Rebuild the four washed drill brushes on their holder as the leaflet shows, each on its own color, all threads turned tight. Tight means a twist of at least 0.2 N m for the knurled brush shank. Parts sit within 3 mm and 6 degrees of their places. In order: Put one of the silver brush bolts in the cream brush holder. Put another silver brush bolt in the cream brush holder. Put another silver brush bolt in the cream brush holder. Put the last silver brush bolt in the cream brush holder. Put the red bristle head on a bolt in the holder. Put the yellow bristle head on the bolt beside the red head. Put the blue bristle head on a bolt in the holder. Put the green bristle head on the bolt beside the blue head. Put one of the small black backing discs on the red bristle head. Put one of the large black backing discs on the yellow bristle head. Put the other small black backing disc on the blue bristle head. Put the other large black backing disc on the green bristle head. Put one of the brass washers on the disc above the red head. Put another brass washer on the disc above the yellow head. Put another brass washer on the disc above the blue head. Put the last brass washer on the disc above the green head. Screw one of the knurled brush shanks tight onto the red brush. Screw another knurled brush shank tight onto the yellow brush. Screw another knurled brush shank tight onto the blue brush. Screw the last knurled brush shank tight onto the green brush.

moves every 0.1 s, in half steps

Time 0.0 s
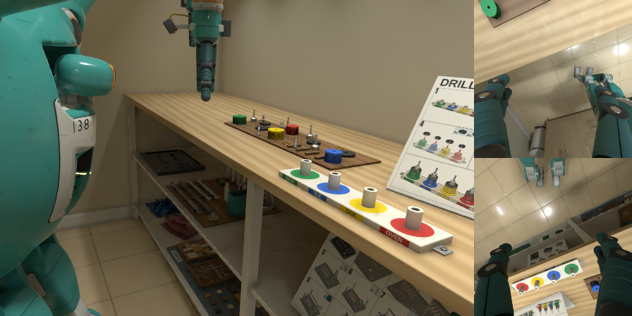C517 R484522437500600499491501600126t500425646i512574647m488574647e484471362 L466499553499600500508500400126t500575645i512426647m488426647e393454546

hold
B500501501
B499503502
B499506504
B498510506
B497514508
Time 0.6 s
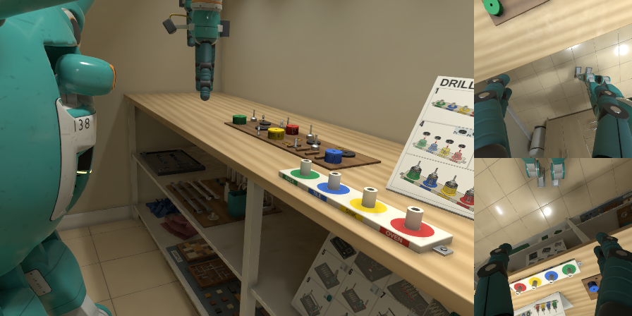C517 R483522440500600499490501599126t500425646i512574647m488574647e484471366 L464499556499600500510500400126t500575645i512426647m488426647e391454548

B497516510
B496519512
B495522514
B495524516
B495526517
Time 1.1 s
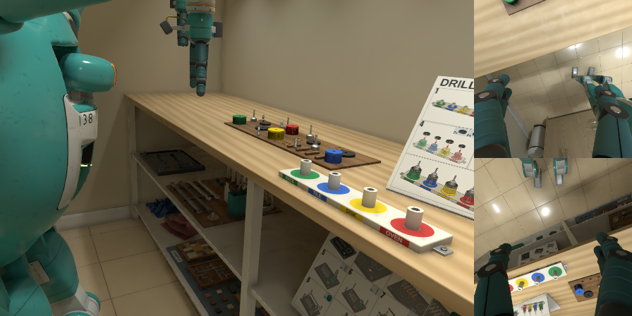C517 R479522456500600499485501599126t500425646i512574647m488574647e483471381 L453499570499600500515500401126t500575645i512426647m488426647e381454559

B494529518
B493531520
B493533521
B493534522
B493535523
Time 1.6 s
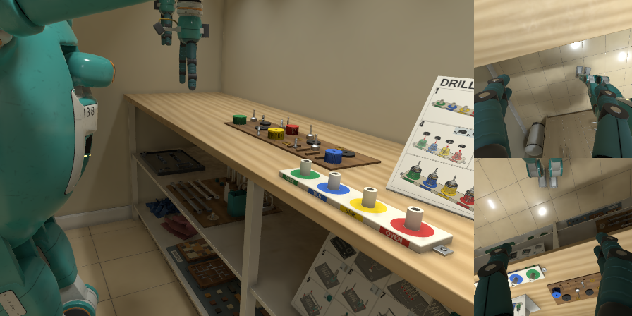C517 R470522479500600499477501597126t500425646i512574647m488574647e480471405 L436499591499600500522500402126t500575645i512426647m488426647e364454574

B492537523
B492538524
B492538524
B492538524
B491538524
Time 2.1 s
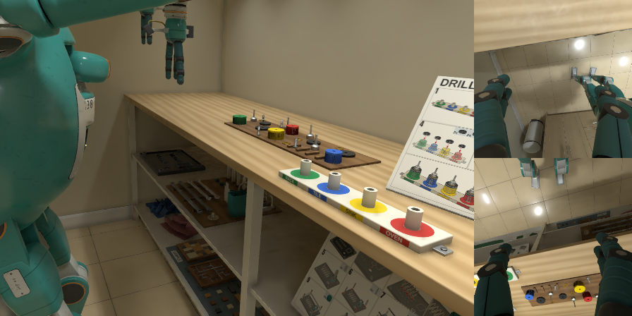C517 R457522506500600499468501595126t500425646i512574647m488574647e474471433 L413499615499600500531500405126t500575645i512426647m488426647e343454591

B491538525
B492537524
B493536523
B493535522
B493534522
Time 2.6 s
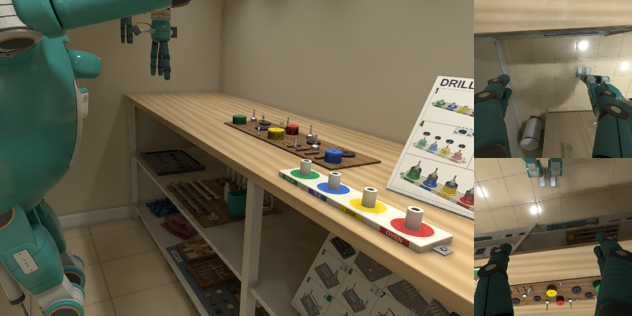C517 R442522532500600499460501591126t500425646i512574647m488574647e465471461 L388499636499600500540500408126t500575645i512426647m488426647e321454606

B493532521
B493530520
B494528518
B495526516
B495524515
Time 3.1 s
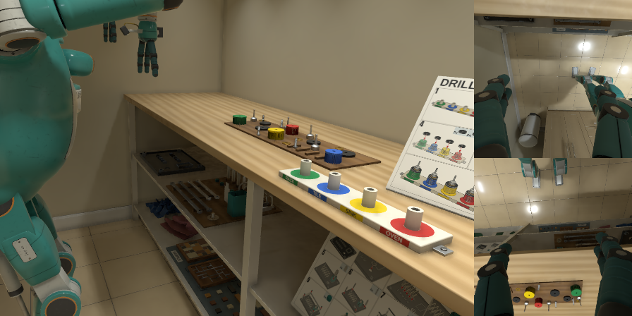C517 R428522551500600499453501588126t500425646i512574647m488574647e457471482 L366499650499600500546500411126t500575645i512426647m488426647e302454616

B496521513
B496518512
B497515510
B498512508
B498509505
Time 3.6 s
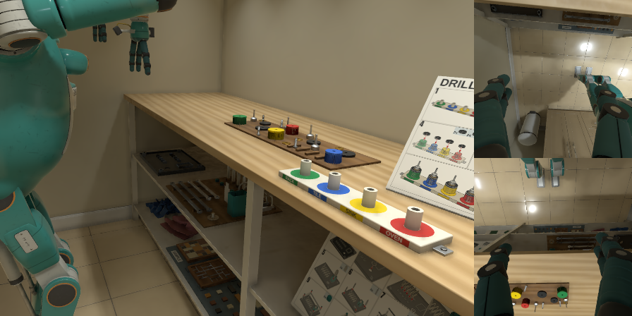C517 R420522562500600499449501586126t500425646i512574647m488574647e451471494 L354499658499600500550500413126t500575645i512426647m488426647e291454621

B499506503
hold
hold
hold
hold
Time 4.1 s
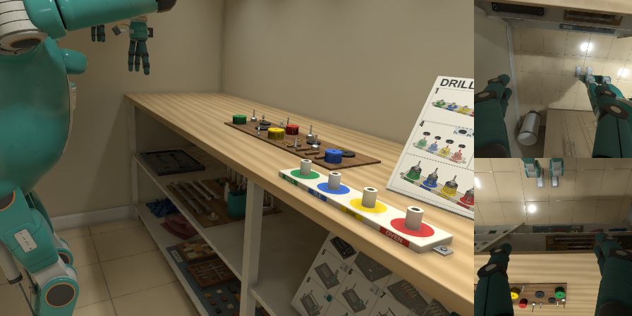C517 R419522563500600499449501586126t500425646i512574647m488574647e450471495 L352499659499600500551500414126t500575645i512426647m488426647e289454622

hold
L510506489t500497500i500503500m500503500
L523516476t500489500i500511500m500511500
L523540468t500488500i500512500m500512500
L516564465t500489500i500511500m500511500
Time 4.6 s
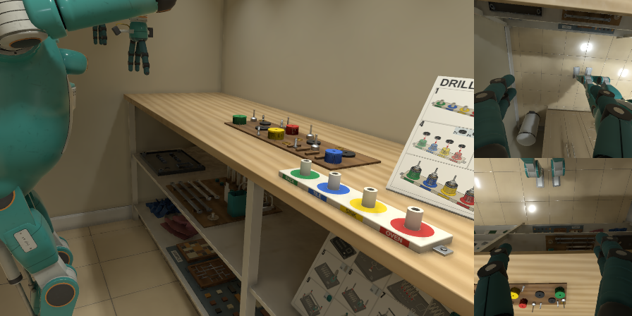C517 R419522563500600499449501586126t500425646i512574647m488574647e450471495 L356504655499600500551501414113t500566646i512436647m488436647e289454622

L504584468t500492500i500511500m500511500e479530512
L494596473t500494500i500511500m500511500e480506496
L484604473t500495500i500511500m500511500
L477612475t500495500i500511500m500511500
L472614478501500498500t500493500i500511500m500511500
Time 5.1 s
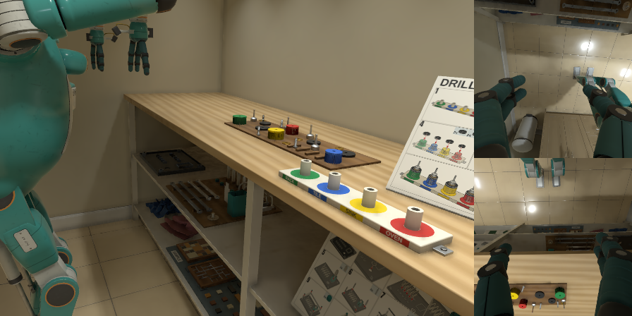C517 R419522563500600499449501586126t500425646i512574647m488574647e450471495 L353531647499600500551500414087t500556646i512451647m488451647e285455622

L465616478t500492500i500511500m500511500
L460616480t500491500i500512500m500512500
L460614480t500491500i500512500m500512500
L458614480t500491500i500512500m500512500
L456612481t500492500i500512500m500512500
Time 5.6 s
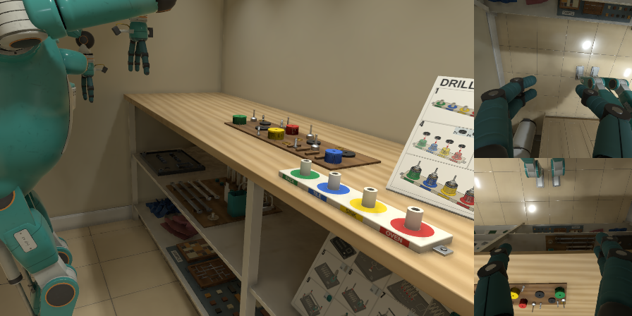C517 R419522563500600499449501586126t500425646i512574647m488574647e450471495 L342563641500600500551500414058t500543646i512468647m488468647e286459624

L452612480t500489500i500513500m500513500
L450612479t500488500i500506500m500506500
L449610476t500488500i500506500m500506500
L449608476t500487500i500504500m500504500
L447608476t500496499i500504499m500504499
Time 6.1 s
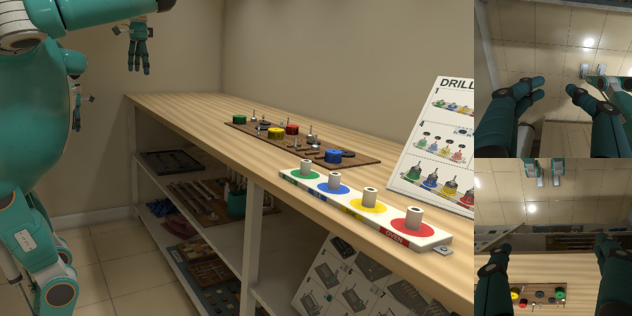C517 R419522563500600499449501586126t500425646i512574647m488574647e450471495 L328594635500600499551500414030t500527646i512480647m488480647e284476631

L443608475t500488496i500511497m500511497
L441606474t500497499i500502499m500502499
L440604471t500489497i500506498m500506498
L439602469t500500501i500495501m500495501
L436600466t500498500i500501500m500501500
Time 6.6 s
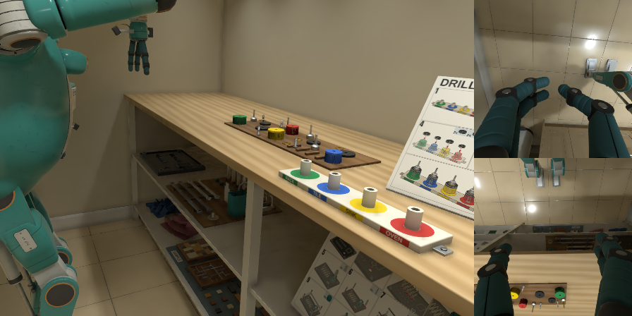C517 R419522563500600499449501586126t500425646i512574647m488574647e450471495 L312624627500600499551499414012t500516643i512487645m488487645e277499631

L434596463t500503502i500495502m500495502
L431594460i500497501m500497501
L431588460
L437578460
L450560466
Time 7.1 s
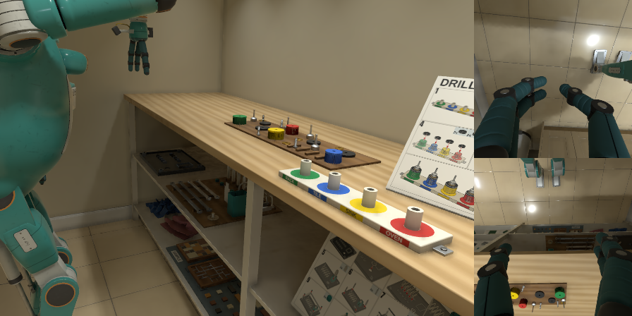C517 R419522563500600499449501586126t500425646i512574647m488574647e450471495 L293649615500600499551499414020t500519645i512482647m488482647e268520621

L462540475
L477520486
L493508496
hold
hold
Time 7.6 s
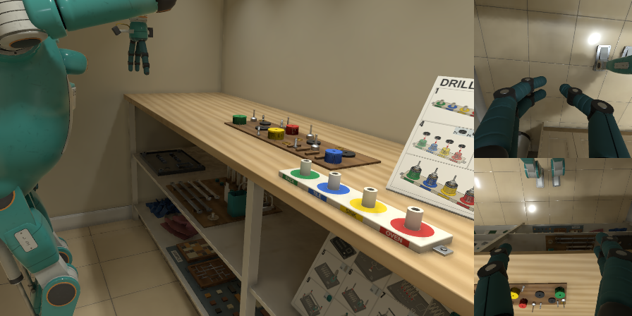C517 R419522563500600499449501586126t500425646i512574647m488574647e450471495 L288655612500600500551500414020t500519645i512482647m488482647e265525616

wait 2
B501500500
B506500500
B515499500
B526499500
B536499500
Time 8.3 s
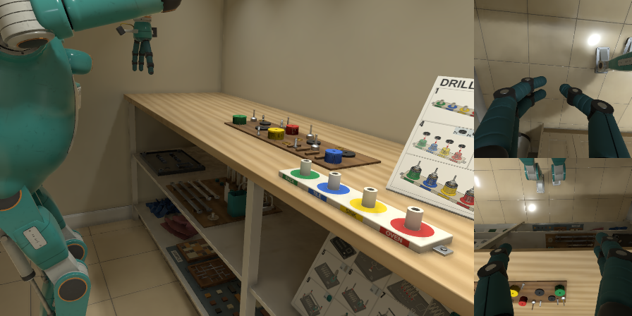C517 R423521566500600499449501586126t500425646i512574647m488574647e456470498 L293654615500600500551500414020t500519645i512482647m488482647e270525619

B544499500
B551499500
B557499500
B562499500
B565499500
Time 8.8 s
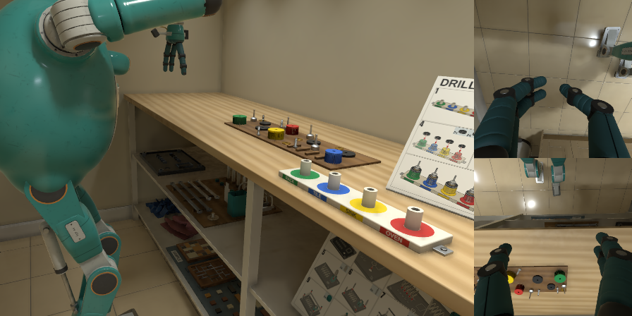C517 R449522580500600499449501586126t500425646i512574647m488574647e481471513 L319654629500600500551500414020t500519645i512482647m488482647e296525634

B566499500
B565499500
B564499500
B560499500
B555499500
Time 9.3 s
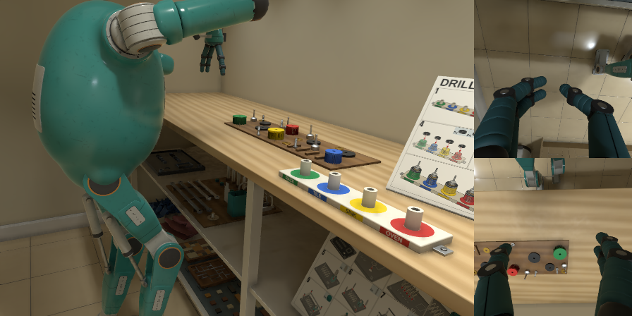C517 R481522598500600499449501586126t500425646i512574647m488574647e512471530 L350654647500600500551500414020t500519645i512482647m488482647e327525652

B549499500
B542499500
B533499500
B524499500
B514500500
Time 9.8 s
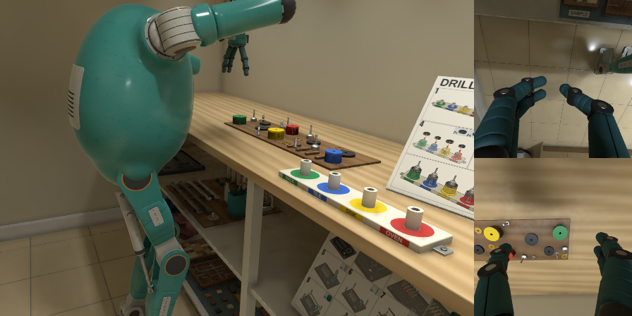C517 R500522609500600499449501586126t500425646i512574647m488574647e531471541 L369654658500600500551500414020t500519645i512482647m488482647e346525662

hold
hold
hold
hold
hold
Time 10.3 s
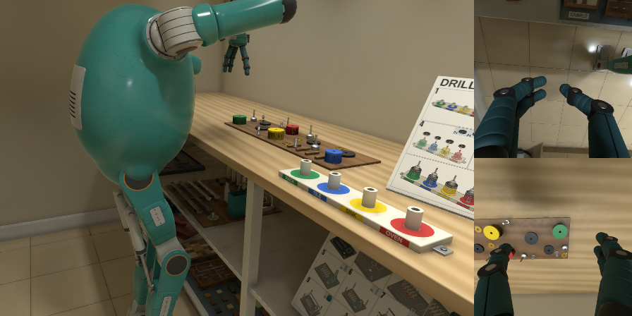C517 R500522609500600499449501586126t500425646i512574647m488574647e532471541 L370654658500600500551500414020t500519645i512482647m488482647e347525663

hold
hold
hold
hold
hold
hold
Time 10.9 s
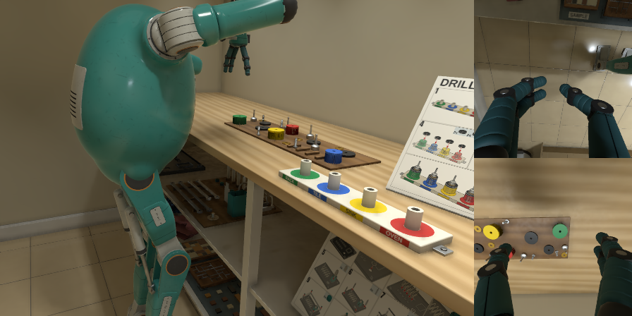C517 R501522609500600499449501586126t500425646i512574647m488574647e532471542 L370654658500600500551500414020t500519645i512482647m488482647e347525663

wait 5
R505506504t500501500i500499500m500499500
R512510508501500503500t500510500i500490500m500490500
R518516510t500512500i500488500m500488500
R525522515501498503500t500511499i500489499m500489499
R537534523503498505500t500508499i500490499m500490499
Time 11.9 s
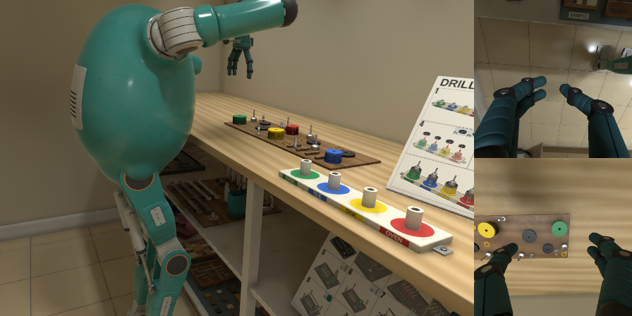C517 R504525612498600500448499586108t500437646i512562647m488562647e533474542 L370654658500600500551500414020t500519645i512482647m488482647e347525663

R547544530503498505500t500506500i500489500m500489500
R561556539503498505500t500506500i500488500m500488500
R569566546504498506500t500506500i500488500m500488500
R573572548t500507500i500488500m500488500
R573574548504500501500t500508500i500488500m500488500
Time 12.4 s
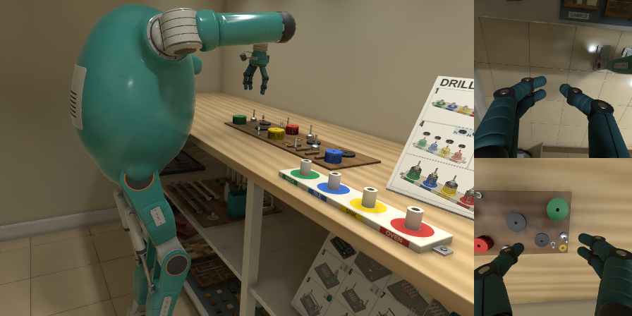C517 R521541623493600502447494585082t500446646i512545646m488545646e532486547 L370654658500600500551500414020t500519645i512482647m488482647e347525663

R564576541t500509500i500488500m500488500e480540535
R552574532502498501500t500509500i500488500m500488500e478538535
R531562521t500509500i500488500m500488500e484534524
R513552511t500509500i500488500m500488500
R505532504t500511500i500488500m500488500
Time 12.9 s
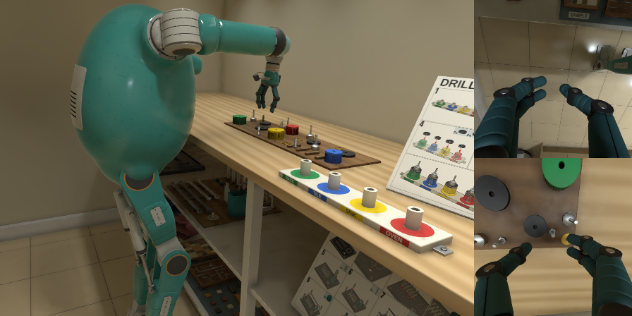C517 R533559631491600503447492584051t500459646i512528647m488528647e528496554 L370655658500600500551500414020t500519645i512482647m488482647e347525663

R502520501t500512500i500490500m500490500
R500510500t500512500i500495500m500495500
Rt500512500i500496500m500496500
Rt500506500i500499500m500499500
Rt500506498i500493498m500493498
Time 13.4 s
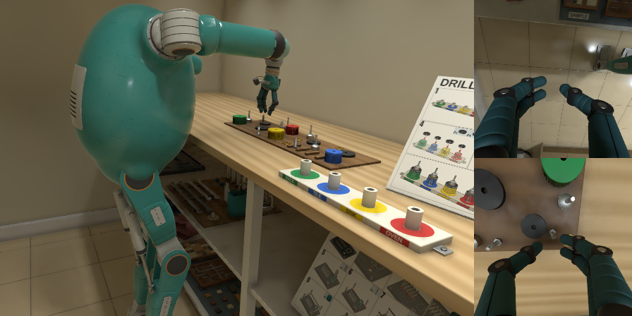C517 R533562631492600504447492584025t500476646i512518647m488518647e527498555 L370654658500600500551500414020t500519645i512482647m488482647e347525663

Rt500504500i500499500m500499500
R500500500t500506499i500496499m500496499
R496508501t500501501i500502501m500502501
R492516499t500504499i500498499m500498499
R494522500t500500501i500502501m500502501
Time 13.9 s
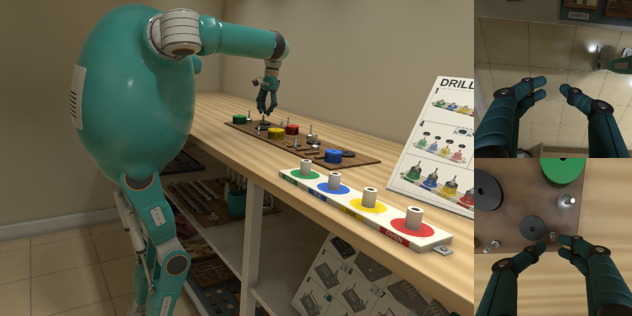C517 R532564631492600504446492584018t500481645i512515646m488515646e527499554 L370654658500600500551500414020t500519645i512482647m488482647e347525663

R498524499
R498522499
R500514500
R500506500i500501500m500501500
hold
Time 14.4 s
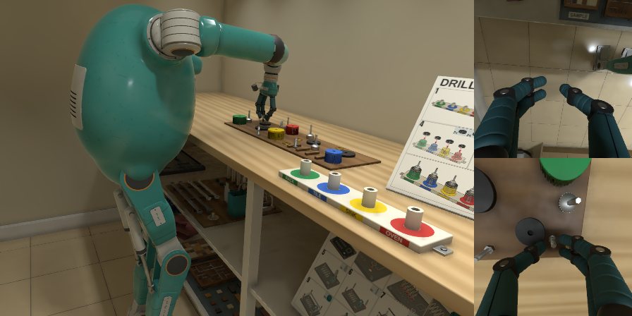C517 R532568631492600504447492584019t500481646i512517647m488517647e527501555 L370654658500600500551500414020t500519645i512482647m488482647e347525663

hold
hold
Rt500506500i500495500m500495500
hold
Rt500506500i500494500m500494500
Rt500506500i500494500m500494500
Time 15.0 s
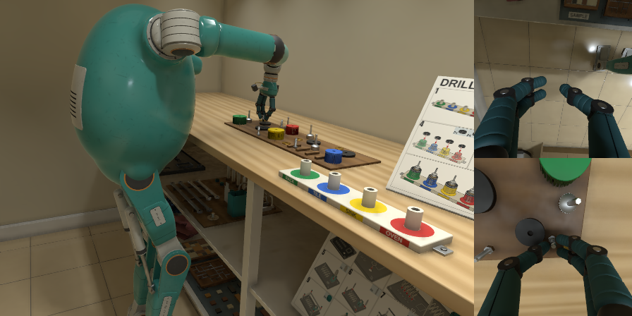C517 R532568631492600504447492584008t500487646i512512647m488512647e527501554 L370654658500600500551500414020t500519645i512482647m488482647e347525663

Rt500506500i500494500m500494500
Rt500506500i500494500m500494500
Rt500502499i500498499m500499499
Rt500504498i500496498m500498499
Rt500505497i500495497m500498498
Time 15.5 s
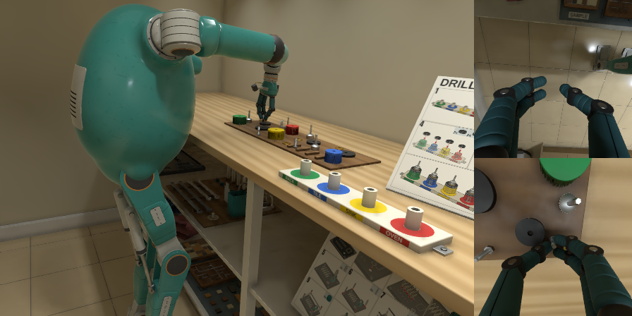C517 R532568631492600504447492584000t500491646i512509647m488507646e527501554 L370654658500600500551500414020t500519645i512482647m488482647e347525663

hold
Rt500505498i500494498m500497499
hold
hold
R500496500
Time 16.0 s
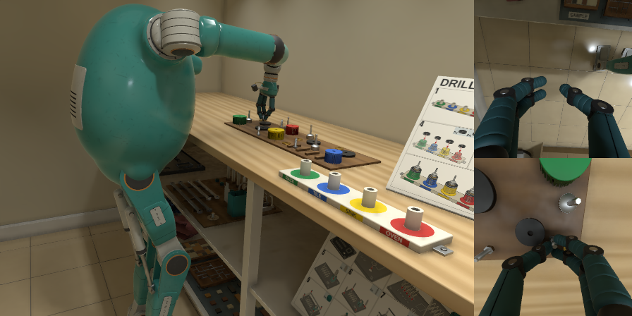C517 R532568631492600504447492584000t500492645i512509647m488504645e527501554 L370654658500600500551500414020t500519645i512482647m488482647e347525663

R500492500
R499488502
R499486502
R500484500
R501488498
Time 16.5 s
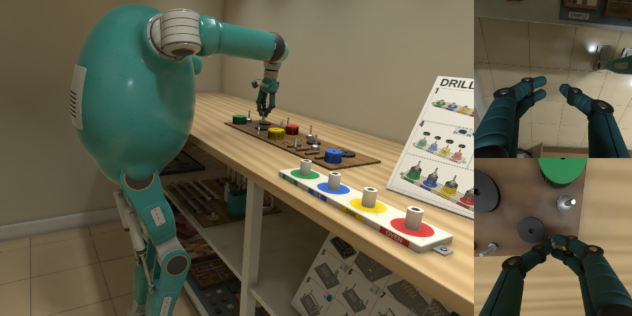C517 R532565631492600504446492584000t500492645i512509647m488504645e527500554 L370654658500600500551500414020t500519645i512482647m488482647e347525663

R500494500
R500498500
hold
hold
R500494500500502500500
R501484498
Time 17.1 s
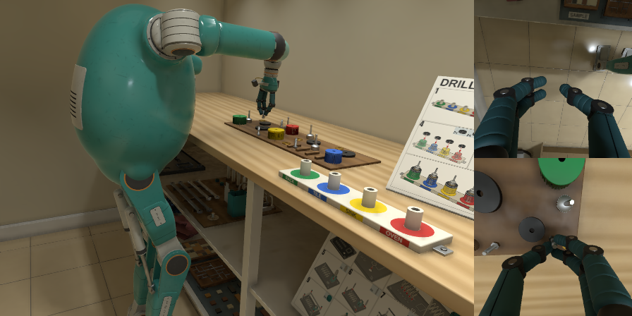C517 R531563631492600504447492585000t500492645i512509647m488504645e528499554 L370654658500600500551500414020t500519645i512482647m488482647e347525663

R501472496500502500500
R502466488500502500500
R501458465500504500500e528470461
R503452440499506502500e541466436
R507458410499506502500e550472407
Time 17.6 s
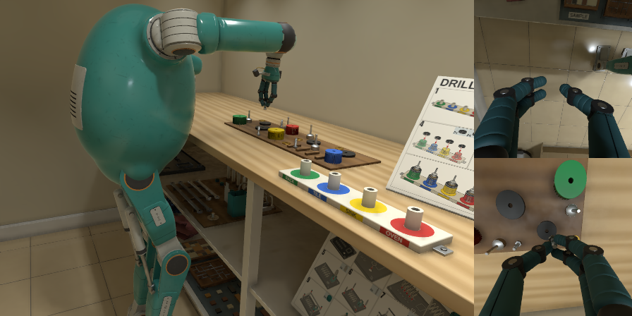C517 R532552621492600504450492587000t500492645i512509647m488504645e534492546 L370655658500600500551500414020t500519645i512482647m488482647e347525663

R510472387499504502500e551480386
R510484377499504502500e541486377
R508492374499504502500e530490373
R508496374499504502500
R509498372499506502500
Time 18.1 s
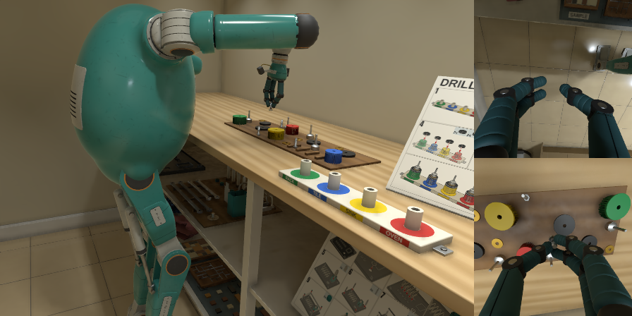C517 R535549587492600505454491589000t500492645i512509647m488504645e544488512 L370655658500600500551500414020t500519645i512482647m488482647e347525663

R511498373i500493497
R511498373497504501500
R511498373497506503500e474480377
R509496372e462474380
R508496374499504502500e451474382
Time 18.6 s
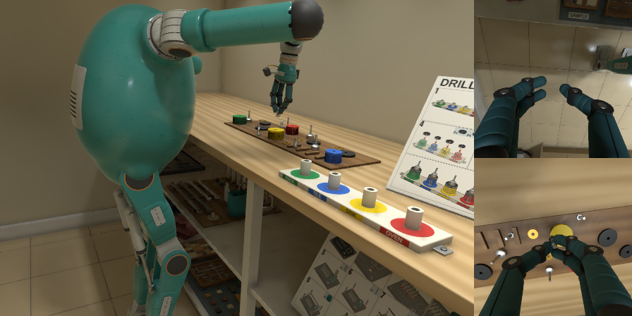C517 R538548551491599505458491591000t500492645i512509647m488504645e538484476 L370655658500600500551500414020t500519645i512482647m488482647e347525663

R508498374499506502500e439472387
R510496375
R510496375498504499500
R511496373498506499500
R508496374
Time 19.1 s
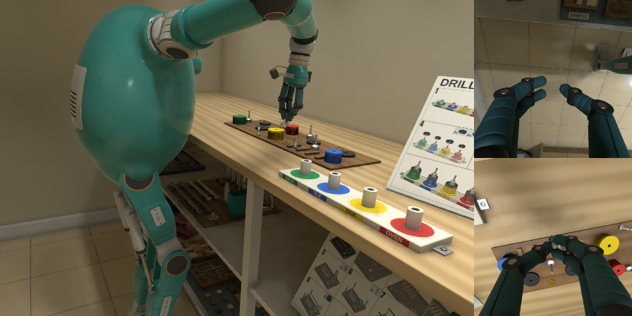C517 R541547516491599506463491593000t500492645i512509647m488504645e517475448 L370654658500600500551500414020t500519645i512482647m488482647e347525663

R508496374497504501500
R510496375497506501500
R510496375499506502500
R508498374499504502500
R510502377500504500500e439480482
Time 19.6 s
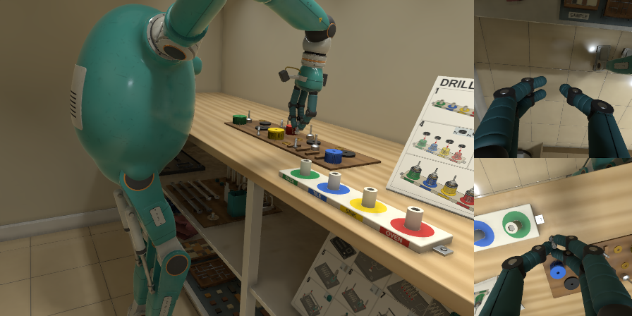C517 R544547481490599507468490594000t500492645i512509647m488504645e494464437 L370654658500600500551500414020t500519645i512482647m488482647e347525663

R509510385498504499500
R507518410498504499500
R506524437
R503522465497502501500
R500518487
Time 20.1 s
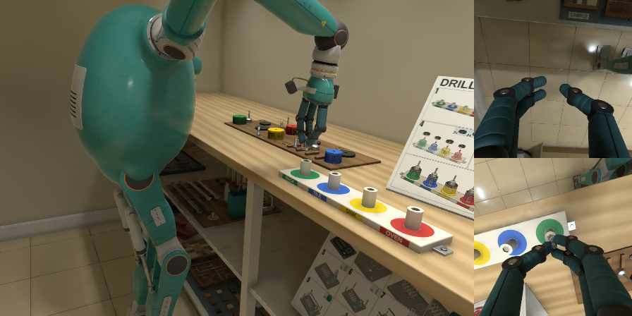C517 R545552463489599506471491595000t500492645i512509647m488504645e487462435 L370654658500600500551500414020t500519645i512482647m488482647e347525663

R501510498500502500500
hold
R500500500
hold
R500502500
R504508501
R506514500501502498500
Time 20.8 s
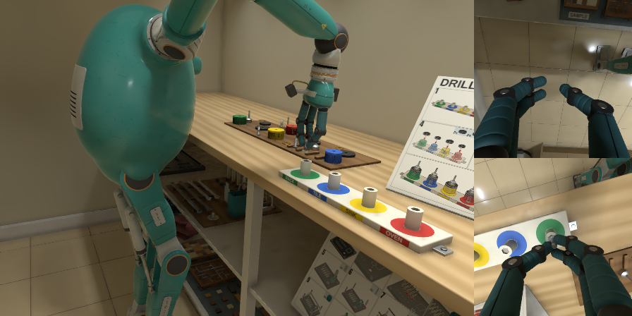C517 R546553463490599507471491595000t500492645i512509647m488504645e488463435 L370654658500600500551500414020t500519645i512482647m488482647e347525663

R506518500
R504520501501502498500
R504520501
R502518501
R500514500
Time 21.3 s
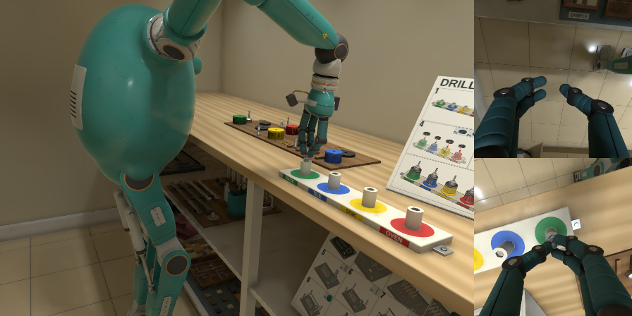C517 R547559463491599507473490596000t500492645i512509647m488504645e491464435 L370654658500600500551500414020t500519645i512482647m488482647e347525663

R500510500
R500506500
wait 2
Rt500502500i500497499
R500500500t500499500i500499500
R500498500t500498500i500501500m500502500
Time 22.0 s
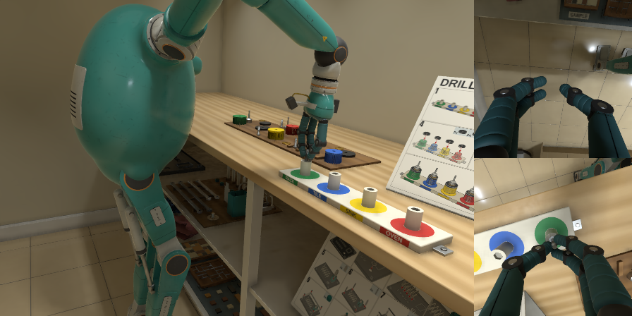C517 R547560463491599507473490596000t500491646i512509647m488504645e491464435 L370655658500600500551500414020t500519645i512482647m488482647e347525663

R500496500t500497500i500503500m500503500
R500488500t500496499i500504499m500505500
R500480500t500492500i500508500m500509501
R500468500t500491500i500508500m500511501
R500460506500496500500m500510501
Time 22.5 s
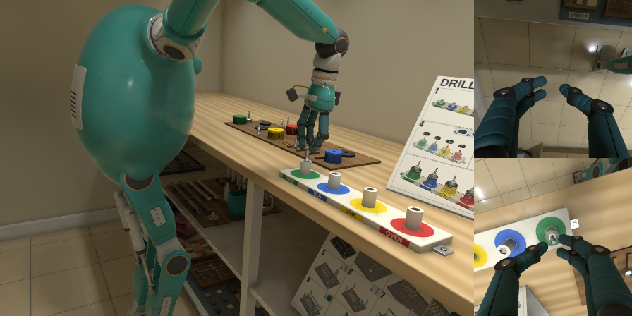C517 R547554463491599507472491596016t500482645i512517647m488514646e489463435 L370654658500600500551500414020t500519645i512482647m488482647e347525663

R500458532500492500500
R501460561500490500500
R503472592500488500500
R504486615500488500500
R503496623500486500500
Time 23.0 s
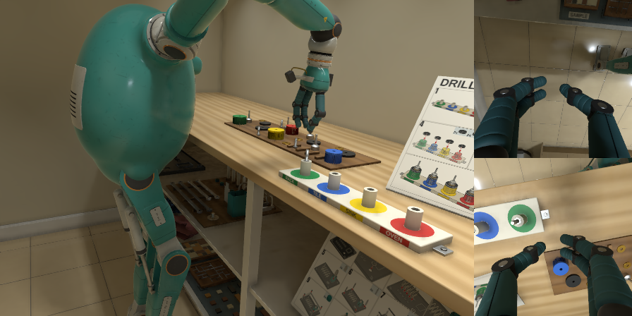C517 R547546486491599506462491592022t500480645i512519647m488518646e495465437 L370654658500600500551500414020t500519645i512482647m488482647e347525663

R500500625500486500500
R502504625502486501500
R502504625502486501500
R502504625500486500500e589536562
R502504625501484498500e586534575
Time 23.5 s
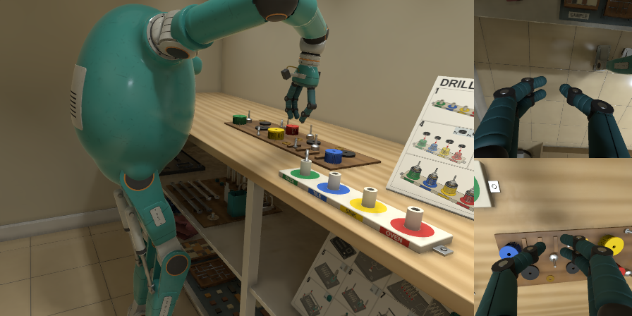C517 R548547520490599504449492586022t500480645i512519647m488518646e518475449 L370654658500600500551500414020t500519645i512482647m488482647e347525663

R502502627501484498500
R500504625502486501500
R502504625502486501500
R503504623501486498500
R502504625501486498500e547520617
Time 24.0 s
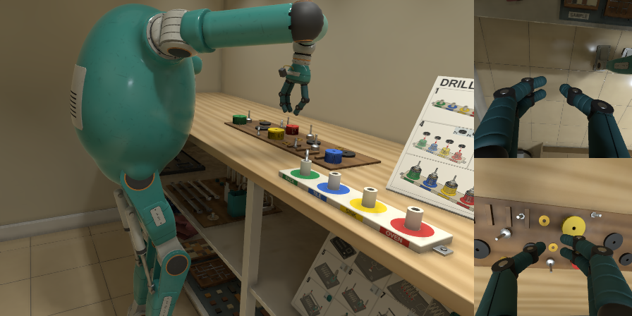C517 R548548555490599503437492578022t500480645i512519647m488518646e538485476 L370654658500600500551500414020t500519645i512482647m488482647e347525663

R502504625501486498500e536514620
R500504625501486498500e524514622
R500502625501486498500
R502506625501488498500
R501510623503490499500
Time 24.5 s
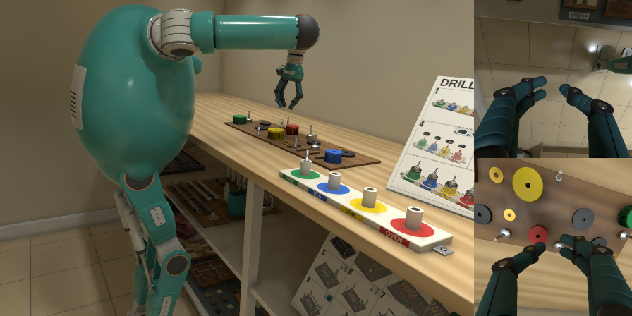C517 R548549590491600501428493569022t500480645i512519647m488518646e544489511 L370654658500600500551500414020t500519645i512482647m488482647e347525663

R502520614502492501500
R502530600501494498500
R500540568
R502546532
R503538509e496514511
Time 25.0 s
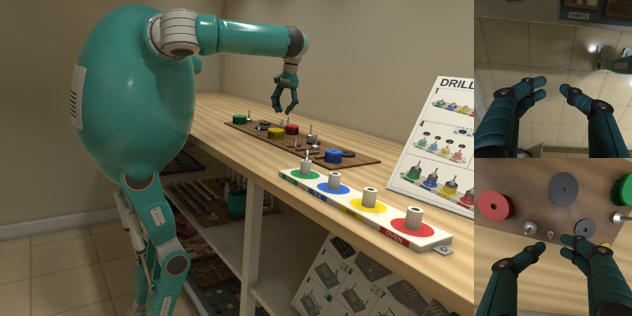C517 R548559609491600500426493566022t500480645i512519647m488518646e539496535 L370655658500600500551500414020t500519645i512482647m488482647e347525663

R502524501502500501500
R500510500
R500504500
hold
hold
R502510501i500499500m500501500
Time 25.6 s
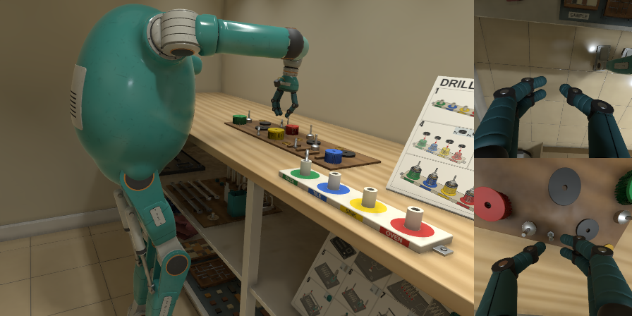C517 R548561610491600501426492566022t500480645i512519647m488518646e539497535 L370654658500600500551500414020t500519645i512482647m488482647e347525663

R503522499t500504499i500497499m500498500
R503530499t500501500i500498500m500499500
R502530501t500503499i500498499m500498500
R500524500t500499500i500500501m500500501
R500514500
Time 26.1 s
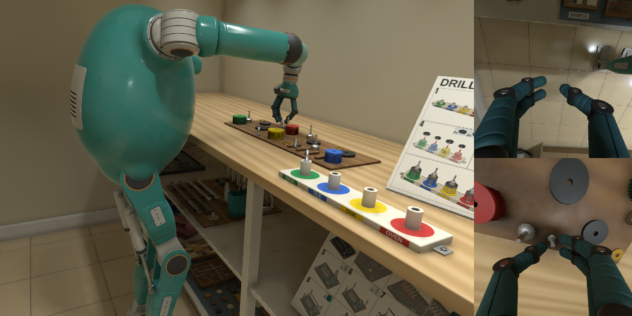C517 R548568610491600501426492566018t500482645i512517646m488517646e538501536 L370654658500600500551500414020t500519645i512482647m488482647e347525663

R500506500i500501500
hold
hold
Rm500500499
Rt500503500i500496500m500494499
Rt500504500
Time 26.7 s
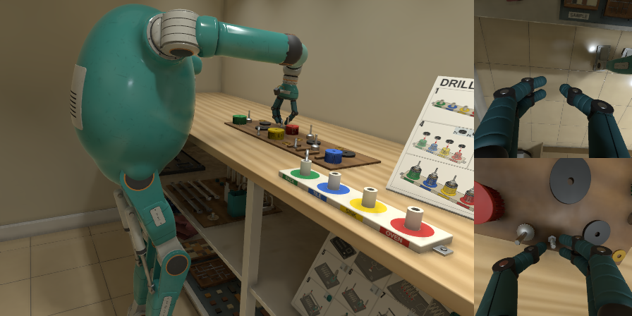C517 R548568610491600501426492566016t500482645i512516646m488515646e538501536 L370654658500600500551500414020t500519645i512482647m488482647e347525663

Ri500496500m500495500
Rt500504500i500495500m500496500
Rt500504500m500496500
Ri500495500m500495500
Rt500504500i500495500m500495500
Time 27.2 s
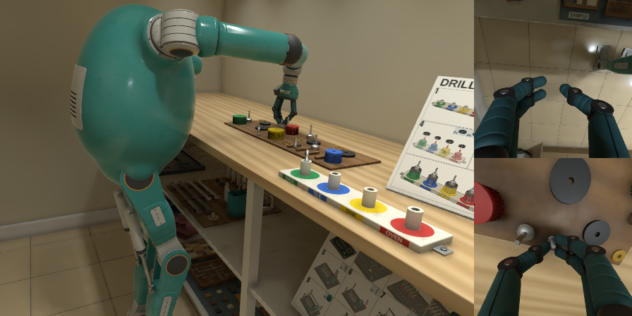C517 R548568610491600501426492566004t500488645i512510646m488509647e538501536 L370654658500600500551500414020t500519645i512482647m488482647e347525663

Rt500504500i500495500m500495500
Ri500495500m500496500
Rt500501499i500498499m500499499
R500502500t500504498i500496498m500498499
hold
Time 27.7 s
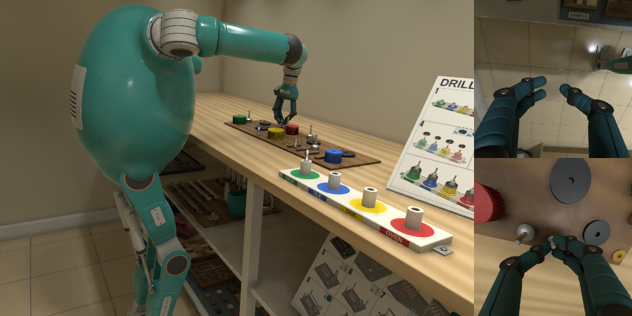C517 R549568610491600501426492566000t500490645i512508647m488504646e538501536 L370654658500600500551500414020t500519645i512482647m488482647e347525663

Rt500505498i500495498m500497499
R500500500m500498499
hold
R500498500
R500494500
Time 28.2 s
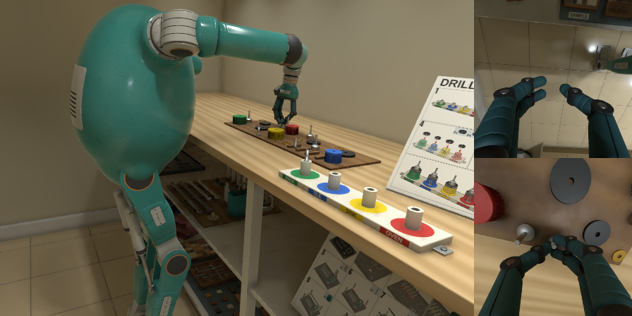C517 R548568609491600501426492566000t500491645i512508647m488503645e538501536 L370654658500600500551500414020t500519645i512482647m488482647e347525663

R500490500t500502500i500496499m500501501
R500488500t500501500
R500486500
R500484500
R502488501i500497498
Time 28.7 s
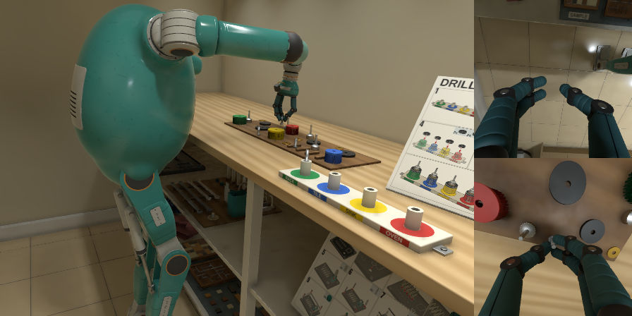C517 R548565610491600501426492566000t500490645i512508647m488504646e538499535 L370654658500600500551500414020t500519645i512482647m488482647e347525663

hold
R500500500
hold
hold
R500494500
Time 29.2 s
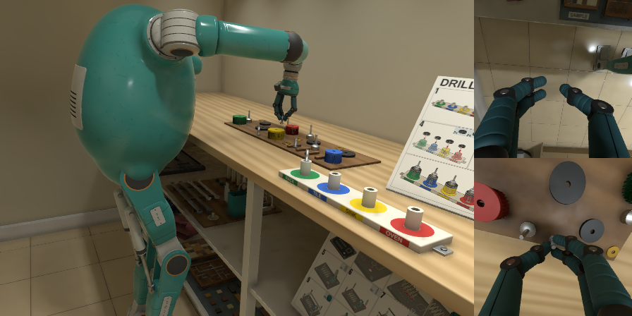C517 R549564610491600501426492566000t500490645i512508647m488504646e538499535 L370654658500600500551500414020t500519645i512482647m488482647e347525663

R500484500
R500472500
R500464500
R499452496
R501444485500502500500e506462483
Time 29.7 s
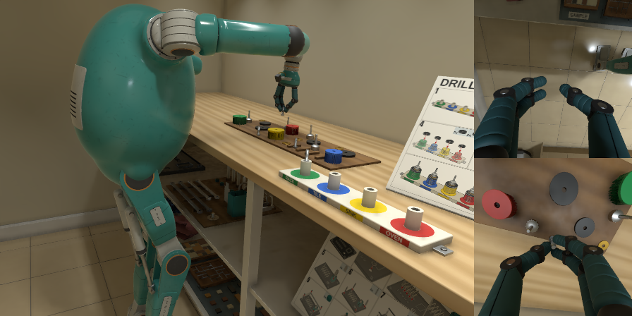C517 R548554609491600502426492566000t500490645i512508647m488504646e539495534 L370654658500600500551500414020t500519645i512482647m488482647e347525663

R503450454500504500500
R503460423500506500500
R505476396500508500500
R508486380500508500500
R508494376499508502500t500503499i500496499
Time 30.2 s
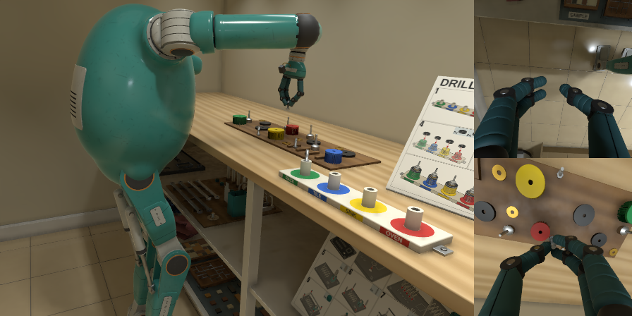C517 R550546583492600503430492571000t500490645i512508646m488504646e544488511 L370654658500600500551500414020t500519645i512482647m488482647e347525663

R506498375497508501500t500504498m500499499e496484380
R506500375498506499500i500495498e485482381
R506500375500506500500t500504498i500494498m500498499e476484384
R506500375499508502500t500503499i500495498m500499500
R506500375497508501500t500501500i500496499m500500501
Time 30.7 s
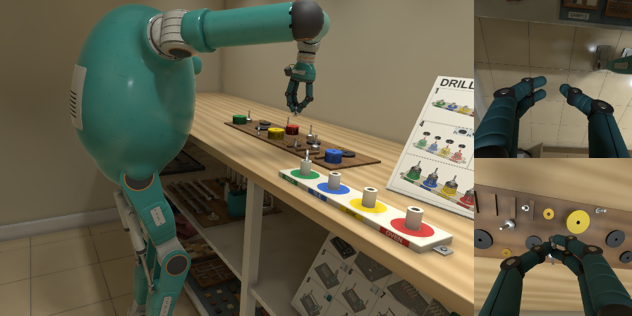C517 R552546549492600503436493576000t500491645i512508647m488503645e539484477 L370654658500600500551500414020t500519645i512482647m488482647e347525663

R507500378498508499500
R507500378498508499500
R506500375498508499500t500502499
R506500375500508500500
R506500375500508500500
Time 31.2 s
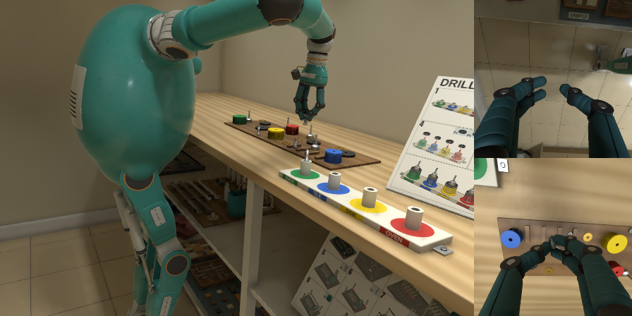C517 R554546514493600504442493581000t500490645i512508647m488503646e521477451 L370654658500600500551500414020t500519645i512482647m488482647e347525663

R505498377497508501500
R507498378497508501500
R508500376498508499500
R506500375498506499500
R506498375500506500500
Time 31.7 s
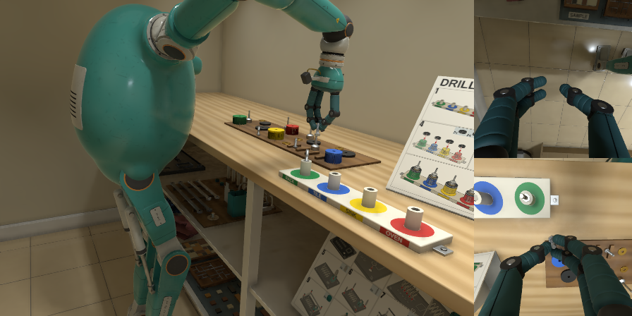C517 R556546480493600503448493585000t500490645i512508647m488503646e501468439 L370654658500600500551500414020t500519645i512482647m488482647e347525663

R508500376500508500500e449482481
R508502376498508499500
R506506382498508499500
R504514387498508499500
R504522413498506499500
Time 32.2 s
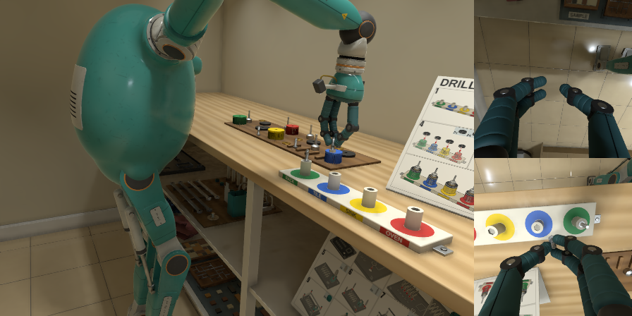C517 R558549447494600504454494589000t500490645i512508647m488503646e492464436 L370654658500600500551500414020t500519645i512482647m488482647e347525663

R505526442498506499500
R502524469
R502518488501504498500
hold
R500502500498500499500
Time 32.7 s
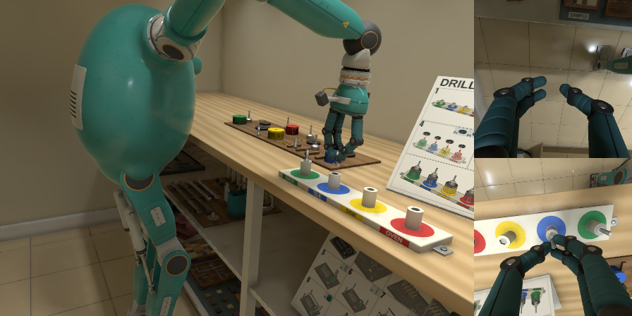C517 R559553441495600504457494590000t500490645i512508647m488503646e493465436 L370654658500600500551500414020t500519645i512482647m488482647e347525663

hold
hold
R501508503501500503500
R501516503503500505500
R502518501504500506500
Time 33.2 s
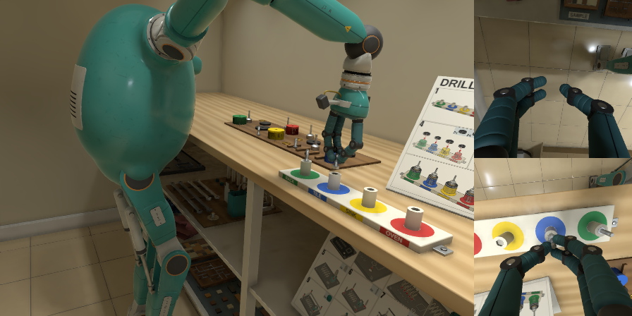C517 R559556442492600505457492590000t500490645i512508647m488503646e495466436 L370654658500600500551500414020t500519645i512482647m488482647e347525663

R503518499504500506500
R500518500
R500516500
R500512500
R500508500
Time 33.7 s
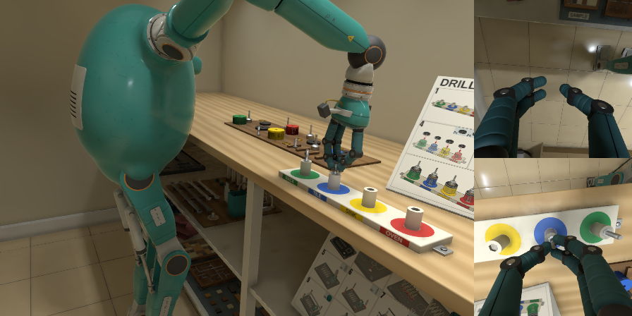C517 R559560442490599506457490590000t500490645i512508647m488503646e497468437 L370654658500600500551500414020t500519645i512482647m488482647e347525663

R500504500
hold
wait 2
R499500502t500501500i500499500
R500498500t500499500i500501500m500501500
R500496500t500498500i500502500m500503500
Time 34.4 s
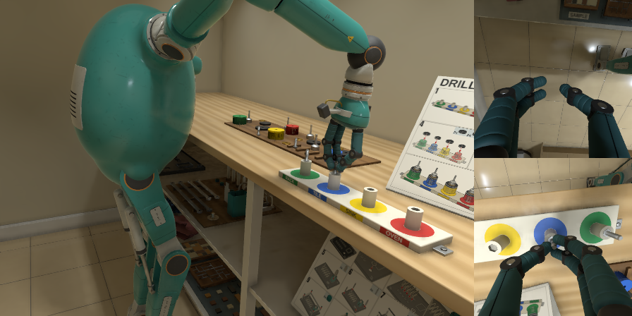C517 R559560442490599506457490590000t500490645i512508647m488503646e497468437 L370654658500600500551500414020t500519645i512482647m488482647e347525663

R500488500t500496500i500504500m500504500
R500480500t500495500i500505500m500505500
R499470502500502500500t500491500i500510499m500513500
R500460506500504500500t500493500m500512500
R494458530500504500500
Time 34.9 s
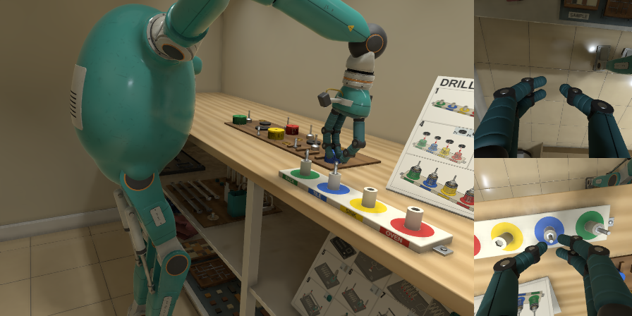C517 R559553442490599507459490590017t500481645i512517646m488514646e495466436 L370654658500600500551500414020t500519645i512482647m488482647e347525663

R489462558500506500500
R483472587500508500500
R478484611500508500500
R474494620500508500500
R474500620500508500500
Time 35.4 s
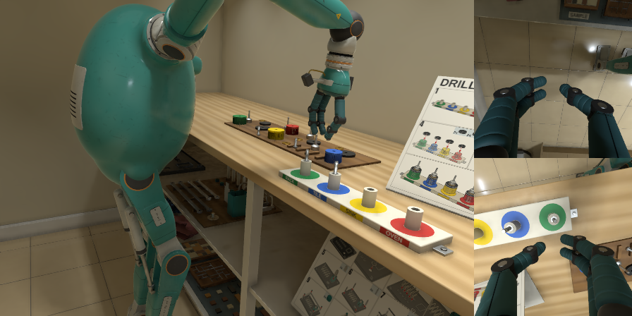C517 R554546467491599506465491593022t500480645i512519646m488518646e493464436 L370654658500600500551500414020t500519645i512482647m488482647e347525663

R472504621500508500500m500501500
R472506621502510501500
R472504621503510499500
R471504619503510499500
R468504620502510501500
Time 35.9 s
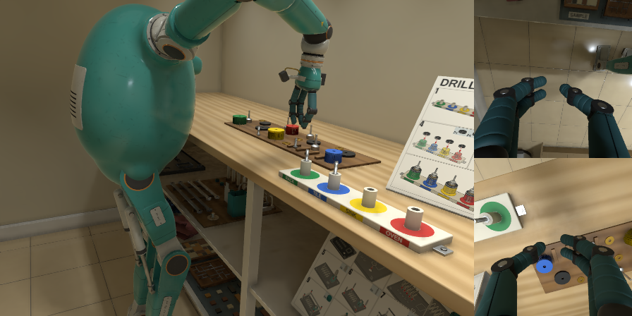C517 R545547501493599507473491596022t500480645i512519646m488519646e504469440 L370654658500600500551500414020t500519645i512482647m488482647e347525663

R468504620500508500500
R467504618500508500500e578534551
R466504619502510501500
R466502619502510501500
R464504619502510501500
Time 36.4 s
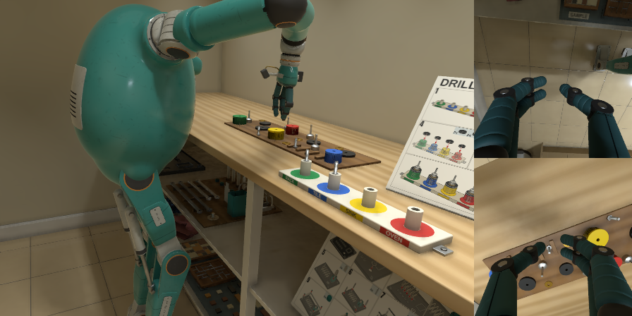C517 R536548534493600507480492598022t500480645i512519646m488519646e526479456 L370654658500600500551500414020t500519645i512482647m488482647e347525663

R462508618500510500500
R463512616500508500500e562530611
R463522610502508501500e548528609
R467532599502510501500
R474542571500508500500
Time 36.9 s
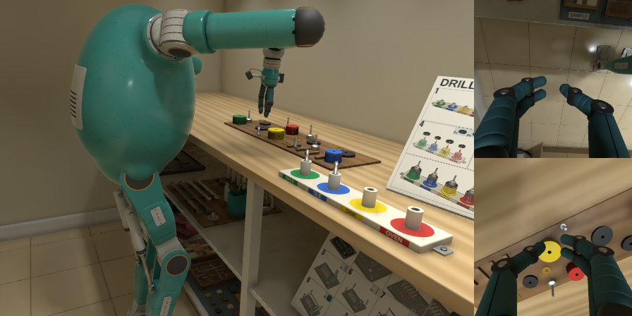C517 R526553564494600507489492599022t500480645i512519646m488519646e542489486 L370655658500600500551500414020t500519645i512482647m488482647e347525663

R486542542501506498500
R494534519
R498522506502502501500
R500510500
hold
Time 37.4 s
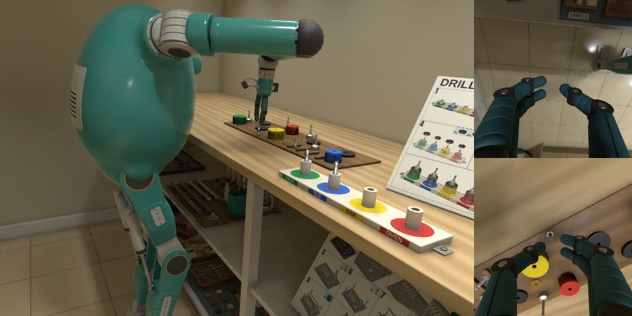C517 R523561570494600507492492599022t500480645i512519646m488519646e543494493 L370654658500600500551500414020t500519645i512482647m488482647e347525663

hold
R501510496m500501500
R502520494t500503499i500498499m500498499
R501528496t500502500i500498500m500498500
R501530498
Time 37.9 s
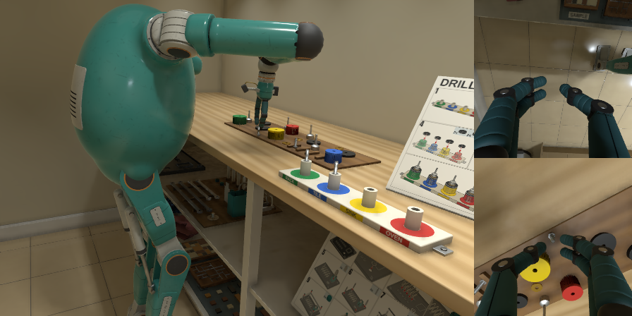C517 R524565570494600507492492599020t500481645i512518646m488518646e543496492 L370654658500600500551500414020t500519645i512482647m488482647e347525663

R500524500t500504499i500497500m500497500
R500516500t500500501i500500501m500500501
R500508500
Rt500498501
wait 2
Rt500506500i500494500m500494500
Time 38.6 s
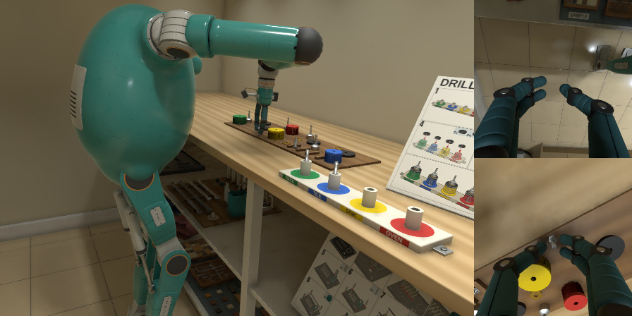C517 R524569570494600507492492599019t500482646i512518647m488518647e543498492 L370654658500600500551500414020t500519645i512482647m488482647e347525663

hold
Ri500494500m500494500
Rt500506500i500494500m500494500
Rt500506500i500494500m500494500
Rt500506500i500494500m500494500
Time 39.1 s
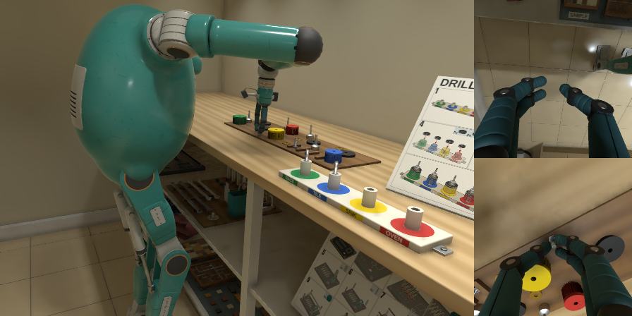C517 R524569570494600507492492599003t500490646i512510647m488509647e543498492 L370654658500600500551500414020t500519645i512482647m488482647e347525663

Rt500502499i500498499m500498499
Rt500504497i500495497m500498498
Rt500505497m500498498
R500496500t500506498i500493498m500497499
R500492500
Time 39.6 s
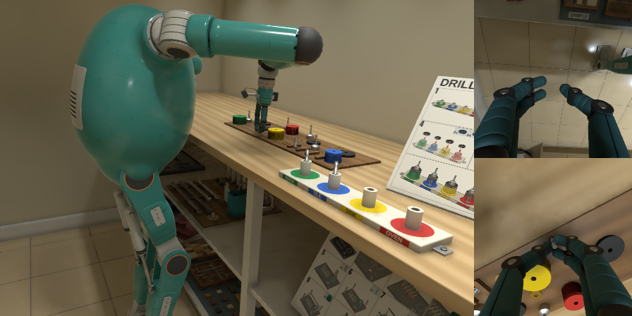C517 R524568570494600507492492599000t500492645i512509647m488505645e543498492 L370654658500600500551500414020t500519645i512482647m488482647e347525663

R500490500i500493498
R500488500t500502499i500494497m500500501
R500484500m500501500
R500486500i500495498
hold
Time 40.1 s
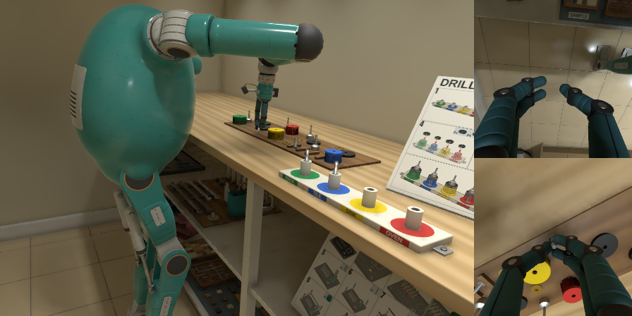C517 R524565570494600508492492599000t500492646i512509647m488505646e543496492 L370654658500600500551500414020t500519645i512482647m488482647e347525663

R500498500
hold
hold
R500494500
R500484500500502500500
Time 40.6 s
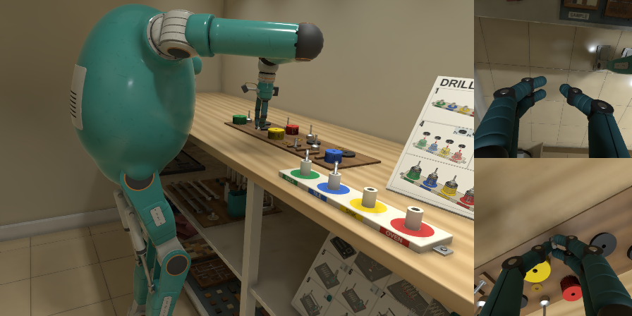C517 R524564570494600507492492599000t500492646i512509647m488505645e543496492 L370654658500600500551500414020t500519645i512482647m488482647e347525663

R500474500
R501466498500504500500
R503452484500506500500
R508442465500508500500e490456461
R517446432500510500500
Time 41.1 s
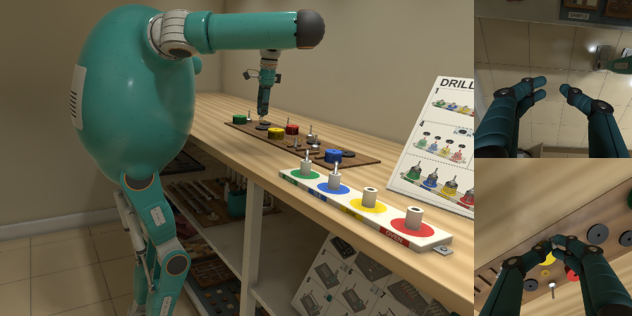C517 R525551564495600508498492600000t500492646i512509647m488505645e542489487 L370655658500600500551500414020t500519645i512482647m488482647e347525663

R524460403500510500500
R527476387499512502500
R529488381499512502500
R531496382500512500500
R531500382498512499500
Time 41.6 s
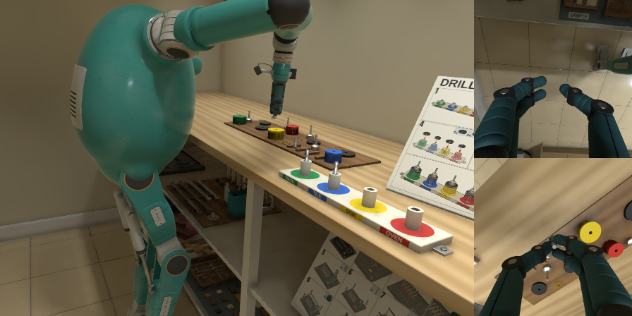C517 R533547532496599509510491599000t500492646i512509647m488505645e526479456 L370654658500600500551500414020t500519645i512482647m488482647e347525663

R532500380498512499500
R534500381500512500500
R534500381500512500500
R534500381497512501500
R536498381497512501500
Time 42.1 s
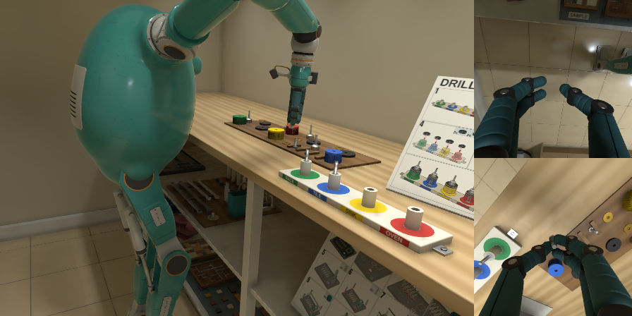C517 R543547499496599510521491597000t500492646i512509647m488505645e501467439 L370654658500600500551500414020t500519645i512482647m488482647e347525663

R535498383500512500500e441478480
R536500381500512500500e451486483
R538500382498510499500
R538500382498512499500
R537500384500512500500
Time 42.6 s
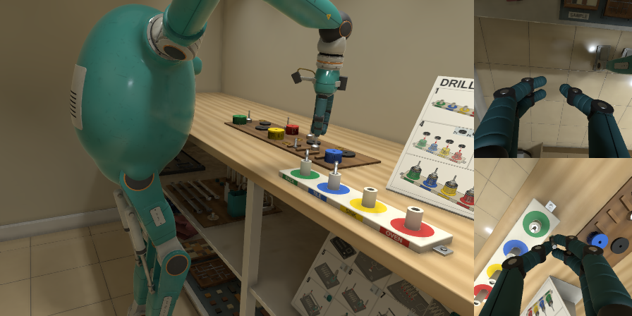C517 R554547467497599511532491594000t500492646i512509647m488505645e489463435 L370654658500600500551500414020t500519645i512482647m488482647e347525663

R537500384500512500500
R539500382498512499500
R541500383498512499500
R541502385498512499500
R539508389498512499500
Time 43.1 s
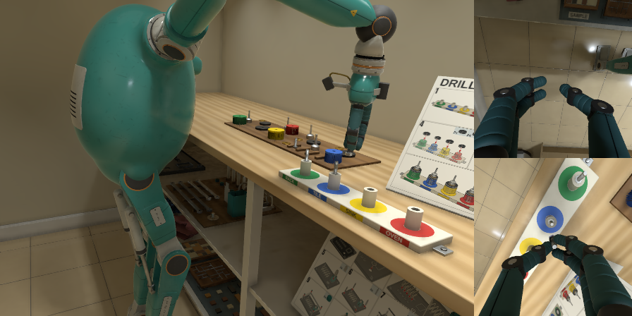C517 R565547434498599511543490590000t500492646i512509647m488505645e493465436 L370654658500600500551500414020t500519645i512482647m488482647e347525663

R535514396498512499500i500494498m500499500
R529522419498510499500t500504499
R520526446498508499500t500504498i500494497
R510524470498506499500t500505498i500493497m500498500
R504518487499506497500i500494497m500499500
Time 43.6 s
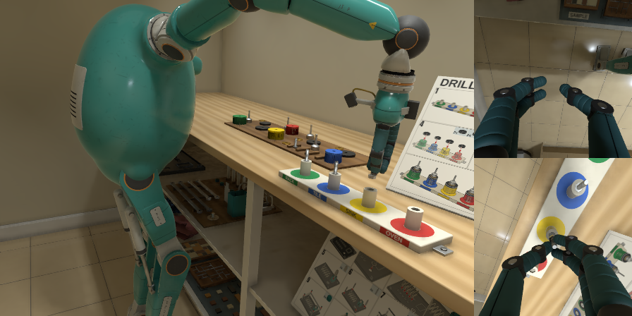C517 R571553418499599511550491586000t500492645i512509647m488504646e504473439 L370654658500600500551500414020t500519645i512482647m488482647e347525663

R501510496t500503499i500495498m500501500
Rm500501500
R500500500
hold
hold
R501506503
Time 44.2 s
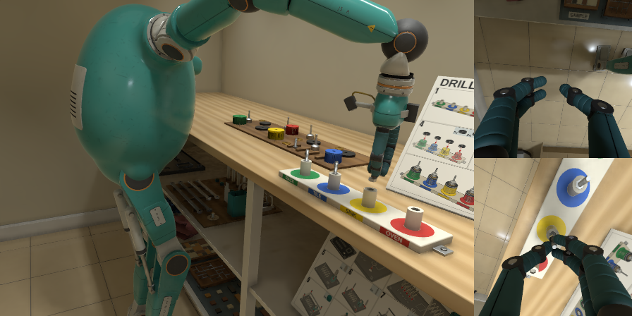C517 R571554418500599511551490586000t500492646i512509647m488504645e504473439 L370654658500600500551500414020t500519645i512482647m488482647e347525663

R501514503497502501500
R501518503
R499518502
R500518500
R500516500
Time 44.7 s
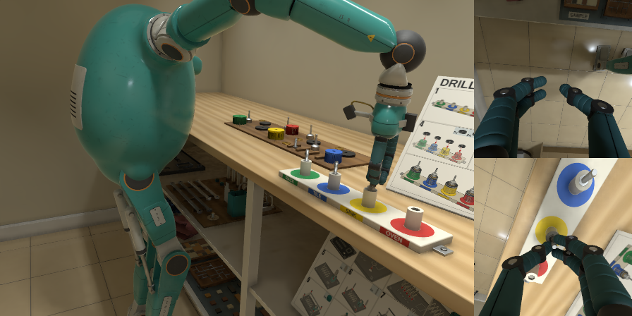C517 R571559418500600510551492585000t500492646i512509647m488504645e506474439 L370654658500600500551500414020t500519645i512482647m488482647e347525663

R500512500
R500508500
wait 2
Rt500501499i500497499
R500500500t500499500i500499500
R500498500t500498500i500502500m500502500
R500496500t500497500i500503500m500503500
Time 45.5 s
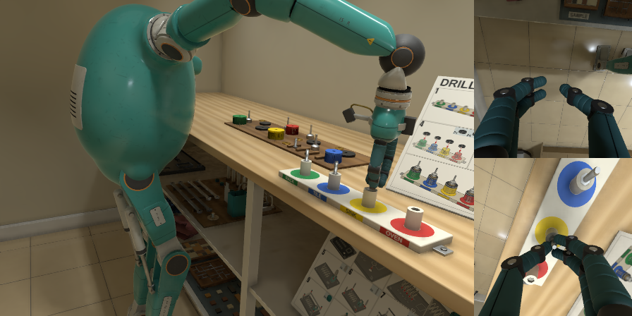C517 R571560418500600510551492585000t500490646i512510647m488505645e506475439 L370655658500600500551500414020t500519645i512482647m488482647e347525663

R500488500t500496500i500504500m500505500
R500480500t500493500i500507500m500509501
R499470502t500491500i500508500m500511501
R498462506m500509501
R487458525
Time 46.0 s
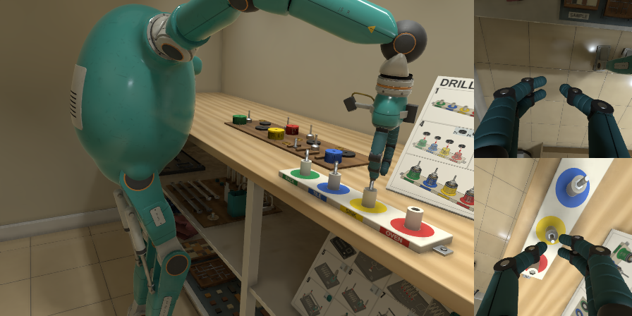C517 R571553419500600510551492585019t500481646i512518647m488516646e504472439 L370654658500600500551500414020t500519645i512482647m488482647e347525663

R473460550m500503500
R461470580500498500500e439466482
R456482601i500500499
R454494611500498500500
R455502616
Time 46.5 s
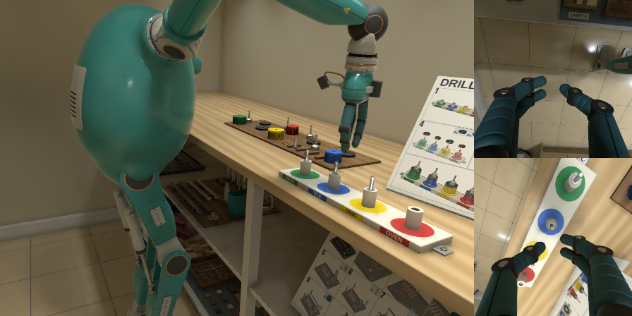C517 R560546441500600509550492586022t500480646i512519646m488519646e489463435 L370654658500600500551500414020t500519645i512482647m488482647e347525663

R460504619502498501500
R466506619502498501500
R472506621502498501500
R476504623502498501500
R480504622502498501500
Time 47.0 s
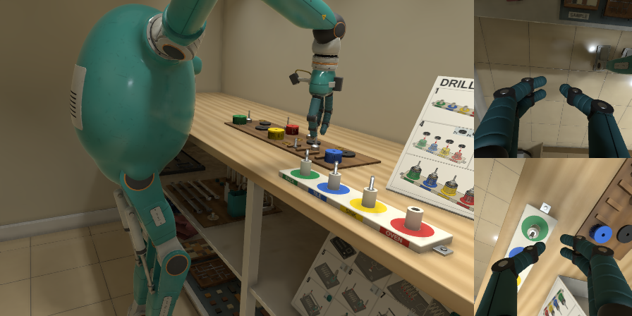C517 R551547475500600509549492587022t500480646i512519646m488519646e489462436 L370654658500600500551500414020t500519645i512482647m488482647e347525663

R486506622501498503500
R492506624501498503500
R497504623502498501500
R501506623
R505512622
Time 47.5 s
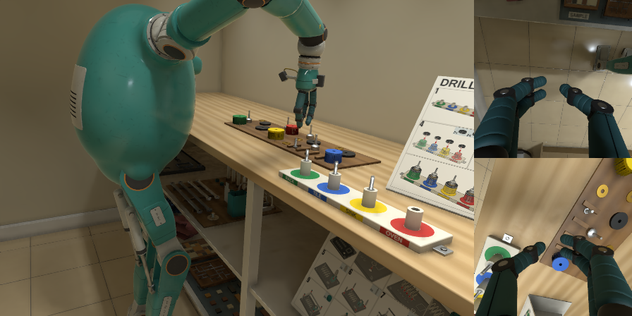C517 R549549509499600509547493588022t500480646i512519646m488519646e509472442 L370654658500600500551500414020t500519645i512482647m488482647e347525663

R509522613502498501500e587546561
R511530599
R507538566
R504544531
R501536509
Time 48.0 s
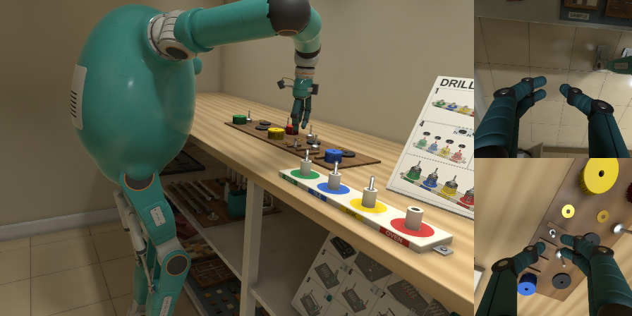C517 R550558531498600509546493588022t500480646i512519646m488519646e527483456 L370654658500600500551500414020t500519645i512482647m488482647e347525663

R501524503
hold
hold
hold
R501510498t500501500
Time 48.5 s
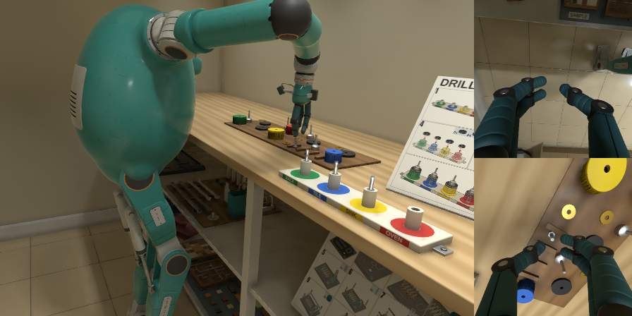C517 R551561531499600509546492588022t500480646i512519646m488519646e527484457 L370654658500600500551500414020t500519645i512482647m488482647e347525663

R501522498t500504499i500498500m500498500
R500528500t500502500m500499500
R500530500t500503499m500498500
R500526500t500499500m500499500
R501516498
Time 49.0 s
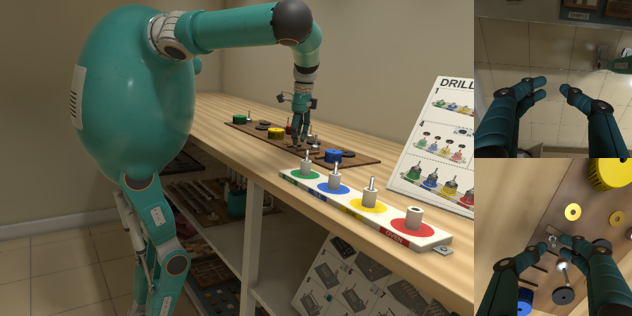C517 R551568531499600509546492588018t500483645i512517646m488517646e528487457 L370654658500600500551500414020t500519645i512482647m488482647e347525663

hold
R500502500
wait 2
Rt500503500i500497500m500496500
Rt500504500i500496500
Rt500504500i500496500m500496500
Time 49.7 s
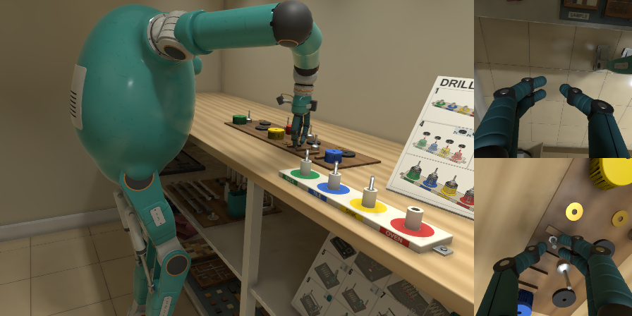C517 R551569531499600509546492588015t500483645i512515646m488515646e528488457 L370654658500600500551500414020t500519645i512482647m488482647e347525663

Rt500504500i500496500m500495500
Rt500504500i500496500
Rt500504500i500496500m500495500
Rt500504500i500496500m500495500
Rt500504500i500496500m500495500
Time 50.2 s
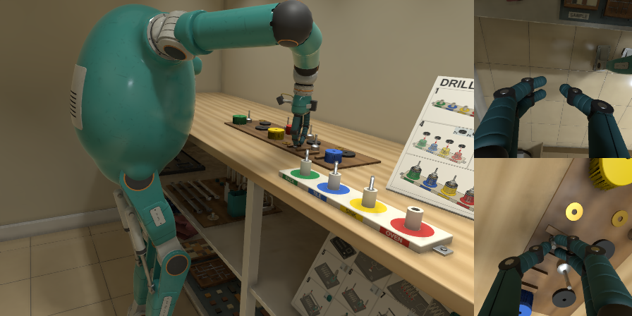C517 R551569531499600509546492588003t500489645i512510646m488508647e528487457 L370654658500600500551500414020t500519645i512482647m488482647e347525663

Rt500504500i500496500m500496500
Rt500501500i500499500m500499500
Rt500503498i500497498m500498498
Rt500504498i500496498
Rt500505498i500494498m500497499
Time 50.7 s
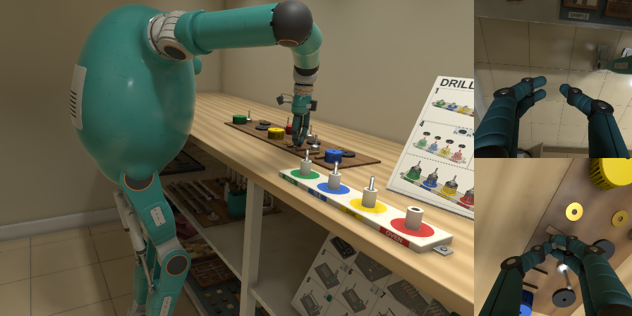C517 R551569531499600509546492588000t500491645i512509646m488504645e528487457 L370654658500600500551500414020t500519645i512482647m488482647e347525663

hold
hold
R500498500
R500494500
R500490500
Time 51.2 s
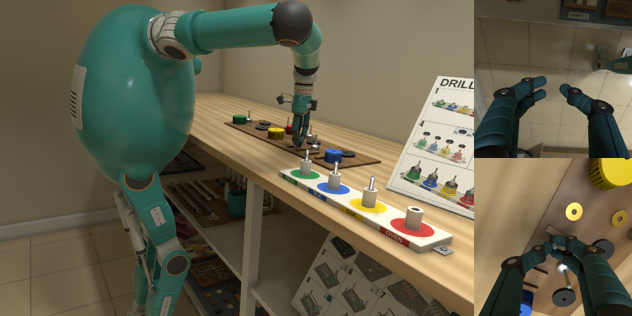C517 R551568531499600509546492588000t500492645i512508647m488503645e528487457 L370654658500600500551500414020t500519645i512482647m488482647e347525663

R500488500
R500486500
R500482500
R500476500
R500468500
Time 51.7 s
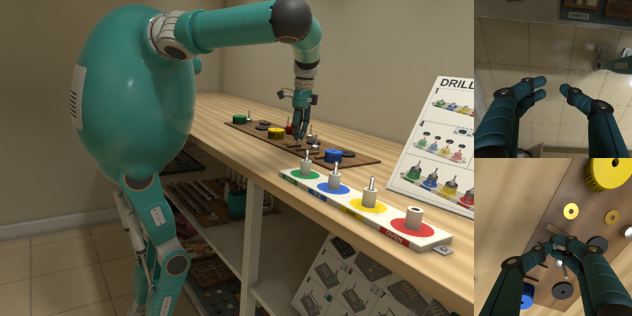C517 R551563531499600509546492588000t500492645i512508647m488503645e528485457 L370654658500600500551500414020t500519645i512482647m488482647e347525663

R500456500
R500448500
R500454500
R499466502
R500482500
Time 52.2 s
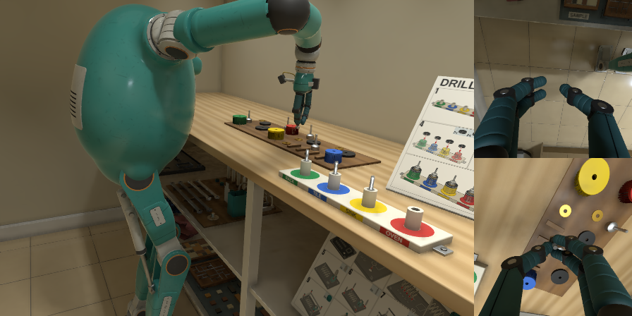C517 R551552531499600509546492588000t500492645i512508647m488503645e526481456 L370654658500600500551500414020t500519645i512482647m488482647e347525663

hold
hold
hold
B499498500
B498492500
B496484500
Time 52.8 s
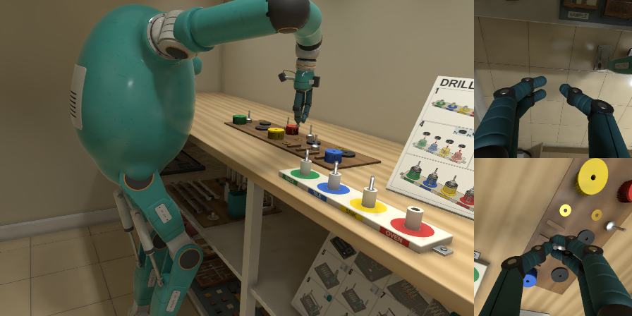C517 R551551530499600509546493588000t500492645i512508647m488503645e526481454 L370655657500600500551500414020t500519645i512482647m488482647e347525661

B494477500
B492472500
R501500498 B492471501
B493473501
B495478500
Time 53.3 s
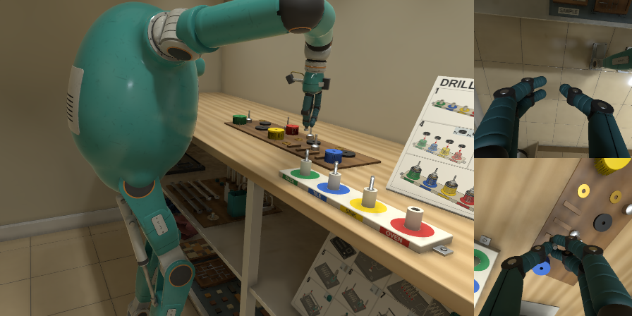C517 R555551515499600509546492588000t500492645i512508647m488503645e530481440 L374654642500600500551500414020t500519645i512482647m488482647e351525647

B496485500
B498493500
hold
hold
hold
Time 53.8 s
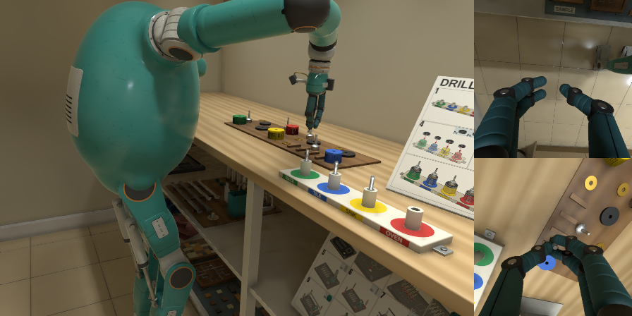C517 R556551511499600509546492588000t500492645i512508647m488503645e532481436 L375655638500600500551500414020t500519645i512482647m488482647e352525643

hold
hold
hold
hold
R500494500500502500500
R499486496500506500500
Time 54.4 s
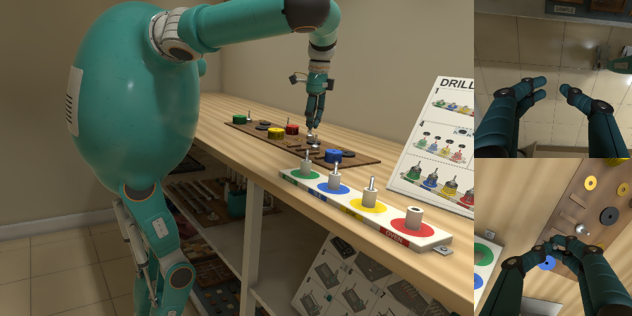C517 R556551511499600509546492588000t500492645i512508647m488503645e531481436 L375654638500600500551500414020t500519645i512482647m488482647e352525643

R498480487500508500500i500494497
R496478475500512500500
R491478457500514500500
R488480435502516501500
R490486410502518501500
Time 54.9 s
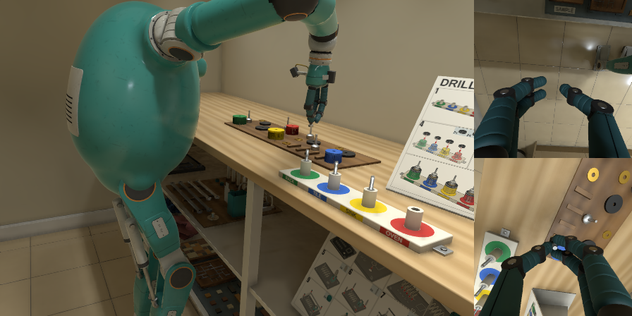C517 R555545501500600510557492582000t500492645i512508646m488503645e523475428 L375654638500600500551500414020t500519645i512482647m488482647e352525643

R491492389500518500500
R493498382500518500500
R498500381500518500500
R505502379500518500500t500502500i500496499
R510502381498516499500t500501500m500501500e434472484
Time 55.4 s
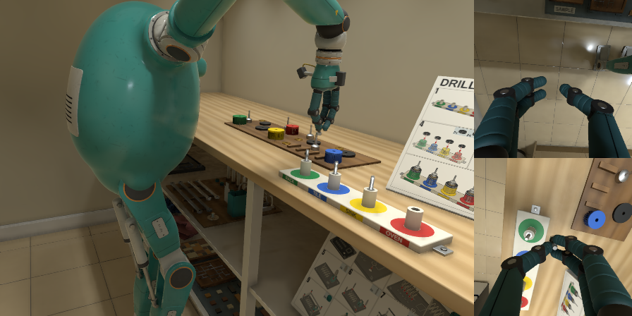C517 R554544469502599511570491570000t500492645i512508646m488503645e498463417 L375654638500600500551500414020t500519645i512482647m488482647e352525643

R517502381498516499500e449484487
R520502382500518500500t500502499e463490492
R527504382500518500500e477496494
R531506384498518499500
R538502388499518497500
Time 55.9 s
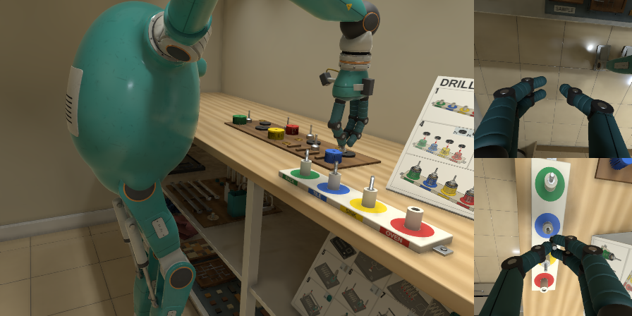C517 R561545436504599510581491558000t500491646i512508647m488504645e490461415 L375655638500600500551500414020t500519645i512482647m488482647e352525643

R542502388501518498500
R547504391500518500500
R552508395498518499500
R555514400498518499500
R552518408499518497500
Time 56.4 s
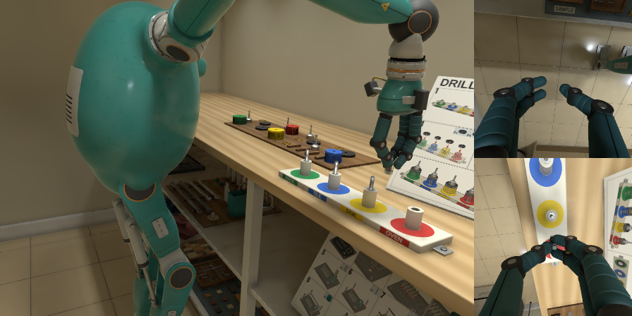C517 R575547407506599510590490543000t500491645i512508647m488504645e501467416 L375654638500600500551500414020t500519645i512482647m488482647e352525643

R542524432499516497500t500503499i500496498m500499500
R529528457498514499500t500504499m500498500
R516526478498510499500t500505498i500495498
R507518492498506499500
R501508496i500494498m500498499
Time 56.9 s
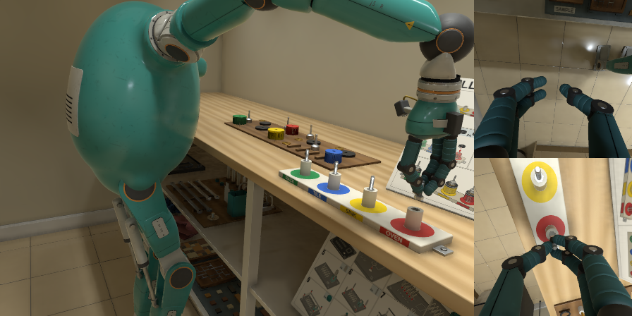C517 R582554396508599509594490533000t500492645i512508647m488503646e511474419 L376654638500600500551500414020t500519645i512482647m488482647e352525643

R500504500501502498500
hold
hold
R499506502497500501500
R499514504497498503500
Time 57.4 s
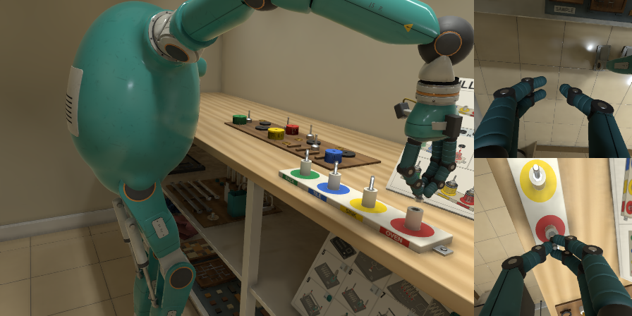C517 R582555396508599508594489532000t500492645i512508647m488502645e511474419 L375654638500600500551500414020t500519645i512482647m488482647e352525643

R501518504496498505500
R501518503494498504500
R500516500
R500514500
R500512500
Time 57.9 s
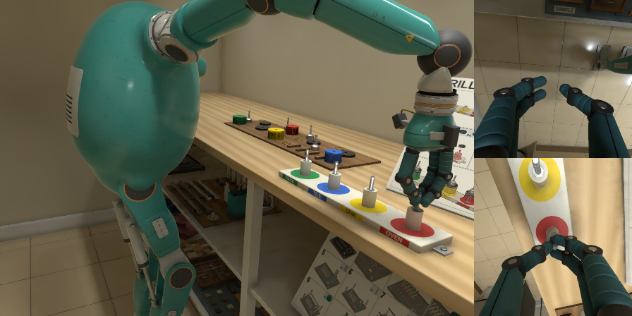C517 R582559396506600506594493534000t500492645i512508647m488502645e513475420 L375654638500600500551500414020t500519645i512482647m488482647e352525643

R500508500t500503499i500495498m500499500
R500504500t500502499m500501500
hold
Rt500503499m500499500
hold
Rt500503499i500496499
Rt500501500i500499500m500500499
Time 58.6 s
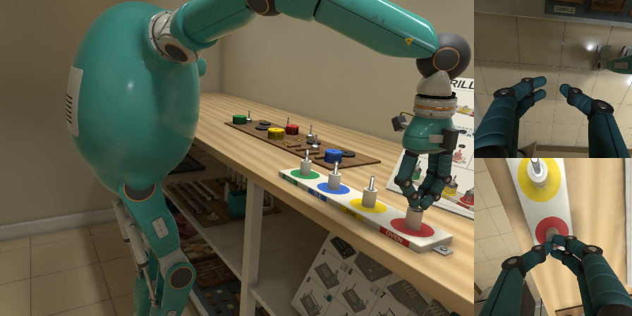C517 R582560396506600506594493534000t500492645i512508647m488503646e513476420 L375655638500600500551500414020t500519645i512482647m488482647e352525643

R501500498t500499500i500501500m500501500
R501498498t500498500i500502500m500503500
R500496500t500496499i500503499m500505500
R500488500t500495500i500505500m500506500
R500480500t500488500i500512500m500515501
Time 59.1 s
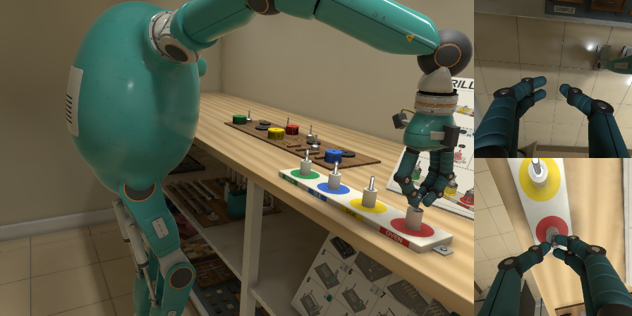C517 R582558396506600505594493534006t500487645i512512647m488508645e513475420 L375654638500600500551500414020t500519645i512482647m488482647e352525643

R499468502t500481500i500519500m500522501
R497458508500496500500t500476500i500524500m500527501
R485456527500494500500
R470460553500492500500m500512500
R454472581499490502500
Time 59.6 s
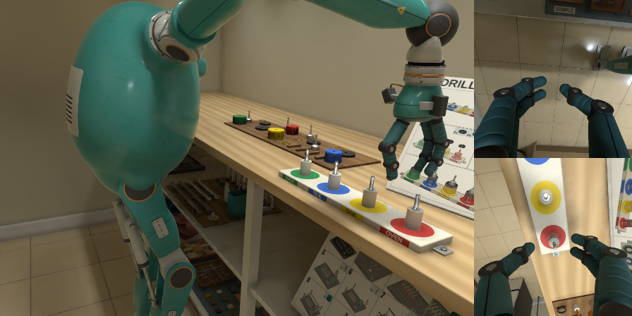C517 R577548405506600505592493538057t500462645i512536647m488536647e505469417 L376654638500600500551500414020t500519645i512482647m488482647e352525643

R445484602499488502500e436468483
R446494611499486502500
R447500615499486502500m500501500
R449504616501488503500
R454504618502488501500
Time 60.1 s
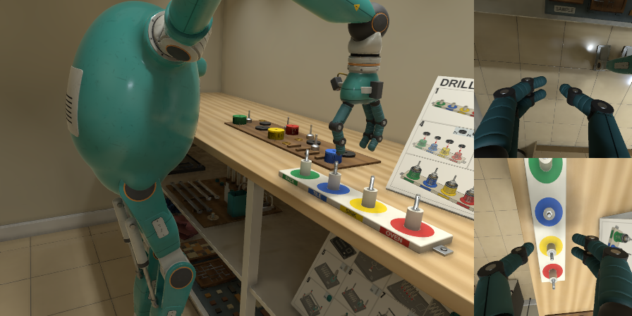C517 R562546436504600504587494549059t500461645i512537647m488537647e492462415 L375654638500600500551500414020t500519645i512482647m488482647e352525643

R455504620501486503500
R460504619501486503500
R464504621499488502500
R467504624499488502500
R471502623501486503500
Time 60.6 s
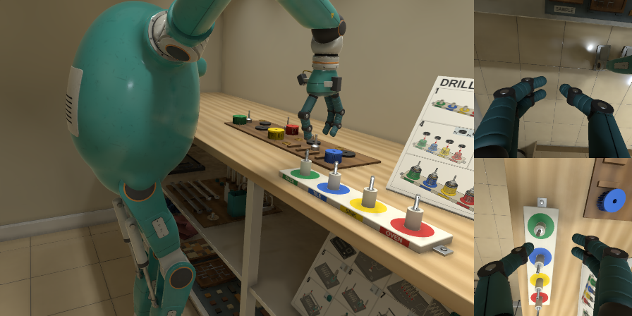C517 R551547469502600504580496560059t500461645i512537647m488537647e498463417 L375654638500600500551500414020t500519645i512482647m488482647e352525643

R475502625502486501500
R480504624500488500500
R483504625499488502500
R487504626499488502500e605548565
R492504626500488500500e601546582
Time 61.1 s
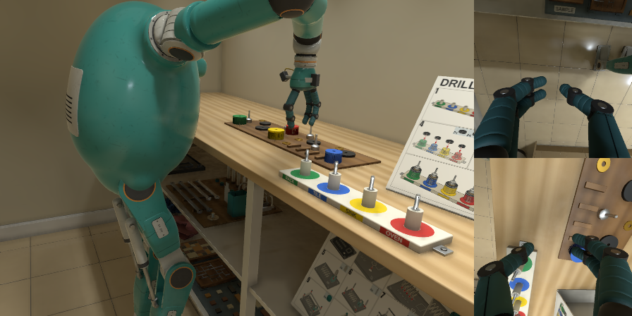C517 R546548504501600502572497570059t500461645i512537647m488537647e523475428 L375655638500600500551500414020t500519645i512482647m488482647e352525643

R495502627500486500500e595546595
R498502626500486500500e585542606
R502504625499488502500e572536617
R506502627499488502500e559530621
R510502628500486500500
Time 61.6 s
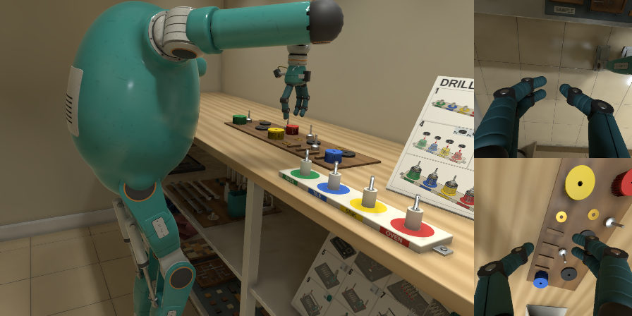C517 R546548539500600501562499578059t500461645i512537647m488537647e545486459 L376654638500600500551500414020t500519645i512482647m488482647e352525643

R513506625500486500500
R517504624501488498500
R520508623500488500500
R521518619500486500500
R523530607501486498500
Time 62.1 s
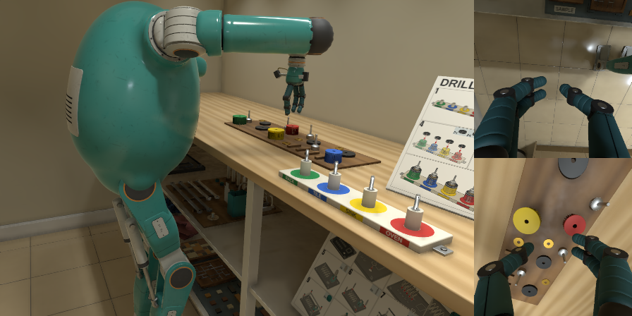C517 R551552573499600500552500585059t500461645i512537647m488537647e549492494 L375654638500600500551500414020t500519645i512482647m488482647e352525643

R519540576501490498500
R512542546501492498500
R506536521501492498500
R504524508e498506506
R502512501
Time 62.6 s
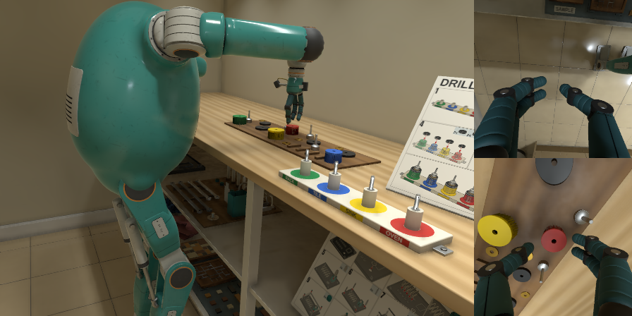C517 R553560582500600500546500589059t500461645i512537647m488537647e547497507 L375654638500600500551500414020t500519645i512482647m488482647e352525643

hold
hold
hold
R501508498
R503516499
R503522499
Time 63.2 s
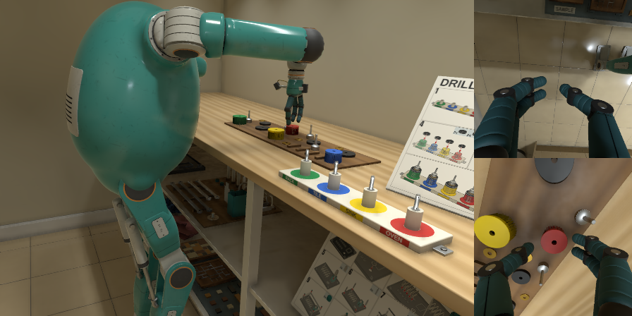C517 R553562582501600500547500588059t500461645i512537647m488537647e547498507 L375654638500600500551500414020t500519645i512482647m488482647e352525643

R500522500
R500518500
R500512500
hold
hold
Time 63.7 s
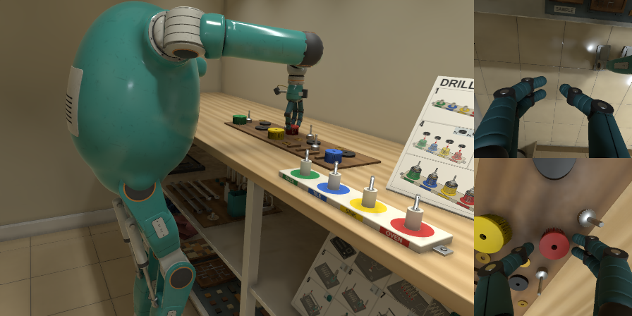C517 R554566582501600500547500588059t500461645i512537647m488537647e547500507 L375654638500600500551500414020t500519645i512482647m488482647e352525643

hold
Rt500505500i500495500m500495500
hold
Rt500505500i500495500m500495500
Rt500505500i500495500m500495500
Rt500505500i500495500m500495500
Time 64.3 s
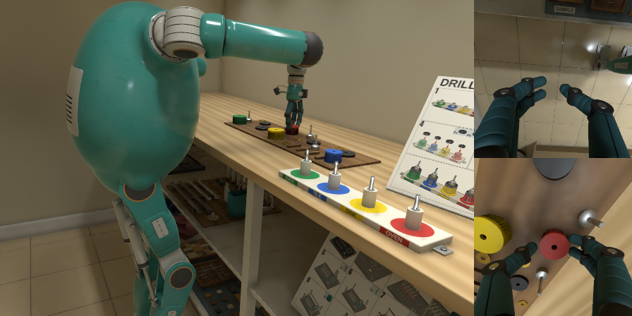C517 R554566582501600500547500588047t500468645i512531647m488531647e547500507 L375654638500600500551500414020t500519645i512482647m488482647e352525643

Rt500505500i500495500m500495500
Rt500505500i500495500m500495500
Rt500499500i500495500m500500499
Rt500503499i500498499m500498499
Rt500508498i500495499m500494499
Rt500514496i500493498m500490498
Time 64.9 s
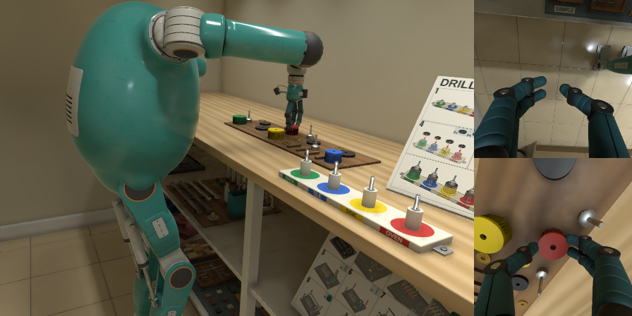C517 R554566582501600500547500588042t500470645i512527647m488529646e547500507 L375654638500600500551500414020t500519645i512482647m488482647e352525643

Rt500515496i500491498m500489498
Ri500490498
Rt500513497
hold
R500496500
R500492500
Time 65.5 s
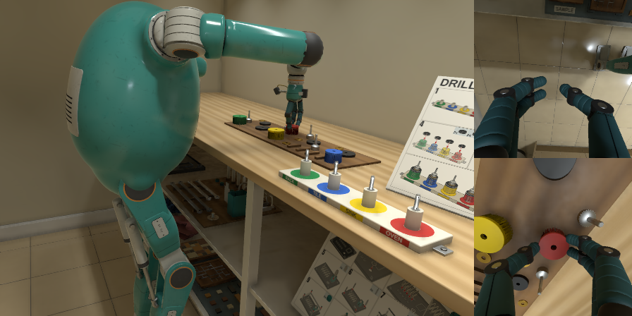C517 R554566582500600500547500588040t500471645i512527647m488529646e547500507 L375654638500600500551500414020t500519645i512482647m488482647e352525643

R500490500
R500486500
R500482500
R500486500
hold
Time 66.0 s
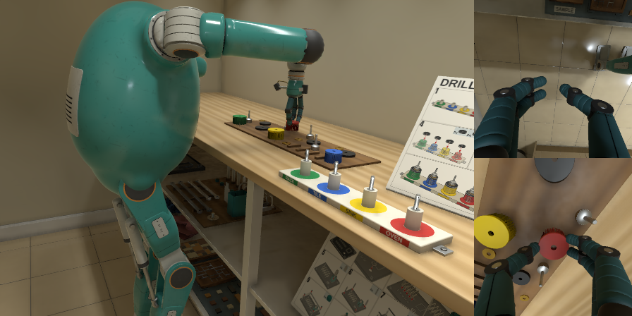C517 R553562582501600500547500589040t500471645i512527647m488529646e547498507 L375654638500600500551500414020t500519645i512482647m488482647e352525643

hold
R502500501
hold
hold
R498492499
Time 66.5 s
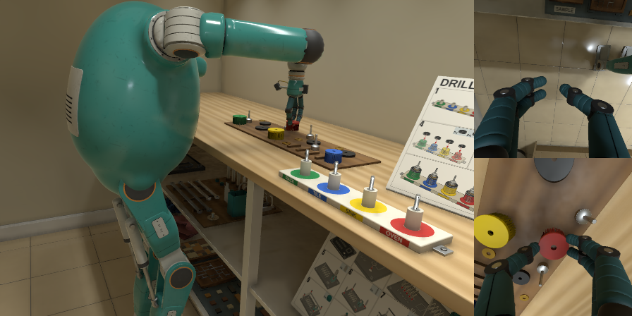C517 R554562582500600500547500588040t500471645i512527647m488529646e547498507 L375654638500600500551500414020t500519645i512482647m488482647e352525643

R498484499
R501474498
R498468493
R494454479
R490442461499498502500e510464459
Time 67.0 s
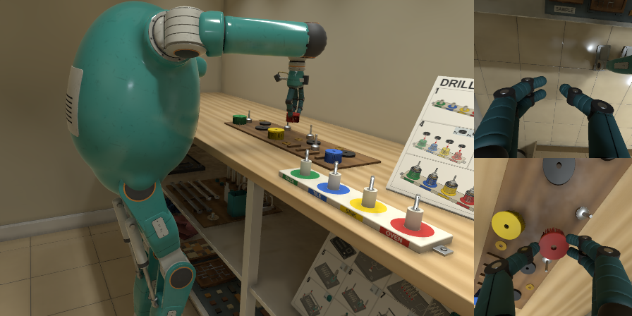C517 R553552578501600500546500589040t500471645i512527647m488529647e548494504 L375655638500600500551500414020t500519645i512482647m488482647e352525643

R485444432e511462430
R480456403
R479472387500500500500
R479488381
R481496380
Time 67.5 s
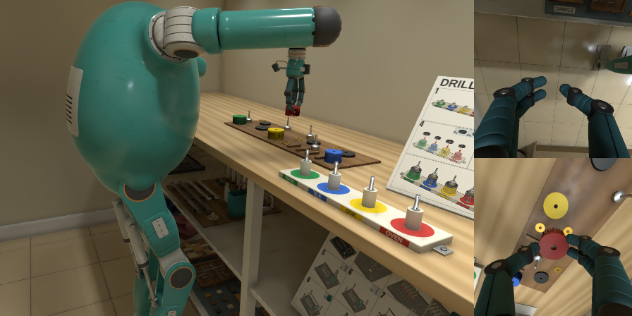C517 R548544550501600501546499589040t500471645i512527647m488529647e549487477 L375654638500600500551500414020t500519645i512482647m488482647e352525643

R486498379
R488498378
R493498377
R497498377e437466386
R499498377497498501500e426460393
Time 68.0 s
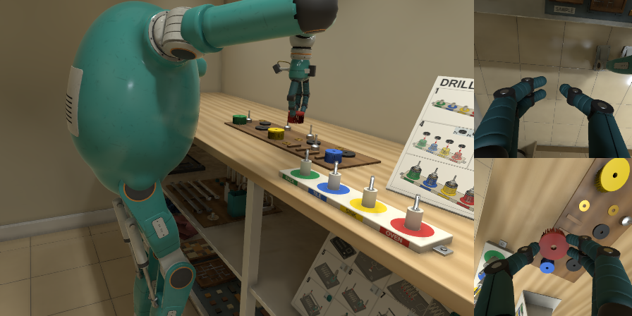C517 R546543516500600500546499589040t500471645i512527647m488529647e537481444 L376654638500600500551500414020t500519645i512482647m488482647e352525643

R503498379
R507500378
R513496380
R515496380
R519498380498500499500
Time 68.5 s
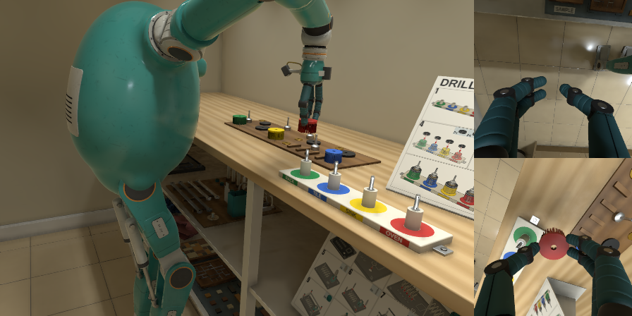C517 R549543482500600500545500589040t500471645i512527647m488529647e512469421 L375654638500600500551500414020t500519645i512482647m488482647e352525643

R524498379
R527498381
R529498381e446482484
R533498382e461492489
R537496384498498499500
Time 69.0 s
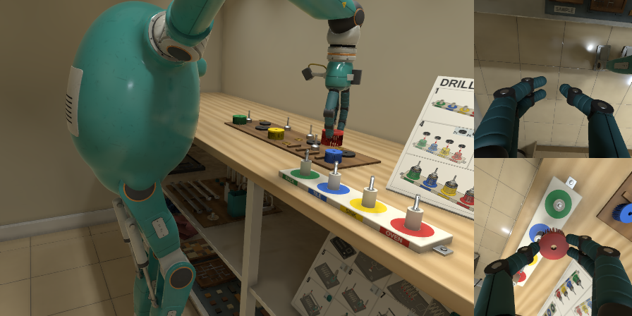C517 R557543449500600501545500589040t500471645i512527647m488529647e494462415 L375655638500600500551500414020t500519645i512482647m488482647e352525643

R541498385
R545496386
R546498389
R550500390
R553502391
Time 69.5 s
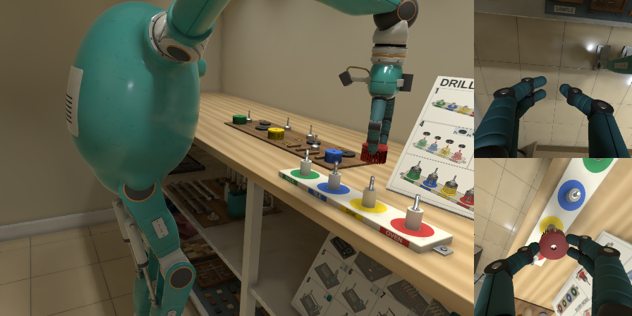C517 R571542418500600501545499589040t500471645i512527647m488529647e496464416 L375654638500600500551500414020t500519645i512482647m488482647e352525643

R555506394
R551516405
R543526422497500501500
R529534451
R514540477
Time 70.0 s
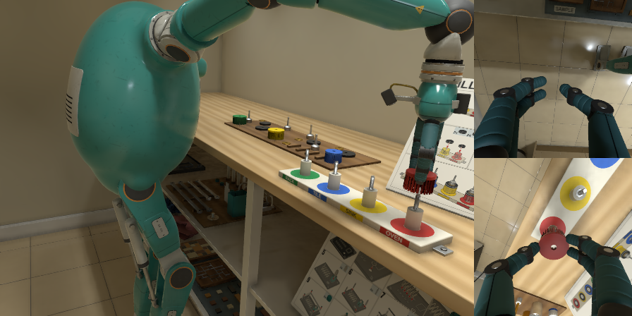C517 R582549398499600500545500589040t500471645i512527647m488529647e511473420 L376654638500600500551500414020t500519645i512482647m488482647e352525643

R504534493
R502522501
R500510500
R500504500
hold
Ri500489497
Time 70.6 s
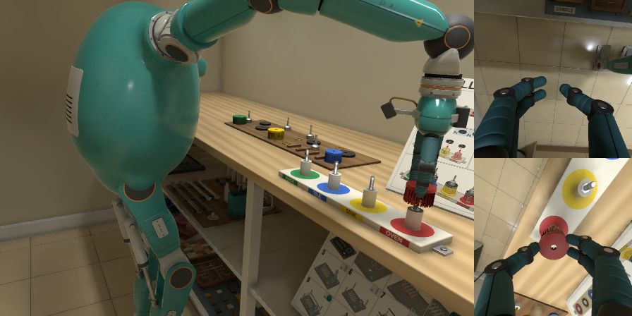C517 R582553397500600500545500589040t500471645i512527647m488529647e513475421 L375654638500600500551500414020t500519645i512482647m488482647e352525643

hold
R499504502
R499508502
R500510500
R502512501
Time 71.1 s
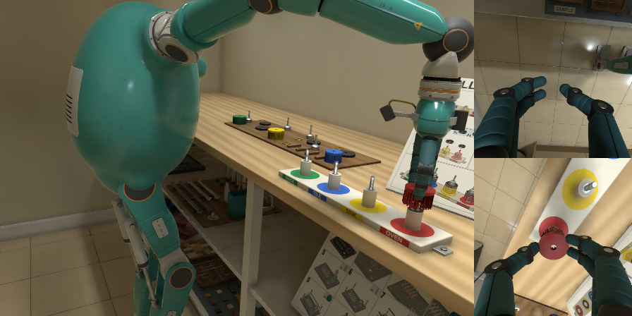C517 R582555397500600500545500589040t500471645i512527646m488529647e513475421 L375654638500600500551500414020t500519645i512482647m488482647e352525643

R500512500
R500510500
R500508500
R500510500
R500510500
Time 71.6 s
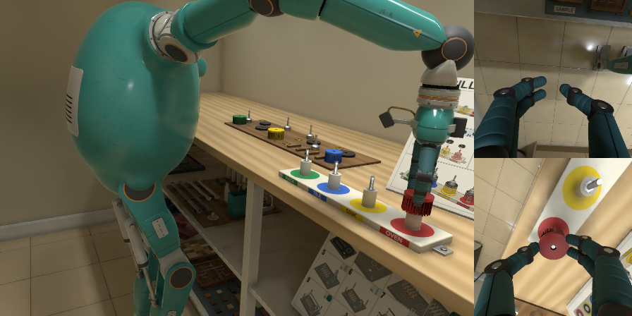C517 R582558398500600500545500589040t500471645i512527646m488529647e514476421 L375654638500600500551500414020t500519645i512482647m488482647e352525643

R500510500
R500510500
R500510500
R500510500
R500510500
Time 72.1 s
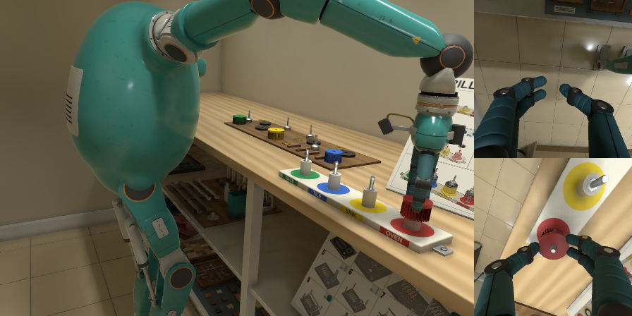C517 R582560398500600500545500589040t500471645i512527646m488529647e515477421 L375654638500600500551500414020t500519645i512482647m488482647e352525643

R500510500
R500510500
R500508500
R500508500
R500506500
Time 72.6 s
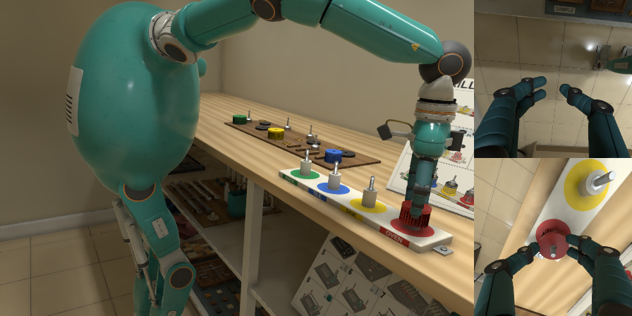C517 R582563398500600500545500589039t500471645i512527646m488529646e516478421 L375654638500600500551500414020t500519645i512482647m488482647e352525643

R500504500
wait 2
Rt500507499i500495499m500494499
R500502500t500501500i500500501m500499500
R500500500t500499500i500502500m500502500
R500496500t500497500i500503500m500503500
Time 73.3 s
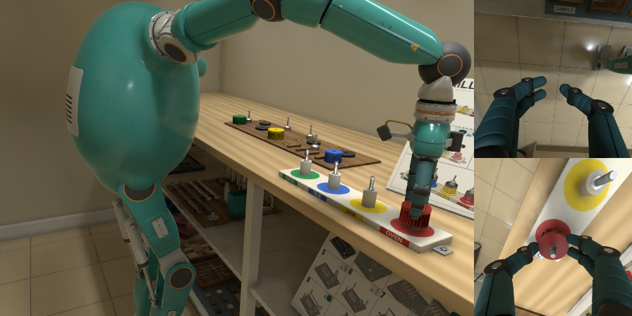C517 R582563398500600500545500589042t500470646i512528647m488530647e516478421 L375655638500600500551500414020t500519645i512482647m488482647e352525643

R500490500t500496500i500504500m500504500
R500480500t500492500i500508500m500508500
R500468500t500488500i500513500m500511500
R499458502
R494450513t500494500
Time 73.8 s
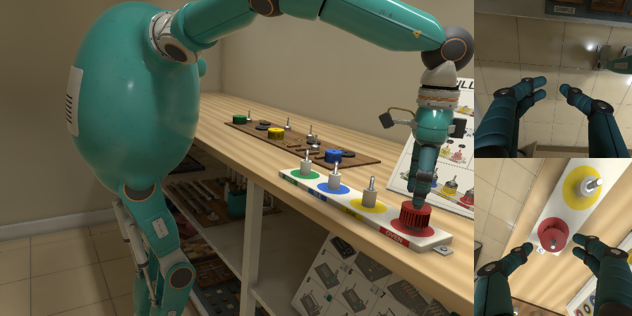C517 R582556398500600500545500589065t500458646i512540647m488540647e514475421 L375654638500600500551500414020t500519645i512482647m488482647e352525643

R484448528
R470458559i500501500
R456472588
R450486606e442470483
R450496612e454480487
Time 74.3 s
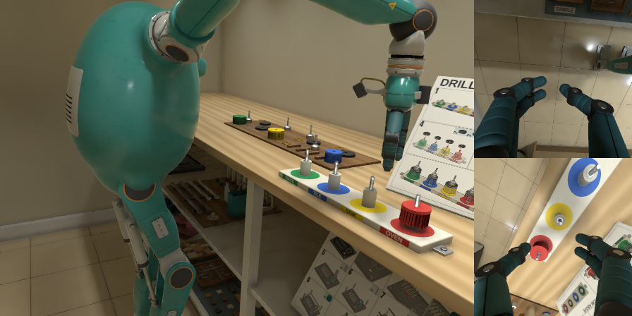C517 R572546416500600499545501589069t500456646i512542647m488542647e500466417 L375654638500600500551500414020t500519645i512482647m488482647e352525643

R451502614e466484493
R450506616502500501500e480490497
R454504619
R456502618
R458504619
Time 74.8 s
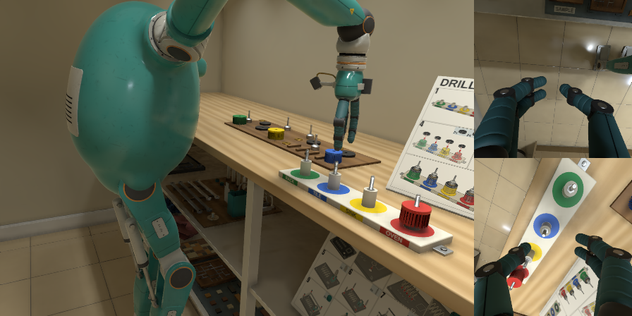C517 R559547448501600499545501589069t500456646i512542647m488542647e496463416 L375654638500600500551500414020t500519645i512482647m488482647e352525643

R460504619504502501500
R464504621
R466504619
R468504620
R470504621
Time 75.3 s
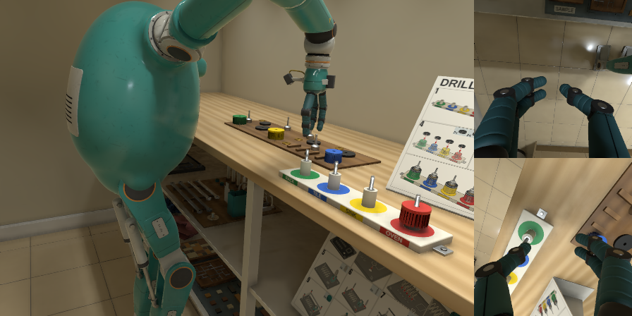C517 R548548482500600500545500589069t500456646i512542647m488542647e510469420 L375654638500600500551500414020t500519645i512482647m488482647e352525643

R471502623
R473502624e595544568
R476504623e593540582
R480504624502502501500e587538599
R481504625
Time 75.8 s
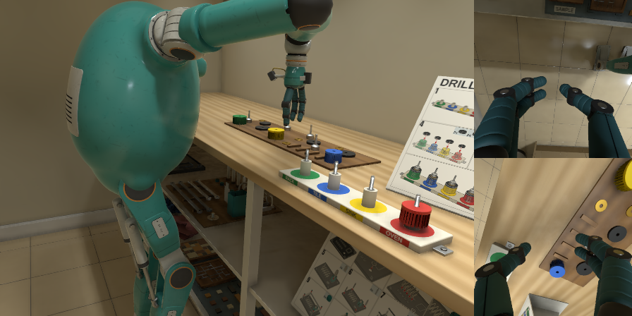C517 R541548516500600500546500589069t500456646i512542647m488542647e536481441 L375654638500600500551500414020t500519645i512482647m488482647e352525643

R484502623
R486506624
R488510625
R490520619
R491528609e516522609
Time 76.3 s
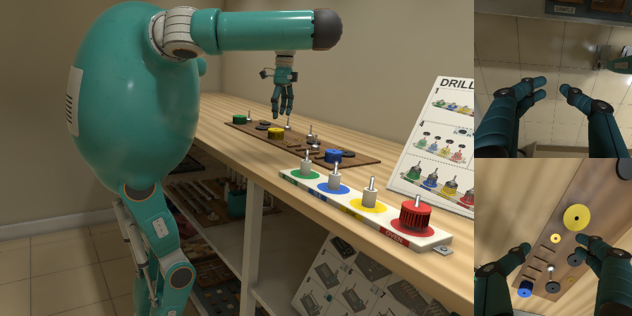C517 R537551550500600499546501589069t500456646i512542647m488542647e549490476 L375654638500600500551500414020t500519645i512482647m488482647e352525643

R495538578
R497542547
R499534521
R500524506
hold
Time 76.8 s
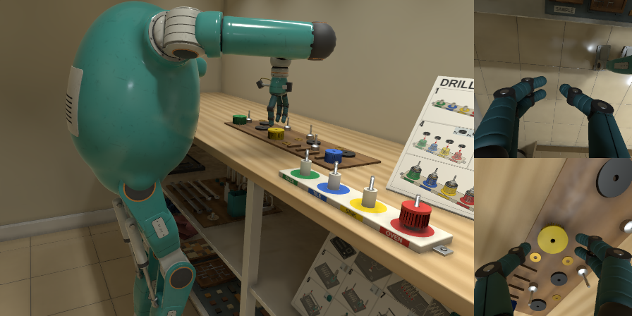C517 R536560562500600500546500589069t500456646i512542647m488542647e550495489 L376654638500600500551500414020t500519645i512482647m488482647e352525643

hold
hold
R501508498
R501518496
R501524496
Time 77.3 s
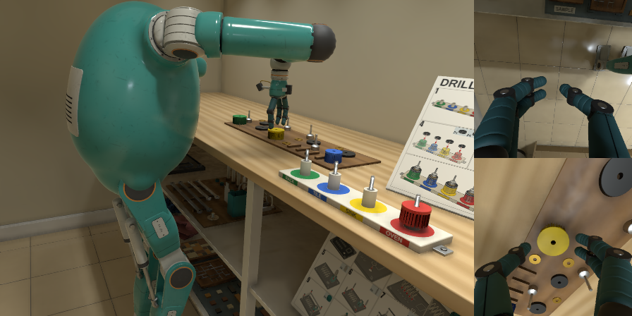C517 R536562562500600500546500589069t500456646i512542647m488542647e550497488 L375654638500600500551500414020t500519645i512482647m488482647e352525643

R501524498
R500518500
R500510500
R500506500
hold
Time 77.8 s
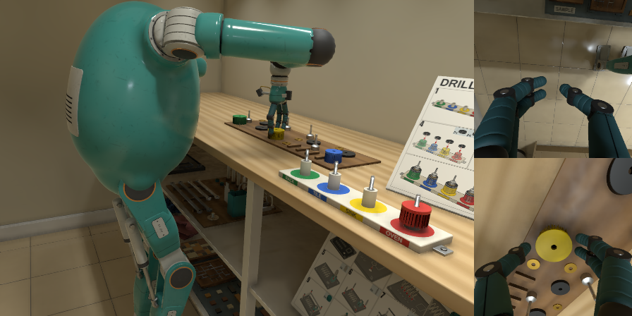C517 R537566562500600500546500589069t500456646i512542647m488542647e550499488 L375654638500600500551500414020t500519645i512482647m488482647e352525643

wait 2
Rt500505500i500495500m500495500
hold
Rt500505500i500495500m500495500
Rt500505500i500495500m500495500
Rt500505500i500495500m500495500
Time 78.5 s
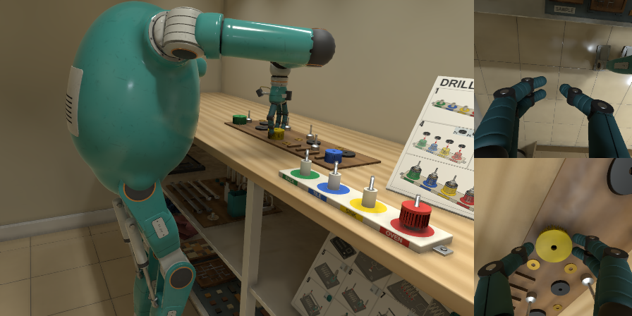C517 R536567562500600500546500589058t500462646i512537647m488537647e550499488 L375654638500600500551500414020t500519645i512482647m488482647e352525643

Rt500505500i500495500m500495500
Rt500505500i500495500m500495500
Rt500501500i500499500m500499500
Rt500506499i500496499m500496499
Rt500511497i500492498m500492498
Rt500515497i500489498m500489498
Rt500514497i500490498
Rt500514497i500489498m500489498
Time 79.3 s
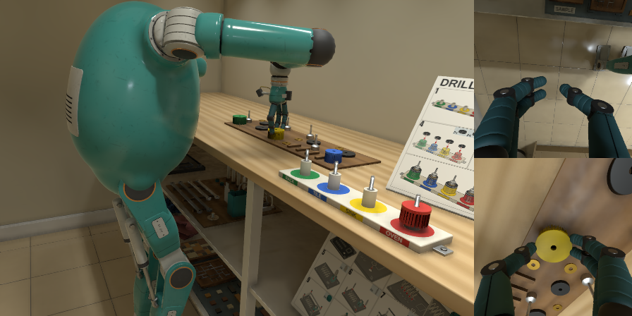C517 R537567562500600500546500589050t500466645i512533646m488533646e550499488 L375654638500600500551500414020t500519645i512482647m488482647e352525643

hold
R500498500
R500496500
R500492500
R500490500
R500486500
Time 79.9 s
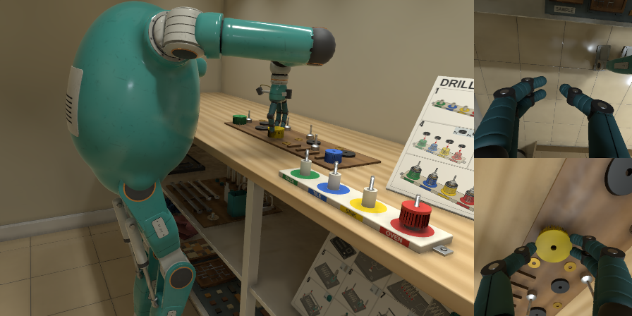C517 R536565562500600500546500589050t500466645i512533646m488533646e550498488 L375654638500600500551500414020t500519645i512482647m488482647e352525643

R500484500
R500486500
hold
hold
hold
R500492500
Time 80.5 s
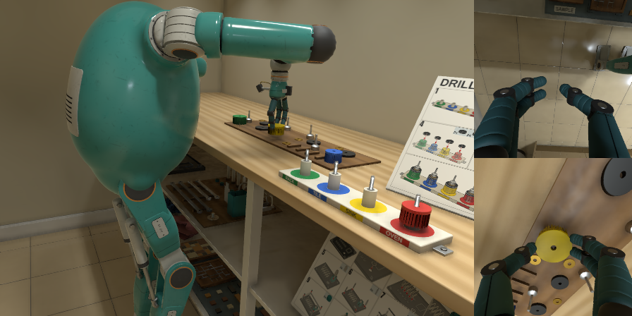C517 R536562562500600500546500589050t500466645i512533646m488533646e550497488 L375654638500600500551500414020t500519645i512482647m488482647e352525643

R501484498
R501476496
R500468494
R500456481
R500446462
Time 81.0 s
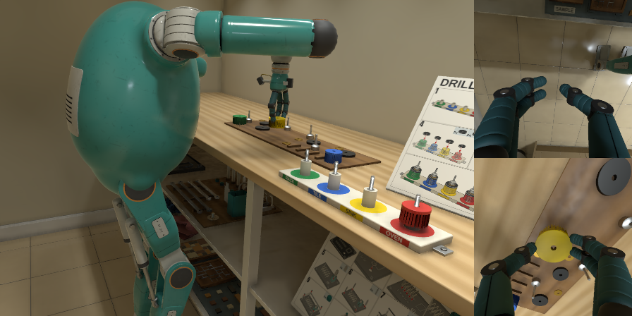C517 R537555559500600500546500589050t500466645i512533646m488533646e550493485 L375655638500600500551500414020t500519645i512482647m488482647e352525643

R504446432
R507454405e486460403
R508470389
R510484383
R510494381
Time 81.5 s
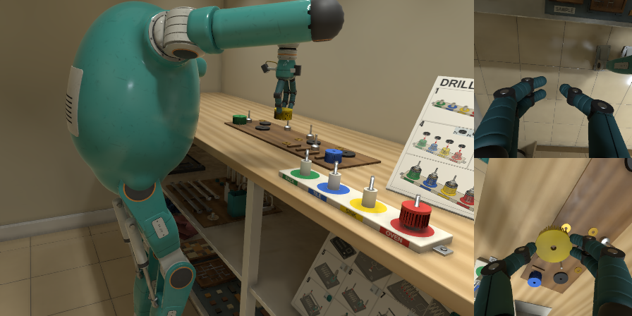C517 R539544534500600501546499589050t500466645i512533646m488533646e545484458 L375654638500600500551500414020t500519645i512482647m488482647e352525643

R514496382
R516498383
R519498382498498499500
R520498382
R523498381
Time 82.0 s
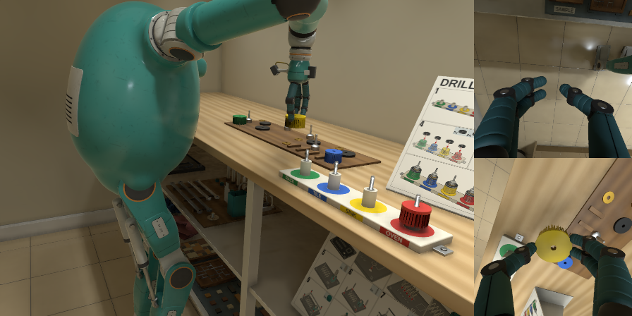C517 R543544501501600501545499589050t500466645i512533646m488533646e523475429 L375654638500600500551500414020t500519645i512482647m488482647e352525643

R525496382
R528496385497500501500
R530498386
R532498384e432476475
R534496385
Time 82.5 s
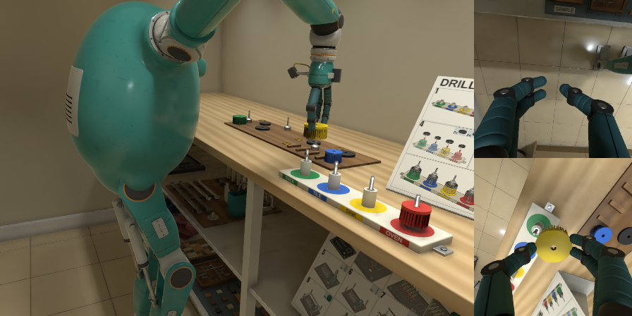C517 R552543468500600500545500589050t500466645i512533646m488533646e500464417 L375655638500600500551500414020t500519645i512482647m488482647e352525643

R534496387
R536498386498498499500
R540498387
R542500388
R543506392
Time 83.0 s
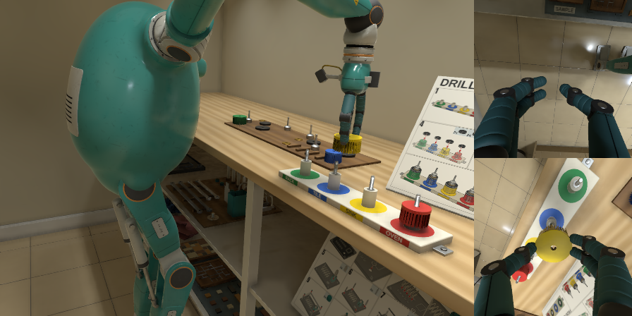C517 R562543437500600501545500589050t500466645i512533646m488533646e494462416 L375654638500600500551500414020t500519645i512482647m488482647e352525643

R540516406
R534526423
R521536450
R510540478
R502532494
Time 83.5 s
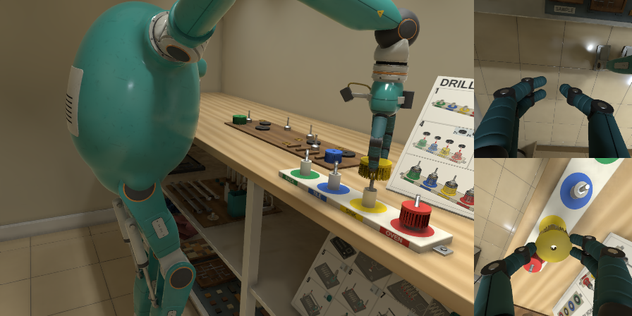C517 R570551419500600501545500589050t500466645i512533646m488533646e500465416 L375654638500600500551500414020t500519645i512482647m488482647e352525643

R500520500
R499510502
hold
hold
hold
R500502500
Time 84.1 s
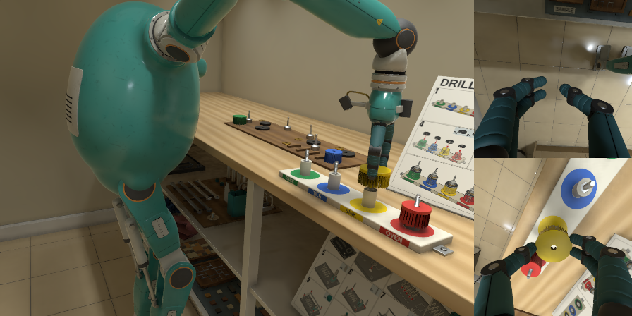C517 R570554419500600500545500589050t500466645i512533646m488533646e500466417 L375654638500600500551500414020t500519645i512482647m488482647e352525643

R498506499
R498508499
R498510499
R500510500
R500510500
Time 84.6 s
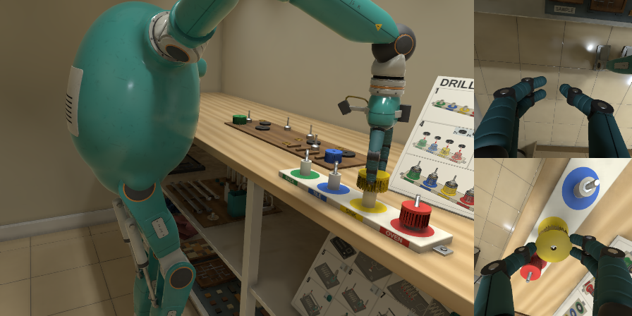C517 R570556419500600500545500589050t500466645i512533646m488533646e501466417 L375654638500600500551500414020t500519645i512482647m488482647e352525643

R500510500
R500510500
R500510500
R500510500
R500510500
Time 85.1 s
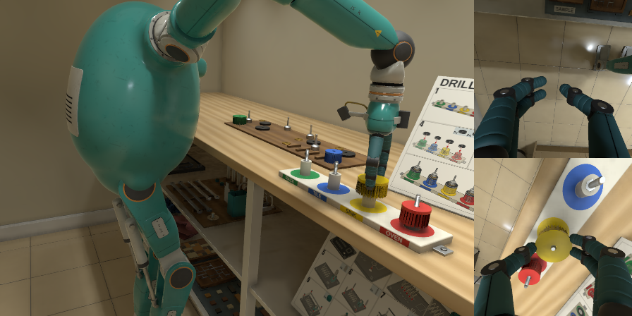C517 R570559419500600500545500589050t500466645i512533646m488533646e502467417 L375654638500600500551500414020t500519645i512482647m488482647e352525643

R500510500
R500508500
R500508500
R500510500
R500510500
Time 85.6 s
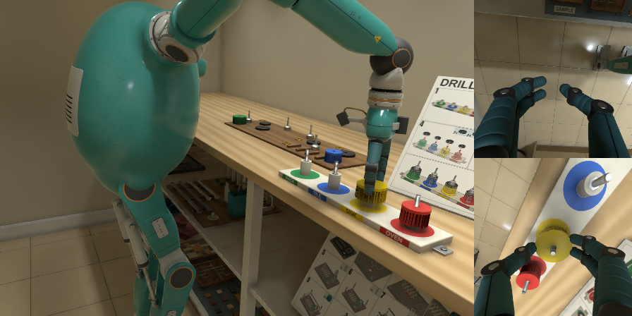C517 R570562419500600500545500589050t500466645i512533646m488533646e503468417 L375654638500600500551500414020t500519645i512482647m488482647e352525643

R500508500
R500508500
R500506500
R500506500
hold
hold
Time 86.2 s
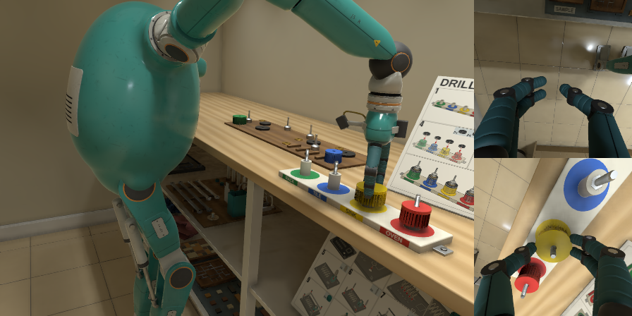C517 R570563419500600500545500589050t500466645i512533646m488533646e504468417 L375655638500600500551500414020t500519645i512482647m488482647e352525643

Rt500510498i500492499m500492499
R500502500t500504500i500497500m500497500
R500500500t500499500i500501500m500501500
R500496500t500498500i500502500m500502500
R500490500t500497500i500503500m500503500
R500482500t500496500i500504500m500504500
R500470500t500493500i500507500m500507500
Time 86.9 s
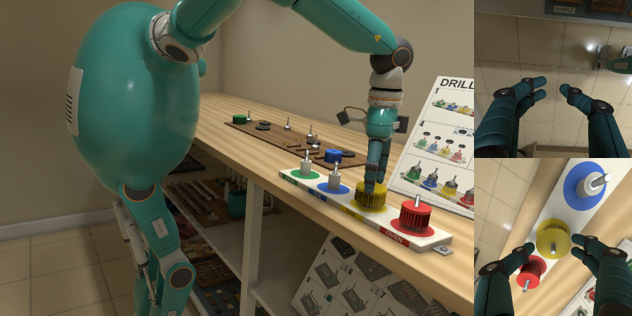C517 R570560419500600500545500589058t500462646i512537647m488537647e503467417 L376654638500600500551500414020t500519645i512482647m488482647e352525643

R499458502
R495450509m500504500
R488450523e473490491
R474460552
R460472582
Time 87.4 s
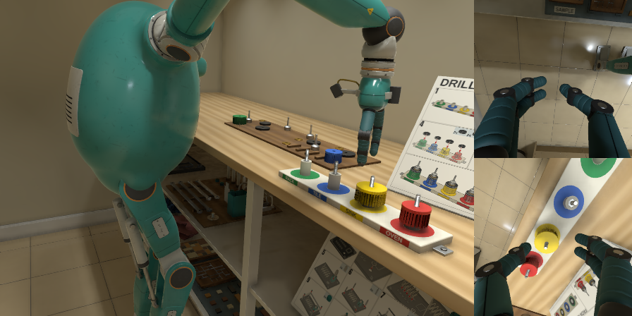C517 R565548428500600500545500589068t500457646i512542647m488542647e496464415 L375654638500600500551500414020t500519645i512482647m488482647e352525643

R459488602
R464496614500502500500
R474504620
R485506620
R499506622
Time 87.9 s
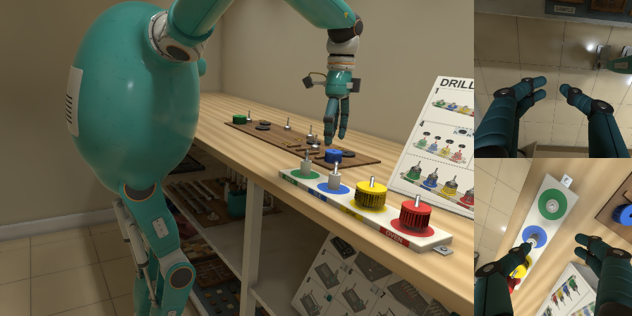C517 R558547460500600499545501589068t500457646i512542647m488542647e499464417 L375654638500600500551500414020t500519645i512482647m488482647e352525643

R512506622
R525510620
R535512615502502501500
R542522607
R543534592e580544563
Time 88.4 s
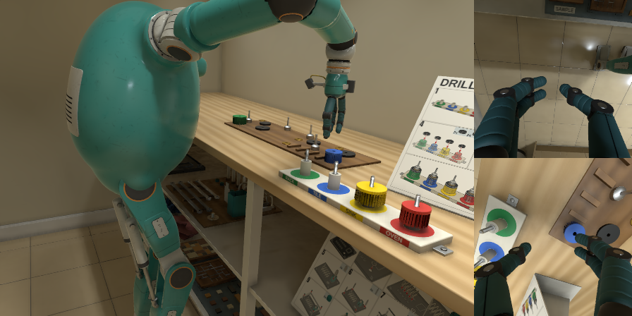C517 R566552491500600499546501589068t500457646i512542647m488542647e523477428 L375654638500600500551500414020t500519645i512482647m488482647e352525643

R535542566
R523542539
R509532516
R503522503
hold
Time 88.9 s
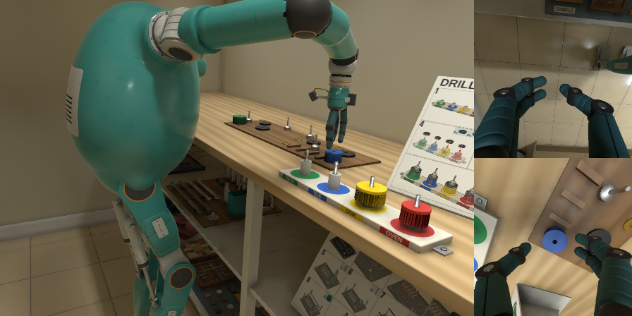C517 R570560499500600499546501589068t500457646i512542647m488542647e533483437 L375654638500600500551500414020t500519645i512482647m488482647e352525643

hold
R500500500
hold
R500502500t500504500i500496500m500496500
R503508499t500503500i500498500m500498500
R504516499t500507500i500494500m500494500
R503522499t500501500i500499500m500499500
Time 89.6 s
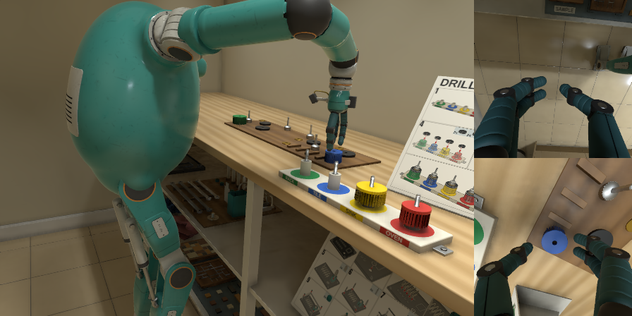C517 R571562499500600500546500589062t500460646i512539647m488539647e533484437 L375654638500600500551500414020t500519645i512482647m488482647e352525643

R502524501t500506499i500495499m500495499
R500520500t500499500i500499500m500499500
R500512500t500499500
R500506500i500501500
Ri500501500m500501500
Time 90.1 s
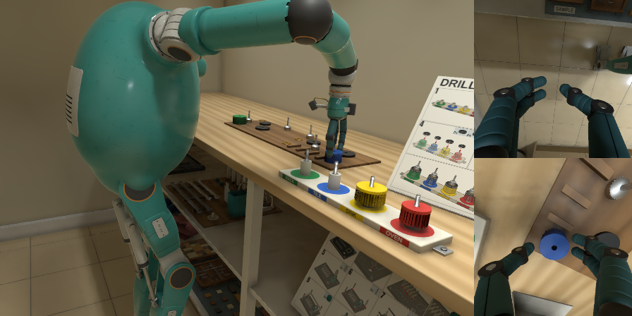C517 R571567499500600500546500589058t500462645i512537646m488537646e534486437 L375654638500600500551500414020t500519645i512482647m488482647e352525643

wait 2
Rt500505500i500495500m500495500
hold
Rt500505500i500495500
Rt500505500i500495500m500495500
Rt500505500i500495500m500495500
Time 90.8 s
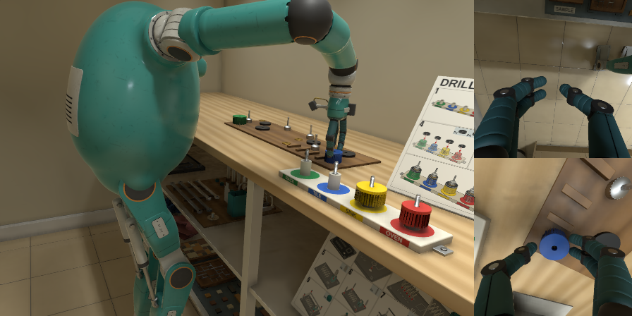C517 R571567499500600500546500589048t500467646i512532646m488532647e534486437 L375654638500600500551500414020t500519645i512482647m488482647e352525643

Rt500505500i500495500m500495500
Rt500505500i500495500m500495500
Rt500500499i500495500m500501500
Rt500503500i500499500m500498500
Rt500508498i500496499m500494499
Rt500514497i500493498m500490498
Rt500514496i500490497m500489497
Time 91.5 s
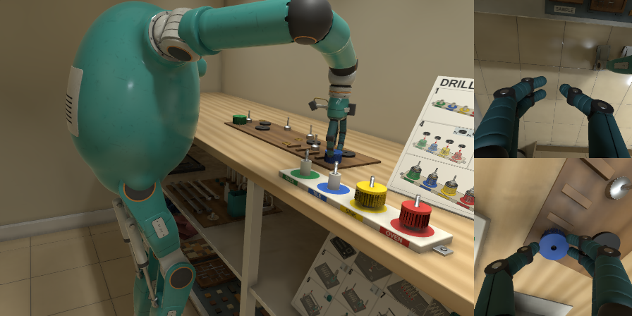C517 R571567499500600500546500589040t500471645i512527647m488529647e534486437 L375654638500600500551500414020t500519645i512482647m488482647e352525643

Rt500514496i500489497m500489497
Rm500488497
R500498500
R500496500m500489498
R500492500
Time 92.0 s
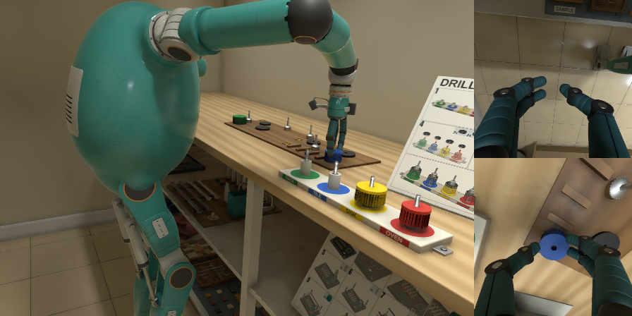C517 R571566499500600500546500589039t500472645i512527646m488529647e534486437 L375654638500600500551500414020t500519645i512482647m488482647e352525643

R500490500
R500488500
R500484500
R500486500
hold
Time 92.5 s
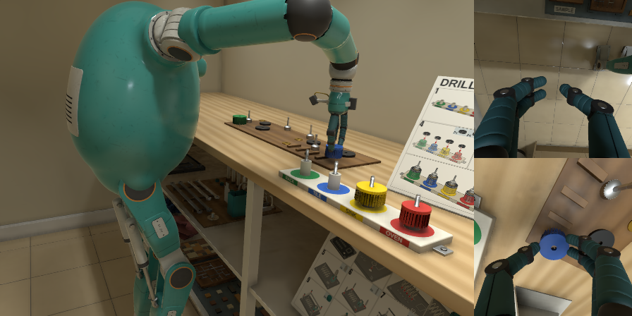C517 R571563499500600500546500589039t500472645i512527646m488529647e533485437 L375654638500600500551500414020t500519645i512482647m488482647e352525643

hold
hold
R500492500
R498482499
R497472497
R496464492
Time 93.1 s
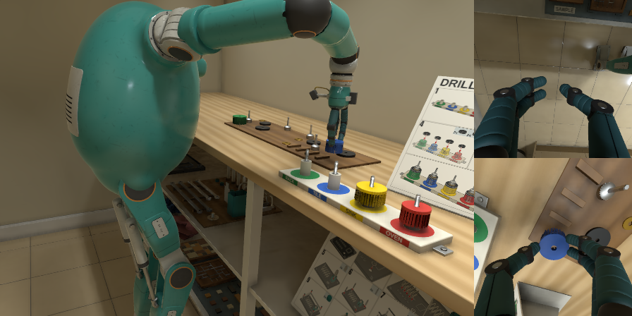C517 R571558498500600500546500589039t500472645i512527646m488529647e532483436 L375654638500600500551500414020t500519645i512482647m488482647e352525643

R488452479
R476442458
R465444429500498500500
R457454403
R459470389
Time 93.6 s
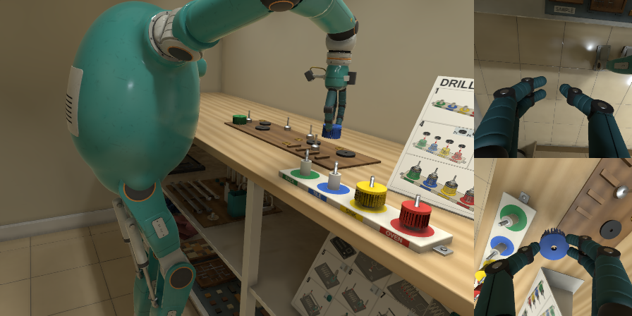C517 R562544480501600500545500589039t500472645i512527646m488529647e518473424 L375654638500600500551500414020t500519645i512482647m488482647e352525643

R465486383
R474494377
R484500377499498502500e420470473
R494510386e442484483
R499520403
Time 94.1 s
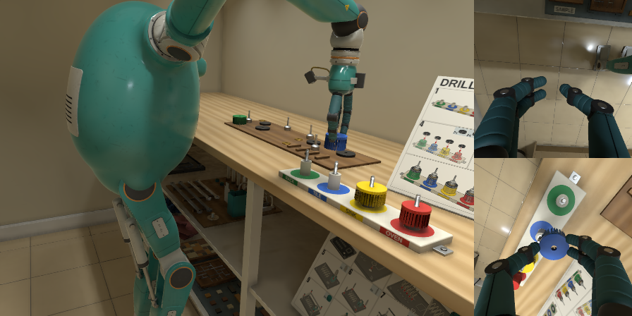C517 R558545448500600501545500589039t500472645i512527646m488529647e495463415 L375655638500600500551500414020t500519645i512482647m488482647e352525643

R502534437
R501540471498500499500
R501536490
R501522498
R500510500
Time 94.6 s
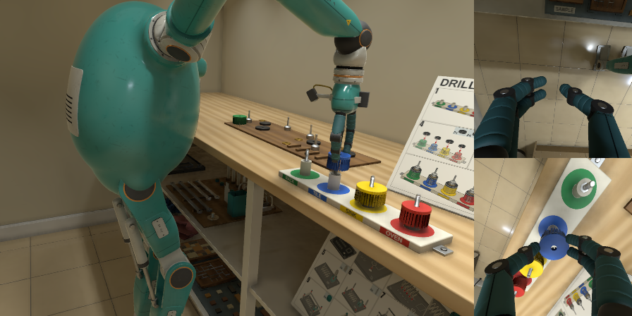C517 R558553441500600500545500590039t500472645i512527646m488529647e495463416 L375654638500600500551500414020t500519645i512482647m488482647e352525643

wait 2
R499500502
R498504499
R496508499
R498510499
R500510500
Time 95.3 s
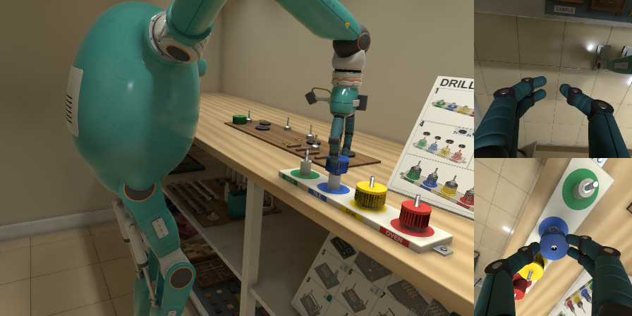C517 R557555441500600500545500590039t500472645i512527646m488529647e495463416 L375654638500600500551500414020t500519645i512482647m488482647e352525643

R500510500
R500510500
R500512500
R500516500
R500498500
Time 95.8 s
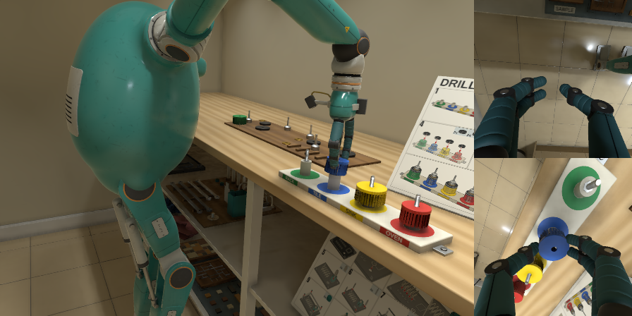C517 R558557441500600500545500590039t500472645i512527646m488529647e496463416 L375655638500600500551500414020t500519645i512482647m488482647e352525643

hold
hold
hold
hold
hold
R500494500t500511497i500492498m500491497
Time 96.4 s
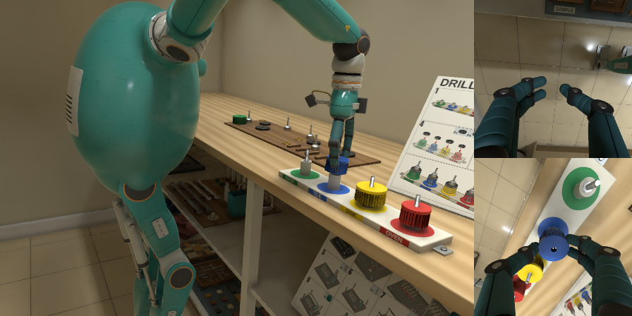C517 R557556441500600500545500590039t500472645i512526646m488528647e496463416 L375654638500600500551500414020t500519645i512482647m488482647e352525643

R498488499t500509498i500494499m500492498
R500486500
R500490500
R500494500i500493499
R500498500
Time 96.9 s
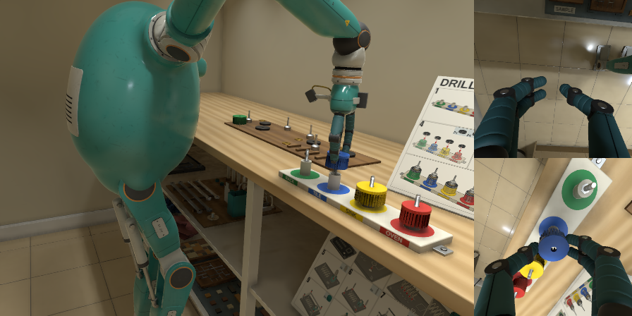C517 R557553441500600500545500590040t500471645i512527646m488529646e494462416 L375654638500600500551500414020t500519645i512482647m488482647e352525643

hold
hold
R500502500
R498506499
R498510499
R498510499
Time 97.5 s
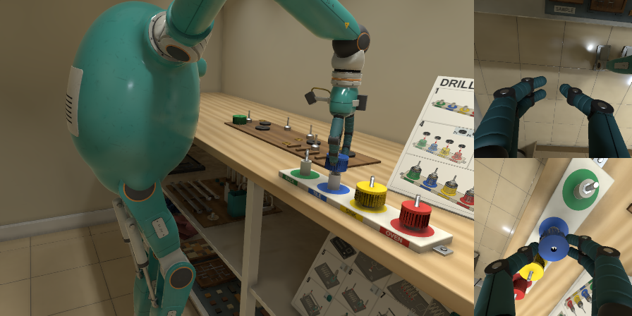C517 R557555441500600500545500590040t500471645i512527647m488529647e495463416 L375654638500600500551500414020t500519645i512482647m488482647e352525643

R500510500
R500510500
R500510500
R500510500
R500510500
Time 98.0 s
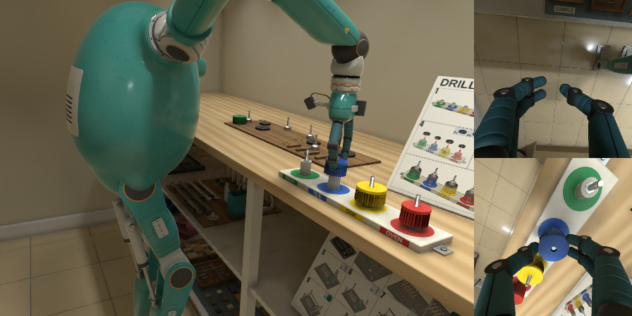C517 R557558441500600500545500590040t500471645i512527647m488529647e496463416 L375654638500600500551500414020t500519645i512482647m488482647e352525643

R500510500
R500510500
R500510500
R500510500
R500510500
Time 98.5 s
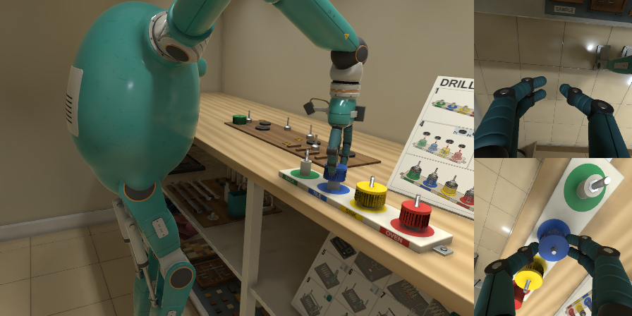C517 R557561441500600500545500589040t500471645i512527647m488529647e497464416 L375654638500600500551500414020t500519645i512482647m488482647e352525643

R500510500
R500510500
R500508500
R500508500
R500506500
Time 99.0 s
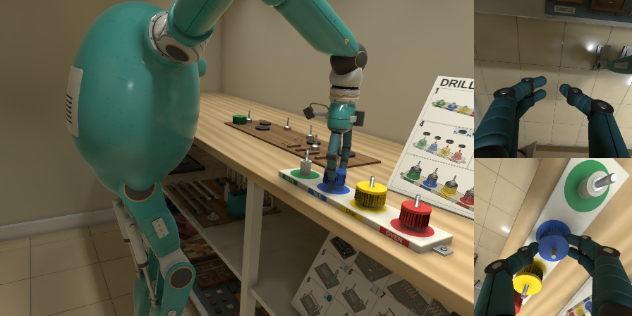C517 R557563441500600500545500589040t500471645i512527647m488529647e498464416 L375654638500600500551500414020t500519645i512482647m488482647e352525643

R500506500
hold
hold
hold
Rt500505499i500496499m500496499
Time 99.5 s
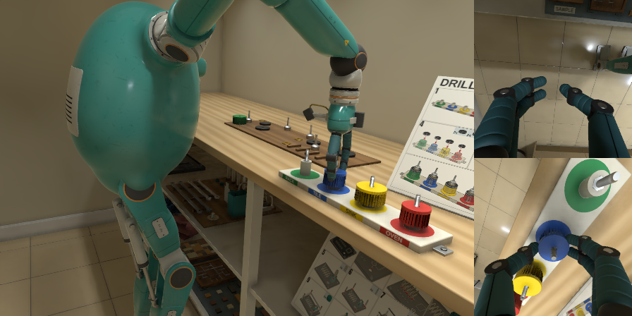C517 R557564441500600500545500589040t500471645i512527647m488529646e499465416 L375654638500600500551500414020t500519645i512482647m488482647e352525643

R500498500t500501500i500499500m500499500
R500496500t500498500i500502500m500501500
R500494500t500497500i500503500m500503500
R500488500t500497500i500504500m500504500
R500480500t500493500i500509500m500508500
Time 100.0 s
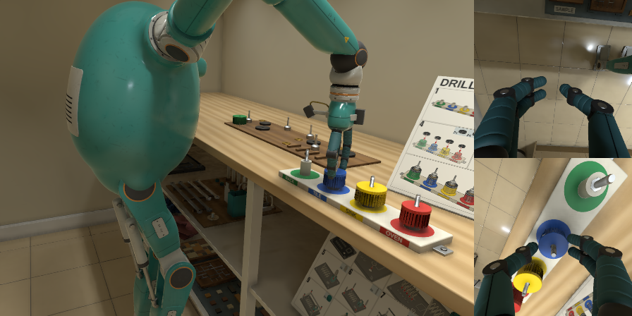C517 R557561441500600500545500589047t500467646i512530647m488532647e498464416 L375654638500600500551500414020t500519645i512482647m488482647e352525643

R500468500t500488500i500513500m500511500
R499458502500496500500t500490500
R497450514500494500500
R496448532502492501500
R488458566502488501500
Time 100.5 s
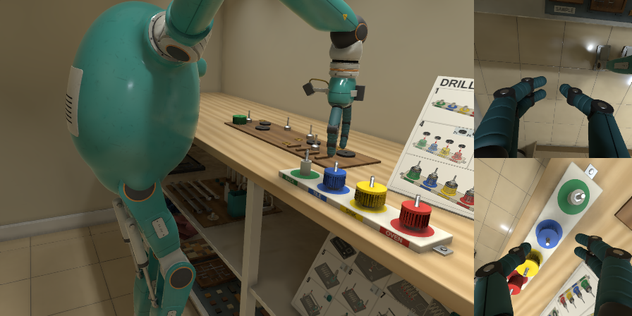C517 R556549446500600500540500592068t500457646i512542647m488542647e493462416 L375654638500600500551500414020t500519645i512482647m488482647e352525643

R482472597500486500500
R480488618500488500500
R478498623500488500500
R475500625500486500500
R473502624502486501500
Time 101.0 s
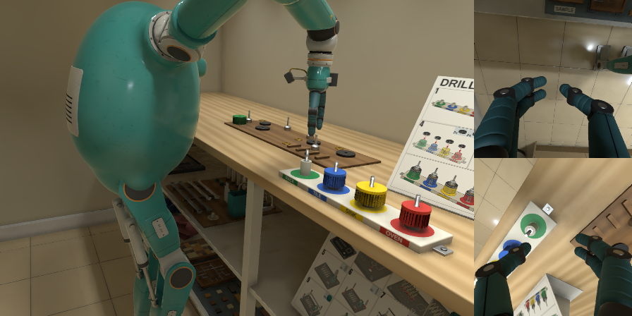C517 R549546479501600500527500596069t500457646i512542647m488542647e505466419 L375654638500600500551500414020t500519645i512482647m488482647e352525643

R473504624502486501500
R473504624502486501500
R473504624502488501500e595542570
R471502623502488501500
R469502625500486500500
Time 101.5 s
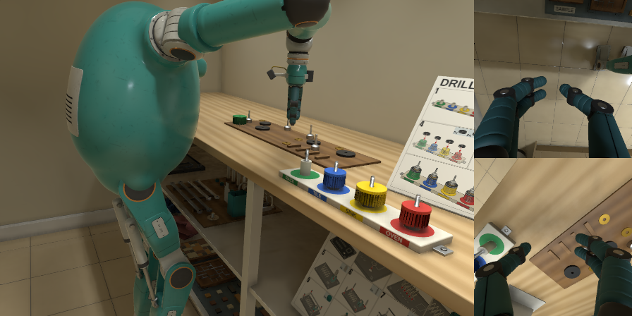C517 R541547513500600500515500599069t500457646i512542647m488542647e531478436 L375654638500600500551500414020t500519645i512482647m488482647e352525643

R467504624500486500500
R467504622502486501500
R466502621502486501500e551522625
R464502621502488501500e539516629
R463502623502486501500e526516631
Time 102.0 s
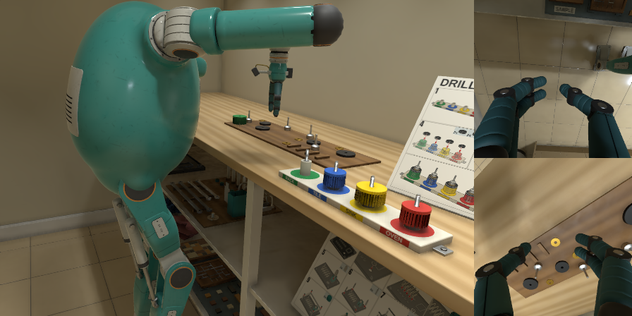C517 R532548547500600500502500600069t500457646i512542647m488542647e548487470 L375654638500600500551500414020t500519645i512482647m488482647e352525643

R464504621500486500500e513516631
R464500621502486501500e501510629
R460504619502486501500e490510625
R460504619502486501500e478508623
R460500619503486499500
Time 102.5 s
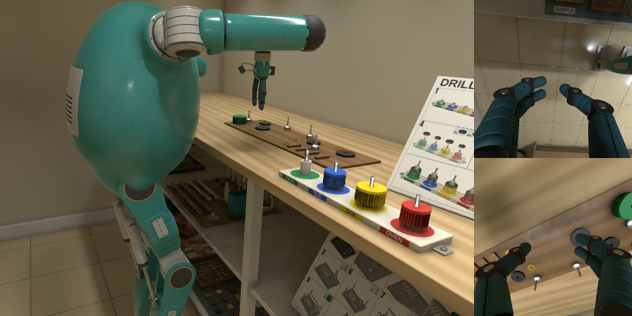C517 R521548581500600500488500599069t500457646i512542647m488542647e547490506 L376654638500600500551500414020t500519645i512482647m488482647e352525643

R458504619501488498500
R458506619500490500500
R458508619502490501500
R459516611503492499500
R462526599503494499500
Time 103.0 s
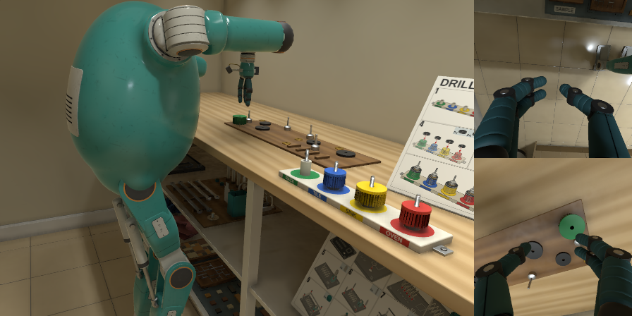C517 R509551612500600499479501598069t500457646i512542647m488542647e531492538 L375654638500600500551500414020t500519645i512482647m488482647e352525643

R475538570
R487544538
R497536514e490514509
R501524504
R502512501
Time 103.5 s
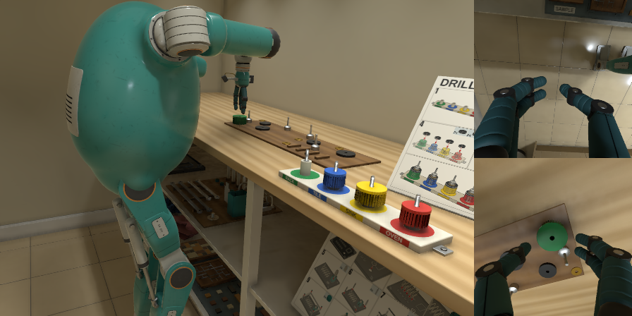C517 R506560620500600500479500598069t500457646i512542647m488542647e522497547 L375654638500600500551500414020t500519645i512482647m488482647e352525643

hold
hold
hold
R497506495
R496516494
R497522495
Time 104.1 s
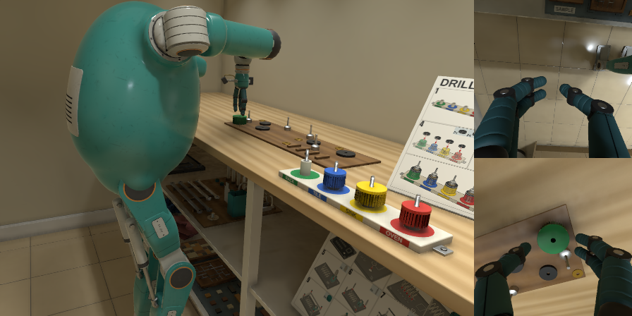C517 R505562619500600500479500598069t500457646i512542647m488542647e523498546 L375654638500600500551500414020t500519645i512482647m488482647e352525643

R497524497
R498520499
R499512502
R500506500
hold
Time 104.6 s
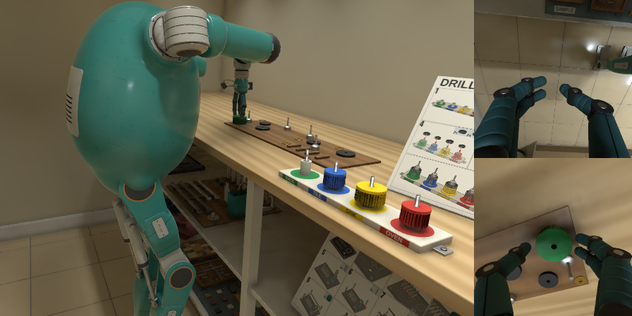C517 R505566619500600500479500598069t500457646i512542647m488542647e523501546 L375654638500600500551500414020t500519645i512482647m488482647e352525643

hold
hold
Rt500505500i500495500m500495500
hold
Rt500505500i500495500m500495500
Rt500505500i500495500m500495500
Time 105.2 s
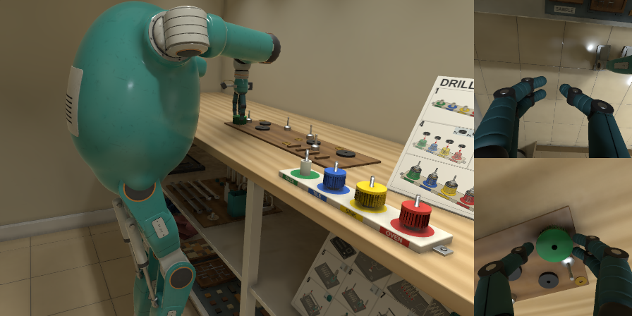C517 R505566619500600500479500598059t500461646i512538647m488538647e523501546 L375654638500600500551500414020t500519645i512482647m488482647e352525643

Rt500505500i500495500m500495500
Rt500505500i500495500m500495500
Rt500505500i500495500m500495500
Rt500503500i500498500m500498500
Rt500508498i500495499m500495499
Rt500513497i500491498m500491498
Rt500514496i500489498m500490498
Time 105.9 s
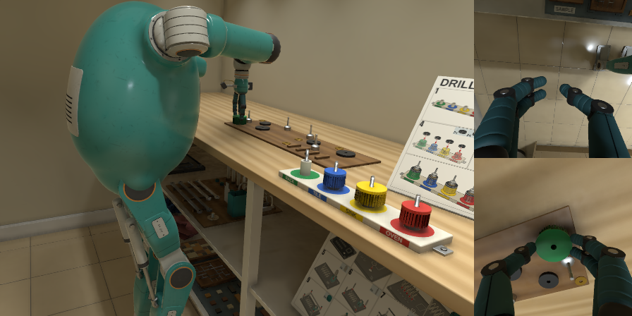C517 R505566619500600500479500598051t500466646i512534647m488534647e523501546 L375654638500600500551500414020t500519645i512482647m488482647e352525643

Rt500514497i500488498m500489498
R500498500t500514497m500489498
R500496500
R500492500
R500490500
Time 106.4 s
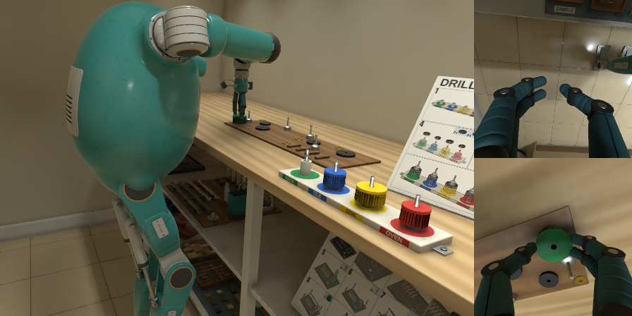C517 R505566619500600500479500598050t500467645i512534647m488533647e523500546 L375654638500600500551500414020t500519645i512482647m488482647e352525643

R500486500
R500482500
R499486502
hold
R500500500
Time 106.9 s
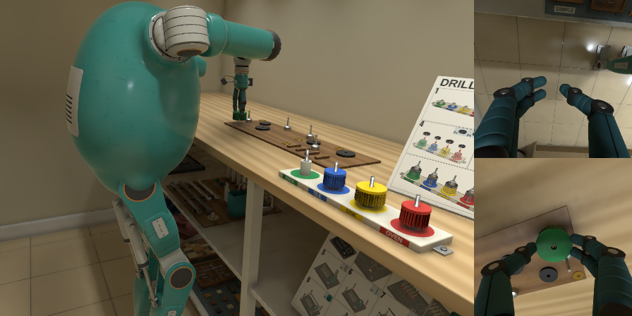C517 R505562619500600500479500598050t500467645i512534647m488533647e523499546 L375654638500600500551500414020t500519645i512482647m488482647e352525643

hold
hold
R500492500
R500484500
R500474500
R501464498
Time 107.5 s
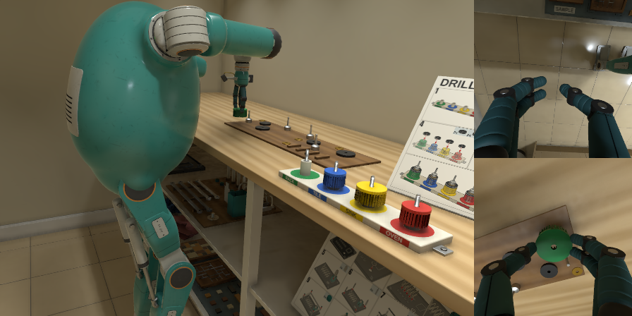C517 R505558619500600500479500598050t500467645i512534647m488533647e523497546 L375654638500600500551500414020t500519645i512482647m488482647e352525643

R502450494
R509444486e513464485
R525448458e536466461
R541460427e558476433
R553476406e570488412
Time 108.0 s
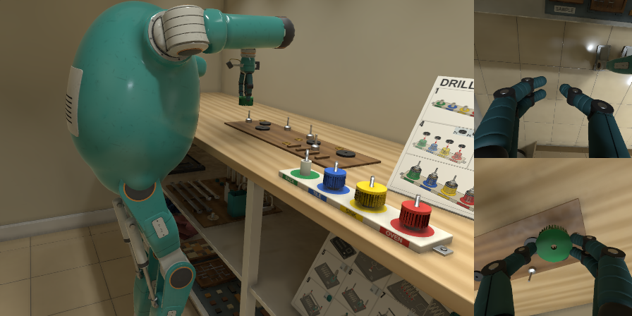C517 R512545607501600500479500598050t500467645i512534647m488533647e531489537 L375655638500600500551500414020t500519645i512482647m488482647e352525643

R557486394e568494398
R557494388e562498392
R553496385e551500386
R550498384e541500385
R547498385498498499500e529496381
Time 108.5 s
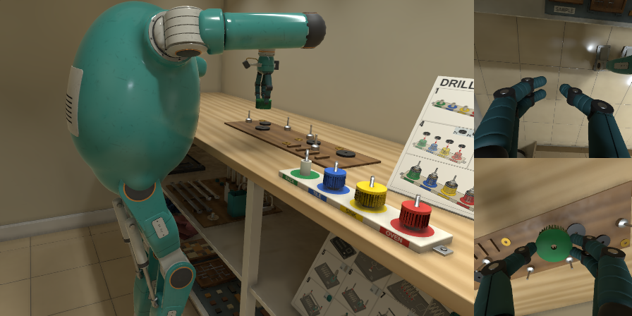C517 R527544576501600501478499598050t500467645i512534647m488533647e547488506 L375654638500600500551500414020t500519645i512482647m488482647e352525643

R545500384e519496380
R541498383e510494377
R538500380e498492375
R536498379
R532496380
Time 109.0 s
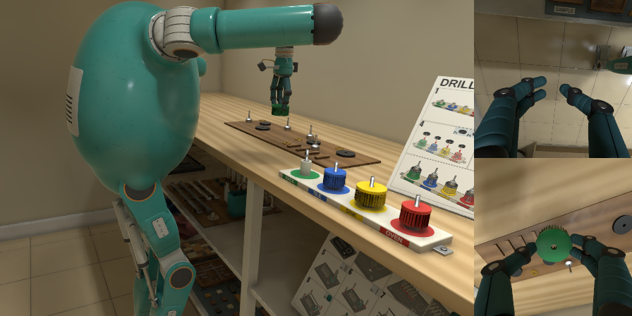C517 R538543543501600501478499597050t500467645i512534647m488533647e548486471 L376654638500600500551500414020t500519645i512482647m488482647e352525643

R527500381
R524498379
R522496377
R519496375498498499500
R514498376
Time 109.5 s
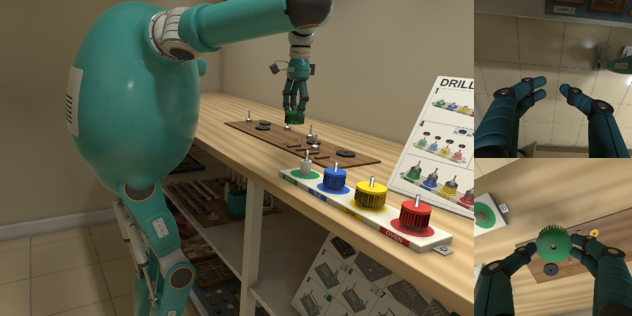C517 R544543509500600501477499597050t500467645i512534647m488533647e532479437 L375654638500600500551500414020t500519645i512482647m488482647e352525643

R512498377
R510498375
R507500374
R503502377497500501500
R500512388e415464471
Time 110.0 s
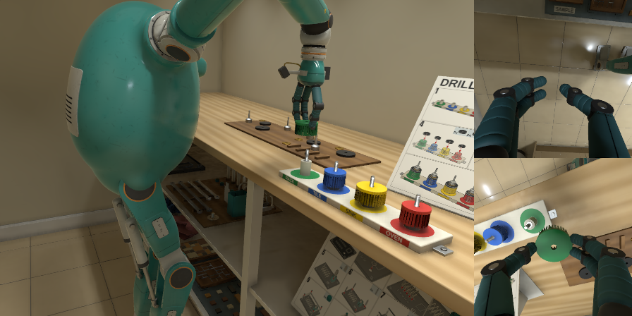C517 R546543474500600500477500597050t500467645i512534647m488533647e504465418 L375654638500600500551500414020t500519645i512482647m488482647e352525643

R498524404e433478480
R499534439
R499540470
R501534490
R501524498
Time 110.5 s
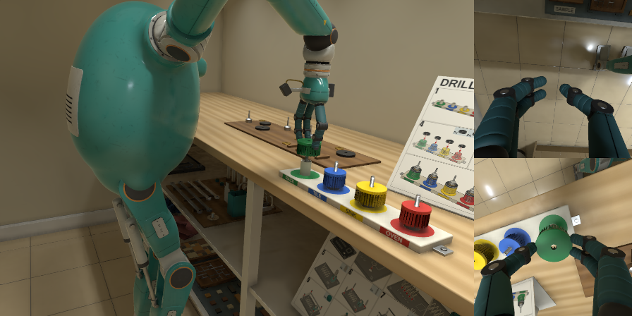C517 R546552463500600500477500597050t500467645i512534647m488533647e496462416 L375654638500600500551500414020t500519645i512482647m488482647e352525643

R500512500
hold
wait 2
R500502500
R498506499
R498508499
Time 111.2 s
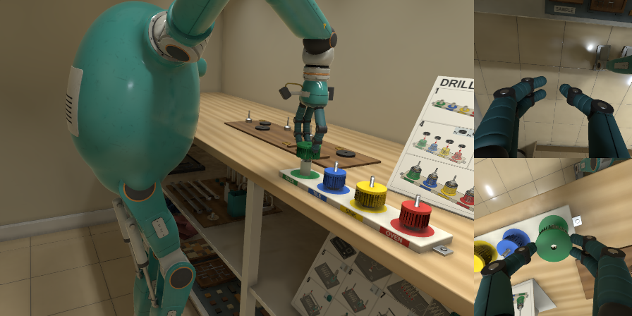C517 R546554463500600500477500597050t500467645i512534647m488533647e497462416 L375654638500600500551500414020t500519645i512482647m488482647e352525643

R498510499
R500510500
R500510500
R500508500
R499508502
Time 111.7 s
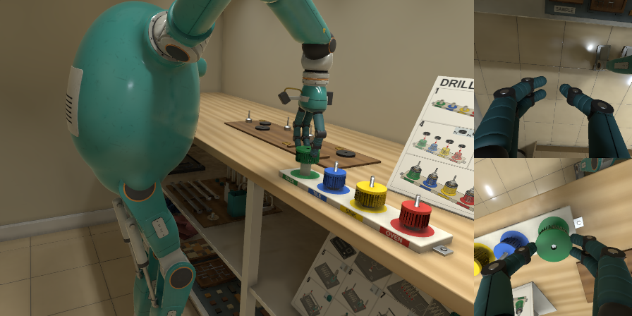C517 R546557463500600500477500597050t500467645i512534647m488533647e498463417 L375654638500600500551500414020t500519645i512482647m488482647e352525643

R500510500
R500510500
R500510500
R500510500
R500510500
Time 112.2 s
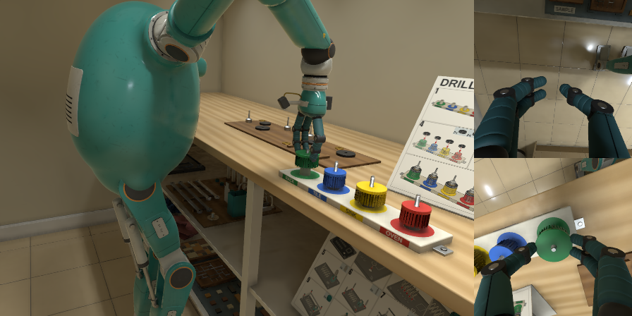C517 R546559463500600500477500597050t500467645i512534647m488533647e499464417 L375654638500600500551500414020t500519645i512482647m488482647e352525643

R500510500
R500510500
R500508500
R500508500
R500508500
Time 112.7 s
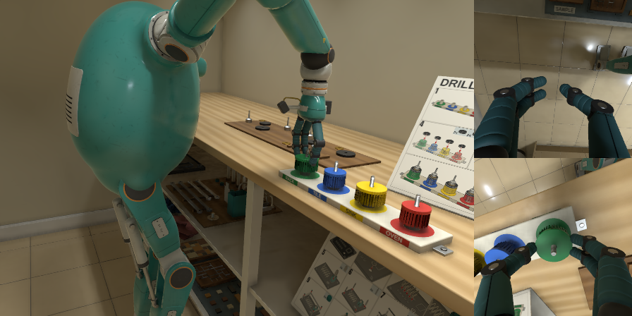C517 R546562463500600500477500597050t500467645i512534647m488533647e500464417 L375654638500600500551500414020t500519645i512482647m488482647e352525643

R502506501
R500504500
R500504500
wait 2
Rt500510498i500491498m500492498
R500502500t500503500i500497500m500497500
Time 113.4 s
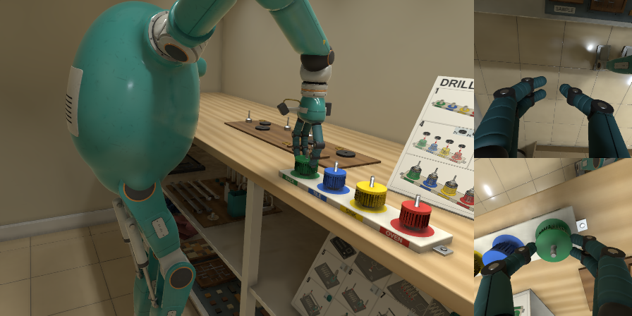C517 R546563463500600500477500597050t500467645i512533647m488533646e501465417 L375655638500600500551500414020t500519645i512482647m488482647e352525643

R500500500t500499500i500501500m500501500
R500496500t500498500i500502500m500502500
R501490498t500497500i500504500m500503500
R500482500t500496500i500504500m500504500
R500468500t500493500i500507500m500507500
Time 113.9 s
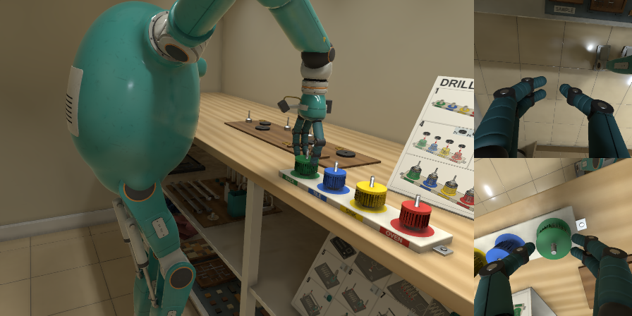C517 R546561463500600500477500597057t500463646i512537647m488536646e500464417 L376654638500600500551500414020t500519645i512482647m488482647e352525643

R500456500i500505500
R500452500
R500458500
R500476500
R500492500
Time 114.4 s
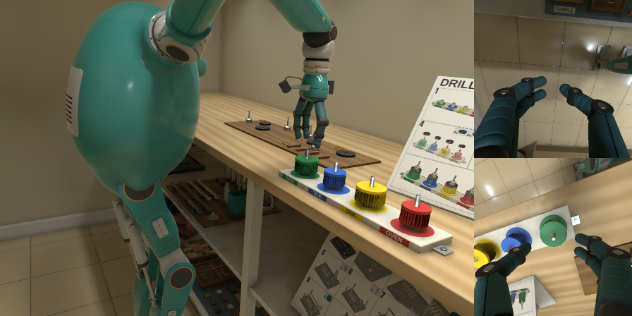C517 R546550463500600500477500597068t500457646i512542647m488542646e495461416 L375654638500600500551500414020t500519645i512482647m488482647e352525643

hold
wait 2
Rt500495501i500505501m500505501
Rt500488502i500515502m500515502
Rt500475501i500525501m500524501
Rt500475500i500526499m500523500
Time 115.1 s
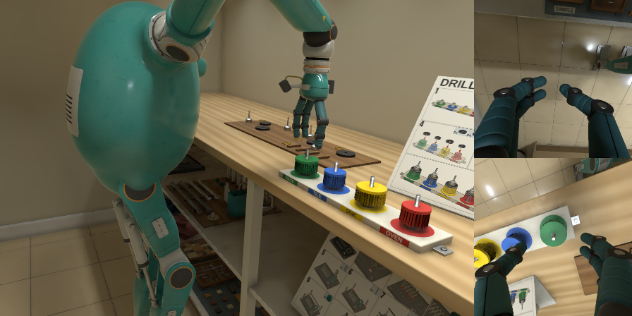C517 R546550463500600500477500597094t500445648i512555649m488555649e495461416 L375654638500600500551500414020t500519645i512482647m488482647e352525643

Rt500481498i500519498m500516499
Rt500490498m500510498
hold
Rm500503499
R500500500500498500500t500504500i500495500m500496500
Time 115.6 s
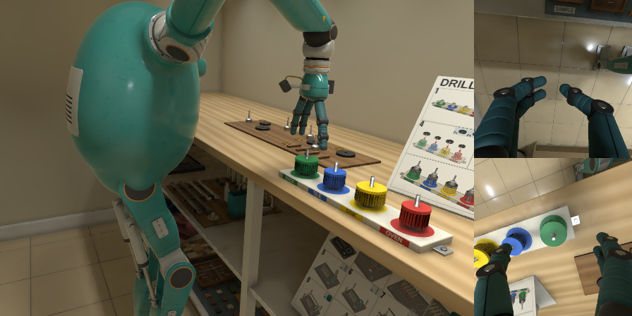C517 R546550463500600500477500597126t500425646i512574647m488573647e495461416 L375654638500600500551500414020t500519645i512482647m488482647e352525643

R501492503500494500500t500512500i500488500m500488500
R502484507500490500500t500512500
R503480516500484500500t500510499i500490499m500489499
R508478528500480500500t500507500i500490500m500489500
R514482551500474500500t500506500i500489500m500489500
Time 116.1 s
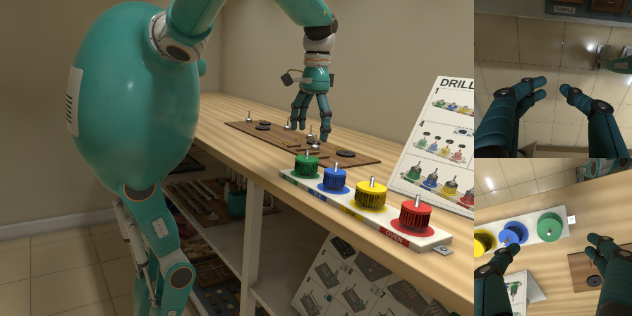C517 R547546466500600500466500594101t500440646i512559647m488557647e496462416 L375654638500600500551500414020t500519645i512482647m488482647e352525643

R519486574500468500500t500505500i500488500m500488500
R525494595500466500500t500506500i500489500m500488497
R529502609500466500500t500507500i500489495m500488493
R529508613502468501500t500508500i500488490m500491492
R529508615502468501500t500509498i500494493m500495493e599552569
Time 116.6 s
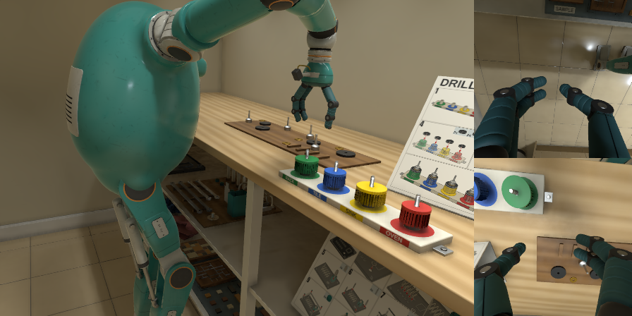C517 R553544493500600500438499579073t500449646i512540642m488538641e520474426 L375654638500600500551500414020t500519645i512482647m488482647e352525643

R529510615500466500500t500509495i500496493m500498495e592544579
R529510615500466500500t500509492i500499497
R529510613500468500500t500507495i500498498m500499499
R528512613501468498500t500503503i500496499m500497499
R528520611503466499500t500500499i500500499m500500499
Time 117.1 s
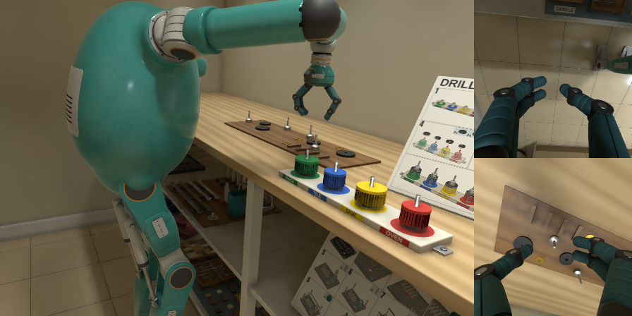C517 R561547525499600500416499555057t500461640i512535636m488535636e542486452 L375654638500600500551500414020t500519645i512482647m488482647e352525643

R527532608502466501500t500502497i500499500m500499500
R523548594500466500500t500505496i500498499m500497499
R519562576501468498500t500501496i500501500m500501500
R514562547501472498500
R508552522501476498500
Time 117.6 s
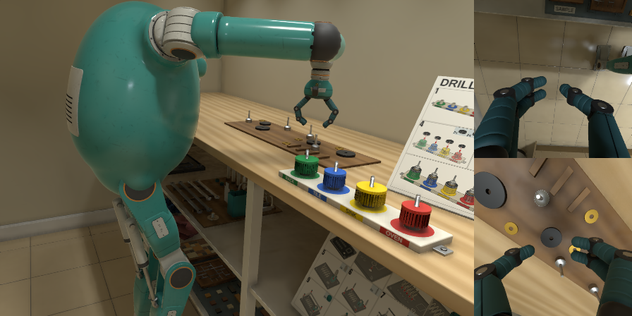C517 R567560548499600499404499526054t500464636i512535635m488535635e549497475 L375655638500600500551500414020t500519645i512482647m488482647e352525643

R502536507503482499500t500499499e500510506
R500522500502488501500
R501510498
hold
hold
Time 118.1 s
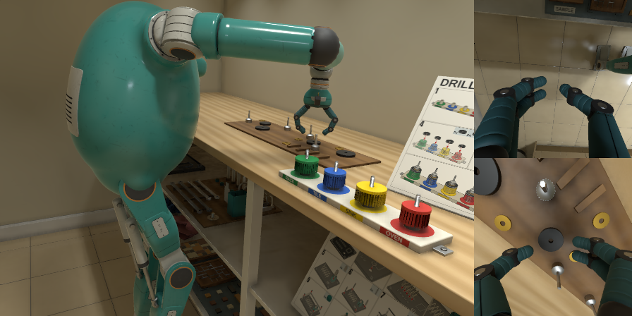C517 R567566549499600500401499517056t500463635i512535636m488535635e549499476 L375654638500600500551500414020t500519645i512482647m488482647e352525643

hold
R503510499
R504520499
R504528499
R503530499
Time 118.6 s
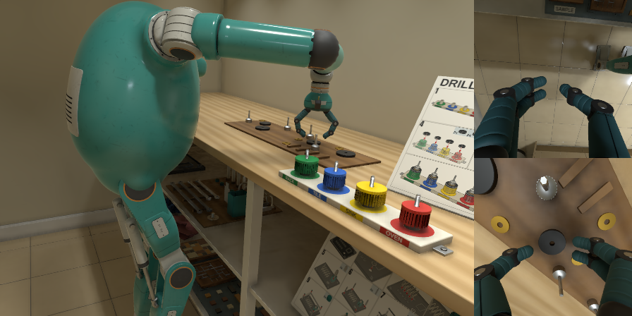C517 R568570549499600501401499517056t500463635i512535636m488536635e549501476 L375654638500600500551500414020t500519645i512482647m488482647e352525643

R500526500
R500518500
hold
hold
hold
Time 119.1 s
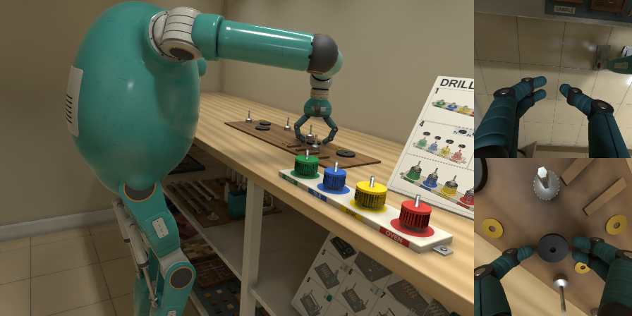C517 R568574549499600501401499517056t500463635i512535636m488536635e549503476 L375654638500600500551500414020t500519645i512482647m488482647e352525643

R500506500t500504494i500497495m500497495
R500514500t500503499i500499500m500498500
Rt500501498i500497496m500497496
Rt500501500i500499500m500499500
Rt500501501i500498499m500498499
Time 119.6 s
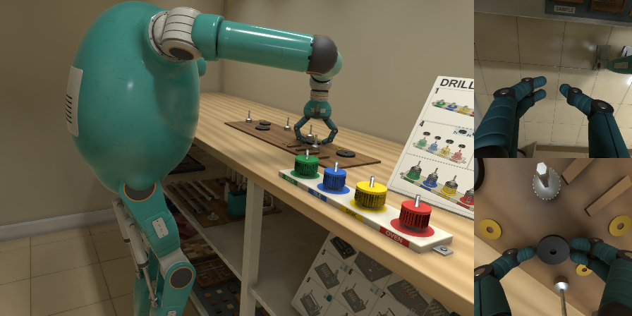C517 R568575549499600500401499517050t500466631i512532632m488532632e549503477 L375654638500600500551500414020t500519645i512482647m488482647e352525643

Rt500504500i500497499m500497499
R498502499500500500500t500502501i500498499m500498499
Rt500503499i500497498m500497498
R500502500t500503498i500497498m500497498
R500502500500500500500t500503497i500497498m500497498
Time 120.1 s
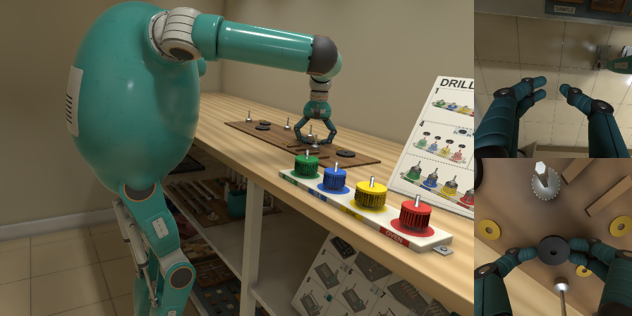C517 R568576549499600500401499517043t500469630i512529630m488529630e549504477 L375655638500600500551500414020t500519645i512482647m488482647e352525643

hold
Rt500505498i500496499m500495499
Ri500496500
R500498500
hold
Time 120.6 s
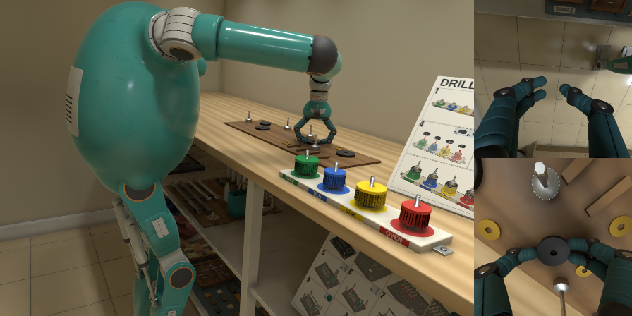C517 R568576548499600500401499517041t500470629i512527630m488528630e549504476 L375654638500600500551500414020t500519645i512482647m488482647e352525643

R500496500t500504499
hold
R500496500
R500494500
R502492501
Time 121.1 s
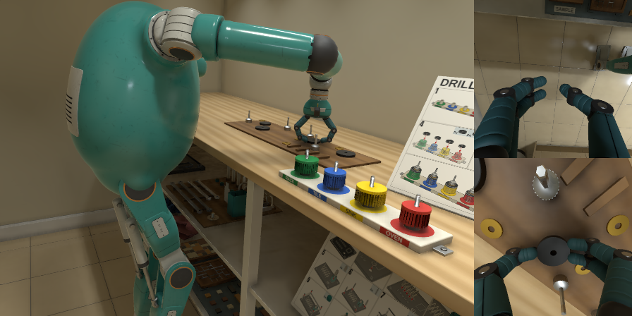C517 R568574549499600500401499517041t500470629i512527631m488528630e549503476 L375654638500600500551500414020t500519645i512482647m488482647e352525643

R500490500
R500486500
R500486500
R500492500
hold
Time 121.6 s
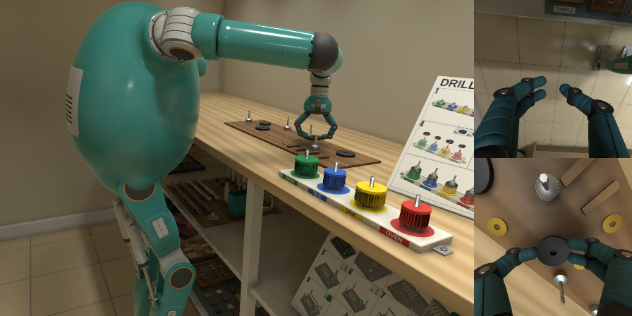C517 R568571548499600500401499517041t500470629i512527631m488528630e549502476 L375654638500600500551500414020t500519645i512482647m488482647e352525643

hold
R500492500500502500500
R500484500500504500500
R500474500500508500500
R497464495500512500500
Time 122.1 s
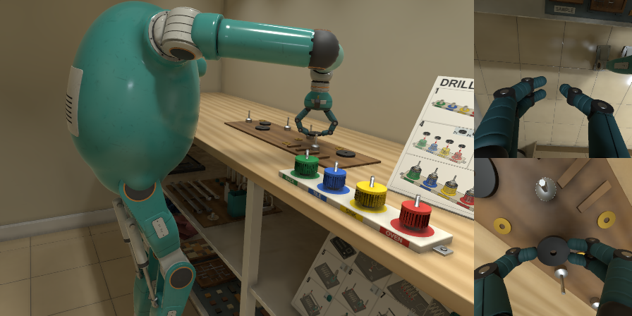C517 R568567548499600500402499522041t500470629i512527631m488528630e549500476 L375654638500600500551500414020t500519645i512482647m488482647e352525643

R491450482500514500500t500503500i500496498
R484440465500516500500
R471442435500516500500
R462452407500516500500e474456407
R458470391499516502500e462458394
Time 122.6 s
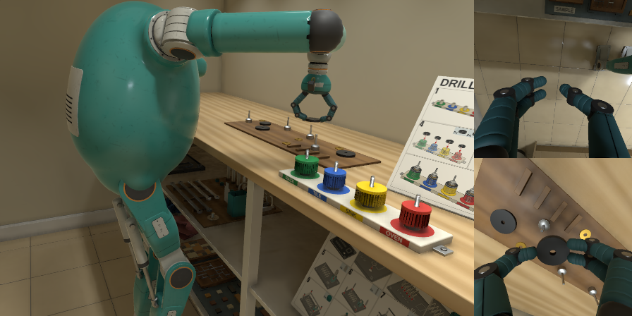C517 R561553531500600501407500536041t500469630i512527630m488528630e546491460 L375654638500600500551500414020t500519645i512482647m488482647e352525643

R461486384499516502500e451462395
R466494381499516502500
R471498380499518502500
R477498379497518501500i500498500m500497500
R483498376497516501500t500503499m500498500
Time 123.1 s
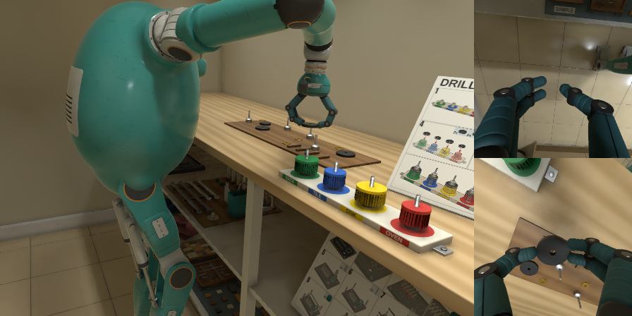C517 R553552498500600500414500551041t500469630i512527630m488528631e528479432 L375654638500600500551500414020t500519645i512482647m488482647e352525643

R489496376500516500500
R495496376500516500500i500498499
R501498378499516502500
R508498376499516502500
R516498377498516499500
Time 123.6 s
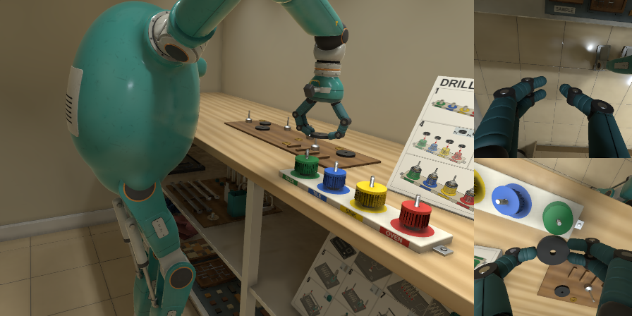C517 R553551463499600501423499564041t500469630i512527630m488528631e502464418 L375654638500600500551500414020t500519645i512482647m488482647e352525643

R522498379498516499500e451478488
R527498381500516500500e467490491
R534496381500518500500
R539498382498518499500
R545498384498516499500
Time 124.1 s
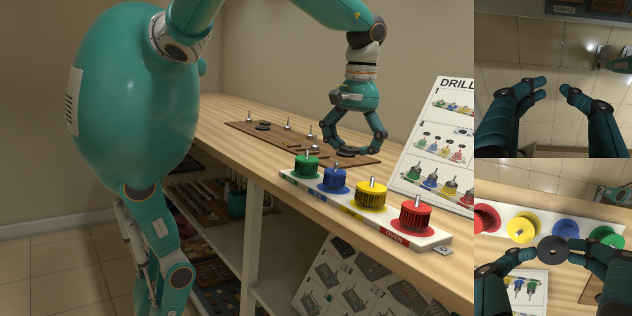C517 R563551430500600501435499576041t500469630i512527630m488528631e495461416 L375654638500600500551500414020t500519645i512482647m488482647e352525643

R551498386498516499500t500504499m500497499
R556500390498516499500
R558506395498518499500
R557512405498518499500i500497499m500496499
R546520427498514499500
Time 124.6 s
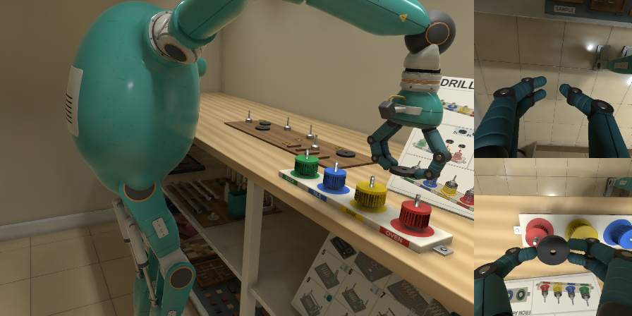C517 R578552402500600501447499585041t500469630i512527630m488528631e507470418 L375654638500600500551500414020t500519645i512482647m488482647e352525643

R533524452498512499500t500505499i500496499
R518522472498510499500
R508518490498506499500t500504499i500497499
R501512496t500503499
R500504500
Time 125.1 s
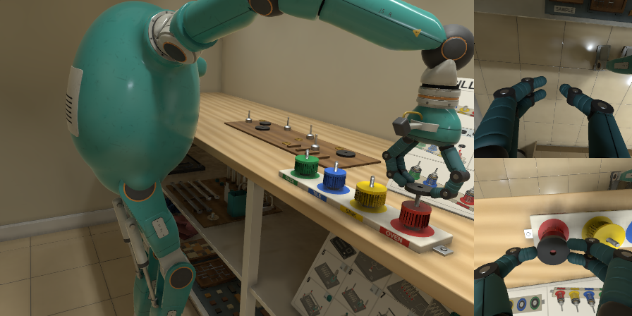C517 R581557397500600500452500588041t500469630i512527630m488528631e514476421 L375654638500600500551500414020t500519645i512482647m488482647e352525643

hold
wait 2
R503504503
R505508504
R503510503
R502510501
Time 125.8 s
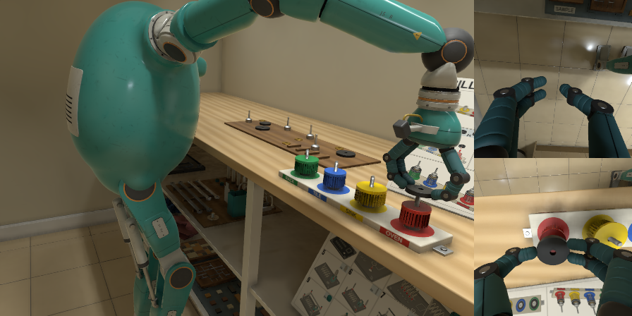C517 R582558398500600500452500588041t500469630i512527630m488528631e515476421 L375654638500600500551500414020t500519645i512482647m488482647e352525643

R500512500
R500512500
R500498500t500504499
hold
hold
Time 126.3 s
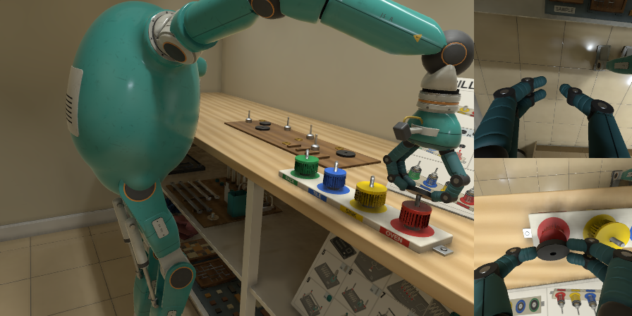C517 R582559397500600500452500588040t500470630i512526629m488527631e515477421 L376654638500600500551500414020t500519645i512482647m488482647e352525643

hold
hold
hold
R505494504502500501500i500499500m500498499
R511488506
R520490511
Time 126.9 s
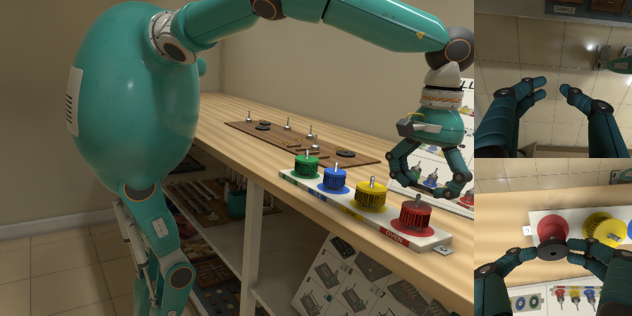C517 R584557398499600501452499588040t500470630i512526630m488527631e516477421 L375654638500600500551500414020t500519645i512482647m488482647e352525643

R527496515i500498500
R525500513
R516500508
hold
hold
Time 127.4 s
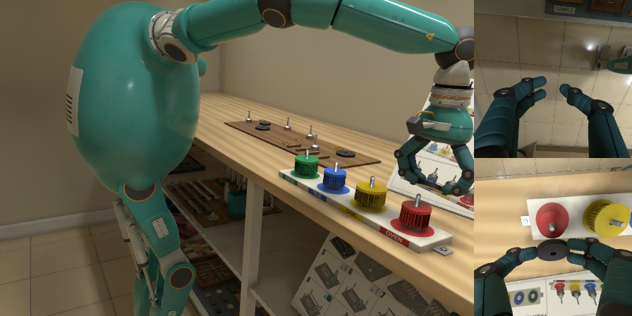C517 R588557401500600501452499588040t500470630i512527630m488527631e519480424 L375654638500600500551500414020t500519645i512482647m488482647e352525643

R500500500
hold
R500500500501502498500
R498498499502508494500
R494498498503514491500
R492498497504520489500
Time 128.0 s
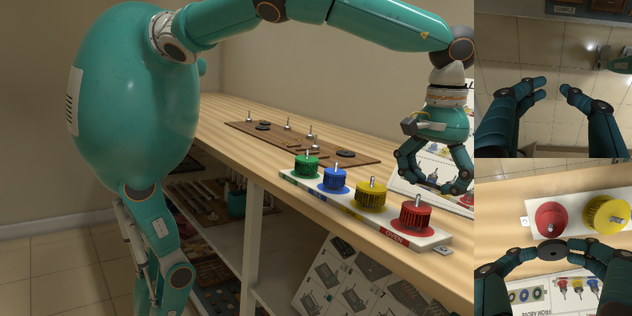C517 R588557401505600502459500591040t500470630i512527630m488527631e517478422 L375654638500600500551500414020t500519645i512482647m488482647e352525643

R491498495504524487500
R491498495505524485500
R491498495505526485500
R491498497506528483500
R491500497506528483500
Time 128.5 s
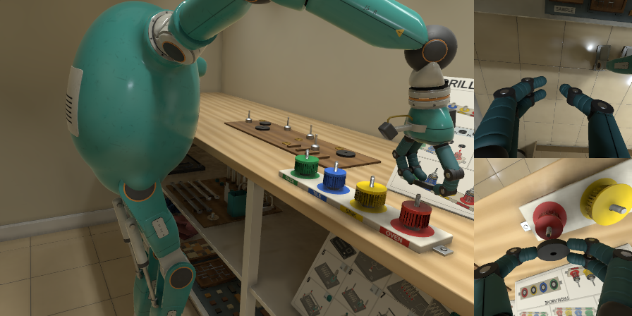C517 R586556400520598504484499599040t500470630i512527630m488527631e508471419 L375654638500600500551500414020t500519645i512482647m488482647e352525643

R489500496506528483500
R491500497506528483500
R491500495506528483500
R491502495506526483500
R492502497505524485500
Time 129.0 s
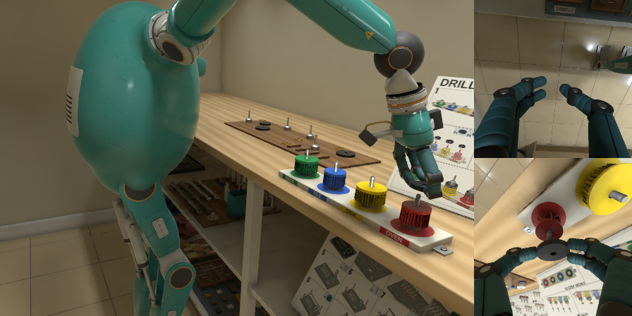C517 R584557398536593501510495599040t500470630i512527630m488527631e501465417 L375654638500600500551500414020t500519645i512482647m488482647e352525643

R492504497504524487500
R494504498504520487500
R494502498504516489500
R496500499502510494500
hold
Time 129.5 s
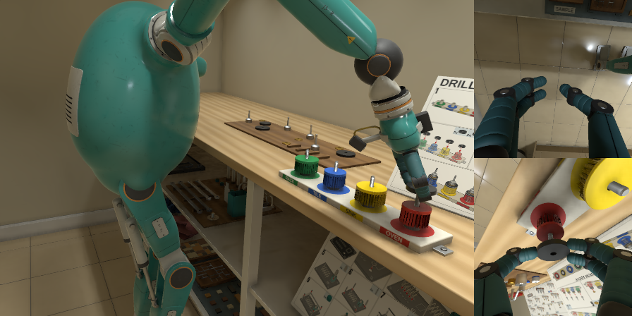C517 R582557398544590498524490596040t500470630i512527630m488527631e497462417 L375654638500600500551500414020t500519645i512482647m488482647e352525643

Ri500498499m500497498
hold
R500500500
R496502499
R494504498
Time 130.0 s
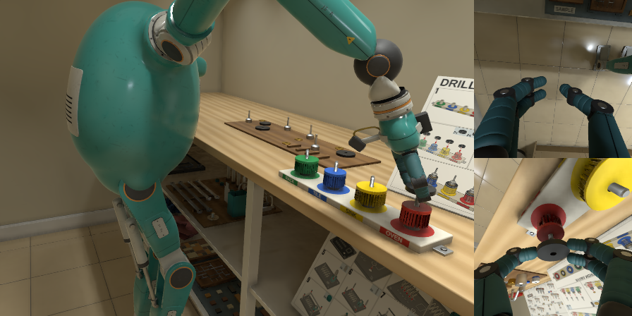C517 R582558397544590498524490597040t500470630i512526630m488527630e497462417 L375654638500600500551500414020t500519645i512482647m488482647e352525643

R496504499
hold
R500502500
hold
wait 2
R502502501
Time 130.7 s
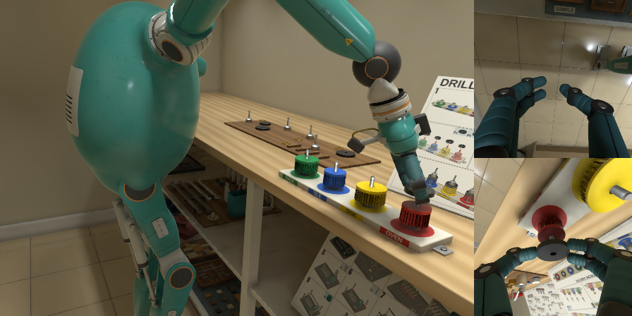C517 R582558397544590498524490597040t500470630i512526630m488527630e497462417 L375654638500600500551500414020t500519645i512482647m488482647e352525643

R501506503
R499510502
R498512499
R500512500
R500512500
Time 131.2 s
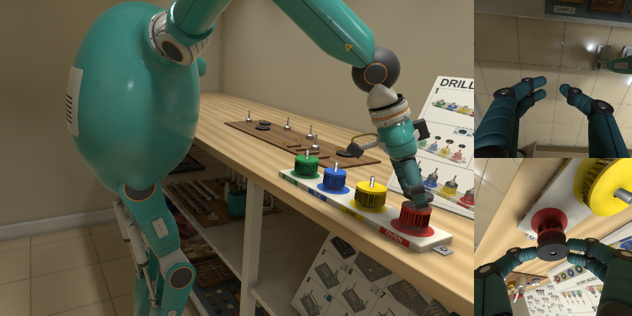C517 R582561398544590498524490597040t500470630i512526630m488527630e498463417 L375654638500600500551500414020t500519645i512482647m488482647e352525643

R500512500
R500510500
R500508500
R500508500
R500508500
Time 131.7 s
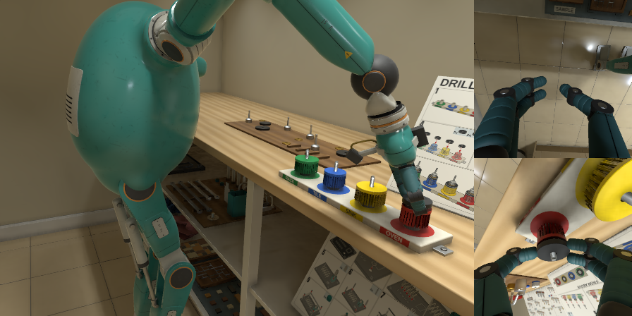C517 R582563398544590498524490597040t500470630i512526630m488527630e499464417 L375654638500600500551500414020t500519645i512482647m488482647e352525643

R500506500
hold
hold
R500500500
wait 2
Rt500501500i500499500m500498500
R500498500t500499500i500499500m500499500
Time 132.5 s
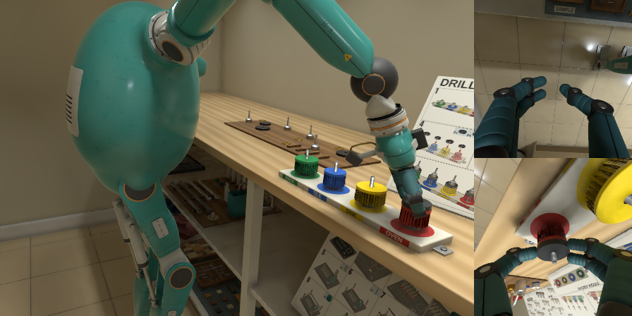C517 R582564398544590498524490597040t500470630i512526630m488527630e500465417 L375654638500600500551500414020t500519645i512482647m488482647e352525643

R500496500t500498500i500502500m500502500
R500494500t500497500i500503500m500503500
R500492500t500496501i500505500m500505501
R500488500499500502500t500495504i500508507m500508507
R500480500499500510500t500492511i500514516m500514516
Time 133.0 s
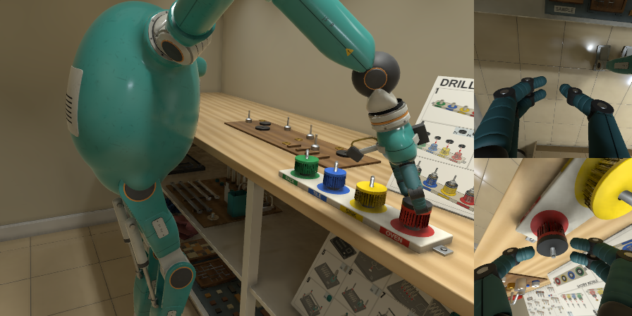C517 R582562398543590498524491597053t500464633i512534634m488534635e499464417 L375654638500600500551500414020t500519645i512482647m488482647e352525643

R502472501502500520500t500490513
R504468501503500528500m500506508
R503466505501502534500m500501502
R499468510501502536500
R495472515503500535500
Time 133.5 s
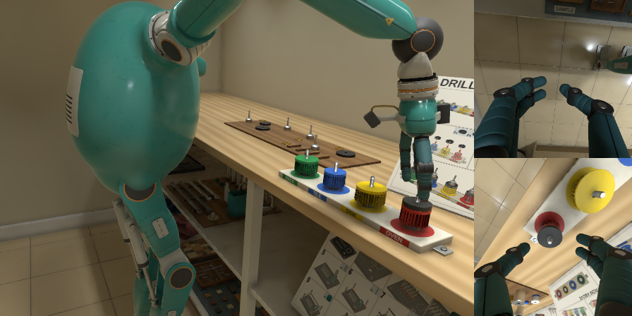C517 R581553399515599499526497596071t500455645i512543646m488544646e504466418 L375654638500600500551500414020t500519645i512482647m488482647e352525643

R492478518502500530500
R489486520502500526500
R493492515501500515500
hold
R500500500
hold
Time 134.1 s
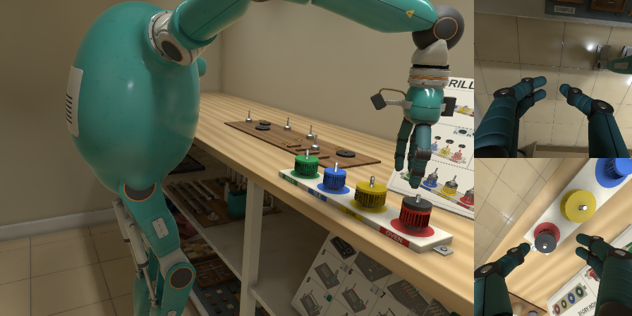C517 R579550403500600501526500596071t500455645i512543646m488544646e509470419 L375654638500600500551500414020t500519645i512482647m488482647e352525643

hold
hold
R499492502500502500500
R496482507
R488476517500504500500
R479476531500504500500
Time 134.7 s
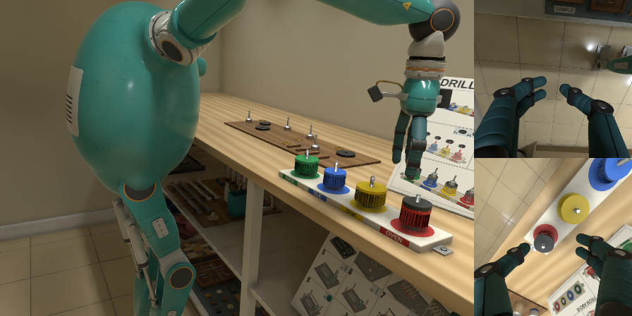C517 R577546405500600500529500596071t500455645i512543646m488544646e507468419 L375654638500600500551500414020t500519645i512482647m488482647e352525643

R466480552500504500500
R452486575500506500500
R445492595500508500500
R446498611502506501500e458472499
R450504616502506501500
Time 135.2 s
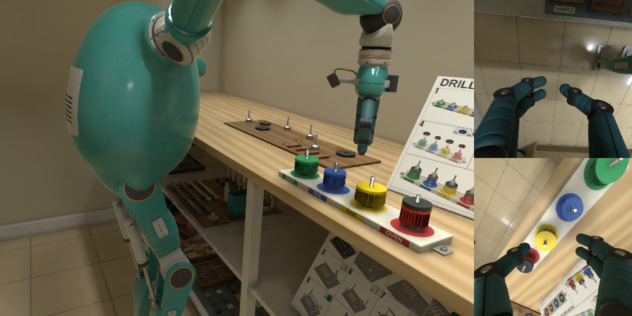C517 R564544430500600500534500594071t500455645i512543646m488544646e495458418 L375655638500600500551500414020t500519645i512482647m488482647e352525643

R460508619502506501500
R472508621502506501500
R481508625502508501500
R494508625502508501500
R507508625502506501500
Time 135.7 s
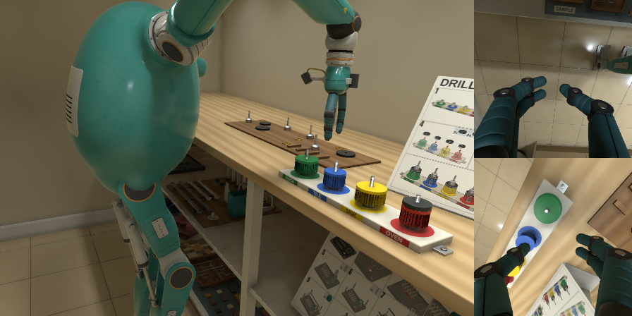C517 R558545464500600500540500592071t500455645i512543646m488544646e500460420 L375654638500600500551500414020t500519645i512482647m488482647e352525643

R521508625502506501500
R533508623502508501500
R545508618502508501500
R555508613500508500500e599584565
R562510610500508500500
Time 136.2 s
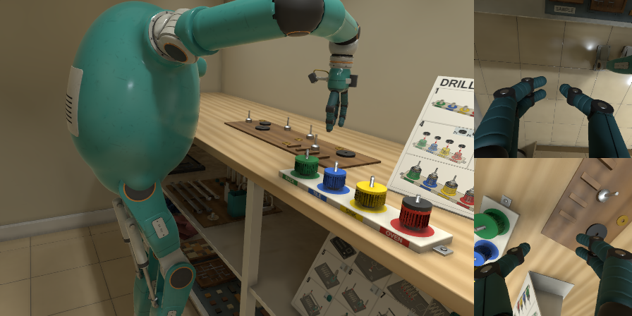C517 R569547497500600500546500589071t500455645i512543646m488544646e527483430 L376654638500600500551500414020t500519645i512482647m488482647e352525643

R569516603501506498500
R569538591500506500500
R565550577500506500500
R546556551501506498500
R525556527
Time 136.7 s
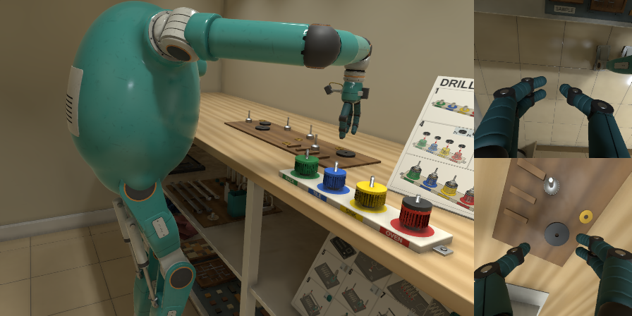C517 R585559518499600500551501586071t500455645i512543646m488544646e543499454 L376655638500600500551500414020t500519645i512482647m488482647e352525643

R511542510501502498500
R504528501501502498500
hold
hold
R501500498
hold
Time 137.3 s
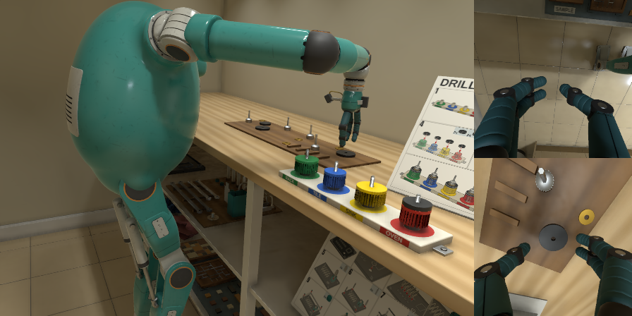C517 R586564518500600500552500585071t500455645i512543646m488544646e544502456 L375654638500600500551500414020t500519645i512482647m488482647e352525643

hold
hold
R500510500
R500522500
R502530501
R502532501
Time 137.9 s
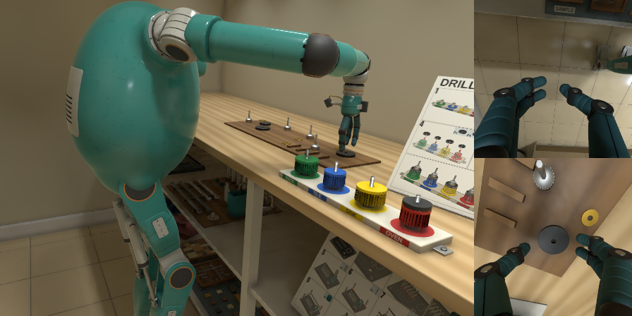C517 R586568518500600500552500585071t500455645i512543646m488544646e544504456 L375654638500600500551500414020t500519645i512482647m488482647e352525643

R500524500
R500516500
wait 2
R500500500
hold
R500502500t500503496i500496494m500496494
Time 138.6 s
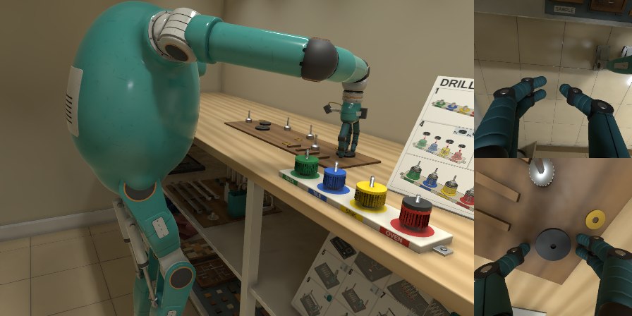C517 R586572518500600500552500585071t500455645i512543646m488544646e544506456 L375654638500600500551500414020t500519645i512482647m488482647e352525643

R500508500t500505493i500495493m500495493
R500514500t500504495i500497496m500497496
R500510500t500503499i500499500m500498500
Rt500500499i500500498m500499498
Rt500500502i500499500m500499500
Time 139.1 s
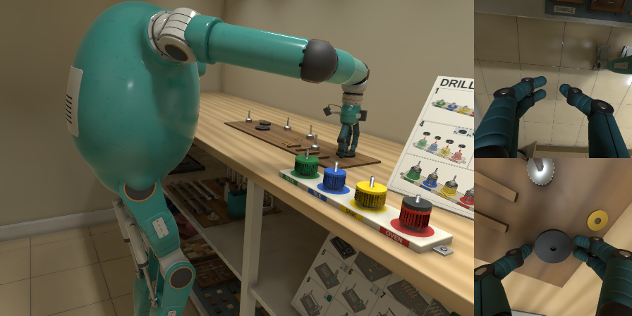C517 R586573518500600500552500585061t500460639i512538641m488538641e544506456 L375654638500600500551500414020t500519645i512482647m488482647e352525643

Rt500504501i500497499m500497499
Rt500504500i500497499m500497499
R500508500499500502500t500506499i500497498m500496498
R499510502i500498499
R501510503500500500500t500505499i500498499
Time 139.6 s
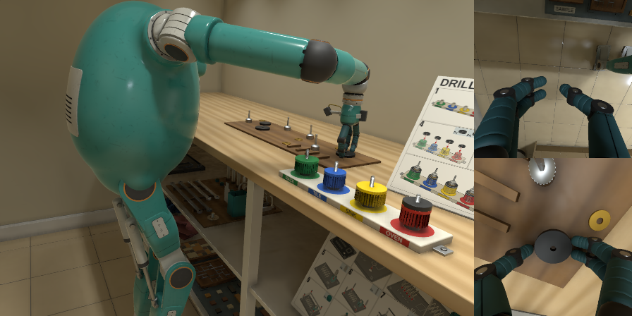C517 R586573518499600499552501585055t500462639i512534638m488534638e544507457 L375655638500600500551500414020t500519645i512482647m488482647e352525643

Rm500499499
Rt500504499i500499499
Rt500504499i500499499m500499499
Ri500499498m500499498
Rt500504498
R499504502i500498498
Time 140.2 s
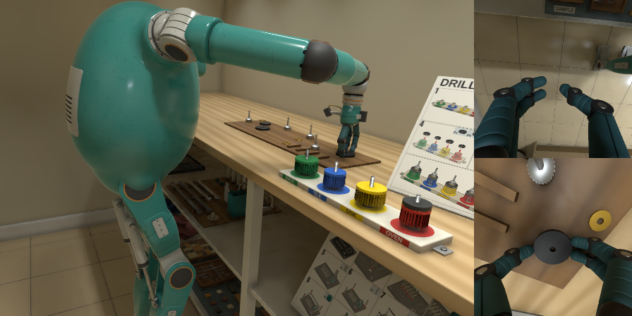C517 R586574518499600499552502585053t500464637i512533636m488533636e544507458 L375655638500600500551500414020t500519645i512482647m488482647e352525643

R499502502m500498498
hold
R500498500t500503499i500497498
R500496500
R500494500t500504498m500498499e503490499
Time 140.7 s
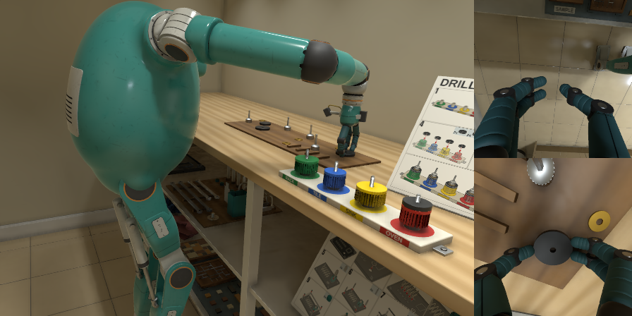C517 R586574518499600499552501585052t500464636i512533635m488533635e544507457 L375654638500600500551500414020t500519645i512482647m488482647e352525643

R500490500
R500490500m500497498
R502486501i500497498
R500486500
R500490500
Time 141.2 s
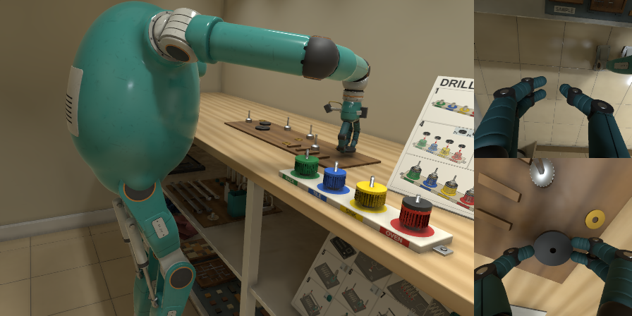C517 R586571518499600499552501585051t500464635i512533634m488533633e544504457 L375654638500600500551500414020t500519645i512482647m488482647e352525643

Rt500505498
hold
hold
R500494500
R498486499
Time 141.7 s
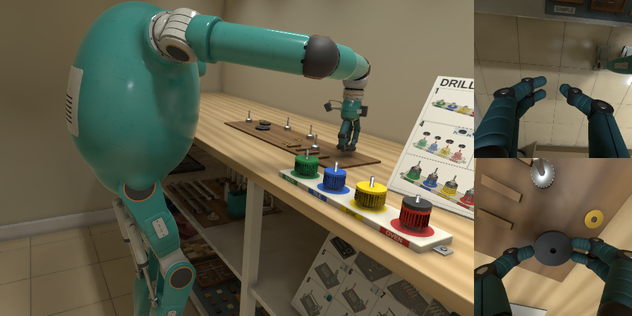C517 R586570518499600499552501585051t500465634i512533633m488533633e544504457 L375654638500600500551500414020t500519645i512482647m488482647e352525643

R496476499
R495468496
R487456487
R472446476
R451444456
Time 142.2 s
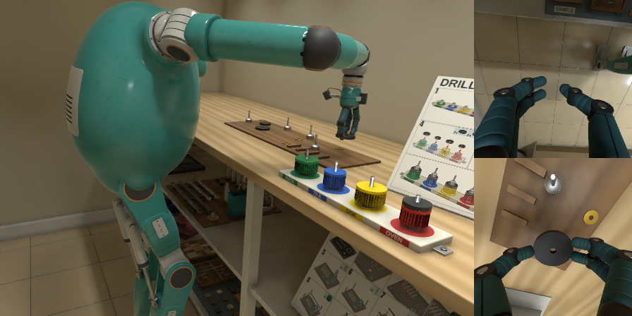C517 R583559516499600499552501585051t500465634i512533633m488533633e543499452 L376654638500600500551500414020t500519645i512482647m488482647e352525643

R434452438
R427468421
R427482410
R431492403
R439496399
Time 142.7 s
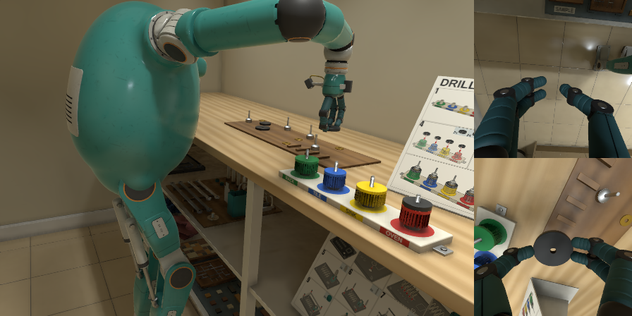C517 R564551493500600499552501585051t500465634i512533633m488533633e526484429 L375654638500600500551500414020t500519645i512482647m488482647e352525643

R452496393
R464496389
R477496385
R491496383e426438488
R503494383
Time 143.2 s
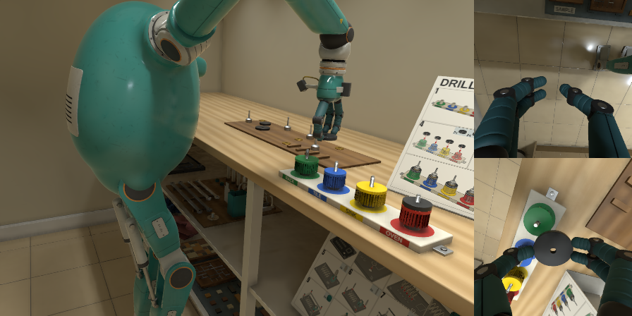C517 R555550462499600500553500585051t500465634i512533633m488533633e502461420 L375655638500600500551500414020t500519645i512482647m488482647e352525643

R516496383498500499500
R526498384
R536498387
R542504394
R544512405
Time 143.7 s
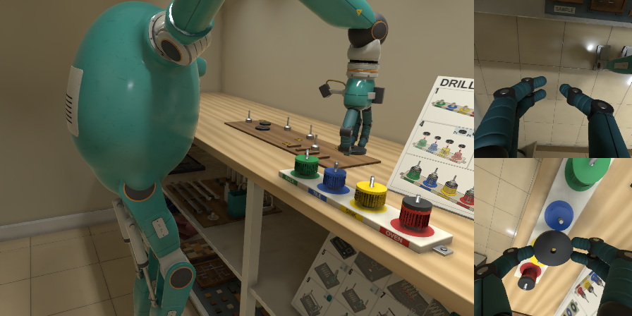C517 R563550431500600500553500585051t500465634i512533633m488533633e497458419 L375655638500600500551500414020t500519645i512482647m488482647e352525643

R536520430
R525524456
R514522477
R507516492
R501508498
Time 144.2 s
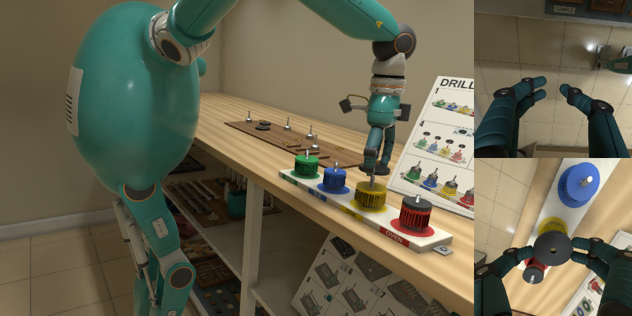C517 R570556419500600500553500585051t500465634i512533633m488533633e503463419 L375654638500600500551500414020t500519645i512482647m488482647e352525643

hold
R500500500
hold
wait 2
R500500500e496510492
Re495514490
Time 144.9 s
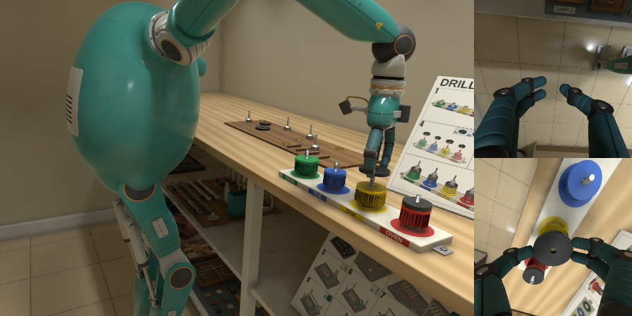C517 R570556419500600499553501585051t500465634i512533633m488533633e502464418 L375654638500600500551500414020t500519645i512482647m488482647e352525643

R500500500e495514490
Re496514492
hold
Re498512493
R500500500500500500500
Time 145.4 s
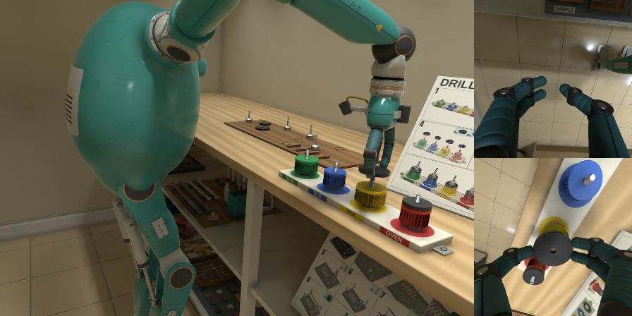C517 R570556419500600499552501585051t500465634i512533633m488533633e501467416 L375654638500600500551500414020t500519645i512482647m488482647e352525643

Re496514492
R498504499
Re494514494
R498500499e494518492
Re496518492
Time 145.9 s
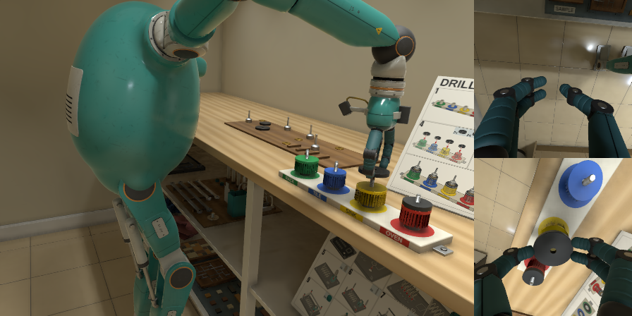C517 R570556419500600499552501585051t500465634i512533633m488533633e500471414 L375655638500600500551500414020t500519645i512482647m488482647e352525643

R498500499
R498502499502500501500e496516494
R500502500e496522492
Re496522492
R500500500e496520494
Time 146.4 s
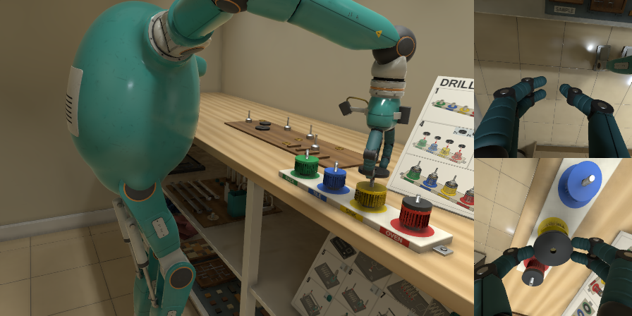C517 R570556419500600500552501585051t500465634i512533633m488533633e498476412 L376654638500600500551500414020t500519645i512482647m488482647e352525643

Re496522494
R499502502e496524494
Re497514497
hold
hold
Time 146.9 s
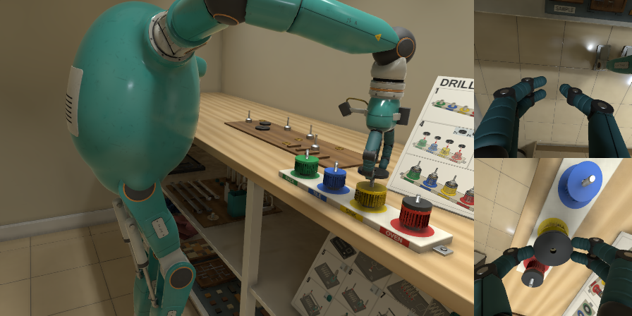C517 R570556419499600499552501585051t500465634i512533633m488533633e497480411 L375655638500600500551500414020t500519645i512482647m488482647e352525643

hold
hold
hold
R501504498m500496498
R501508498
R501510498e503488503
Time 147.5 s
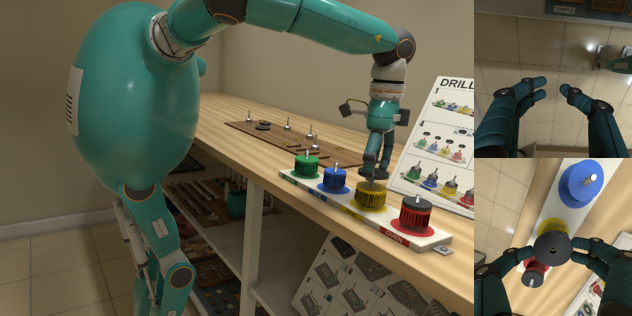C517 R570557419500600499552501585051t500465634i512533633m488533633e498480411 L375654638500600500551500414020t500519645i512482647m488482647e352525643

R501510498
R500508500
R500510500
R500510500e507490504
R500508500e507486504
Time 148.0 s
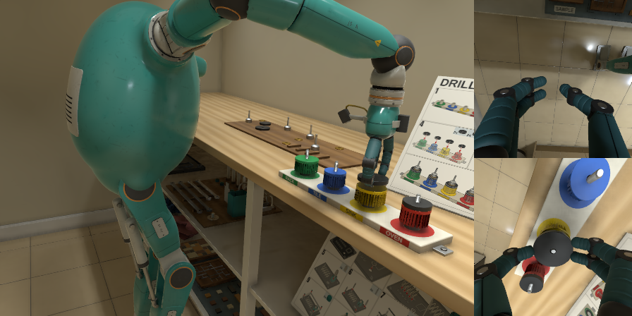C517 R570560419499600499552501585051t500465634i512533633m488533632e499478412 L375654638500600500551500414020t500519645i512482647m488482647e352525643

R500508500e505492504
R500508500e505494504
R500510500e507494504
R500506500
R500504500
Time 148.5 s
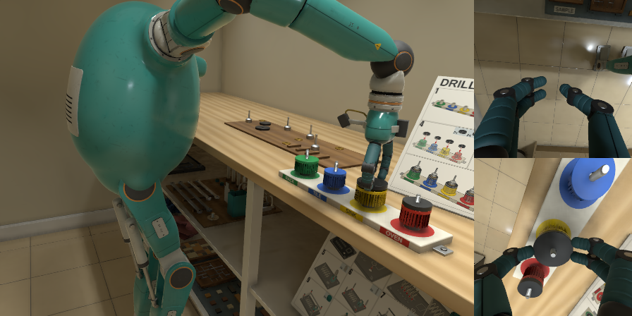C517 R570562419500600499552501585051t500465634i512533633m488533632e500476413 L376654638500600500551500414020t500519645i512482647m488482647e352525643

R500506500
hold
hold
R498498499t500504499m500498500e501492503
Rt500501500i500499500m500499500
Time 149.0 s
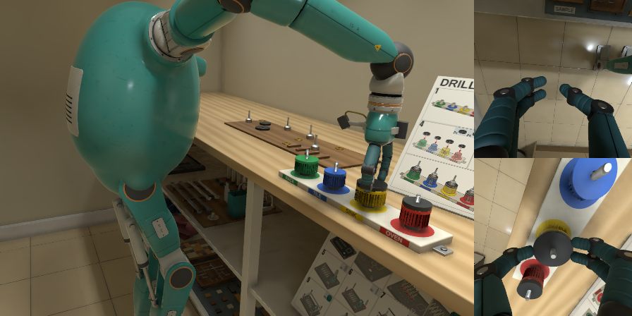C517 R570563419500600500552501585051t500465634i512533633m488533633e501475414 L375654638500600500551500414020t500519645i512482647m488482647e352525643

R500496500t500499501i500501501m500501501
R502494501t500498503i500502503m500502503
R501488498t500497504i500503505m500503505
R501480498t500496506i500504506m500504506
R500470500t500494509i500505509m500505510
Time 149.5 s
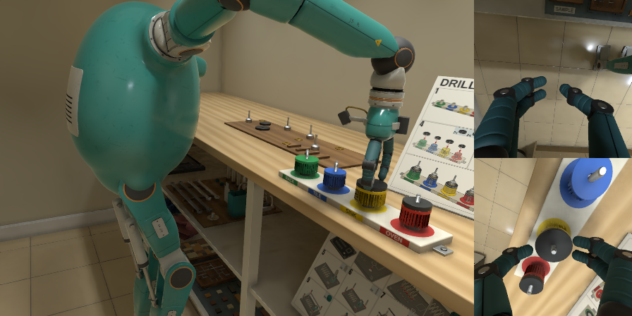C517 R570560419500600500552501585059t500461638i512537638m488537638e500475413 L375654638500600500551500414020t500519645i512482647m488482647e352525643

R499460504t500495507
R494450513i500505506m500505506
R489448528
R476458559
R464472589t500499500
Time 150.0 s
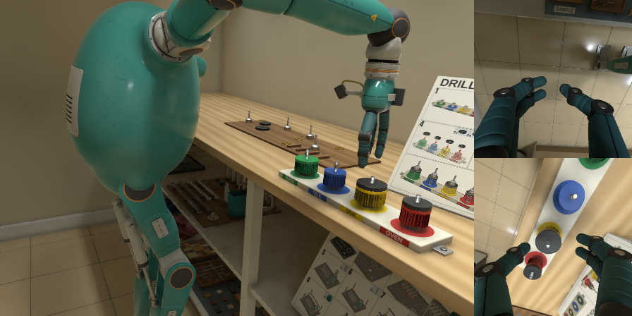C517 R567548426500600500552501585071t500456646i512544647m488544646e495474411 L375654638500600500551500414020t500519645i512482647m488482647e352525643

R458486606500498500500
R457494614
R457500616e515500505
R458502619e528500510
R462504618502498501500e541494516
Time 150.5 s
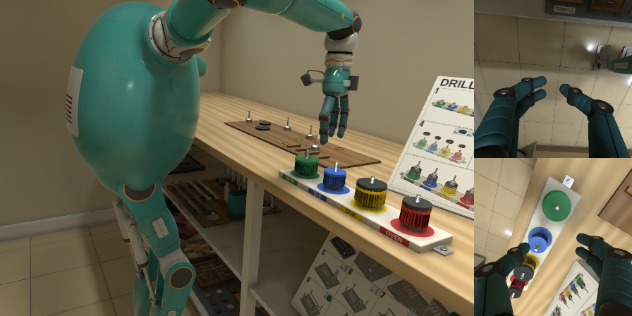C517 R555546457500600499551501586072t500455646i512544647m488544646e496474412 L375654638500600500551500414020t500519645i512482647m488482647e352525643

R464504619e556490527
R464502621
R466502621504500501500
R468504620
R470504621502498501500
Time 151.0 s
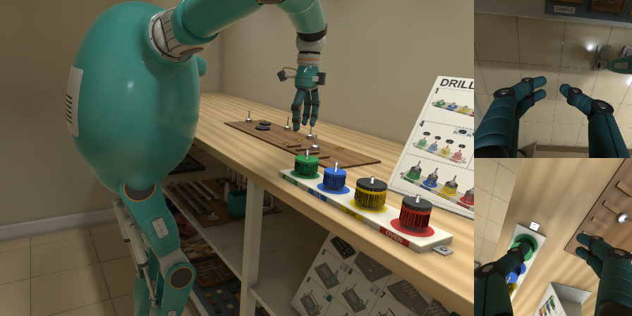C517 R545546490500600499550501586072t500455646i512544647m488544646e515470424 L375654638500600500551500414020t500519645i512482647m488482647e352525643

R472502621
R476502623e583482599
R478502623e574478611
R478502623502498501500e564482618
R480502622e552490621
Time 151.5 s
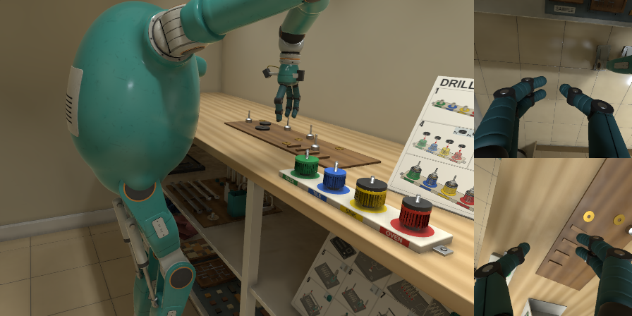C517 R538547524500600499549501587072t500455646i512544647m488544646e538465453 L375654638500600500551500414020t500519645i512482647m488482647e352525643

R482502623e541496622
R484504623e532502625
R486502624502498501500e520504623
R488500623e509506619
R490502623e499510616
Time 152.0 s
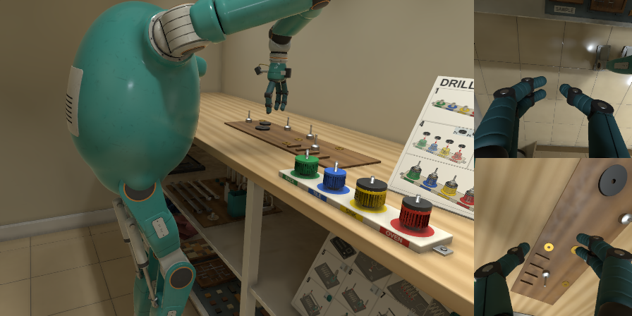C517 R533548559500600499548501588072t500455646i512544647m488544646e545465488 L376654638500600500551500414020t500519645i512482647m488482647e352525643

R492504624e491516615
R495502623503498499500e481518612
R497502623e474522609
R498504624e466528609
R501510623e456538607
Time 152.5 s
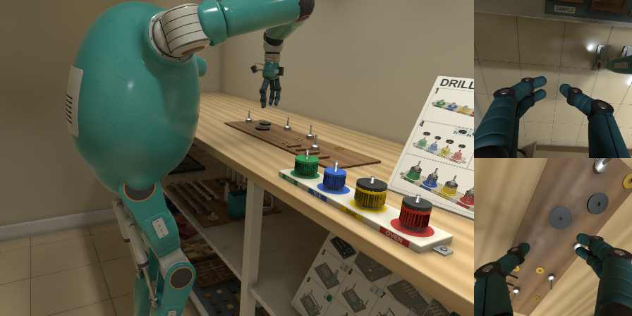C517 R531549593499600500548501588072t500455646i512544647m488544646e539471521 L375654638500600500551500414020t500519645i512482647m488482647e352525643

R504520620e445548606
R504540607503498499500e440558598
R504560588
R506562557
R506556527
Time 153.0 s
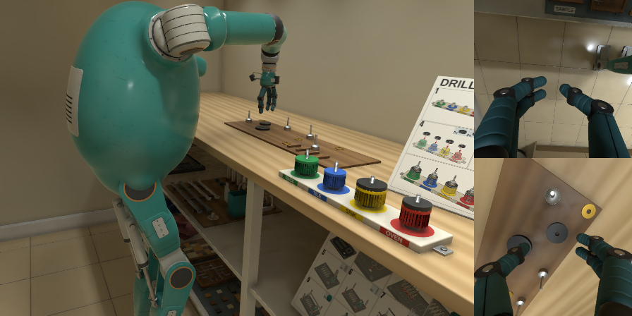C517 R531560620499600500547500588072t500455646i512544647m488544646e523488546 L375655638500600500551500414020t500519645i512482647m488482647e352525643

R506542508
R504526501
R502512501
hold
hold
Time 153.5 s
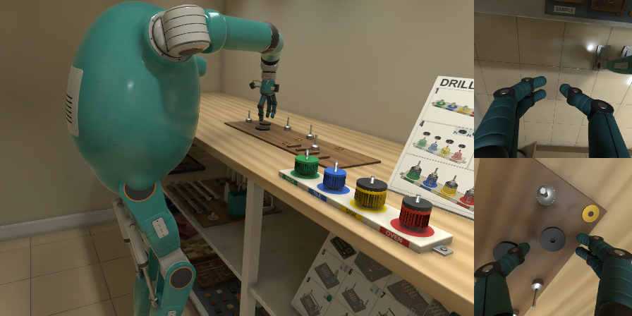C517 R532567621500600501547499588072t500455646i512544647m488544646e521493548 L375654638500600500551500414020t500519645i512482647m488482647e352525643

hold
R500510500t500503496i500496495m500496495
R500520500t500505494i500495493m500495493
R498528499t500505493i500496493m500496493
R500528500t500505493i500496493m500496493
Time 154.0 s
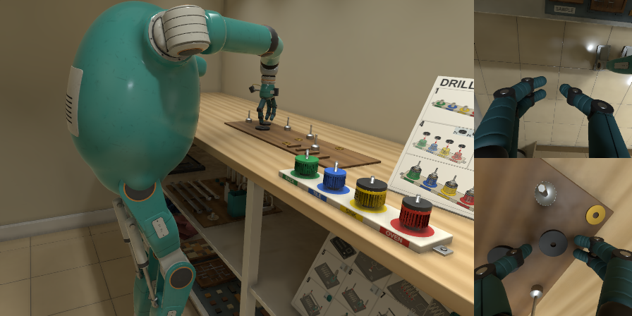C517 R532571621500600501547499588061t500460639i512538640m488538639e521495548 L375654638500600500551500414020t500519645i512482647m488482647e352525643

R500522500t500503497i500500501m500500501
R500516500t500503501i500498500m500498500
Rt500500499i500499498m500499498
Rt500500502i500499499m500498499
Rt500503501i500497498m500497498
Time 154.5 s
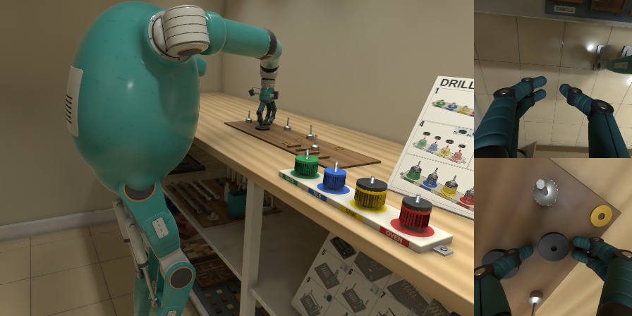C517 R532573621500600501547500588057t500462637i512536638m488536637e520497548 L375654638500600500551500414020t500519645i512482647m488482647e352525643

Rt500504500i500496498m500496498
R499506502t500503500i500497498m500498498
R501512503t500504499i500498499m500498499
R501516504t500503499i500498499m500499499
R501516504t500503499i500498498m500498498
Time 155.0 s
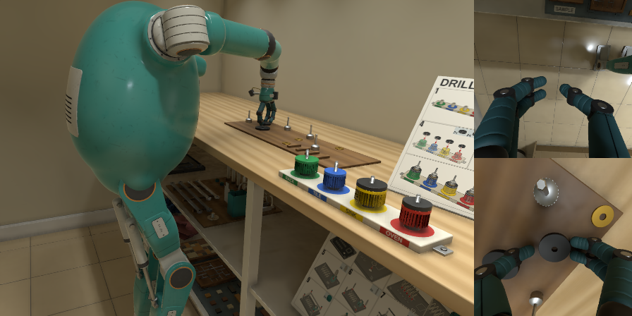C517 R531574620500600500547500588050t500465635i512532635m488532635e519498549 L375654638500600500551500414020t500519645i512482647m488482647e352525643

Rt500503499
Rt500503500i500499498m500499498
Rt500503499i500499498m500499498
Rt500502500i500500498m500500498
R501506503501500498500t500503499i500499498m500499498
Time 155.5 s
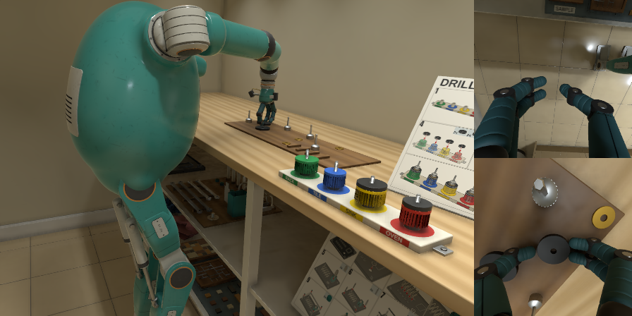C517 R531575621500600500547500588047t500467632i512530632m488530632e519499549 L375655638500600500551500414020t500519645i512482647m488482647e352525643

R501504503500500500500t500503499i500499498m500499498
Rt500504498i500498498m500497498
R501502503500500500500t500504496i500497498m500497498
Rm500497499
Rt500504497i500495499m500495499
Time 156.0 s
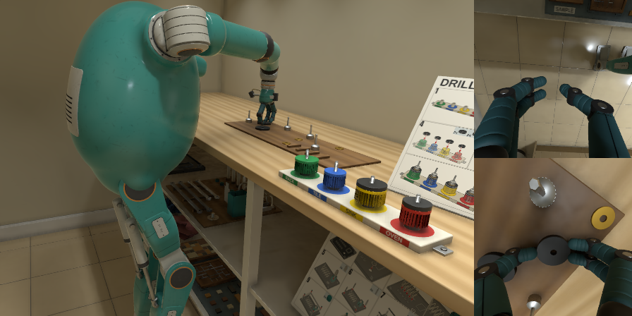C517 R532575621499600499547501588042t500470629i512528630m488528630e518500550 L376654638500600500551500414020t500519645i512482647m488482647e352525643

R500498500t500504499
hold
R500496500
Ri500497499
R500496500
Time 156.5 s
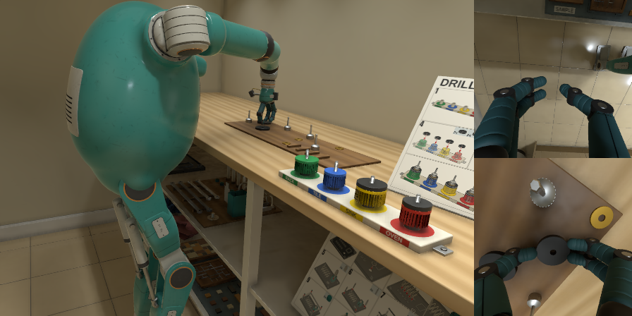C517 R532575621500600500547501588041t500469629i512527630m488527630e518499550 L375654638500600500551500414020t500519645i512482647m488482647e352525643

R500496500
R500492500
R500490500
R500486500
R500486500
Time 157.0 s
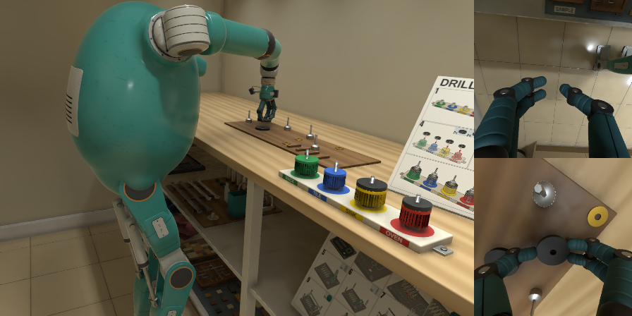C517 R532572621500600500547501588041t500469629i512527630m488527630e519497549 L375654638500600500551500414020t500519645i512482647m488482647e352525643

R500492500
hold
hold
R500494500
R501486498
R501476496e506476496
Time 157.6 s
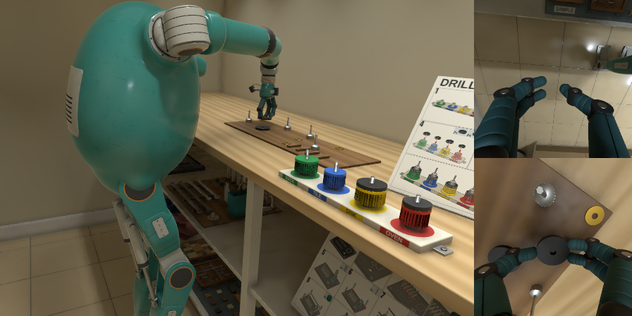C517 R532570621500600500547501588041t500469629i512527630m488527630e519496549 L375654638500600500551500414020t500519645i512482647m488482647e352525643

R501466492
R504452482
R505444466
R508442437
R513450411499498502500e568436411
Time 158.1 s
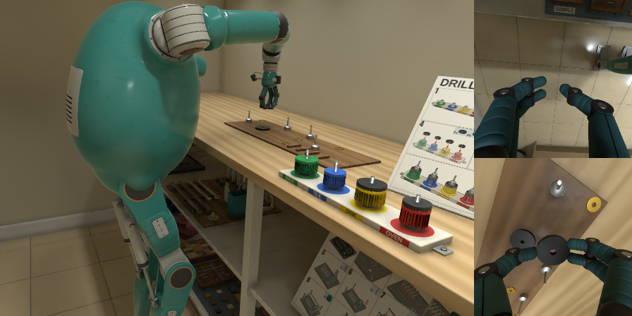C517 R533557613500600500547500588041t500469629i512527630m488527630e529483539 L375655638500600500551500414020t500519645i512482647m488482647e352525643

R515466393e564444397
R516482383e556458390
R517490381e546466389
R515498379e537476390
R515500379e529480387
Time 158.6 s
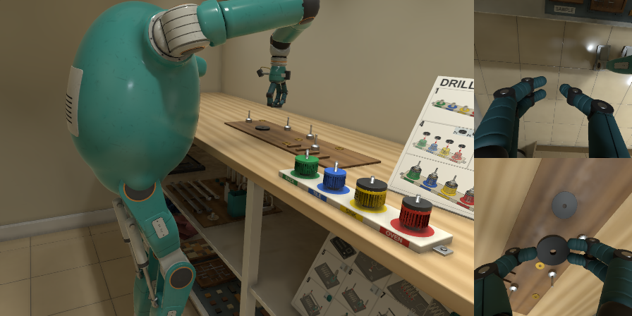C517 R537551581499600500546500589041t500469629i512527630m488527630e543471509 L375655638500600500551500414020t500519645i512482647m488482647e352525643

R517498379e519482386
R517500381e510486387
R517498381e500488386
R515500380e492492386
R517500381e484498385
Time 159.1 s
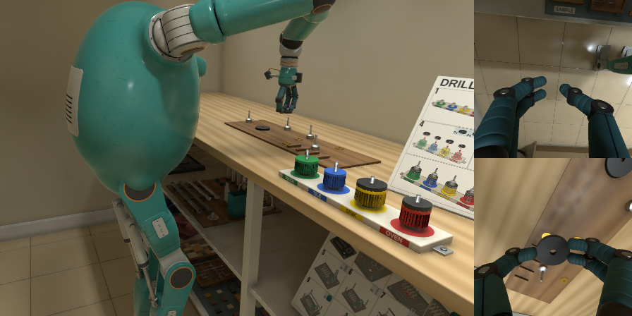C517 R542551548499600500546500589041t500469629i512527630m488527630e545467477 L376654638500600500551500414020t500519645i512482647m488482647e352525643

R517500381t500504500i500496498e474498384
R517498381498498499500e463496384
R517498381
R517500381
R517500381
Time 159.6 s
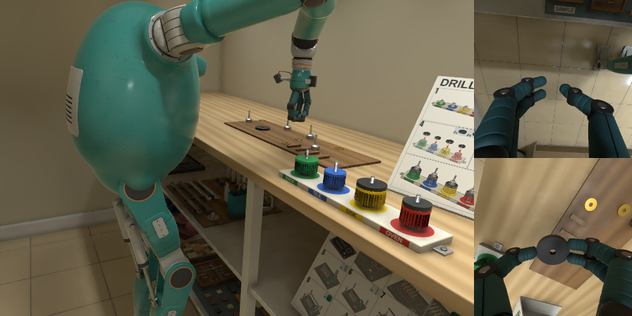C517 R547550515499600500545500589041t500469631i512527630m488527630e534468445 L375655638500600500551500414020t500519645i512482647m488482647e352525643

R515500380
R515498380
R517498381
R517498381
R517498381
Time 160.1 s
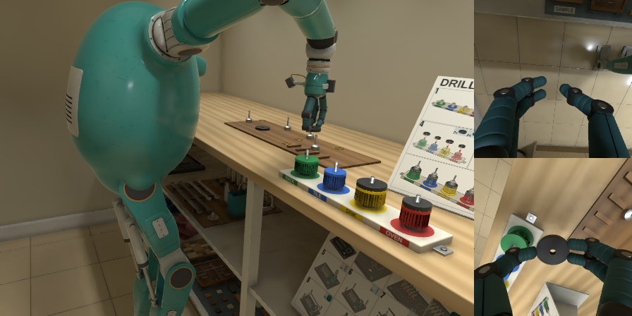C517 R552550481499600500545500589041t500469631i512527630m488527630e512471421 L375654638500600500551500414020t500519645i512482647m488482647e352525643

R517500381498500499500e425512454
R517500381
R515506385
R513512393
R511520417
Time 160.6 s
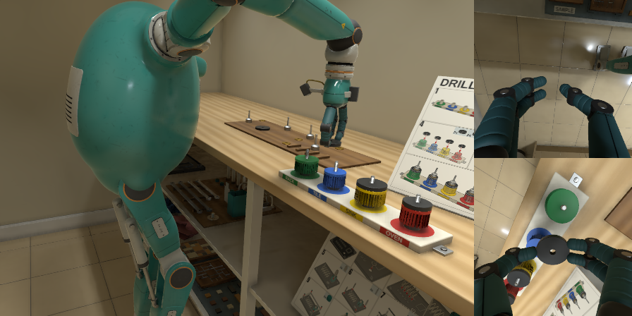C517 R556552449499600500545500589041t500469631i512527630m488527630e494473412 L375654638500600500551500414020t500519645i512482647m488482647e352525643

R509524442
R504522468e497506497
R500516487498500499500
R501510498
hold
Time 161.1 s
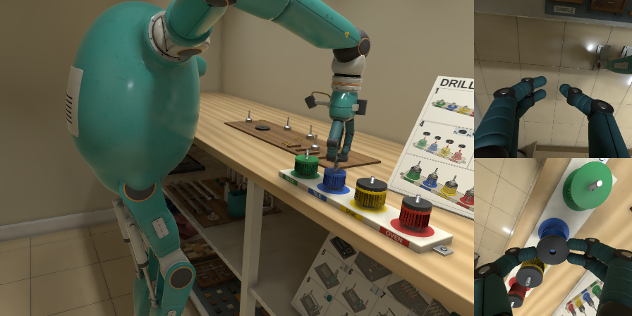C517 R557557441499600500545501589041t500469631i512527630m488527630e493473411 L375654638500600500551500414020t500519645i512482647m488482647e352525643

R500500500
hold
R500500500
R502504501
R502508501
R502510501
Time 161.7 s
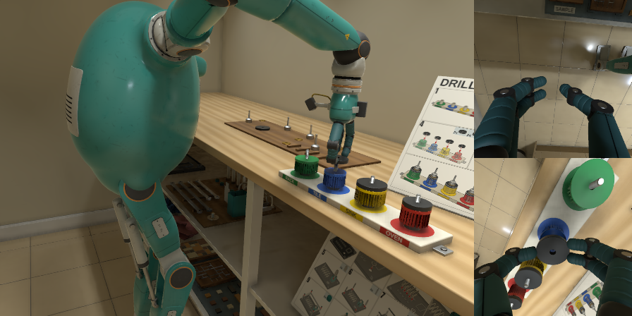C517 R558558441499600499545501589041t500469631i512527630m488527630e494473411 L375654638500600500551500414020t500519645i512482647m488482647e352525643

R500510500
R500510500
R500510500
R500510500
R500510500
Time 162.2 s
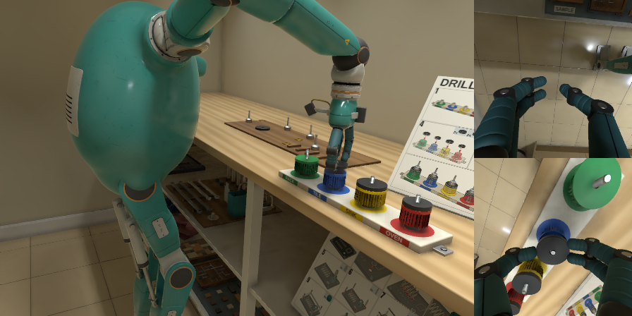C517 R558561441499600499545501589041t500469631i512527630m488527630e495473412 L375654638500600500551500414020t500519645i512482647m488482647e352525643

R500510500
R501510498
R501508498
R500508500
R500506500
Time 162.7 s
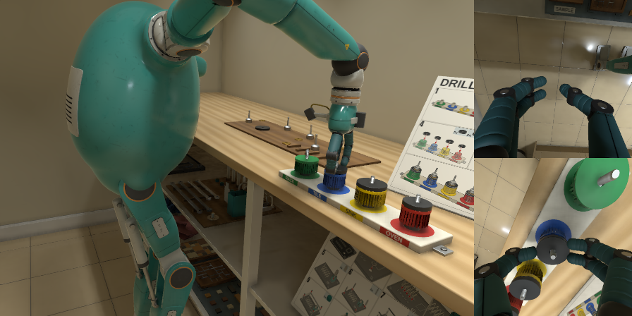C517 R558563441499600499545501589041t500469631i512527630m488527630e496473412 L375654638500600500551500414020t500519645i512482647m488482647e352525643

R500504500
hold
R500502500
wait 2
R500500500t500503499i500498500
Rt500501500i500499500m500499500
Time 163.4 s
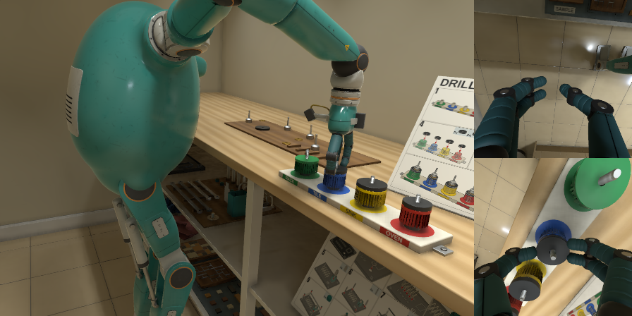C517 R558563441499600499545501589041t500469631i512527630m488527630e496473412 L375654638500600500551500414020t500519645i512482647m488482647e352525643

R500498500t500499500i500501500m500501500
R500494500t500498500i500502500m500502500
R500488500t500497500i500503500m500503500
R500482500t500496501i500504501m500504501
R500472500t500493507i500511512m500511512
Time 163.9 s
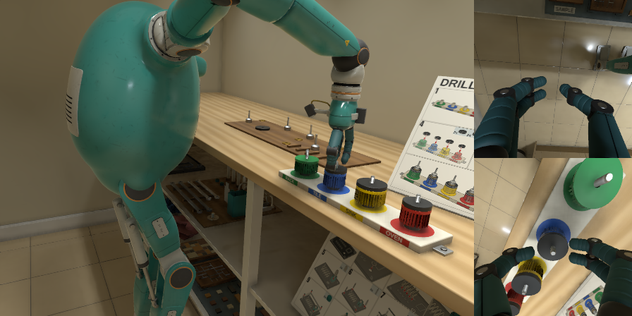C517 R558560441499600499545501589049t500465631i512531631m488531631e495473412 L375654638500600500551500414020t500519645i512482647m488482647e352525643

R499460502t500489514i500509514m500509514
R499450508t500492512i500510513
R497446520i500505506m500505506e491506495
R491454552t500497503e504506499
R487468584t500500501e523498508
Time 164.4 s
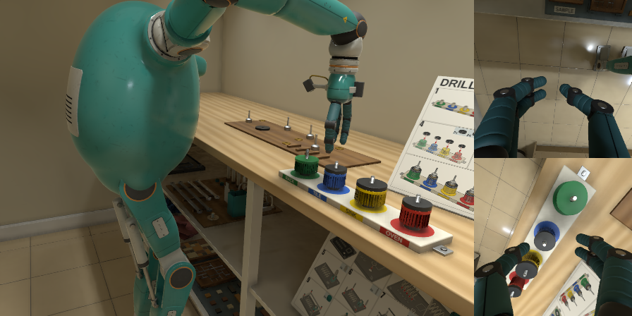C517 R556547449500600499545501589072t500454646i512543646m488543646e493474411 L375654638500600500551500414020t500519645i512482647m488482647e352525643

R481484606t500501499e540494518
R480492616
R479500619
R479500619
R477504619502500501500
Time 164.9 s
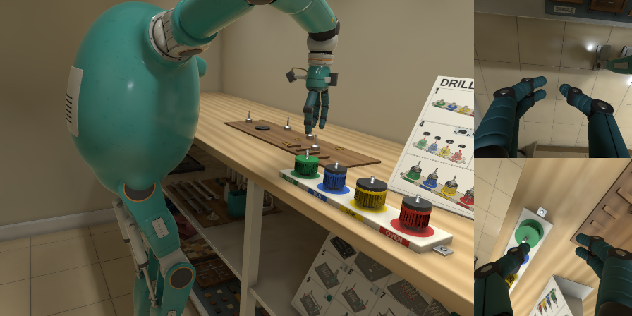C517 R550546481500600499545501589071t500456645i512543646m488543646e509471419 L375654638500600500551500414020t500519645i512482647m488482647e352525643

R479504619
R479504619e580486571
R479502619502502501500e578482581
R479502619e574484592
R479504619502500501500e569490601
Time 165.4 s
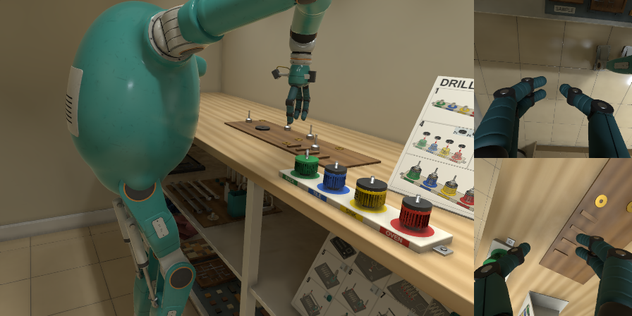C517 R544547514500600499546501589071t500456645i512543646m488543646e531467441 L375654638500600500551500414020t500519645i512482647m488482647e352525643

R479502619e559492606
R477502619e551494612
R477500619e540494615
R477504619502500501500e530500618
R479500619e520502616
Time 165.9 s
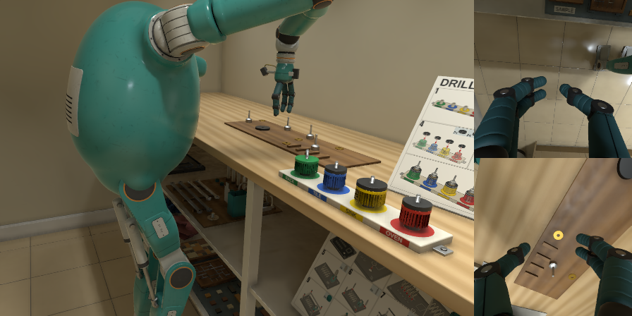C517 R537547547499600499546501589071t500456645i512543646m488543646e544466473 L376654638500600500551500414020t500519645i512482647m488482647e352525643

R480502618e509506617
R480504618e501510616
R477502619e492510613
R478512617e485520613
R478516615e478524609
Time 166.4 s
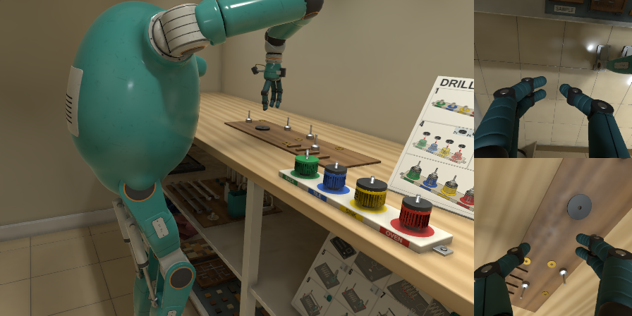C517 R531549580499600499546501589071t500456645i512543646m488543646e544469506 L375654638500600500551500414020t500519645i512482647m488482647e352525643

R482534604502502501500e473534599
R485550588
R491552558
R495552528
R499538510
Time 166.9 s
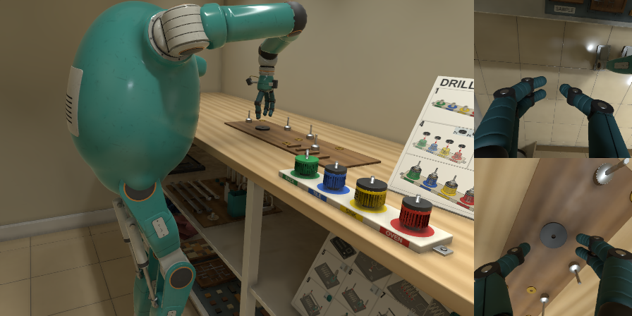C517 R527562598499600499546501589071t500456645i512543646m488543646e538480526 L375655638500600500551500414020t500519645i512482647m488482647e352525643

R501524503
hold
R501504498
hold
hold
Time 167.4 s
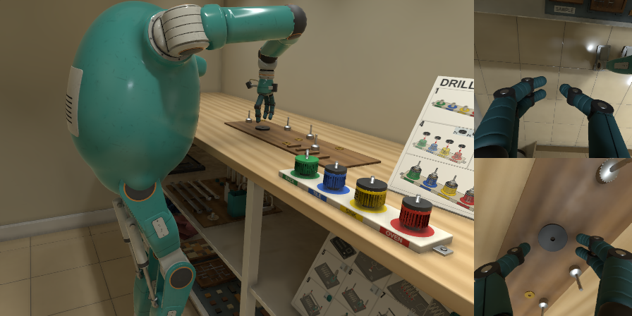C517 R528564598499600500546501589071t500456645i512543646m488543646e538482527 L375654638500600500551500414020t500519645i512482647m488482647e352525643

R500510500
R500520500
R501528498
R500528500
R500522500
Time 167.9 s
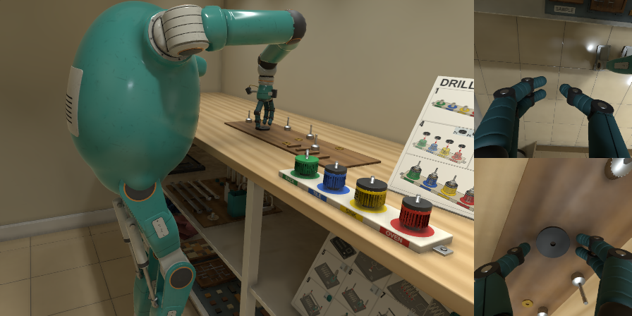C517 R528570598499600500546501589071t500456645i512543646m488543646e538485528 L375654638500600500551500414020t500519645i512482647m488482647e352525643

R500516500
hold
hold
hold
R500508500t500505493i500495493m500495493
R500514500
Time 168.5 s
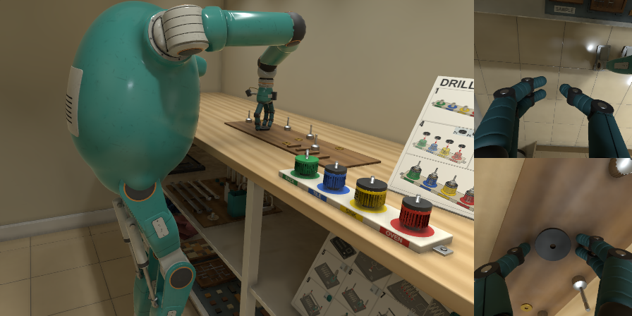C517 R528572598499600500546501589068t500457644i512542645m488542645e538487528 L375654638500600500551500414020t500519645i512482647m488482647e352525643

R498512499t500504496i500498498m500498498
Rt500503500i500499500m500498500
Rt500505500i500497500m500497500
Rm500496500
Ri500497499
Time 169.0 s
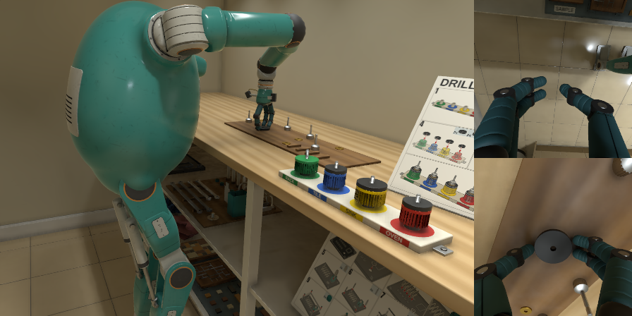C517 R527573598499600500546500589056t500464639i512536640m488537640e538488528 L375654638500600500551500414020t500519645i512482647m488482647e352525643

R500506500t500502499i500498499m500497499e499496504
R501508498500500500500
R501508498
R501508498i500499499
Rt500502499m500498499
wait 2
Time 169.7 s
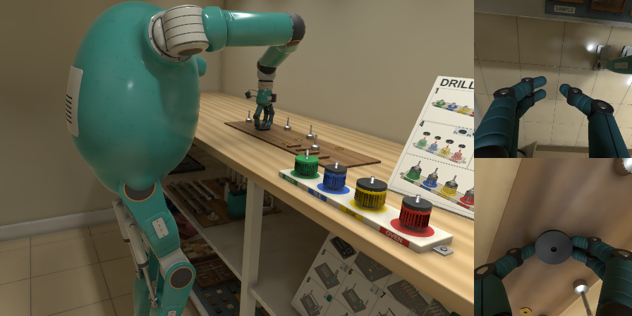C517 R528574598499600500546500589052t500465637i512534639m488535638e537487528 L375655638500600500551500414020t500519645i512482647m488482647e352525643

Rt500502499i500499499m500498499
R500504500
hold
R500500500
Rt500502499i500499499m500498499
R500496500
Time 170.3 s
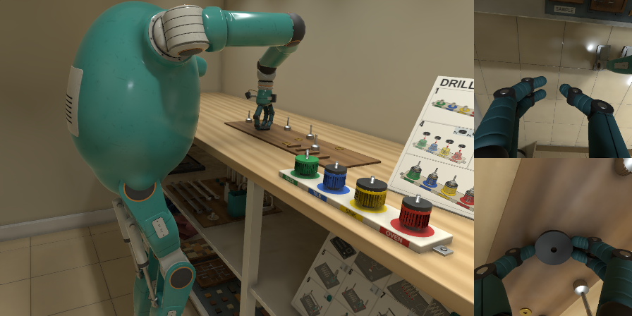C517 R527574598499600500546500589052t500466636i512534638m488535638e537487529 L375654638500600500551500414020t500519645i512482647m488482647e352525643

R501494498
R500492500i500498499
R500490500t500502499m500497499
R500486500
R500486500i500499499
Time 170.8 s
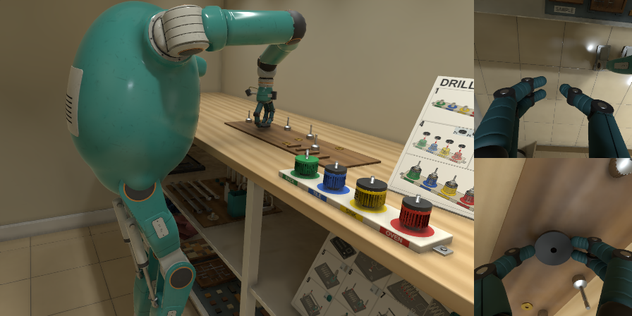C517 R528571597499600500546500589051t500465635i512533637m488534637e538485528 L375654638500600500551500414020t500519645i512482647m488482647e352525643

R500492500m500498499
Rt500503499
hold
Ri500498499
R500498500m500497499
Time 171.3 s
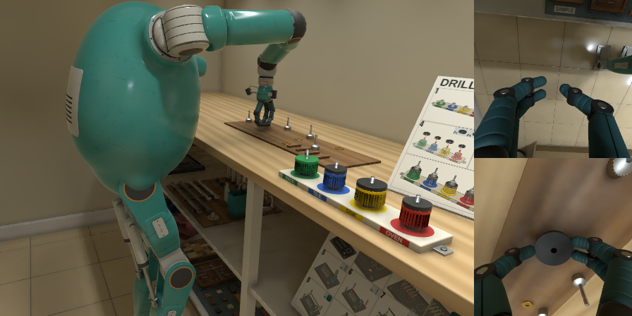C517 R528570597499600500546500589051t500466635i512533636m488535637e538485528 L375654638500600500551500414020t500519645i512482647m488482647e352525643

R500492500
R500484500t500503499
R501474496
R503464491
R508450477m500497499
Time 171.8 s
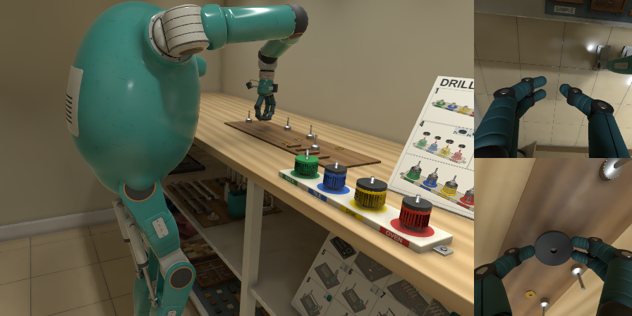C517 R528563596499600500546500589051t500466635i512533636m488534636e538482526 L375654638500600500551500414020t500519645i512482647m488482647e352525643

R512440458
R518442426e522448427
R524456398e526452403
R528472385500498500500e525466388
R528486379e518480384
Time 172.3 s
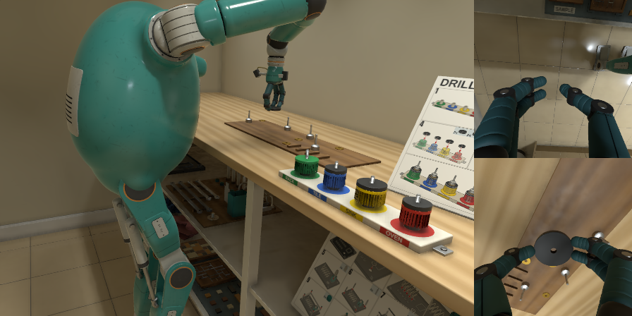C517 R534551571500600501546499589051t500465635i512533636m488534636e545470503 L375654638500600500551500414020t500519645i512482647m488482647e352525643

R524494377e510486381
R522498377e502490380
R521500374e492494379
R520496376e480494377
R518496377
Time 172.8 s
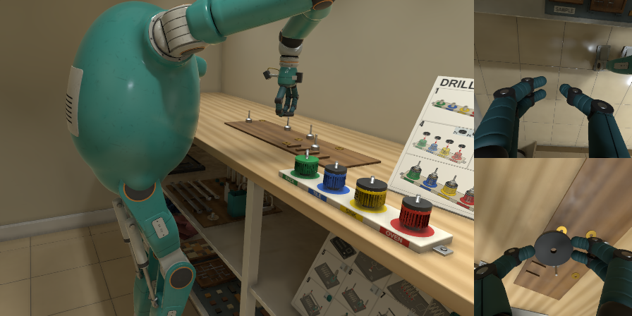C517 R541550537500600501546499589051t500465635i512533636m488534636e544467468 L376654638500600500551500414020t500519645i512482647m488482647e352525643

R516498377
R515498374
R513498374
R510498375496500499500
R508496376
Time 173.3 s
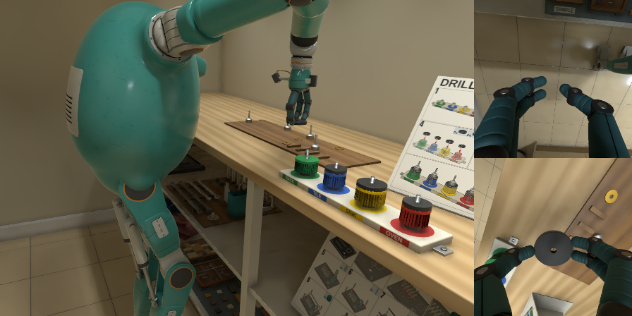C517 R544549502500600500546500589051t500465635i512533636m488534636e527469435 L375654638500600500551500414020t500519645i512482647m488482647e352525643

R506498375
R504500375
R503504377
R502510387e412514449
R500518411497498501500e436514466
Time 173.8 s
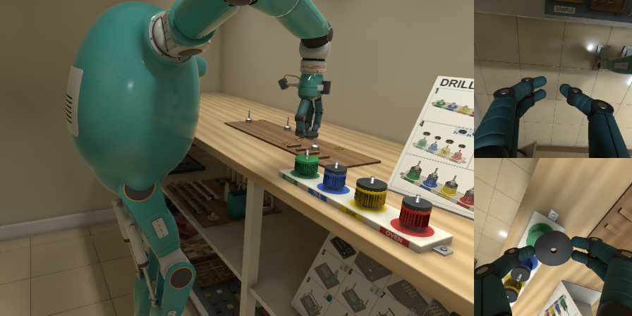C517 R545551469500600500545500589051t500465635i512533636m488534636e500472414 L375654638500600500551500414020t500519645i512482647m488482647e352525643

R499522441
R501522466
R501518485
R499510496
hold
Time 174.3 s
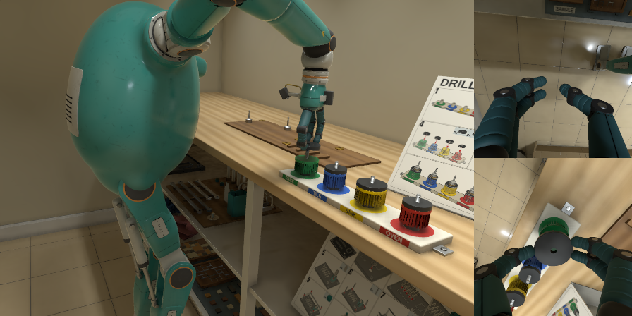C517 R545555463499600500545501589051t500465635i512533636m488534636e495473412 L375654638500600500551500414020t500519645i512482647m488482647e352525643

hold
hold
R502502501
R502506501
R500508500
R500510500
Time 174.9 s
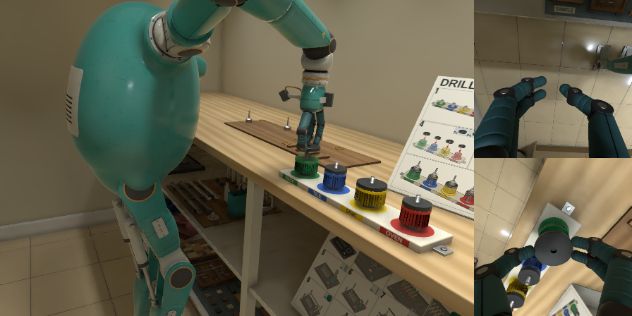C517 R545556463499600500545501589051t500465635i512533636m488534636e496473412 L375654638500600500551500414020t500519645i512482647m488482647e352525643

R499510502
R500508500
R500508500
R500510500
R500510500
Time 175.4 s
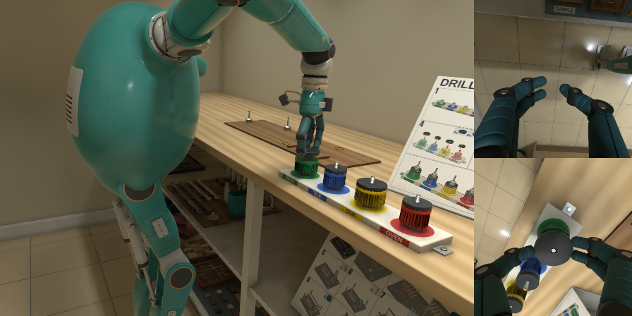C517 R545559463499600500545501589051t500465635i512533636m488534636e497473413 L375654638500600500551500414020t500519645i512482647m488482647e352525643

R500508500
R500508500
R500510500
R500508500
R500506500
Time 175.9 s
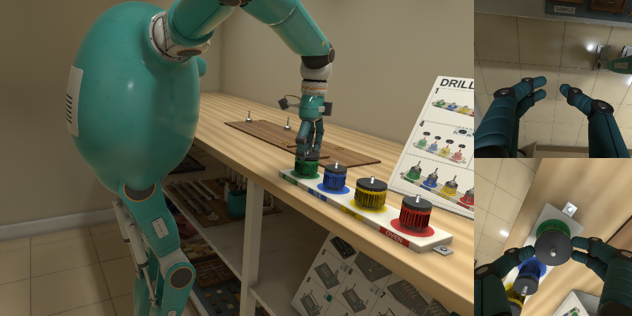C517 R545561463499600500545501589051t500465635i512533636m488534636e498473413 L375654638500600500551500414020t500519645i512482647m488482647e352525643

R500506500
R500506500
R500504500
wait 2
R500500500t500502499i500499499m500499499
R500498500t500500501i500499500m500499500
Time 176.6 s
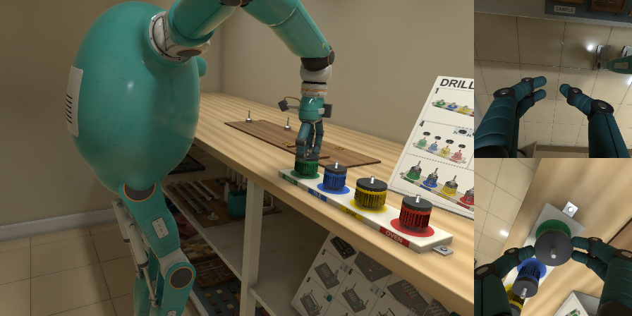C517 R545562463499600500545501589051t500465635i512533636m488534636e499473413 L375654638500600500551500414020t500519645i512482647m488482647e352525643

Rt500498502i500501502m500501502
R500494500t500497504i500503505m500503505
R500490500t500497505i500501505m500501505
R500484500t500495508i500506509m500506509
R500470500t500495507i500507507m500506507
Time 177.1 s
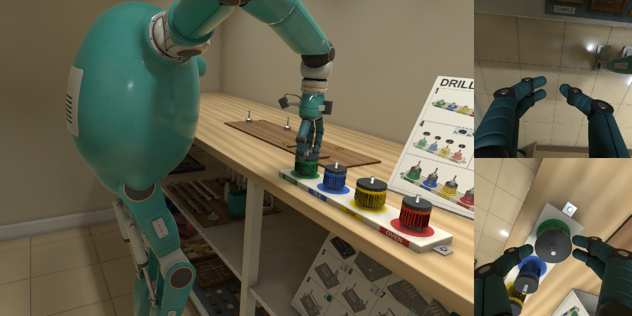C517 R545560463499600500545501589060t500461641i512537642m488538642e497473413 L375654638500600500551500414020t500519645i512482647m488482647e352525643

R500456500
R500454500i500503501m500502501
R500460500t500499500
R500476500t500498500i500501500
hold
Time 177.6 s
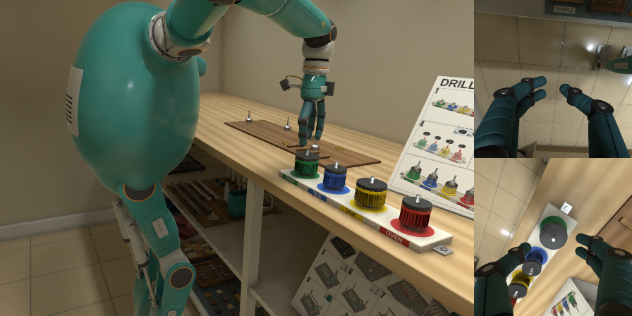C517 R545550463499600500545501589070t500456645i512543646m488543646e494473412 L375654638500600500551500414020t500519645i512482647m488482647e352525643

hold
hold
R501492503500496500500t500506493i500492489m500492489
R504482508500492500500t500510488i500488484m500488484
R511478518501488498500t500511485i500489486m500489486
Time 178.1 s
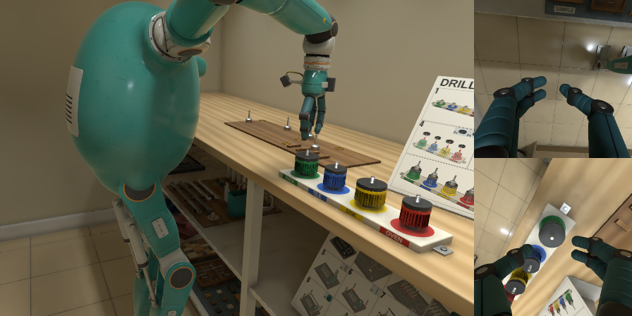C517 R546547464500600500541500591053t500463637i512533635m488533635e494473412 L375654638500600500551500414020t500519645i512482647m488482647e352525643

R521480532501484498500t500509489i500498493m500497493
R532486557502482501500t500506495i500497498m500497498
R545492580502478501500t500502502i500500499m500500499
R554502596500476500500t500495507i500497499m500497499
R559508606500476500500t500495503i500498500m500498500
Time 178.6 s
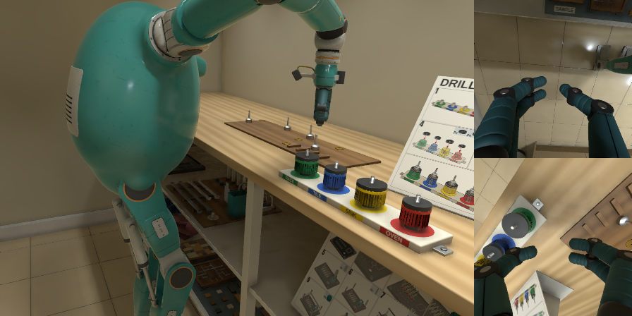C517 R557545484499600500522500598045t500467634i512530630m488529630e512470421 L375654638500600500551500414020t500519645i512482647m488482647e352525643

R560512609500476500500t500502497e602488587
R560516609500476500500t500500496i500500501m500500501e590490596
R560516609503476499500t500502496i500498499m500498499e578494600
R560520609503476499500t500501498i500499500m500499500e571508602
R561518607501476498500t500500499e561516603
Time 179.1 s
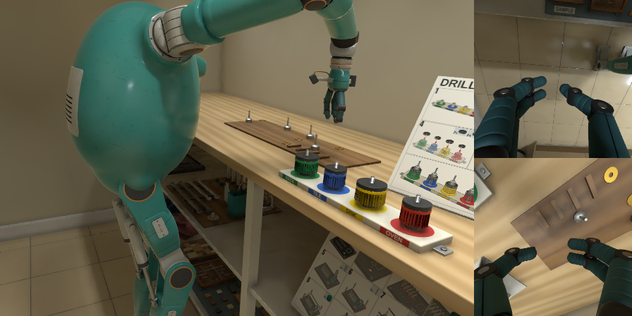C517 R574549515499600500499500600042t500469629i512528630m488527630e537469448 L375654638500600500551500414020t500519645i512482647m488482647e352525643

R558530604500474500500t500502499e554526609
R554544596503476499500t500502500m500501500e543534603
R546562583503476499500e533544591
R530566554501478498500
R516556527501484498500
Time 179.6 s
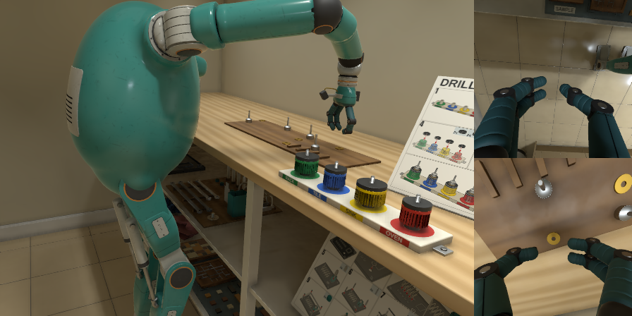C517 R586563537498600501477499597040t500471629i512528631m488528631e548479475 L376654638500600500551500414020t500519645i512482647m488482647e352525643

R506542508501488498500
R501526503501490498500
hold
hold
R501500498
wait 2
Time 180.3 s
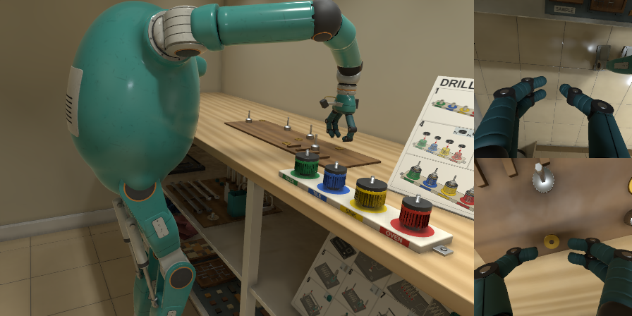C517 R586568537499600501472499596040t500471629i512528631m488528631e549483477 L375654638500600500551500414020t500519645i512482647m488482647e352525643

hold
R500510500
R501520498
R501528498
R500528500
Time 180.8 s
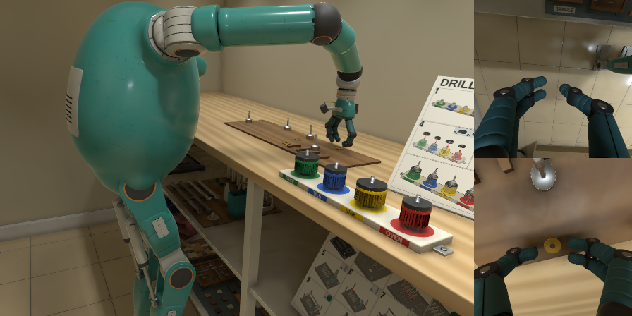C517 R586573537499600501472499596040t500471629i512528631m488528631e549486477 L375654638500600500551500414020t500519645i512482647m488482647e352525643

R500522500
R500514500
R500506500
R500502500
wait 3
R500502500
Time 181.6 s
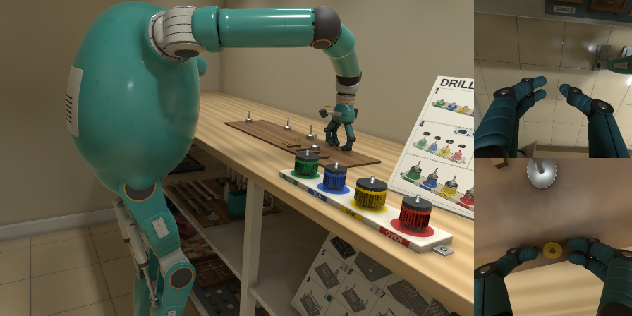C517 R586576537499600501472499596040t500471629i512528631m488528631e549488478 L375654638500600500551500414020t500519645i512482647m488482647e352525643

hold
R500502500
R500502500
hold
R500500500
hold
Ri500501500
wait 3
Rt500505500i500495500m500495500
hold
R500502500i500495500m500495500
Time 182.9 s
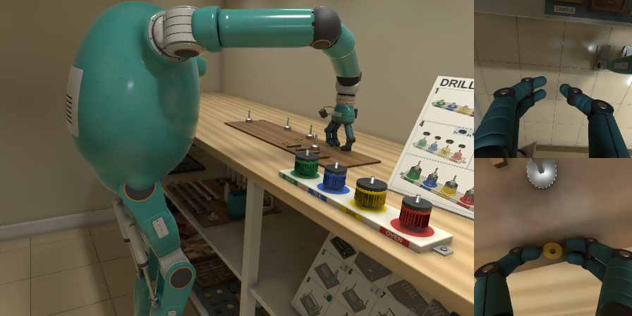C517 R586576537499600501472499596033t500475629i512524630m488524630e549488478 L375654638500600500551500414020t500519645i512482647m488482647e352525643

Rt500503500i500495500m500495500
Ri500495500m500495500
Rt500502500i500495500m500495500
Rt500503500i500495500m500495500
Rt500503500i500495500m500495500
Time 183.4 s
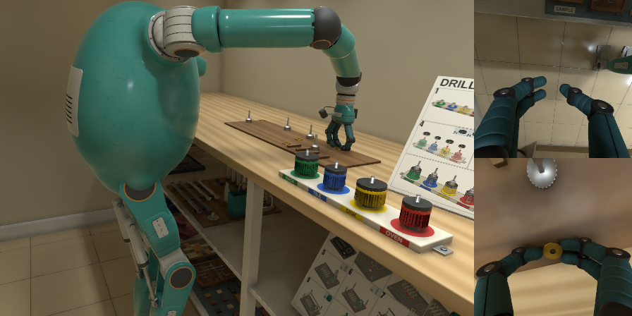C517 R586576537499600501472499596023t500478629i512518630m488518630e549488478 L375654638500600500551500414020t500519645i512482647m488482647e352525643

Rt500504500i500495500m500495500
Rt500499500i500495500m500500501
Ri500495500
Rt500501499i500499499m500499499
Rt500504499i500499499m500497499
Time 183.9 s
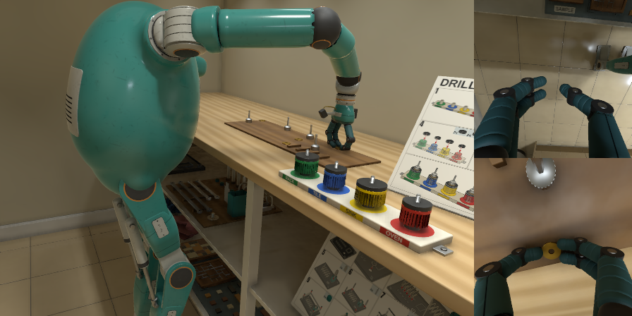C517 R586576537499600501472499596020t500478629i512514631m488516631e549488478 L375655638500600500551500414020t500519645i512482647m488482647e352525643

Rt500505499
Rt500504499
Ri500498499
Rm500497498
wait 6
R500500500
R500498500
R500496500
R500492500
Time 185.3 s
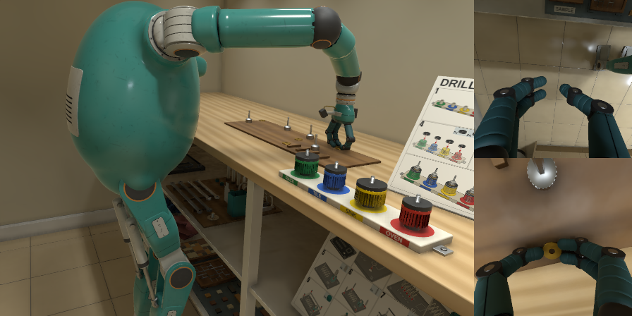C517 R586575537499600501472499596020t500478629i512514631m488517631e549488478 L375654638500600500551500414020t500519645i512482647m488482647e352525643

R502490501
R502488501
R500486500
R498488499
R498494499
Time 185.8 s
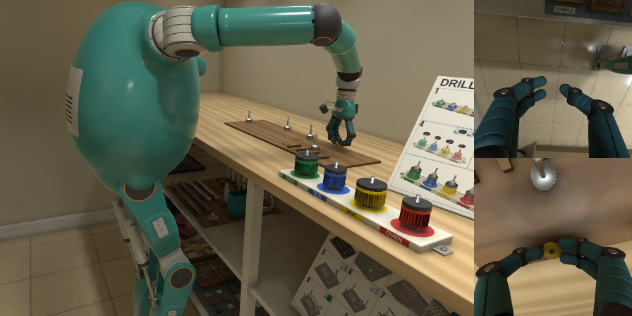C517 R586572537499600501472499596020t500478629i512514631m488517631e549486477 L375654638500600500551500414020t500519645i512482647m488482647e352525643

hold
hold
R500494500
R500486500
R498476499
R496468494
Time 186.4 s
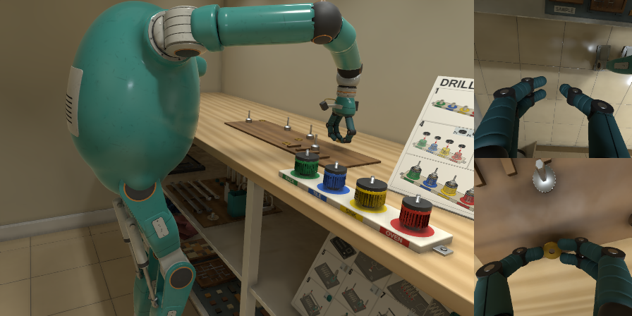C517 R586569537499600501472499596020t500478629i512514631m488517631e549484476 L375654638500600500551500414020t500519645i512482647m488482647e352525643

R490454486
R479442474
R462440451500498500500e477454435
R446446429e468454413
R439462412e459468402
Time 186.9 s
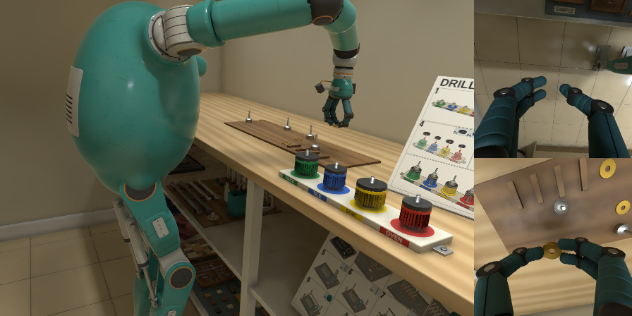C517 R578554526500600501471499596020t500478629i512514631m488517631e544474461 L376654638500600500551500414020t500519645i512482647m488482647e352525643

R436482402e450480397
R441488398e441486398
R445498393e437494405
R452500391499498502500e429496409
R459500389
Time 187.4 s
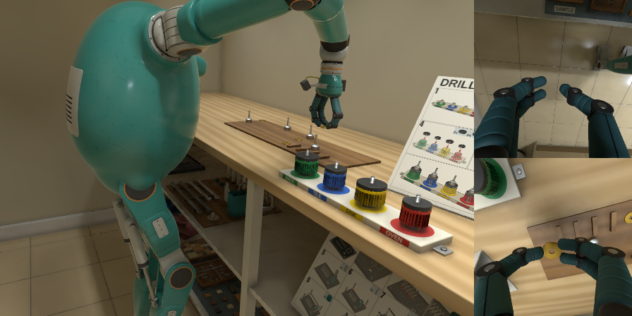C517 R562552497500600501470499596020t500478629i512514631m488517631e527471434 L375655638500600500551500414020t500519645i512482647m488482647e352525643

R467498385
R474500382
R484500383
R493498384
R502498380
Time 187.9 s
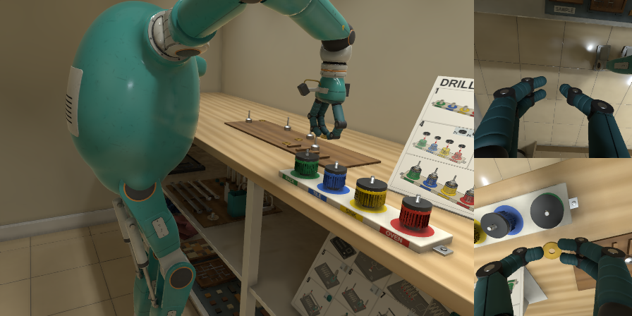C517 R556551465499600502470498595020t500478629i512514631m488517631e503471416 L375654638500600500551500414020t500519645i512482647m488482647e352525643

R508498380e441506474
R519500382498498499500e458508482
R526500384e476504490
R534498387t500503499i500497498m500497499e492500497
R541500389e511502504
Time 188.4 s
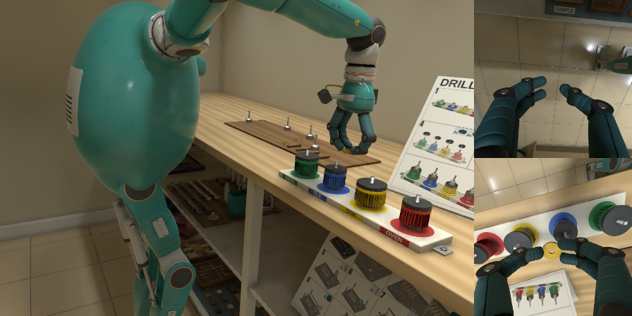C517 R562551432499600502469498595020t500478629i512514631m488517631e493472411 L375654638500600500551500414020t500519645i512482647m488482647e352525643

R547500391
R552500395
R554508402
R553514410497498501500
R544520432
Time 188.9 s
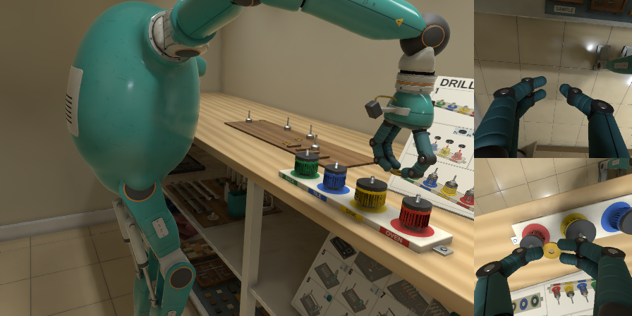C517 R577553404499600502469498595020t500478630i512514630m488516631e507473417 L375654638500600500551500414020t500519645i512482647m488482647e352525643

R532524456
R516522476
R508516490499500497500
R503510497
hold
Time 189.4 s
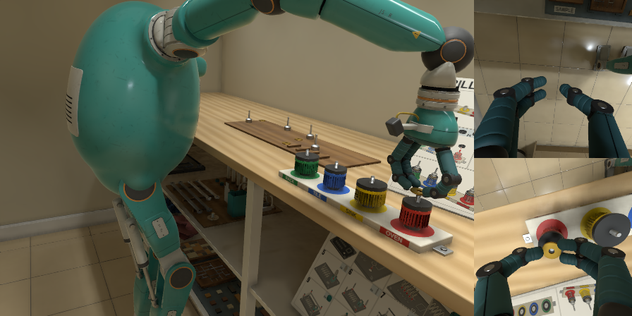C517 R581557398499600501468499595020t500478630i512514630m488516631e515475422 L375654638500600500551500414020t500519645i512482647m488482647e352525643

hold
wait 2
R499502502
R499506502
R500510500
R500510500
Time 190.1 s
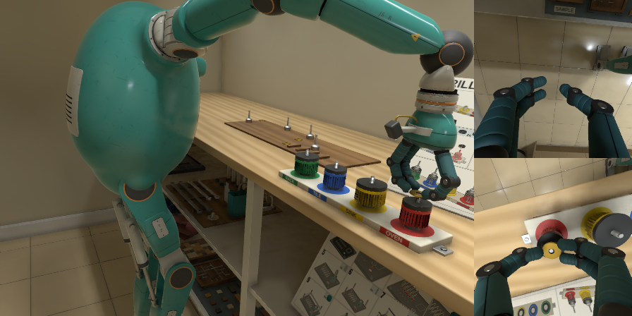C517 R581559398499600501468499595020t500478630i512514630m488516631e515475422 L375654638500600500551500414020t500519645i512482647m488482647e352525643

R500508500498500499500
R500508500
R500506500
R500506500
R500506500
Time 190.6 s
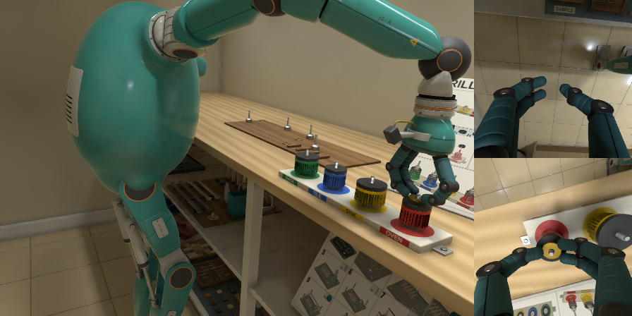C517 R581561398500600500468500595020t500478630i512514630m488516631e516476422 L375654638500600500551500414020t500519645i512482647m488482647e352525643

R500504500
R500502500
hold
hold
Ri500499499m500498499
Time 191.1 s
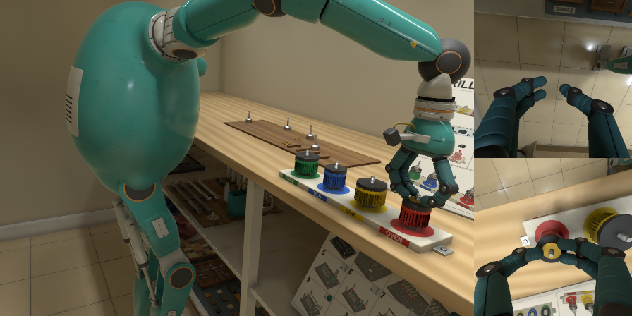C517 R581562398500600500468500595020t500478630i512514630m488516631e516476422 L375654638500600500551500414020t500519645i512482647m488482647e352525643

R500498500t500501500i500499500m500499500
R500496500t500499500i500501500m500501500
R500494500t500497500i500502500m500502500
R500490500500502500500t500496500i500504500m500504500
R500482500500506500500t500491501i500513500m500510500
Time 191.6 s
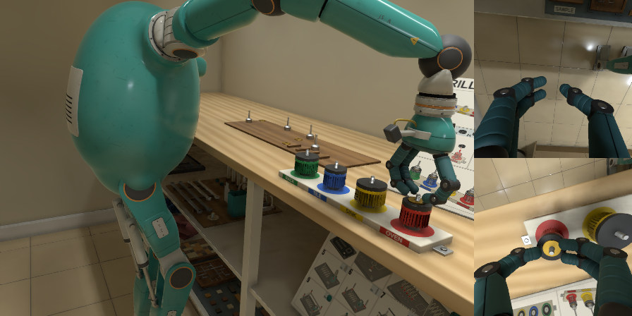C517 R581560398500600500470500595026t500475630i512517630m488519631e515475422 L375654638500600500551500414020t500519645i512482647m488482647e352525643

R499472502500508500500t500494500m500510500
R495464509500510500500
R481462532502512501500
R466466558502514501500t500501500
R454474581500516500500t500501500
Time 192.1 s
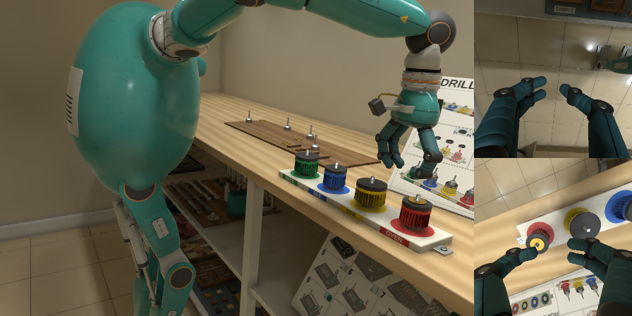C517 R576550407500600501481499598040t500470630i512527630m488528631e506472417 L375654638500600500551500414020t500519645i512482647m488482647e352525643

R448486599500516500500
R447496607500516500500
R449500609502516501500
R450502610502518501500
R454504613502518501500
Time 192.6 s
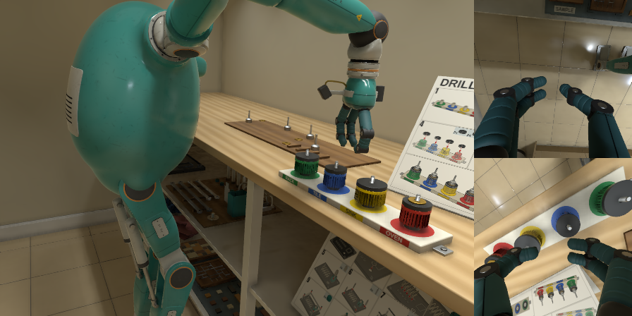C517 R561549437501600500497500600040t500471630i512527630m488528631e493470412 L375654638500600500551500414020t500519645i512482647m488482647e352525643

R457506614504516501500
R459504615503516503500
R464504614501516503500
R468504616502516501500
R471504617502516501500
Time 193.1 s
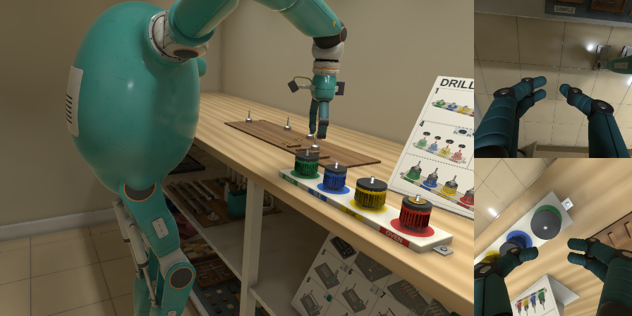C517 R551550469500600500512499599040t500471630i512527630m488528631e500469415 L375654638500600500551500414020t500519645i512482647m488482647e352525643

R473504618502516501500
R477504619502518501500
R481502620502518501500
R485502621502516501500e590504570
R487502620502516501500e587498586
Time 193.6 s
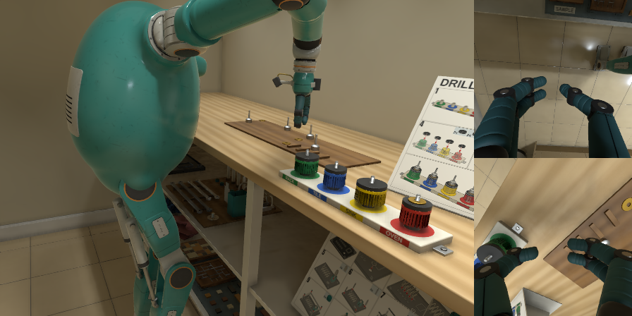C517 R545551502500600501527499596040t500471630i512528630m488528631e523472429 L376654638500600500551500414020t500519645i512482647m488482647e352525643

R492502620503516499500e580502594
R493508620502516501500e576508601
R498508620502518501500e565510608
R499520616500518500500
R503536604503516499500
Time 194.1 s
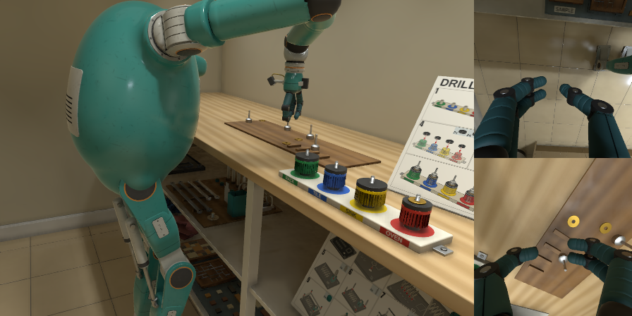C517 R544554534500600500542500591040t500471630i512528630m488528631e543474459 L376654638500600500551500414020t500519645i512482647m488482647e352525643

R504554588503514499500
R502556556502514501500
R502550526500512500500
R501538509501508498500
R501524503503506499500
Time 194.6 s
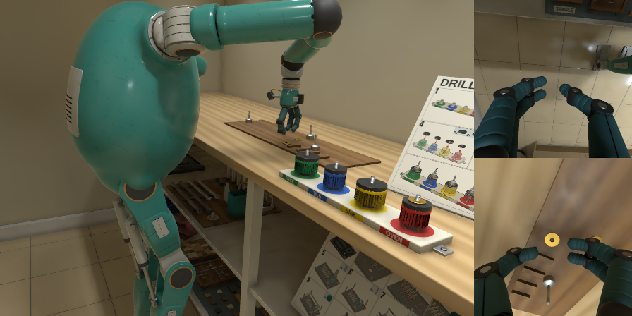C517 R544567545501600500552499586040t500471630i512528630m488528631e548482475 L375654638500600500551500414020t500519645i512482647m488482647e352525643

hold
R501502498
hold
hold
R498510499
R498520499e502504507
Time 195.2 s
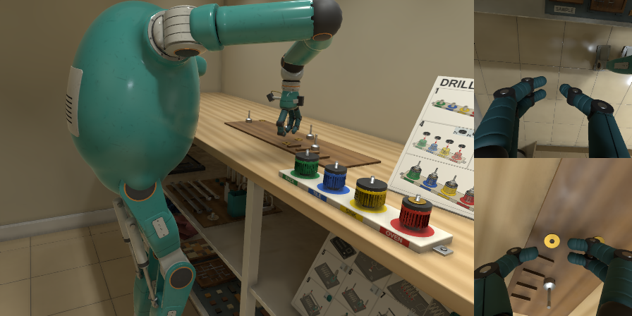C517 R544569545501600501552499585040t500471630i512528630m488528631e548483474 L375654638500600500551500414020t500519645i512482647m488482647e352525643

R501528498
R500530500
R498524499
R500516500
hold
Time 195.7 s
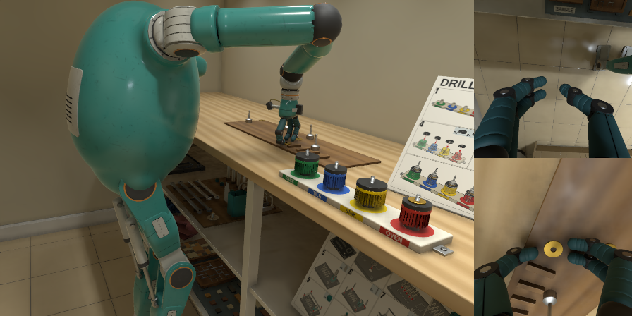C517 R544575545501600501552499585040t500471630i512528630m488528631e549486476 L375654638500600500551500414020t500519645i512482647m488482647e352525643

R500502500
R500500500
hold
hold
hold
R500502500
hold
R500504500
R500500500
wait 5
Rt500505500i500495500m500495500
R500502500
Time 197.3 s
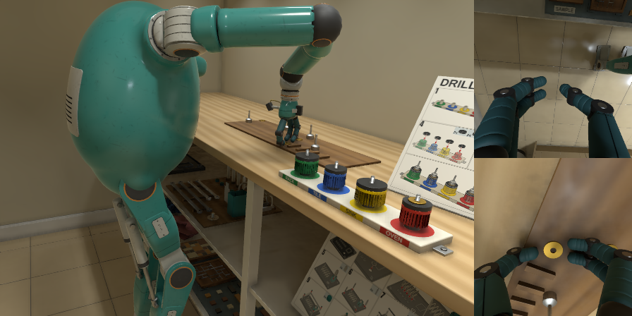C517 R544576545501600501552499585038t500472630i512527630m488527631e549487476 L375654638500600500551500414020t500519645i512482647m488482647e352525643

Rm500495500
Rt500503500i500495500m500495500
Ri500495500m500495500
Rt500502500m500495500
Rt500503500i500495500m500495500
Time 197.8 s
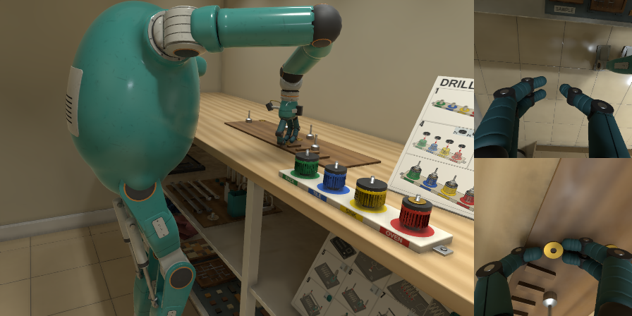C517 R544576545501600501552499585026t500477629i512519630m488519631e549487476 L375654638500600500551500414020t500519645i512482647m488482647e352525643

Rt500504500i500495500m500495500
Rt500504500m500495500
Rt500499500i500495500m500499500
Rt500501499i500499499m500498498
Rt500503498i500498498m500497498
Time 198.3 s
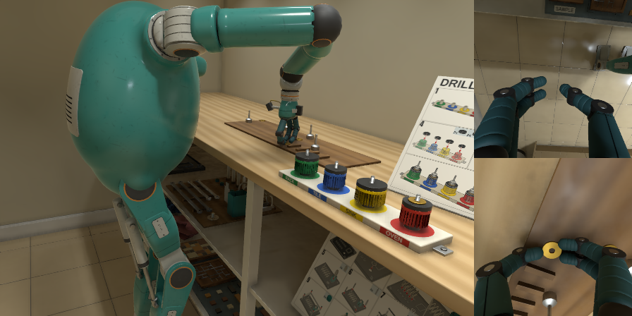C517 R544576545501600501552499585021t500478629i512515631m488517631e549487476 L375655638500600500551500414020t500519645i512482647m488482647e352525643

Rt500502499i500500499m500498499
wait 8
R500498500t500502499
R500496500i500499499
R502496501t500504499i500498499m500496498
R502494501
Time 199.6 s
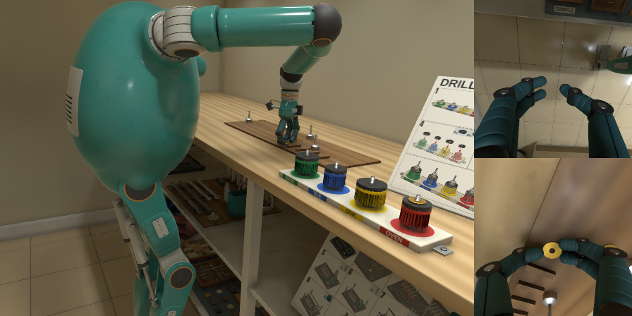C517 R544575545501600501552499585021t500478629i512516630m488517631e549486476 L375654638500600500551500414020t500519645i512482647m488482647e352525643

R500490500
R500486500
R500486500i500497499
R500488500
hold
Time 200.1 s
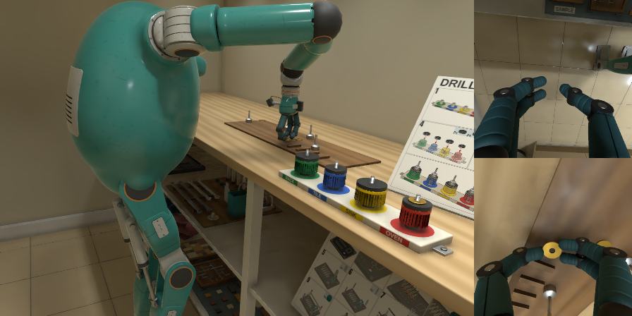C517 R544572545501600501553498585021t500479630i512515630m488517631e549485475 L375654638500600500551500414020t500519645i512482647m488482647e352525643

hold
hold
R498494499
R498486499
R501474498
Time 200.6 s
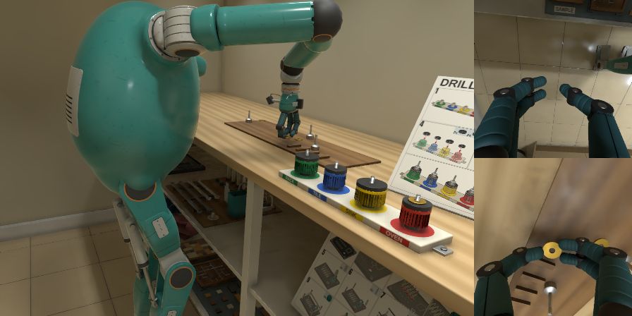C517 R544570545501600501552499585021t500479630i512515630m488517631e548484474 L375654638500600500551500414020t500519645i512482647m488482647e352525643

R500466494
R498450480
R498440463
R497440434
R494446405
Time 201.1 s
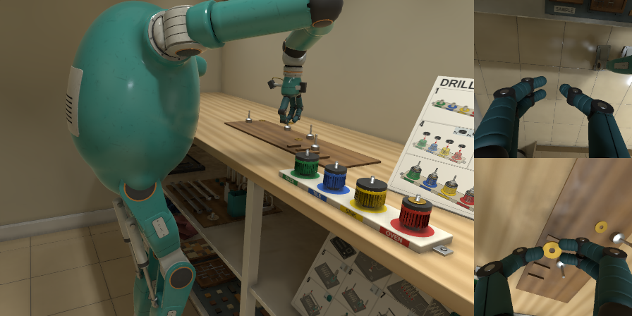C517 R544555533501600501552498585021t500479630i512515630m488517631e545476463 L375655638500600500551500414020t500519645i512482647m488482647e352525643

R495462389e448470392
R499480384e437478392
R503492379497500501500
R507496378
R511498379
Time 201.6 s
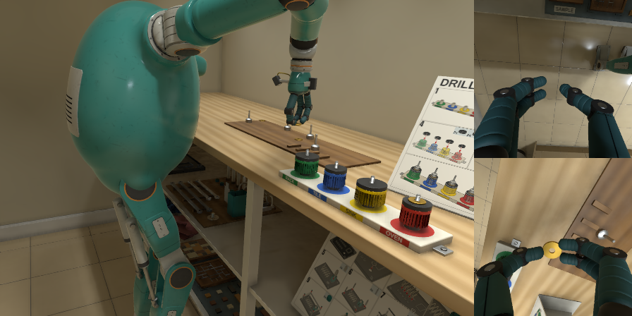C517 R544551500501600501552499585021t500479630i512515630m488517631e526471433 L375654638500600500551500414020t500519645i512482647m488482647e352525643

R514496378
R517496379498500499500
R522496379
R527498381
R531498382e436502470
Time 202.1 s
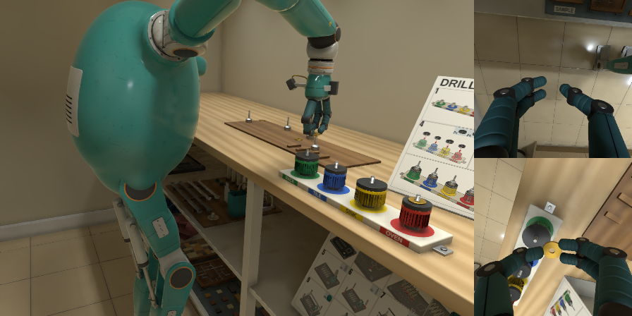C517 R551550467501600501553498585021t500479630i512515630m488517631e501469415 L375654638500600500551500414020t500519645i512482647m488482647e352525643

R535496383e448506478
R539496384e463502485
R541498385e479500493
R544498388e494500498
R546506393e509502503
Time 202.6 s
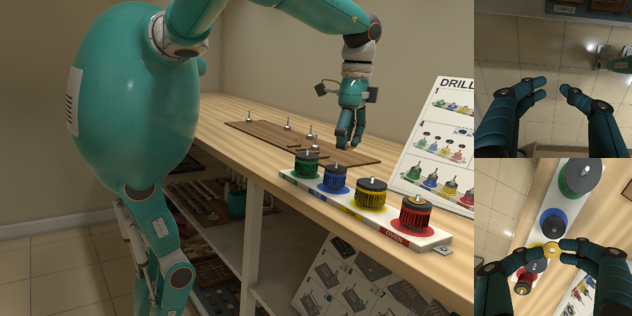C517 R562550435501600502553498585021t500479630i512515630m488517631e493470412 L375655638500600500551500414020t500519645i512482647m488482647e352525643

R546510401498500499500e520504504
R536518424
R525522449
R515524473
R506518489
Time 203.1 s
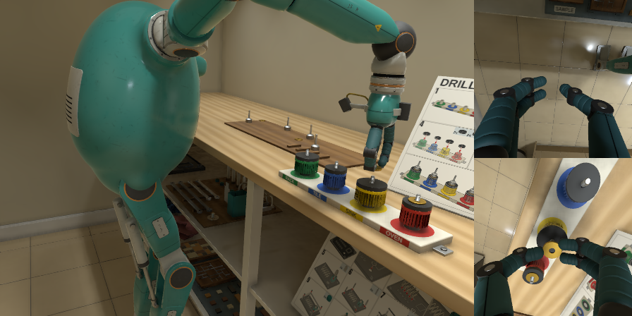C517 R570555420500600501552499585021t500479630i512515630m488517631e499471414 L375654638500600500551500414020t500519645i512482647m488482647e352525643

R503510499
hold
R500500500
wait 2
R500504500
R499508502
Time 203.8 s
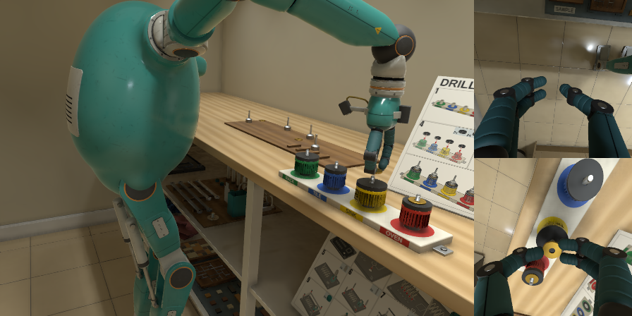C517 R570556419501600501553499585021t500479630i512515630m488517631e499471414 L375654638500600500551500414020t500519645i512482647m488482647e352525643

R499510502
R500512500
R500512500
R500510500
R498510499
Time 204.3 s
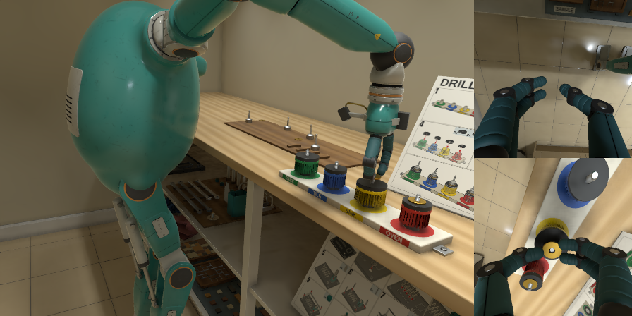C517 R570559420501600501553499585021t500479630i512515630m488517631e500471414 L375654638500600500551500414020t500519645i512482647m488482647e352525643

R498510499
R500510500
R502508501
R500506500t500505498i500498500m500496499
hold
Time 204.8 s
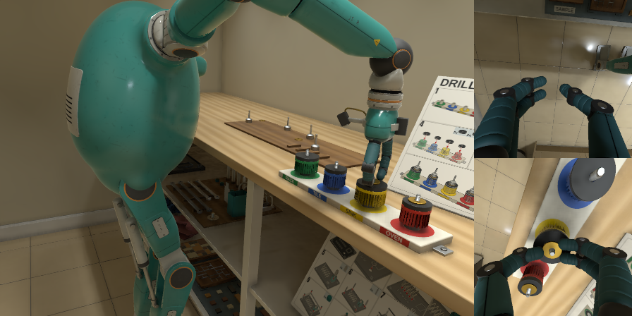C517 R570562420501600501553499585021t500479630i512515630m488517631e501471415 L375654638500600500551500414020t500519645i512482647m488482647e352525643

R500502500
hold
hold
hold
R500500500t500502499i500499499m500498499
R500498500t500500501i500499500m500499500
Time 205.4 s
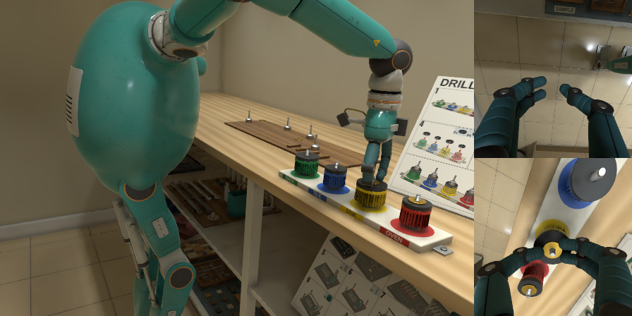C517 R570562420501600501553499585021t500479630i512516631m488517632e501471415 L375654638500600500551500414020t500519645i512482647m488482647e352525643

R500496500t500498500i500502500m500502500
R500494500t500497500i500503500m500503500
R500488500500498500500t500496499i500506500m500506500
R500482500500496500500t500491501i500511500m500510500
R499472502500494500500t500494500m500509499
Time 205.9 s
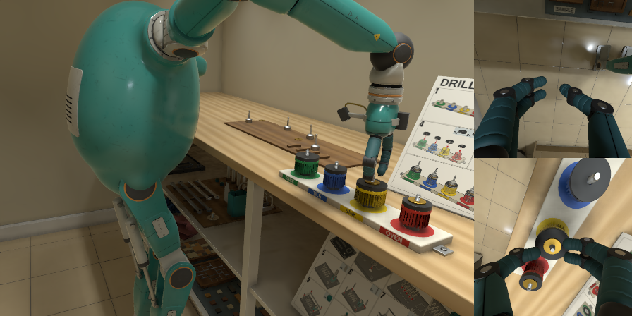C517 R570558419501600501551499586034t500472630i512523631m488524632e500471414 L375654638500600500551500414020t500519645i512482647m488482647e352525643

R495464509500492500500m500506499
R485462531500490500500
R472466558500488500500
R463476585500488500500
R457486602499488502500e485502495
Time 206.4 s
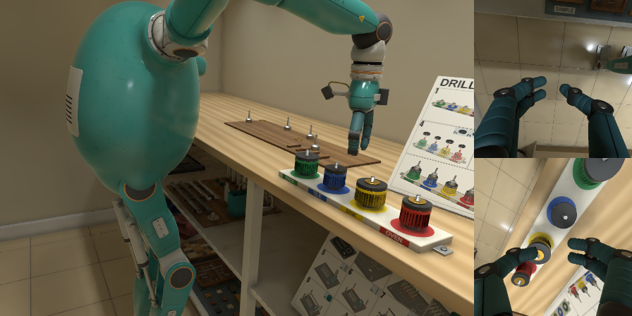C517 R563550435501600501542499591041t500470630i512528631m488528631e494469412 L375654638500600500551500414020t500519645i512482647m488482647e352525643

R457496610499488502500t500501500e497506497
R460502613502488501500
R464502613502488501500
R468504614502488501500
R473504618502488501500
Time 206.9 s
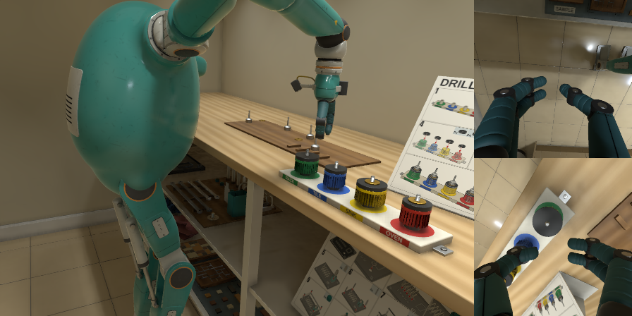C517 R552550466501600501531499595040t500471630i512528631m488528631e499470414 L375654638500600500551500414020t500519645i512482647m488482647e352525643

R478504617502488501500
R481504618501488503500
R485504620502488501500
R492504620502488501500
R496502619502488501500e587502580
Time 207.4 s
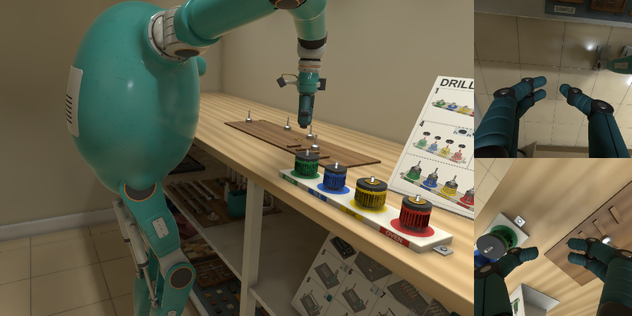C517 R548551499500600501519499598040t500471630i512528631m488528631e521471428 L375654638500600500551500414020t500519645i512482647m488482647e352525643

R500502618500488500500
R504502620500488500500
R509504619502488501500
R513504618502488501500
R518504616503488499500
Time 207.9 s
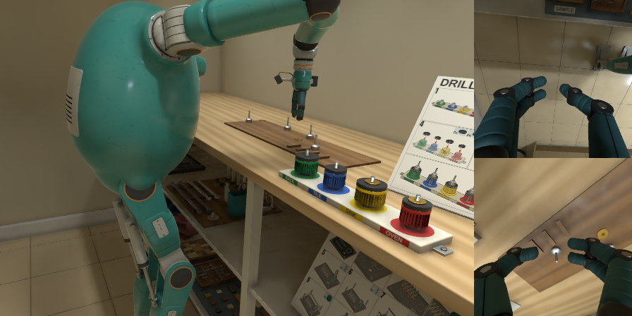C517 R550552532500600500508500600040t500471630i512528631m488528631e541473456 L375654638500600500551500414020t500519645i512482647m488482647e352525643

R523506615501488498500e537510609
R525514614500490500500e528514613
R525522608502492501500e519522606
R523534584503494499500
R518548554501496498500
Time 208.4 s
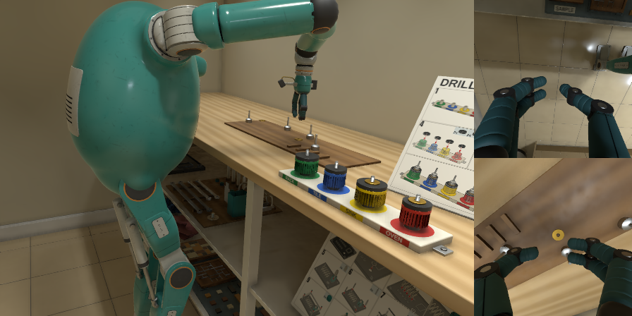C517 R556558559499600500500500600040t500471630i512528631m488528631e548479485 L375655638500600500551500414020t500519645i512482647m488482647e352525643

R511552525
R504550506
R501538498
R501522498
R500510500
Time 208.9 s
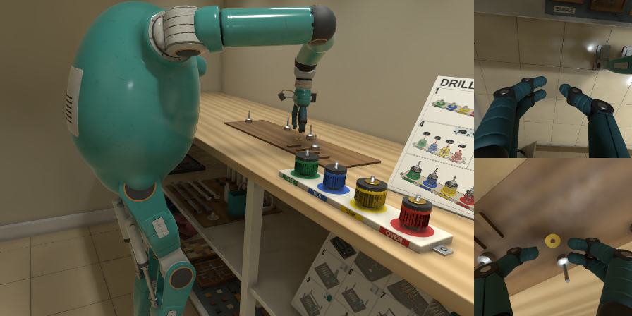C517 R557568561500600501500499600040t500471630i512528631m488528631e549486490 L375654638500600500551500414020t500519645i512482647m488482647e352525643

hold
hold
R500510500
R500522500
R498530499
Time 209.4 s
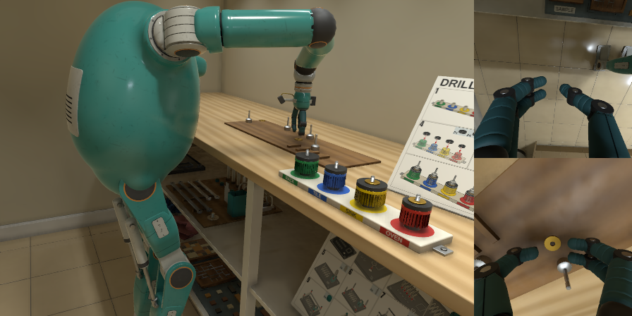C517 R557571561500600501500499600040t500471630i512528631m488528631e549487490 L375654638500600500551500414020t500519645i512482647m488482647e352525643

R500530500
R500522500
R501516498
hold
hold
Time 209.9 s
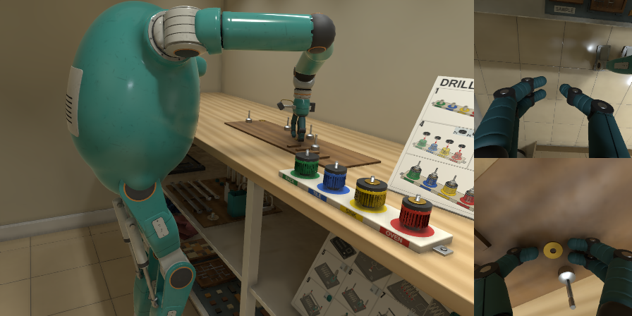C517 R557576561500600501500499600041t500471630i512528631m488528631e550490491 L375654638500600500551500414020t500519645i512482647m488482647e352525643

hold
hold
R500502500
hold
R500500500
hold
hold
Rt500499500
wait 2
Rt500501500i500499500m500499500
Rt500505500i500495500m500495500
R500502500
Rt500504500i500495500m500495500
Rt500503500i500495500m500495500
Ri500495500m500495500
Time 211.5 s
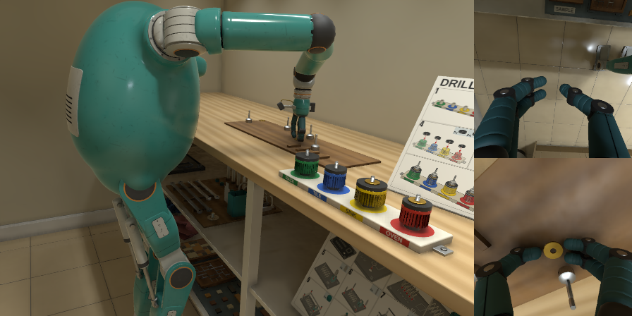C517 R557576561500600501500499600030t500475629i512522631m488523631e550490491 L375654638500600500551500414020t500519645i512482647m488482647e352525643

Rt500502500i500495500m500495500
Rt500503500i500495500m500495500
Rt500504500i500495500m500495500
Rt500504500i500495500m500495500
Rt500499500i500495500m500499500
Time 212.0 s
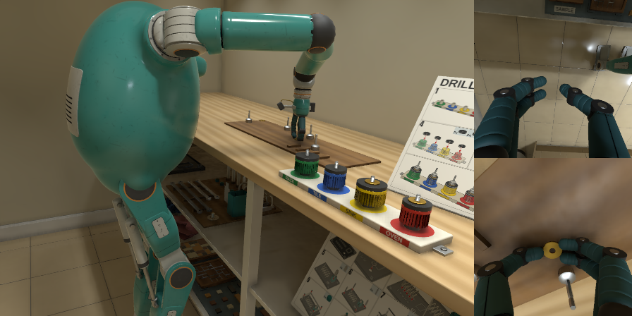C517 R557576561500600501500499600021t500479630i512515631m488517631e550490491 L375654638500600500551500414020t500519645i512482647m488482647e352525643

Rt500501499i500499499m500499499
Rt500503498i500498498m500497498
hold
Rt500504499i500497499
Rm500496499
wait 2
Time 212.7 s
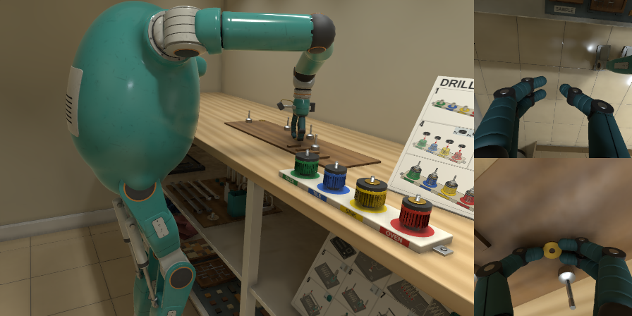C517 R557576561500600501500499600020t500478629i512515631m488517631e550490491 L375654638500600500551500414020t500519645i512482647m488482647e352525643

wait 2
Ri500497498
hold
R500500500
R500498500
R500496500
R500492500
R500488500
R502486501
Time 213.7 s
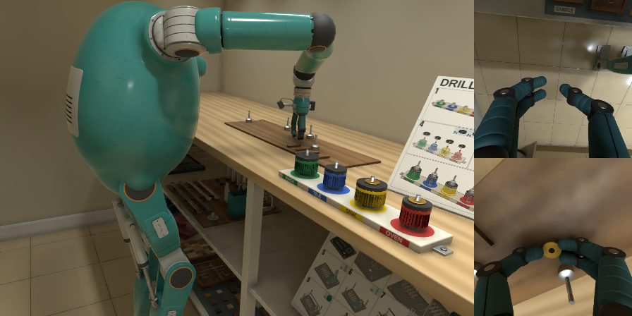C517 R557574561500600501500499600020t500478630i512515630m488516631e550490490 L375654638500600500551500414020t500519645i512482647m488482647e352525643

R502486501
R500490500
hold
hold
R500498500
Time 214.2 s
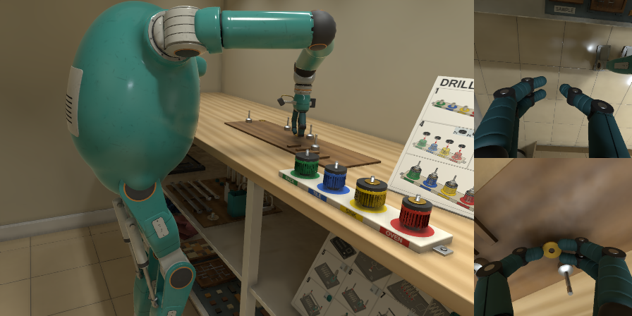C517 R557572561500600501500499600020t500478630i512515630m488516631e550488490 L375654638500600500551500414020t500519645i512482647m488482647e352525643

R500492500
R500486500
R499476502
R500466500
R501452498
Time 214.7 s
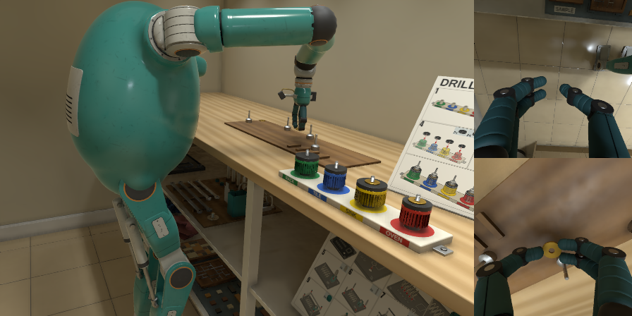C517 R557565561500600501499499600020t500478630i512515630m488516631e549486489 L375654638500600500551500414020t500519645i512482647m488482647e352525643

R501442492
R499442470
R499452441e493464439
R501466410e488468411
R500478388e479478394
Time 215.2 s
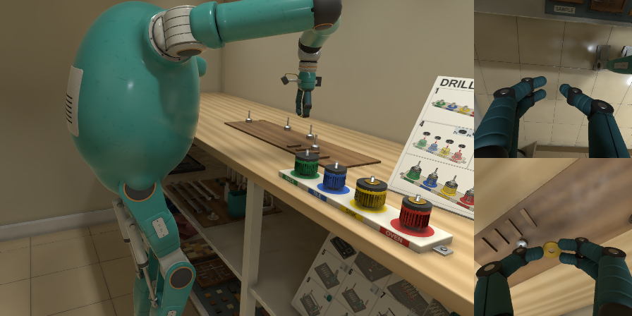C517 R557553545501600501500499600020t500478630i512515630m488516631e548477475 L375655638500600500551500414020t500519645i512482647m488482647e352525643

R500488380e470484389
R500494380e463488391
R498500379499502502500e455492396
R500498380e445490399
R500494380
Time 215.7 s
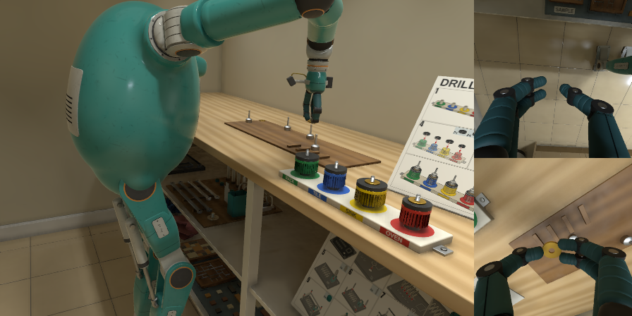C517 R557551512500600502500498600020t500478630i512515630m488516631e535473444 L375654638500600500551500414020t500519645i512482647m488482647e352525643

R498500379497500501500
R500496380
R500498380497502501500
R500498380
R500498380
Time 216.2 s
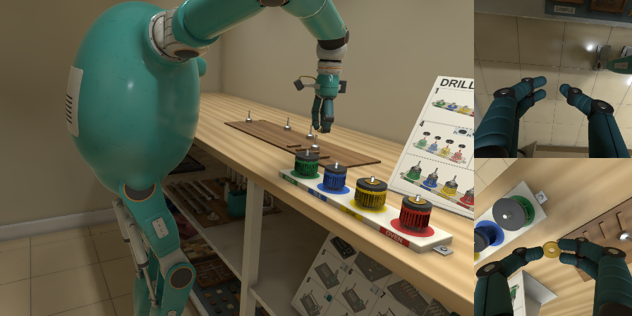C517 R557550478500600501501499600020t500478630i512515630m488516631e514471423 L375654638500600500551500414020t500519645i512482647m488482647e352525643

R500498380
R500498380
R501504384498502499500
R500512392e448500478
R500518418
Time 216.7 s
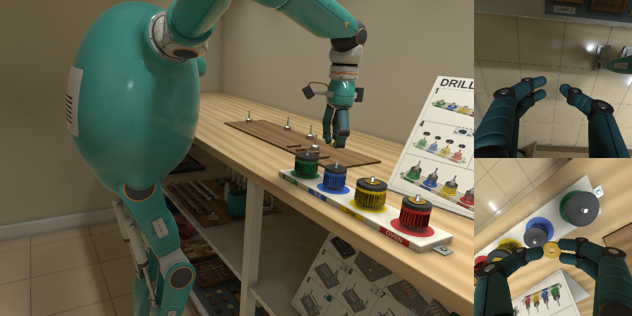C517 R558552447500600501502499600020t500478630i512515630m488516631e496469413 L375654638500600500551500414020t500519645i512482647m488482647e352525643

R499522445
R499522470
R500518487
R501510498t500505498i500498500
hold
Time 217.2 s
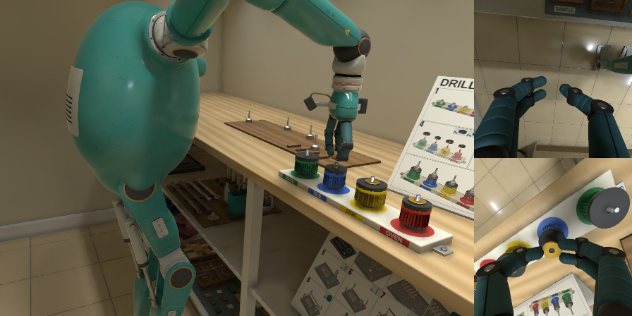C517 R558557441500600501502499600020t500478630i512515631m488516631e494469413 L375654638500600500551500414020t500519645i512482647m488482647e352525643

hold
hold
R499504502
R499508502
R500510500
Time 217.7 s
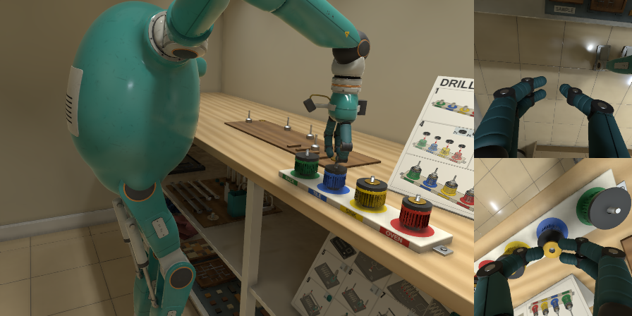C517 R558558441500600501502499600020t500479630i512515631m488516632e494469413 L375654638500600500551500414020t500519645i512482647m488482647e352525643

R500510500
R500508500
R500508500
R500510500
R500510500
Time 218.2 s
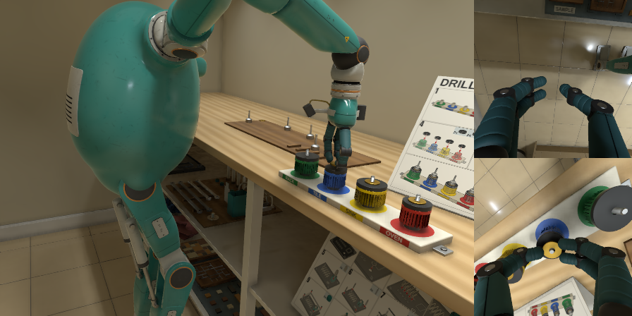C517 R558560441500600501502499600020t500479630i512515631m488516632e495469413 L375654638500600500551500414020t500519645i512482647m488482647e352525643

R500508500
R500506500
R500506500
hold
R500502500
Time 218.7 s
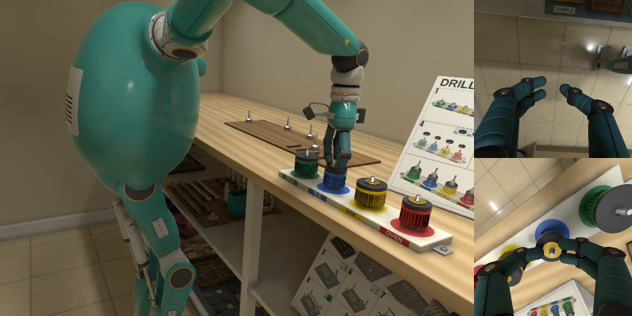C517 R558562441500600501502499600020t500479630i512515631m488517632e496469413 L375654638500600500551500414020t500519645i512482647m488482647e352525643

R500500500
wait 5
Rt500502499i500498499m500498499
R500498500t500501500i500499500m500499500
R500496500t500499500i500501500m500501500
R500494500t500497500i500503500m500503500
R500488500t500495500i500505500m500505500
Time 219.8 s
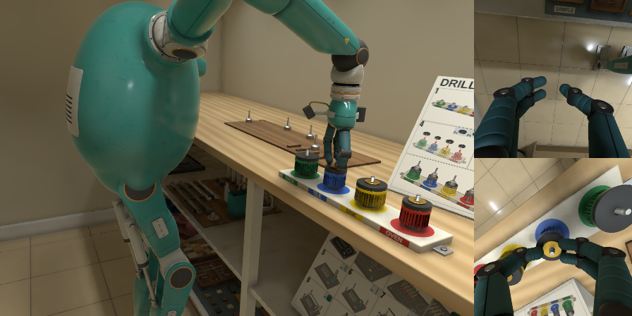C517 R558561441500600501502499600022t500478630i512516631m488517632e496469413 L375654638500600500551500414020t500519645i512482647m488482647e352525643

R499480502t500491500i500513499m500511499
R501470504t500494499
R499462515
R495462545i500503500
R493466578
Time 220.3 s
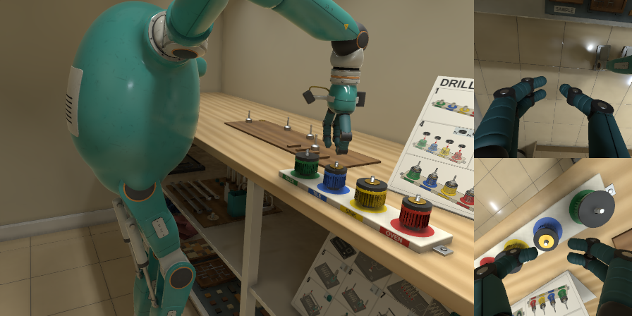C517 R557552446500600501502499600041t500470629i512528631m488528631e494468413 L375654638500600500551500414020t500519645i512482647m488482647e352525643

R492476605t500501501
R490488619
R490496625
R489500627
R487502626502498501500
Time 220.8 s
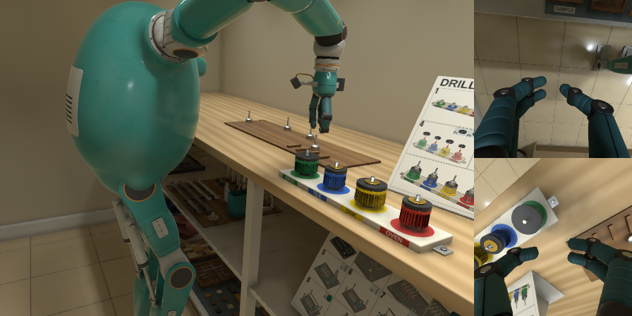C517 R554549478500600500502500600040t500471630i512528631m488528631e510470420 L375654638500600500551500414020t500519645i512482647m488482647e352525643

R487502626
R489502627e587506574
R490502625e582506582
R490500625503500499500e575508591
R488502625
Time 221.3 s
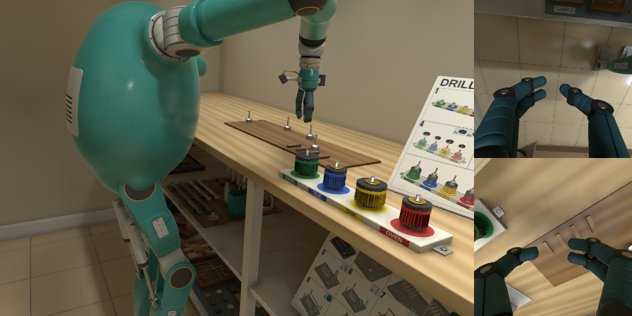C517 R550549513500600500501500600040t500471630i512528631m488528631e534473442 L375654638500600500551500414020t500519645i512482647m488482647e352525643

R488500625
R488502625
R488502625e541508617
R488500625502498501500e529506620
R488500625e519508620
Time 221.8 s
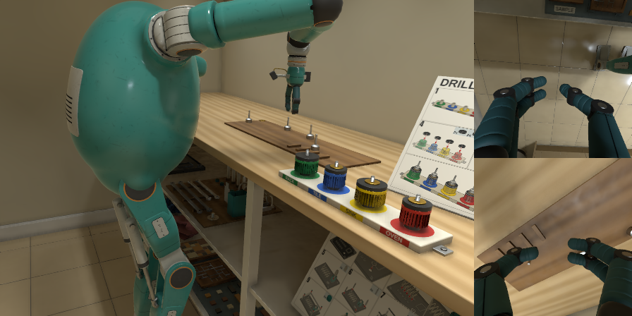C517 R547550548500600500501500600040t500471630i512528631m488528631e547476474 L375654638500600500551500414020t500519645i512482647m488482647e352525643

R490500625e510510621
R490500625e500512620
R488502625e490514619
R487500626e477514619
R488504625e467518618
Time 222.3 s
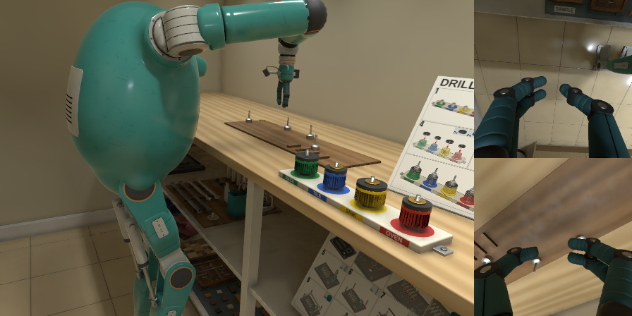C517 R543550583500600500501500600040t500471630i512528631m488528631e546480508 L375654638500600500551500414020t500519645i512482647m488482647e352525643

R489508621e457522616
R492516611e449528609
R493522589
R497526560503498499500
R500526532
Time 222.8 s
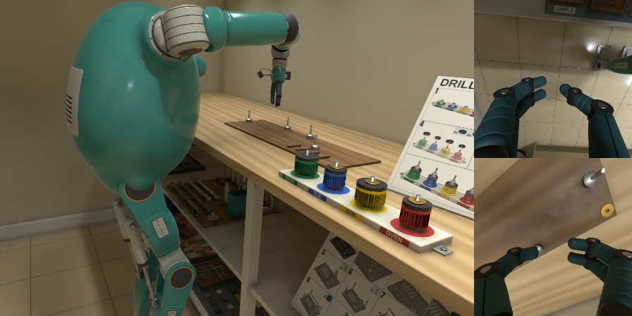C517 R540554610500600500500500600040t500471630i512528631m488528631e533487535 L375655638500600500551500414020t500519645i512482647m488482647e352525643

R500518513
R501510503
hold
hold
R500500500
hold
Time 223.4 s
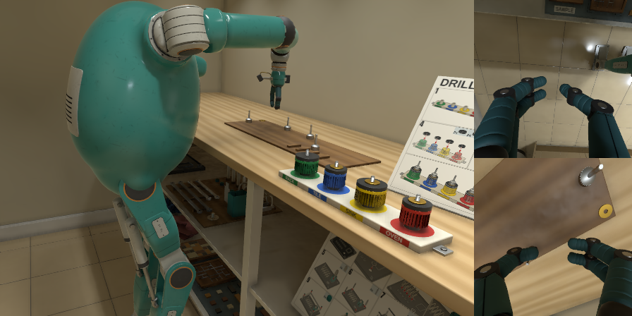C517 R540557612500600501500499600040t500471630i512528631m488528631e532489537 L375654638500600500551500414020t500519645i512482647m488482647e352525643

B501504500
B502511500
B504518500
B505524500
B506528500
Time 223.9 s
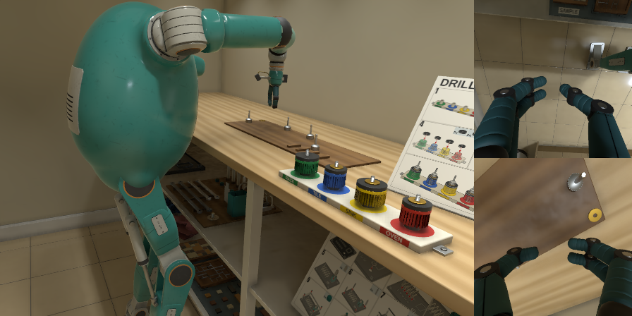C517 R538557618500600502500498600040t500471630i512528631m488528631e529489544 L373654645500600500551500414020t500519645i512482647m488482647e350525650

B506531500
B507532500
B507531500
B506529500
B505525500
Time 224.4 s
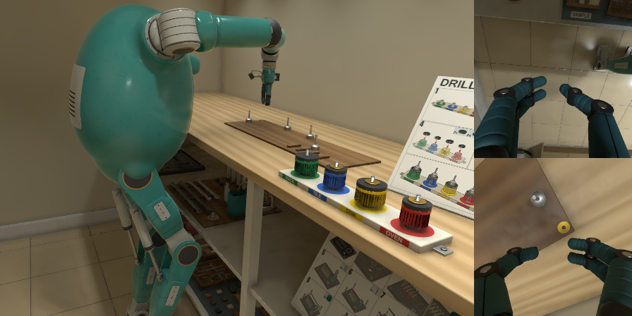C517 R532557635500600501500499600040t500471630i512528631m488528631e524489560 L367655662500600500551500414020t500519645i512482647m488482647e344525667

B504519500
B502512500
hold
hold
hold
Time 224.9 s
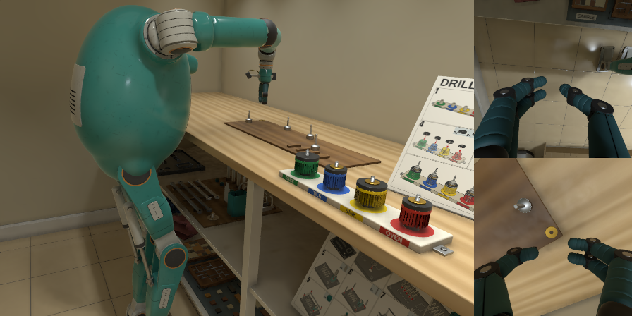C517 R530557641500600501500499600040t500471630i512528631m488528631e522489566 L365655667500600500551500414020t500519645i512482647m488482647e342525672

hold
hold
R497510501
R498522499
R498536499
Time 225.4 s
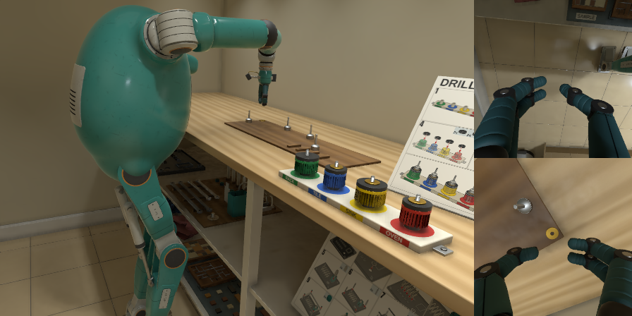C517 R530559641500600501500499600040t500471630i512528631m488528631e522490566 L365654667500600500551500414020t500519645i512482647m488482647e342525672

R500542500
R499546502
R497546501
R498544499
R503538499
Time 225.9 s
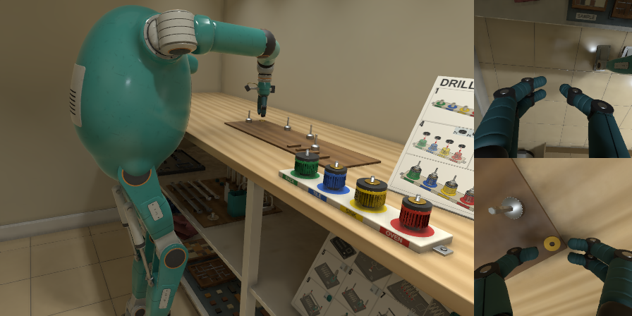C517 R530571641500600501500499600040t500471630i512528631m488528631e521498567 L365654667500600500551500414020t500519645i512482647m488482647e342525672

R500528500
R500518500
R500508500
R500502500
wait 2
Rt500505500i500495500m500495500
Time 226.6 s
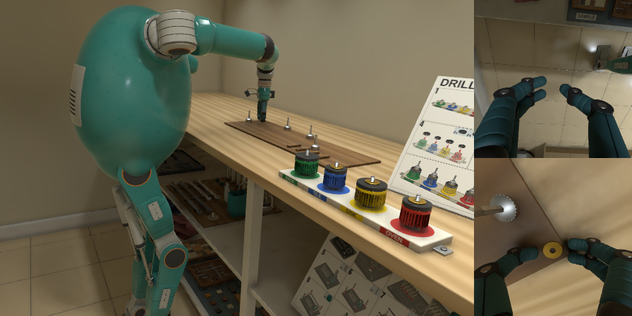C517 R530576641500600501500499600040t500471630i512528631m488528631e520501567 L365654667500600500551500414020t500519645i512482647m488482647e342525672

hold
Ri500495500m500495500
Ri500495500m500495500
Rt500502500i500495500m500495500
Rt500502500i500495500m500495500
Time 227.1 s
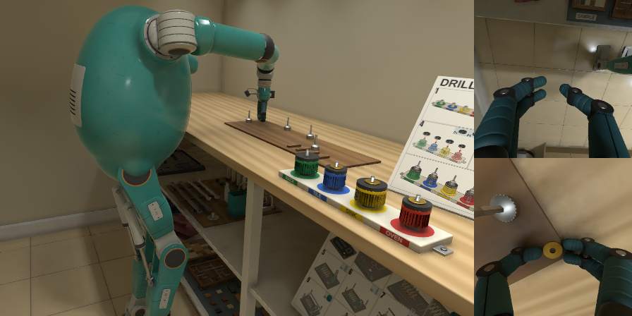C517 R530576641500600501500499600028t500476630i512521631m488521631e520501567 L365654667500600500551500414020t500519645i512482647m488482647e342525672

Rt500503500i500495500m500495500
Rt500503500i500495500m500495500
Rt500504500i500495500m500495500
Rt500499500i500495500m500499500
R500502500t500500499i500499499m500499499
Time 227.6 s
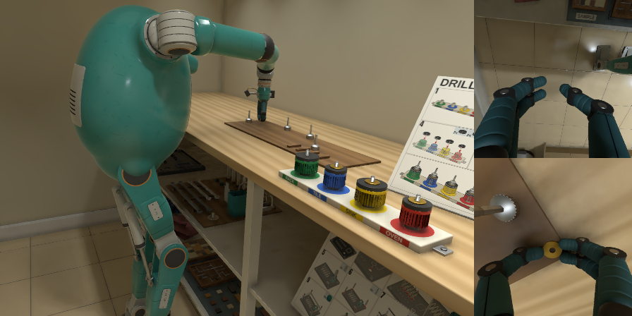C517 R530576641500600502500498600021t500479630i512515631m488517632e520500567 L365654667500600500551500414020t500519645i512482647m488482647e342525672

Rt500503498i500498498m500497498
hold
Rt500502499i500499499m500498499
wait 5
Rt500503499
R500500500
R500498500
R500496500i500498499
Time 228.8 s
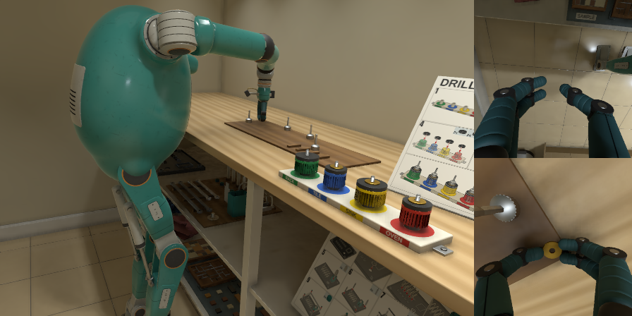C517 R530576641500600501500499600020t500479629i512515630m488517631e520501567 L365654667500600500551500414020t500519645i512482647m488482647e342525672

R500494500m500497499
R500494500
R500492500
R500488500
R500486500
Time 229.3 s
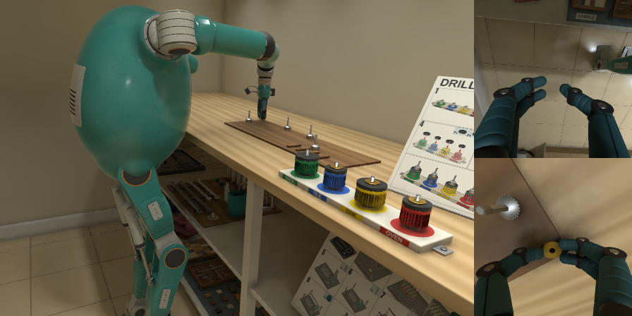C517 R530573641500600502500498600020t500479629i512515630m488517631e521499567 L366654667500600500551500414020t500519645i512482647m488482647e342525672

R500488500
hold
hold
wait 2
R500492500
R500484500e499484502
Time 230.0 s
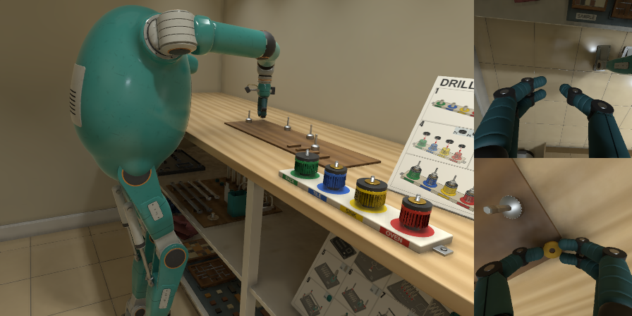C517 R530571641500600501500499600020t500479629i512515630m488517631e521498567 L365654667500600500551500414020t500519645i512482647m488482647e342525672

R501474498e503476499
R501464492
R500450475
R502436456
R506438426
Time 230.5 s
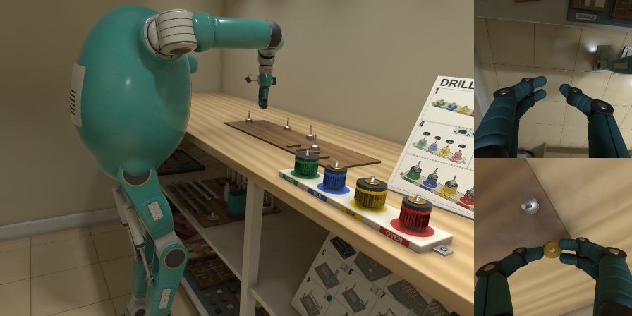C517 R530559635501600502500498600020t500479629i512515630m488517631e526489560 L366655667500600500551500414020t500519645i512482647m488482647e342525672

R508450399
R510468383499502502500e546462387
R510486377e538468382
R509494372
R509500372
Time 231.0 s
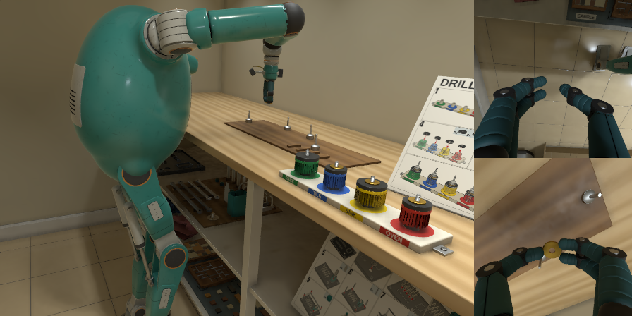C517 R533551604500600502500498600020t500479629i512515630m488517631e538480528 L365655667500600500551500414020t500519645i512482647m488482647e342525672

R510498375
R510500375
R509500372e485484381
R508498374497502501500e474482382
R510498375e464486382
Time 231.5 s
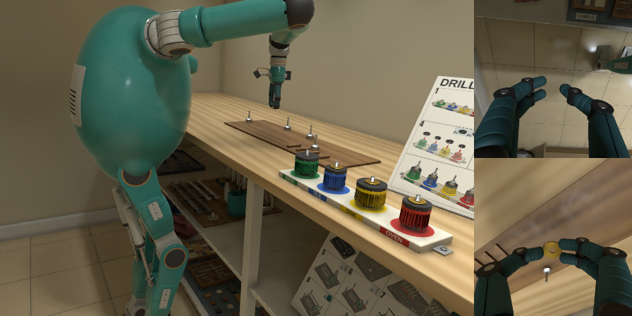C517 R536551569500600502501498600020t500479629i512515630m488517631e535476494 L365654667500600500551500414020t500519645i512482647m488482647e342525672

R510498375
R510498375498500499500
R510498375
R508498374
R508498376
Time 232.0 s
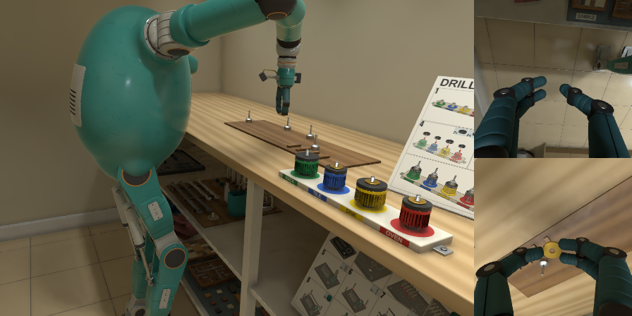C517 R539550534500600502501498600020t500479629i512515630m488517631e518473463 L365654667500600500551500414020t500519645i512482647m488482647e342525672

R510498375
R510498375497502501500
R510498375
R510498375
R510498375e420492463
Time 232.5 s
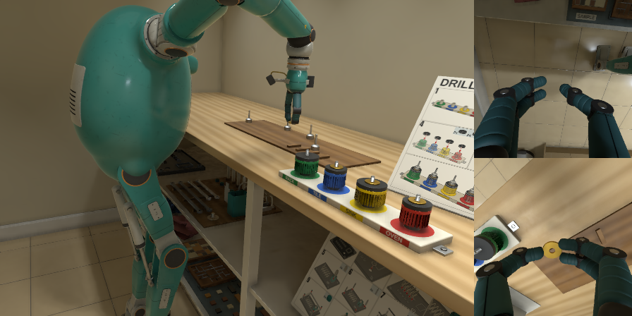C517 R542550499500600502502498600020t500479629i512515630m488517631e493469445 L365654667500600500551500414020t500519645i512482647m488482647e342525672

R508498376498500499500
R509504379
R508512387
R507518411
R504524438
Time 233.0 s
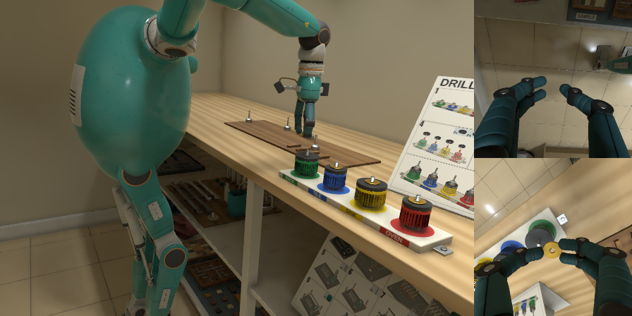C517 R544552468500600502503498600020t500479629i512515630m488517631e479467441 L365654667500600500551500414020t500519645i512482647m488482647e342525672

R503522467
R503518486
R501510496
hold
hold
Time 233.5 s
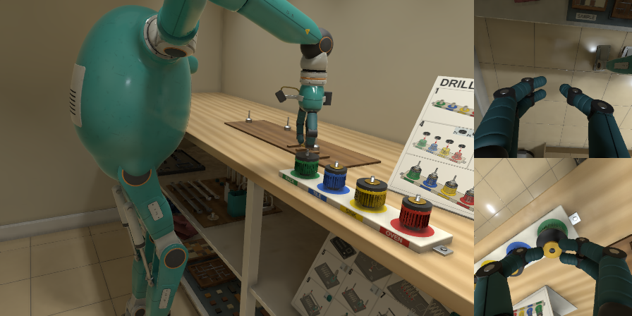C517 R545556463500600501502499600020t500479629i512515630m488517631e479467441 L366654667500600500551500414020t500519645i512482647m488482647e342525672

R502500501
R504502501
R504504501
R502506501
R500508500
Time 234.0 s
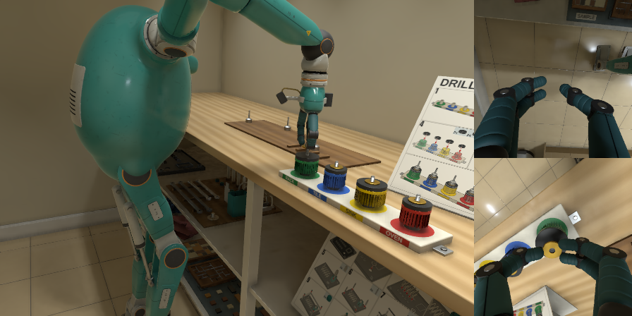C517 R545557463500600501502499600020t500479629i512515630m488517631e480467441 L365654667500600500551500414020t500519645i512482647m488482647e342525672

R500508500
R500510500
R500510500
R500510500
R500510500
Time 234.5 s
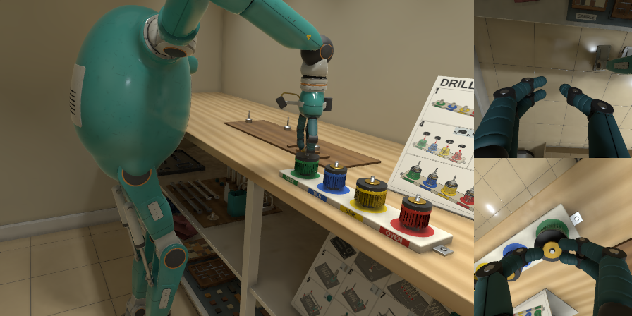C517 R545560463500600501503499600020t500479629i512515630m488517631e481468441 L365654667500600500551500414020t500519645i512482647m488482647e342525672

R500508500
R500508500
R500506500
R500506500t500502500i500497498
hold
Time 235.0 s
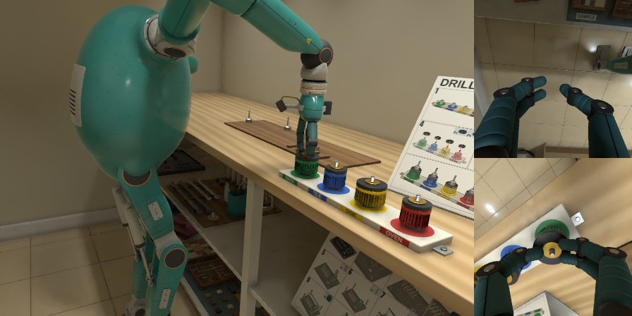C517 R545562463500600501503499600020t500478629i512515630m488516631e482468441 L365654667500600500551500414020t500519645i512482647m488482647e342525672

Rt500504499i500496498m500496498
hold
hold
Rt500502499i500498499m500498499
R500498500t500500499i500501500m500500501
R500496500t500498500i500502500m500502500
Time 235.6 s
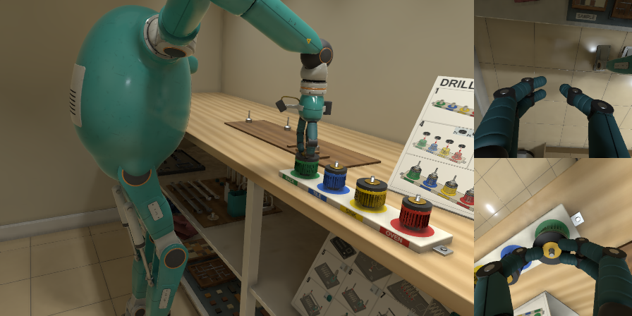C517 R545562463500600501503499600020t500478630i512515630m488516631e482468441 L365654667500600500551500414020t500519645i512482647m488482647e342525672

R500494500t500497500i500503500m500503500
R500492500t500494500i500507500m500507499e493506496
R500486500i500509501m500509500
R500472500t500497500m500507500
R499460502i500505500
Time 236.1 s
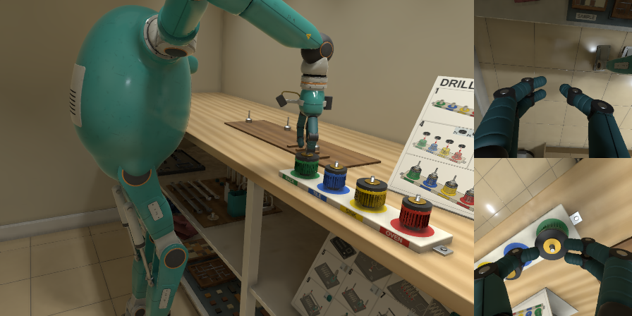C517 R545558463500600501503499600034t500473629i512523631m488524631e480468441 L365654667500600500551500414020t500519645i512482647m488482647e342525672

R499458502
R500462500
R500478500t500501500i500501500
hold
R501500498
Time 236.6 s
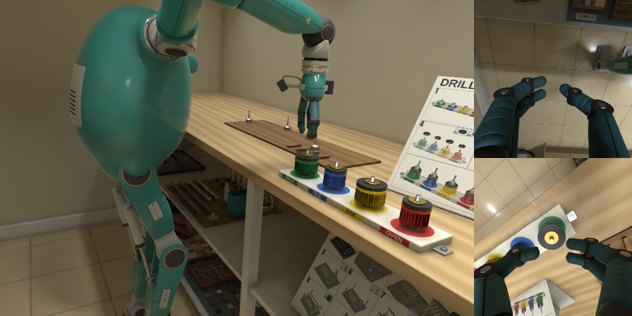C517 R545550464500600501502499600036t500473629i512526630m488526631e477467440 L365654667500600500551500414020t500519645i512482647m488482647e342525672

hold
R500500500
Rt500494506i500506506m500506506
Rt500482514i500520515m500520514
Rt500464517i500537517m500537516
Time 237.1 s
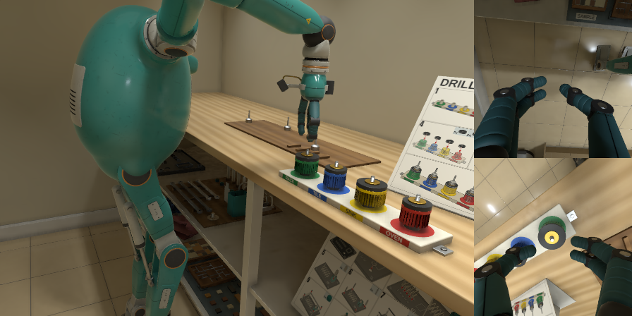C517 R545550463500600501502499600060t500462640i512539641m488539641e477467440 L365654667500600500551500414020t500519645i512482647m488482647e342525672

Rt500463511i500540510m500540510
Rm500528502
Rt500484498i500513499
Ri500504499m500504499
hold
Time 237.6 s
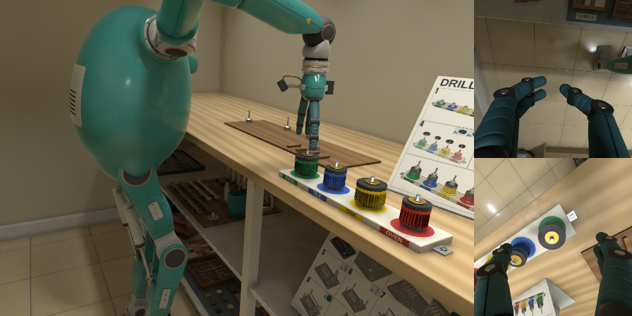C517 R545550463500600501502499600126t500426646i512574647m488574647e477467440 L365654667500600500551500414020t500519645i512482647m488482647e342525672

Rt500504500i500496500m500496500
R501492503500504500500t500512500i500488500m500488500
R503484505500506500500m500488500
R505480516500508500500t500509499i500490499m500489499
R509480530500510500500t500507499i500490499m500489499
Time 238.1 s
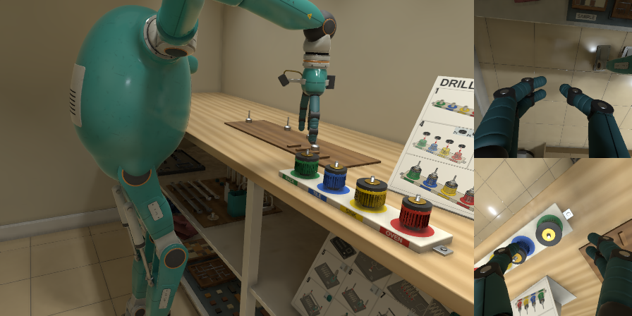C517 R546546466500600501508499600104t500438646i512560647m488559647e478467440 L365654667500600500551500414020t500519645i512482647m488482647e342525672

R514484551500514500500t500506500i500489500m500489500
R523488571500516500500t500506500i500488500m500488500
R528496592500516500500t500506500i500488500m500487500
R534504606500516500500t500507500i500489500m500488500
R535508611500516500500t500508500i500488500m500488500
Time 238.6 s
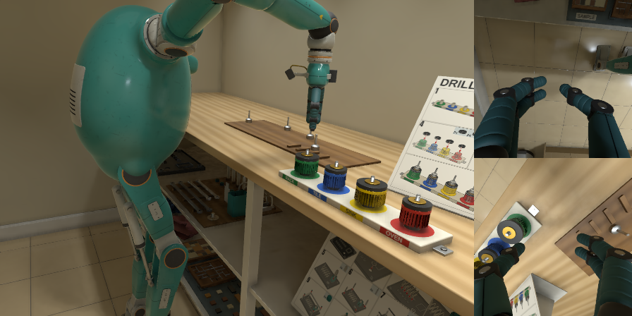C517 R553545490500600500522500597077t500448646i512543647m488541646e492469445 L365654667500600500551500414020t500519645i512482647m488482647e342525672

R534512613500518500500t500509500i500488500m500488500
R534514613500518500500t500509500i500488500m500488500
R535516611500516500500t500509500i500489500m500490500
R531522603503516499500t500509500i500495500m500495500e575516561
R528528594503516499500t500511500i500495500m500497500e564512561
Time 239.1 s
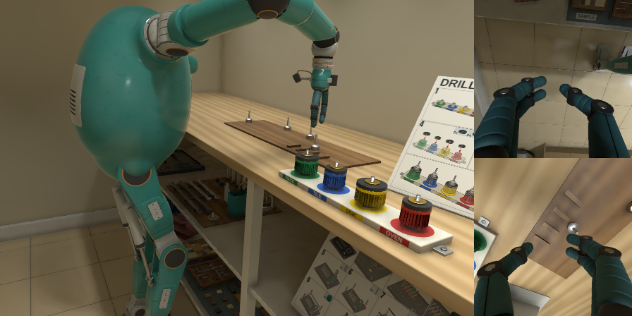C517 R562550520500600500538500592050t500461646i512529647m488528647e515474460 L366654667500600500551500414020t500519645i512482647m488482647e342525672

R523530571501514498500t500512500m500498500
R514530545500512500500t500501500m500498500
R505526523500510500500t500504499i500495499m500495499
R501518509t500502500i500499500m500499500
R499510502501502498500t500506499i500497499m500498499
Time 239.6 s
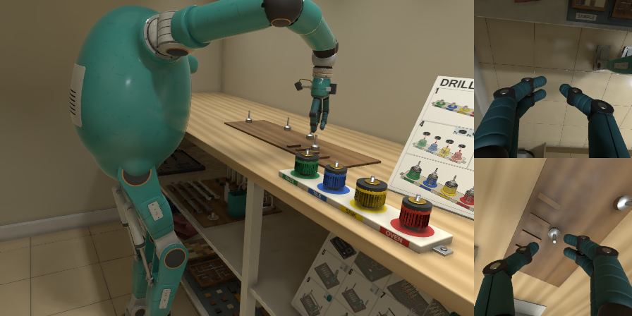C517 R565556529500600500546500589037t500470645i512524646m488524646e524477469 L366654667500600500551500414020t500519645i512482647m488482647e342525672

Rt500503500i500502500m500502500
R501500498t500502500
Rm500502501
hold
hold
R500512500
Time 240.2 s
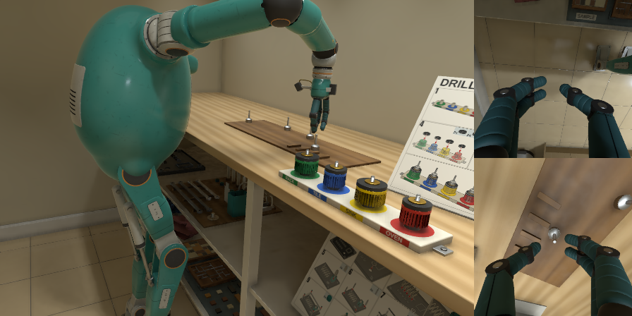C517 R565557529500600500546500589037t500473645i512526646m488526647e524477469 L365654667500600500551500414020t500519645i512482647m488482647e342525672

R499524502
R499534502
R500542500
R500544500
R500540500
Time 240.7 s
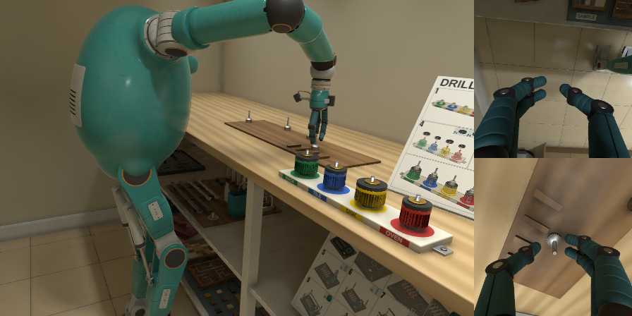C517 R565566529500600500546500589037t500473645i512526646m488526647e526480470 L365654667500600500551500414020t500519645i512482647m488482647e342525672

R500530500
R500518500
R501508498
hold
hold
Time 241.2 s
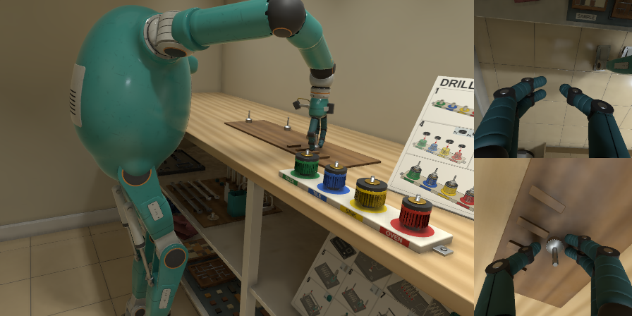C517 R565571529500600500546500589037t500473645i512526646m488526647e526482471 L365654667500600500551500414020t500519645i512482647m488482647e342525672

hold
R499500502t500505500i500496500m500495500
R499500504
Rt500505500i500496500m500495500
Rt500505500i500496500m500495500
Rt500505500i500496500m500495500
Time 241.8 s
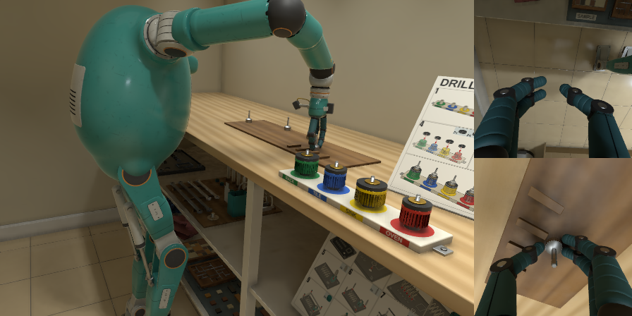C517 R565571529500600500546500589024t500479645i512521646m488520647e526482471 L365654667500600500551500414020t500519645i512482647m488482647e342525672

Rt500505500i500496500m500495500
Rt500502500i500496500m500499500
Rt500499500i500496500
Ri500496500
Ri500496500
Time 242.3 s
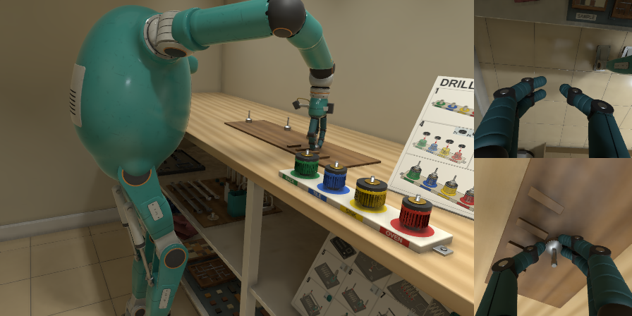C517 R565571529500600500546500589021t500480646i512516646m488519647e526482471 L365654667500600500551500414020t500519645i512482647m488482647e342525672

R500498500i500496500
R500494500i500495500
R500490500t500503499i500499500m500497499
R500488500t500506498i500498499m500495498
R501486498t500506498i500498498m500495498
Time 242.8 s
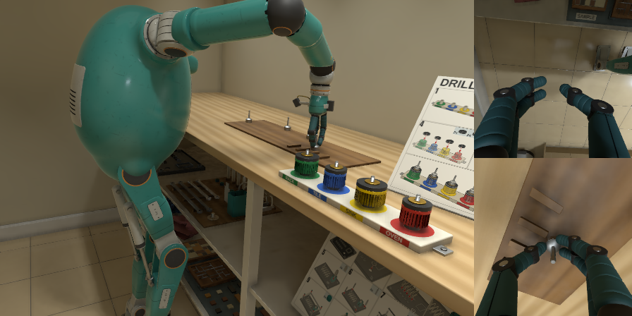C517 R565569529500600500546500589014t500483645i512512646m488516646e526482471 L365654667500600500551500414020t500519645i512482647m488482647e342525672

R500482500t500505499i500497499m500495499
R500476500t500500501i500498501m500499501
R500482500t500501501i500498501m500498501
Rt500502501i500497501m500497501
Ri500496500m500496500
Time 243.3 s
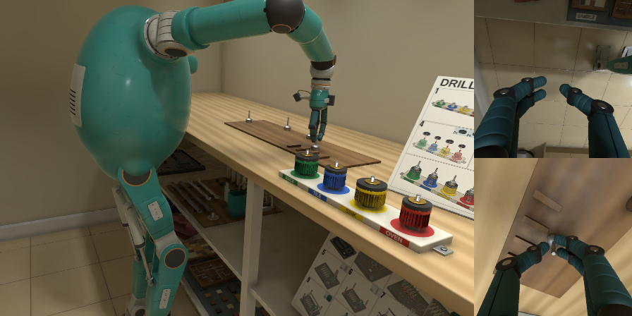C517 R565565529500600500546500589007t500486645i512509647m488512646e525480470 L365654667500600500551500414020t500519645i512482647m488482647e342525672

Rt500504500i500495500m500496500
Rt500504500m500495500
Rt500499500i500503500m500501500
Rt500489500i500515500m500512500
R500498500t500482500i500521500m500518500
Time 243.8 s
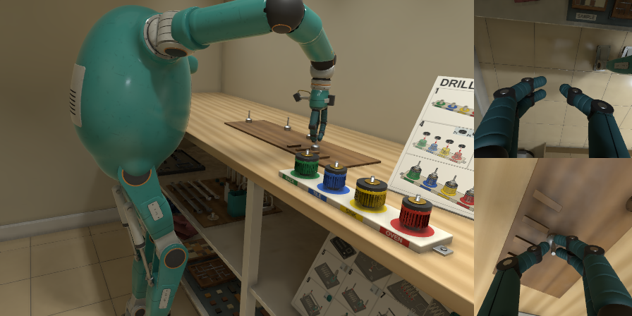C517 R565565529500600500546500589013t500483645i512513646m488514646e525480470 L365654667500600500551500414020t500519645i512482647m488482647e342525672

R500496500t500486500i500517500m500515500
R500496500
R500494500t500498500
R500490500
R500488500
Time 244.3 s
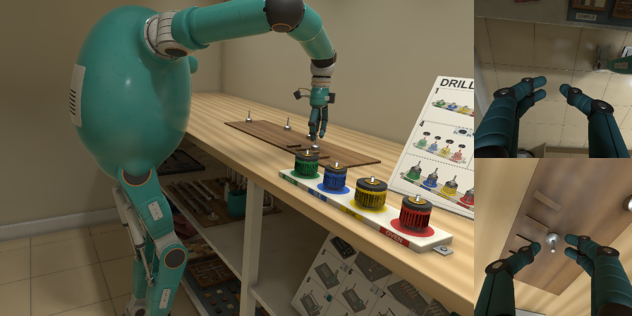C517 R565563529501600500546500589037t500472645i512526647m488526646e525480470 L365654667500600500551500414020t500519645i512482647m488482647e342525672

R498486499
R498486499
R500488500
R502492501
hold
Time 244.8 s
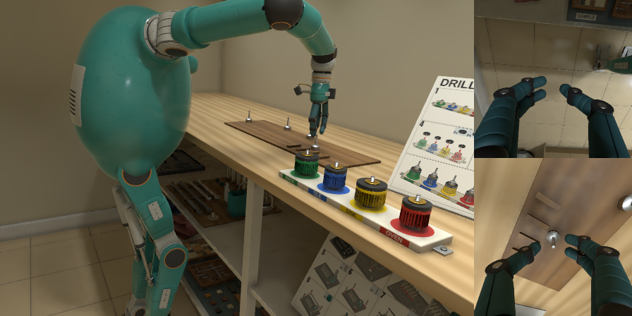C517 R565560529500600500546500589037t500472645i512526647m488526646e524479469 L365654667500600500551500414020t500519645i512482647m488482647e342525672

R500500500
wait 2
R500494500500502500500
R500486500500506500500
R501484498500510500500
R501488496500510500500
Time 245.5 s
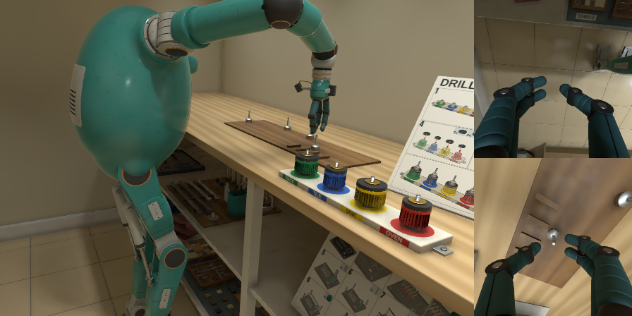C517 R565557529500600500551500586037t500472645i512526647m488526646e524478469 L365654667500600500551500414020t500519645i512482647m488482647e342525672

R501492496502506501500
hold
hold
R500512500
R500526500
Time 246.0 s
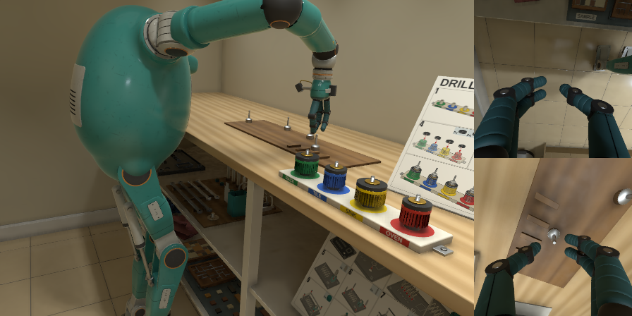C517 R565558528500600501552499585037t500472645i512526647m488526646e524478468 L365654667500600500551500414020t500519645i512482647m488482647e342525672

R500538500
R500542500
R500544500
R500540500
R501530498
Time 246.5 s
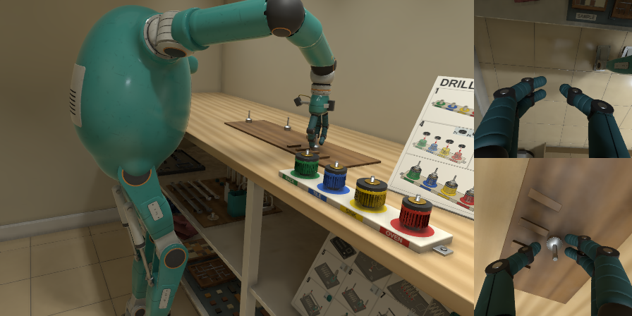C517 R565569528500600501552500585037t500472645i512526647m488526646e526482470 L365654667500600500551500414020t500519645i512482647m488482647e342525672

R500518500
R500508500
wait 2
Rt500504500i500496500m500496500
Ri500495500m500495500
Rt500505500
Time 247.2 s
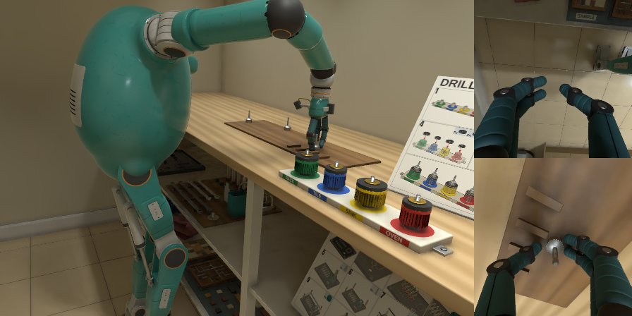C517 R565571528500600501552499585031t500475645i512523647m488523646e526483470 L365654667500600500551500414020t500519645i512482647m488482647e342525672

Rt500504500i500495500m500495500
Rt500504500i500495500m500495500
Rt500504500i500495500
Rt500504500i500495500m500495500
Rt500504500i500495500m500499500
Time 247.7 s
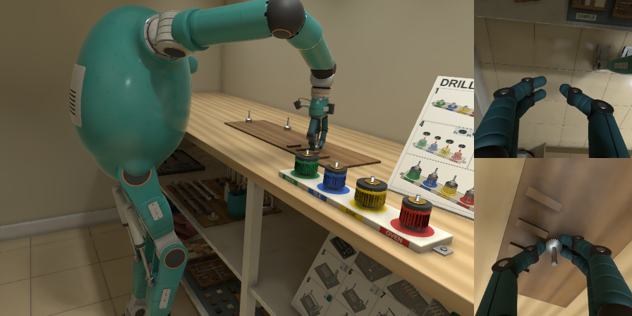C517 R565571528500600501552499585020t500481646i512516647m488518647e526483470 L365654667500600500551500414020t500519645i512482647m488482647e342525672

Rt500501500i500499500
Rt500504499i500497499m500496499
Rt500508497i500495498m500493498
hold
Rt500508497i500494498m500493498
hold
Ri500493498
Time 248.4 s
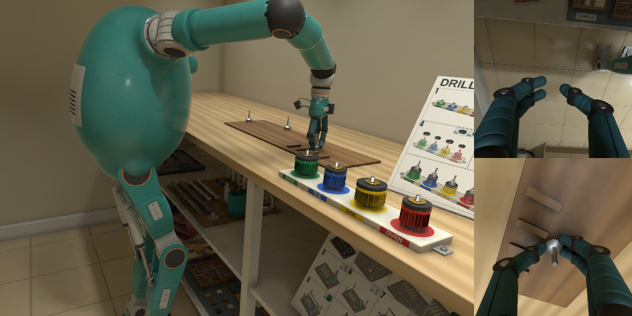C517 R565571528500600501552499585018t500482645i512516647m488517647e526483470 L365654667500600500551500414020t500519645i512482647m488482647e342525672

R500498500m500493498
R500496500t500508497
R500490500t500509497m500492498
R500488500
R499484502
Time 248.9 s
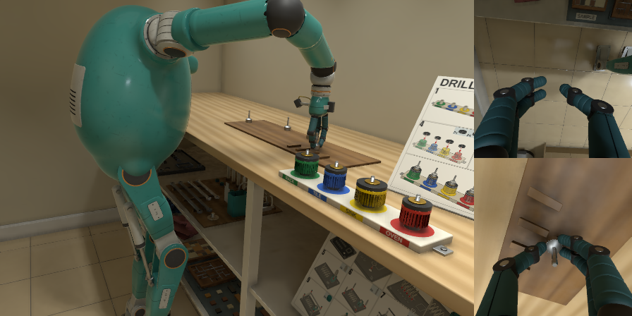C517 R565569528500600501552499585017t500482645i512515647m488517647e526482470 L366654667500600500551500414020t500519645i512482647m488482647e342525672

R499482502
R500476500t500510497m500492497
R501468498t500511496i500492497m500491496
R500454500
R500448500
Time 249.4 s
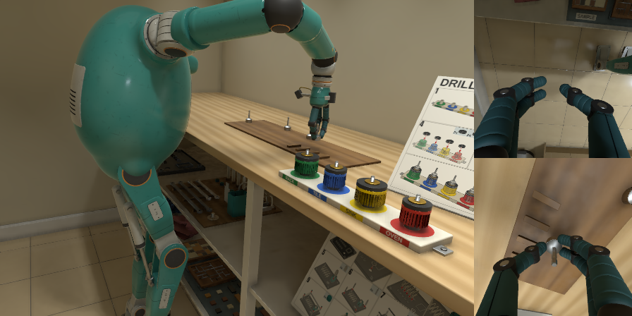C517 R565561528500600501552499585017t500482645i512515646m488517646e524480468 L366654667500600500551500414020t500519645i512482647m488482647e342525672

R500454500m500491497e494482498
R500468500e496482501
R500484500
R500494500
hold
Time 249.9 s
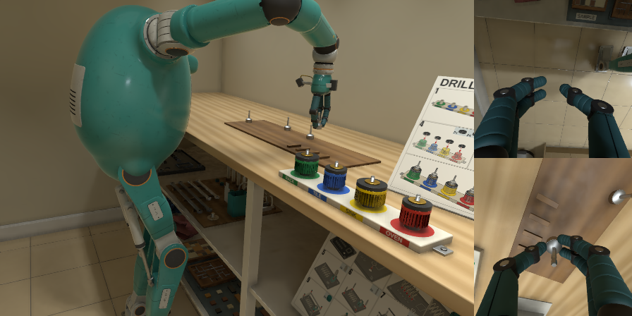C517 R565553528500600501552499585017t500482645i512515646m488517646e523476468 L365654667500600500551500414020t500519645i512482647m488482647e342525672

hold
hold
B499496500
B497488500
B496481500
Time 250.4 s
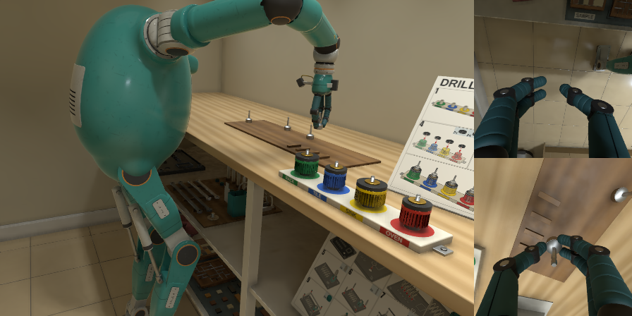C517 R565553526500600500552500585017t500482645i512515646m488517646e523476466 L366655664500600499551499414020t500519645i512482647m488482647e343525670

B494475500
B493471500
B493469500
B493470500
B494473500
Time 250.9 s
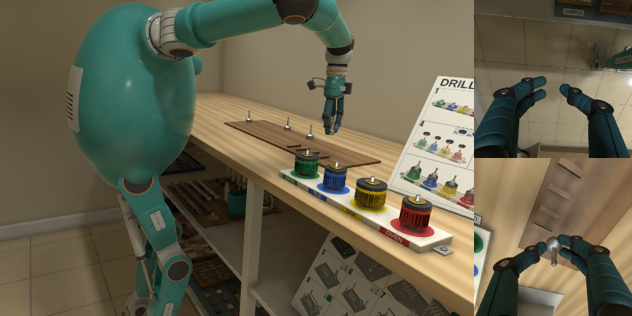C517 R571554509500600501552499585017t500482645i512515646m488517646e528476450 L372654648500600500551500414020t500519645i512482647m488482647e348525654

B495478500
B497485500
B499493500
hold
hold
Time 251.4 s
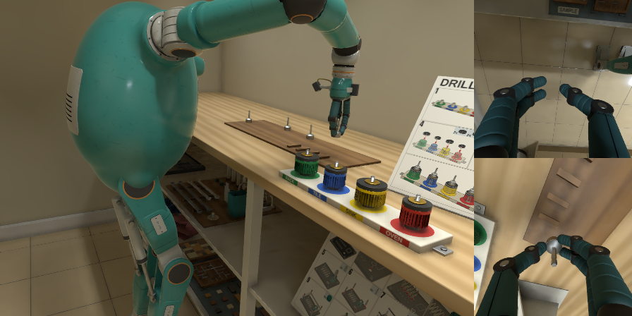C517 R573554504500600501552499585017t500482645i512515646m488517646e531476444 L373654643500600500551500414020t500519645i512482647m488482647e350525647

hold
hold
hold
hold
hold
R498492499500496500500
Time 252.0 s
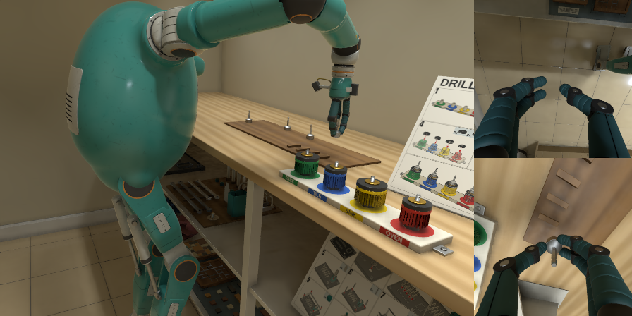C517 R573554504500600501552499585017t500482645i512515646m488517646e531476444 L373654643500600500551500414020t500519645i512482647m488482647e350525648

R497484495500490500500
R492478487500484500500
R485476476500478500500
R474476458500472500500
R462478437500468500500
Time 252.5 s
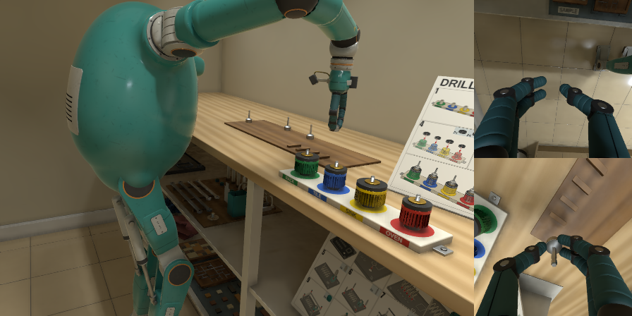C517 R569548498500600501536499593017t500482645i512515646m488517646e525474438 L373654643500600500551500414020t500519645i512482647m488482647e350525648

R454482411498468499500
R452488391497468501500
R459494383499466502500
R467498379499466502500
R478498377497466501500
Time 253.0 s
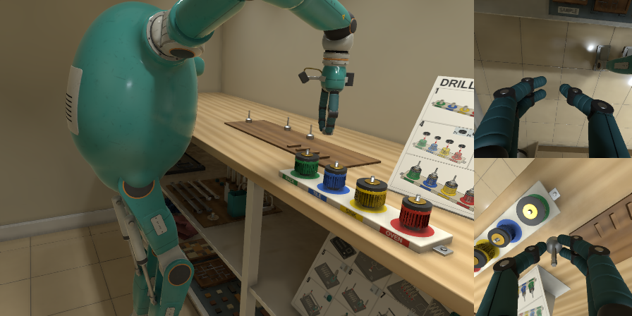C517 R558545469500600501505499600017t500482645i512515646m488517646e502469422 L373654643500600500551500414020t500519645i512482647m488482647e350525648

R491498377498466499500e429494472
R506498375500466500500e448500480
R519498375500466500500e470500490
R533498378497464501500e494502498
R546498382497464501500e518506504
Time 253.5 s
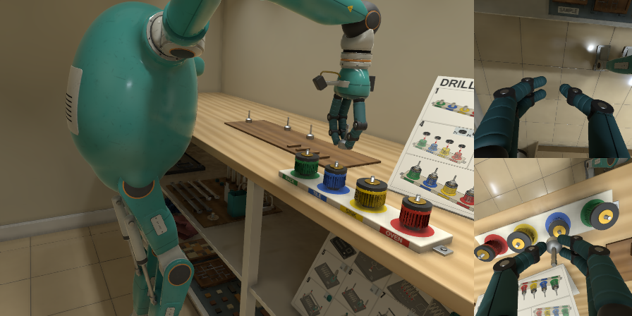C517 R561545434500600501473499596017t500482645i512515646m488517646e490468417 L373655643500600500551500414020t500519645i512482647m488482647e350525648

R558500391498466499500
R565500395498466499500
R567506407498466499500
R569510420498468499500
R561518438496472499500
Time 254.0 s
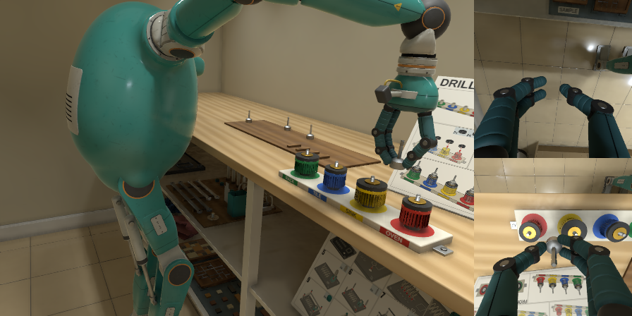C517 R578546407500600501444499583017t500482645i512515646m488517646e507472423 L373654643500600500551500414020t500519645i512482647m488482647e350525648

R549524455496476499500
R530524472498480499500
R515520488498484499500
R505512497
R500506500
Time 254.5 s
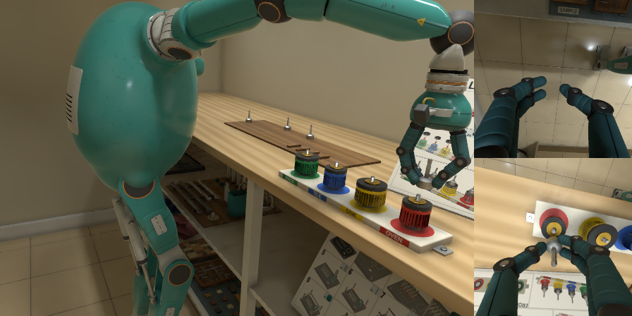C517 R586551400500600500432500573017t500482645i512515646m488517646e518478430 L373654643500600500551500414020t500519645i512482647m488482647e350525648

hold
hold
hold
R499498497
R496500494
R492500493503498499500
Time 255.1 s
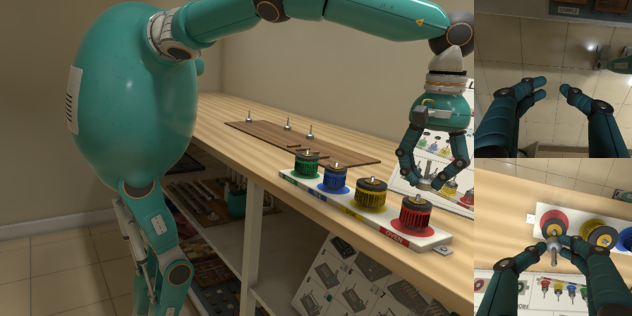C517 R585552399501600500431501573017t500482645i512515646m488517646e518478429 L373654643500600500551500414020t500519645i512482647m488482647e350525648

R492500493
R492500493
R492502493
R492502493
R495504496
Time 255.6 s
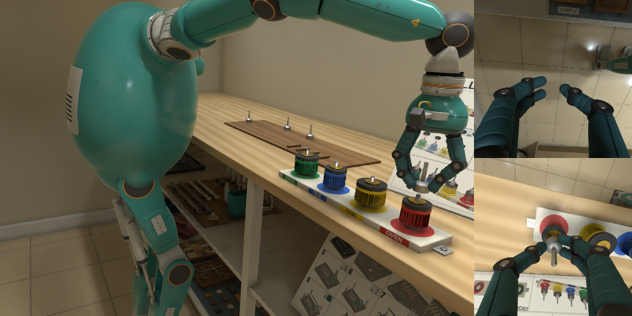C517 R583552397501600501431500572017t500482645i512515646m488517646e516477428 L373654643500600500551500414020t500519645i512482647m488482647e350525648

R500506500
R501508503
R500508500
R500508500
R500508500
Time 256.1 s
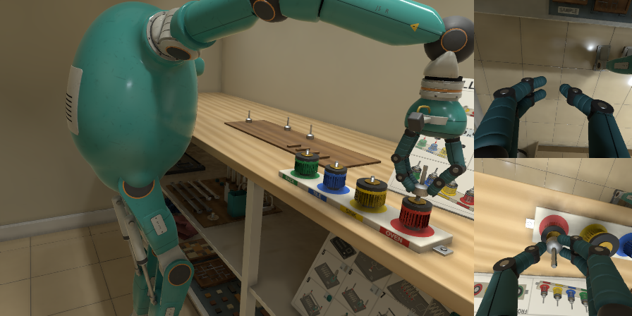C517 R583554398501600501431500572016t500482645i512515646m488517646e516478428 L373655643500600500551500414020t500519645i512482647m488482647e350525648

R500498500
hold
hold
hold
hold
hold
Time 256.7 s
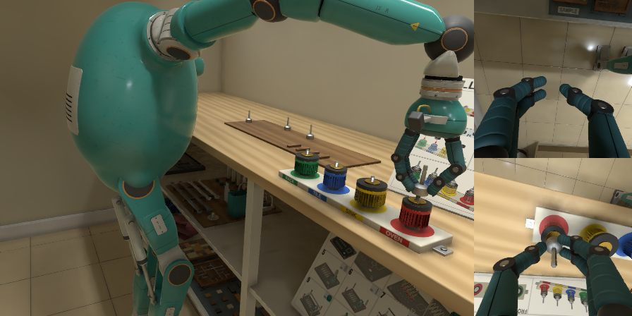C517 R583554398501600501431500572017t500482645i512515646m488517646e516478428 L373654643500600500551500414020t500519645i512482647m488482647e350525648

R502494501502502501500
R503488503
R509490510
R515496513
R515500513
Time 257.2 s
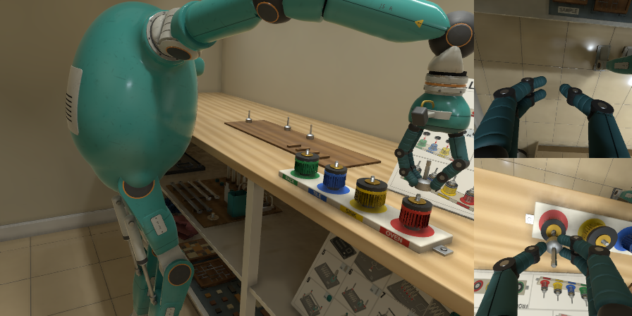C517 R585552400501600502432499573017t500482645i512515646m488517646e518478429 L373654643500600500551500414020t500519645i512482647m488482647e350525648

R509500510
hold
hold
Ri500494498
hold
hold
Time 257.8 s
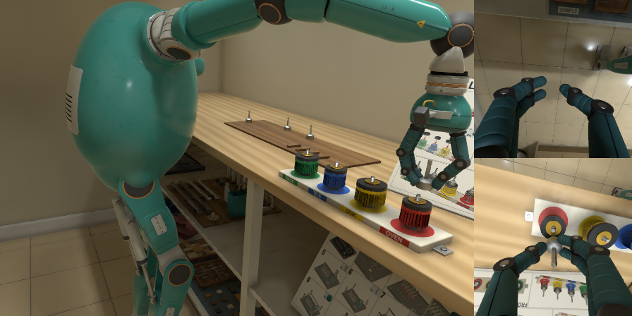C517 R586552401501600502432499573017t500482645i512515646m488517646e518478430 L373654643500600500551500414020t500519645i512482647m488482647e350525648

R497500497
R494500494
R492500493
R490500492501500498500
R490500492
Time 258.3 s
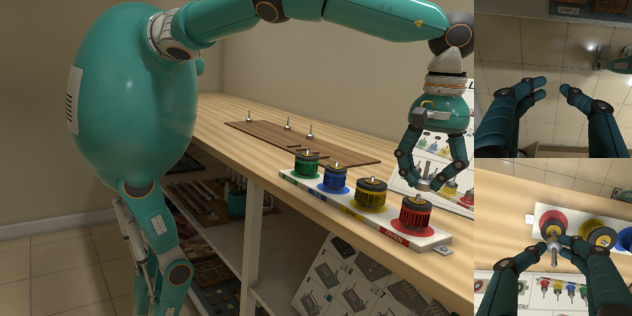C517 R584552399501600502432500573017t500482645i512515646m488517646e517478428 L373654643500600500551500414020t500519645i512482647m488482647e350525648

R492500493501500498500
R492500491
R494502494
R497504497
R498504499
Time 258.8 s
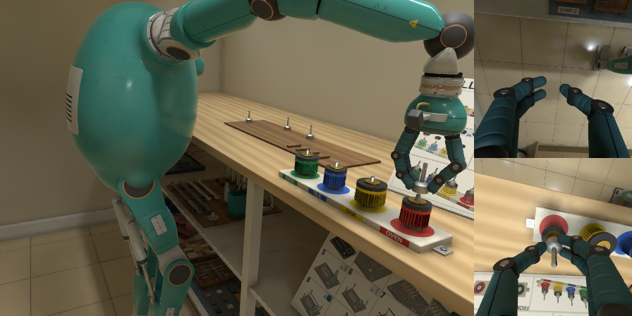C517 R583553397502600502432500573017t500482645i512515646m488517646e515477427 L373654643500600500551500414020t500519645i512482647m488482647e350525648

R500506500
R500506500
R500508500
R500508500
R500508500
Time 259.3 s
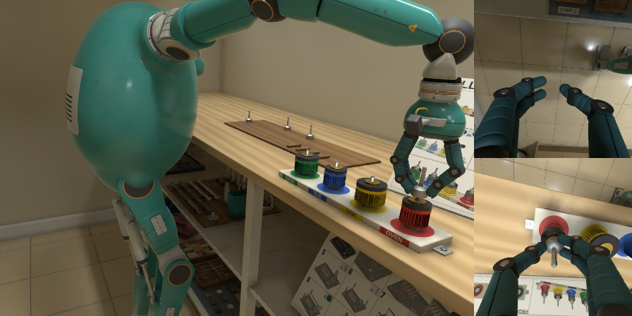C517 R583555397502600502432500573017t500482645i512515646m488517646e516478428 L373654643500600500551500414020t500519645i512482647m488482647e350525648

R500506500501500498500
R500504500
R500504500
hold
R502500501
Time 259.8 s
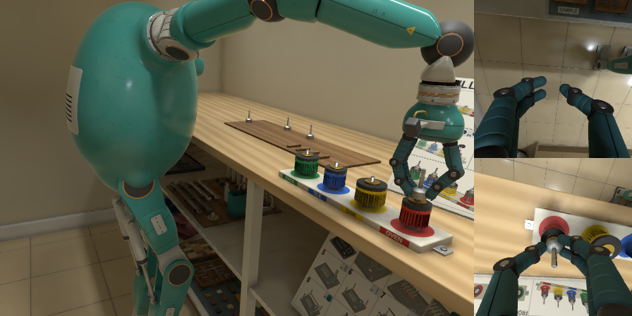C517 R582555397503600502432500573017t500482645i512515646m488517646e515478427 L373655643500600500551500414020t500519645i512482647m488482647e350525648

hold
hold
hold
hold
hold
R500502500500544500500
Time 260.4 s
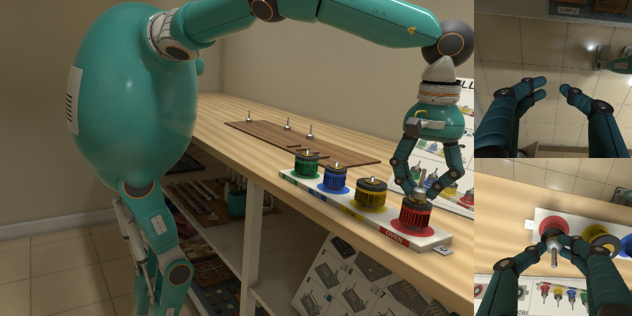C517 R583555397503600502435500576017t500482645i512515646m488517646e515478427 L373654643500600500551500414020t500519645i512482647m488482647e350525648

R500502500500590500500
R500502500500604500500
R499502502500604500500
R501504503501606498500
R502504501501608498500
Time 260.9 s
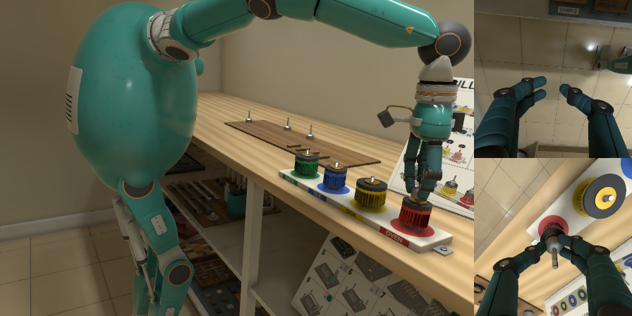C517 R582555398503600499528500596016t500482645i512515646m488517646e514477427 L373655643500600500551500414020t500519645i512482647m488482647e350525648

R500504500500606500500
R502504501500606500500
R502504501500606500500
R502504501500606500500
R502504501500606500500
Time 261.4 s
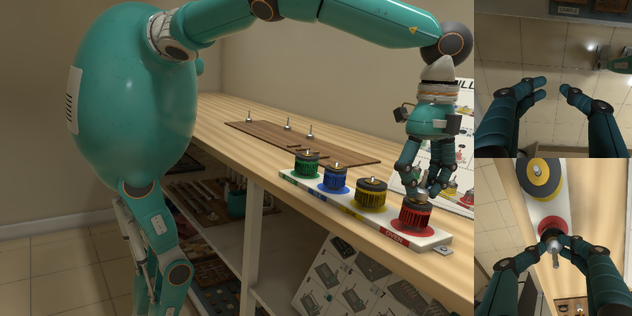C517 R582556398500600497596501527016t500482645i512515646m488517646e515477427 L373655643500600500551500414020t500519645i512482647m488482647e350525648

R502504501498606499500e513500511
R502504501498606499500
R502504501501606498500
R501504498501606498500
R501504498500606500500
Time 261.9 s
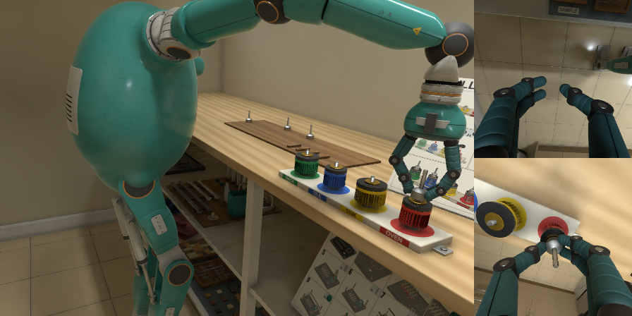C517 R583556398497600498574501433016t500483645i512515646m488517646e518478429 L373655643500600500551500414020t500519645i512482647m488482647e350525648

R501504498500606500500
R501504498500606500500
R501504498500606500500
R501504498498606499500
R501504498498606499500
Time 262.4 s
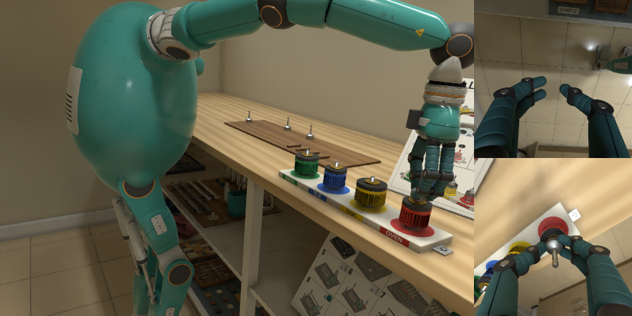C517 R583556398496600501482500402016t500483645i512515646m488517646e520480431 L373655643500600500551500414020t500519645i512482647m488482647e350525648

R501504498500606500500
R501504498500606500500
R500504500500606500500
R498504499501606498500
R498504499501606498500e495488496
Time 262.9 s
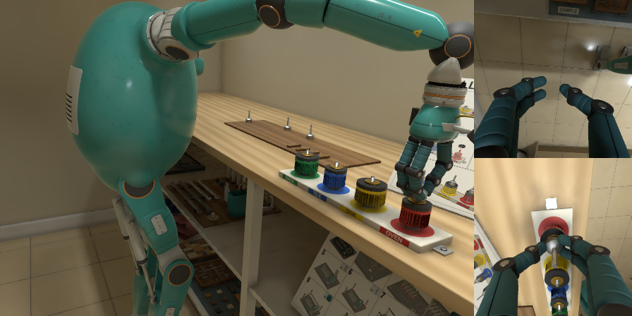C517 R583556397499600504407500463016t500483645i512515646m488517646e519480430 L373655643500600500551500414020t500519645i512482647m488482647e350525648

R500504500500606500500
R500504500500598500500
R500504500500560500500
R500504500500520500500
hold
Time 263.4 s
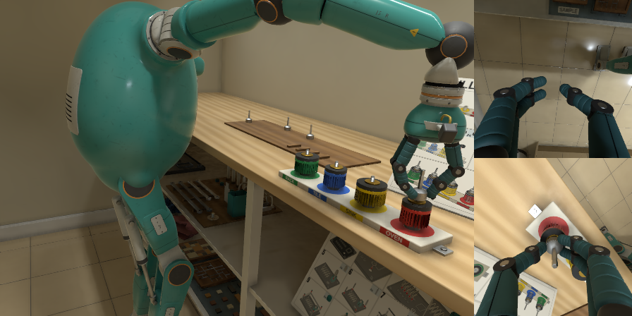C517 R583556397501600504402500520016t500483645i512515646m488517646e518479430 L373655643500600500551500414020t500519645i512482647m488482647e350525648

hold
R500500500500500500500
hold
hold
hold
R500500500
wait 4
R502502501500496500500t500505498i500497499m500496499
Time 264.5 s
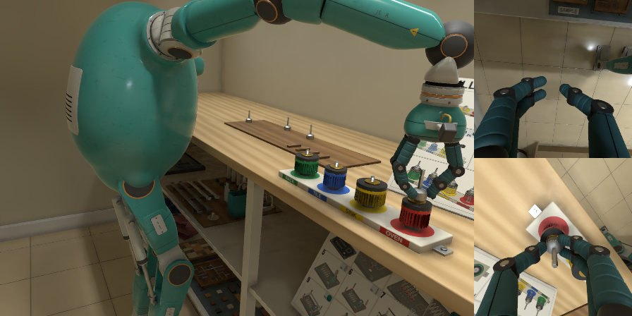C517 R583555397501600504402500520016t500483645i512515646m488517646e518478429 L373654643500600500551500414020t500519645i512482647m488482647e350525648

R501504503498486499500t500499500i500501500m500501500
R501504503497470501500t500498500i500502500m500502500
R501502503499450502500t500497500i500503500m500503500
R501502503499426502500t500496500i500504500m500504500
R499498502498410499500
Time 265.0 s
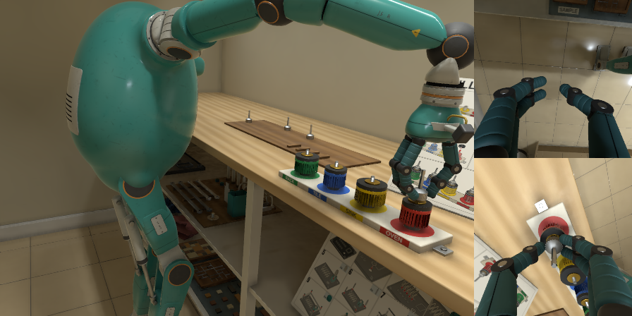C517 R583556398499600502402500481023t500479645i512518646m488520647e519479430 L373654643500600500551500414020t500519645i512482647m488482647e350525648

R499498502498402499500t500499500
R497498501498400499500
R499500502498400499500t500499500i500502500
R498498499498402499500t500499500
R498500499500402500500
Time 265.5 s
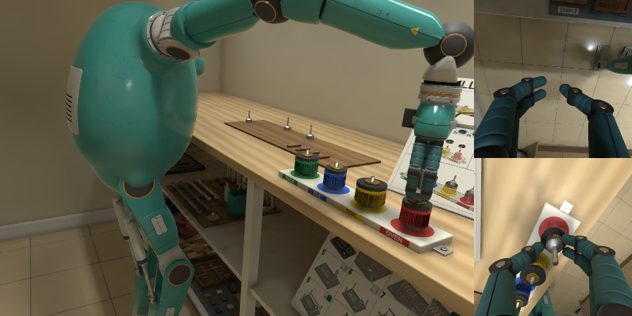C517 R582556398499600500457499409028t500477645i512521646m488522647e517478428 L373654643500600500551500414020t500519645i512482647m488482647e350525648

R498500499502400501500i500501500
R498500499502400501500
R500500500500400500500
R499500497500400500500
R499500497500402500500
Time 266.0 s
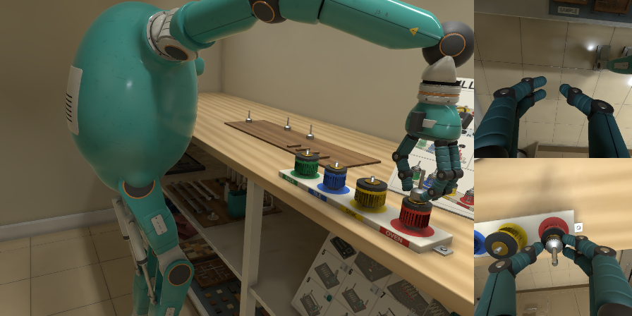C517 R582556398500600500550500413029t500477645i512522646m488522647e516478428 L373654643500600500551500414020t500519645i512482647m488482647e350525648

R499500497500402500500e504498501
R501500498499406502500
R502500501500442500500
R499498497500480500500
hold
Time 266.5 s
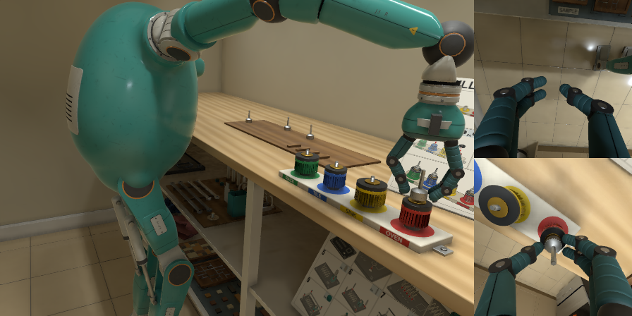C517 R582555397500600500592500460029t500477645i512522646m488522647e516478428 L373654643500600500551500414020t500519645i512482647m488482647e350525648

hold
R502500501500460500500
R503500499500420500500
R503500499499406502500
R503500499499406502500
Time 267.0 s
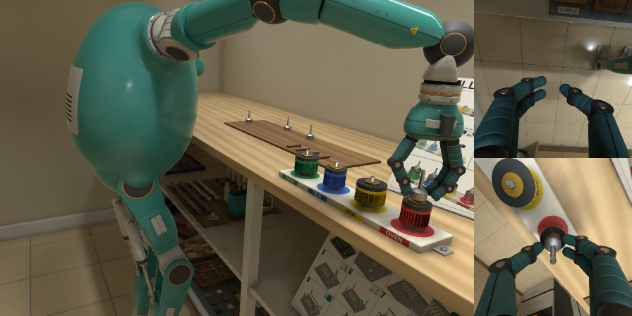C517 R582555397500600500600500507029t500477645i512522646m488522647e516479428 L373654643500600500551500414020t500519645i512482647m488482647e350525648

R502500501502406501500
R502500501502404501500
R504500501500404500500
R504500499500404500500
R502500501499404502500
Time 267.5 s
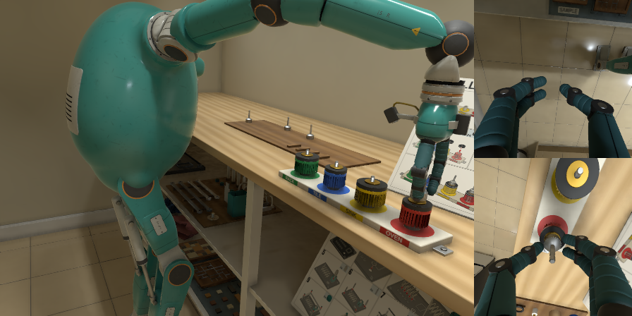C517 R583555397500600501556500583029t500477645i512522646m488522647e517480428 L373654643500600500551500414020t500519645i512482647m488482647e350525648

R502500501499404502500
R502500501500406500500
R502500501500406500500e503496503
R502498501500404500500
R503498503500404500500
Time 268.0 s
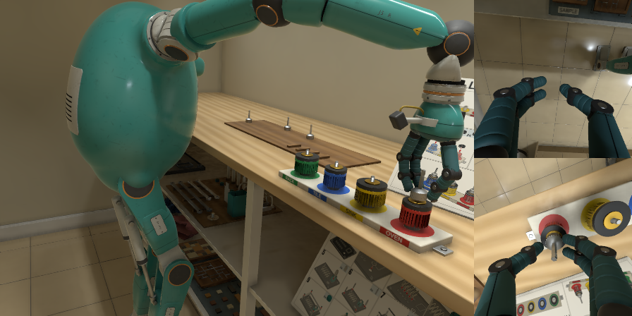C517 R584555398500600500468500595029t500477645i512522646m488522647e518480429 L373654643500600500551500414020t500519645i512482647m488482647e350525648

R499502502499404502500
R499500502499412502500
R500500500500446500500
R500500500500482500500
hold
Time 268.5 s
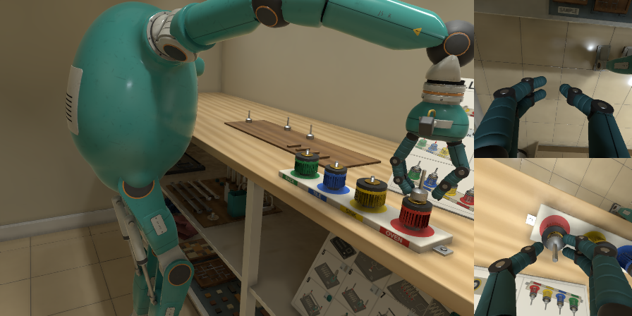C517 R584555398500600500420500559029t500477645i512522647m488522647e517480428 L373654643500600500551500414020t500519645i512482647m488482647e350525648

R500500500500500500500
R500500500
Rt500504500i500496500m500495500
R497500497500502500500t500510500i500490500
R493500496500504500500t500504500i500495500m500495500
R495500496500510500500i500498500m500495500
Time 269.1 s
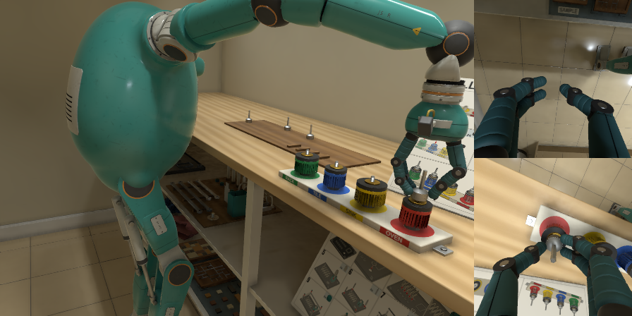C517 R583555397500600500420500561020t500482646i512519647m488518647e517479428 L373654643500600500551500414020t500519645i512482647m488482647e350525648

R498500499500518500500t500498500i500500499m500495500
R500500500500530500500t500511496i500491497m500493497
R500500500500544500500t500522491i500483494m500487494
R499502497500570500500t500523490i500483494m500487494
R499502497501592498500t500520491m500488495
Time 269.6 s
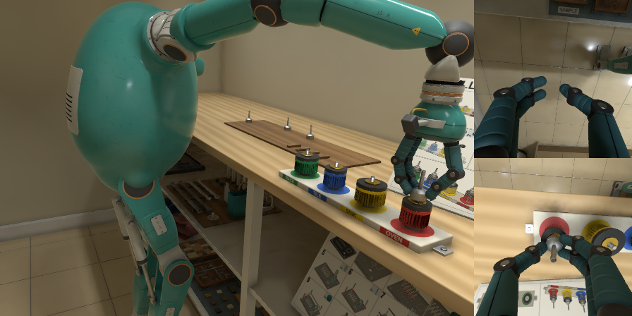C517 R583555397499600500449500586016t500483645i512517647m488514646e517480428 L373654643500600500551500414020t500519645i512482647m488482647e350525648

R498502499501600498500t500519492
R498502499500604500500
R498502499500604500500t500521490i500482493m500486494
R498502499500604500500t500524488i500480492m500484493
R497502501500604500500t500522489i500481492e501494503
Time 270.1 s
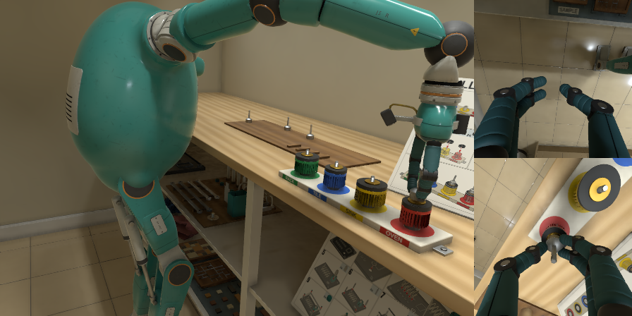C517 R582556397500600500543500590015t500484645i512517647m488514646e516479428 L373654643500600500551500414020t500519645i512482647m488482647e350525648

R497504501500604500500t500523489i500480492
R499504502500604500500t500525487i500478491m500482492
R500502500498604499500
R499502502498604499500
R499502502501602498500
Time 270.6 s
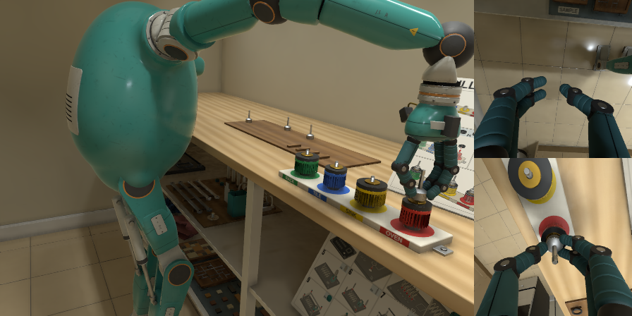C517 R582556397499600500599501513015t500484644i512517646m488514646e516478428 L373655643500600500551500414020t500519645i512482647m488482647e350525648

R499502502501602498500t500523489i500480492m500484493
R499502502500604500500t500525487i500478491m500482492
R500502500500604500500
R502502501500604500500
R502502501500604500500e503498505
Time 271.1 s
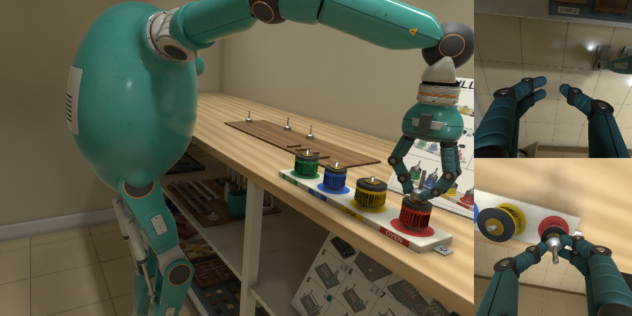C517 R582556398499600500565501424015t500484644i512517646m488514646e516478428 L373655643500600500551500414020t500519645i512482647m488482647e350525648

R502502501498604499500
R502502501498604499500
R502502501501604498500t500522489i500480492m500484493
R503502499501604498500t500525488i500478491m500482492
R503502499500604500500
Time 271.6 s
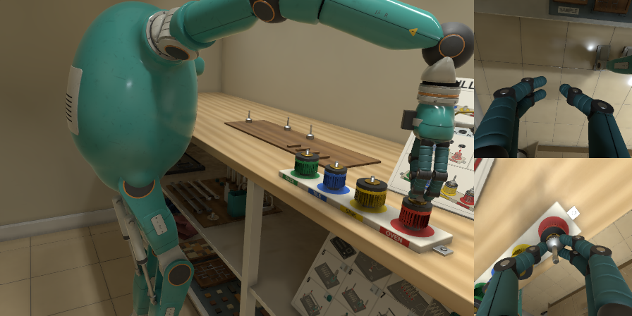C517 R582556398500600501472500404015t500484644i512517646m488514646e516478428 L373655643500600500551500414020t500519645i512482647m488482647e350525648

R501504498500604500500
R501504498498604499500e506496506
R501502498498604499500
R503502499500604500500
R501504496500602500500
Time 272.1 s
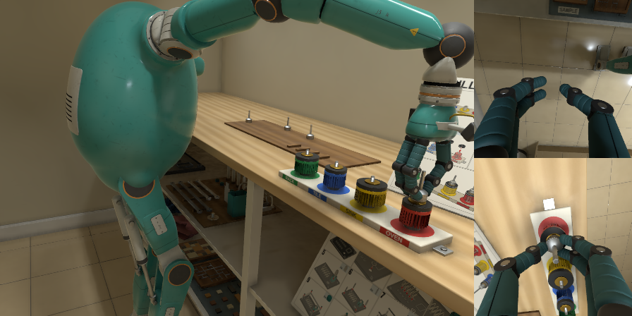C517 R583556398500600500404500471015t500484644i512517646m488514646e518478429 L373655643500600500551500414020t500519645i512482647m488482647e350525648

R499504496500596500500
R499502497500560500500
R499502497500520500500
hold
R500502500500500500500
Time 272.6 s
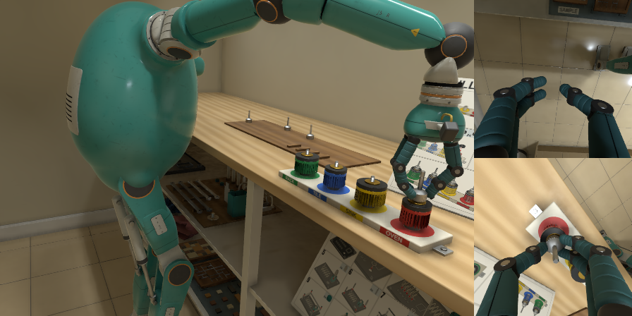C517 R583556398500600500401499517015t500484644i512517646m488514646e518478429 L373655643500600500551500414020t500519645i512482647m488482647e350525648

hold
Rt500519491i500483493m500486494
R498502499500494500500t500507497i500494498m500495498
R498502499500486500500t500499500i500501500m500501500
R500502500500470500500t500498500i500502500m500502500
R500500500500450500500t500497500i500503500m500503500
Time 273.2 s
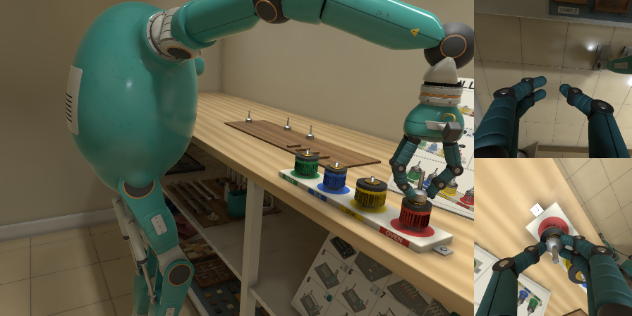C517 R583556398500600500400500506019t500482645i512519647m488516646e518478429 L373655643500600500551500414020t500519645i512482647m488482647e350525648

R498500499500424500500t500497500i500504500m500504500
R497498501500404500500i500503500
R497498501500396500500
R499498502500394500500
R497498501499396502500m500501500
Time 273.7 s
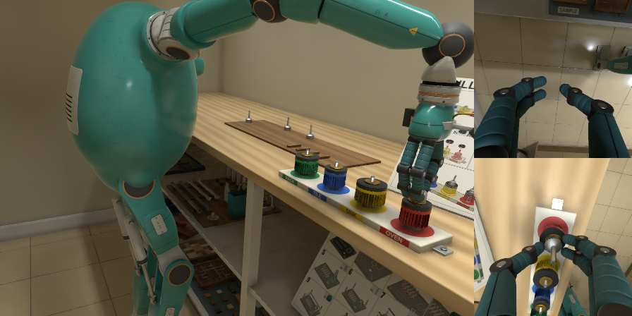C517 R582556398500600500432500427026t500479645i512523647m488520646e516478428 L373654643500600500551500414020t500519645i512482647m488482647e350525648

R498500499499396502500t500499500m500501500
R498500499502396501500m500502501
R498500499502396501500t500498501
R499500497500394500500
R499500497500396500500m500501500
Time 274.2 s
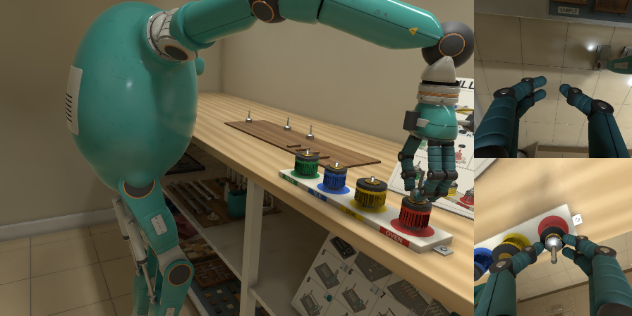C517 R582556398500600500525500403028t500477645i512523647m488522647e516478427 L373654643500600500551500414020t500519645i512482647m488482647e350525648

R499500497500396500500e501496503
R499500497499394502500
R502500501500394500500
R499500497500396500500
R501500498499396502500
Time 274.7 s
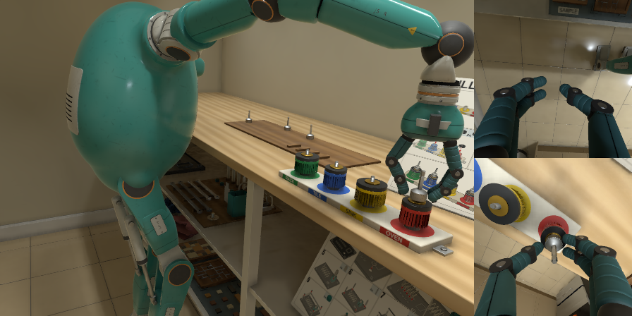C517 R581556397500600500595500469029t500477646i512523647m488522647e515478427 L373654643500600500551500414020t500519645i512482647m488482647e350525648

R503500499499396502500
R503500499501396503500
R503500499502394501500
R503500499500394500500
R503500499500396500500
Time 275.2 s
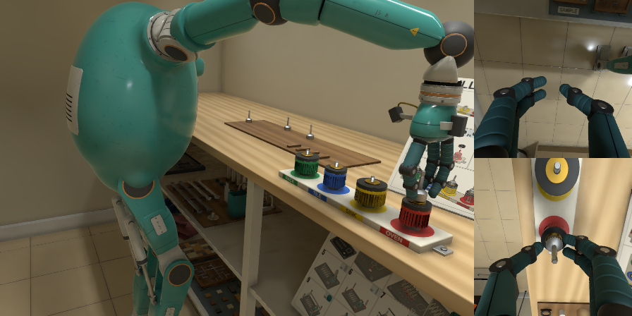C517 R582556397500600500577500563029t500477646i512523647m488522647e516479428 L373654643500600500551500414020t500519645i512482647m488482647e350525648

R502500501500396500500
R502500501499396502500
R502500501499396502500
R502500501500394500500
R502500501500394500500e504498501
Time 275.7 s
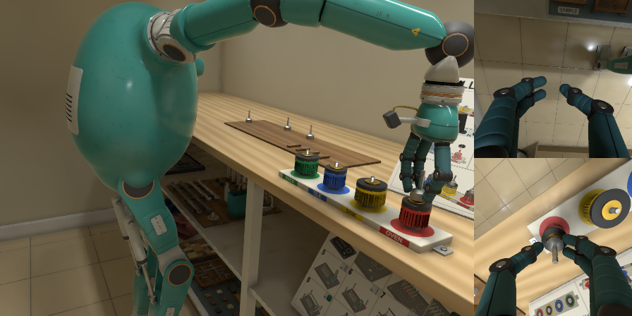C517 R583556397500600500488500599029t500477646i512523647m488522647e516480428 L373654643500600500551500414020t500519645i512482647m488482647e350525648

R502500501499396502500
R503500505500396500500
R499502502500402500500
R500498500500440500500
R500500500
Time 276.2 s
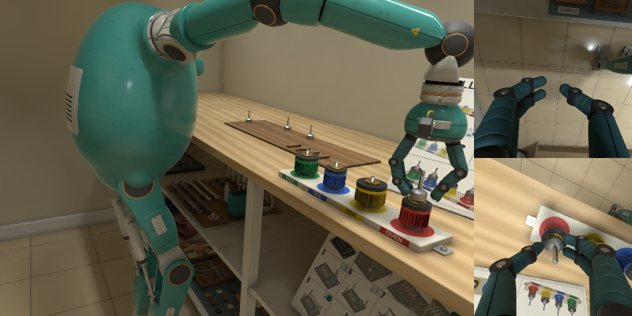C517 R583556397500600500417500556029t500477646i512523647m488522647e516479428 L373654643500600500551500414020t500519645i512482647m488482647e350525648

R500500500500498500500
hold
Rt500505500i500495500m500496500
R498500499500502500500t500506500m500495500
R496500499500504500500t500506500i500495500m500495500
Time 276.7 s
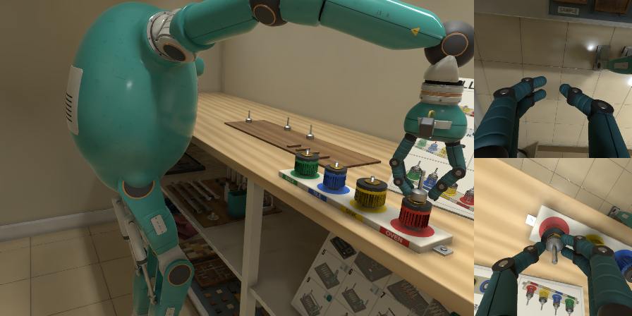C517 R583556397500600500417500556021t500481646i512519647m488519647e516479428 L373654643500600500551500414020t500519645i512482647m488482647e350525648

R496500499500510500500t500506500i500494500m500495500
R498500499500518500500t500501500i500494500m500498500
R500500500500530500500t500510496i500492497m500492497
R500502500500544500500t500520490i500486494m500485494
R501502498500570500500t500525487i500483492m500482492
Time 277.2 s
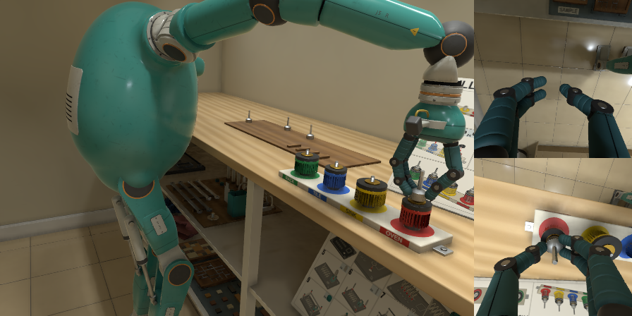C517 R582556397500600500438500578016t500483645i512516647m488517646e516479427 L373654643500600500551500414020t500519645i512482647m488482647e350525648

R499500497500592500500m500483493
R498500499500602500500t500524488i500481492m500481492
R498502499500604500500t500525487i500480491m500480492
R498502499500604500500e503494505
R498502499498606499500
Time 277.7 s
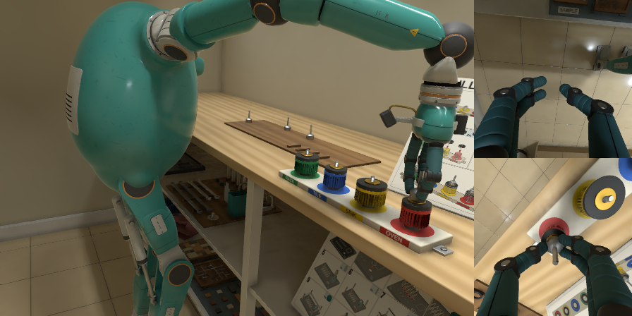C517 R582556397499600501530500595015t500484645i512516646m488517646e517479428 L373654643500600500551500414020t500519645i512482647m488482647e350525648

R499502497498606499500
R496502499500604500500
R496502499500604500500
R496502499498604499500
R496502499498606499500
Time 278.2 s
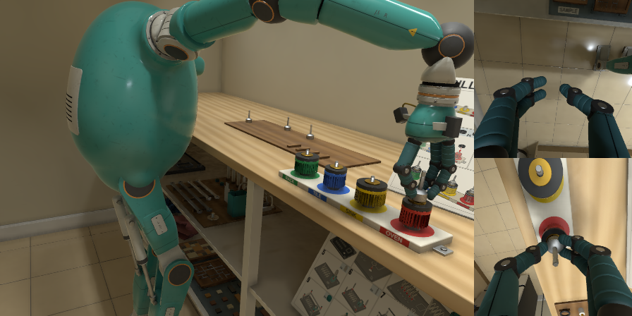C517 R582556397500600500597500526015t500484645i512516646m488517646e516478428 L373655643500600500551500414020t500519645i512482647m488482647e350525648

R498502499500606500500
R498502499500604500500
R498502499500604500500
R496502499500604500500
R498502499500606500500
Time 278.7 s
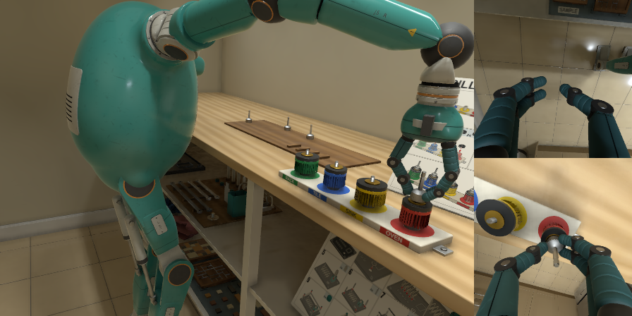C517 R582556398500600500574500433015t500484645i512516646m488517646e515478427 L373655643500600500551500414020t500519645i512482647m488482647e350525648

R498502499500606500500
R497502501500604500500
R497502501500604500500e505494504
R500502500500604500500
R502502501500606500500
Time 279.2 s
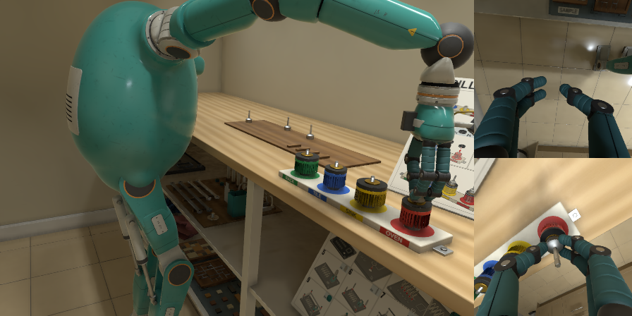C517 R582556398500600500483500401015t500484644i512516646m488517646e516477428 L373654643500600500551500414020t500519645i512482647m488482647e350525647

R500504500500606500500
R500504500500604500500
R500502500500604500500
R501502498500604500500
R501504498500604500500
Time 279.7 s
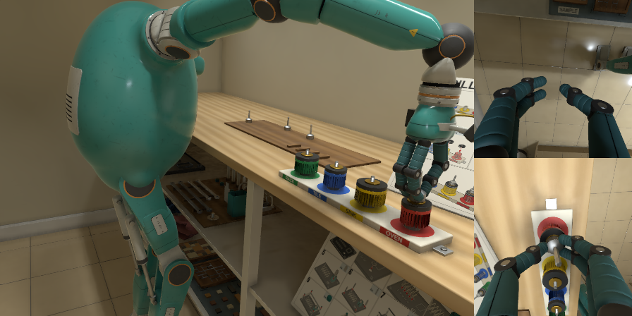C517 R582556398500600500408500461015t500485644i512516646m488517646e517478428 L373655643500600500551500414020t500519645i512482647m488482647e350525647

R501504498500606500500
R501502498500598500500t500524488m500479491
R500502500500560500500
R500502500500520500500
hold
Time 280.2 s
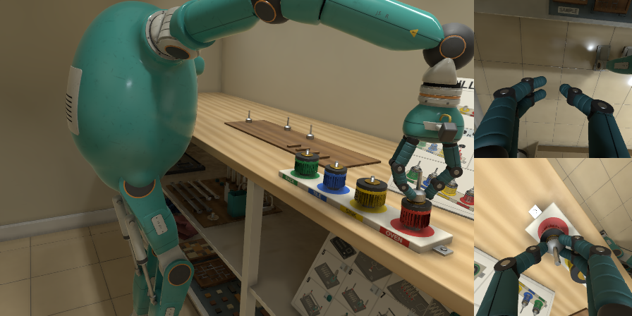C517 R582556397500600500401500517015t500485644i512516646m488517646e517478428 L373655643500600500551500414020t500519645i512482647m488482647e350525647

hold
R498502499500494500500t500513495i500490496m500489496
R498502499500486500500t500501500i500499500m500499500
R498500499499470502500t500499500i500501500m500501500
R499500502499450502500t500498500i500502500m500503500
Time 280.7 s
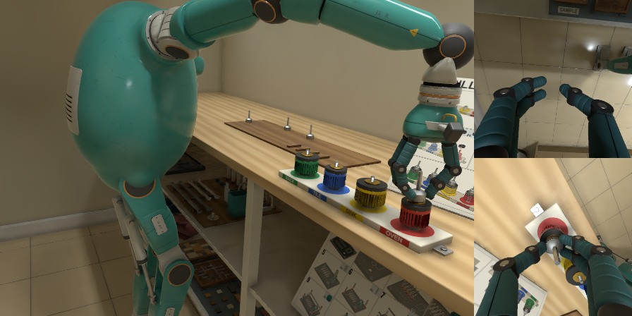C517 R582556397499600500400499501019t500482645i512518647m488518647e517478428 L373655643500600500551500414020t500519645i512482647m488482647e350525647

R499500502500424500500t500497500i500504500m500504500
R497498501500404500500
R497498501500396500500t500498499m500503500e501492503
R497498501500394500500m500501500
R501498503502394501500
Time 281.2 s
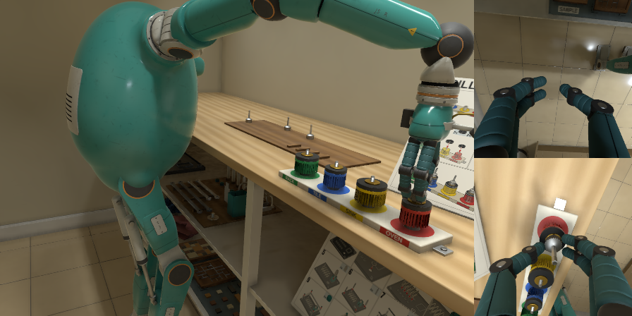C517 R582556398500600500440500420026t500479644i512521647m488522647e516477428 L373655643500600500551500414020t500519645i512482647m488482647e350525648

R498498499499396502500
R498500499499396502500t500499501
R496500499500394500500
R498500499502394501500t500499501i500501500m500501500
R499500497500396500500t500499500
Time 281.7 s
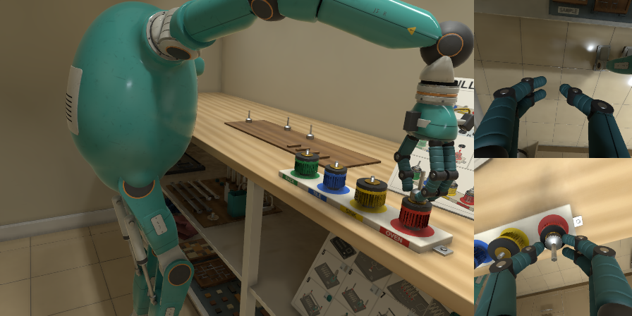C517 R581556398500600500535500406027t500478645i512522647m488522647e515477428 L373654643500600500551500414020t500519645i512482647m488482647e350525648

R501500498500396500500t500499500
R499500497499396502500
R501500498499396502500
R501500498502394501500
R501500498502394501500
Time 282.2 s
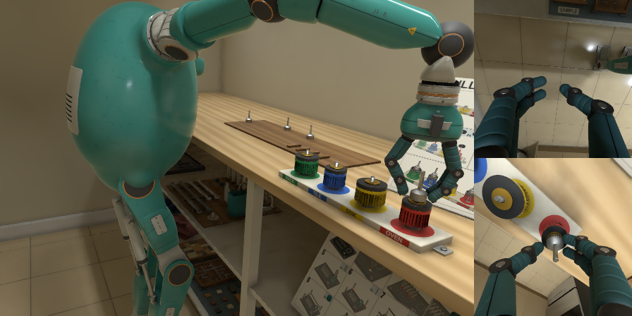C517 R581556397500600501598500479029t500477645i512522647m488523647e515478427 L373654643500600500551500414020t500519645i512482647m488482647e350525648

R501500498499396502500
R501500498499396502500
R503500499500394500500
R503500499500394500500
R503500499500396500500
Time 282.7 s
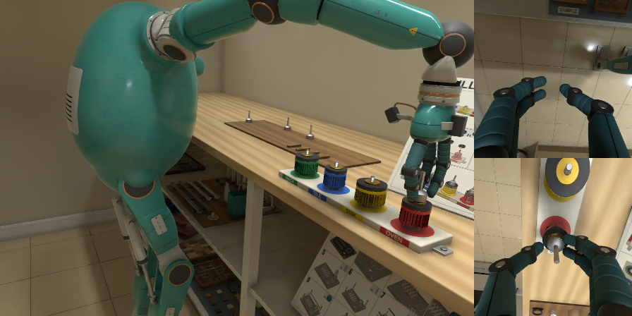C517 R582556397500600500570500571029t500477645i512523647m488523647e516479427 L373654643500600500551500414020t500519645i512482647m488482647e350525648

R502500501500396500500e507498504
R502500501499396502500
R503500503501394503500
R501494498500394500500
R501502503500394500500
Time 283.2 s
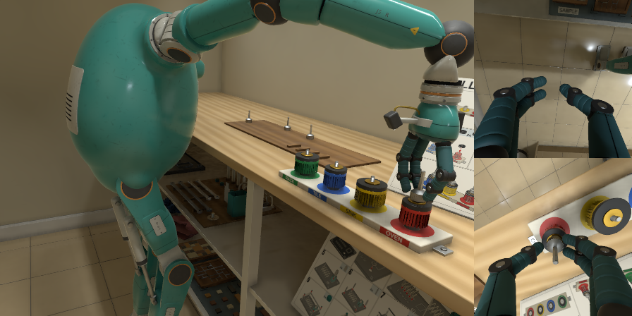C517 R582556397500600500478500597029t500477645i512523647m488523647e516479428 L373654643500600500551500414020t500519645i512482647m488482647e351525648

R501502503500396500500
R501502503499396502500
R501500503499402502500
R502500501500440500500
R500500500500480500500
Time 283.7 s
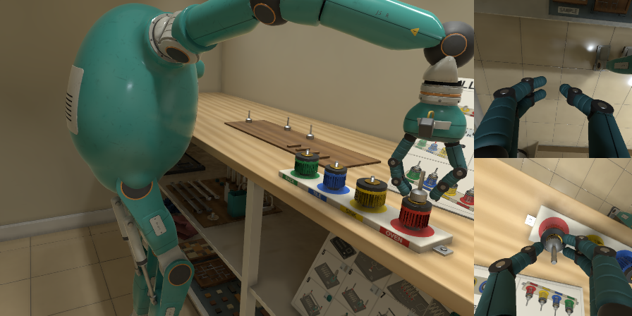C517 R583556397500600500416500555029t500477645i512523647m488523647e516479428 L373654643500600500551500414020t500519645i512482647m488482647e351525648

R498500499500496500500
R500500500
hold
Rt500503500i500496500m500496500
R501500498500502500500t500509500i500495500m500490500
R501500498500506500500t500504500i500495500m500495500
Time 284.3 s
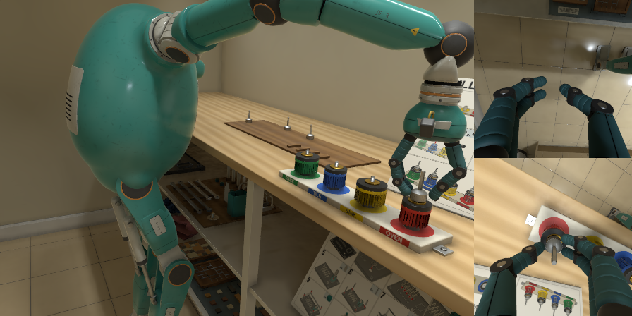C517 R583556397500600500416500554023t500480645i512520647m488519647e516479428 L373654643500600500551500414020t500519645i512482647m488482647e351525648

R500500500500512500500t500504500i500495500m500495500
R500500500500518500500t500499500i500495500m500500499
R501500498500528500500t500501499i500499499m500498499
R500502500500544500500t500512496i500493497m500490497
R498502499500570500500t500522490i500486494m500483494
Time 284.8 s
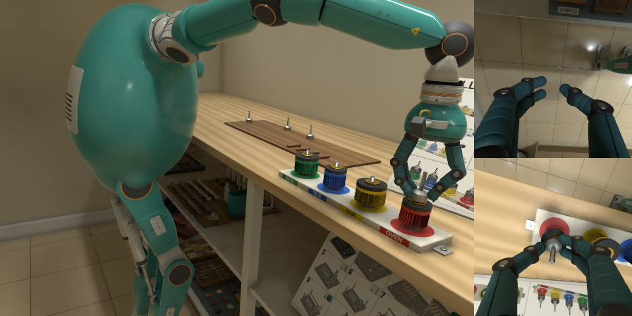C517 R582556397500600500432500573018t500481645i512516646m488517647e517479428 L373654643500600500551500414020t500519645i512482647m488482647e351525648

R499502497500592500500t500528486i500481492m500478491
R498502499501602498500t500526487i500481492
R498504499501606498500i500480491m500478490
R498504499500606500500t500524488
R499510502502604501500t500517492i500483493m500480492
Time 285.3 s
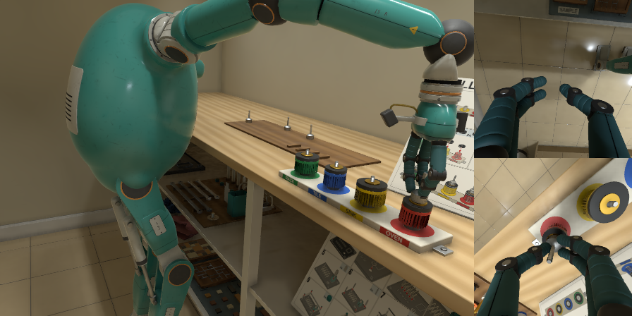C517 R582555396500600500520500598009t500488643i512514645m488515646e516479428 L373655643500600500551500414020t500519645i512482647m488482647e350525648

R499510502500604500500t500513494i500486494m500484493
R499510502500604500500t500510497i500489496m500487495
R501510503501604498500t500506498i500492497m500490496
R501510503501606498500t500502500i500496499m500493498
R501512503501604498500t500500501i500499500m500496499
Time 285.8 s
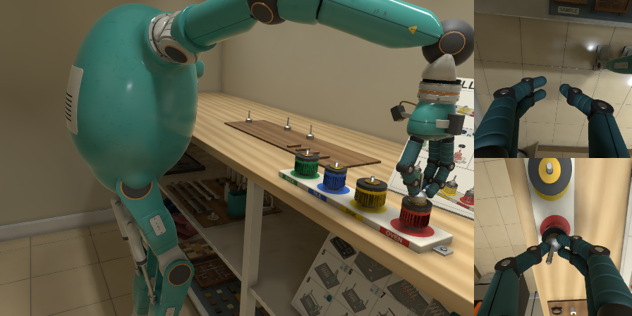C517 R581555397500600500594500535011t500486643i512514645m488514646e516479427 L373655643500600500551500414020t500519645i512482647m488482647e351525648

R501512503500604500500
R503512505500604500500t500502500m500498499
R503514505501604498500
R505514504501606498500
R504512499501606498500
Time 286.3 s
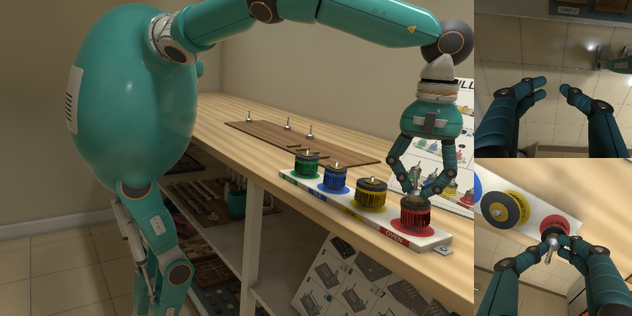C517 R581555397499600500580501440012t500485644i512514646m488514646e515479427 L373655643500600500551500414020t500519645i512482647m488482647e351525648

R504512499501604498500e505498504
R504514499498604499500e506496506
R506514500498604499500
R503514497498604499500
R503514497498606499500
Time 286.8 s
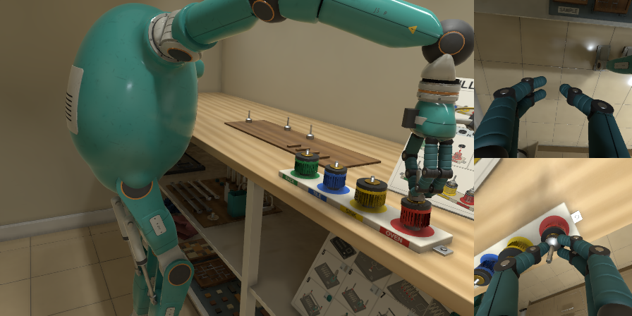C517 R582555398500600501493501400011t500486643i512515646m488514646e516478428 L373655643500600500551500414020t500519645i512482647m488482647e350525648

R502514494498606499500
R500514494497604501500
R499514496499604502500
R499514496499604502500
R499512496499604502500
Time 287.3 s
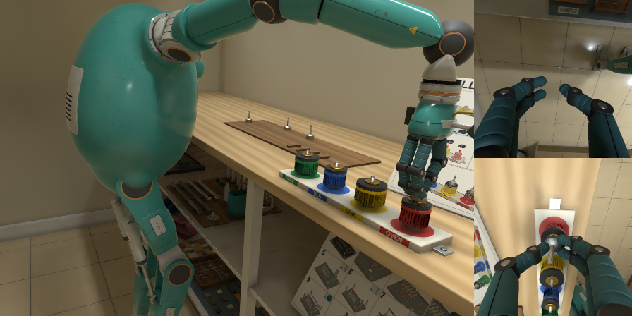C517 R582555398501600501412501452011t500486643i512514646m488514646e516478428 L373655643500600500551500414020t500519645i512482647m488482647e351525648

R499512497499604502500
R501512498499598502500
R499512497499562502500
hold
hold
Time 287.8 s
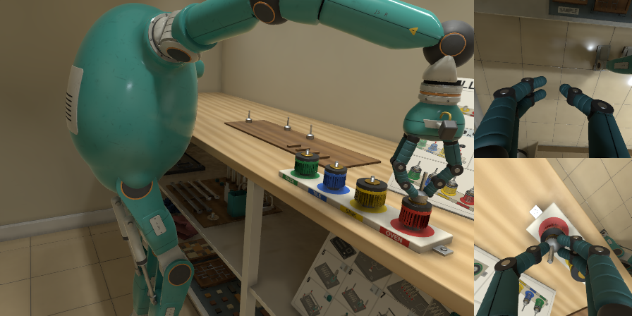C517 R582555397501600501402500518011t500486644i512514646m488514646e517479428 L373655643500600500551500414020t500519645i512482647m488482647e350525648

hold
hold
R501502498500500500500
hold
hold
Rt500502500i500498500m500497500
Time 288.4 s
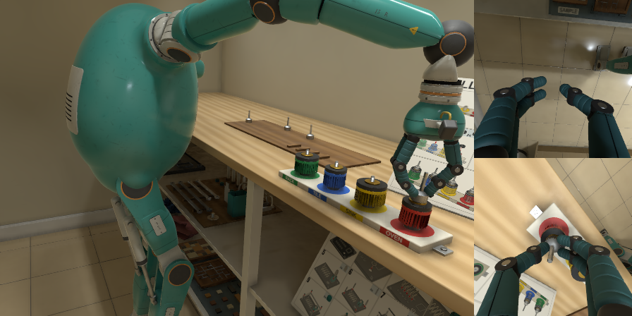C517 R582555397501600501402501519011t500486644i512514646m488514646e516478428 L373654643500600500551500414020t500519645i512482647m488482647e351525648

R500500500500500500500
hold
Rt500503499i500497499m500496499
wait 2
R500508500499492502500t500502500i500499500m500498500
R499512502499484504500t500499500i500501500m500501500
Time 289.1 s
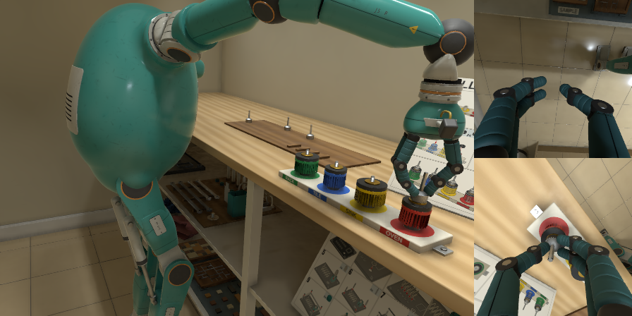C517 R583555397501600501401501517010t500487644i512514646m488514646e516478428 L373654643500600500551500414020t500519645i512482647m488482647e350525648

R499512502499468504500t500498500i500502500m500502500
R499512502499448502500t500496500i500503500m500503500
R499510502499424502500t500495501i500504500m500504500
R497508501499404502500t500492502i500506500m500507500
R496506501501394503500t500491502i500506500
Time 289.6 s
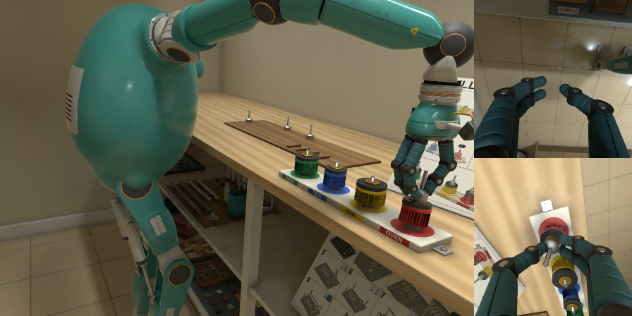C517 R582556398500600500408500461019t500483644i512518646m488519647e516479428 L373655643500600500551500414020t500519645i512482647m488482647e350525648

R495504503501392503500t500491502m500504500
R497506503499392502500t500491502
R498502499500392500500t500496501
R498500499499394502500t500501500
R498500499499396502500t500503500
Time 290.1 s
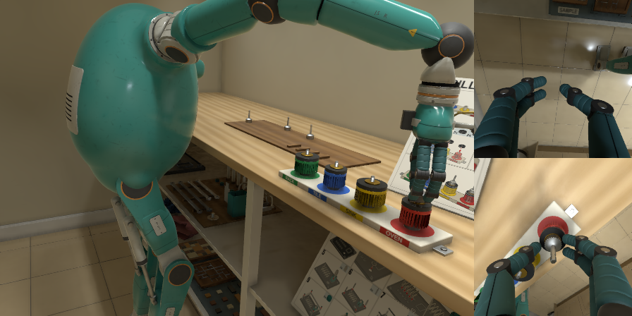C517 R582556398500600500484500401032t500473646i512522646m488522647e515478427 L373654643500600500551500414020t500519645i512482647m488482647e351525648

R499500497500394500500
R499500497502394501500
R499500497499396502500
R501500498500396500500
R499500497500394500500
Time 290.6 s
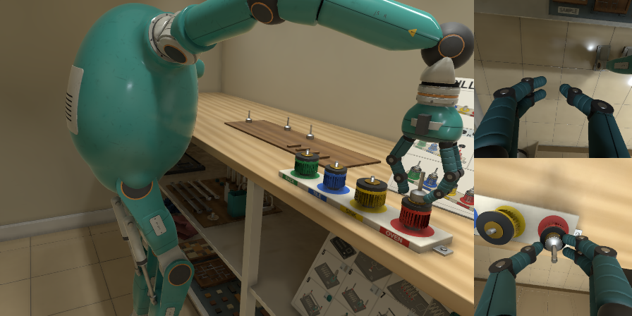C517 R581556397500600500575500434030t500476646i512522646m488522647e515479427 L373654643500600500551500414020t500519645i512482647m488482647e350525648

R499500497499394502500
R501500498499396502500
R503500499502396501500
R501500498500394500500
R503500499499394502500
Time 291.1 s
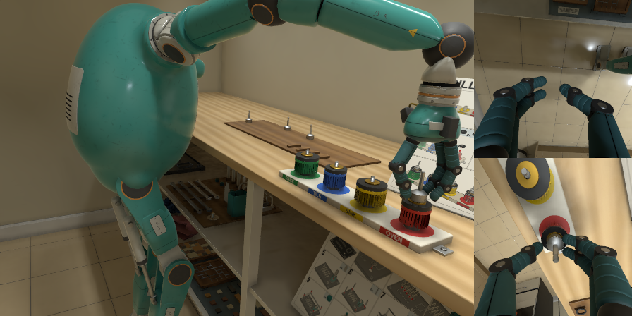C517 R581556397500600500596500528030t500476646i512522646m488522647e515479427 L373654643500600500551500414020t500519645i512482647m488482647e351525648

R503500499499394502500
R503502499500394500500e505498504
R503500499500396500500
R504500501500396500500
R502502501499394502500
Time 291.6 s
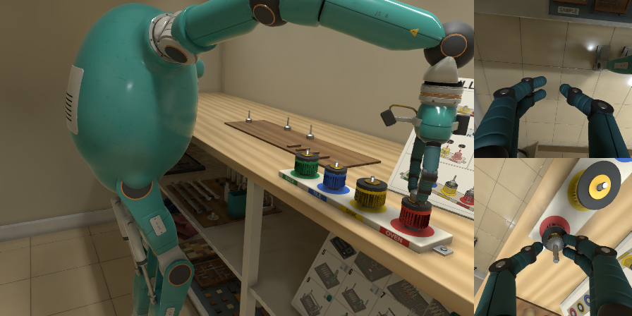C517 R582556396500600500527500596030t500476646i512523646m488523647e516480428 L373654643500600500551500414020t500519645i512482647m488482647e350525648

R503500503499394502500
R501500503499396502500
R499500502500396500500
R499500502500396500500
R501500503499402502500
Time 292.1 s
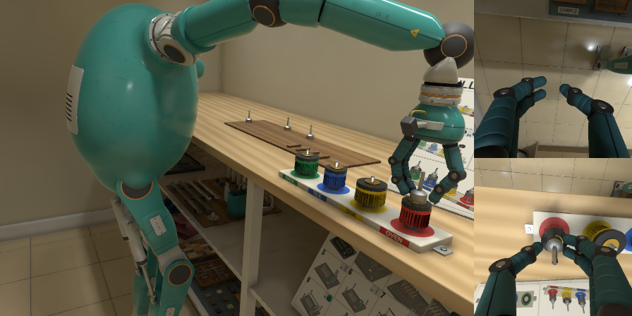C517 R582556397500600500434500575030t500476646i512523646m488523647e516480427 L373654643500600500551500414020t500519645i512482647m488482647e351525648

R502500501499438502500
hold
hold
hold
R497500501500502500500t500506500i500493501m500495500
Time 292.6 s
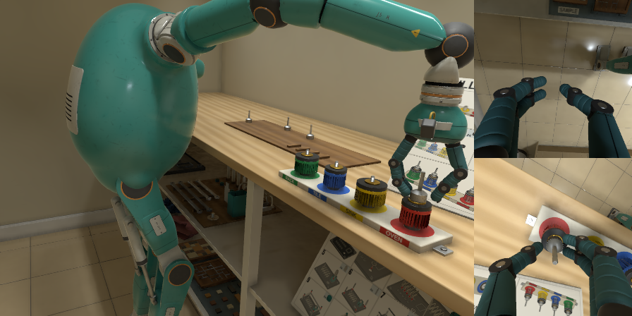C517 R583556397499600500416500554029t500476646i512522646m488522647e516480428 L373654643500600500551500414020t500519645i512482647m488482647e350525648

R497500501500504500500i500490501
R498500499500510500500t500506500i500495500m500495500
R498500499500518500500t500506500i500494500m500495500
R501500498500530500500t500501499i500499499m500495500
R501502498500542500500t500506498i500494498m500496499
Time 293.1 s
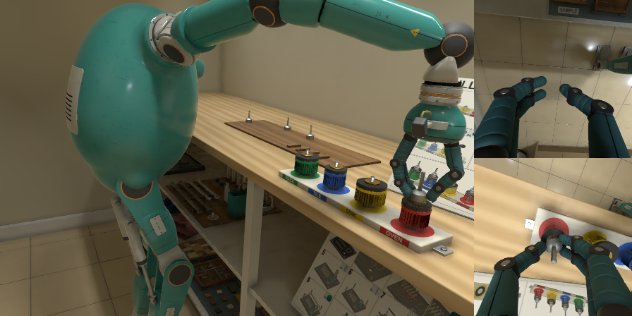C517 R582556397499600500428500569019t500481646i512516647m488517647e516480427 L373654643500600500551500414020t500519645i512482647m488482647e350525648

R498502499501560498500t500516493i500487495m500489496
R498502499501574498500t500525488i500481492m500484492
R499502497500580500500m500483492
R499502497500582500500i500481492m500483493
R498500499500582500500t500524489i500480492m500482493
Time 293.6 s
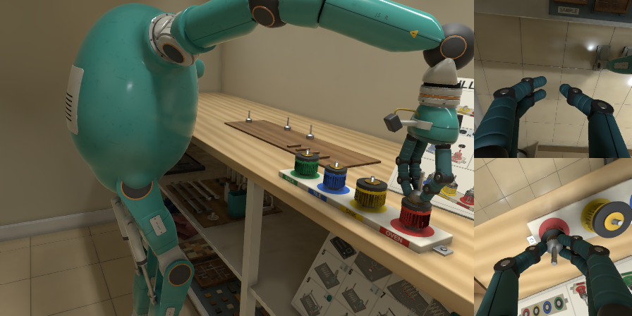C517 R582557397500600501491499600016t500483645i512515647m488516646e516480427 L373654643500600500551500414020t500519645i512482647m488482647e350525648

R498502499500582500500t500525488i500479491m500481492
R499502497498582499500
R498502499498580499500
R498502499500582500500
R499502497500582500500
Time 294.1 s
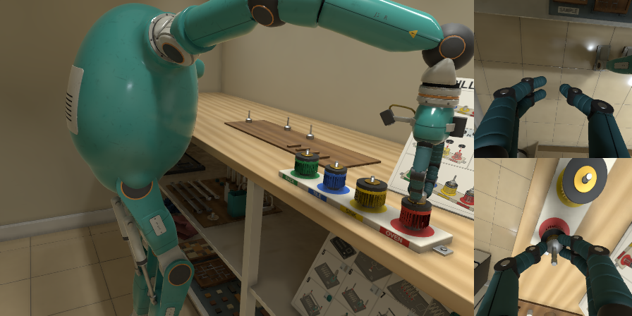C517 R581557397499600501564500577015t500483645i512515647m488516646e516480427 L373655643500600500551500414020t500519645i512482647m488482647e350525648

R499502497498582499500
R498502499498582499500
R498502499500580500500
R496502499500580500500
R496502499498582499500e501490503
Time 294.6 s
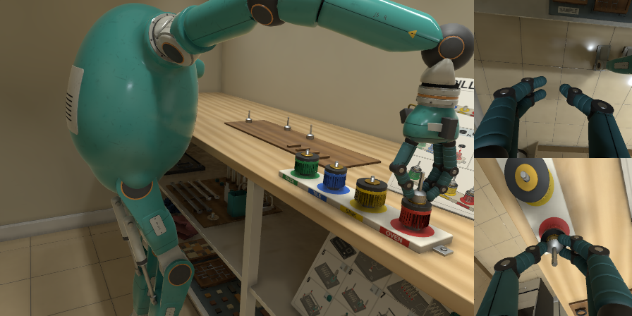C517 R581557398500600501599500511015t500484645i512515647m488516646e515479427 L373654643500600500551500414020t500519645i512482647m488482647e351525648

R496502499498582499500
R498502499500588500500
R496502499500584500500
R496502499500582500500
R496502499499582502500
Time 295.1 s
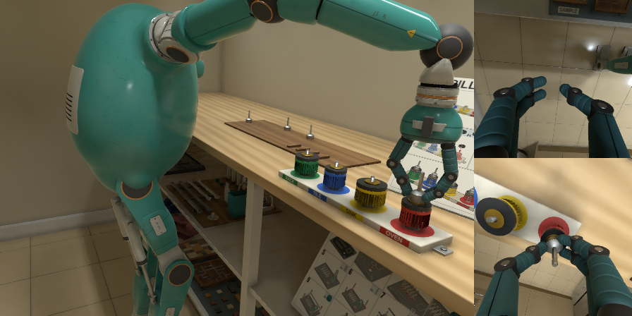C517 R582557398500600500578500437015t500484645i512515647m488516646e515478427 L373654643500600500551500414020t500519645i512482647m488482647e351525648

R498502499499582502500
R498502499500582500500
R498502499500582500500
R498502499500582500500
R497502501500582500500
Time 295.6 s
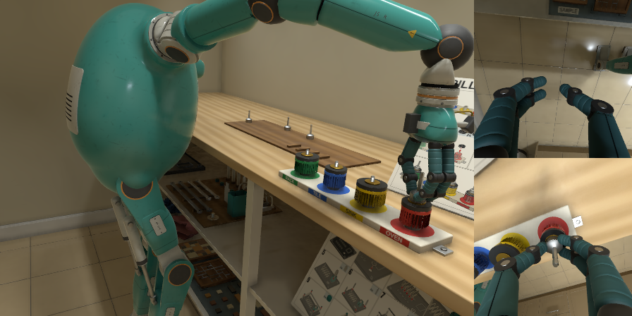C517 R582557398500600500511500401015t500484645i512515646m488516646e515478427 L373654643500600500551500414020t500519645i512482647m488482647e351525648

R497502501500578500500
R500500500500496500500
hold
hold
hold
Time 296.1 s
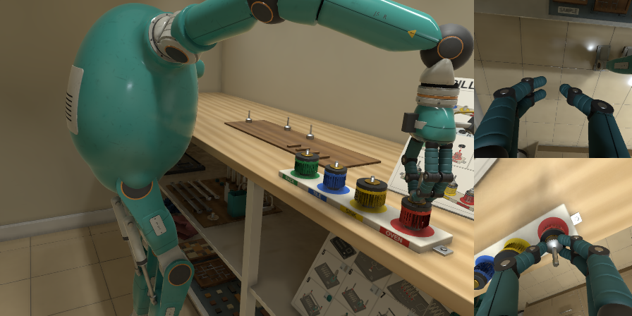C517 R582557398501600500505500400015t500484645i512515647m488516646e515478427 L373654643500600500551500414020t500519645i512482647m488482647e351525648

hold
R498500499500496500500t500521490i500482492m500483493
R498500499500488500500t500510496i500491497m500492497
R496498499499470502500t500499500i500501500m500501500
R496498499499450502500t500498500i500502500m500502500
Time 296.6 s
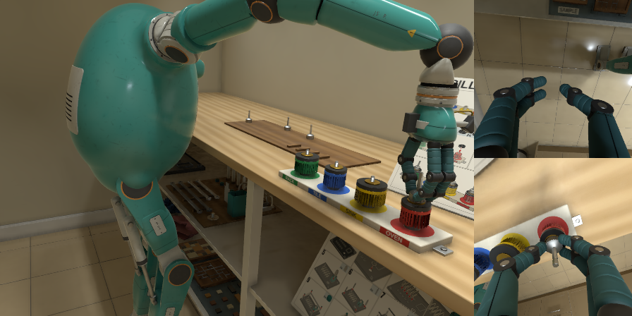C517 R582557398500600500522500402018t500482645i512516647m488517646e515478427 L373654643500600500551500414020t500519645i512482647m488482647e351525648

R498498499502426501500t500498500i500503500m500503500
R498500499501406503500t500497500i500503500m500504500
R498500499499396502500t500496500i500505500m500505500
R499498497500394500500t500496500i500505500m500503500
R499498497500396500500t500498500i500503500
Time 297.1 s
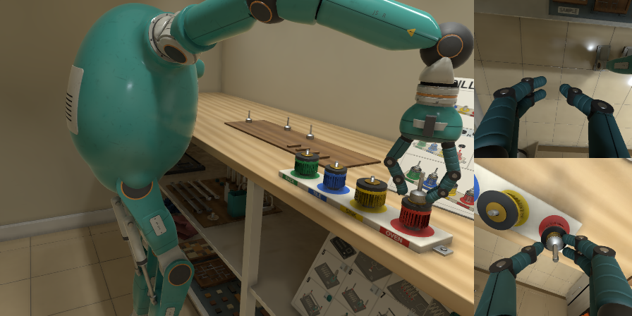C517 R581556397500600500591500458029t500477646i512523647m488522646e515478427 L373654643500600500551500414020t500519645i512482647m488482647e351525648

R501500498499396502500
R501500498499394502500i500499500
R501500498500394500500
R503500499500394500500
R503500499499402502500
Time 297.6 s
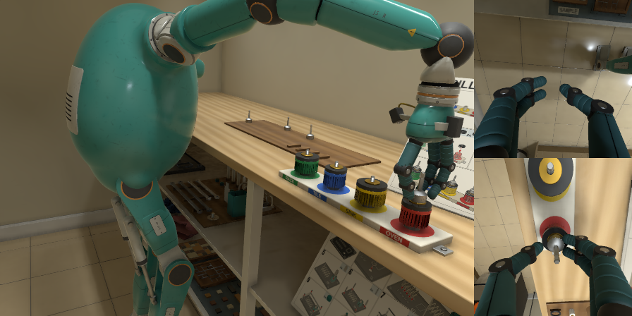C517 R581556397500600500584500554029t500476646i512522647m488522646e515479427 L373654643500600500551500414020t500519645i512482647m488482647e351525648

R502500501499440502500
R500500500500480500500
hold
hold
R502500501t500504500i500495500m500496500
R503500503500502500500t500505500i500494500m500490500
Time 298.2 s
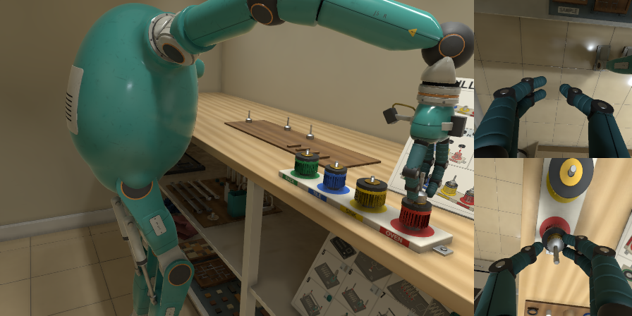C517 R581556397500600500574500568028t500477646i512522647m488522646e515479427 L373654643500600500551500414020t500519645i512482647m488482647e351525648

R503502503500504500500t500505500i500494500m500495500
R502502501500504500500t500505500i500494500m500495500
R500500500500506500500t500505498i500496498m500497498
R500500500500510500500t500515493i500488495m500488495
R500502500500514500500t500519491i500485493m500485494
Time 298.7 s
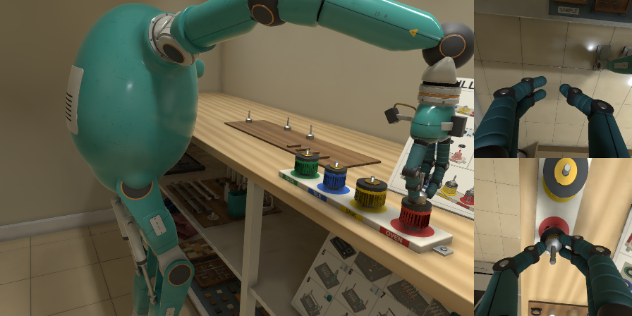C517 R582556397500600500577500563018t500482645i512516647m488516646e516479427 L373654643500600500551500414020t500519645i512482647m488482647e351525648

R500502500500516500500
R499500502500520500500
R499502502500526500500i500486495
R500502500501526498500
R500502500501526498500
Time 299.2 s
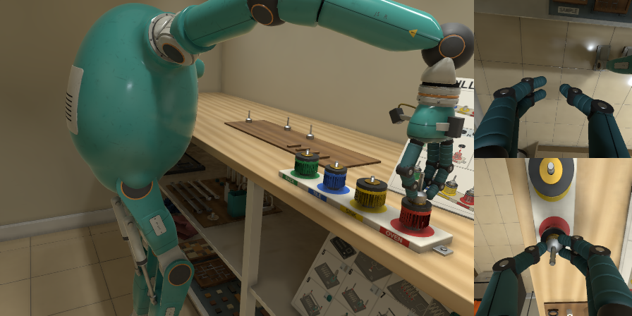C517 R582556397500600500589500546016t500483645i512515646m488516646e515479427 L373654643500600500551500414020t500519645i512482647m488482647e351525648

R500502500500526500500t500520491i500484494m500484494
R500502500500528500500t500523490i500482493m500482493
R499502502500528500500t500525488i500480492m500480492
R499502502500526500500
R500502500502520501500i500480491
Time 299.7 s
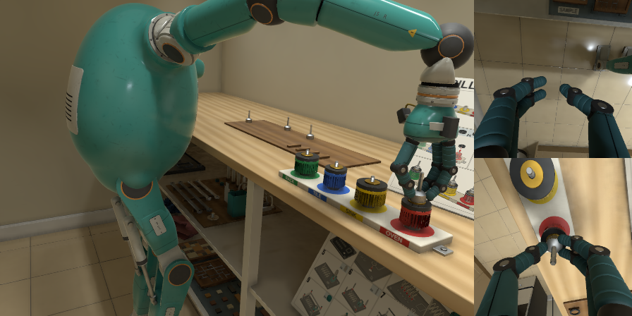C517 R581557397500600500597500523015t500483644i512515646m488515646e515479427 L373654643500600500551500414020t500519645i512482647m488482647e351525648

R500502500502512501500m500480491
R500502500500510500500
R500502500501510498500
R502502501501510498500
R500502500500510500500
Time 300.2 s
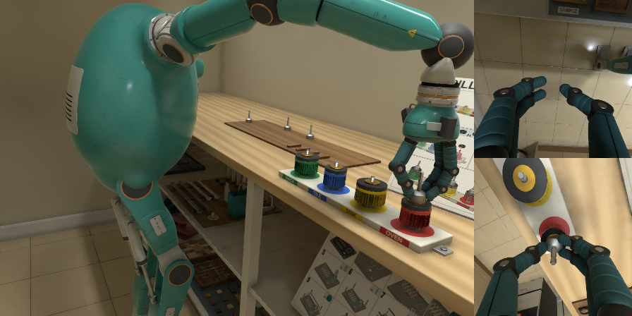C517 R581557397500600501599500513015t500483644i512515646m488515646e515479427 L373654643500600500551500414020t500519645i512482647m488482647e351525648

R500500500500496500500
hold
hold
hold
hold
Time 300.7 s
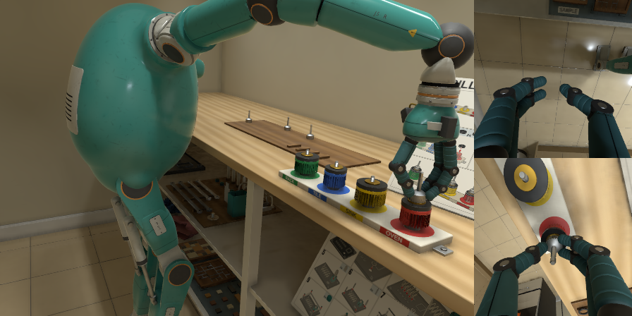C517 R581556397499600500599500515015t500484644i512515646m488515646e515479427 L373654643500600500551500414020t500519645i512482647m488482647e351525648

R500500500500512500500
R500500500500522500500
R500502500501526498500
R500502500501524498500
R500502500500516500500
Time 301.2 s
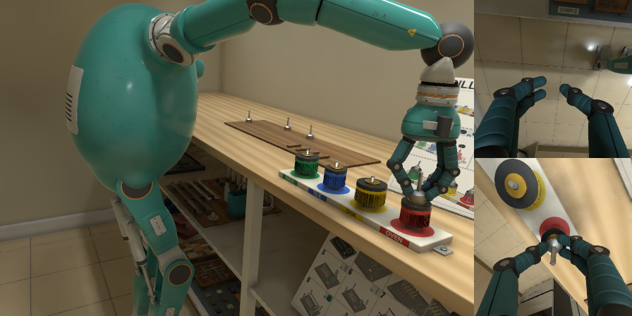C517 R581556398499600501600501497014t500484644i512515646m488516646e515479427 L373655643500600500551500414020t500519645i512482647m488482647e350525648

R501502498
Rt500522489m500477490
hold
R501504498501502498500
R499508497500508500500t500514494i500486494m500481492
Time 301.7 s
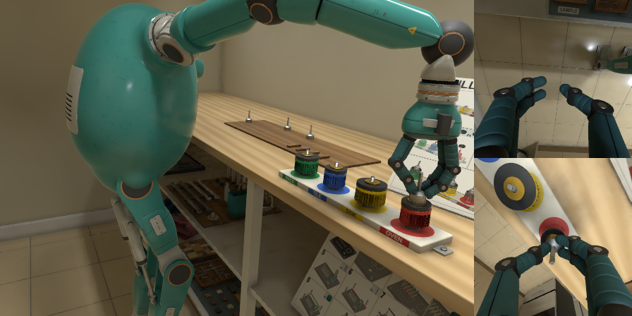C517 R581555398500600501600500494008t500489642i512512645m488514646e515479427 L373655643500600500551500414020t500519645i512482647m488482647e350525648

R499508497500514500500t500510496i500489495m500484493
R499508497500516500500t500506499i500493497m500487495
R497508497500518500500t500502500i500496498m500490496
R497508497499518502500t500498502i500500499m500494498
R497508497499518502500t500496502i500501500m500495498
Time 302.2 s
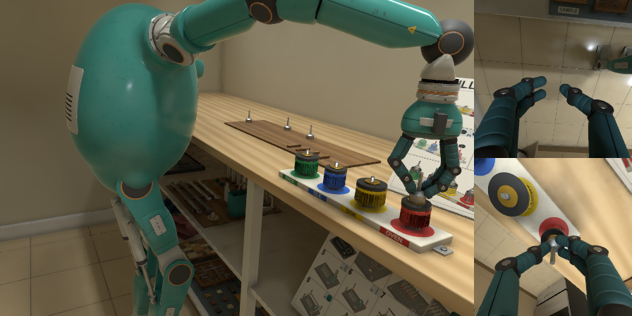C517 R582555398500600501598500479008t500488643i512512645m488515646e515479427 L373655643500600500551500414020t500519645i512482647m488482647e350525648

Rt500498501m500498500
Rt500499500m500497499
Rt500499501i500500501
hold
R501502498500500500500
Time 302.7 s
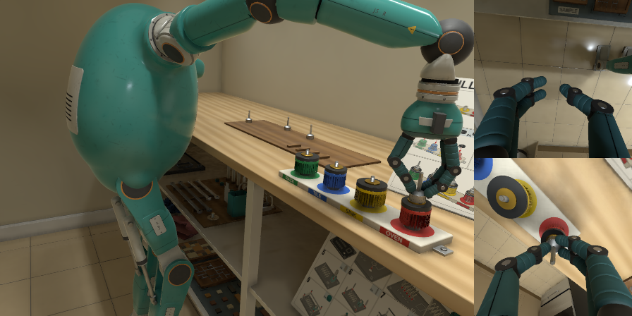C517 R582555398500600501597500476008t500488643i512511645m488515646e515479427 L373655643500600500551500414020t500519645i512482647m488482647e350525648

hold
hold
Rt500500501i500499500m500496500
R500500500
Rt500501500
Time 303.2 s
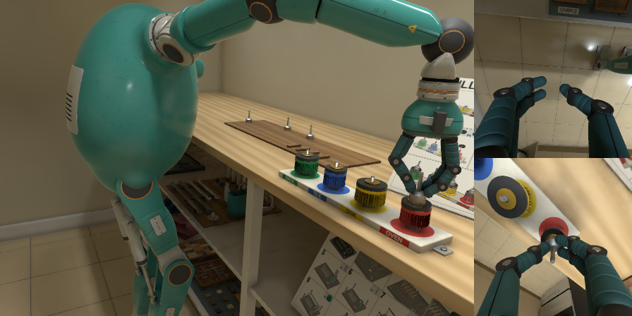C517 R582555398500600501597500476008t500487644i512511646m488514646e515478427 L373654643500600500551500414020t500519645i512482647m488482647e351525648

Rt500502499m500496499
Ri500499499
R500500500t500502500m500496499
hold
hold
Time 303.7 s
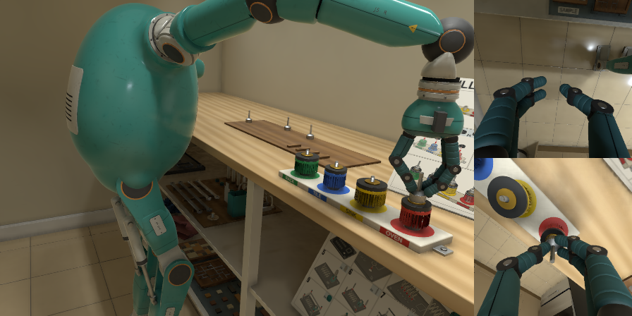C517 R582555398500600501597500476007t500488644i512511645m488514646e515478427 L373654643500600500551500414020t500519645i512482647m488482647e351525648

Ri500499500
Ri500498500m500495498
R498504499500498500500i500499500m500497499
R497510497500494500500t500501500i500500499m500499500
R495514496499482502500t500499500i500502500m500502500
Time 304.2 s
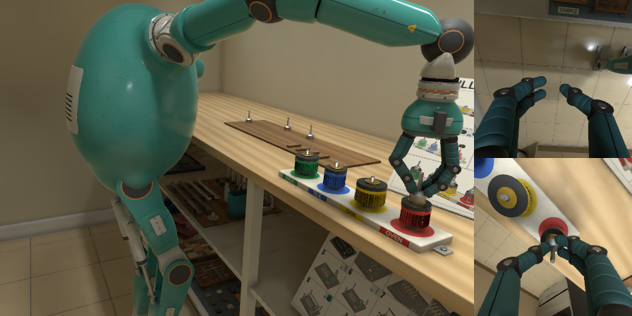C517 R582555398501600501598499480007t500488644i512511645m488514646e514478427 L373655643500600500551500414020t500519645i512482647m488482647e350525648

R497514497499464504500t500497500i500503500m500503500
R499512497499440502500t500495500i500504500m500504500
R501512496499414502500t500490501i500507500m500508500
R501510496499400502500t500487502i500509501m500509501
R503510499499394502500t500486503m500507501
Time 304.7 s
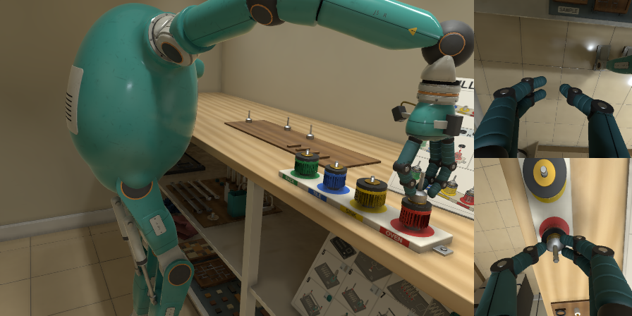C517 R581556397500600501587500549025t500479644i512520646m488522646e515479427 L373655643500600500551500414020t500519645i512482647m488482647e350525648

R503506499500392500500t500492502m500502500
R503500499500394500500t500499501
R502498501498396499500m500499500
R502500501497394501500t500502500
R502500501499394502500
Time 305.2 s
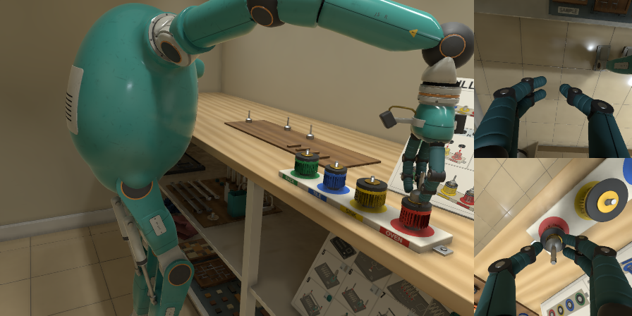C517 R582556397500600500504500600030t500476646i512522646m488523647e515480427 L373654643500600500551500414020t500519645i512482647m488482647e350525648

R502502501499396502500
R501500503500416500500
R499500502500456500500
R500500500
hold
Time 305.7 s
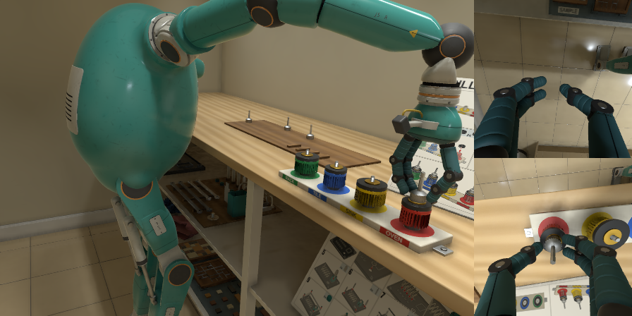C517 R582557397500600500456500590029t500476646i512522646m488522647e515480427 L373654643500600500551500414020t500519645i512482647m488482647e350525648

hold
R499500497t500508500i500494500m500493500
R499500497500502500500t500503499i500499500m500498499
R499500497500504500500t500511496i500492498m500491497
R498500499500506500500t500505500i500496500m500495500
R500500500500506500500t500498501m500502501
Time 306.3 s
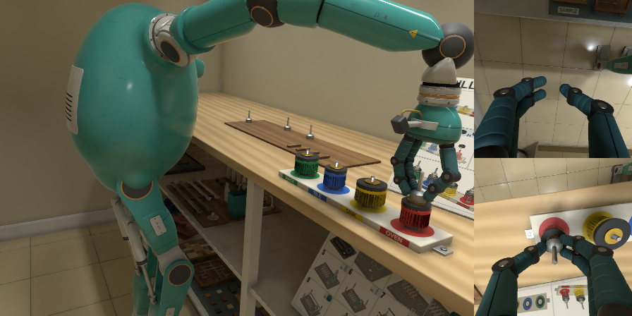C517 R582556397500600500459500591019t500482645i512518646m488518646e515480427 L373654643500600500551500414020t500519645i512482647m488482647e351525648

R500500500500508500500t500506498i500495499m500496499
R500502500500514500500t500518492i500488495m500487495
R500502500500518500500t500522489i500485493m500484493
R500502500500520500500t500516493i500489496m500488496
R500502500500524500500t500517493i500487495m500487496
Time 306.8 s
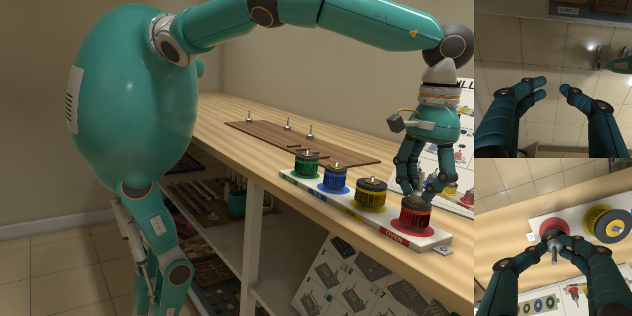C517 R582557397500600500474500597016t500483644i512516646m488517646e515480427 L373654643500600500551500414020t500519645i512482647m488482647e351525648

R500502500500526500500
R500502500500526500500t500518492i500486495m500485495
R500502500502528501500t500520491i500484494m500483493
R500504500502528501500t500523489i500482493m500480492
R500504500500526500500t500523488m500479491
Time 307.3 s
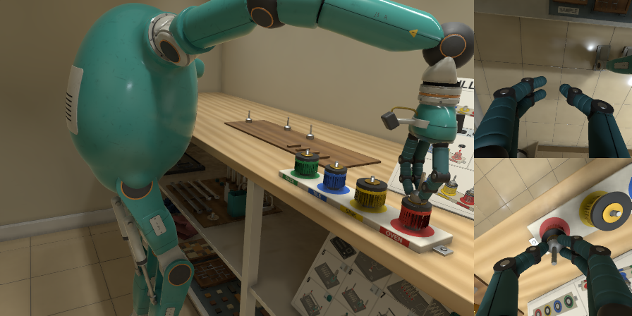C517 R582556397500600500499500600014t500485644i512515645m488517646e515480427 L373655643500600500551500414020t500519645i512482647m488482647e351525648

R500506500500526500500i500483493
R500506500500528500500t500521490
R502508501500528500500t500513495i500486494m500481492
R502510501502526501500t500508498i500490496m500484494
R500510500502524501500t500505499i500493497m500489496
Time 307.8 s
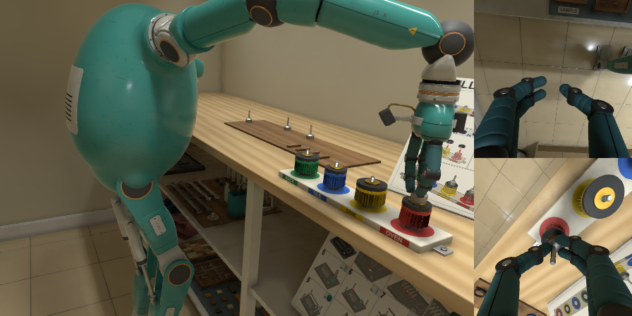C517 R582556397500600500524500597008t500489642i512512645m488515645e515480427 L373655643500600500551500414020t500519645i512482647m488482647e350525648

R501512498500520500500t500502500i500497498m500493498
R501512498500514500500t500498501i500501500m500497499
R501512498500510500500t500496502i500502501m500498500
R501512498499508502500t500498501m500499500
R501512498499508502500t500499501
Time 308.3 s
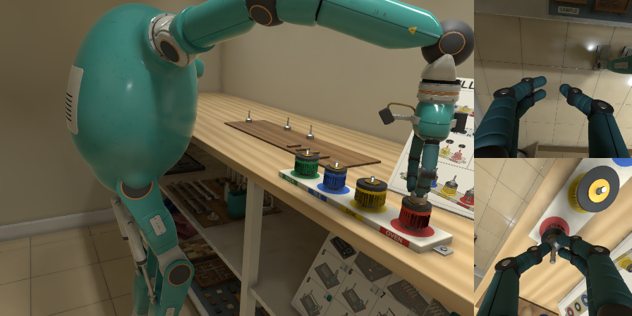C517 R582555397500600500535500594009t500488642i512513645m488515645e515480427 L373655643500600500551500414020t500519645i512482647m488482647e351525648

R501512498502510501500t500500501i500499500m500497500
R501512498502516501500t500501501
R501512498500524500500t500499501m500498500
R500512500500526500500t500499501
R501512498500526500500i500500501
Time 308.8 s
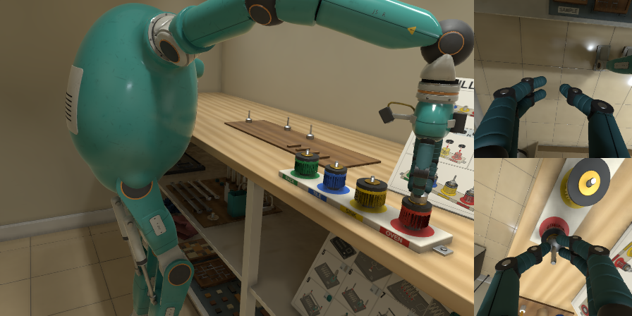C517 R581555397501600500553500585009t500488643i512513645m488516646e515479426 L373655643500600500551500414020t500519645i512482647m488482647e351525648

R501514498499526502500
R501514498499526502500
R501514498500520500500t500501500i500499500m500496499
R501514496500514500500
R501514496500510500500
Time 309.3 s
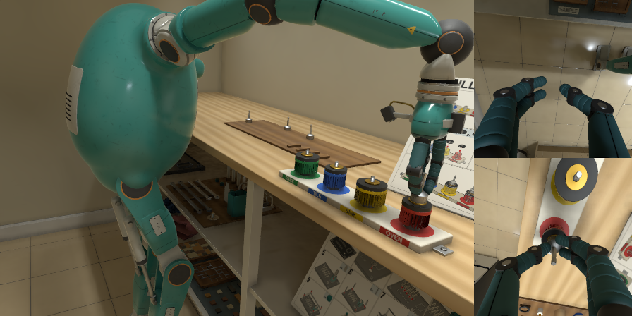C517 R581555397500600500567500574009t500488643i512512645m488516646e514479426 L373655643500600500551500414020t500519645i512482647m488482647e350525648

R501514496500508500500
R501514496500510500500
R501514496500510500500
hold
Rt500500501
hold
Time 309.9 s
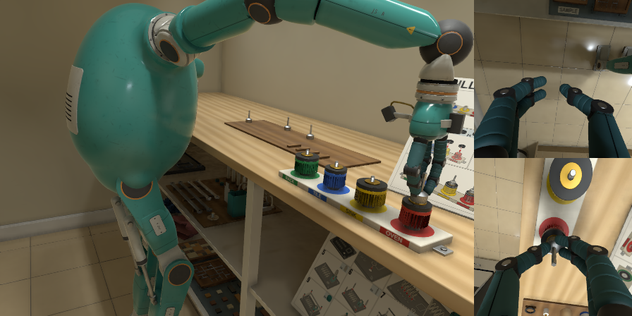C517 R581555398501600500572499570009t500488643i512511645m488516646e514479426 L373655643500600500551500414020t500519645i512482647m488482647e351525648

hold
R503502499500500500500
hold
hold
R501506498t500502500
R500500500
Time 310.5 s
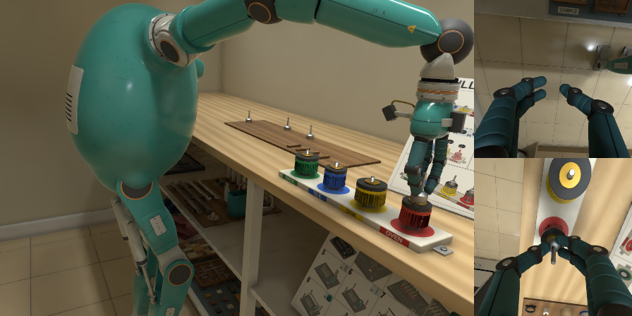C517 R581555397501600500572499569009t500488644i512511645m488515646e514479426 L373655643500600500551500414020t500519645i512482647m488482647e351525648

hold
Rm500496499
Ri500499500
hold
R501506498500498500500t500501500m500498500
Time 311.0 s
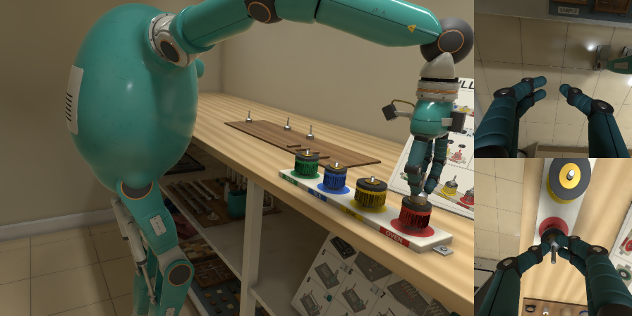C517 R581555398501600500572499570008t500488644i512511645m488514646e514478426 L373654643500600500551500414020t500519645i512482647m488482647e350525648

R499514496499494502500t500501500i500501500m500501500
R499516496499480502500t500498500i500502500m500502500
R501516496499460502500t500497500i500503500m500503500
R503514497499436502500t500494500i500504500m500504500
R503514499499414504500t500490501i500508500m500508501
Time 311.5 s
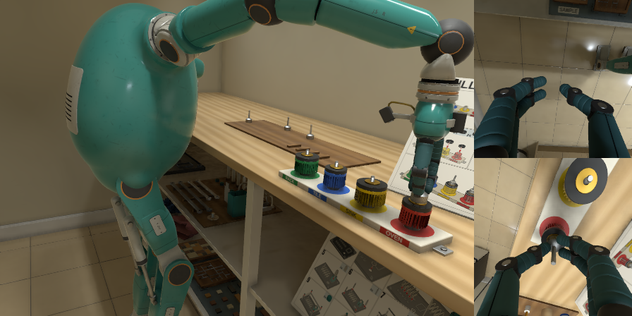C517 R581555397501600500548500588010t500488643i512514645m488516645e514479426 L373655643500600500551500414020t500519645i512482647m488482647e350525648

R504512499499400502500t500487503i500510501m500510502
R504510501501394503500t500486503i500507501
R504506501501394503500t500490503i500503501m500501501
R502498501500396500500t500498501
R499498502500396500500t500502500
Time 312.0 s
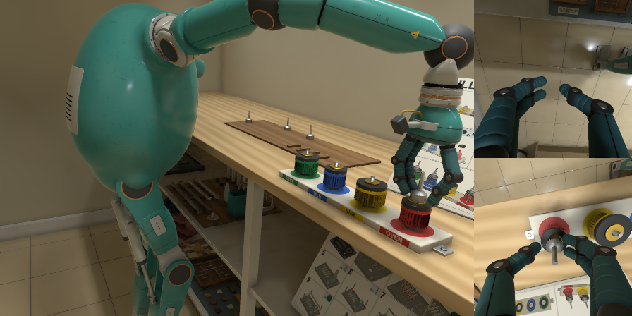C517 R582557397500600501454500589033t500473646i512522646m488524647e515481426 L374654643500600500551500414020t500519645i512482647m488482647e351525648

R499500502499398502500t500504500
R501502503499420502500
R502500501500462500500
hold
hold
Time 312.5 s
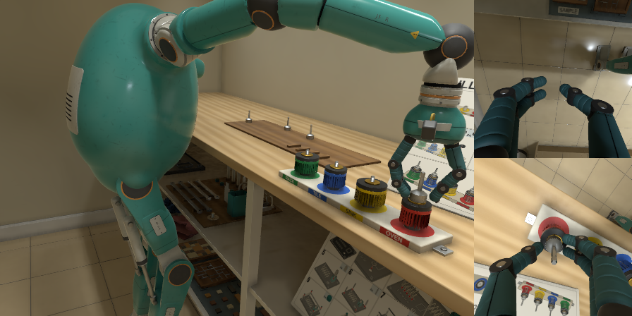C517 R582557397500600500414500551029t500477646i512522646m488523647e515481426 L373654643500600500551500414020t500519645i512482647m488482647e351525648

hold
R498500499500502500500t500506500i500492501m500494500
R497500497500504500500i500490501
R499502497500510500500t500506500i500495500m500494500
R501502498500518500500t500501499i500498499m500494499
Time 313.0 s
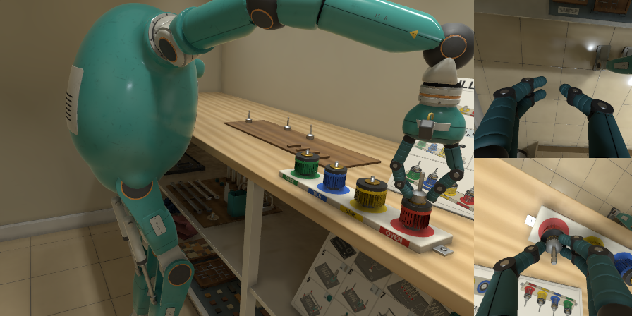C517 R582557397500600500417500556019t500481646i512516647m488518647e515481426 L373654643500600500551500414020t500519645i512482647m488482647e351525648

R500500500500530500500t500507498i500494498m500496499
R498500499500544500500t500516493i500486495m500489496
R499502497500560500500t500521491i500484494m500486494
R499502497500574500500
R500500500498580499500t500518492m500485494
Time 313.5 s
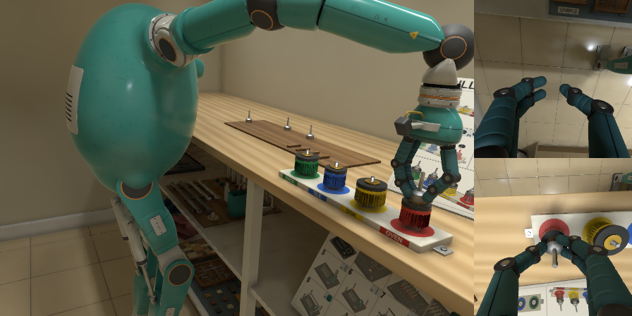C517 R581557397499600500458499591015t500484645i512512646m488518647e515481426 L373654643500600500551500414020t500519645i512482647m488482647e351525648

R500500500499582497500t500520491i500487495m500482493
R500502500501582498500t500521490i500486494m500479491
R503502499501578498500t500522489m500476490
R504500499501560498500t500521490i500493498m500474490
R503502499500474500500t500519491i500499500m500472489
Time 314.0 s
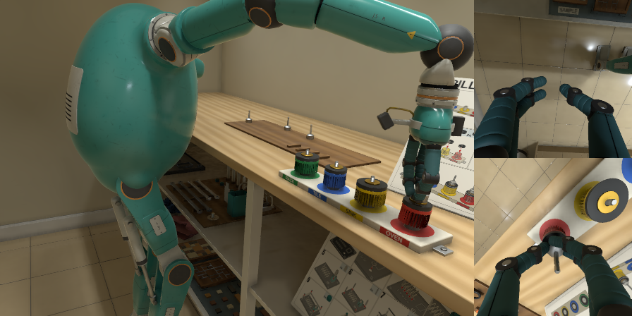C517 R581557397500600501515499599008t500487644i512502642m488521647e514481426 L373655643500600500551500414020t500519645i512482647m488482647e350525648

Ri500503502m500471488
hold
Ri500502501m500473489
hold
R504502501500496500500t500510496i500501500m500484495
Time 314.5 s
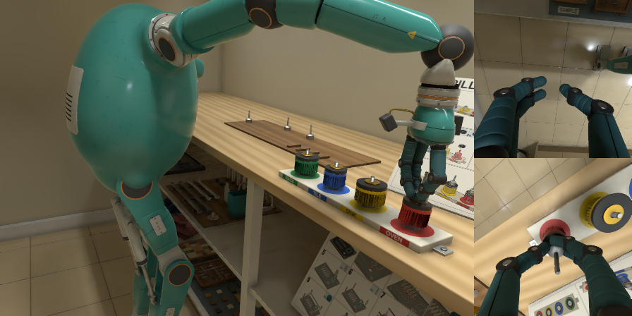C517 R581557396500600501498499600008t500487644i512503643m488521647e515481426 L373654643500600500551500414020t500519645i512482647m488482647e351525648

R504500501500492500500t500501500i500499500m500498500
R503500503500482500500t500499500i500501500m500501500
R505502504500462500500t500497500i500503501m500502500
R505502504497440501500t500497499i500505500m500503499
R503502503497420501500t500494500i500513501m500505499
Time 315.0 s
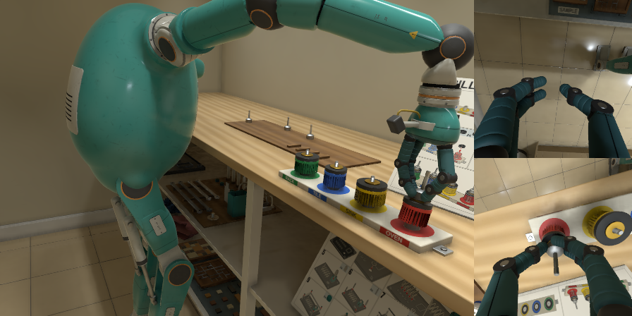C517 R582557397500600500462500593015t500483644i512506643m488525647e515481426 L373654643500600500551500414020t500519645i512482647m488482647e351525648

R503500503500406500500t500492500i500518502m500502499
R503498503500402500500t500492501i500520503m500498500
R501498503499420502500t500495501i500511502m500496500
R502500501499458502500t500499501i500503502
Ri500499501
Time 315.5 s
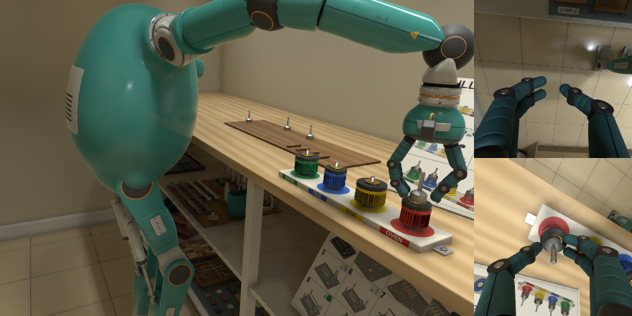C517 R582557398500600500414500551032t500475645i512524647m488523647e515481426 L373654643500600500551500414020t500519645i512482647m488482647e350525648

Rt500502500i500498500
Rt500501500
R499498497t500507500i500492500m500494500
R497500495500502500500t500510500i500490500
R497500495500504500500t500505500i500495500m500494500
R499500497500504500500t500501500i500498500m500494500
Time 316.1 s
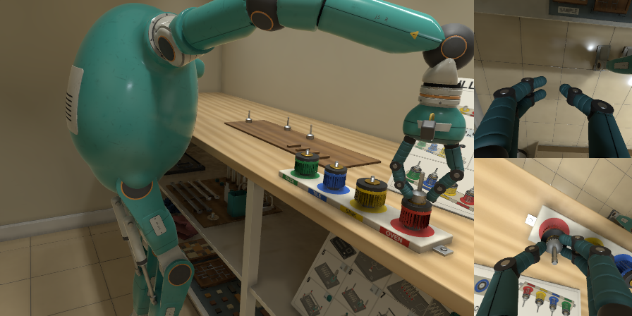C517 R582557397500600500415500552019t500481646i512517647m488518647e515482426 L373654643500600500551500414020t500519645i512482647m488482647e351525648

R498500499500506500500t500509496i500493497m500493497
R498500499500508500500t500520491i500485494m500486494
R501500498500510500500t500522489i500484493m500485493
R501500498500514500500t500519492i500486495m500486495
R500500500500518500500
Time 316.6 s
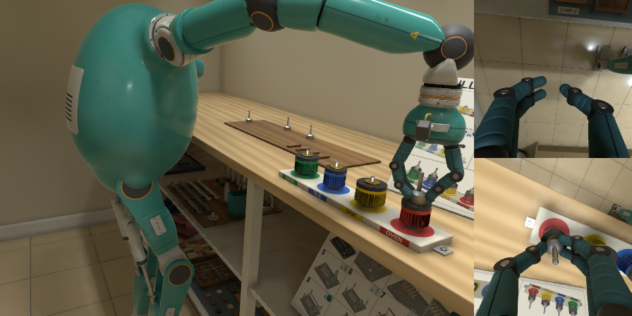C517 R582557397500600500421500561016t500484645i512516646m488517646e515482426 L373654643500600500551500414020t500519645i512482647m488482647e351525648

R500500500500522500500i500485494
R501502498500526500500t500519491i500484494m500484494
R501502498499528497500t500522490i500482493m500482493
R500502500499528497500t500524488i500480492m500480492
R500502500500526500500t500525487i500479491m500479491
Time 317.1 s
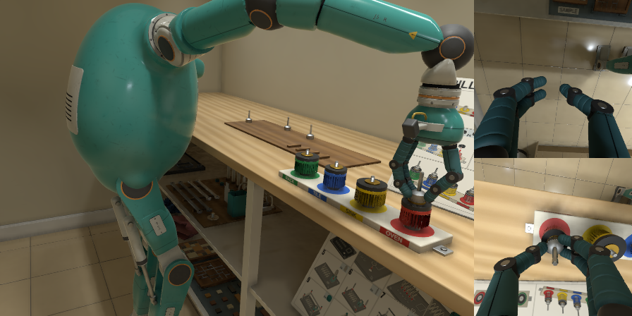C517 R582557397500600500438501578015t500484645i512515646m488517646e515481426 L373654643500600500551500414020t500519645i512482647m488482647e351525648

R500502500500524500500i500480491
R500502500500516500500
R501502498500512500500
R503502499500510500500
R503500499500510500500
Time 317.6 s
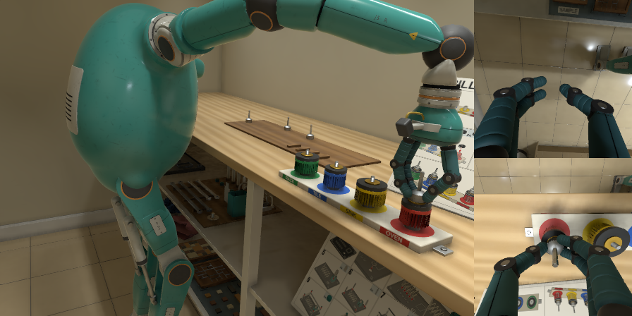C517 R582557397500600500449500586014t500484644i512514646m488517646e515482426 L373655643500600500551500414020t500519645i512482647m488482647e351525648

R503500499500510500500
R501500498500508500500
R501500498498510499500i500483493m500478491
R501500498498510499500
R501500498501510498500
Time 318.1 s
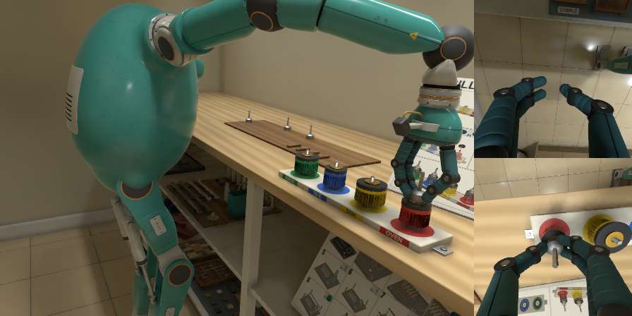C517 R582557397500600500456500590014t500484644i512514645m488517646e515482426 L373654643500600500551500414020t500519645i512482647m488482647e351525648

R501500498501510498500
R503500499498510499500
R503500499498510499500
R503500499500510500500
R501500498500510500500
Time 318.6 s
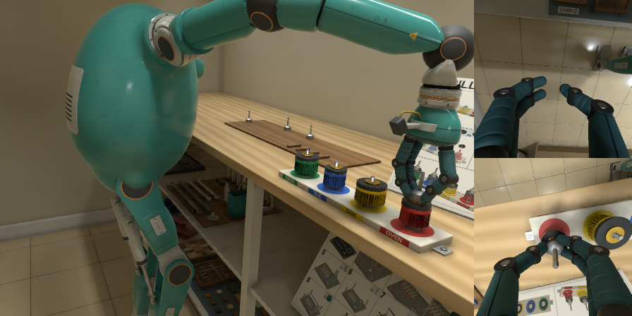C517 R582557397499600501464499593014t500484644i512513645m488518647e515482426 L373654643500600500551500414020t500519645i512482647m488482647e351525648

R503500499498510499500
R503500499498510499500m500477490
R503500499499510497500
R503500499499514497500
R503500499500522500500
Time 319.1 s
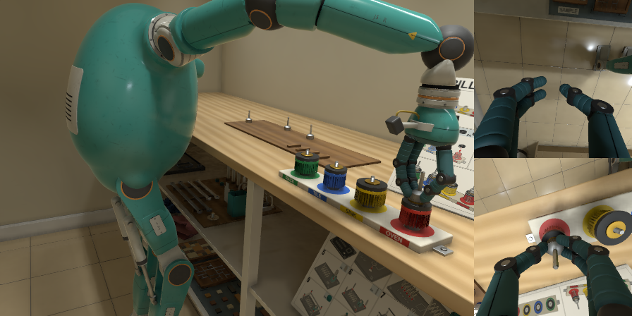C517 R581557397500600500474500597014t500485644i512513645m488518647e515481426 L373655643500600500551500414020t500519645i512482647m488482647e351525648

R503500499500524500500
R503500499499516497500
R500500500500498500500t500524488i500485494m500475489
hold
hold
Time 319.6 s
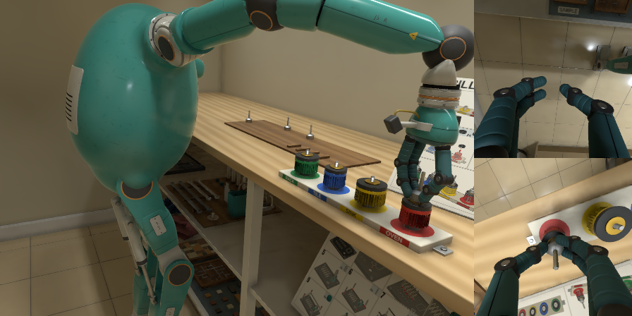C517 R581557397499600500479499598014t500485644i512512645m488519647e515482426 L373654643500600500551500414020t500519645i512482647m488482647e350525648

hold
Ri500487495
hold
R502502501500508500500
R503502499500516500500
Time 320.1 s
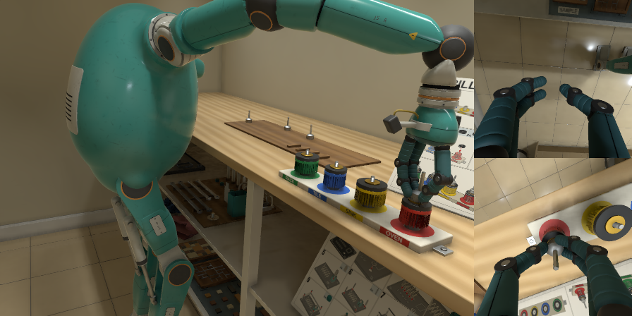C517 R581557397499600501483499599013t500485644i512511645m488519647e515482426 L373654643500600500551500414020t500519645i512482647m488482647e351525648

R503500499500518500500
R503500499498518499500t500523488i500489495m500474488
R503500499498520499500
R503500499501520498500t500522489i500491496
R503500499501512498500
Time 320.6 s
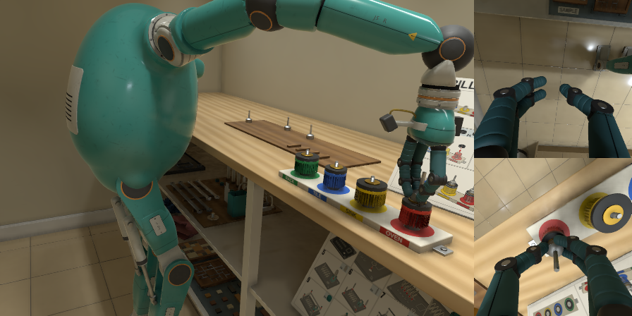C517 R581558397499600501499499600012t500486644i512509644m488520647e515482426 L373655643500600500551500414020t500519645i512482647m488482647e350525648

hold
Ri500493497
hold
R503500497498502499500
R503500497498508499500
R503500497498514499500
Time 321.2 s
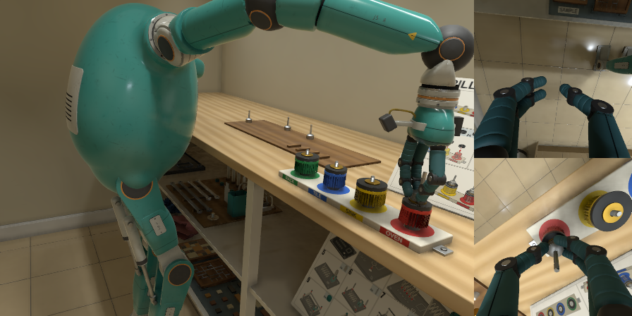C517 R581558397499600501502499600012t500486644i512509644m488520647e515481426 L373655643500600500551500414020t500519645i512482647m488482647e350525648

R503500497500514500500
R503500497500514500500
Ri500494498m500472487
R503500499498506499500
hold
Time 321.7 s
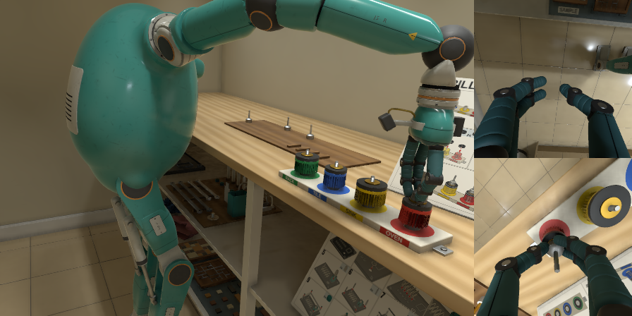C517 R581558397499600501510499600012t500486644i512509644m488520647e515482426 L373655643500600500551500414020t500519645i512482647m488482647e351525648

hold
R505500497500474500500
R505500497500452500500
R503500499498466499500
R503500499498488499500
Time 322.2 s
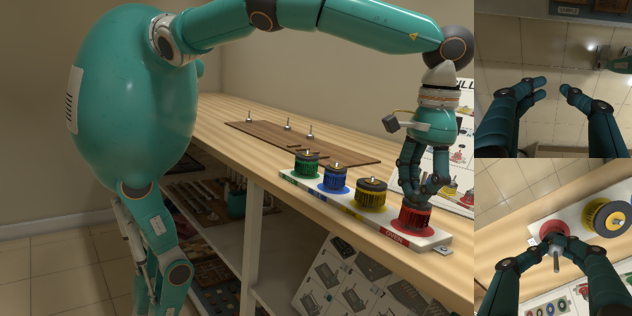C517 R581558396499600500487500599011t500486644i512509644m488520646e515482426 L373654643500600500551500414020t500519645i512482647m488482647e351525648

Rt500520490i500495499
hold
hold
hold
R504500501500494500500t500515493i500497499m500479491
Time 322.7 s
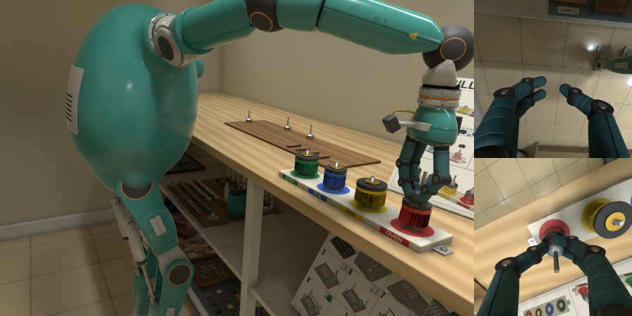C517 R581557397499600500486499599011t500486644i512508645m488520646e515482426 L373654643500600500551500414020t500519645i512482647m488482647e351525648

R504498501501486498500t500505498i500499500m500492498
R506498502499470497500t500499500i500501500m500501500
R506498502498452499500t500498500i500502500m500502500
R506498502500436500500t500498500i500504500m500503500
R503500503500432500500t500497499i500505500m500504499
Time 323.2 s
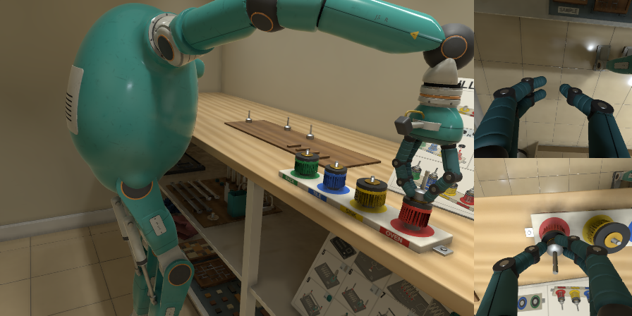C517 R582557397500600500447500584018t500482645i512511645m488523647e515482426 L373654643500600500551500414020t500519645i512482647m488482647e350525648

R501500503500456500500t500494500i500512501m500504500
R502500501500484500500t500494500i500513501m500501500
R500500500t500496501i500510501m500498500
Ri500504501
Ri500500501
Rt500503500i500497500m500496500
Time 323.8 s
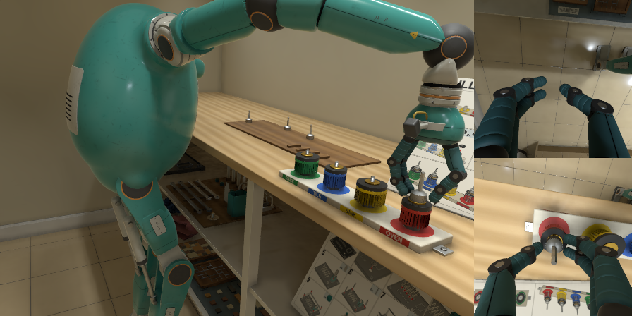C517 R582557397500600500436500577030t500476645i512524647m488523647e515482426 L373654643500600500551500414020t500519645i512482647m488482647e351525648

Rt500510500i500489500m500489500
R499500497500502500500t500506499i500495499m500495499
Rt500501500i500498500m500498500
R498500499500502500500t500506498i500495498m500495498
R498500499500504500500t500516494i500487496m500487496
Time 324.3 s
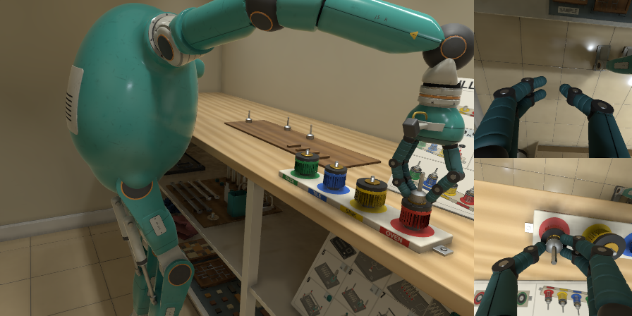C517 R582557397500600500437500577020t500481645i512518646m488518646e515482426 L373654643500600500551500414020t500519645i512482647m488482647e351525648

R500500500500508500500t500526488i500480492m500480492
R500500500500516500500t500526487i500479492m500480492
R500500500500526500500m500480492
R501500498500532500500i500479491m500479491
R501500498500532500500
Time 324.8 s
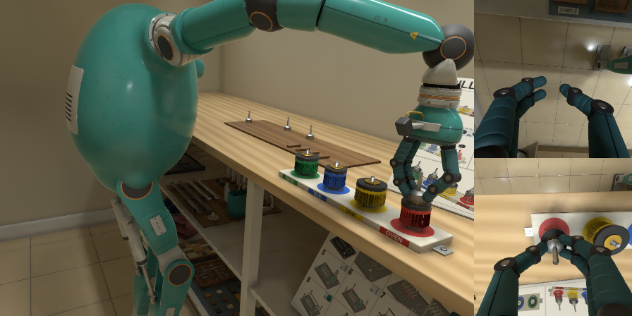C517 R582557397500600500452500588015t500484645i512517646m488516646e515482426 L373654643500600500551500414020t500519645i512482647m488482647e351525648

R501500498500532500500
R499500497498530499500
R501500498498518499500
hold
hold
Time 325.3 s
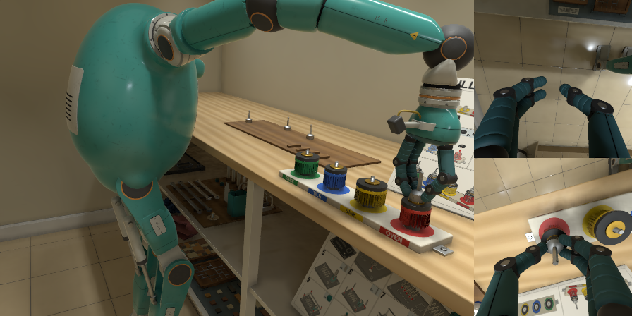C517 R582557397500600500470500595015t500484645i512516646m488516646e515482426 L373654643500600500551500414020t500519645i512482647m488482647e350525648

hold
R499500497500508500500
R499500497500514500500
R499500497500514500500
R499500497498512499500
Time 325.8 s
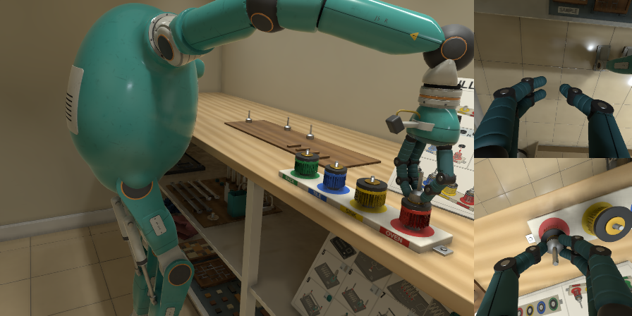C517 R582557397499600501477499597015t500484645i512516646m488516646e515482426 L373654643500600500551500414020t500519645i512482647m488482647e351525648

R501500498498508499500
hold
hold
R501500498500474500500
R501500498500452500500
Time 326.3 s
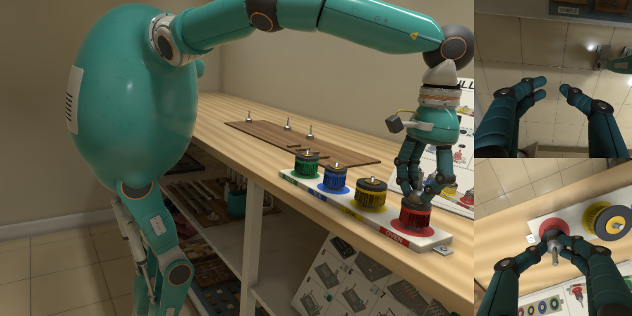C517 R582557397500600500472500596015t500484645i512516646m488516646e515482426 L373654643500600500551500414020t500519645i512482647m488482647e351525648

R501500498498466499500
R501500498498488499500
R499500497500496500500
hold
hold
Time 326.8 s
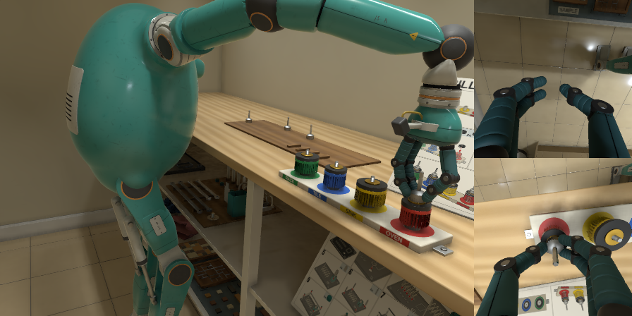C517 R582557397500600501458499591015t500484645i512516646m488516646e515482426 L373654643500600500551500414020t500519645i512482647m488482647e351525648

R501498498498496499500t500519491i500485494m500484494
R501498498498492499500t500507497i500495498m500494498
R501498498500490500500t500499500i500501500m500501500
R501498498500492500500t500498500i500501500m500502500
R500498500500494500500t500497500i500502500m500503500
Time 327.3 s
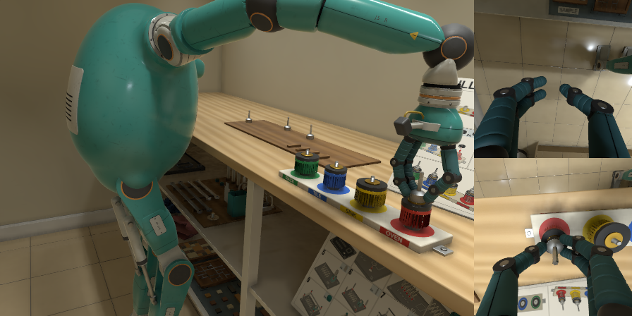C517 R582557397500600500453500588019t500482645i512518646m488518646e515482426 L373654643500600500551500414020t500519645i512482647m488482647e351525648

Rt500496500i500503500m500503500
Rt500491500i500509500m500508500
Ri500508500
hold
Rt500499500i500501500m500501500
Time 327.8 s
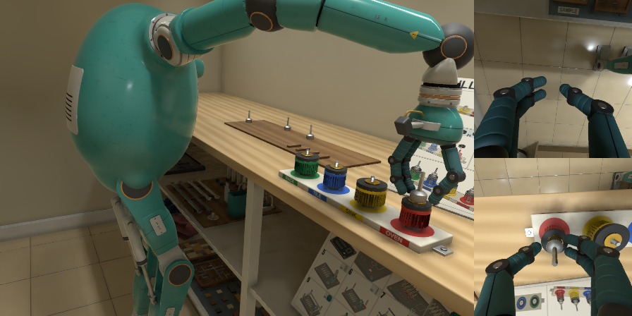C517 R582557397500600500451500587037t500473645i512526646m488526647e515482426 L373654643500600500551500414020t500519645i512482647m488482647e351525648

R500492500
R500480500
R500468500
R499456502
R499442504
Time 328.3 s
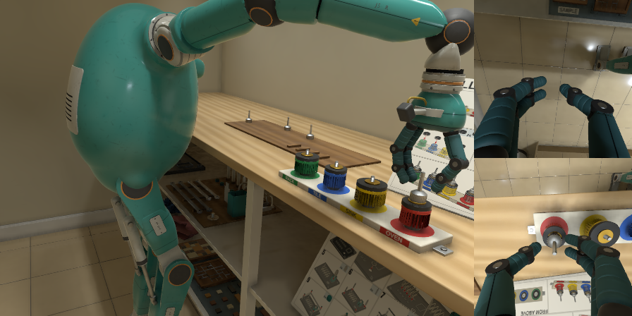C517 R582550397500600500451500587036t500473645i512526646m488526647e514479426 L373654643500600500551500414020t500519645i512482647m488482647e351525648

R495432509
R480442533
R464458562
R452474585e438418502
R445488602500498500500
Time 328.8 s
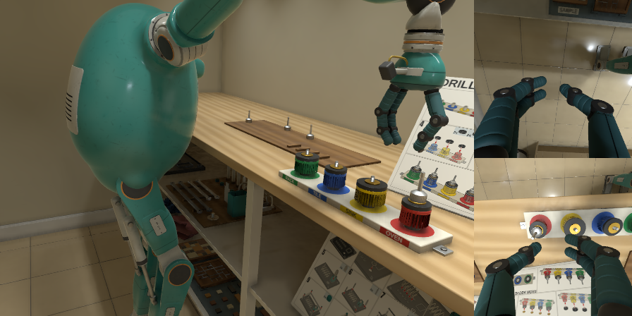C517 R575537409500600500451500587036t500473645i512526646m488526647e503462427 L373654643500600500551500414020t500519645i512482647m488482647e350525648

R446498611
R449502616
R454504618
R458504619502498501500
R463504623
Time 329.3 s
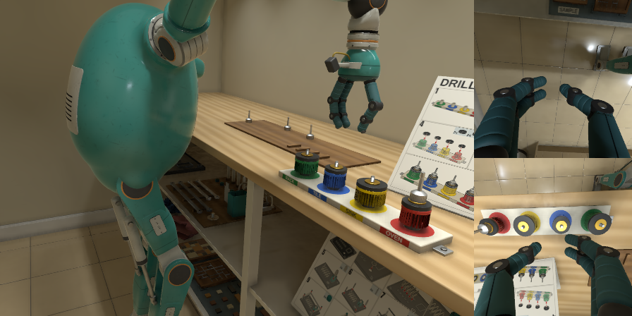C517 R561536441500600499450501587036t500473645i512526646m488526647e492449430 L373654643500600500551500414020t500519645i512482647m488482647e350525648

R467504624e504490512
R473504624502498501500e518500510
R478504623e532514504
R484504623
R489506621502498501500
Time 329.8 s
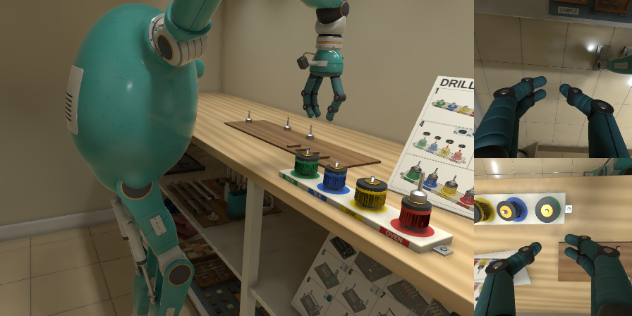C517 R553537475500600499449501586036t500473645i512526646m488526647e499451432 L373654643500600500551500414020t500519645i512482647m488482647e350525648

R493506601
R500502576
R502500562502502501500e579648491
R504502563e569618521
R506500584503500499500e581606555
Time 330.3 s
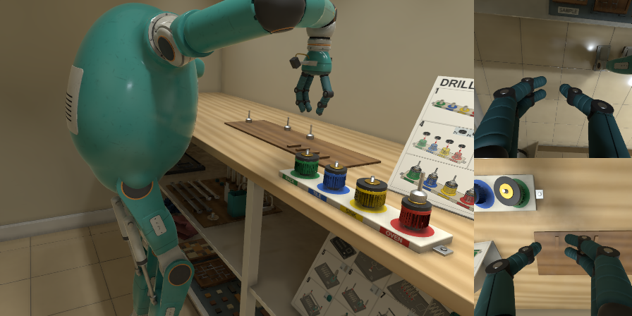C517 R553538497500600500449500586036t500473645i512526646m488526647e520485430 L374654643500600500551500414020t500519645i512482647m488482647e351525648

R508504608e591594587
R514504621e585548605
R519504625500498500500e573504611
R524502624e559496613
R530502624e548494613
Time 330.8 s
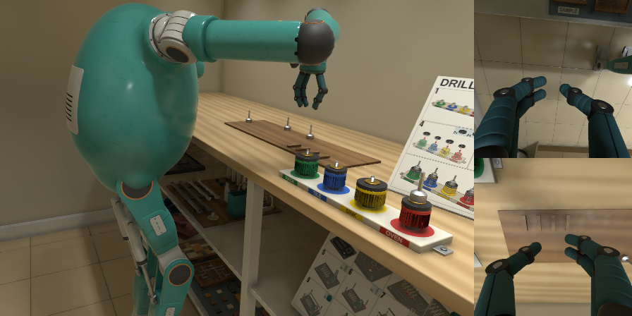C517 R557538530500600499448500585036t500473645i512526646m488526647e542497458 L373654643500600500551500414020t500519645i512482647m488482647e351525648

R535508622e538500614
R538516618e529512615
R538532608503498499500
R536552594
R527562564503498499500
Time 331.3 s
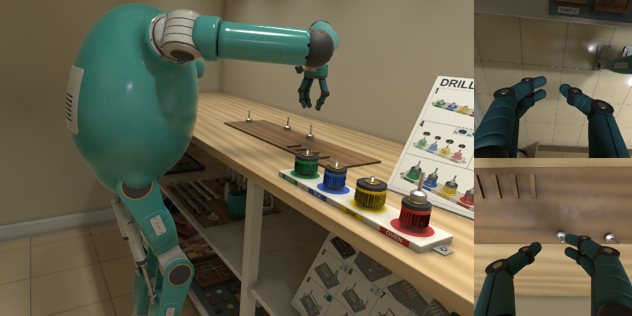C517 R566546561500600499447501585036t500473645i512526646m488526647e549500489 L373654643500600500551500414020t500519645i512482647m488482647e351525648

R516562535
R508550513
R503532503
R503516499
hold
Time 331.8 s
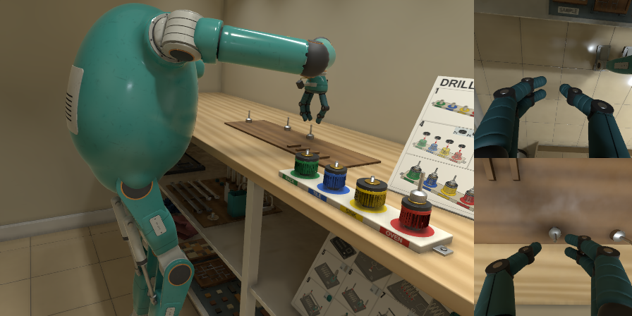C517 R569557565500600500447500585036t500473645i512526646m488526647e548506493 L373654643500600500551500414020t500519645i512482647m488482647e351525648

R500500500
hold
hold
R498508499
R497520501
R497532501
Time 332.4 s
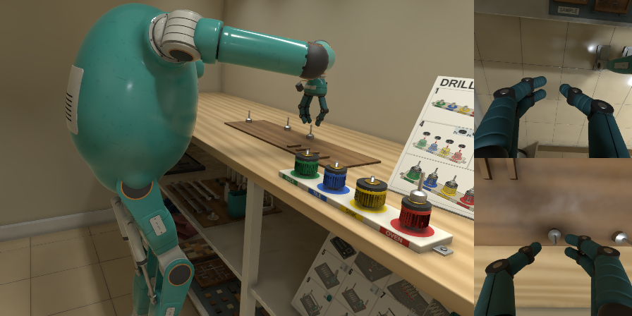C517 R568560566500600500447500585036t500473645i512526646m488526647e548507493 L373654643500600500551500414020t500519645i512482647m488482647e351525648

R498540499
R500544500500498500500
R500542500
R500534500
R500522500
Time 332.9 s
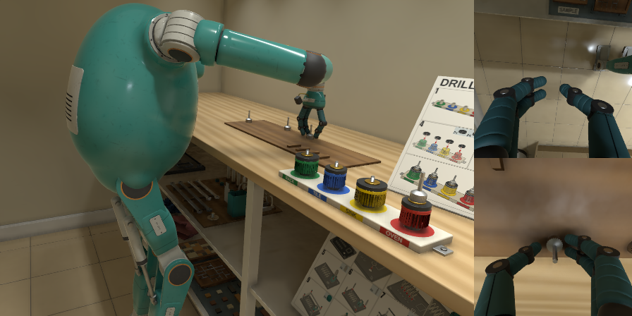C517 R568570566500600500446500584036t500473645i512526646m488526647e547512493 L373654643500600500551500414020t500519645i512482647m488482647e351525648

R500512500
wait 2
Rt500501500i500499500m500498500
Rt500504500i500496500m500495500
hold
Rt500504500i500496500m500495500
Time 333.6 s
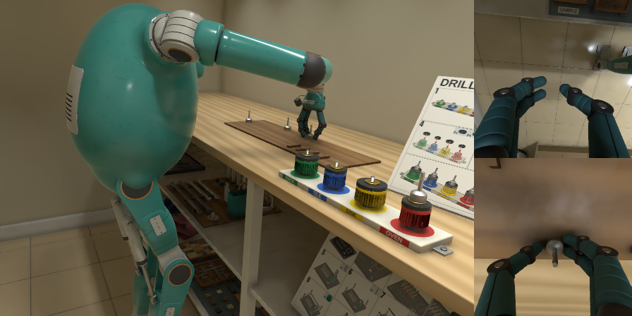C517 R568571566500600500446500584030t500476645i512523646m488522647e547513493 L373654643500600500551500414020t500519645i512482647m488482647e351525648

Rt500504500i500496500m500495500
Rt500504500i500496500m500495500
Rt500504500i500496500m500495500
Rt500504500i500496500m500495500
Rt500499500i500496500m500500499
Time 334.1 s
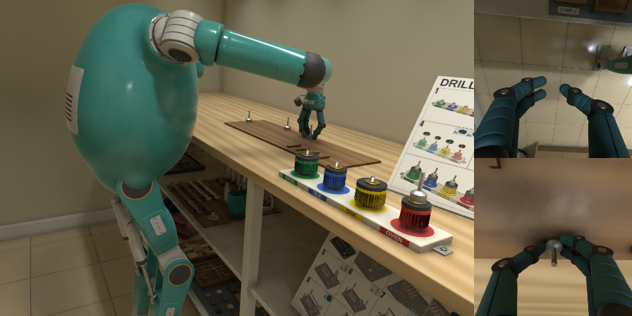C517 R568571566500600500446500584020t500481645i512518646m488518647e547513493 L373654643500600500551500414020t500519645i512482647m488482647e351525648

Ri500496500m500500499
Ri500496500
Rt500503500i500499500m500498500
Rt500508498i500498499m500495499
Rt500507498
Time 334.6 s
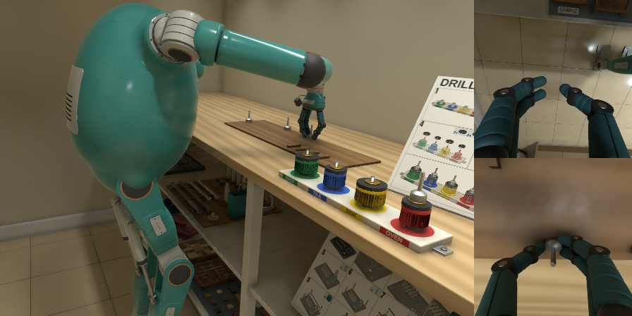C517 R568571566500600500446500584019t500480645i512516647m488517646e547513493 L373654643500600500551500414020t500519645i512482647m488482647e351525648

Ri500497499
Rt500506498i500496498m500495498
Ri500495498m500494498
R500498500t500507498
R500496500m500493498
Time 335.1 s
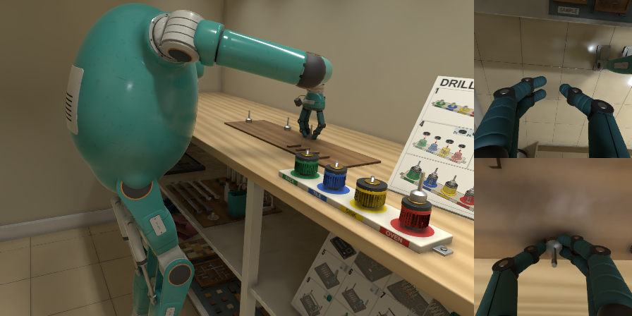C517 R568571566500600500446500584018t500481645i512515646m488517646e547513493 L373654643500600500551500414020t500519645i512482647m488482647e351525648

R500492500i500495498
R500488500t500508497
R500486500
R500484500
R500486500i500494498m500493498
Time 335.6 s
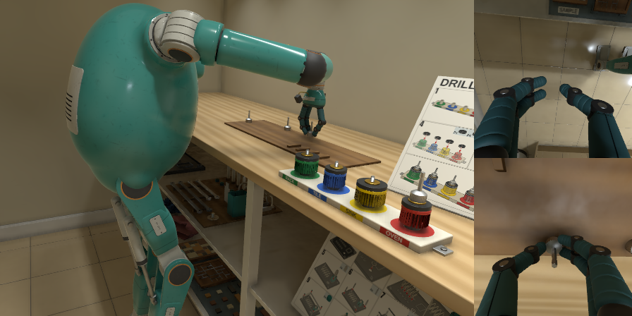C517 R568568566500600500446500584017t500482645i512515646m488517646e547512493 L373654643500600500551500414020t500519645i512482647m488482647e351525648

hold
Rt500509497m500492497
Rt500510497i500493498m500491497
hold
R500494500
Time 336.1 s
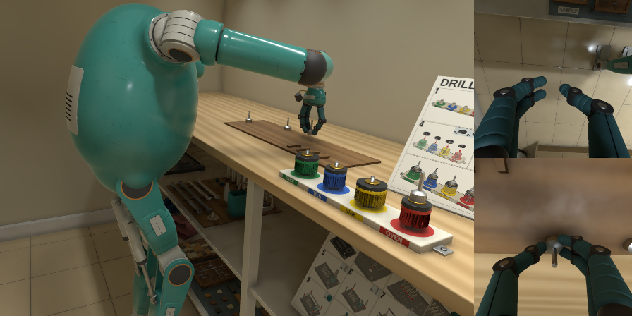C517 R568567566500600500446500584017t500482645i512515646m488516646e547511493 L373654643500600500551500414020t500519645i512482647m488482647e351525648

R500488500500498500500
R498478499500494500500
R497468497500492500500
R495452490500490500500
R489438482500488500500e505464479
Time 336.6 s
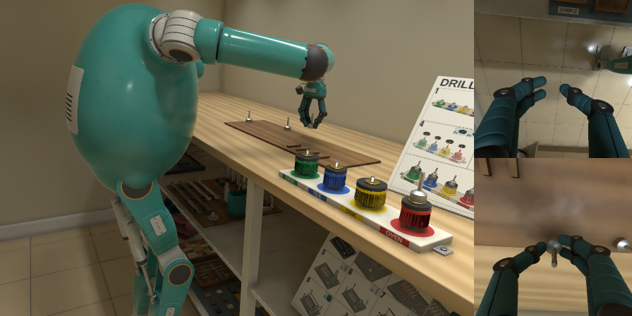C517 R568559564500600500441500581017t500482645i512515646m488516646e548508492 L373654643500600500551500414020t500519645i512482647m488482647e351525648

R481426462502486501500e504458457
R469424437502486501500
R462434413500488500500
R458452399499488502500
R458470391499486502500
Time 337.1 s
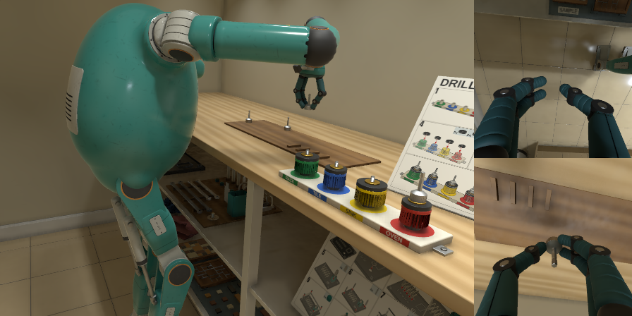C517 R559541546501600502432499573017t500482645i512515646m488516646e547498472 L373654643500600500551500414020t500519645i512482647m488482647e351525648

R462482386499486502500
R466490381499486502500
R471496379499486502500
R477500379499488502500
R486500379499488502500
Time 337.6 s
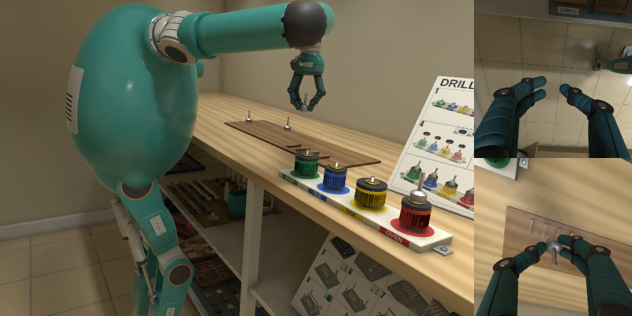C517 R551539513500600502423499564017t500482645i512515646m488516646e530487440 L373654643500600500551500414020t500519645i512482647m488482647e351525648

R492498379500486500500
R496498379498486499500
R503498379497486501500e393398468
R511498379499486502500e406420483
R519498380500486500500
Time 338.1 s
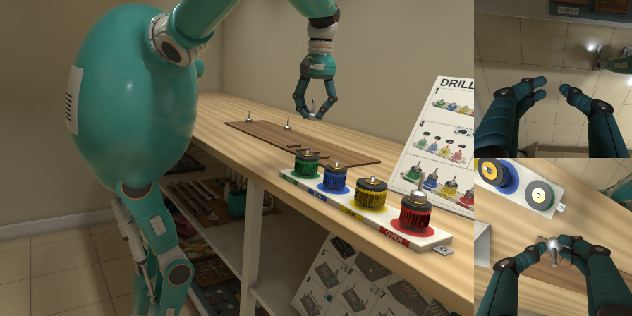C517 R551539479499600502415498553017t500482645i512515646m488516646e501461426 L373654643500600500551500414020t500519645i512482647m488482647e350525648

R526498378500486500500
R530498379500486500500
R533498382500486500500
R538502386498486499500
R544506388498486499500
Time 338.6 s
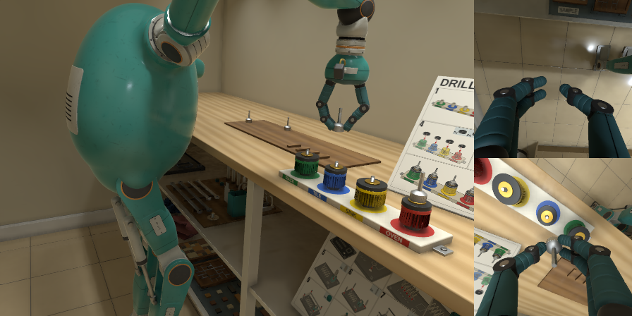C517 R560539446499600503409498542017t500482645i512515646m488516646e492456425 L373654643500600500551500414020t500519645i512482647m488482647e351525648

R548518396500486500500
R547532404500486500500
R537542428498488499500
R523544457498490499500
R513538481498492499500
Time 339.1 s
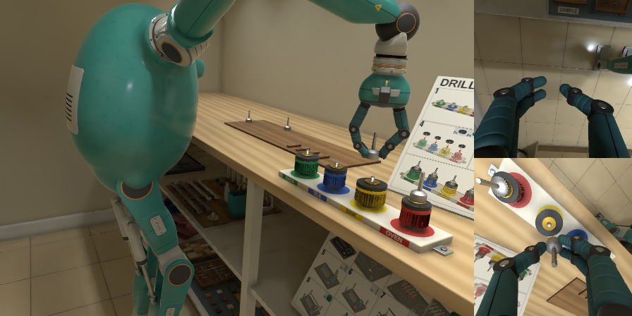C517 R571548424499600504405497531017t500482645i512515646m488516646e501464424 L373654643500600500551500414020t500519645i512482647m488482647e351525648

R504526495498494499500
R500514500498496499500
hold
R500500500
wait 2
R501500498
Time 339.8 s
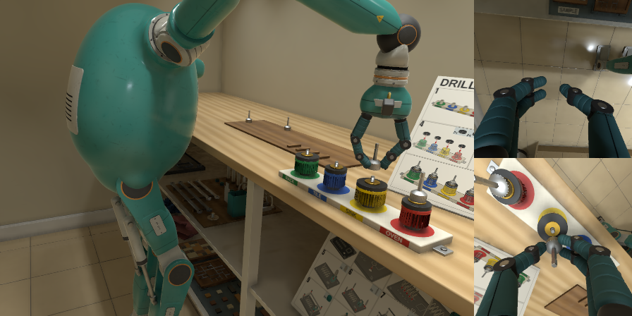C517 R571552423499600503404498528017t500482645i512515646m488516646e502465424 L373654643500600500551500414020t500519645i512482647m488482647e351525648

R498500493
R497500491
R497500489
R497500489498500499500
R497500489
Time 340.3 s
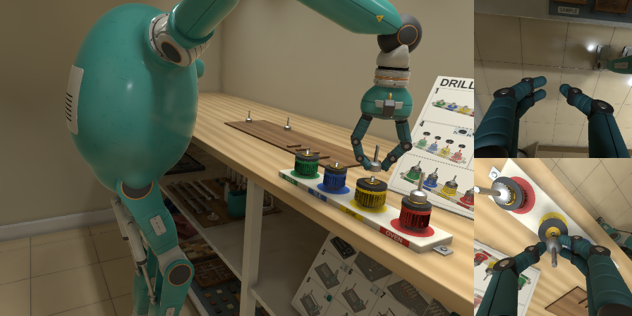C517 R571552421499600502404498528017t500482645i512515646m488516646e502465424 L373654643500600500551500414020t500519645i512482647m488482647e351525648

R497502491
R498504493
R499504497
R500506500
R499510502
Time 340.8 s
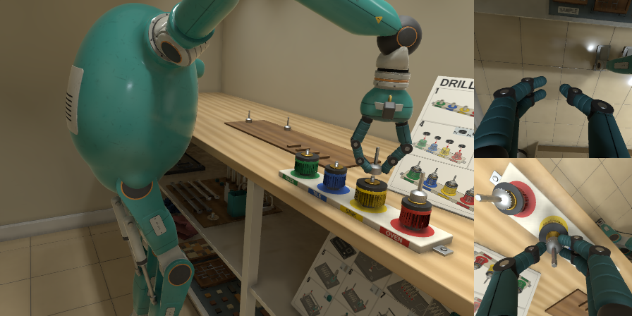C517 R570553419499600502404498528017t500482645i512515646m488516646e502465424 L373654643500600500551500414020t500519645i512482647m488482647e351525648

R500510500
R500510500
R500508500
R500506500
R500506500
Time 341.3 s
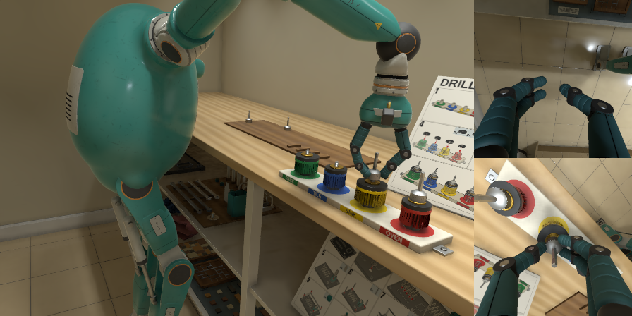C517 R570556419499600502404498528017t500482645i512515646m488516646e503466424 L373654643500600500551500414020t500519645i512482647m488482647e351525648

hold
R500502500
hold
hold
R500504500500546500500
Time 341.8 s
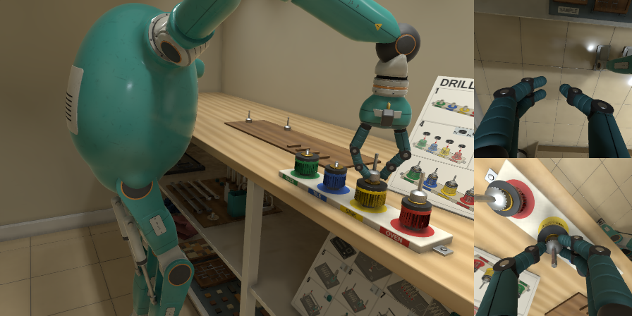C517 R570556419499600502406498533017t500482645i512515646m488516646e503466424 L373654643500600500551500414020t500519645i512482647m488482647e351525648

R500504500501592498500
R500504500501608498500
R500504500501610498500
R499504502500610500500
R499504502500610500500
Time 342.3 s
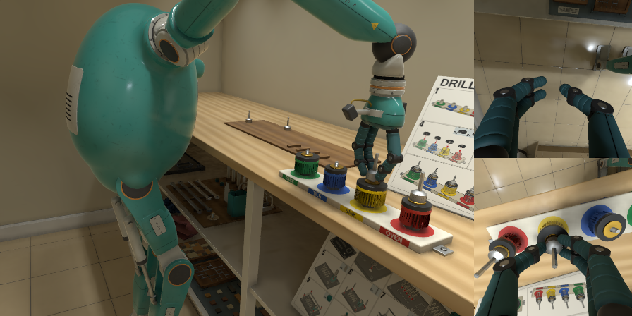C517 R570556419501600502478499598017t500482645i512515646m488516646e502464425 L373655643500600500551500414020t500519645i512482647m488482647e351525648

R500504500501610498500
R499506502501610498500
R499506502501610498500
R501504503501610498500
R501504503501610498500
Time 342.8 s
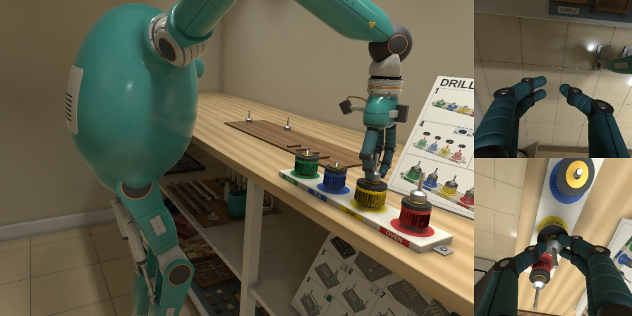C517 R570556419502600499573499568017t500482645i512515646m488516646e502462426 L373655643500600500551500414020t500519645i512482647m488482647e351525648

R501504503501610498500
R501504503503610499500
R501504503503608499500
R504506501501608498500
R504504501501610498500i500495498
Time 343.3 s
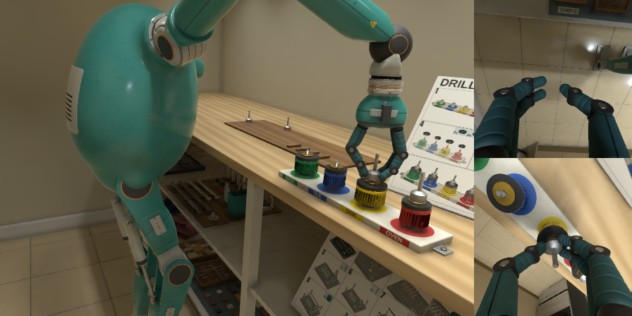C517 R570556420501600498596498472017t500482645i512515646m488516646e503462427 L373655643500600500551500414020t500519645i512482647m488482647e351525648

R502504501501610498500
R504506501501610498500
R504504501501610498500
R502504501501610498500
R502504501501610498500
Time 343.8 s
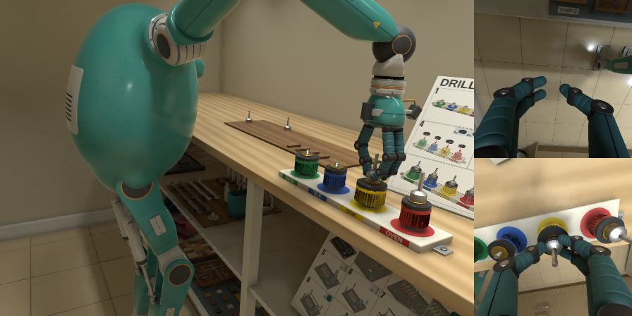C517 R570556420499600498524498403017t500482645i512515646m488516646e505462427 L373655643500600500551500414020t500519645i512482647m488482647e351525648

R502504501501610498500
R503504499501610498500
R503504499503610499500
R502504501503610499500
R502504501500610500500
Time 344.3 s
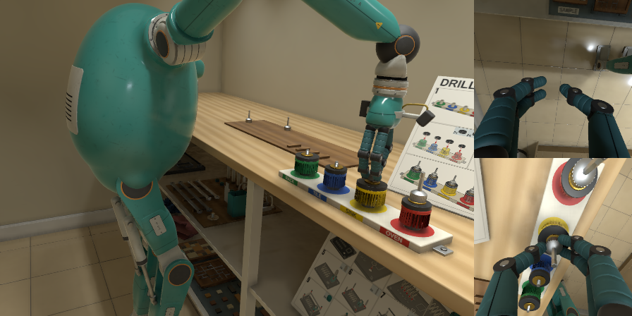C517 R570556419498600500429499430017t500482645i512515646m488517646e506462428 L373654643500600500551500414020t500519645i512482647m488482647e351525648

R502504501500610500500
R502504501501602498500
R502504501501564498500
R502504501500524500500
hold
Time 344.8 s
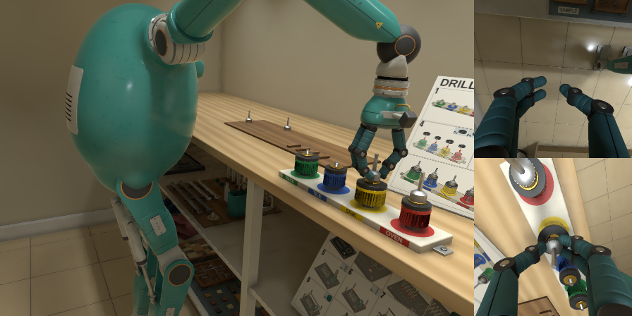C517 R570556419498600501402498482017t500482645i512516646m488517646e506462429 L373655643500600500551500414020t500519645i512482647m488482647e351525648

hold
hold
R499504502501496498500t500507497i500496499m500492497
R501502503501488498500t500502499i500498500m500497499
R501502503500470500500t500499500i500501500m500501500
R501502503498450499500t500498500i500502500m500502500
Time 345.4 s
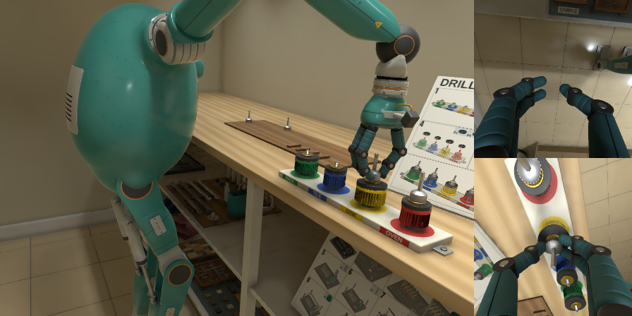C517 R570556419498600501404499471019t500481645i512516646m488517646e506462429 L373654643500600500551500414020t500519645i512482647m488482647e351525648

R499500502500426500500t500497500i500503500m500504500
R499498502500406500500t500497500i500503500m500504500
R497498501500396500500t500497500i500503500
R497498501500396500500i500502500
R498498499500396500500t500499500
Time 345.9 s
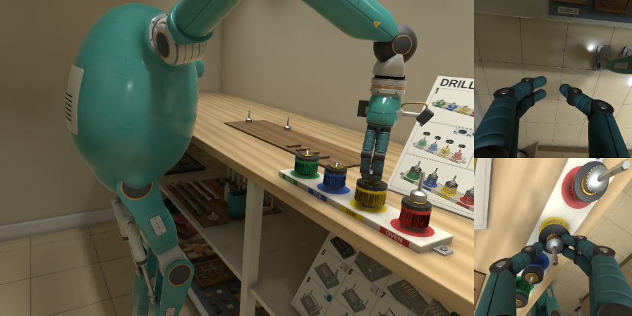C517 R570556420499600500460499408027t500477645i512521646m488522646e505461428 L373654643500600500551500414020t500519645i512482647m488482647e351525648

R498500499500396500500
R498500499500396500500
R499500497500396500500i500501500
R499500497499396502500m500501500
R499500497499396502500
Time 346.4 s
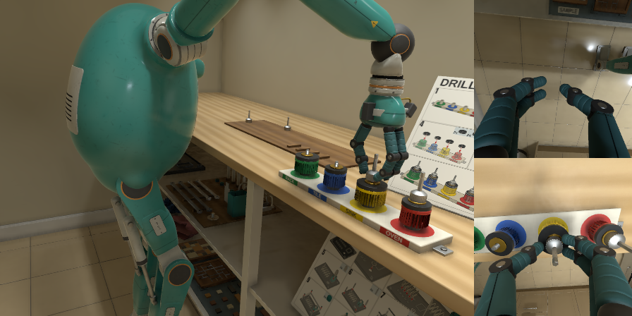C517 R569556420500600500555500417028t500477645i512522646m488522646e504462427 L373654643500600500551500414020t500519645i512482647m488482647e351525648

R499500497499396502500
R499500497499396502500
R501500498501396503500
R501500496499396502500
R503500499499396502500
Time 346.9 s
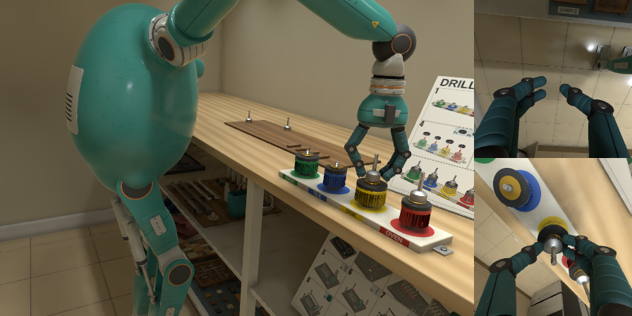C517 R570556419500600500600500501028t500477645i512522646m488523646e503463426 L373654643500600500551500414020t500519645i512482647m488482647e351525648

R501500498499396502500
R503502499500396500500
R503500499500396500500
R503500499499396502500
R502500501499396502500
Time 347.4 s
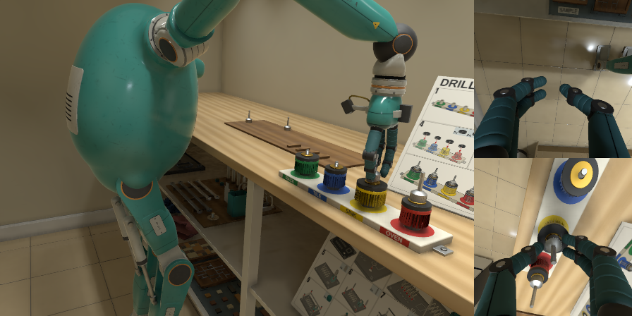C517 R570556419500600500553500585028t500477645i512522646m488523646e503464425 L373654643500600500551500414020t500519645i512482647m488482647e351525648

R502502501499396502500
R502500501499396502500
R502500501499398502500
R501500503500396500500
R501500503500396500500
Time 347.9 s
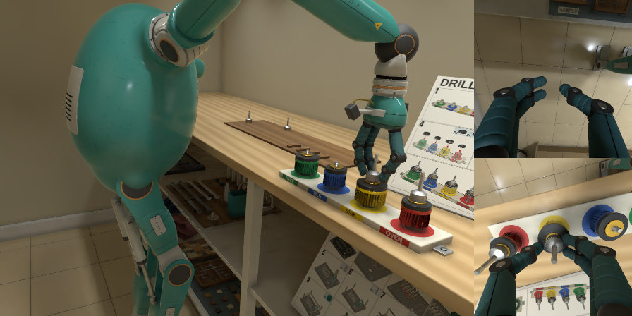C517 R571556419500600500458500591028t500477645i512522646m488523646e503465425 L373654643500600500551500414020t500519645i512482647m488482647e351525648

R501500503499396502500
R499500502499396502500
R499500502500404500500
R499500502500440500500
R500500500
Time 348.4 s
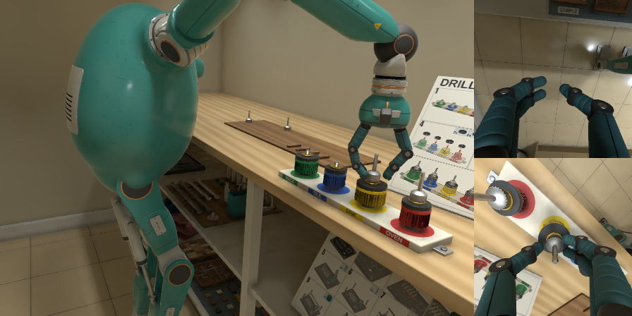C517 R571556420500600500404500528028t500477645i512522646m488523646e503465424 L373654643500600500551500414020t500519645i512482647m488482647e351525648

hold
R500500500500500500500
Rt500504500i500496500m500496500
R499500497500502500500t500505500i500491500m500490500
R497500497500504500500i500496500m500493500
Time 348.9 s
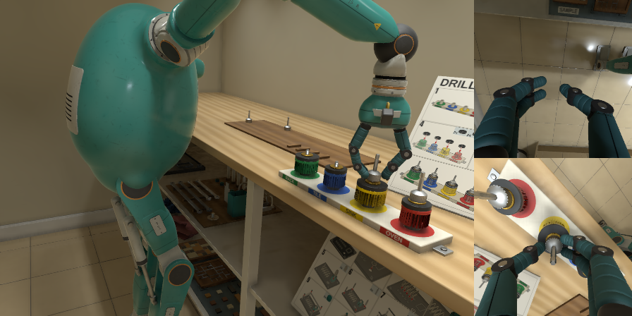C517 R570556419500600500404500528021t500480645i512518647m488517647e503465424 L373654643500600500551500414020t500519645i512482647m488482647e351525648

R497500497500510500500t500505500i500495500m500495500
R499500497500518500500t500505498i500496499m500497499
R501500498500530500500t500515494i500488496m500489496
R500500500500544500500t500524488i500481492m500482492
R500500500501568498500t500525487i500478490m500480491
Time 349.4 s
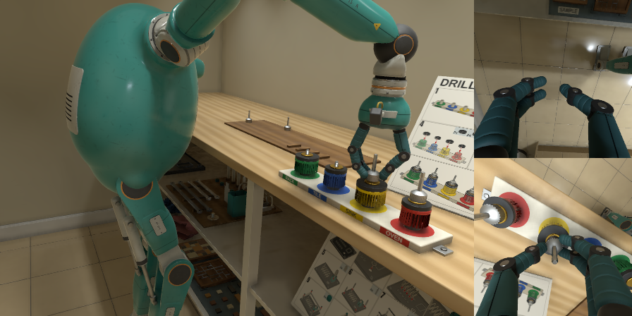C517 R570556419499600500417499555015t500483645i512517647m488515646e503465424 L373654643500600500551500414020t500519645i512482647m488482647e351525648

R501500498501592498500t500525487i500478490m500480491
R501500498500602500500
R501500498500604500500
R501500498499604497500
R499502497499602497500
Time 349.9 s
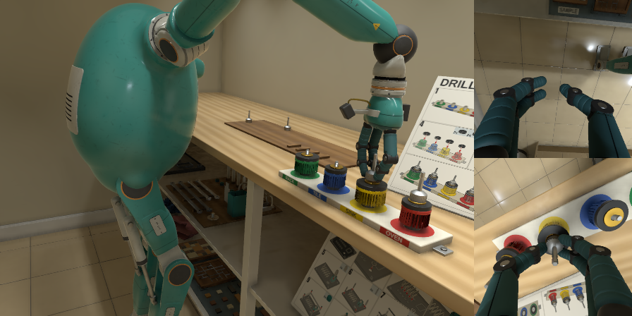C517 R570556419500600500498500600015t500484644i512516646m488515646e503464425 L373654643500600500551500414020t500519645i512482647m488482647e351525648

R499502497501602498500
R499502497500604500500
R499502497500604500500
R498502499498604499500
R498502499498604499500
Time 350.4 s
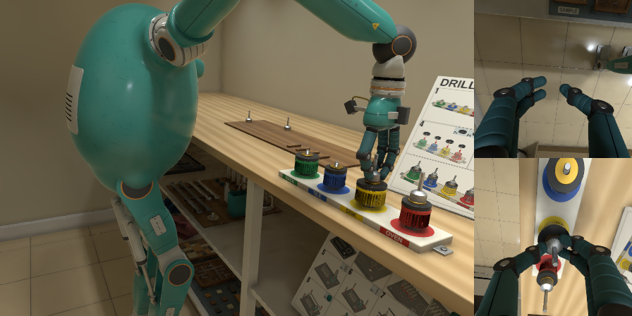C517 R569557419500600500583500556015t500484644i512516646m488514646e503463426 L373654643500600500551500414020t500519645i512482647m488482647e351525648

R498502499501602498500
R498502499501602498500
R498502499500604500500
R499502502500604500500
R499502502500604500500
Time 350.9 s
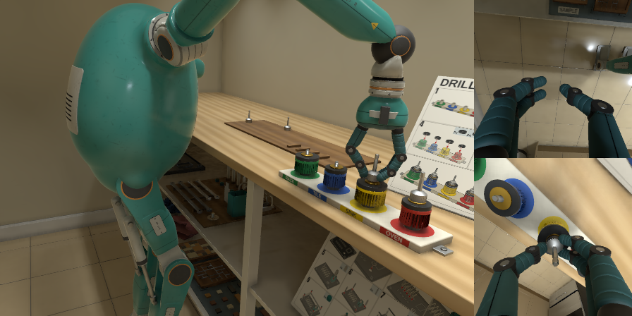C517 R569557419500600500592500462015t500484644i512516646m488514646e504462427 L373654643500600500551500414020t500519645i512482647m488482647e351525648

R499502502501602498500
R502502501501602498500
R502502501500604500500e501504498
R501502503500604500500
R502502501501604498500
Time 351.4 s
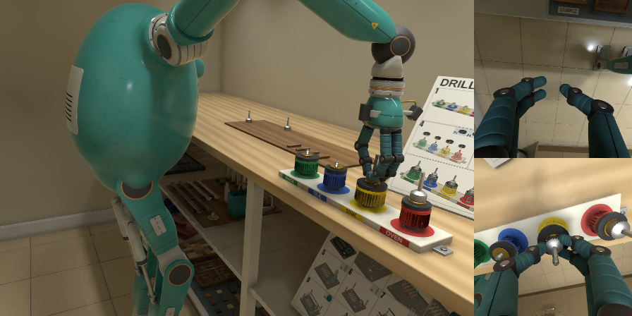C517 R569557419500600500519500402015t500484644i512516646m488514646e504462427 L373654643500600500551500414020t500519645i512482647m488482647e351525648

R502502501501604498500
R502502501500602500500
R502502501500602500500
R502502501501604498500
R502502501501604498500
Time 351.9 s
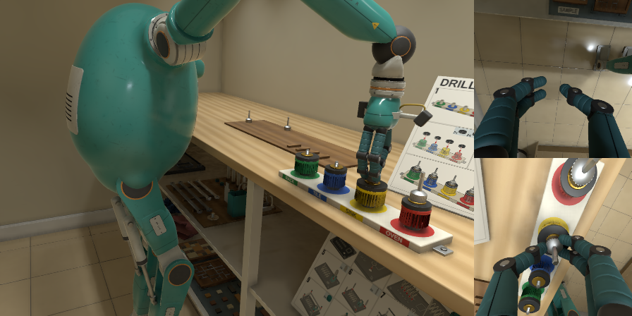C517 R570557419500600500428500430015t500484644i512516646m488514646e505461428 L373654643500600500551500414020t500519645i512482647m488482647e351525648

R502502501501604498500
R503502499501596498500
R503502499500558500500
R502500501500520500500
hold
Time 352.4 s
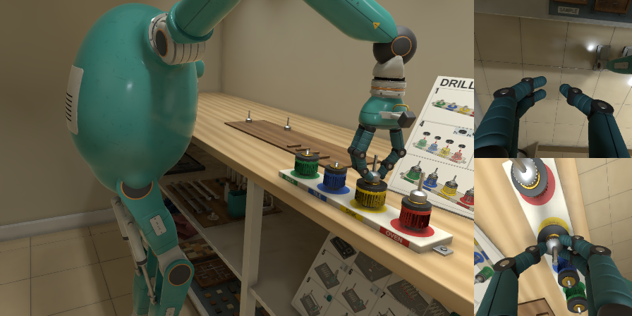C517 R570557419499600500402499479015t500484644i512516646m488514646e506461429 L373654643500600500551500414020t500519645i512482647m488482647e351525648

Rt500522490i500479491m500483493
Rt500514495i500486495m500489496
R502500501500496500500t500505499i500495499m500496499
R502500501500488500500t500499500i500501500m500501500
R500500500500470500500t500499499i500502500m500502500
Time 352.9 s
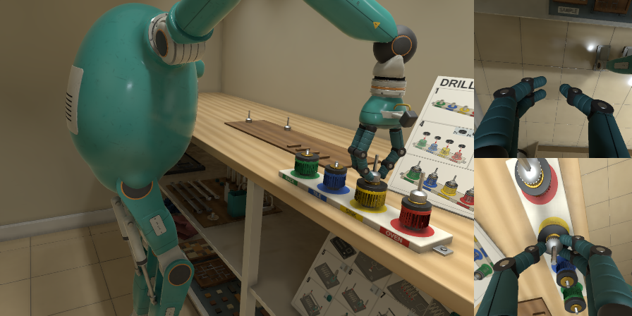C517 R570557419500600500404500472018t500482645i512518647m488516646e506461429 L373654643500600500551500414020t500519645i512482647m488482647e351525648

R500500500500450500500t500498499i500503500m500503500
R498500499500426500500t500497500i500503500m500503500
R497500501500406500500t500497500
R497498501499398502500t500499500
R498498499499396502500t500499500i500501500m500503500
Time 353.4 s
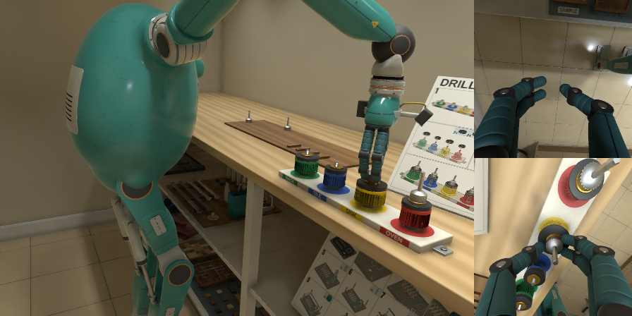C517 R570556420500600500454500411025t500479645i512521647m488519646e504461428 L373654643500600500551500414020t500519645i512482647m488482647e351525648

R496500499499396502500
R498500499499396502500t500499501i500501500
R498500499499396502500t500498501
R499500497501396503500m500501500
R499500497501398503500
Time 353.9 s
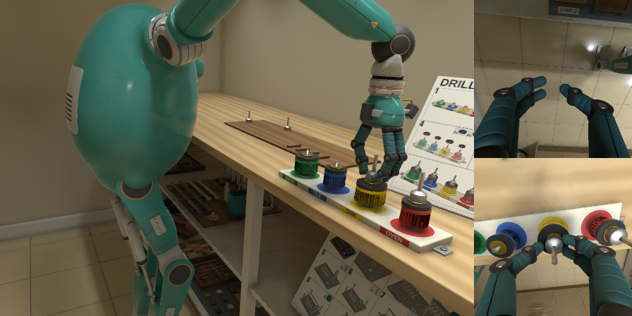C517 R569556419500600500550500413028t500477646i512522647m488522646e504462427 L373654643500600500551500414020t500519645i512482647m488482647e351525648

R499500497500398500500
R499500497500396500500
R501500498499396502500
R501502498499396502500
R501500496499396502500
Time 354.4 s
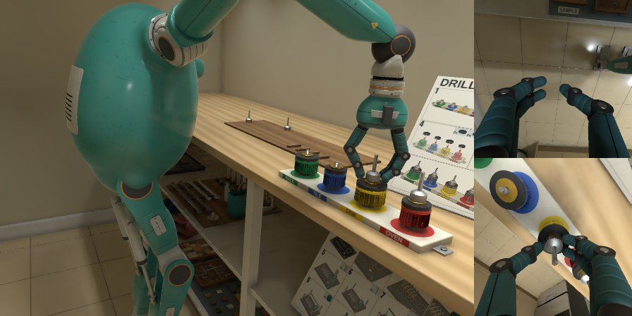C517 R569556419500600500600500494028t500477646i512522647m488522647e503463426 L373654643500600500551500414020t500519645i512482647m488482647e351525648

R501500496500396500500
R501500498500396500500
R503500499499396502500
R503500499499398502500
R502500501499396502500
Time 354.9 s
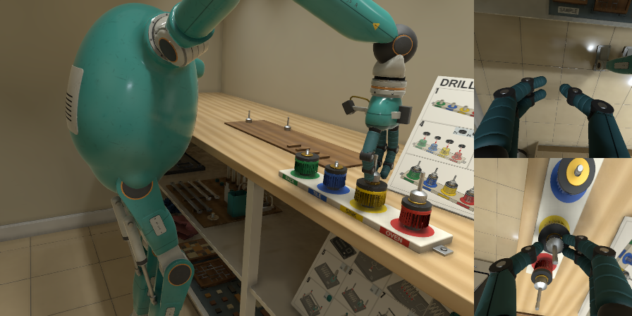C517 R570556418500600500560500580028t500477646i512522647m488522647e503464425 L373654643500600500551500414020t500519645i512482647m488482647e351525648

R502500501499396502500
R502500501500396500500
R502500501500396500500
R501500503499396502500
R501502503499396502500
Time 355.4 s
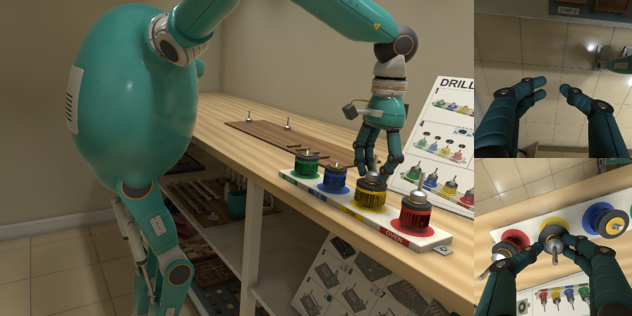C517 R570556419500600500465500594028t500477646i512522647m488522647e503465425 L373654643500600500551500414020t500519645i512482647m488482647e351525648

R502500501500398500500
R502500501500396500500
R499500502499396502500
R499500504499404502500
R499500502500440500500
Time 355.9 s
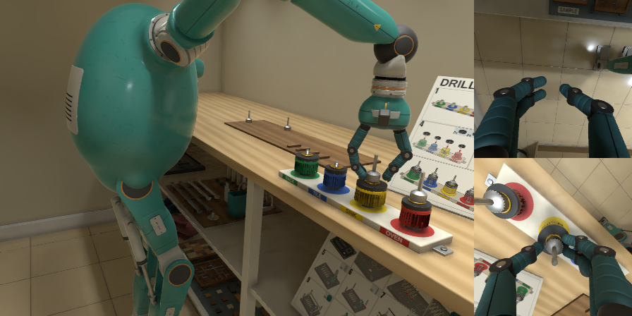C517 R570556419500600500404499528028t500477646i512522647m488522647e503465424 L373654643500600500551500414020t500519645i512482647m488482647e351525648

hold
hold
hold
R500500500500502500500t500505500i500494500m500492500
R500500500500504500500m500490500
R500500500500510500500t500505500m500495500
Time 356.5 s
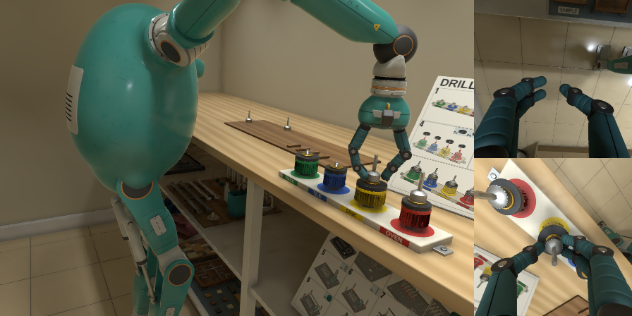C517 R570556419500600500403500526021t500480646i512519647m488517647e502465424 L373654643500600500551500414020t500519645i512482647m488482647e351525648

R500500500500518500500i500494500m500498500
R500500500500530500500t500506497i500495498m500496498
R501500498500544500500t500516493i500488495m500487495
R501502498500570500500t500520491i500486494m500484494
R501500498501592498500i500486494
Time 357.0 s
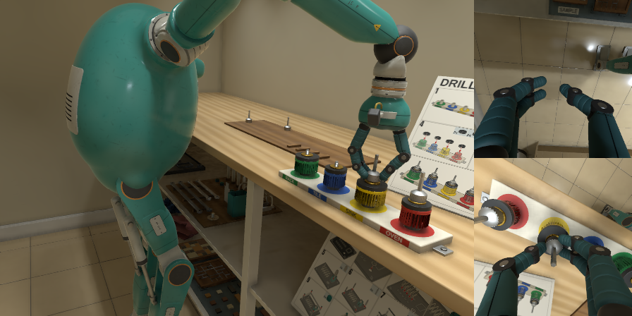C517 R570557419499600500421499561016t500482645i512516646m488515646e503465424 L373654643500600500551500414020t500519645i512482647m488482647e351525648

R501500498499602497500m500485494
R499500497499604497500
R499502497501604498500t500520491i500484494m500483493
R499502497500604500500t500523489i500482492m500481491
R498502499500604500500t500525487i500480491m500479490
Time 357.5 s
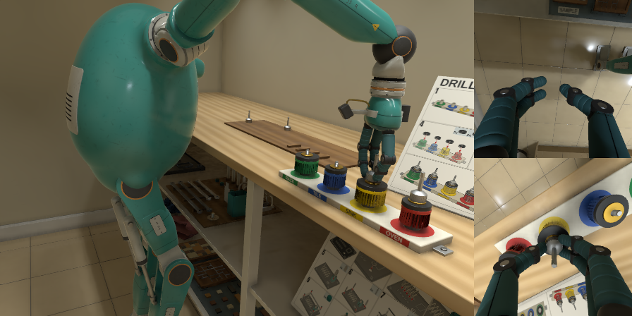C517 R570557419500600500506500600015t500483645i512516646m488515646e503464425 L373654643500600500551500414020t500519645i512482647m488482647e351525648

R498502499501604498500
R498502499501604498500m500479491
R498502499500604500500
R498502499500604500500
R500502500501604498500
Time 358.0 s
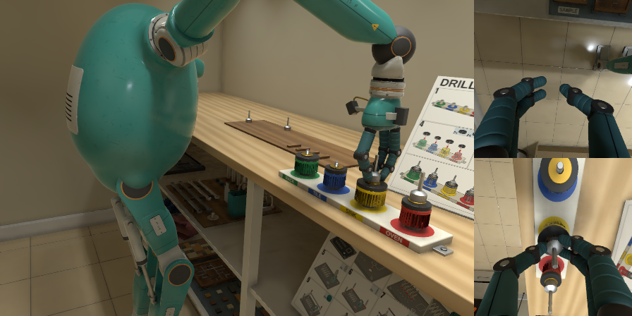C517 R569557419500600500587500549015t500484644i512515646m488515646e503463426 L373655643500600500551500414020t500519645i512482647m488482647e351525648

R500502500501604498500
R499502502500604500500
R499502502500604500500
R499502502501604498500
R500502500501604498500
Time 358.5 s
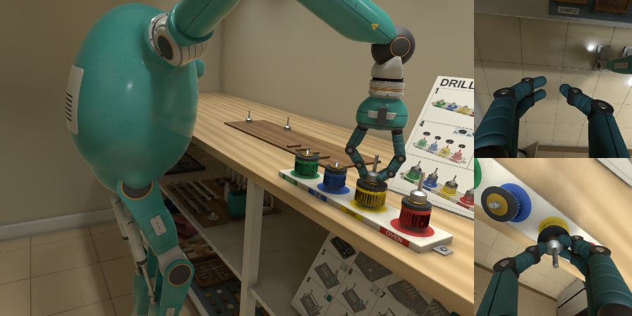C517 R569557419500600500589500453015t500484644i512515646m488515646e504462426 L373654643500600500551500414020t500519645i512482647m488482647e351525648

R500502500501604498500
R499502502500604500500
R501502503500604500500
R502502501501604498500
R502500501501602498500
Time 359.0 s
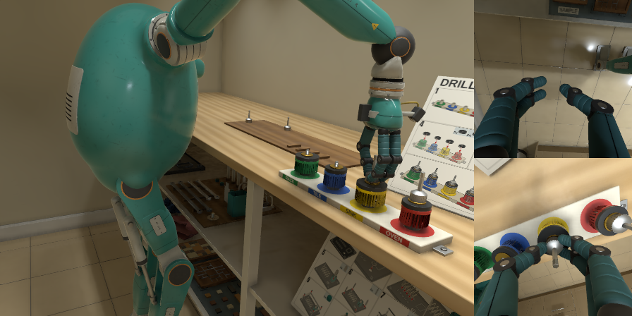C517 R569557419500600500509500400015t500484644i512515646m488515646e504462427 L373654643500600500551500414020t500519645i512482647m488482647e351525648

R502502501501604498500
R502502501501604498500t500519492i500484494m500482493e501504498
R502502501501604498500t500518492i500485494m500483493
R502502501500604500500t500517493i500486495m500484494
R502502501500604500500t500519492i500484494m500482493
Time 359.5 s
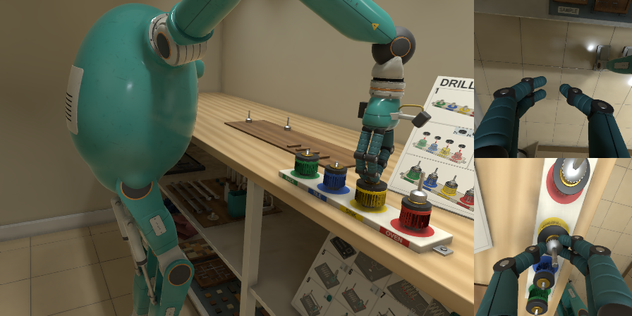C517 R570557419500600500422500438015t500483645i512516646m488515646e505462428 L373654643500600500551500414020t500519645i512482647m488482647e351525648

R502502501501596498500t500522490i500482493m500480492
R502502501501560498500t500524488i500480491m500478490
hold
hold
R501502503500500500500
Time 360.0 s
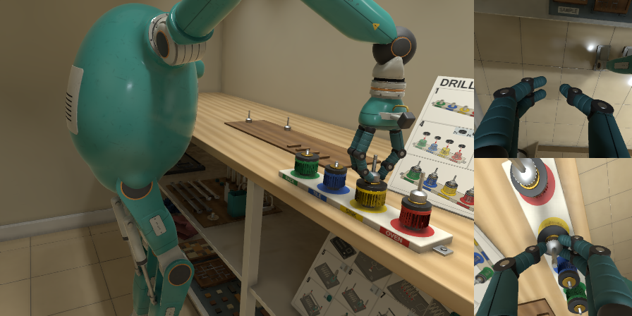C517 R570557419500600500402500479015t500483645i512515646m488515646e505461428 L373654643500600500551500414020t500519645i512482647m488482647e351525648

hold
hold
R502500501500494500500t500519491i500485494m500483493
R500500500500486500500t500507497i500495498m500494498
R499500502500470500500t500499500i500501500m500501500
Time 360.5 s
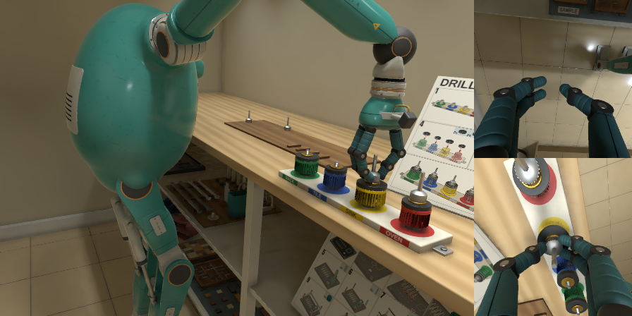C517 R570557419499600500403499475016t500483645i512516646m488515646e505461428 L373654643500600500551500414020t500519645i512482647m488482647e351525648

R499498502500452500500t500498500i500502500m500502500
R500498500500426500500t500497500i500503500m500503500
R498500499500406500500t500497500i500503500m500503500
R497500501499398502500m500503500
R498498499499396502500t500499500
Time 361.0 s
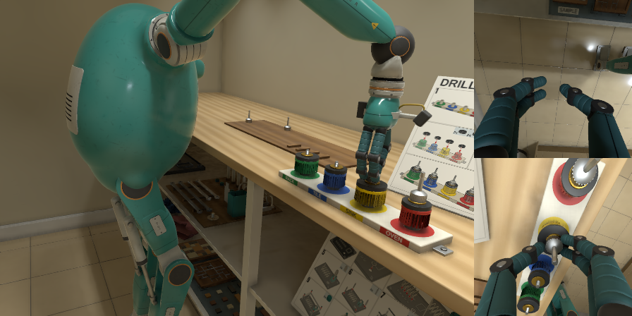C517 R570557420500600500445500417024t500479645i512520646m488519646e504461428 L373654643500600500551500414020t500519645i512482647m488482647e351525648

R496498499501396503500i500501500m500502500
R498500499499396502500
R499500497500396500500t500499500i500501500m500502500
R499500497499396502500i500501500
R499500497499396502500t500498500i500501500
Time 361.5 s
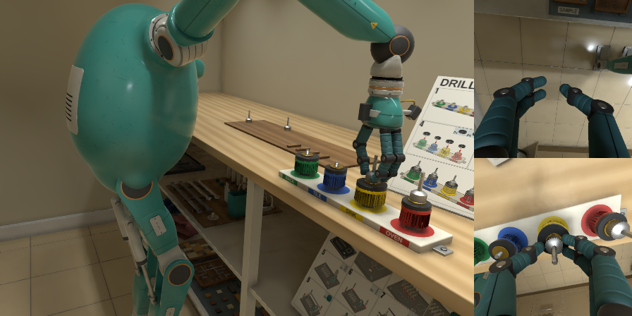C517 R569556419500600500540500408027t500478645i512521646m488522647e503462427 L373654643500600500551500414020t500519645i512482647m488482647e351525648

R499500497499396502500i500501500
R499500497500396500500
R501500498500396500500
R501500496499396502500
R501500496499396502500
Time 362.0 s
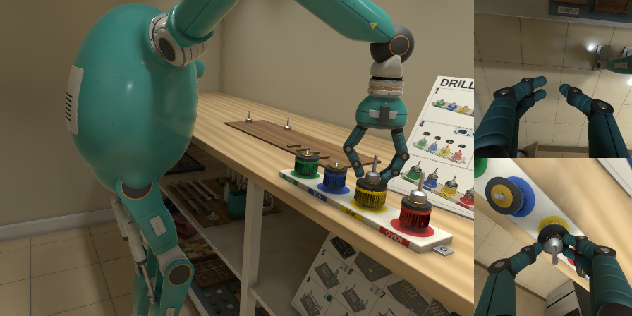C517 R569557419500600500599500484029t500476645i512522646m488522647e503463426 L373654643500600500551500414020t500519645i512482647m488482647e351525648

R501500498499396502500
R502500501499396502500
R503500499499396502500
R503500499499396502500
R502500501499394502500
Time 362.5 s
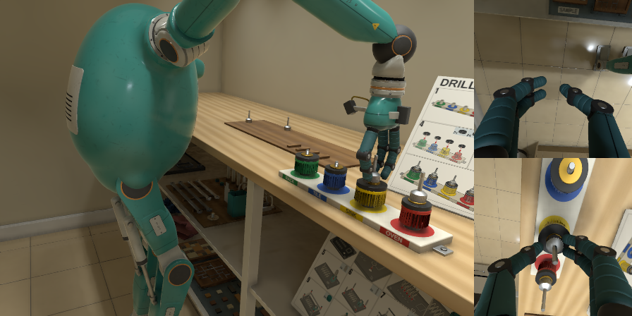C517 R570556418500600500567500574029t500476645i512522646m488522647e503464425 L373654643500600500551500414020t500519645i512482647m488482647e351525648

R502502501499396502500
R502500501500396500500
R502500501500396500500
R502500501499396502500
R501500503499396502500
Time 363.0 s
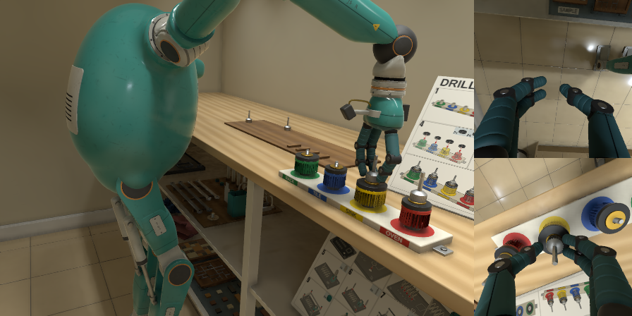C517 R570557419500600500474500596029t500476645i512522646m488522647e503465424 L373654643500600500551500414020t500519645i512482647m488482647e351525648

R501500503499396502500
R499500502499396502500
R499502502499396502500
R501500503500404500500
R499500502500440500500
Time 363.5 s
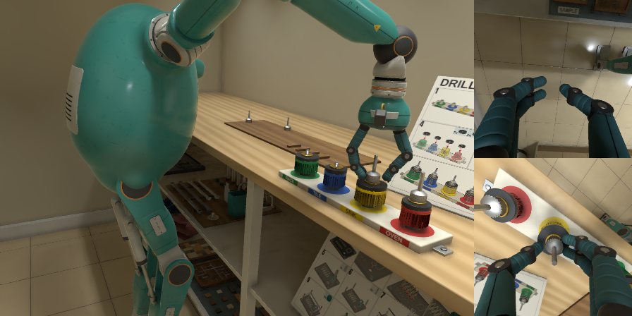C517 R570557419500600500405500532029t500476645i512522646m488522647e503466424 L373654643500600500551500414020t500519645i512482647m488482647e351525648

R500500500500480500500
R500500500
hold
Rt500503500i500496500m500496500
R501500498500502500500t500510500i500490500m500490500
R499500497500504500500t500505499i500495499m500495499
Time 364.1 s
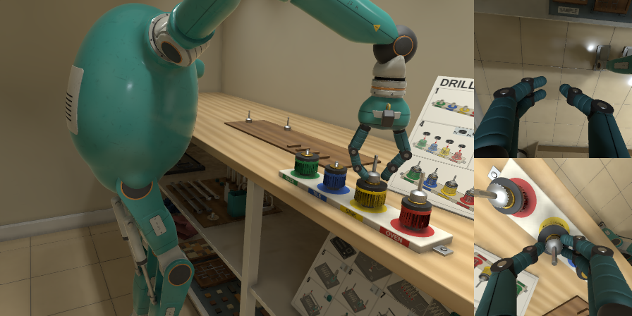C517 R570557419500600500403500525020t500481645i512518647m488518647e502466424 L373654643500600500551500414020t500519645i512482647m488482647e351525648

R498500499500510500500t500501501i500498500m500498500
R500500500500518500500t500506498i500494498m500495498
R500500500500530500500t500517493i500487495m500487495
R501500498500544500500t500526487i500480492m500480492
R501500498501570498500t500525487i500480491m500480491
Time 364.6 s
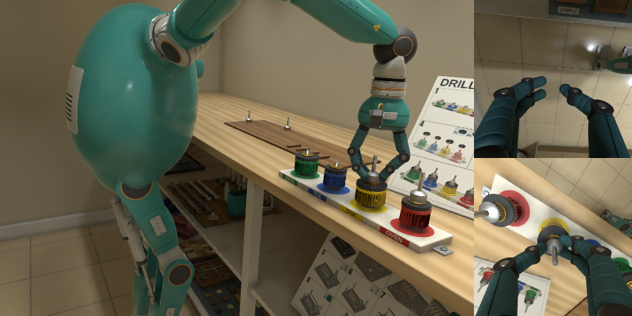C517 R570557419500600500415500553015t500484644i512516646m488516646e503465424 L373654643500600500551500414020t500519645i512482647m488482647e351525648

R501500498501592498500i500479492
R501500498501602498500i500479491
R501500498500604500500
R501500498500604500500m500480492
R499502497499604497500
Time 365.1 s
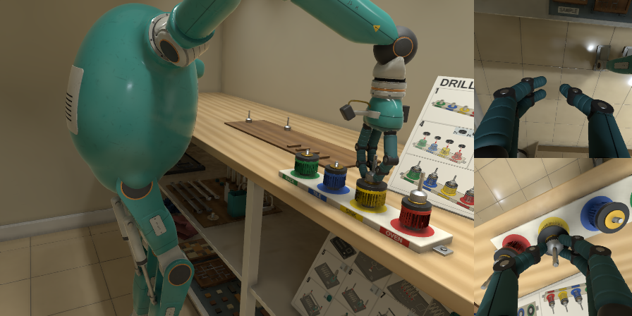C517 R570557419500600500496500600015t500484644i512516646m488516646e503465425 L373654643500600500551500414020t500519645i512482647m488482647e351525648

R499502497499604497500
R499502497500604500500
R499502497500604500500
R499502497500604500500
R498502499499604497500
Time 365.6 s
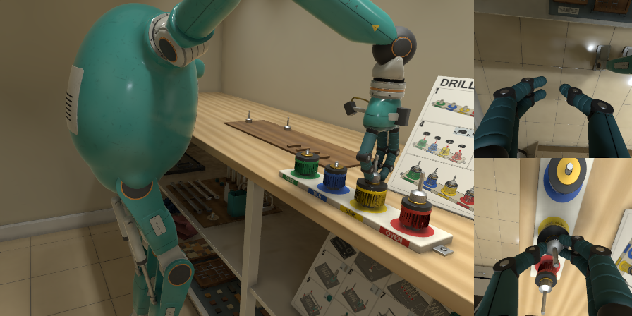C517 R570557419500600500581500558015t500484644i512516646m488516646e503464425 L373655643500600500551500414020t500519645i512482647m488482647e351525648

R498502499499604497500
R498502499500604500500
R498502499500604500500
R498502499500604500500
R497502501501604498500
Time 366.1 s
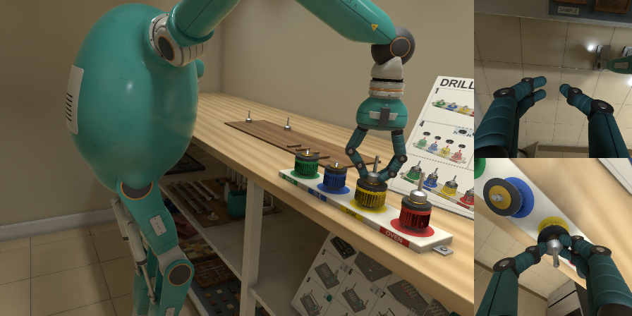C517 R569557419500600500593500463015t500484644i512516646m488516646e504463426 L373654643500600500551500414020t500519645i512482647m488482647e351525648

R499502502501604498500
R499502502500604500500
R499502502500604500500
R500502500501604498500
R502502501501604498500
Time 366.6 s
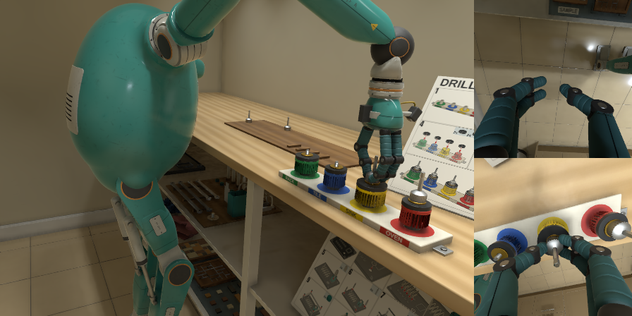C517 R569557419500600500520500402015t500484644i512516646m488516646e504462427 L373654643500600500551500414020t500519645i512482647m488482647e351525648

R502502501501604498500e501504498
R502502501501604498500
R502502501503604499500
R502502501501604498500
R502502501500604500500
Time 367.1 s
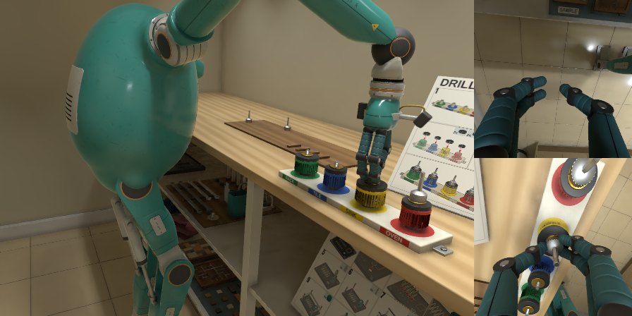C517 R570557419500600500429500430015t500484644i512516646m488516646e505462428 L373654643500600500551500414020t500519645i512482647m488482647e351525648

R502502501501604498500
R502502501501596498500
R502502501501558498500
R502502501500520500500
hold
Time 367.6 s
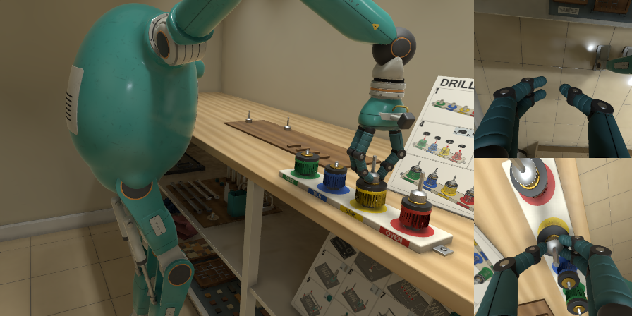C517 R570557419499600500402499479015t500484644i512516646m488516646e505461428 L373654643500600500551500414020t500519645i512482647m488482647e351525648

hold
R502500501501494498500t500518492i500484494m500484494
R501500503501486498500t500506498i500494498m500494498
R501500503500470500500t500499500i500501500m500501500
R500500500500450500500t500498500i500502500m500502500
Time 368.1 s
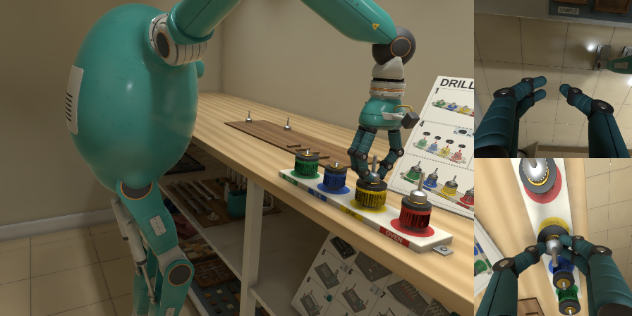C517 R570557420500600500407500463018t500482645i512518646m488517646e505461428 L373654643500600500551500414020t500519645i512482647m488482647e351525648

R498500499500426500500t500498500i500503500m500503500
R497498501499406502500t500498500i500503500m500503500
R497498501499398502500
R498500499499396502500m500502500
R498500499499396502500t500498500i500501500m500502500
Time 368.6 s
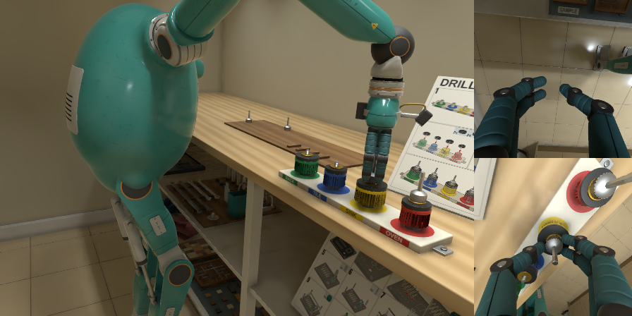C517 R569557420500600500473500404024t500480645i512521646m488520646e504462427 L373654643500600500551500414020t500519645i512482647m488482647e351525648

R496500499499396502500i500501500m500502500
R499500497501396503500t500497501i500501500
R499500497499396502500i500501500
R499500497500396500500
R499498497500396500500
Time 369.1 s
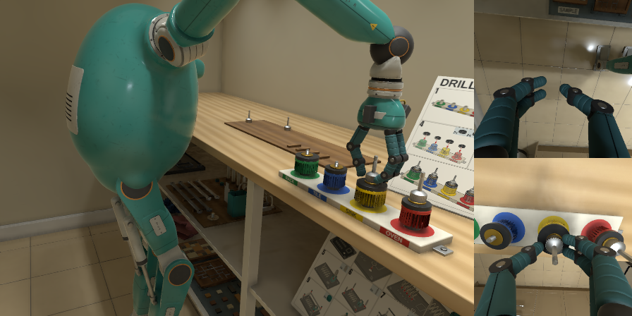C517 R569557419500600500566500425028t500477645i512522646m488522646e503462426 L373654643500600500551500414020t500519645i512482647m488482647e351525648

R501500498499396502500
R501500498499396502500
R501500496499396502500
R501500496499396502500
R501500498499396502500
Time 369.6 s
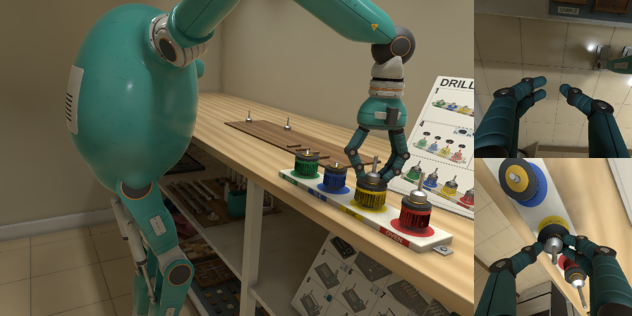C517 R569557419500600500599500515029t500477646i512522647m488522646e503463426 L373654643500600500551500414020t500519645i512482647m488482647e351525648

R501500498499398502500
R503500499499396502500
R503500499499396502500
R502500501500396500500
R502502501502396501500
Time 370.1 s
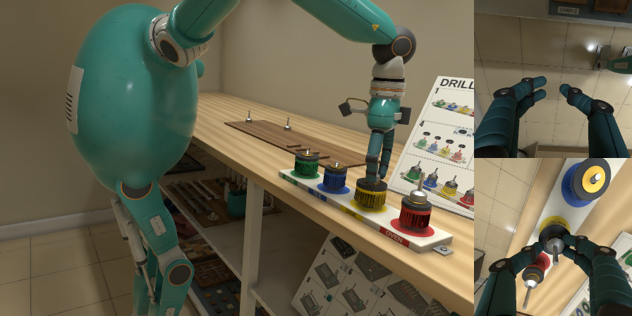C517 R570557418500600500542500591029t500477646i512522646m488522646e503464425 L373654643500600500551500414020t500519645i512482647m488482647e351525648

R502500501499396502500
R502500501499396502500
R501500503499396502500
R501500503499396502500
R501500503499396502500
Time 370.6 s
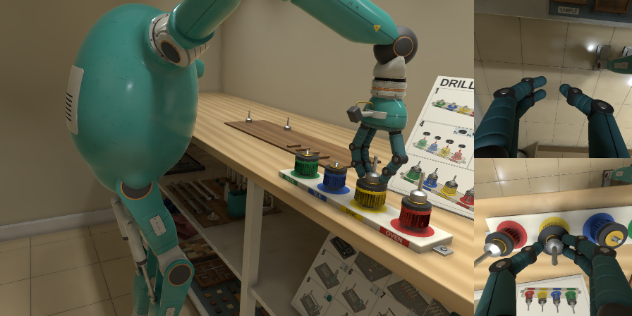C517 R570557419500600500446500584029t500477646i512522647m488522646e503465424 L373654643500600500551500414020t500519645i512482647m488482647e351525648

R501502503500396500500
R499502502500396500500
R499498502500404500500
R499500502499440502500
R500500500
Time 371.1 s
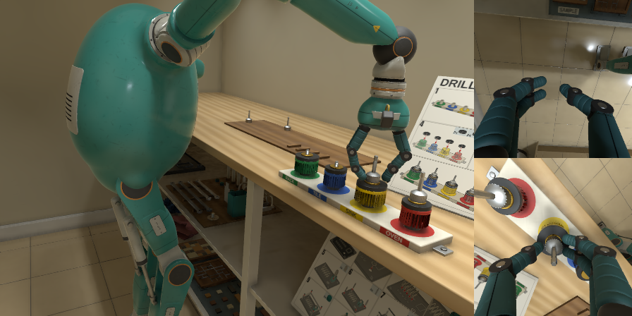C517 R570557419499600500403499524029t500477646i512522647m488522646e503466424 L373654643500600500551500414020t500519645i512482647m488482647e351525648

hold
hold
Rt500504500i500496500m500496500
R500500500501504498500t500505500i500495500m500490500
R500500500501512498500t500505500m500496500
R500500500500518500500t500505500i500495500m500495500
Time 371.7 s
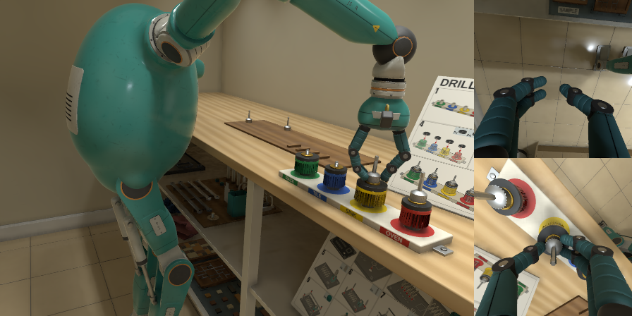C517 R570557419500600500404500528020t500480646i512518647m488517647e502466424 L373654643500600500551500414020t500519645i512482647m488482647e351525648

R500500500500528500500t500500499i500495500m500501500
R501502498500542500500t500505498i500496499m500495499
R499502497500560500500t500516493i500489495m500487495
R500502500500574500500t500521491i500486494m500483493
R500502500501580498500t500519492
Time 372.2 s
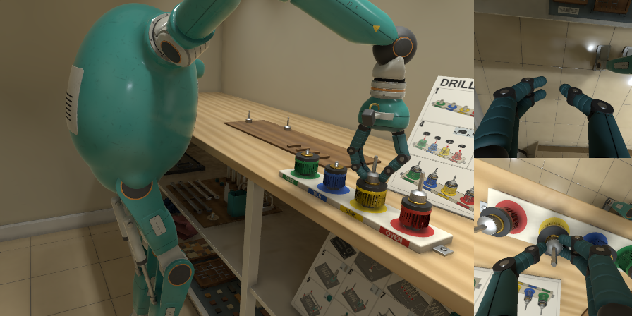C517 R570557419500600500427500569016t500483645i512516646m488516646e503465424 L373654643500600500551500414020t500519645i512482647m488482647e351525648

R500502500501580498500m500485494
R499502497500580500500
R501502498500580500500
R500502500501580498500
R498504499501582498500t500521491i500484494m500483493
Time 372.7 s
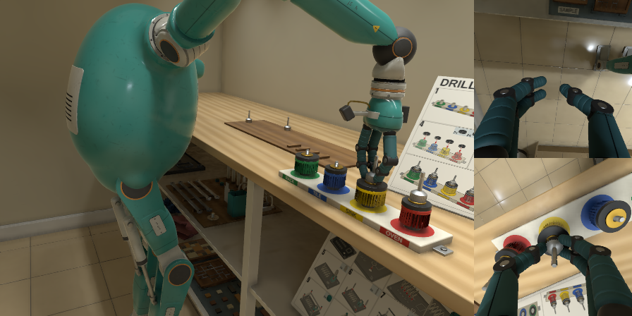C517 R570557419500600500496500600016t500483645i512516646m488516646e503465425 L373654643500600500551500414020t500519645i512482647m488482647e351525648

R498504499500582500500t500523489i500483493m500481492
R500502500500580500500t500525488i500481492m500479491
R500502500501580498500
R500502500501580498500
R500502500500580500500
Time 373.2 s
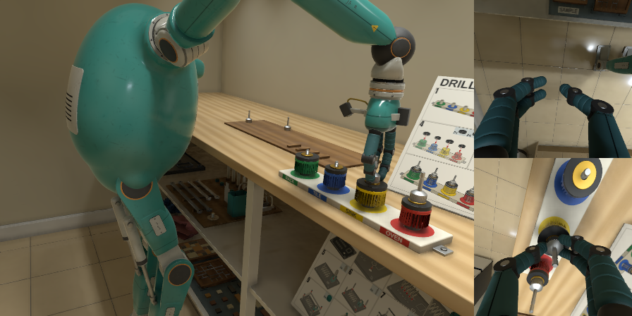C517 R569557419500600500567500574015t500484645i512516646m488516646e503464425 L373655643500600500551500414020t500519645i512482647m488482647e351525648

R500502500500582500500
R500502500501582498500
R500502500501580498500
R500502500501580498500
R500502500500580500500
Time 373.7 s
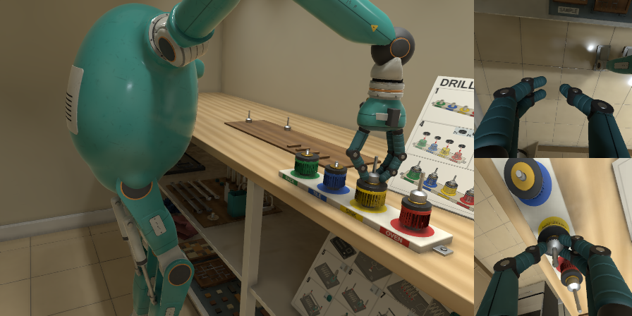C517 R569557419500600500600500506015t500484645i512516646m488515646e503463426 L373655643500600500551500414020t500519645i512482647m488482647e351525648

R500502500500580500500
R502502501501580498500
R500502500501582498500
R500502500500582500500
R500502500500580500500e499502497
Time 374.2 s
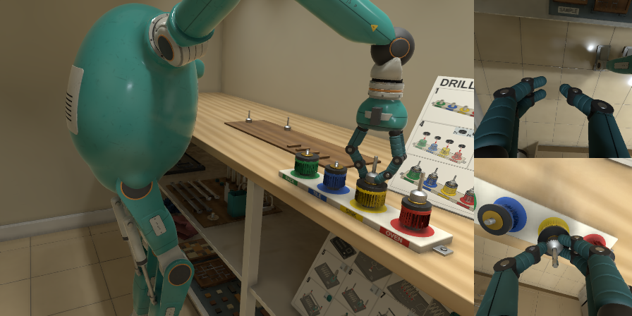C517 R569557419500600500576501435015t500484645i512515646m488516646e504463427 L373654643500600500551500414020t500519645i512482647m488482647e351525648

R500502500498576499500
R500500500500558500500
R500500500500496500500 L500500500
hold
hold
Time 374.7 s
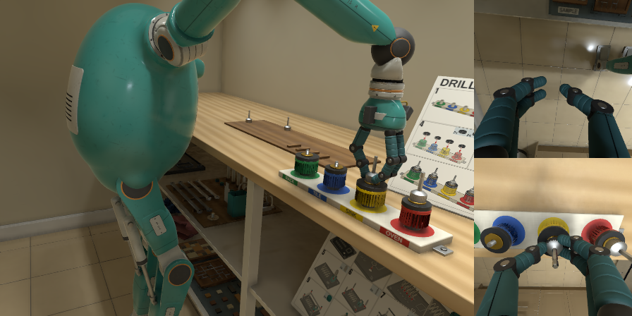C517 R569558420500600500556500417015t500484645i512515646m488516646e504463426 L373654643500600500551500414020t500519645i512482647m488482647e351525648

hold
hold
R498500499500496500500t500522489i500484493m500480491
R498500499500488500500t500511496i500493497m500491497
R498498499500472500500t500499500i500501500m500501500
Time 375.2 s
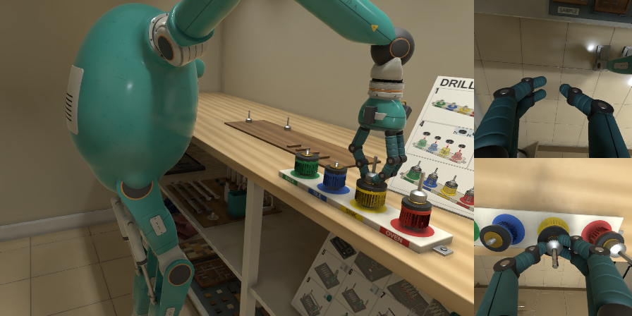C517 R569558420500600500559500419015t500483645i512515646m488516646e504463426 L374654643500600500551500414020t500519645i512482647m488482647e351525648

R499498497500452500500t500498500i500501500m500502500
R499500497499424502500t500497500i500502500m500502500
R499500497499404502500t500497500i500503500m500503500
R499500497499398502500t500497500i500503500m500503500
R501498498500396500500t500498500
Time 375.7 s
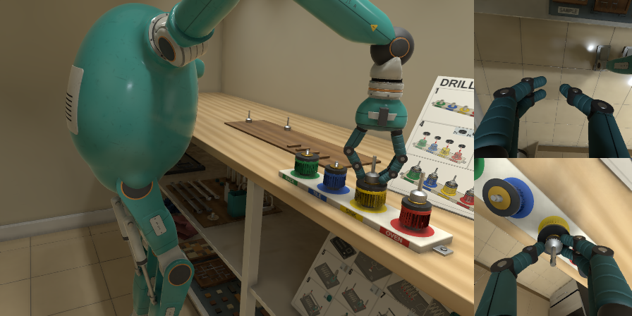C517 R569557419500600500598500480024t500479645i512519646m488520647e503463426 L373654643500600500551500414020t500519645i512482647m488482647e351525648

R500498500500394500500
R501500498499394502500t500501500
R503500499499394502500t500501500
R503500499499396502500
R502500501499396502500t500499500i500501500m500501500
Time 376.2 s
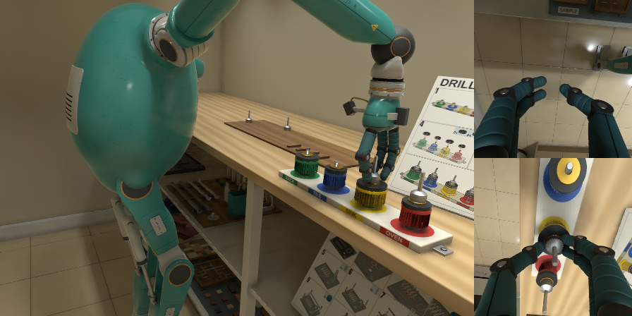C517 R569557419500600500569500572025t500479645i512520646m488521647e503464425 L373654643500600500551500414020t500519645i512482647m488482647e351525648

R502502501499402502500
R500502500500440500500
R500500500500478500500t500499500i500501500
Ri500501500
Rt500499500
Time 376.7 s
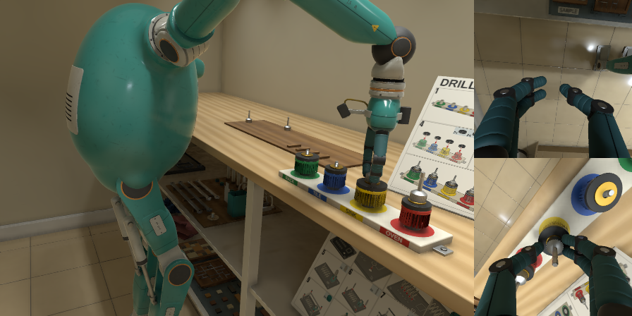C517 R569557419500600500528500596028t500477645i512521646m488522647e503464425 L373654643500600500551500414020t500519645i512482647m488482647e351525648

R502500501500502500500t500504500i500496500m500495499
Rt500508500m500494499
R501500503500502500500t500504500i500496500m500495500
R501500503500504500500t500504500i500496500m500496500
R501500503500504500500t500499500i500501500m500496500
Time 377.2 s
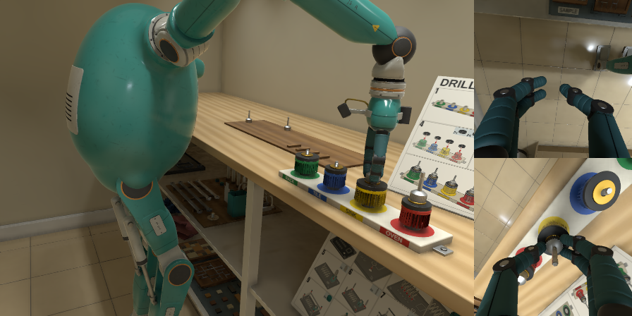C517 R570557419500600500530500595020t500481646i512518647m488518647e503465425 L373654643500600500551500414020t500519645i512482647m488482647e351525648

R500500500500506500500t500501500i500499500m500499500
R500500500500510500500t500511496i500493497m500493497
R500502500500514500500t500521490i500484494m500486494
R500502500500516500500t500524489i500482493m500483493
R500500500500522500500i500482493m500483493
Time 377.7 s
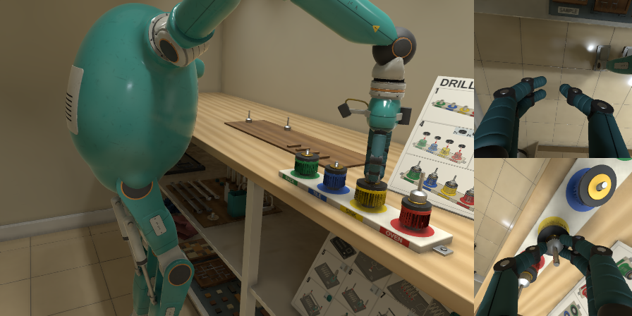C517 R570557419500600500540500592016t500484644i512517646m488516646e503465425 L373654643500600500551500414020t500519645i512482647m488482647e351525648

R500500500500526500500m500482493
R500502500501526498500t500522489i500481492
R500502500501526498500t500523489
R498502499500526500500m500481492
R498502499500526500500t500524488i500480492m500480492
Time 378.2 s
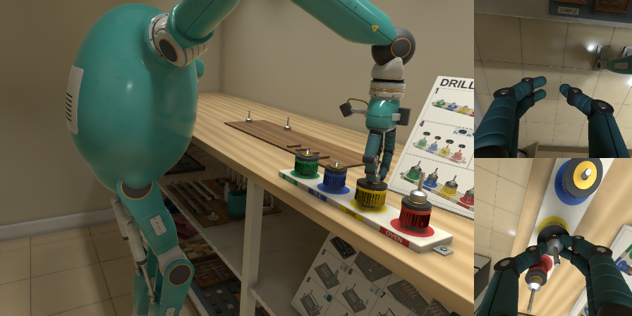C517 R570557419500600500561500579015t500484644i512517646m488516646e503464425 L373654643500600500551500414020t500519645i512482647m488482647e351525648

R500502500500526500500m500480491
R500502500500526500500
R500502500500520500500
R500502500500514500500
R500502500500510500500
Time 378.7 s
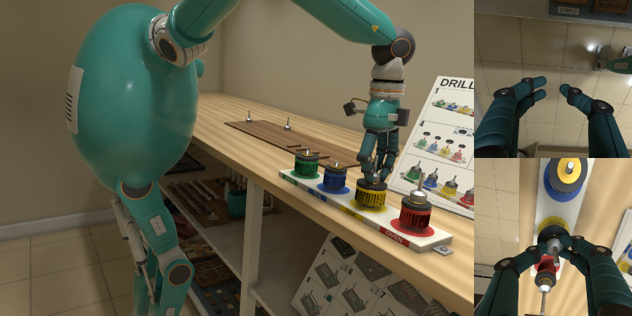C517 R570557419500600500575500566014t500484644i512517646m488515646e503464425 L373654643500600500551500414020t500519645i512482647m488482647e351525648

R500502500500510500500
R500502500500510500500
R500502500500510500500
R500502500500510500500
R500502500500510500500
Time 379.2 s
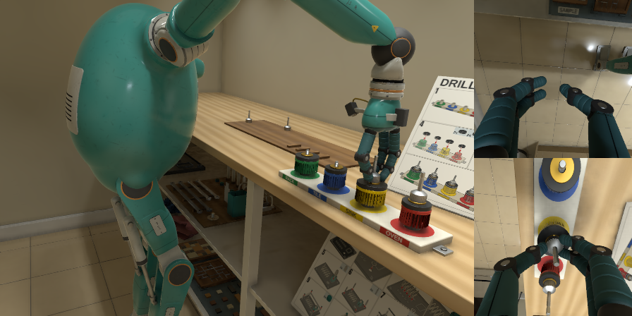C517 R570557419500600500581500559014t500484644i512517646m488515646e503464425 L373654643500600500551500414020t500519645i512482647m488482647e351525648

R500502500500510500500
R500502500500510500500
R500502500500510500500
R500502500500510500500
R500500500500516500500
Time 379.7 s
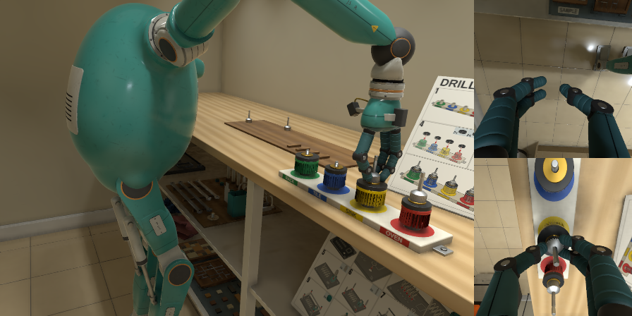C517 R569557419500600500586500552014t500484644i512517646m488515646e503464425 L373654643500600500551500414020t500519645i512482647m488482647e351525648

R500500500500522500500
R500502500500520500500
R500502500500514500500
R500500500500498500500
hold
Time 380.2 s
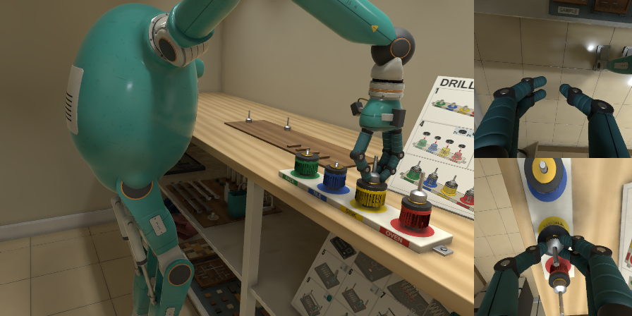C517 R569557419500600500590500543014t500484644i512517646m488515646e503464425 L373654643500600500551500414020t500519645i512482647m488482647e351525648

hold
hold
hold
R500500500500510500500
R500500500500518500500
R500500500500520500500
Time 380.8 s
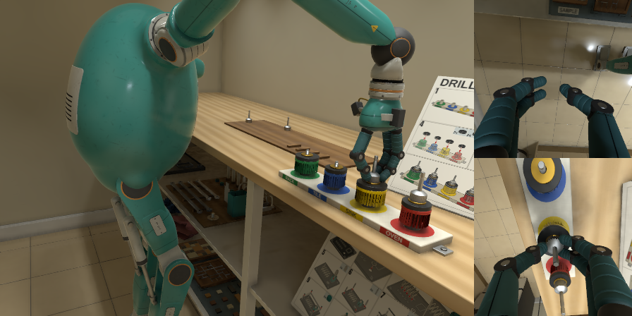C517 R569557419500600500593500538014t500484644i512517646m488515646e503464425 L373654643500600500551500414020t500519645i512482647m488482647e351525648

R500500500500520500500
hold
hold
hold
hold
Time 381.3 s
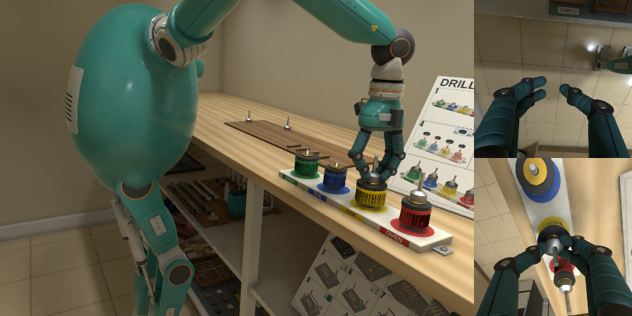C517 R569557419500600500595500530014t500484644i512517646m488515646e503464425 L373654643500600500551500414020t500519645i512482647m488482647e351525648

R500500500500476500500
R502500501500454500500
R502500501499466502500
Rm500483493
R499500502500498500500
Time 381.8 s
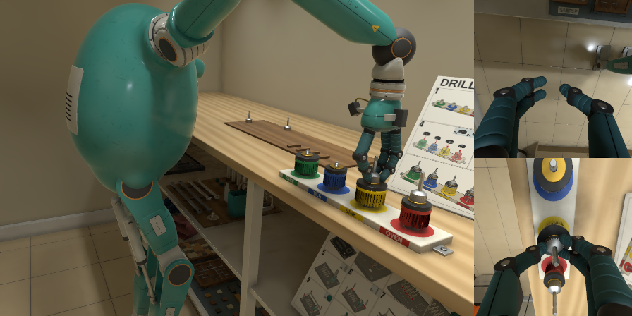C517 R569557419500600500586500551014t500484644i512517646m488514645e503464425 L373654643500600500551500414020t500519645i512482647m488482647e351525648

hold
hold
hold
R500500500500496500500t500519492i500484494m500486495
R500498500500488500500t500507498i500494499m500495499
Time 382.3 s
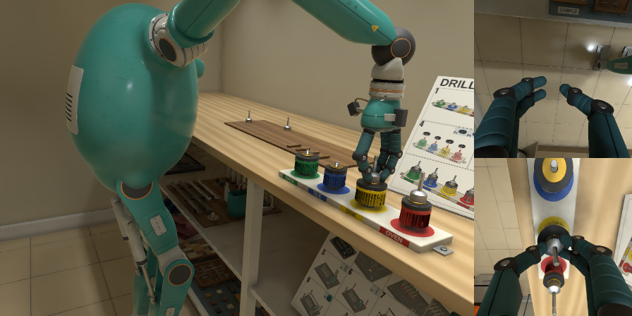C517 R569557419500600500585500553014t500484644i512517646m488514646e503464425 L373654643500600500551500414020t500519645i512482647m488482647e351525648

R500498500499470502500t500499500i500501500m500501500
R500498500499452502500t500498500i500502500m500502500
R500500500500436500500t500497499i500503499m500503499
R500500500498432499500t500497499i500503499m500504499
R500498500498456499500m500503500
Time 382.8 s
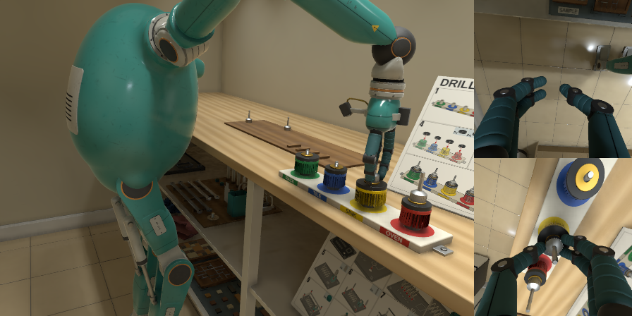C517 R570557419500600500552500586022t500480645i512520646m488518645e503464425 L373654643500600500551500414020t500519645i512482647m488482647e351525648

R500498500499484502500i500501500
Rm500502501
Rt500498501i500501501m500502501
Rt500501501i500498501m500498501
R503502499t500508501i500491500m500496500
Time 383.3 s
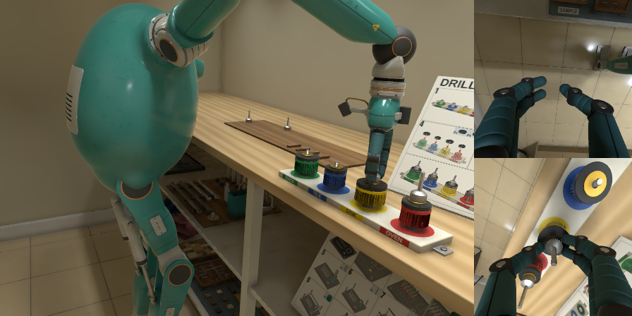C517 R570557419499600500545501589025t500479645i512521647m488520647e503464425 L373654643500600500551500414020t500519645i512482647m488482647e351525648

R503502499500502500500t500504500i500495500m500495500
Rt500505500i500495500m500495500
R500500500501502498500t500499500i500501500m500495500
R500500500501504498500t500507498i500495499m500497499
R500500500500508500500t500517493i500487495m500490495
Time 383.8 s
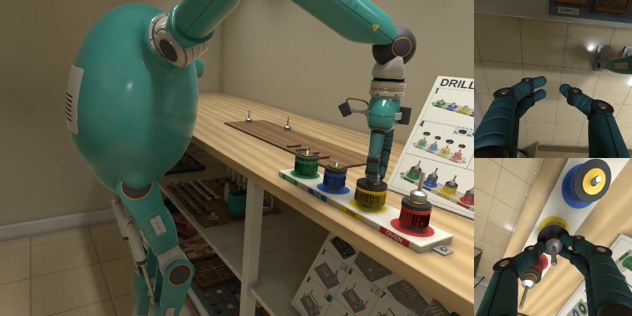C517 R570557419500600500548500588018t500482646i512518647m488516647e503464425 L373654643500600500551500414020t500519645i512482647m488482647e351525648

R500500500500518500500t500521491i500484494m500487494
R500500500500526500500
R500500500500530500500i500484494m500486495
R500502500500532500500t500519492
R500502500500532500500t500520491i500483493m500485494
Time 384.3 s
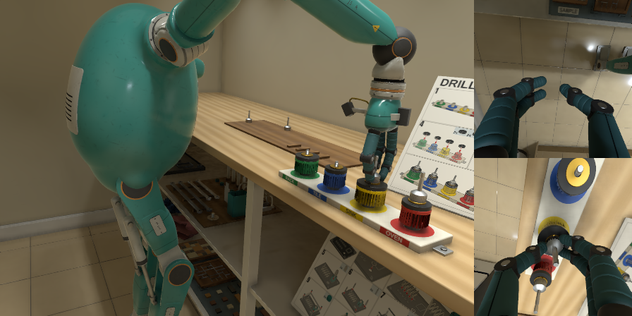C517 R570557419500600500569500572016t500484645i512517646m488516646e503464425 L373654643500600500551500414020t500519645i512482647m488482647e351525648

R500502500500530500500
R500502500500518500500t500522489i500481493m500483493
Rt500525488i500480492m500481492
Rt500526486i500479491m500480491
Rt500526487
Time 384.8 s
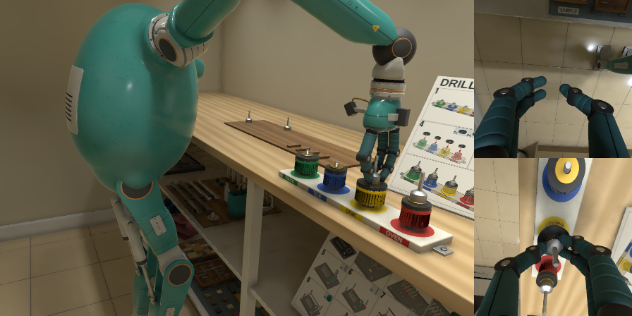C517 R570557419499600500576500564015t500484645i512517646m488515646e503464425 L373654643500600500551500414020t500519645i512482647m488482647e351525648

R500500500500502500500
R500500500500508500500
R500500500500516500500
R500500500500518500500
R500500500500518500500
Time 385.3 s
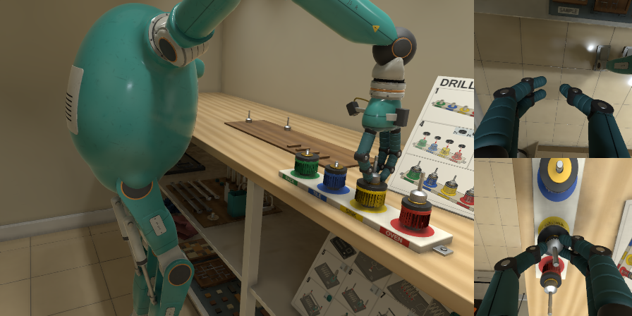C517 R570557419499600500583500556015t500484645i512516646m488516646e503464425 L373654643500600500551500414020t500519645i512482647m488482647e351525648

R500500500500520500500
R500500500498518499500
R500500500498512499500
hold
hold
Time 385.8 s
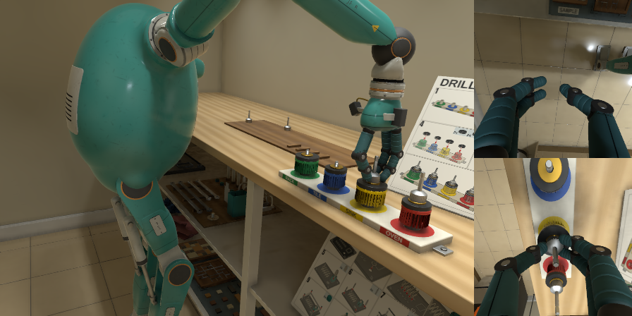C517 R569557419500600500588501547015t500484645i512516646m488515646e503464425 L373654643500600500551500414020t500519645i512482647m488482647e351525648

hold
R500500500500474500500
R502500501500452500500
R500498500500466500500
R500500500500488500500
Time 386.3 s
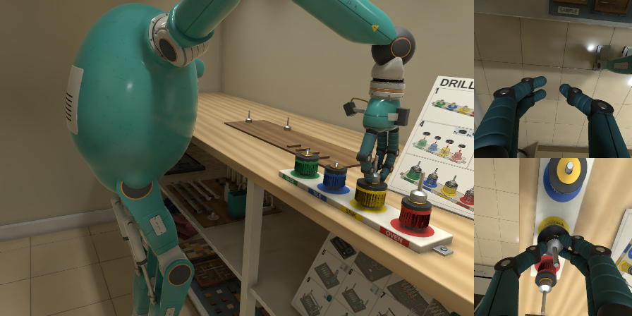C517 R570557419500600500575500567015t500484645i512516646m488515646e503464425 L373654643500600500551500414020t500519645i512482647m488482647e351525648

hold
hold
R500498500500496500500t500513494i500489496m500490496
R500498500500492500500t500499500i500499500m500499500
R500498500500492500500t500499500i500501500m500501500
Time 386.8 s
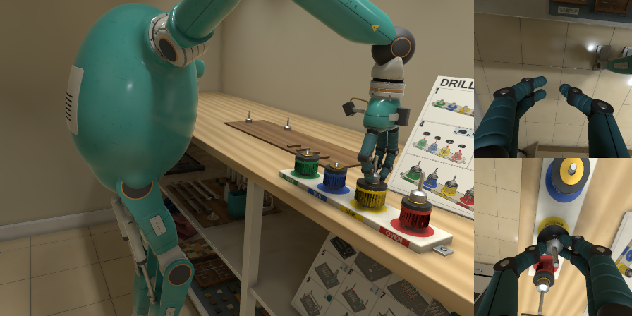C517 R570557419500600500572500570018t500482645i512517647m488516646e503464425 L373654643500600500551500414020t500519645i512482647m488482647e351525648

R501498498499492502500t500498500i500503500m500503500
Rt500498500i500504500m500504500
Rt500492500i500508500m500508500
Rt500491500i500508500m500509500
Ri500506500
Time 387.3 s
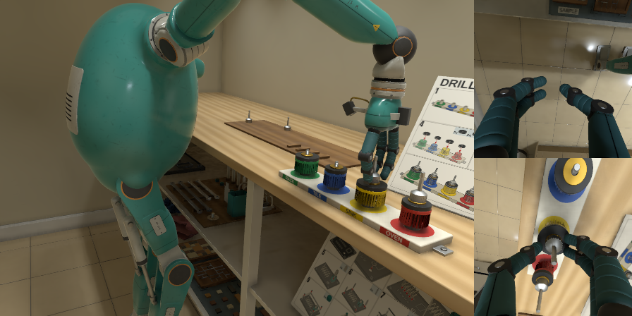C517 R570557419499600500570501572035t500474645i512526647m488525646e503464425 L373654643500600500551500414020t500519645i512482647m488482647e351525648

hold
Rt500499500m500501500
hold
Re494508492
hold
Re492512491
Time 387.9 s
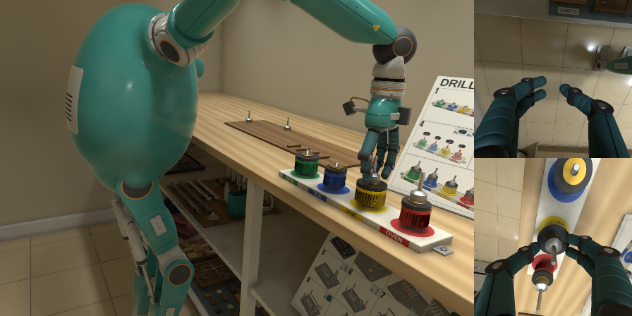C517 R570557419500600500570500572038t500472645i512527647m488527646e502465424 L374654643500600500551500414020t500519645i512482647m488482647e351525648

R498502499500500500500
Re492512491
R498500499
Re494512492
R498502499
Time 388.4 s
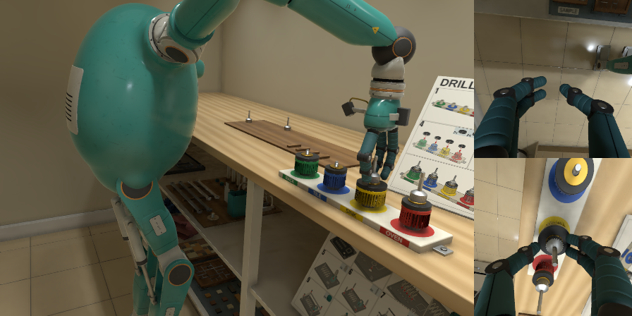C517 R570557419500600499570501572038t500472645i512527647m488527646e501468422 L373654643500600500551500414020t500519645i512482647m488482647e351525648

R500500500e494512492
Re494516492
hold
R500502500502500501500e496514494
R500500500e492516491
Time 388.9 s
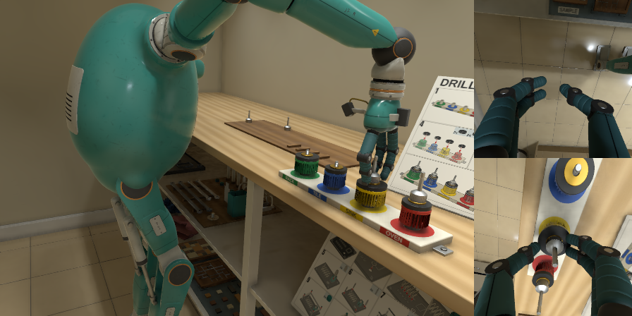C517 R570557419500600500569500572038t500472645i512527647m488527646e499472420 L374654643500600500551500414020t500519645i512482647m488482647e351525648

R500502500e494516492
Re496514494
R500502500e496516494
Re494518494
Re492518493
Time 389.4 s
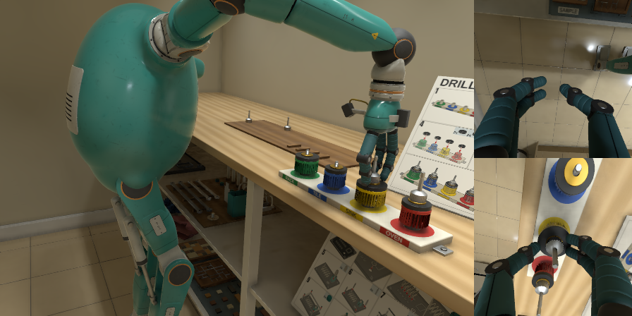C517 R570557419500600500569500572038t500472645i512527647m488527646e498476418 L374654643500600500551500414020t500519645i512482647m488482647e351525648

Re494522494
R499502502e494524494
Re494526494
Re496526494
hold
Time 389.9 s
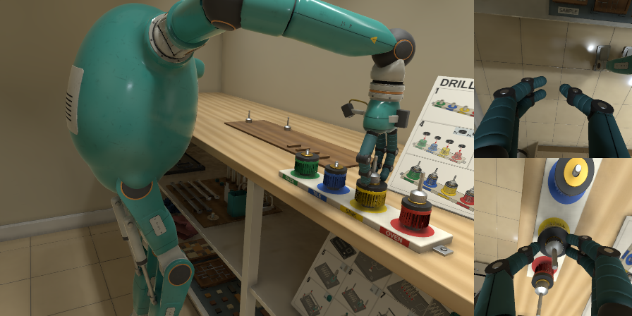C517 R570557419500600500569500572038t500472645i512527647m488527646e496483416 L374654643500600500551500414020t500519645i512482647m488482647e351525648

hold
hold
R500492500i500499500
R500482500t500504499i500497499m500497499
R500468500t500507498i500494499m500495499e496490499
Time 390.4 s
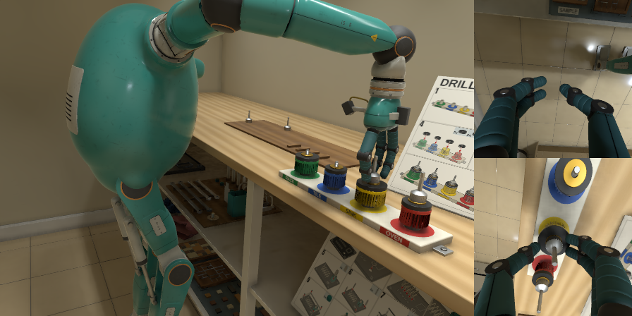C517 R570555419500600500569500572037t500472645i512527647m488527646e496483416 L373654643500600500551500414020t500519645i512482647m488482647e351525648

R500458500t500500501i500499500m500501500
R499444502500498500500t500498501m500501501
R496436507499494502500
R485442531500490500500
R474456559500486500500i500501500
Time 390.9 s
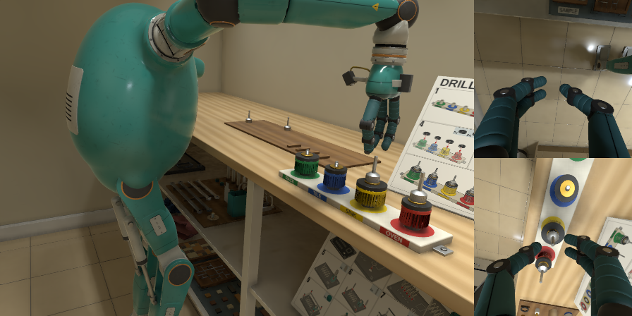C517 R568540422500600500566500575035t500473646i512525646m488526647e493482415 L373654643500600500551500414020t500519645i512482647m488482647e351525648

R463472585500482500500e479512493
R456486606500478500500e487512496
R455494614501476503500e496506499
R459498617501476503500e511496504
R462502618502478501500e521492507
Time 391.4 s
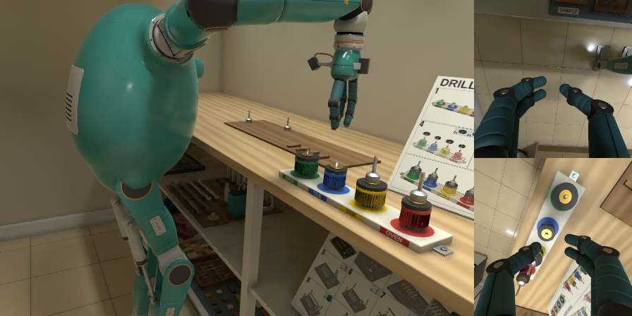C517 R557536450500600499549501587036t500473646i512526646m488526647e491483414 L373654643500600500551500414020t500519645i512482647m488482647e351525648

R464502621502478501500e530486510
R466504621502476501500e546476520
R472504621502476501500e559466530
R476502623504478501500e568458542
R478502623504478501500
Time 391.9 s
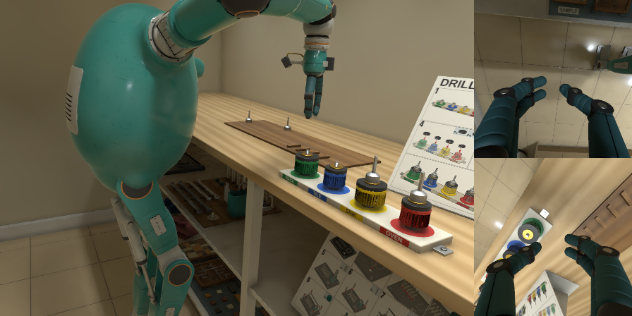C517 R548537483500600499529501596036t500473646i512526646m488526647e504475422 L373654643500600500551500414020t500519645i512482647m488482647e351525648

R480502622502476501500
R484502623502476501500
R488502625502478501500
R492502624502478501500e569450608
R497502623502476501500e562452618
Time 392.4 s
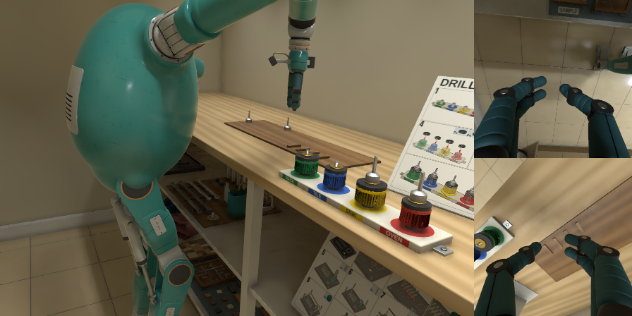C517 R543538517500600499508501600036t500473646i512526646m488526647e527461446 L373654643500600500551500414020t500519645i512482647m488482647e351525648

R501500623502476501500
R503502623502478501500
R505502622502478501500
R509502623503476499500e528496619
R514502623503476499500e517500618
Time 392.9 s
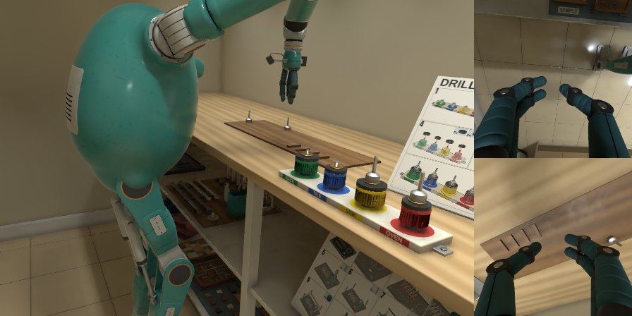C517 R544538551500600499485501599036t500473646i512526646m488526647e539456480 L374654643500600500551500414020t500519645i512482647m488482647e351525648

R516500621502478501500
R519502620502478501500
R524512618501478498500
R527522615501478498500
R524540603503476499500e489550602
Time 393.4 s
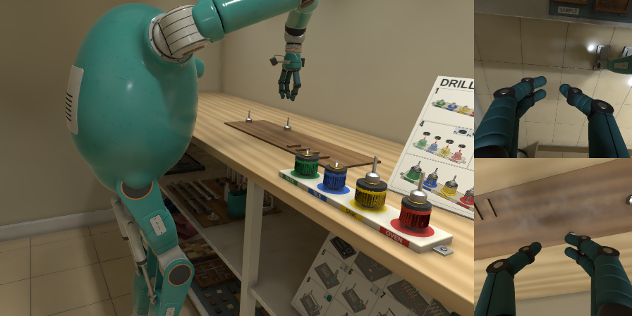C517 R549541585499600499464500593036t500473646i512526646m488526647e540464513 L373654643500600500551500414020t500519645i512482647m488482647e351525648

R523558584503476499500e488554587
R516560552501480498500
R509558524501484498500
R506536508503488497500
R502524501501492498500
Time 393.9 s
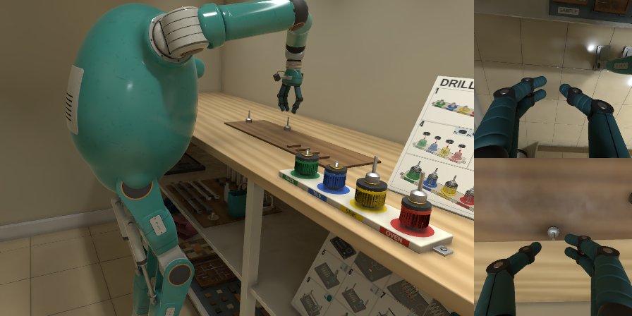C517 R552555598499600500448500585036t500473646i512526646m488526647e538476527 L374654643500600500551500414020t500519645i512482647m488482647e351525648

R501512498
hold
hold
hold
R500510500
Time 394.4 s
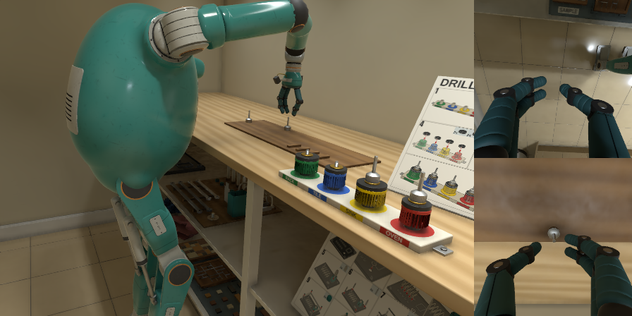C517 R553556598500600500447500585036t500473646i512526646m488526647e538477527 L373654643500600500551500414020t500519645i512482647m488482647e351525648

R500524500
R501538498
R501544498
R499546497
R500540500e497518508
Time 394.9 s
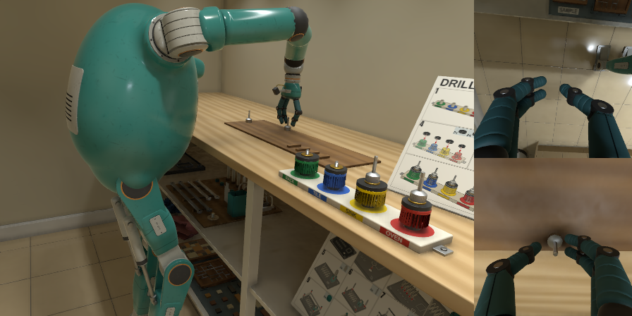C517 R552568598500600500447500585036t500473646i512526646m488526647e539483528 L373654643500600500551500414020t500519645i512482647m488482647e351525648

R499530502
R499518502
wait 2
R500500500
hold
Rt500504500i500496500m500496500
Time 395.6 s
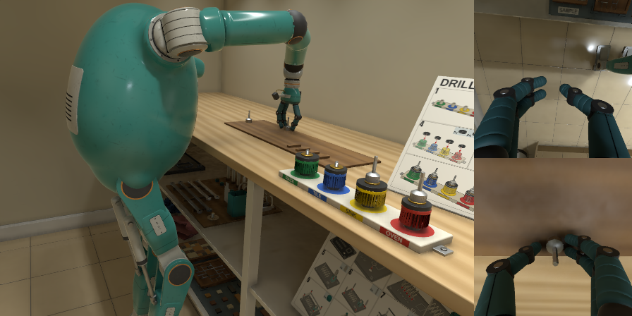C517 R553571598500600500447500585036t500473646i512526646m488526647e539485529 L373654643500600500551500414020t500519645i512482647m488482647e351525648

R498500499t500505500i500495500m500495500
Rt500505500m500495500
R498500499t500505500i500495500m500495500
Rt500505500i500495500m500495500
Rt500505500m500495500
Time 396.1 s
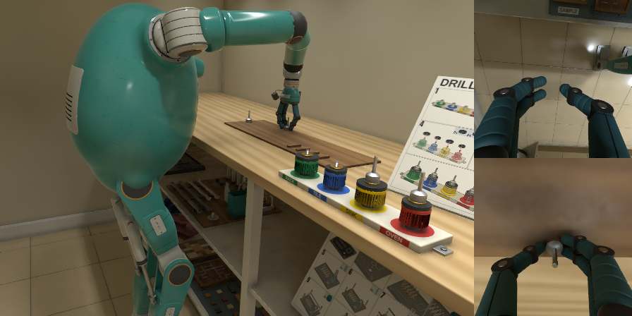C517 R552571598500600500447500585022t500480646i512519646m488520647e539485529 L373654643500600500551500414020t500519645i512482647m488482647e351525648

Rt500505500i500495500m500494500
Rt500500499i500495500m500500499
Rt500500499i500495500m500500499
Rt500505498i500499499m500495498
Rt500510497i500497498m500492498
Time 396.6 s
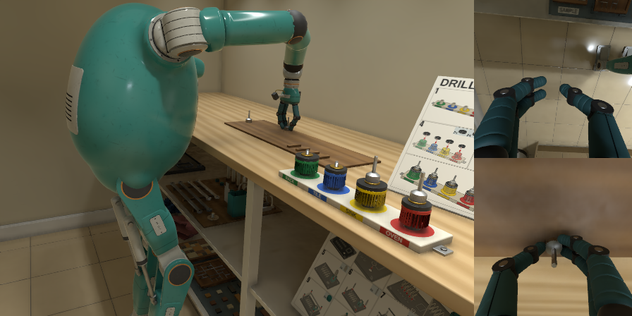C517 R552571598500600500447500585019t500481645i512515647m488518647e539485529 L373654643500600500551500414020t500519645i512482647m488482647e351525648

R500498500t500511497i500497498m500492498
R500494500i500495498
R499490502m500492498
R499488502
R500484500m500491497
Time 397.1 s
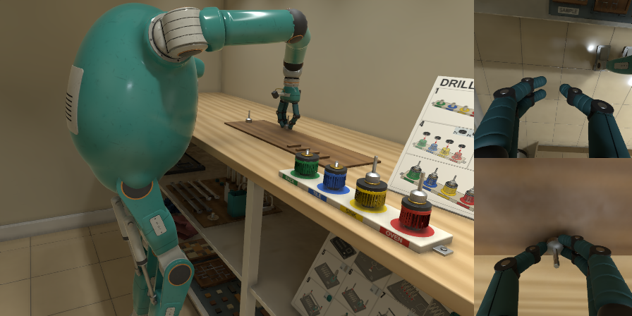C517 R552569598500600500447500585017t500483645i512516646m488518647e539484529 L373654643500600500551500414020t500519645i512482647m488482647e351525648

R500482500
R500488500
Rt500509497i500494498m500490497
Rt500510497i500493498
Rt500511496m500489497
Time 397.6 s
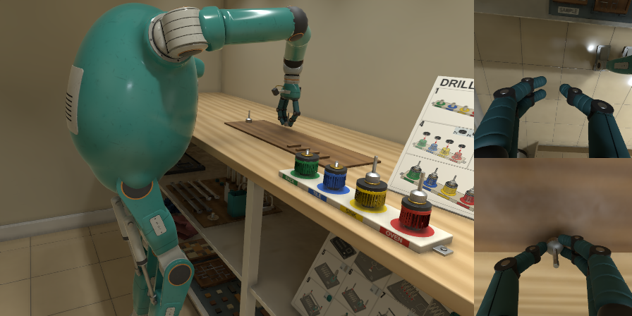C517 R552567598500600500447500585017t500483646i512516646m488518647e539483528 L373654643500600500551500414020t500519645i512482647m488482647e351525648

R502498501500498500500
R500492500500496500500
R500484500500494500500i500493497
R501474498500490500500
R500464494500486500500
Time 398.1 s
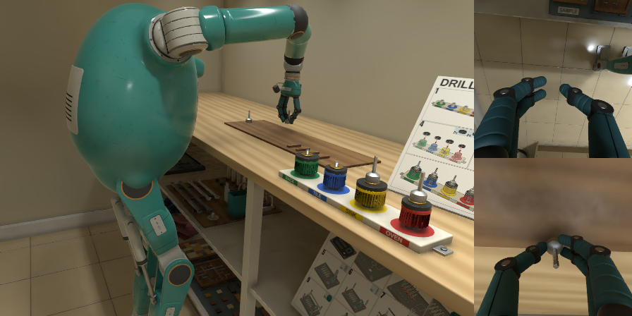C517 R552564598500600500443500582016t500483646i512515646m488518647e539481527 L374654643500600500551500414020t500519645i512482647m488482647e351525648

R501448485502482501500e504462476
R501432471502480501500
R502424444500480500500
R503424417500480500500
R503438398499480502500e513452393
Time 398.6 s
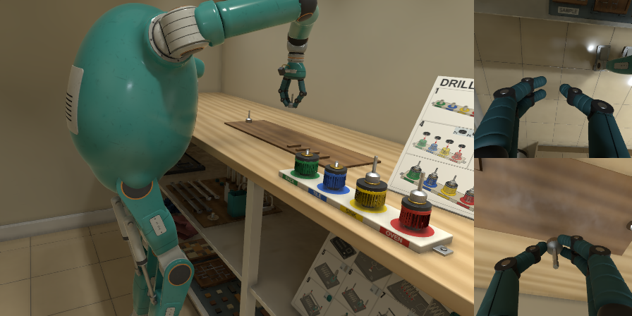C517 R553545585500600501428499570016t500483646i512515646m488518647e542469512 L374654643500600500551500414020t500519645i512482647m488482647e351525648

R503460385499478502500e508464387
R503476379499478502500e503476379
R503486377499480502500e496488379
R506496375499480502500e488496380
R504500375500478500500e479502381
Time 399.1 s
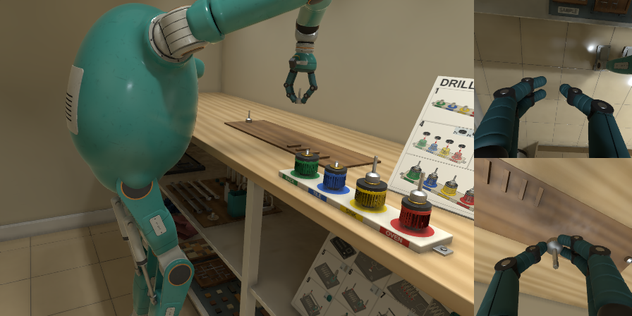C517 R554539552499600502416498554016t500483646i512515646m488518647e541463479 L373654643500600500551500414020t500519645i512482647m488482647e351525648

R503500377500478500500e470504382
R503502377499480502500e463508391
R503500377497480501500
R503498377498478499500
R504500375499478502500
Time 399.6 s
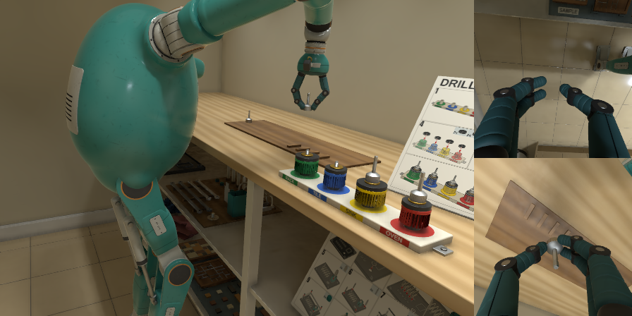C517 R555539518498600502407498535016t500483646i512515646m488518647e530466447 L374654643500600500551500414020t500519645i512482647m488482647e351525648

R504500375499480502500
R503500377500480500500
R503500379500478500500
R503500377497478501500
R505500377497478501500
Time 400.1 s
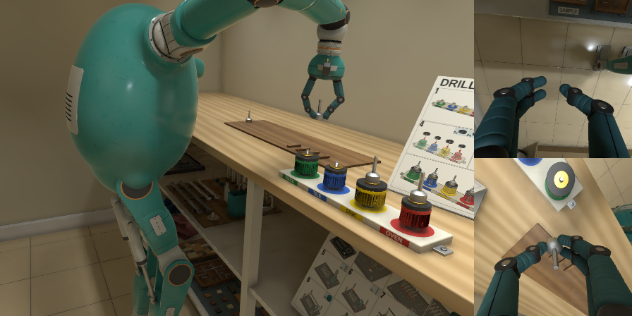C517 R556539483497600502401497516016t500483646i512515646m488518647e509472425 L373654643500600500551500414020t500519645i512482647m488482647e351525648

R503502377497478501500e431522456
R503508377497480501500
R503520385500480500500
R503534396500478500500
R502542425498480499500
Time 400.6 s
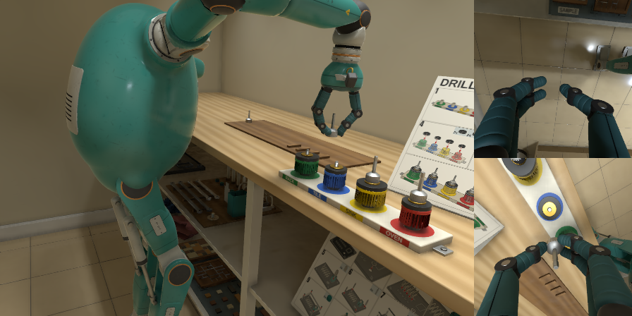C517 R557544451496600502400496496016t500483646i512515646m488518647e493476416 L373654643500600500551500414020t500519645i512482647m488482647e351525648

R501544458498484499500
R501534484500488500500
R502520494500492500500
R501510498
hold
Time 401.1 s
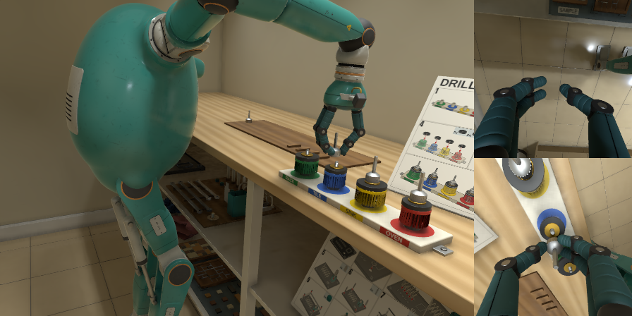C517 R558552445496600501401496486016t500483646i512515646m488518647e492476416 L374654643500600500551500414020t500519645i512482647m488482647e351525648

hold
hold
R501500498
R500500494i500494499m500489496
R501500490502500501500
R502500488503500499500e493510496
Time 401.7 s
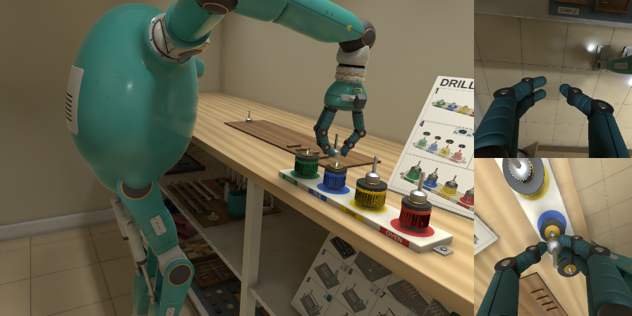C517 R558552444496600502401496486016t500483646i512515646m488518647e492476416 L373654643500600500551500414020t500519645i512482647m488482647e351525648

R502500488503500499500
R502500488503500499500
R502502488502500501500
R501502492502500501500
R501502498
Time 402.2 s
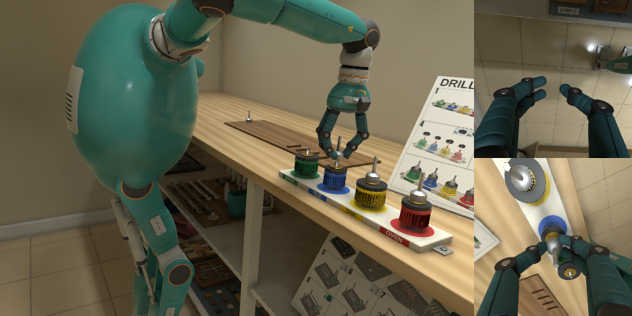C517 R558552441496600504401497486016t500483646i512515647m488518647e491477415 L373654643500600500551500414020t500519645i512482647m488482647e351525648

R500504500
R500506500
R500508500
R500508500
R500506500
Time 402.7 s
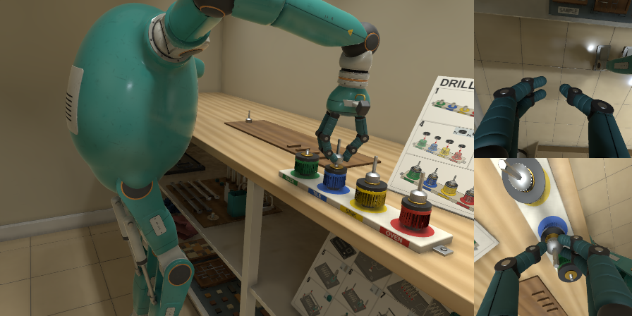C517 R558554441496600504401497486016t500483646i512515647m488518647e491477415 L373654643500600500551500414020t500519645i512482647m488482647e351525648

R500506500
R500506500
R500504500
R499502502
hold
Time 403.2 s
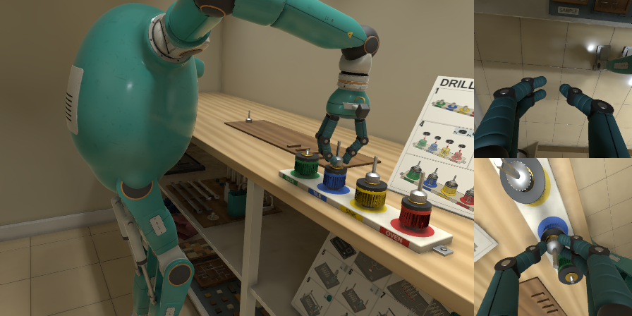C517 R558555441496600504401497486016t500483646i512515647m488518647e491477416 L373654643500600500551500414020t500519645i512482647m488482647e351525648

R500502500
R500500500
hold
hold
hold
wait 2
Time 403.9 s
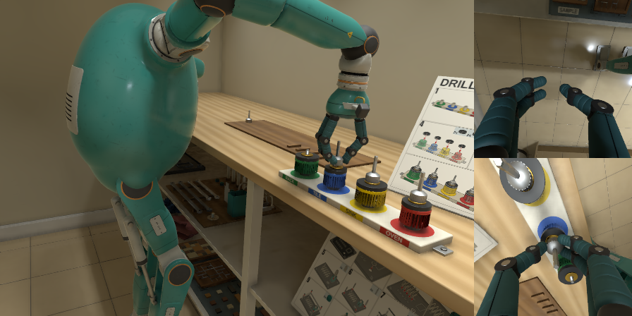C517 R558555441496600504401497486016t500483646i512515647m488518647e491477416 L373654643500600500551500414020t500519645i512482647m488482647e351525648

R500500500500546500500
R501500498500592500500
R499502497503608499500e487500496
R499502497501608498500
R498502499500608500500
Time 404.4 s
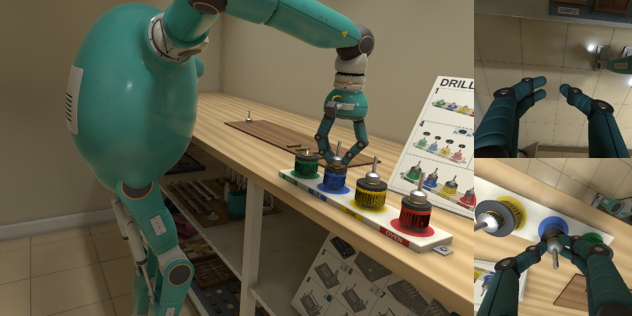C517 R558555440501600506425497566016t500483646i512515647m488518647e489476415 L373654643500600500551500414020t500519645i512482647m488482647e351525648

R500502500500610500500i500493497e490500499
R500502500500610500500
R498502499501608498500
R498502499501610498500e492498497
R500502500502610501500
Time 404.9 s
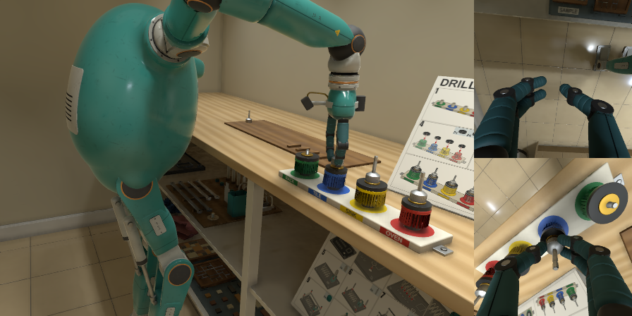C517 R558555440505600502519497598016t500483646i512515646m488518647e486476415 L373654643500600500551500414020t500519645i512482647m488482647e351525648

R500502500502608501500
R500502500500608500500e504496501
R500502500500610500500
R500502500500610500500
R500502500500610500500e509498503
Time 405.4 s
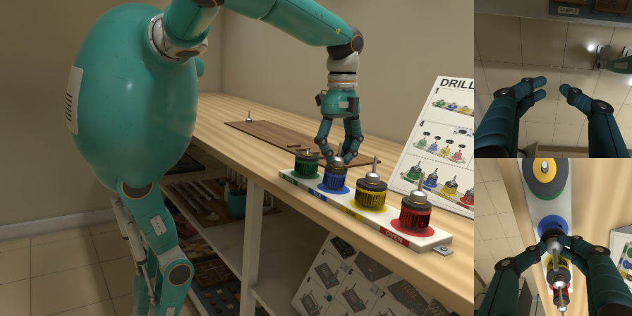C517 R557555441504600497594497533016t500483646i512515646m488518647e488474415 L373654643500600500551500414020t500519645i512482647m488482647e351525648

R501502503501610498500
R502502501501608498500
R502502501500608500500
R502502501500610500500e513500504
R503502499500610500500
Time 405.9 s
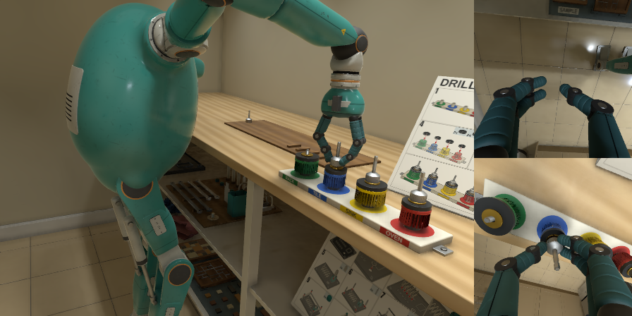C517 R558555441499600495576497435016t500483646i512515646m488518647e492473417 L373654643500600500551500414020t500519645i512482647m488482647e351525648

R503502499500610500500
R503502499501610498500
R503502499501608498500e506502502
R501502496500608500500
R501502496500608500500
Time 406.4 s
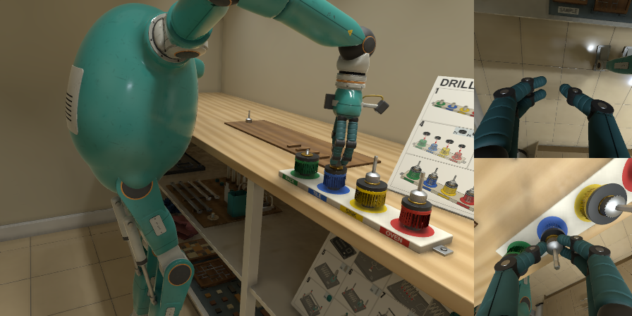C517 R558555441495600498483497402016t500483646i512515646m488518647e494473418 L373654643500600500551500414020t500519645i512482647m488482647e351525648

R501502496500610500500
R501502496500610500500e498500499
R501502498500600500500
R501502498500562500500
R498502499500522500500
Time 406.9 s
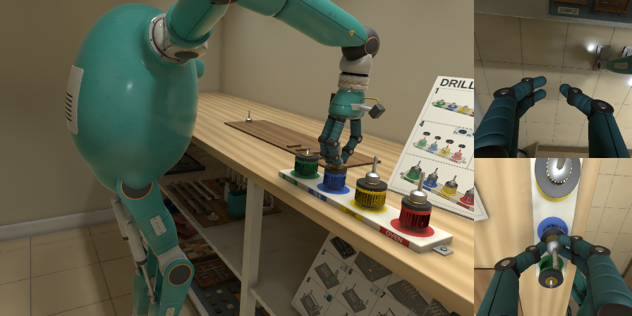C517 R559556441495600502417497444016t500483646i512515646m488518647e494472418 L373654643500600500551500414020t500519645i512482647m488482647e351525648

hold
R500502500
Rt500508497i500496499m500492497
R500502500500494500500t500503499i500499499m500497499
R497500501499486497500t500499500i500501500m500501500
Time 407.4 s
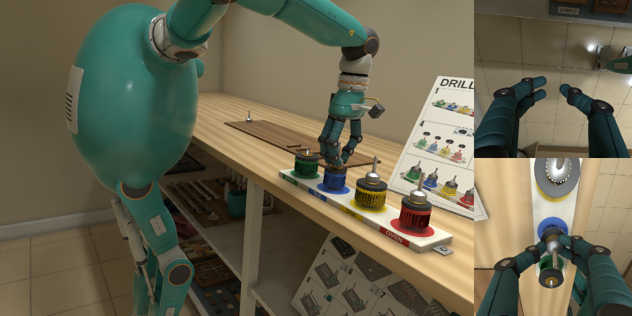C517 R559556441495600502418497442017t500483646i512515646m488518647e494472418 L373654643500600500551500414020t500519645i512482647m488482647e351525648

R497500501499468497500t500498500i500502500m500502500
R497500501499450497500t500497500i500503500m500503500
R497500501499424497500t500496500i500504500m500504500e495506496
R497500501501404498500t500495500i500505501m500504500
R497500501501396496500t500497500m500502500
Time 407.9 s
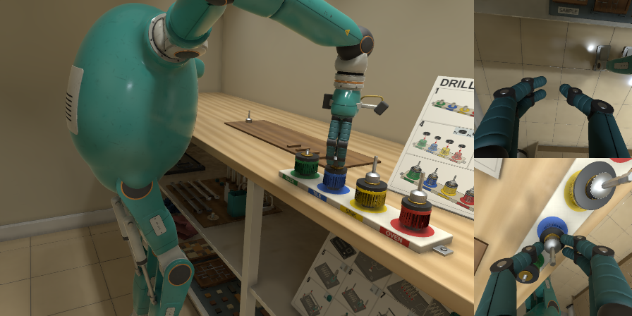C517 R558556441498600500472499404028t500477646i512520646m488523647e492472417 L373654643500600500551500414020t500519645i512482647m488482647e351525648

R498500499501396496500e489504494
R498498499501396498500
R498500499501394498500i500501500
R498502499500394500500e494506498
R499500497500396500500
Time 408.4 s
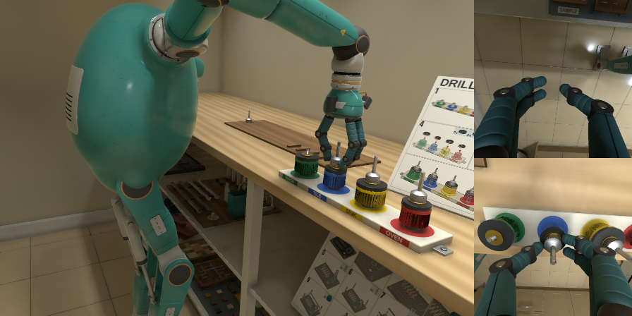C517 R557556441500600500566500425029t500476646i512522647m488523647e490473416 L373654643500600500551500414020t500519645i512482647m488482647e351525648

R501500498500396500500
R501498498500394500500e499504497
R501500498499394502500
R501500496500394500500
R501502498500394500500e498506499
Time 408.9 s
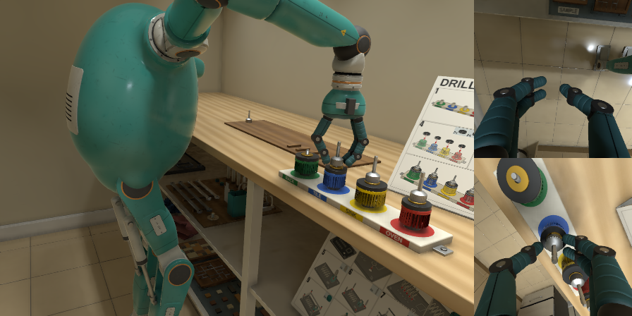C517 R557555440500600501599500516029t500476646i512522647m488523647e490474416 L373654643500600500551500414020t500519645i512482647m488482647e351525648

R503500499498396499500
R503500499498396499500
R503498499500394500500e501504498
R502500501499394502500
R502500501497394501500
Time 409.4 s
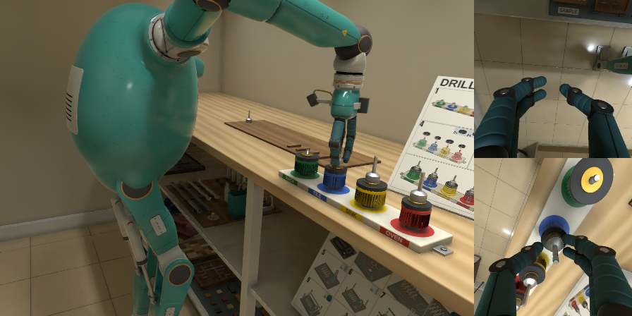C517 R558555440500600500539500592029t500476646i512522647m488523647e490475416 L373654643500600500551500414020t500519645i512482647m488482647e351525648

R502502501498396499500e501506498
R502500501500396500500
R502500501500394500500
R501502503500394500500e502504501
R501500503500394500500
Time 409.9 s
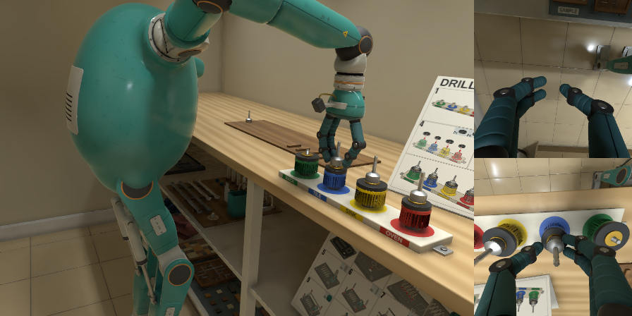C517 R559556440500600501443500582029t500476646i512522647m488523647e490476415 L373654643500600500551500414020t500519645i512482647m488482647e351525648

R501500503498396499500
R499500502498396499500e501506498
R499500504500394500500
R499500502500394500500
R499500502500402500500e500504500
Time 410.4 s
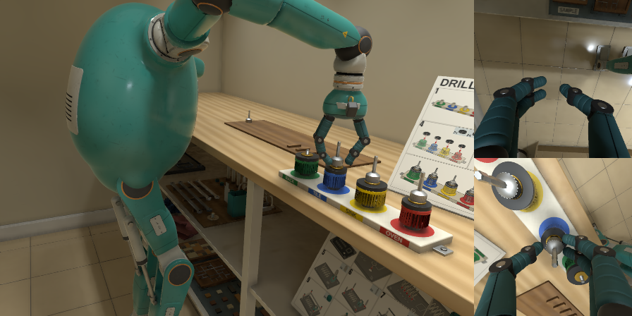C517 R558556441500600500400500496029t500476646i512522647m488523647e490476415 L373654643500600500551500414020t500519645i512482647m488482647e351525648

R499500502500440500500
R500500500500480500500
hold
hold
R498500499500502500500t500505500i500495500m500495500
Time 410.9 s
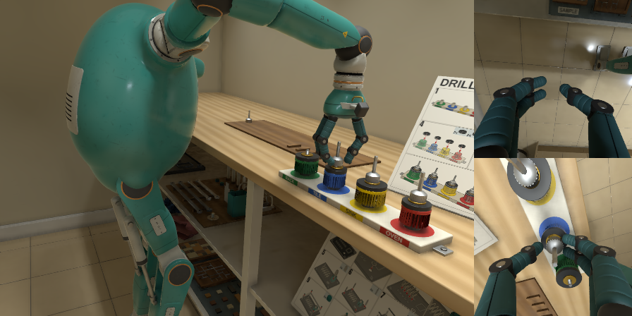C517 R558555441500600501402500479029t500476646i512522647m488523647e490477415 L373654643500600500551500414020t500519645i512482647m488482647e351525648

R498500499500506500500t500506500i500494500m500494500
R498500499500510500500t500506500m500494500
R500500500500516500500t500506500i500494500m500494500
R500500500500530500500t500505498i500496498m500495498
R500500500500546500500t500515493i500488495m500488495
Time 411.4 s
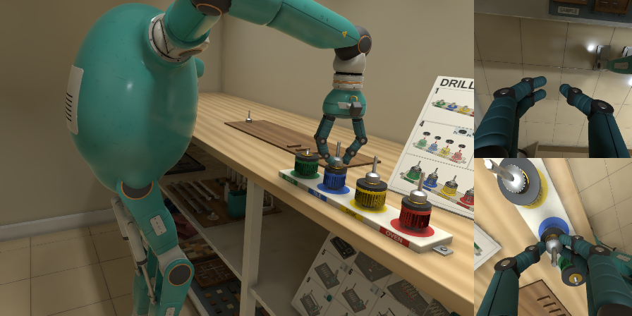C517 R558555441500600501400500498018t500482646i512516647m488517647e490477415 L373654643500600500551500414020t500519645i512482647m488482647e351525648

R500502500500570500500t500524488i500482492m500482492
R501500498500592500500e502502501
R501500498500602500500t500524488i500482492m500481492
R501500498500604500500t500525487i500481491
R501502498500604500500i500481492e500500500
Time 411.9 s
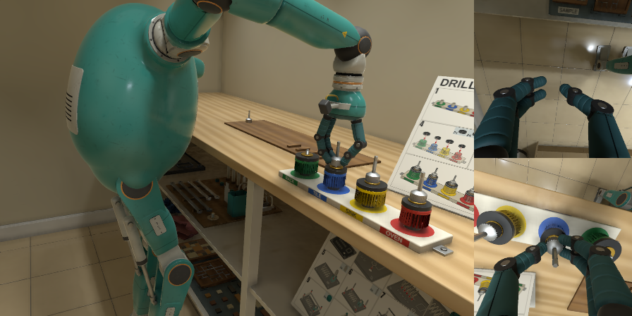C517 R558556441500600500436500577015t500484645i512516646m488516646e490476416 L374654643500600500551500414020t500519645i512482647m488482647e351525648

R501502498500604500500m500480491
R499502497500604500500i500480492
R499502497500604500500
R499502497500604500500e496500499
R499502497500604500500
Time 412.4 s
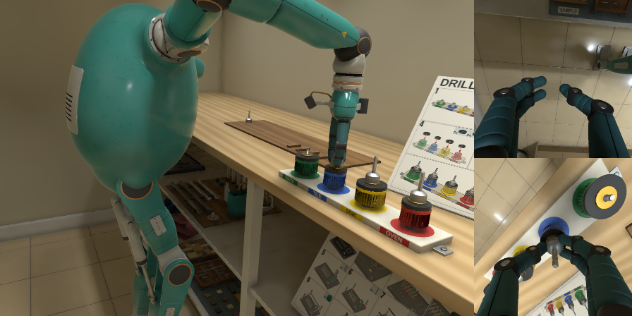C517 R558556441500600500530500595015t500484645i512516646m488516646e490475416 L373654643500600500551500414020t500519645i512482647m488482647e351525648

R499502497500604500500
R498502499500604500500e498498499
R498502499500606500500
R498502499500604500500
R498502499500604500500e500500500
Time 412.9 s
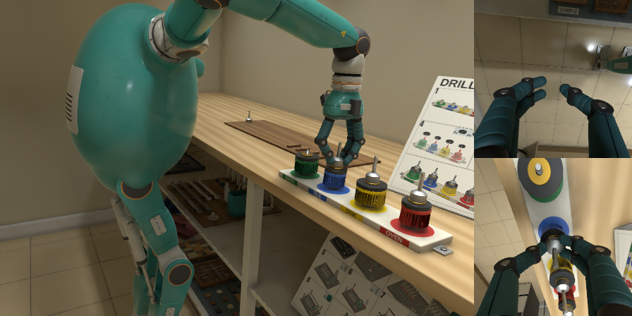C517 R557556441500600500596500527015t500484645i512516646m488516646e490474416 L373654643500600500551500414020t500519645i512482647m488482647e351525648

R498502499500604500500
R498502499500604500500
R500502500500606500500
R499502502500604500500e500500500
R499502502502604501500
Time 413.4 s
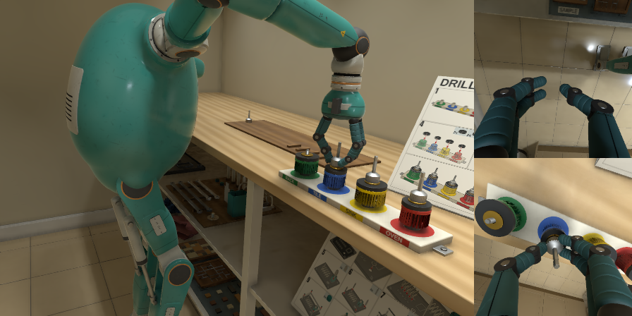C517 R557556441500600500575500434015t500484645i512516646m488516646e490474416 L373654643500600500551500414020t500519645i512482647m488482647e351525648

R500502500502604501500
R500502500500604500500
R500502500500604500500e502500501
R500502500500604500500
R502502501500604500500
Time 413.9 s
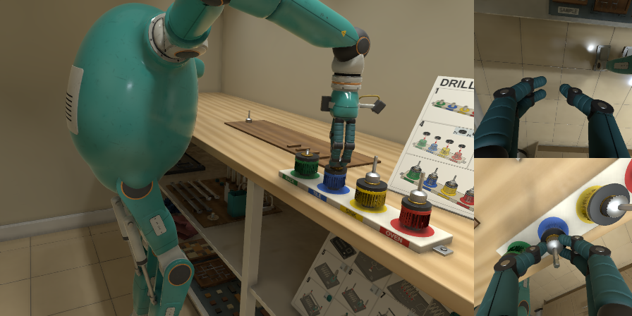C517 R558556441500600500485500401015t500484645i512516646m488516646e491473416 L373654643500600500551500414020t500519645i512482647m488482647e351525648

R502502501500604500500e502500501
R502502501500606500500
R501502498502598501500
R500502500502560501500
R500502500500520500500
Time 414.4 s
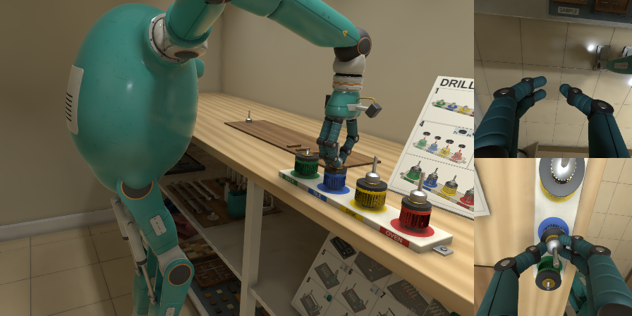C517 R558556441500600500420500440015t500484645i512516646m488516646e491472417 L373654643500600500551500414020t500519645i512482647m488482647e351525648

hold
hold
R500500500500494500500t500519492i500485494m500484494
R500500500500486500500t500507497i500495498m500494498
R500500500500470500500t500499500i500501500m500501500
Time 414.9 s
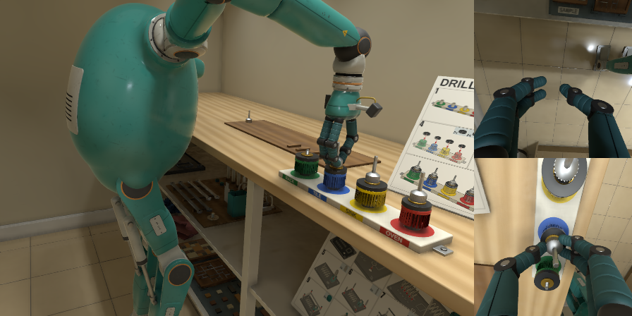C517 R558556441500600500425500434017t500483645i512516646m488516647e491472417 L373654643500600500551500414020t500519645i512482647m488482647e351525648

R497498501500450500500t500498500i500502500m500502500
R497498501500424500500t500497500i500503500m500503500e495508496
R498498499500404500500t500497500i500504500m500504500
R498498499500398500500
R498498499500396500500
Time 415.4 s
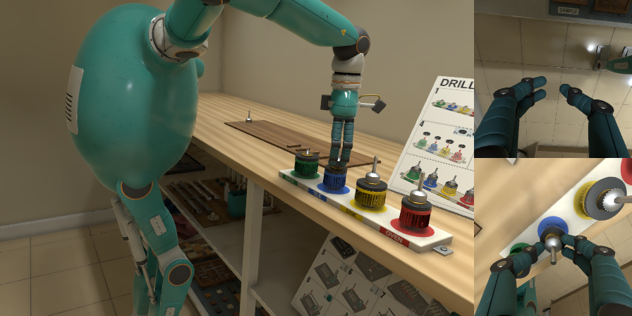C517 R557556441500600500496500400025t500479645i512521646m488521647e490473416 L374654643500600500551500414020t500519645i512482647m488482647e351525648

R498500499500394500500e497506497
R499500497500394500500
R499500497500396500500t500499500m500501500
R499502497498396499500t500498500i500501500e498506499
R501500498498394499500
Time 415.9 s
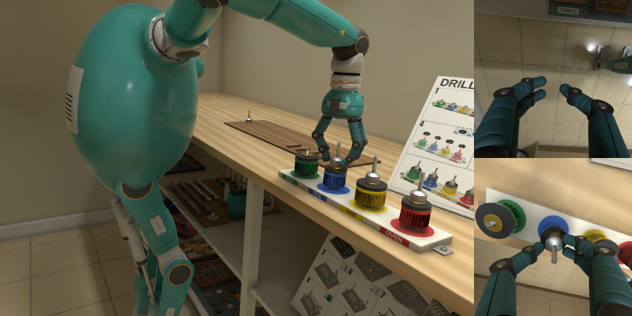C517 R557556441500600500583500444028t500477645i512522647m488522647e490474416 L373654643500600500551500414020t500519645i512482647m488482647e351525648

R501500498500394500500
R501498498500396500500e499504497
R501500498500396500500
R503500499500394500500
R503502499497394501500e504506499
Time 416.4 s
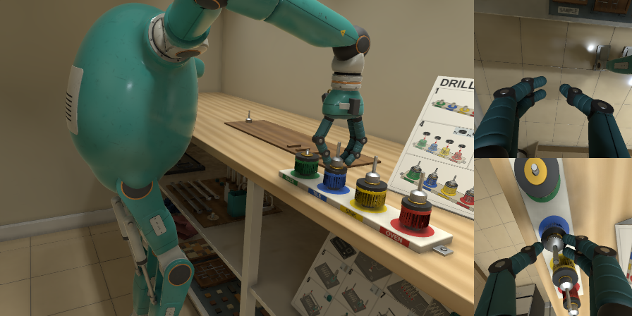C517 R557556440500600500592500540029t500477645i512522647m488522647e489474416 L373654643500600500551500414020t500519645i512482647m488482647e351525648

R503500499497394501500
R503500499500394500500
R502502501500396500500e500504500
R502500501500396500500
R502500501500394500500
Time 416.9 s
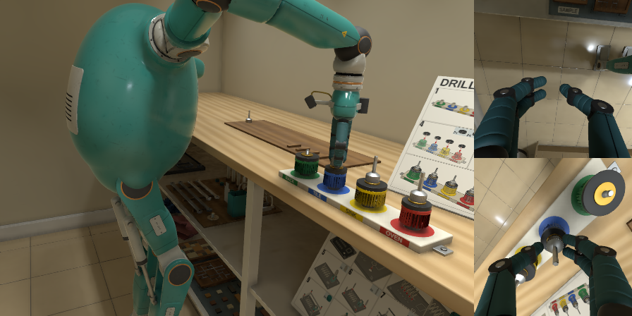C517 R558556440500600501515499599029t500477645i512522647m488522647e490475416 L373654643500600500551500414020t500519645i512482647m488482647e351525648

R502500501498394499500e501504498
R501500503498396499500
R501500503500396500500
R501500503499394502500e502506501
R501500503498394499500
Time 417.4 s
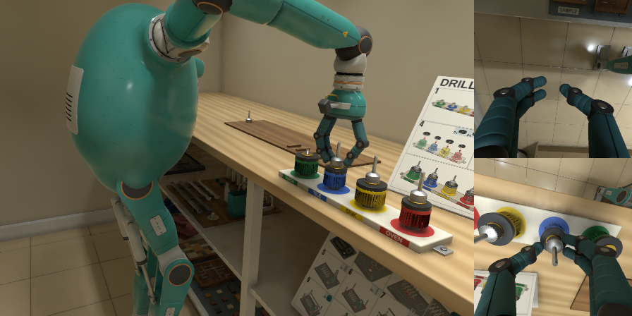C517 R558556441500600500424500566029t500477645i512522647m488522647e490476415 L373654643500600500551500414020t500519645i512482647m488482647e351525648

R501500503500396500500
R499498502500396500500
R499500502500394500500e499506497
R497500501500402500500
R497500501500440500500
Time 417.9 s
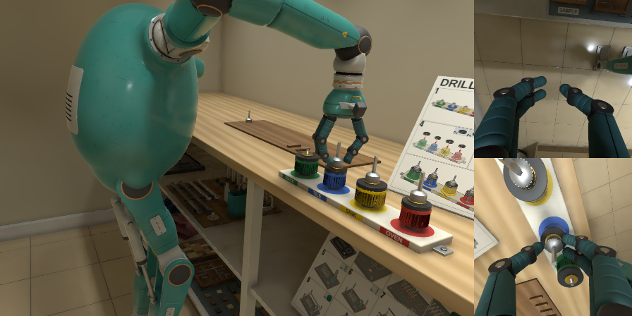C517 R558555441500600501402500478029t500477645i512522647m488522647e490477415 L373654643500600500551500414020t500519645i512482647m488482647e351525648

R500502500500480500500
hold
R500500500500500500500
Rt500503500i500496500m500495500
R500500500500502500500t500510500i500490500
R500500500500504500500t500507500i500495500m500495500
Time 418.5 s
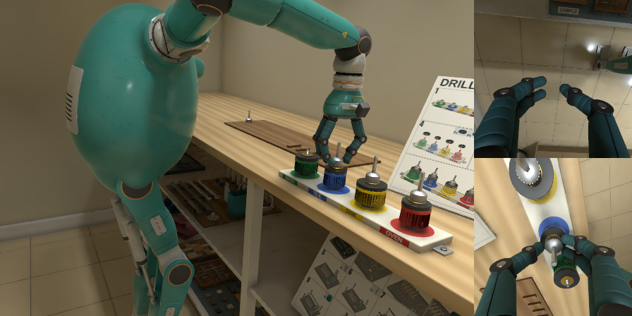C517 R558556441500600501403500475023t500480645i512519647m488519647e490477415 L373654643500600500551500414020t500519645i512482647m488482647e351525648

R501500498500510500500i500495500m500494500
R501500498500518500500t500498500i500500499m500497500
R500500500500530500500t500511496i500491497m500492497
R500500500500544500500t500521491i500484494m500486494
R501500498500570500500e500502500
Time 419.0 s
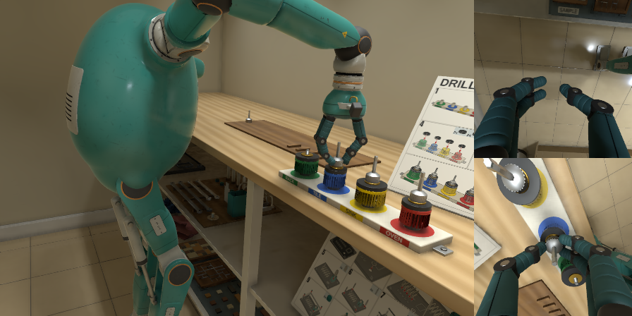C517 R558556441500600501400500498016t500483645i512516646m488516647e490476415 L373654643500600500551500414020t500519645i512482647m488482647e351525648

R501500498500594500500t500520491i500485494
R501502498500604500500t500519492
R501502498500604500500t500519491i500484494m500486494e500500500
R501502498500604500500t500521490i500482493m500485494
R499502497500606500500t500520491i500483494
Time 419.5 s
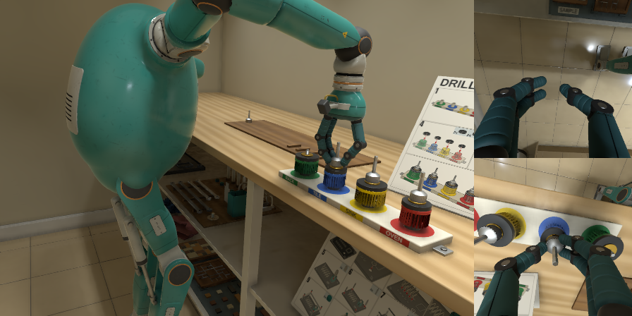C517 R558556441500600500441500581015t500484645i512517646m488516646e490476416 L373654643500600500551500414020t500519645i512482647m488482647e351525648

R499502497500606500500t500519492i500484494m500487495e498498499
R499502497500604500500t500521490i500482493m500485494
R499502497500604500500t500523488i500481492m500483493
R498502499500606500500t500524488i500480492m500482493e498500499
R498502499500606500500
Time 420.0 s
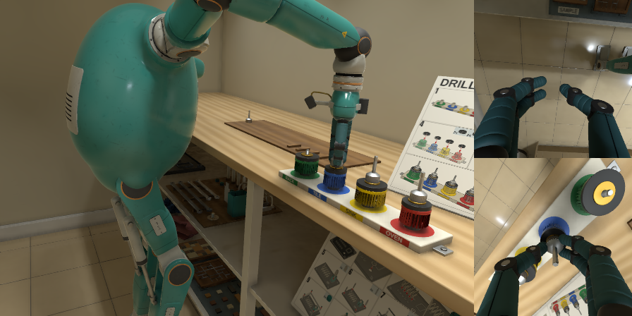C517 R558556440500600500537500593015t500484645i512517646m488516646e490475416 L373654643500600500551500414020t500519645i512482647m488482647e351525648

R498502499500604500500t500524488i500479492
R498502499500604500500
R498502499500606500500e498500499
R500502500500606500500
R500502500500604500500
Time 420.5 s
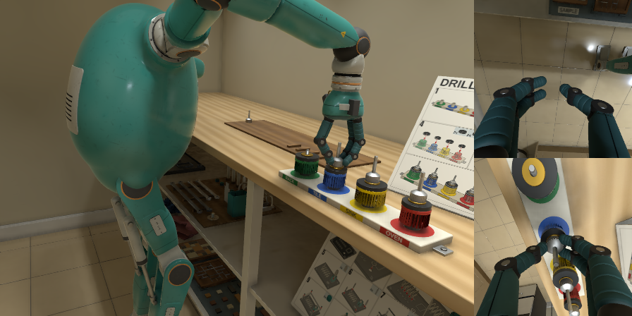C517 R557556441500600500598500519015t500484645i512517646m488516646e490474416 L373654643500600500551500414020t500519645i512482647m488482647e351525648

R499502502500604500500e500500500
R499502502500606500500
R500502500500606500500
R500502500500604500500
R500502500501606498500e500500500
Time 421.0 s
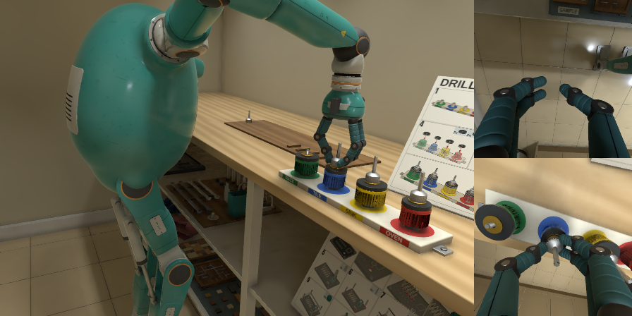C517 R557556441500600500569500428015t500484645i512517647m488516646e491473416 L373654643500600500551500414020t500519645i512482647m488482647e351525648

R502502501501606498500
R502502501502604501500
R502502501502604501500e504500501
R502502501500606500500t500523489i500480492m500483493
R501502498500606500500
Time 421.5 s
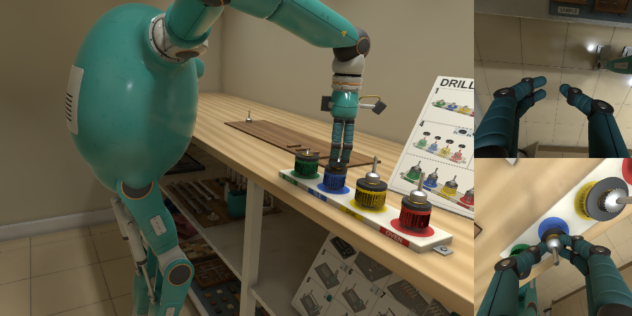C517 R558556441500600500476500403015t500484645i512516647m488516646e491473417 L373654643500600500551500414020t500519645i512482647m488482647e351525648

R501502498500604500500
R503502499500598500500e502502501
R500502500500560500500
R500502500500520500500
hold
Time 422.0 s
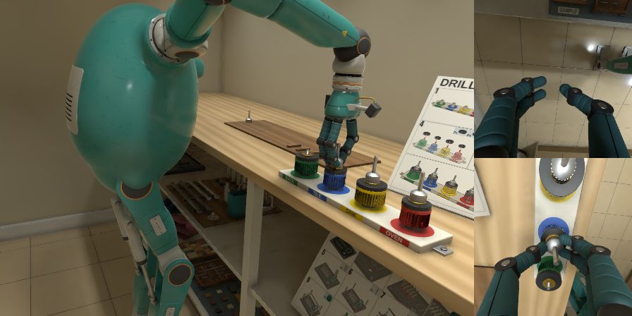C517 R558556441500600500421500439015t500484645i512516647m488516646e491472417 L374654643500600500551500414020t500519645i512482647m488482647e351525648

hold
R500502500500494500500t500517492i500485494m500487495
R500500500500486500500t500506498i500495499m500496499
R500500500500470500500t500499500i500501500m500501500
R498500499500450500500t500498500i500502500m500502500
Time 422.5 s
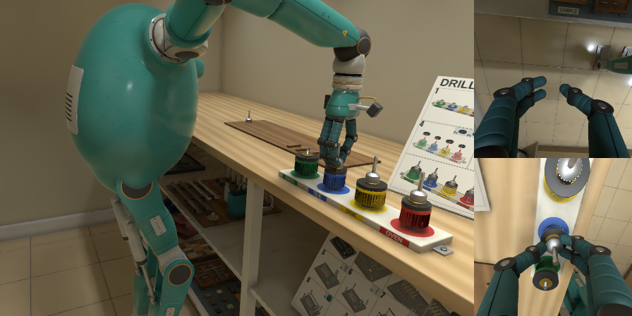C517 R558556441500600500428500431017t500483645i512517647m488517647e491472417 L373654643500600500551500414020t500519645i512482647m488482647e351525648

R498500499500424500500t500497500i500503500m500503500
R498498499500404500500t500497500i500504500m500504500e495506496
R498498499500396500500t500496500i500504500m500504500
R498498499500396500500t500496500
R498500499500396500500t500498500
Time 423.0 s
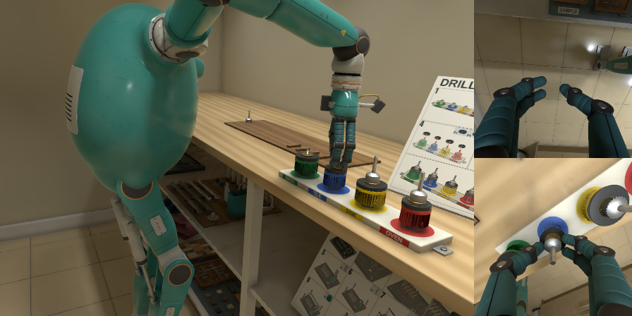C517 R557556441500600500507500400028t500477645i512522647m488521647e490473416 L373654643500600500551500414020t500519645i512482647m488482647e351525648

R498500499500394500500m500501500e497506497
R499500497500394500500
R501500498500394500500
R501500498498394499500e498506499
R501500498498396499500
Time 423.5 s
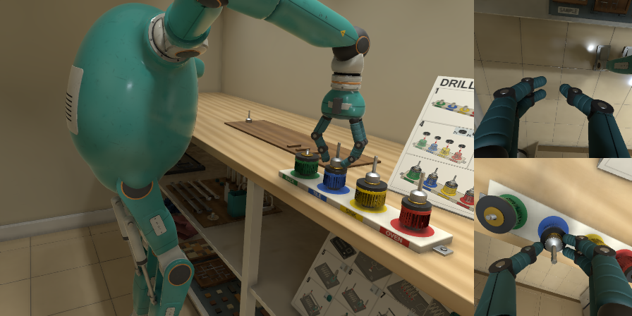C517 R557556441500600500588500453029t500477645i512523647m488522647e490474416 L373654643500600500551500414020t500519645i512482647m488482647e351525648

R501500498500396500500
R501498498500394500500e501504498
R503500499499394502500
R503502499499396502500
R503502499498396499500e501508498
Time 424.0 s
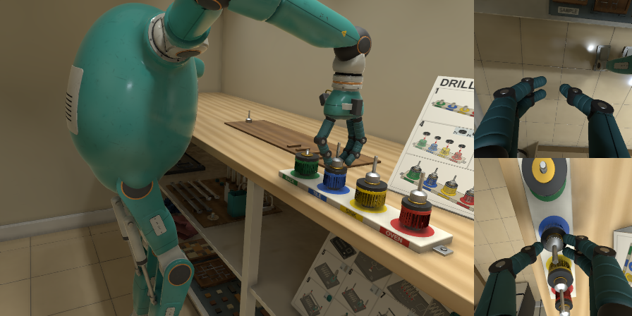C517 R558556440500600500587500549029t500477645i512523647m488522647e490474416 L373654643500600500551500414020t500519645i512482647m488482647e351525648

R503498499501394498500
R500500500500394500500
R502502501497396501500
R504500501498394499500e502506501
R502500501500394500500
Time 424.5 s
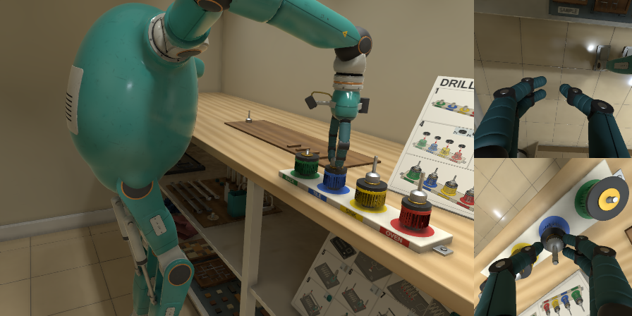C517 R558556440500600500505500600029t500477645i512523647m488522647e490476416 L374654643500600500551500414020t500519645i512482647m488482647e351525648

R499500502500396500500
R501498503500396500500e501504498
R501500503498394499500
R501500503498394499500
R499502502499394502500e502504501
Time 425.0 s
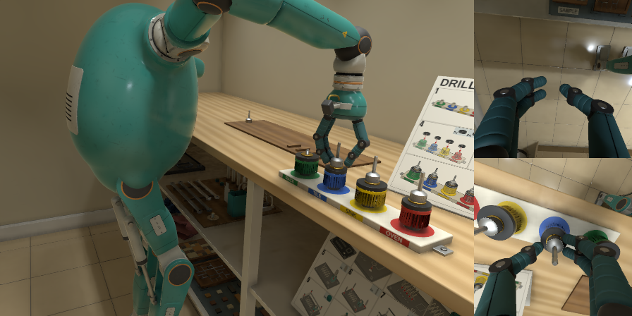C517 R558556441500600500418500557029t500477645i512523647m488522647e490476415 L373654643500600500551500414020t500519645i512482647m488482647e351525648

R499500502500396500500
R499500502500396500500
R499500502500402500500e499504497
R499500502500440500500
R500500500500480500500
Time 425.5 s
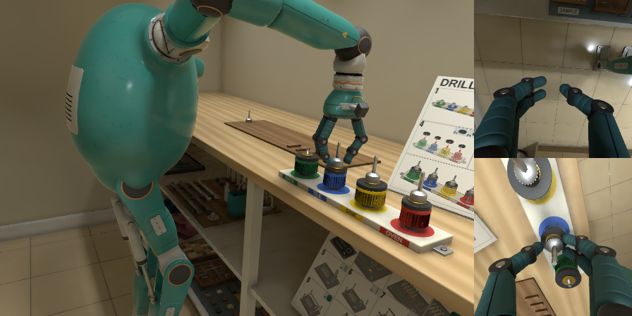C517 R558556441500600501403500475029t500477645i512523647m488522647e490477415 L374654643500600500551500414020t500519645i512482647m488482647e351525648

hold
hold
R500498500500502500500t500504500i500495500m500495500
R501498498500504500500t500505500i500494500
R501500498500510500500t500505500i500494500m500495500
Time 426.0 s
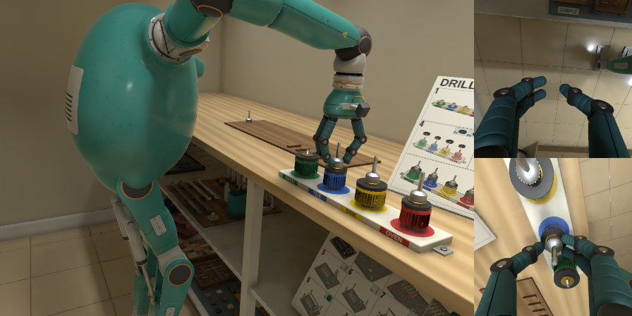C517 R558556441500600500403500475023t500479645i512520647m488519647e490477415 L373654643500600500551500414020t500519645i512482647m488482647e351525648

R500502500500518500500t500505500i500494500m500495500
R500500500500530500500t500501499i500498499m500499499
R500500500500544500500t500510496i500491497m500491497
R501502498500570500500t500520490i500484493m500484493
R501502498500594500500t500527486i500479490m500479491e500502500
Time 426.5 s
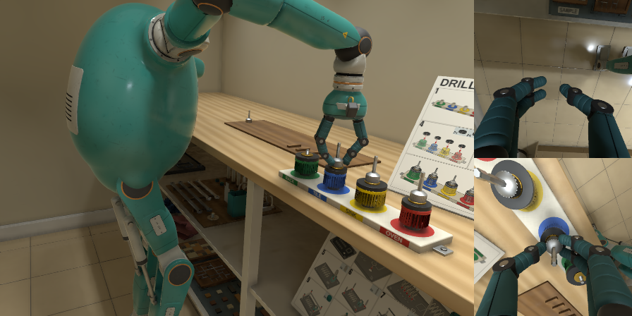C517 R558556441500600500401500514017t500482645i512516647m488516646e491476415 L373654643500600500551500414020t500519645i512482647m488482647e351525648

R501500498500602500500t500525487i500480491
R501500498501604498500t500525488
R501500498501606498500
R501502498500606500500e500500500
R501502498500604500500i500480491
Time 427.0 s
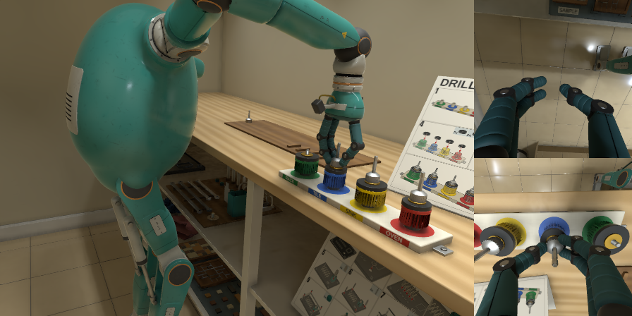C517 R558556441500600500458500591015t500484644i512516646m488516646e490476416 L373654643500600500551500414020t500519645i512482647m488482647e351525648

R499502497500606500500
R499502497502606501500e498500499
R499502497500604500500
R498502499500604500500
R498502499500606500500e498498499
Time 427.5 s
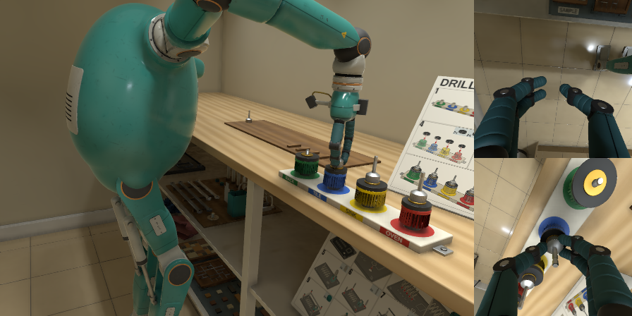C517 R558556440500600500554500584015t500484644i512516646m488516646e490475416 L373654643500600500551500414020t500519645i512482647m488482647e351525648

R500502500500606500500
R500502500500606500500
R500502500500604500500e500498500
R500502500500604500500
R500502500500606500500
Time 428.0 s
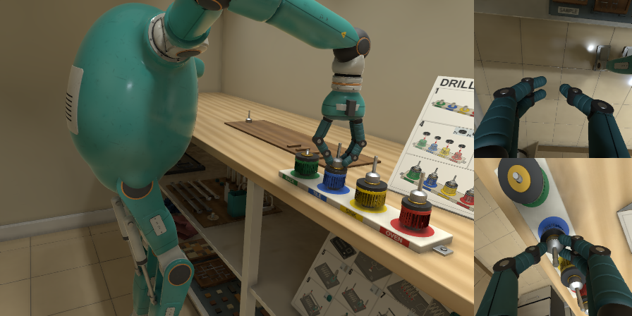C517 R557556441500600500600500500015t500484644i512516646m488515646e490474416 L373654643500600500551500414020t500519645i512482647m488482647e351525648

R500502500500606500500e498500499
R500502500501604498500
R500502500500604500500
R500502500500606500500
R500502500500606500500e500500500
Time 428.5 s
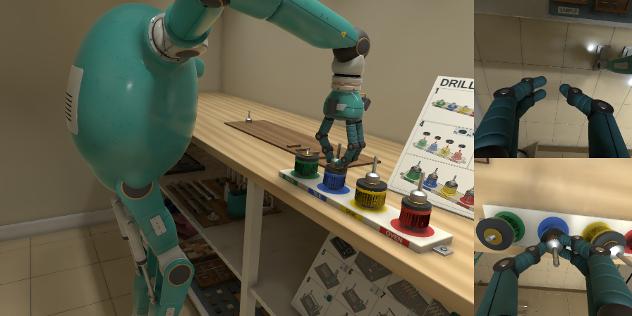C517 R558556441500600500553500415015t500484644i512516646m488515646e491473416 L373654643500600500551500414020t500519645i512482647m488482647e351525648

R502502501500604500500
R502502501500606500500
R501502498500606500500
R501502498500604500500e500500500
R503502499501604498500
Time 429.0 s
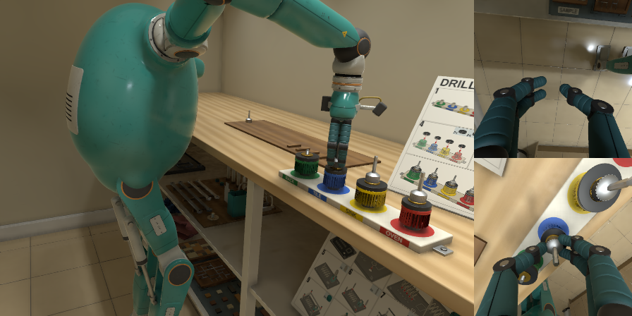C517 R558557441500600500457500409015t500484644i512516646m488515646e491473417 L373654643500600500551500414020t500519645i512482647m488482647e351525648

R501502498501598498500
R500500500500562500500
R500502500
hold
hold
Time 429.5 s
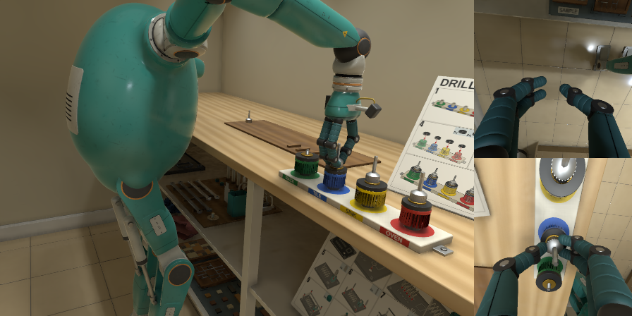C517 R558557441500600500421500439015t500484644i512516646m488515646e492472417 L373654643500600500551500414020t500519645i512482647m488482647e351525648

R500500500500496500500t500512495i500489496m500490496
R500500500500488500500t500501500i500499500m500499500
R500500500500470500500t500499500i500501500m500501500
R498498499500450500500t500498500i500503500m500503500e495506496
R498498499500424500500t500497500i500504500m500504500
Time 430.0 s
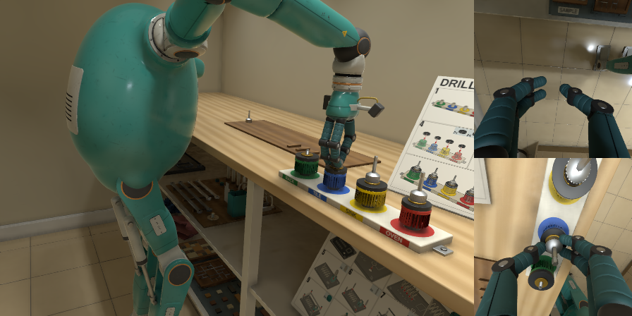C517 R558556441500600500437500423020t500481645i512518647m488517646e491472417 L373654643500600500551500414020t500519645i512482647m488482647e351525648

R498500499500404500500
R498500499500398500500
R498498499500396500500e495508496
R498498499500394500500
R498500499500394500500
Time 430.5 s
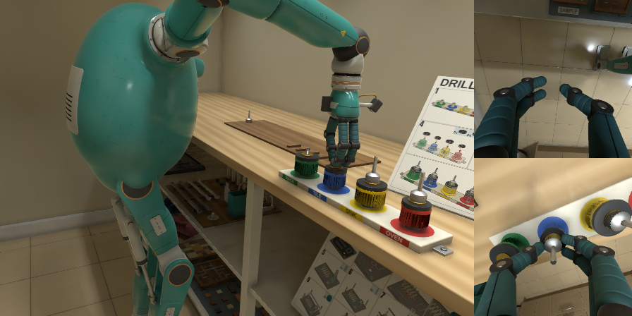C517 R557556441500600500527500404025t500478645i512521647m488520646e490473416 L373654643500600500551500414020t500519645i512482647m488482647e351525648

R498500499500396500500i500501500
R501500498498396499500t500499500m500501500e498506499
R501500498498394499500i500501500m500502500
R501500498499394502500t500498500i500501500
R501498496499394502500e499506497
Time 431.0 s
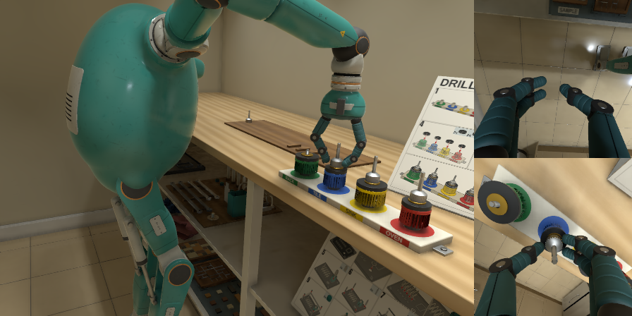C517 R557556441500600500596500472027t500478645i512522647m488522646e490474416 L374654643500600500551500414020t500519645i512482647m488482647e351525648

R501500498500394500500
R501502498500396500500
R501502498500396500500
R504500499500394500500e501506498
R504500499498394499500
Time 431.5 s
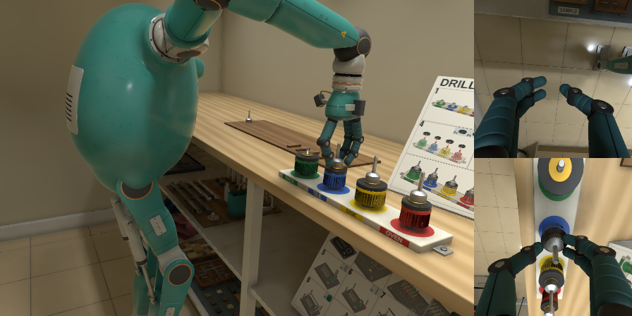C517 R558556440500600501575500566029t500477645i512522647m488522646e490475416 L373654643500600500551500414020t500519645i512482647m488482647e351525648

R502500501498396499500
R502500501500396500500e502504501
R502500501500394500500
R502500501498394499500
R501500503498396499500e503504499
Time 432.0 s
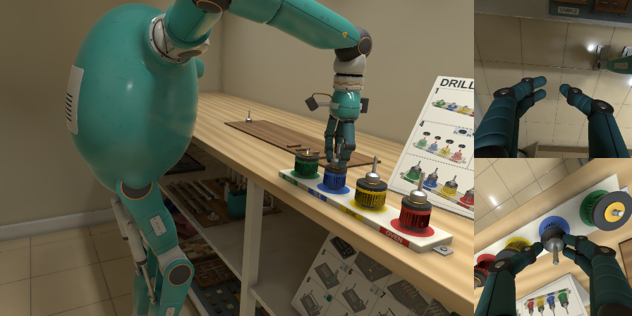C517 R558556440501600500484500599029t500477645i512522647m488522646e490475416 L374654643500600500551500414020t500519645i512482647m488482647e351525648

R501500503499396502500
R501500503499394502500
R499502502500394500500e500506500
R499500502500396500500
R499500502500396500500
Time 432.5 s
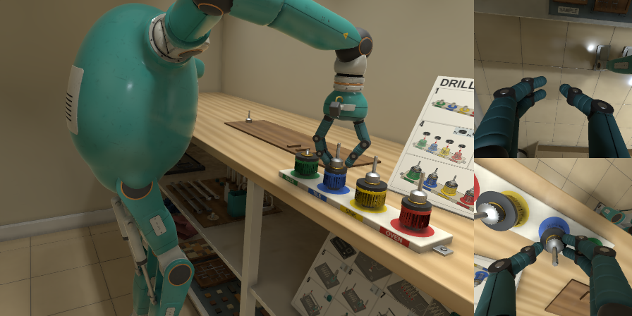C517 R558556441500600500408500540029t500477645i512522647m488522646e491477416 L373654643500600500551500414020t500519645i512482647m488482647e351525648

R499498504500394500500e497504497
R499500502498402499500
R500500500500440500500
R498502499500480500500
R500500500
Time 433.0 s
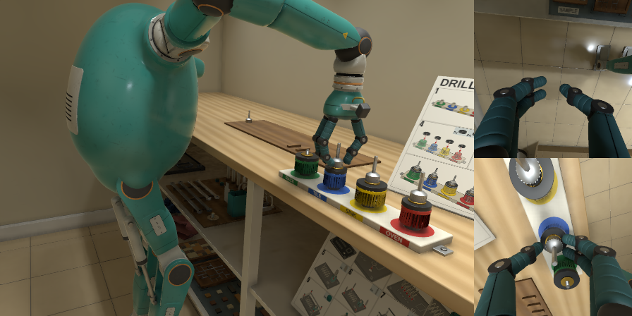C517 R558556441500600500403500474029t500477645i512522647m488522646e490477415 L373654643500600500551500414020t500519645i512482647m488482647e351525648

hold
Rt500503501i500495500m500497501
R500500500500502500500t500510501m500490501
R500500500500504500500i500495500m500494500
R500500500500510500500t500506500i500494500m500494500
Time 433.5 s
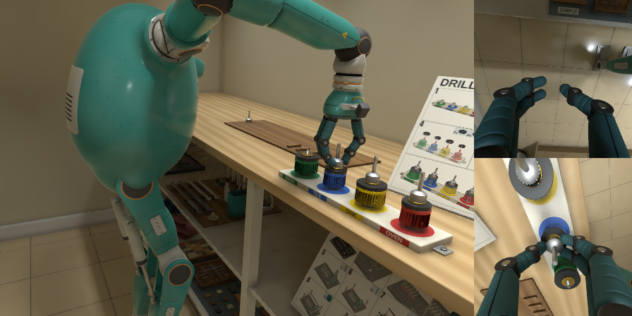C517 R558556441500600500403500477019t500482647i512519647m488518648e490477415 L373654643500600500551500414020t500519645i512482647m488482647e351525648

R500500500500518500500t500505497i500495498m500495498
R501500498500530500500t500514493i500487495m500487495
R501502498500542500500t500519491i500485494m500484494
R500500500500560500500t500515493i500488495m500488495e498504499
R500500500500574500500t500516493i500487495m500487495
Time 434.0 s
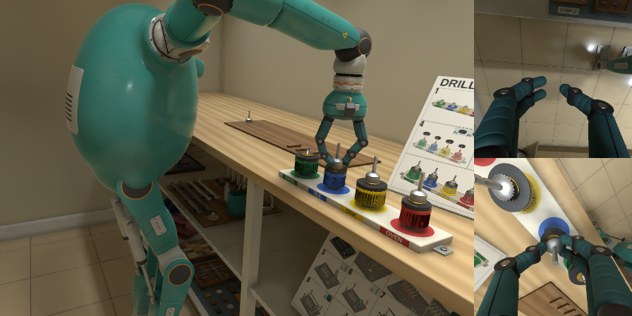C517 R558556441500600500402500518016t500483645i512517646m488516647e491477415 L373654643500600500551500414020t500519645i512482647m488482647e351525648

R501500498502580501500t500517493
R501500498503582499500t500518492m500486495
R501502498500582500500i500486495e498500499
R499502497500580500500
R499502497500582500500
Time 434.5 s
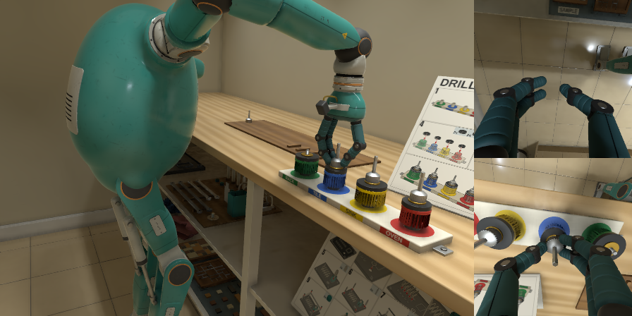C517 R558556441500600501443500582016t500484645i512517646m488516647e490476416 L373654643500600500551500414020t500519645i512482647m488482647e351525648

R498502499500582500500
R498502499500580500500t500519491i500485494m500485494e501502498
R498502499500580500500t500520491m500484494
R498502499500582500500t500522489i500482493m500482493
R498502499500582500500m500482492
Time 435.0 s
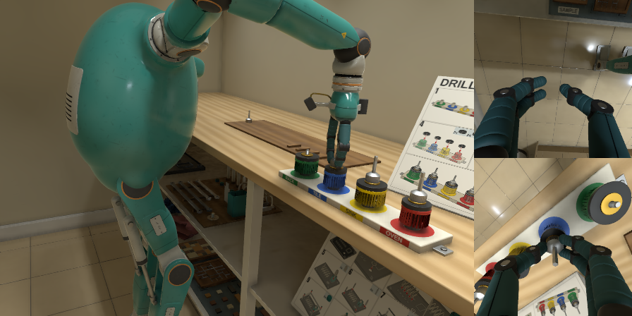C517 R558556440500600500517500599015t500484645i512517646m488515647e490475415 L373654643500600500551500414020t500519645i512482647m488482647e351525648

R500502500500582500500t500525487i500480491m500481491e500502500
R500502500502582501500i500480492
R498502499502582501500i500480491
R498500499500582500500t500525487m500481492
R500500500500580500500
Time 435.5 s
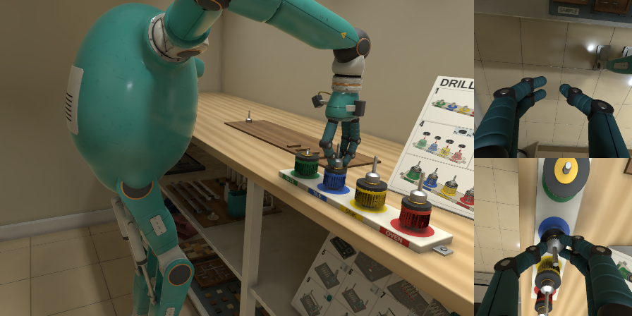C517 R557557441500600500582500558015t500484645i512517646m488515646e490475416 L373654643500600500551500414020t500519645i512482647m488482647e351525648

R500500500500582500500e498502499
R499500502500582500500
R499500502500582500500
R500500500500582500500
R500500500500578500500e500502500
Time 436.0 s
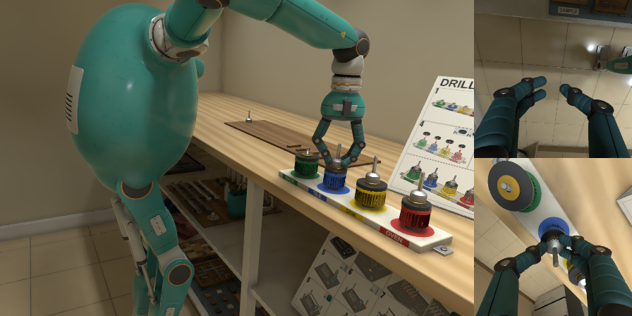C517 R557557441500600500599500484015t500484645i512516646m488516647e490474416 L373654643500600500551500414020t500519645i512482647m488482647e351525648

R500500500500500500500
Ri500481492m500479490
hold
hold
hold
Rt500524488i500482493m500480491 L500500500
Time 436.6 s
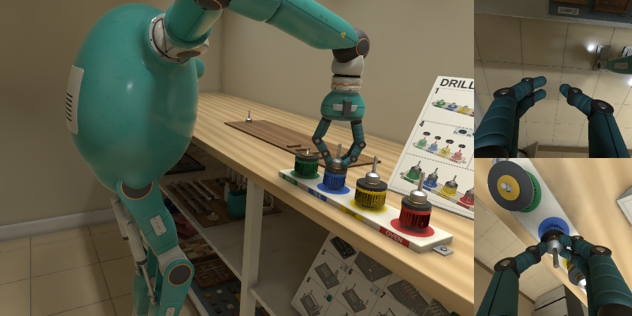C517 R557557441500600500600500492015t500484645i512516645m488516646e490474416 L373654643500600500551500414020t500519645i512482647m488482647e351525648

R500500500500496500500t500512495i500491497m500490496
R500500500500488500500t500499500i500500501m500500501
R501498498500470500500t500498500i500501500m500501500
R499498497500450500500t500498500i500502500m500503500
R499500497500426500500t500497499i500503499m500504499
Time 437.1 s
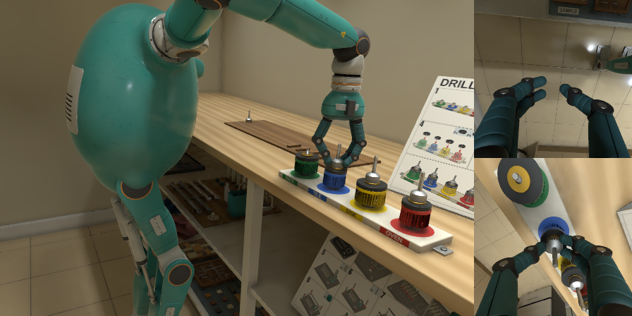C517 R557556441500600501599500515020t500481645i512518646m488518647e490474416 L374654643500600500551500414020t500519645i512482647m488482647e351525648

R500500500500406500500i500503499
R502500501497396501500t500498500i500503500
R503500499497394501500e503506499
R503500499500394500500i500501500m500501500
R502500501500396500500t500499500i500501500
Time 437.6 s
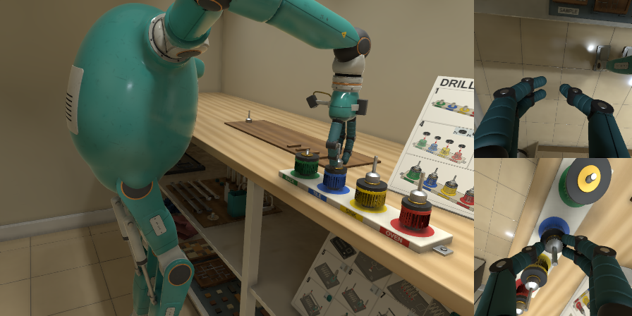C517 R558556441500600500544500590026t500478645i512521646m488521646e490475416 L374654643500600500551500414020t500519645i512482647m488482647e351525648

R502500501500396500500t500498500
R501500503500394500500i500501501e501506498
R501500503500394500500t500499501
R502500501500402500500
R502500501500440500500
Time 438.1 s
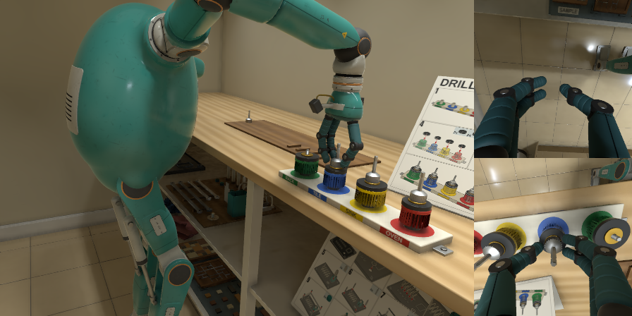C517 R558556441500600501450499587029t500477646i512523647m488522646e491475416 L373654643500600500551500414020t500519645i512482647m488482647e351525648

R499500502500480500500
R500500500
R500500500498500499500
R500500500
R500500500500500500500
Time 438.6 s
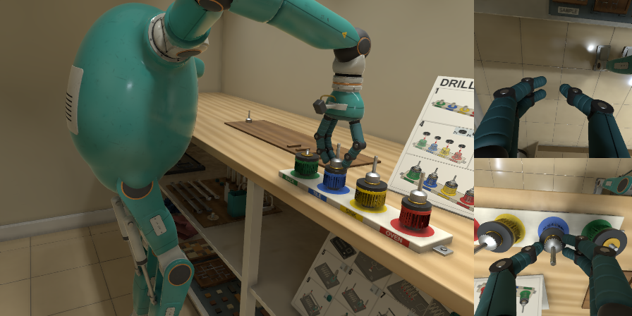C517 R558556441500600500442500582029t500477646i512522647m488522646e491475416 L374654643500600500551500414020t500519645i512482647m488482647e351525648

hold
Rt500505500i500495500m500497501
Rt500506500m500491501
R501500498500502500500t500506500i500495500m500495500
R501500498500504500500i500495500m500494500
R500500500500504500500t500502499i500499499m500498499
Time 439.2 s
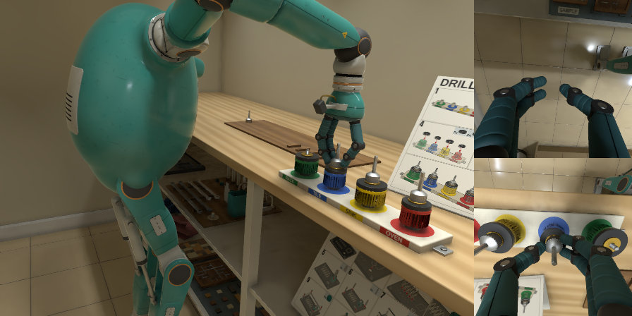C517 R558556441500600500444500583020t500481646i512518647m488517647e491475416 L374654643500600500551500414020t500519645i512482647m488482647e351525648

R500500500500506500500t500512495i500492497m500490496
R500500500500510500500t500521490i500485494m500483493
R500500500500514500500t500526487i500480492m500479491e498506499
R500500500500516500500t500526487i500480492m500479491
R500500500500520500500i500480491m500478490
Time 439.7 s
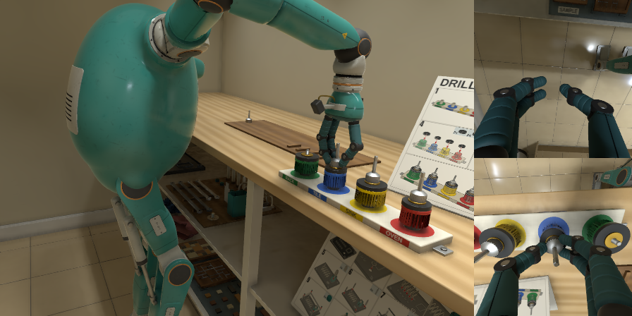C517 R558556441500600500452500588015t500484645i512517646m488515647e491476416 L373654643500600500551500414020t500519645i512482647m488482647e351525648

R500500500500526500500
R500500500500526500500
R501500498500526500500
R501502498500526500500
R501502498500528500500
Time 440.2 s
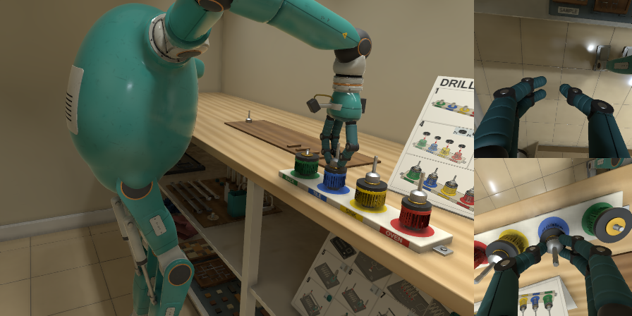C517 R558557441500600500475500597015t500484645i512516646m488515646e491475416 L373654643500600500551500414020t500519645i512482647m488482647e351525648

R501502498500528500500
R501500498500526500500
R500500500500520500500
R500500500500514500500
R500500500500510500500
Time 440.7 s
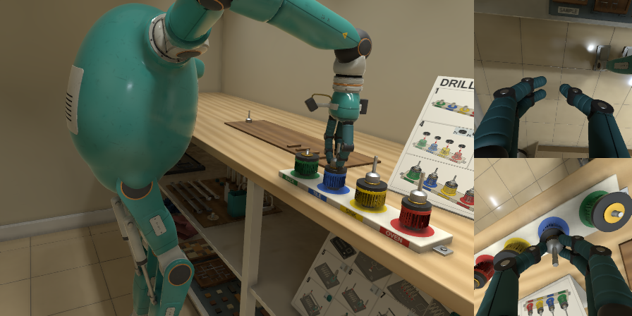C517 R558557441500600500495500600015t500484645i512516646m488515646e491474416 L374654643500600500551500414020t500519645i512482647m488482647e351525648

R501500498500510500500
R501500498500510500500e497506497
R498500499500510500500
R498500499498510499500
R500500500498510499500
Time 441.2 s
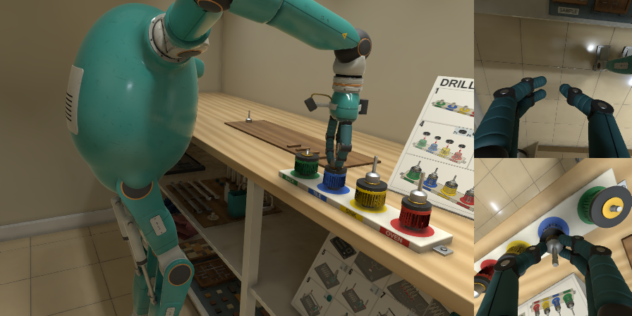C517 R558557441500600500504500600015t500484645i512516646m488515646e490475416 L374654643500600500551500414020t500519645i512482647m488482647e351525648

R500500500500510500500
R501500498500510500500
R501500498500510500500
R500500500500512500500
R498500499500518500500
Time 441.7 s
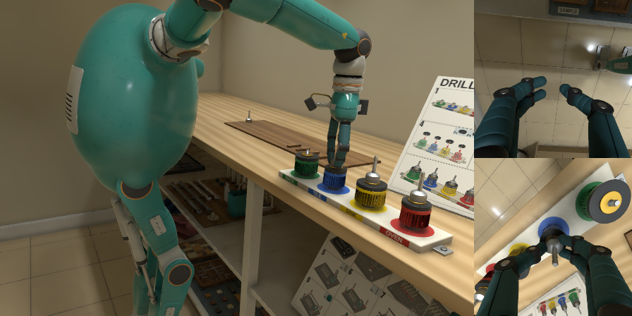C517 R558557441500600500512500599015t500484645i512516646m488515646e491475416 L374654643500600500551500414020t500519645i512482647m488482647e351525648

R498500499500524500500
R499500497500520500500
R500500500500514500500
R500500500500498500500
hold
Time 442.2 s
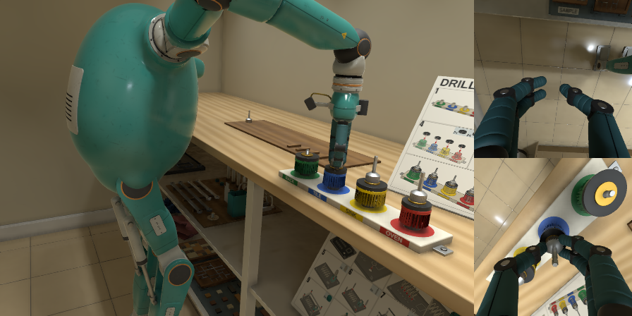C517 R558557441500600501523499597015t500484645i512516646m488515646e490475416 L374654643500600500551500414020t500519645i512482647m488482647e351525648

hold
hold
hold
R500500500500510500500
R498500499500518500500
R498500499500522500500
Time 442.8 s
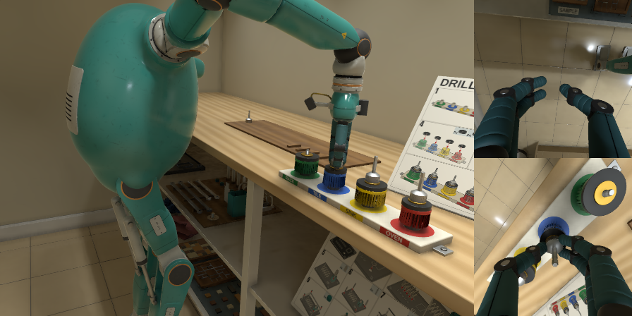C517 R558557440500600501528499596015t500484645i512516646m488515646e490475416 L374654643500600500551500414020t500519645i512482647m488482647e351525648

R500500500500520500500
R500500500500512500500
hold
hold
R500500500498508499500
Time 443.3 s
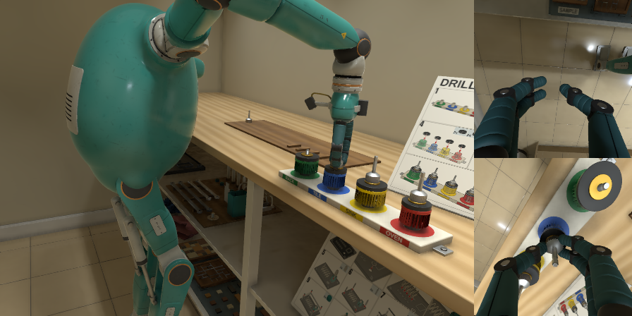C517 R558557440500600501536499593014t500484645i512516646m488515646e490474416 L374654643500600500551500414020t500519645i512482647m488482647e351525648

R498500499498514499500
R498500499500516500500
R500500500500514500500
R500500500500508500500
hold
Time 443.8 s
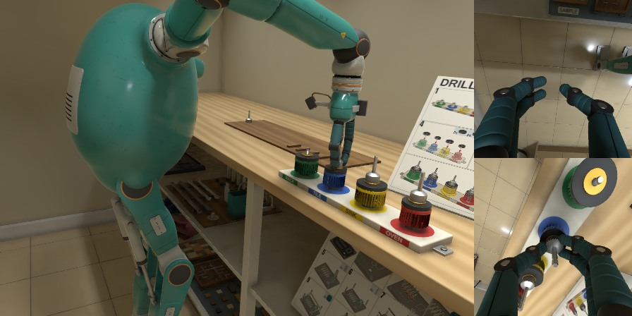C517 R558557440501600501546499589014t500484645i512516646m488515646e490474416 L374654643500600500551500414020t500519645i512482647m488482647e351525648

hold
hold
R498500499499502502500
R498502499499508502500
R498502499500516500500t500523489i500482493m500482492
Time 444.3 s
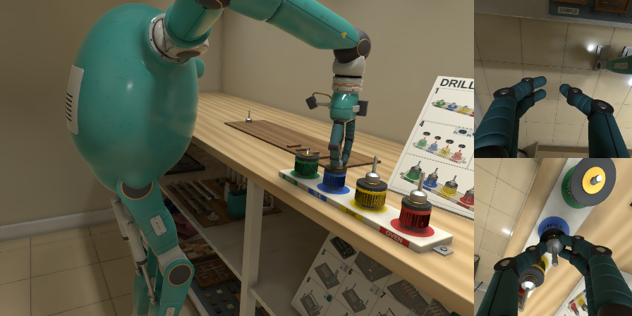C517 R558557440500600501549499587014t500484645i512516646m488514646e490474416 L374654643500600500551500414020t500519645i512482647m488482647e351525648

R497500501500518500500t500525487i500481492m500480491
R498502499500518500500
R498502499500518500500
R498500499500516500500
R500502500500510500500
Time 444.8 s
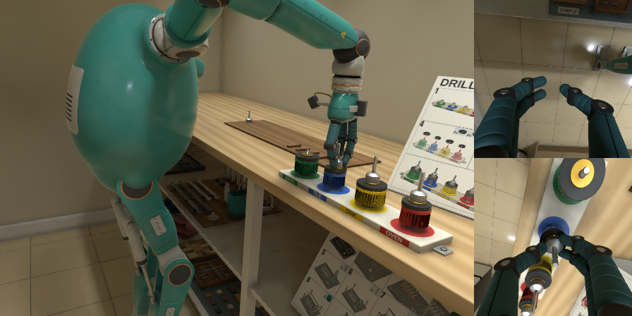C517 R558557440501600501563499578014t500484645i512516646m488514646e490474416 L373654643500600500551500414020t500519645i512482647m488482647e351525648

hold
hold
R500500500500508500500
R498500499500516500500e499506497
R498500499500518500500t500523489i500482493m500482492
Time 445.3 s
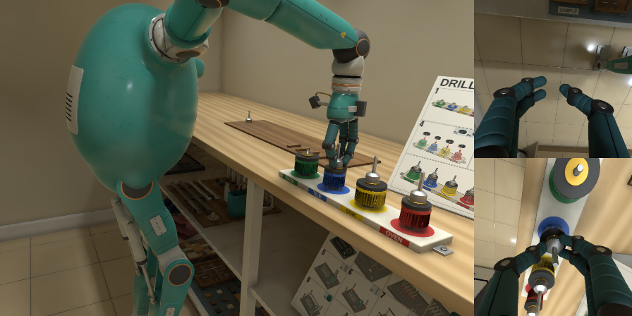C517 R558557440501600501569499572014t500484645i512516646m488514646e490474416 L374654643500600500551500414020t500519645i512482647m488482647e351525648

R500500500500516500500t500517492i500486495m500486494
R500500500499516502500
R500500500500516500500
R500500500500510500500
R498500499500504500500
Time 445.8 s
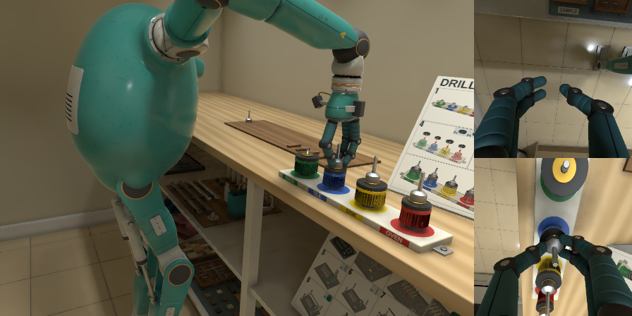C517 R558557440501600501578499562015t500484645i512517646m488514646e490474416 L374654643500600500551500414020t500519645i512482647m488482647e351525648

hold
hold
R500500500500508500500
R500500500500516500500
R500500500500518500500
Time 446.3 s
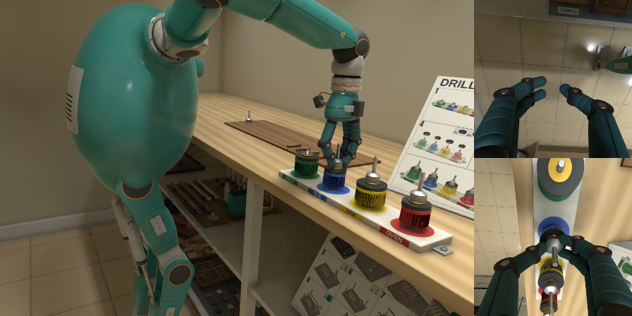C517 R558557440501600501582499557015t500484645i512517646m488514646e490474416 L374654643500600500551500414020t500519645i512482647m488482647e351525648

R500502500500518500500
R498502499500518500500
R498500499500516500500
R500500500499510502500t500520491i500484494m500483493
Rt500523489i500482493m500481492
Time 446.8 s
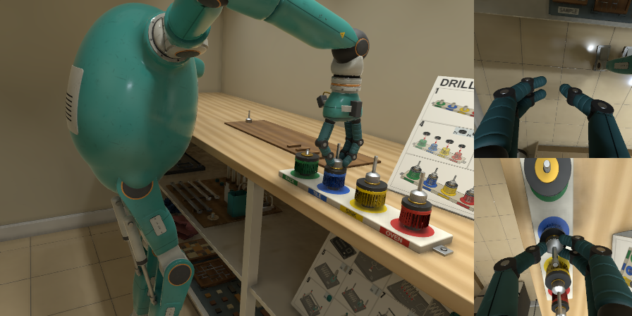C517 R557557441501600501590499544015t500484645i512516646m488515646e490473416 L373654643500600500551500414020t500519645i512482647m488482647e351525648

Rt500525487i500480492m500479491
hold
R498502499500502500500
R498502499500508500500
R498500499500516500500
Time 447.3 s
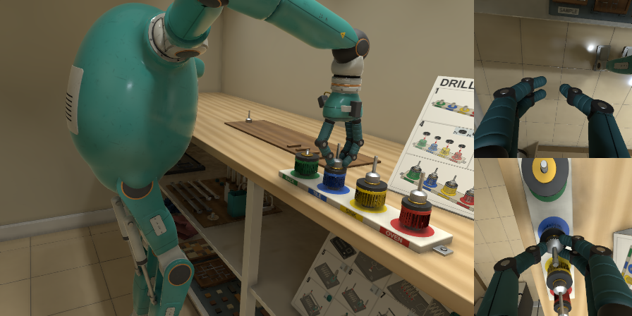C517 R557557441501600501591499541014t500484645i512516646m488514646e490473416 L374654643500600500551500414020t500519645i512482647m488482647e351525648

R500500500500518500500
R500502500500518500500
R500502500500520500500
R498500499500518500500e498506499
R500502500500512500500
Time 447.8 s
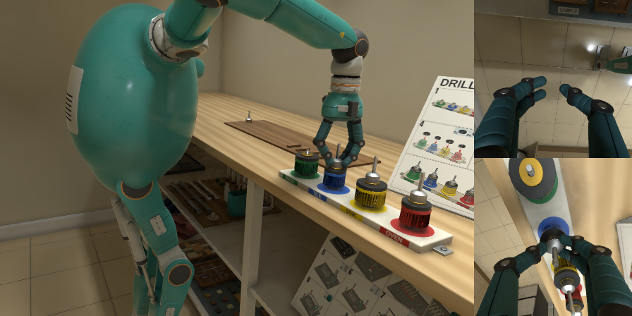C517 R557557441501600500597499526014t500484645i512516646m488514646e490473416 L373654643500600500551500414020t500519645i512482647m488482647e351525648

hold
hold
hold
R500500500499496502500t500513495i500490497m500489496
R500500500499488502500t500501500i500499500m500500501
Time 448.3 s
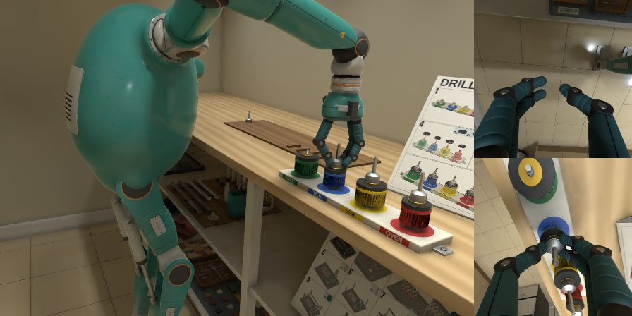C517 R557557441501600500596499527015t500484645i512517646m488515646e490474416 L373654643500600500551500414020t500519645i512482647m488482647e351525648

R500500500500470500500t500499500i500501500m500501500
R500498500500450500500t500498500i500503500m500503500
R500498500499426502500t500497499i500503499m500504499
R503498499497406501500t500497499i500503499e503506499
R503498499498396499500i500502500
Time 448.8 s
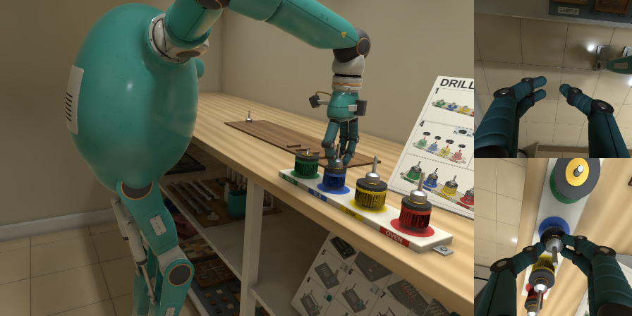C517 R558556440500600500560500580024t500479644i512521646m488519646e490474416 L374654643500600500551500414020t500519645i512482647m488482647e351525648

R502498501500394500500t500499500
R502500501499394502500t500499501m500503501
R503500503499396502500t500498501e504506499
R503500503500396500500
R502500501500394500500m500501500
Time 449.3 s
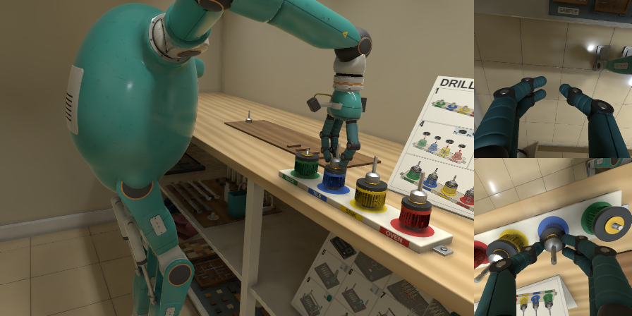C517 R558556441500600500464500593028t500477645i512522646m488522647e491475416 L374654643500600500551500414020t500519645i512482647m488482647e351525648

R499502502498394499500i500501500
R501500503498402499500t500499500e501508498
R501500503500440500500
R500500500500480500500
hold
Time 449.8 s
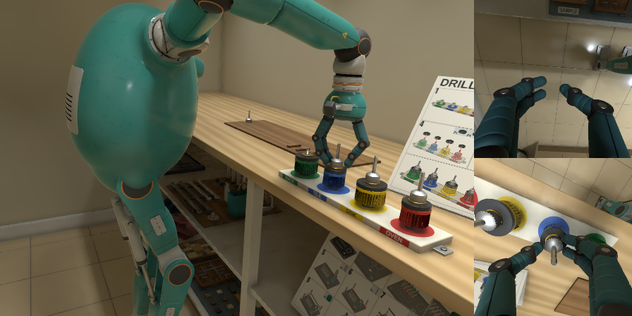C517 R558556441500600500419500559029t500476645i512523646m488522647e491476416 L373654643500600500551500414020t500519645i512482647m488482647e351525648

hold
Rt500504500i500497500m500495500
R500500500500502500500t500510500i500490500
R500500500500504500500t500507501m500495500
R500500500500504500500t500505500i500496500m500494500
R500500500500506500500t500502499i500499499m500499499
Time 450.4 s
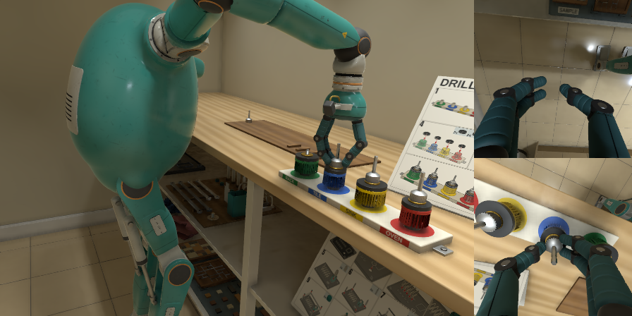C517 R558556441500600500421500561019t500481646i512518647m488517647e491476416 L374654643500600500551500414020t500519645i512482647m488482647e351525648

R500500500500510500500t500512495i500492497m500493497
R500502500500514500500t500520490i500484494m500487494
R500502500500516500500t500520491
R500500500500520500500i500484494m500487495
R500500500502526501500t500519491i500482493m500486495
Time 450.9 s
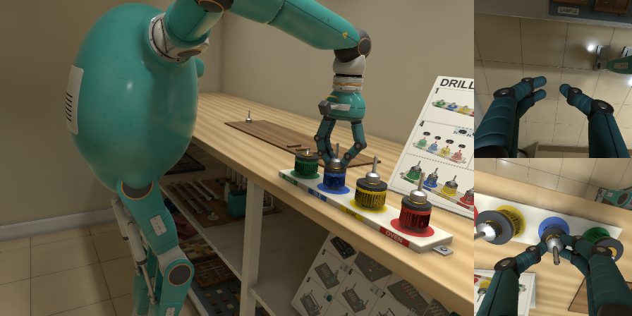C517 R558556441500600500431500573016t500484645i512518647m488516646e491475416 L374654643500600500551500414020t500519645i512482647m488482647e351525648

R500500500502528501500t500522490i500480492m500484494
R500502500500526500500t500524488i500478491m500482493
R500502500500526500500t500525487m500481492
R500502500500526500500
R502502501500520500500
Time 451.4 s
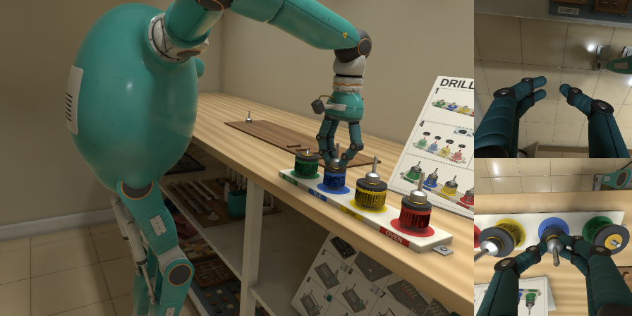C517 R558557441500600500451500587015t500484645i512516646m488516646e491475416 L373654643500600500551500414020t500519645i512482647m488482647e351525648

R502502501500514500500
R502502501500510500500
R502502501501510498500
R502502501501510498500
R502500501500510500500
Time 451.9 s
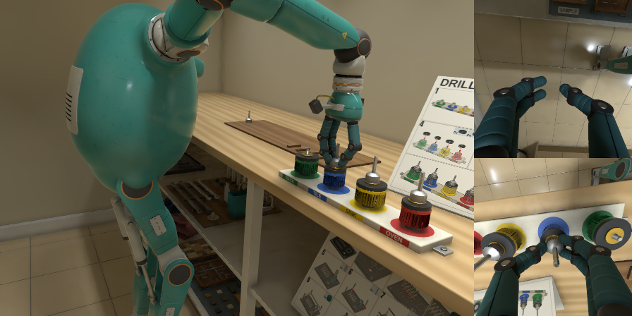C517 R558557441500600500459500591015t500484645i512516646m488516646e491475416 L373654643500600500551500414020t500519645i512482647m488482647e351525648

R502500501500510500500
R502502501500510500500
R502502501500510500500
R502500501500510500500
R500500500500510500500
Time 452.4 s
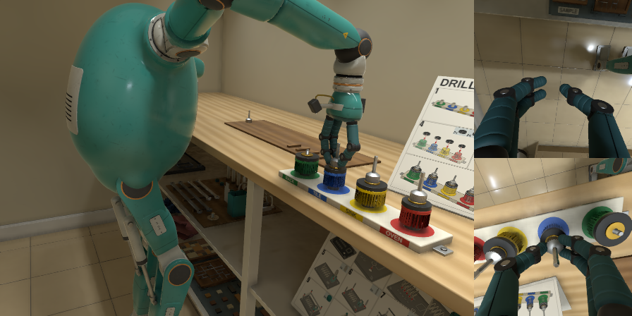C517 R558557441499600500467500594015t500484645i512516646m488516646e491474416 L373654643500600500551500414020t500519645i512482647m488482647e351525648

R500500500499510497500
R502500501499510497500
R503500499500510500500e500506500
R500500500500496500500
hold
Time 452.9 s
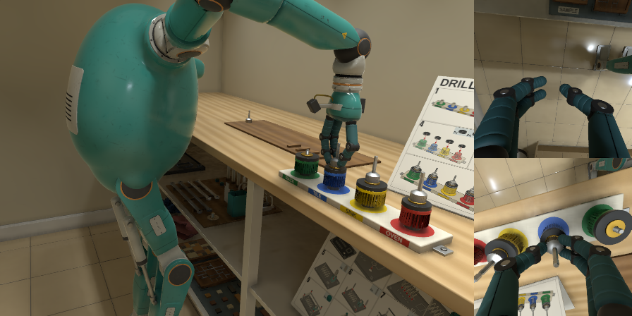C517 R558557441500600500469500595015t500484645i512516646m488516646e491475416 L373654643500600500551500414020t500519645i512482647m488482647e351525648

hold
hold
hold
R500500500500510500500
R500500500500520500500
R500500500500524500500
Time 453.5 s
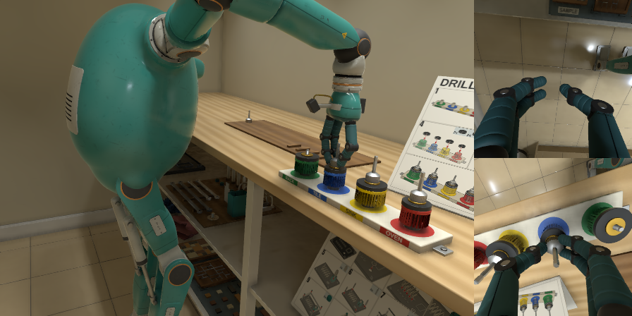C517 R558557441500600500475500597015t500484645i512515646m488516646e491475416 L373654643500600500551500414020t500519645i512482647m488482647e351525648

R500500500500522500500
R500500500500514500500m500479491
hold
hold
hold
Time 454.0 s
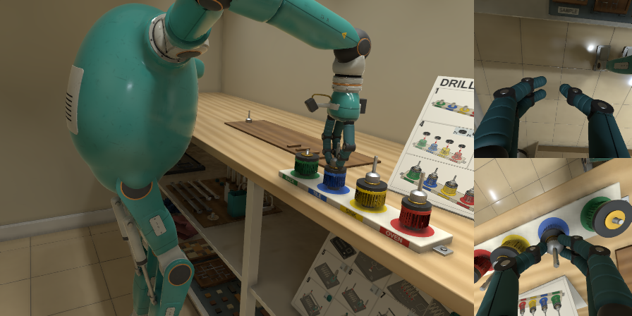C517 R558557441500600500485500599015t500484645i512515646m488517646e491475416 L374654643500600500551500414020t500519645i512482647m488482647e351525648

R502500501500474500500
R502500501500452500500
R502500501498466499500
Rt500523489i500483493m500481493
R502500501500498500500t500524488i500482492m500480492
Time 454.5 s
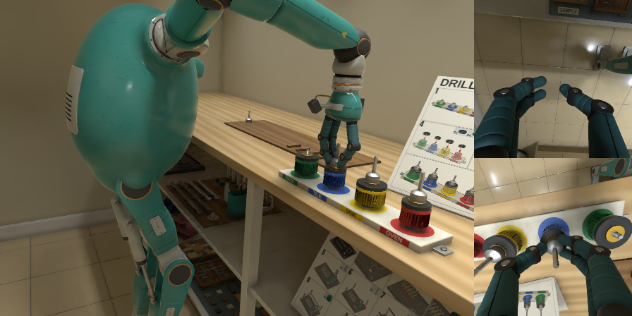C517 R558557441500600500462500593015t500484645i512515646m488516646e491474416 L374654643500600500551500414020t500519645i512482647m488482647e351525648

Rt500525487i500481491m500479491
hold
hold
hold
R502500501500496500500t500522490i500484494m500482493
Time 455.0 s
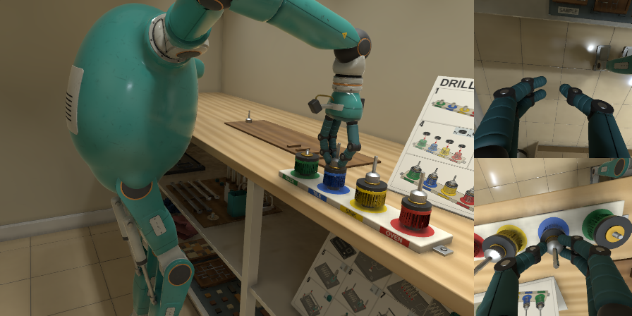C517 R558557441500600500462500592015t500484645i512515646m488516646e491474416 L373654643500600500551500414020t500519645i512482647m488482647e351525648

R502498501500488500500t500509497i500493498m500492498
R502498501500470500500t500499500i500501500m500501500
R501500503500452500500t500498500i500502500m500502500
R499500502500438500500t500497500i500503500m500503500
R500500500498432499500t500497500i500503500m500504500
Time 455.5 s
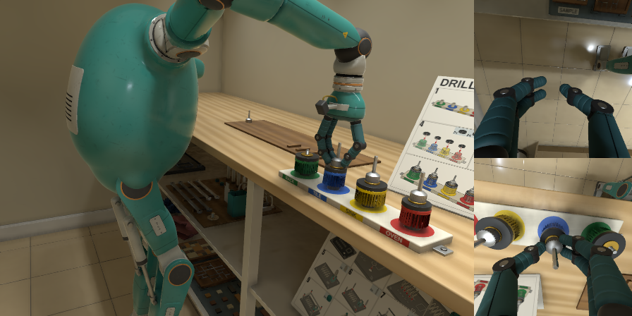C517 R558556441500600500432500573021t500481645i512518646m488519647e491474416 L374654643500600500551500414020t500519645i512482647m488482647e351525648

R500500500498456499500i500503500
R499500502499484502500
Rt500499500
Rt500498500i500501500
Rt500504500i500497500m500495500
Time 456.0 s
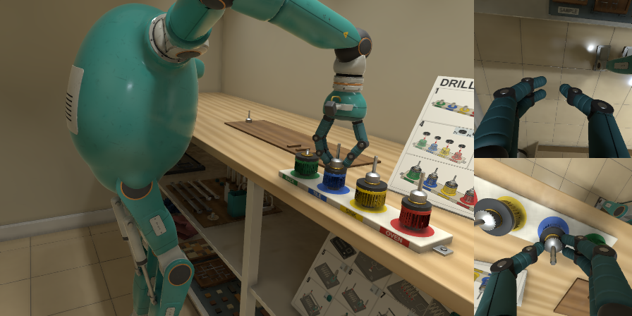C517 R558556441499600500419500558026t500478646i512521646m488522647e492474417 L374654643500600500551500414020t500519645i512482647m488482647e351525648

R501500498t500505500i500496500
R501500496i500496500m500495500
R499500497500502500500t500501500i500499500m500494500
R499500497500504500500t500502500m500499500
R501500498500504500500t500512495i500492497m500492497
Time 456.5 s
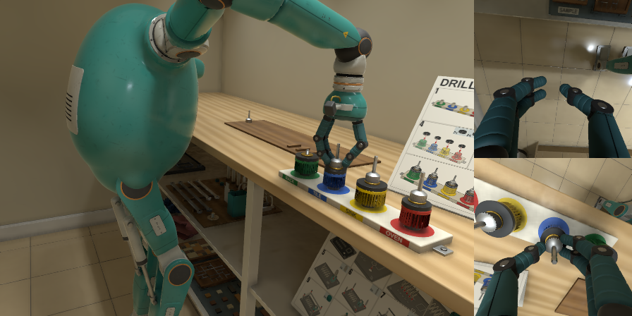C517 R558556441499600500420500559020t500481646i512519647m488516647e491474416 L374654643500600500551500414020t500519645i512482647m488482647e351525648

R500500500500506500500t500521490i500484494m500486494
R500500500501516498500t500520491
R500500500501528498500i500484494m500486494e497506497
R500500500500532500500
R501500498500532500500t500518492i500483494m500485494
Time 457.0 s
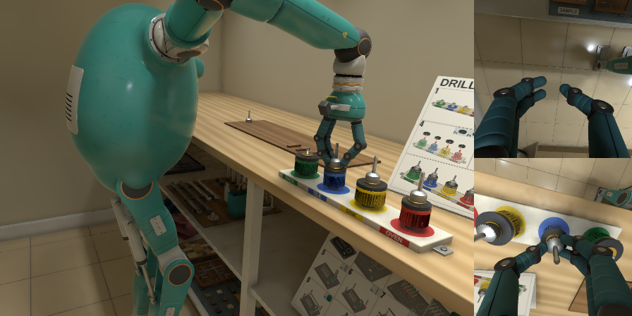C517 R558557441500600500432500573015t500484645i512518646m488515646e491475416 L374654643500600500551500414020t500519645i512482647m488482647e351525648

R501500498500532500500t500521490i500481493m500483493
R501502498500530500500t500523489i500479492m500481492
R500502500500518500500t500525487i500478491m500480491
hold
R500502500500502500500
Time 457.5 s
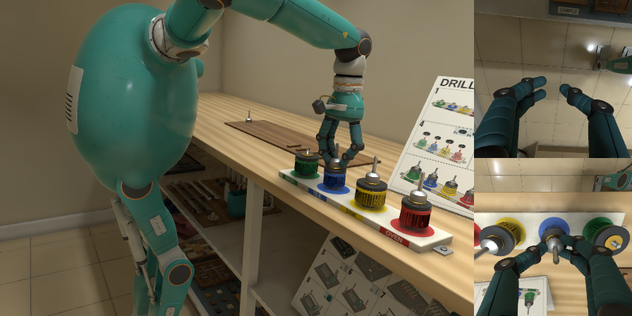C517 R558557441500600500447500585015t500484644i512518646m488515646e491474416 L373654643500600500551500414020t500519645i512482647m488482647e351525648

hold
R501500498500502500500
R501500498500510500500
R500500500500518500500
R500500500500522500500
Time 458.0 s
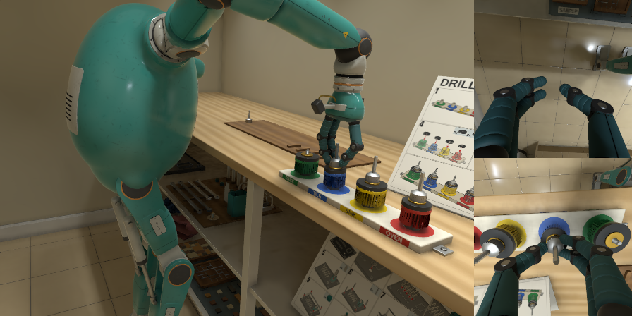C517 R558557441499600500453500588015t500484645i512518646m488515646e491474416 L374654643500600500551500414020t500519645i512482647m488482647e351525648

R500500500500520500500
R501500498498512499500
hold
hold
R501500498500508500500
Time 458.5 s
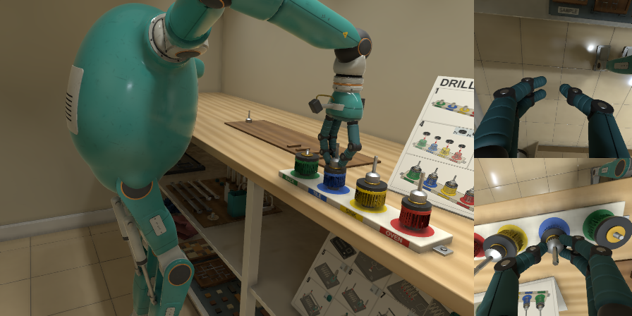C517 R558557441499600500461500592015t500484645i512517646m488516646e491474416 L373654643500600500551500414020t500519645i512482647m488482647e351525648

R501500498501514498500
R501500498501514498500
R501500498500514500500
hold
hold
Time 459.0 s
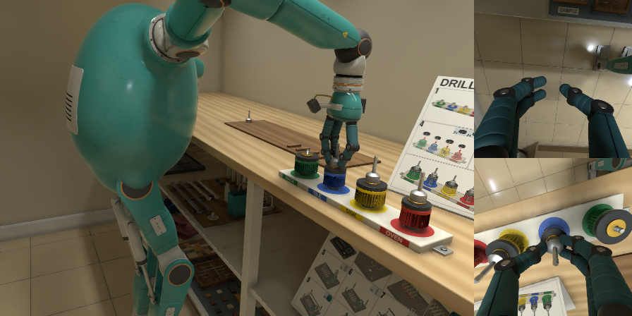C517 R558557441500600500471500596015t500484644i512517646m488516646e491474416 L373654643500600500551500414020t500519645i512482647m488482647e351525648

hold
R500500500498476499500
R502500501498452499500e499506497
R500500500500464500500
hold
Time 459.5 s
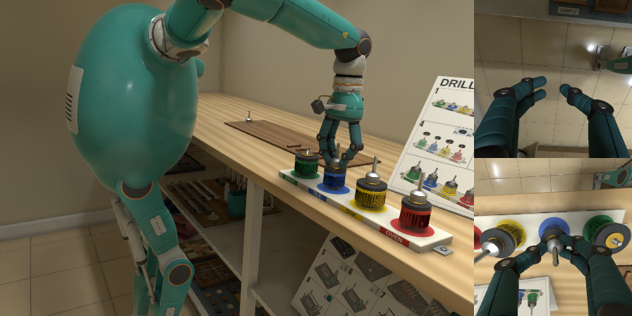C517 R558557441500600500450500587015t500484645i512517646m488516646e491474416 L374654643500600500551500414020t500519645i512482647m488482647e351525648

hold
hold
hold
R501498498500496500500t500519492i500484494m500484494
R500498500500488500500t500507497i500494498m500494498
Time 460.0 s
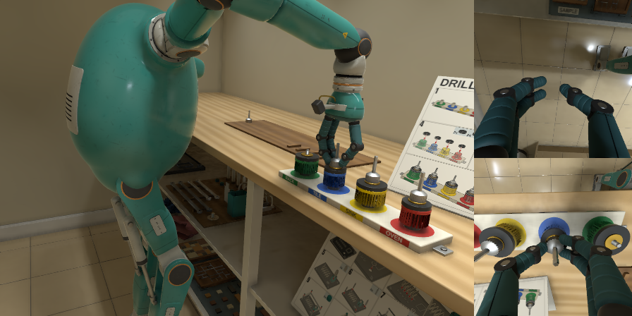C517 R558557441500600500448500586015t500484645i512517646m488516646e491474416 L374654643500600500551500414020t500519645i512482647m488482647e351525648

R502498501500470500500t500499500i500501500m500501500
R502498501500452500500t500498500i500502500m500502500
R499498502500436500500t500497500i500503500m500503500
R499498502500432500500t500497500i500503500m500503500
R500498500500456500500m500503500
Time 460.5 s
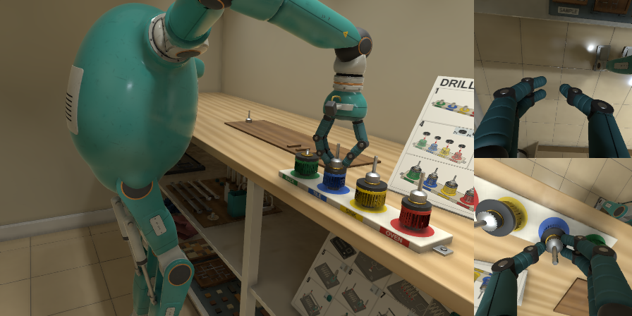C517 R558556441500600500415500553023t500480645i512521646m488519647e491474416 L374654643500600500551500414020t500519645i512482647m488482647e351525648

R500500500i500501500
R500502500500498500500t500498500m500502500
hold
Rt500503500i500496500m500496500
Rm500495500
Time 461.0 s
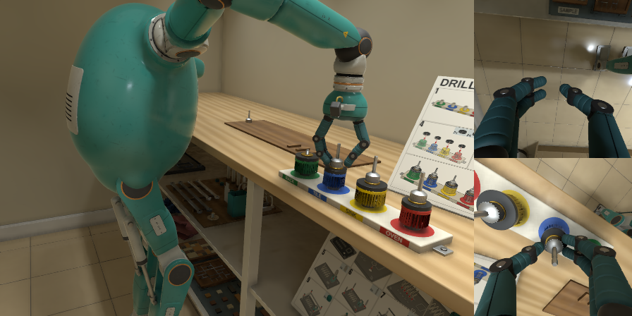C517 R558556441500600500412500547026t500478645i512521646m488521647e491474416 L374654643500600500551500414020t500519645i512482647m488482647e351525648

Rt500504500i500496500m500495500
R499500502500502500500t500504500i500495500m500495500
R499500502500504500500t500499500m500500499
R500500500500504500500t500501500i500499500m500498500
R500500500500506500500t500511496i500493497m500491497e499506497
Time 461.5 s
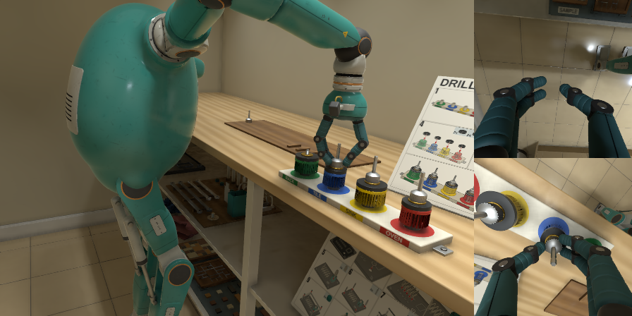C517 R558556441500600500413500549020t500480646i512517647m488518647e491474416 L373654643500600500551500414020t500519645i512482647m488482647e351525648

R500500500500516500500t500521491i500487494m500484494e499506497
R501500498500526500500
R501500498500532500500t500519492i500486495m500485494
R501500498500532500500i500485494m500485494
R501500498500532500500t500519491m500484494
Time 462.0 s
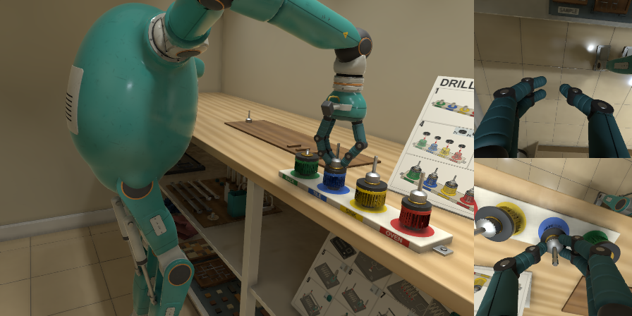C517 R558556441499600500426499568016t500484645i512516646m488516646e491474416 L373654643500600500551500414020t500519645i512482647m488482647e351525648

R500500500500530500500t500521490i500483493m500483493
R500500500498518499500t500523488i500481492m500481492
Rt500525487i500480491m500479491
hold
hold
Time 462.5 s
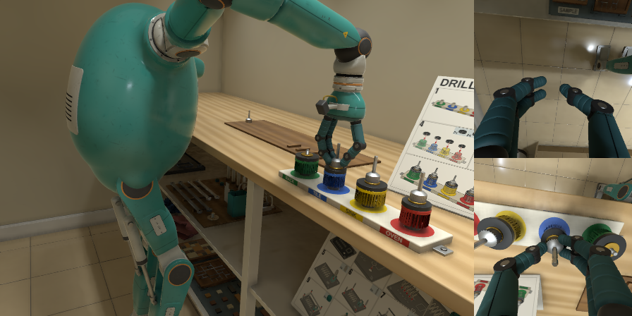C517 R558556441500600499436500577015t500484645i512516646m488516646e491474416 L374654643500600500551500414020t500519645i512482647m488482647e351525648

hold
R500500500500510500500
R500500500500516500500
R500500500500518500500
R500500500501520498500
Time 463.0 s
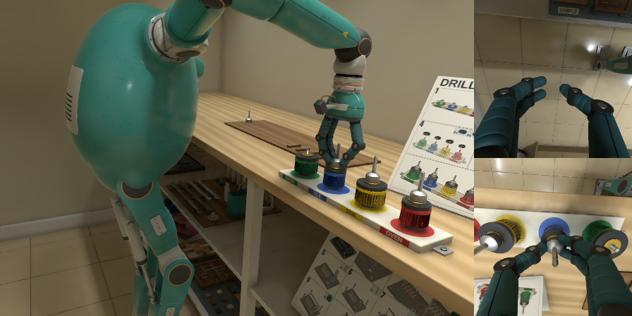C517 R558556441499600500444500583015t500484644i512515646m488516646e491474416 L373654643500600500551500414020t500519645i512482647m488482647e351525648

R500500500501520498500
R501500498500518500500
Ri500482493
R503500499500504500500
hold
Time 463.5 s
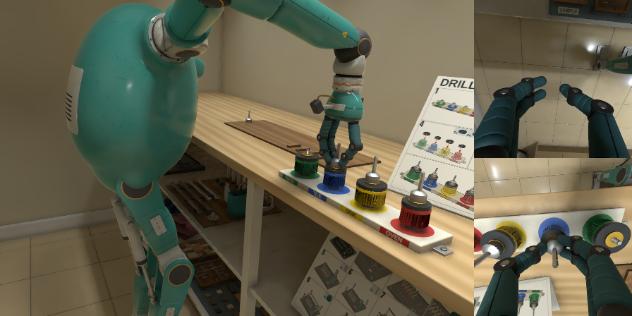C517 R558557441500600500454500589015t500484644i512514645m488516646e491474416 L373654643500600500551500414020t500519645i512482647m488482647e351525648

hold
R503500499498508499500
R503500499498514499500
R503500499500514500500e499506497
R503500499500514500500
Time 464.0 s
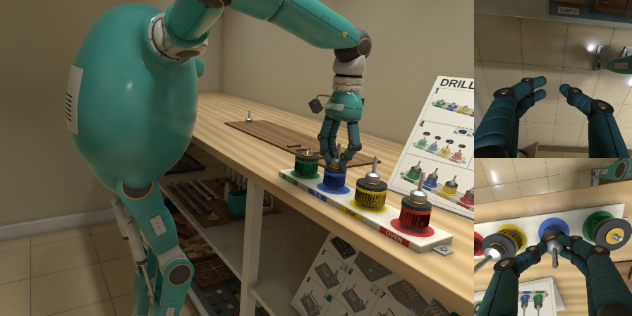C517 R558557441499600500460500592014t500484644i512514646m488516646e491474416 L373654643500600500551500414020t500519645i512482647m488482647e351525648

hold
hold
R503500499
hold
R503500499499504497500
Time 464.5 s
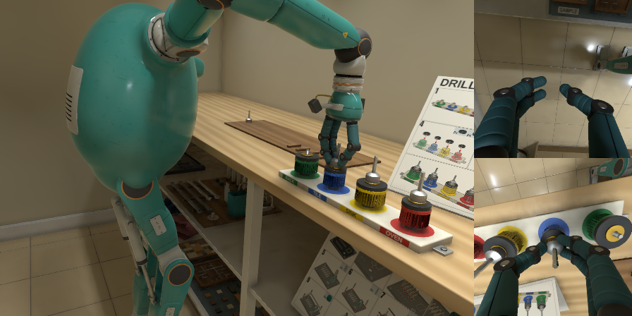C517 R558557441499600500463500593014t500484644i512514646m488517646e491474416 L373654643500600500551500414020t500519645i512482647m488482647e351525648

R503500499499508497500
R503500499500512500500
R503500499500514500500
R503500499498514499500
R503500499498510499500i500484493m500477490
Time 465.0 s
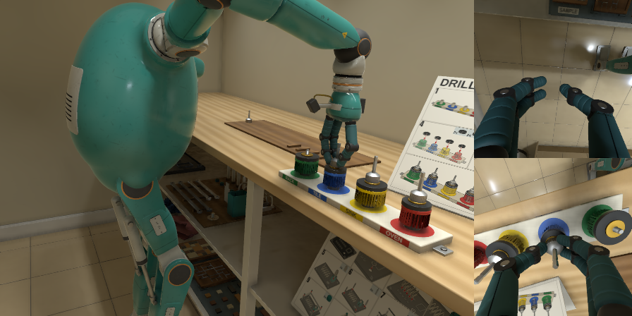C517 R558557441499600500472500596014t500484644i512513645m488517646e491474416 L373654643500600500551500414020t500519645i512482647m488482647e351525648

hold
hold
R504500499501474498500
R504500499501452498500
R503500499498464499500
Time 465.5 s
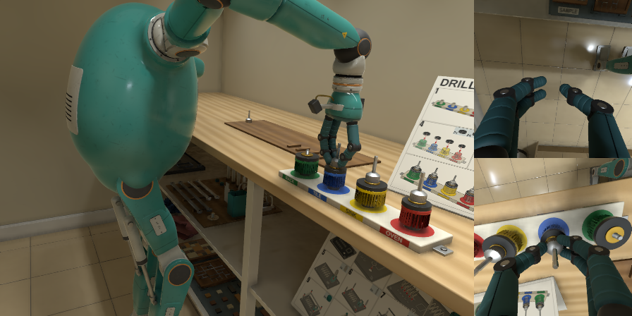C517 R558557441500600501457499590014t500484644i512514645m488517646e491474416 L373654643500600500551500414020t500519645i512482647m488482647e351525648

hold
hold
hold
hold
R503498499500496500500t500517493i500489496m500485494
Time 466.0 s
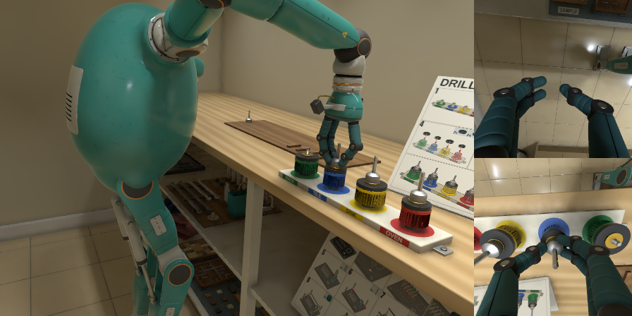C517 R558557441500600500452500588014t500484644i512514645m488517646e491474416 L373654643500600500551500414020t500519645i512482647m488482647e351525648

R503498499500492500500t500504499i500497499m500496499
R502498501500490500500t500499500i500501500m500501500
R502498501498490499500t500498500i500502500m500502500
Rt500497500i500503500m500503500
Rt500495500i500506500m500505500
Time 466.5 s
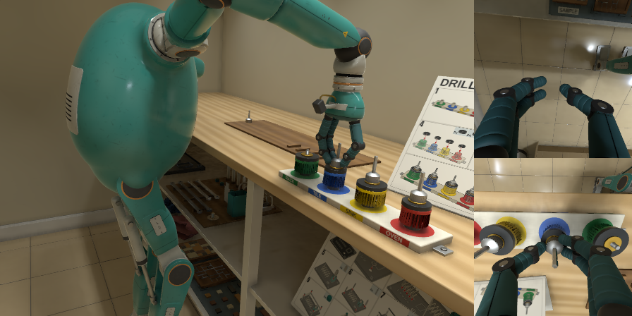C517 R558556441500600499446500584020t500481645i512517646m488520647e491474416 L374654643500600500551500414020t500519645i512482647m488482647e351525648

Rt500491500i500511500m500509500
Rt500493500i500512500m500507500
Ri500507500m500504499
Rt500499500i500501500m500500499
R500492500m500499500
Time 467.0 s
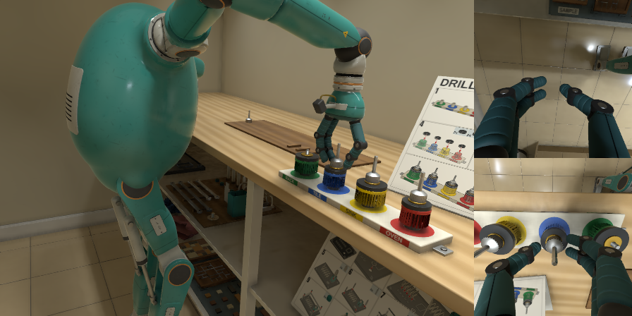C517 R558556441500600499446500584038t500473645i512528646m488527646e491474416 L373654643500600500551500414020t500519645i512482647m488482647e351525648

R500482500
R500470500
R500460500e487506496
R500446500e485508495
R498436506
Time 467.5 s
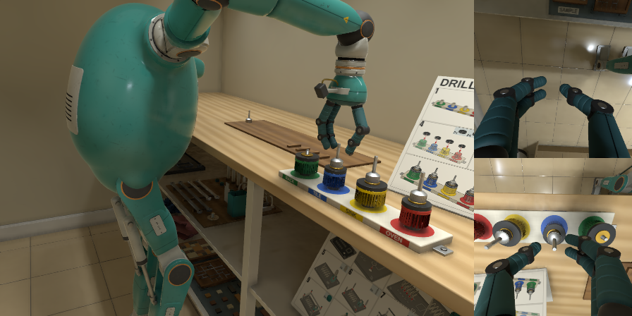C517 R558547441500600499446500584037t500473645i512526646m488526647e489475415 L373654643500600500551500414020t500519645i512482647m488482647e351525648

R494442530
R487456557
R481472587
R478484609502500501500
R475494618
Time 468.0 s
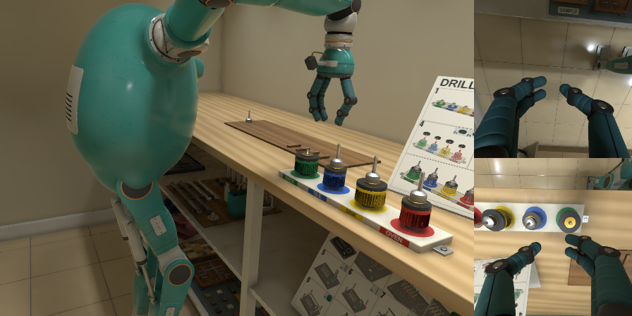C517 R554536459500600500446500584037t500473645i512526646m488526647e492473417 L373654643500600500551500414020t500519645i512482647m488482647e351525648

R473500618
R473504618
R475504618
R475502618502502501500
R475502618
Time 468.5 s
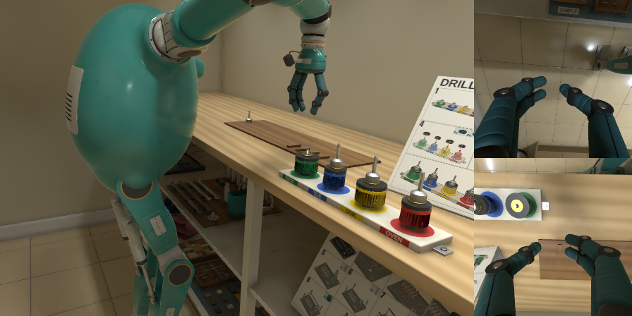C517 R546536492500600499446501584037t500473645i512526646m488526647e510470426 L374654643500600500551500414020t500519645i512482647m488482647e351525648

R473502619e581486572
R473502618e578480581
R475502618e576480595
R475504618e570486599
R473502618502500501500e561488607
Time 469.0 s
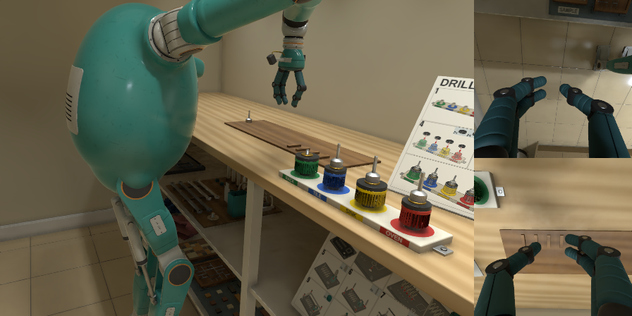C517 R539537524500600499446501584037t500473645i512526646m488526647e532466451 L373654643500600500551500414020t500519645i512482647m488482647e351525648

R473502618e551490612
R473504618e542494620
R473500618e530494618
R473502618502500501500e520496616
R476502616e511500620
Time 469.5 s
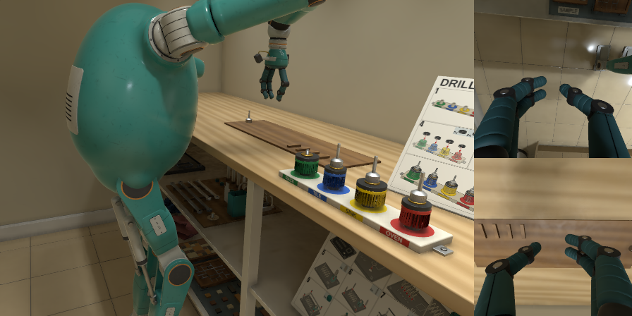C517 R531537557500600499447501584037t500473645i512526646m488526647e543464484 L373654643500600500551500414020t500519645i512482647m488482647e351525648

R475502618e500504618
R473502618e491508615
R474500616e481508612
R474504616e473512611
R474504616e466516609
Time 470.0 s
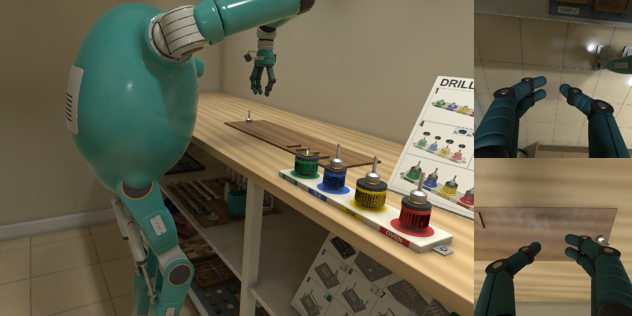C517 R524538590499600499447501585037t500473645i512526646m488526647e539466518 L373654643500600500551500414020t500519645i512482647m488482647e351525648

R475502618e456520607
R476512616e448528605
R475524612e440536602
R480544597e440548590
R485560577503502499500e446556573
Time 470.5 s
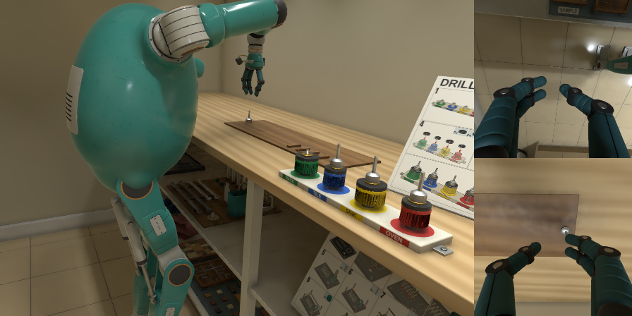C517 R516544621499600499447501584037t500473645i512526646m488526647e524476547 L373654643500600500551500414020t500519645i512482647m488482647e351525648

R492560550e463548547
R498554525
R502538507
R501524503
hold
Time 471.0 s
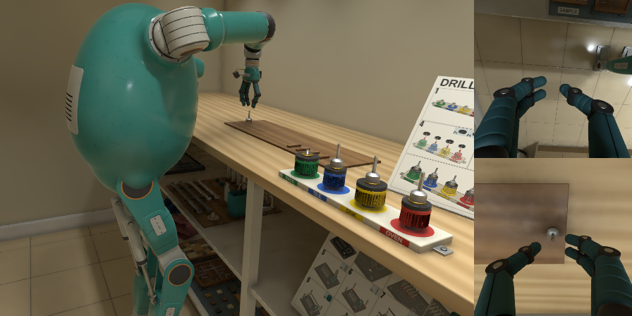C517 R515556628500600500447500585037t500473645i512526646m488526647e518485554 L374654643500600500551500414020t500519645i512482647m488482647e351525648

R500504500
hold
hold
R501512498
R501524496
R501536496500498500500
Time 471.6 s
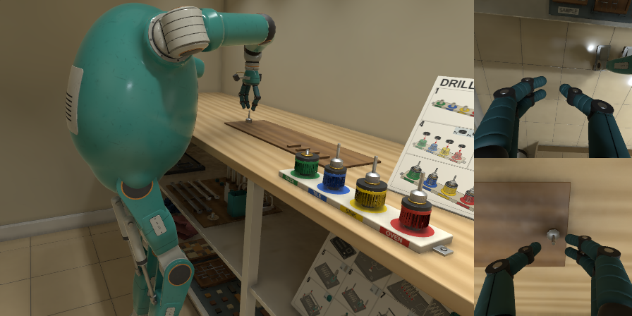C517 R515559628500600500447500585037t500473645i512526646m488526647e519487554 L373654643500600500551500414020t500519645i512482647m488482647e351525648

R501542498
R501546498
R500540500
R500530500
R500518500
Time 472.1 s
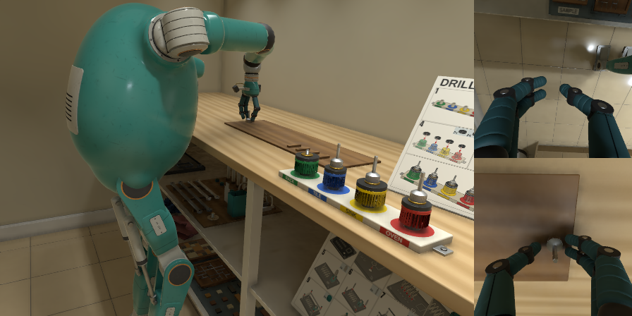C517 R515570627500600500447500584037t500473645i512526646m488526647e518494554 L374654643500600500551500414020t500519645i512482647m488482647e351525648

R500510500
hold
hold
hold
Rt500504500i500496500m500495500
hold
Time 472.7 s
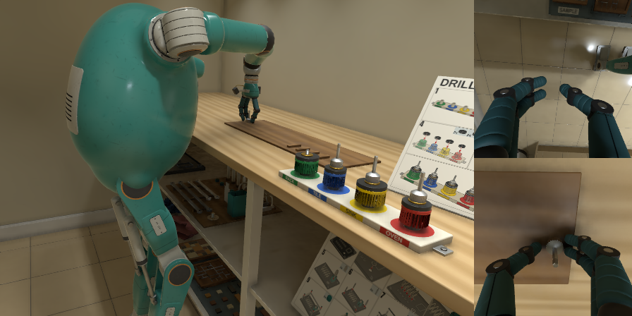C517 R515571627500600500447500585033t500475645i512525646m488524647e518494554 L374654643500600500551500414020t500519645i512482647m488482647e351525648

Rt500504500m500495500
Rt500504500i500496500m500495500
Rt500504500i500496501m500495500
Rt500504500m500495500
Rt500504500i500496500m500495500
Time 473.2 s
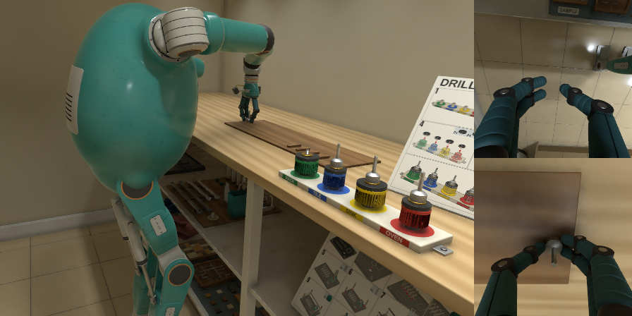C517 R515571627500600500447500584022t500480645i512520647m488518647e518494554 L374654643500600500551500414020t500519645i512482647m488482647e351525648

Rt500504500i500495500m500499500
Rt500499500i500495500
Ri500495500
Rt500503499i500498499m500496499
Rt500509497i500497498m500493498
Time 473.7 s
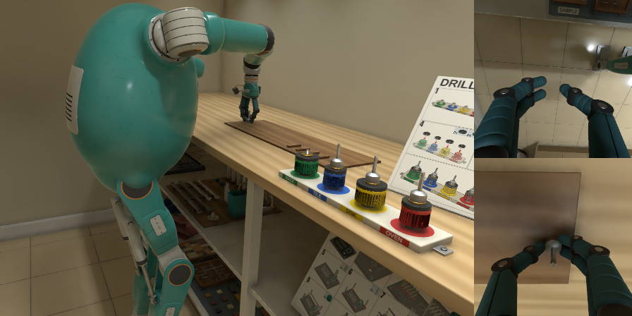C517 R515571627500600500447500585019t500480645i512516647m488517647e518494554 L373654643500600500551500414020t500519645i512482647m488482647e351525648

Rm500494498
Ri500496498m500494498
Rt500508498m500493498
hold
R500498500i500495499
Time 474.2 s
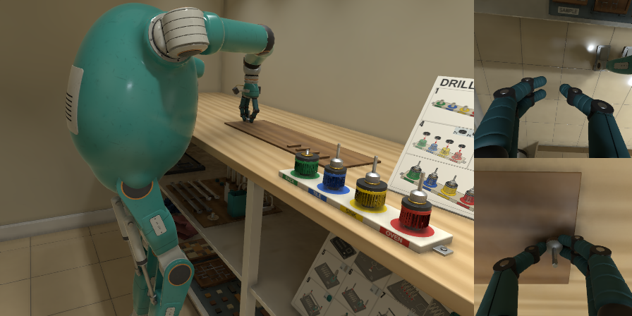C517 R515571627500600500447500585017t500482645i512516646m488517647e518494554 L374654643500600500551500414020t500519645i512482647m488482647e351525648

R500496500t500508497e497492503
R500492500m500492497e497488503
R500490500i500494498
R500488500t500508497
R500482500
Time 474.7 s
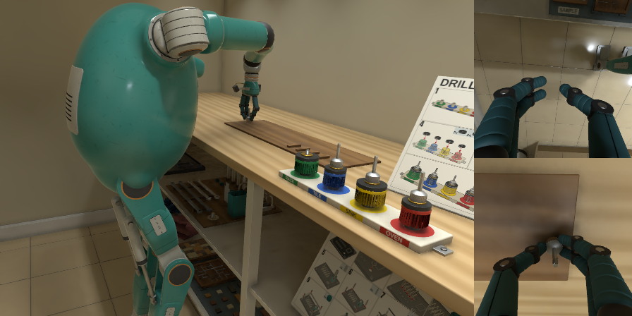C517 R515569627500600500447500584017t500482645i512516646m488517647e518492554 L373654643500600500551500414020t500519645i512482647m488482647e351525648

R500484500t500509497m500491497
Rt500510496i500493497
hold
hold
R500492500500496500500m500490497
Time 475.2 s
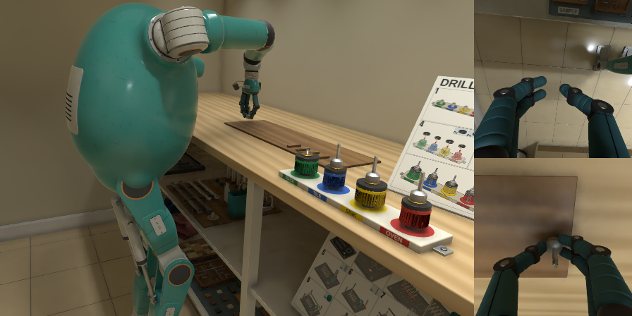C517 R515567627500600500446500584017t500483645i512516646m488517647e518491554 L374654643500600500551500414020t500519645i512482647m488482647e351525648

R501484498500492500500
R501474498500488500500
R502464494500482500500
R506446487500478500500
R513432475499474502500
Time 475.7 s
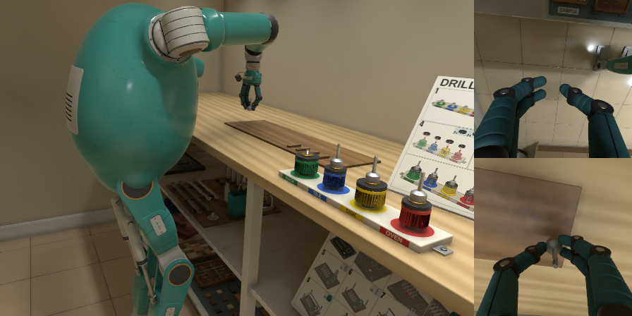C517 R516556625500600500433500574017t500483645i512516646m488517647e521486552 L374654643500600500551500414020t500519645i512482647m488482647e351525648

R521424450499474502500e542444449
R529424425500474500500e555436425
R536438406500472500500e560448408
R539454395499472502500e558462397
R540474387499474502500e554476389
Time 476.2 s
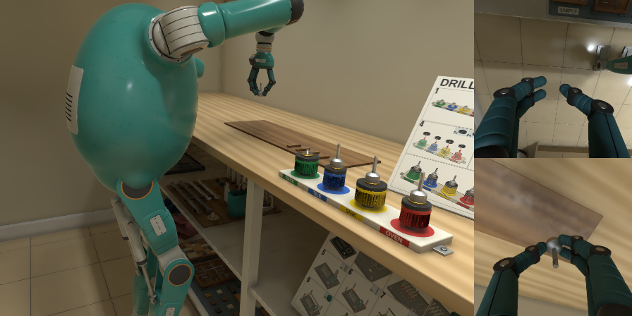C517 R525540602499600501416499555017t500483645i512516646m488517647e535472530 L374654643500600500551500414020t500519645i512482647m488482647e351525648

R539486382499474502500e546484387
R536496381497472501500e538492386
R534498381497472501500e528496385
R532500380499474502500e517498381
R530500379500474500500e507500380
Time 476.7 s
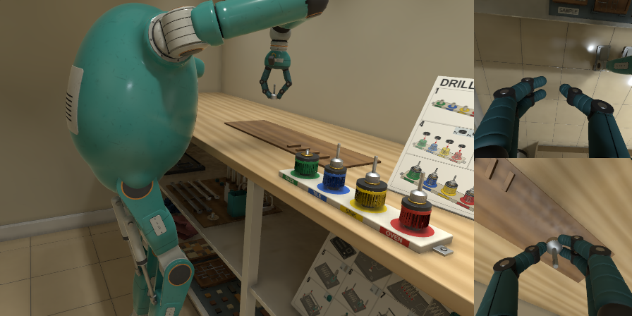C517 R535538569498600501405498531017t500483645i512516646m488517647e544469497 L374654643500600500551500414020t500519645i512482647m488482647e351525648

R526500380498472499500e498500381
R524502379497472501500e489502382
R522500379497474501500e478502383
R520500378497474501500e467504384
R515500379497474501500e455502382
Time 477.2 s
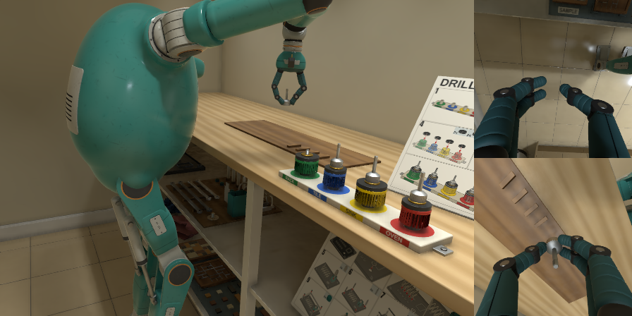C517 R541538535498600500400498505017t500483645i512516646m488517647e540470463 L374654643500600500551500414020t500519645i512482647m488482647e351525648

R514500378498474499500e443500386
R512500377498472499500
R509500379497472501500
R505498377499472502500
R503500377499472502500
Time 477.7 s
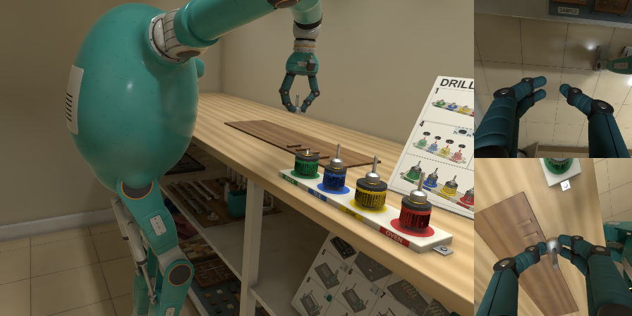C517 R544538501497600500402497479017t500483645i512516646m488517647e520470434 L374654643500600500551500414020t500519645i512482647m488482647e351525648

R501504378497474501500
R498508379498474499500
R496522385498472499500
R496536398498472499500e425506464
R496544429497476501500e458506482
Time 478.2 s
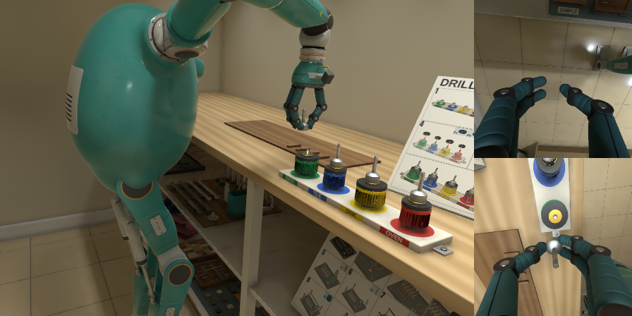C517 R544545470497600499410497456017t500483645i512516646m488517647e495470419 L373654643500600500551500414020t500519645i512482647m488482647e351525648

R498544461498480499500
R499536483498484499500
R501522496500490500500i500494499m500489496
R500510500
hold
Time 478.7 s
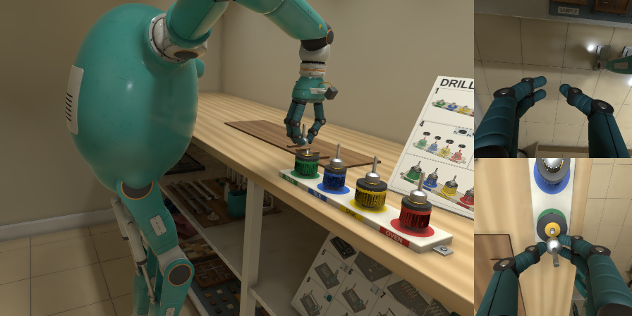C517 R543552467497600498416497447017t500483645i512516647m488517647e493470418 L374654643500600500551500414020t500519645i512482647m488482647e351525648

hold
hold
R503500499
R506500496498498499500
R507500492
R507500492
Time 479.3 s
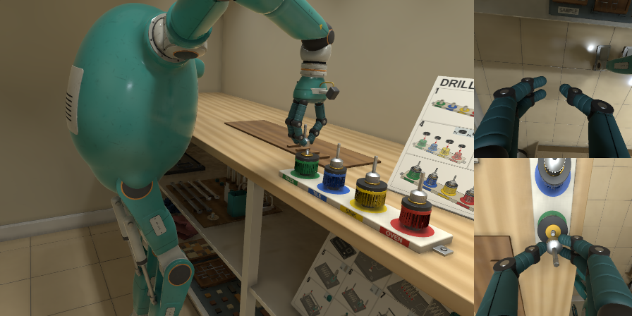C517 R544552466498600497416496446017t500483645i512516647m488517647e494470418 L374654643500600500551500414020t500519645i512482647m488482647e351525648

R505500491
R505500491
R508500490498500499500
R507502492
R503504497
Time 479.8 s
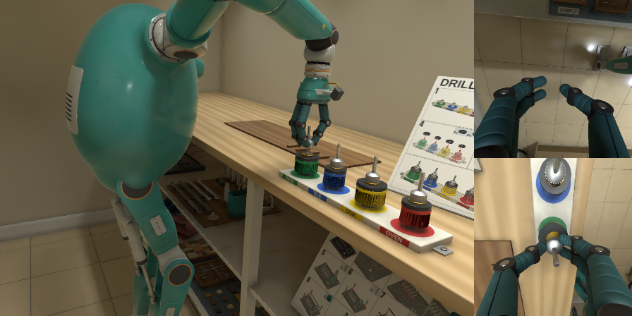C517 R546552463498600496416496446017t500483645i512516647m488517647e493470418 L374654643500600500551500414020t500519645i512482647m488482647e351525648

R500504500
R500506500
R500508500
R500508500
R500508500
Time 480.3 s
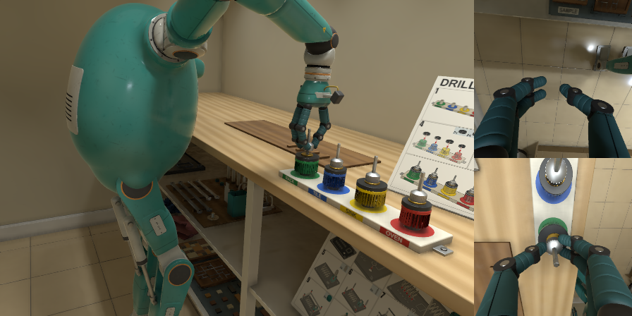C517 R546554463498600496416496446017t500483645i512516647m488517647e494470418 L374654643500600500551500414020t500519645i512482647m488482647e351525648

R500506500
R500506500
R500506500
hold
R500500500
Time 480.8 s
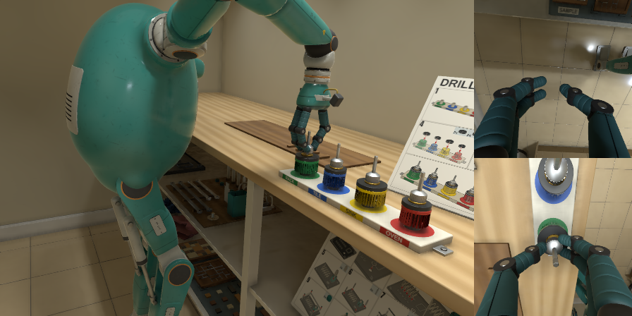C517 R546555463498600496416496446016t500483645i512516647m488517647e495470419 L373654643500600500551500414020t500519645i512482647m488482647e351525648

hold
hold
hold
Rt500509497i500493497
hold
R502500501500514500500
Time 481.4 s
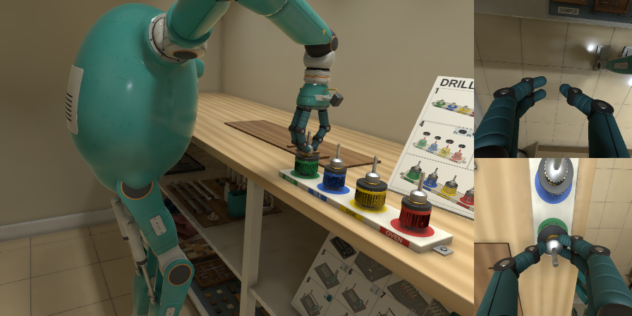C517 R546555463498600496415496447016t500482645i512515646m488516647e495470419 L374654643500600500551500414020t500519645i512482647m488482647e351525648

R502500501500556500500
R501502498500592500500
R501502498500606500500
R501502498500608500500
R501502498501608498500e493502496
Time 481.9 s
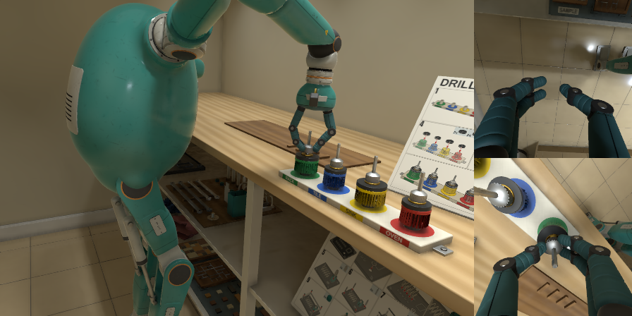C517 R546555463495600499406496533016t500482645i512515646m488516647e495469419 L373654643500600500551500414020t500519645i512482647m488482647e351525648

R499502497501610498500
R499502497500610500500
R499502497500608500500
R499502497500608500500
R499502497502608501500e489502496
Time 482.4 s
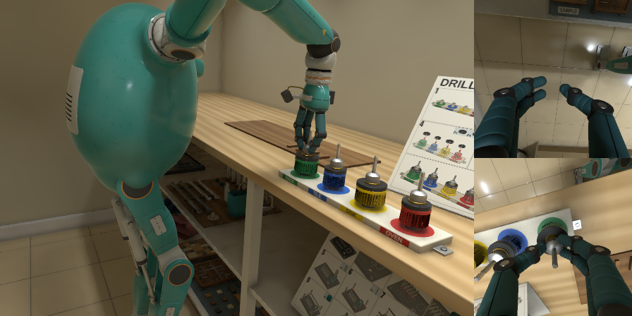C517 R546555462497600503480496598016t500482645i512515646m488516647e492468418 L373654643500600500551500414020t500519645i512482647m488482647e351525648

R498502499501610498500
R498502499501610498500
R498502499500608500500
R497502501500608500500e494500500
R499502502500608500500
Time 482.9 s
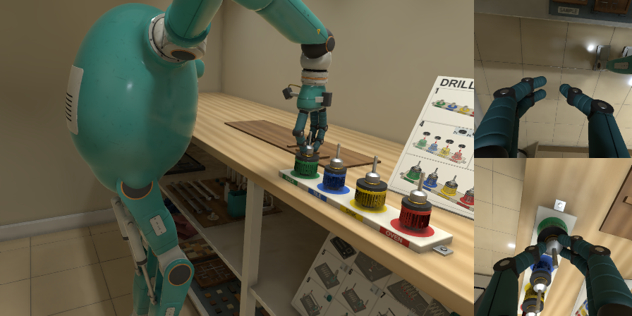C517 R545556463501600504575496566016t500482645i512515646m488516647e490468418 L373654643500600500551500414020t500519645i512482647m488482647e351525648

R499502502502610501500
R500502500503610499500
R499502502501608498500e500500500
R499502502500608500500
R501502503500608500500
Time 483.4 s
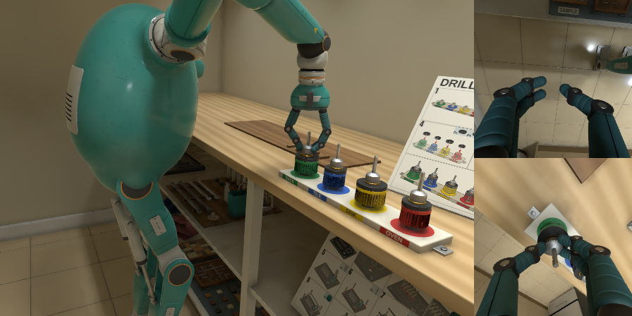C517 R545556463504600501595496469016t500482645i512515646m488516647e490467418 L373654643500600500551500414020t500519645i512482647m488482647e351525648

R502502501500610500500
R502502501500610500500e510502501
R502502501500610500500
R502502501501608498500
R502502501501608498500
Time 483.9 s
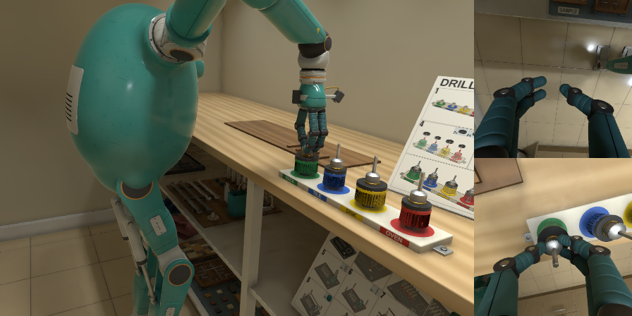C517 R546556463503600497522496402016t500482645i512515646m488516647e493467419 L373654643500600500551500414020t500519645i512482647m488482647e351525648

R502502501500610500500
R504502501500610500500e512506502
R502502501500594500500i500495499
R502502501500554500500
hold
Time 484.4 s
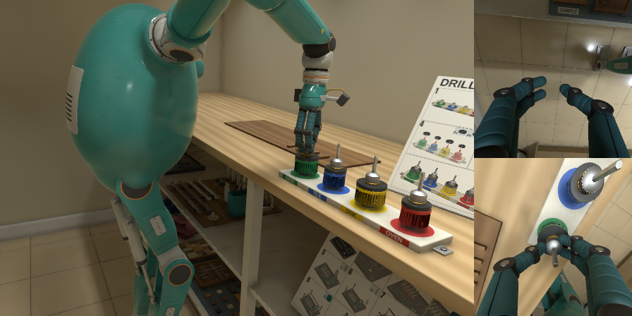C517 R546556463499600495448496415017t500482645i512515646m488516647e495467420 L374654643500600500551500414020t500519645i512482647m488482647e351525648

hold
R500500500500500500500
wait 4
R500500500
hold
hold
hold
R500500500502496501500t500506498i500496499m500494498
R500502500503486499500t500501500i500499500m500499500
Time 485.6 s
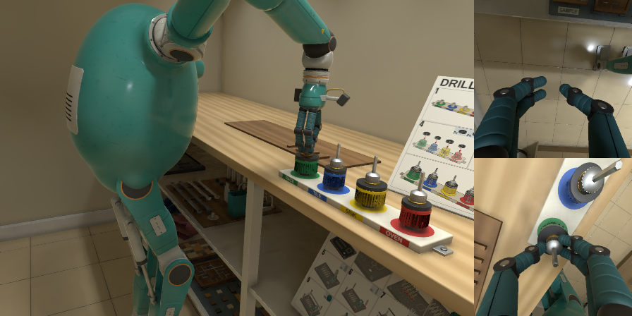C517 R546556463499600496450496413017t500482645i512516647m488517647e495467420 L374654643500600500551500414020t500519645i512482647m488482647e351525648

R500500500503470499500t500499500i500501500m500501500
R498500499502450501500t500497500i500503500m500502500
R498500499502424501500t500496500i500504500m500504500
R496500499502404501500t500496500i500506500m500505500
R496500499502398501500t500497500
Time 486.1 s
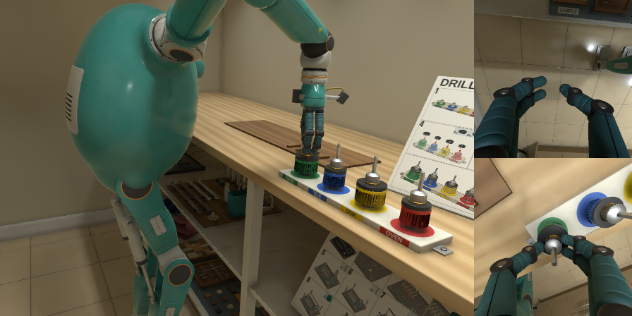C517 R545556463501600499514498401027t500477646i512521647m488521647e493466419 L374654643500600500551500414020t500519645i512482647m488482647e351525648

R498500499501394503500i500503500e493506496
R498498499501394503500
R501498498501394503500
R501500498499394502500
R501502498499394502500
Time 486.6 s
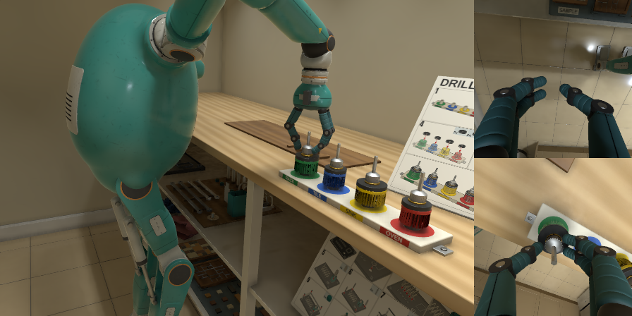C517 R545555463500600500592500460030t500476646i512523647m488523647e492467419 L374654643500600500551500414020t500519645i512482647m488482647e351525648

R501500498500394500500e501506498
R501500498500394500500
R501500496500394500500
R503502497500396500500
R503500499500396500500e501506498
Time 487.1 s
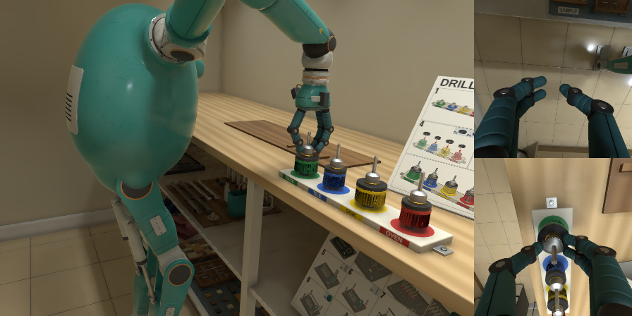C517 R546556462500600501583500556030t500476646i512523647m488523647e492467419 L374654643500600500551500414020t500519645i512482647m488482647e351525648

R502500501498394499500
R502500501498394499500
R502500501499394502500
R502500501499394502500e503506499
R502500501500394500500
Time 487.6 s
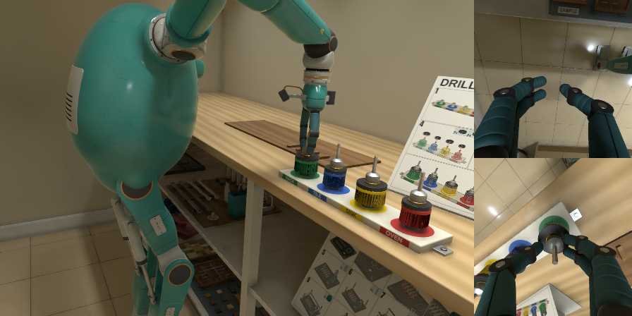C517 R546556462500600500496500600030t500476646i512523647m488523647e492468418 L374654643500600500551500414020t500519645i512482647m488482647e351525648

R501500503500394500500
R501500503500394500500
R501500503500394500500e501506498
R501500503500394500500
R499500502498396499500
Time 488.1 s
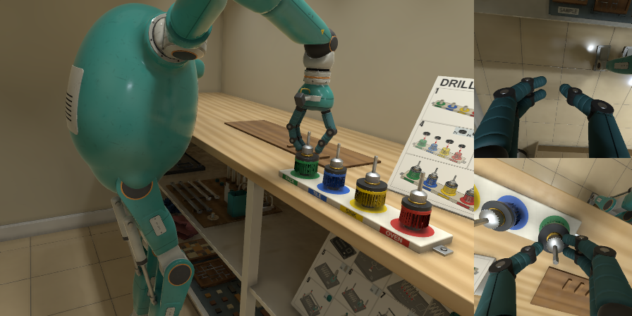C517 R547555463500600500413500550030t500476646i512523647m488523647e492469418 L374654643500600500551500414020t500519645i512482647m488482647e351525648

R499500502498396499500
R499500504500394500500
R499500504500394500500e499506497
R497500501500394500500
R498500499500402500500
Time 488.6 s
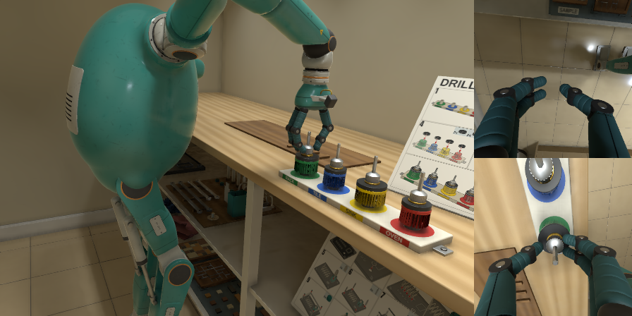C517 R546555463500600500411500453030t500476646i512523647m488523647e492470418 L374654643500600500551500414020t500519645i512482647m488482647e351525648

R498500499500440500500
R500500500500480500500
hold
hold
Rt500505500i500494500m500494500
R501500498500504500500
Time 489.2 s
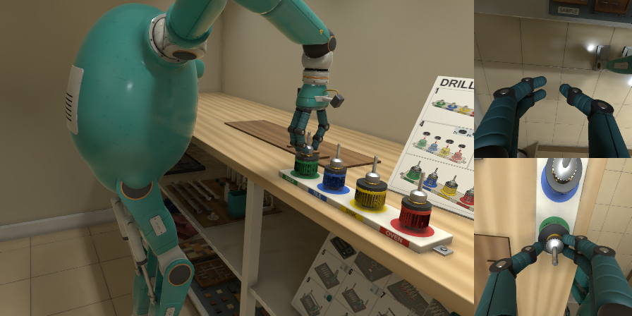C517 R546555463500600500421500439025t500478646i512520647m488521647e492469418 L374654643500600500551500414020t500519645i512482647m488482647e351525648

R501500498500510500500t500505500i500494500m500494500
R500500500500518500500t500505500i500494500m500494500
R500500500500530500500t500501500i500499500m500497500
R500500500500544500500t500510496i500492497m500491497
R503500499500570500500t500520490i500485493m500485493e501504498
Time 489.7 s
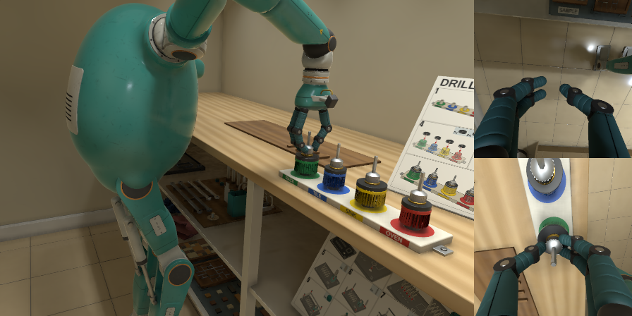C517 R546556463500600500406500466017t500482645i512516647m488516647e492469418 L373654643500600500551500414020t500519645i512482647m488482647e351525648

R503502499500594500500t500524488i500481492m500481491
R503500499500604500500
R501500498500606500500t500524488i500481491m500480491
R501500498501606498500i500480491
R501500498501606498500t500525487e496502499
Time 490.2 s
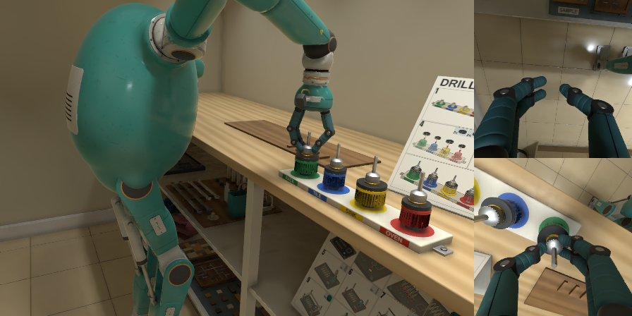C517 R546556463500600500420500560015t500483645i512515646m488516646e492468418 L373654643500600500551500414020t500519645i512482647m488482647e351525648

R501502498500606500500m500480491
R501502496500606500500
R501502498500606500500
R501502498500606500500e498502499
R499502497500606500500
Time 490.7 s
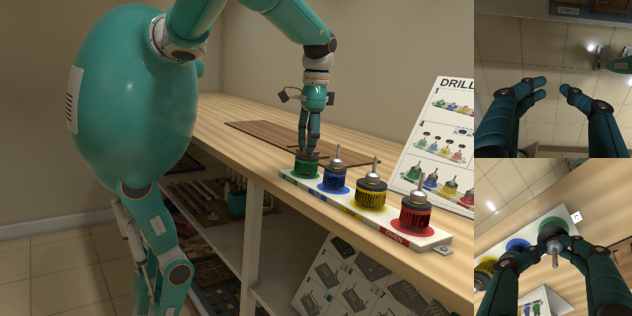C517 R546556462499600500508500600015t500484644i512516646m488516646e492468418 L373654643500600500551500414020t500519645i512482647m488482647e351525648

R499502497500606500500
R499502497500608500500
R499502497498606499500e499500497
R498502499498606499500
R498502499500606500500
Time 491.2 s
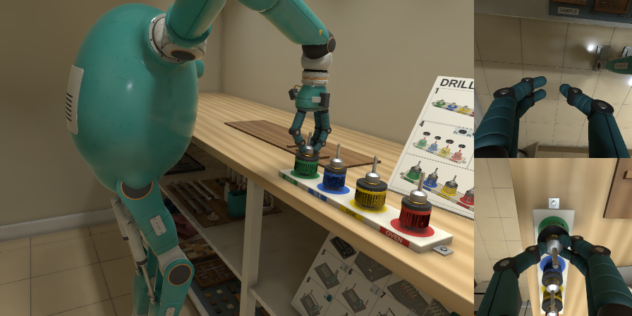C517 R545556463500600500589500545015t500484644i512516646m488516646e492468418 L374654643500600500551500414020t500519645i512482647m488482647e351525648

R498502499500606500500
R498500499500606500500
R500502500500608500500e499502497
R500502500501608498500
R500502500501606498500
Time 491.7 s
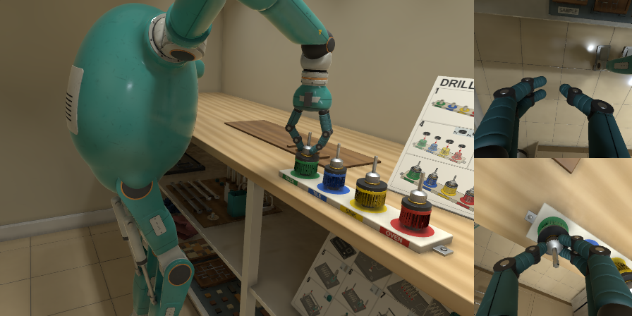C517 R545556463500600500585500448015t500484644i512516646m488516646e492467419 L374654643500600500551500414020t500519645i512482647m488482647e351525648

R500502500500606500500
R501502503500606500500
R501502503500606500500e503504499
R502500501500606500500
R502502501500606500500
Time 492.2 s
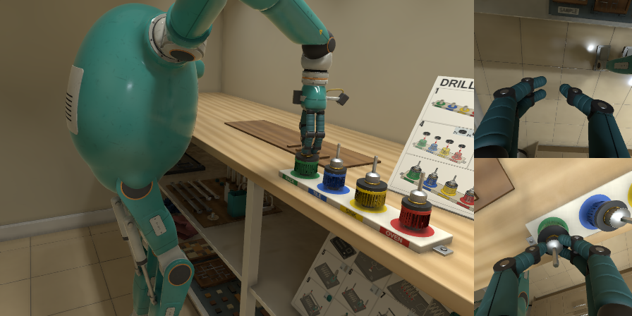C517 R546556463500600500501500400015t500484644i512515646m488516646e493467419 L374654643500600500551500414020t500519645i512482647m488482647e351525648

R502502501501606498500
R502500501501598498500
R502500501500560500500
R500502500500522500500
hold
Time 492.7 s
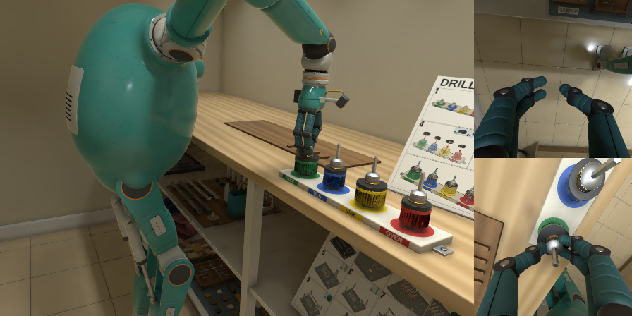C517 R546556463500600500445500416015t500484644i512516646m488516646e493466420 L374654643500600500551500414020t500519645i512482647m488482647e351525648

hold
R500500500502494501500t500518492i500485494m500484493
R500500500502486501500t500506498i500495498m500494498
R500498500500470500500t500499500i500501500m500501500
R500498500500450500500t500498500i500502500m500502500e497506497
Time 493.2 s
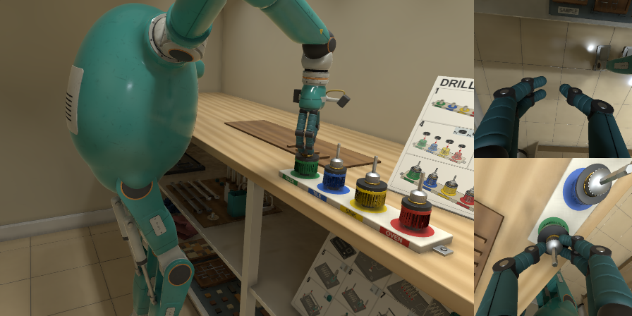C517 R546556463500600500461500408019t500482645i512517646m488517647e493466420 L373654643500600500551500414020t500519645i512482647m488482647e351525648

R498498499500426500500t500497500i500503500m500503500
R498498499500406500500t500497500i500503500m500503500
R498498499500396500500m500503500
R498500499500394500500i500503500m500503500
R499500497500394500500t500499500e497506497
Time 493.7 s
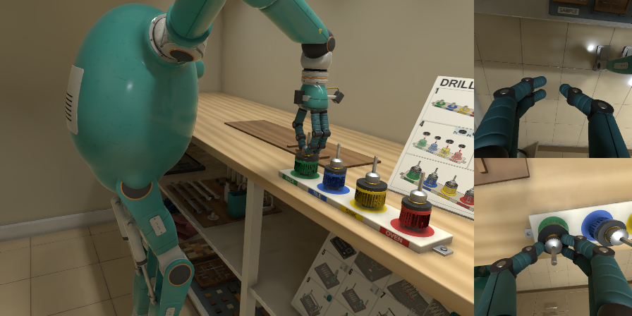C517 R545556463500600500550501413026t500478645i512521647m488521647e492466419 L374654643500600500551500414020t500519645i512482647m488482647e351525648

R499500497498396499500t500499500
R501500498498396499500t500499500m500501500
R501500498500394500500t500499500
R501500498499394502500e499506497
R501500498499396502500
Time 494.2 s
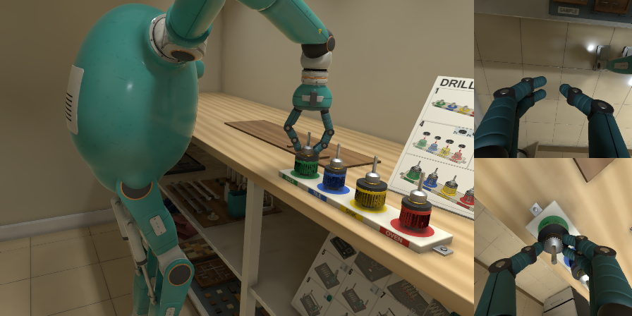C517 R545556462500600500600500496028t500477645i512522647m488522647e491467419 L373654643500600500551500414020t500519645i512482647m488482647e351525648

R503500499500394500500
R503500499500394500500
R501500498500394500500
R503500499500394500500e501506496
R503500499500396500500
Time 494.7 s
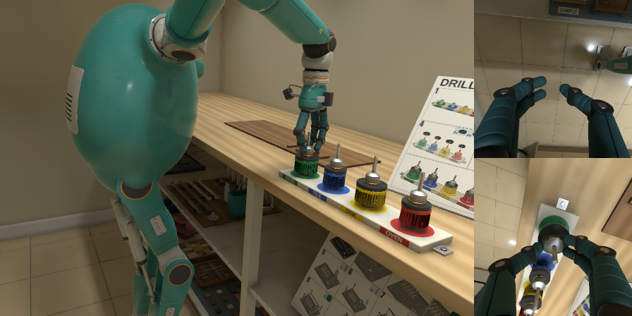C517 R546555462500600501557499582028t500477645i512522647m488522647e491468418 L374654643500600500551500414020t500519645i512482647m488482647e351525648

R502500501497396501500
R501502503497394501500
R501500503500394500500e500506500
R502500501500396500500
R502500501500394500500
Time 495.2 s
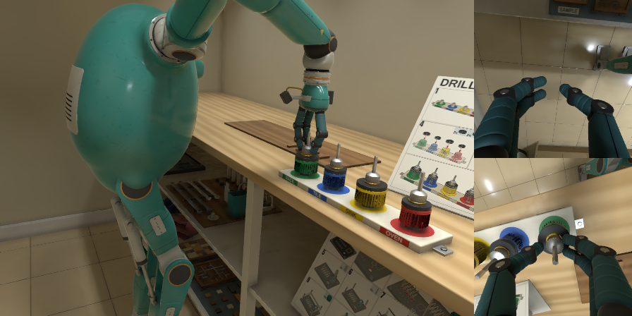C517 R546556462500600500461500592028t500477645i512522647m488522647e492469418 L373654643500600500551500414020t500519645i512482647m488482647e351525648

R501498503500394500500
R501500504500396500500
R499502502500396500500e501508498
R499500502498394499500
R499500502498394499500
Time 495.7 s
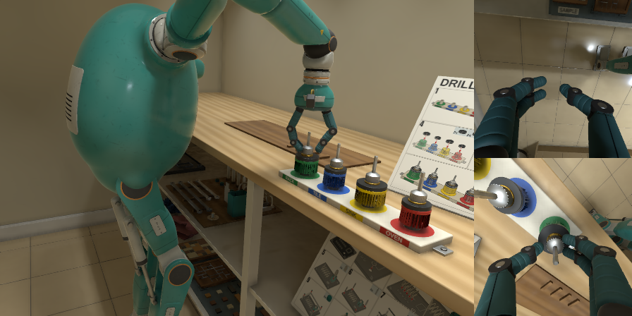C517 R546556463500600500401500516028t500477645i512522647m488522647e492469418 L374654643500600500551500414020t500519645i512482647m488482647e351525648

R497500501499394502500
R497500501499396502500
R499500502500402500500e499506497
R499500502500438500500
hold
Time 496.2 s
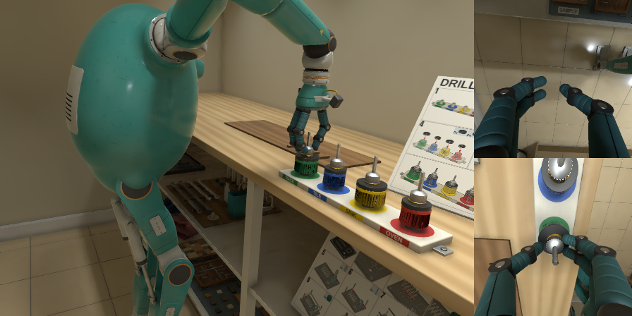C517 R546556463500600500418500442028t500477645i512522647m488522647e492470418 L374654643500600500551500414020t500519645i512482647m488482647e351525648

R500500500500498500500
R500500500
Rt500503501i500496500m500496500
R499500497500502500500t500509501i500495500m500495500
R499500497500504500500t500504500m500495500
R501500498500510500500t500506500i500495500m500495500
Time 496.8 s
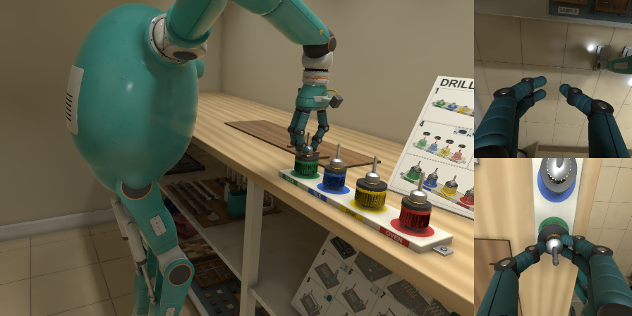C517 R546556463500600500417500444020t500482646i512518647m488518647e492470418 L374654643500600500551500414020t500519645i512482647m488482647e351525648

R500500500500518500500t500502499i500499500m500499500
R500500500500530500500t500513495i500493497m500492497
R501500498500544500500t500522490i500485494m500485494
R503500499500570500500t500527486i500480491m500480491
R503502499500594500500m500480491
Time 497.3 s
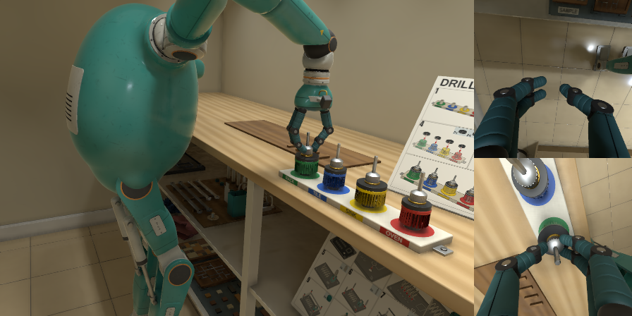C517 R546556463499600500401499488015t500485645i512517646m488517646e492469418 L374654643500600500551500414020t500519645i512482647m488482647e351525648

R501502498501604498500i500479491m500479491e499502497
R501500498501604498500
R501502498500604500500t500525487
R501502498500606500500
R501502498500606500500
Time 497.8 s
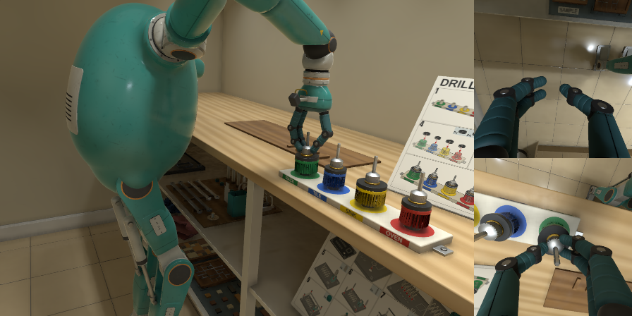C517 R546556462500600500437500577015t500485645i512517646m488517646e492469418 L373654643500600500551500414020t500519645i512482647m488482647e351525648

R501502498500606500500e498502499
R501502498500604500500
R499502497501604498500
R498502499501606498500
R498502499500606500500e500502500
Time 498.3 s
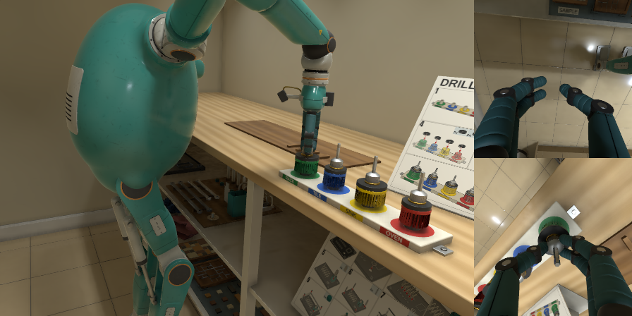C517 R546556462500600500531500595015t500485645i512517646m488517646e492468419 L373654643500600500551500414020t500519645i512482647m488482647e351525648

R500502500500606500500
R500502500500606500500
R498502499500606500500
R500502500500604500500e500500500
R500502500500604500500
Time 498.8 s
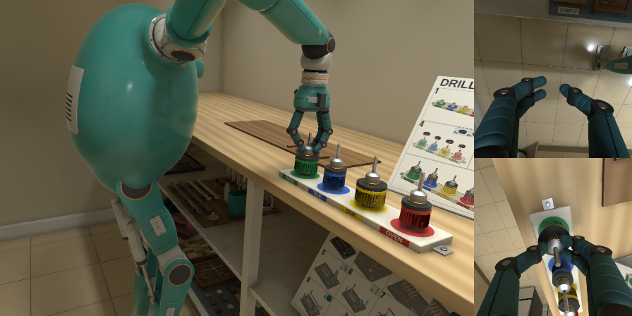C517 R545556463500600500597500525015t500485645i512517646m488517646e492468419 L373654643500600500551500414020t500519645i512482647m488482647e351525648

R500502500500606500500
R500502500501606498500
R500502500501606498500e501502498
R502502501500606500500
R502502501500606500500
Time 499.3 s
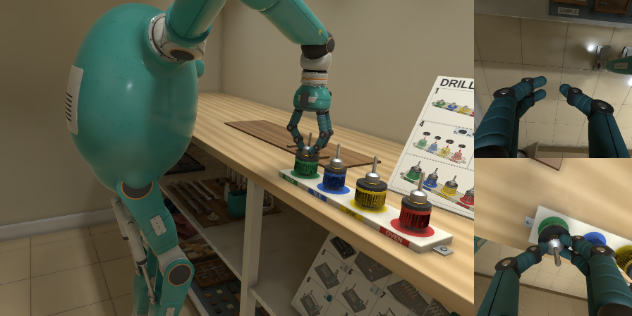C517 R545556463500600500572500431015t500485645i512517646m488516646e492467419 L373654643500600500551500414020t500519645i512482647m488482647e351525648

R502502501500606500500
R503502499500604500500
R503502499500604500500e500504500
R501502498500606500500
R501502498501606498500
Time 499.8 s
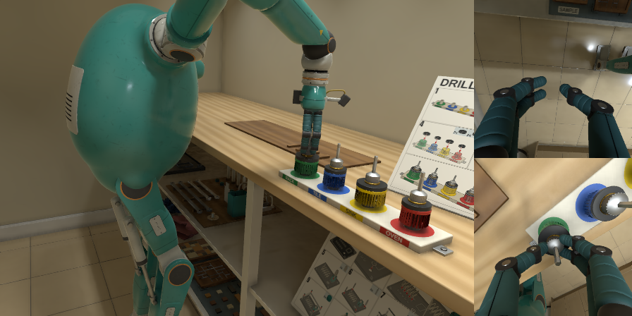C517 R546556463500600500480500402015t500485645i512517646m488516646e493467419 L373654643500600500551500414020t500519645i512482647m488482647e351525648

R501502498501598498500
R501502498500560500500
R501502498499522502500
Ri500478490
hold
R500502500500498500500t500519491i500483493m500484494
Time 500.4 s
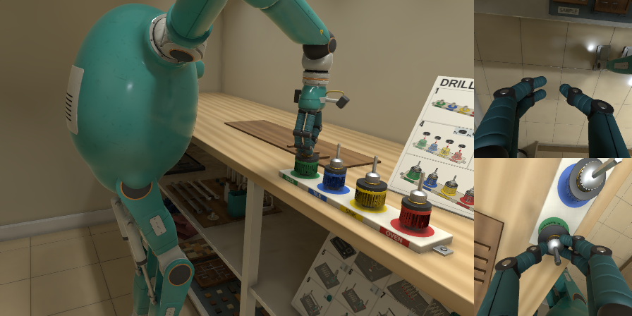C517 R546556463499600500446500416015t500485645i512517646m488516646e493466420 L373654643500600500551500414020t500519645i512482647m488482647e351525648

R500502500500494500500t500507497i500494498m500495498
R498500499500486500500t500499500i500501500m500501500
R498500499500470500500t500498500i500502500m500502500
R498500499500450500500t500498500i500503500m500503500
R498500499500424500500t500497500i500504500m500504500e497506495
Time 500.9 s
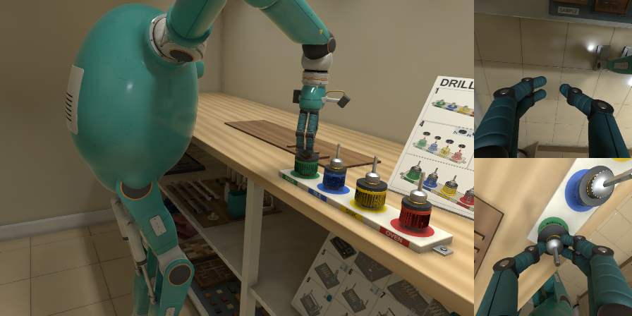C517 R545556463499600500466500406021t500482645i512519646m488519646e493466420 L374654643500600500551500414020t500519645i512482647m488482647e351525648

R498500499500404500500
R498498499500398500500i500501500m500501500
R499500497498396499500
R501498498500394500500
R501500498500394500500e497506497
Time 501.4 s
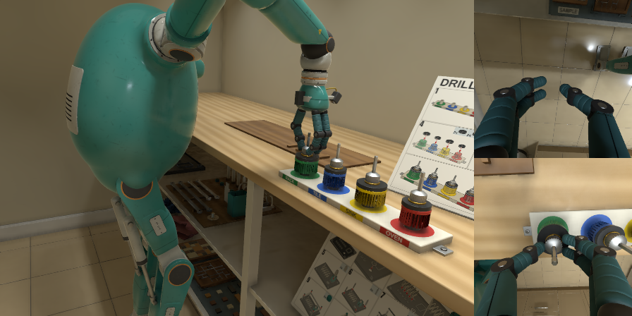C517 R545556463500600500558500419025t500479645i512522646m488522646e492466419 L374654643500600500551500414020t500519645i512482647m488482647e351525648

R499500497500396500500
R499500497500396500500
R501500498500394500500
R503500499500394500500t500498500e501506498
R503500499498396499500m500501500
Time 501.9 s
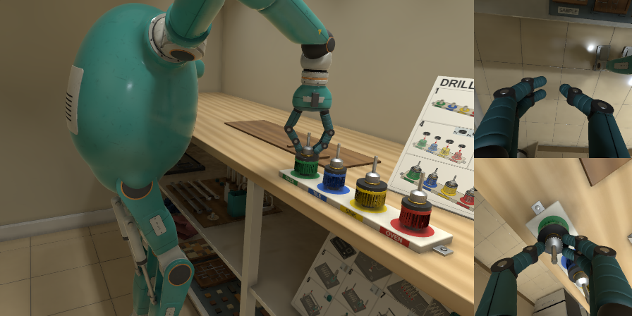C517 R545556462500600501600500506025t500479645i512522646m488521646e491468418 L374654643500600500551500414020t500519645i512482647m488482647e351525648

R503500499498396499500t500498500i500501500
R501500498499394502500t500498500
R502500501499394502500e501506498
R502500501500396500500
R502500501500396500500
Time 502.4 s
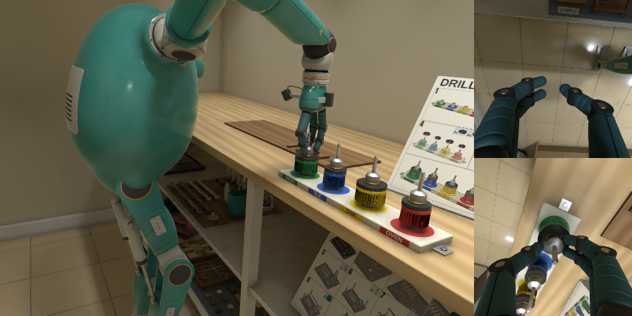C517 R546556462500600500549500587029t500476645i512523646m488522646e492468418 L373654643500600500551500414020t500519645i512482647m488482647e351525648

R502500501500394500500
R502500501498394499500
R502500501498394499500e503506499
R501500503499396502500
R501500503499396502500
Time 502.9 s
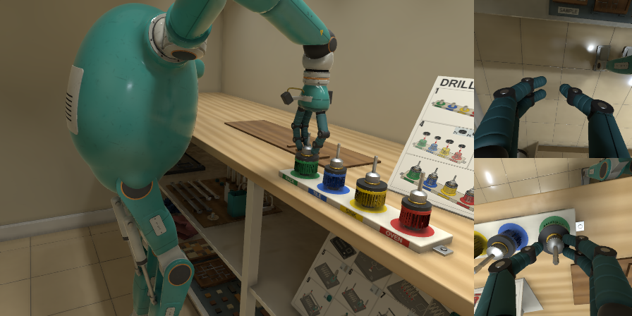C517 R546556462500600500452500588029t500476645i512523646m488522646e492469418 L374654643500600500551500414020t500519645i512482647m488482647e351525648

R501502503500394500500
R501500504500394500500e501506498
R499500504500396500500
R499500502500396500500
R497500501500396500500
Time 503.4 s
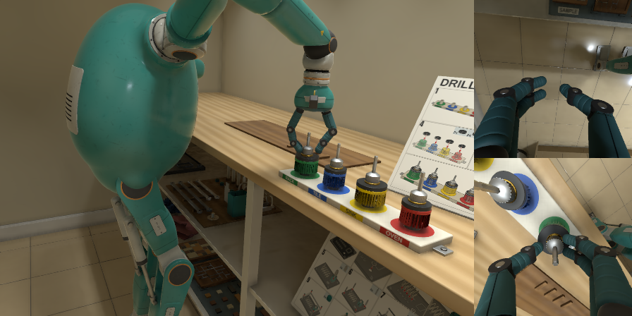C517 R546556463500600500400500507029t500476645i512523646m488522646e493469418 L374654643500600500551500414020t500519645i512482647m488482647e351525648

R497500501500394500500
R497500501498402499500e499506497
R500500500498440499500
R500500500500480500500
hold
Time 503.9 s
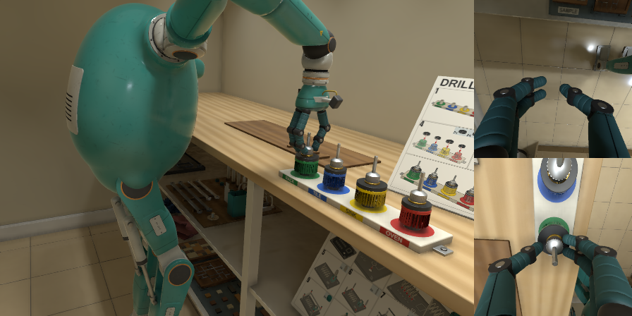C517 R546556463500600500418500443029t500476645i512523646m488522646e492470418 L373654643500600500551500414020t500519645i512482647m488482647e351525648

R500500500
Rt500504500i500496500m500496500
R501500498500502500500t500508500i500493500m500493500
R501500498500504500500t500507498i500495499m500495499
R501500498500510500500t500502500i500498500m500498500
R500500500500518500500t500503499i500498499m500498499
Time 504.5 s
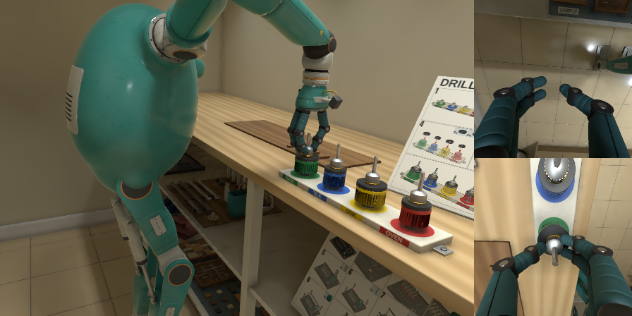C517 R546556463500600500416500446020t500481645i512518646m488518646e492470418 L374654643500600500551500414020t500519645i512482647m488482647e351525648

R500500500500530500500t500513496i500490497m500490497
R500500500500544500500t500523490i500483494m500482494
R503500499500570500500t500526487i500480492m500479492
R503500499500592500500
R501500498501602498500i500480491m500479491e498502499
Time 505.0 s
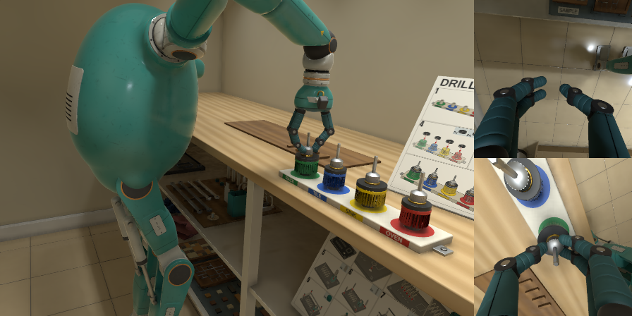C517 R546556463499600500400499499015t500484645i512516646m488516646e493469418 L374654643500600500551500414020t500519645i512482647m488482647e351525648

R501500498501606498500
R501502498500606500500
R501502498500604500500
R501502498500604500500e498502499
R499502497500606500500
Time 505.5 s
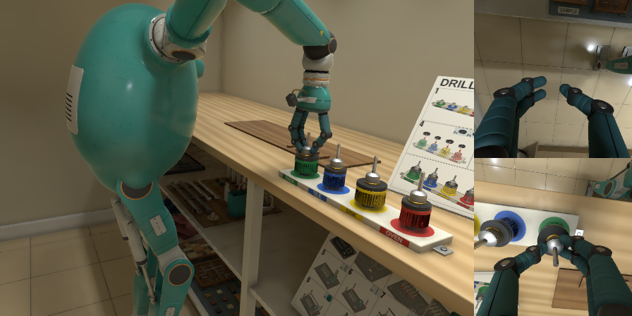C517 R546556462499600500445499584015t500484644i512516646m488516646e492469418 L373654643500600500551500414020t500519645i512482647m488482647e351525648

R499502497500606500500
R499502497500604500500
R501502498500604500500
R501502498500606500500e499502497
R498502499498606499500
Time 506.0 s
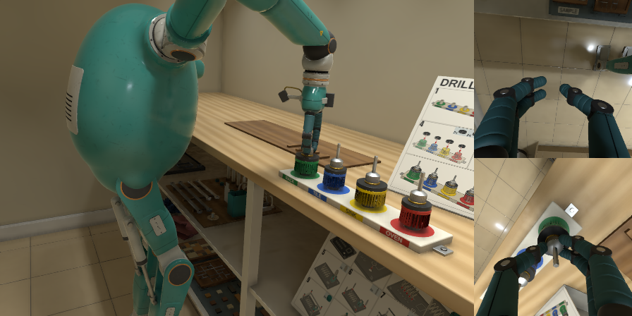C517 R546556462499600501541500591015t500484644i512516646m488516646e492468418 L373654643500600500551500414020t500519645i512482647m488482647e351525648

R498502499498604499500
R498502499500604500500
R498502499501606498500e498502499
R500502500501606498500
R500502500500604500500
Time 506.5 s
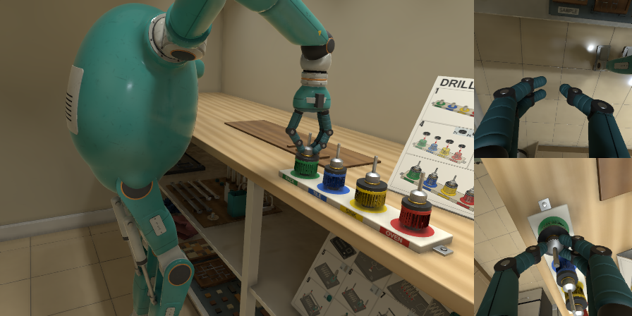C517 R545557463500600500599500514015t500484644i512516646m488516646e492468418 L373654643500600500551500414020t500519645i512482647m488482647e351525648

R500502500500604500500
R500502500500606500500
R500502500502606501500e500502500
R502502501501606498500
R502502501501606498500
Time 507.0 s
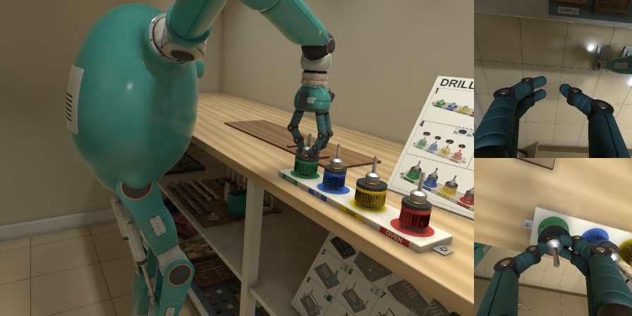C517 R545557463500600500565500424015t500484644i512516646m488516646e492467419 L373654643500600500551500414020t500519645i512482647m488482647e351525648

R502502501500606500500
R503502499500604500500e503502499
R503502499500604500500
R503502499500606500500
R503502499500598500500
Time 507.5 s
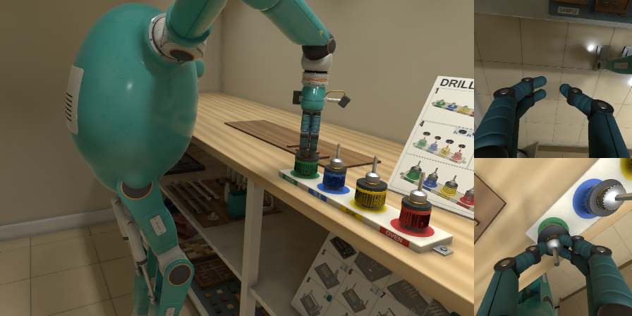C517 R546557463500600500471500404015t500484644i512516646m488516646e493467419 L373654643500600500551500414020t500519645i512482647m488482647e351525648

R500502500500560500500
R500502500500520500500
hold
hold
R500502500500494500500t500513495i500490497m500490497
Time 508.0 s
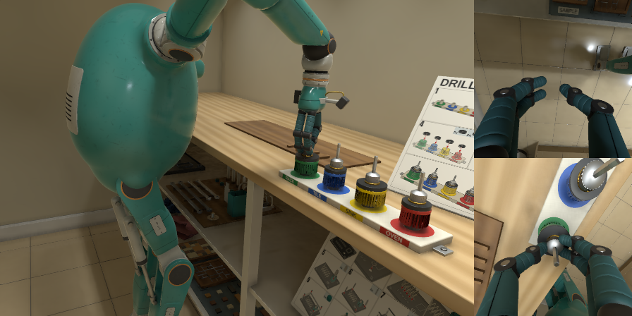C517 R546557463499600500446500416015t500484644i512516646m488516646e493466420 L373654643500600500551500414020t500519645i512482647m488482647e351525648

R500500500500488500500t500499500i500499500m500499500
R498500499500470500500t500498500i500501500m500501500
R498500499500448500500t500498500i500503500m500502500
R498500499500424500500t500498500i500504500m500504500e495506496
R498498499500406500500
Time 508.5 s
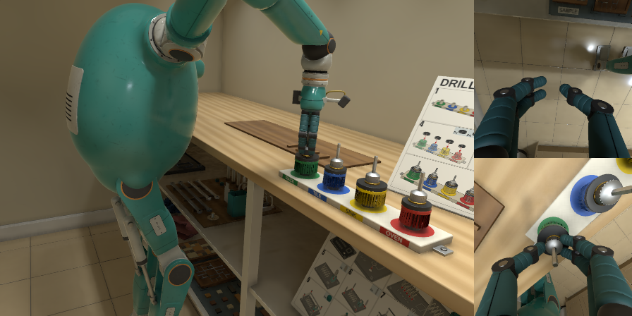C517 R545557463499600500483500401022t500480645i512519646m488518646e493467419 L374654643500600500551500414020t500519645i512482647m488482647e351525648

R499498497500398500500
R499498497500394500500
R499500497500394500500e497504497
R499500497500396500500
R501500498500396500500
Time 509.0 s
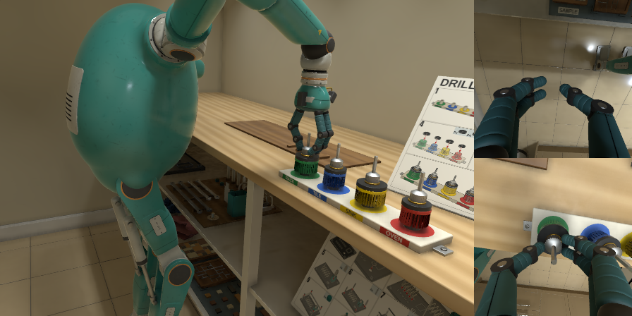C517 R545556463500600500573500432025t500479645i512521646m488521646e492467419 L374654643500600500551500414020t500519645i512482647m488482647e351525648

R501500498500394500500
R501500498500394500500e499506497
R501500498500396500500t500499500m500501500
R503500499500396500500t500498500i500501500
R503500499497394501500
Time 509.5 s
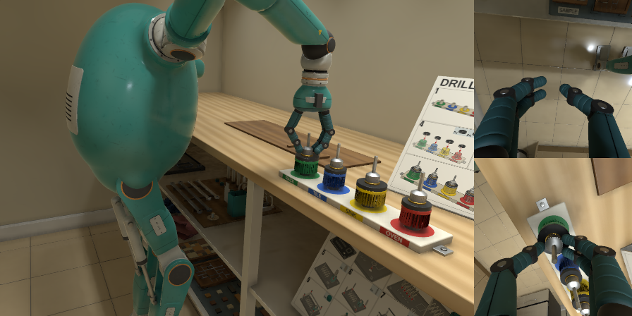C517 R545556462500600501597500525026t500479645i512521646m488521646e491468418 L373654643500600500551500414020t500519645i512482647m488482647e351525648

R502500501498394499500t500498500m500501500
R502500501500396500500e499508497
R503500499500396500500
R503500499500394500500i500501500
R502500501499394502500
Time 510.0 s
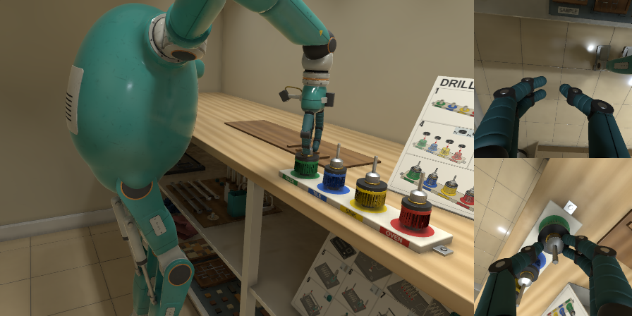C517 R546556462500600500530500595028t500477645i512522646m488522646e492468418 L374654643500600500551500414020t500519645i512482647m488482647e351525648

R501500503497396501500
R501500503500396500500e501506498
R501500503500394500500
R501500503500394500500
R499500502500396500500
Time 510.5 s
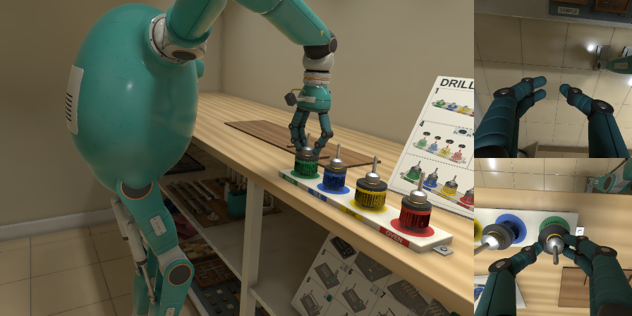C517 R546556462500600500435500576029t500477645i512523646m488522646e492469418 L374654643500600500551500414020t500519645i512482647m488482647e351525648

R499500502500396500500
R499500502498394499500e501506498
R499500502498394499500
R499500502500396500500
R499502502499396502500
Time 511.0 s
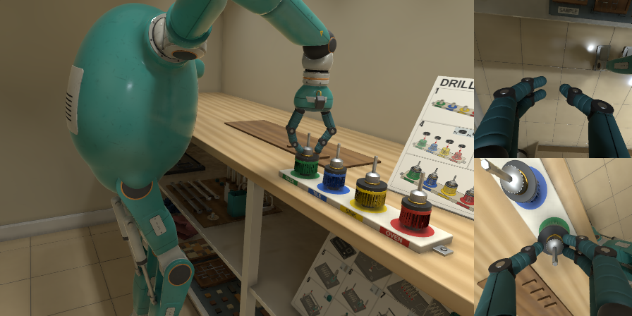C517 R546556463500600500401500487029t500477645i512523646m488522646e492469418 L373654643500600500551500414020t500519645i512482647m488482647e351525648

R499500502500402500500e501506498
R497500501500440500500
R498500499500480500500
hold
R502500501500500500500
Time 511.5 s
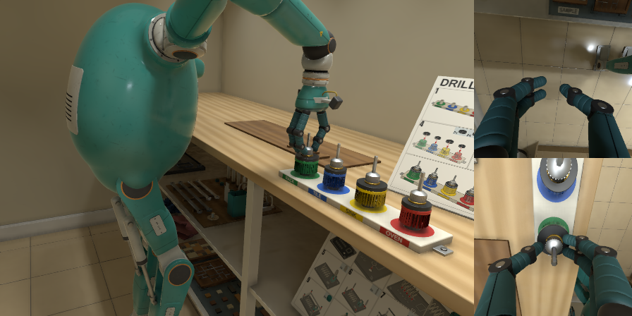C517 R546556463500600500418500443029t500477645i512523646m488522646e492470418 L373654643500600500551500414020t500519645i512482647m488482647e351525648

Rt500504500i500497500m500496500
R500500500500502500500t500507500i500493500m500493500
R500500500500506500500t500506498i500495499m500495499
R500500500500510500500t500502500i500498500m500498500
R500500500500516500500t500502499i500499499m500498499
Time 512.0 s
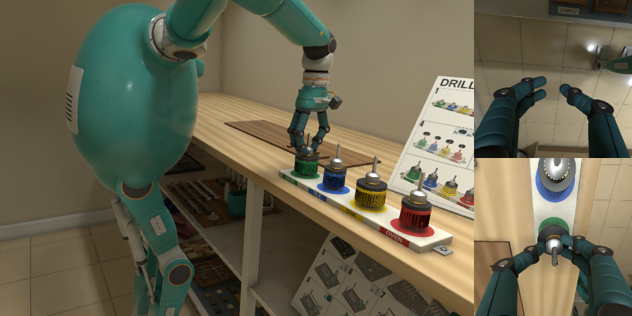C517 R546556463500600500416500446020t500481645i512518646m488518646e493470418 L374654643500600500551500414020t500519645i512482647m488482647e351525648

R502500501500530500500t500513496i500491498m500490497
R502500501500544500500t500523490i500483494m500482493
R501500498500560500500t500526487i500480492m500479491
R501500498500574500500
R501500498501580498500i500479492m500480492
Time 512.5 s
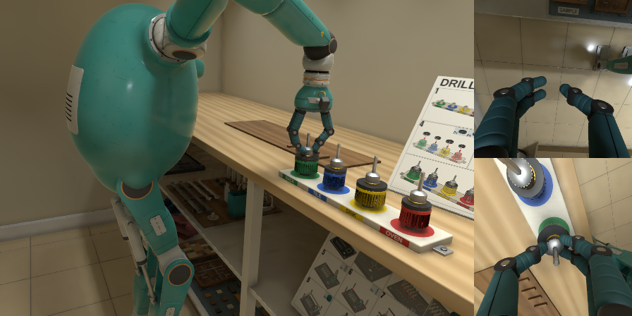C517 R546557463499600500400499492015t500485644i512517646m488516646e493469418 L374654643500600500551500414020t500519645i512482647m488482647e351525648

R501500498501582498500e496504499
R501500498500582500500i500479491
R501502498500580500500
R501502498500580500500
R501502498500582500500
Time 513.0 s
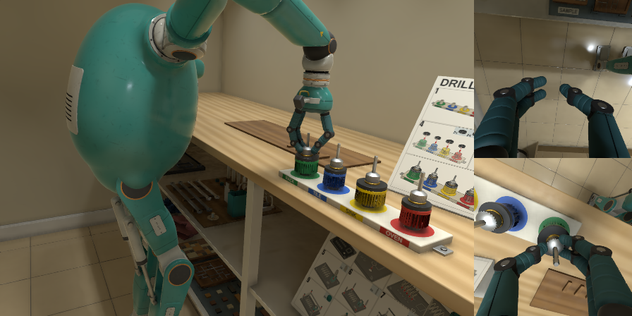C517 R546557463500600500423500564015t500485644i512517646m488516646e493469418 L374654643500600500551500414020t500519645i512482647m488482647e351525648

R501502498500582500500
R499502497500582500500e499504497
R499502497500582500500
R498502499500582500500
R498502499500582500500
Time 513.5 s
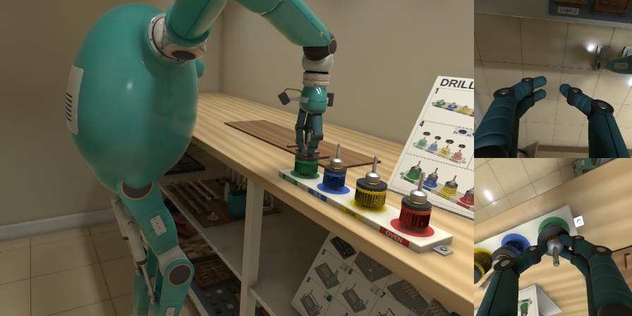C517 R546557462499600500491499600015t500485644i512517646m488516646e492469418 L373654643500600500551500414020t500519645i512482647m488482647e351525648

R500502500500580500500
R498502499500580500500
R498502499500582500500e498502499
R500502500500582500500
R500500500500582500500
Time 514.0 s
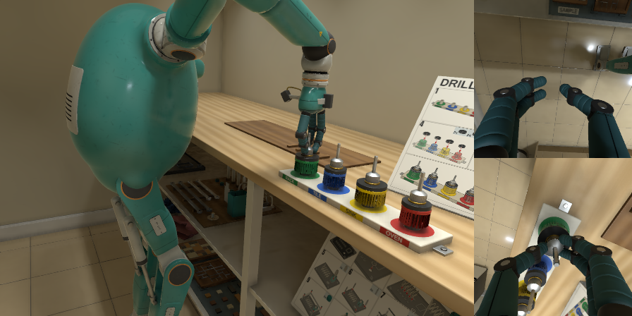C517 R545557462500600500563500577015t500485644i512517646m488516646e492468418 L373654643500600500551500414020t500519645i512482647m488482647e351525648

R500500500500582500500
R500502500500582500500
R500502500500582500500e500504500
R500500500500578500500
R500500500500490500500
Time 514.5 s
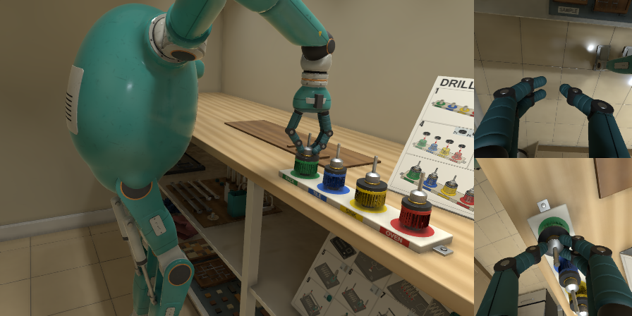C517 R545557463499600500599500512015t500484644i512517646m488516646e492468419 L373654643500600500551500414020t500519645i512482647m488482647e351525648

hold
hold
hold
hold
R500500500500512500500
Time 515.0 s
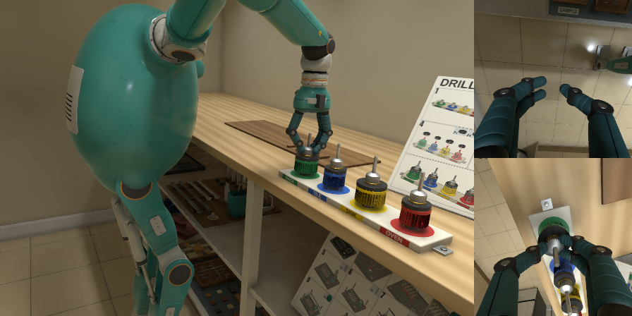C517 R545557463500600500595500530015t500485644i512517646m488516646e492468419 L373654643500600500551500414020t500519645i512482647m488482647e351525648

R500500500500522500500
R500502500500526500500
R500502500500528500500
R500502500500528500500
R501502498500528500500
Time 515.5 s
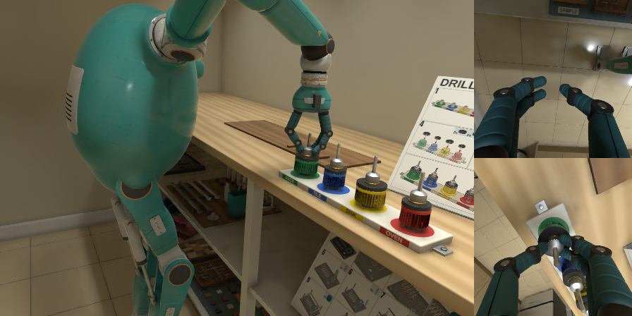C517 R545557463500600501600500507015t500484644i512516646m488516646e492468419 L373654643500600500551500414020t500519645i512482647m488482647e351525648

R501502498500522500500
R499502497500514500500
R499502497500510500500t500524488i500482492m500478490
R499502497500510500500
R499502497499510502500
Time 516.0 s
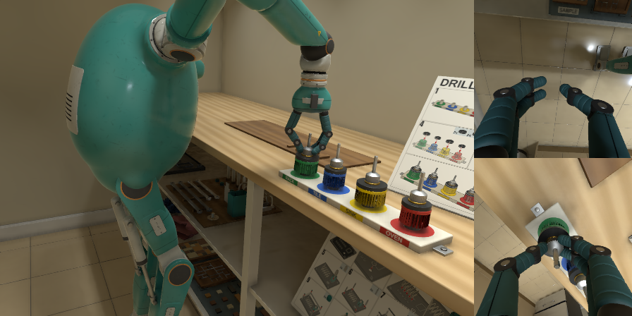C517 R545557463500600501600500494014t500485644i512515645m488517646e492467419 L374654643500600500551500414020t500519645i512482647m488482647e351525648

R499502497499510502500
R499502497500510500500
R499502497500510500500
R499502497500510500500
R499502497499510502500
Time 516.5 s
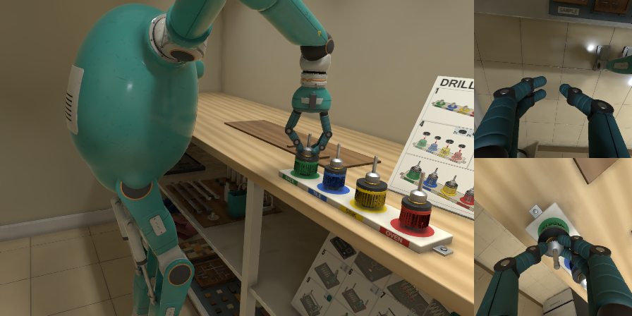C517 R545557463500600501599500485014t500485644i512514645m488517646e492467419 L373654643500600500551500414020t500519645i512482647m488482647e351525648

R499502497499512502500
R499502497500512500500
R499502497500510500500i500484493
R499502497500510500500
R500500500500500500500
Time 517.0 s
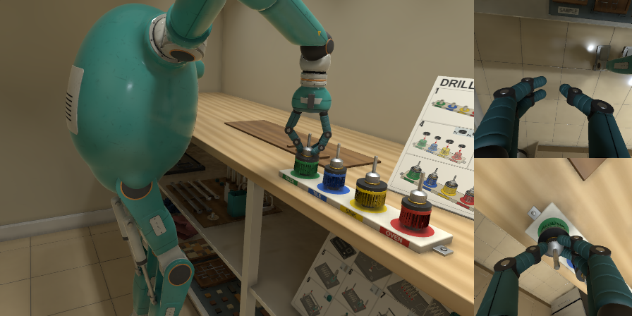C517 R545557463501600501597500477014t500485644i512514645m488517646e492467419 L373654643500600500551500414020t500519645i512482647m488482647e351525648

hold
hold
hold
hold
R500500500500508500500
R500500500500516500500
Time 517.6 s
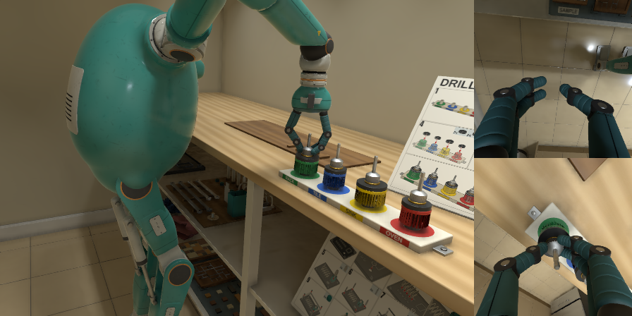C517 R545557463501600500597499477014t500485644i512514645m488517646e492467419 L374654643500600500551500414020t500519645i512482647m488482647e351525648

R500500500500520500500
R501502498500520500500
hold
hold
R499500497500476500500i500485494m500476489
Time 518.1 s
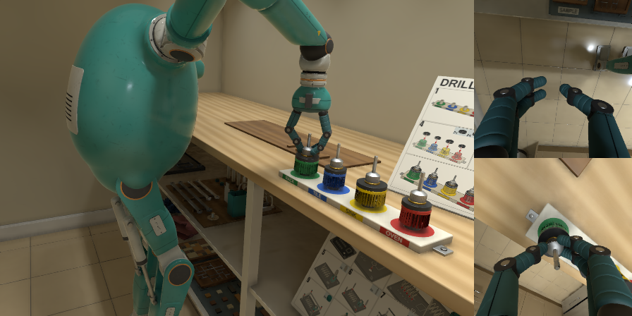C517 R545557463501600500594499466014t500484644i512514645m488518646e492467419 L373654643500600500551500414020t500519645i512482647m488482647e351525648

R499500497500452500500
R501500498499466502500
R501500498499488502500
Rt500521490i500487495m500478491
Rt500516493i500491497m500482493
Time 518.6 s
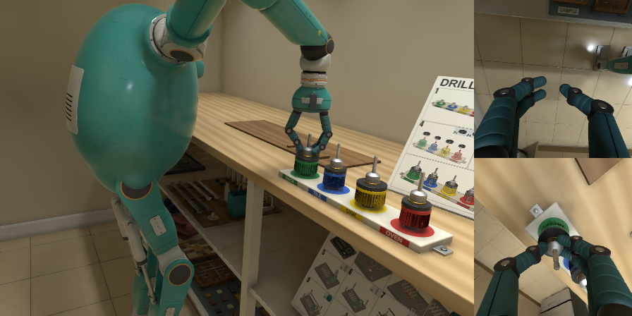C517 R545557463500600500599500489014t500484644i512514645m488517646e492467419 L374654643500600500551500414020t500519645i512482647m488482647e351525648

Rt500518492i500489496m500480492
Rt500515494i500491497m500484494
R500500500500496500500t500505498i500497499m500494498
R499500497500488500500t500499500i500501500m500501500
R499500497500470500500t500498500i500502500m500502500
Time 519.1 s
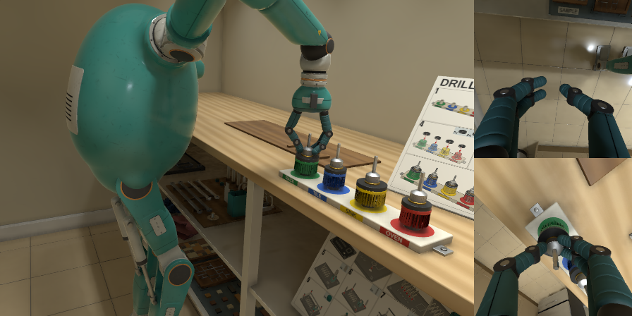C517 R545557463500600500600500493017t500483645i512515645m488518647e492467419 L374654643500600500551500414020t500519645i512482647m488482647e351525648

R499498497499452502500t500498500i500503500m500503500
R499498496499436502500t500497500i500503500m500503500
R499500496500432500500e497506497
R501500498500456500500i500502500
hold
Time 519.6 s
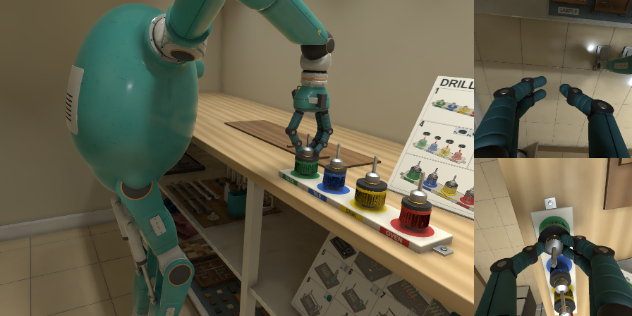C517 R545556462500600500591500542024t500479645i512519646m488522647e491467419 L374654643500600500551500414020t500519645i512482647m488482647e351525648

R500500500500498500500
Ri500499500
hold
Rt500503501i500498501m500496500
Rt500504501i500497501m500495500
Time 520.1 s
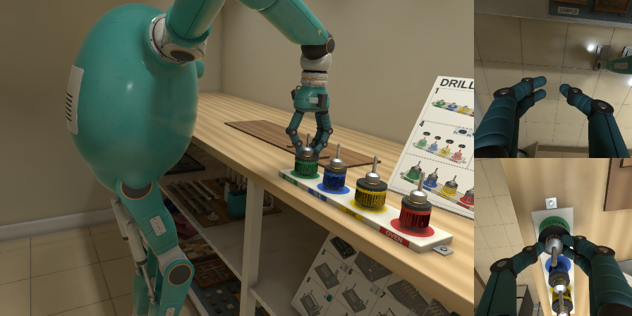C517 R545556462500600500590500543024t500479645i512519646m488521647e491467419 L374654643500600500551500414020t500519645i512482647m488482647e351525648

R501500503t500504500i500497501m500495500
R501500503500502500500t500506500i500501500m500495500
Rt500501500i500499500m500499500
R500500500500504500500t500511496i500491497m500492497
R500500500500508500500t500518491i500484494m500486494
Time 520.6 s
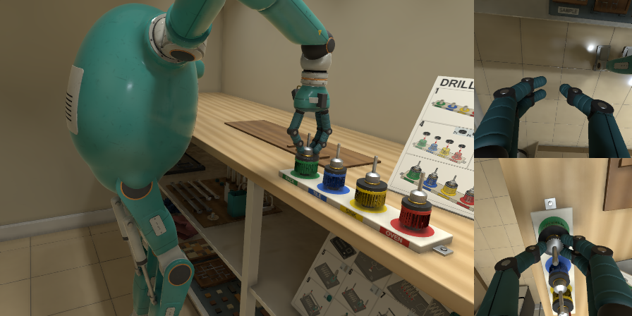C517 R545556462500600500591500541018t500483646i512518647m488518647e492467419 L374654643500600500551500414020t500519645i512482647m488482647e351525648

R500502500500518500500t500518491m500485494
R500500500500526500500t500518492i500485495
R500500500500530500500i500484494
R500500500500532500500t500521490i500482493m500483493
R500500500500532500500t500523489i500480492m500481493
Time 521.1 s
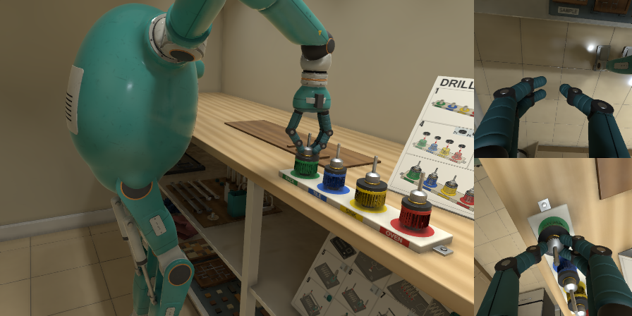C517 R545557463500600500598500519015t500485645i512517646m488516646e492467419 L374654643500600500551500414020t500519645i512482647m488482647e351525648

R500502500500530500500t500526486i500478490m500479491
R500502500500520500500t500525487i500478491
Rm500481492
hold
hold
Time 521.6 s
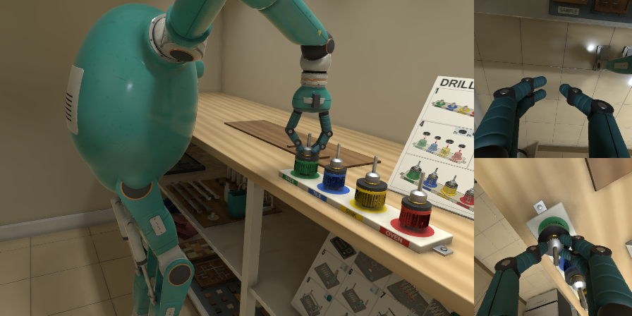C517 R545557463500600500600500505015t500485645i512517646m488515646e492467419 L373654643500600500551500414020t500519645i512482647m488482647e351525648

hold
R500500500500506500500
R500500500500512500500
R500500500500516500500
R500500500500514500500
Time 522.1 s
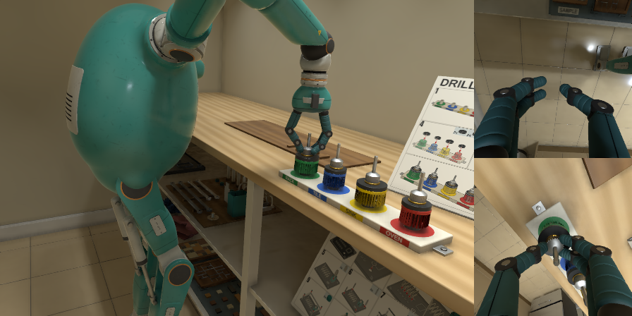C517 R545557463500600500600500498015t500485645i512517646m488515646e492466419 L374654643500600500551500414020t500519645i512482647m488482647e351525648

R500500500500510500500
hold
hold
hold
R501500498500474500500
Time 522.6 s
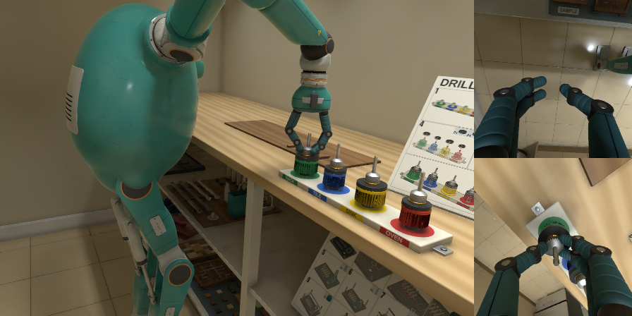C517 R545557463500600500600500494015t500485645i512517646m488515646e492466419 L374654643500600500551500414020t500519645i512482647m488482647e351525648

R501500498500452500500
R500500500499466502500e501508498
R500500500499488502500t500522489i500480492m500484493
Rt500517492i500484494m500488495
hold
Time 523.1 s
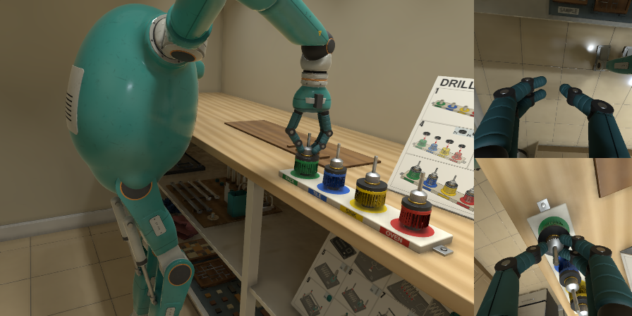C517 R545557462500600500598500518015t500484645i512517646m488515646e492467419 L374654643500600500551500414020t500519645i512482647m488482647e351525648

R500500500500500500500t500514494i500487495m500490496
R500500500500496500500t500505498i500495499m500496499
R500498500500492500500t500499500i500501500m500501500
R500498500500492500500t500498500i500502500m500502500
R500498500500492500500t500497500i500503500m500503500
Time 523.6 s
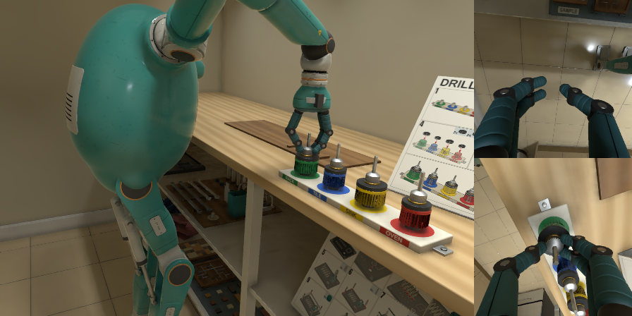C517 R545557462500600500597500523019t500482645i512519647m488517646e492467419 L373654643500600500551500414020t500519645i512482647m488482647e351525648

Rt500497500i500504500m500504500
Rt500490500i500509500m500510500
Rt500492500i500507500
Ri500504500m500506500
Rt500498500
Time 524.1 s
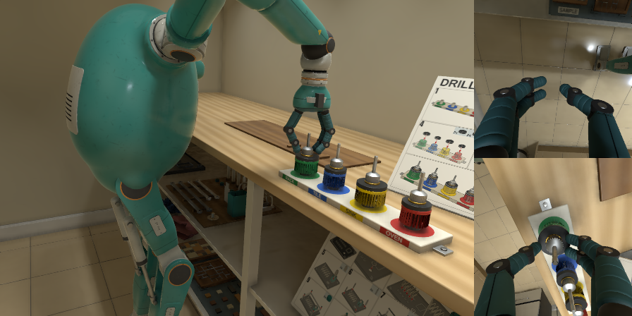C517 R545556462500600500597500525037t500473645i512527647m488526646e492467419 L374654643500600500551500414020t500519645i512482647m488482647e351525648

Rt500496500i500503500m500504500e506496496
R500492500t500488500i500511500m500511500
R501480498t500489500
R497474501m500508500
R500454500
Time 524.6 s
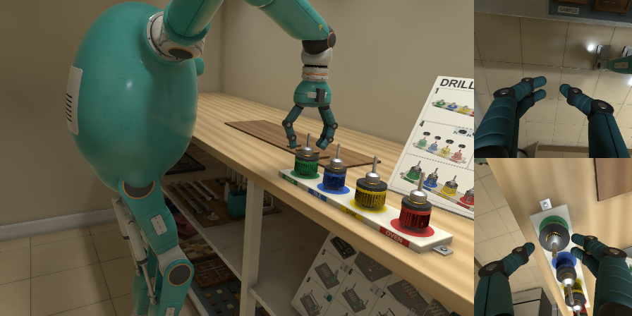C517 R545552462500600500597500525058t500462645i512537647m488536646e491466418 L373654643500600500551500414020t500519645i512482647m488482647e350525648

R500438500
R500424500
R500424500
R500432500
R500450500
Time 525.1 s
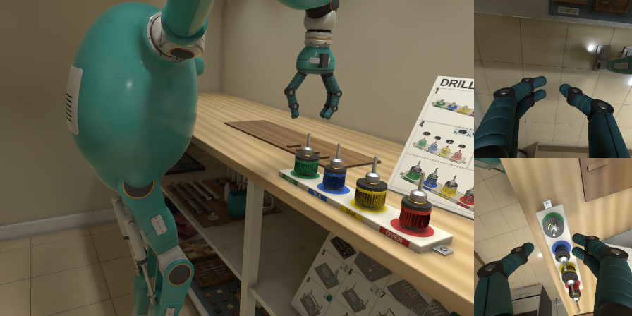C517 R545533462500600501597500525060t500461645i512538647m488538646e485465417 L373654643500600500551500414020t500519645i512482647m488482647e350525648

R500468500e501506498
R500484500
hold
hold
hold
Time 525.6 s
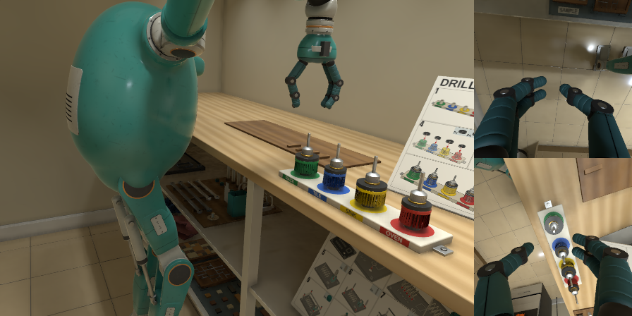C517 R545529462500600500597500525060t500461645i512538647m488538646e485466417 L373654643500600500551500414020t500519645i512482647m488482647e350525648

hold
hold
hold
hold
hold
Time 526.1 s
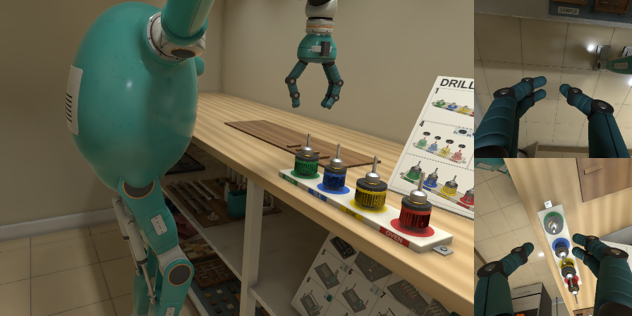C517 R545529462500600500597500525060t500461645i512538647m488538646e485466417 L374654643500600500551500414020t500519645i512482647m488482647e350525648

done
